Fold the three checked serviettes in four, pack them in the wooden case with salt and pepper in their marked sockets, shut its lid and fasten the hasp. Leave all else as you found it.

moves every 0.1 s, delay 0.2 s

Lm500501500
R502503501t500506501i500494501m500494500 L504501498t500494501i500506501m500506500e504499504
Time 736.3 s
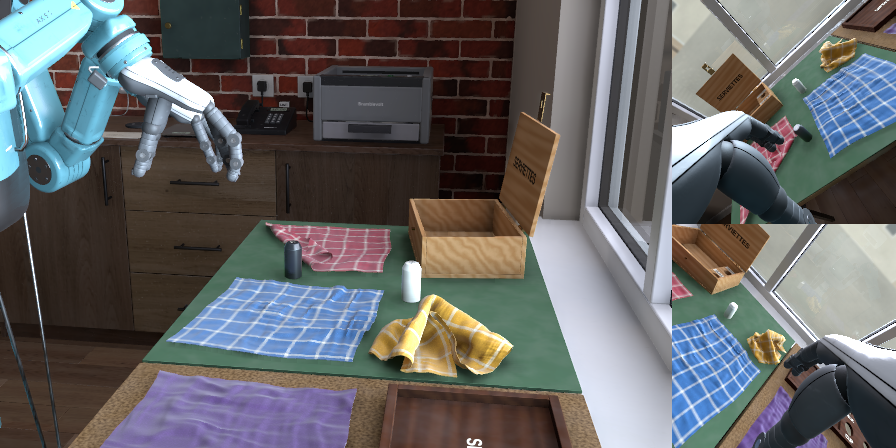C515 R455544482500600500600500498096t515488623i521606624m504606625e406517416 L436559561500600500400500502096t515512623i521394624m504394625e373565589

R505507502500501500500t500511501i500489501m500488500 L511503495500501500500t500489501i500511501m500512500e510497509
R509513504500503500500t500511501i500488501m500488500 L522507490500503500500t500489501i500512501m500512500e519493515
R514520505500504500500t500512500i500488500m500488500 L532511484500504500500t500488500i500512500m500512500e529488520
R518525506500505500500t500512500i500489500m500488500 L540514480500505500500t500488500i500511500m500512500e535484521
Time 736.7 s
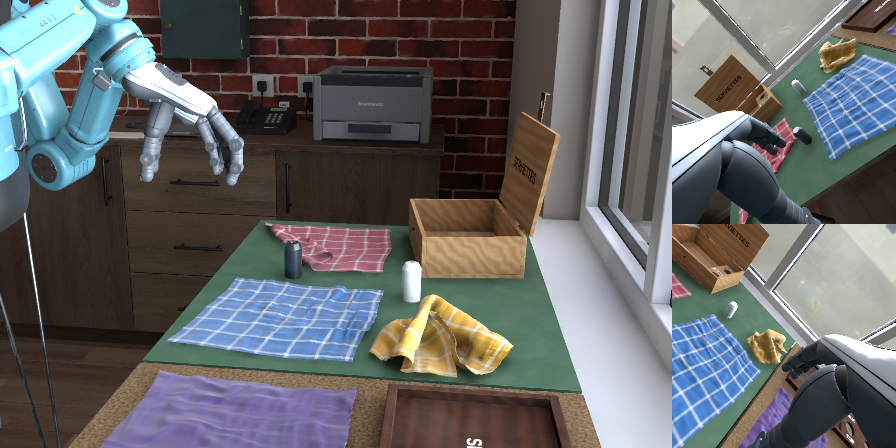C515 R457547483500600500600500496083t515498624i521595626m504596625e406518418 L441561558500600500400500504083t515502624i521405626m504404625e377563592

R519528507500505500500t500512500i500489500m500488500 L544515479500505500500t500488500i500511500m500512500e534484511
R519529507500505500500t500513500i500489500m500488500 L546515478499506500500t500488500i500511500m500512500e530485499
R520528507500506499500t500511500i500489500m500488500 L546514477499506500500t500489500i500511500m500511500e530484496
R520528507500506499500t500502500i500498500m500499500 L546514477499506499500t500491500i500505500m500505500e532480498
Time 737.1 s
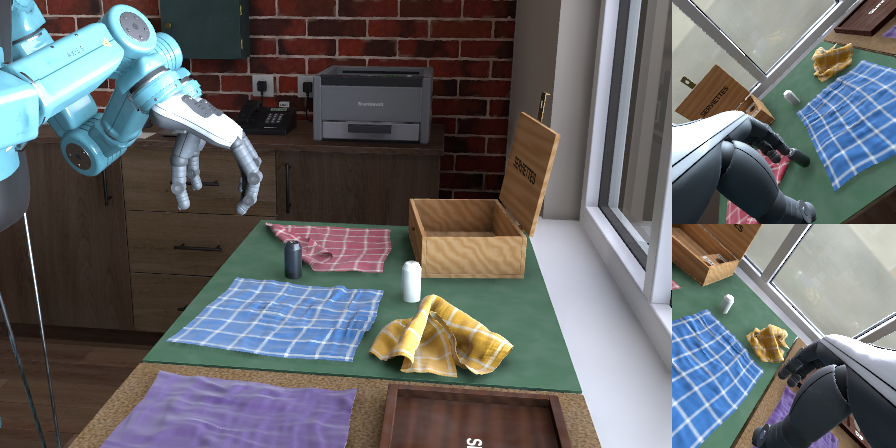C515 R465558486499600500599501489055t515512624i521581626m504582625e408523424 L459567550499600501401499511055t515488624i521419626m504419625e392557597

R520528508500505499500t501512498i500492499m500496499 L546515478499506499500t500498500i500504500m500504500e532477497
R519528507500505500500t500502500i500497500m500497500 L545515478499506499500t500498500i500502500m500502500e531475494
R518527507500505500500t500503500 L542514479499505499500t500498500i500504500e527478486
R514522505500504499500t500507499i500494499m500496499 L535512483499504499500t500490498i500508498m500504499e520484483
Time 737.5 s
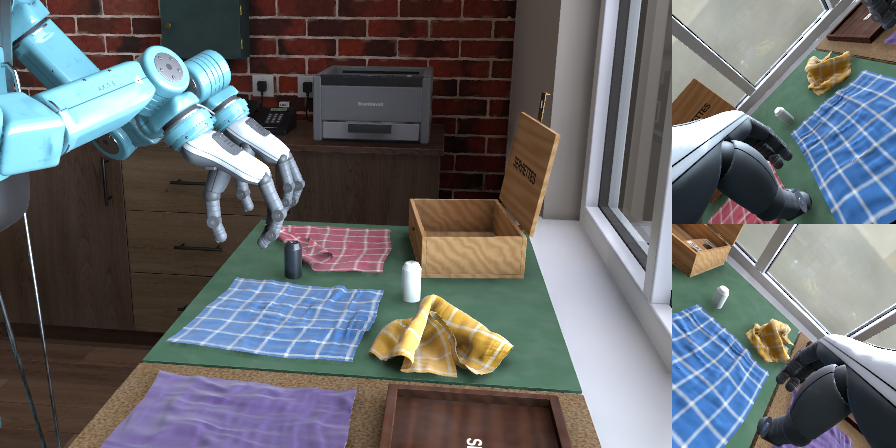C515 R473570489499600500598500481037t516522624i521573625m504575625e410528431 L478573541499600501402499519041t515482624i521426626m504426625e405547595

R510515504500503499500t500499500i500501500m500499500 L525509487499503499500t500498500i500502500m500501500
R506508502t500498500i500501500 L514505492500502499500t500501500i500498500
Rm500501501
Ri500501500 L501500499m500499500
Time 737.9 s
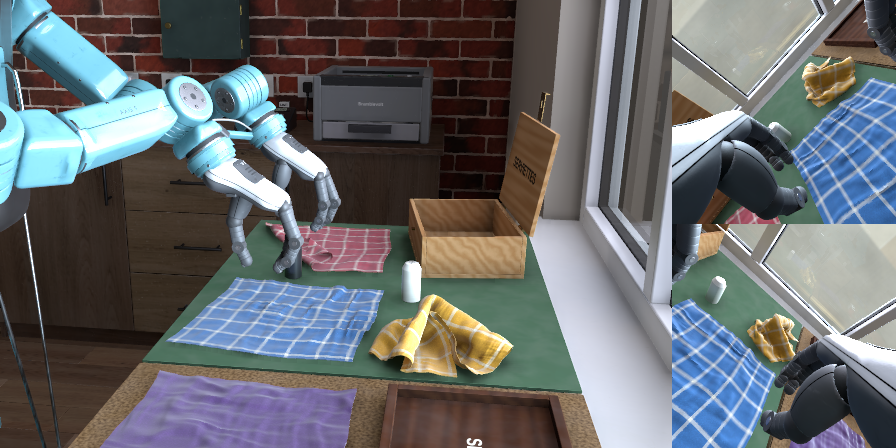C515 R478577491500600500597500476036t515521624i521572625m504573625e411530436 L489577536500600501403499523035t515478624i521428625m504428625e412542589

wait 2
R500501500 L500501500
R500506500e495517504 L500506500e498509496
R500515500e492536509 L500515500e497521493
R500524500e490547511 L500524499500500501500e496530492
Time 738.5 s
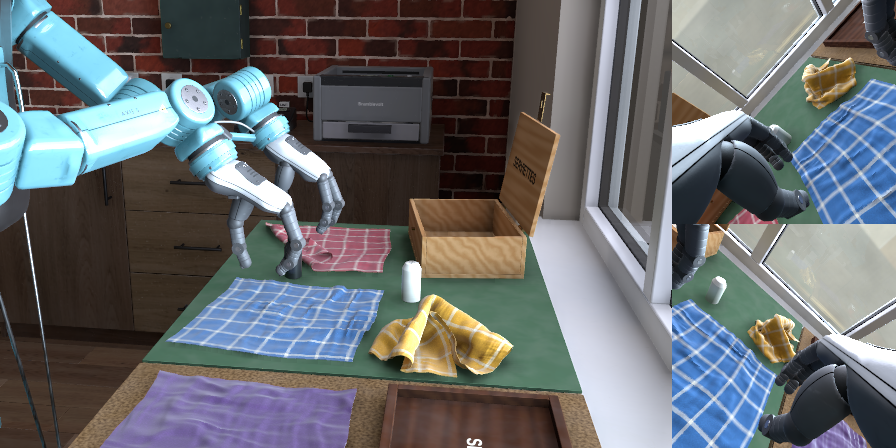C515 R478577491500600500597500477038t515520624i521573625m504573626e411533437 L489577536500600500403500524038t515479624i521427625m504427625e411543588

R501527500e490548513 L501528500e496532493
R500526500e491544512 L500526500e497531494
R500524500500500500500e493540511 L499524500e498530495
R500521500e494538512 L500521500e498529495
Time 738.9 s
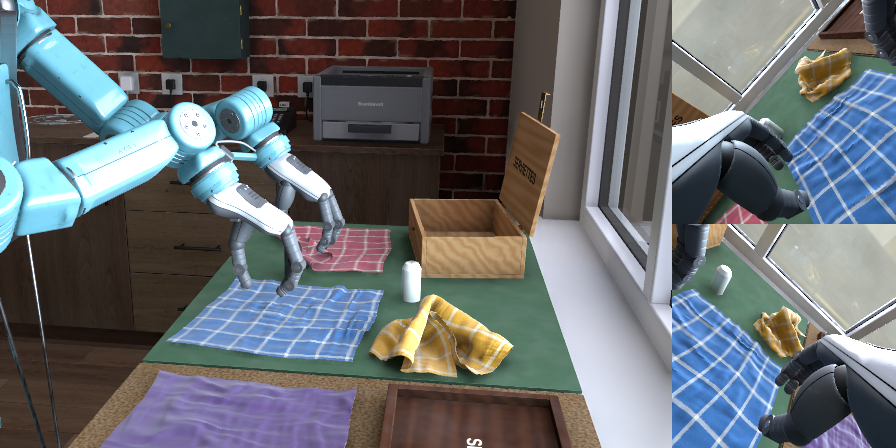C515 R478587491500600500597500477038t515520624i521573625m504573626e406552441 L489588536499600500403499524038t515479624i521427625m504427625e410556585

R500518500e494537513 L500517500e499528495
R500511500e495535514 L500510500e500525495
R500503500e495522513 Le500515495
L500499500500500499500
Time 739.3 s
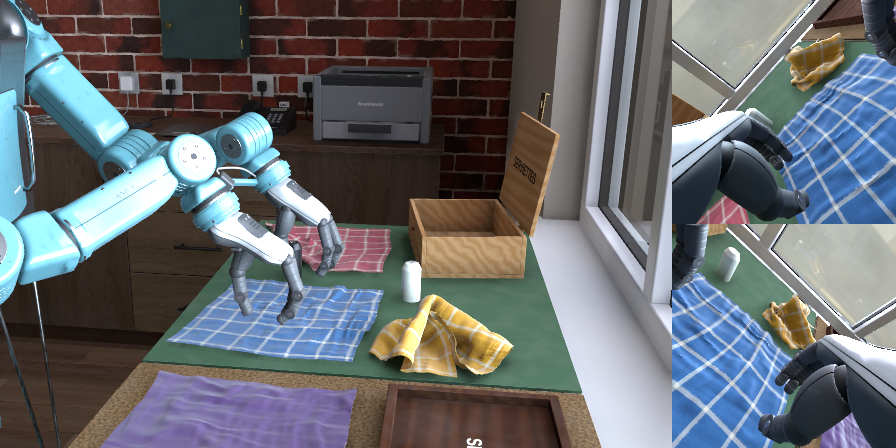C515 R478596491499600500597501477038t515520624i521573625m504573626e404568447 L489596536499600500403499524038t515479624i521427625m504427625e410568583

hold
hold
hold
R500503500 L500503500
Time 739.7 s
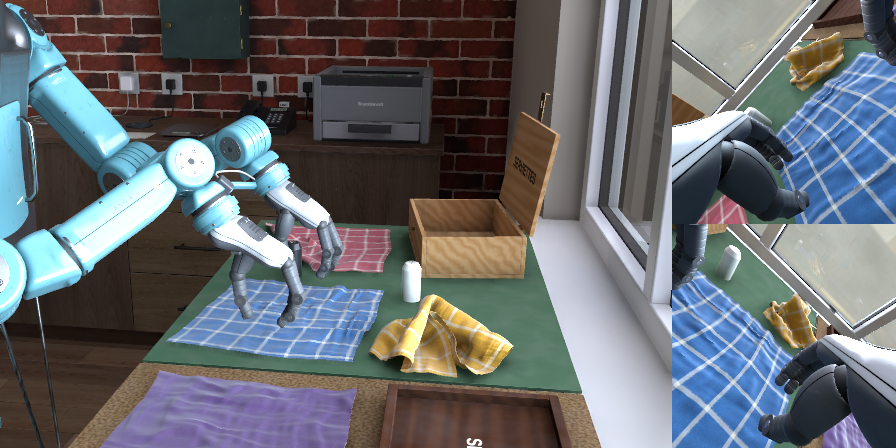C515 R478596491500600500597500477038t515520624i521573625m504573626e403570448 L489595536500600500403500524038t515479624i521427625m504427625e409569582

R499505500 L500506500e501499505
R499510500 L500510500e502499507
R499513500500501499500 L500513500e501499507
R499515500 L499515500e500500506
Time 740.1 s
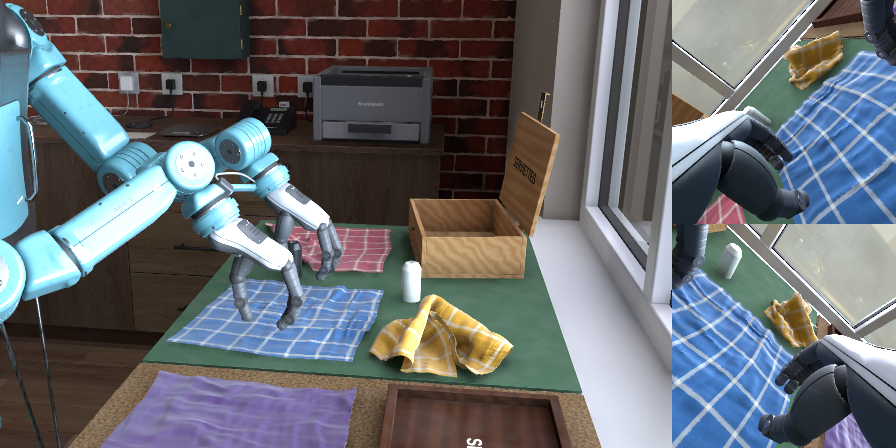C515 R478597491500600500597500477038t515520624i521573625m504573626e402570448 L489597536500600500403500524038t515479624i521427625m504427625e409568584

R499514500 L499514500499500501500e500500506
R499511500 L499511500e501500505
R500507500 L500507501e501499505
R500504500 L500504500e501499503
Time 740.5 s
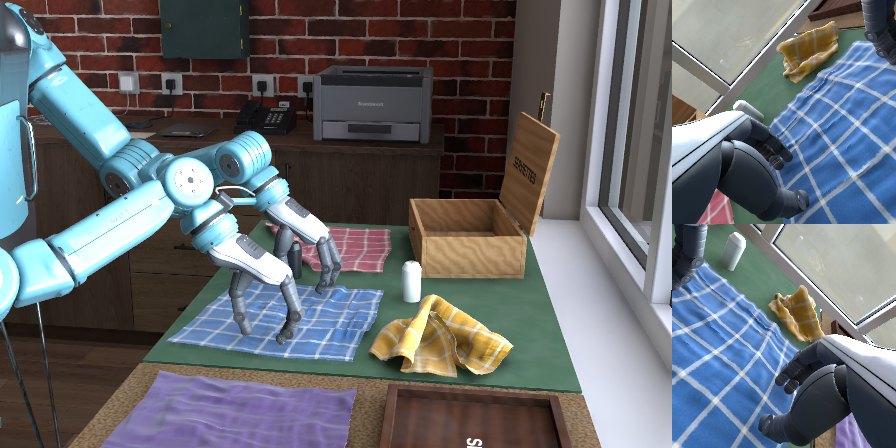C515 R477603491500600500597500476038t515520624i521573625m504573626e400572448 L489603535499600500403500524037t515479624i521427625m504427625e410568586

hold
hold
R500504500 L500505501
R500505500t500502501i500498500m500497500 Lt500497500i500501500m500502500
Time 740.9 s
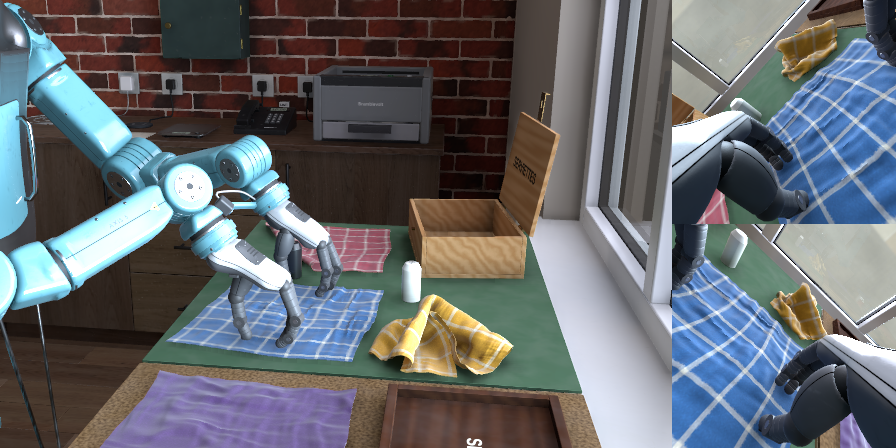C515 R478604491501600500597499476038t515520624i521573625m504573625e400572448 L489603535500600499403500524037t515480624i521428625m504427625e410568587

Rt500504500i500495500m500495500 Lt500495500i500504500m500504500
hold
Rt500505500i500495500m500495500 L500506500t500495500i500504500m500504500
Ri500495500m500495500 Lt500495500i500504500m500504500
Ri500495500m500495500 Li500504500m500504500
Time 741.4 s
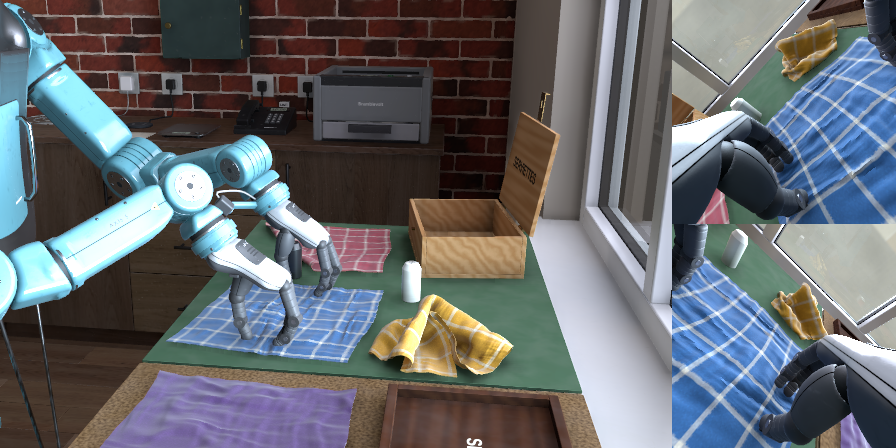C515 R477604491501600500597500476032t515521624i521568625m504568625e400572448 L489603535500600499403500524032t515478624i521431625m504431625e410568587

Rt501506500i500495500m500495500 Lt500494500i500504500m500504500
Rt501506500i500495500m500495500 L500506501i500504500m500504500
Rt501507500i500495500m500495500 Lt500493499i500504500m500504500
Rt501508500i500495500m500495500 Lt500492499i500504500m500504500
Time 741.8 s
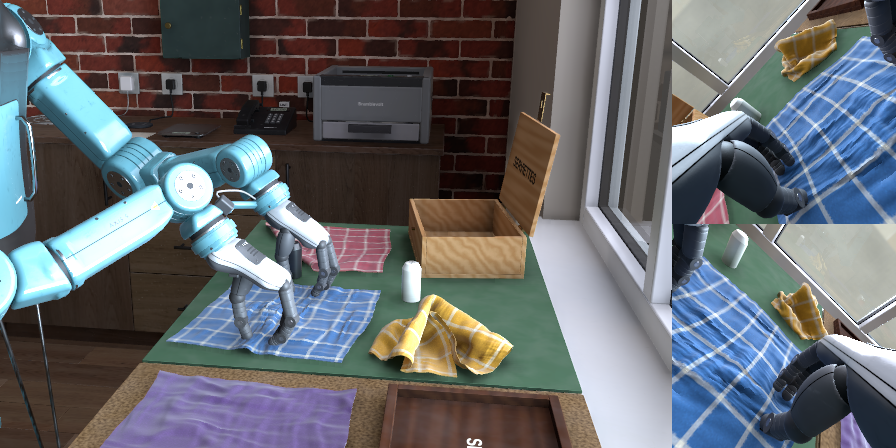C515 R477603491500600500597500476024t515522625i521561625m504561625e400572449 L489603535499600499403500524025t515477625i521436625m504437625e410568587

Rt501509499i500495500m500495500 Li500505500m500504500
Rt501510499i500495500m500495500 Lt501494500m500504500
Rt501510499i500494500m500495500 Lt501495500i500505500m500504500
Rt500509499i500494500m500495500 Lt500495500i500505500m500504500
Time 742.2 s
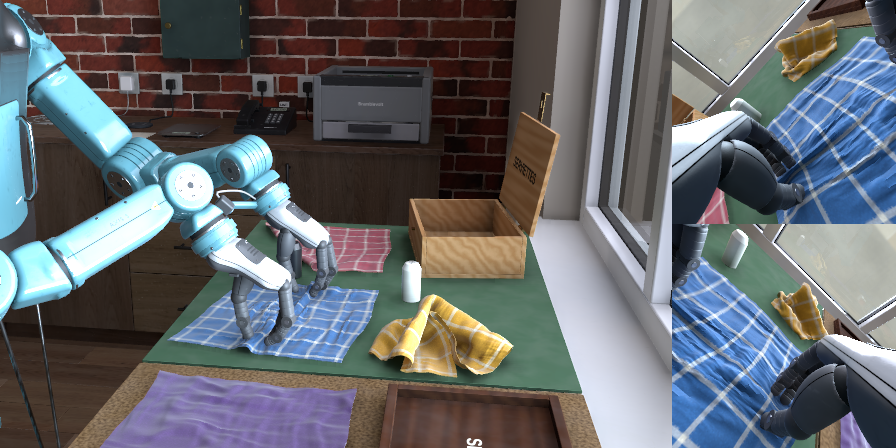C515 R477603491500600500597500476016t515525625i521556626m504556625e400572448 L489603535500600499403500524015t515470624i521439625m504441625e410568587

Rt500508499i500494499m500495500 Lt500494500i500505500m500504500
Rt500508499i500493498m500494499 Lt500494500i500506500m500504501
Rt500507500m500495500 Lt500493499i500506499m500504500
Rt500507500 Lt500492499i500506499m500505500
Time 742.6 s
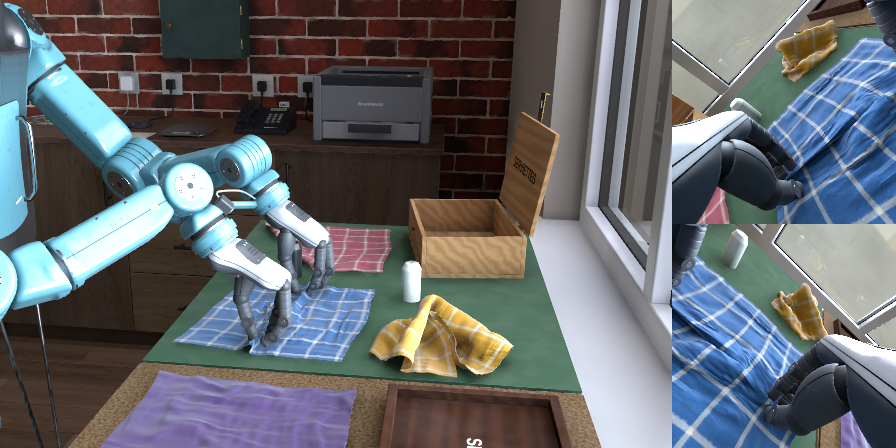C515 R477603491501600500597500476003t515531625i521549625m504549625e400572449 L489603535500600499403500524008t515468625i521445626m504446625e410568587

Rt501508499 Lt500491499i500506499m500506500
Rt501511497i499497499m500497498 Lm500505500
Rt502522492i498490495m501494496 Lt500491499
Rt504532486i497483491m501490494 Lt501489497i499504498m500503498
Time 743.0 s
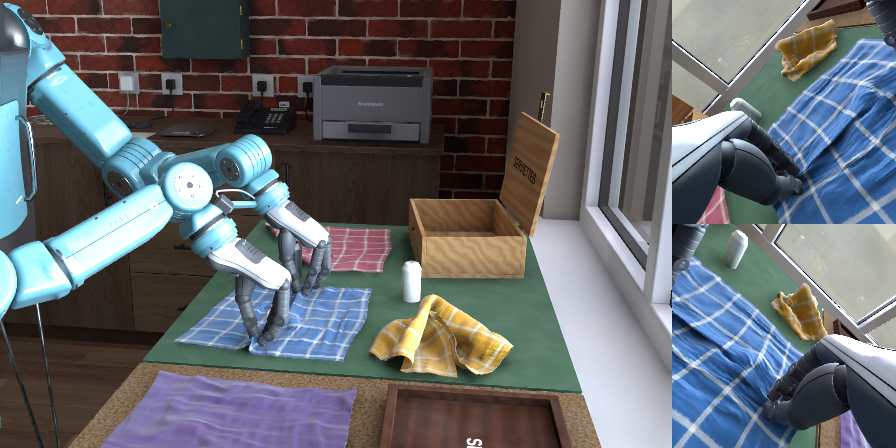C515 R477603491501600500597500476000t515534626i521548625m504547626e400572449 L489603535500600499403500524000t515465626i521450625m504452626e410568587

Rt504533485i498481490m501490494 Lt502477492i498512495m500506496
Lt504467486i498519491m501510495
R501504499 L500505501t504465483i498522489m501510494
R500494499 L500495501t505465484
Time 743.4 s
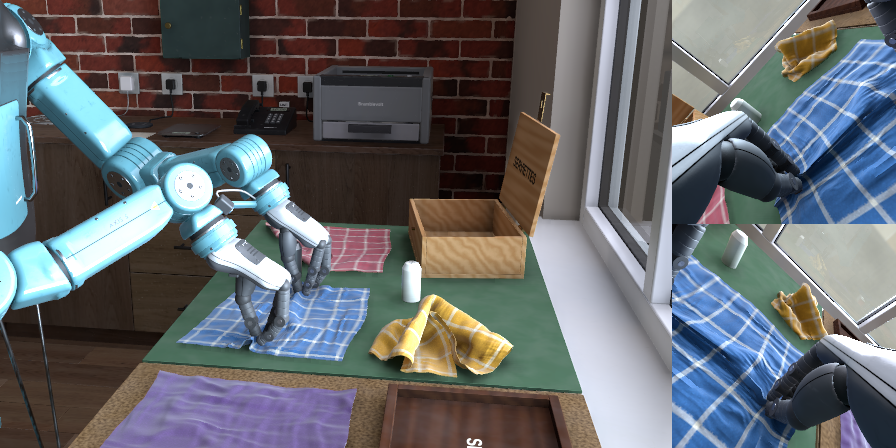C515 R477603491501600500597499476000t515536625i521547625m504544624e400572448 L489603535500600499403500524000t514463626i520450625m503455625e410568587

R500484499 L500486501m502508495e506495505
R500484500 L500485500e506494506
hold
hold
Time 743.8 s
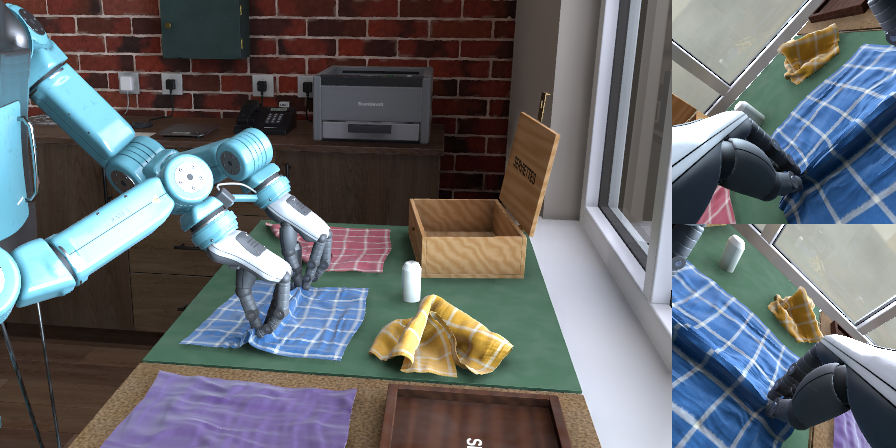C515 R477599491500600500597500476000t515536625i521548625m504544624e402571448 L489599536499600500403500524000t516462625i521450626m504455624e412567588

hold
hold
R505494499500500499500 L504494499500500499500
R511486497499500497500 L510487498500500497500
R520476495498500495500 L519476495499500494500
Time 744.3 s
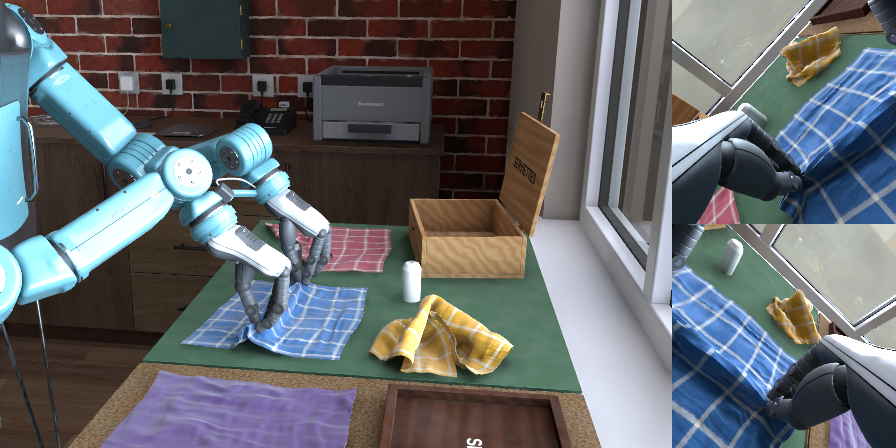C515 R477599491501600500597499476000t515536625i521548625m504544624e402570448 L489599535499600500403500524000t516462625i521450626m504455624e412566588

R526468493498500493500 L525467493498500492500
R530461492498500490500 L530461493497500490500
R530461492497500488500 L530461492497500489500
R526470494497500488500 L526470494497500488500
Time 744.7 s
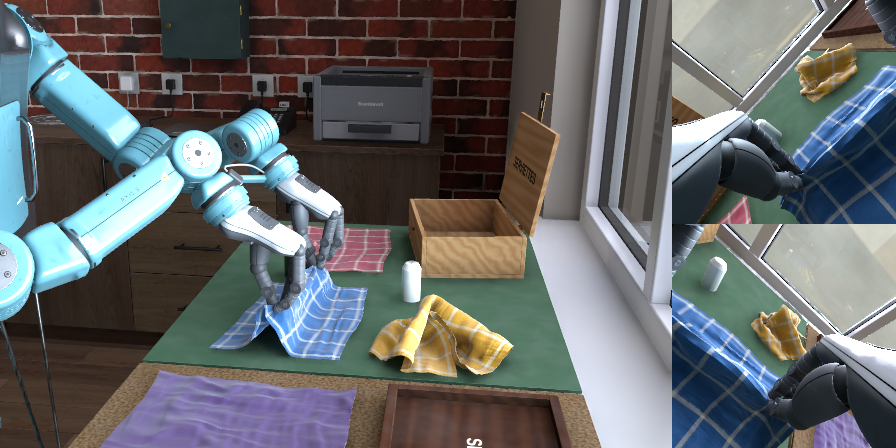C515 R487587488509600498597491476000t515536625i521548625m504544624e408565449 L498587533509600498403509524000t516462625i521450626m504455624e418561585

R517484496497500489500 L517484496497500489500
R499504500498500490500 L500504500497500490500e490511511
R482521505498500491500 L482520505498500490500e480521525
R467530508498500491500e469523489 L467531509498500491500e469529531
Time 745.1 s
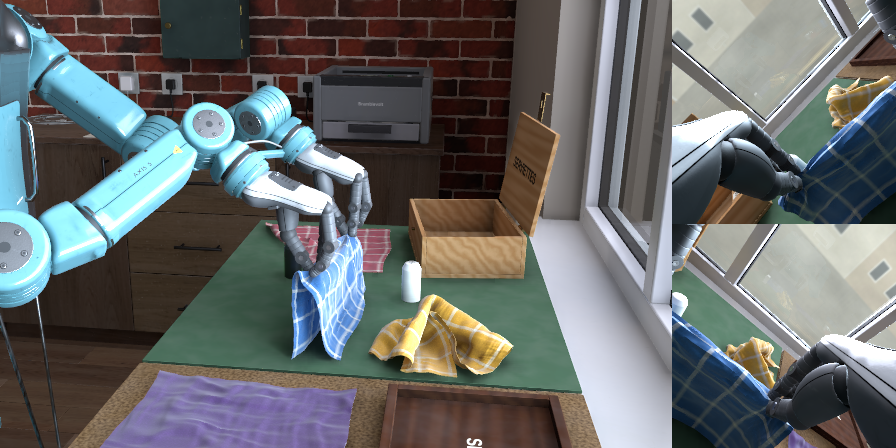C515 R497577486525597494594474476000t515537625i521548625m504544624e410564448 L508577531524597493406525523000t516462625i521450626m504456624e419559586

R460533510498500492500 L459534510498500492500e460534527
R458533510498500493500 L458534510498500493500e454533519
R461532510498500494500 L461532510499500495500e455527516
R466529509499500496500 L466528509499500497500
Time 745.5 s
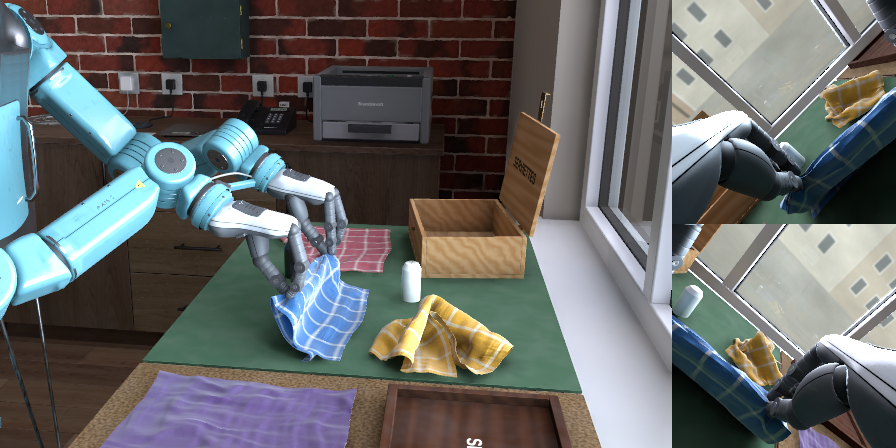C515 R481591490538592491589461477000t515537624i521548625m504544624e395573444 L492591535538592491410539522000t516462625i521450626m504456624e403572596

R472525507 L472525507
R481518505 L481518505500500499500
R488511503m501493495 L489512503t503467485
R495506501t503523491i498489495m500498498 L495506501t502476489i498514493m500502498
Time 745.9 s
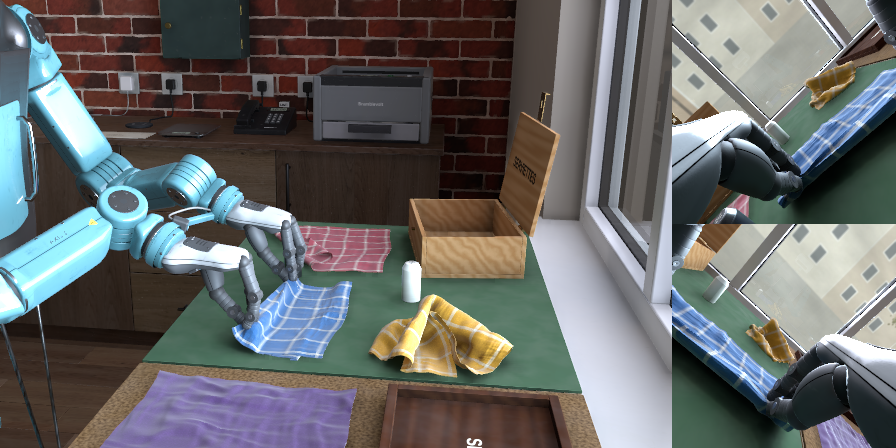C515 R470600493541591490588458478000t515537624i521548625m504544624e385578443 L481600538540591490412542521000t516462625i521450626m504456624e390579601

Rt501507497i500506501m500509500 Lt500493496i499499498m500491500
Rt501495500i500508499m501512500 Lt500506499i500489500m500482502
Rt501492500i501511499m500516501 Lt500508500i500486501m500484502
Rt501490501i501513499m501513501 Lt500510501i500489500m500489501
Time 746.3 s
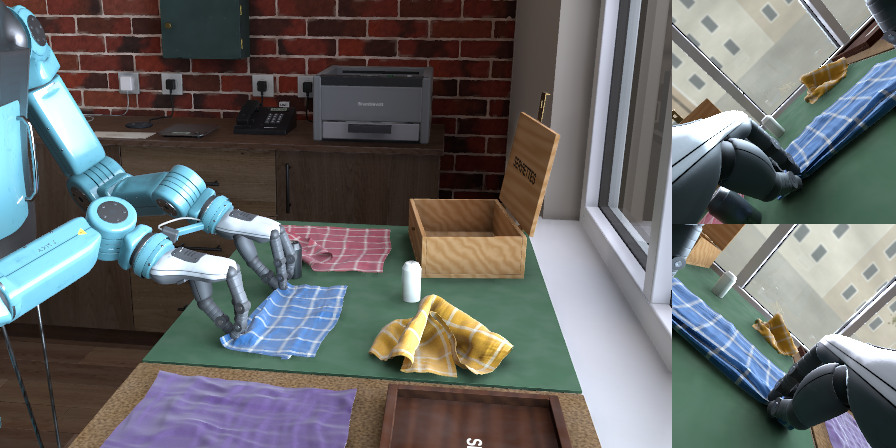C515 R468602493541591490588458478000t514539623i521552625m504552624e384579443 L479602538541591490412542522000t515461624i521446625m504447624e388579601

Rt500495500i500508501m500507501 Li500496500m500497500
Rt500497501m500502501
Rt500499501i500503501m500501501 Lt500505501i500502500
Rt500505500i500499500m500499500 Lt500505501
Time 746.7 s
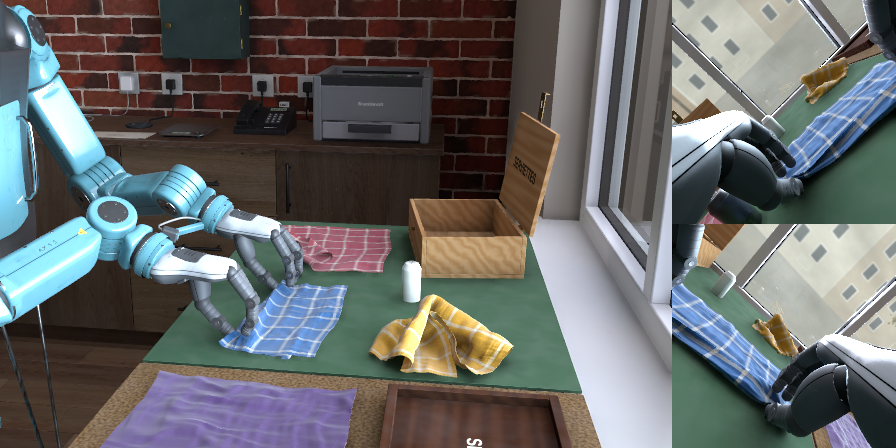C515 R468602493541591490588458478016t515532624i521563625m504563625e384579443 L479602538541591490412542522015t515467624i521437625m504437625e388579601

Rt501509498i500496499m500497499 Lt500506501i500501500
Rt501509498
Rt500504499
Rt500499500i500501500 Lt499506501
Ri500501500
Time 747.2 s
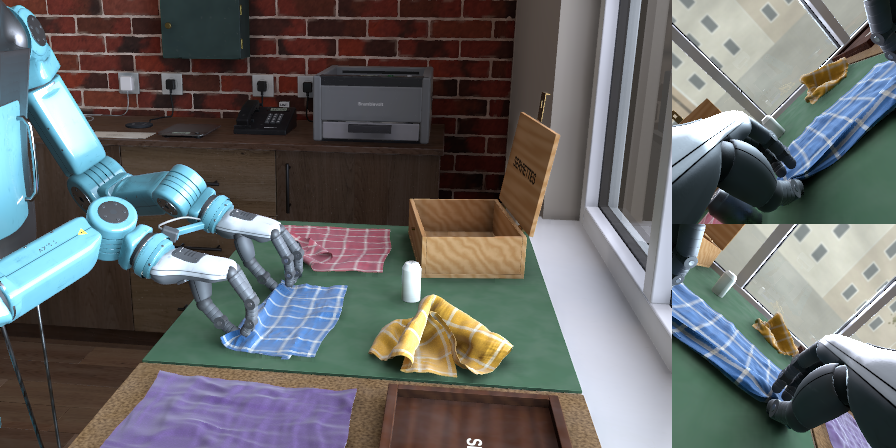C515 R468602493541591490588458478005t516540622i521560624m504561625e384579443 L479602538541591490412542522015t515468624i521438625m504438625e388579601

hold
Rt500498501 Lt499506501
R499499501t500498501i500501501m500501501 L499501501t500510501i500496500m500497500
R497495501500500501500t500494501i500505501m500504501 L497497501500501501500t500517501i500491500m500491500
R494491502500499502500t500486501i500510501m500511501 L494492502501501503500t500523500i500487500m500487500
R492484502501497504500t500482501i500513500m500514500 L492485503502503505500t500521500m500489500
R492478502501494507500t500485501i500511500 L492479503502505506500t500510499i500494500
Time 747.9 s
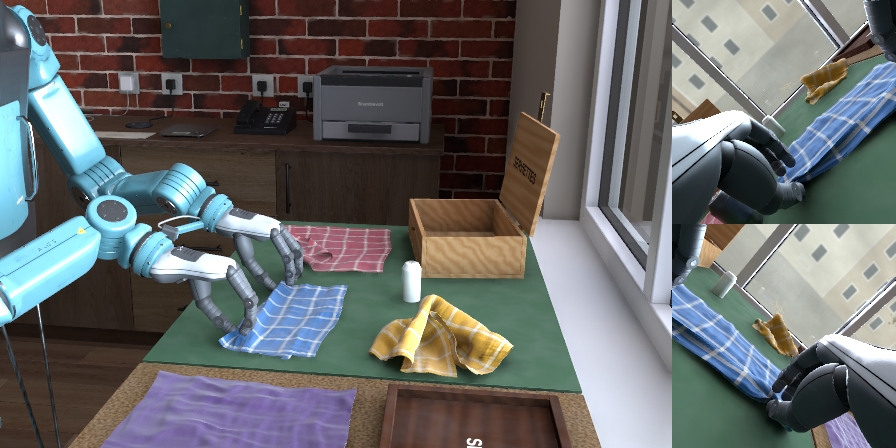C515 R467601493540591490588459478013t516535624i521564625m504563625e384579443 L478601538540591490412541522030t515477624i521432625m504432625e389579602

R495474501501491509500i500506500m500506500e513491489 L494475502503509508500t500497500
R498475500501488509500e517488486 L497474501503512509500t500492500
R503478499501486508500 L500477498503515508500t500492500
R508484499500484508500 L502484497504516507500
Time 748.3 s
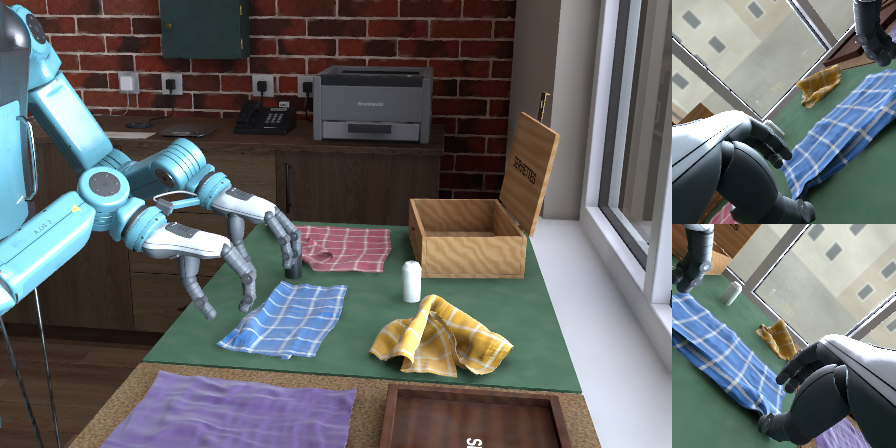C515 R464592494532595495594468487042t515518625i521576625m504576625e389575439 L475592539530595490411532532050t515489624i521424626m504424625e396574607

R512490500499482506500 L503490496504517505500t500498500
R514495501498482505500 L502497495503517503500
R515499502498482504500 L502500494503517502500
R516501503498481503500 L502502492503517502500
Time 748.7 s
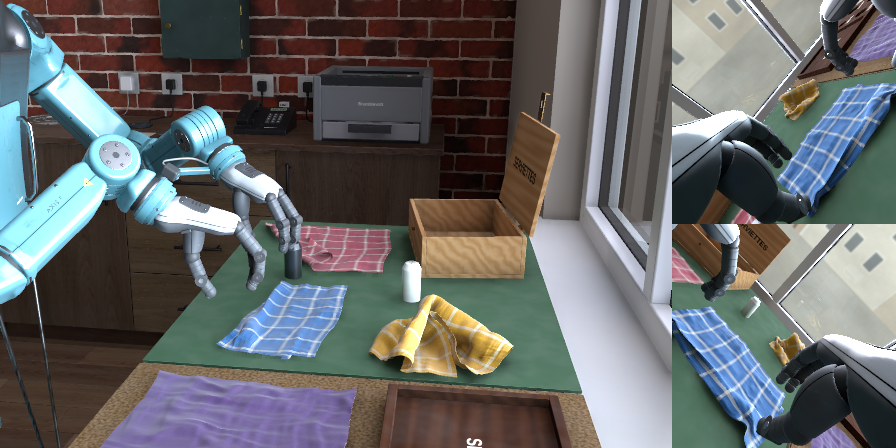C515 R467586494522597500597478510043t515518625i521576625m504576625e395569434 L475586538519598490419522554045t515483624i521424626m504423625e405567611

R516503503498481503500 L502503491503517502500
R516503504499482503500 L502503490503517502500
R516503506499482503500 L502503489503517502500
R516504506498482503500 L502504488503517502500
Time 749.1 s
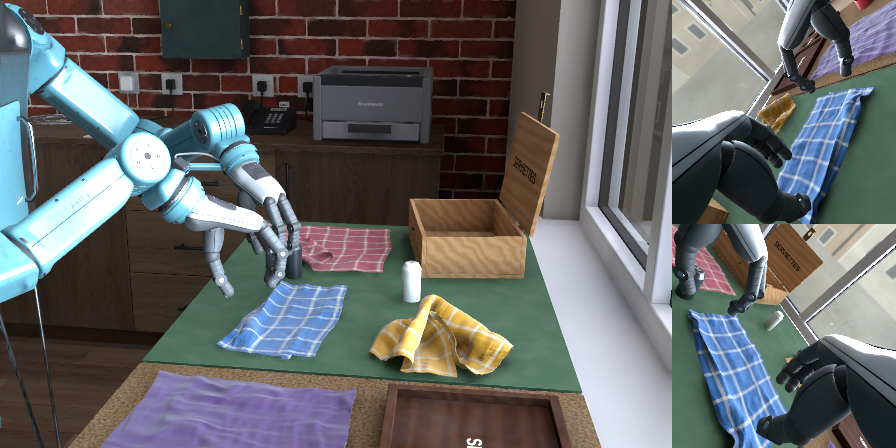C515 R473587496517599502592483537043t515518625i521576625m504576625e400564430 L476587535514599490434516573044t515483624i521424626m504423625e410562611

R516504507498482503500 L502505488503517502500
R516504508498481503500 L501505487503517502500
R516505509498481503500 L501504486503517502500
R516505510498482503500 L502505485503517502500
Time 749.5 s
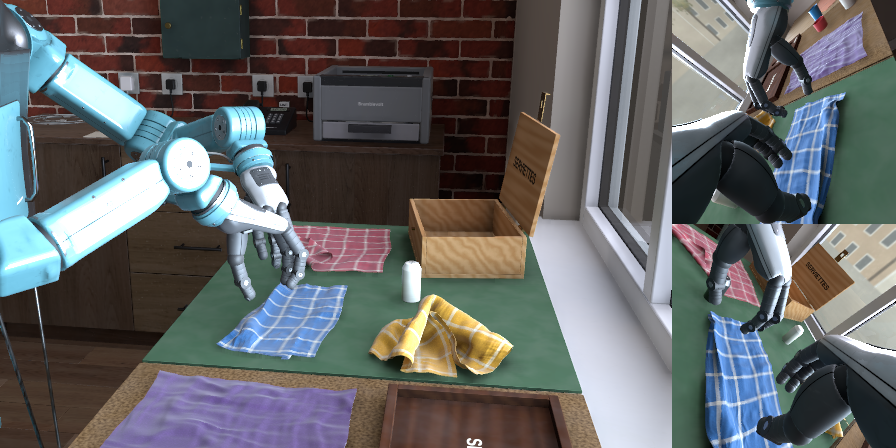C515 R480588499512599503579489560043t515518625i521576625m504576625e408558432 L476589529508599492454511588044t515483624i521424626m504423625e416557606

R516506511498482503500 L502506484503517502500
R516507511498482503500 L501507483503517502500
R516508512498481503500 L501507483504517502500
R516509513498482503500 L501508483504517502500
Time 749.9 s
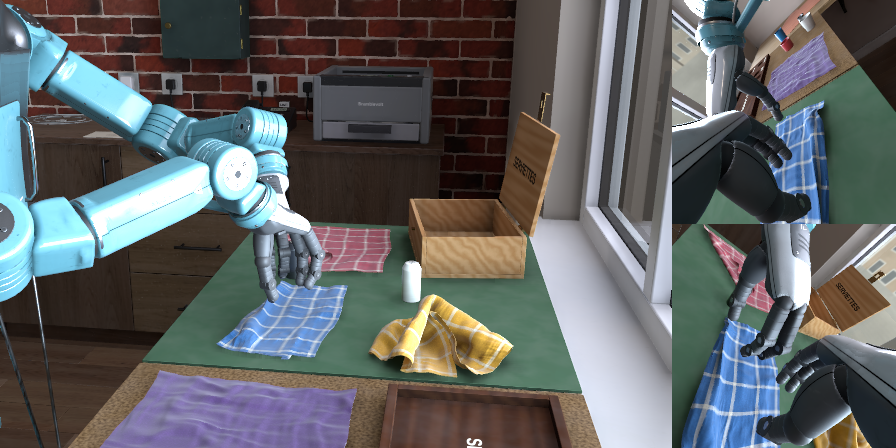C515 R486591503506600503561494579043t515518625i521576625m504576625e416553439 L477591523504600495477506597044t515483624i521424626m504423625e422553597

R514509512498484502500 L501508483503515501500
R512509511498486502500 L501507485502513501500
R509507508499490501500 L501505489501509501500
R506505505499493501500 L500504493501506501500
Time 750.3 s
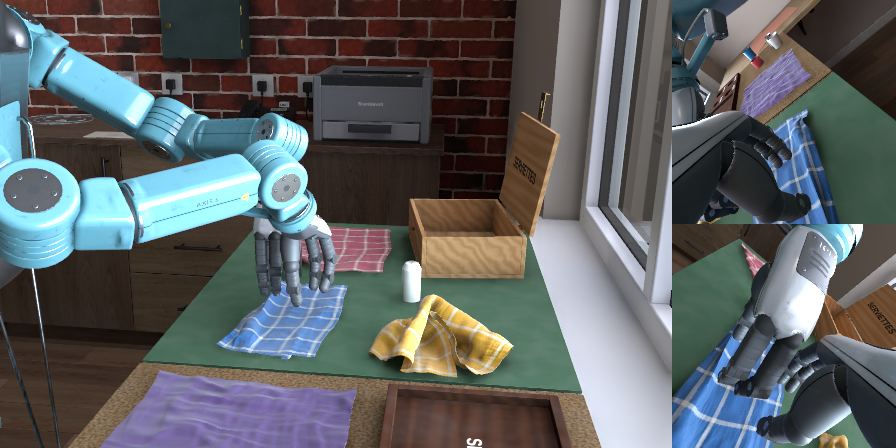C515 R492594508501600501540498592043t515518625i521576625m504576625e424547451 L477595516501600499500501600044t515483624i521424626m504423625e426549585

R503503502 L500503497
L500501499
hold
L500500500
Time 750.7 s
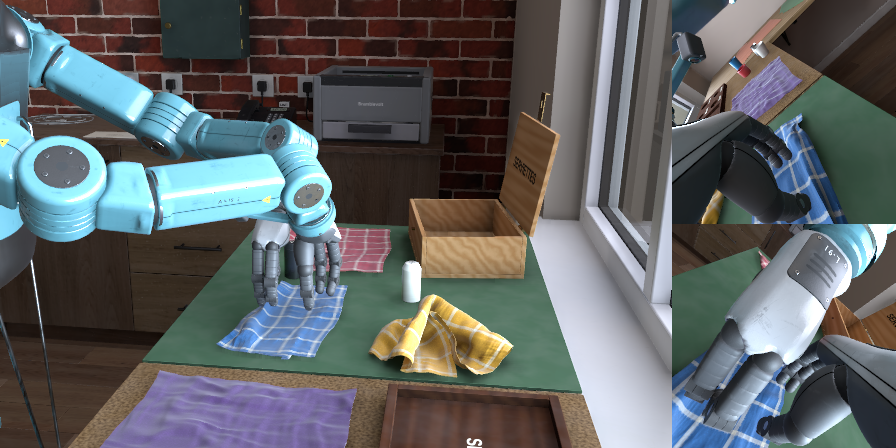C515 R495596510500600500532500595043t515518625i521576625m504576625e426544457 L477596514499600500508500600044t515483624i521424626m504423625e427547581

hold
R499501500 L500501500
R499504500 L500504500
R498507500 L500508500
R497511500 L499511500
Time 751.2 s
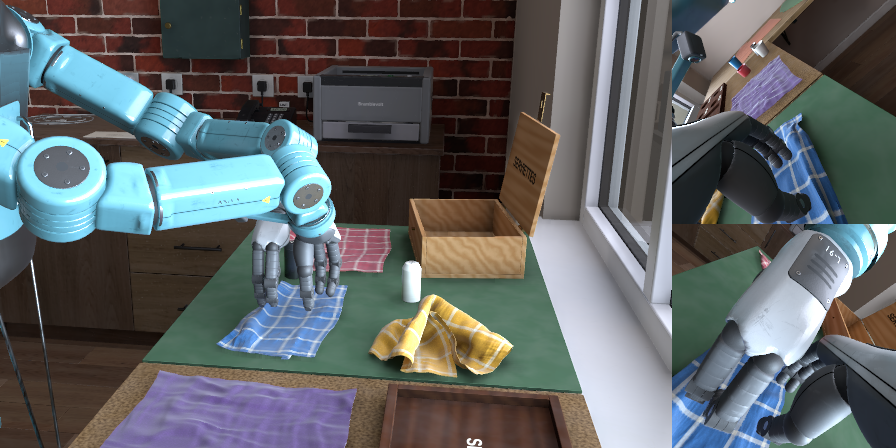C515 R494597510500600500532500595043t515518625i521576625m504576625e425545456 L477597514499600500507500600044t515483624i521424626m504423625e427547581

R497514501 L499513500
R497515501 L499514500
R497512501 L500512500
R498509500 L500509500
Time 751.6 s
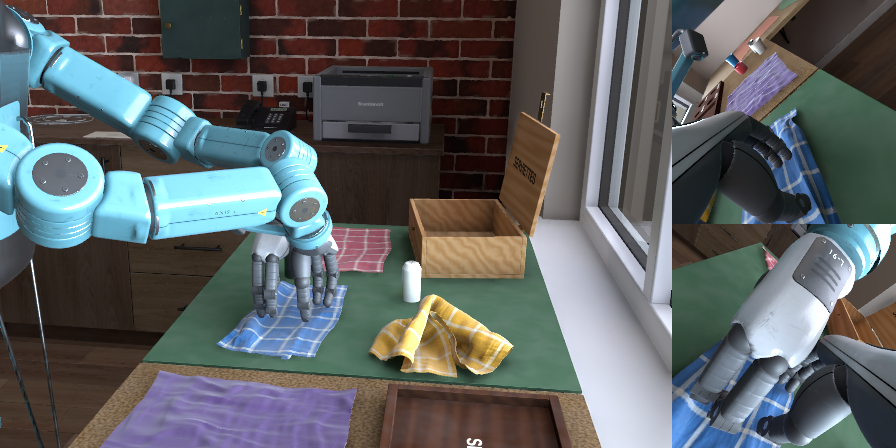C515 R493602510500600500532500595043t515518625i521576625m504576625e424547457 L477602514499600500507500600044t515483624i521424626m504423625e426549580

R499505500 L500505500
R499505500 L500505501
Rt500500499 L500505501501500500500
Rt500505500i500497500m500497500 Lt500498500i500502500m500502500
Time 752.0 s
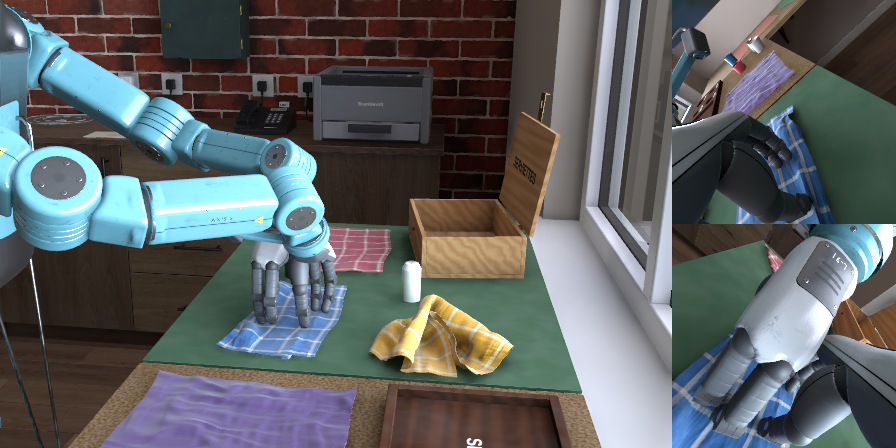C515 R493603511500600500532500595044t515517625i521576625m504576625e424548457 L477603513500600500507501600044t515483624i521425625m504424625e426549579

Rt501506500i500495500m500495500 Lt500495500i500505500m500504500
Rm500495500 Lm500504500
Rt501506500i500495500m500495500 Lm500504500
Rt501506500i500495500m500495500 Lt500496500i500505500m500504500
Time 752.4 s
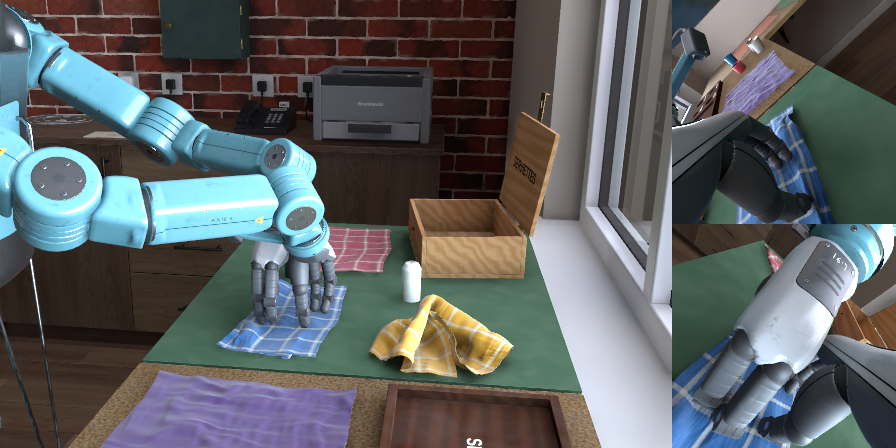C515 R493603511500600500532500595038t514519625i521572625m504572625e424548457 L477603513500600500507500600039t515481624i521427625m504427625e426549579

Ri500495500m500495500 Lt500496500i500505500m500504500
Rt500507500i500495500m500495500 Lt500496500i500505500m500504500
Ri500495500m500495500 Lt500496500i500506500m500504500
Rt500503499i500495500m500495500 Lt500496500i500506500m500504500
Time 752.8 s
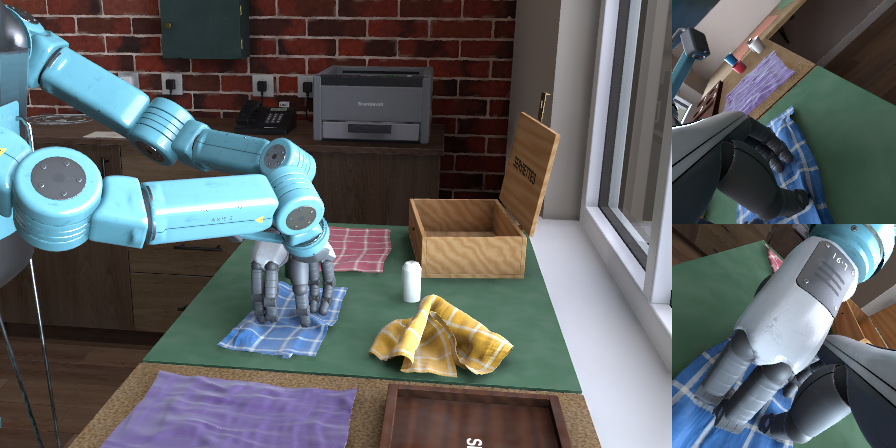C515 R493603511500600500532500595030t515521625i521567625m504566625e424548457 L477603513500600499507501600032t515477624i521429626m504432625e426549579

Ri500494500m500495500 Lt500496500i500506500m500504500
Ri500494500m500495500 Lt500495500i500501499m500504500
Ri500494500m500495500 Lt500495500m500504500
Ri500494500m500495500 Lt500495500m500504500
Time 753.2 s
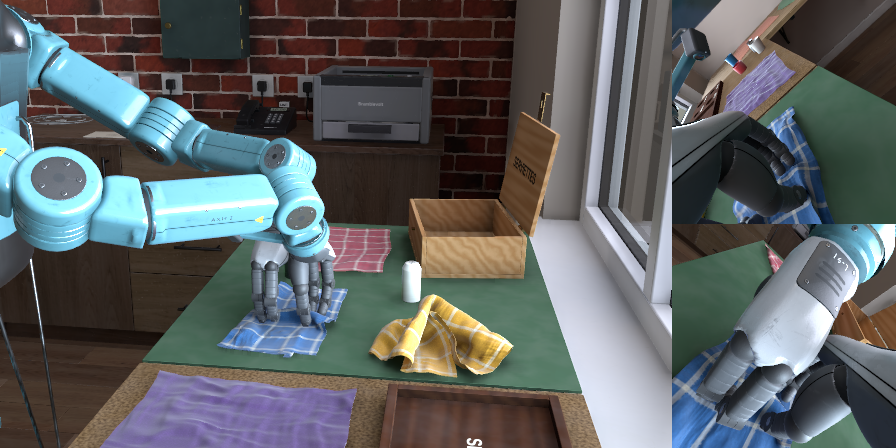C515 R493603511500600500532500595022t515523624i521562626m504560625e424548457 L477603513500600499507501600023t515473624i521433626m504437625e426549579

Ri500493500m500495500 Lt500496500m500504500
Ri500493499m500494499 Lt500495500i500499500m500504500
Rm500494499 Lt500495500m500505501
Ri500499499m500495500 Lt500499499m500505500
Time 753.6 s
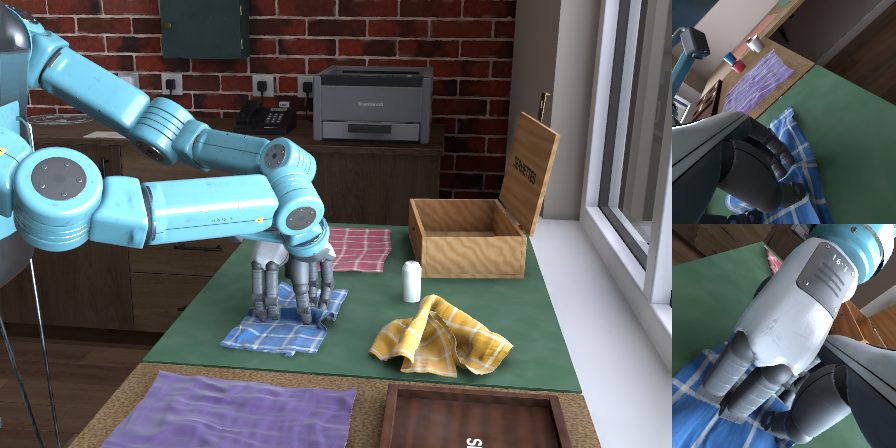C515 R493603511501600501532499595015t515524624i521555626m504554625e424548457 L477603514500600500507500600018t515470625i521432625m504441625e426549579

Rm500496501 Li500498501m500505500
Rt501505499i500497499m500500499 Lm500505500
Rt502517496i499489496m500497497 Lm500505500
Rt503527492i499483493m501494496 Lt500501500m500505500
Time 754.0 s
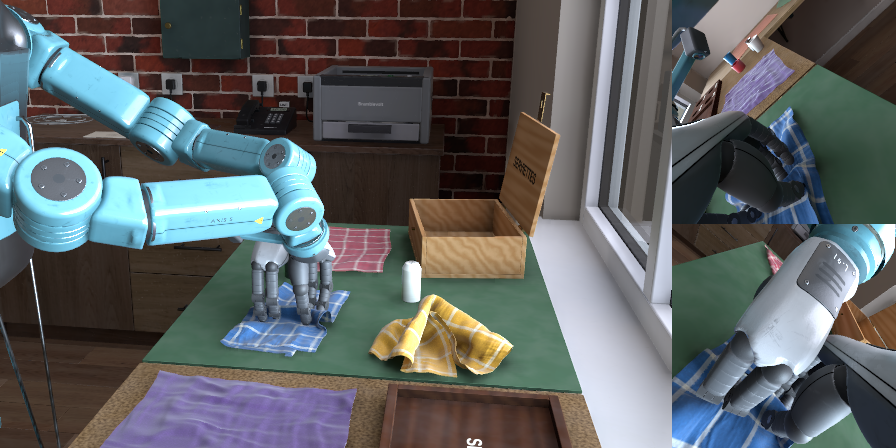C515 R493603511500600500532499595010t515526624i521553625m504548625e424548457 L477603513500600500507500600014t515469624i521433625m504447625e426549579

Rt503527490i499483492m501492496 Lt500495499i500503499m500501499
Rt502525491i499484493m501492497 Lt501484495i499510497m500504497
Rm500492496 Lt503474490i499517494m501507495
R500503500t502526490i499483492m499491496 L500503502t503476490i499516495m501508496
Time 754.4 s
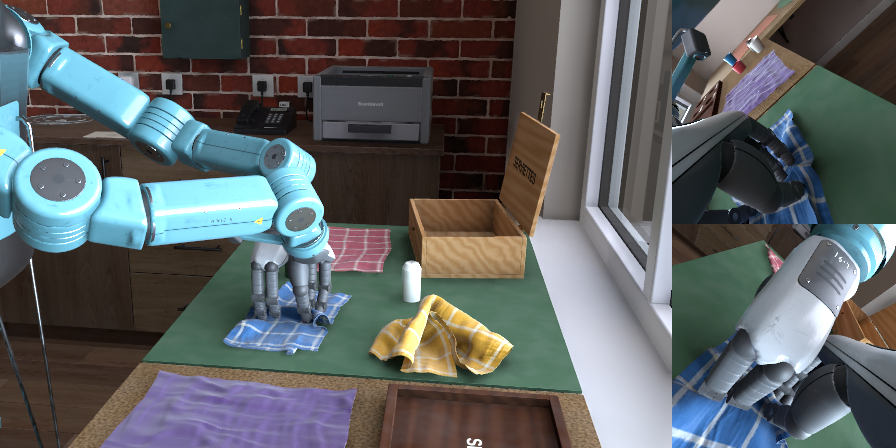C515 R492604511500600500532500595000t516532623i520548624m506547624e424548457 L477604513500600500508500600006t515464623i521436624m504450624e426549579

R500499499t502527489i498482491m499490495 L499498502
R500493499t502528489 L499492501
R500488499i498482491 L499488501t502480491i500510497m500511495
R501485499i497481491 L500486500m500512495
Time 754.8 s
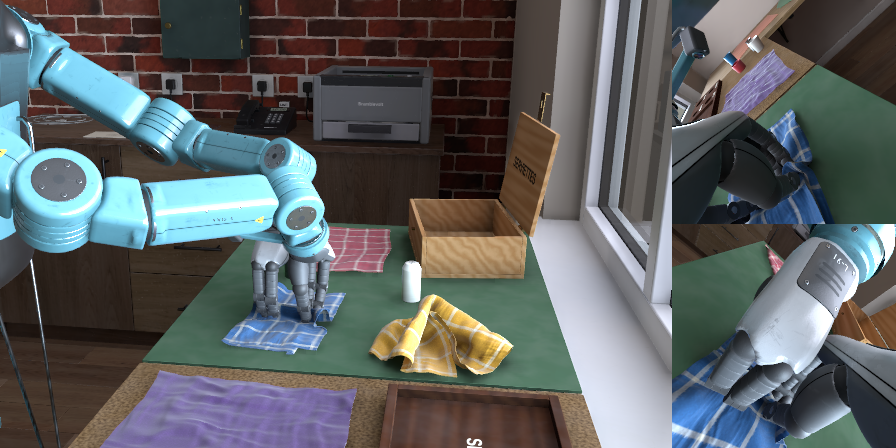C515 R492603511500600500532500595000t517532623i521547624m506546624e424548456 L477602514500600500507500600000t517459622i520443623m505449625e426549580

R501491499t502529488m500491495 L500491500t502479491i500511496
R501497499i497481490 Lt501478490m498513494
Rt502530488
Rt502531488 Li499511495
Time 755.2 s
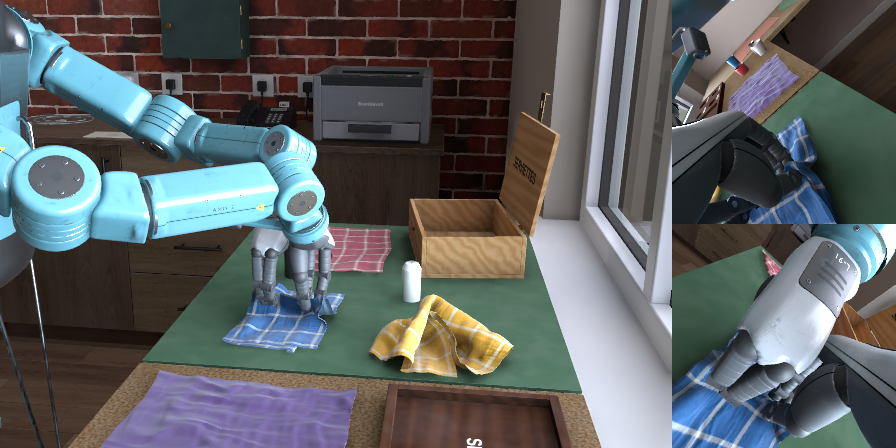C515 R492599511500600500532500595000t517532624i521546624m504544624e424547455 L477598513500600500507500600000t518460622i521444623m508449626e426548581

Ri497481490 Lm498513493
R501497499 L499499501
R501490500m502493496 L500492501t501477489
R501480500 L500481500i500513495m503512494
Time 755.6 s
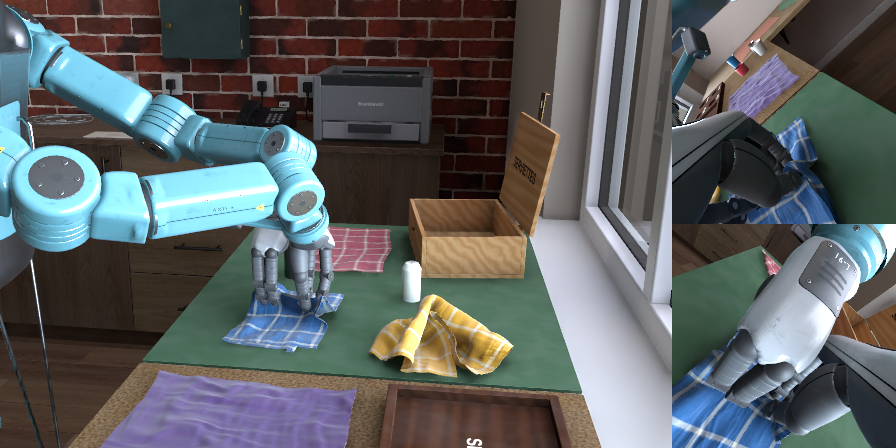C515 R492598511500600500532500595000t517533624i521548625m503544624e424547455 L477598514500600500507500600000t517459622i520444623m502451625e426548581

R501466499e505486490 L500466500e507487508
R501454499e507480489 L499455501e509482510
R501447499 L499448501t501476489
R501446499 L499447500
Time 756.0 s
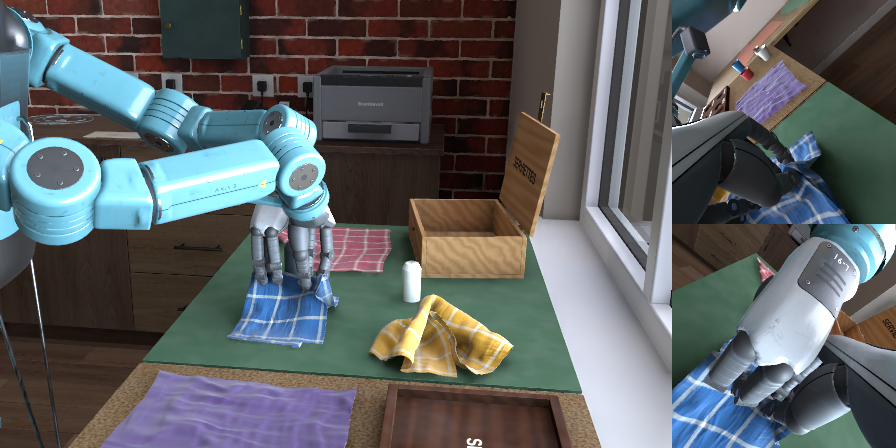C515 R492586511500600500532500595000t517533624i521548625m503544624e426542452 L477585514500600500507500600000t517459622i522444624m502452626e429543584

R501447498 L499448500i498513494
R501452498 L499453500i498514494
R501463499 L499465500
R501476499 L499477500t502476489
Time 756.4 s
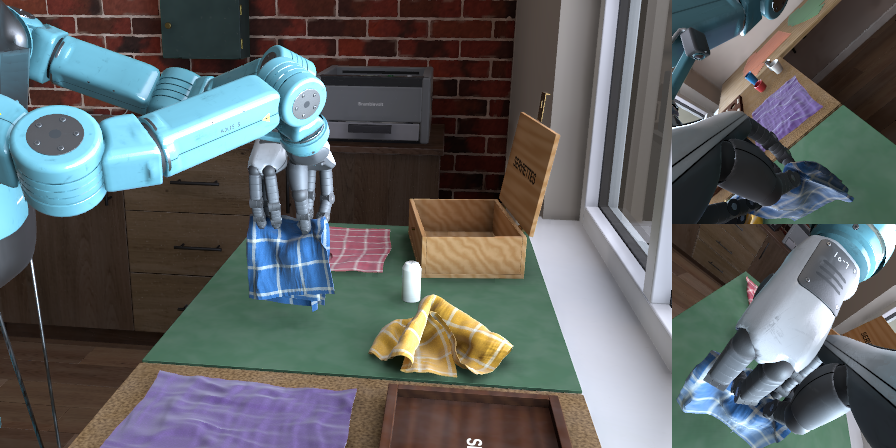C515 R492564511500600500532500595000t517534624i521548625m503544624e429533450 L477564514500600501507499600000t517458622i520443624m502451626e433534584

R502489499
L500497500
Li500515494
hold
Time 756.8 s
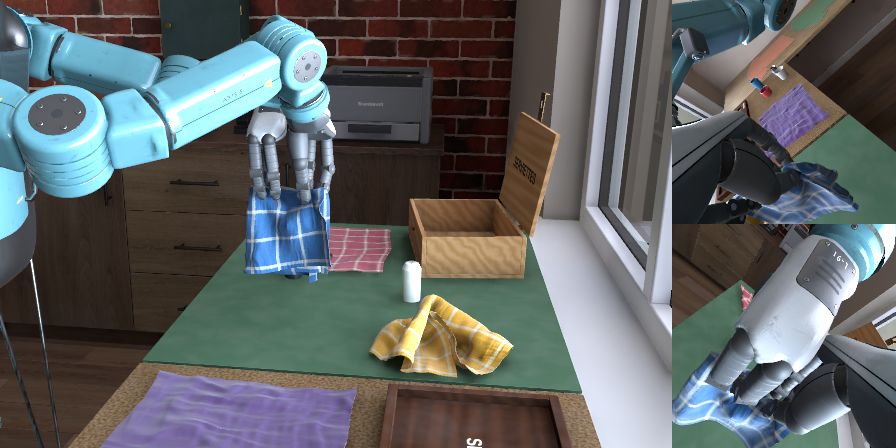C515 R492558511500600500532500595000t517534624i521548625m503544624e430530451 L477558514500600500507500600000t517458623i520443624m502451626e434531584

hold
Lt502476488 B501501500
B505506500
B512513500
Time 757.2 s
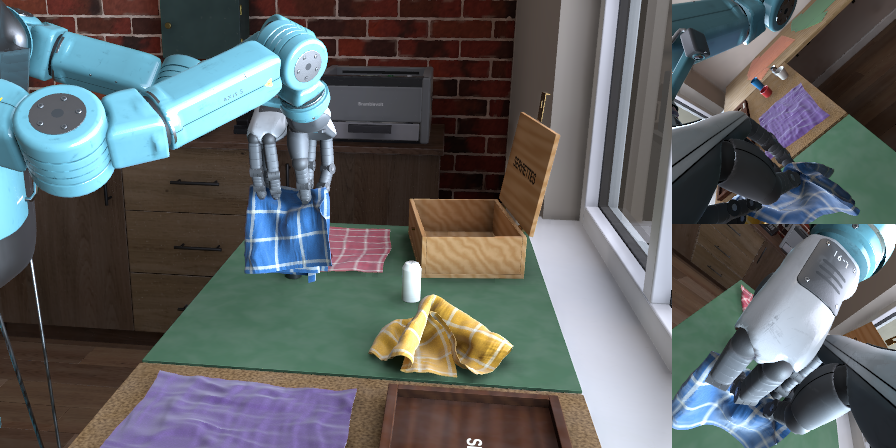C515 R493558511500600500532500595000t517534624i521548625m503544624e430530451 L477558514500600500507500600000t517458623i520443624m502451626e434531584

R502500500 B519520500
B525527500
B530533500
B534538499
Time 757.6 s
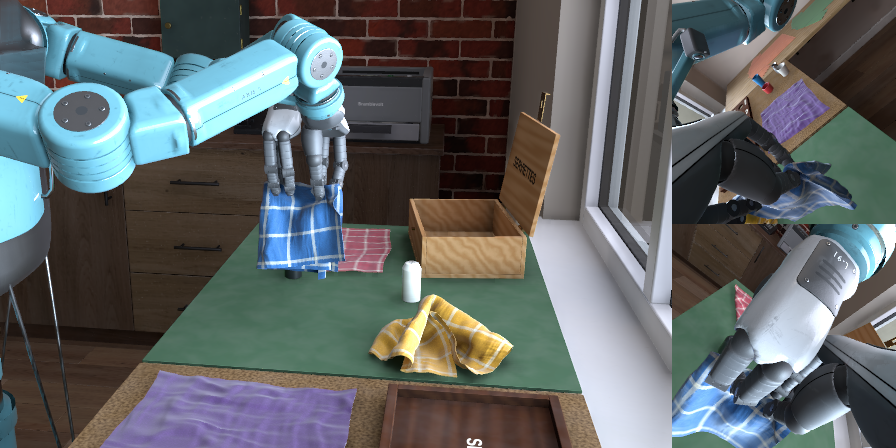C515 R502558520500600500532500595000t517534624i521548625m503544624e438530459 L486558523500600501507499600000t517458623i520443624m502451626e441531592

B538542499
B542545500
B544548500
B546550500
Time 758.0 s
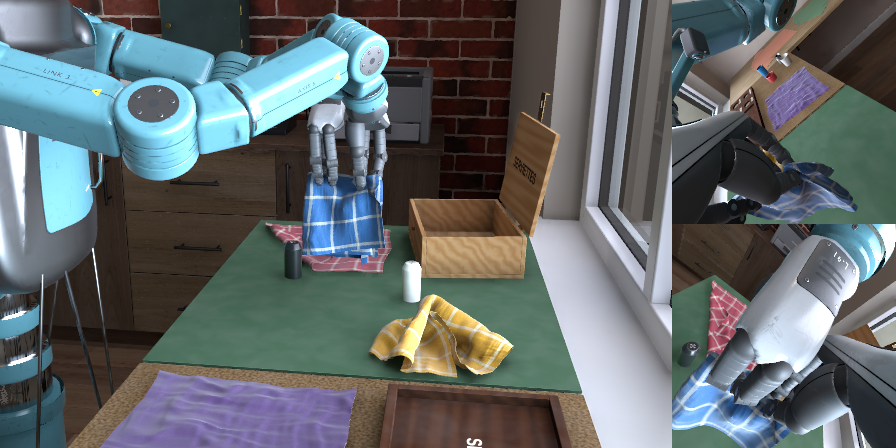C515 R517558536500600500532500595000t517534624i521548625m503544624e455530477 L501558539500600501508499600000t517458623i520443624m502451626e458531610

L499501501 B546550499
B545549499
B544548500
B541545500
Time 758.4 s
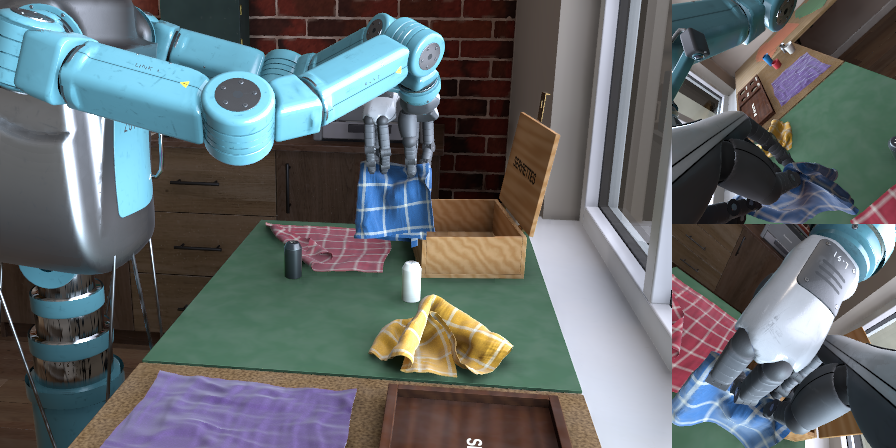C515 R538558558500600500532500595000t517534624i521548625m503544624e475530498 L522558561500600500508500600000t517458623i520443624m502451626e479531631

B538542500
B534537500
B529532500
B524526499
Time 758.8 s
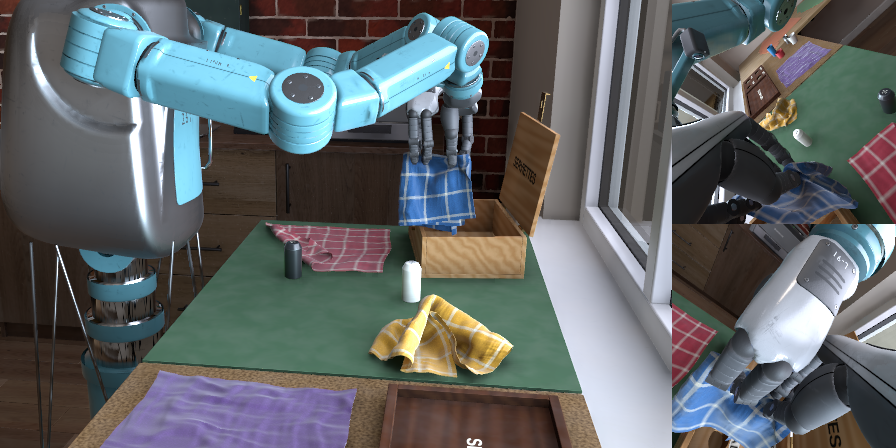C515 R557558578500600500532500595000t517534624i521548625m503544624e493530516 L541558581500600500508500600000t517458623i520443624m502451626e497531650

B518519499
B512512500
B505506500
hold
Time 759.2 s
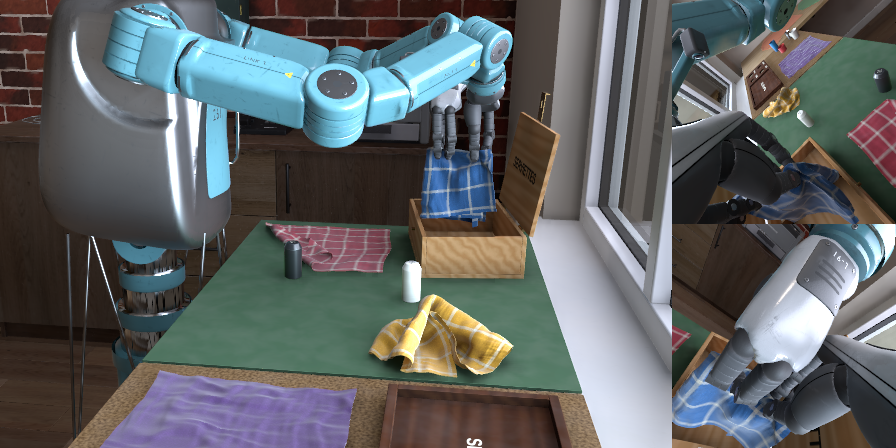C515 R564558585500600500532500595000t517534624i521548625m503544624e501530525 L548558588500600500508500600000t517458623i520443624m502451626e505531658

hold
hold
hold
hold
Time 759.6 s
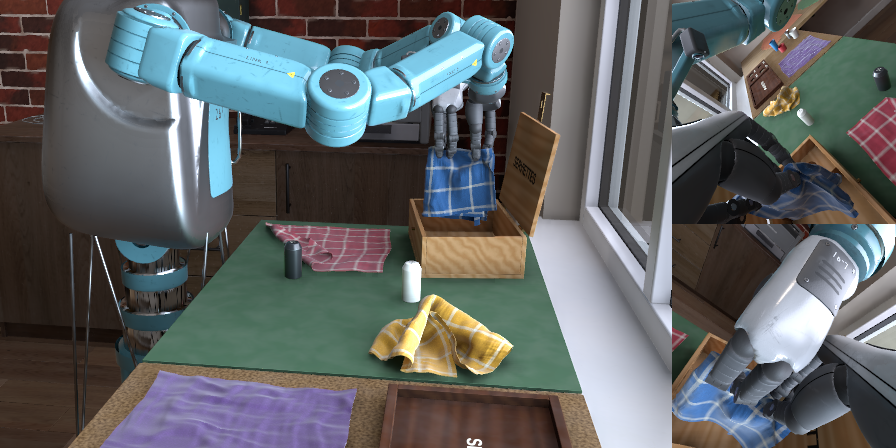C515 R564558585500600500532500595000t517534624i521548625m503544624e501530525 L548558588500600500508500600000t517458623i520443624m502451626e505531659

hold
R500500500 L500500500
hold
R501500503500499499500 L500500503500499499500
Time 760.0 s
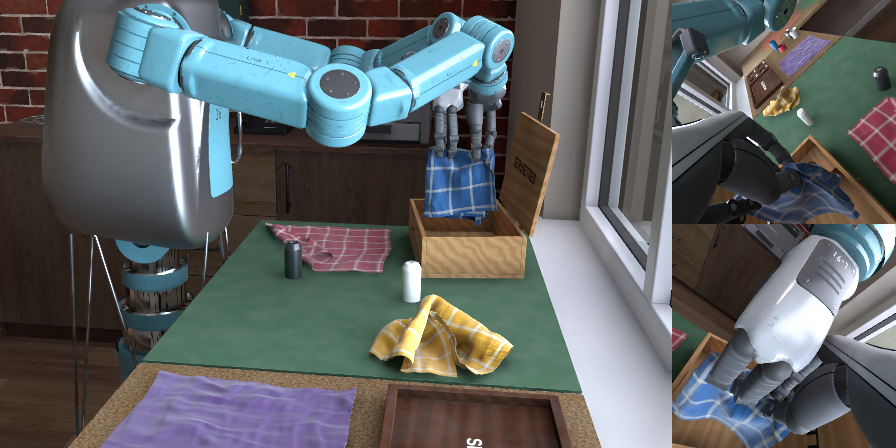C515 R564558585500600500532500595000t517534624i521548625m503544624e502530525 L548558588500600501508500600000t517458623i520443624m502451626e506531659

R502499507500497498500 L500500506500498497500
R503499513499495495500 L501500512499495495500
R504499519499494493500 L502500517499493494500
R504500524499492491500 L503501521499492492500
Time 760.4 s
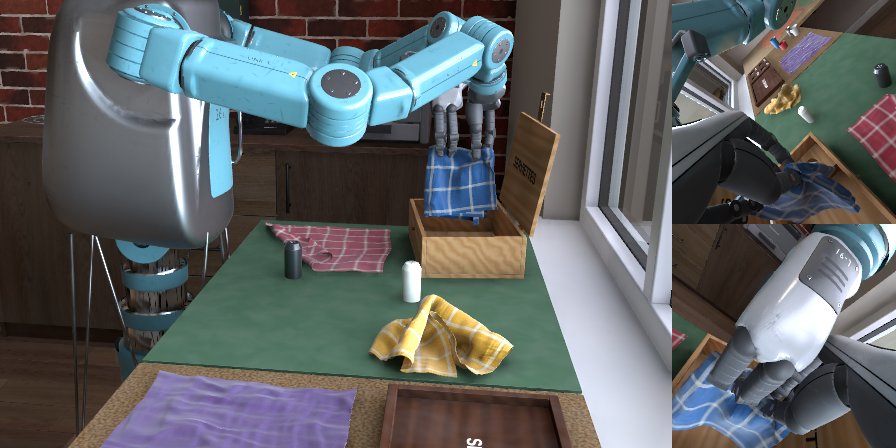C515 R564558588503600500529499596000t517534624i521548625m503544624e502530528 L549558591504600500505499600000t517458623i520443624m502451626e505533662

R505501527499491491500 L503502523499491491500
R505503525499492491500 L502504522499492492500
R504504522499493492500 L501505519499493493500
R503505515499495494500 L501505513499495495500
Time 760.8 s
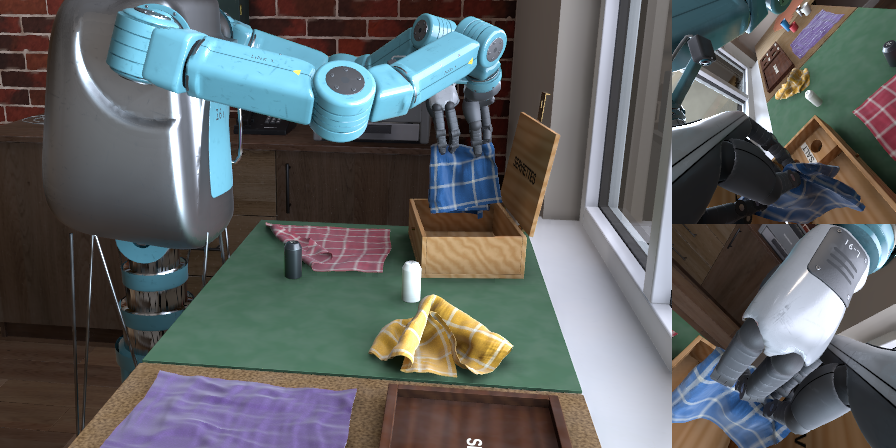C515 R566558599515599500517498598000t517534624i521548625m503544624e503529534 L550558599516599500493501600000t517458623i520443624m502451626e502537674

R503504509500497496500 L500505508499497497500
R502503503500498498500
R502502500 L500502501500499500500
hold
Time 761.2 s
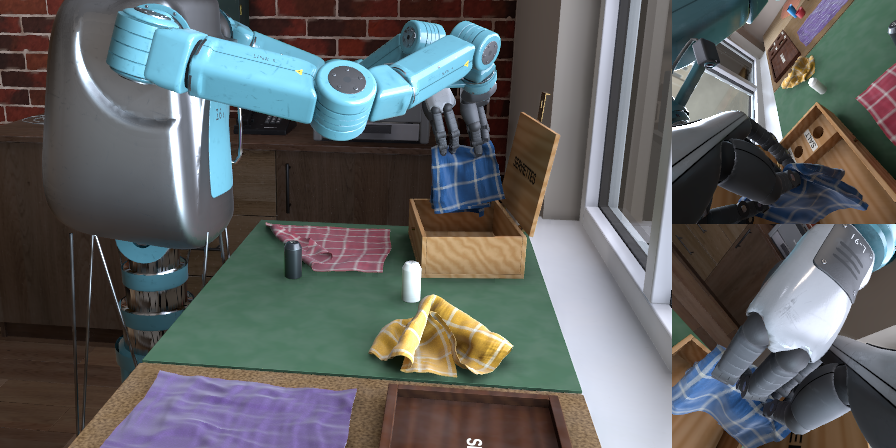C515 R567560604520598500512497599000t517534624i521548625m503544624e503530537 L551560603521598500488503599000t517458623i520443624m502451626e500540679

hold
hold
hold
hold
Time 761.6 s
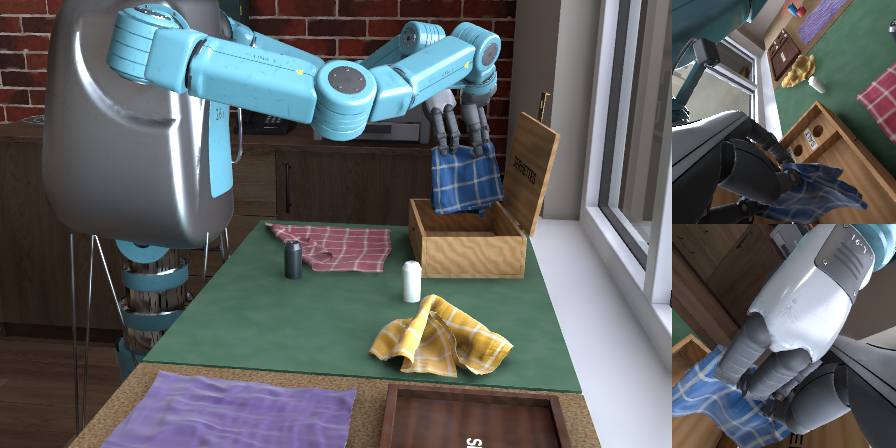C515 R567560604521598501511497599000t517534624i521548625m503544624e503530538 L551560604520598500488502599000t517458623i520443624m502451626e500540679

hold
hold
hold
hold
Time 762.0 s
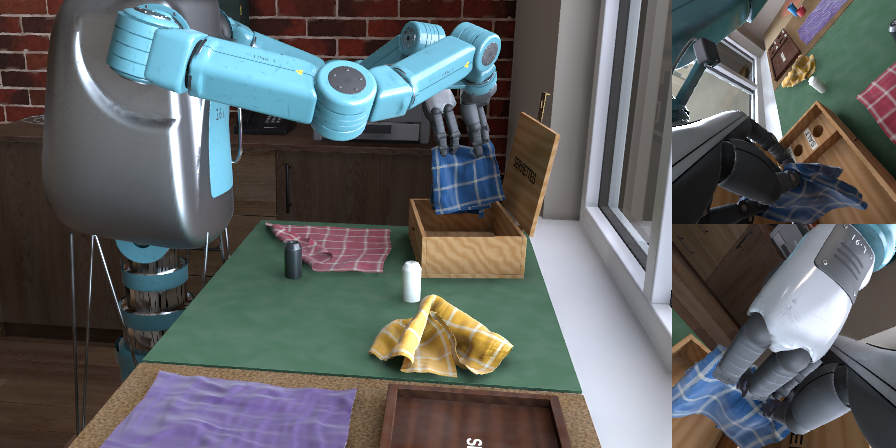C515 R567560604521598501511497599000t517534624i521548625m503544624e503530538 L551560603520598500488502599000t517458623i520443624m502451626e500540679

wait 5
R501502499500500501500 L498501500
R499505499500500502500 L497503500500500502500
R498509501500500503500 L497507502500500504500
R497515504500500504500 L496512504501500505500
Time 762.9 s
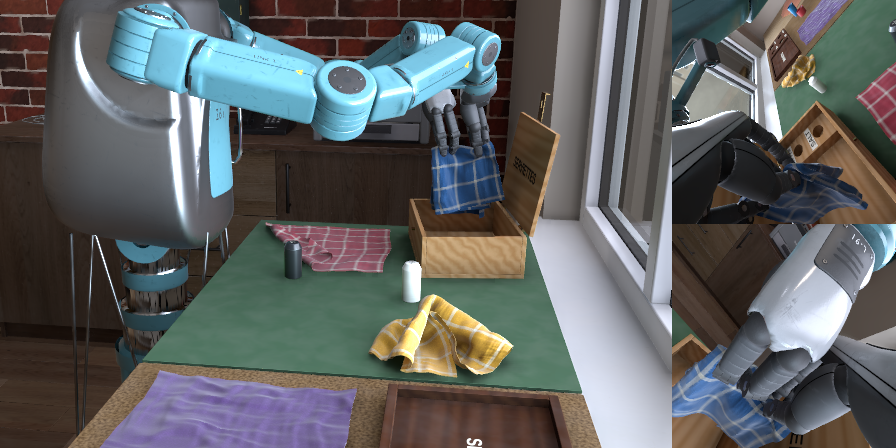C515 R567561604519598501511497599000t517534624i521548625m503544624e503530538 L551560604520598500488502599000t517458623i520443624m502451626e500540679

R498525508502500503500 L497521509502499504500
R498533511504499502500 L497531512504499503500
R499537506505499500500 L498536507506499502500
R501537497507499499500 L499537498507499502500
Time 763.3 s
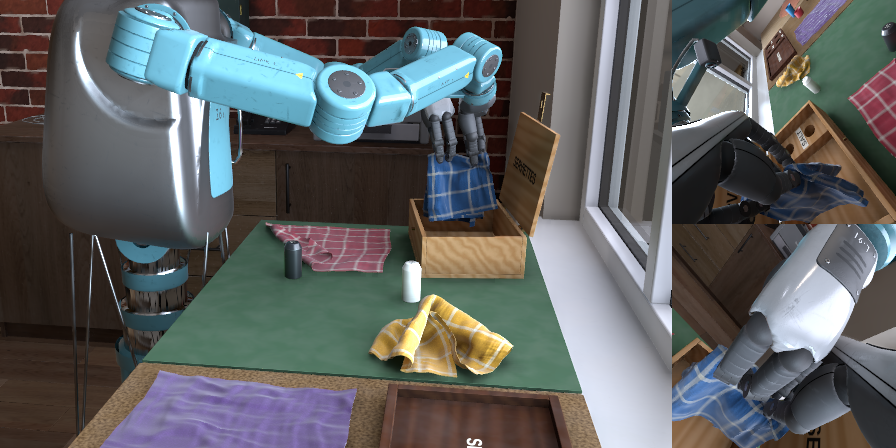C515 R565568607515599503511496599000t517534624i521548625m503543623e502534541 L549567606515599502487500599000t517458623i520443624m502451626e498543680

R501534481508499499500 L500534482508499501500
R501530468508499499500 L500530469508499501500
R501529462506499499500 L499529463506499500500
R501530464 L499531465
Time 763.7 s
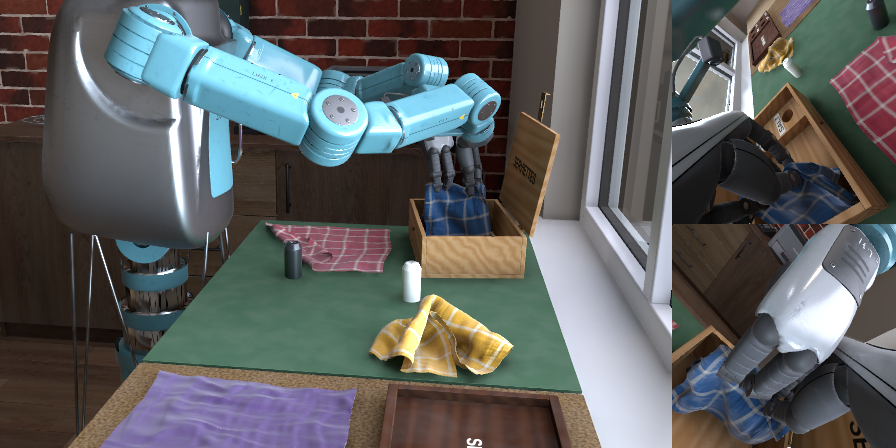C515 R565582604515598513510486599000t517534624i521548625m503543623e498544536 L549581603512598513486489598000t517458623i520443624m502451626e499546672

R501530471 L499533472
R501528478498501500500 L499531479499500500500
R501521486 L499524486498500500500
R501514491498500500500 L499516492498500499500
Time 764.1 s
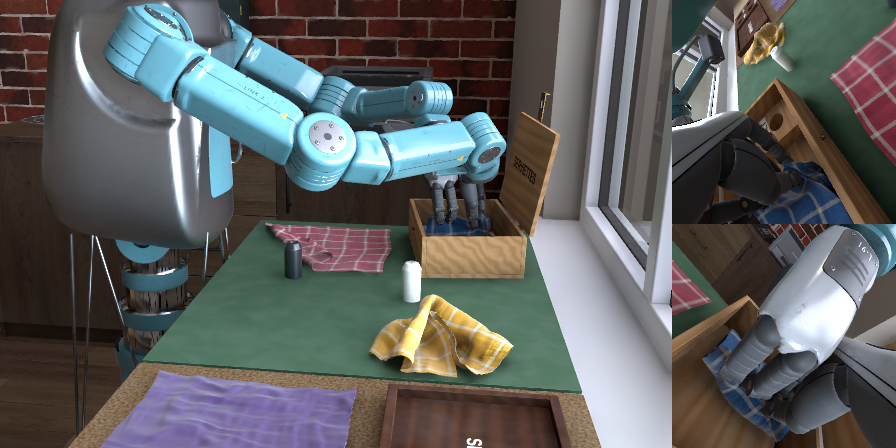C515 R565594591515597516509482598000t517534624i521548625m503543623e494549530 L549594591512598516485485598000t517458623i520443624m502451626e498549660

Rt500520492i498488494m501500498 Lt501484493i500510496m503506495
Rt499506497i500504499m500512501 Lt499501499i501499499m502494498
R501501499t498495500i501515501m500518502 Lt498512501i501492501m501488499
Rt499492501i502516500m500515501 L499502500t498515502i500491502m501487500
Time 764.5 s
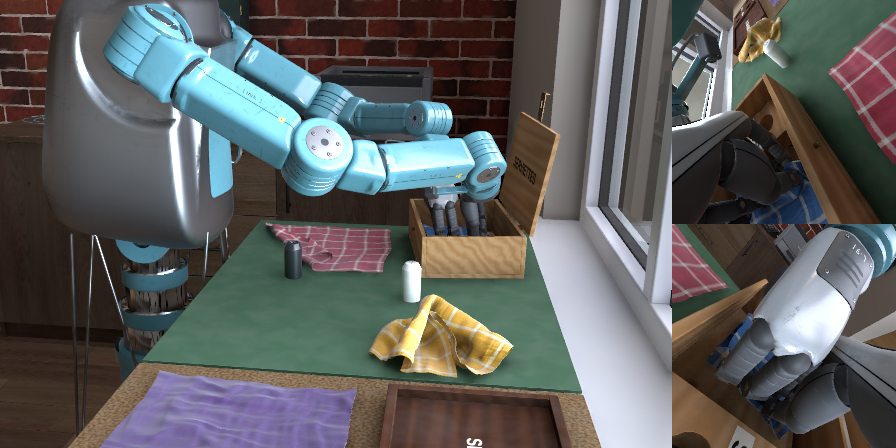C515 R565599588515598514509484598000t516536623i519550625m504547623e494550530 L549599588512598514485487598000t517458623i521443624m503448626e497551659

Rt499490502i501515500m501514501 Li500492502m501488500
Rt499495501i500506500m501507501 Lt500506501i500497500m501494500
Rt500499500i500501500
hold
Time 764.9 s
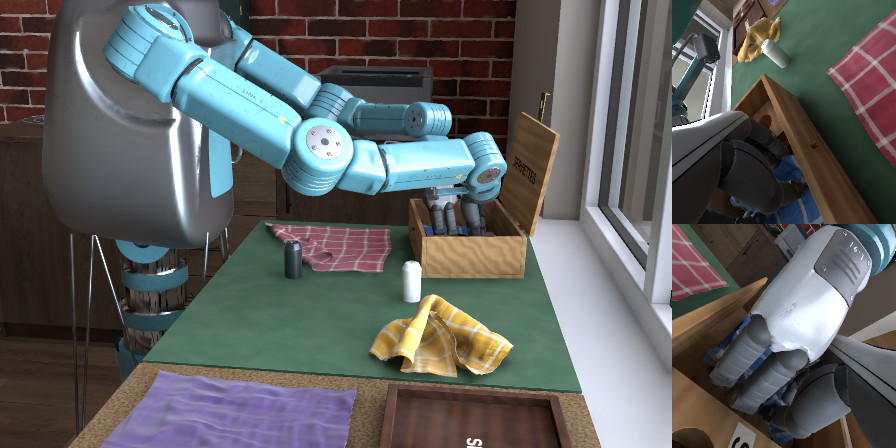C515 R565599588515598514509484598021t515528624i521566625m504564625e494550531 L549599588512598514485487598022t515471624i521434626m504435625e497551659

hold
hold
R500496498498500500500 L500496498498501500500t500499500
R500491496497501500500 L500491496497501500500
R500482495495501500500e504491489 L500482495495501500500
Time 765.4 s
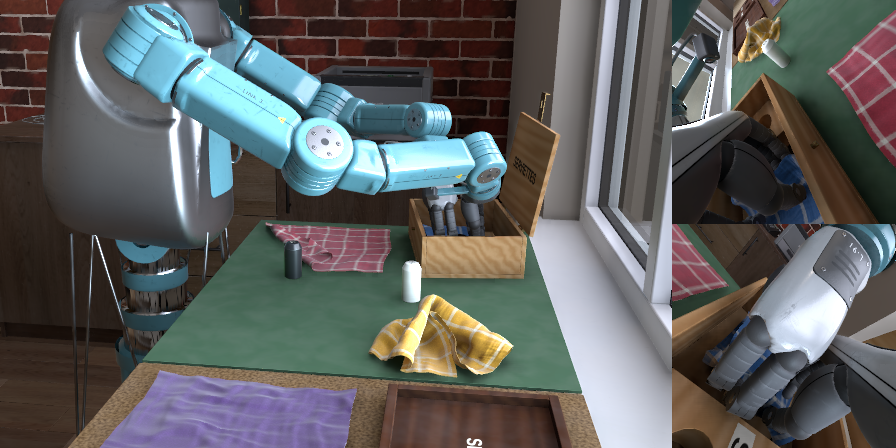C515 R565598587515598513510486599022t515528624i521566625m504566626e494550530 L549598587512598513486489598023t515472624i521434625m504434625e497551659

R500474494494501501500 L500473494494501499500
R500465496494501501500 L500465496494501499500
R500461498494501501500 L500462498494501499500
R500467500495500501500 L500467500495500500500e505489508
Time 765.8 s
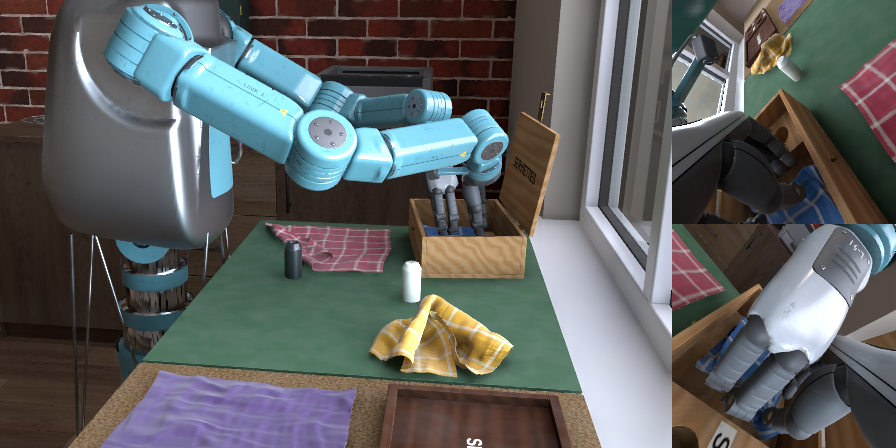C515 R565586585515599504511494599022t515528624i521566625m504566626e496545526 L549586585514599504487497599022t515472624i521434625m504434625e498549661

R500477500497500501500 L500477500497500500500
R500488500 L500489500
hold
hold
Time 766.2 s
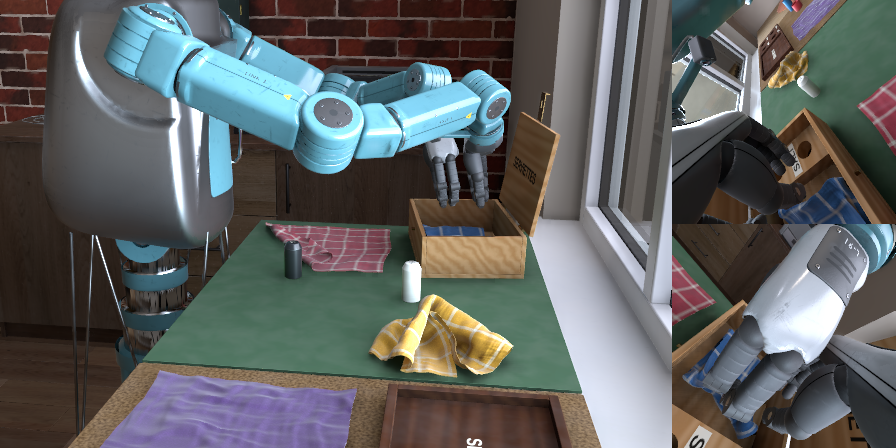C515 R565578585514599500511498599022t515528624i521566625m504566626e498540526 L549578585514599501487501599022t515472624i521434625m504434625e500546663

hold
B497500500
B487499500
B474499500
B461499500
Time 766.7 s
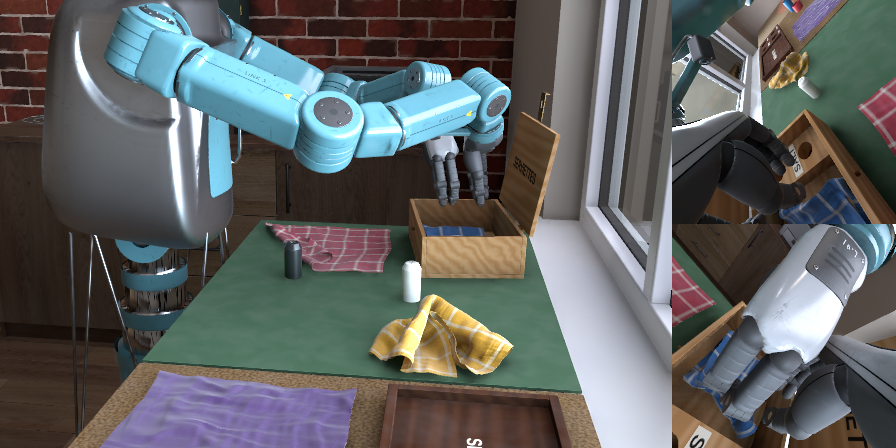C515 R564578585513599500512498599022t515528624i521566625m504566626e496540525 L548578585514599501487501599022t515472624i521434625m504434625e497546663

B450499500
B443499500
B440499500
B439499500
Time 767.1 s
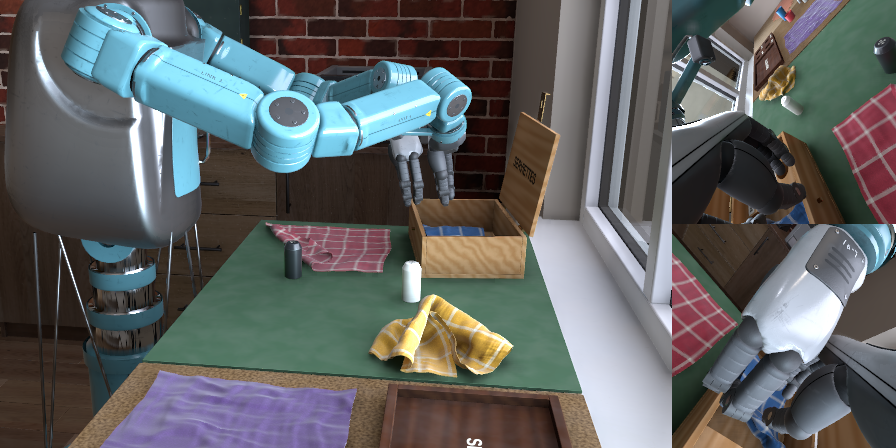C515 R543578585514599501511498599022t515528624i521566625m504566626e476540526 L527578584514599501487501599022t515472624i521434625m504434625e477546663

B442498500
B449498500
L501500500 B458499500
B469500500
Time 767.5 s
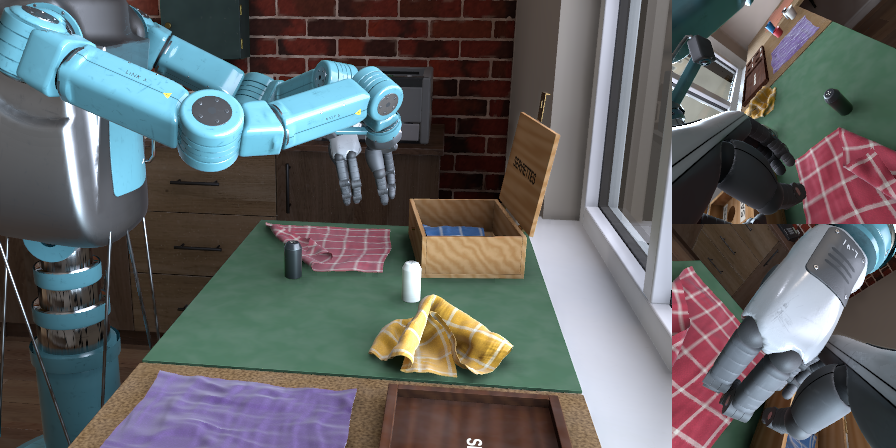C515 R517577585514599501511498599022t515528624i521566625m504566626e450540525 L501578584514599501487501599022t515472624i521434625m504434625e451546663

B482500500
hold
hold
hold
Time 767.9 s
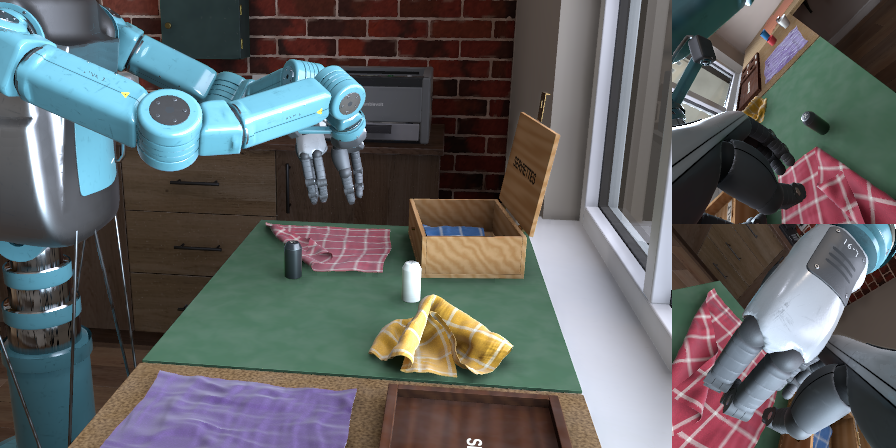C515 R508578585514599500511498599022t515528624i521566625m504566626e441540526 L491578585514599501487501599022t515472624i521434625m504434625e442546663

hold
hold
hold
hold
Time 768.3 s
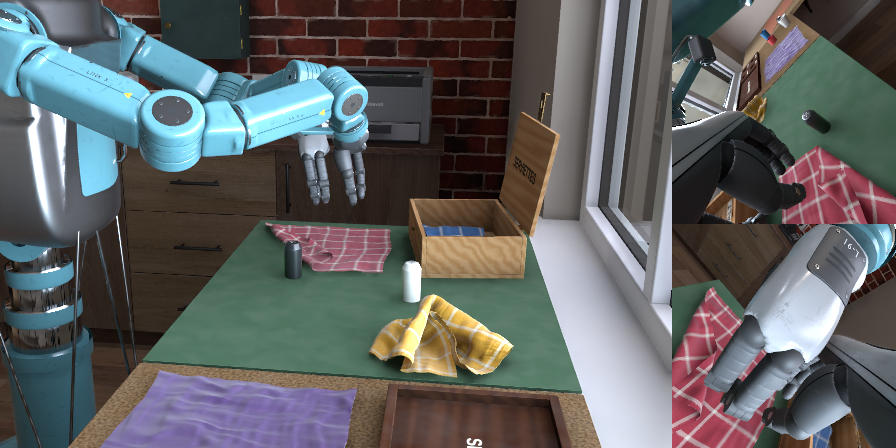C515 R508578585514599500511498599022t515528624i521566625m504566626e441540526 L492578585514599501487501599022t515472624i521434625m504434625e443546663

R500500497500502500500t500495500i500504500m500504500 L501500504500498500500t500505500i500495500m500495500
R500501493500505500500t500490500i500510500m500510500 L503501509500496500500t500510500i500490500m500490500
R501503488501508501500 L506502515499493501500
R501504485501511501500 L507503519499490501500
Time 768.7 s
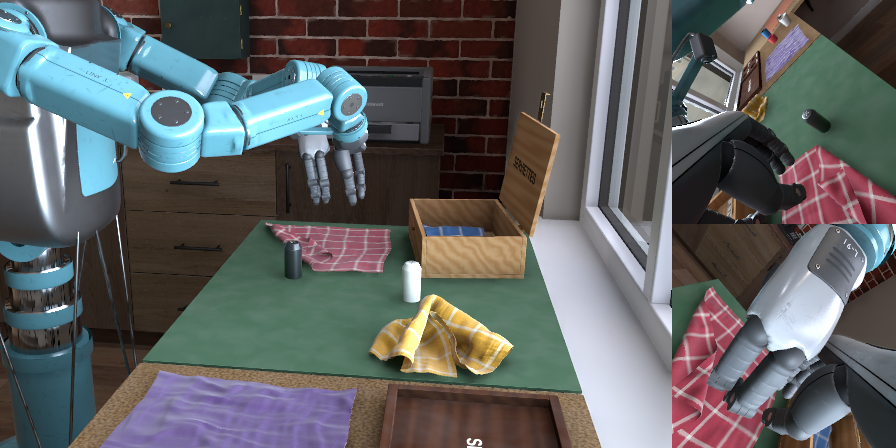C515 R508578583514599500515498599030t515524624i521570625m504570626e441540524 L493578586514599501485501599031t515476624i521430625m504430625e442546665

R501505481501514501500 L509504524499487501500
R501506480501517501500 L510504526499485501500
R501506481501518501500 L512504527499484501500
R502505482501518501500 L512505525499484501500
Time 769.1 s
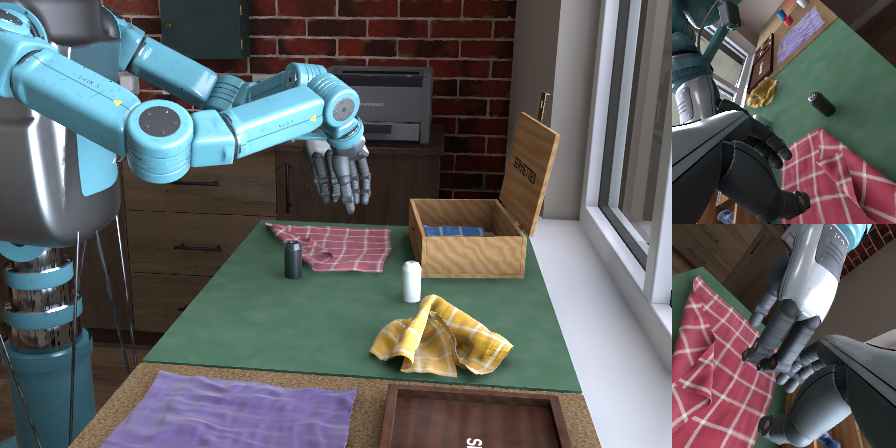C515 R509580576512599499534497594042t515519624i521576625m504576626e437543517 L496579596512599502467503595042t515481624i521424625m504425625e440548672

R502505483501517501500 L511505523499484502500
R502506485502517501500 L511504521499484502500
R502506487502518501500 L511505520499484501500
R502506488501518502500 L511505519499484501500
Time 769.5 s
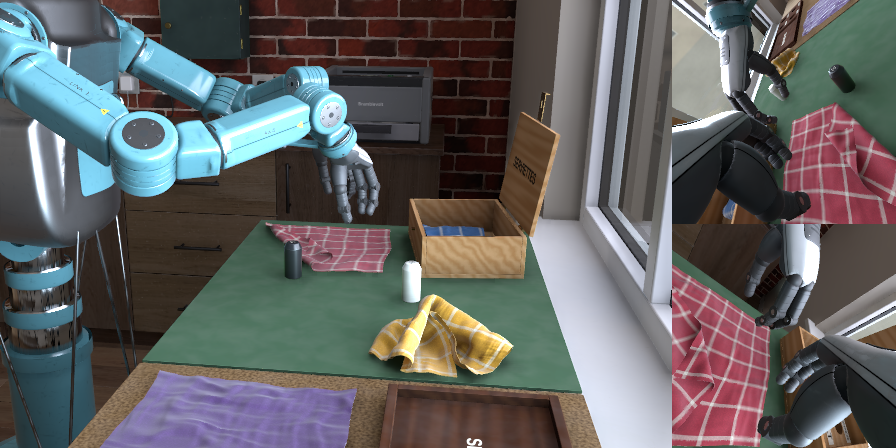C515 R510582569510599498557496582042t515518624i521576625m504576626e433547512 L501581606509600502446503584042t515481624i521424625m504425625e438550677

R502506490501517502500 L511505518499484501500
R502507491501517501500 L511505516499484501500
R502507492501518501500 L511505514499484501500
R502506493501518501500 L511505512499484501500
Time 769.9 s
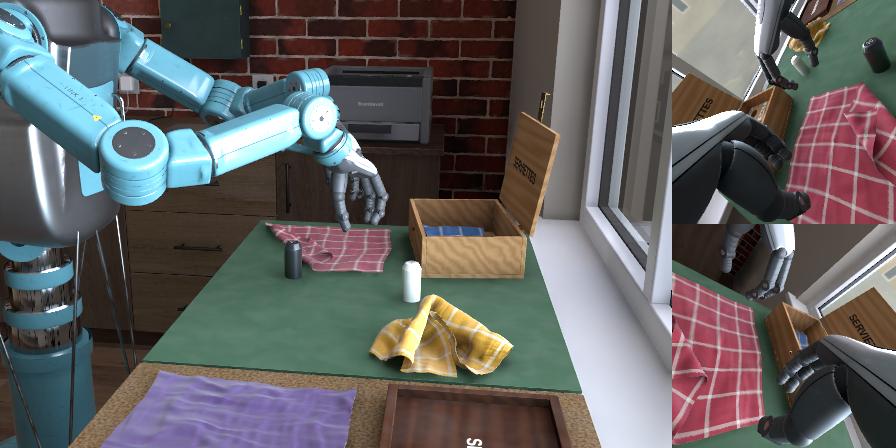C515 R510585564507600498576496565042t515518624i521576625m504576626e431549510 L505583613507600503428503569042t515481624i521424625m504425625e436552679

R502506496501518501500 L511506511499484501500
R502506498501518501500 L511507509499484501500
R502507499501517501500 L510507508499484501500
R502507500501517501500 L510507506499484501500
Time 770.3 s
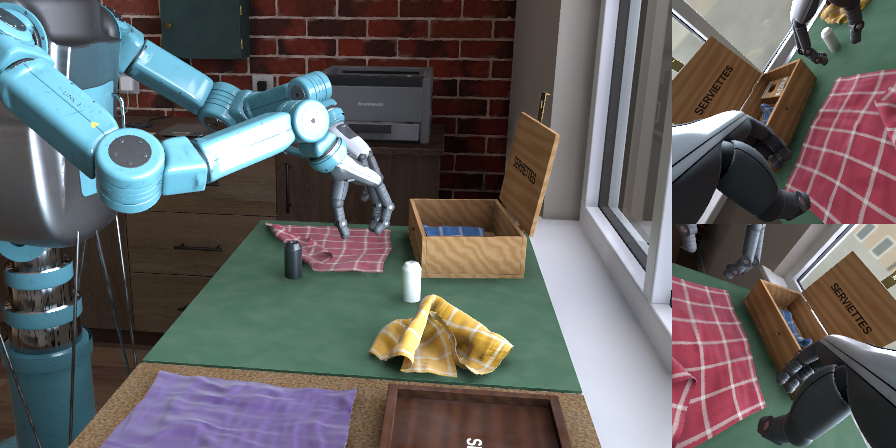C515 R511588562505600498590496543042t515518624i521576625m504576626e429552511 L510586618505600502414503550042t515481624i521424625m504425625e435553678

R502507502501518501500 L511508505499484501500
R502508503501518502500e503503511 L511509504499484501500
R503509505501517502500 L510510502499484501500
R503508506501517501500 L510511500499485501500
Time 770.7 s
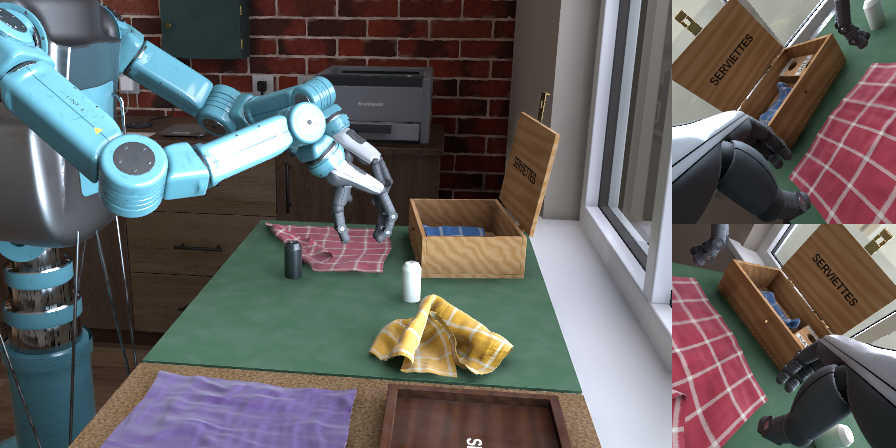C515 R512591563502600499598498518042t515518624i521576625m504576626e430554515 L514589621502600501404502529042t515481624i521424625m504425625e436554674

R502508507501516501500 L509511499499486501500
R502508507501513501500 L508509498499488501500
R501506506500509501500 L506507498500492501500
R500504504500506500500 L504506499500495500500
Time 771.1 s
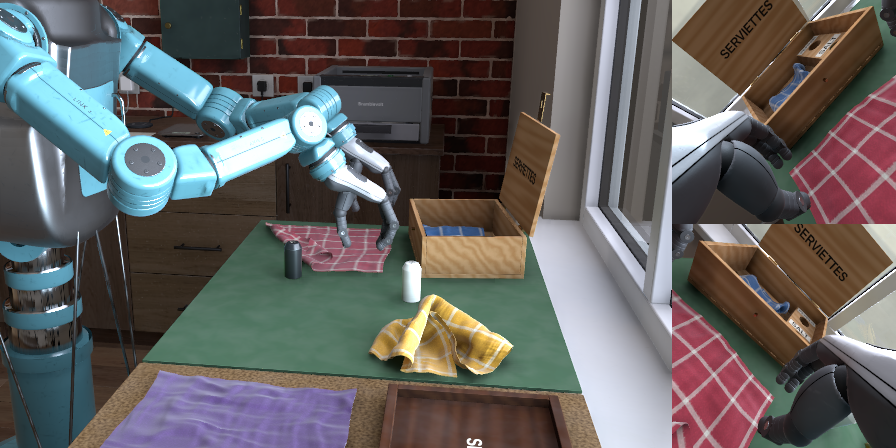C515 R513594566500600500600500495042t515518624i521576625m504576626e431556522 L518594620500600500400500509042t515481624i521424625m504425625e437554668

R500501502500503500500 L501503499500497500500
R500501501
R501500500
hold
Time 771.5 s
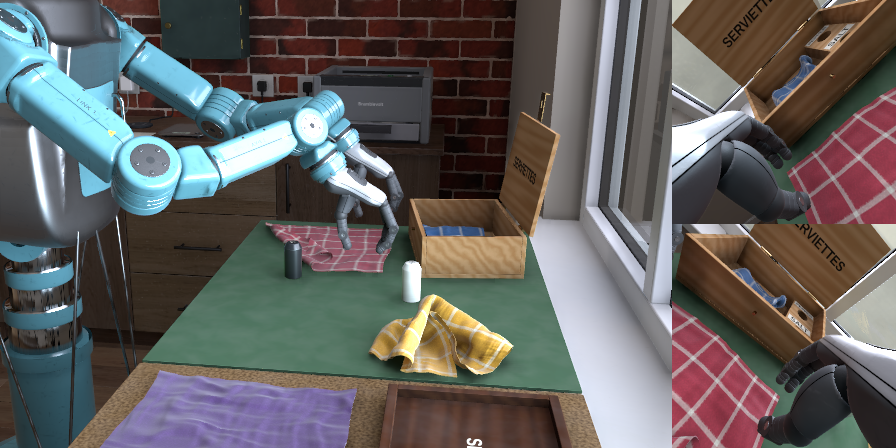C515 R513595567500600500599500490042t515518624i521576625m504576626e431556524 L519595620500600500400500503042t515481624i521424625m504425625e437554666

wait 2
R500503500 L500503500
R500506500 L500506500
R500510500 L501511500
R501513500 L501514500
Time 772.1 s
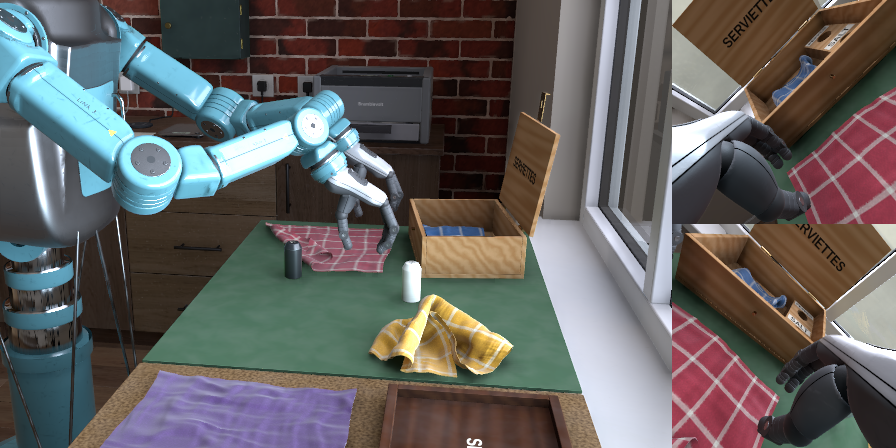C515 R513596566500600500599500490042t515518624i521576625m504576626e431556524 L519596620500600500400500503042t515481624i521424625m504425625e437555666

R501516500 L501516500
R501516501 L501515500
R500512500 L500512499
R500508500 L500508500
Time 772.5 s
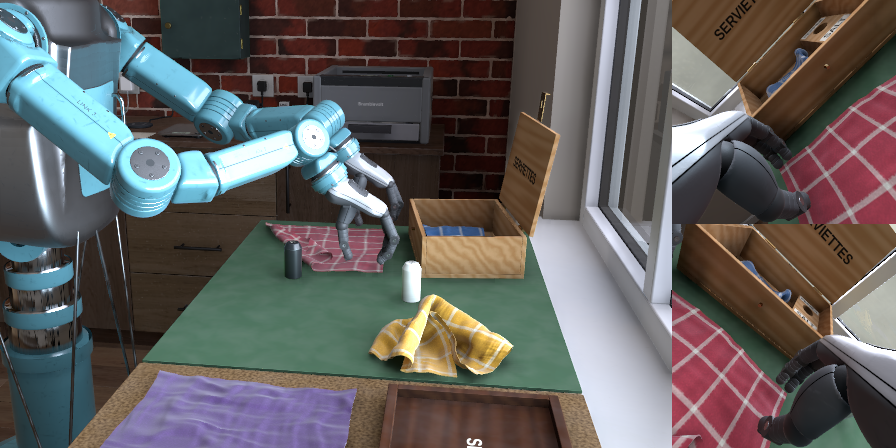C515 R514602566500600500599500490042t515518624i521576625m504576626e430558526 L519602620500600500400500503042t515481624i521424625m504425625e436556664

hold
hold
L500504500i500500501
Rt500505500i500496500m500495500 Lt500495500i500504500m500504500
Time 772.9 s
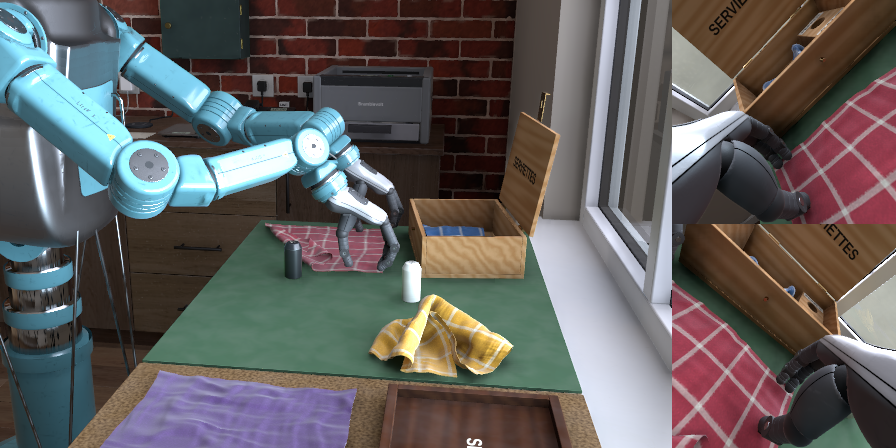C515 R514604567500600500599500490042t515518624i521575625m504575625e430558526 L520603620500600500400500504042t515482624i521425625m504425625e436556664

hold
Ri500496500 Lt500495500i500505500m500504500
Rt500504500i500496500m500496500 Lt500495500i500504500m500504500
Rt500504500i500496500m500496500 Li500504500m500504500
Rt500504500i500496500m500496500 Lt500495500i500505500m500504500
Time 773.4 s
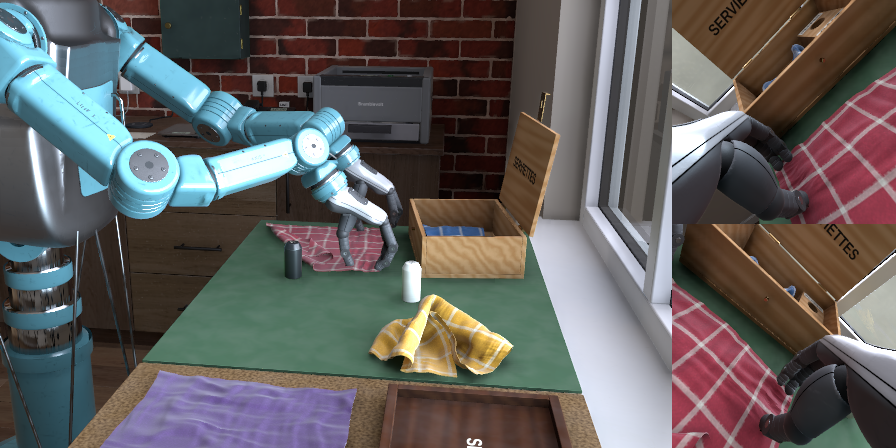C515 R514604567500600500599500490035t515521624i521572625m504571625e430558526 L519603620500600500400500504035t515479625i521428625m504429625e436556664

R500504499t500505500i500496500m500496500 Lt500495500m500504500
Rt500505500i500496500m500496500 Lt500494499i500504500m500504500
Rt500506500i500496500m500496500 Lt500494499i500505500m500504500
Rt500506500i500496500m500496500 Lt500494500i500505500m500504500
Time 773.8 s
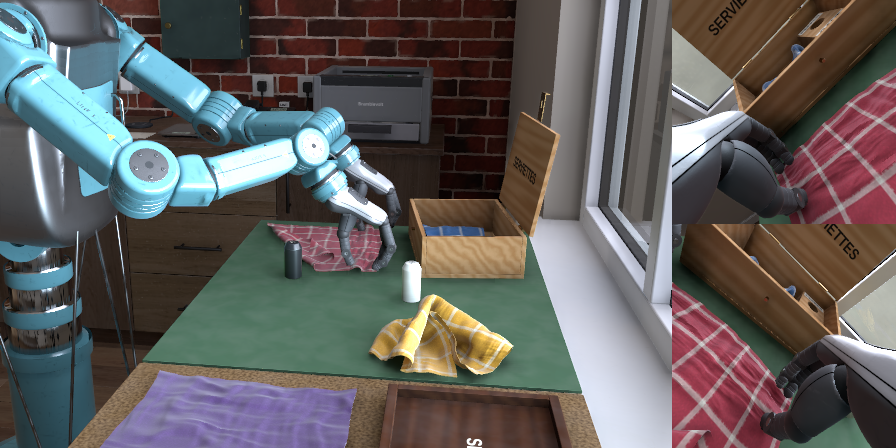C515 R513603567500600500599500490028t515523625i521567625m505566625e430558526 L519603620500600500400500504028t515476625i521433625m504434625e436556664

Rt500507499i500496500m500496500 Li500505500m500504500
Rt501508499i500495500m500496500 Lt500496500i500505500m500504500
Ri500495500m500496500 Lt500495500i500505500m500504500
Rt500505500i500495500m500496500 Lt500495500i500505500m500504500
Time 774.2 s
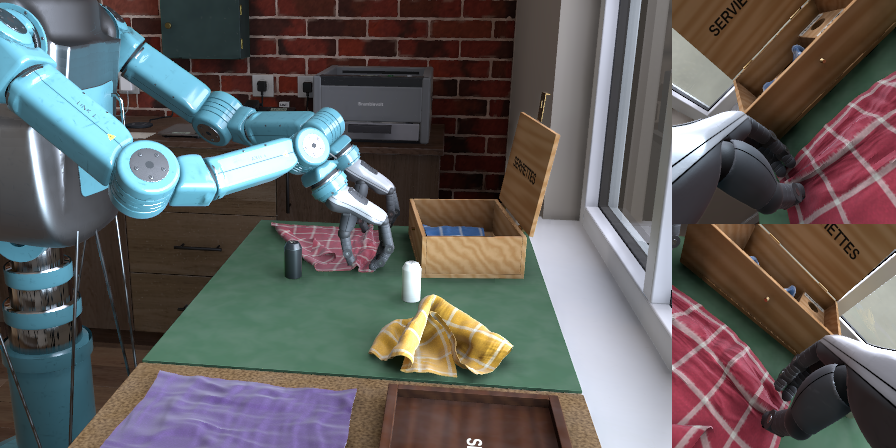C515 R513603567500600500599500490020t515526625i521562625m505561625e430558526 L520603619500600499400500504017t515470625i521438625m504439625e436556664

Rt500504500i500495500m500496500 Lt500495500i500506500m500504500
Rt500504500i500494500m500495500 Lt500494500i500506500m500504500
Rt500506500i500494500m500495500 Lt500494499i500507499m500505500
Ri500493500m500495500 Lt500494500i500507499m500505500
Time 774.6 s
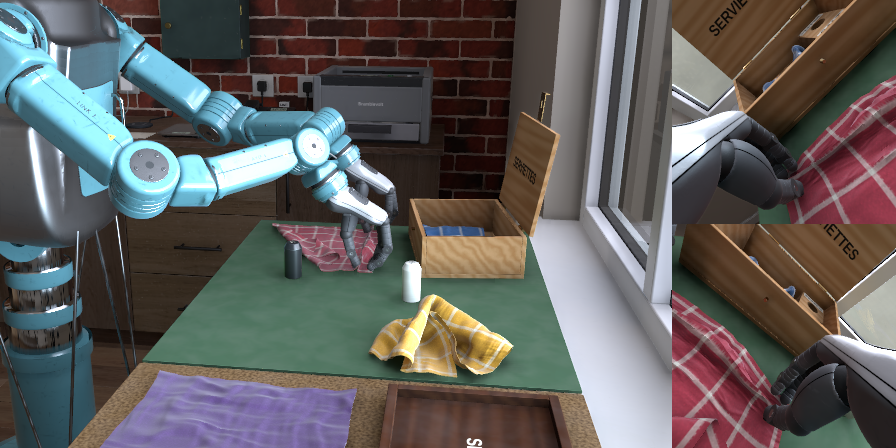C515 R514603567500600500599500490010t515532625i521557626m505556625e430558526 L520603619500600499400500504008t515466625i521443626m504444625e436556664

Rt500506500i500493499m500495500 Lt500494500i500507499m500505500
Rt500506500i500493498m500495500 Lm500505500
Rt500507499m500495500 Lt500499499i500506498m500506499
Rt500508498i499494498m500498499 Lt501490496i499507497m500503498
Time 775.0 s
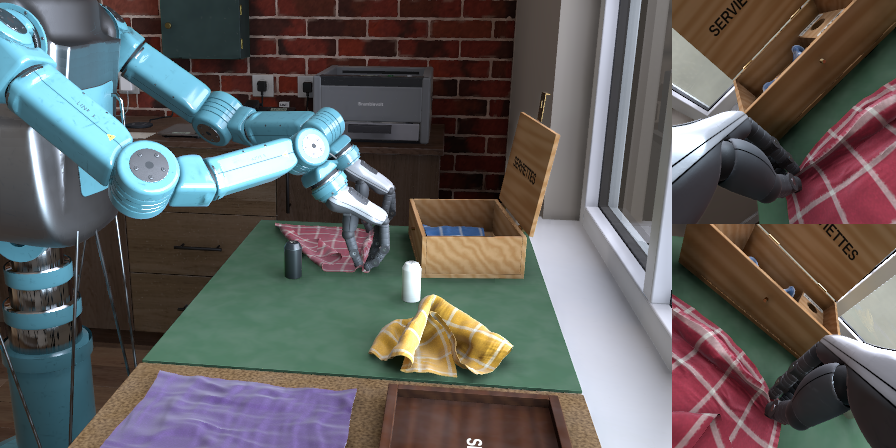C515 R514603567500600500599500490000t515536625i521551626m505550625e430558526 L520603619500600499400500504000t515462625i522448626m504448626e436556664

Rt502520493i498487495m500494497 Lt502478492i498514494m500506496
Rt503530487i497480491m500491495 Lt504467486i497520491m501509495
R500502499t504533484i498478489m501489494 L499502501t504466484i497522489m501510494
R500496498 L500496501t504466484e501497505
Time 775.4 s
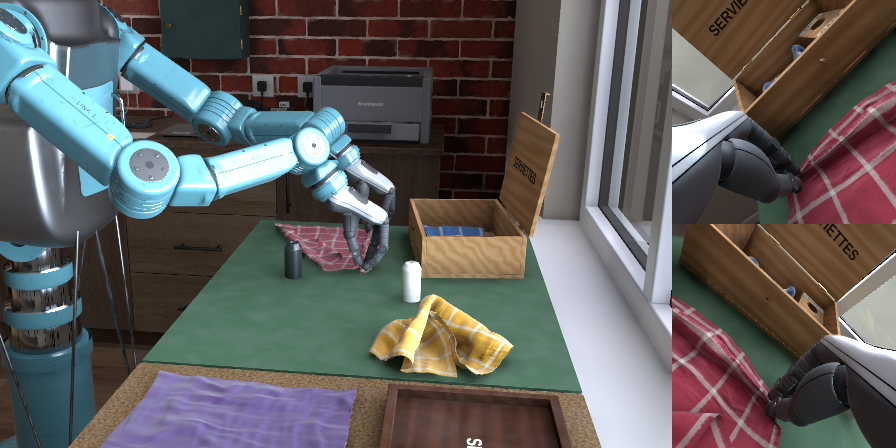C515 R514603567500600500600500490000t515537625i520549625m504549626e430558526 L520603620500600500400500504000t515462625i522449626m504450625e436556664

R500490499t504533484i497479489 L500491501
R500486499 L500486501
R500488500m500490494 L499488500
L500494500
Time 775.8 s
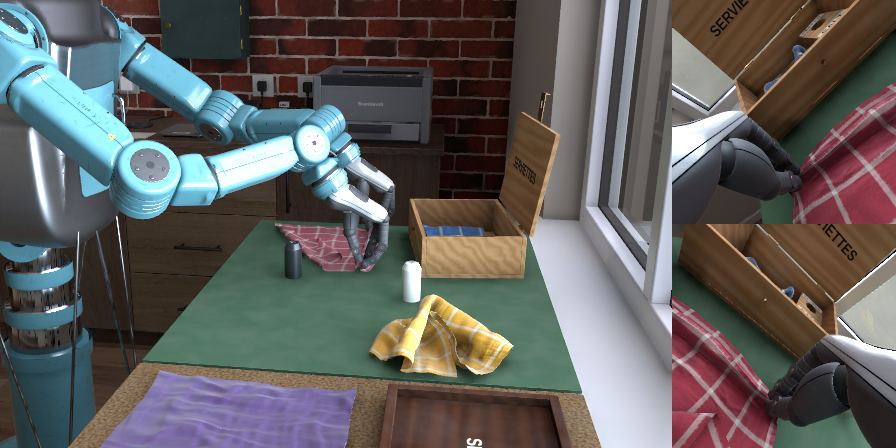C515 R514601567500600500599500490000t516538625i521549625m505548625e430557525 L519601620500600500400500504000t515461625i522448626m505450625e437555665

hold
hold
hold
hold
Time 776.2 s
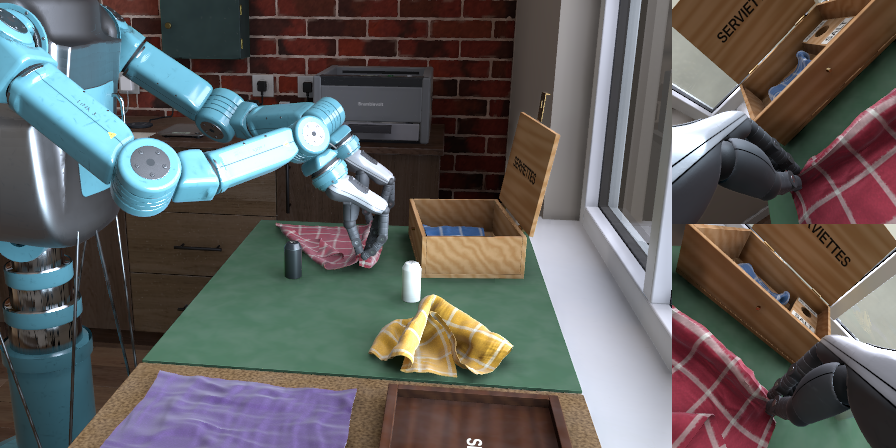C515 R514598567500600500599500490000t516538625i522549625m504547625e431557525 L519598620500600500400500504000t515461625i522448626m505450625e437555666

hold
hold
R501500500 L501501500
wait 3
R497494500 L497493500
R494487501 L494486501
R485478503 L485478503500501501500
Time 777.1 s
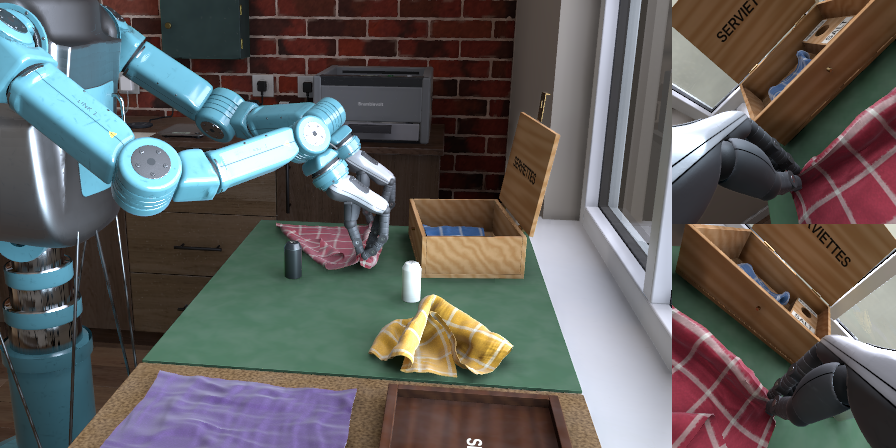C515 R514598567500600500599500490000t516538625i522549625m504547625e431557525 L520598620500600500400500504000t515461625i522448626m505450625e437554666

R476472505500500501500 L476472505
R468469506500500502500e497498488 L468469506500501502500
R463469507500500503500 L463468507500501503500
R460469507500500503500 L460469508501501503500
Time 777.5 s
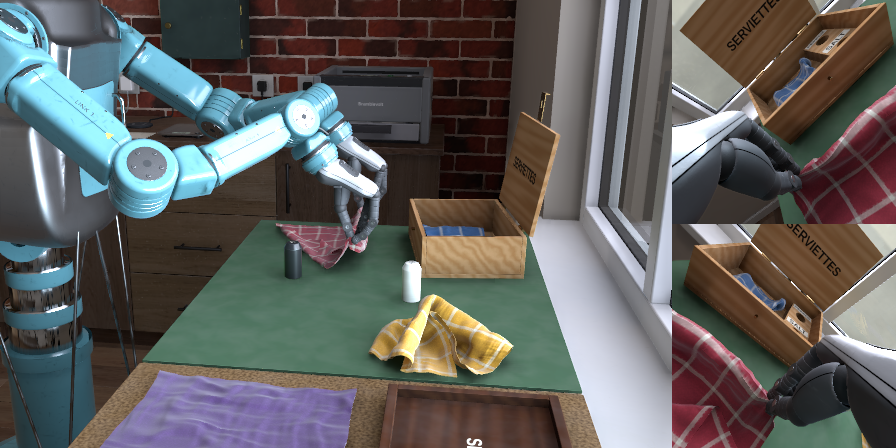C515 R506588568499600500599501490000t516538625i522549625m504547625e430557521 L512588621499600500400499505000t515461625i522448626m505450625e435555672

R459470508500500504500t503532485 L459469508501501503500
R459469507 L459469508500501503500e497497516
R459469508500500503500 L459469508500502503500e499496514
R460469508501500503500e509488498 L460469508500502503500e501494512
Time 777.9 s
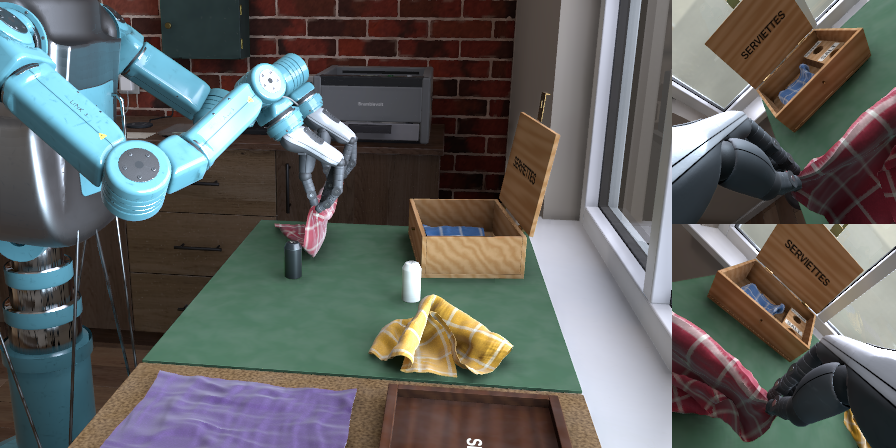C515 R490575571496600500599504490000t516538625i522549625m504547625e429557519 L495575624496600500400496506000t515461625i521448626m505450625e433556680

R461468509501500504500e520461482 L460469507501501504500e505485515
R460468508e526438473 L460468507501501504500e509474520
R459469506500501504500e524432477 L460468508e511468522
R461471506500501504500e519438487 L461469508500501503500e511461524
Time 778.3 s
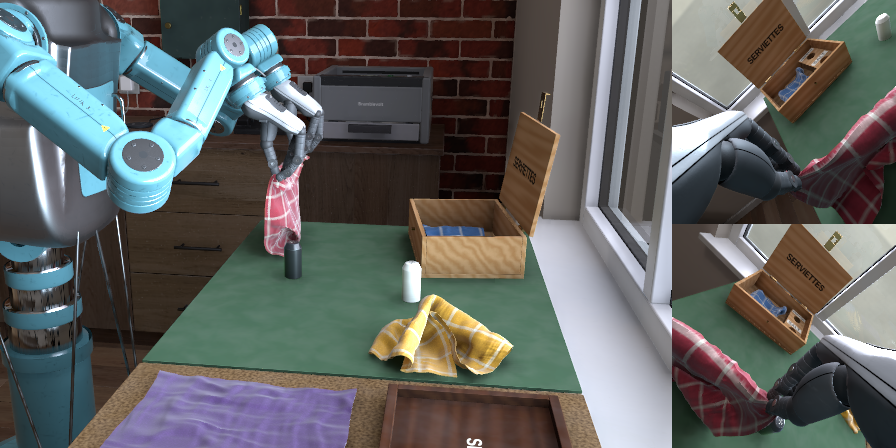C515 R473562575493600501599507490000t516538625i522550625m504547625e435543513 L478562627492600501401492508000t515461625i521448626m505450625e434550687

R465473506500500504500e514446496 L464472507500501503500e510456523
R472479505500500503500e509460500 L473479506500501503500e507463517
R481486503e505474502 L482486504e504475510
R491493502e502487501 L491493501500500502500e502487504
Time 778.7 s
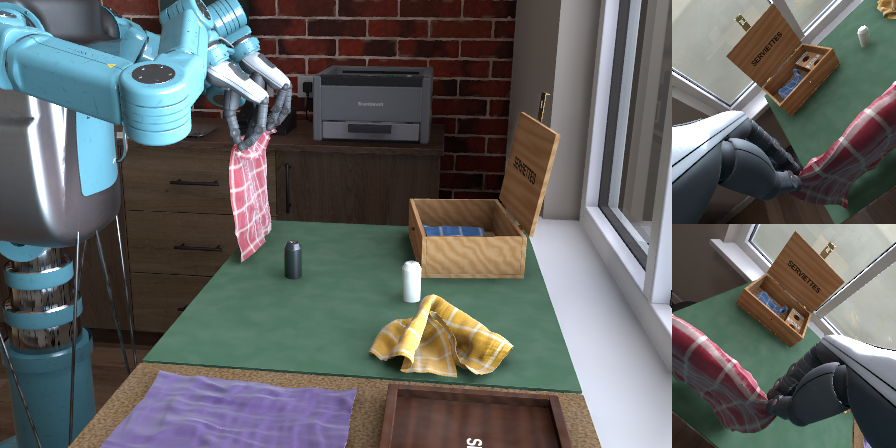C515 R457550577490599501599510490000t516538625i522550625m504547625e441521510 L462550630490599501401490510000t515461625i521448626m505450625e438535696

L497497500
R500499500500500501500
hold
hold
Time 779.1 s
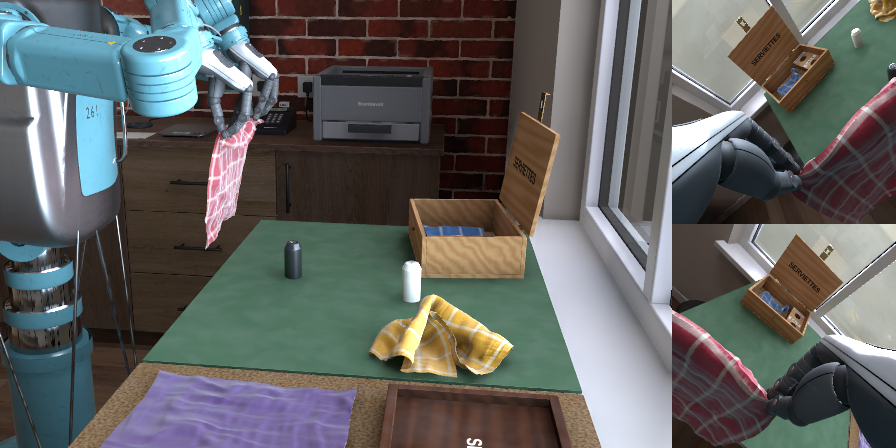C515 R453548577489599501599512490000t516538625i522550625m504547625e442518510 L459548631488599501401488510000t515461625i521448626m505450625e438531697

hold
hold
L500499500
hold
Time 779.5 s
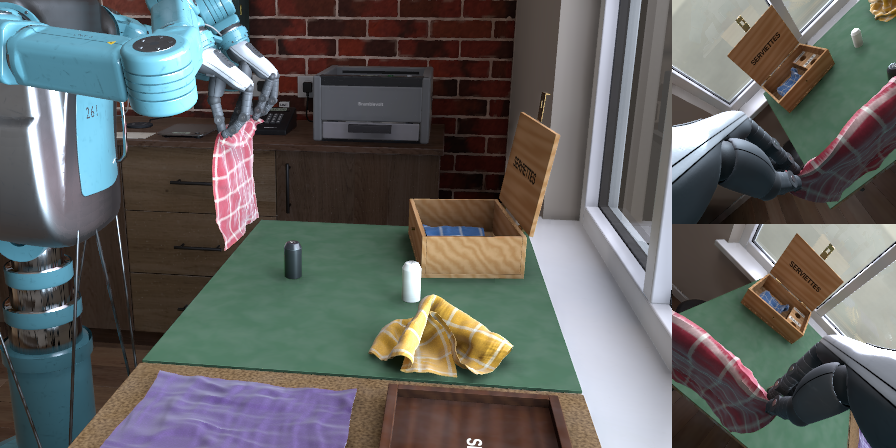C515 R454548577488599501599512490000t516538625i522550625m504547625e442518510 L459548631488599501401488510000t515461625i521448626m505450625e438531697

hold
hold
hold
hold
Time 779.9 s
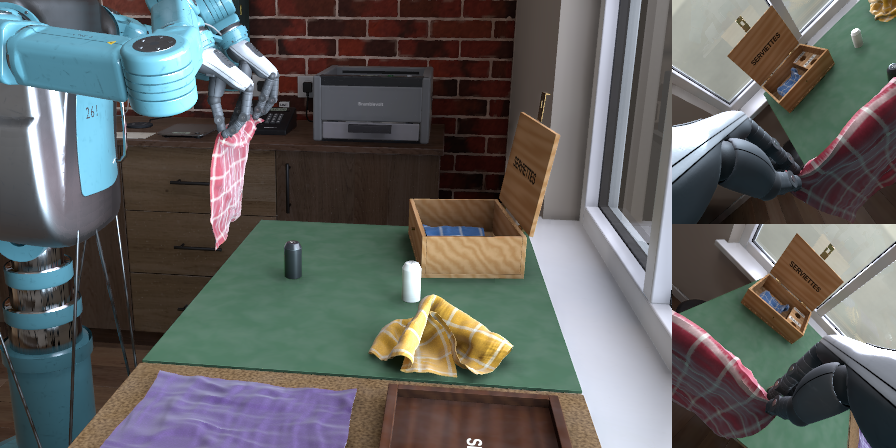C515 R454548577488599501599512490000t516538625i522550625m504547625e442518510 L459547631488599501401488510000t515461625i521448626m505450625e438531697

R501501500 L501501499
R506505500e499497496 L506505499e499496504
R512511499e497492492 L512511499e498492508
R522519498e496487488 L522519498e497488511
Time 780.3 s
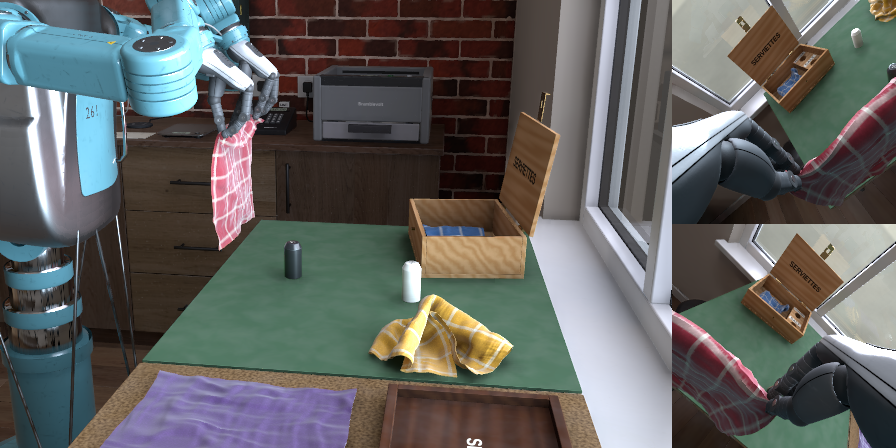C515 R454548578488599501599512490000t516538625i522550625m504547625e442518509 L459548631488599501401488510000t515461625i521448626m505450625e438531698

R531526496e495487488 L531526496e498488509
R537530495e496497491 L538530496e499497503
R540532495e497509496 L540532496e501507496
R541533495e499517500 L540533496
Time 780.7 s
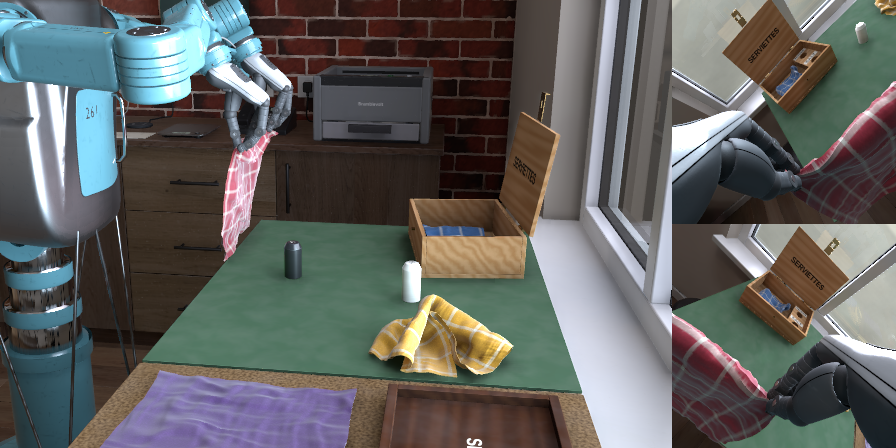C515 R464557576488599501599512490000t516538625i522550625m504547624e440514505 L470557629487599501401487510000t515461625i521448626m505450625e437527700

R541533495e499521503 L540533495
R540533496 L540534495e503518484
R539534496 L539534495
R538535496500500498500 L538535495499500498500
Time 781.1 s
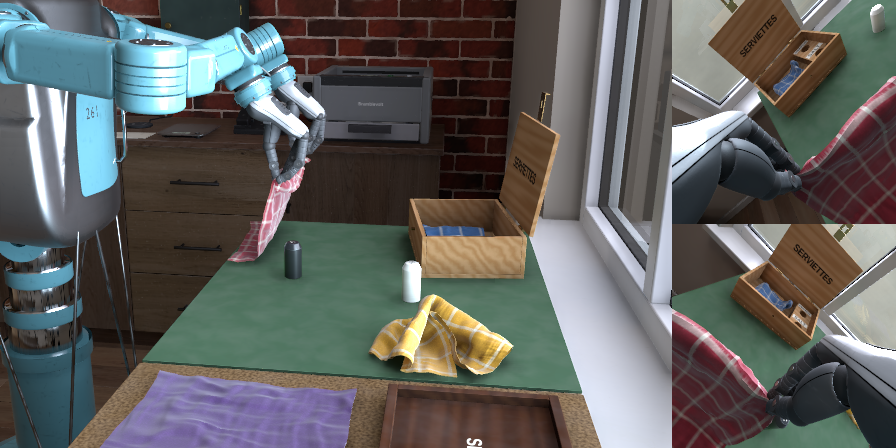C515 R481570575487599501599513490000t516538625i522550625m504547624e440521507 L486570628487599501401487510000t515461625i521448626m505450625e439532695

R538536496500500497500 L538535495499500497500
R537536496500500496500 L537536496500500496500
R536536496500500496500 L537536496500500496500
R535535496500500495500 L535535495499500495500
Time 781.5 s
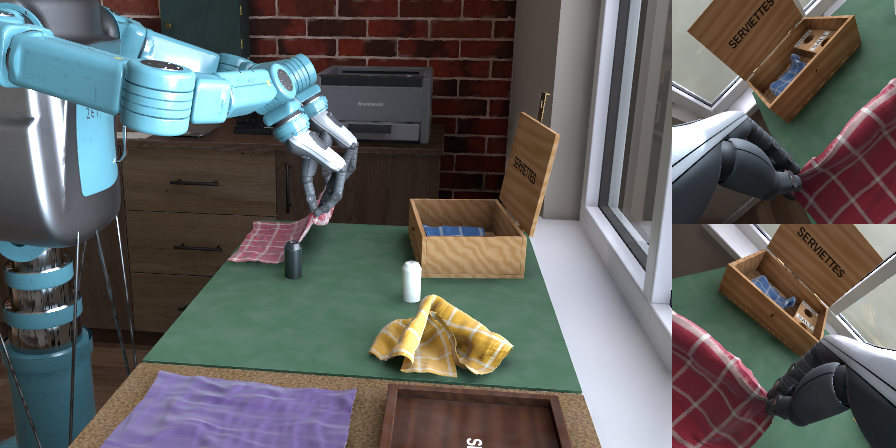C515 R497585573489599501599511490000t516538625i522550625m504547624e441528512 L503585626489599501401489510000t515461625i521448626m505450625e441538687

R534532497500500495500e503513520 L533532495499500494500
R529526497500500495500e503510519 L529527496499501494500
R523520498500500495500 L524520497499501495500
R516513499500500496500 L516512497500500496500
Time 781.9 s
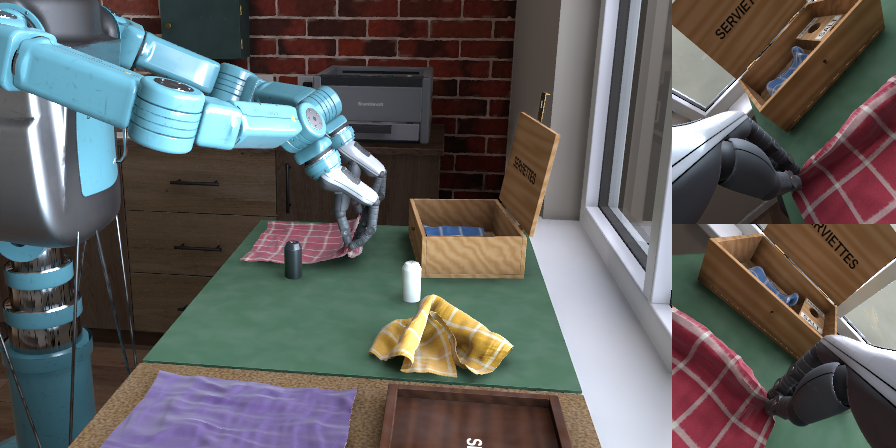C515 R512599571495600500599505490000t516538625i522550625m504547624e442534520 L517599625495600500401495510000t515461625i521448626m505450625e442542676

R510507500500500497500m501492495 L509507498t504467485i497522490m500509495
R505503500t502522490i498487493m500498497 L504503499t503477490i498514494m500503497
Rt500504497i499505500m499510500 Lt501496497i499497499m499492499
Rt499490499i499514500m498518501 L501501500t500510499i500487499m499488500
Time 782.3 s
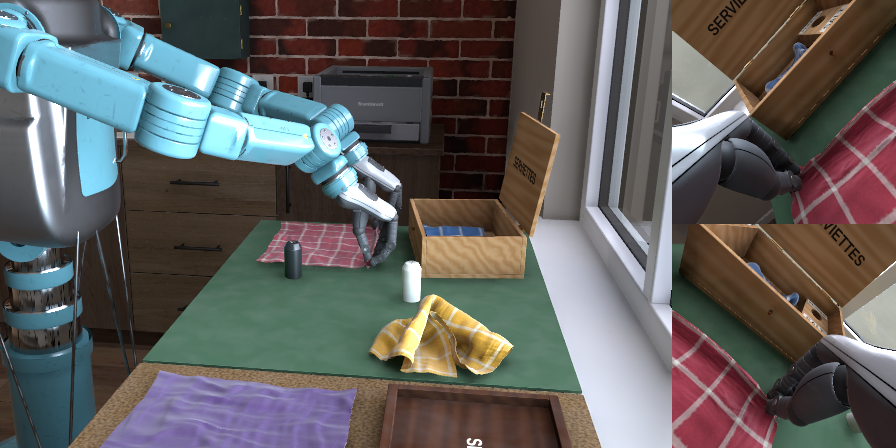C515 R518603571500600500599500490000t516538625i522549625m506547625e442536524 L523603624499600500401499511000t515461625i522449626m505450625e443543671

Rt499487500i499516500m500516501 Lt501513499i500485499m499486500
Rt499486502i500514500m500512501 Lt500514500i500485499m500488501
Rt500492501i500507500m500505500 Lt500506501i500489500m500494501
Rt500495500i500501500m500502500 Li500498501
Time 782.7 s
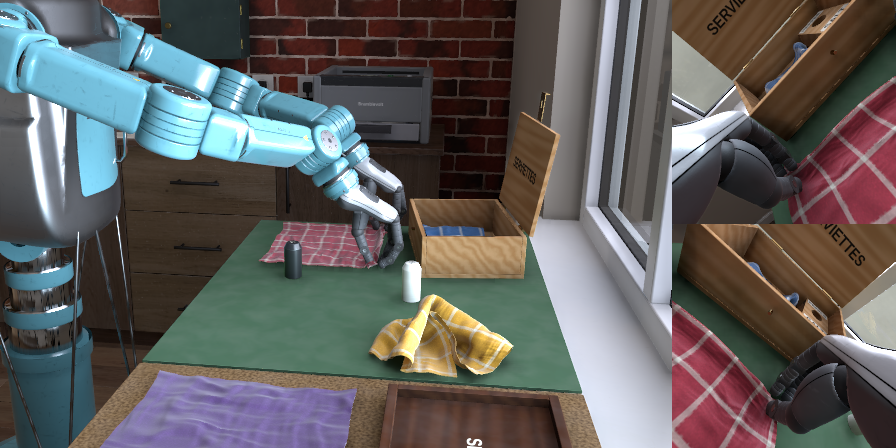C515 R518603571500600500599500490021t515529624i521566625m504565625e442536524 L524603624500600500401500511022t515471624i521434625m504435625e443543671

Lt500499500i500502501
Rm500499500
Li500503500
hold
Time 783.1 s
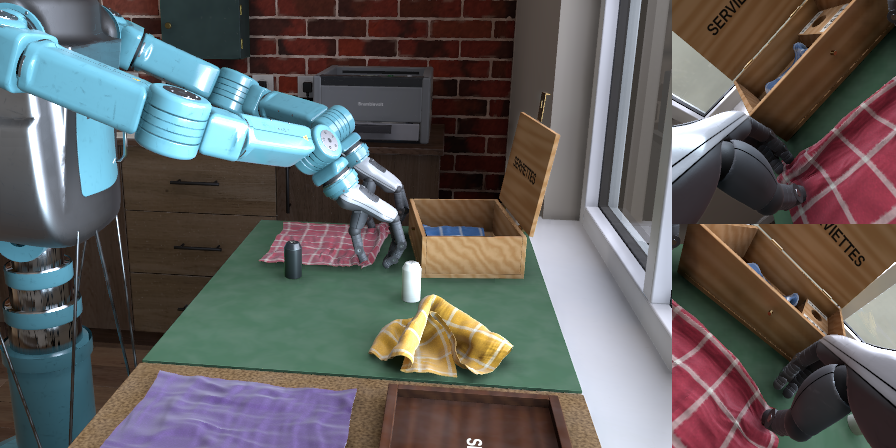C515 R518603571500600500599500490026t515525624i521567625m504567625e442536524 L524603624500600500401500511025t515473624i521432626m504433625e443543671

Rt500500501
hold
R500497500t501493501i500507500m500507500 L500497500t500506501i501494500m500495500
R499491500t501492500 L499491500t500507501i501492500m500493500
R495484501t500494500 L496484500t500506500
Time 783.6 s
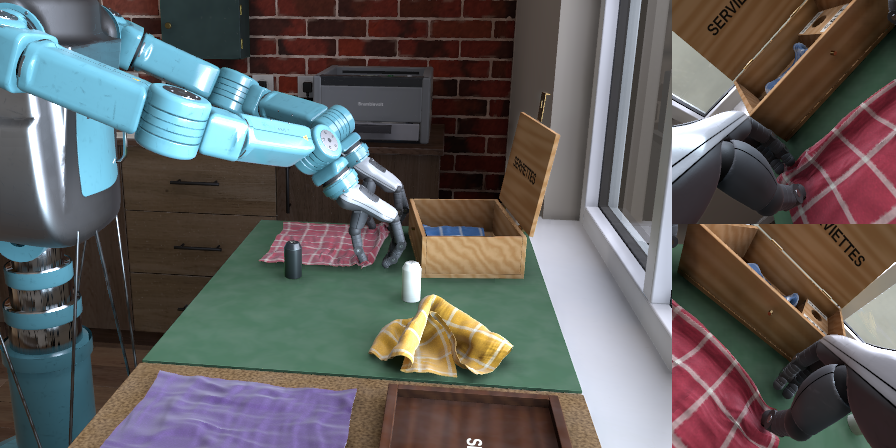C515 R518603571500600500599500490028t515524625i521568626m504567625e442536524 L524603624499600500401499511026t515473624i521433626m504432626e443543672

R488479503t500499500 L489479500i500497500
R480481505 L478482499e496496522
R470489508t500502500 L468489499t500501500e493500526
R463496510 L462496498500500500500e490504525
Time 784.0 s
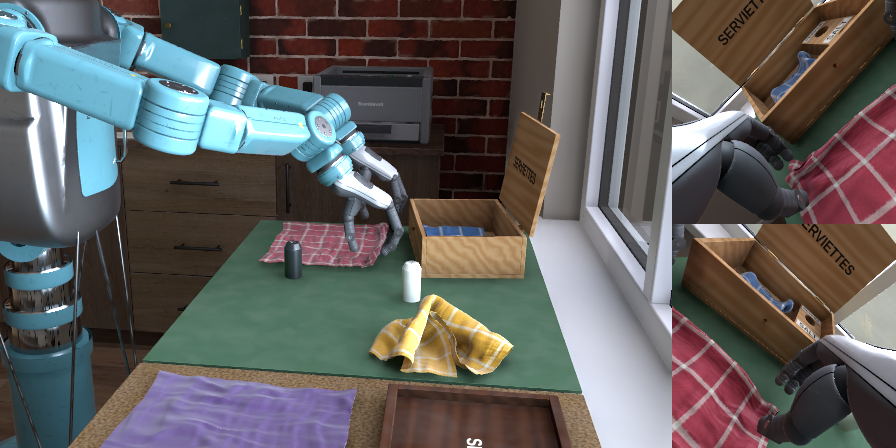C515 R514596572500600500599500490039t515519625i521574625m504573625e442533519 L519595624500600500401500511038t515479624i522426626m504426626e442541678

R461499510 L460499498
R467500509e497500492 L466500498
R476501507 L475501499
R487500504 L486500499
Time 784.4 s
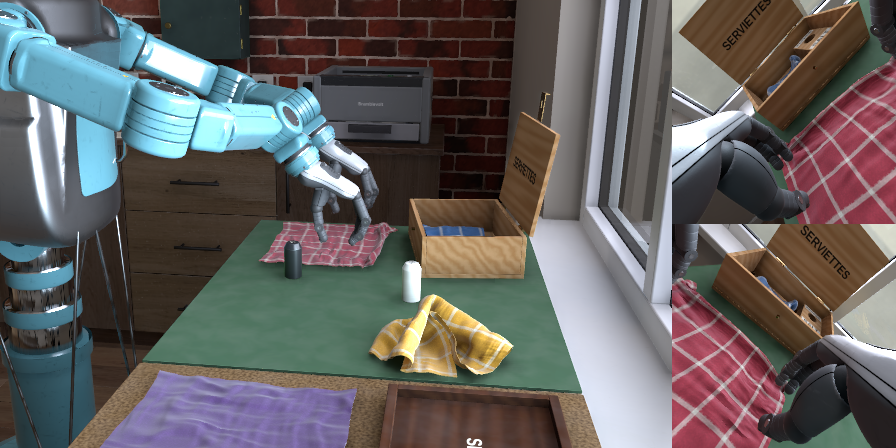C515 R498595576501600500599499490038t516520625i521574625m504573625e440533514 L503594623501600500401501510039t515480624i522426626m504426626e438544687

L494500500
R499500500
hold
hold
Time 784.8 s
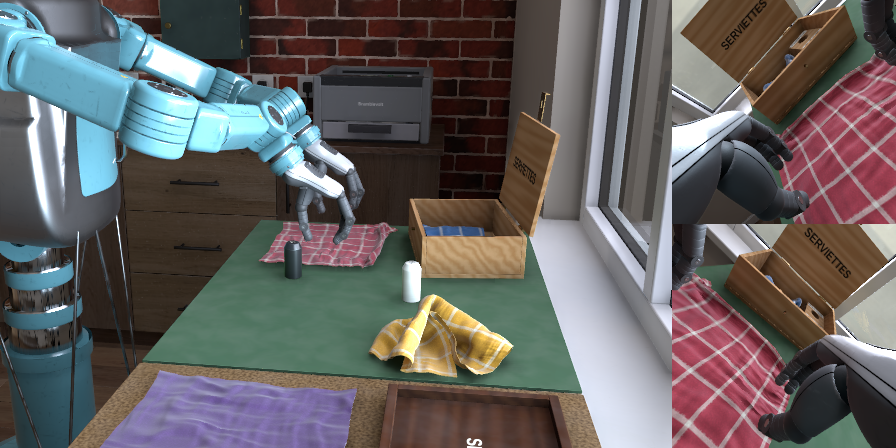C515 R495595577500600500599500490038t516520625i521574625m504573625e440534513 L500594623500600500401500510039t515480624i522426626m504426626e437545689

R505502499 L506502499500501500500
R509504498500501500500 L512505498
R512510497500502500500 L515509498500502500500
R511514497500502500500 L514513499
R507517498 L509517499
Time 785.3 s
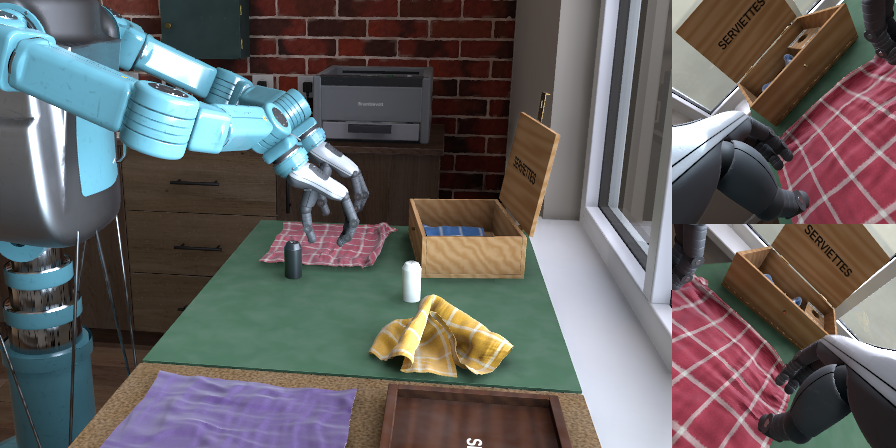C515 R498596576500600500599500488038t516520625i521574625m504573625e440534514 L504596622500600500401500512039t515480624i522426626m504426626e438545686

R503518499 L503519500
R501515500 L500515500
R500510500 L500510500
hold
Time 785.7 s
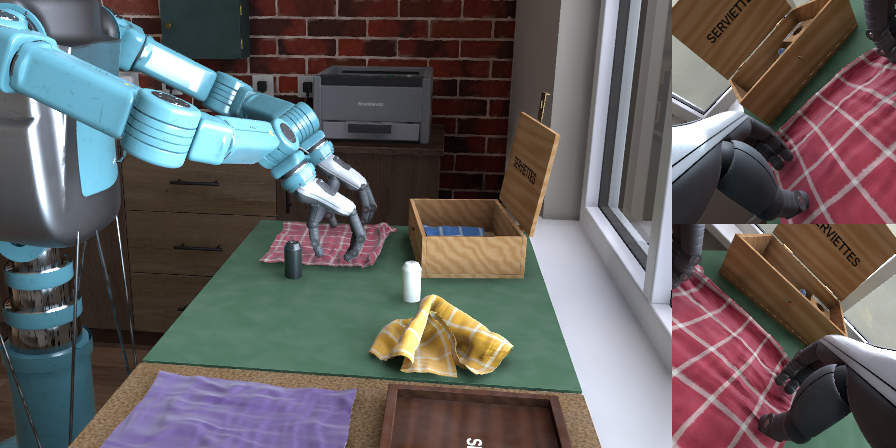C515 R500603576500600500599500487038t516520625i521574625m504573625e439538516 L506603622500600500401500513039t515480624i522426626m504426625e437547684

hold
hold
Rt500505500i500495500m500495500 Lt500495500i500505500m500505500
hold
Rt500506500i500495500m500495500 Lt501494500i500505500m500505500
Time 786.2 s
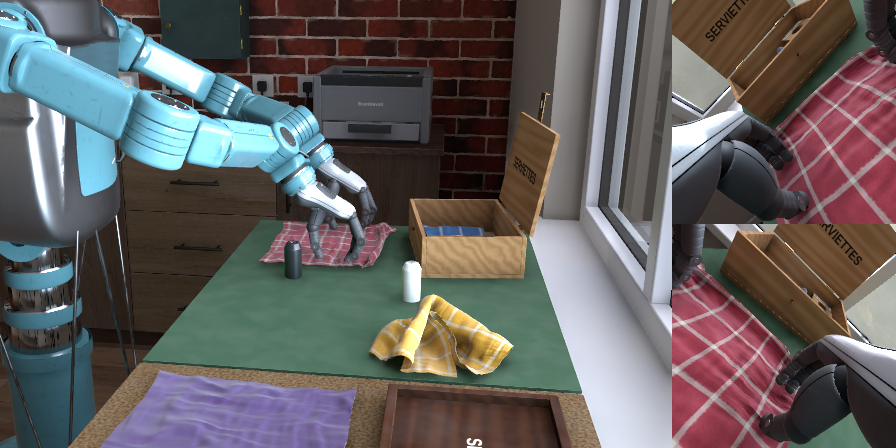C515 R500603576500600500599500487037t515521625i521574625m504573625e439538517 L506603622500600500401500513038t515480624i521427625m504427625e437547683

Rt501506500i500494500m500495500 Lt501494500i500506500m500505500
Rt501507500i500495500m500495500 Li500505500m500505500
Ri500494500m500495500 Lt501494500i500506500m500505500
Rt501508499i500494500m500495500 Lt500494500i500506500m500505500
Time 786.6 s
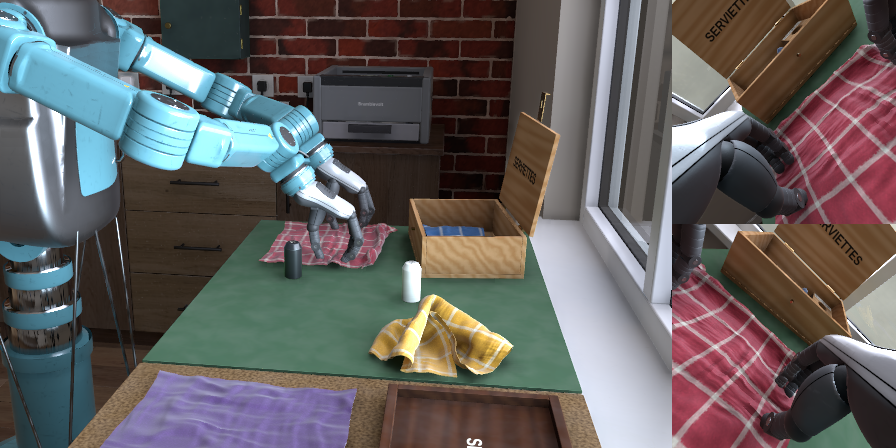C515 R500603576500600500599500487029t514523625i521567626m504566625e439538517 L506603622500600500401500513028t515475625i521433626m504433625e437547683

Rt501509499i500494500m500495500 Lt500494500i500506500m500505500
Ri500494500m500495500 Lt500493500i500506500m500505500
Rt500506500i500494500m500495500 L500505501500500500500t501492499i500507500m500505500
Rt500505500i500493500m500495500 Lt501491499i500507500m500505500
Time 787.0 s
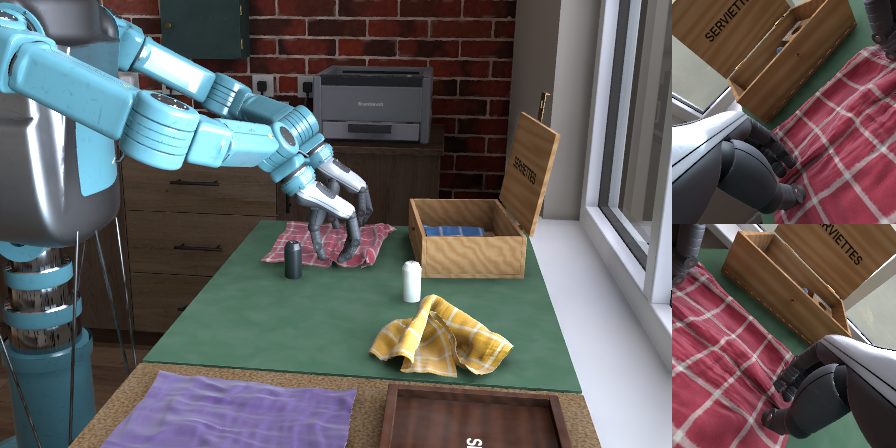C515 R500603576500600500599500487016t515529625i521560626m504560625e439538517 L506603622500600500401500513018t515473625i521439626m504440625e437547683

Rt500505500i500493500m500495500 Lt501490499i500507500m500506500
R499505499t500506500i500493499m500495500 Li500508499m500506500
Rt500506500i500492498m500495500 Lt500494500i500508498m500506500
Rt500506500m500495500 Lt500494500m500506500
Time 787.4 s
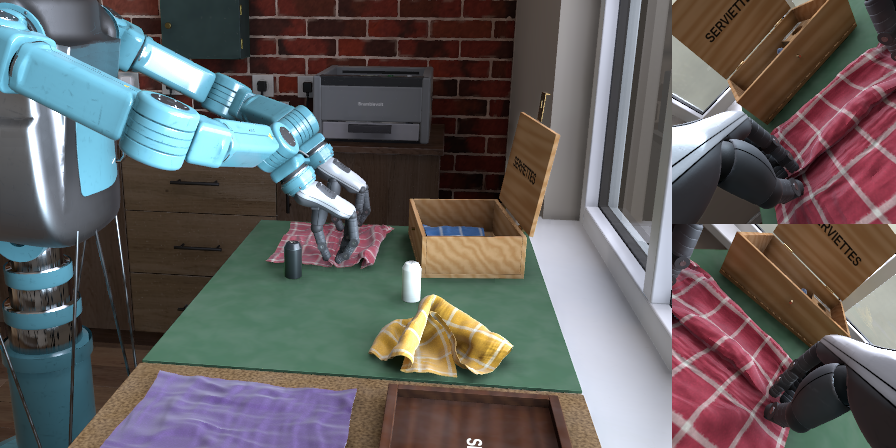C515 R500603576501600500599499487004t515535625i521554627m504554625e439538517 L506603622501600500401501513003t515464625i521446626m504446626e437548684

Rt500502500m500494500 Lt500497499i499502499m500503499
Rt501514495i498490496m500496498 Lt501486495i498511496m501505497
Rt502525489i497483492m501492495 Lt503475489i497517492m501509495
Rt504534484i497478489m501490494 Lt504467485i497522489m501511494
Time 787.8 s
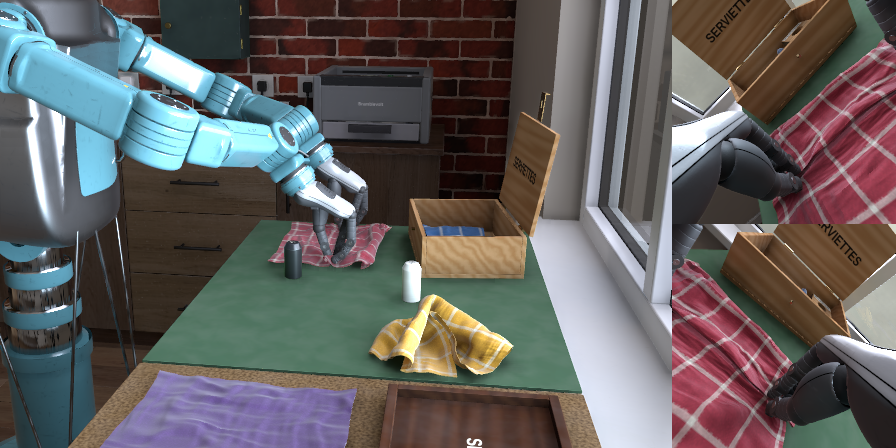C515 R500603576500600500599500487000t515537626i522550626m504549626e439538517 L506603622501600500401501513000t515463625i521450625m504451626e437548683

Ri497478489
R501501499 L501501502
R501496498 L501496502t504468485
R500490499m502492495 L500490501
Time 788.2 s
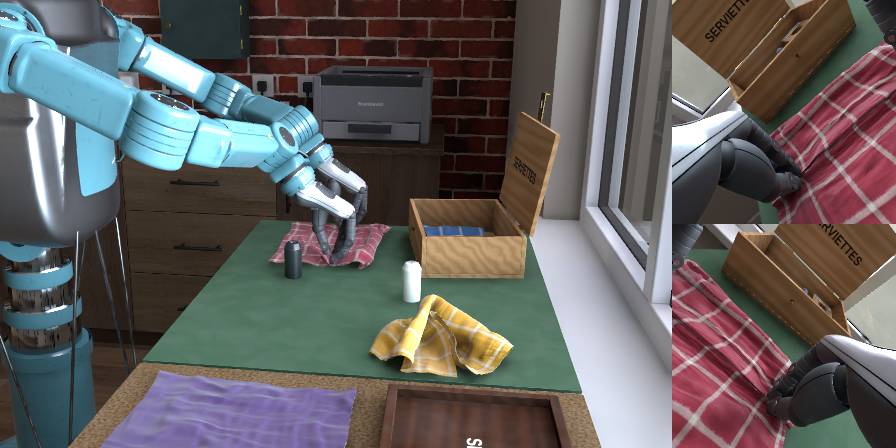C515 R500603576500600500599500488000t515539625i521549625m503547625e439538517 L506603622500600500401500513000t515461625i522451625m504452625e437548684

R499486499 L500486501
R500488499e502491498 L500488501e503492503
hold
R500499500
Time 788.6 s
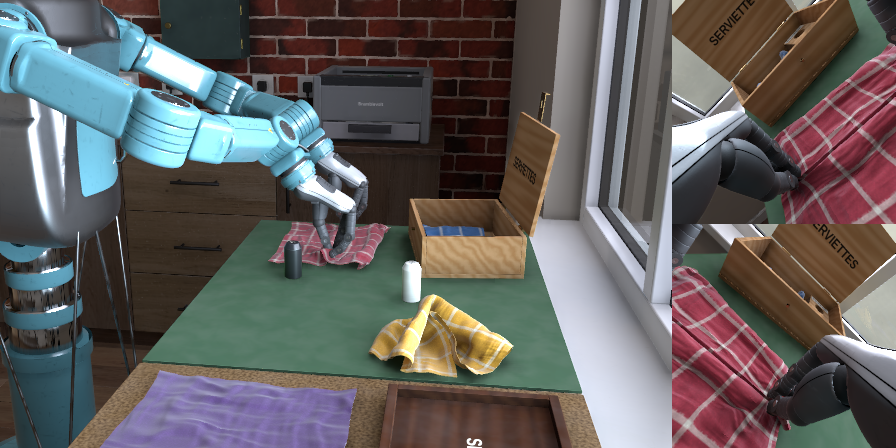C515 R500599576500600500599500487000t515539625i521549625m502547624e440536515 L506599622500600500401500513000t513457624i522453625m505453624e438545685

hold
hold
R495502500 L494502501
R488504501 L488504502
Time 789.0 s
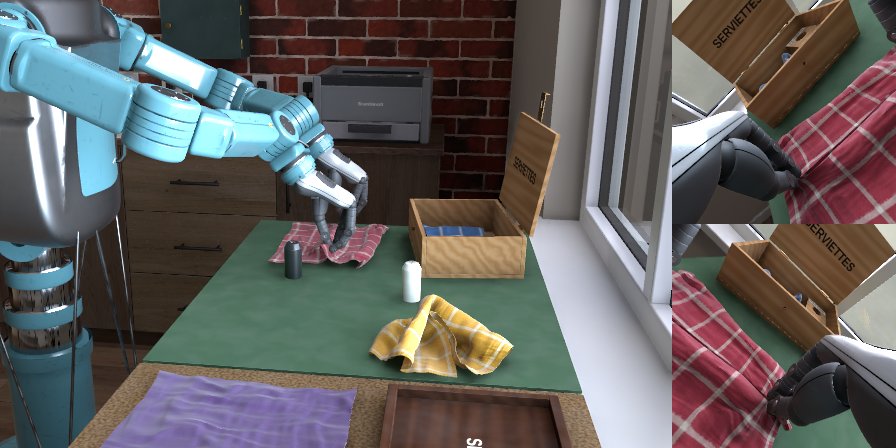C515 R500599576500600500599500487000t515539625i521549625m502547624e440535515 L506598622500600500401500513000t513457624i522453625m505453625e438545685

R480505502 L481505503
R475504503 L475504504
R473502504 L473503504
R474501504 L474501504
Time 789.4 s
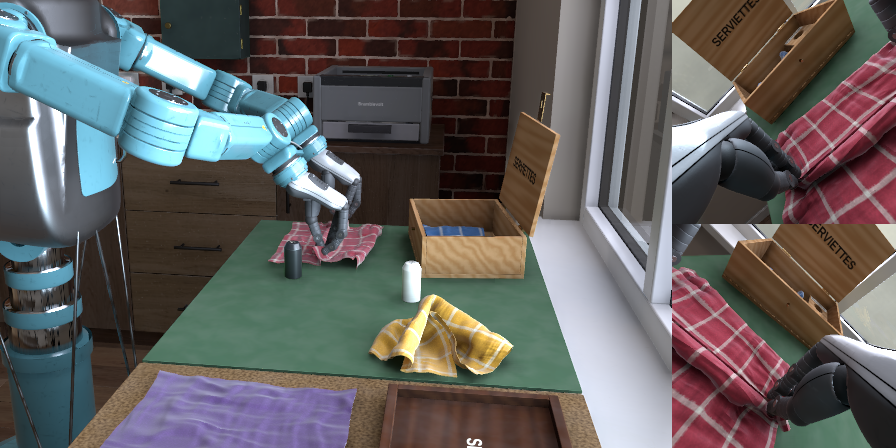C515 R494600576500600500599500487000t515539625i521549625m502547624e439537513 L500600623500600500401500513000t513457624i522453625m505453625e435547689

R476500503e498501496 L475500504
R478500503e499500497 L477499503
R482499502 L482500502
R488500501 L489500502
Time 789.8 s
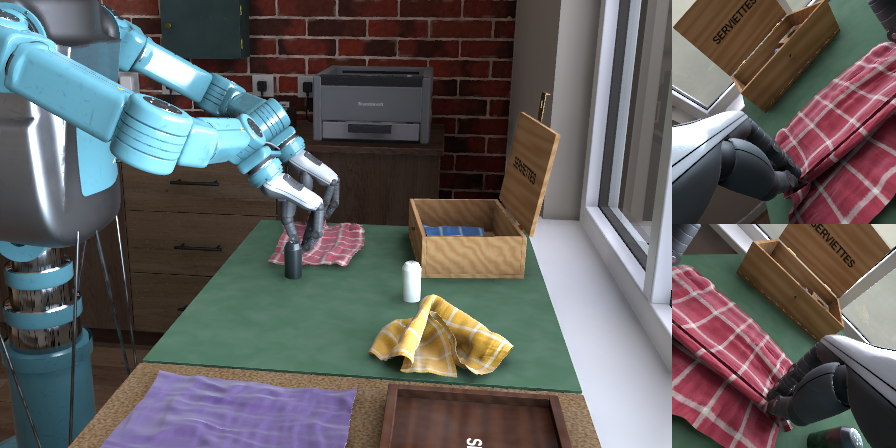C515 R483600578500600500599500487000t515539625i521549625m502547624e437538511 L489600624501600500401501513000t513457624i522453625m505453625e431549694

R494500500 L494500501
hold
hold
hold
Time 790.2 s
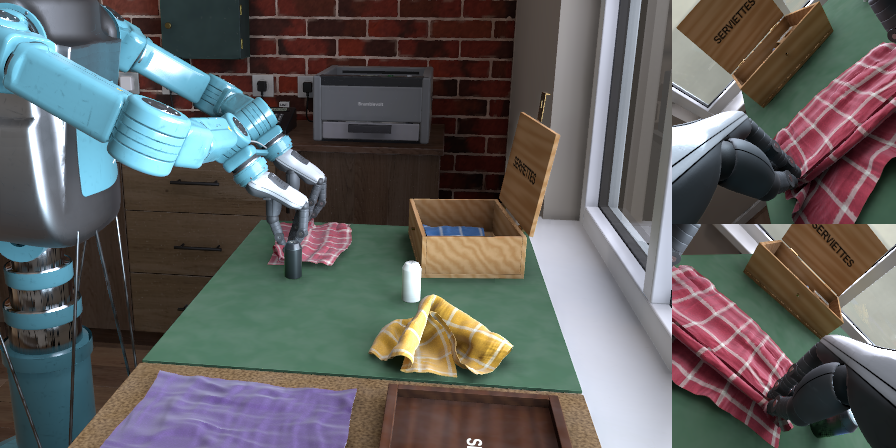C515 R479600578500600500599500487000t515539625i521549625m502547624e437539511 L485600625500600500401500513000t513457624i522453625m505453625e430549695

R506496499500500499500 L506496499
R513491498 L513491499500500499500e507492497
R523483497499500497500 L523483497499500497500e511488495
R531476496499500496500 L531476496499500495500
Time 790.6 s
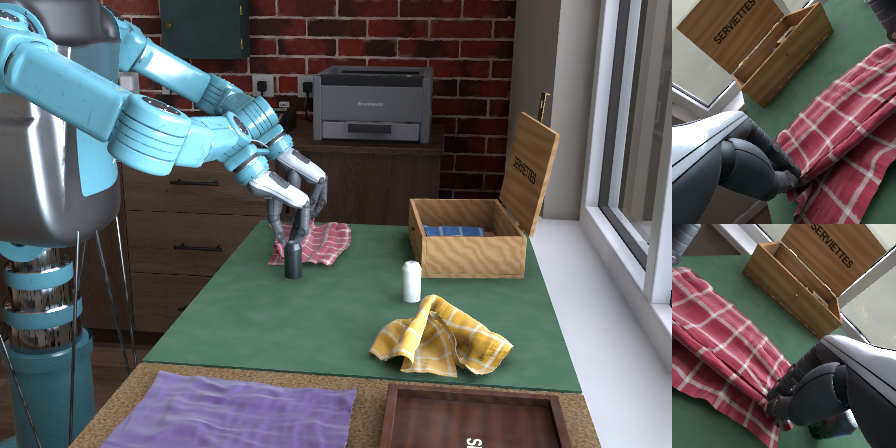C515 R481598578501600500599499487000t515539625i521549625m502547624e437538511 L487598624501600500401501513000t513457624i522453625m505453625e431548695

R537472495499500495500 L537472495499500495500
R539470495500500494500e507482503 L539471494500500494500
R540472495499500493500e507482504 L540471494499500493500
R540472494499500492500e506485506 L540472494499500492500
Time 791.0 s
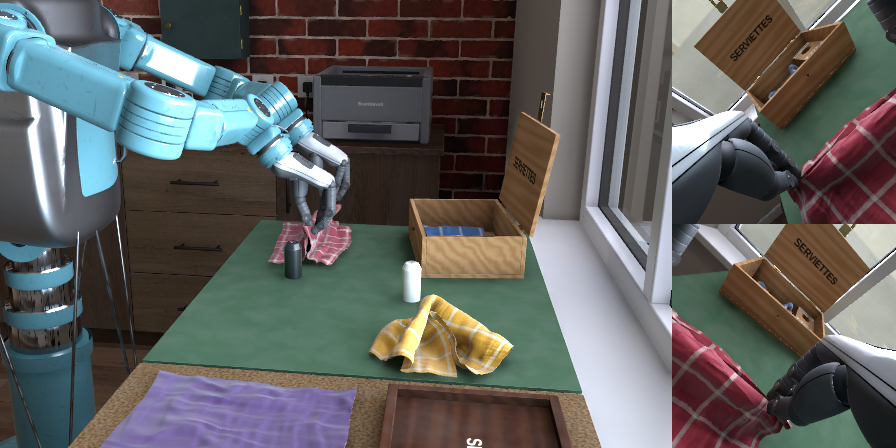C515 R496587576508600499599492487000t515539625i521549625m502547624e440531512 L502587622508600499401508513000t513457624i522453625m505453625e437542690

R540474494499500491500e506488507 L541473495499500491500
R539476494499500491500 L540475495499500491500
R532486495499500491500 L532486496499500491500
R521497497499500492500 L521498497499500492500
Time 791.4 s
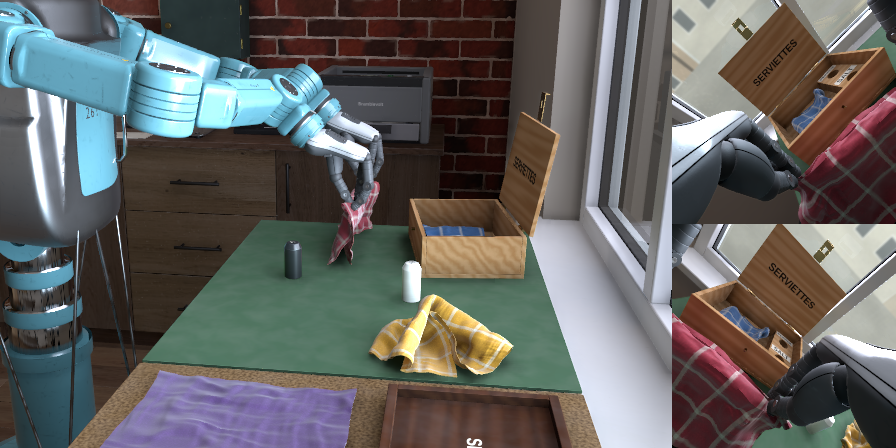C515 R515575574521598497597479488000t515539625i521548625m502547624e443526515 L521575620521598497403521513000t513457624i522453625m504453625e442537683

R502513500499500492500 L501514500499500492500
R484525502499500492500 L483525503498500492500
R469532504499500492500e491522492 L469531505498500492500
R462532505499500492500e490522493 L463532506499500492500
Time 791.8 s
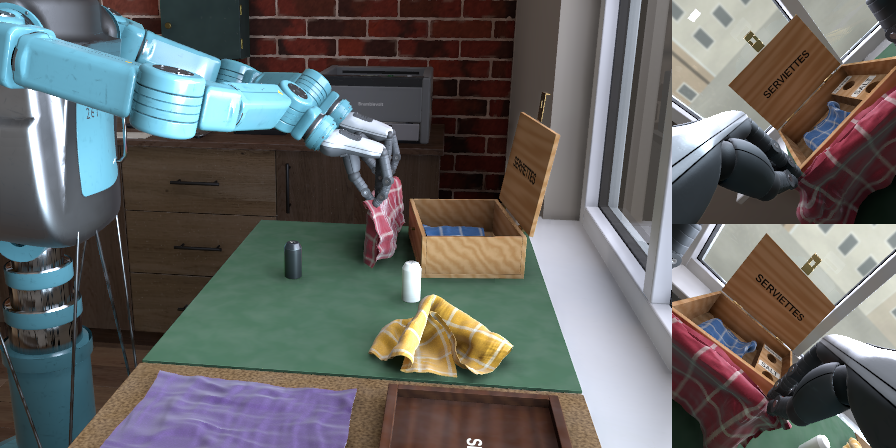C515 R516580574530595496594470488000t515539625i521548625m502547624e442530515 L522580620530595496405530512000t513457624i522453625m504453625e440542684

R460531506499500493500e489523496 L460532506499500493500
R460530505499500494500e489524498 L460530505499500494500
R463527505499500496500e490522500 L463527505500500496500
R466523504e491519501 L466523505500500498500
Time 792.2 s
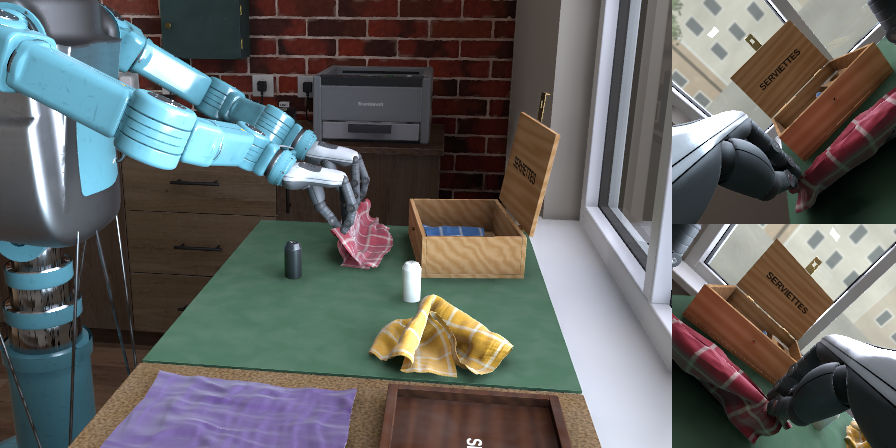C515 R500593576540591495591459489000t515539625i521548625m502547624e437539513 L506592622540592494409540512000t513457624i522453625m504453625e429553692

R471518504500500499500e493514501 L471517504500500499500
R474514503 L475514504
R482508503 L482509503
R489504502 L489505502t506473487i497519490
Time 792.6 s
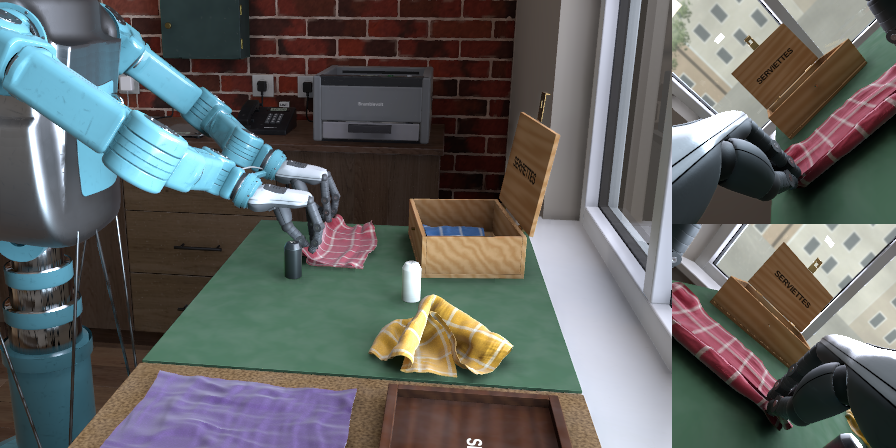C515 R487600577542590495590457489000t515539625i521548625m502547624e434546513 L493600623542591494410542512000t512457624i522453625m504453625e422558696

R495502501t503524490i498487494m502497497 L495502501t505481491i498512494m500503497
R498501500t501506497i499502499m501506500 Lt503498498i500496500m500493499
Rt501494499i500513500m501512500 Lt503510501i500489501m500490501
Rt501492500i500514500m501513501 Lt504512501i501485500m500487501
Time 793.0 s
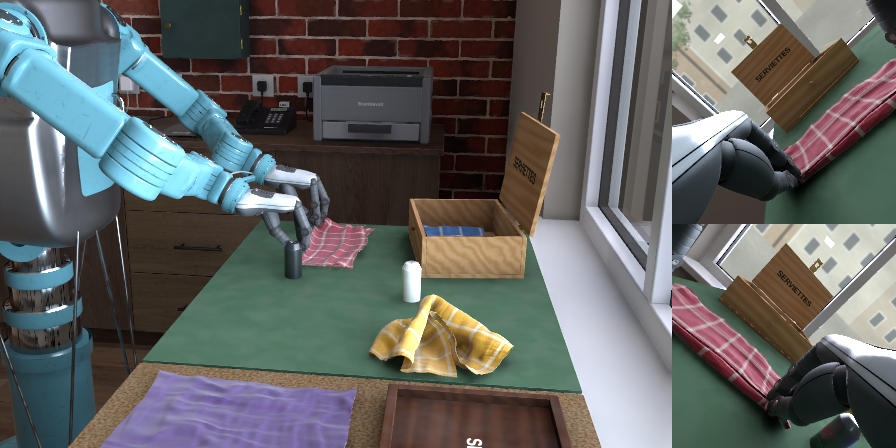C515 R484602578542591495590457489000t514539624i521551625m503550624e433548513 L490602624542591495410542512000t511457623i520451625m504449624e420559697

Rt501490500i500513500m501512501 L500500500t505513502i500485500
Rt500495500i500506500m500506501 Lt501506501i500493500m500495500
Rt500499500i500501500 Lt500501500i500499500
Ri500498500
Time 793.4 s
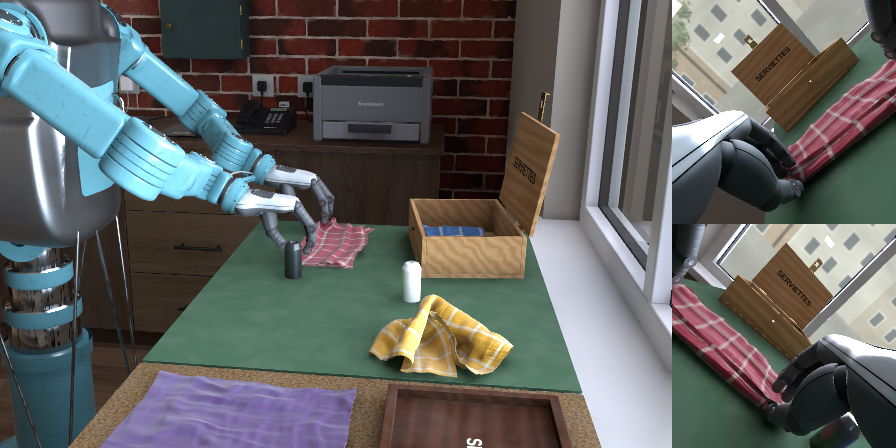C515 R484602578542591495590458489018t515531624i521564625m504563625e433548513 L490602624542591495410542512017t515469624i521437625m504438625e420559697

Rm500499500
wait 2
R496495500500500502500t500494500i500506500m500506500 L496495501500500501500t500506500i500494500m500494500e503495503
R492490501500500503500t500493500i500507500m500507500 L492489501500501503500t500507500m500493500
R489482501500497505500 L489482502501503505500
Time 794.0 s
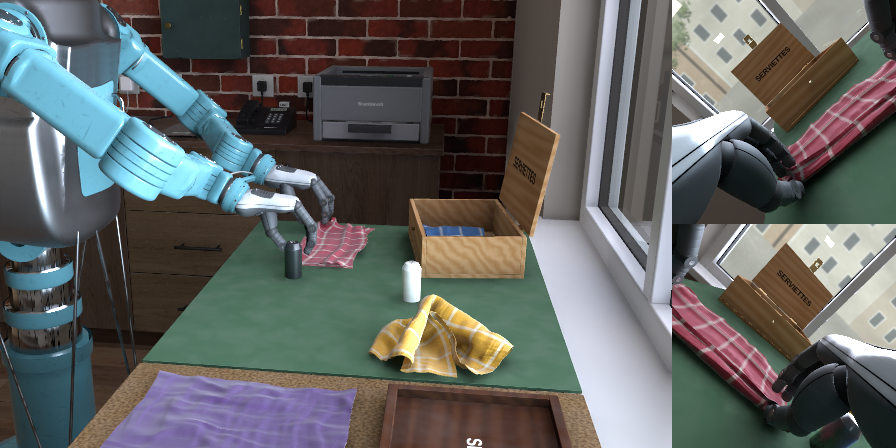C515 R484601578541591495590458489018t515530624i521563625m504563625e433547513 L490601624541591495410542512018t515470624i521436625m504437625e420558698

R489477502501494507500 L490478502502505507500
R494475500501491509500e504477484 L494475501502509508500
R500475500500489509500e504474483 L499474500502511509500
R502474499500490507500e503475484 L502473500502511508500
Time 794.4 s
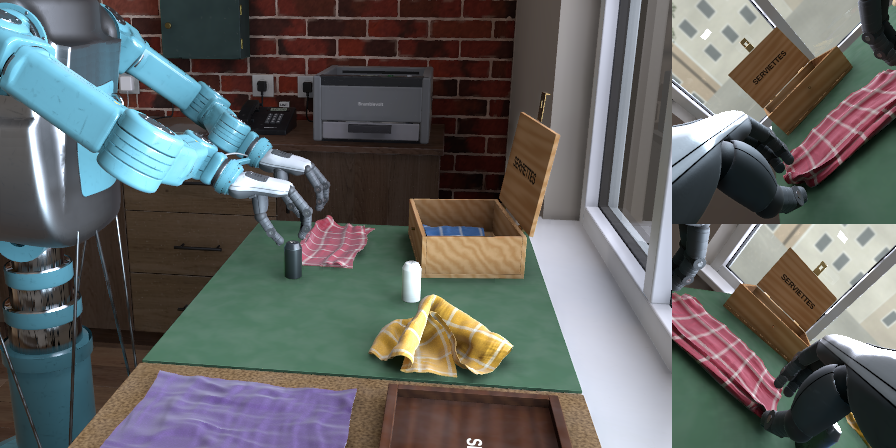C515 R479591578531595499595469498030t515525624i521569625m504569625e434541508 L485591625531595493408532522029t515475624i521431625m504431625e423552702

R502475499500492506500 L502473500501509506500
R501480500500495504500 L501477500501506504500i500499500
R500486500500497502500 L501482500
R500492500 L501491500
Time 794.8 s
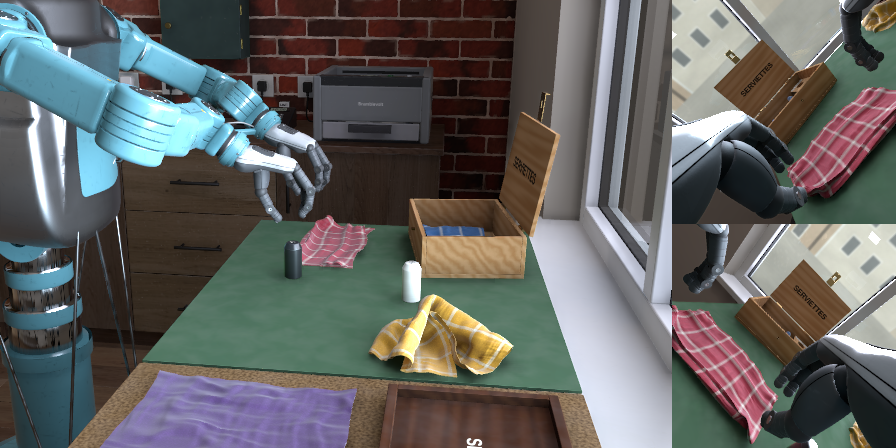C515 R480583578525597501597475507030t515525624i521569625m504569625e435533503 L486582625523597492408524532029t515475624i521431625m504431625e426543706

L500497500
L500500500
hold
hold
B504500499
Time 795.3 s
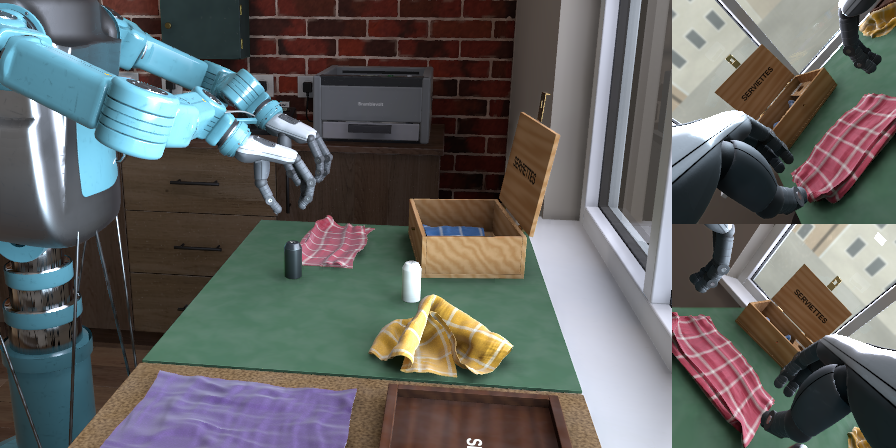C515 R480581578524597502597476508030t515525624i521569625m504569625e435532502 L486579625523597492408524532030t515476624i521431625m504431625e427542706

B513498497
B526496493
B539493490
B550491488
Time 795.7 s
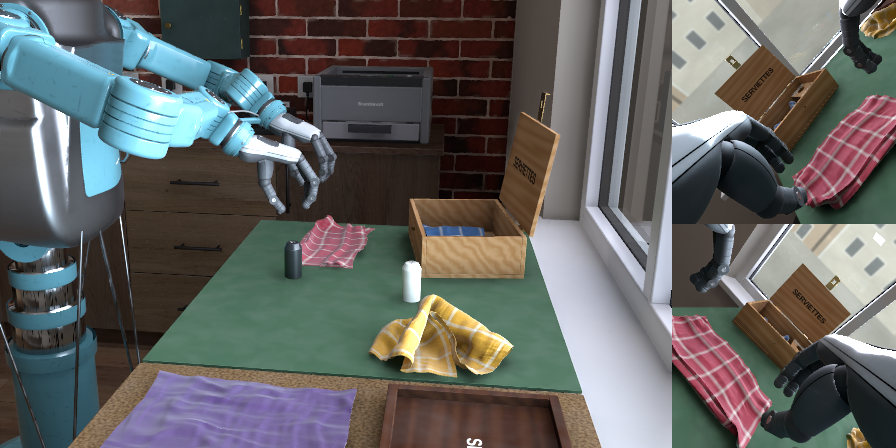C515 R485580576524597501597476507030t515525624i521569625m504569625e440532501 L491579622523597492409524533030t515476624i521431625m504431625e434542704

B557490486
B560490485
B559490485
B555491486
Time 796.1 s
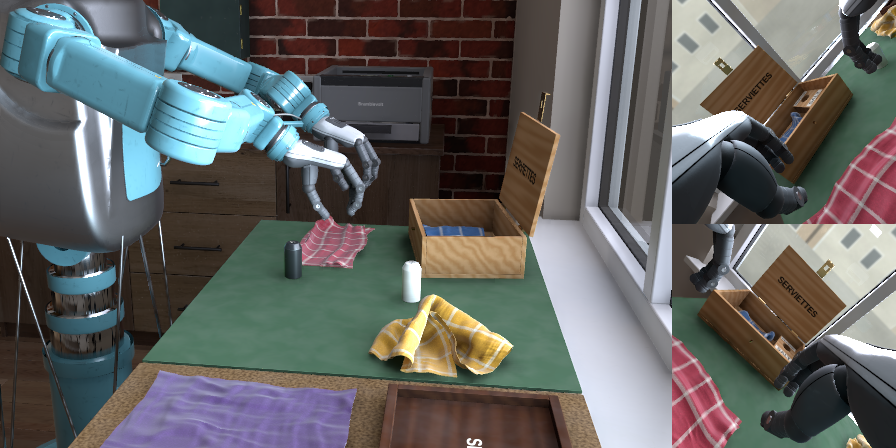C515 R508581566524597500597476503030t515525624i521569625m504569625e460532492 L516579612522597491410524537030t515476624i521431625m504431625e462542696

B548492487
B539493490
B527495493
B514498496
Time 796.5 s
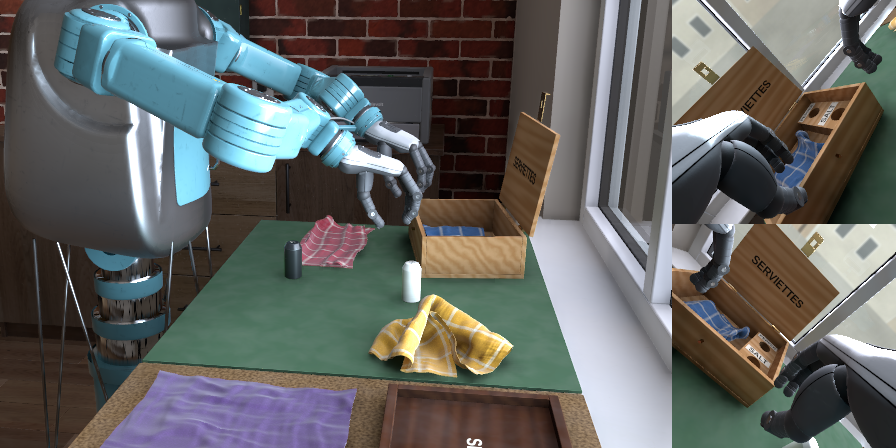C515 R528581555524597500597476499030t515525624i521569625m504569625e477532484 L539580601522597490412524541030t515476624i521431625m504431625e487542687

hold
hold
hold
hold
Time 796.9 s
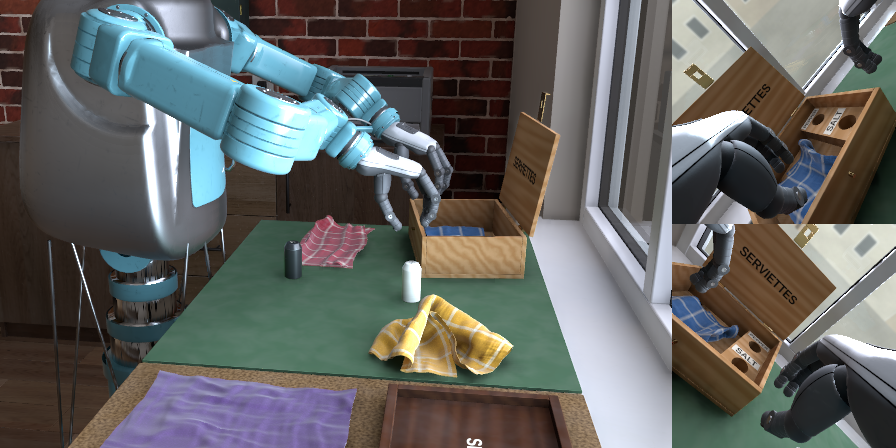C515 R531580554524597499597476499030t515525624i521569625m504569625e480532483 L542579599522597490412524541030t515476624i521431625m504431625e491542685

hold
hold
hold
R501500501500498500500 L501500499500501500500
R502499502499495500500 L503499499501503500500
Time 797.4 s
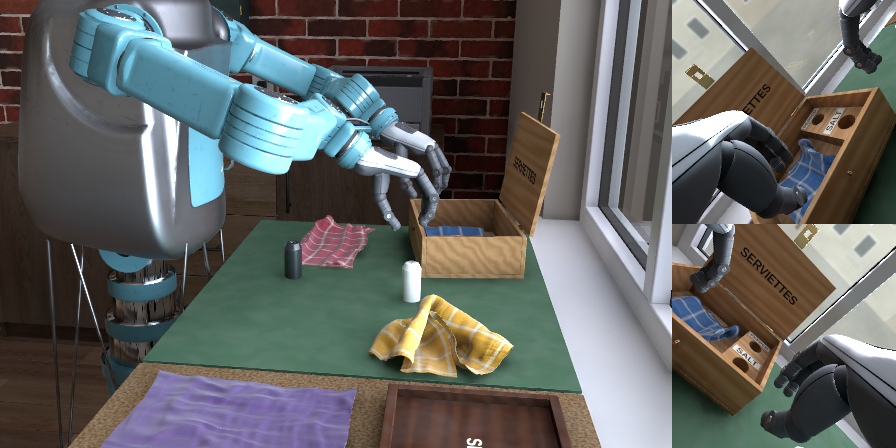C515 R531581554524597499597476499030t515525624i521569625m504569625e480532483 L542579599522597490412524541030t515476624i521431625m504431625e491542686

R504498504498492501500 L505499498502506500500
R505498506498488501500 L507499497502509501500
R507497508498485501500 L510499497502511501500
R508497510497482501500 L511498496503512501500
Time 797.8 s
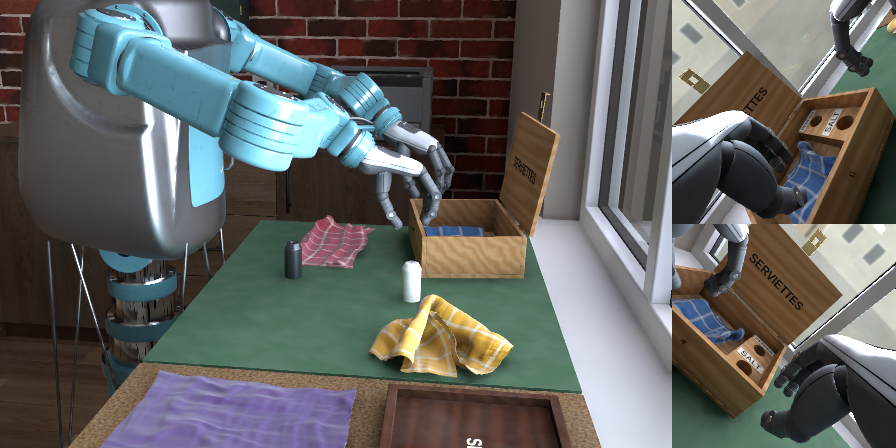C515 R532580555523597500597477510030t515525624i521569625m504569625e480530482 L544579598520597490416522549030t515476624i521431625m504431625e492540685

R508498511497481502500 L511498495503512500500
R508499511497481502500e504486500 L510499494503513500500
R508498511497481502500e505485501 L510499494503513501500
R508498512497481501500e505486503 L511499494503513501500
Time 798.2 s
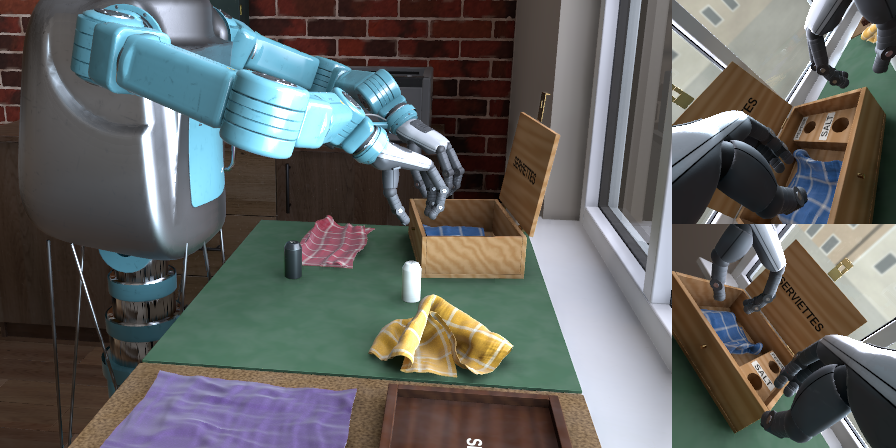C515 R536579560521598501591480536030t515525624i521569625m504569625e480525481 L548579596518598491426519564030t515476624i521431625m504431625e495536685

R508499512497482501500 L511499494503512501500
R508499512497482502500 L510499493503512501500
R508499513497481502500 L510499493504513500500
R508499513497481502500 L511499493504513500500
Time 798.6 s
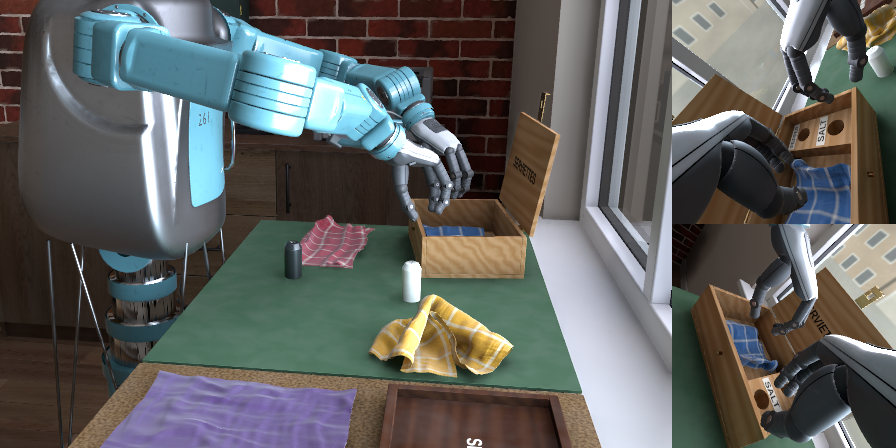C515 R539579565518598502578485560030t515525624i521569625m504569625e483519483 L552578594515599493438515577030t515476624i521431625m504431625e498532681

R508499513497481502500 L510500492503513501500
R509499514497481501500 L510500492503513501500
R509499514497482501500e511483520 L511500492503513500500
R509499514497482501500 L510500491503513500500
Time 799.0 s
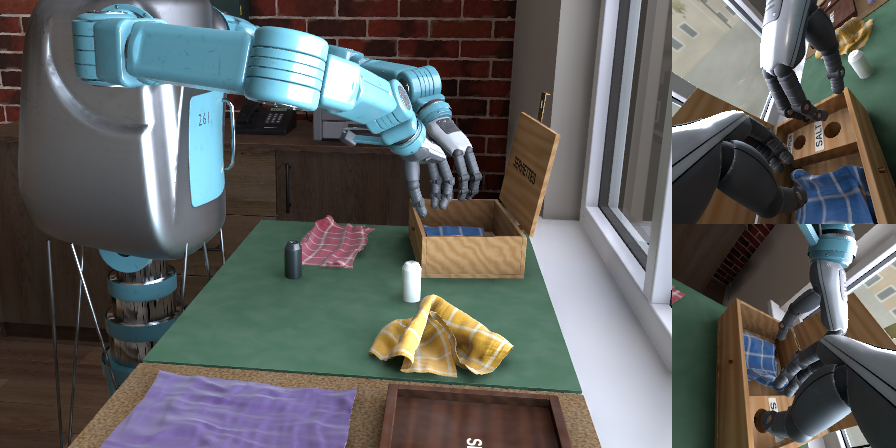C515 R542578571515599502559489580030t515524624i521569625m504569625e487513489 L557578591513599495454510588030t515476624i521431625m504431625e502529675

R509499514497481501500 L510500491503512500500
R508500515497481502500 L510500490504512501500
R508501516497482502500 L510501490504512501500
R507503515497482501500 L509502490503512500500
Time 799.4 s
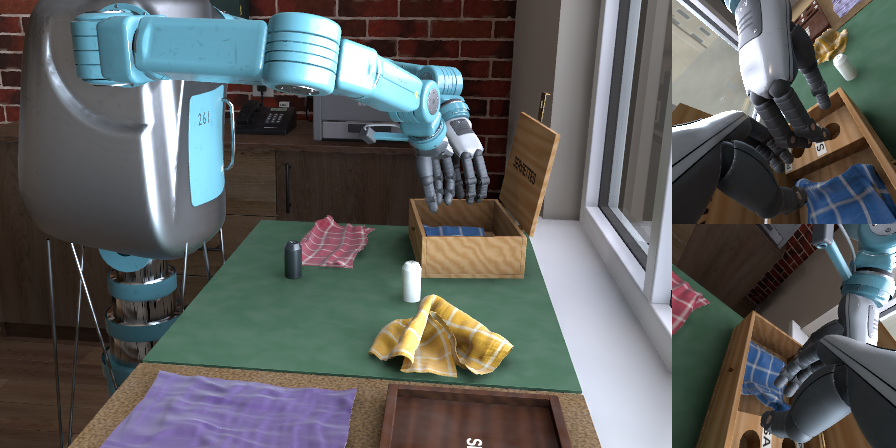C515 R546578577513599501536494593030t515524624i521569625m504569625e491512498 L561578587511599498471506595030t515476624i521431625m504431625e506528667

R506507513498485501500 L508507493502510500500
R505511510498488501500 L506512494502508500500
R503515506499493500500 L503516496501505500500
R501516503499496500500 L502516498
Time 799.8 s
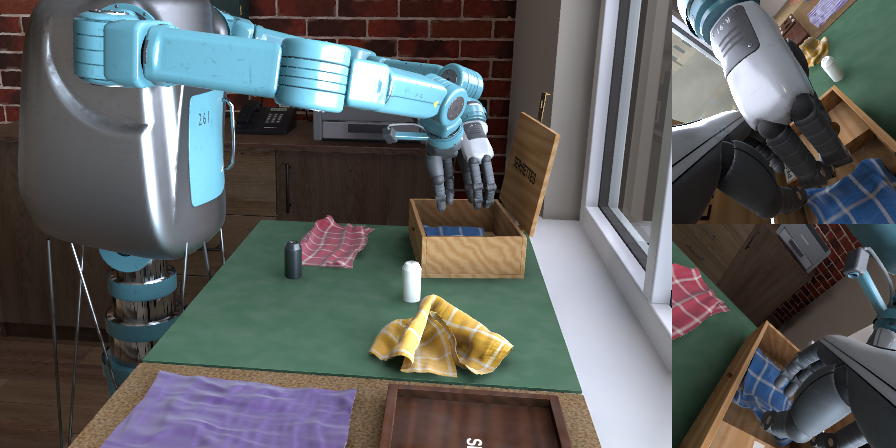C515 R549581582510599500515498599030t515524624i521569625m504569625e494519508 L564581584510599499485502599030t515476624i521431625m504431625e508529658

R500514501 L501513500500501500500
R500509501 L500510500
R501505500
hold
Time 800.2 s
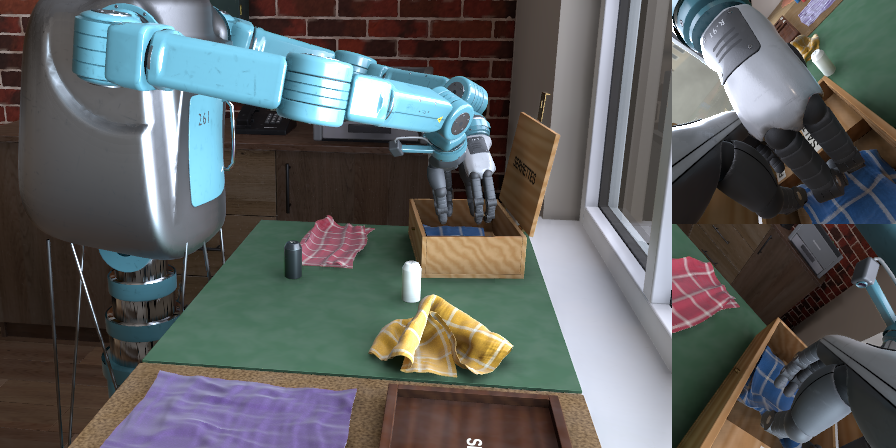C515 R549586583510599500511499599030t515524624i521569625m504569625e494523511 L565587583510599499488502599030t515476624i521431625m504431625e507532655

hold
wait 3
R499500499
L499500500
hold
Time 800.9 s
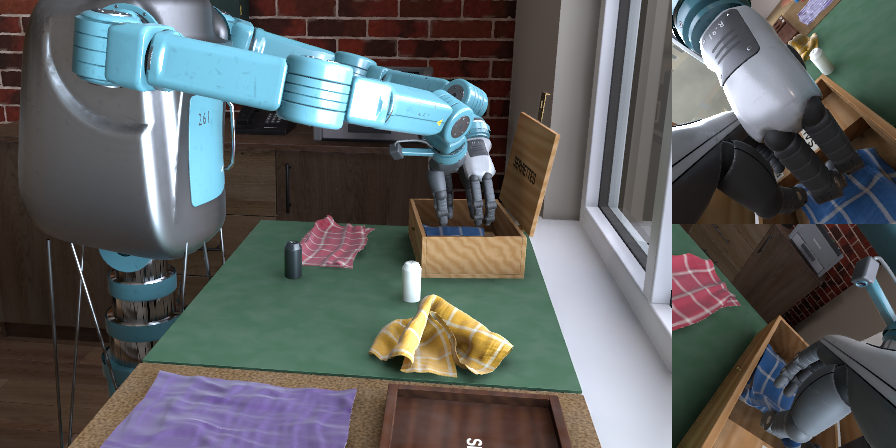C515 R549587583510599500512499599030t515524624i521569625m504569625e494523511 L565587583510599500488502599030t515476624i521431625m504431625e507532655

hold
hold
R500505502t500501500i500501500 L501506502t500497500i500503500m500503500
R500511503t501507499i500497500m500498500e501503505 L501511504t501493499
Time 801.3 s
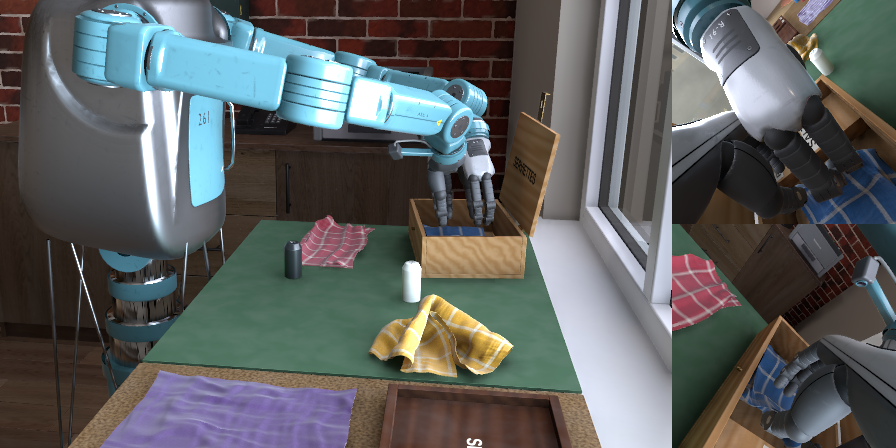C515 R549587583510599500512499599030t515524624i521569625m504569625e494523511 L564587583510599500488502599030t515476624i521431625m504431625e507532655

R500517504t500502500i500499500 L501517504t500498500i500500501m500502500e499505500
R501519503t500504500i500498500 L500520504t500497500i500501500m500502500
R500520501t501512497i500492498m500495498 L500520503t501489497i500507498m500504498
R500518500t500501500i500499500m500499500 L500518501t500501500i500502500m499500500
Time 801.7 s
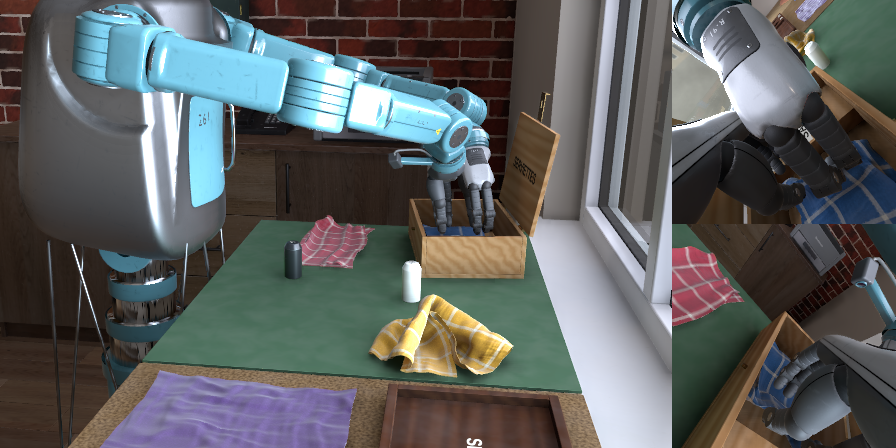C515 R549593584510599500512499599025t515528624i521568625m504567625e494526513 L565593585510599500488502599024t515472624i521432626m504434625e507535655

R500513499t500506498i500496499m500497499 L500513500m500499501
R500509500t499493502i500503501m500502501 L500509500m500498501
Rm500501501 L500505500m500497501
hold
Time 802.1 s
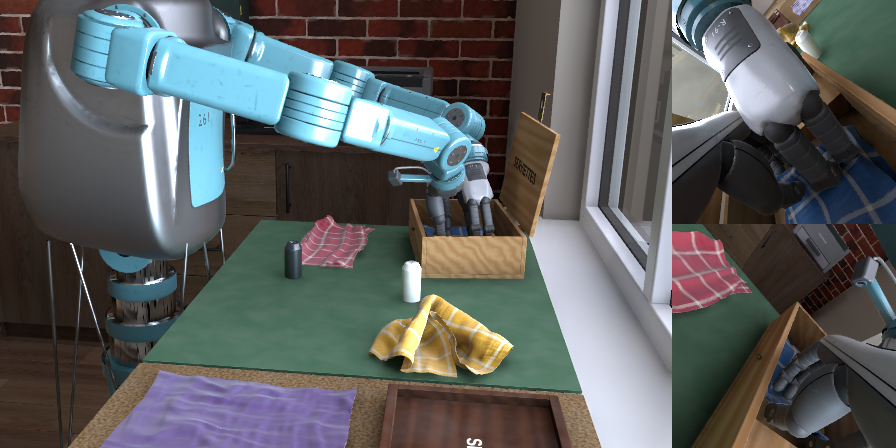C515 R549599584510599500512499599016t516534623i521564624m504565624e493530515 L565599585510599499488502599022t515471624i521434625m504436625e506538654

L500501500501500500500m500497501
Rt500503500i500499500m500497500 Lt500498501i500503500m500502501
Rt500506500i500496500m500495500 Lt500496500i500505500m500505500
Rm500495500 L500500499t500495500i500505500m500506500
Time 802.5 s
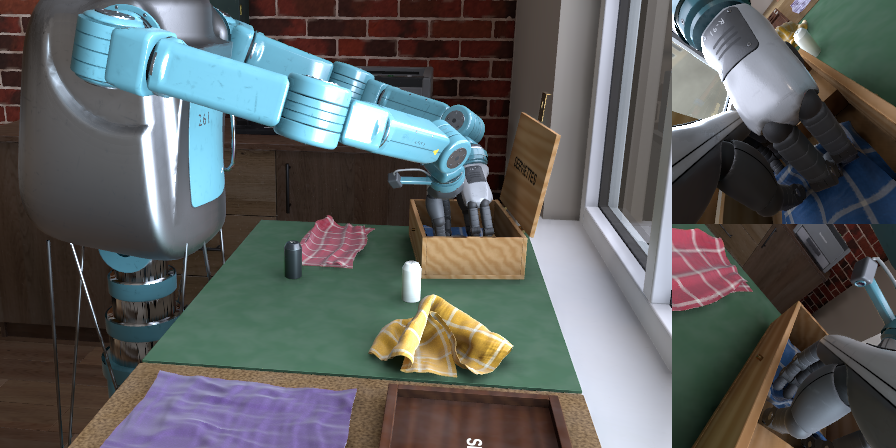C515 R549599584510599500512499599022t515528625i521566625m504566625e493531515 L565599585511599500488501599023t515472624i521435626m504435626e506538654

Rt500505500i500496500m500495500 Lt500495500i500506500m500506500
Rt500505500i500496500m500494500 Lt500496500i500506500m500506500
Rt500505500i500496500m500494500 Lt500496500i500506500m500506500
Rt500505500i500496500m500494500 Lt500496500i500506500m500506500
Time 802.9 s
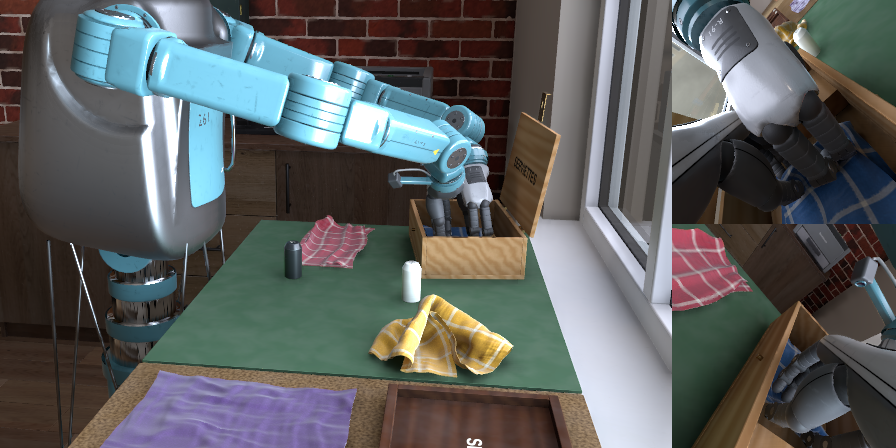C515 R549599584510599500512499599010t515535625i521561625m504559626e493531515 L565599585510599500488501599010t515467624i521442626m504442626e506538653

Rt500505500i500496500m500494500 Lt500496500i500506500m500506500
Rt500505500i500496500m500494500 Lt500495500i500506499m500506499
Rt500506499i500495500m500494499 Lt500495500i500507498m500507499
Rt500507499i500495500m500493499 Lt500494499
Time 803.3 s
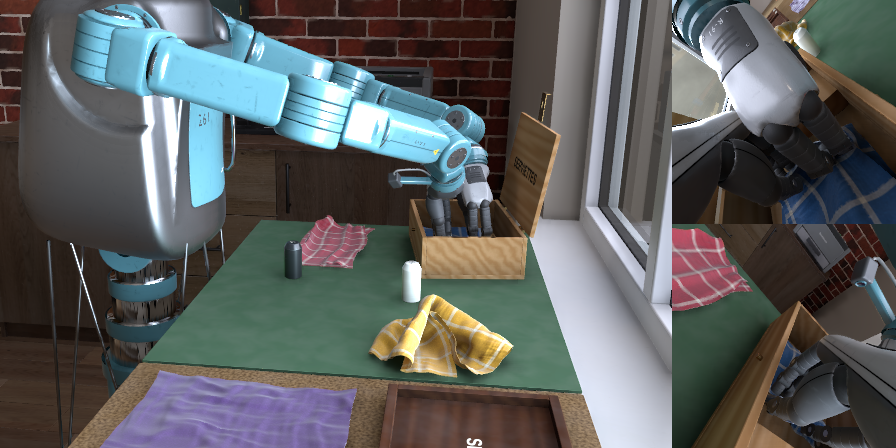C515 R549599584510599500512499599000t515540625i521557625m504553626e493531515 L565599585510599500488501599001t516464625i521447626m504448626e506538653

Rt500503499i500494499 Lt500491497i499507497m501504498
Rt500503499i500493499m501497498 Lt501479492i498515494m501507496
Ri500492499 Lt503469486i497522490m501510494
Lt503468485i497523489m501511493
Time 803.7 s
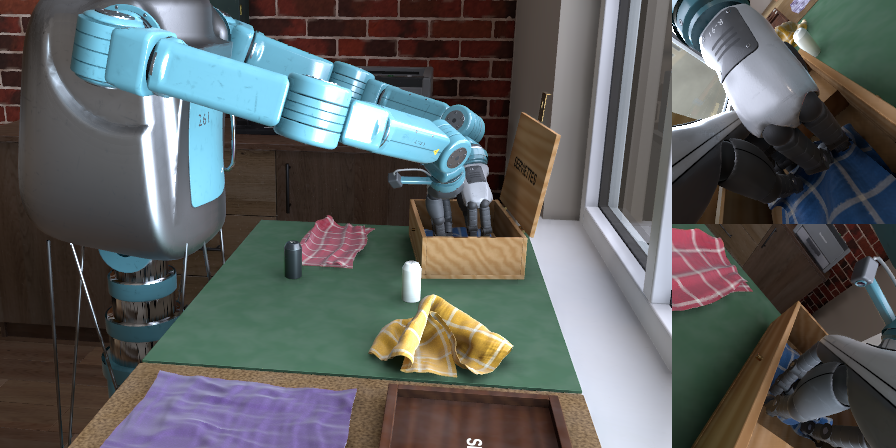C515 R549599584510599500512499599000t515537626i522554626m503551627e493531515 L565599585510599500488501599000t516462625i522448626m504451626e506538653

Rt501516495i499492497m501491497 Li496523489
Rt503528489i498487493m501487494 Lm503510495
Rt504537483i497481490m501484492
R500499500 L500499501m502510494
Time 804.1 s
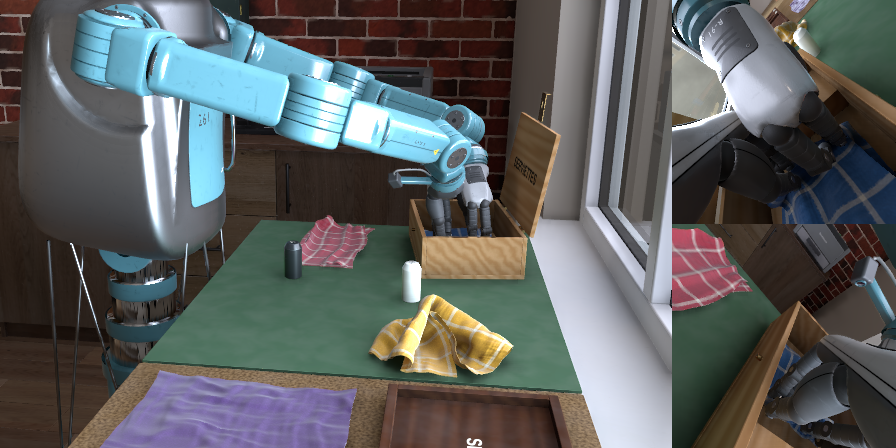C515 R549599584510599500512499599000t515536626i522550626m504551627e493531515 L565599585510599500488501599000t515461624i522448626m503452625e506538653

R500494502 L501493502
R500485505 L501485504
R501473510 L502473508
R502463515e505477505 L502463514
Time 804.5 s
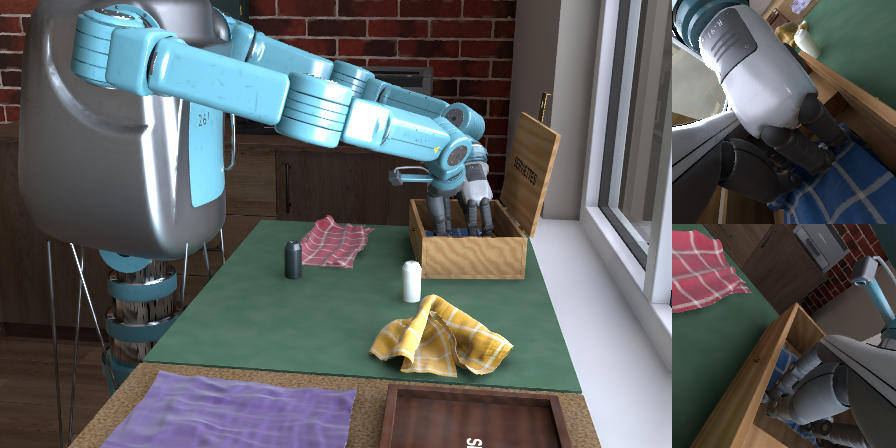C515 R549596585510599500511499599000t513537626i522550625m505551627e494529515 L565597586510599500488501599000t515461624i522448626m502453625e506537655

R501459521501500500500e506475509 L502458521501500500500
R501460527502500500500e505478515 L502459527502500500500
R502465532504500499500e503485518 L503464532504500501500
R503472536506500499500e502493522 L503470536506499501500
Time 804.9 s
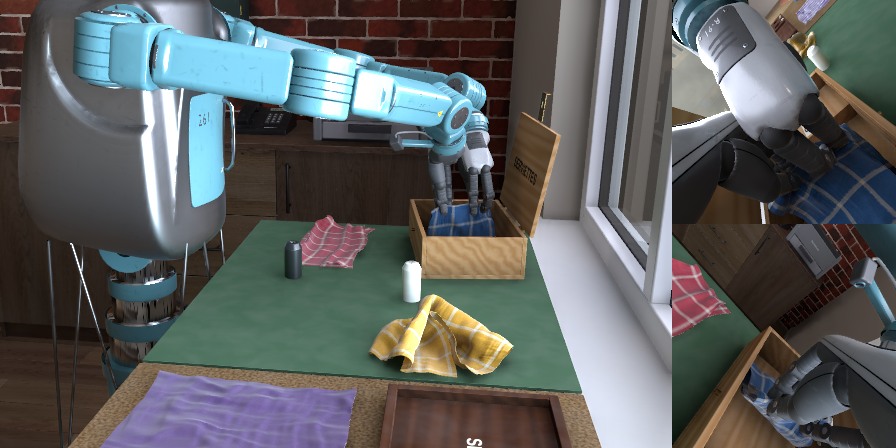C515 R550578595511599502511497599000t513537626i522550625m505551627e496520519 L566579595511599502487499599000t515461624i522448626m502453625e507529664

R502484538510499499500e500503522 L502482539509499502500
R501494538512499499500 L502492539511499502500
R501500530510499499500 L502499531510499502500
R501503520507499499500 L501501521508499501500
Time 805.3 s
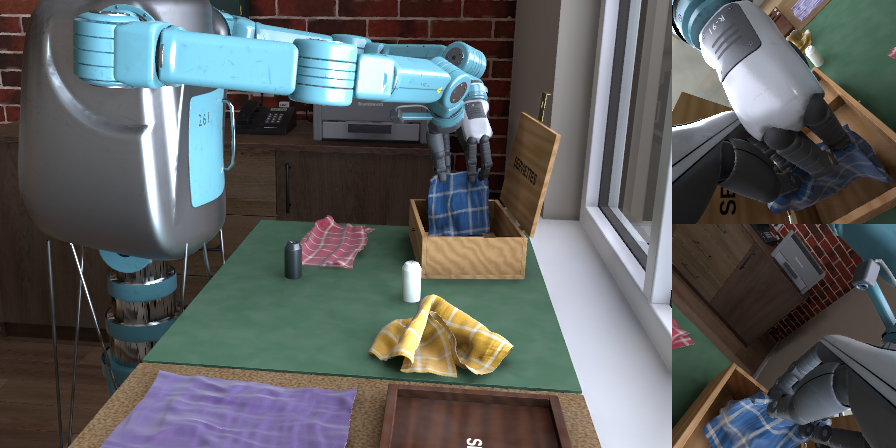C515 R550572610512598514510485598000t513537626i522550625m505551627e496520528 L566572610509599513486488598000t515461624i522448626m502453625e506522671

R500503510504500499500 L501501510
R500501503502500499500 L500500503502500500500
hold
L500500500
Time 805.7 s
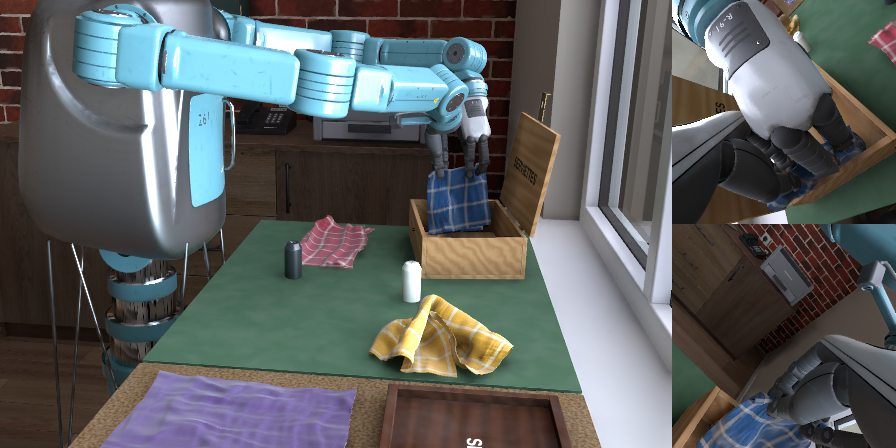C515 R551573615513597520509478597000t513537626i522550625m505551627e495523532 L566573616508598520486481597000t515461624i522448626m502453625e505521672

R500501500
hold
hold
R499501500
hold
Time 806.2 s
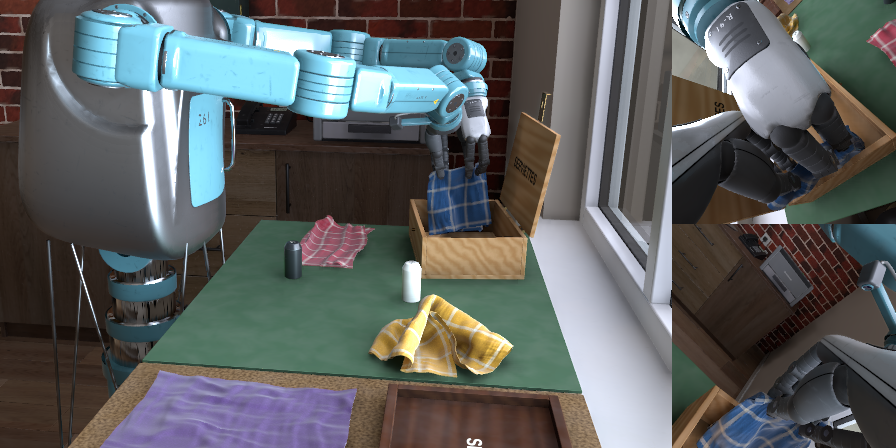C515 R551573615513597521509478597000t513537626i522550625m505551627e495523532 L566573616508598521486481597000t515460624i522448626m502453625e505521672

hold
R500500500
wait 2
R499506496 L500505496
R498512491 L499512490e502502494
R498519479 L499519479
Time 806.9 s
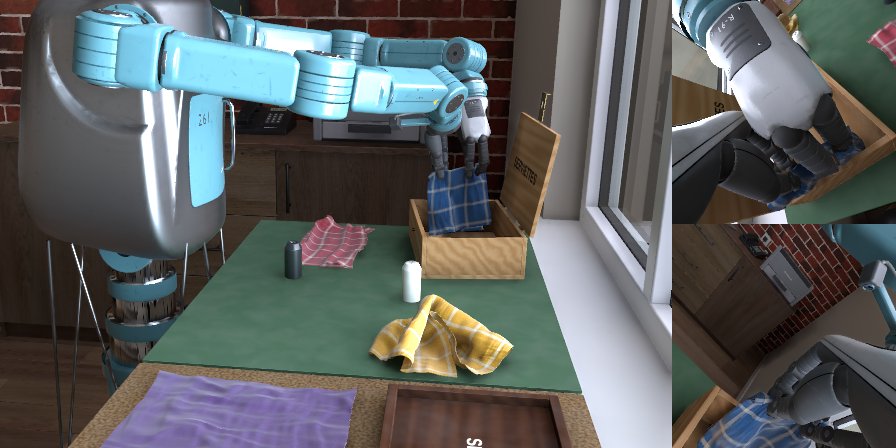C515 R551573615513597521509478597000t513537626i522550625m505551627e495524531 L566573615508598521486481597000t515460624i522448626m502453625e506521672

R499524469 L499523469500501500500
R499527461500501500500 L499527461
R499528458499501500500e495513469 L500528458499500500500
R499529460497500501500e494511475 L499529460497500499500
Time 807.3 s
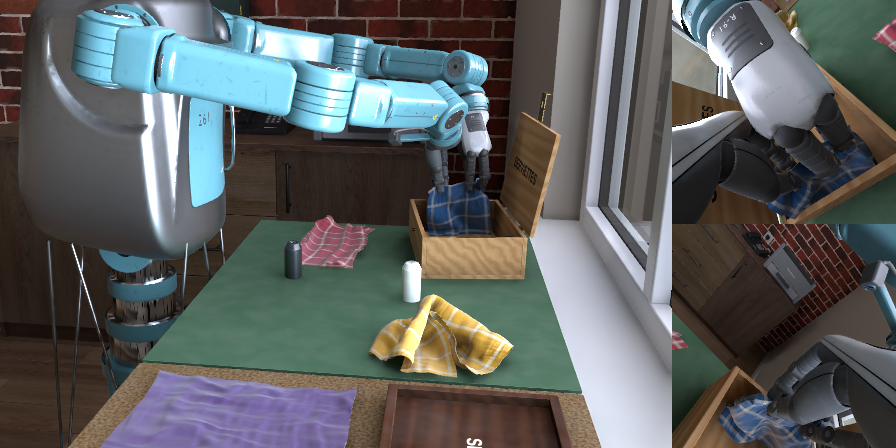C515 R550582605513597520509478597000t513537626i522550625m505551627e494530521 L566581605508598521486481597000t515460624i522448626m502453625e508525662

R499529465495500501500e495510483 L500529465495501499500
R500526474494501501500e497507492 L500526475493501499500
R500521483493501501500 L500521484492501499500
R500515493493501501500 L500515494493500498500
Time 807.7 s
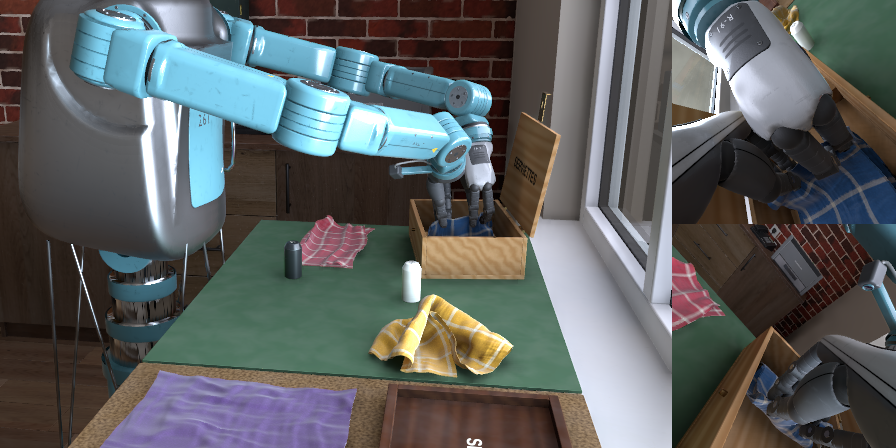C515 R550594590513598516510483598000t513537626i522550625m505551627e492534513 L566594589508598516487485598000t515460624i522448626m502453625e508532650

R500510500495501501500 L500510499495500499500t504471486m503509495
Rt504525490i498489495m500493495 Lt502480491i498514494m502503497
R500501500499500500500t502504496i500508500m499509499 Lt501499498i499497499m502489500
Rt502489499i500515501m500514499 Lt500513500i499486500m501482500
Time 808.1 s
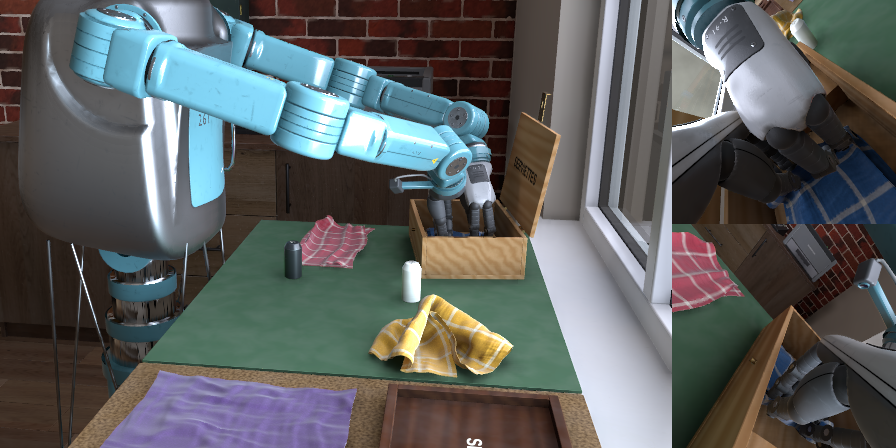C515 R550599586512599508512491599000t513537626i521550625m505551627e492534515 L566599586509599507487494599000t515461624i522448626m502453625e507536651

Rt502486499i500516501m500513499 Lt500516501i499484500m501481501
Rt501485501i500513500m500512499 Lt500516501i499485499m501486500
Rt500493500i500506499m500506499 Lt500507500i500494499m501494500
Rt500498500i500502499 Lt500501500m500499500
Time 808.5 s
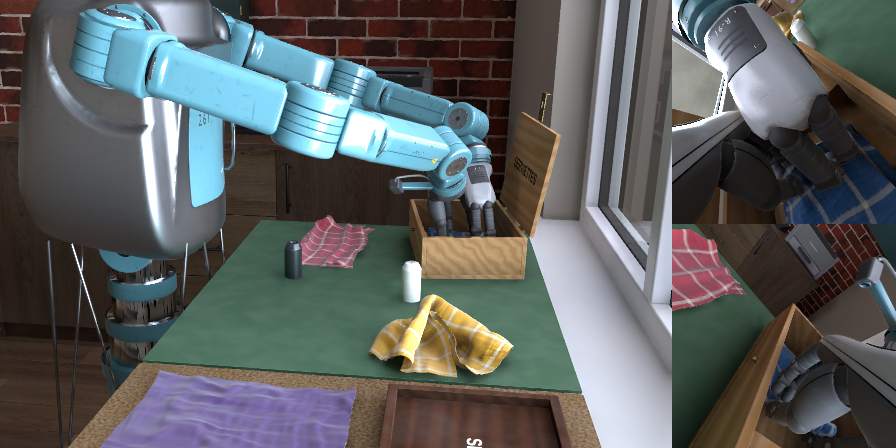C515 R550600586512599507512492599021t515529624i521565626m504564626e492534515 L566599587509599507487494599022t515471624i521435626m504434625e507536651

hold
Ri500499500
hold
hold
R500497500 L500497500
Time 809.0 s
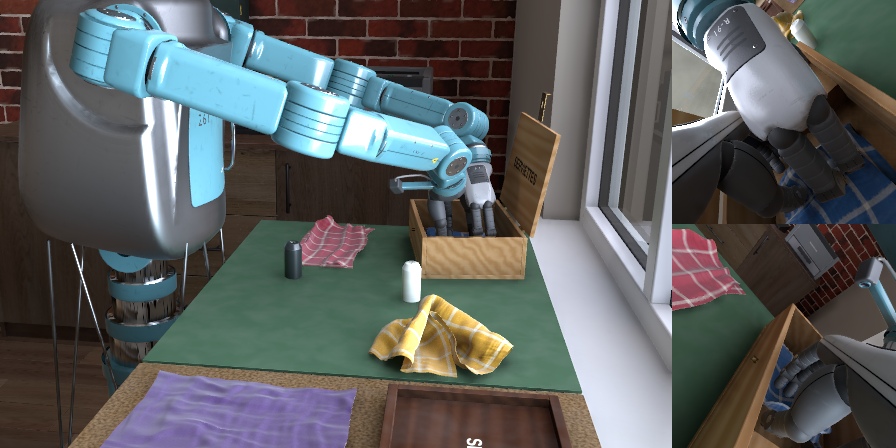C515 R550599586512599507512492599029t515525624i521568625m504569625e492534515 L566599586509599507487494599028t515475624i521431625m504432625e507536651

R500493500499500500500t500497500i500504500m500503500 L500493500499500500500t500503500i500497500m500496500
R500486500498500501500t500492500i500508500m500508500 L500486500498500500500t500508500i500492500m500492500
R499480500497500501500t500493500m500507500 L500480500497501499500
R498472500497500501500i500505500 L499471500497501499500
R497466500497501500500e504473493 L497466500497500500500e503484515
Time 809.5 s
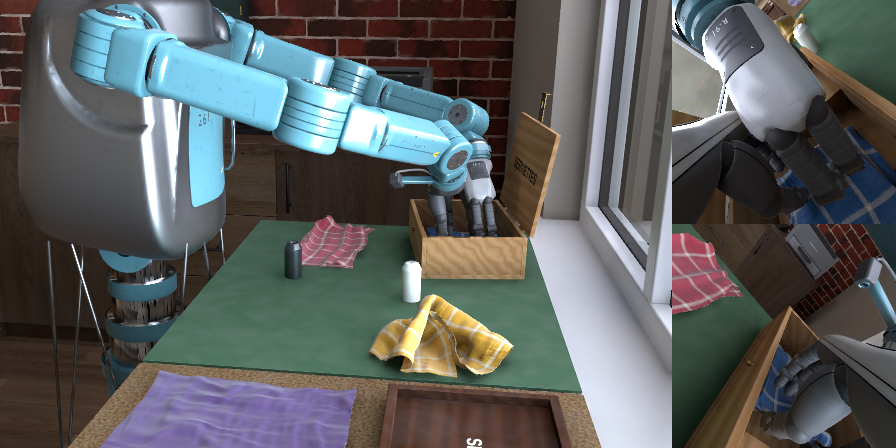C515 R550595586511599505512493599038t515520624i521573625m504574625e493530514 L566595586510599505487496599038t515479624i521426625m504426625e507535653

R490467502497501501500e503471490 L490467502497501501500
R481473505498502502500e501474488 L481472504498502501500
R471483509499502502500e499478487 L471482507499502502500
R463492510500503502500 L463491509499503502500
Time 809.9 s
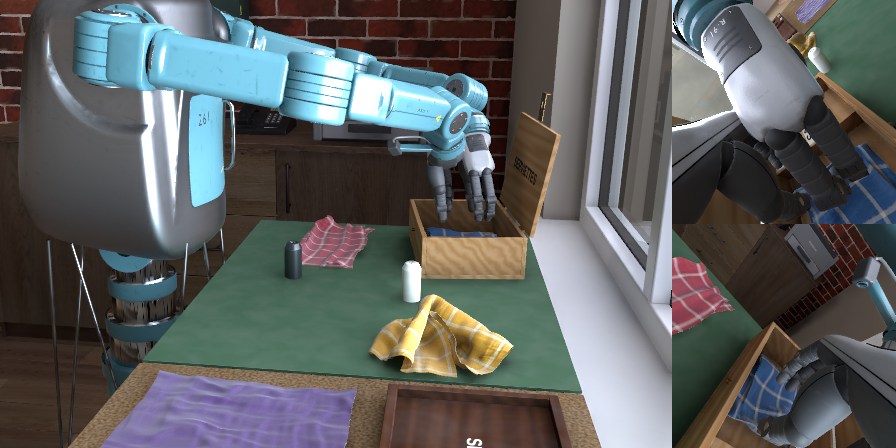C515 R547582587510599501513498599044t515518624i521576625m504576625e495519510 L563582587510600501489500599044t515482624i521423625m504424625e507529661

R455501512500503503500 L456498510500503503500
R453506512500503503500 L454501511500503503500
R453510513500503503500e500485499 L454503511500504503500
R454512512500503503500 L454506510500504503500
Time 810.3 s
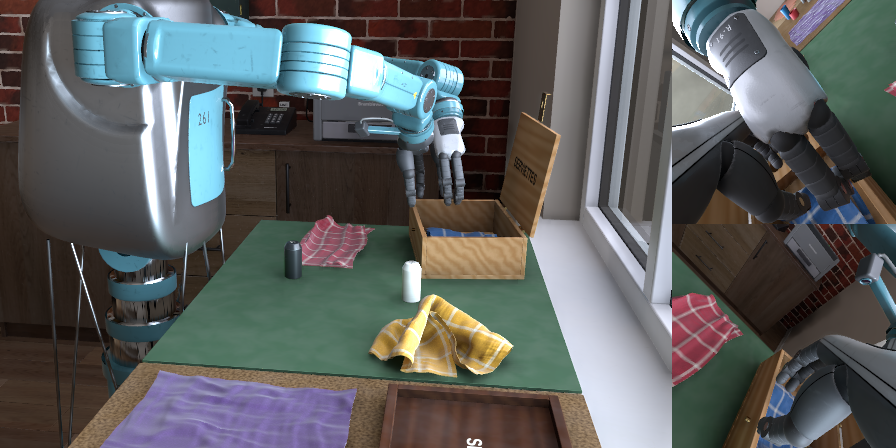C515 R530580591507600500517499599044t515518624i521576625m504576625e494511505 L547578590507600500492501600044t515482624i521423625m504424625e503529675

R455514512500503503500 L456511510500503503500
R457515512501504503500 L458515510500503503500e487504520
R458517512501504503500 L459522509500503503500e487506517
R460518511500503502500 L460526509501503503500
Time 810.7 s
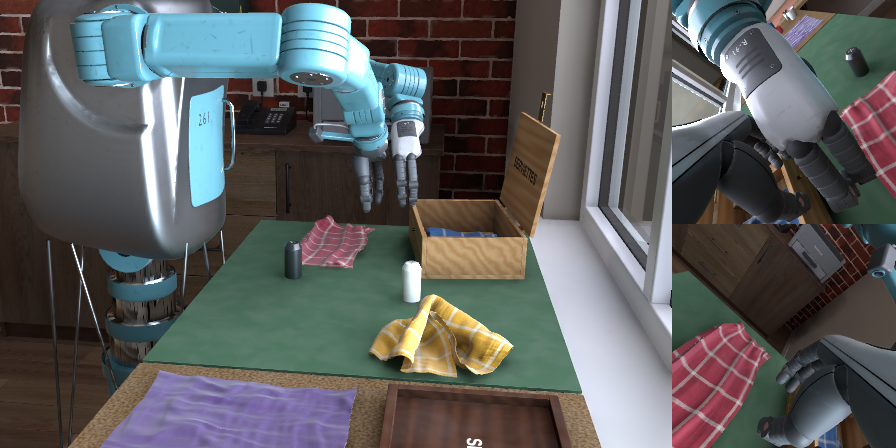C515 R511585596504600499521500598044t515518624i521576625m504576625e494510507 L528582594504600500497501600044t515482624i521423625m504424625e497530685

R465518510500503502500 L464526508500503502500
R471517508 L471522507500503502500
R479513506500501501500 L479516505
R486509503500501501500 L487511503
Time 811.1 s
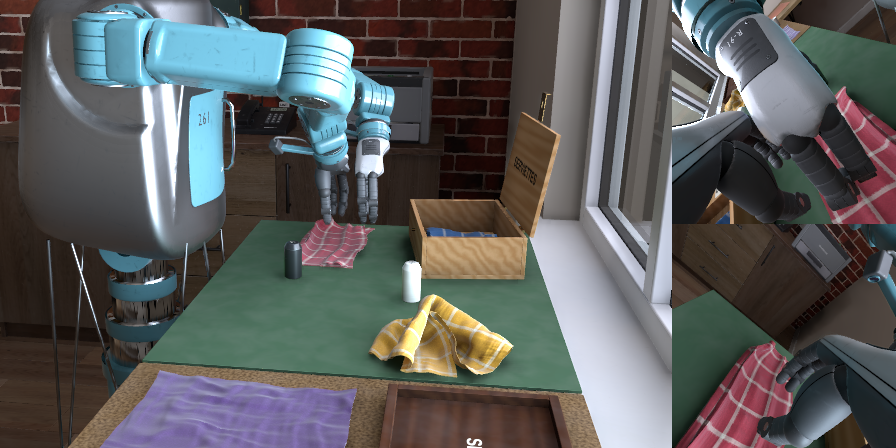C515 R495592600501600500526500597044t515518624i521576625m504576625e494521509 L512592598501600500501500600044t515482624i521423625m504424625e491535690

R494505502
L498502500
R500501500
hold
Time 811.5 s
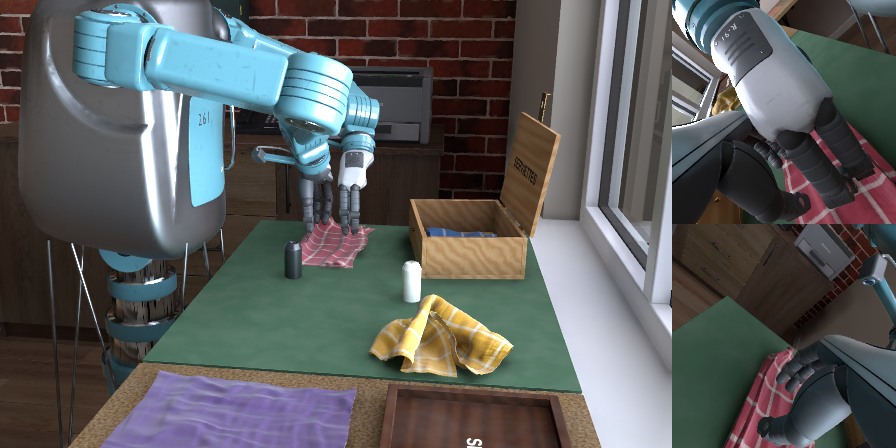C515 R490596601500600500527500596044t515518624i521576625m504576625e494524510 L507596599500600500502500600044t515482624i521423625m504424625e490536691

hold
R500502500 L501502500
R500505500500499500500 L501505501
R500510500500498500500 L500510501500499500500
R501513500500498500500 L499513501500498500500
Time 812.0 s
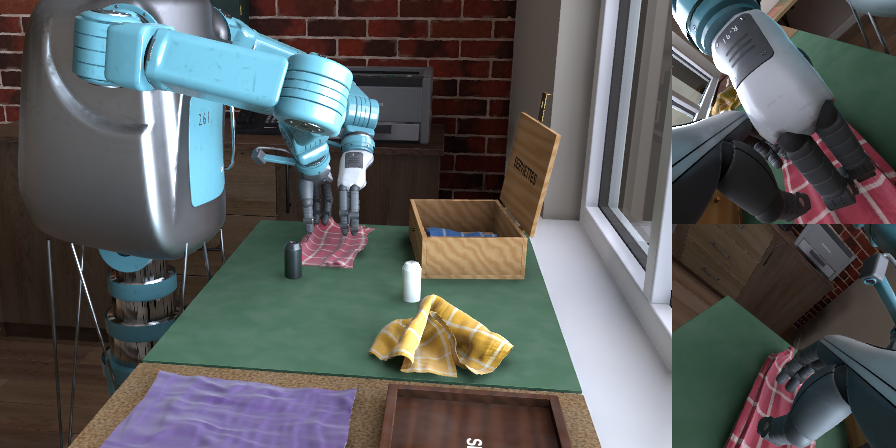C515 R490597601500600500527500596044t515518624i521576625m504576625e493525510 L507596599500600500502500600044t515482624i521423625m504424625e490536691

R501514500500498500500 L499514501500498500500
R500513500500498500500 L500513502500498500500
R500511500 L500511501500498500500
R500507500500499500500 L500507501
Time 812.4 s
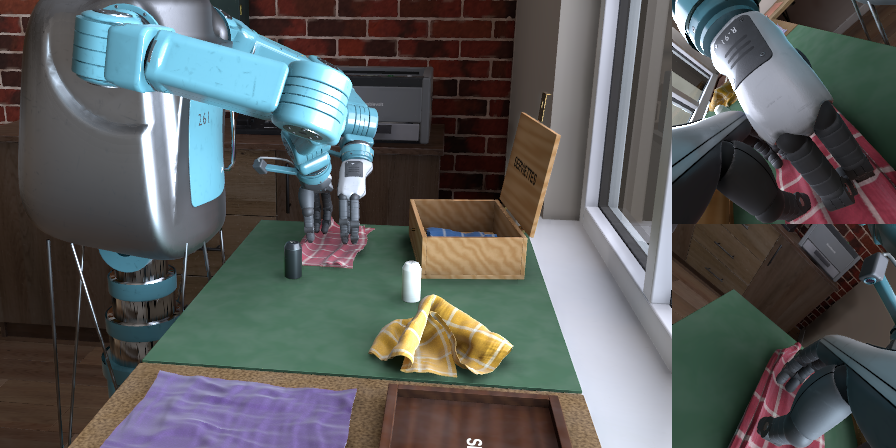C515 R490602601500600500524500597044t515518624i521576625m504576625e493528510 L506602600500600500500500600044t515482624i521423625m504424625e489539691

L500504501
hold
hold
Rt500505500i500496500m500496500 Lt500494500i500504500m500504500
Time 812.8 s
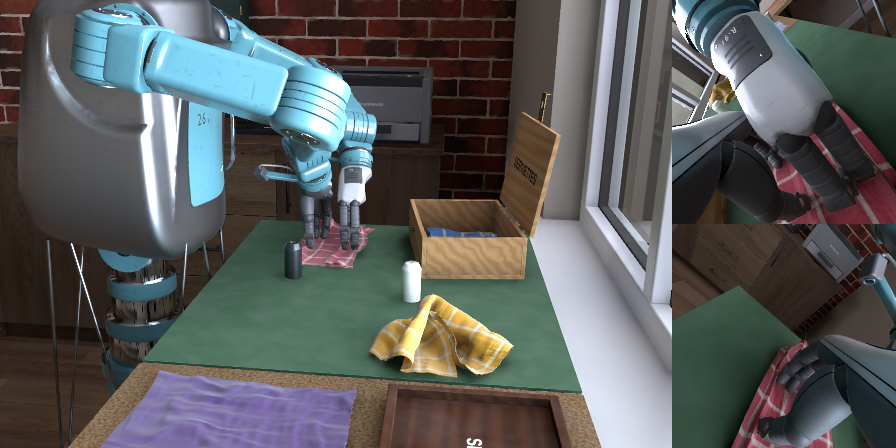C515 R490604602500600500523500597044t515517624i521576625m504576625e493529511 L506603600500600500499500600044t515483624i521424625m504424625e488540691

hold
Ri500496500m500496500 Li500504500
Rt500505500i500496500m500496500 Lt500494500i500504500m500504500
R501503499i500496500m500496500 Lm500504501
Rt500504500i500496500m500496500 Lt500495500i500504501m500504501
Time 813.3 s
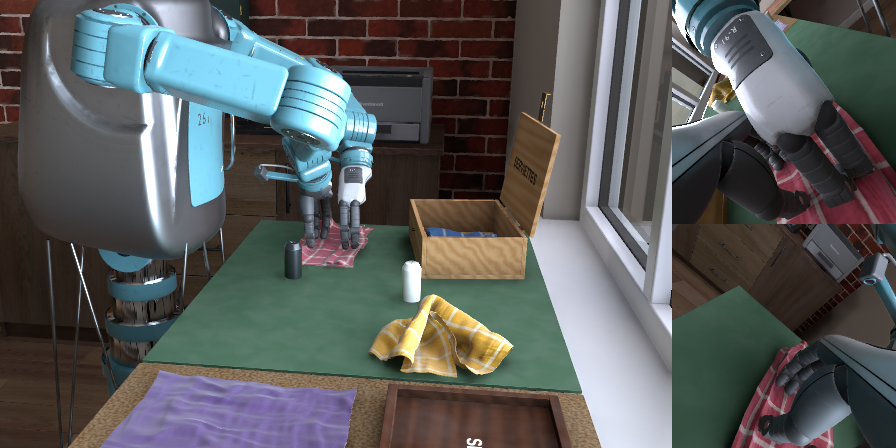C515 R490603602500600500523500597037t515520624i521573625m504572625e493529511 L506603600500600500498500600037t515480625i521428625m504428625e488539691

Rt500505500i500495500m500496500 Lt500494499i500504500m500504500
Rm500496500 Lt500495500i500505500m500505500
Rt500505500i500495500m500496500 Lt500495500i500506500m500505500
Rt500505500i500495500m500496500 Lt500496500m500505500
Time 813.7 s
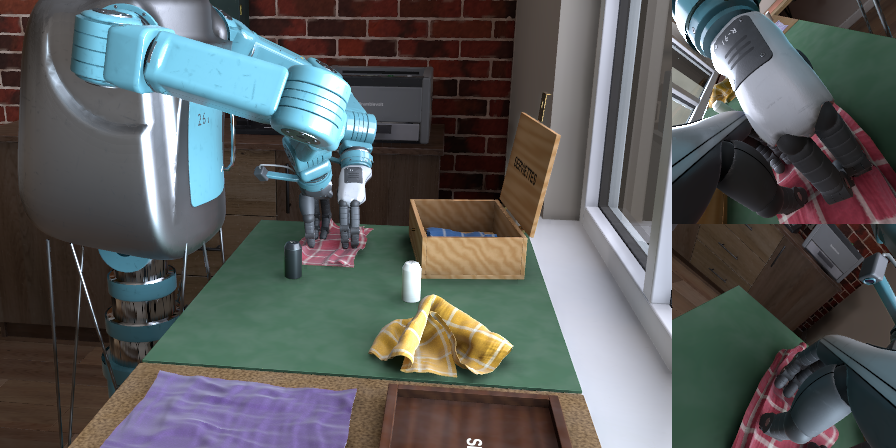C515 R490603601500600500523500597029t515523625i521568625m504567625e493529511 L506603599500600499499501600027t515474624i521432625m504433625e488540691

Rt500506500i500495500m500496500 Lt500495500i500506500m500505500
Rt500506500i500495500m500496501 Lt500495500i500507500m500505500
Rt500506500i500494500m500496501 Lt500495500m500505500
Rt500507500i500494500m500495500 Lt500495500i500507500m500505500
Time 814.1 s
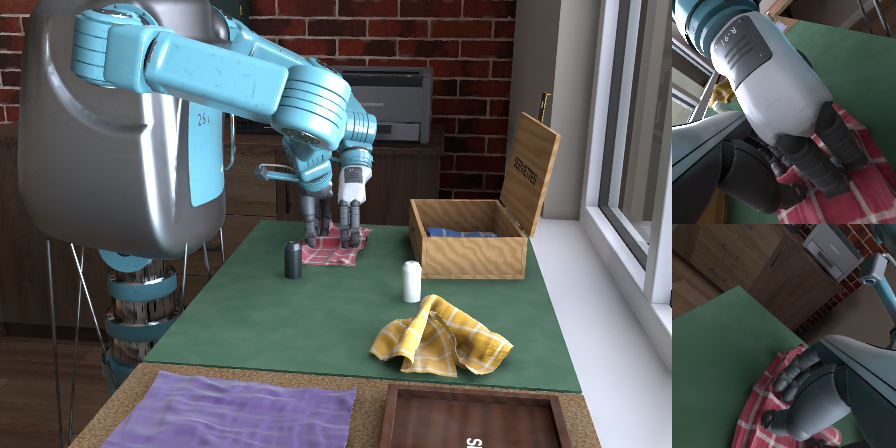C515 R490603601500600500523500597021t515526625i521563626m504562625e493528511 L506603599500600499499501600017t515470625i521437626m504439625e488540691

Rt500507500i500494500m500494500 Lt500495500i500508499m500505500
Rt500508500i500494500m500494500 Lt500495500i500502499m500505500
Rt500502499i500494500m500495500 Lt500494500m500505500
Ri500493500m500494500 Lt500494500m500505500
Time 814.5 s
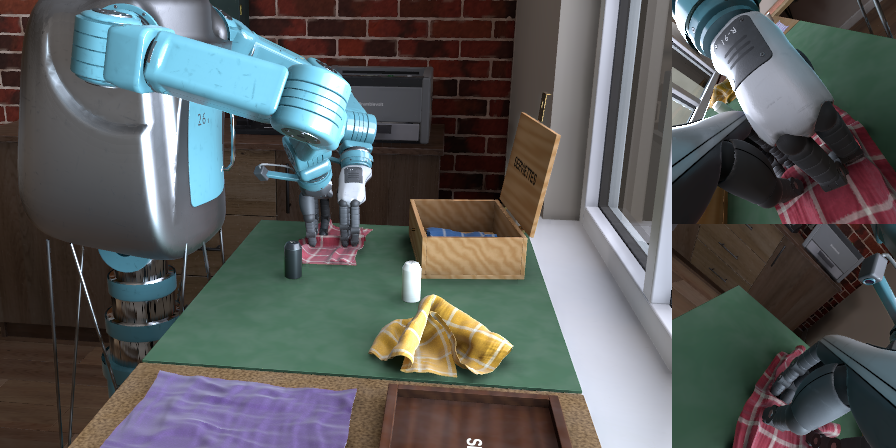C515 R490603601500600500523500597011t515530626i521557626m504555626e493528511 L506603599500600499499501600005t515465625i522444626m504445625e488540691

Ri500493499m500494500 Lt500494499m500505500
Rt500502499i500493498m500494499 Lt500499499m500505500
R500504499t501511498m500498499 Lt500491497i499504499m500502499
Rt502522494i499489495m500496497 Lt501480493i499511496m500504497
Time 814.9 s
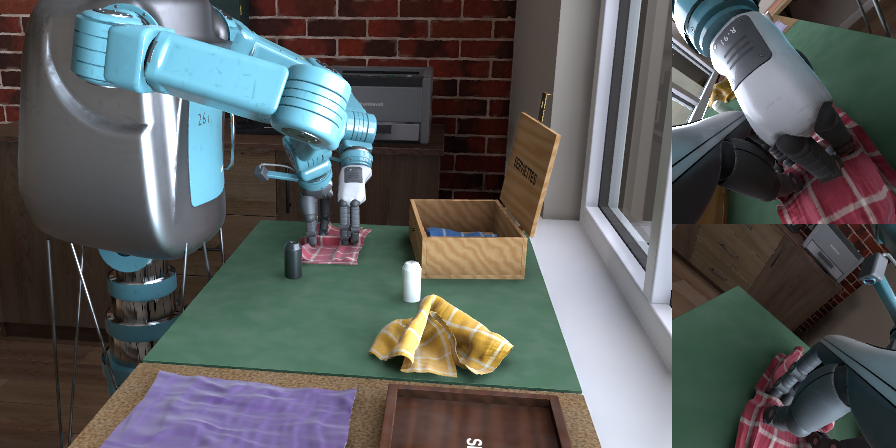C515 R490603602500600500522500597005t515529625i521550625m504549626e493528511 L506603600500600500499500600000t516462625i522442625m504451625e488539691

Rt503531488i498485492m501493495 Lt502470487i499517493m501507495
Rt504531487i498483491m501492495 Lt503470485i499517492m501508495
R500500500 L500500501
R500494500 L500494501
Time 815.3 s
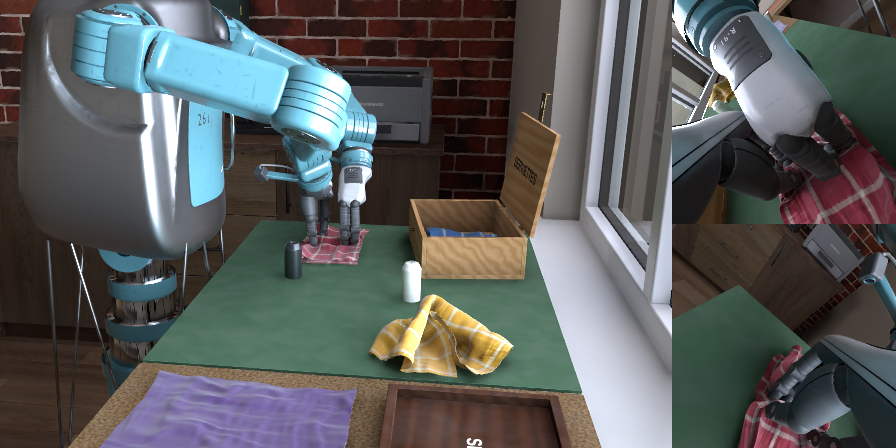C515 R490604601500600500523500597000t515535624i521547624m505549625e493528511 L507603600500600500499500600000t518458624i522444625m505451625e488540691

R500482500i498482491m499491495e503485498 L501482501
R500469500e504476497 L502469500
R501461500500500499500t504530487m500490495e504469497 L503461500500499499500
R504458500500499498500e503466498 L505458501500499498500
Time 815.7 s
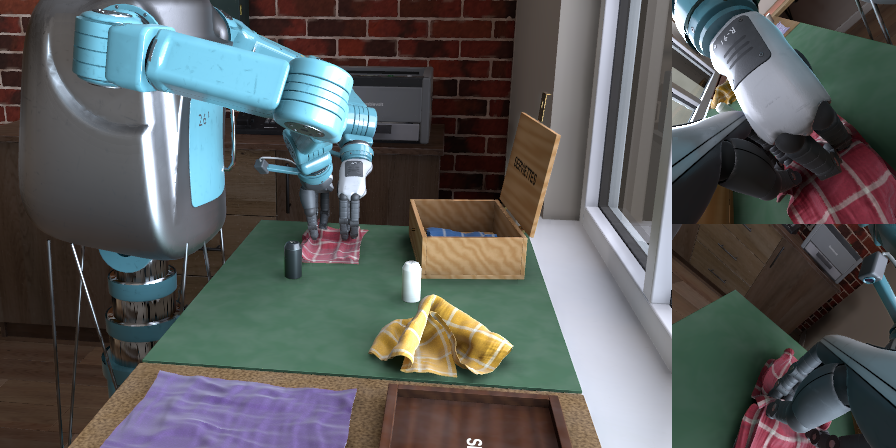C515 R491596602500600500523500597000t514536624i521548625m503548624e494523510 L507596600500600500499500600000t518458624i522444625m505451624e489537692

R506457501500499498500i498481490e502464498 L507456501500499498500
R507457501500498498500t505530487i498480490 L509456501500499498500
R508458501500498497500 L510457502500498497500e504479504
R508459501m503491496 L509459502499498497500e503478504
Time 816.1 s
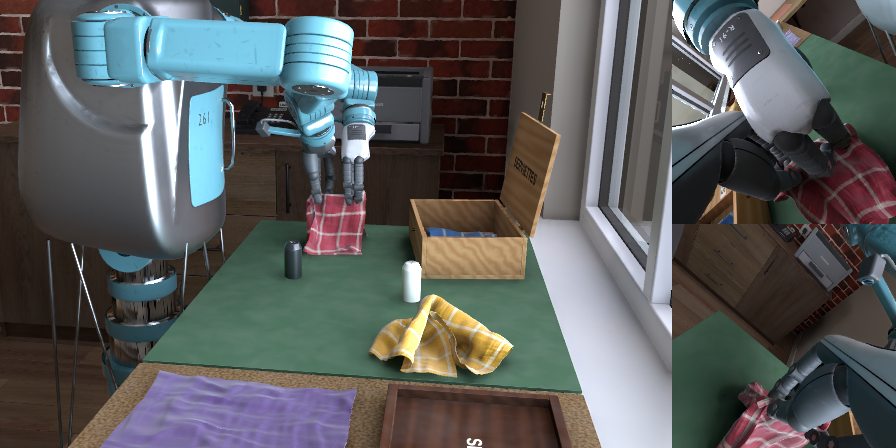C515 R493579602503600500521499598000t514536624i521548625m502547624e495508509 L509578600503600500497500600000t518458624i523444625m505451624e491529693

R506466501499499498500t505531486m503490495 L508466501499499498500
R505476500 L506475501500500498500
R503486500 L504485501t501472486
R501494500500500500500
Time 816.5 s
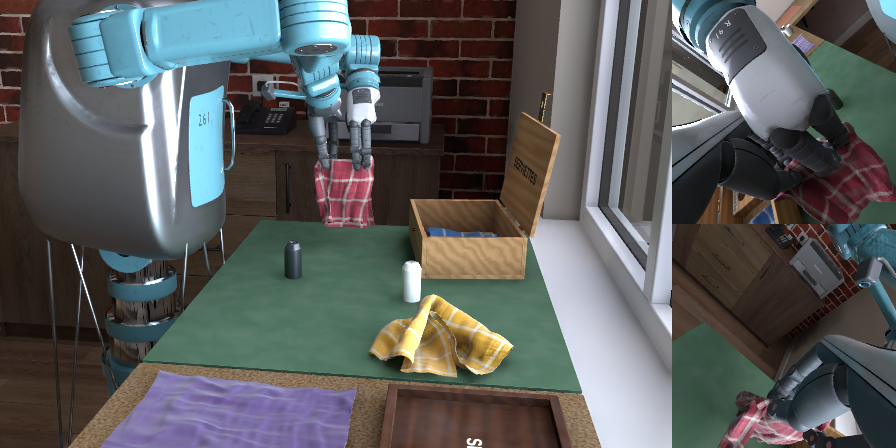C515 R496564602507600499519499598000t513536624i521547625m503548625e493497508 L512564601507600499495501600000t518458624i523444625m505451624e492521694

hold
hold
R500501500
hold
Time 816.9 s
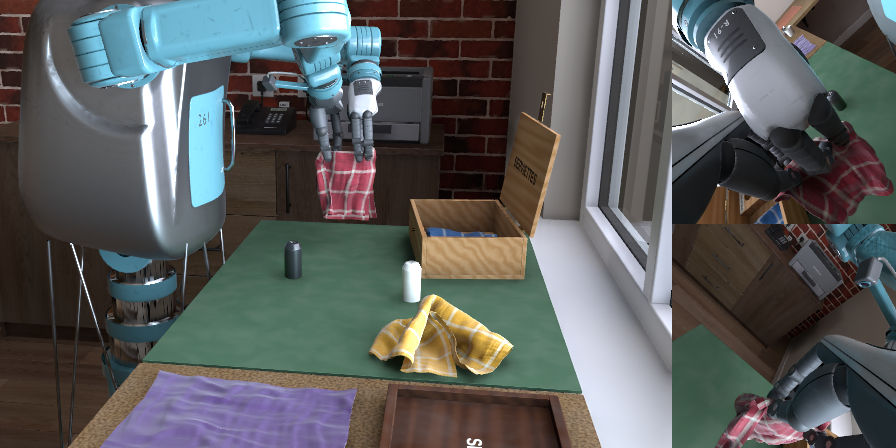C515 R496562602507600499519499598000t513536624i521547625m502547625e493496508 L513562601507600499495501600000t518458624i523444625m505451624e492521694

hold
R505497500 L506497500500499500500
R512493500 L513493500
R522489500500499499500 L523489500
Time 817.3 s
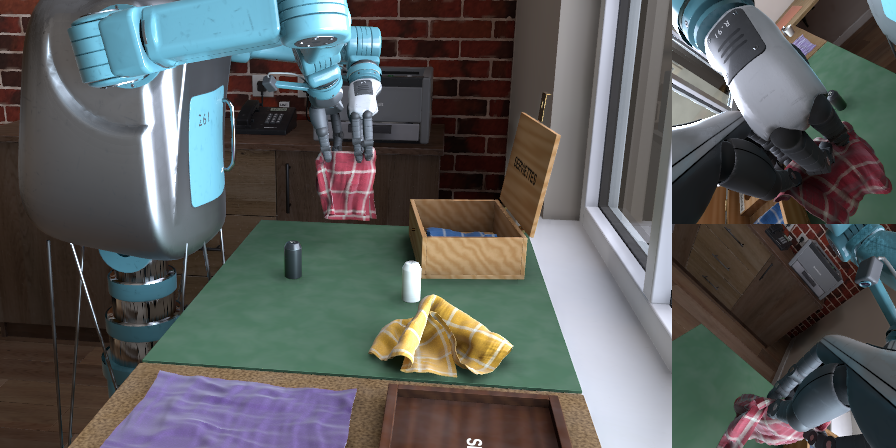C515 R497562602507600499519499598000t513536624i521547625m502547625e493496508 L513562601507600499495501600000t518458624i523444625m505451624e492521694

R531488499 L531488499500499500500
R541489498500499500500 L541488499500498499500
R548491498500498500500 L548490500500498499500
R552495499e504511509 L553494500500498499500
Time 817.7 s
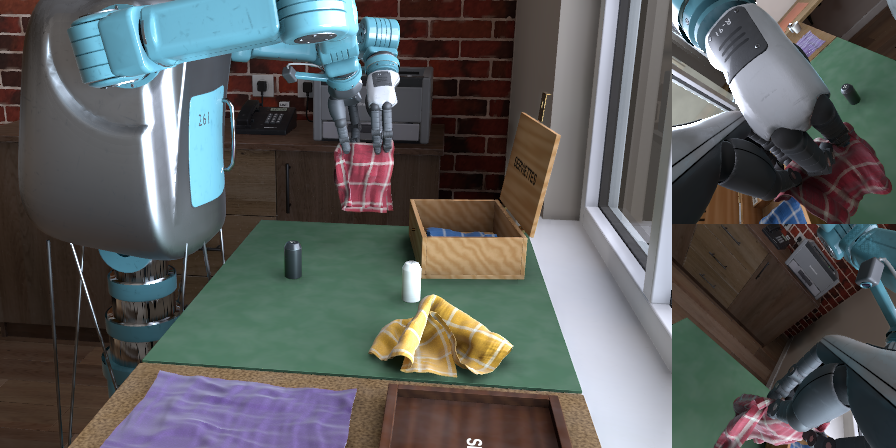C515 R512557602507600499517499598000t513536624i521547625m502547625e493496508 L528557601507600500493501600000t518458624i523444625m505451624e496519690

R553498499500498499500 L554498500500498499500
R554500499500498499500 L554501500500498499500
R553503499500498499500 L553503501500497499500e515497473
R548509502502498499500 L547508504502497499500
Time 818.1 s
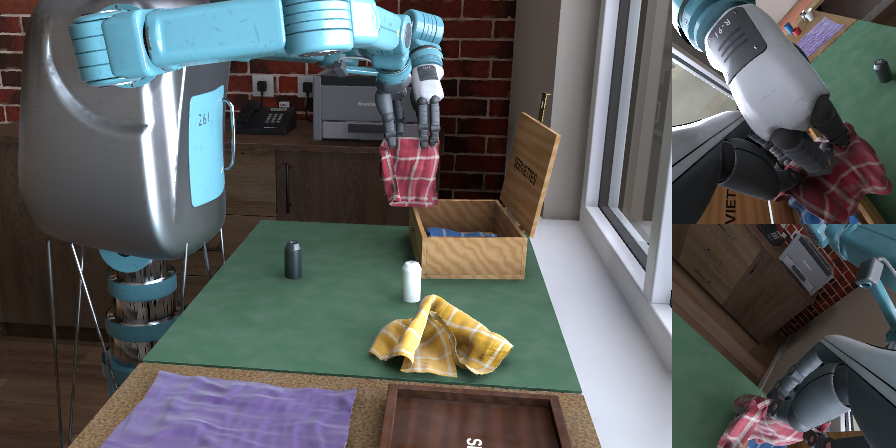C515 R532556602508600500515499599000t513536624i521547625m502547625e495502513 L548556601508600500491501600000t518458624i523444625m505451624e502519681

R540515506504498498500 L540514508504498499500
R528523513506499498500 L529522514507498499500
R518530518509499498500 L518528519510498500500
R508533516511499498500 L509532517511498500500
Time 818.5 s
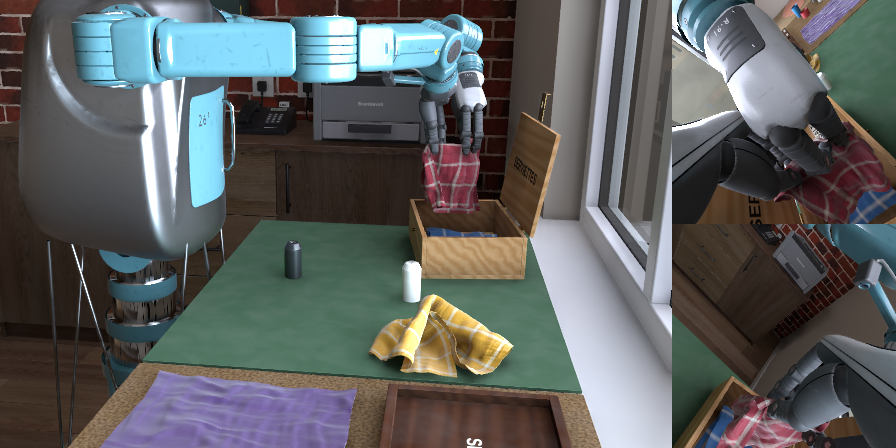C515 R549563606509599507512492599000t513536624i521547625m502547625e497513525 L565563606508599507488494599000t518458624i523444625m505451624e506519671

R502533509510499498500e496528500 L503532508510499500500
R500532493507500498500 L500531492507499500500
R500531477504500499500 L500530478504499500500
R499531465501500500500 L500530465
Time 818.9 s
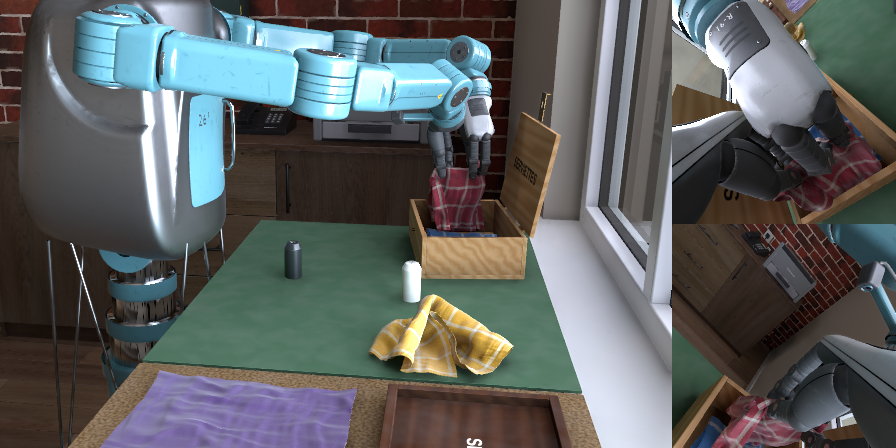C515 R551574608511598519510480597000t513536624i521547625m502547625e495525526 L567575608507598519486482597000t518458624i523444625m505451624e507522666

R499531460499500500500 L500529460499501500500
R499529462496501501500 L499528462496501500500e502513469
R500527468494501501500 L500526468494500499500
R500522477493500501500 L500522477493500498500
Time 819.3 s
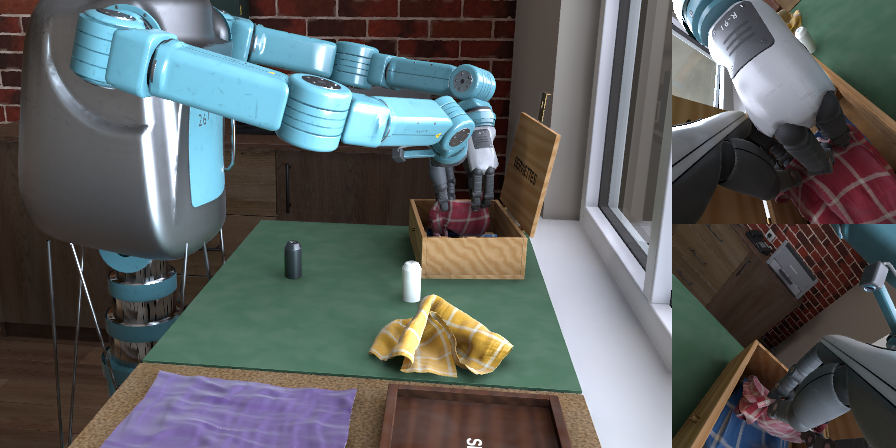C515 R551587593511598518511481598000t513536624i521547625m502547625e493532515 L567587593506598518487483598000t518458624i523444625m505451624e509528653

R500518485493500501500 L500517485493501499500
R500512493494501501500 L500512493495501499500
R500507498e502495504 L500507498496500500500
R500503500498500500500t504521492i499490495m502497497e502495502 L500503501t500482492i498510496m499501498
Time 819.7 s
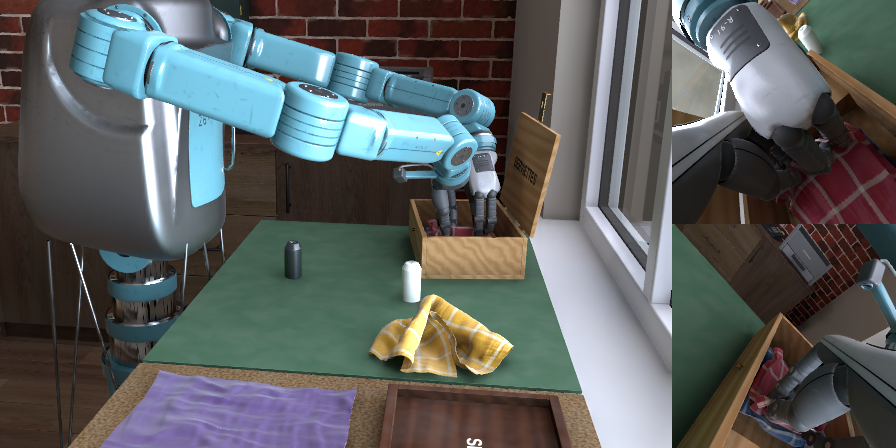C515 R551595585510599509511490599000t513536624i521547625m502547625e492534514 L567595585508599509487492599000t518458624i523444625m505451624e508533648

Rt503503498i500507500m501511500e501498501 L500501501499500500500t498501498i498498499m499490500
R499500501t502490500i500519501m501518501 Lt497515500i499489500m499485500
Rt502487500i499519501m501515500 Lt497519501i499488501m500486501
Rt501486501i499517500m501513500 Lm500488501
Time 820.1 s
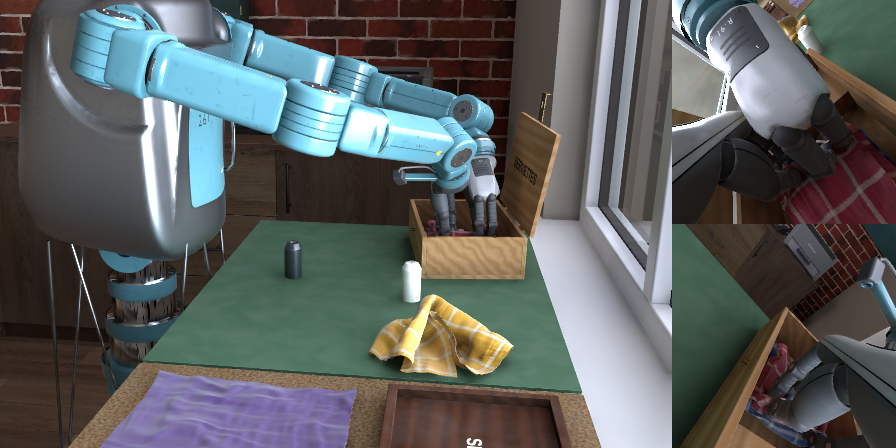C515 R550596585510599507511492599003t515537623i522554625m503556625e493533514 L567596586508599507487494599003t516460623i521441624m504443624e507534649

Rt500494501i500507500 Lt500507500m500493501
Ri500502500 Li500499500
Rt500501500m500501500
Rt500501500i500499500
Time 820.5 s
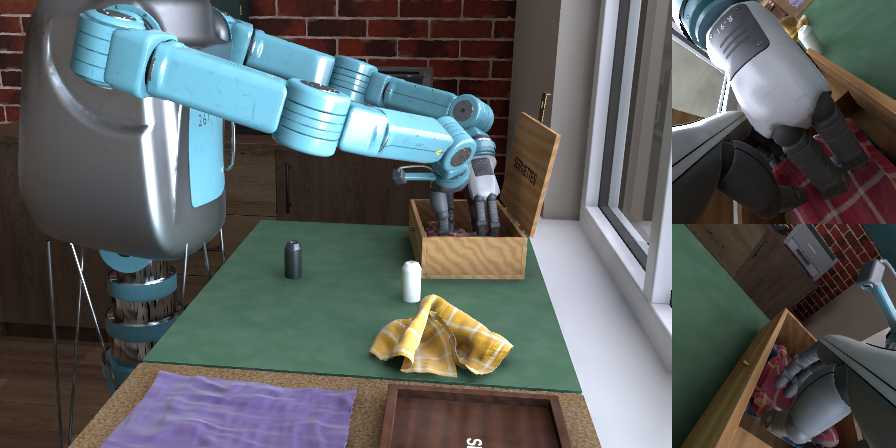C515 R550596585510599507511492599030t515524625i521569625m504569625e493533514 L567596586508599507487494599029t515475624i521431626m504432625e507534649

Lt500500501
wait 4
R500497500 L500497500
R500493500499500500500t500499500i500501500 L500492500499500500500t500501500m500499500
R500484499498501500500 L500484499498500500500
R500477498497501501500t500497500i500503500m500503501 L500476500497500500500t500502500i500498500m500498500
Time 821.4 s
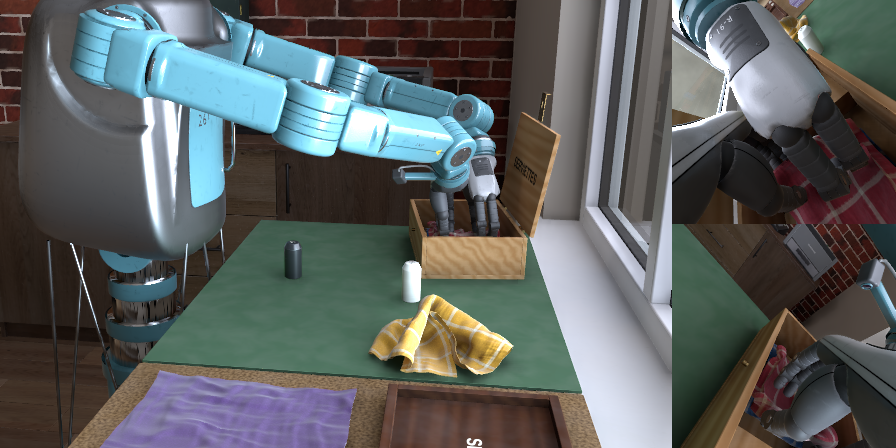C515 R550595585510599507511492599028t515525625i521568625m504569625e493532514 L567595585508599507487494599029t515475625i521431626m504431625e508534650

R500470495497502501500t500497500i500503500 L499470501496500500500m500499500
R500469490497504501500m500503500 L496468503496498500500i500499500
R499474481497508501500 L493471506496496501500
R498481471498511501500t500499500e495479471 L490477510496494502500e498490526
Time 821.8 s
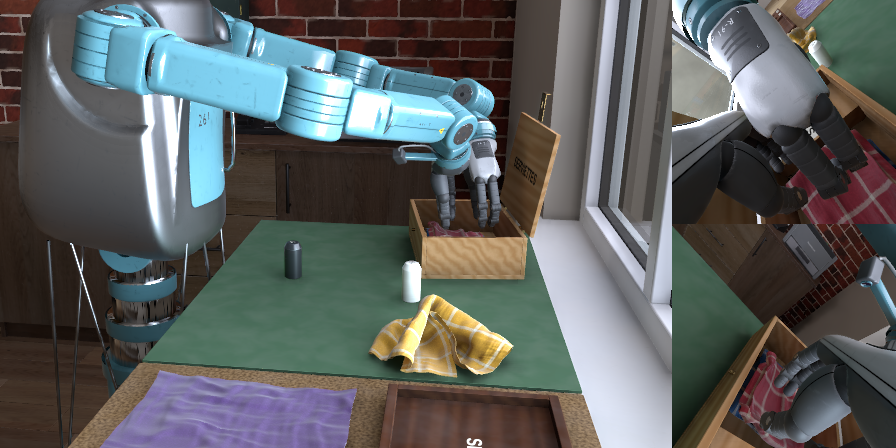C515 R550585584509600503514496599034t515522625i521571625m504571626e494524510 L566584585508600502487499599032t515477625i521430626m504430625e508530655

R498490462500515501500e490483463 L487486513496492504500
R498497457501518501500e486488461 L485493514497491505500
R497502454501519501500e483491461 L484496515497491505500
R498502453501518501500e482491464 L484496516497490504500
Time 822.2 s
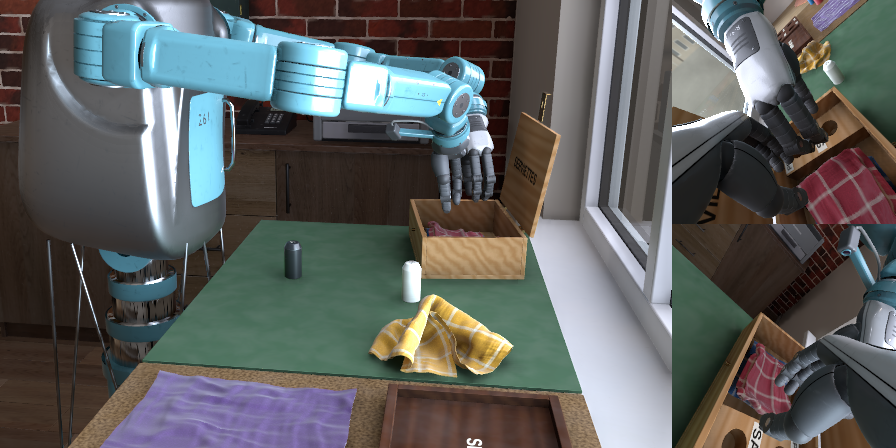C515 R550578568508600499535498594036t515521625i521572625m504572625e490517496 L561576590504600497476504597032t515477625i521430626m504430625e506527667

R497502453501518501500e481492467 L484498516497490504500
R498502453501519501500e480492469 L484498515496490505500
R498502453501519501500e479493472 L484497516496490505500
R497502453501519501500e479495474 L484497516497490505500
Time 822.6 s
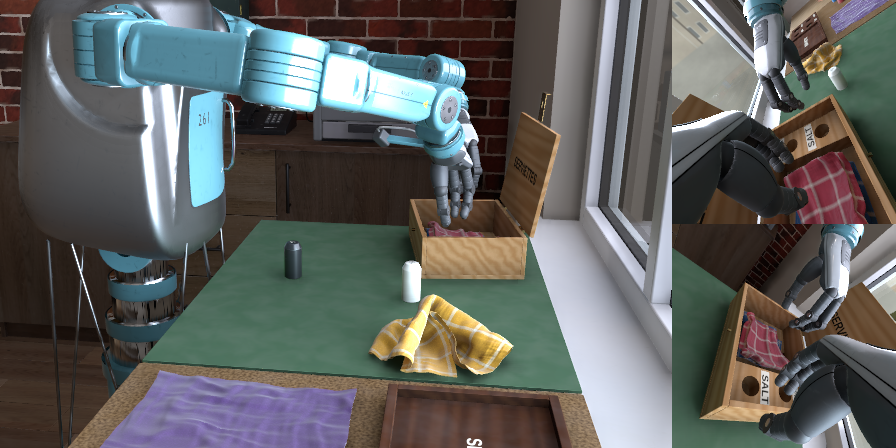C515 R549579551507600499556497583036t515521625i521572625m504572625e482513481 L555575596499600493463506593032t515477625i521430626m504430625e501527678

R497501453500519501500e478495476 L484496516497491504500
R497502453500519501500e480497479 L483497515497491504500
R498501453501519501500e480498481 L484497516497490504500
R498502453501519501500e479499482 L484498516497490505500
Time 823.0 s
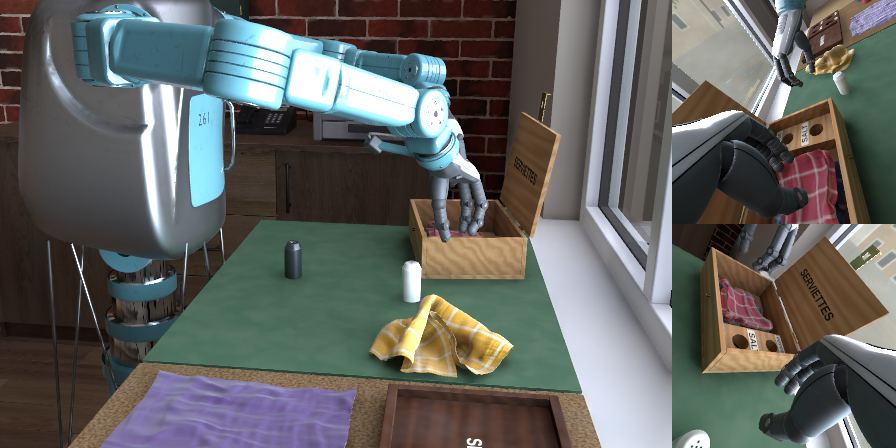C515 R548579531505600498577497564036t515521625i521572625m504572625e473511471 L548573602495599487450508586032t515477625i521430626m504430625e496527688

R498502453501519501500 L484497516497490505500
R497502453500519501500 L484497515497490505500
R497502453500519501500 L484497515497490505500
R498502453501518501500 L483497516497490504500
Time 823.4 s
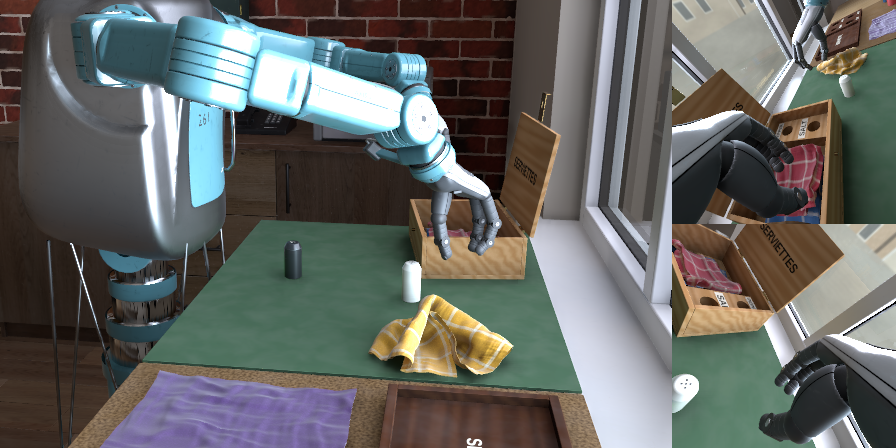C515 R547580511503600499592497540036t515521625i521572625m504572625e464511463 L540572609491598482437508577032t515477625i521430626m504430625e489526697

R498502453501518501500 L483497516497491504500
R498503453500519501500e485499492 L484497516497491504500
R498507455500519501500e488499494 L485497515497491505500
R498511458500517501500e492502496 L485497514497491504500
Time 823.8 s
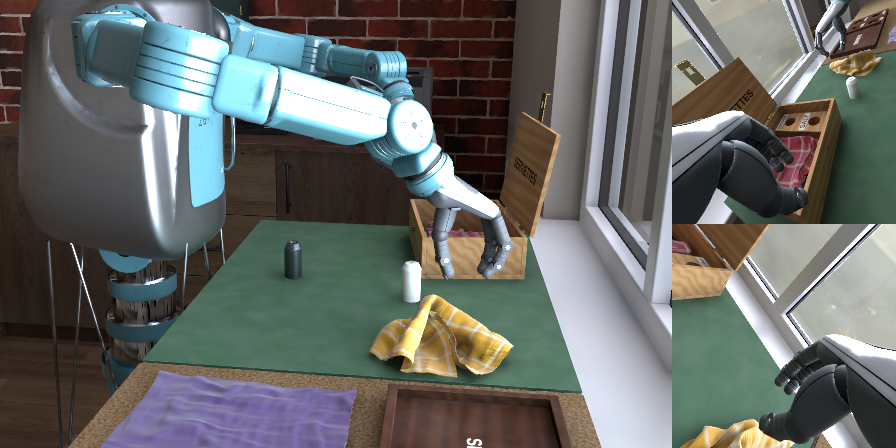C515 R546581491502600499599499514036t515521625i521572625m504572625e457512459 L533570615488596476426508567032t515477625i521430626m504430625e480524704

R498517463500514501500e496506498 L487498512497492503500
R498519470500512500500 L490498510498494503500
R499517480500508500500 L493499507499496503500
R500513488500505500500 L496499504499497502500
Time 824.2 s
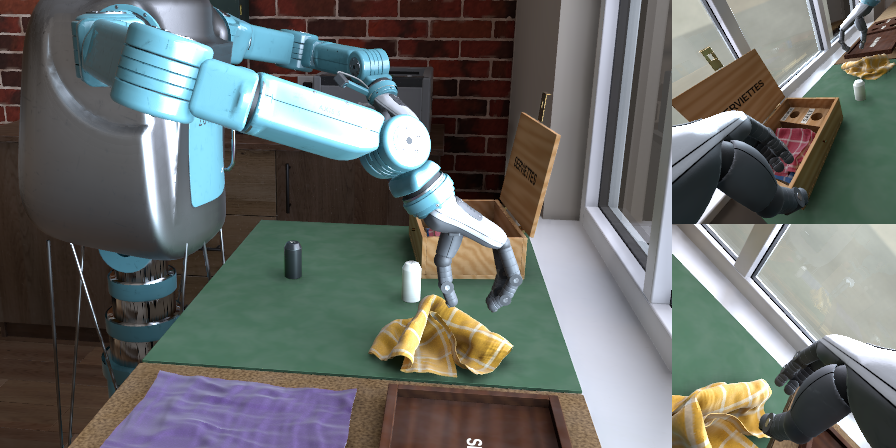C515 R545586474500600500600500491036t515521625i521572625m504572625e455514458 L527569620486594470418506557032t515477625i521430626m504430625e473522710

R500507495 L498500502
R500502498
hold
hold
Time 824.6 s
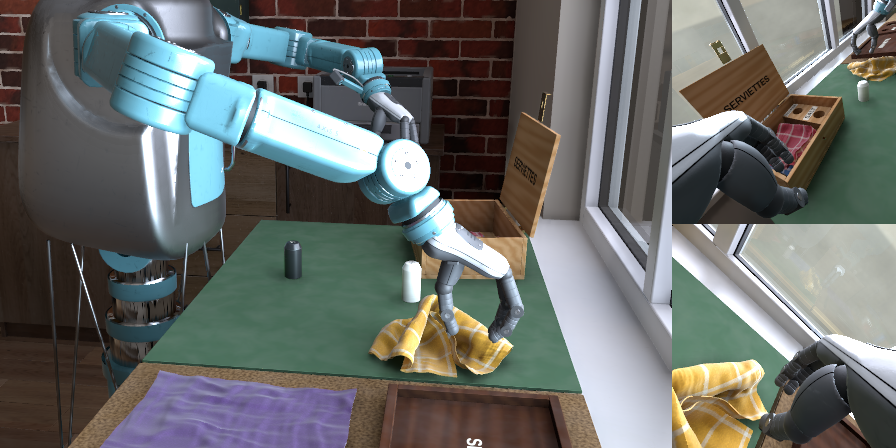C515 R545591470500600500599500484036t515521625i521572625m504572625e455515458 L526569622485594468416505554032t515477625i521430626m504430625e472521711

hold
R500503501
R500507501
R500514501
R500518502
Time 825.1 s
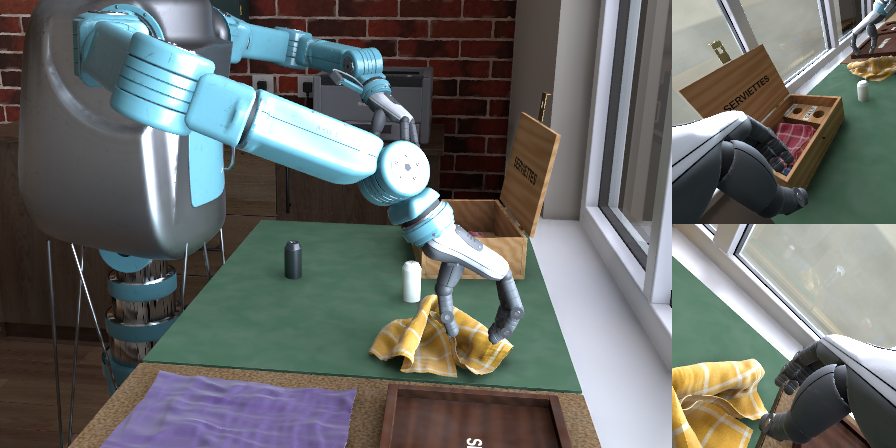C515 R545592470500600500599500485036t515521625i521572625m504572625e455516458 L526569622485594469416505554032t515477625i521430626m504430625e472521711

R500520502
R500519502
R500515501
R500510500
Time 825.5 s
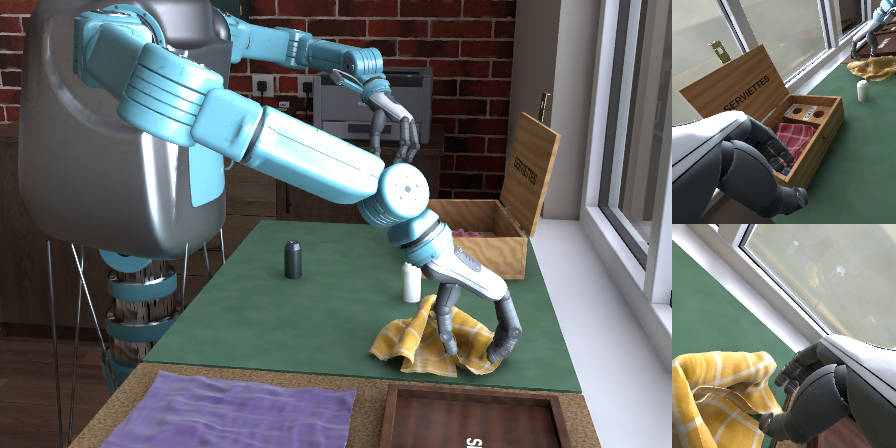C515 R545600471500600500599500485036t515521625i521572625m504572625e457520460 L526569622485594469416505554032t515477625i521430626m504430625e472521711

R500505500
hold
hold
Rt500504500i500497500m500498500
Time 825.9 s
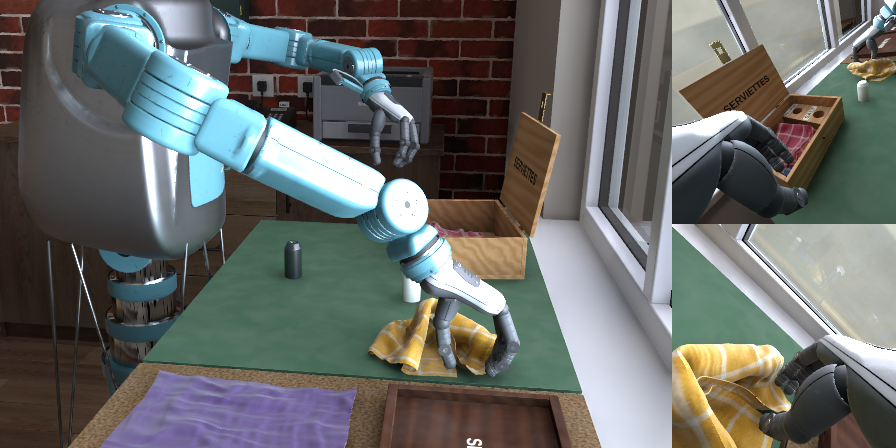C515 R545603471500600500599500485036t515521625i521572625m504572625e458521460 L526569622485594469416505554032t515477625i521430626m504430625e472521711

Rt500506500i500495500m500495500
Ri500495500
Rt500505500i500495500m500495500
Rt500505500i500495500m500495500
Rt500505500i500494500m500495500
Rt500504500i500494500m500495500
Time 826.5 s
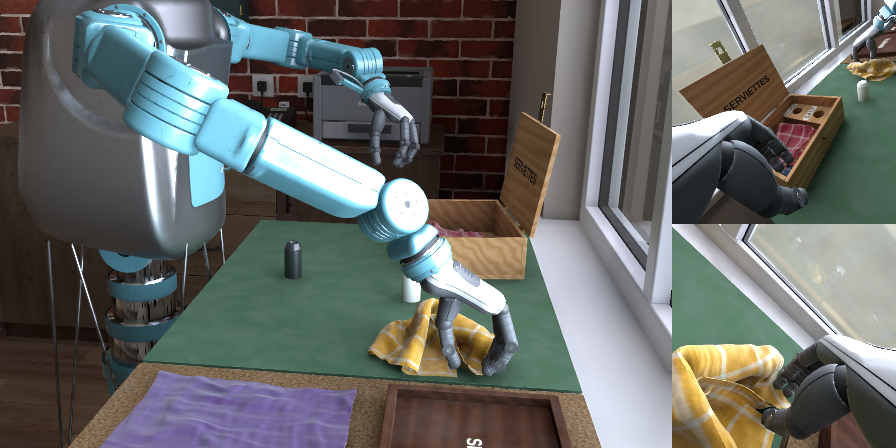C515 R545603471500600500599500485023t515528625i521566626m504566625e458521460 L526569622485594469416505554032t515477625i521430626m504430625e472521711

Rt500505500i500494500m500495500
Rt500505500i500494500m500495500
Rt500505500i500494500m500495500
Rt500505500i500494500m500495500
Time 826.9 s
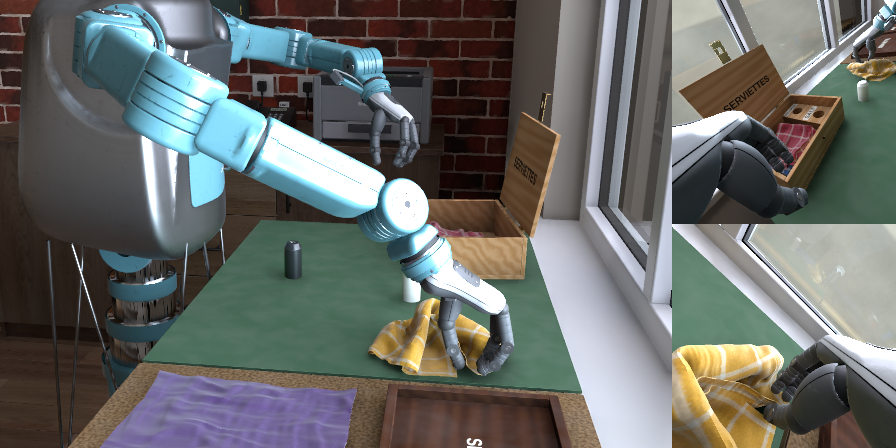C515 R545603471500600500599500485011t515534625i521559626m504560625e458521460 L526569622485594469416505554032t515477625i521430626m504430625e472521711

Rt500505500i500494500m500495500
Rt500505500i500493499m500495500
Rt500505500i500494498m500495500
Rt500507499m500495500
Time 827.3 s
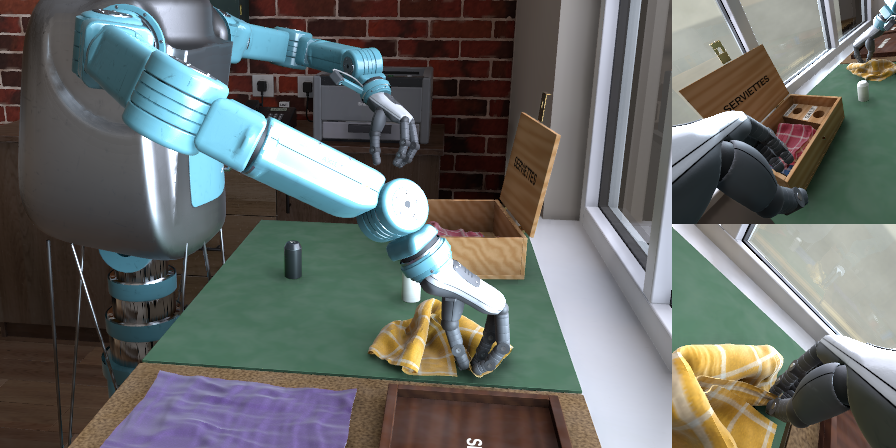C515 R545603471500600500599500485000t515539625i521553626m504554625e458521460 L526569622485594469416505554032t515477625i521430626m504430625e472521711

Rt500504499i499497499m500495500
Rt501511497i499494498m500498499
Rt502523491i498486494m500495496
Rt504533485i497479490m501491494
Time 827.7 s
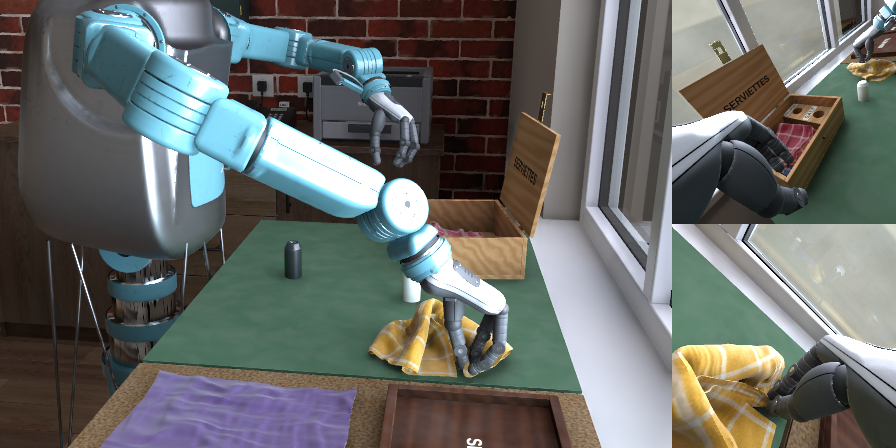C515 R545603471500600500599500485000t514538626i521550625m504549626e458521460 L526569622485594469416505554032t515477625i521430626m504430625e472521711

Rt504535483i497478488
Rt505533484i498478489
R500501500
R500501500
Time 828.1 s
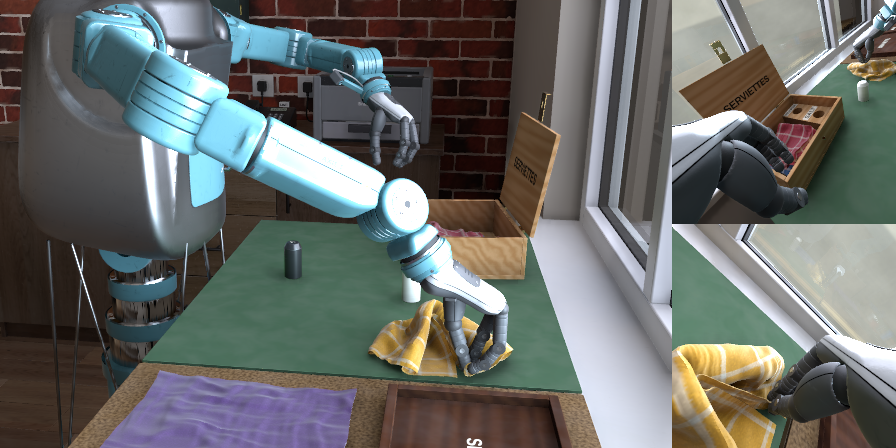C515 R545603471500600500599500485000t513541625i521546624m505550625e458521460 L526569622485594469416505554032t515477625i521430626m504430625e472521711

R500502500
R500503500
R500503500
R500503500
hold
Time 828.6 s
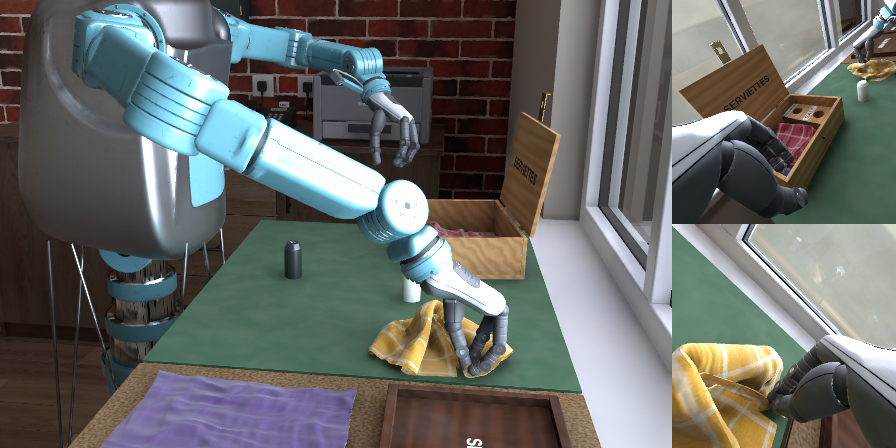C515 R545603471500600500599500485000t513541625i521545624m505550625e458521460 L526569622485594469416505554032t515477625i521430626m504430625e472521711

R500502500
R500499500
R500495500
R500488500
R500484500e497490497
R500485500e499490498
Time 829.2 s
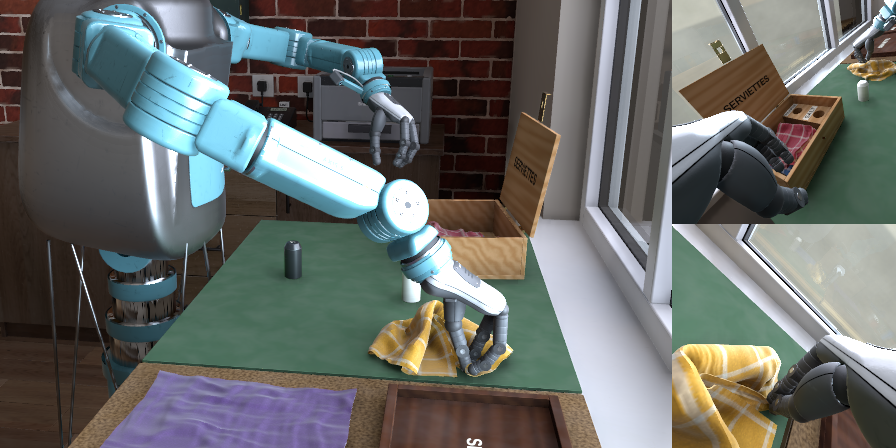C515 R545602471500600500599500485000t513541625i521545624m505550625e458520460 L526569622485594469416505554032t515477625i521430626m504430625e472521711

R500490500
R500495500
R500498500
hold
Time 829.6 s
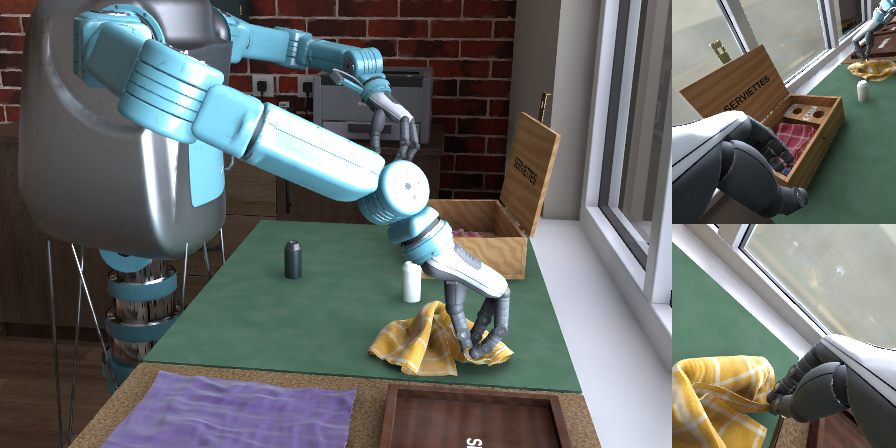C515 R545597471500600500599500485000t513541625i521545624m505550625e457518459 L526569622485594469416505554032t515477625i521430626m504430625e472521711

hold
R500492500
R500483500
R500469501
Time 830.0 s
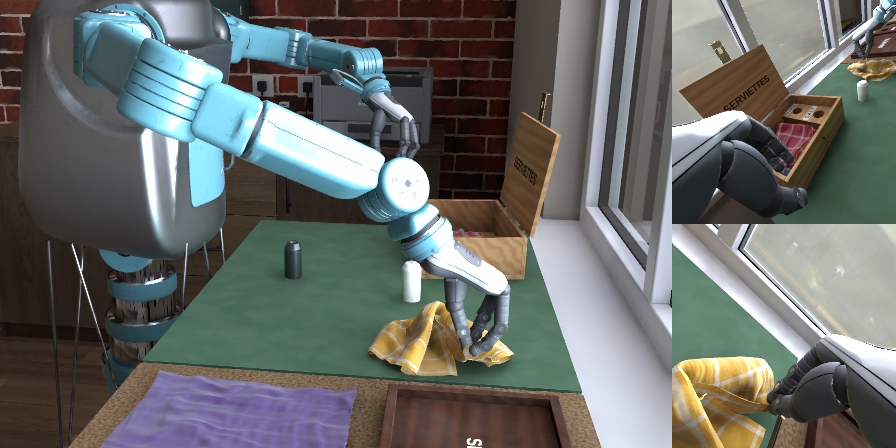C515 R545595471500600500599500485000t513541625i521545624m505550625e456517459 L526569622485594469416505554032t515477625i521430626m504430625e472521711

R500458501 L501500499
R500450502 L502500498499500500500
R500447503 L502500498
R501446505500500500500e495480498 L502500498499500501500
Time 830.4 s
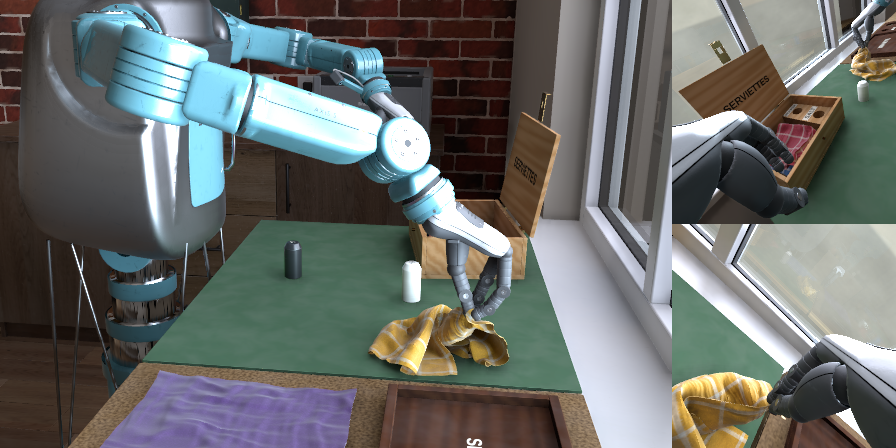C515 R545579471500600500599500484000t513541625i521545624m505550625e453512457 L526569621485594468416505554032t515477625i521430626m504430625e472521710

R501446504 L502500498499500501500
R501446504 L502500498499500501500
R500446504 L502500497498500501500
R500447505 L503500497
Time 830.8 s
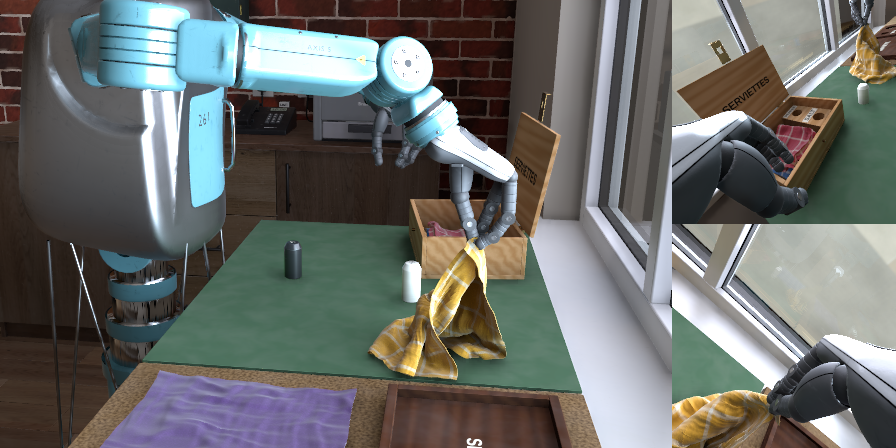C515 R545556473500600500599500484000t513541625i521545624m505550625e451504456 L527569620484593467416505554032t515477625i521430626m504430625e473522710

R501449507500499499500e503483503 L504501496498500501500
R502455516e506482506 L508501491496500502500
R503463525500499499500e508484507 L513502485493500504500
R505475537500498498500e513487509 L519503478489500507500
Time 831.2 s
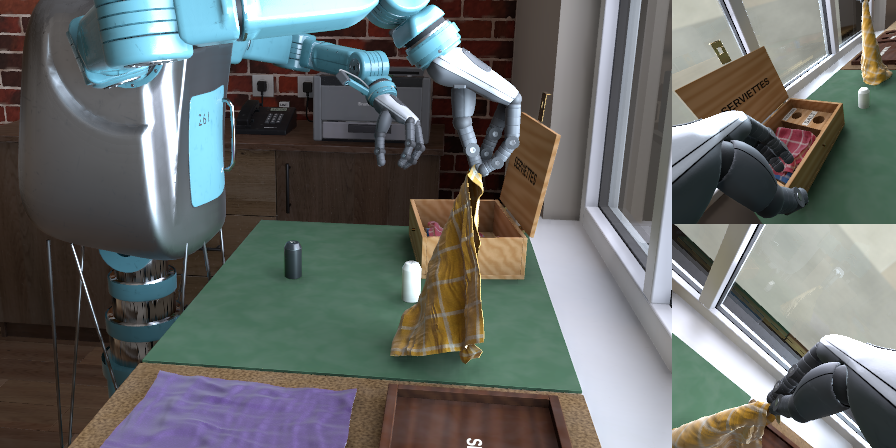C515 R545535477502600500599498485000t512541625i521545624m505550625e452497458 L529569618482591463416506554032t515477625i521430626m504430625e475523708

R506482546500498497500e516488511 L524503473486499508500
R506485551500498497500e518488513 L527503470485499508500
R505486552500497497500e519487515 L528503470485499508500
R506487552500497497500e520487517 L527504469484499509500
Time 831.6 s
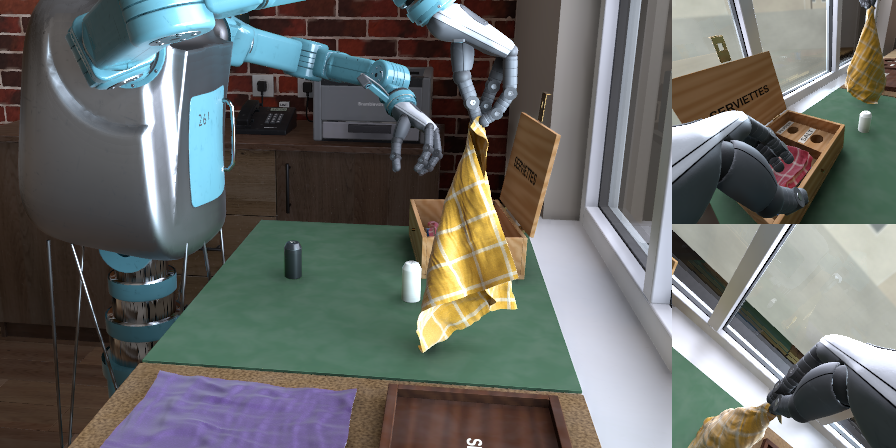C515 R548526495505600500599495488000t512541625i521545624m505550625e458492462 L538570607473581447415506553032t515477625i521430626m504430625e484529700

R506487552500497497500e520486519 L527504469484499509500
R506487552500497497500 L527504469485499509500
R505487551500497497500 L526504469485499508500
R505487550500497497500 L526504470485499508500
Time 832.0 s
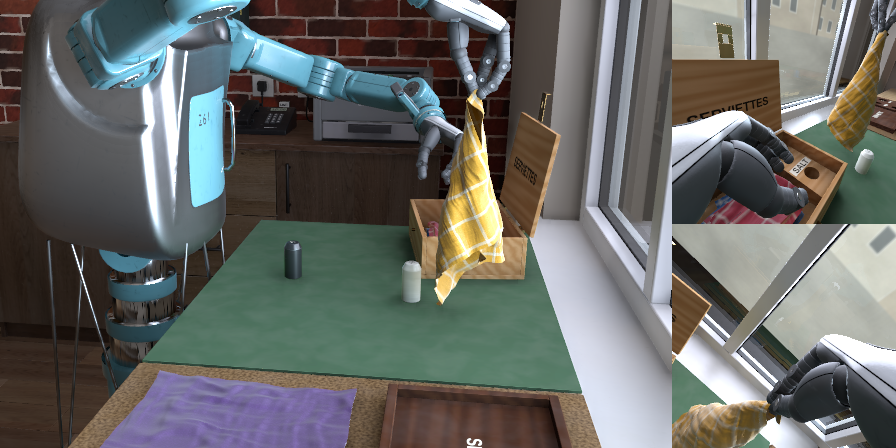C515 R550521517509600499599491492000t512541625i521545624m505550625e467486470 L549571593464562431414506551032t515477625i521430626m504430625e492539686

R505489546500498497500 L524504472487499507500
R504492535500498497500 L518503478490499506500
R502495523e508491515 L512503486493499504500
R501497511e504495508 L506502493
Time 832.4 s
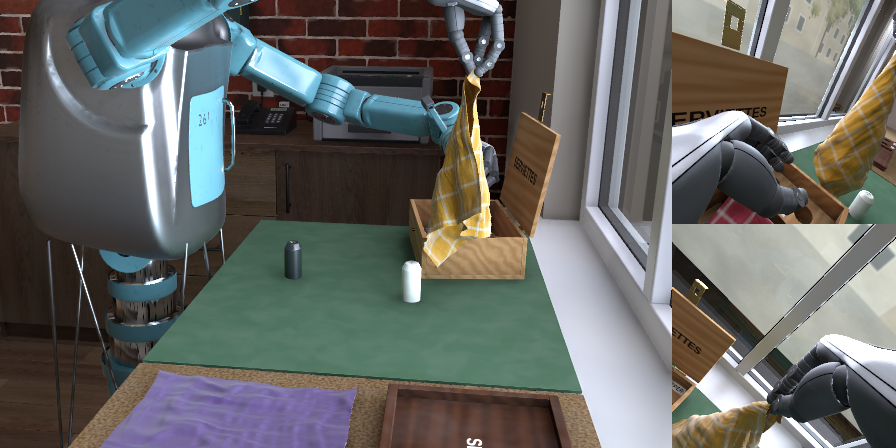C515 R552516536513599500599487496000t512541625i521545624m505550625e475482480 L559571581458544420413507549032t515477625i521430626m504430625e497548669

Re501497503
R500500500 L500500500500500500500
hold
hold
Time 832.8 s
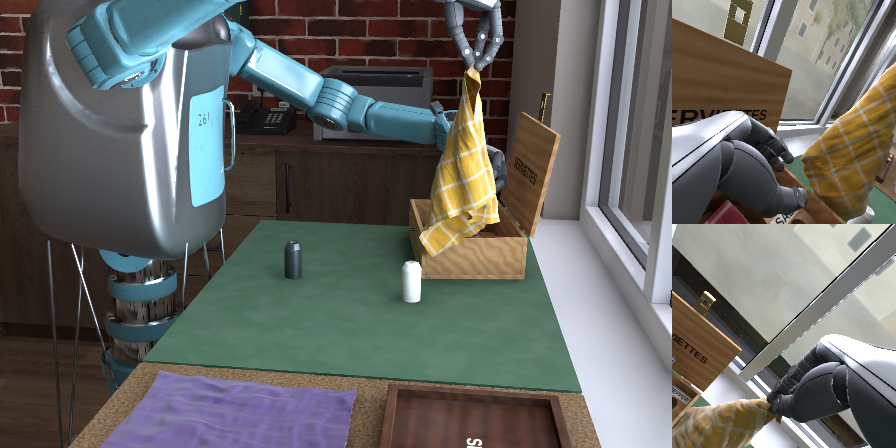C515 R552515538514599500599486496000t512541625i521545624m505550625e475480482 L560572580458541419413507548032t515477625i521430626m504430625e498548666

B499499500
B494494500
L500499500 B486486500
B477478500
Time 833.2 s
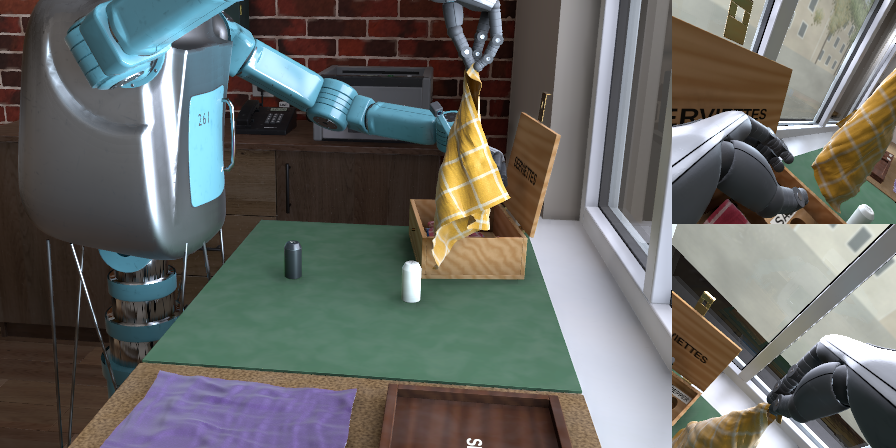C515 R552515538514599500599486496000t512541625i521545624m505550625e474480482 L559572579458540419413507548032t515477625i521430626m504430625e497548665

B469470500
B463463500
B459459500
B456456500
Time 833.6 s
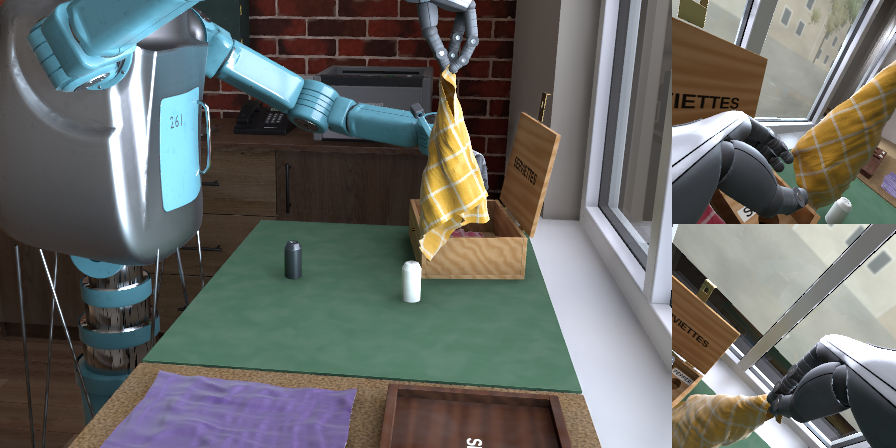C515 R537515527514599500599486496000t512541625i521545624m505550625e460480471 L545572568458540419413507548032t515477625i521430626m504430625e483548654

B455455500
B455456500
B458459500
B462463500
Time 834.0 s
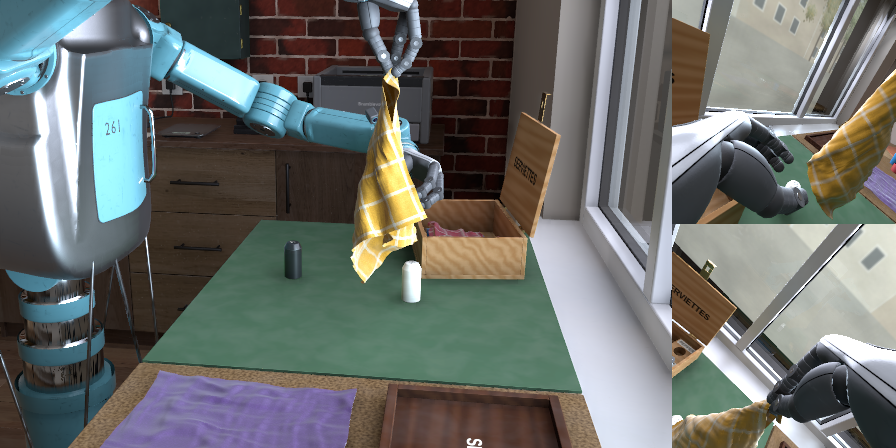C515 R515515510514599500599486496000t512541625i521545624m505550625e438480454 L523571551458541419413507548032t515477625i521430626m504430625e461548637

B468468500
B475475500
B483483500
B492491500
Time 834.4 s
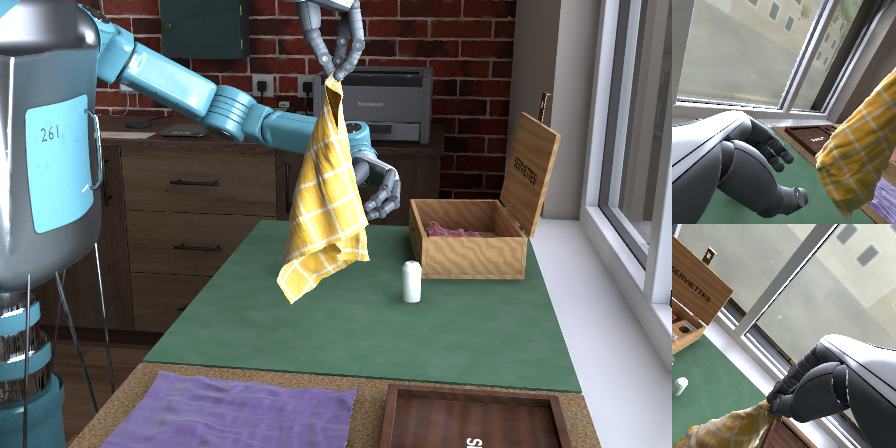C515 R498515497514599500599486496000t512541625i521545624m505550625e422480441 L507571538458541419413507548032t515477625i521430626m504430625e444548625

hold
hold
hold
hold
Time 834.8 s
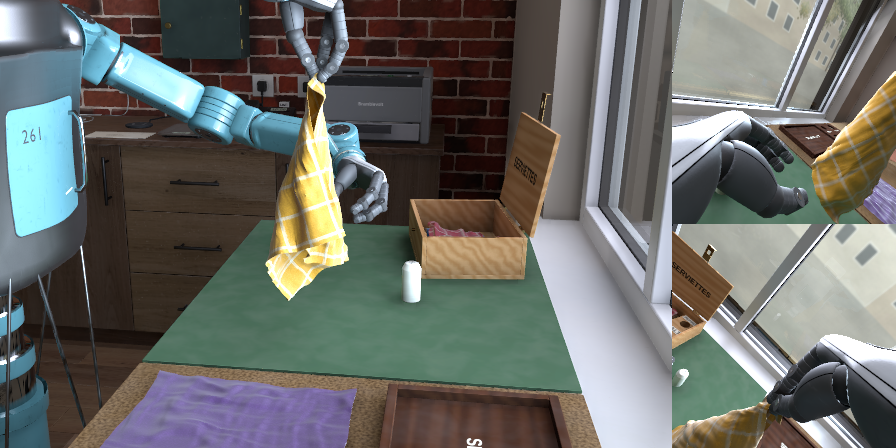C515 R497515495514599500599486496000t512541625i521545624m505550625e420480439 L505572537458541419413507548032t515477625i521430626m504430625e442548623

hold
hold
hold
R500504500
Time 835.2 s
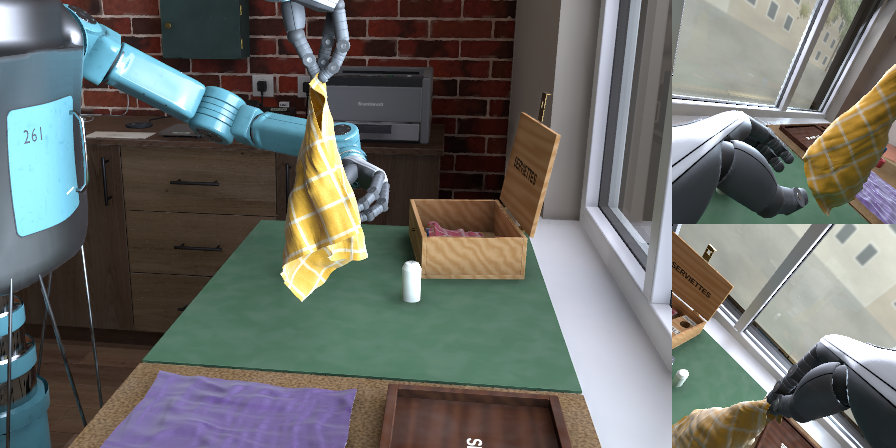C515 R497515495514599500599486496000t512541625i521545624m505550625e420480439 L505571537458541419413507548032t515477625i521430626m504430625e442548623

R500509501 L500500501
R501516501
R501522502 L501500502
R501525502 L501500502
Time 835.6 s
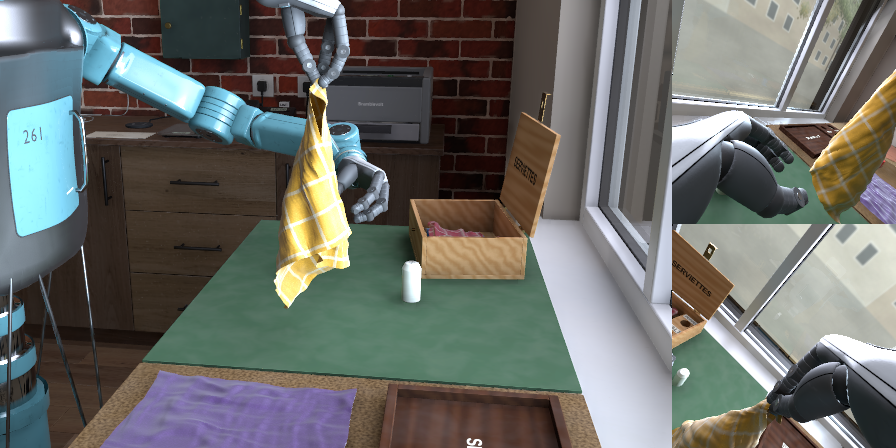C515 R497519496514599500599486496000t512541625i521545624m505550625e420482439 L505571537458541419413507548032t515477625i521430626m504430625e442548623

R501525502 L501500502
R501519502 L501500502
R500513501500499500500
R500506501
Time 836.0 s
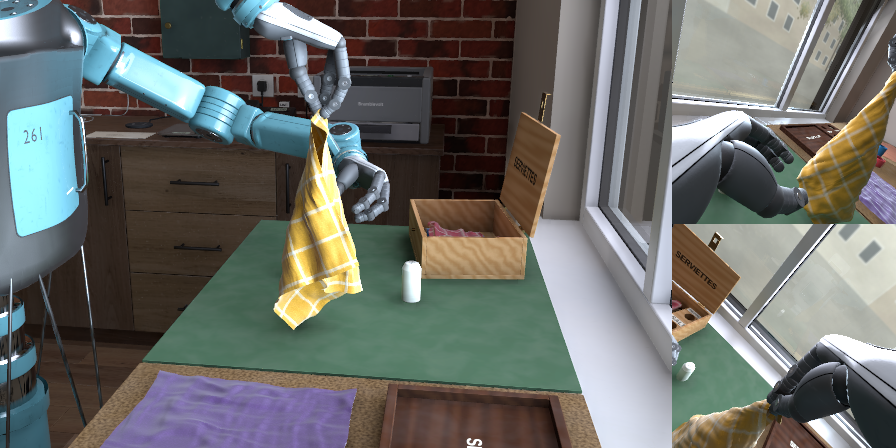C515 R497528496514599500599486496000t512541625i521545624m505550625e422486438 L505572538458541419413507548032t515477625i521430626m504430625e442548623

hold
hold
hold
hold
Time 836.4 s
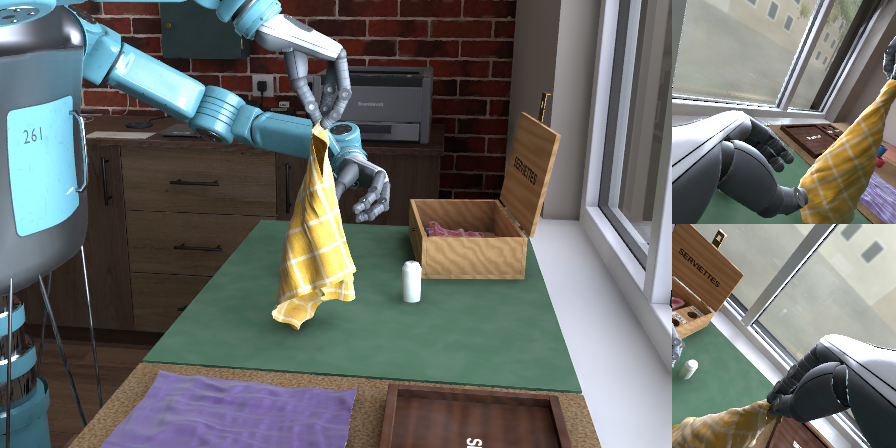C515 R497530497514599500599486497000t512541625i521545624m505550625e422487438 L505571538458541419413507548032t515477625i521430626m504430625e442548623

R500499500
R501499500
hold
hold
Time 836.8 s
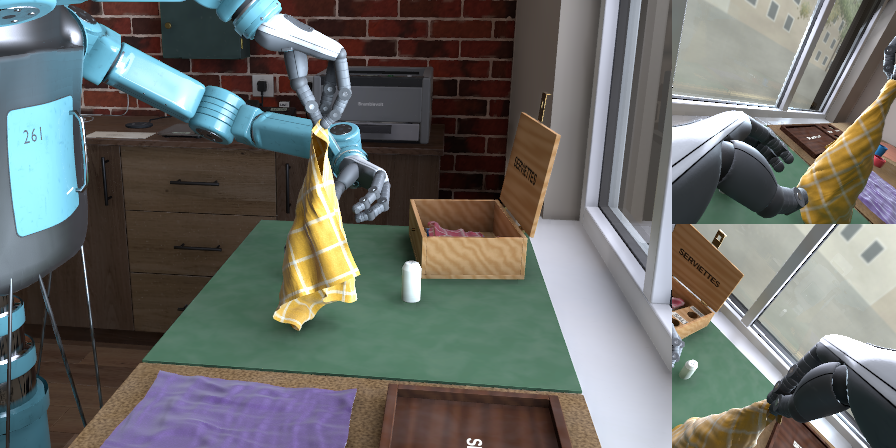C515 R497530497514599500599486497000t512541625i521545624m505550625e422487438 L505571538458541419413507548032t515477625i521430626m504430625e442548623

hold
hold
hold
hold
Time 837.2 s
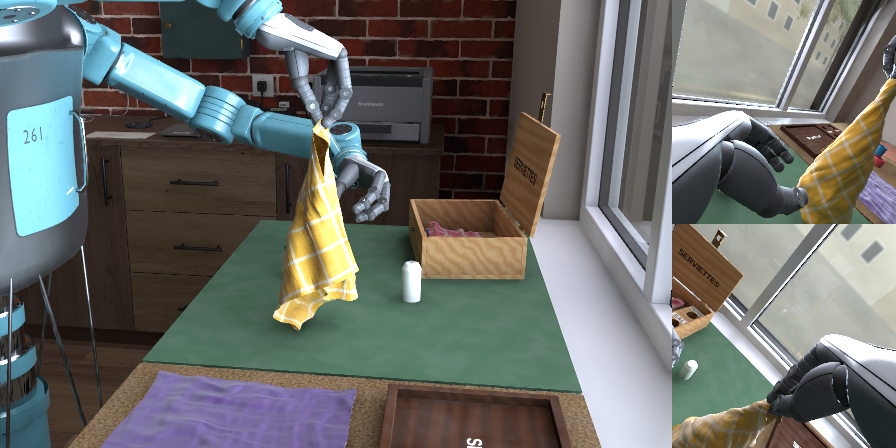C515 R497530497514599500599486497000t512541625i521545624m505550625e422487438 L505571538458541419413507548032t515477625i521430626m504430625e442548623

hold
hold
hold
hold
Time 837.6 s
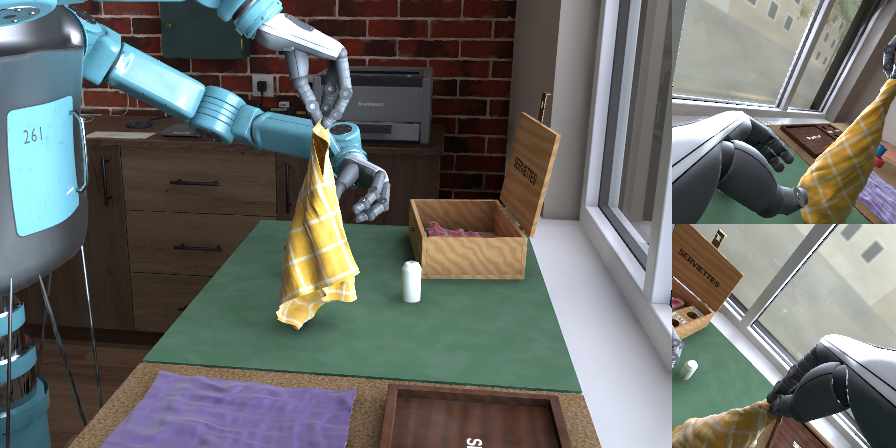C515 R497530497514599500599486497000t512541625i521545624m505550625e422487438 L505571538458541419413507548032t515477625i521430626m504430625e442548623

hold
hold
hold
hold
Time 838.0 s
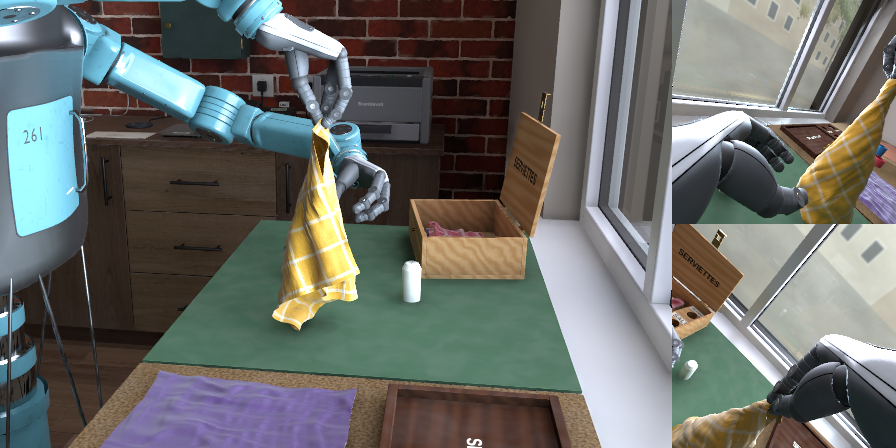C515 R497530497514599500599486497000t512541625i521545624m505550625e422487438 L505571538458541419413507548032t515477625i521430626m504430625e442548623

hold
hold
hold
R499500500500498500500 L500500499500499500500t500503500i500497500m500497500
R498499501500495500500
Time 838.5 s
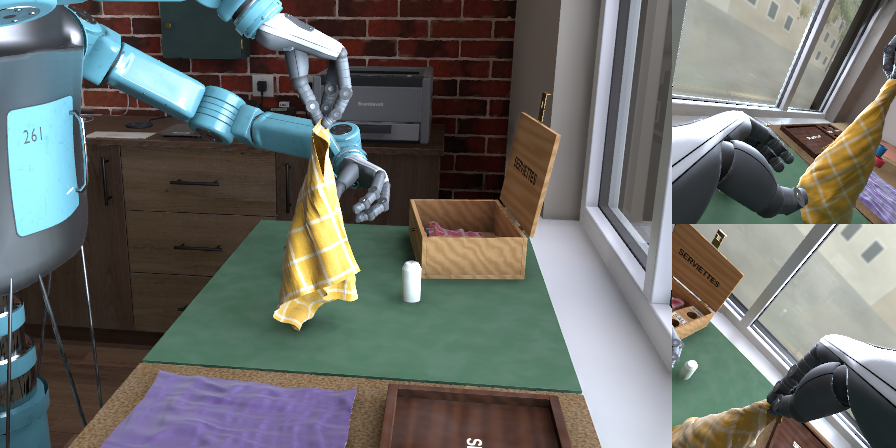C515 R497530497514599500599486497000t512541625i521545624m505550625e422487438 L505571538458541419413507548032t515477625i521430626m504430625e442548623

R496499503500490500500e495500494 L499500498501498500500
R494498504500486500500e494500493 L498500497502496500500
R493498505500483500500e493502491 L498500496502496501500
R493498505500482500500 L499500496502496501500
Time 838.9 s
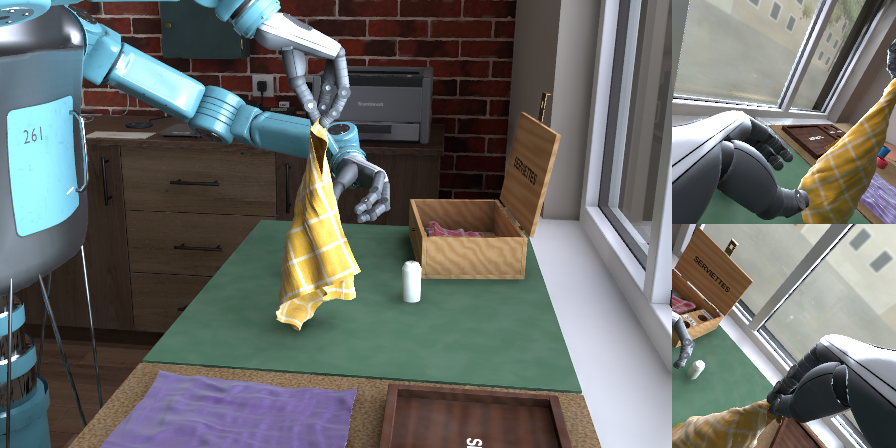C515 R496529498514599501599486510000t512541625i521545624m505550625e420487436 L505571537461542418411506546038t515479625i521427626m504427625e441548625

R493499505500482500500 L500499496502495500500
R493498505500482500500 L499500496502495500500
R493498506500482500500 L499500497501496500500
R494498506500483500500 L499499496501496500500
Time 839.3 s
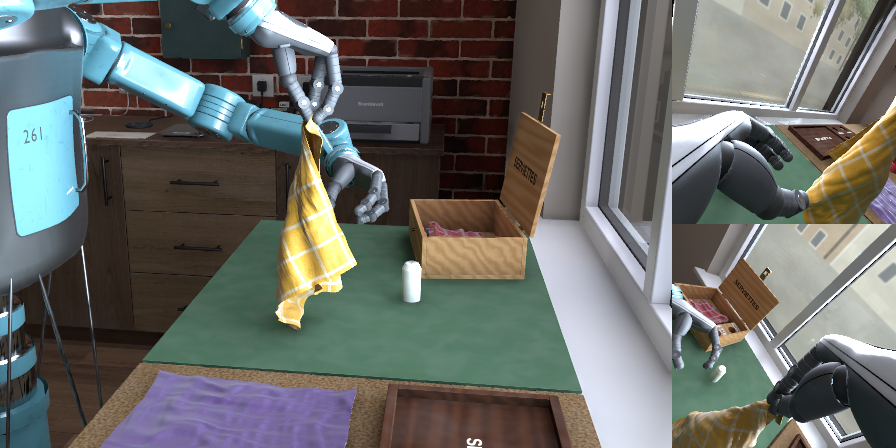C515 R493529500513599505593486535000t512541625i521545624m505550625e418490432 L505572535466544417408504540038t515479625i521427626m504427625e441547627

R494499505501483500500 L499499496502496501500
R493498505501482500500 L499499496502495501500
R493499505500482500500 L499500496502495500500
R493499506500482500500 L498500496502496500500
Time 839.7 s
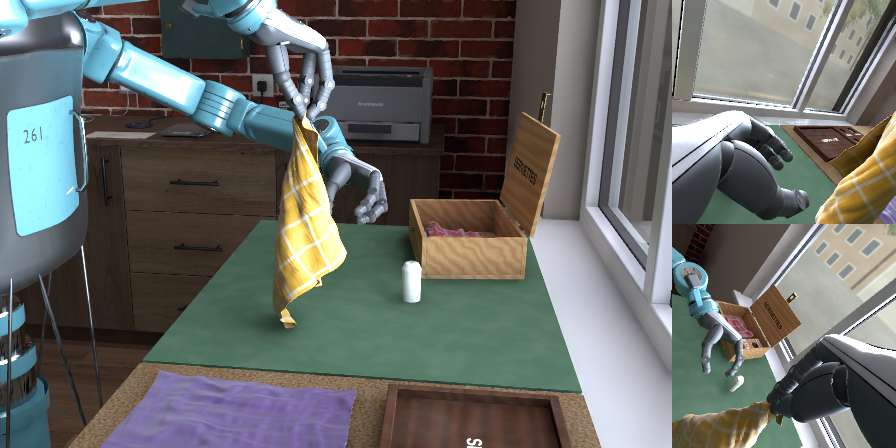C515 R490528502511599508581486557000t511542625i521544623m505551625e417493430 L504571533471545416406503534038t515479625i521427626m504427625e441545629

R494499505500483500500e503505501 L498499495502496500500
R494498504500485500500e502502501 L498500493502495501500
R496499503500489500500 L496499488501495501500
R497500502500493500500 L494499484502495500500
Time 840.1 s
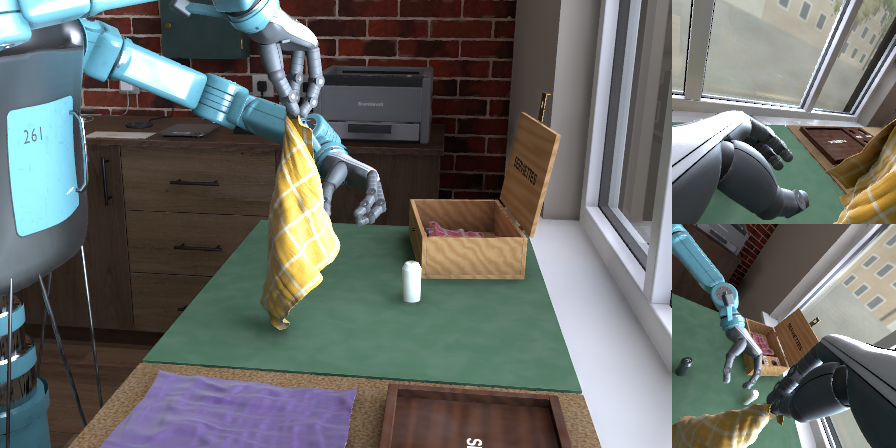C515 R487527505509599511563486576000t511542624i521543623m505551626e418495430 L504571530477548415404501527038t515479625i521427626m504427625e443541631

R499500501 L493500482502496500500
L492499482501497501500
L492499483501497501500e500510492
L495499487501497500500
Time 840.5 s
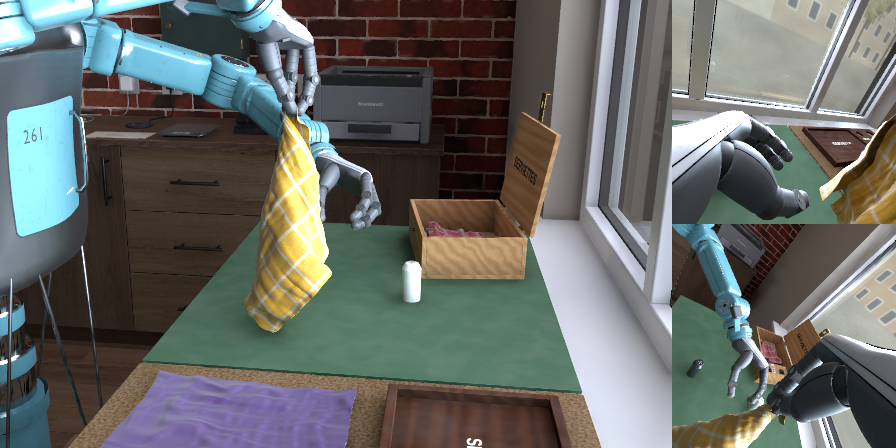C515 R486527505509599511560486579000t510542624i521543623m505551626e419496431 L501571524481549415403500522038t515479625i521427626m504427625e447533629

L498499492
L500500497500499500500
hold
hold
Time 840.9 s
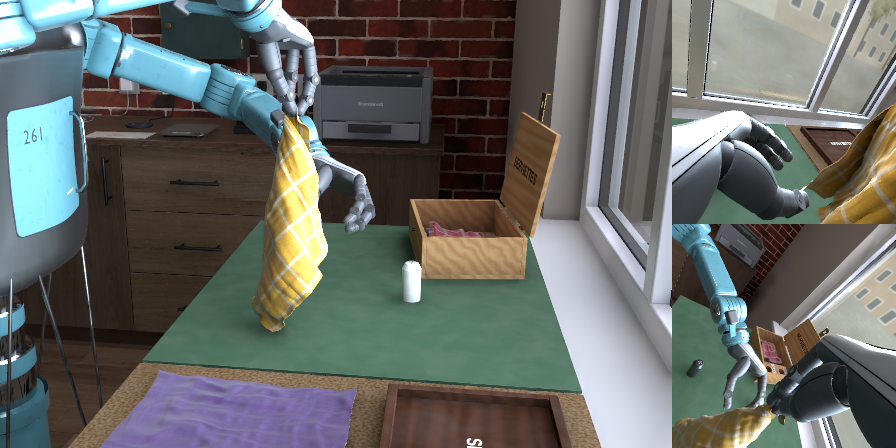C515 R486527505509599511560486579000t510542624i521543623m505551626e419496431 L500571520483550415402500520038t515479625i521427626m504427625e446538627

hold
hold
hold
hold
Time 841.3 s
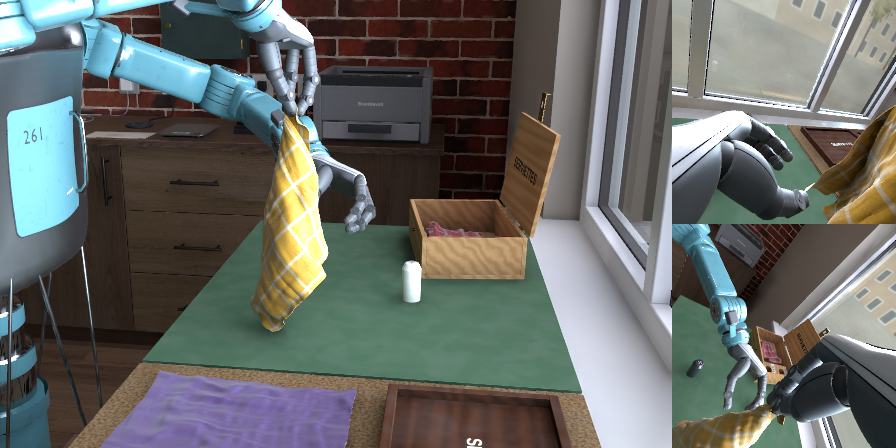C515 R486527505509599511560486579000t510542624i521543623m505551626e419496431 L500571520483550415402500519038t515479625i521427626m504427625e446538627

hold
hold
hold
hold
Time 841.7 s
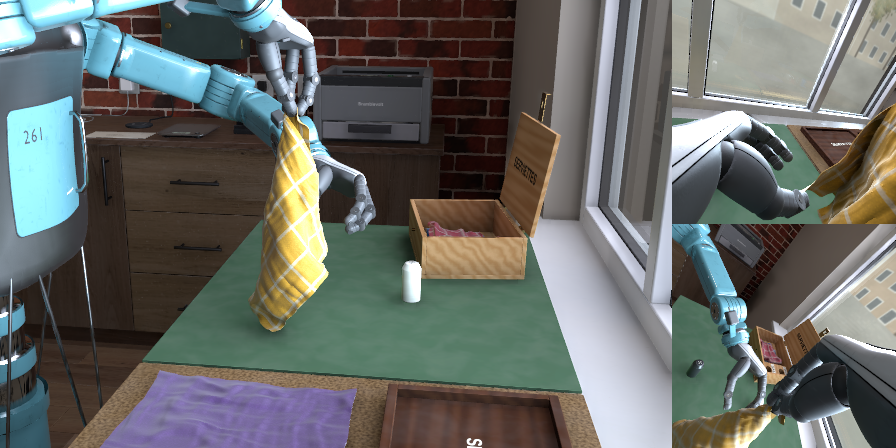C515 R486527505509599511560486579000t510542624i521543623m505551626e419496431 L500571520483550415402500519038t515479625i521427626m504427625e446538627

hold
hold
hold
hold
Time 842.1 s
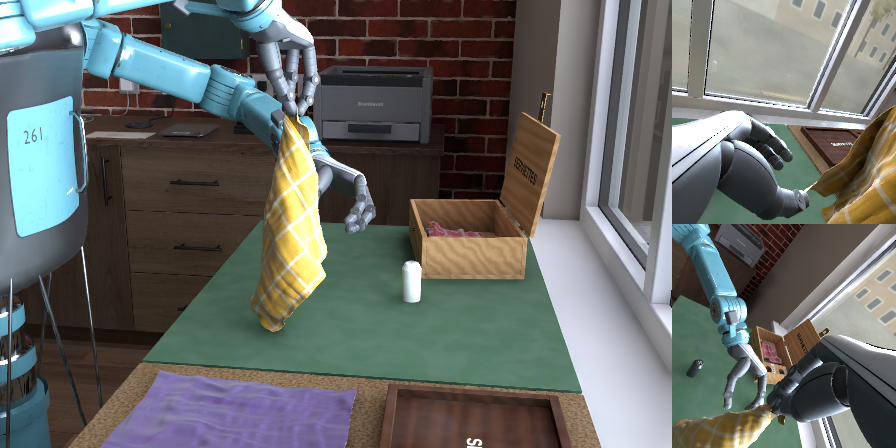C515 R486527505509599511560486579000t510542624i521543623m505551626e419496431 L500571520483550415402500519038t515479625i521427626m504427625e446538627

hold
hold
hold
hold
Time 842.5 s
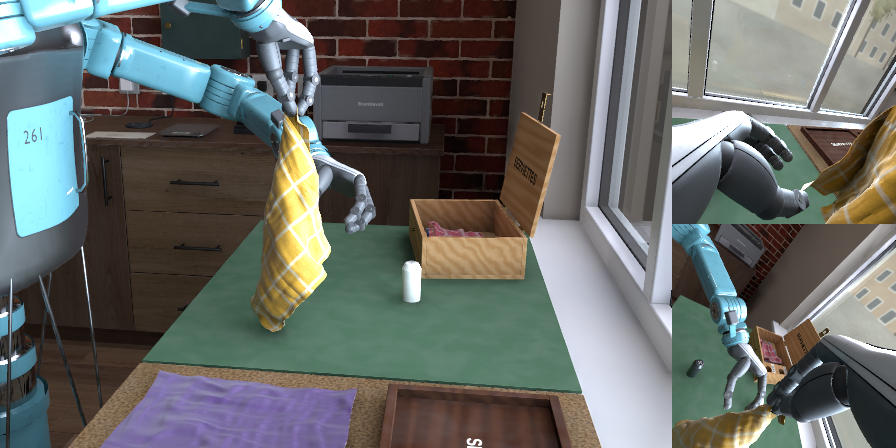C515 R486527505509599511560486579000t510542624i521543623m505551626e419496431 L500571520483550415402500519038t515479625i521427626m504427625e446538627

hold
hold
hold
hold
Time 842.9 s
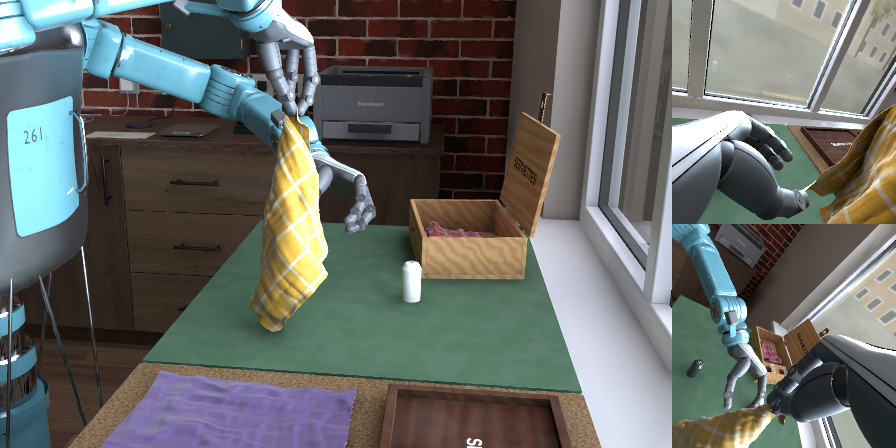C515 R486527505509599511560486579000t510542624i521543623m505551626e419496431 L500571520483550415402500519038t515479625i521427626m504427625e446538627

hold
L498501498502499500500t500498500i500502500m500502500
L496502495504498500500
L495503490506496499500
L495504486507495499500
L496504483508495499500
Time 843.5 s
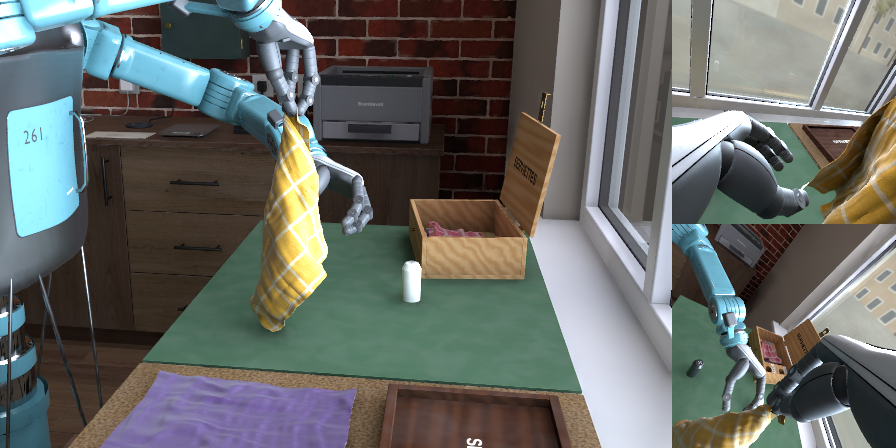C515 R486527505509599511560486579000t510542624i521543623m505551626e419496431 L499572518486554417401500517034t515478625i521429626m504429625e445541625

L497504483508495499500
L498503486506496499500
L499502490504497499500
L500501495
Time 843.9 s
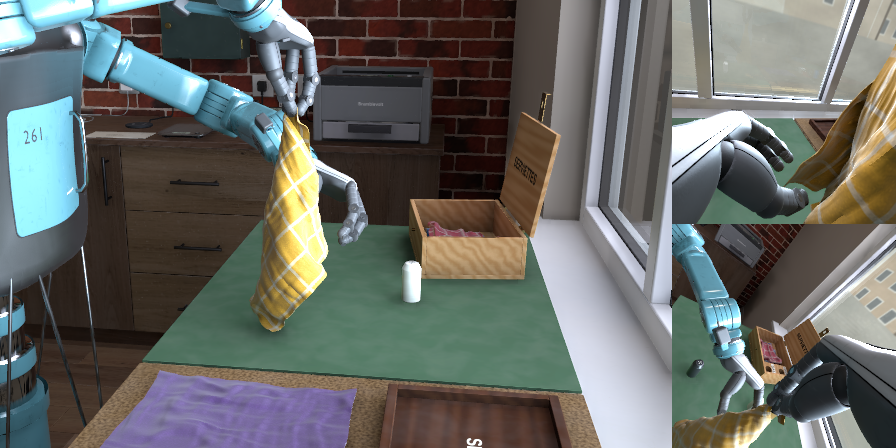C515 R486527505509599511560486579000t510542624i521543623m505551626e419496431 L498574512492563423400499510034t515478625i521429626m504429625e446545617

hold
L500500500
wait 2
Lt500494500i500506500m500505500
hold
Lt500494500i500506500m500505500
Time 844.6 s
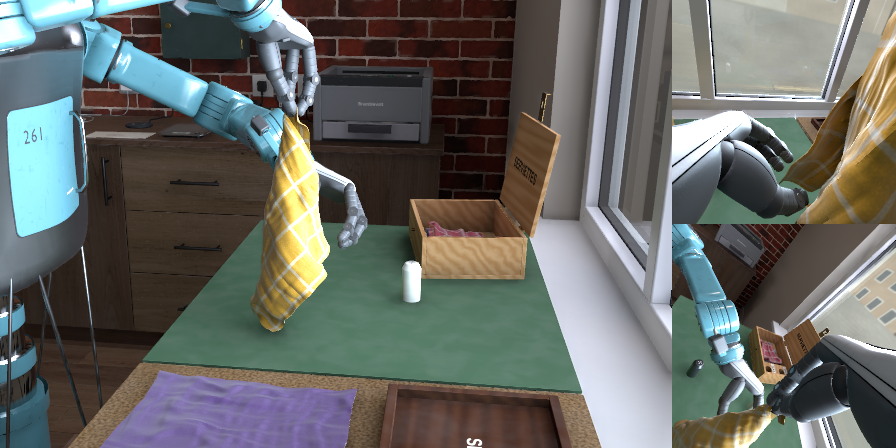C515 R486527505509599511560486579000t510542624i521543623m505551626e419496431 L498574510493564424400500508029t515475625i521432626m504431625e446545616

Lt500494500i500506500m500505500
Lt500495500i500506500m500505500
Lt500495500i500506500m500505500
Lt500494500i500506500m500505500
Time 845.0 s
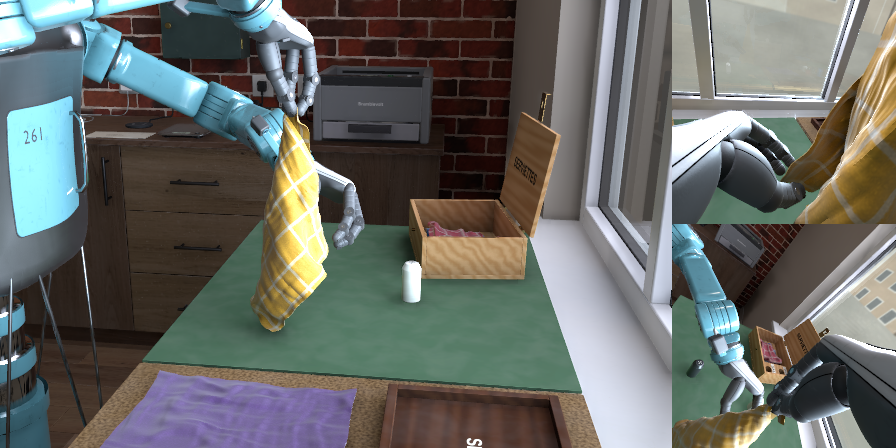C515 R486527505509599511560486579000t510542624i521543623m505551626e419496431 L498574510493564424400500508017t515469625i521438626m504436625e446545616

Lt500495500i500506500m500505500
Lt500494500i500507500m500505500
Lt500494499i500507499m500505500
Lt500494499i500505499m500505500
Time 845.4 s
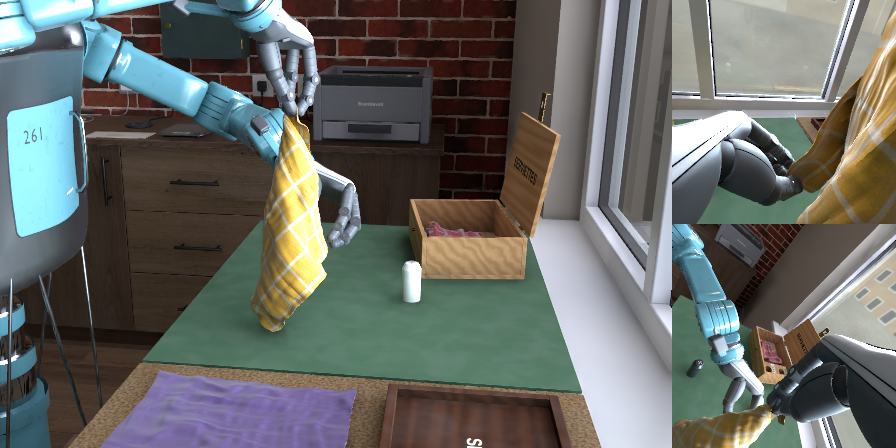C515 R486527505509599511560486579000t510542624i521543623m505551626e419496431 L498574510493564424400500508004t515463625i521445626m504442625e446545616

Lt500494500i500506499m500505500
Lm500505500
Lt500494500m500505500
Lt500496499i499503499m500501500
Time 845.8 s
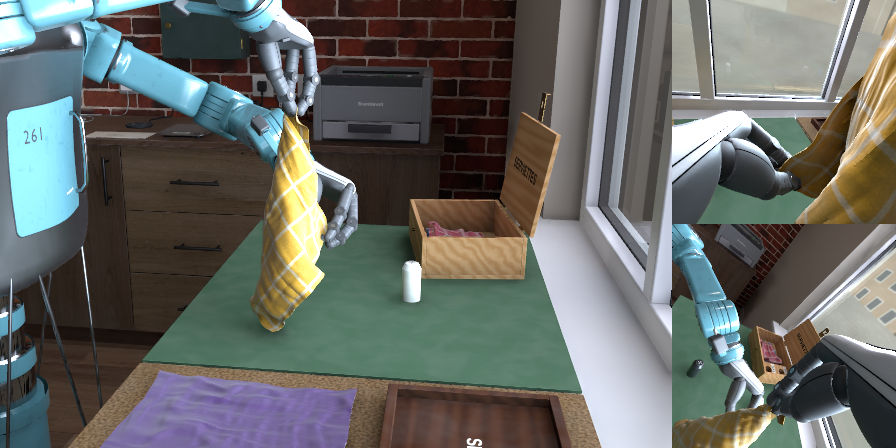C515 R486527505509599511560486579000t510542624i521543623m505551626e419496431 L498574510493564424400500508000t515460626i522448626m504448626e446545616

Lt502484494i499510496m501504497
Lt503471489i497519492m501510495
Lt504464484i497524489m501512494
R499500501499499500500 L501500501501501499500
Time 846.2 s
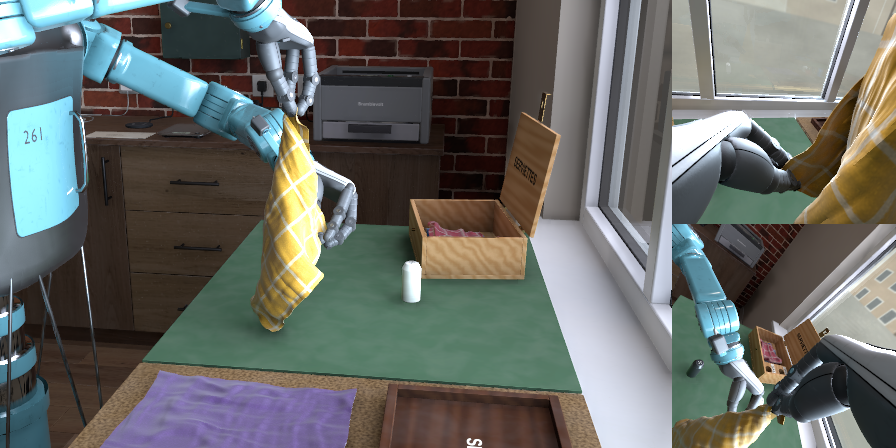C515 R486527505509599511560486579000t510542624i521543623m505551626e419496431 L498574510493564424400500508000t515459626i523449626m504450625e446545616

R498501503499497500500 L502500502502503498500t505465484m501511495
R496503506499495500500 L504500504504506496500
R494505509499494501500 L506500506506510493500m501511494
R492505512499492501500 L508499507507512491500
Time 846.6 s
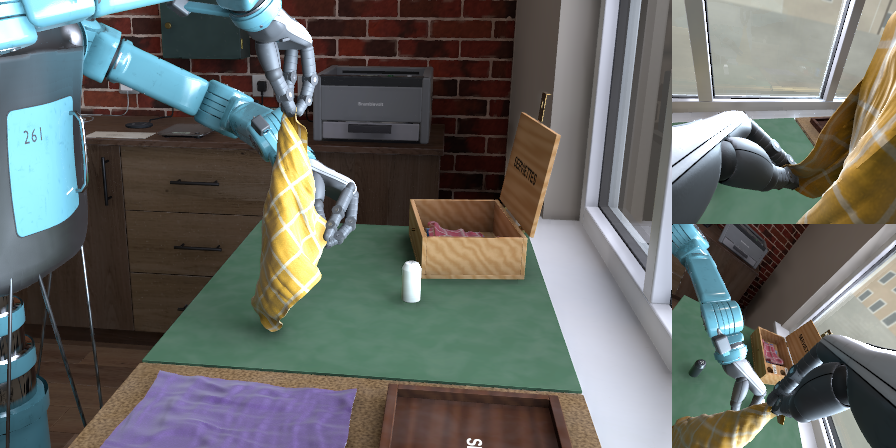C515 R486528506508599511557487581000t510542624i521543623m505551626e419496431 L498574511492567426401503513000t513457625i522450626m504452626e447543616

R492505513499491500500 L509499508508513490500
R492505513499490500500m500487493 L510497508508514490500e510469502
R491506513499490500500 L511496508508514490500
R491506512499491500500i498486492 L511494509508514490500
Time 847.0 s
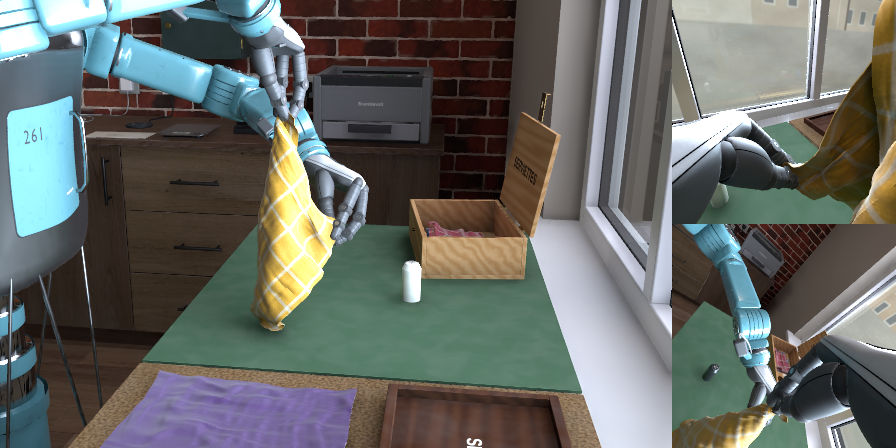C515 R482530512506599510544489589000t509544624i520542623m504554627e422497433 L503574515489577437407515535000t513457625i522450626m504451626e450533617

R491506513498491501500t509529486 L511493508509514490500
R491505513498490501500 L512491508509514490500
R491505513499490500500 L511490507509514490500
R491506513499491500500 L509489506508514490500
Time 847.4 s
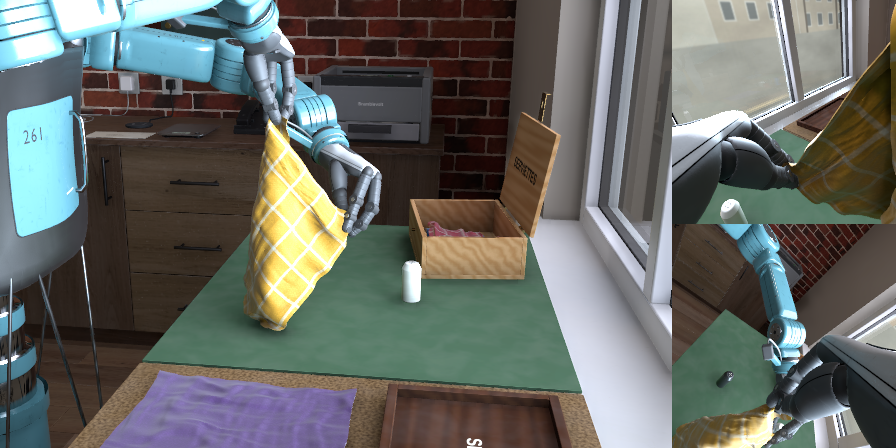C515 R478532517504600508534491594000t509545623i520542622m504554627e424499436 L507571519489585448417521552000t513457625i522450626m504451626e453522616

R491506513499491500500 L508488506508514489500
R492506513499490501500 L508487507508514489500
R492506513498490501500 L507485507508514490500
R491506513498491500500 L506484506509515490500
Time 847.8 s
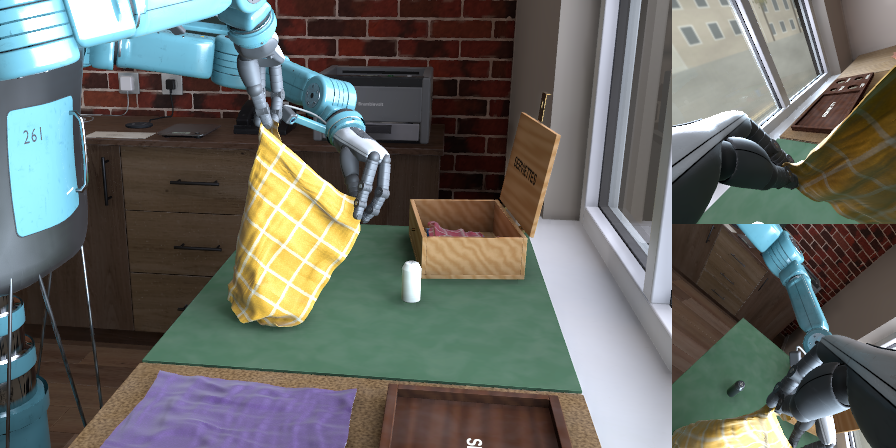C515 R474535522503600507520492598000t509545623i520541622m504554627e427501440 L511567522493591460433525570000t513457625i522450626m504451626e454522614

R491505513499491500500e505499508 L505484506509514489500
R491506513499490500500 L503483507508514489500
R492506513499490500500 L502483508508514490500
R491506513498491501500 L501483508509514490500
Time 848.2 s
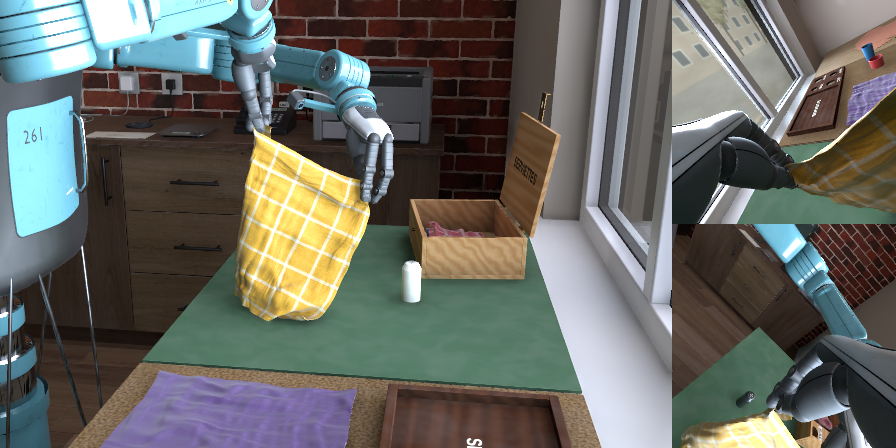C515 R471537528502600505506494600000t509545623i520541622m504554627e430501444 L513560525500596472453524585000t513457625i522450626m504450626e455519612

R491505513498491501500 L499483507509514490500e500484499
R491505513499491500500 L497484507508514490500
R491506513499491500500 L496484509508514490500
R491506513499490500500 L495485509509514490500
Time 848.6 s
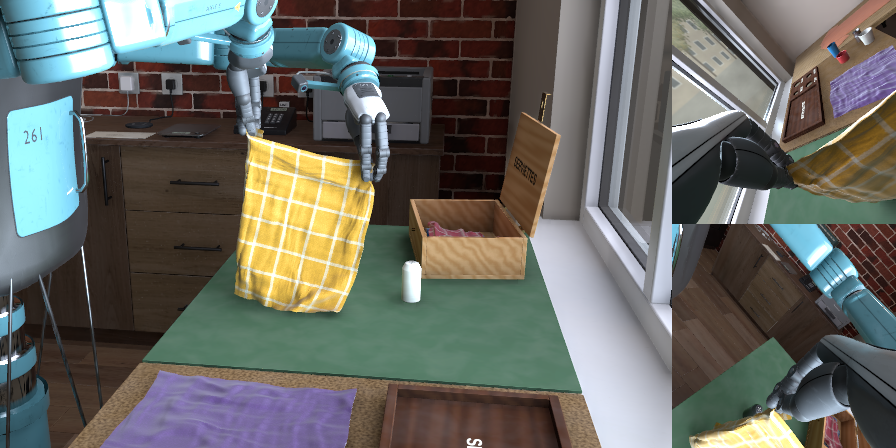C515 R467540533501600503493497600000t509545623i520541622m504555627e433502449 L513553529510598483474519595000t512457625i522450626m504450626e455513611

R492506513498490500500 L493486509509514489500
R492506513498491501500 L492487509508513490500
R492505512499491501500 L492488509507512491500
R493504510499492500500 L494491507506511492500
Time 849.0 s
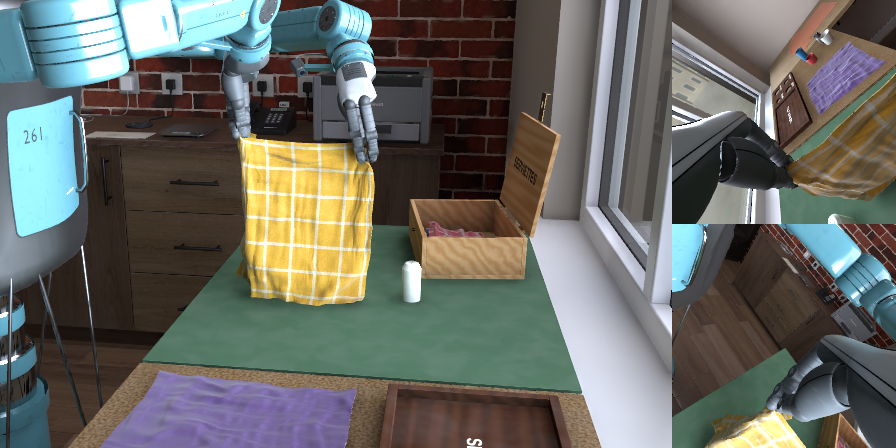C515 R463542538500600501479499598000t509546623i520539621m504555627e435504455 L511547533523597492496509600000t512456625i522450626m504450626e455509614

R495503507499495500500 L495493505505508494500
R497502504500497500500 L497496503503505497500
hold
L500500500
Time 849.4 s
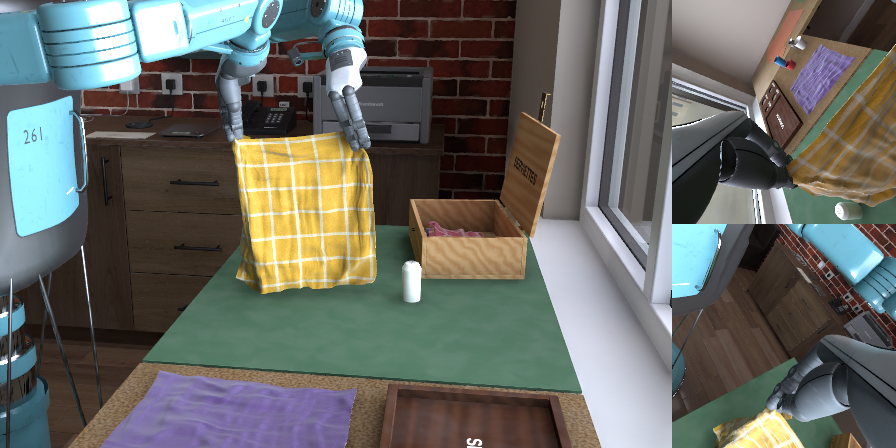C515 R461544542500600500471500596000t509546623i520539621m504555627e437505458 L509544536531595496509501600000t512456625i522450626m504450626e454506615

hold
hold
hold
hold
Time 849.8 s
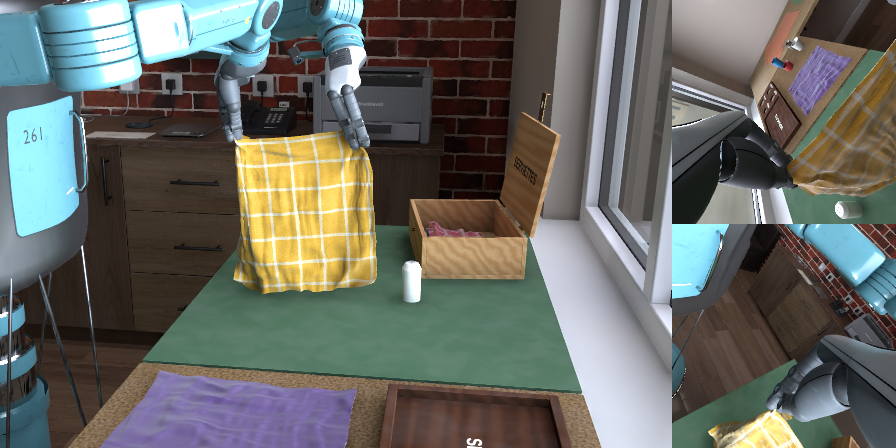C515 R461544542500600500470500596000t509546623i520539621m504555627e437505458 L509544536531595496509501600000t512456625i522450626m504450626e454506615

hold
hold
hold
hold
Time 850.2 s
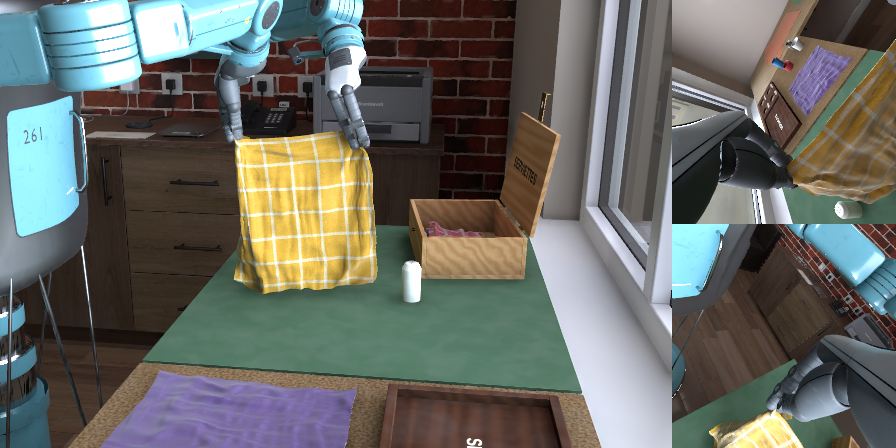C515 R461544542500600500471500596000t509546623i520539621m504555627e437505458 L509544536530595496509501600000t512456625i522450626m504450626e454506615

hold
hold
hold
hold
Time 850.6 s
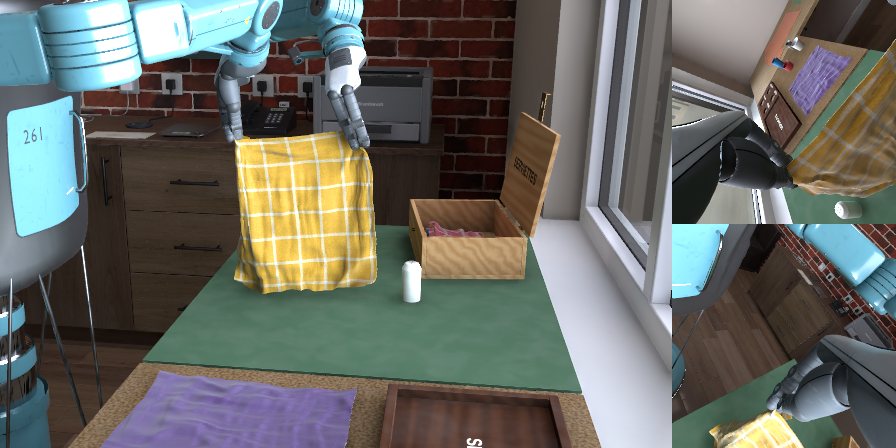C515 R461544542500600500471500596000t509546623i520539621m504555627e437505458 L509544536530595496509501600000t512456625i522450626m504450626e454506615

hold
hold
hold
R500499504 L500501504
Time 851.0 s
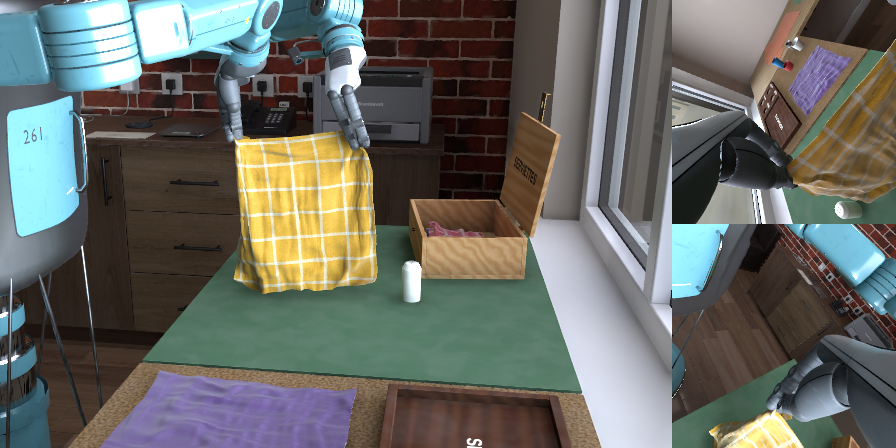C515 R461544542500600500471500596000t509546623i520539621m504555627e437505458 L509544536530595496509501600000t512456625i522450626m504450626e454506615

R500499508 L501502508
R501503508 L501507508499500500500
R500509503 L500514504498500500500
R499518489e497506490 L499523492497500500500e500511500
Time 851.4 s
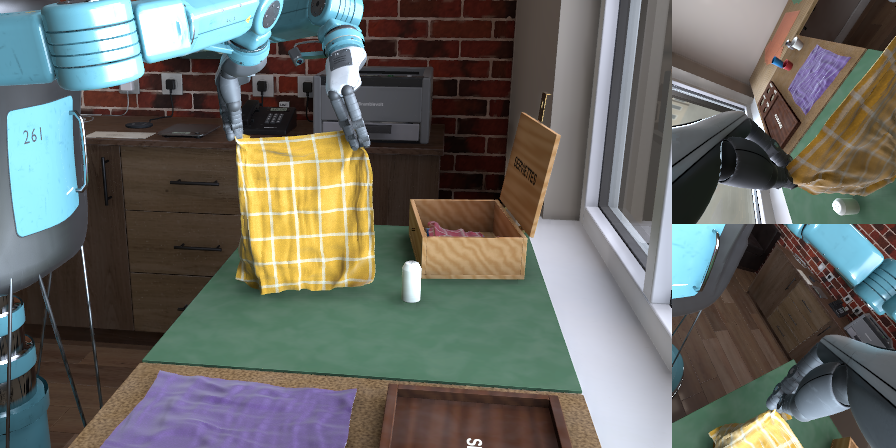C515 R461544544500600500471500596000t509546623i520539621m504555627e437505460 L509545538531595495509502600000t512456625i522450626m504450626e454507617

R497526477 L498529480496500500500e502514491
R496532467500500500500 L496533469496500500500e503517483
R495535463 L495534465496500499500
R494536462 L494534464496500498500
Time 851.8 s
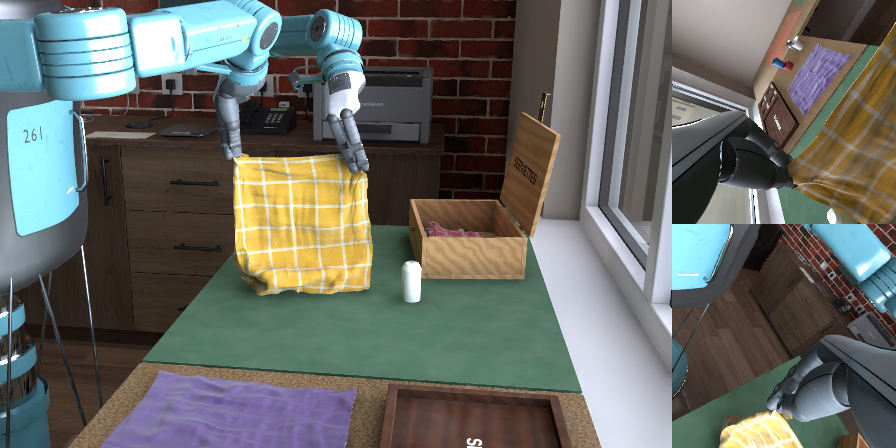C515 R460554536500600500471500596000t509546623i520539621m504555627e435510452 L508556531530595491509507599000t512456625i522450626m504450626e455513614

R494536461 L493534463496500497500
R494535461 L493534463496499496500
R494535462e480515475 L493535463496499495500
R494536462e480512477 L493535464496499494500
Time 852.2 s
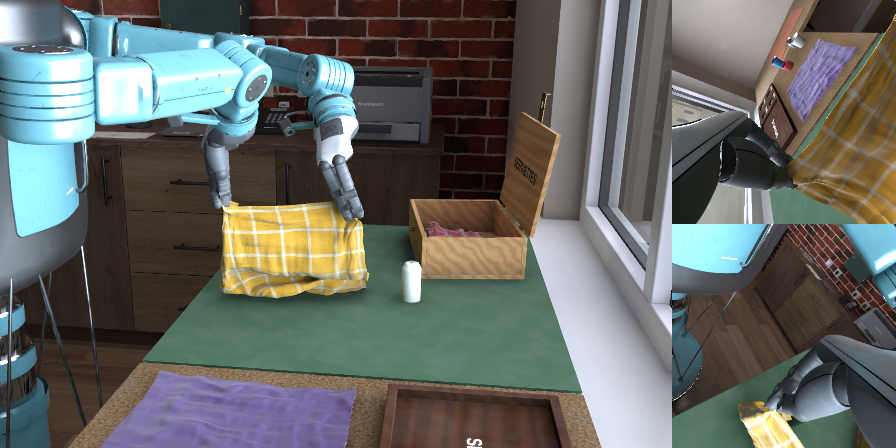C515 R458569520500600500471500596000t509546623i520539621m504555627e427519439 L506571515534593486509512599000t512456625i522450626m504450626e455522604

R494536462 L493535465496499493500
R494537462 L493535465495499493500
R494536463 L493535465495499492500e490521470
R494535464499500500500 L493533467494499492500e486523470
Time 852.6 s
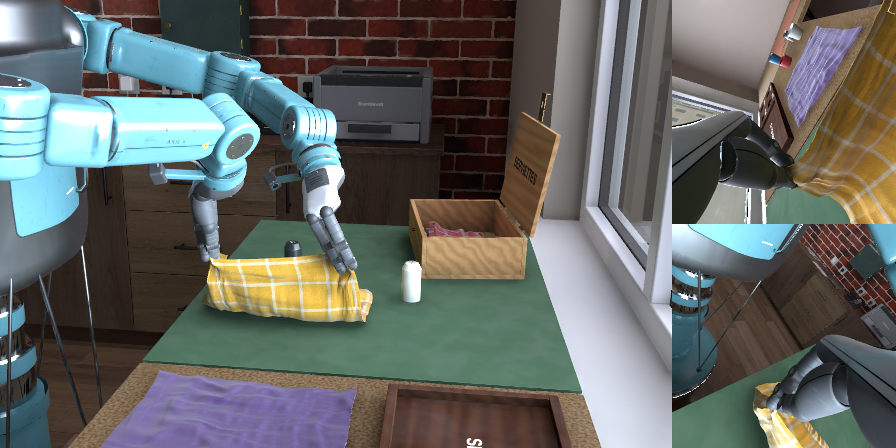C515 R455584504500600501471500596000t509546623i520539621m504555627e418525430 L504585500542589481509517598000t512456625i522450626m504450626e452531593

R494533466 L494530469494499493500e482527470
R495529471 L495526474495499495500e481525471
R496523477 L497521479496499496500
R499514484 L499513486497499497500
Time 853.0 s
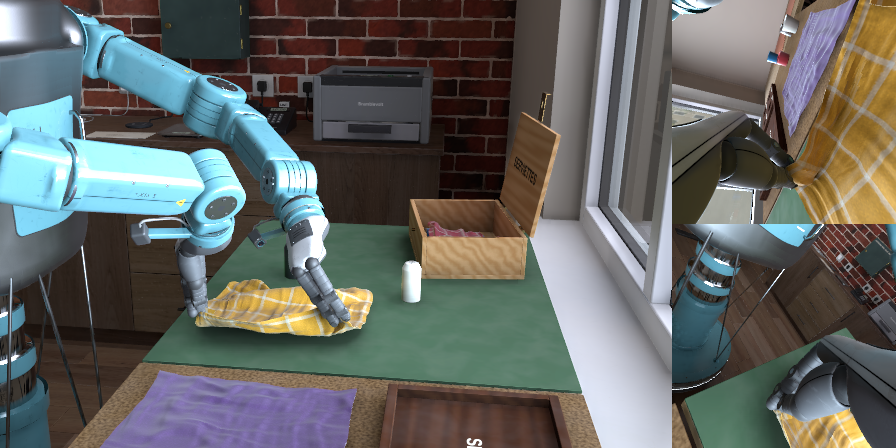C515 R453598490500600500471500596000t509546623i520539621m504555627e411529425 L501598487550583475509524597000t512456625i522450626m504450626e446541580

R499507490t509526487i498490494 L499508492t506467485
Rt508516492i500498498m501492494 Lt505479491i498513494m500505496
R500501499t506496500i502514504m500504498 L500501499t503503499i500495500m500492501
R500501500t506484502i502527505m500510498 Lt503514500i500486500m500485500
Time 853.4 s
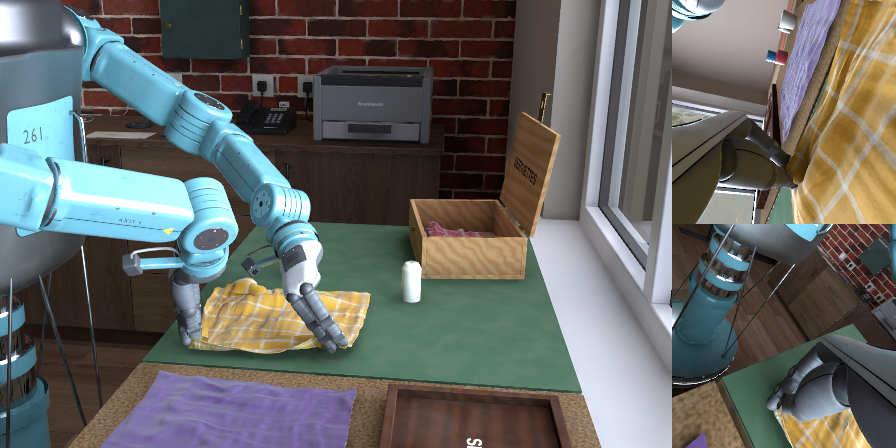C515 R453602485500600500471500596000t509546623i520539621m504555627e409531424 L501602482553581473509526596000t512456625i522450626m504450626e441545574

Rt506480503i501525505m500511499 Lt504516499i500483500m501487499
Rt507473503i500527505m500510499 Lt502518499i499484499m500488498
Rt506481501i498521502m500504500 Lt500509500i499493500m500494500
Rt501495500i499507501 Li500499500m500497500
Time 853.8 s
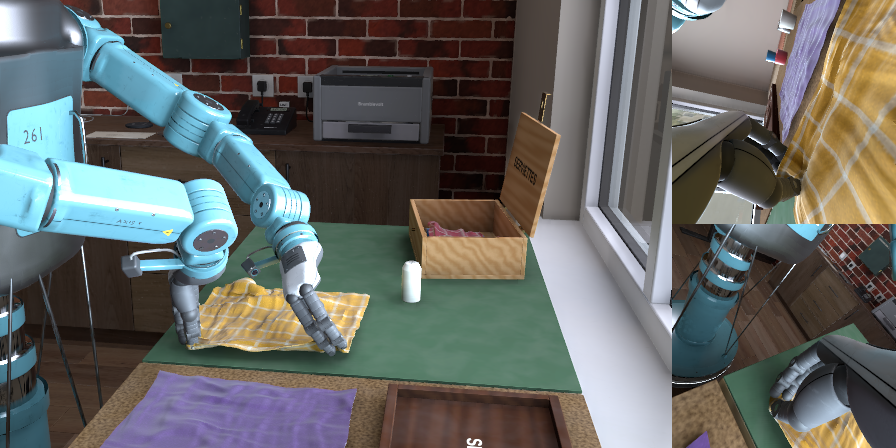C515 R453602485500600500471500596020t515530625i521562625m504567625e409531424 L501602482553581473509526596021t516470624i521434625m504435625e441545574

Rt499502500i500501500
Rt499505500i501499500 Lt500499500m500501500
Rt499509499i501497499m500498500
Rt500511498i500495499m500497499
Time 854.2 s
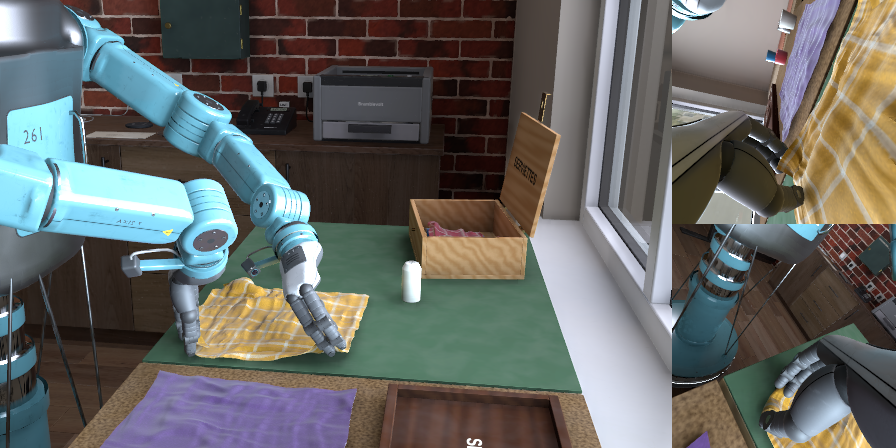C515 R453602485500600500471500596029t516525624i521569625m504568625e409531424 L501602482553581473509526596027t515474625i521433625m504432625e441545574

Rt500499500i500498500m500499500
hold
Rm500501501
Rm500501500
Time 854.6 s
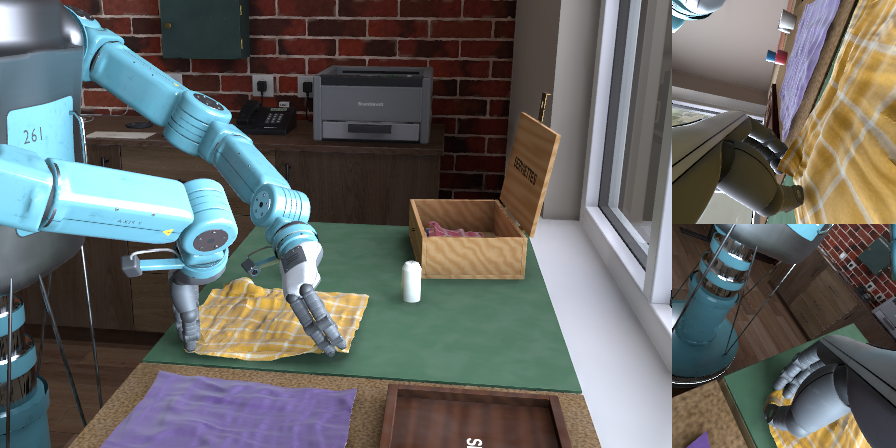C515 R453602485500600500471500596024t516528624i521567625m504566625e409531424 L501602482553581473509526596026t515474624i521433625m504433625e441545574

hold
L501500499
hold
hold
hold
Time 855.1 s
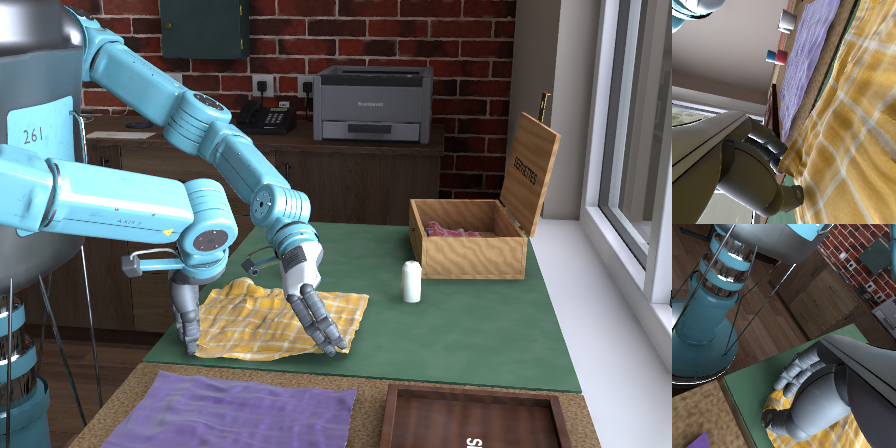C515 R453602485500600500471500596026t515526624i521567625m504567625e409531424 L501602482553581473509526596026t515474624i521433625m504433625e441545573

R500496500t500495500i500505500m500505500 L499497499501500500500t500505500i500495500m500495500
R500492500t500497500i500503500m500503500 L499492497502500502500t500503500i500497500m500497500
R500486499500501500500t500495500i500505500m500505500 L499484497503500504500t500505500i500495500m500495500
R500483499500503500500 L499479498504499506500m500497500
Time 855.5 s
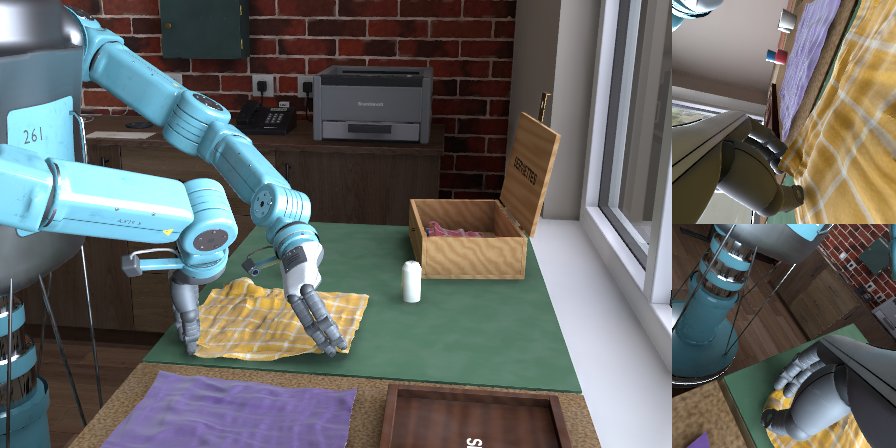C515 R453601485500600500470500596030t515524624i521569625m504569625e409530424 L501601482552581474509525596030t515476624i521431625m504431625e442543573

R502481499500507500500 L498477502504497507500
R503483500500510500500 L496479506503494507500
R505489500501514500500 L496485511501491507500
R507494500501517500500e493493494 L495491514499488507500
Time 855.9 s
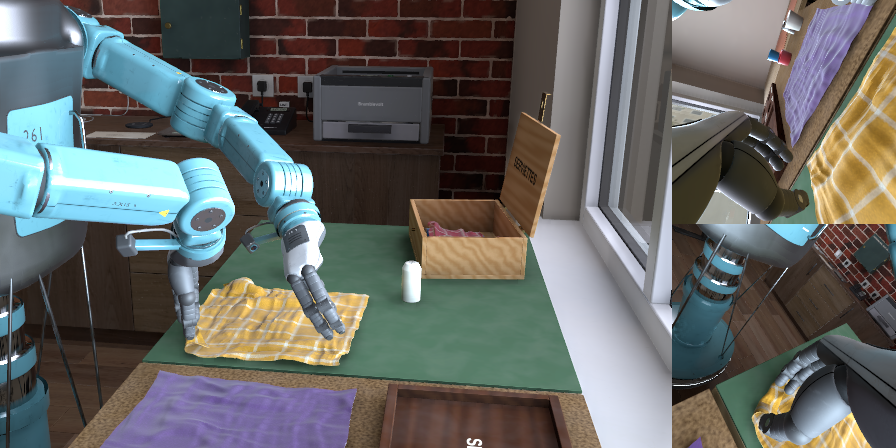C515 R453594484500600499477500597037t515521624i521573625m504573625e407527421 L500593482546586480504521598037t515479624i521427625m504427625e446536575

R508497500500518500500 L495494515498487506500e506504522
R508497501500518500500 L494495515498486505500
R508499501500519500500 L495497516499486505500
R508499501500519500500 L495497516499486505500
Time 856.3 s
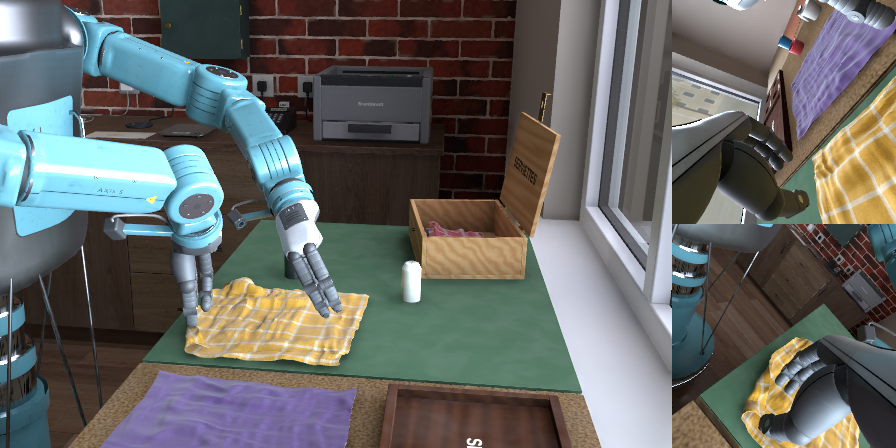C515 R456592484500600500501500600037t515521624i521573625m504573625e404525419 L498589488541590486486521597037t515479624i521427625m504427625e449536584

R507499500500518500500 L495498516498486505500
R508499500500518500500 L495498516498487505500
R508499500500519500500 L495498515498487505500
R508500501500519500500 L495499515499487505500
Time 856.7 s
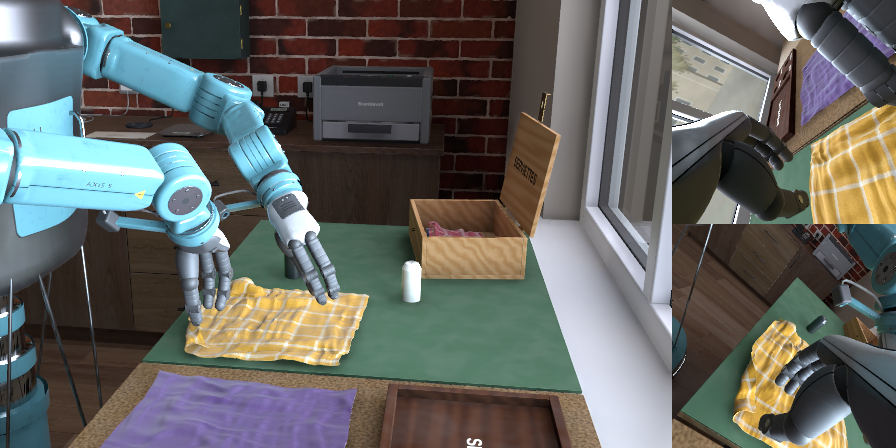C515 R459591485500600500528500596037t515521624i521573625m504573625e402524417 L495588495537593492465522591038t515479624i521427625m504427625e449540591

R507500500500519500500 L495499516499487505500
R508500500500518500500e500495499 L496500516499486505500
R508500500500518500500 L495501516499486505500
R508500501500519499500 L495500516498487505500
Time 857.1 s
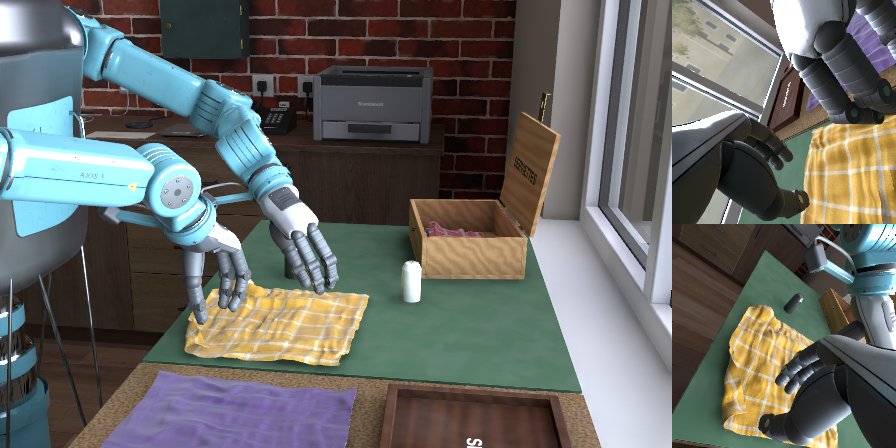C515 R462591485499600500553501585037t515521624i521573625m504573625e401523417 L493587502531595496447521582038t515479624i521427625m504427625e448543595

R507500501500519500500 L495501516498487505500
R507500501500519500500 L495501516499487505500e499503507
R508501501500519500500 L495502516499487505500
R508501501500519500500 L495502516499487505500
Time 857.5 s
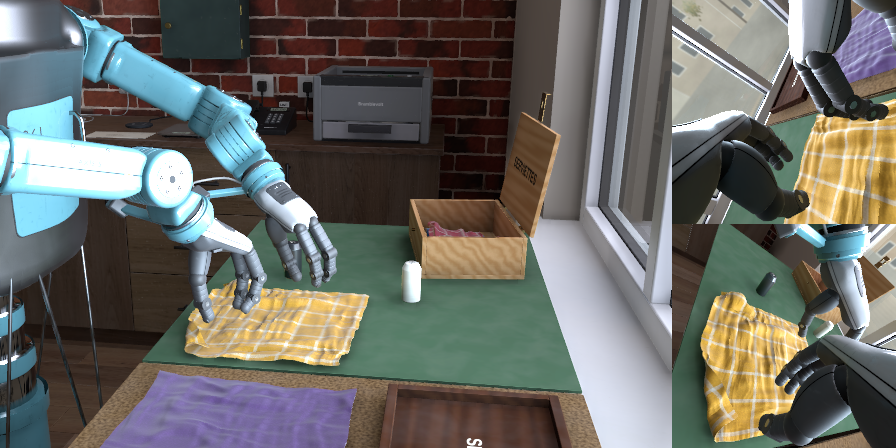C515 R466591485500600500574501568037t515521624i521573625m504573625e402524417 L491588509524597499431518570038t515479624i521427625m504427625e447546598

R508501501500518500500 L495502516499487505500
R508501500500518499500 L495502516499487505500
R508502500500519499500 L495503516499486505500
R508501501500519500500 L495504516499486505500
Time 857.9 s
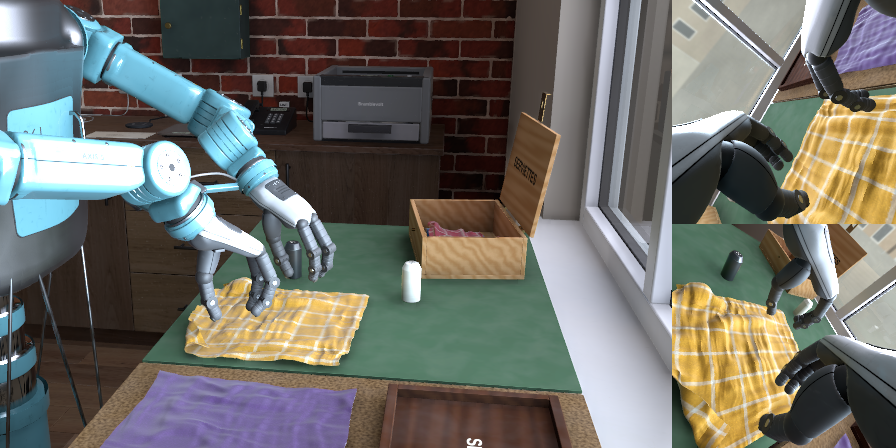C515 R469592485500600500589500546037t515521624i521573625m504573625e403527419 L488589516517598501417514555038t515479624i521427625m504427625e446548601

R508501501501519500500 L496504516499487505500
R508502500500519500500 L495505516498487505500
R508503500500519500500e511506510 L495506516498487505500
R508503501500518500500e512505511 L495507516499487505500
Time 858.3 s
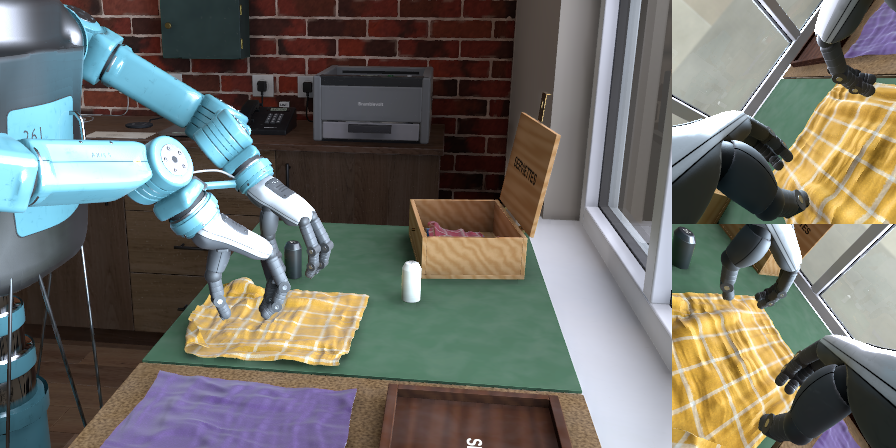C515 R472592485500600500598500520037t515521624i521573625m504573625e407531422 L486590522510600502408508537038t515479624i521427625m504427625e444551603

R507504501500516500500e511506510 L496507514499488505500
R505504500500514500500 L496507512499490504500
R504503500500510500500 L498505509500493503500e499501504
R503501500499506500500 L499503506500495502500
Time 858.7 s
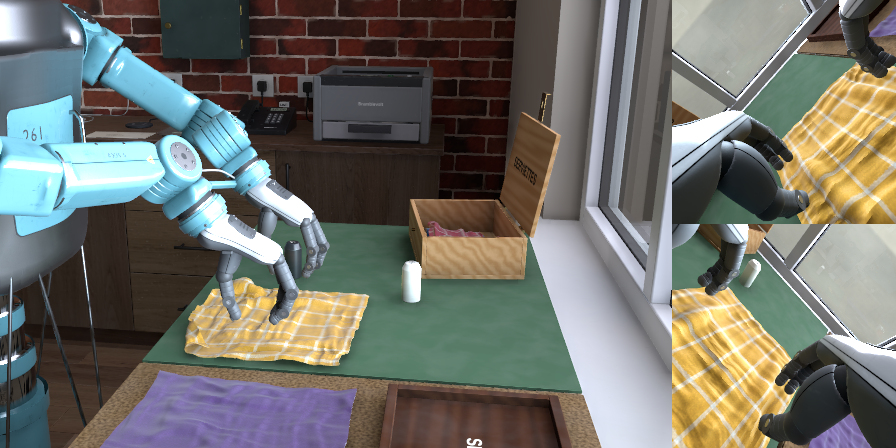C515 R475594486500600500600500495037t515521624i521573625m504573625e411533426 L483593529502600500402502520038t515479624i521427625m504427625e442554605

R501501500499503500500 L499502503
hold
hold
hold
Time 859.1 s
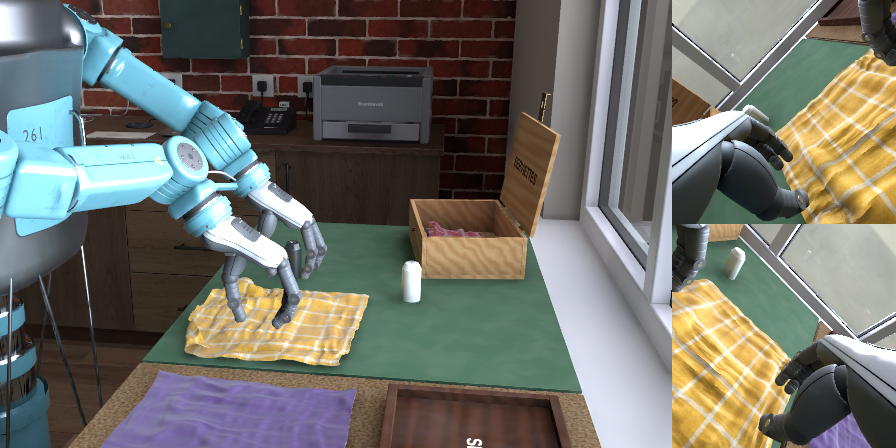C515 R476594486500600500599500486037t515521624i521573625m504573625e412534428 L483594531500600500401500513038t515479624i521427625m504427625e442554606

R501501499 L502501497500501500500
R501504498500501500500 L503504495500503500500
R500509497 L503509494500503500500
R500514497 L502514495500502500500
R500518498 L501518497
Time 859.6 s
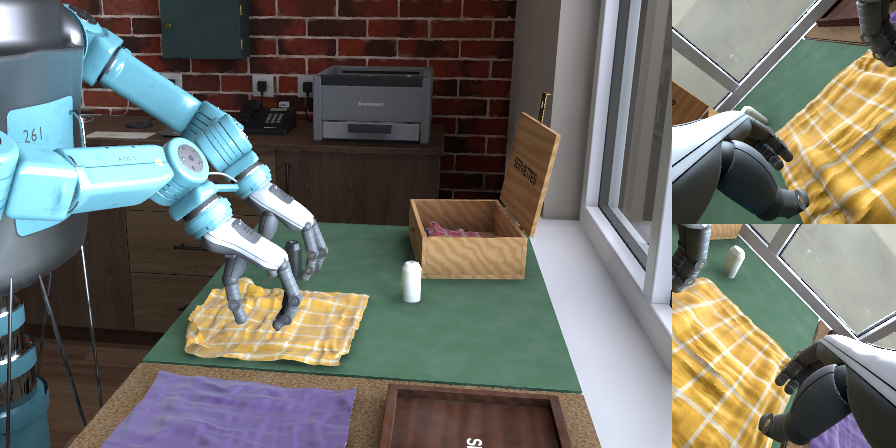C515 R477595485500600500599500485037t515521624i521573625m504573625e412535428 L484596530500600500401500516038t515479624i521427625m504427625e442554605

R500519500 L500519499
R500515500 L500515500
R500509500 L500509500
R500504500 L500505500
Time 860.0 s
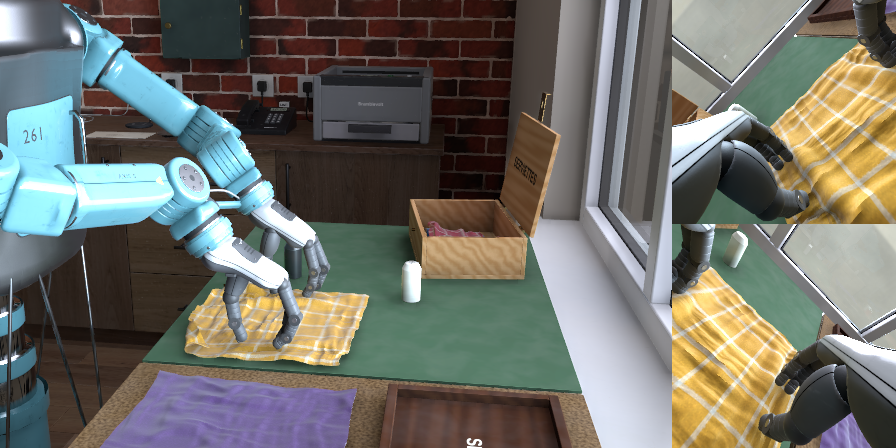C515 R477603485500600500599500485037t515521624i521573625m504573625e411538429 L484603529500600500401500517038t515479624i521427625m504427625e440556604

R500503500
Li500499500
Rt500503500i500498500m500498500 Lt500497500i500502500m500502500
Rt500505500i500496500m500495500 Lt500495500i500504500m500505500
hold
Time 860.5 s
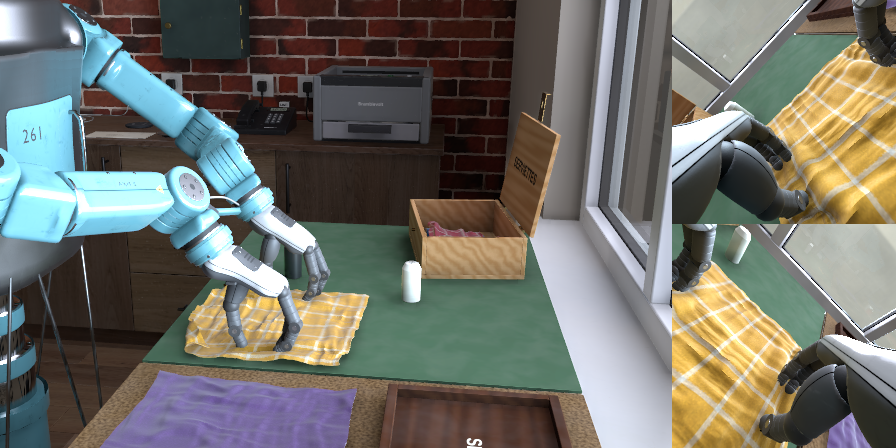C515 R477604485500600500599500485037t515520624i521573625m504573625e411539429 L484603528500600500401500517037t515479624i521428625m504427625e440557604

Rt500505500i500496500m500495500 L500504501t501495500i500504500m500505500
Rt500505500i500496500m500495500 Lt501495500i500504500m500505500
Ri500496500m500495500 Lt501495500i500504500m500505500
Rt501506500i500496500m500495500 Lt501494500i500505500m500505500
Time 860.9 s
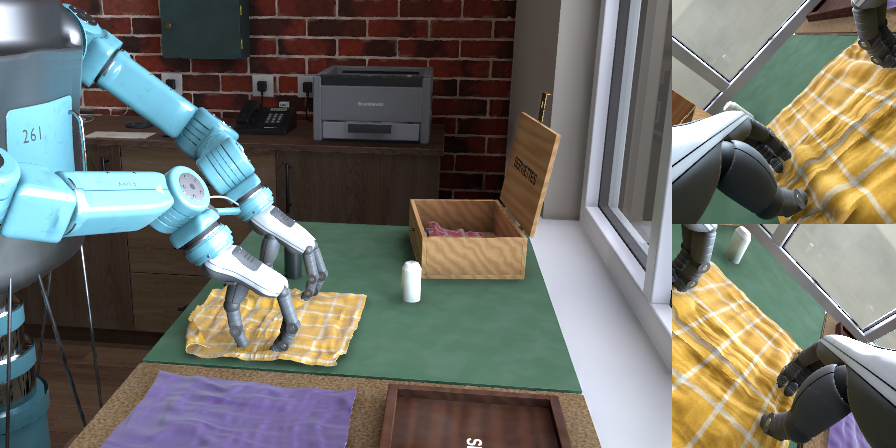C515 R477604485500600500599500485030t515523624i521569625m504567625e411539429 L484603528500600500401500517031t514477625i521431625m504433625e440557604

Rt501506500i500496500m500495500 Lt501494500i500505500m500505500
Rt501507500i500495500m500495500 Lt501493499i500505500m500505500
Rt500507499i500495500m500495500 Lt501492499i500505500m500505500
Rt500508499i500495500m500495500 Lt501492499i500505500m500505500
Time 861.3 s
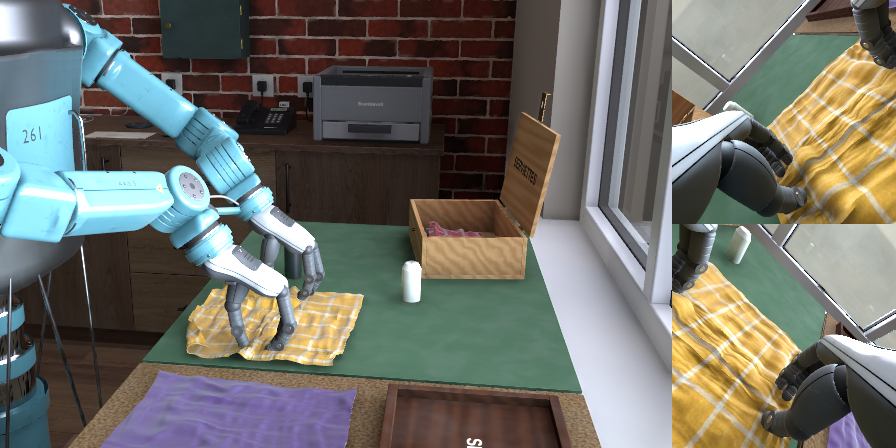C515 R477603485500600500599500485022t515525625i521564625m504561625e411539429 L484603528500600500402500517023t514476625i521437625m504439625e440557604

Rt500508499i500495500m500495500 Li500505500m500505500
Ri500495500m500495500 Lt500496500i500505500m500505500
Rt501505500i500495500m500495500 Lt500496500i500506500m500505500
Rt500504500i500494500m500495500 Lt500496500i500506500m500505500
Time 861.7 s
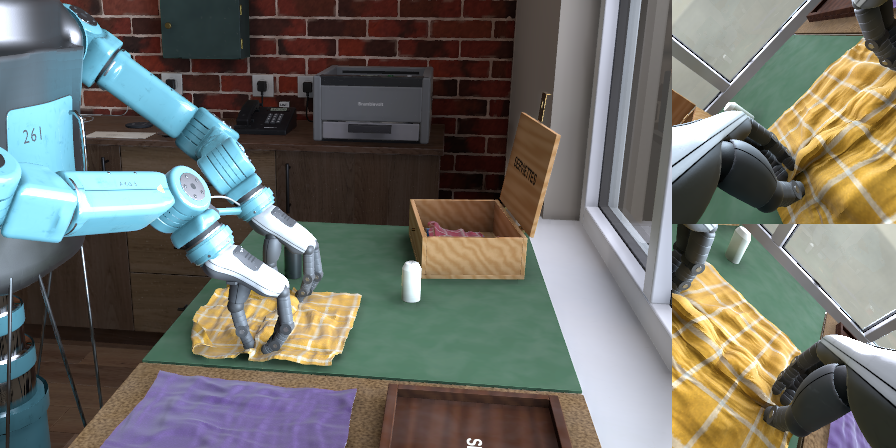C515 R477603485500600500599500485009t515533624i521558626m504555625e411539429 L484603528500600500401500517010t516468624i521441626m504445625e440557604

Rt500504500i500494500m500495500 Lt500495500i500507500m500505500
Rt500505500i500493499m500495500 Lt499495500i500507499m500505500
Rt500505500i500493498 Lt499495500i500507498
Rt500506500 Lt499495500
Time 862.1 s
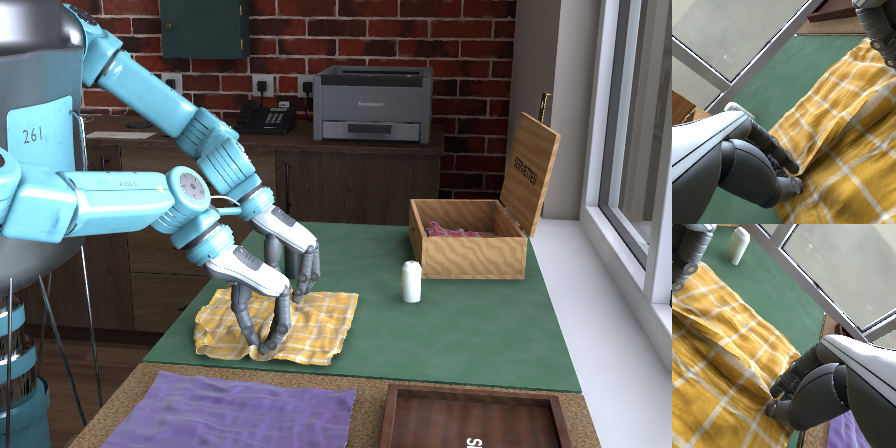C515 R477603485501600500599499485000t515537625i521553626m504549626e411539429 L484603528501600500401501517000t516463625i521448626m504452626e440557604

Rt501507497i499493497m500496498 Lt500494498i499506498m500502499
Rt502519493i498485494m501493496 Lt501482493i498514494m501507496
Rt503529487i497478490m501489494 Lt503472487i497521490m501510494
R499502499t504531485i497478489m501489494 L499504501t503469485i496523489m501511494
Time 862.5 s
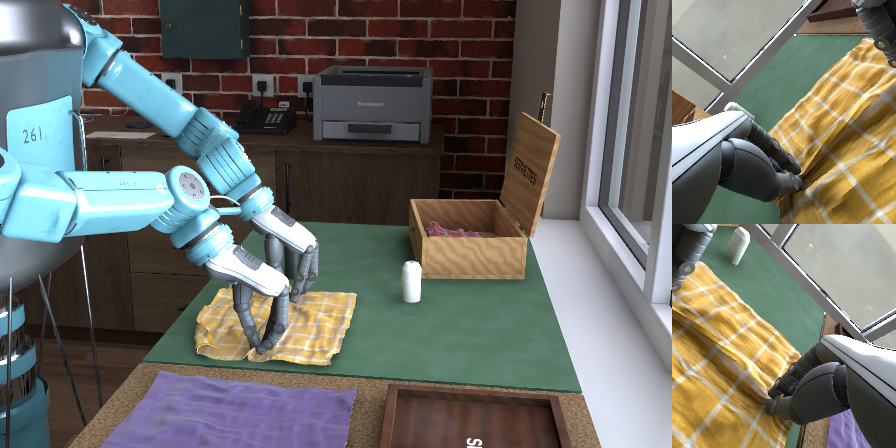C515 R477603485500600500599500485000t515538625i521550626m504547626e411539429 L484603528500600500401500517000t516462625i522449626m504453625e440557604

R499498499 L499499501
R499492499 L499493501
R500486500 L500487501
R500486500 L500486500
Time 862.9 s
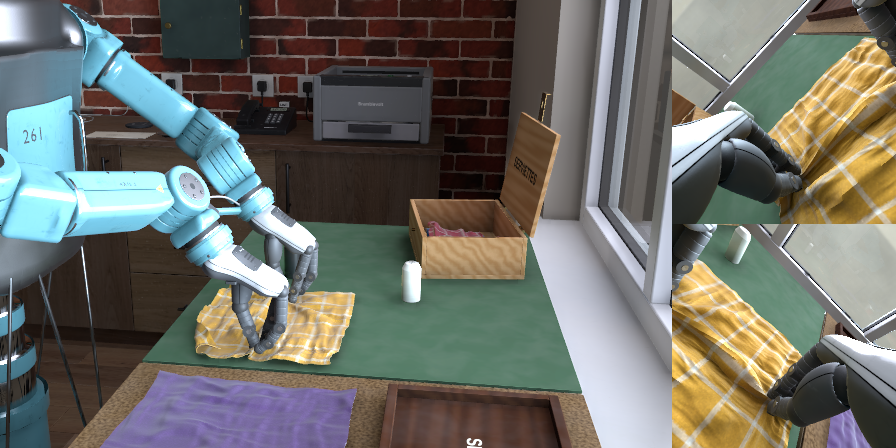C515 R477603484500600500599500485000t514539624i522549625m506546625e411538429 L484603528500600500401500517000t516462625i522450626m505454625e440556604

R500491500 L500491500
hold
hold
hold
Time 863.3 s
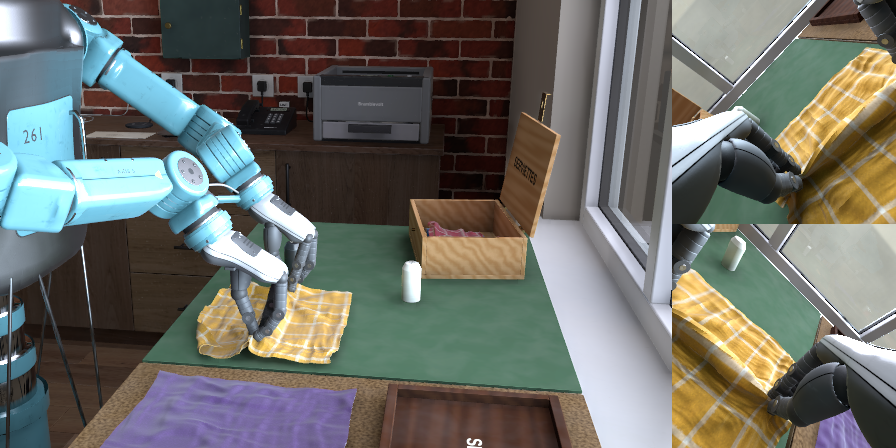C515 R477598484500600500599500485000t514539624i522549625m506547625e411536428 L484598529500600500401500517000t516462625i522450626m505456624e441555604

R504495499500500499500 L505495499500500499500e504494500
R510488498500500498500 L510488498500500497500
R517478496500501496500e506488500 L517478498499500495500
R523470496499501494500 L523470497499499494500
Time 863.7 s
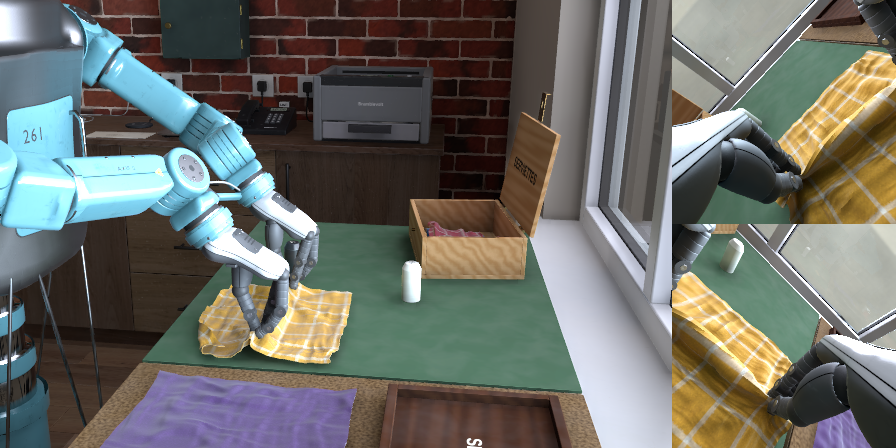C515 R479596484501600500599499485000t514539624i522549625m506547625e412535428 L486596528502600500401502517000t516462625i522450626m505456624e442553604

R527465495498501492500 L528465497498499492500
R529464494498501490500 L529464496498500491500
R528465494498500489500 L528465496498500489500t503468485
R526467495498500489500 L526467496499500489500
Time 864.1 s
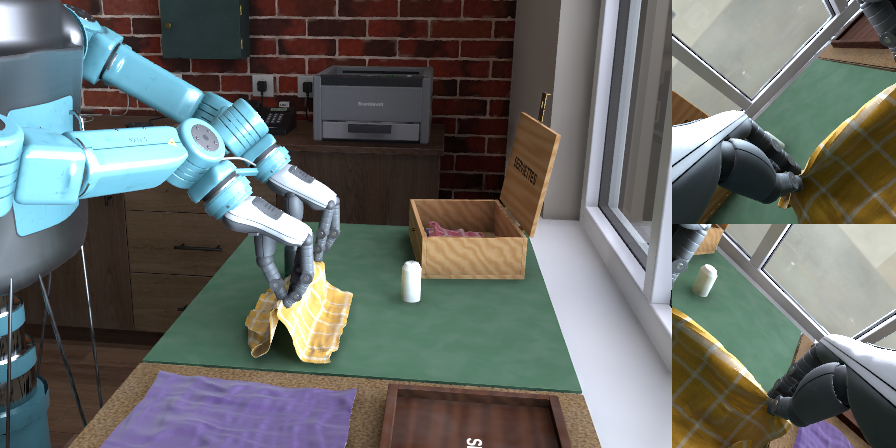C515 R490582482512599498598488484000t514539624i522549625m506546625e415530429 L497582527512599498402513516000t516462625i522450626m505456624e446547602

R520475496499500491500 L520475496499500491500e507487497
R514483498499500494500e503493501 L513484497499500494500
R507493499e502495500 L507493499
L502497500
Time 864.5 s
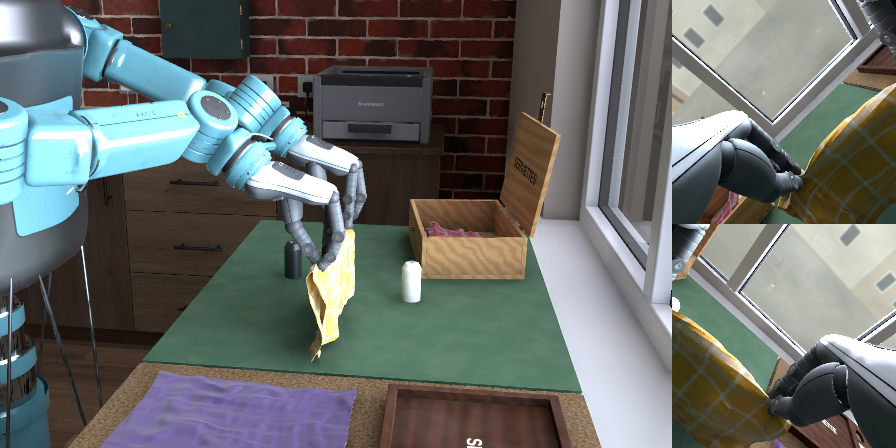C515 R499571480524597496596475484000t514539624i522549625m506546625e417527429 L506571525525597496404525516000t516462625i522450626m505456624e449542601

hold
hold
hold
hold
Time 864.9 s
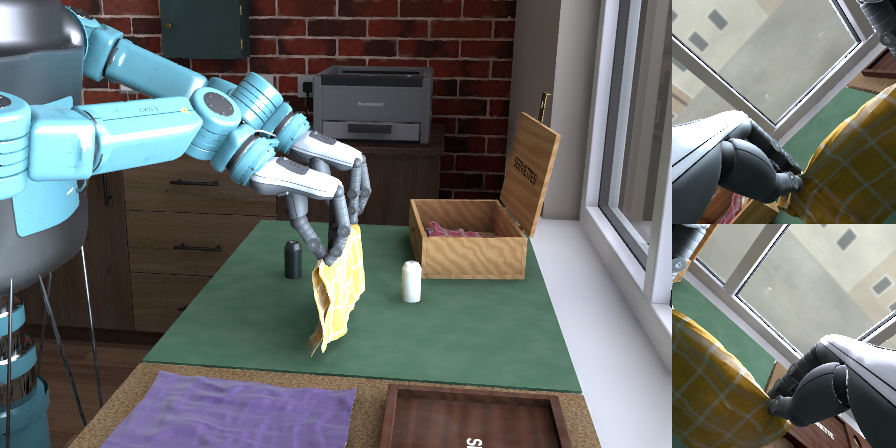C515 R500571480525597496595475485000t514539624i522548625m506546625e417527429 L507571525525597496405526516000t516462625i522450626m505456624e449542601

hold
hold
hold
hold
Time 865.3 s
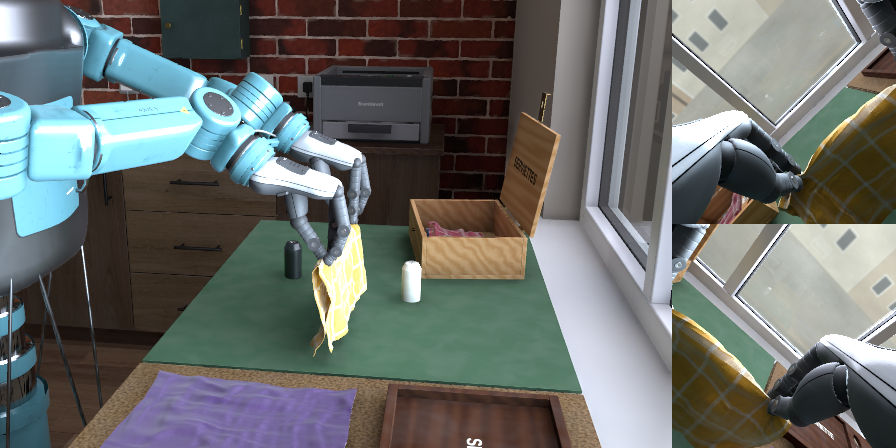C515 R500571480525597496595475485000t514539624i522548625m506546625e417527429 L507571525525597496405526516000t516462625i522450626m505456624e449542601

hold
hold
hold
hold
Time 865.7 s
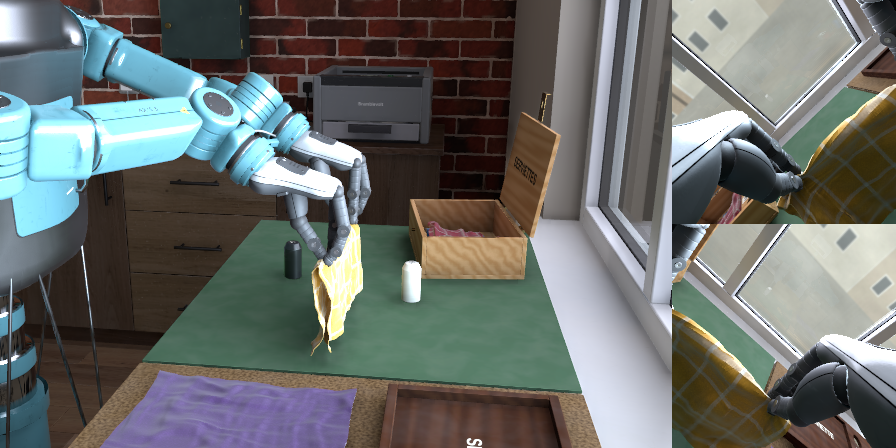C515 R499571480525597496595475485000t514539624i522548625m506546625e417527429 L507571525525597496405526516000t516462625i522450626m505456624e449542601

hold
hold
hold
R494504501500500499500 L494504501500500499500
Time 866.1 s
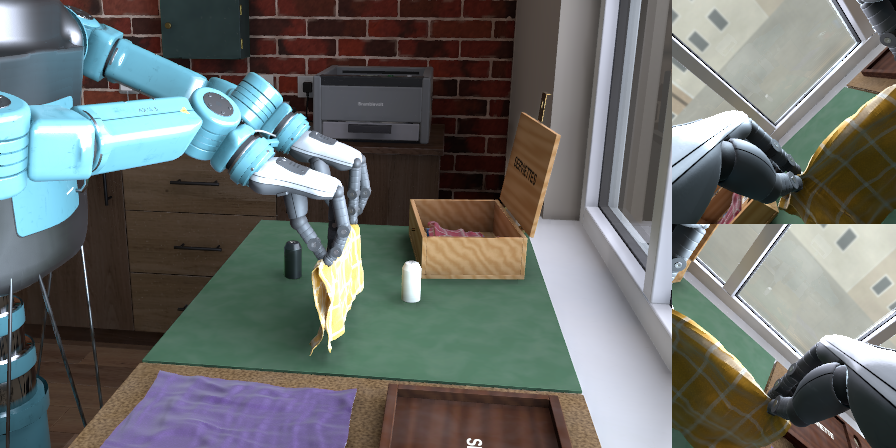C515 R499571480525597496595475485000t514539624i522548625m506546625e417527429 L507571525525597496405526516000t516462625i522450626m505456624e449542601

R487509503500500498500 L487510503499500498500
R476516505499500497500 L476516506499500497500
R467521507499500496500 L468521508499500496500
R461525509499500494500 L462526509500500495500
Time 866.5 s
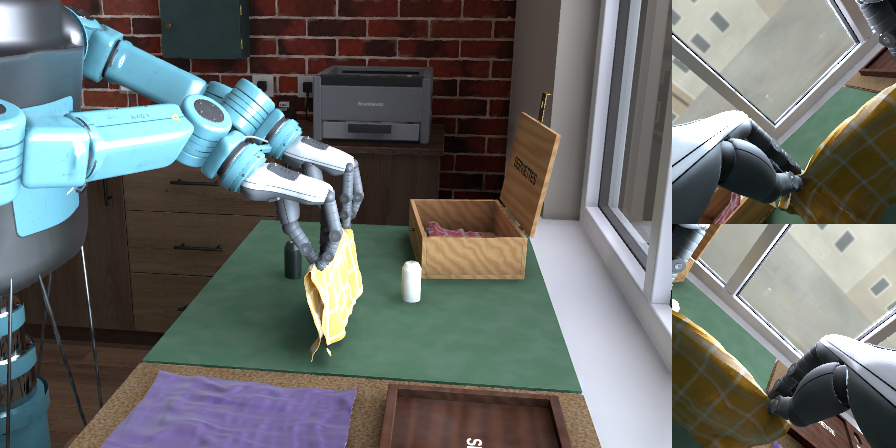C515 R494574482528596495595472485000t514539624i522548625m506546625e414529428 L502574526528596495405528516000t516462625i522450626m505456624e447546604

R460528509499500494500e484519495 L461528510499499494500e485522516
R462531509499500493500e485520498 L462531509499500493500e483521514
R465533508499500493500 L465534508499500493500e481522512
R468533507499500495500 L468534507499500495500e481521509
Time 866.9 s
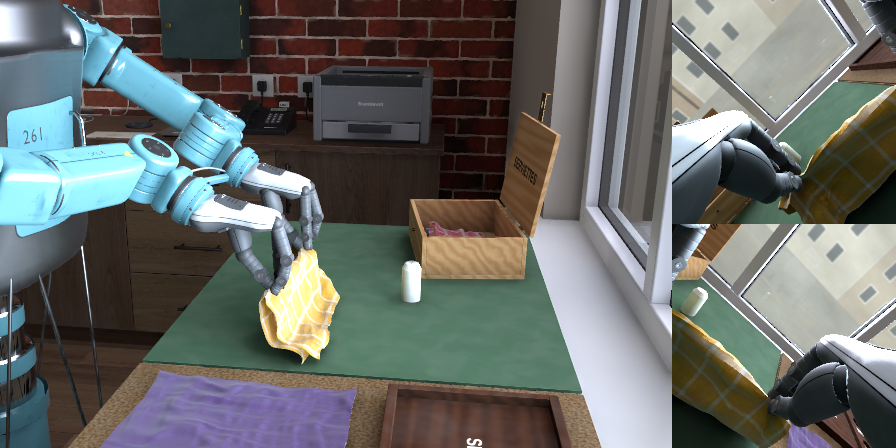C515 R478585485536593494592463485000t514539624i522548625m506546625e407538426 L486586530536593494408537515000t516462625i522450626m505456624e441555610

R472531506499500497500 L471531507500500497500e483518507
R476525506 L476525506500500498500e486514505
R479519504 L479519505e489511503
R484512503500500500500 L484511503
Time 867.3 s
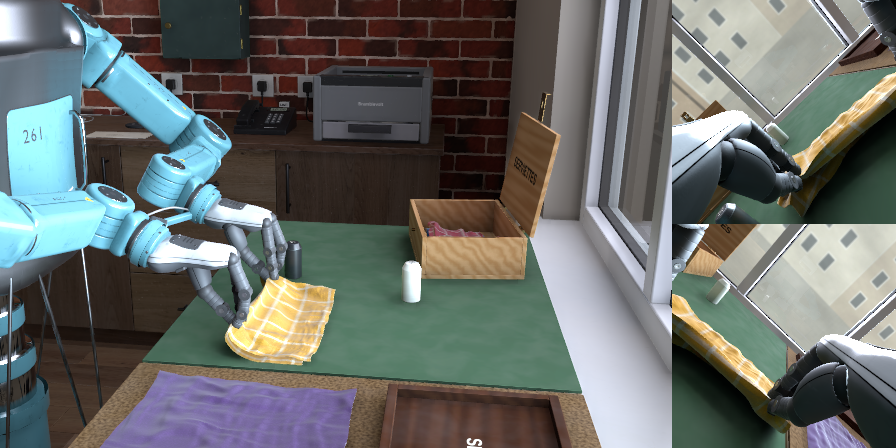C515 R465599488541591493590458486000t514539624i521548625m506546625e402546427 L473599533542590493411543515000t516462625i522450626m505456624e433563613

R490507502 L489506502t503469485
R495503501t503522491i498487494m499496496 L496503501t502477490i497514494m500501498
Rt502505497i499502499m499508500 Lt500493496i498499498m500490500
Rt501493500i500512501m499512501 L500500500t500505499i500489500m500486501
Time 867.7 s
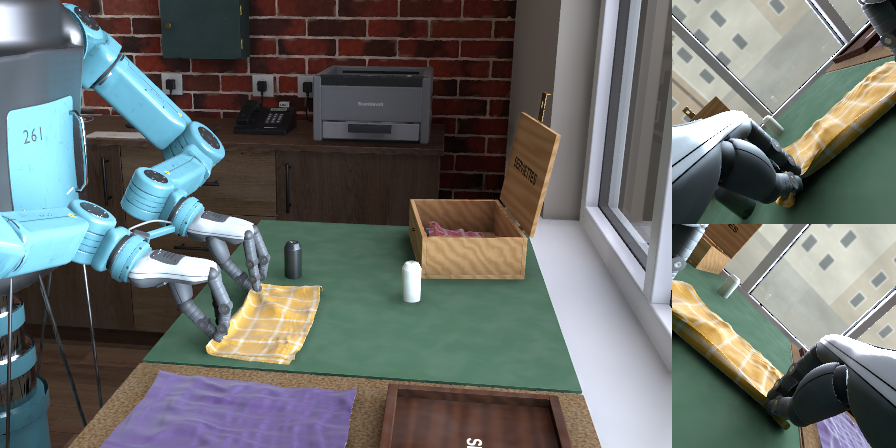C515 R461601489541591493590458485000t514539624i521549625m505546625e400549427 L469601533542590493411543515000t515462625i521450626m504456624e431565614

Rt501491500i500515501m500516501 Lt501508500i502487500m500487500
Rt501489501i500513500m500512500 Lt501510501i502488500m500488501
Rt500495501i500505500m500506500 Lt500505501i500495500m500494501
Rt500499500i500500499m500501500 Li499500500
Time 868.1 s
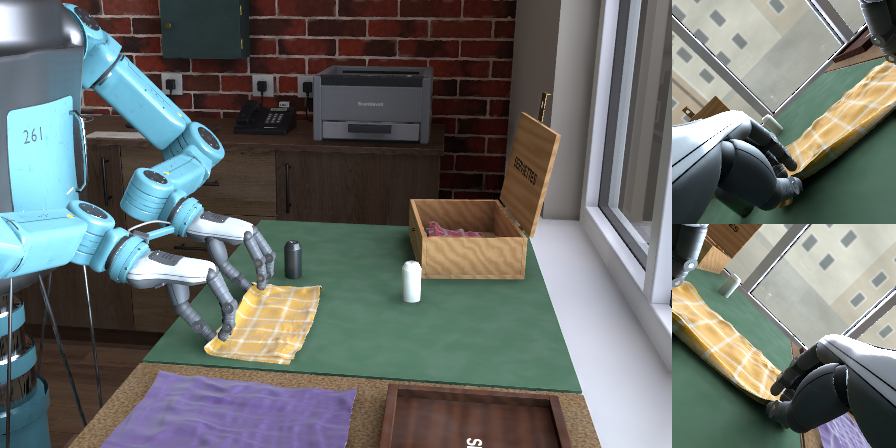C515 R461601489541591493590458485015t515532624i521563626m504562625e400549427 L469602534542591493411542515014t515468624i521437625m504440624e431565614

Ri500498500 Lt500499500i500502500
hold
hold
R497495501500500501500t500497500i500503500m500503500 L497496500500500501500t500503500i500497500m500497500
R493490501500499502500t500491500i500509500m500509500 L493491501501501503500t500509500i500491500m500492500
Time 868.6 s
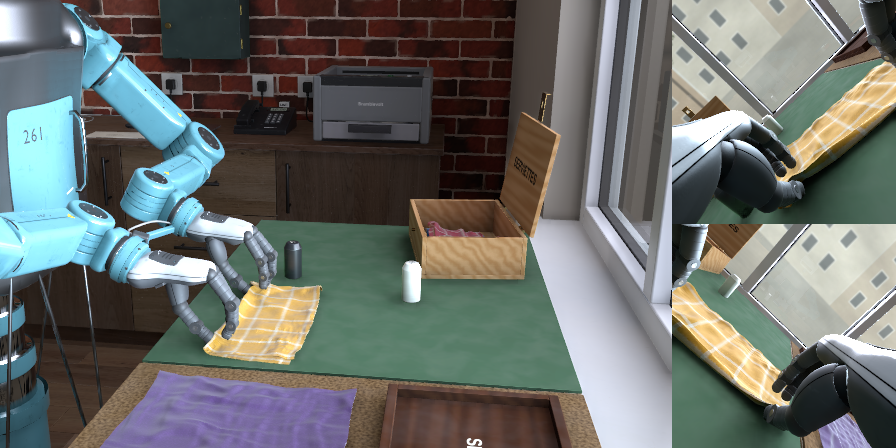C515 R461601489541591493590458485016t515531624i521562626m504563625e400549427 L469601534542591493411542515016t515469624i521438625m504437625e431565614

R491484501501497504500t500486500i500513500m500513500 L491484502501503505500t500514500i500486500m500487500
R492480501501495507500t500489500 L492479502502505506500t500511500i500489500
R494476501500491509500i500506500 L495476501502509508500e512485509
R497475500500488509500 L498475502503512509500e515480512
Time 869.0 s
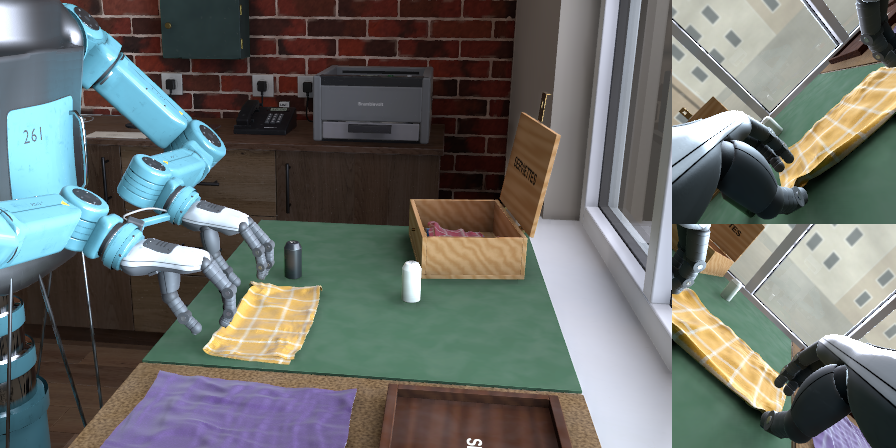C515 R458595489536593495592464489039t515520624i521574626m504574625e399545424 L465596534536593493409537519040t515480624i521425625m504426625e432563616

R501479498500485509500 L503478502503514508500e515478515
R504484498499484508500 L507483501503516507500
R505490498499483506500 L510490501503517505500
R505496499499482504500 L512496500503517504500
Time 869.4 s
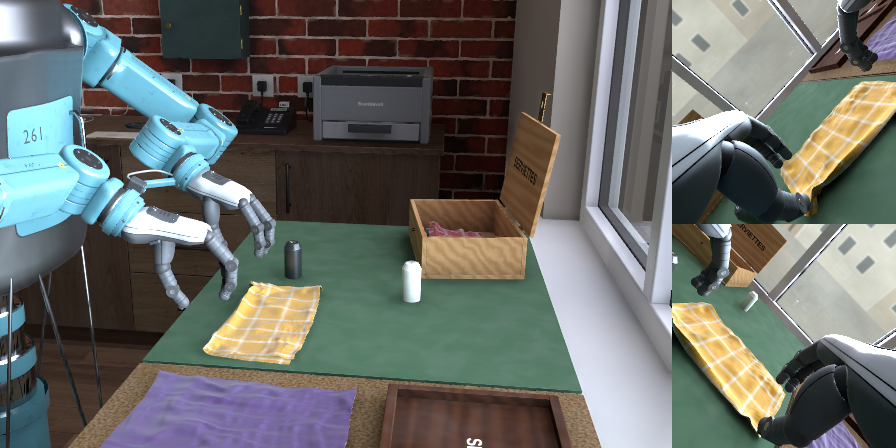C515 R457587489524597500597476508044t515518624i521576626m504576625e398534418 L466587535523597491411525538044t515483624i521424625m504424625e438555622

R506500500498482503500 L513500499503517503500
R506502502498482503500e501485497 L513501498503517502500
R506503504498482503500 L513502496503517502500
R507503505498482503500 L512503494503517502500
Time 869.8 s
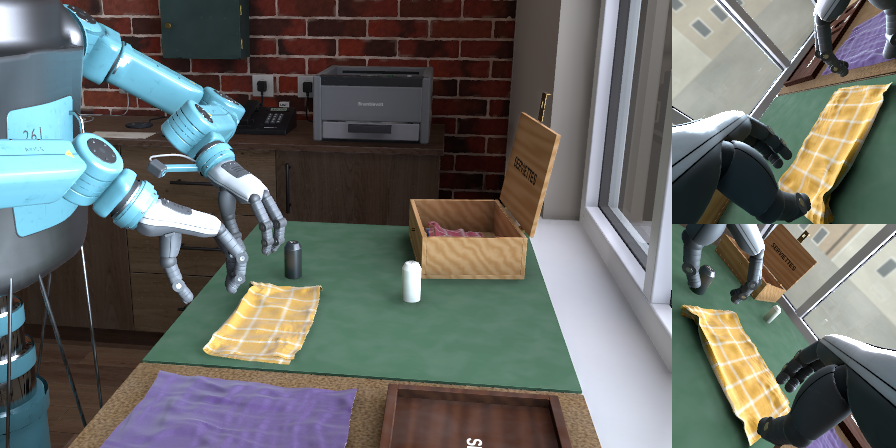C515 R460586489519598503592481534044t515517624i521576626m504576625e396527415 L470586534517598491423519560044t515483624i521424625m504424625e441548627

R507504507498482503500 L512504493503518502500
R507504509498482503500 L512504492503518502500
R507504511498482503500 L512504489503517502500
R508504512497482503500 L511504487503517502500
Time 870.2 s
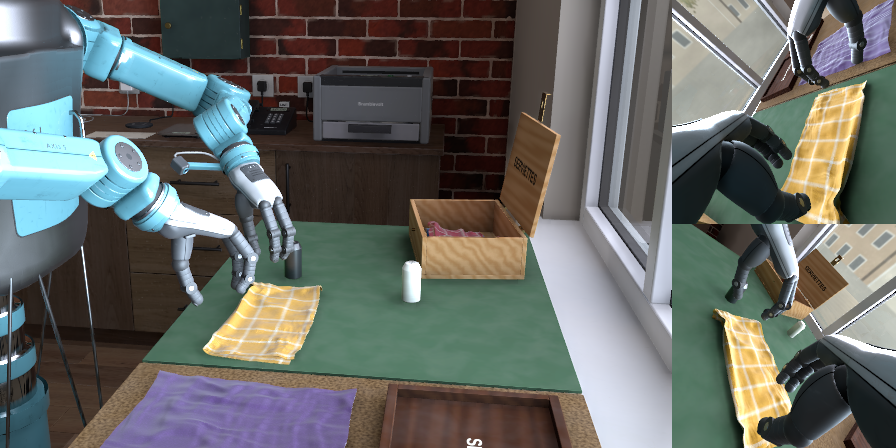C515 R462588492513599505581487557044t515517624i521576626m504576625e400523416 L475588531511599492440513579044t515483624i521424625m504424625e444541627

R508505513497481503500 L511505486503517503500e512483483
R508506515498481503500 L511505485503517503500
R508506517498482503500 L511506483503518502500
R508507518498482503500 L510507481503518502500
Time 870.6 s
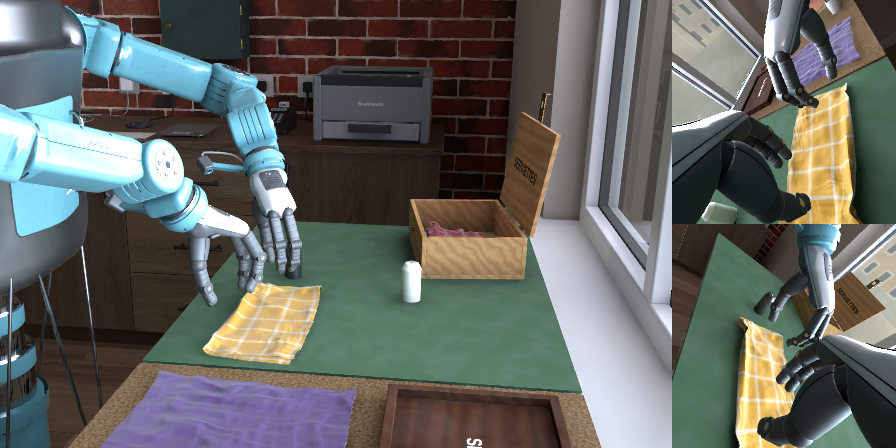C515 R465590498508600504563492577044t515517624i521576626m504576625e409517421 L480590526506600494461507592044t515483624i521424625m504424625e449535620

R508507520497482503500e528490524 L510508479503517502500
R509508521497482503500e526498525 L510508478503517502500
R508508521498484503500e521507523 L508508479502516501500
R506508520499486502500 L507508481502514501500
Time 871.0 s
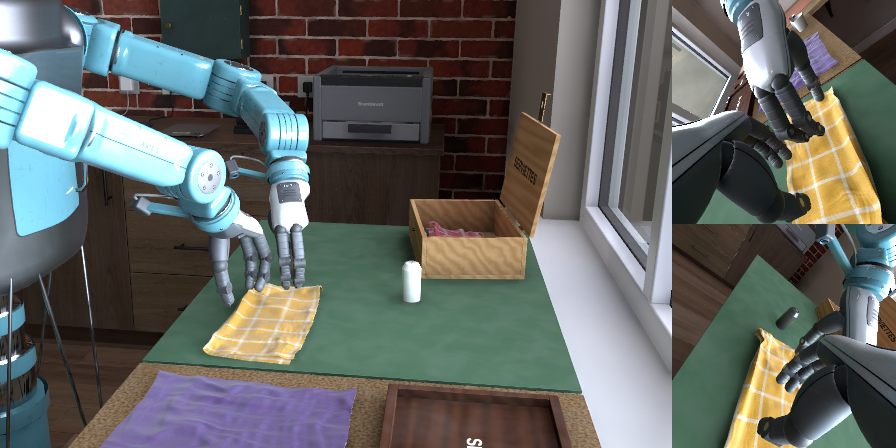C515 R469593506503600501541498591044t515517624i521576626m504576625e421514431 L484593517502600498485502599044t515483624i521424625m504424625e452534606

R504506515499490501500 L505507486502510501500
R502504510499493501500 L503505490501506500500
R501502505 L501503495
L500501499500501500500
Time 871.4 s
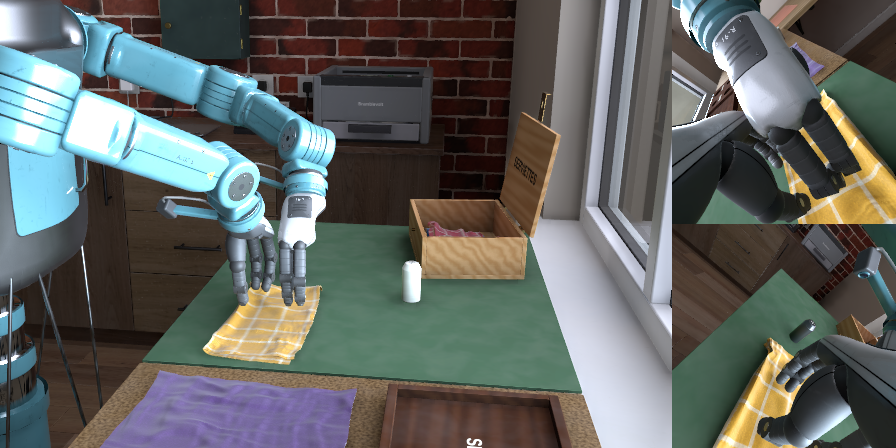C515 R471596512500600500526500597044t515517624i521576626m504576625e426518438 L486596511500600500501500600044t515483624i521424625m504424625e451535594

hold
hold
hold
R500502499 L500502500
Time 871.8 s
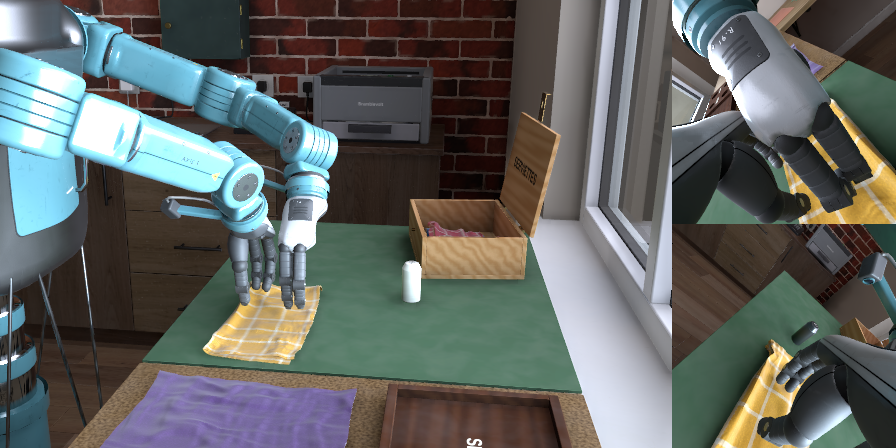C515 R471596513500600500525500597044t515517624i521576626m504576625e426519438 L486596511500600500502500600044t515483624i521424625m504424625e451536593

R500505499 L500505499
R500510499 L500510499
R500513499 L501513498
R500514498 L501514498
R500513498 L500514498
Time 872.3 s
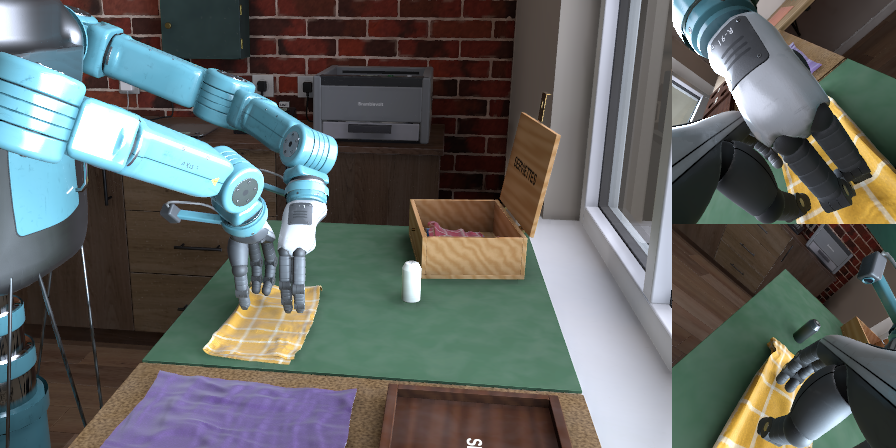C515 R471599512500600500525500597044t515517624i521576626m504576625e426521438 L486599510500600500502500600044t515483624i521424625m504424625e450538591

R500510498 L500511499
R500507499 L500507499
L500504500
R501503499
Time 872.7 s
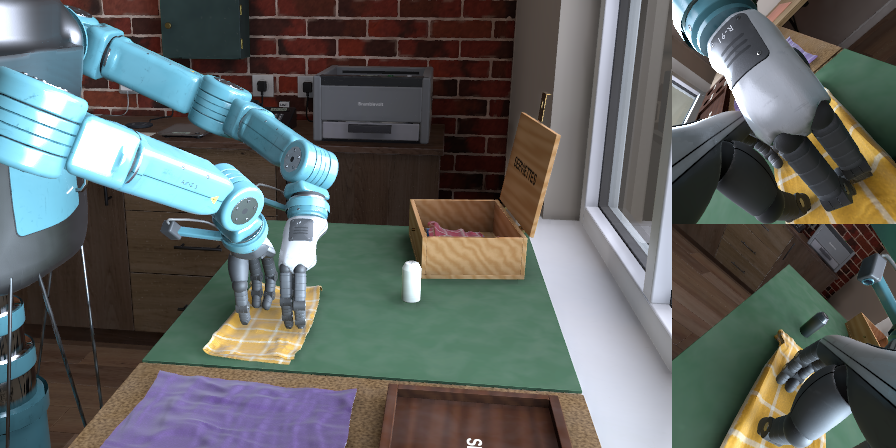C515 R471603512500600500525500597044t515517624i521576626m504576625e426524439 L487603509500600500502500600044t515483624i521424625m504424625e449540589

hold
Rt500505500i500495500m500495500 Lt500495500i500504500m500504500
hold
R500503499t500505500i500495500 Lt500495500i500504500
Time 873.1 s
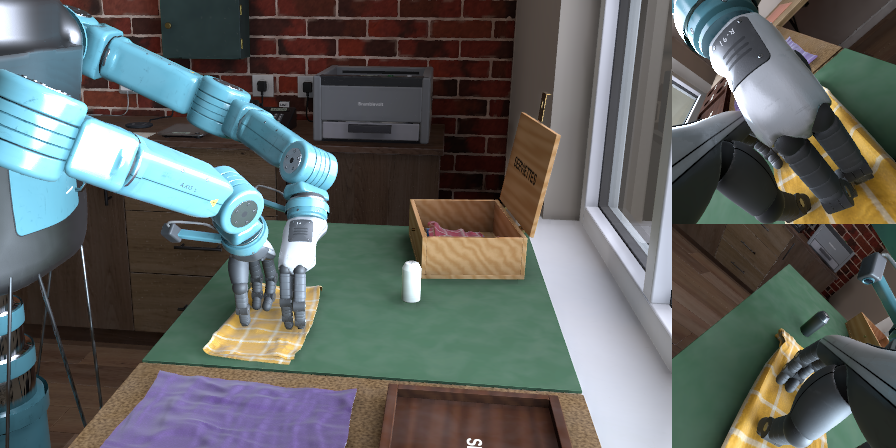C515 R471603512500600500525500597044t515517624i521576625m504576625e426524439 L487603509500600499502501600043t515483624i521424625m504425625e448540589

Rt500505500i500494500m500495500 Lt500495500i500505500m500504500
Ri500494500m500495500 Lm500504500
Rt500504500i500494500m500495500 Lt500496500i500505500
Rt500505500i500494500m500495500 Lt500496500i500505500m500504500
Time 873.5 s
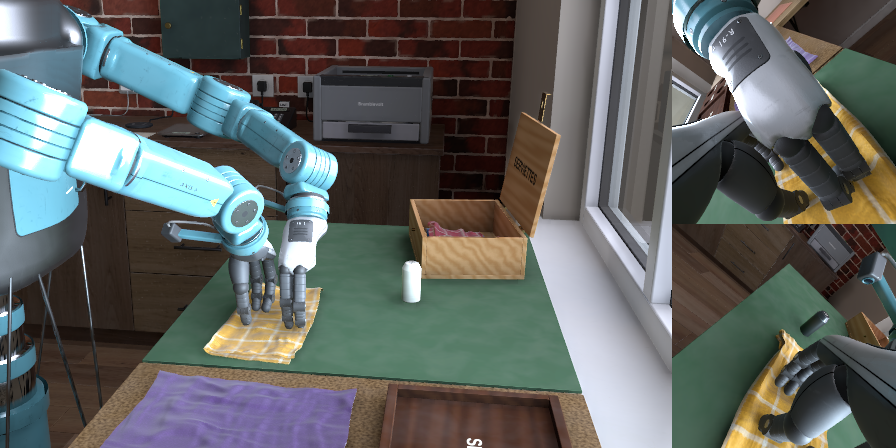C515 R471603512500600500526500597033t515521624i521570626m505569625e426524439 L487603509500600499501501600034t515478624i521428625m504430625e449540589

Ri500494500m500495500 Lt500495500i500505500m500504501
Rt500505500i500493500m500495500 Lt500495500i500505500m500504501
Rt500505500i500493499m500495500 Lt500495500i500505500m500504500
Rt500506500i500493499m500495500 Lt500495500i500505500m500505500
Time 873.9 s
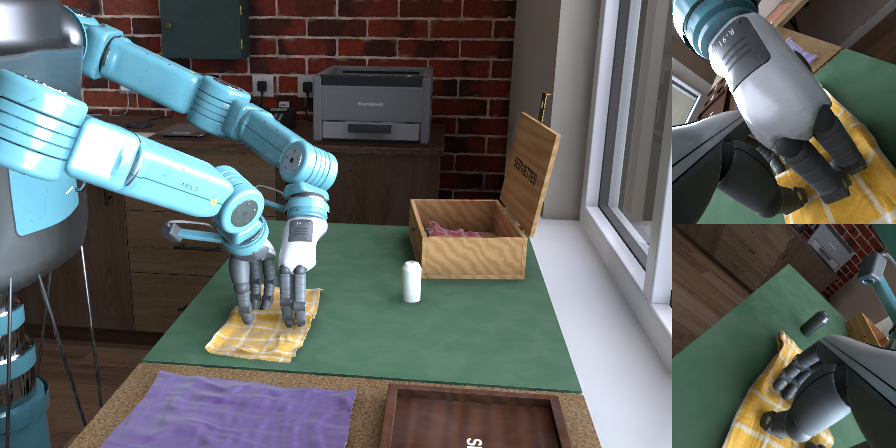C515 R471603512500600500526500597024t515525625i521564626m505563625e426524439 L487603509500600499501501600026t515474624i521433625m504434625e449540589

Rt500506500i500493500m500495500 Lt500495500i500506500m500505500
Rt500506500i500495500m500495500 Lt500495500i500506500m500505500
Rt500507500i500494500m500495500 Lt500495500i500506500m500505500
Rt500507499i500493499m500495500 Lt500495500i500507500m500505500
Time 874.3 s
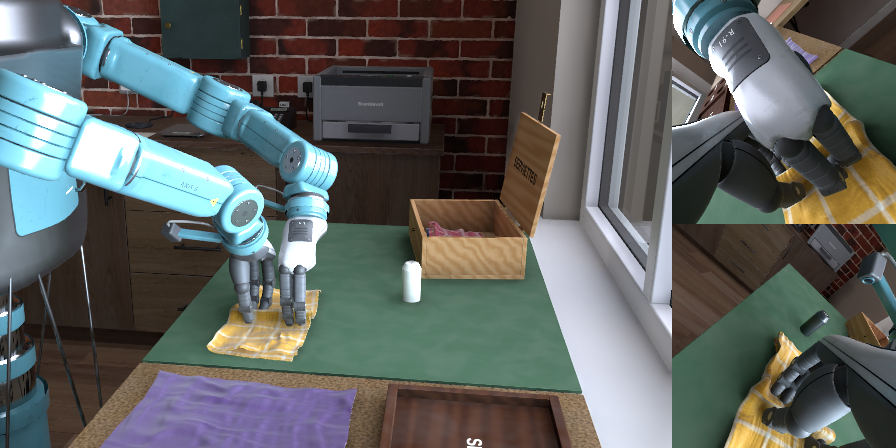C515 R471603512500600500526500597013t515529625i521556626m505557625e426524439 L487603509500600499501501600015t515469625i521438626m504440625e448540589

Rt500508499i500494499m500495500 Lt499495500i500507500m500505500
Rt500504499i500494499m500495500 Lt499495500i500508499m500505500
Rm500494500 Lt500495500i500502499m500505500
Rt501509498i500496499m500497499 Lt500494500m500505500
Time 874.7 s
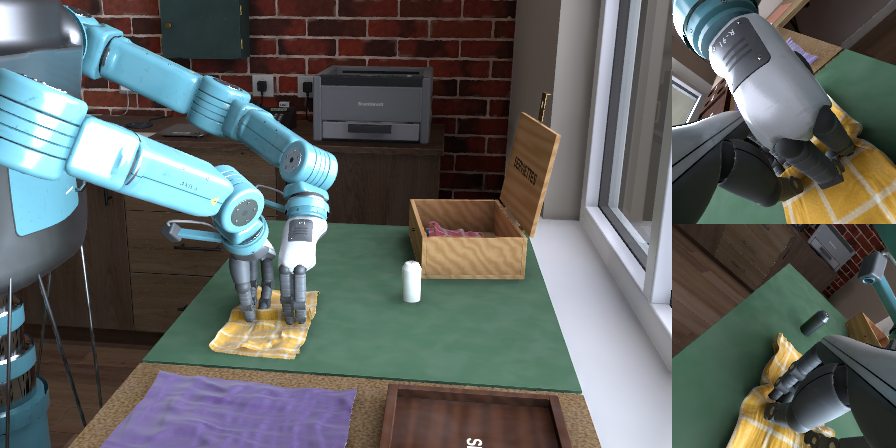C515 R471603512500600500526500597002t515534625i521550625m505552626e426524439 L487603509500600499501501600004t515463625i522444626m504446625e448540589

Rt502521493i499490495m500494496 Lt500492499m500506499
Rt503532487i498483492m500491494 Lt501487495i499510497m500504498
Rt504533485i497480490m501490494 Lt502476489i498518493m500508495
Rt504532486i497480490 Lt503467483i497523490m501511493
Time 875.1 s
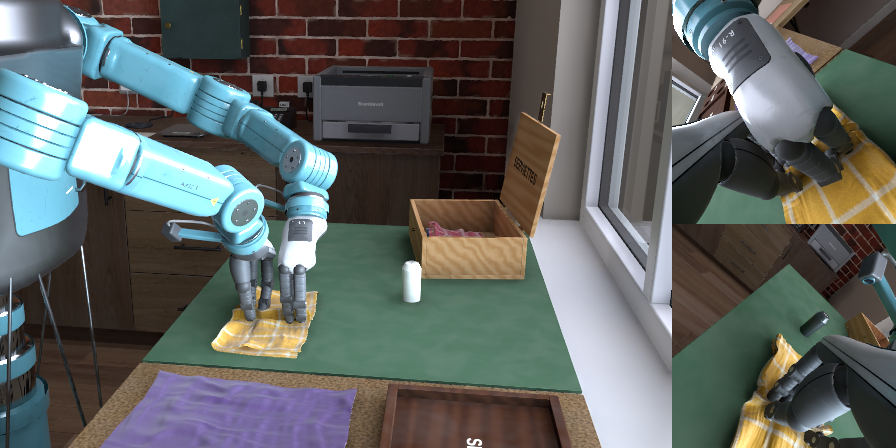C515 R471603512501600500525500597000t515535625i522549625m504550625e426524439 L486603509500600499502501600001t516462626i522444626m504448626e449540589

Rm501491495 Lt503468484m501511494
R498500499 L501500502t503468485
R498493499e501492498 L501494502
R499480499m500490495e500484496 L501481501e507487507
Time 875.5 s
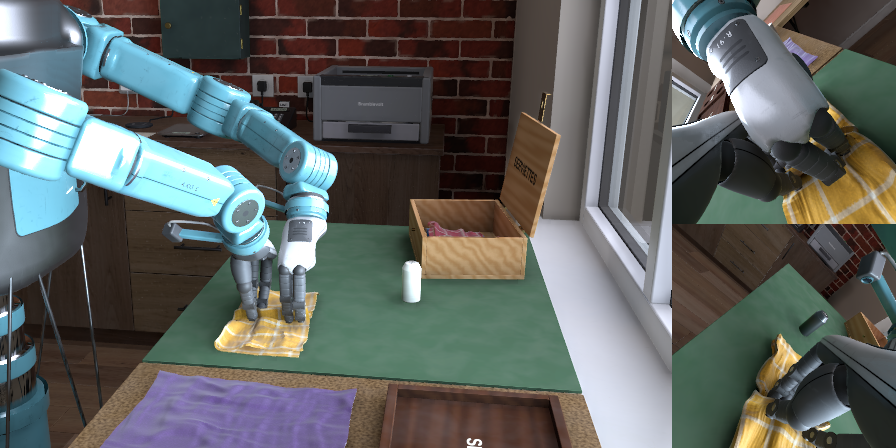C515 R471603512501600500526500597000t514536625i521549625m506550625e426524439 L486603509500600499502501600000t516461625i523447626m505449625e449540589

R499466500e498478493 L501466500
R499457500e497475493 L501455500
R499453500e496474493 L500452500
R500452500e495475493 L501451501
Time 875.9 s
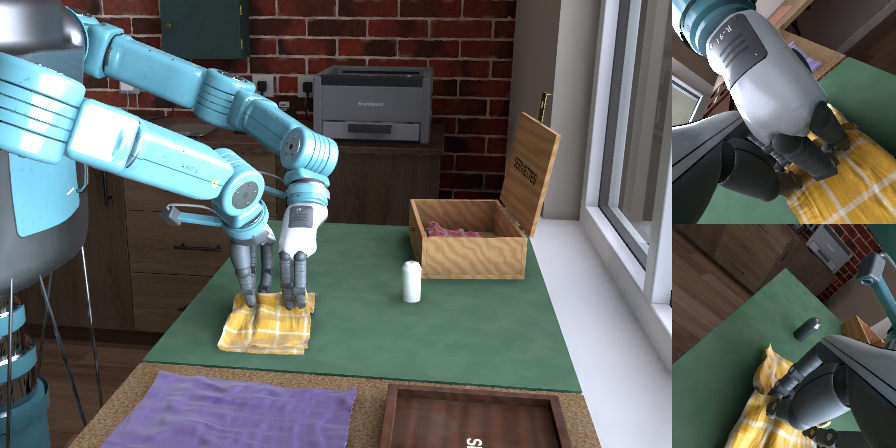C515 R471593512500600500525500597000t514536625i521549625m504548625e425516437 L487594509500600500502500600000t516461625i523447626m505450625e452533593

R499454501e496477495 L501453501
R499461500e496481496 L501460501
R499473500e497488497 L501471500
R500485500e499492500 L501483500
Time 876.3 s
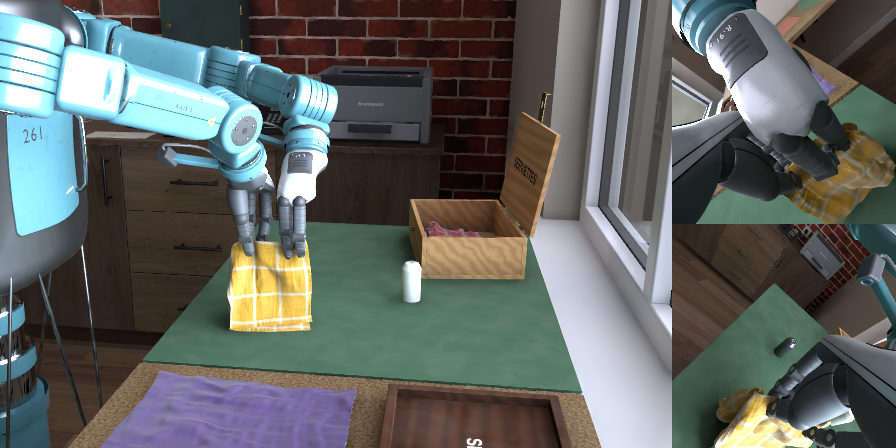C515 R471573512501600500525500597000t514536625i521549625m504549625e423506434 L487574509500600500502500600000t516461625i523447626m505450625e454523595

R500494500 L501493500
hold
hold
hold
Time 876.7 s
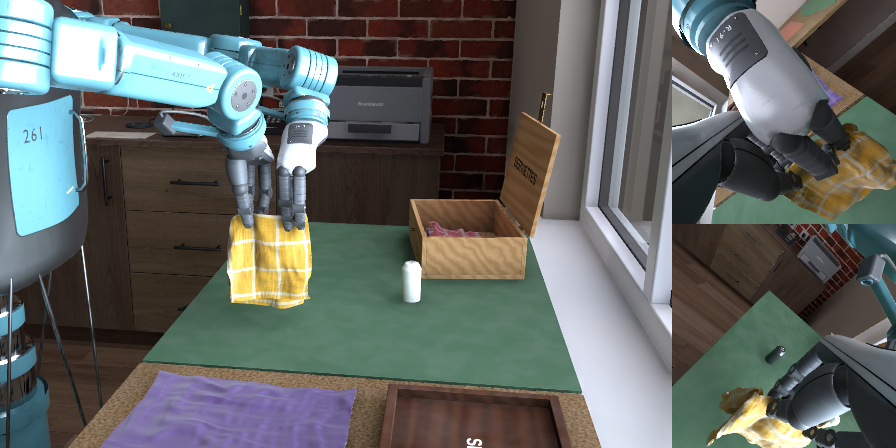C515 R471567512500600500525500597000t514536625i521549625m504549625e423504434 L487568509500600500502500600000t516461625i523447626m505450625e455520595

hold
hold
hold
hold
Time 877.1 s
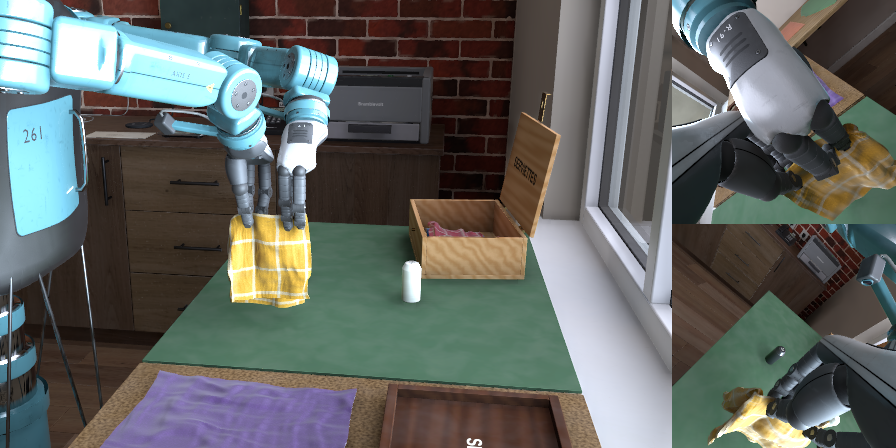C515 R471567512500600500525500597000t514536625i521549625m504549625e423504434 L487568509500600500502500600000t516461625i523447626m505450625e455520595

hold
hold
hold
hold
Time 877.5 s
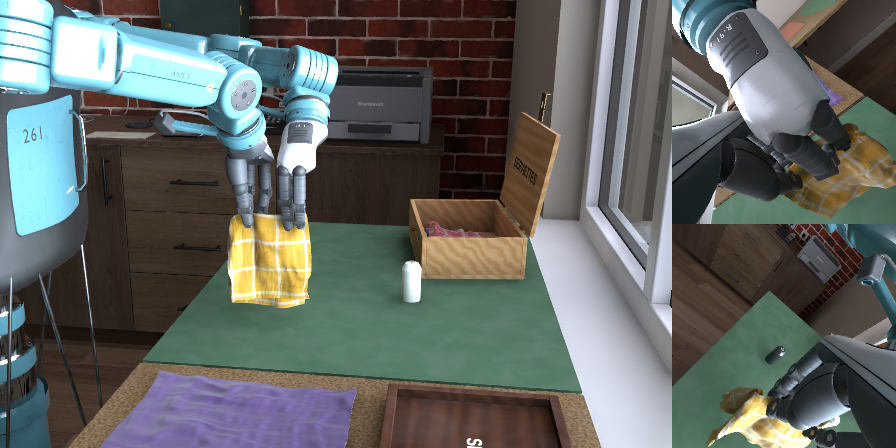C515 R471567512500600500525500597000t514536625i521549625m504549625e423504434 L487568509500600500502500600000t516461625i523447626m505450625e455520595

hold
hold
hold
hold
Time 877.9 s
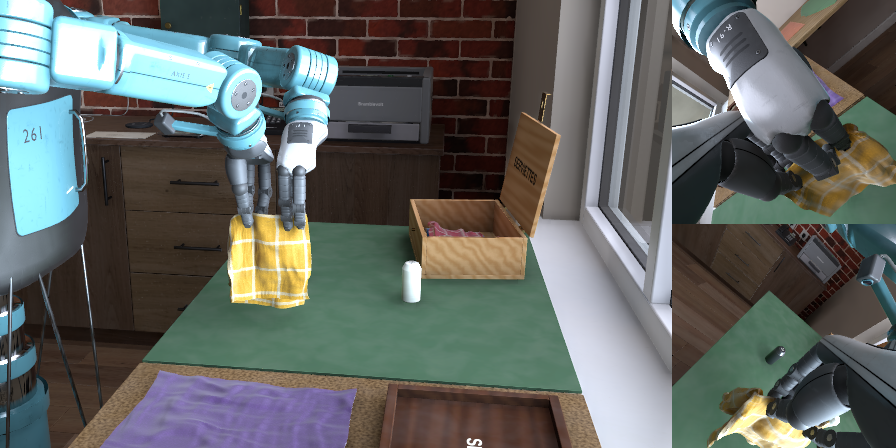C515 R471567512500600500525500597000t514536625i521549625m504549625e423504434 L487568509500600500502500600000t516461625i523447626m505450625e455520595

hold
hold
hold
hold
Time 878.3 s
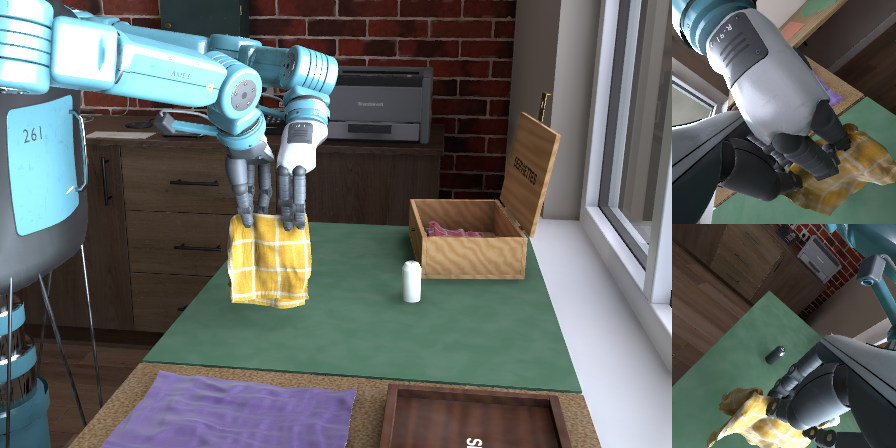C515 R471567512500600500525500597000t514536625i521549625m504549625e423504434 L487568509500600500502500600000t516461625i523447626m505450625e455520595

hold
hold
hold
R503499505500499500500 L504498506500499499500
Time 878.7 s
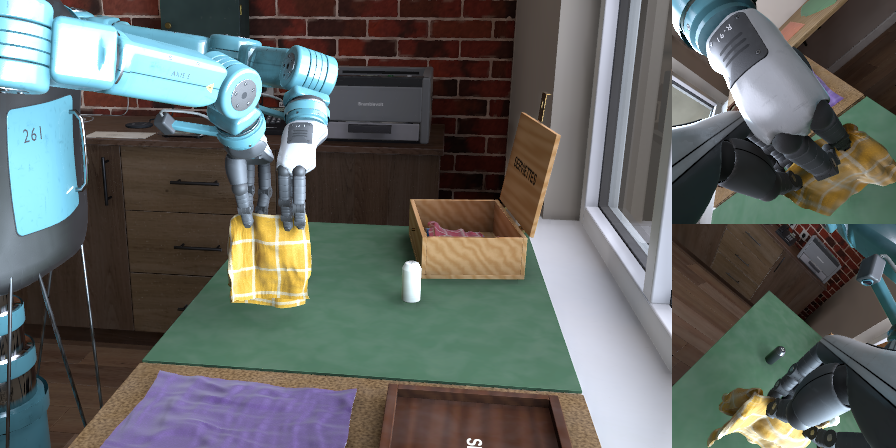C515 R471567512500600500525500597000t514536625i521549625m504549625e423504434 L487568509500600500502500600000t516461625i523447626m505450625e455520595

R508497512500499499500 L509495513
R515493522500498499500 L516491523500497498500
R520490529500497498500 L521489531500496498500
R524488533500496497500 L524487536500496498500
R525487535500496497500 L525486538500496497500
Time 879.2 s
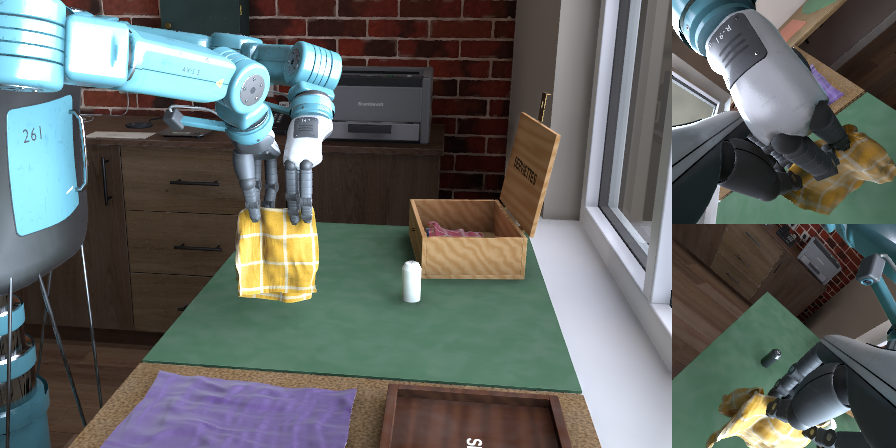C515 R475565518501600500523500597000t514536625i521549625m504548625e428503441 L491566516502600500499500600000t516461625i523447626m505450625e455519602

R526487536500496497500e519496539 L526485539500496497500
R526487537500496497500 L526486538500496497500
R525487535500496497500 L525487537500496498500
R523488532500497497500 L522487533500496498500
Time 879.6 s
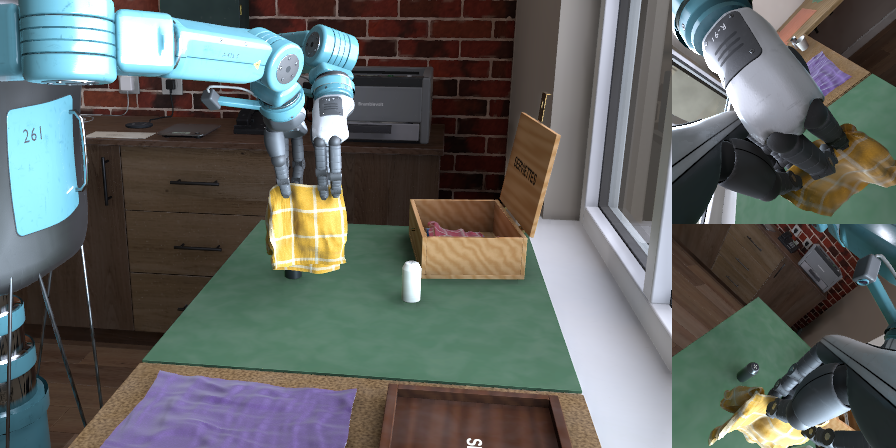C515 R486559532505600500517499599000t514536625i521549625m504548625e436503457 L501560532505600500493500600000t516461625i523447626m505450625e455517612

R518491525500498497500 L517490526500497498500e499492512
R512494517500498498500 L511494517
R506498508 L506497508
L502499502
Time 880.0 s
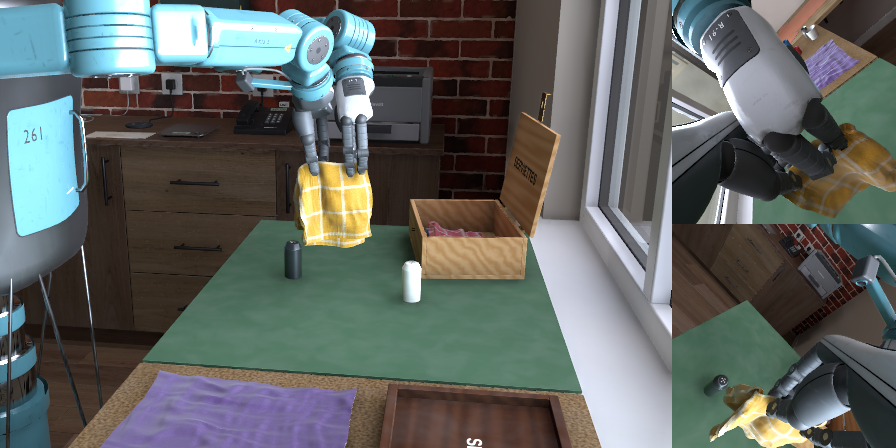C515 R494555544508600500513499599000t514536625i521549625m504548625e440504471 L510555544508600500488501599000t516461625i523447626m505450625e454515617

hold
R500500500
hold
B501502500
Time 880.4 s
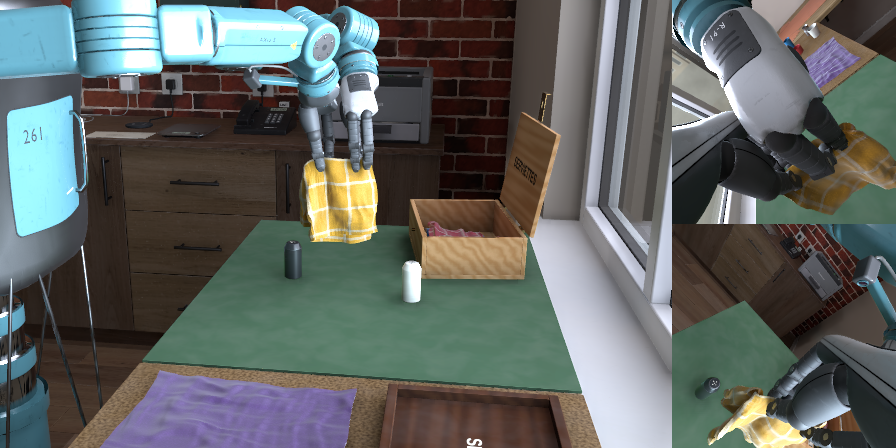C515 R495554546509600500512499599000t514536625i521549625m504548625e440504472 L510555545508600500488501599000t516461625i523447626m505450625e454514617

B506507500
B512515500
B519524500
B526532500
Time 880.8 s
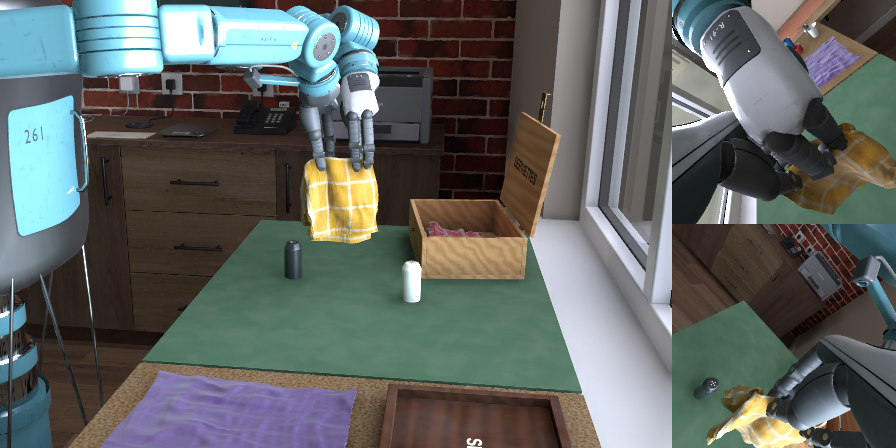C515 R496554547509600500512499599000t514536625i521549625m504548625e443504474 L512554547509600500488501599000t516461625i523447626m505450625e457514620

B531538500
B535544500
B538548500
B540550500
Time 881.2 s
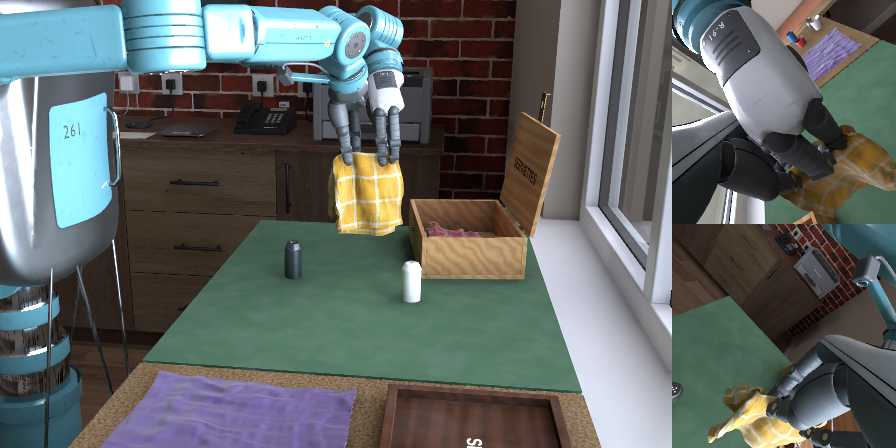C515 R510554560509600500512499599000t514536625i521549625m504548625e458504489 L526555560508600500488501599000t516461625i523447626m505450625e472514634

B541550500
B540550499
B538548499
B535544500
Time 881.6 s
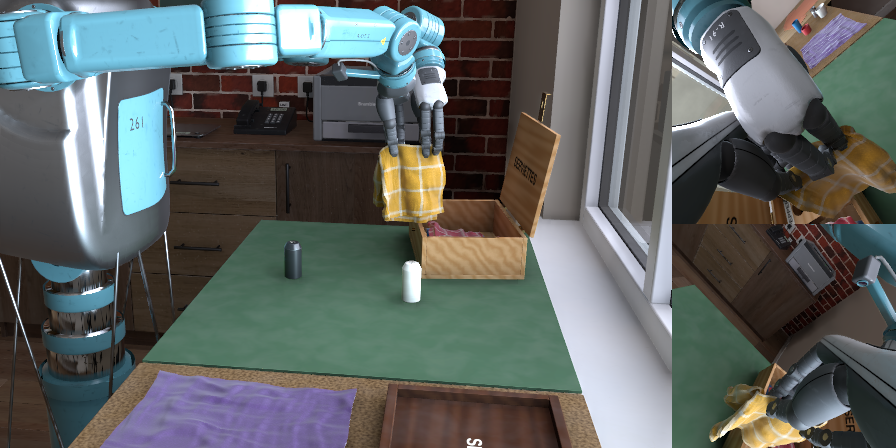C515 R531554580509600500512499599000t514536625i521549625m504548625e478504509 L546555580508600500488501599000t516461625i523447626m505450625e492514654

B531538500
B525531500
B519524500
B512515500
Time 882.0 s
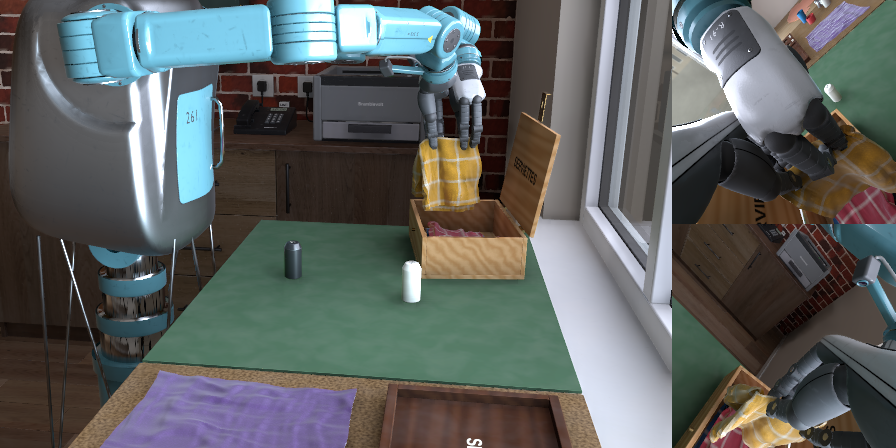C515 R548555597509600500512499599000t514536625i521549625m504548625e494504524 L563555597508600500488501599000t516461625i523447626m505450625e508514669

B505507500
hold
hold
hold
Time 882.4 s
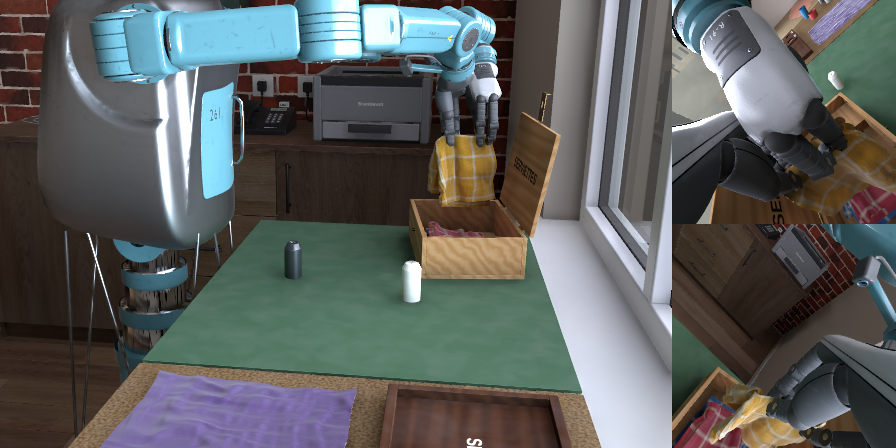C515 R553555602509600500512499599000t514536625i521549625m504548625e498504528 L568555602508600500488501599000t516461625i523447626m505450625e512514673

hold
hold
hold
hold
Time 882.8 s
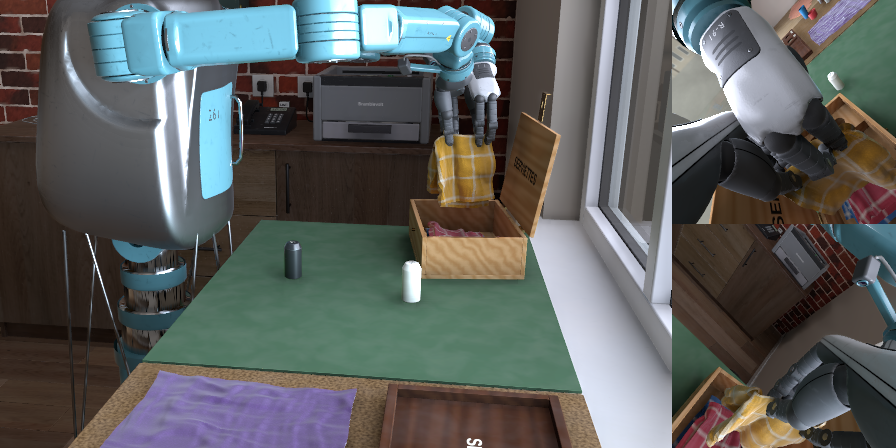C515 R553555602509600500512499599000t514536625i521549625m504548625e498504528 L568555602508600500488501599000t516461625i523447626m505450625e512514673

hold
hold
R499505502501500500500 L499505502501500500500
R499511504503500499500 L499511504503500500500
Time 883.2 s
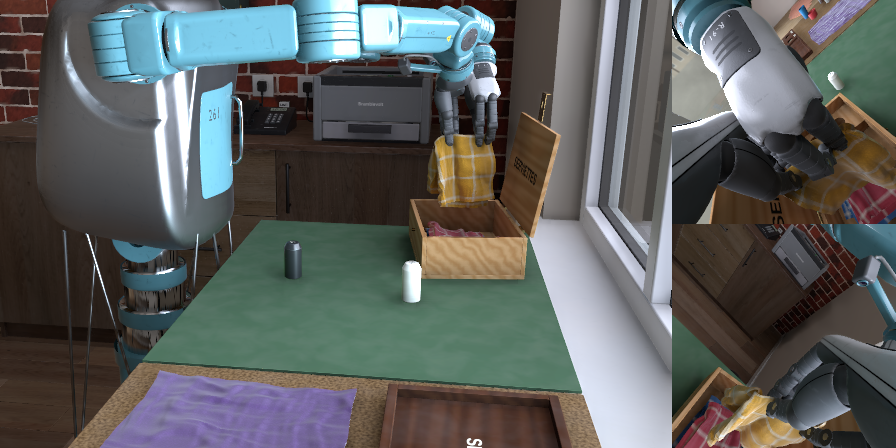C515 R553554602509600500512499599000t514536625i521549625m504548625e498504528 L568555602508600500488501599000t516461625i523447626m505450625e512514673

R498519510507499499500 L499519510507499501500
R498524514509499499500 L499524515510499501500
R498528514510499499500 L499527515511499501500
R499528509510499498500 L499527509510499501500
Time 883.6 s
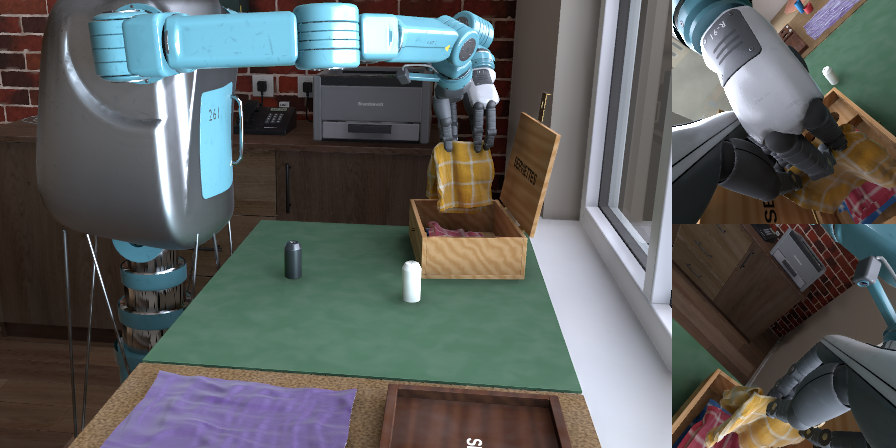C515 R552560605509599507511492599000t514536625i521549625m504548625e498511527 L568560605508599507487494599000t516461625i523447626m505450625e512516674

R499526494508499499500 L499525494507499501500
R499523479505500499500e494519480 L500523480505500500500
R500521467e492513474 L500522467502500500500
R500522460500500500500e490512473 L500522459
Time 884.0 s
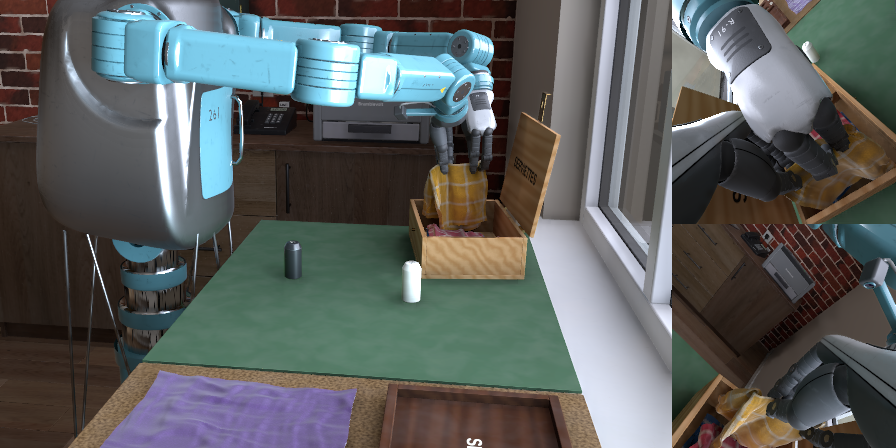C515 R552571606511598519510480597000t514536625i521549625m504548625e496521522 L567571606506598519486482597000t516461625i523447626m505450625e512519668

R499525459498500501500e490512477 L500524459498500500500
R499526463497500501500e491511482 L499526463496501499500
R499527470495500501500 L499526471495501499500
R500525477494500501500 L500525478495500499500
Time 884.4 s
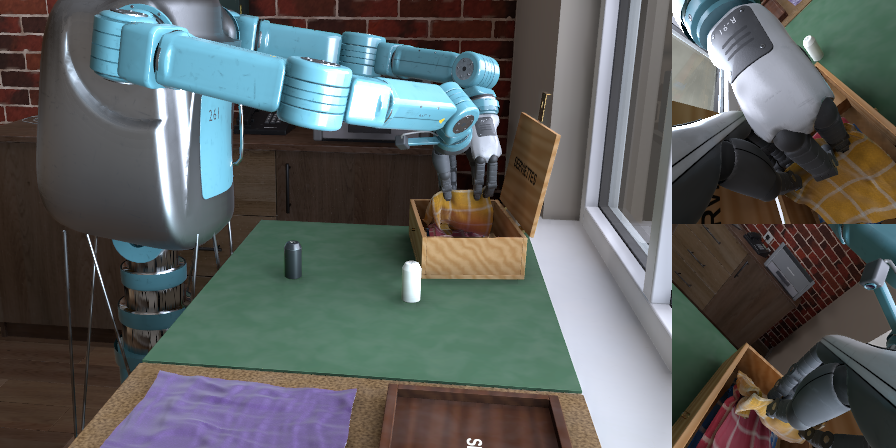C515 R552581590511598519510480597000t514536625i521549625m504548625e492526513 L567581590505598519487482597000t516461625i523447626m505450625e512524652

R501520486494501501500 L501520486494500499500
R500515493494501501500 L500515493494500499500
R500510499495500500500 L500510499495500499500
R500506501497500500500 L500506501497501499500m500508495
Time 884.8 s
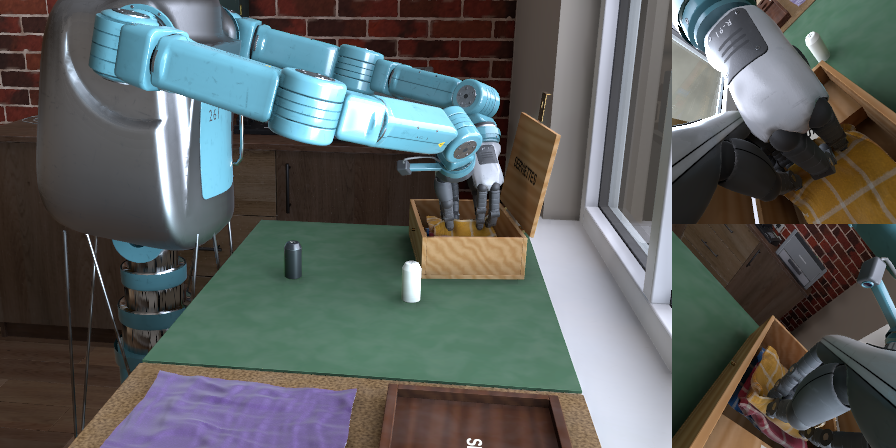C515 R552591581510599511511488599000t514536625i521549625m504548625e492529512 L567591582507599511487490599000t516461625i523447626m505450625e510530646

R500503501t503522491i499488494m500498497 L500503501t501479490i497512494m499502497
Rt502504497i500505499m500511500 Lt500498497i498497498m499491500
Rt501490500i500516501m500517501 Lt499512499i499486500m499488500
Rt500486500i499517501m500514500 Lt499516500i500485500m500485501
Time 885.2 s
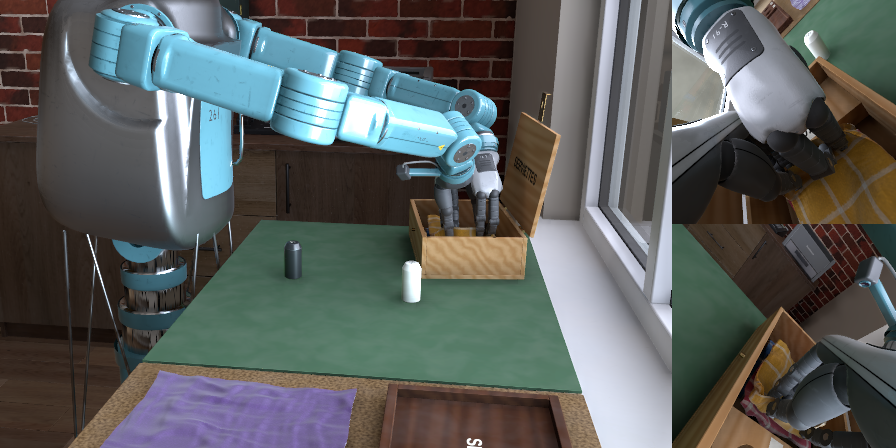C515 R552593581510599507511492599000t515537624i522550625m504550625e492529513 L567593581508599507488494599000t516460624i522446626m504449624e510531647

Rt500486501i499516500m500512500 Lt499516501i500487500m500488501
Rt500494500i500507499m500506500 L500500500t500507501i500495500m500493501
Li500499500
hold
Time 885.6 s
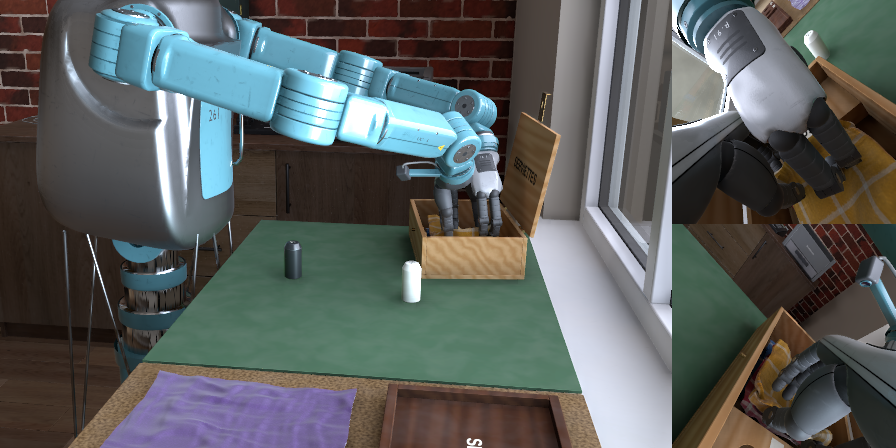C515 R552593582510599507511492599027t515525624i521568625m504567625e492529513 L567593582508599507488494599028t515475624i521431625m504433625e510531647

Lt500499500
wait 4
L499500500
R499500500
hold
L500501500
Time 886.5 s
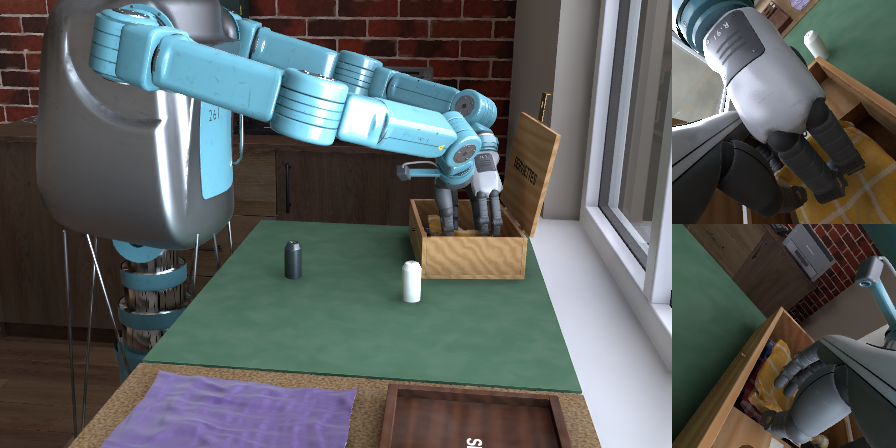C515 R552593581510599507511492599029t515525624i521569625m504569625e492529513 L567593581508599507488494599028t515475624i521431625m504432625e510531648

hold
hold
hold
R500497500499500500500 L500496499499500500500
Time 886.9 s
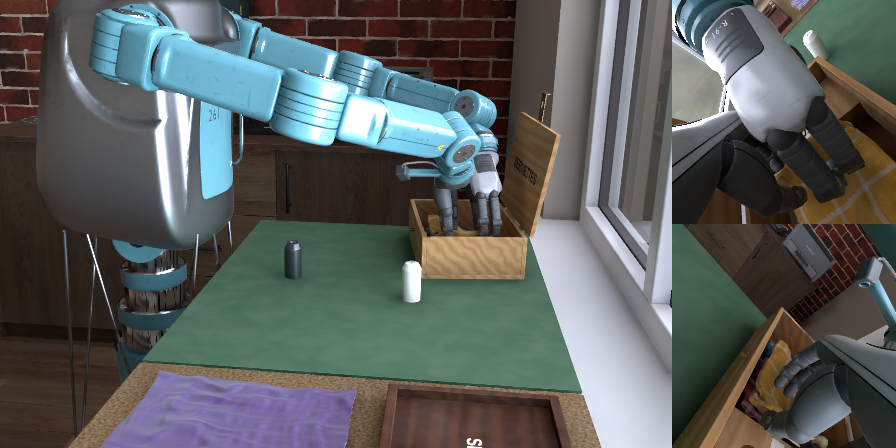C515 R551593581510599507511492599029t515525624i521569625m504569625e492529513 L567593582508599507488494599028t515475624i521431625m504432625e510532647

R500493500m500501500 L500492499t500501500m500499500
R500485500498500500500 L500485500498500500500
R499479499497500501500t500496500i500504500m500504500 L500479501497499500500e504489513
R496474498497501501500t500491500i500509500m500509500 L498474504497498500500
R491473496497501501500m500508500e500476489 L497473508497496500500
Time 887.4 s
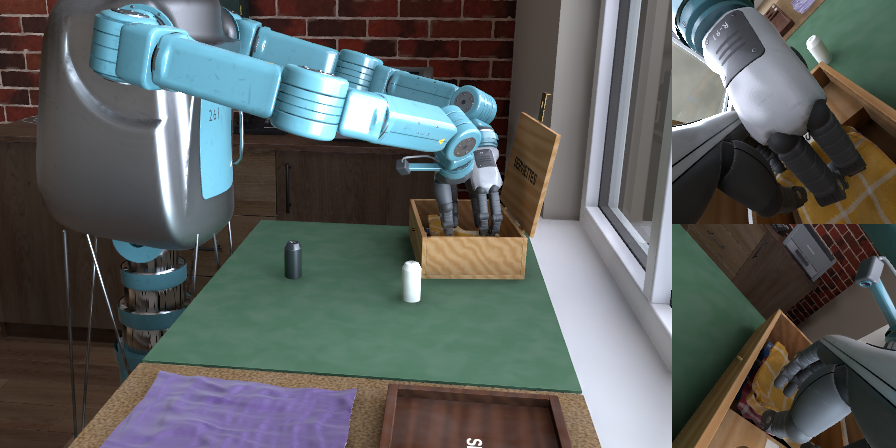C515 R551589581510599505511494599029t515525624i521569625m504569625e493525512 L567589581508600505488496599029t515475624i521431625m504431625e511529651

R484478494497500501500e496477484 L494476513497492500500
R477484492e492482479 L492481520497488500500
R469492490499499501500 L489488526498484501500
R465498487499499502500 L487493528498482501500i500499500
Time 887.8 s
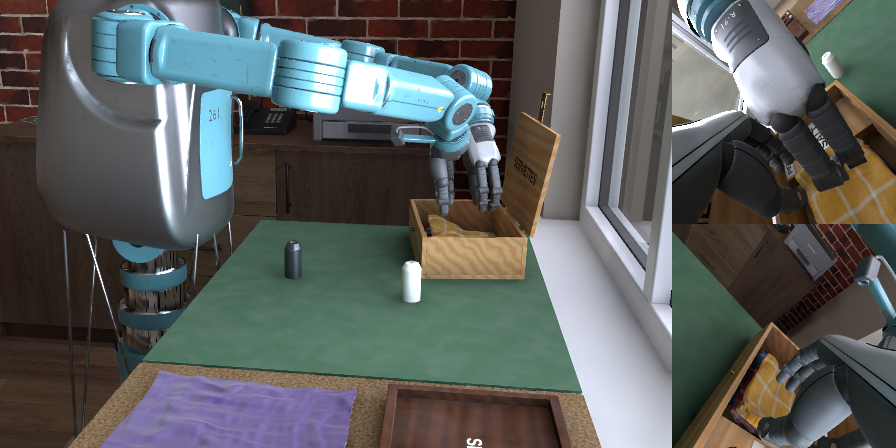C515 R546579579509600501512498599046t515516624i521577625m504578625e491516506 L565578585508600502479500598030t515476624i521431625m504431625e512524664

R464500486 L487496529499481502500
R463501487500500502500 L487497530499481502500
R463501487500499502500e483493477 L487497530499481502500
R464502487500499502500e482493478 L487497531499481502500
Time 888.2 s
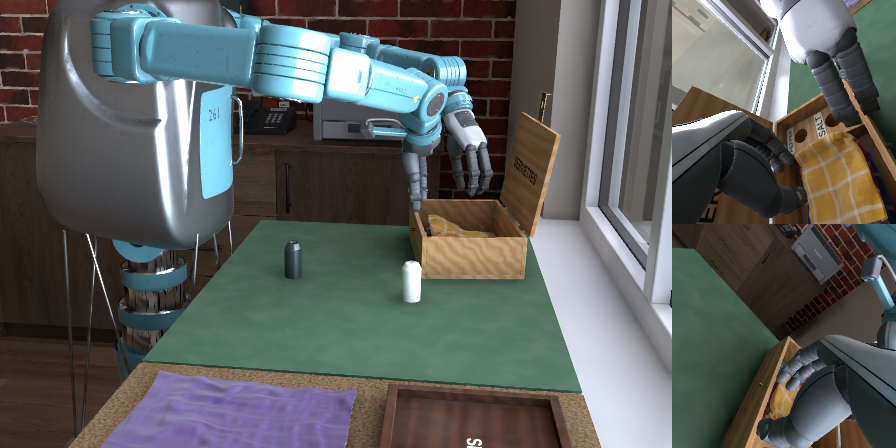C515 R532578574507600500511499599047t515516624i521578625m504578625e484513494 L560575597507600501454502589030t515476624i521431625m504431625e509522681

R464502487500499502500e481495478 L487498531499481502500
R463502487500499502500e480497479 L487498530499481501500
R463503487e479497480 L487497530500481501500
R464502487500500502500 L487496530500480502500
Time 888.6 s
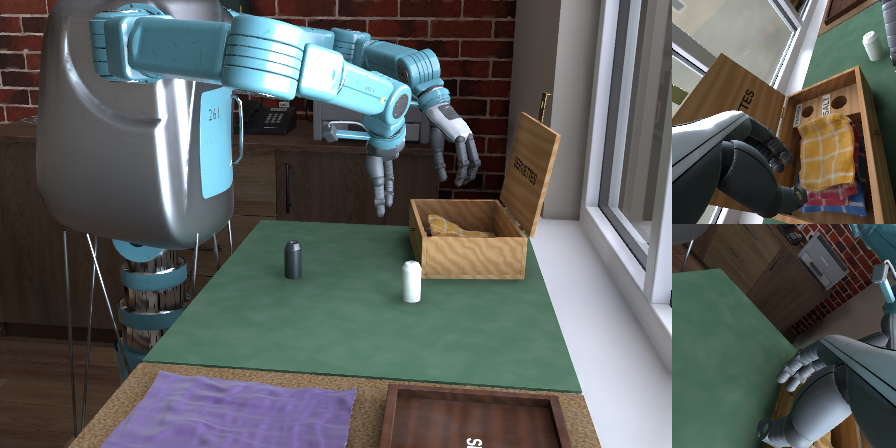C515 R516578568505600500510500599047t515516624i521578625m504578625e476511485 L554574610504600501432502573030t515476624i521430625m504431625e503521694

R463503487 L487498530499480502500
R464504487500499502500 L487498531499481502500
R464505487500499502500 L487498531499481501500
R464505487500499502500 L487497530499481501500
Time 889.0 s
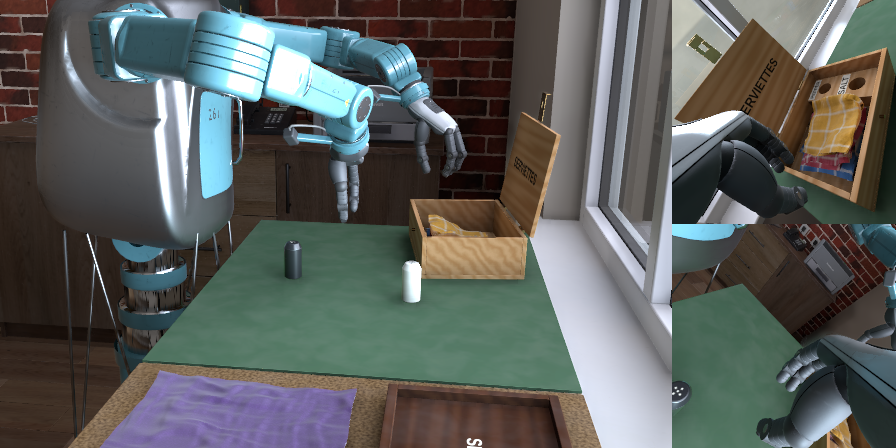C515 R501579562503600500510500599047t515516624i521578625m504578625e466510477 L548573623502600501414502551030t515476624i521430625m504431625e497521704

R467506488 L488498526500483502500
R472506490500499502500e481500490 L490498522500486502500
R480505493e487499493 L493499516500490501500e493495509
R488503496 L496499511500493500500
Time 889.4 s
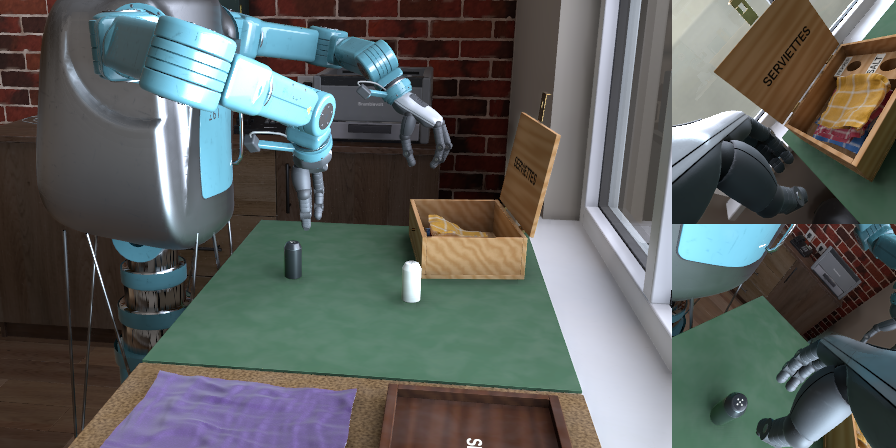C515 R486582557501600500509500600047t515516624i521578625m504578625e456512471 L543572635501600500404501527030t515476624i521430625m504431625e491520711

R494501498 L498499506
hold
hold
hold
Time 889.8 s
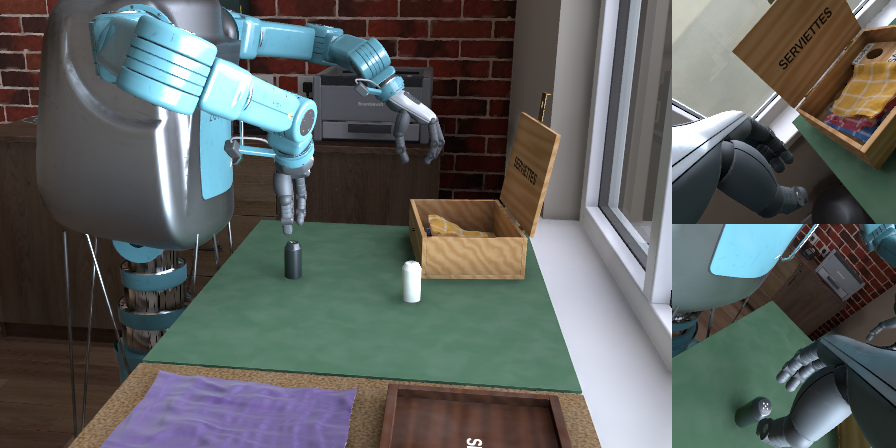C515 R482583555500600500508500600047t515516624i521578625m504578625e454512470 L541571639501600500402501519030t515476624i521430625m504431625e490519712

R501505502
R501512503
R501519503
R501522503
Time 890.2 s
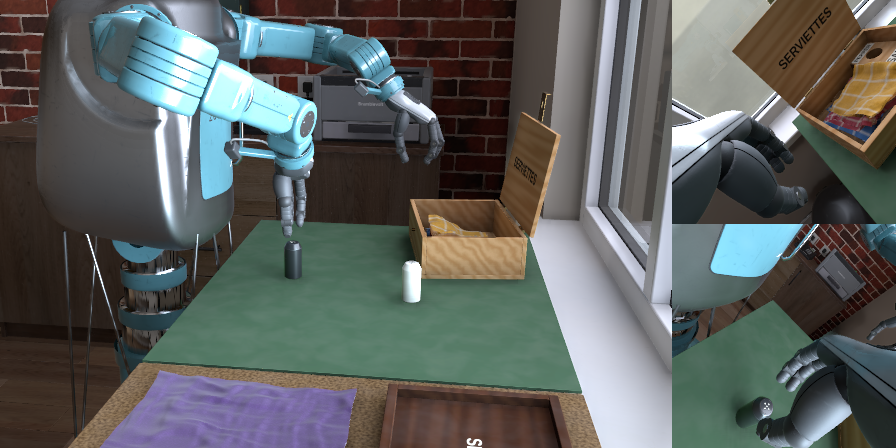C515 R482585556500600500508500600047t515516624i521578625m504578625e455513470 L541571639500600500402500519030t515476624i521430625m504431625e490519712

R501519502
R500513500
R500507500
hold
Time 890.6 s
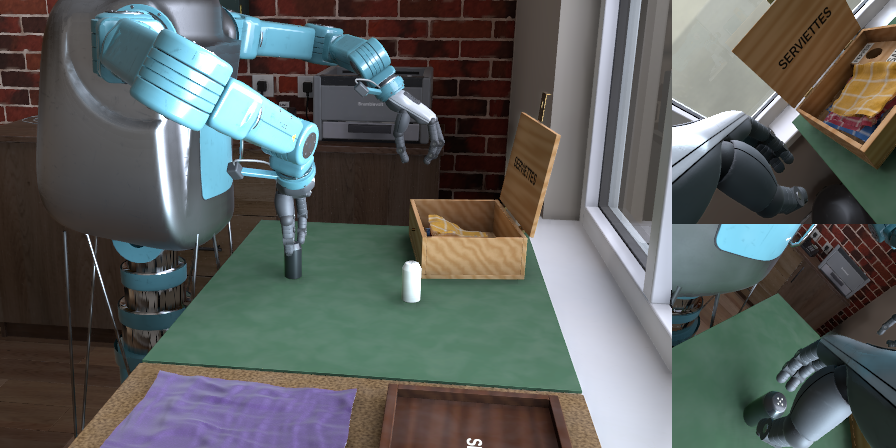C515 R482593557500600500508500600047t515516624i521578625m504578625e458517472 L541571639500600500402500519030t515476624i521430625m504431625e490519712

hold
Rt500503500i500498500m500497500
Rt500505500i500496500m500495500
hold
Rt500504500i500496500m500495500
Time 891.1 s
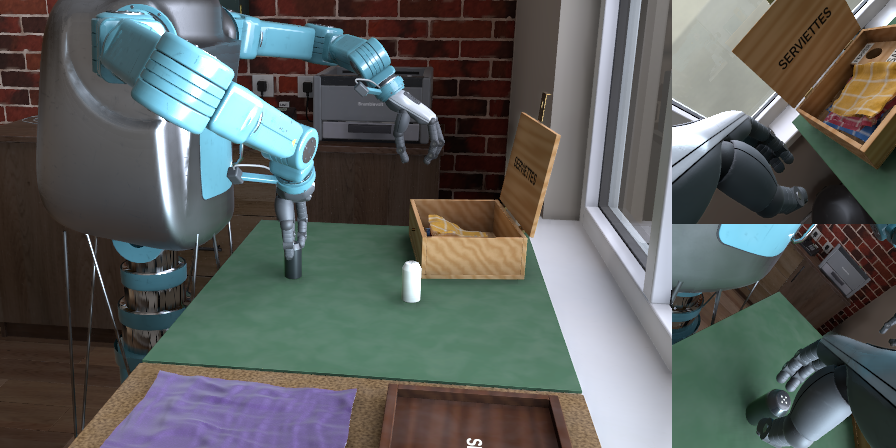C515 R482593557500600500508500600043t515518624i521576625m504575625e458517472 L541571639500600500402500519030t515476624i521430625m504431625e490519712

Rt500503500i500496500m500495500
Rt500503500i500496500m500495500
Rt500503500i500496500m500495500
Rt500503500i500496500m500495500
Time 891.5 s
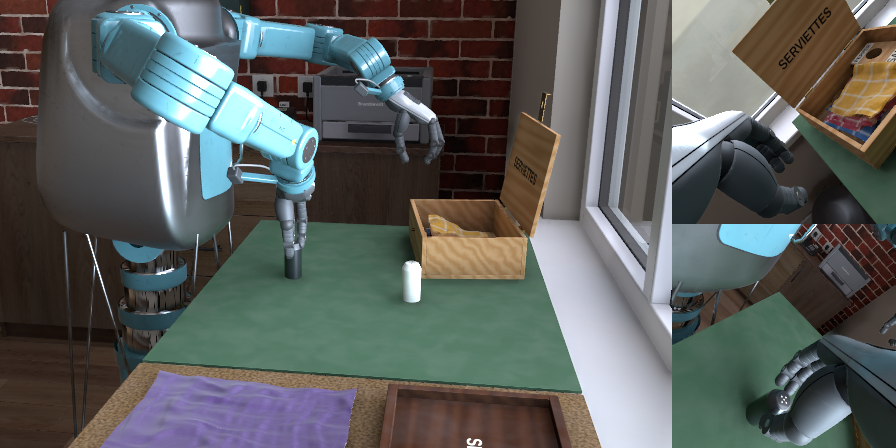C515 R482593557500600500508500600033t515522624i521571625m504569625e458517472 L541571639500600500402500519030t515476624i521430625m504431625e490519712

Rt500503500m500495500
Rt500503500i500497500m500495500
Rt499499500i500497500m500501500
Ri500496500
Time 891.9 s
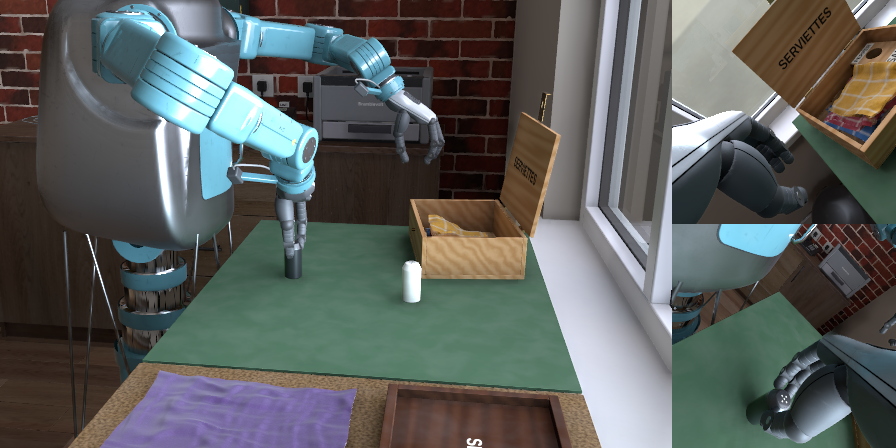C515 R482593557500600500508500600026t516524624i521567625m504564626e458517472 L541571639500600500402500519030t515476624i521430625m504431625e490519712

Rm500501499
Ri500496500
Rt501504500i499500500m500499500
Rt501507499i499499499m500498500
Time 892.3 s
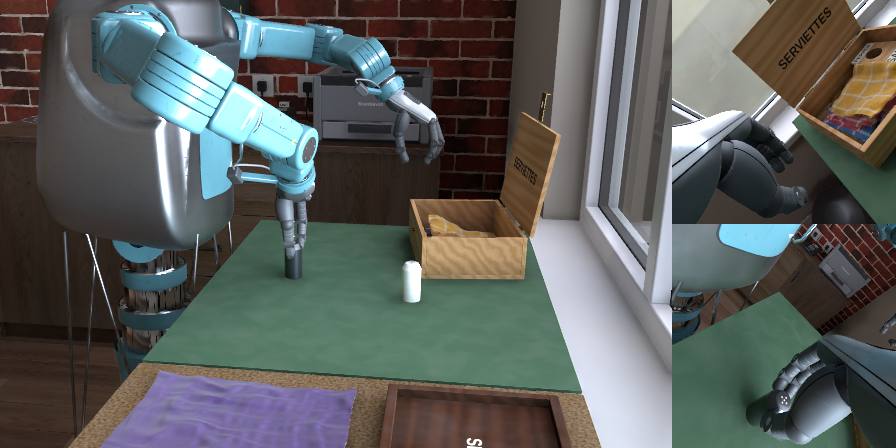C515 R482593557500600500508500600027t515523624i521564625m504565625e458517472 L541571639500600500402500519030t515476624i521430625m504431625e490519712

R500499500t501506499
R501495500i500497499m500498499
R503489500t500505499i500496499m500497499
R507481500t500506499i500495499
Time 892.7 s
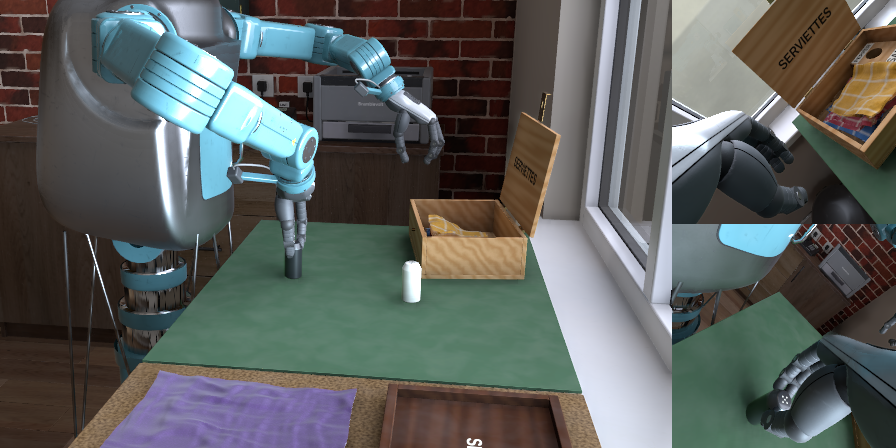C515 R482593557500600500508500600025t515525624i521565625m504565625e458517472 L541571639500600500402500519030t515476624i521430625m504431625e490519712

R512475501
R516475502
R520477503t500507498
R518483502t500508498m500497499
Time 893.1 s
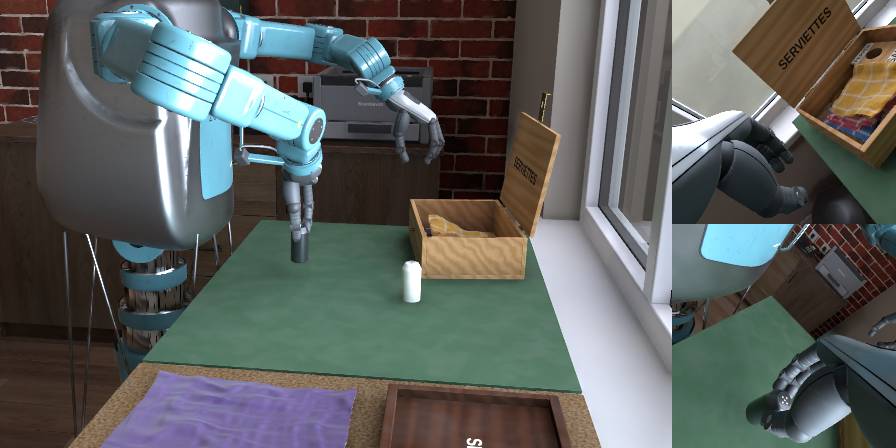C515 R487583557500600500508500600024t515525624i521564625m504564625e458513472 L541571639500600500402500519030t515476624i521430625m504431625e490519712

R512489501t500509498i500495499
R506495501t500509498
R502498500i500494498m500496499e501495500
Rt500510498
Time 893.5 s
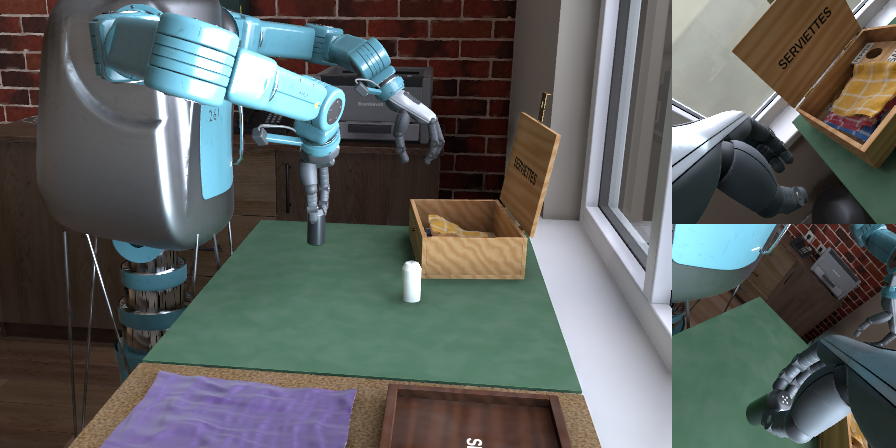C515 R492578558500600500508500600023t515526624i521564625m504564625e461510473 L541571639500600500402500519030t515476624i521430625m504431625e490519712

hold
hold
R506499501500501500500
R513497502500502500500
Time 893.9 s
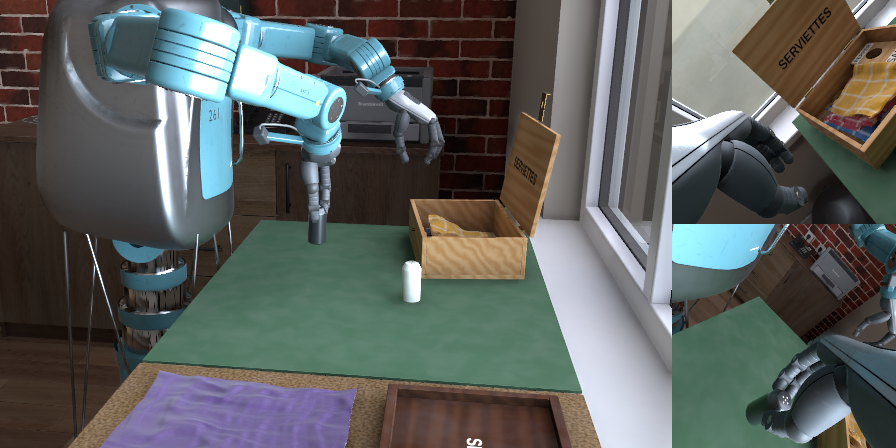C515 R492578558500600500508500600023t514526624i521563625m504564625e461509473 L541571639500600500402500519030t515476624i521430625m504431625e490519712

R523494502500504500500
R533492503500505500500
R542489504500506500500
R548488504500507500500e522494516
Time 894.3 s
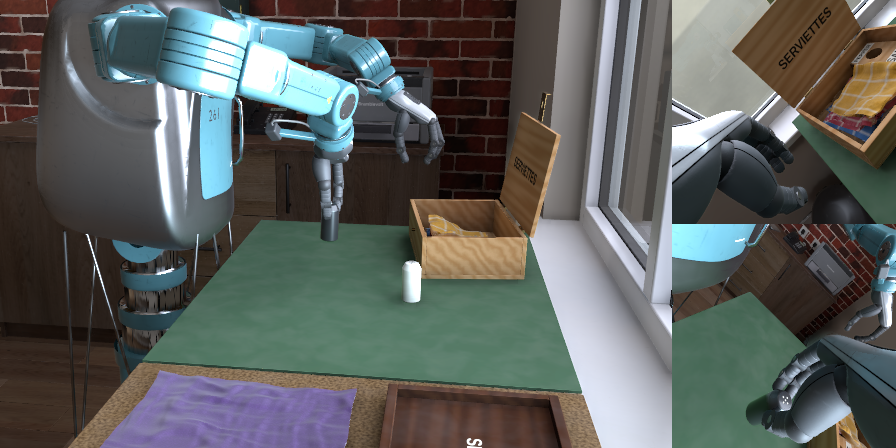C515 R502576559500600500513500599023t514526624i521563625m504564625e465509476 L541571639500600500402500519030t515476624i521430625m504431625e490519712

R551489505500508500500e523494518
R552491505500508499500e524497521
R552494505500508499500e524499523
R552496504500508499500
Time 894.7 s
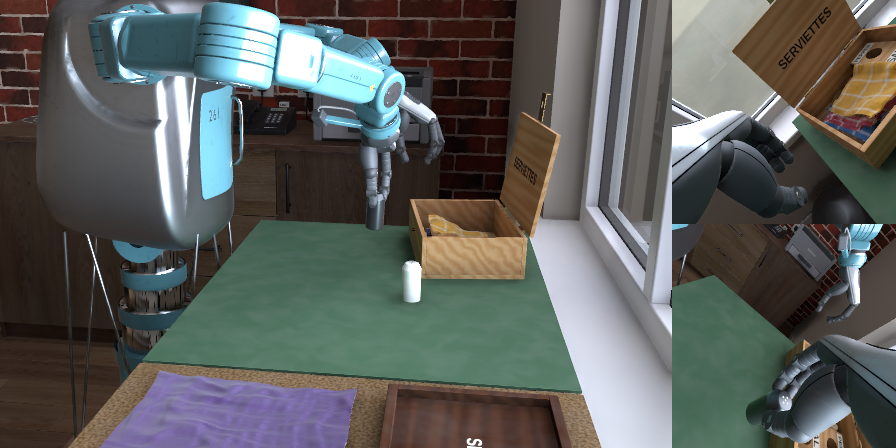C515 R522571561500600500524500597023t514526624i521563625m504564625e475507484 L541571639500600500402500519030t515476624i521430625m504431625e490519712

R552498505500508500500
R552499505500508500500
R553499505499508499500
R552499504499508499500
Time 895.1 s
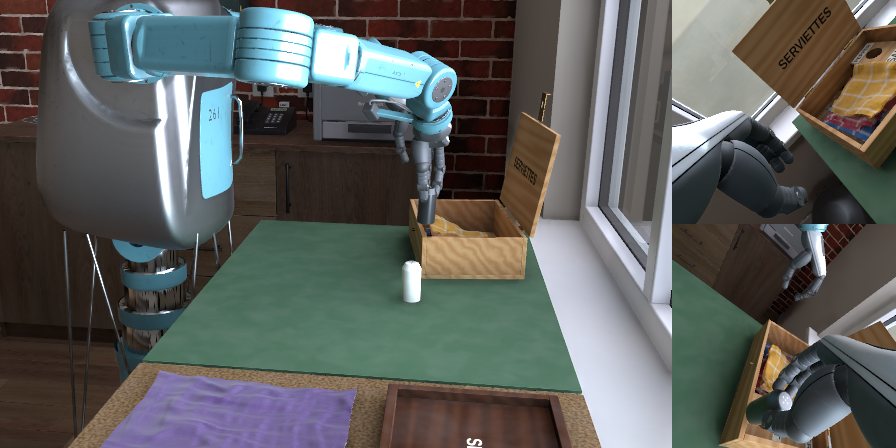C515 R544570563499600501535500594023t514526624i521563625m504564625e485509495 L541571639500600500402500519030t515476624i521430625m504431625e490519712

R546499504500508499500e520504536
R540499503500507499500
R530499502
R519500502499503499500
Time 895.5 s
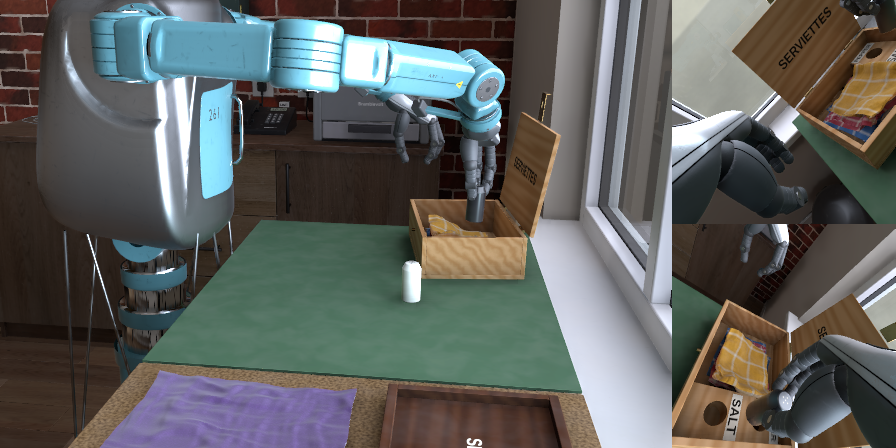C515 R564570565499600500545500590023t514526624i521563625m504564625e493512510 L541571639500600500402500519030t515476624i521430625m504431625e490519712

R509500500
R503500499 L500500500
hold
hold
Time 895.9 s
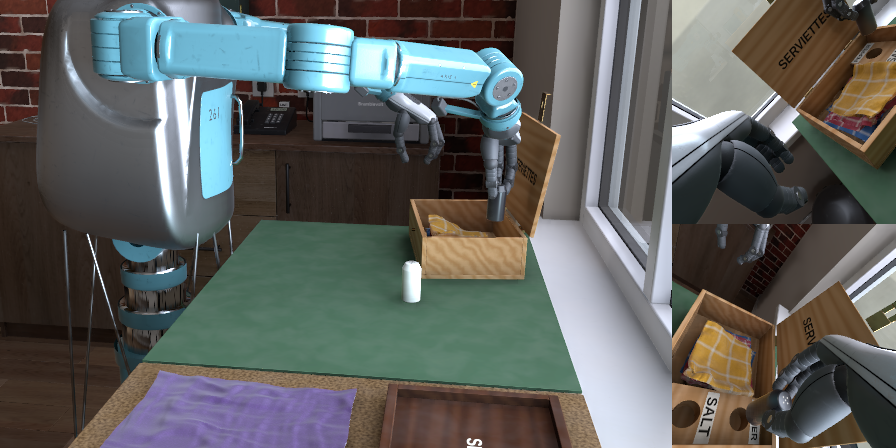C515 R569570566500600500547500588023t514526624i521563625m504564625e495513516 L541571639500600500402500519030t515476624i521430625m504431625e490519712

hold
R500506501
R501513503
R501522503
R501526503
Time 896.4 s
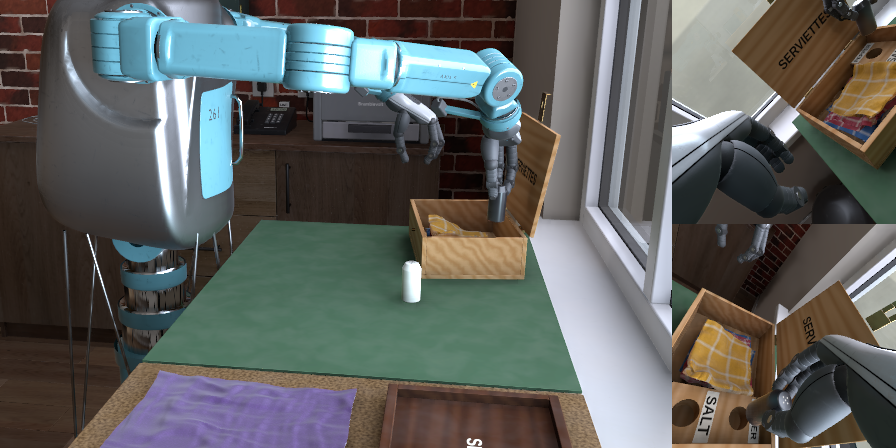C515 R569571566500600500547500588023t514526624i521563625m504564625e495515517 L541571639500600500402500519030t515476624i521430625m504431625e490519712

R500525502
R500520501
R500516499
R500514500
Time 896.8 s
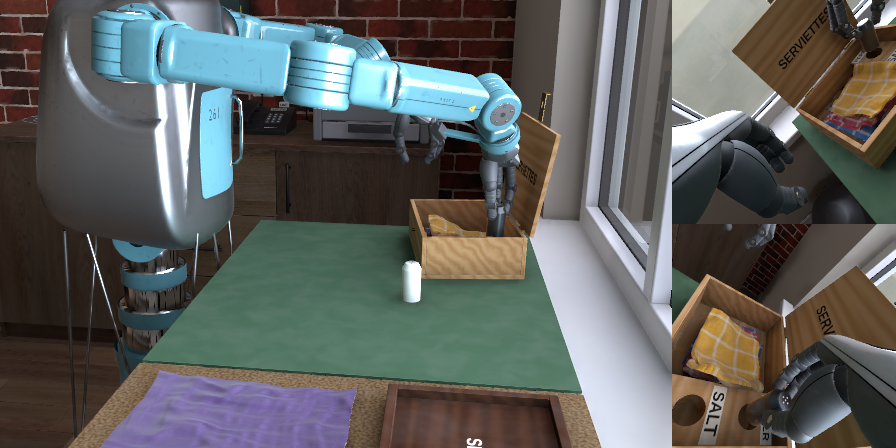C515 R569581567500600500547500588023t514526624i521563625m504564625e495521519 L541571639500600500402500519030t515476624i521430625m504431625e490519712

R500512500
R500512500t501509498i499495499m501495498
R500511500
R500510500
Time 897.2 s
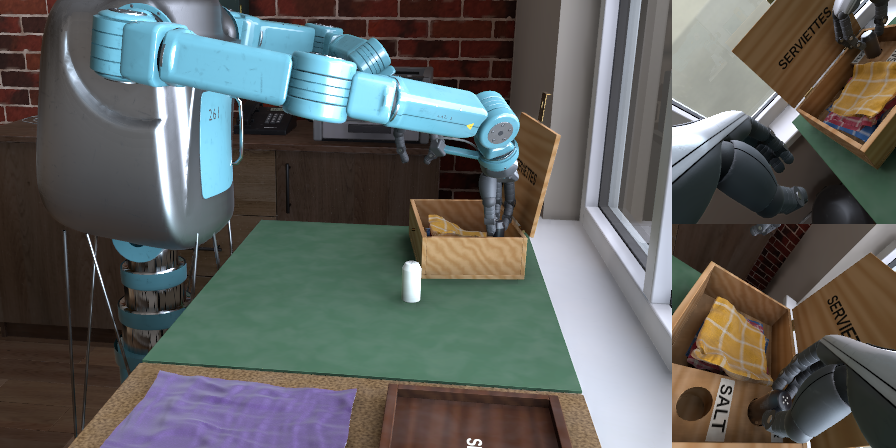C515 R569587567500600500547500588023t514526624i521563625m504564625e495524521 L541571639500600500402500519030t515476624i521430625m504431625e490519712

R500508500
R500505500t501506499i500497499m500497499
hold
R500501500
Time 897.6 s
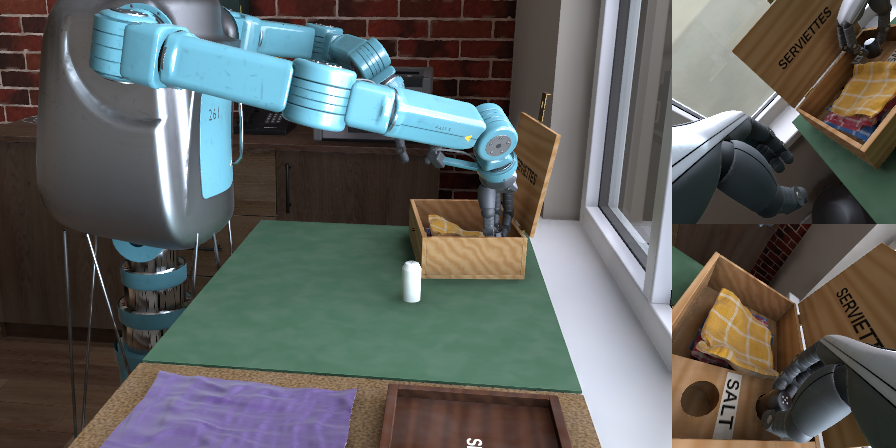C515 R569591567500600500547500588023t515526624i521563625m504564625e495526522 L541571639500600500402500519030t515476624i521430625m504431625e490519712

Rt500507499
hold
hold
Rt500503500i500498500m500498500
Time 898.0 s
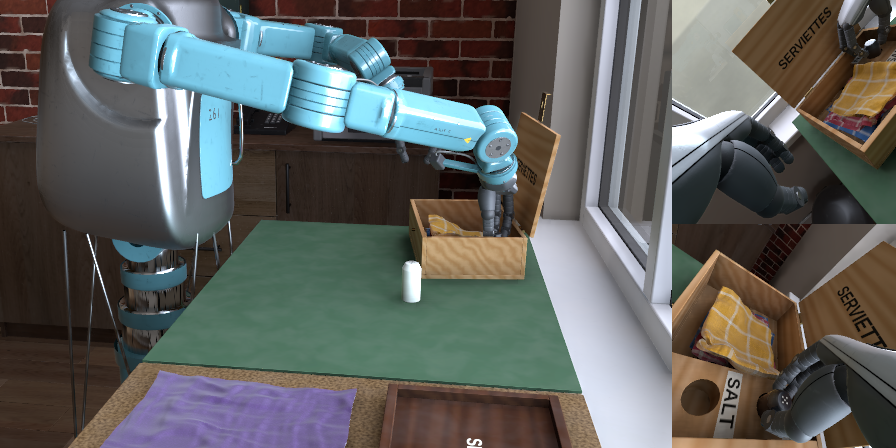C515 R569591567500600500547500588025t515524624i521564625m504564625e495526523 L541571639500600500402500519030t515476624i521430625m504431625e490519712

Rt500500499i500499500m500499500
Rt500499500i500501500m500501500
Rt500499500i500502500m500502500
Rt500499500i500502500m500502500
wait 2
Rt500501500i500503500m500503500
hold
Ri500503500
hold
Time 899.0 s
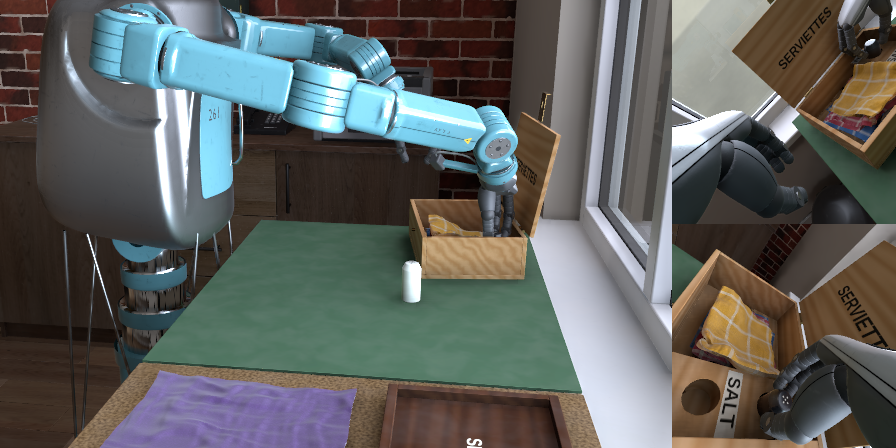C515 R569592567500600500547500588029t515523624i521567625m504568625e495526523 L541571639500600500402500519030t515476624i521430625m504431625e490519712

R500499500
R500494500
R500487500t500497500i500503500m500504500e501489495
R498478498t500492500i500508500m500509500e500483488
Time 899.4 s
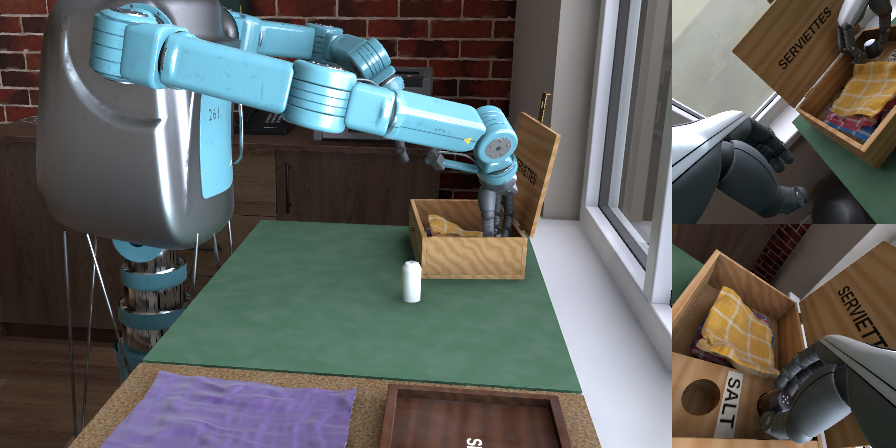C515 R569591567500600500547500588030t515524624i521569625m504569625e495526522 L541571639500600500402500519030t515476624i521430625m504431625e490519712

R494473494500501500500i500508500e497480478
R487474487500503500500e493479467
R480479480500505500500e486478458
R471488473500507500500e479480452
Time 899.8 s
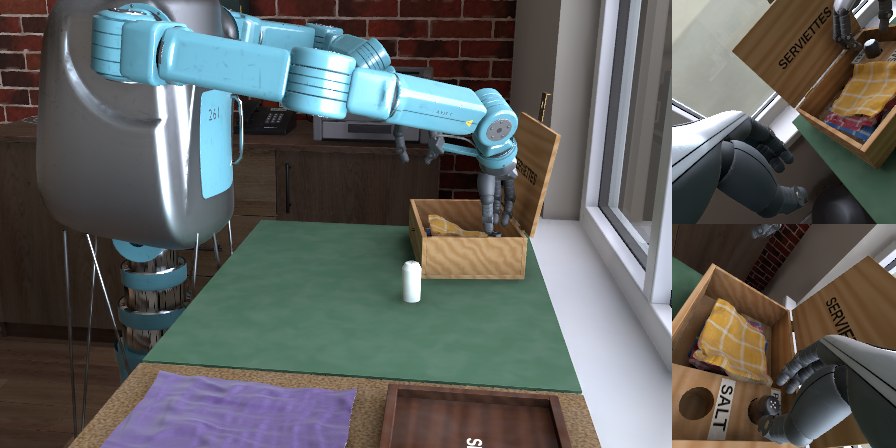C515 R568582565501600500548500588045t515517624i521577625m504577625e494518513 L541571639500600500402500519030t515476624i521430625m504431625e490519712

R464496468501509501500e472483450
R460502465501509501500e468485452
R460504465500509501500
R460506465500509501500
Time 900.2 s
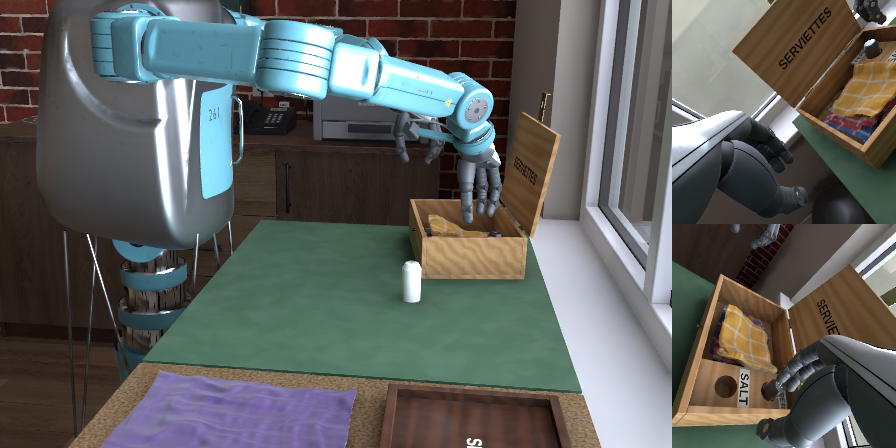C515 R555578553501600500558500582047t515516624i521578625m504578625e483510493 L541571639500600500402500519030t515476624i521430625m504431625e490519712

R461506466501509500500
R464508469501509500500
R470508474500507501500
R479507481499505501500
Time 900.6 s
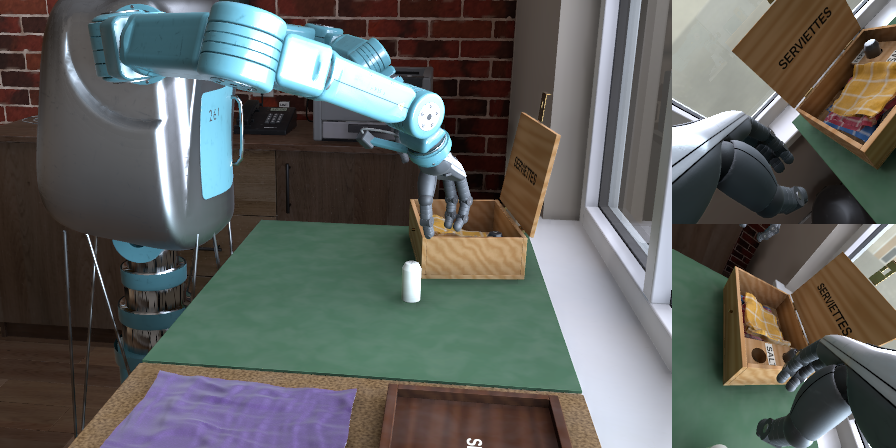C515 R537581537501600501569499572047t515516624i521578625m504578625e468507478 L541571639500600500402500519030t515476624i521430625m504431625e490519712

R486505488500503501500e488498493
R493503494
hold
hold
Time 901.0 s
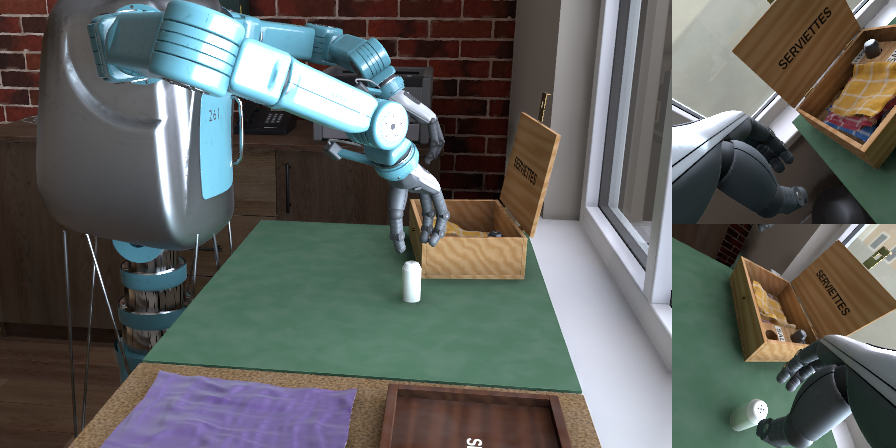C515 R531583531500600500573499568047t515516624i521578625m504578625e461507473 L541571639500600500402500519030t515476624i521430625m504431625e490519712

hold
R500503501
R500506501
R501512501
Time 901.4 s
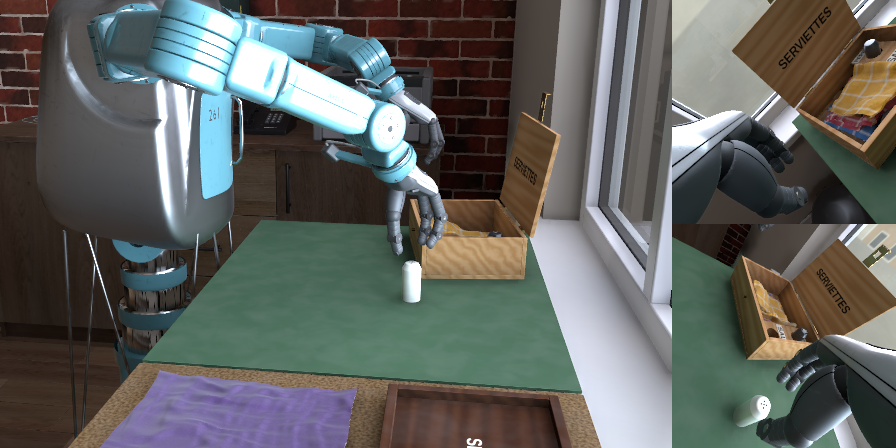C515 R530583531500600500573500569047t515516624i521578625m504578625e461507473 L541571639500600500402500519030t515476624i521430625m504431625e490519712

R501516502
R500519502
R500518502
R500515502
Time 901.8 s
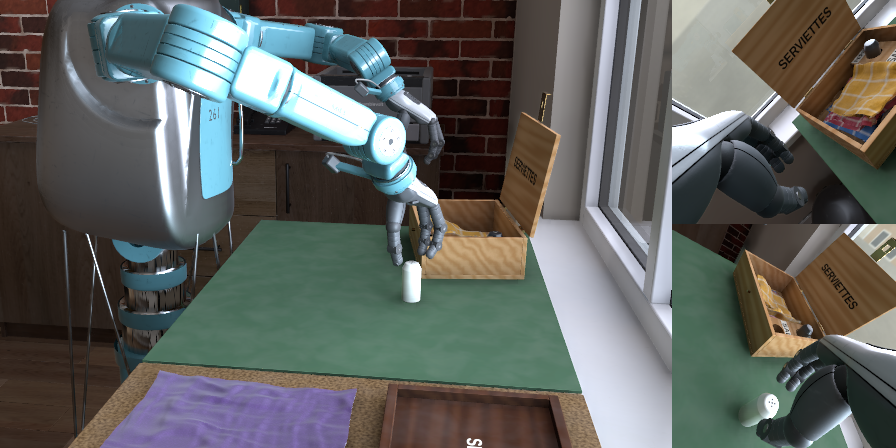C515 R531589532500600500573500569047t515516624i521578625m504578625e463510475 L541571639500600500402500519030t515476624i521430625m504431625e490519712

R501510501
hold
R500501500
hold
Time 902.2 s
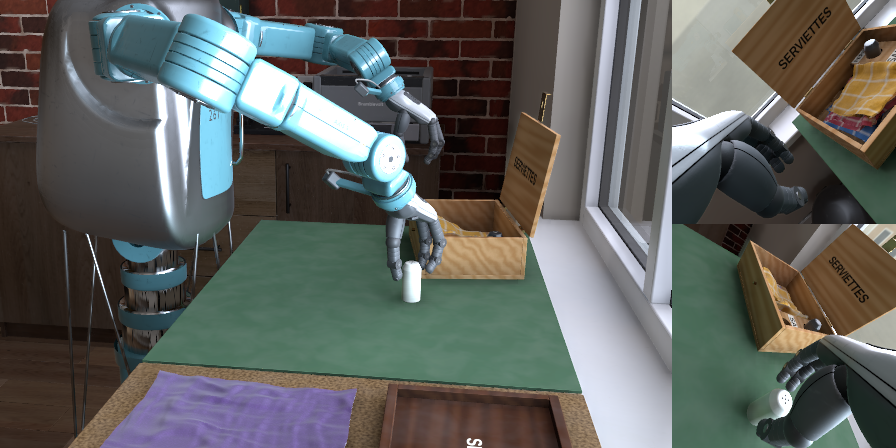C515 R531594532500600500573500569047t515516624i521578625m504578625e464512475 L541571639500600500402500519030t515476624i521430625m504431625e490519712

Rt500505500i500495500m500495500
hold
Rt500505500m500495500
Rt500504500i500496500m500495500
Rt500504500i500496500m500495500
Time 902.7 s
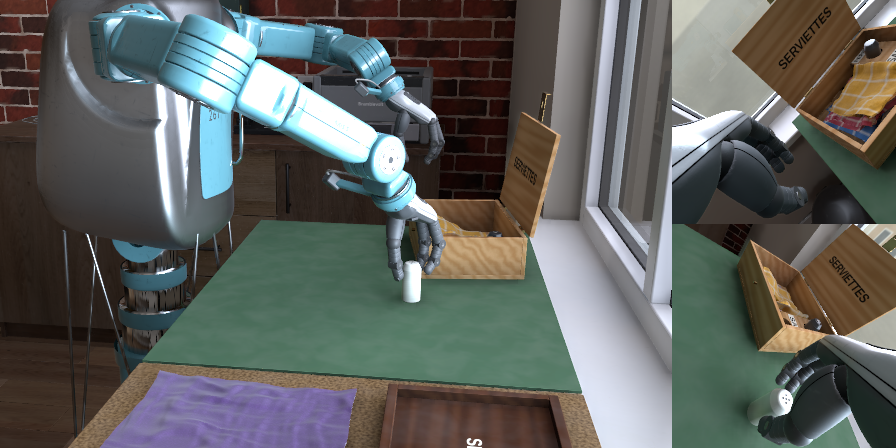C515 R531594532500600500573500569038t515520624i521573625m504573625e464512475 L541571639500600500402500519030t515476624i521430625m504431625e490519712

Ri500496500m500495500
Rt500504500i500496500m500495500
Rt500504500i500496500m500495500
Rt500504500i500496500m500495500
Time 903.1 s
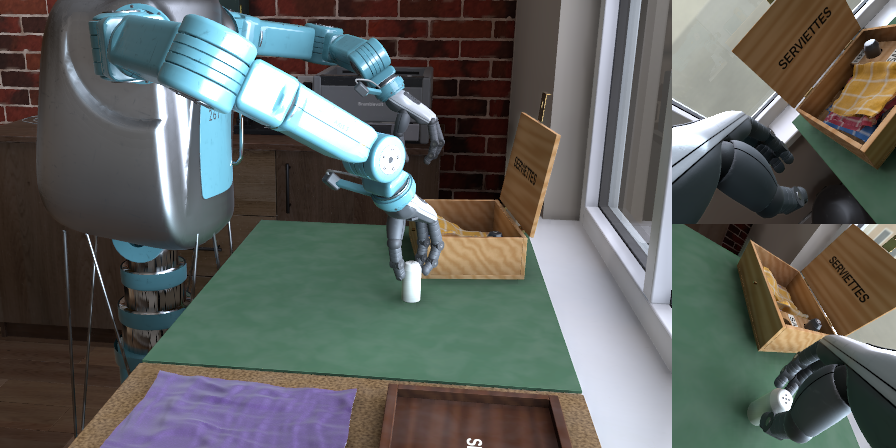C515 R531594532500600500573500569029t515524624i521568625m504567625e464512475 L541571639500600500402500519030t515476624i521430625m504431625e490519712

Rt500499500i500496500m500499500
Ri500496500
Rt500503499i500499500m500498499
Rt501509498i500498499m500496499
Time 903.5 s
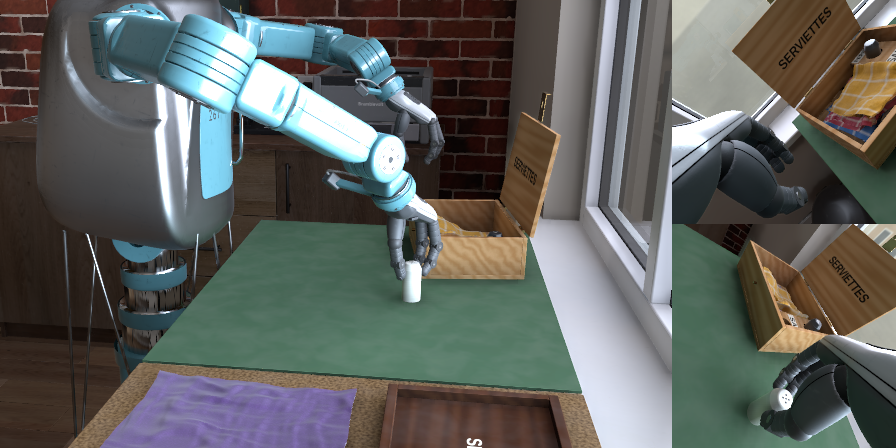C515 R531594532500600500573500569026t515524625i521565625m504565626e464512475 L541571639500600500402500519030t515476624i521430625m504431625e490519712

Rt501511498
R500497500t500509499i500497499
R500492500
R500483500i500496499m501496498
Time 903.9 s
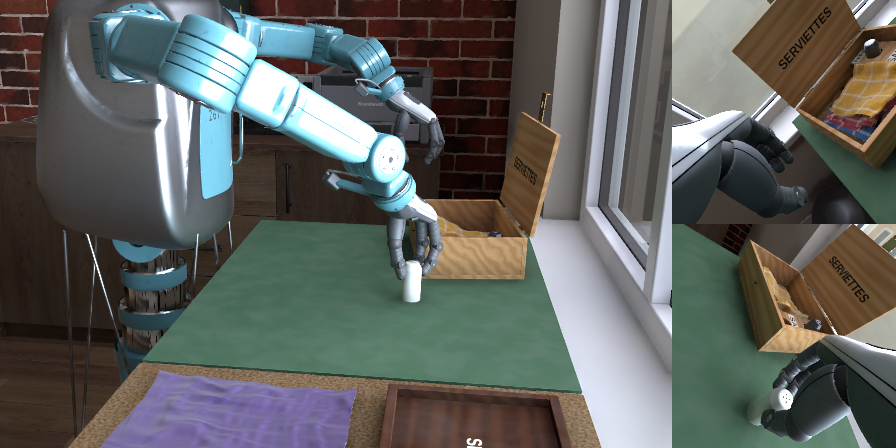C515 R531594532500600500573500569023t516526624i521565625m504565626e464512475 L541571639500600500402500519030t515476624i521430625m504431625e490519712

R500474500
R500468500e494485497
R500467500t500508498e495484498
R500471500t500509498i499495499m500495499
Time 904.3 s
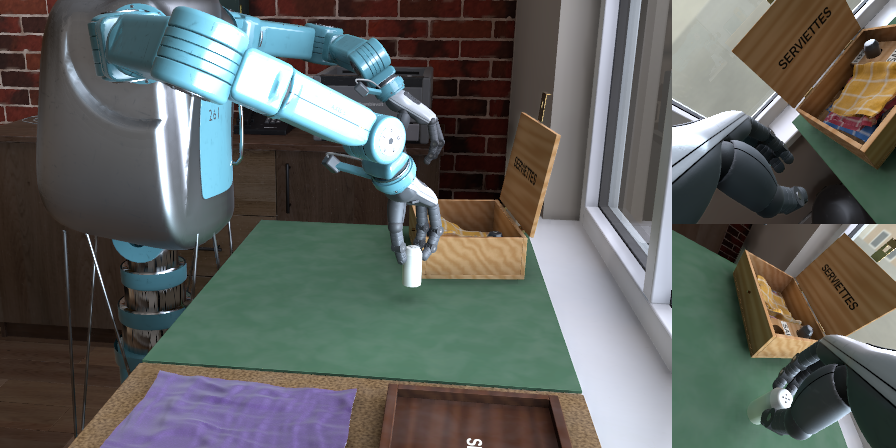C515 R531584532500600500573500569023t516526625i522565625m504565625e462508474 L541571639500600500402500519030t515476624i521430625m504431625e490519712

R500479500t500510497m500495498
R500488500
R500495500
hold
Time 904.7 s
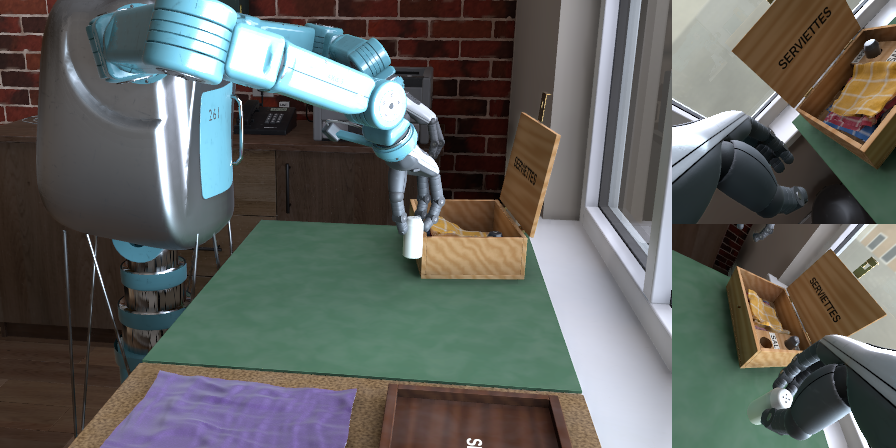C515 R531575532500600500573500568023t516527624i521565625m504565625e460504473 L541571639500600500402500519030t515476624i521430625m504431625e490519712

hold
R503498504
R506496510500501500500
R511494519500502500500
R515493526499502500500
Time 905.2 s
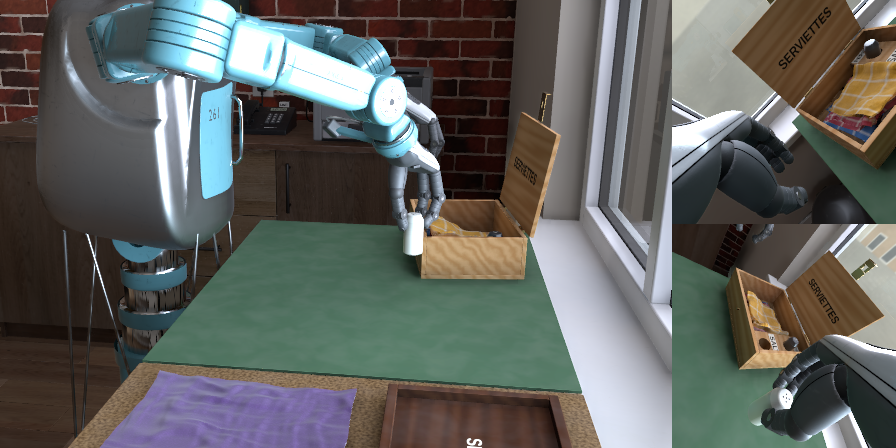C515 R531574533500600500573500568023t516527624i521565625m504565625e461503474 L541571639500600500402500519030t515476624i521430625m504431625e490519712

R519493534500502500500
R522495539500503500500e532491527
R524497541500503500500e533492531
R524498541500503499500e531496532
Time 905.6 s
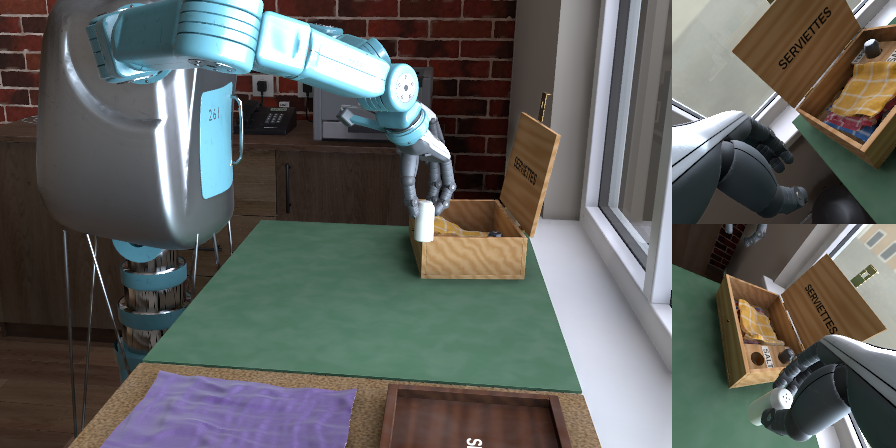C515 R538571545500600500575500566023t516527624i521565625m504565625e473501483 L541571639500600500402500519030t515476624i521430625m504431625e490519712

R521499537500503499500e526499530
R518499531e521500527
R513499523e514499520
R508500515500501500500
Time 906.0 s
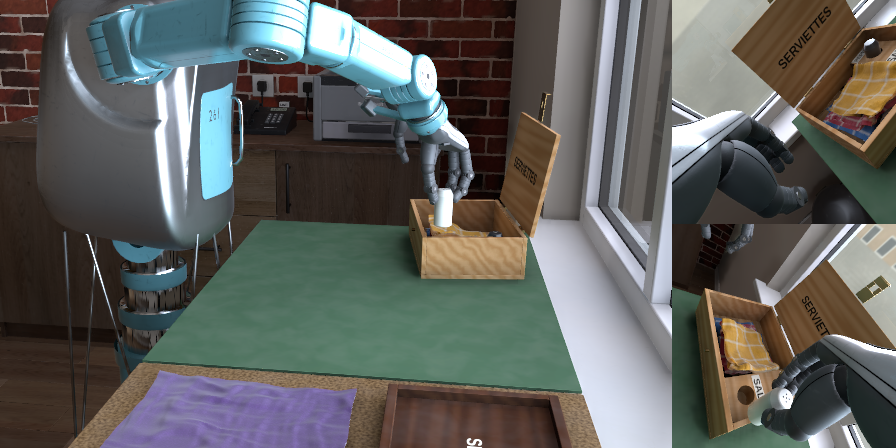C515 R547570561500600500578500563023t516527624i521565625m504565625e484499496 L542571639500600500402500519030t515476624i521430625m504431625e490519712

hold
R501499502
hold
R500500500
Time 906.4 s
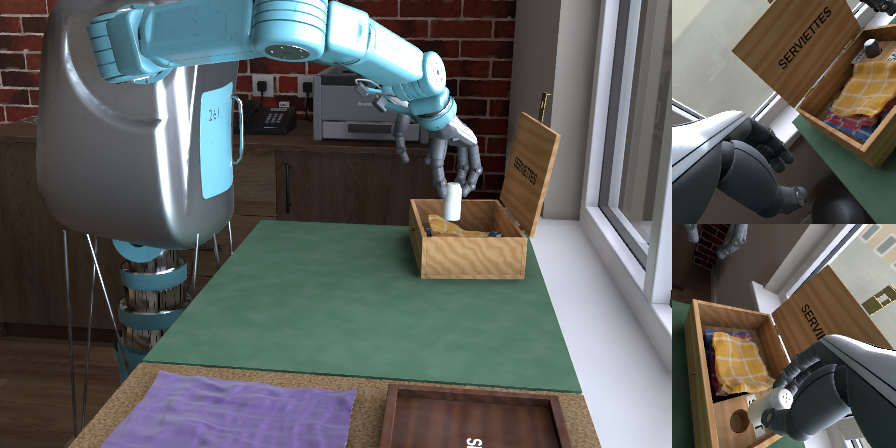C515 R550570567500600500578500562023t516527624i521565625m504565625e487499500 L541571639500600500402500519030t515476624i521430625m504431625e490519712

hold
R500504499
R500510499
R501517499
R501524500500501500500
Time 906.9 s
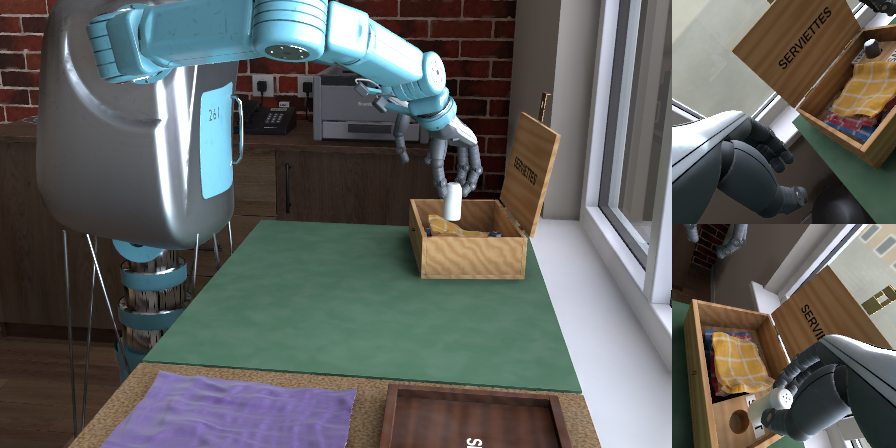C515 R550571567500600500578500562023t516527624i521565625m504565625e487500500 L541571639500600500402500519030t515476624i521430625m504431625e490519712

R500526500
R499523500
R500517500
R500514500
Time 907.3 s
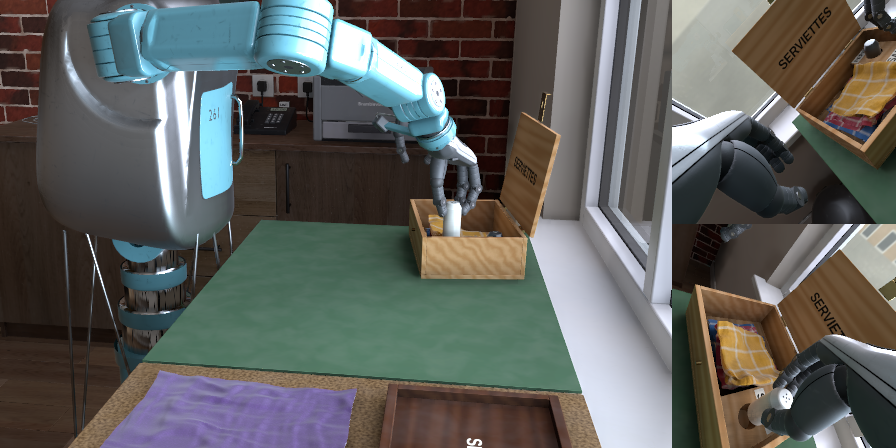C515 R550581567500600500579500561023t516527624i521565625m504565625e488506501 L541571639500600500402500519030t515476624i521430625m504431625e490519712

R500513500
R500512500
R500511500e502504503
R500511500e502503503
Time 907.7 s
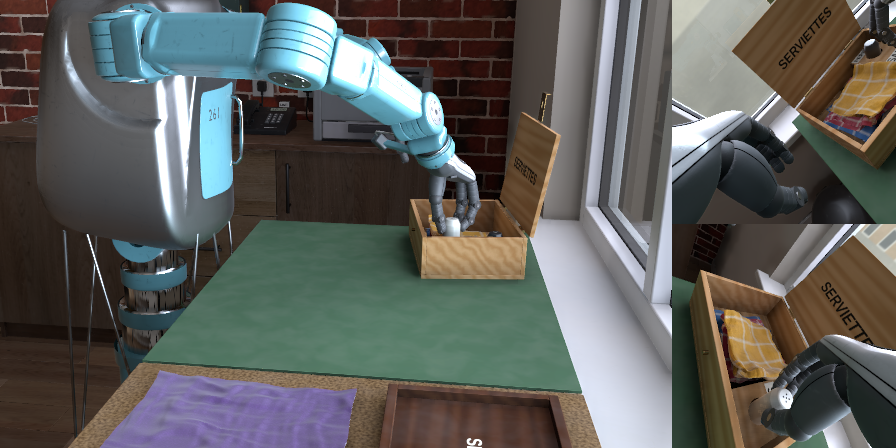C515 R550587567500600500579500561023t516527624i521565625m504565625e489510501 L541571639500600500402500519030t515476624i521430625m504431625e490519712

R500509500
R500506501
R500503500
hold
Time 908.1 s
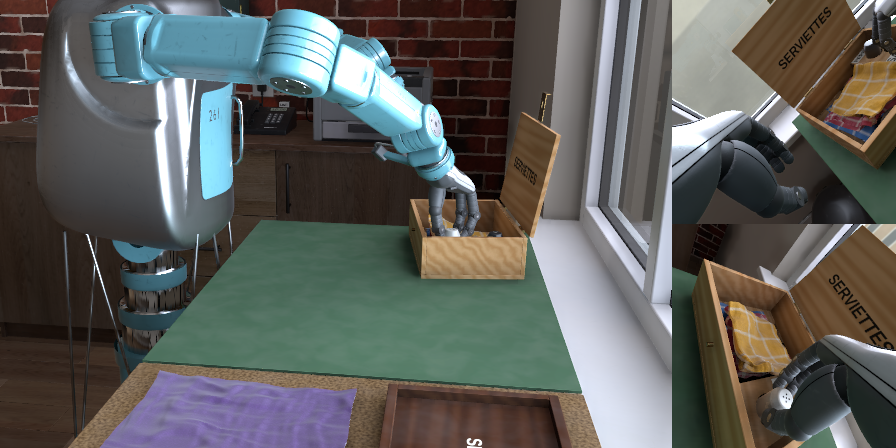C515 R550592567500600500579500561023t516527624i521565625m504565625e489511502 L541571639500600500402500519030t515476624i521430625m504431625e490519712

hold
R500500500
Rt499509498i500494498
Rt499507499i500496499m500496499
Rt500502500i500499500m500499500
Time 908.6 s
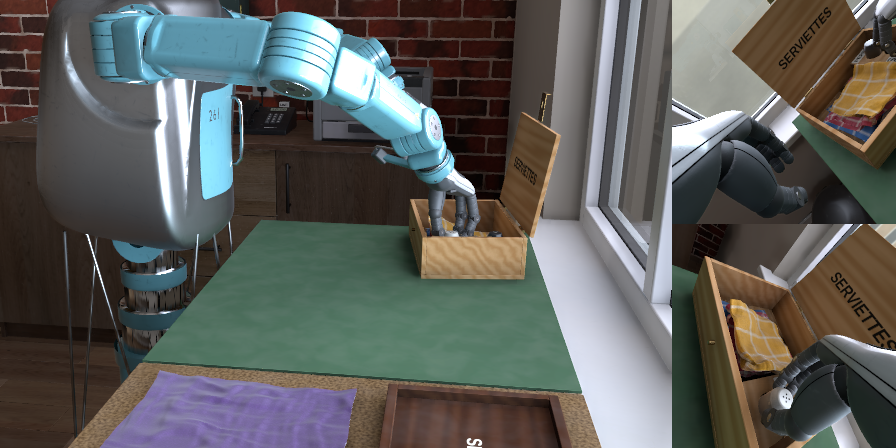C515 R550592567500600500579500561023t516527624i521565625m504565625e489511502 L541571639500600500402500519030t515476624i521430625m504431625e490519712

Rt501500500i500501500m500501500
Rt501499500i500502500m500502500
Rt500499500i500502500
Rm500501500
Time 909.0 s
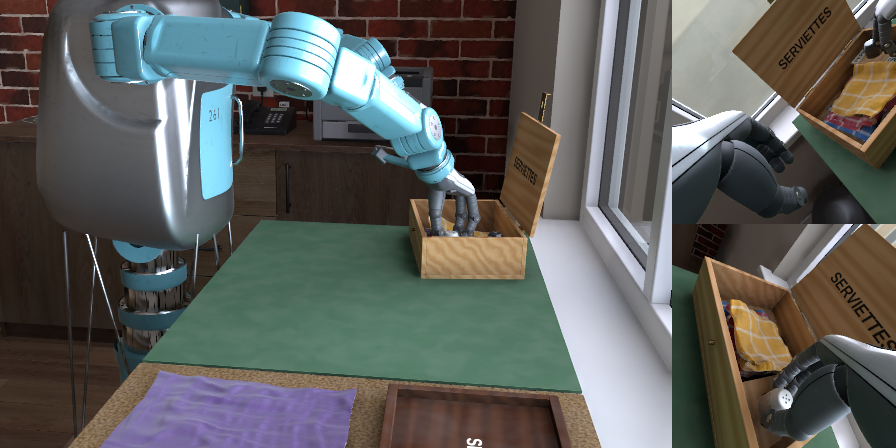C515 R550592567500600500579500561026t516525625i521566625m504566626e489511502 L541571639500600500402500519030t515476624i521430625m504431625e490519712

hold
hold
R500494500t500498500i500502500m500502500
R500487500t500499500i500503500m500503500 Lt500501500i500499500m500499500
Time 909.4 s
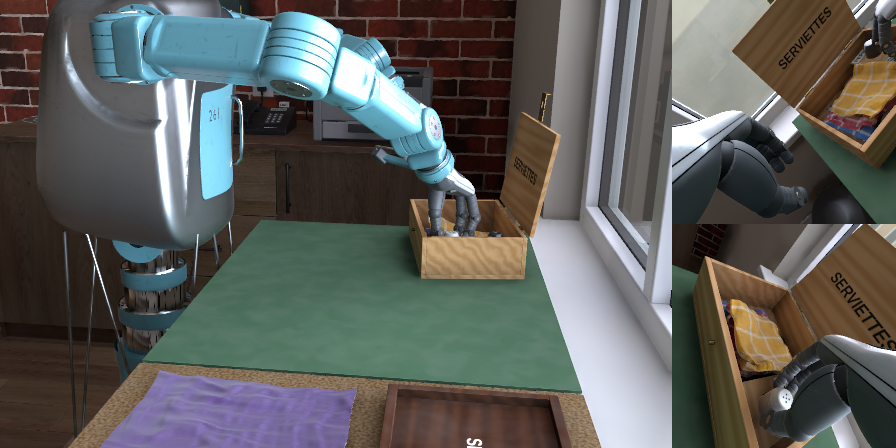C515 R550592567500600500579500561028t516524625i521567625m504567626e489511502 L541571639500600500402500519030t515476624i521430625m504431625e490519712

R500478499t500494500i500508500m500509500 L501498499
R499472498t500489500i500513500m500513500 L503496496
R499470494500502500500t500484500i500516500m500516500 L508490491500499499500
R498473490500503500500t500482500i500518500m500517500e492483490 L514484486500498497500
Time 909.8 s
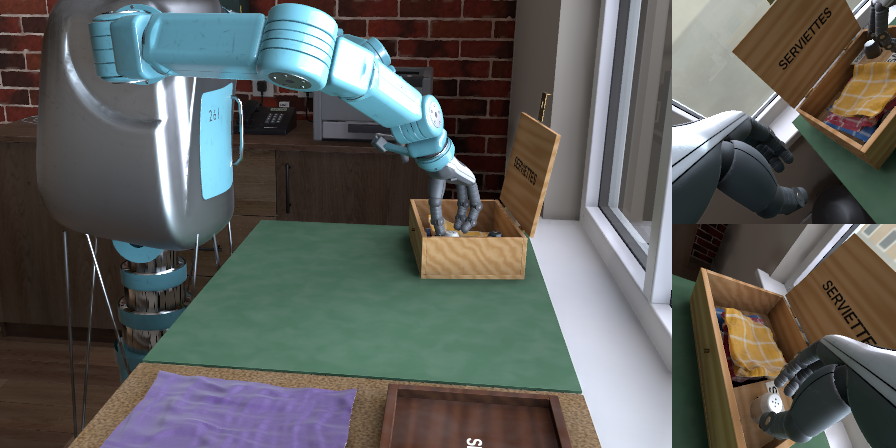C515 R550584566500600500579500561041t516519625i521575625m504575626e488507501 L542571638500600500402500519032t515476624i521430625m504430625e491519712

R498480486500505500500t500481500i500517500m500518500e491486489 L520476481500498495500
R497488482500506500500t500482499i500516499m501518499e490489488 L525471476499498495500
R497493480500506500500t500485498i500511499m501515499 L527468473499497494500
R497494480500506500500 L528467472499497494500
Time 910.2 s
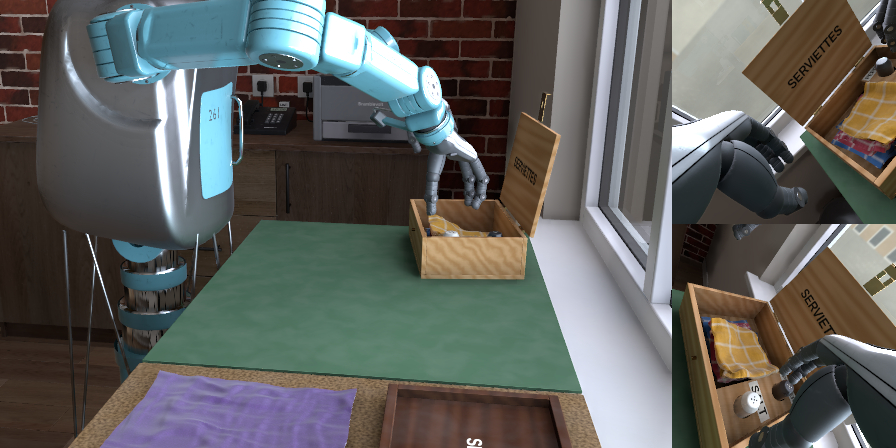C515 R549575561500600500583500556086t515496625i521597626m504597626e485501496 L550561631506600499402506517032t515476624i521429625m504430625e498516704

R497496479500506500500i500504499m500504500 L528467472499497494500
R496495480500507500500i500503499 L528467472500497494500
R496495480500507501500 L527467472500497493500
R496495480500506501500 L528466472499497493500
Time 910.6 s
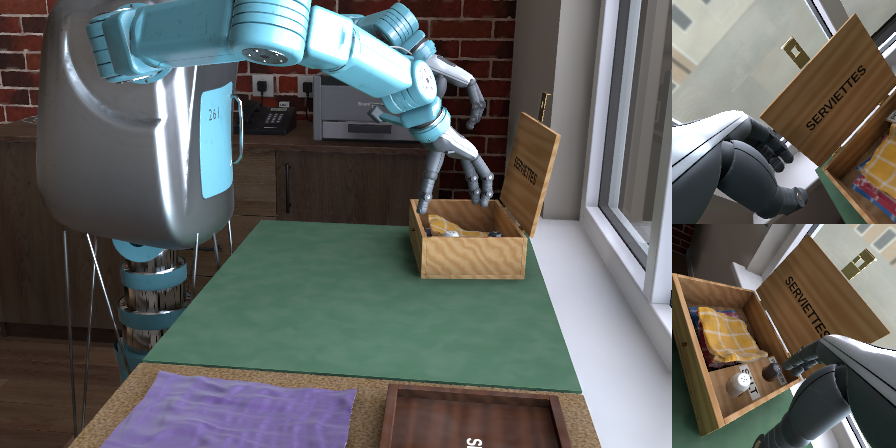C515 R548573552501600500588500548096t515487623i521604624m504606625e480500490 L562548619514599499402514512032t515476624i521429625m504430625e506511691

R497495479500506500500i500501500 L528466472499497493500e511482466
R497494480500507500500 L528467472499497494500
R497494480500507500500 L528467472499497494500
R497494479500506500500 L528469472499497493500
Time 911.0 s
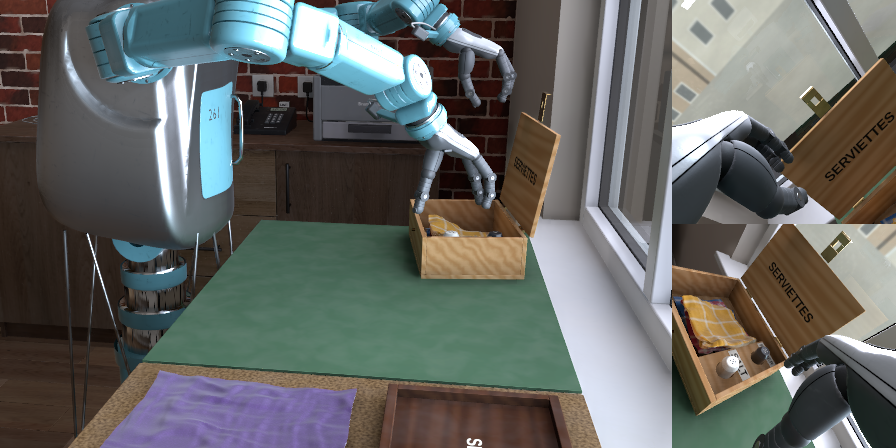C515 R547570543500600500592500538096t515487623i521606624m504606625e475499485 L576532606523597499403523507032t515476624i521429625m504430625e511505676

R496495479500506500500e487494490 L529474471500497493500
R496495479500507500500e488495491 L529481470500497493500
R497495480500507500500 L527490473499498493500
R497496483500505500500 L524499477499498494500
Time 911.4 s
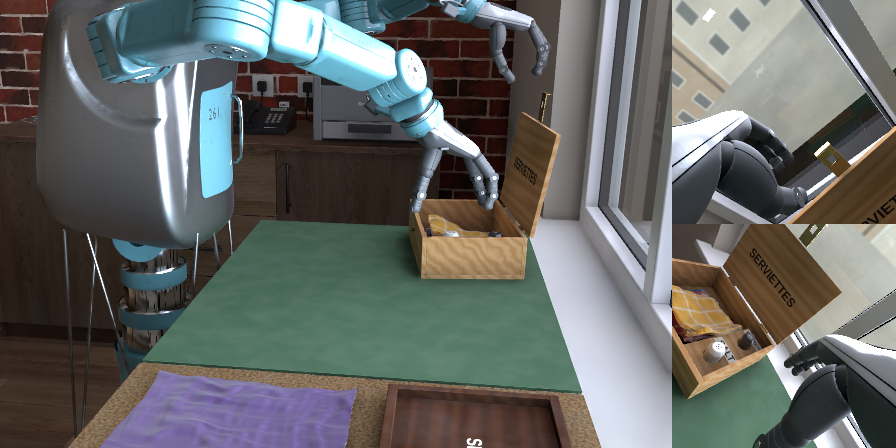C515 R545568534500600500596500529096t515487623i521606624m504606625e470497481 L588521593532595500405532503032t515476624i521429625m504430625e513499658

R498496489500503500500 L517505484500498496500
R499498493499503500500 L510507490500499497500
R500499497 L505505495
hold
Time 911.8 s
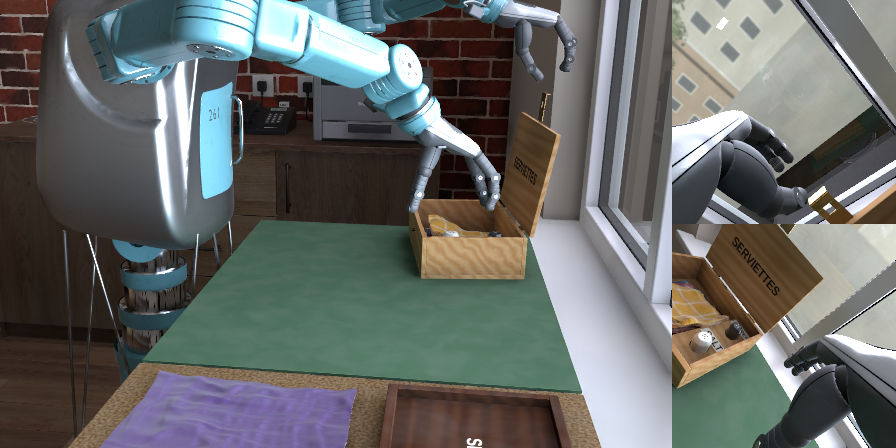C515 R544567529500600500597500524096t515487623i521606624m504606625e467498478 L595523588536593500407536501032t515476624i521429625m504430625e512500647

hold
hold
hold
hold
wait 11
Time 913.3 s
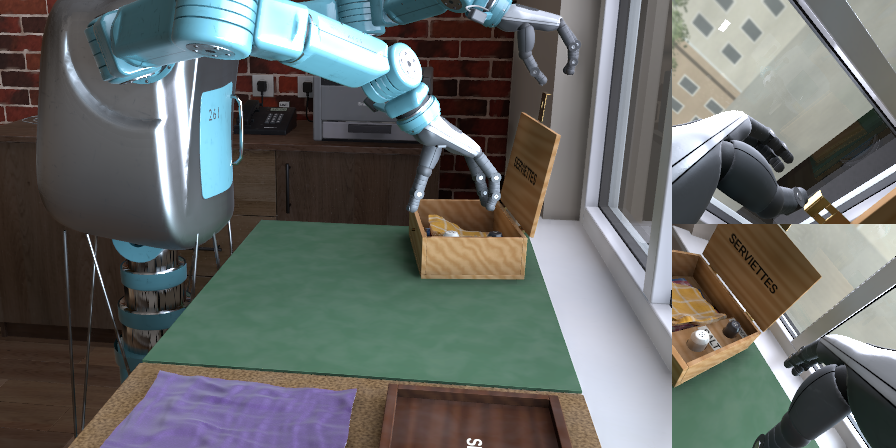C515 R544567529500600500597500524096t515487623i521606624m504606625e467498479 L595523587537593500407537501032t515476624i521429625m504430625e512501646

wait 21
L500505500500500501500
L499511500500501503500t500497500i500502500m500503500
L497520500500503506500m500501500
L494525500500504507500t501489498i500506499m500503499
L486524500500503506500t500499500i500501500m500501500e502508513
L477519500500503503500t500494498i500504499m500503499e503505520
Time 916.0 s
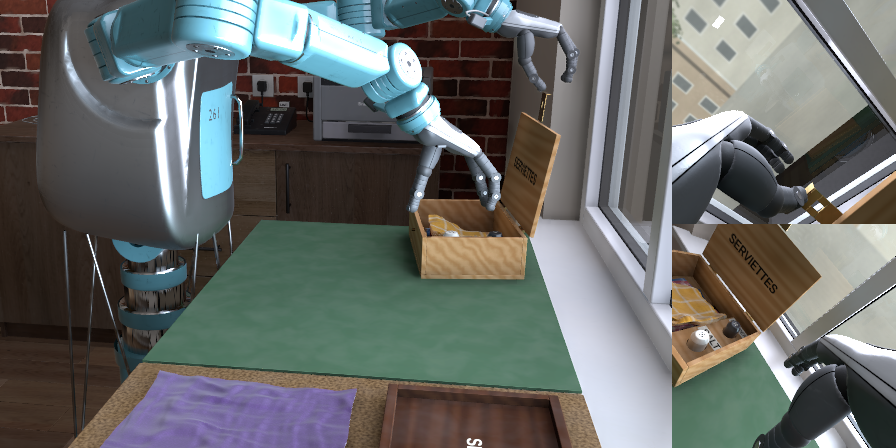C515 R544567529500600500597500524096t515487623i521606624m504606625e467498479 L594529587532595499405532503028t515474624i521431625m504431625e512504647

L466511501500502499500t500504501i500499501m500500501
L457506501500502495500
L452505500500502493500
L451508500499503493500
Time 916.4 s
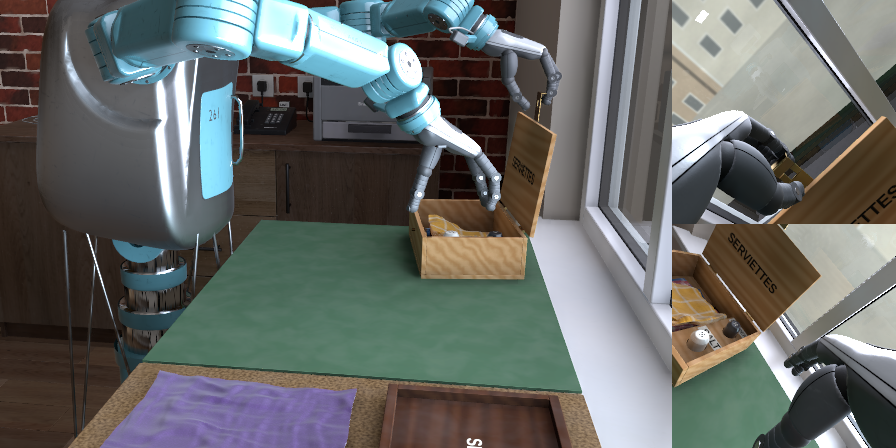C515 R544567529500600500597500524096t515487623i521606624m504606625e467498478 L583536587530595498405530507022t515470624i521433625m504433625e513506658

L452513500499503492500e499508519
L453517501499503492500e499509513
L455522500499503492500e499513508
L458526500499503492500e499518503
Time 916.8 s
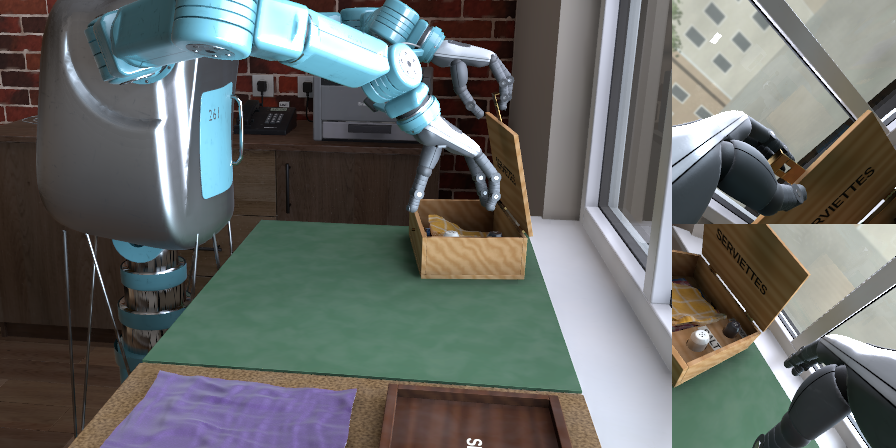C515 R544567529500600500597500524096t515487623i521606624m504606625e467497479 L563540587541591495410542510026t515473624i521432626m504432626e513510666

L461530500499503492500e499521499
L463534500499502492500e499523495
L467537500499501492500e498526491
L471540500499501492500t499500500e497528490
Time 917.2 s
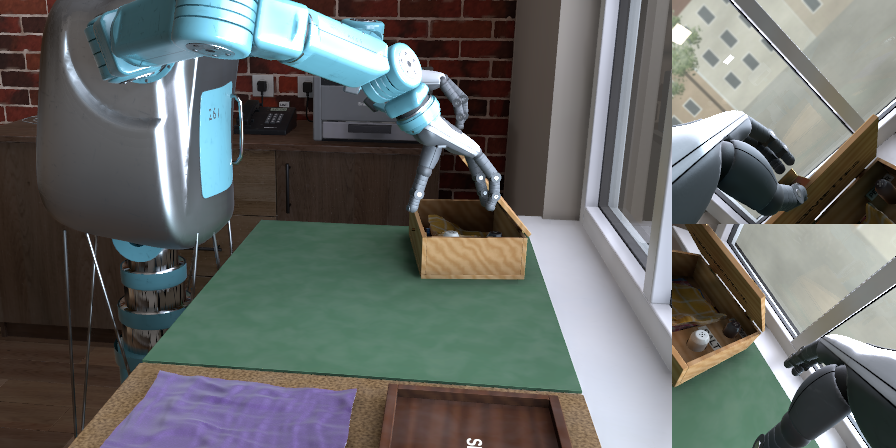C515 R544567529500600500597500524096t515487623i521606624m504606625e467498479 L546551587552585492416552513026t516474625i521433626m504432626e513519666

L475543500499501493500e495530488
L479543500499500493500e493531487
L484540500499500493500e492529488
L488536500499500494500e490530493
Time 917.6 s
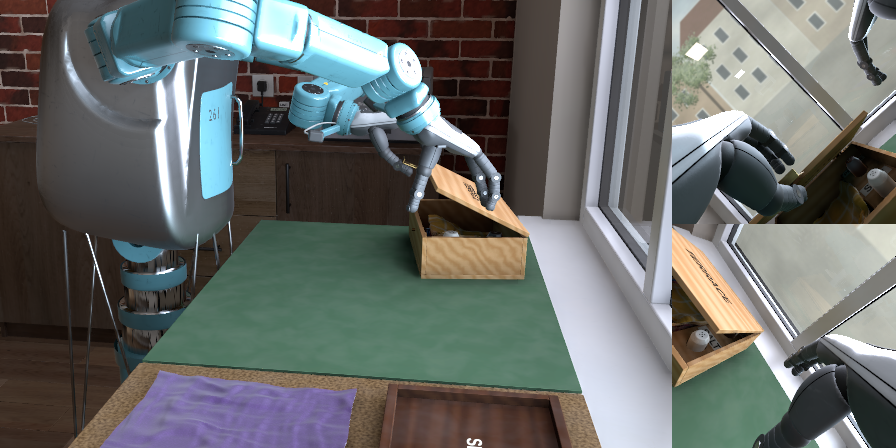C515 R544567529500600500597500524096t515487623i521606624m504606625e467498478 L534568587561578489423562513027t515474625i521433626m504432626e511531661

L493528500499500495500e489530499
L496520500499500497500e489526502
L499514500500500498500e491519504
L500509500t500499499e493513503
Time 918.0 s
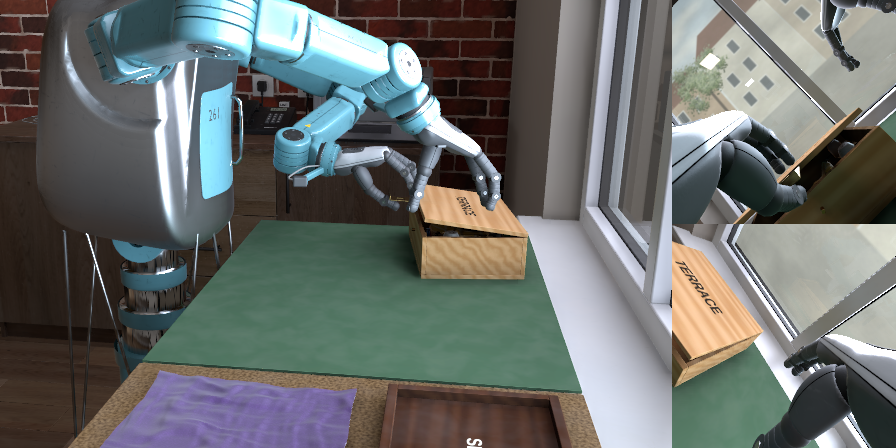C515 R544567529500600500597500524096t515487623i521606624m504606625e467498478 L530581587568573488428569512027t515474625i521433626m504432626e506543660

L500505500500500499500
L500503500
L500503500
L500503500
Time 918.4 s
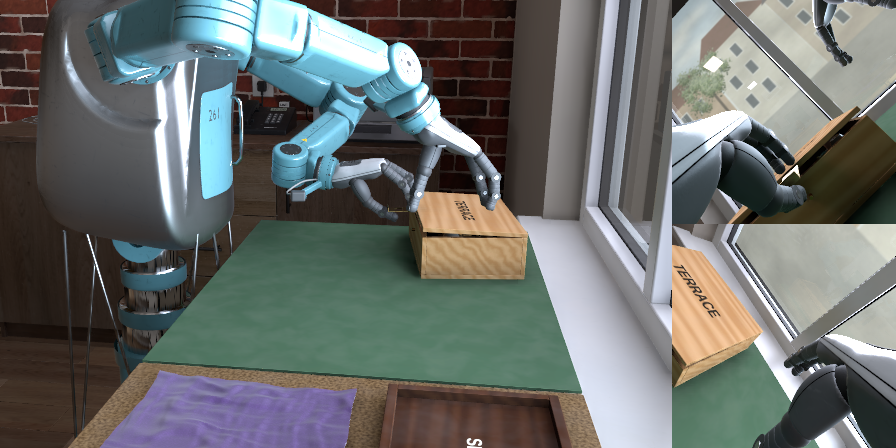C515 R544567529500600500597500524096t515487623i521606624m504606625e467498478 L530585587569571488430570512026t515474624i521433626m504432626e504547661

L499503500
L499503500500500499500
L500502500t501499501
L500502500
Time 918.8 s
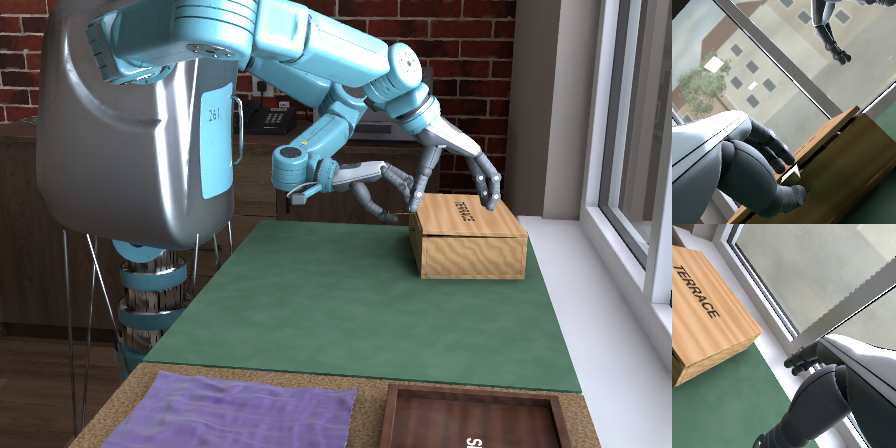C515 R544567529500600500597500524096t515487623i521606624m504606625e467498478 L530586587569571488430570512026t515474624i521433626m504432626e504547660

L500502500
hold
hold
L500500500
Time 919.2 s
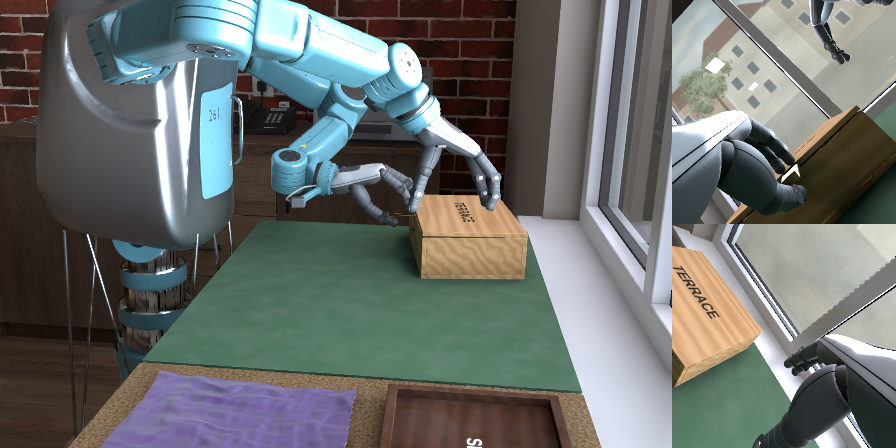C515 R544567529500600500597500524096t515487623i521606624m504606625e467498478 L530587587570571488430571512027t515474625i521433626m504432626e504548660

hold
Lt500499499
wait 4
R502501504500500501500 L500500500500500499500t499504500i500497500m500497500
R506502511 Le497505503
R511504520500500502500 L499500500499500498500t499504500
R515506528500500502500 L498500501499501498500t500502500e495508504
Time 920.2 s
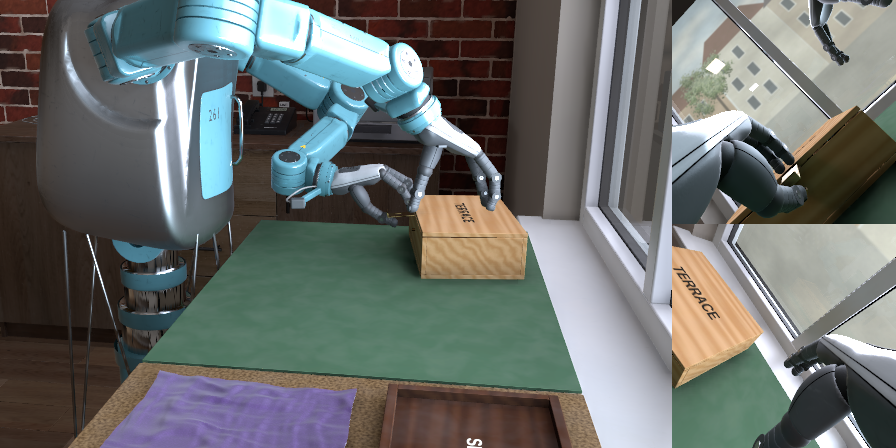C515 R545567531499600500597501524096t515487623i521606624m504606625e469498480 L530587587570570488431571512031t515476624i521430626m504430626e503549660

R519508535499500503500 L496501500t501500500e494509504
R522509541499500503500 L495501501500500499500e494509504
R523508544499500504500 L494501501t500499500e494509502
R523509543499500504500 L493500501e494509503
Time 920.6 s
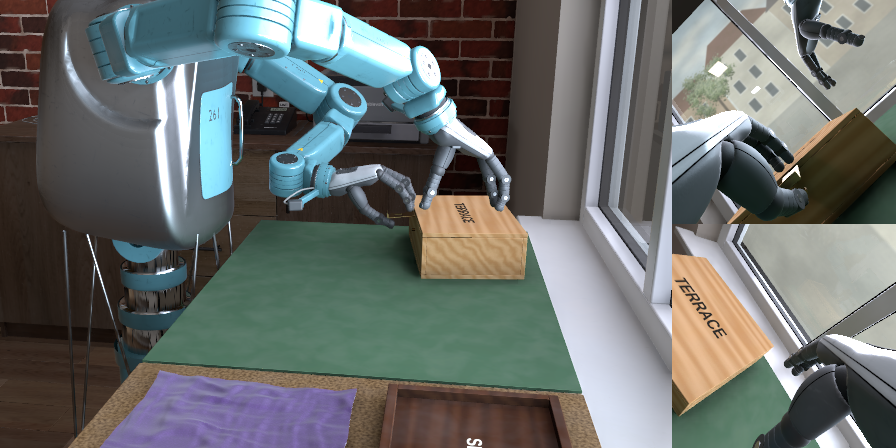C515 R554571547494600499597506524096t515487623i521606624m504606625e481498492 L528587587572568487433573512033t515477624i521430626m504430626e501552662

R523509543499500503500 L492500500e494509503
R523509543499500503500 L492500500e494508502
R523509543499500503500 L492500500e493508502
R523509542500499503500 L493500500t500498500i500504499m500504499e493508503
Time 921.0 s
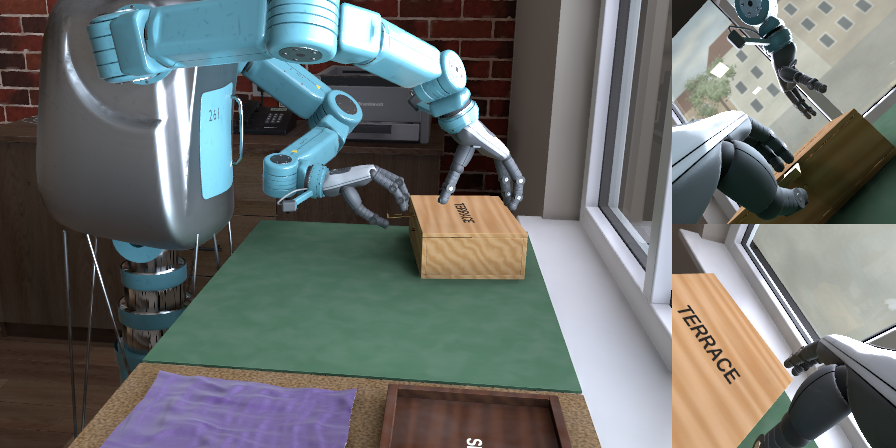C515 R562574563489599497596512524096t515487623i521606624m504606625e493502511 L525587587572568488433573512033t515477624i521430626m504430626e498556663

R520510538499500503500 L494501501t500496500i500506499m500506499e494508503
R517511533499500502500 L496501500e494507503
R511513525 L498500500t500496500i500503500m500503500e494506503
R506514516500500500500 Lt500501500i500499500m500499500e495505503
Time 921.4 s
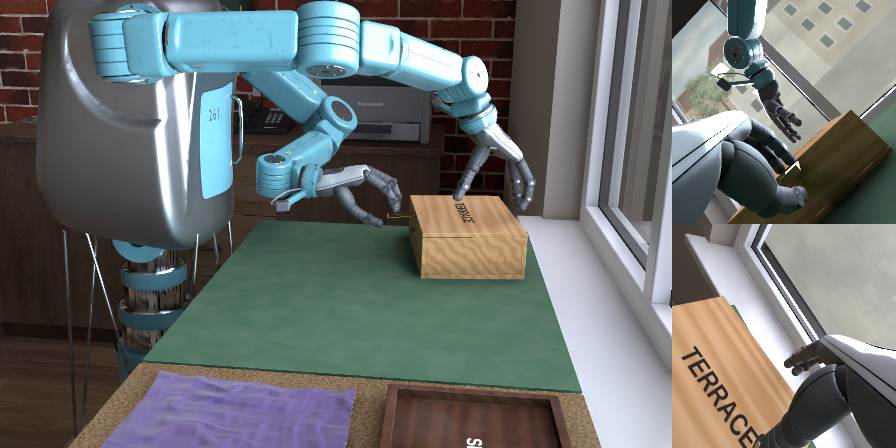C515 R570578580484599496596517524096t515487623i521606624m504606625e498510532 L523587587572568488433573512024t515474624i521435625m504435625e496559664

R501514507 L499500500t500494499i500503500m500502500
R499513502500500500500e500512501 Lt500499500i500501500m500501500
R498510500e499510498 Lt500496500i500502500
R498507500 Lt501489497i500507498m500504499
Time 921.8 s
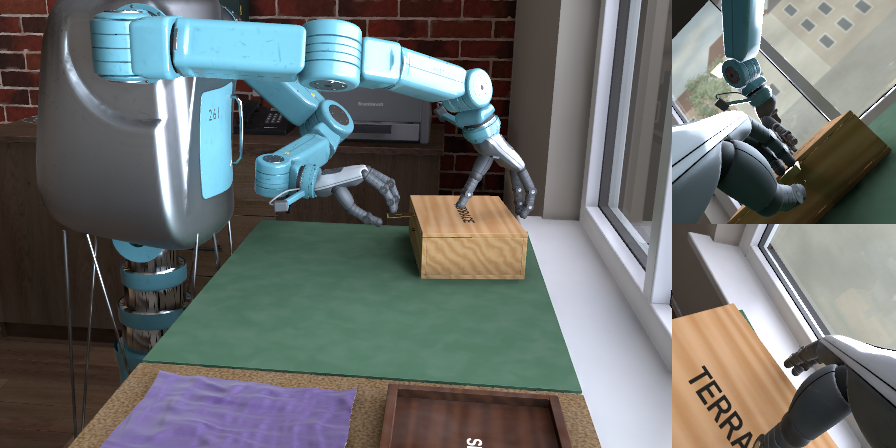C515 R571584584483598496595517524096t515487623i521606624m504606625e499515539 L522587587572568487433573512019t515470624i521437625m504436625e494561665

Lt500499500i500501500m500501500
Lt500503501i500498501m500499501
Li500495501
R500500499 Li500497501
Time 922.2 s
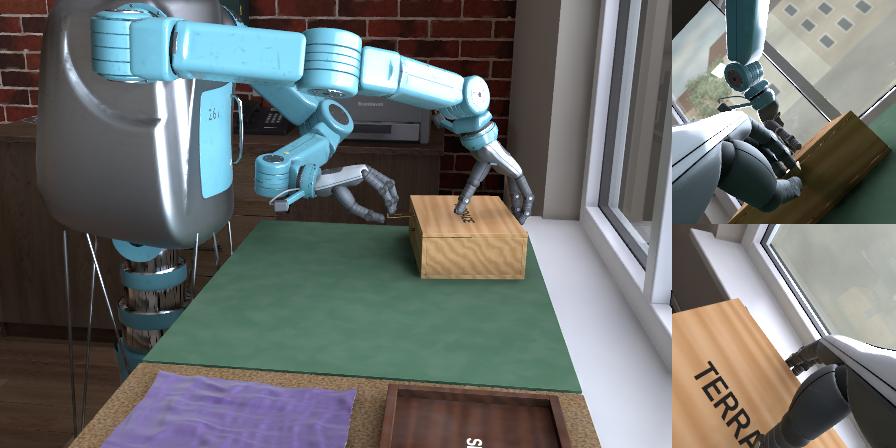C515 R570586584483598496595517524096t515487623i521606624m504606625e498517538 L523587587572568487433573512015t515467623i521438625m504437625e494560665

Li500499500m500499500
hold
L500502500
L500505500e494507503
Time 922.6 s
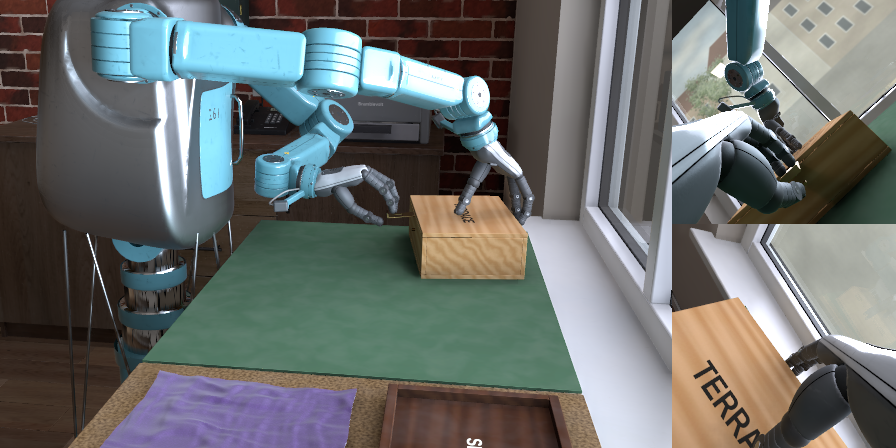C515 R570586584483599496595517524096t515487623i521606624m504606625e498516538 L523587587572568487433573512020t515471624i521436625m504436626e494560665

L501510500e489512505
L502514500
L504516500
L506516500
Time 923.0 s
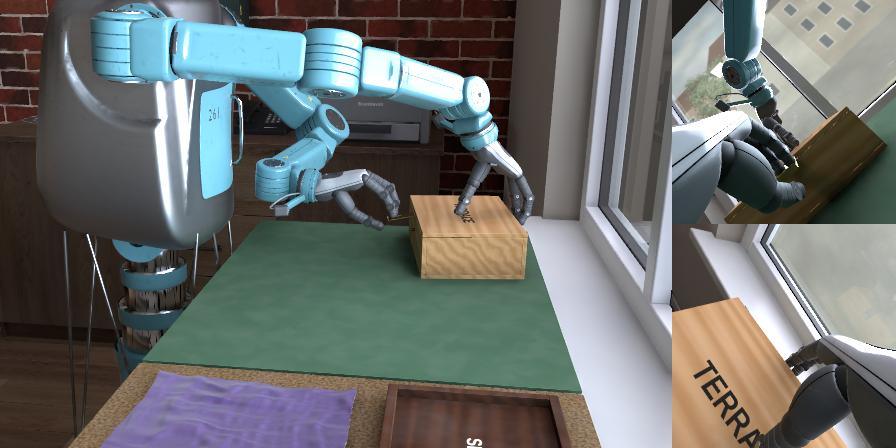C515 R570586584483599496595517524096t515487623i521606624m504606625e498517538 L523591587572568488433573512020t515471624i521436625m504435626e491564666

L508515500
L511512500m500501500
L513510500
L514508500
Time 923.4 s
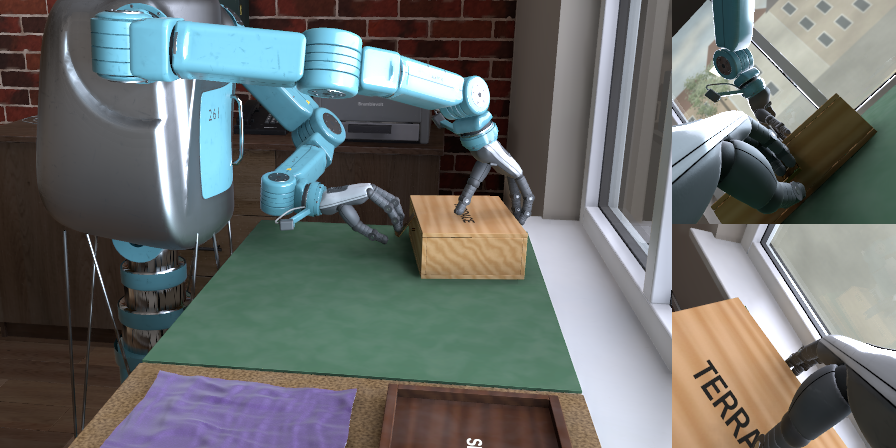C515 R570586584483599496595517524096t515487623i521606624m504606625e498516538 L526597587572568488433573512020t515471624i521436625m504436625e490565666

L514505500
L513502500m500499500
L512501500
Ri500498501 L511501500e505495500
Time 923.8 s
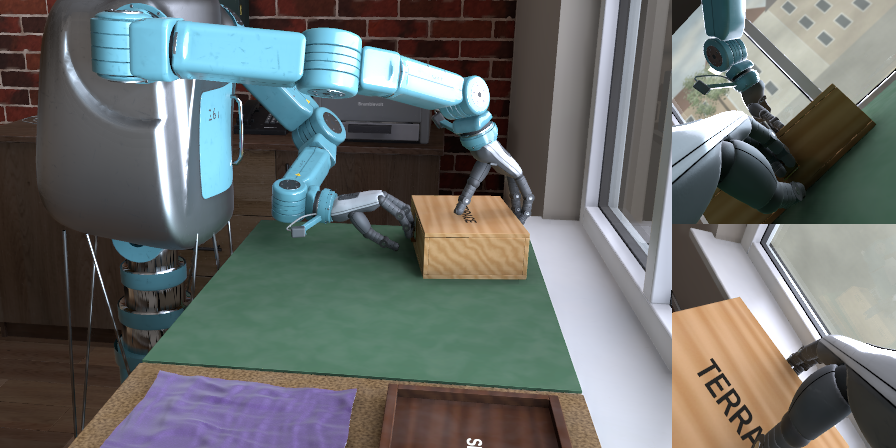C515 R570586584483599496596517524096t515487623i521608623m504606625e498516538 L531599587572568487433573512019t515471624i521436625m504438625e490564666

Ri500496502 L510501501m500495501
Ri500493503 L508501501m500494502
Ri501490504 L506501501m500493503
Ri501488504m500497500 Lm500492503
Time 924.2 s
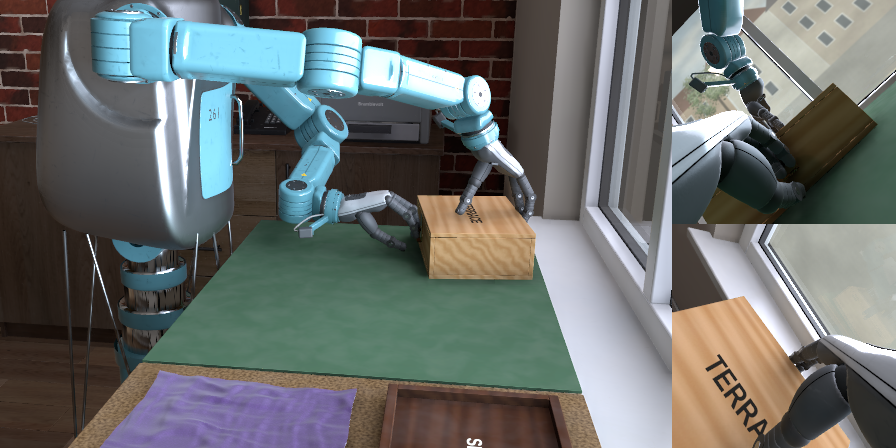C515 R571585584484599496596517524096t515487623i520613621m504609625e498516538 L534599587572568487433574512018t515471624i521436625m504440623e491563666

Ri501486505 Lm500491503
Ri501485506m500496501 Lm500490503
Ri502484506m500495501 Lm499490503
Ri502482506 Lm499490503
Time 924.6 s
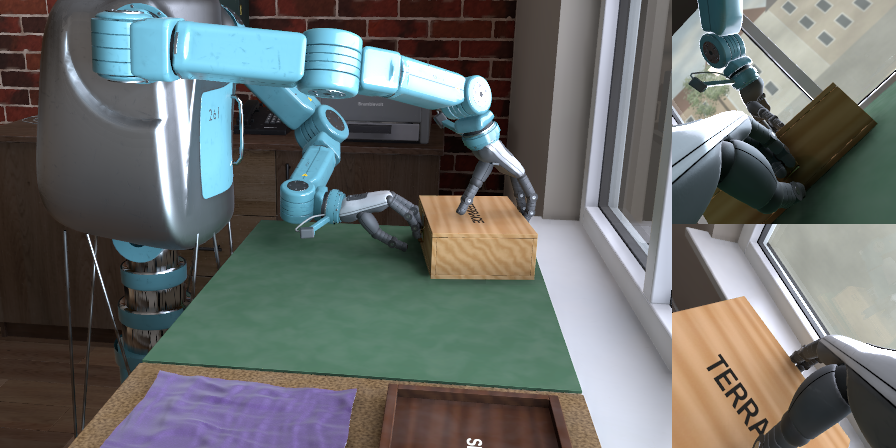C515 R571585584484599496596517523096t515487623i520613621m504609625e498517538 L534599587572568487433574512018t515471624i521436625m505439624e491563666

Ri502480506m501495501 Lm499489504
Ri502480506m501495501 Lm499488504
R496502503i502480506 L502500501
R496502503i501480506 L499500501m499488503
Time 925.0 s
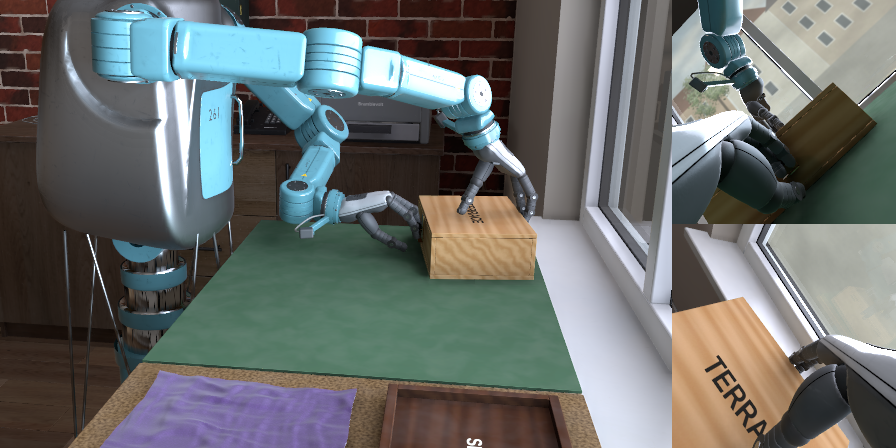C515 R572585583484599496596516523096t515487623i521610622m504607625e498516538 L534599587572568487433574512019t515471624i521436625m504438625e491563665

R497502502i501480505 L495500501m499488503
R499502502i501481505 L491499501m499488503
Ri501483504m500501500 L490499501
R499502501i500488502m500503499e500506501 L492499500t500501500i500499500m499490502
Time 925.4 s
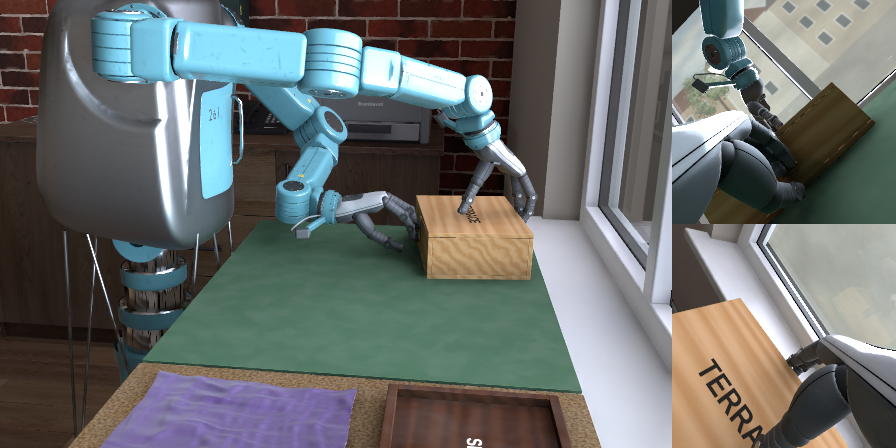C515 R572585584484599496596517523096t515488623i522601626m505603626e498517539 L531599587572568487433573512021t515471624i521436625m504434626e490564666

R499498500i500492501e500505499 L494496500500500502500t500505500i500495500m500490500
R500492500i500496500e500501498 L496491500501500504500
R499482499i500498500e501495494 L497483501501500507500m500494499
R498474497i500497501 L496476502502501509500m500497499
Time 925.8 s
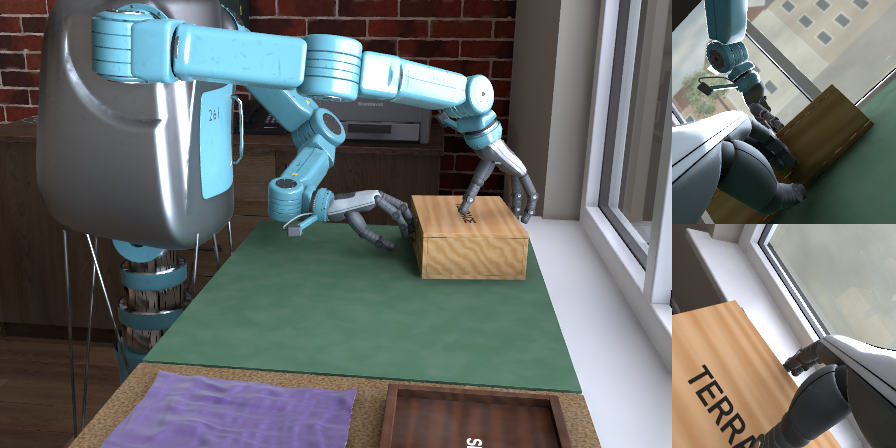C515 R572584584484599496596517524096t515488623i522594627m505606625e498518539 L528598587570570488431571512031t515474624i521432625m504425627e490565666

R494471488i499497501 L495472507503503511500m500499499e512484512
R489474479i499510498 L494471512503504513500m500505499e513481519
R484476470i499513497 L494471517503506513500m500508499e512479525
R479479464 L494472521504507513500e510477530
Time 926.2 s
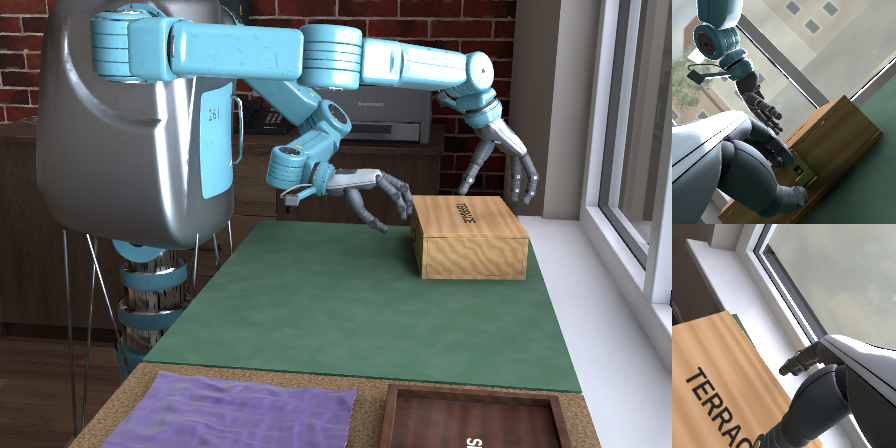C515 R570573580484599496596517524096t515488623i521594627m505606625e498512530 L526588590558580488421559517034t515476624i521431625m504423626e494559671

R477481463 L495473523504507513500
R478482464i500502499 L496474521503507512500
R483486472 L497479517502506509500
R489491481 L497486512502504506500
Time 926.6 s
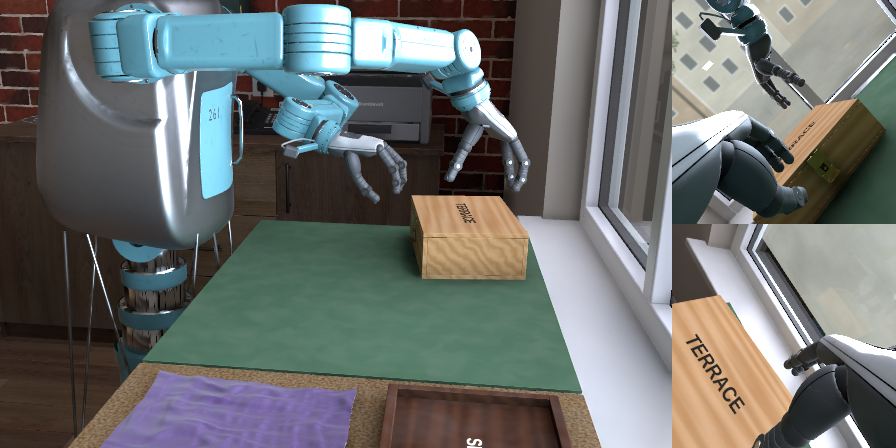C515 R561565564484599496596517524096t515488623i521605624m505606625e493506510 L523576599541590487414543528030t515476624i521431625m504430625e497549684

R494495490 L498493506
L500497502501500501500
L501500500500500501500
hold
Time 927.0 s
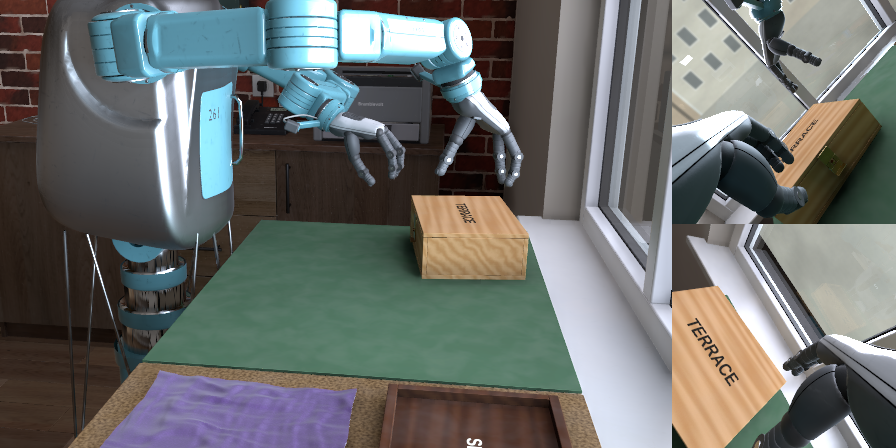C515 R558562559484599496596517524096t515488623i521602625m505606625e490504504 L522572602536593487413538532030t515476624i521431625m504430625e498545688

hold
hold
hold
hold
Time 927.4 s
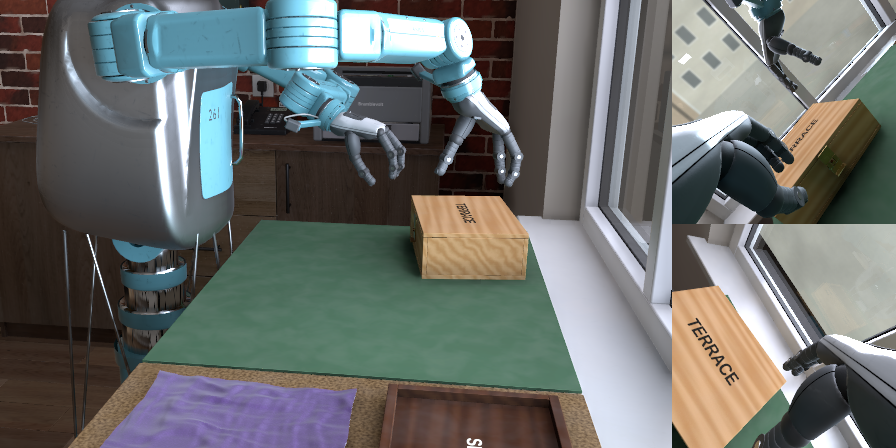C515 R558562559483599496595517524096t515488623i521602625m505606625e490504505 L522573602535593487413537532030t515476624i521431625m504430625e498545688

hold
hold
hold
hold
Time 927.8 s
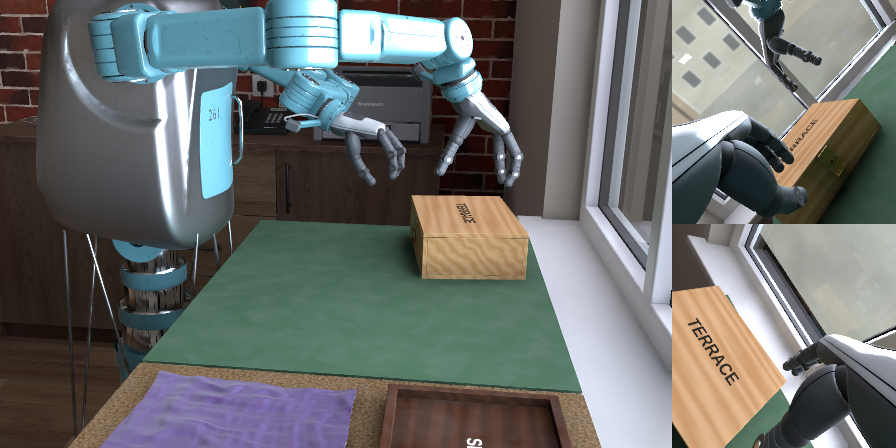C515 R558562559483598496595517524096t515488623i521602625m505606625e490505505 L522573602535593487413537532030t515476624i521431625m504430625e498545688

hold
hold
hold
hold
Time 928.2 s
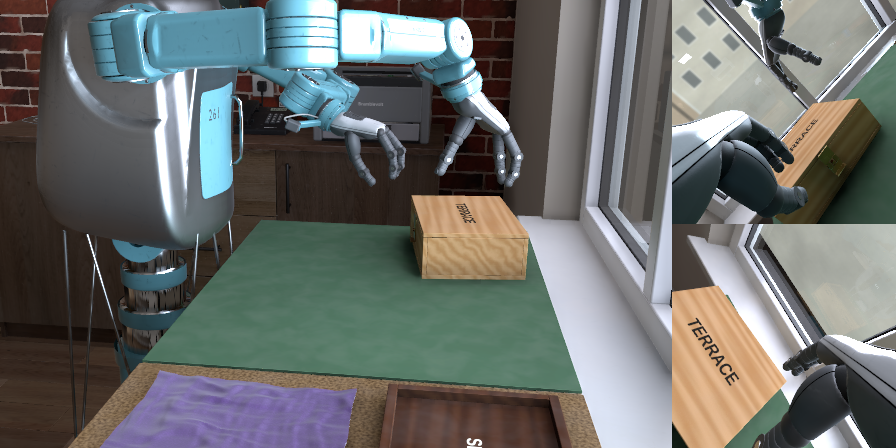C515 R558562559483598496595517524096t515488623i521602625m505606625e490505505 L522573602535593487413537532030t515476624i521431625m504430625e498545688

done
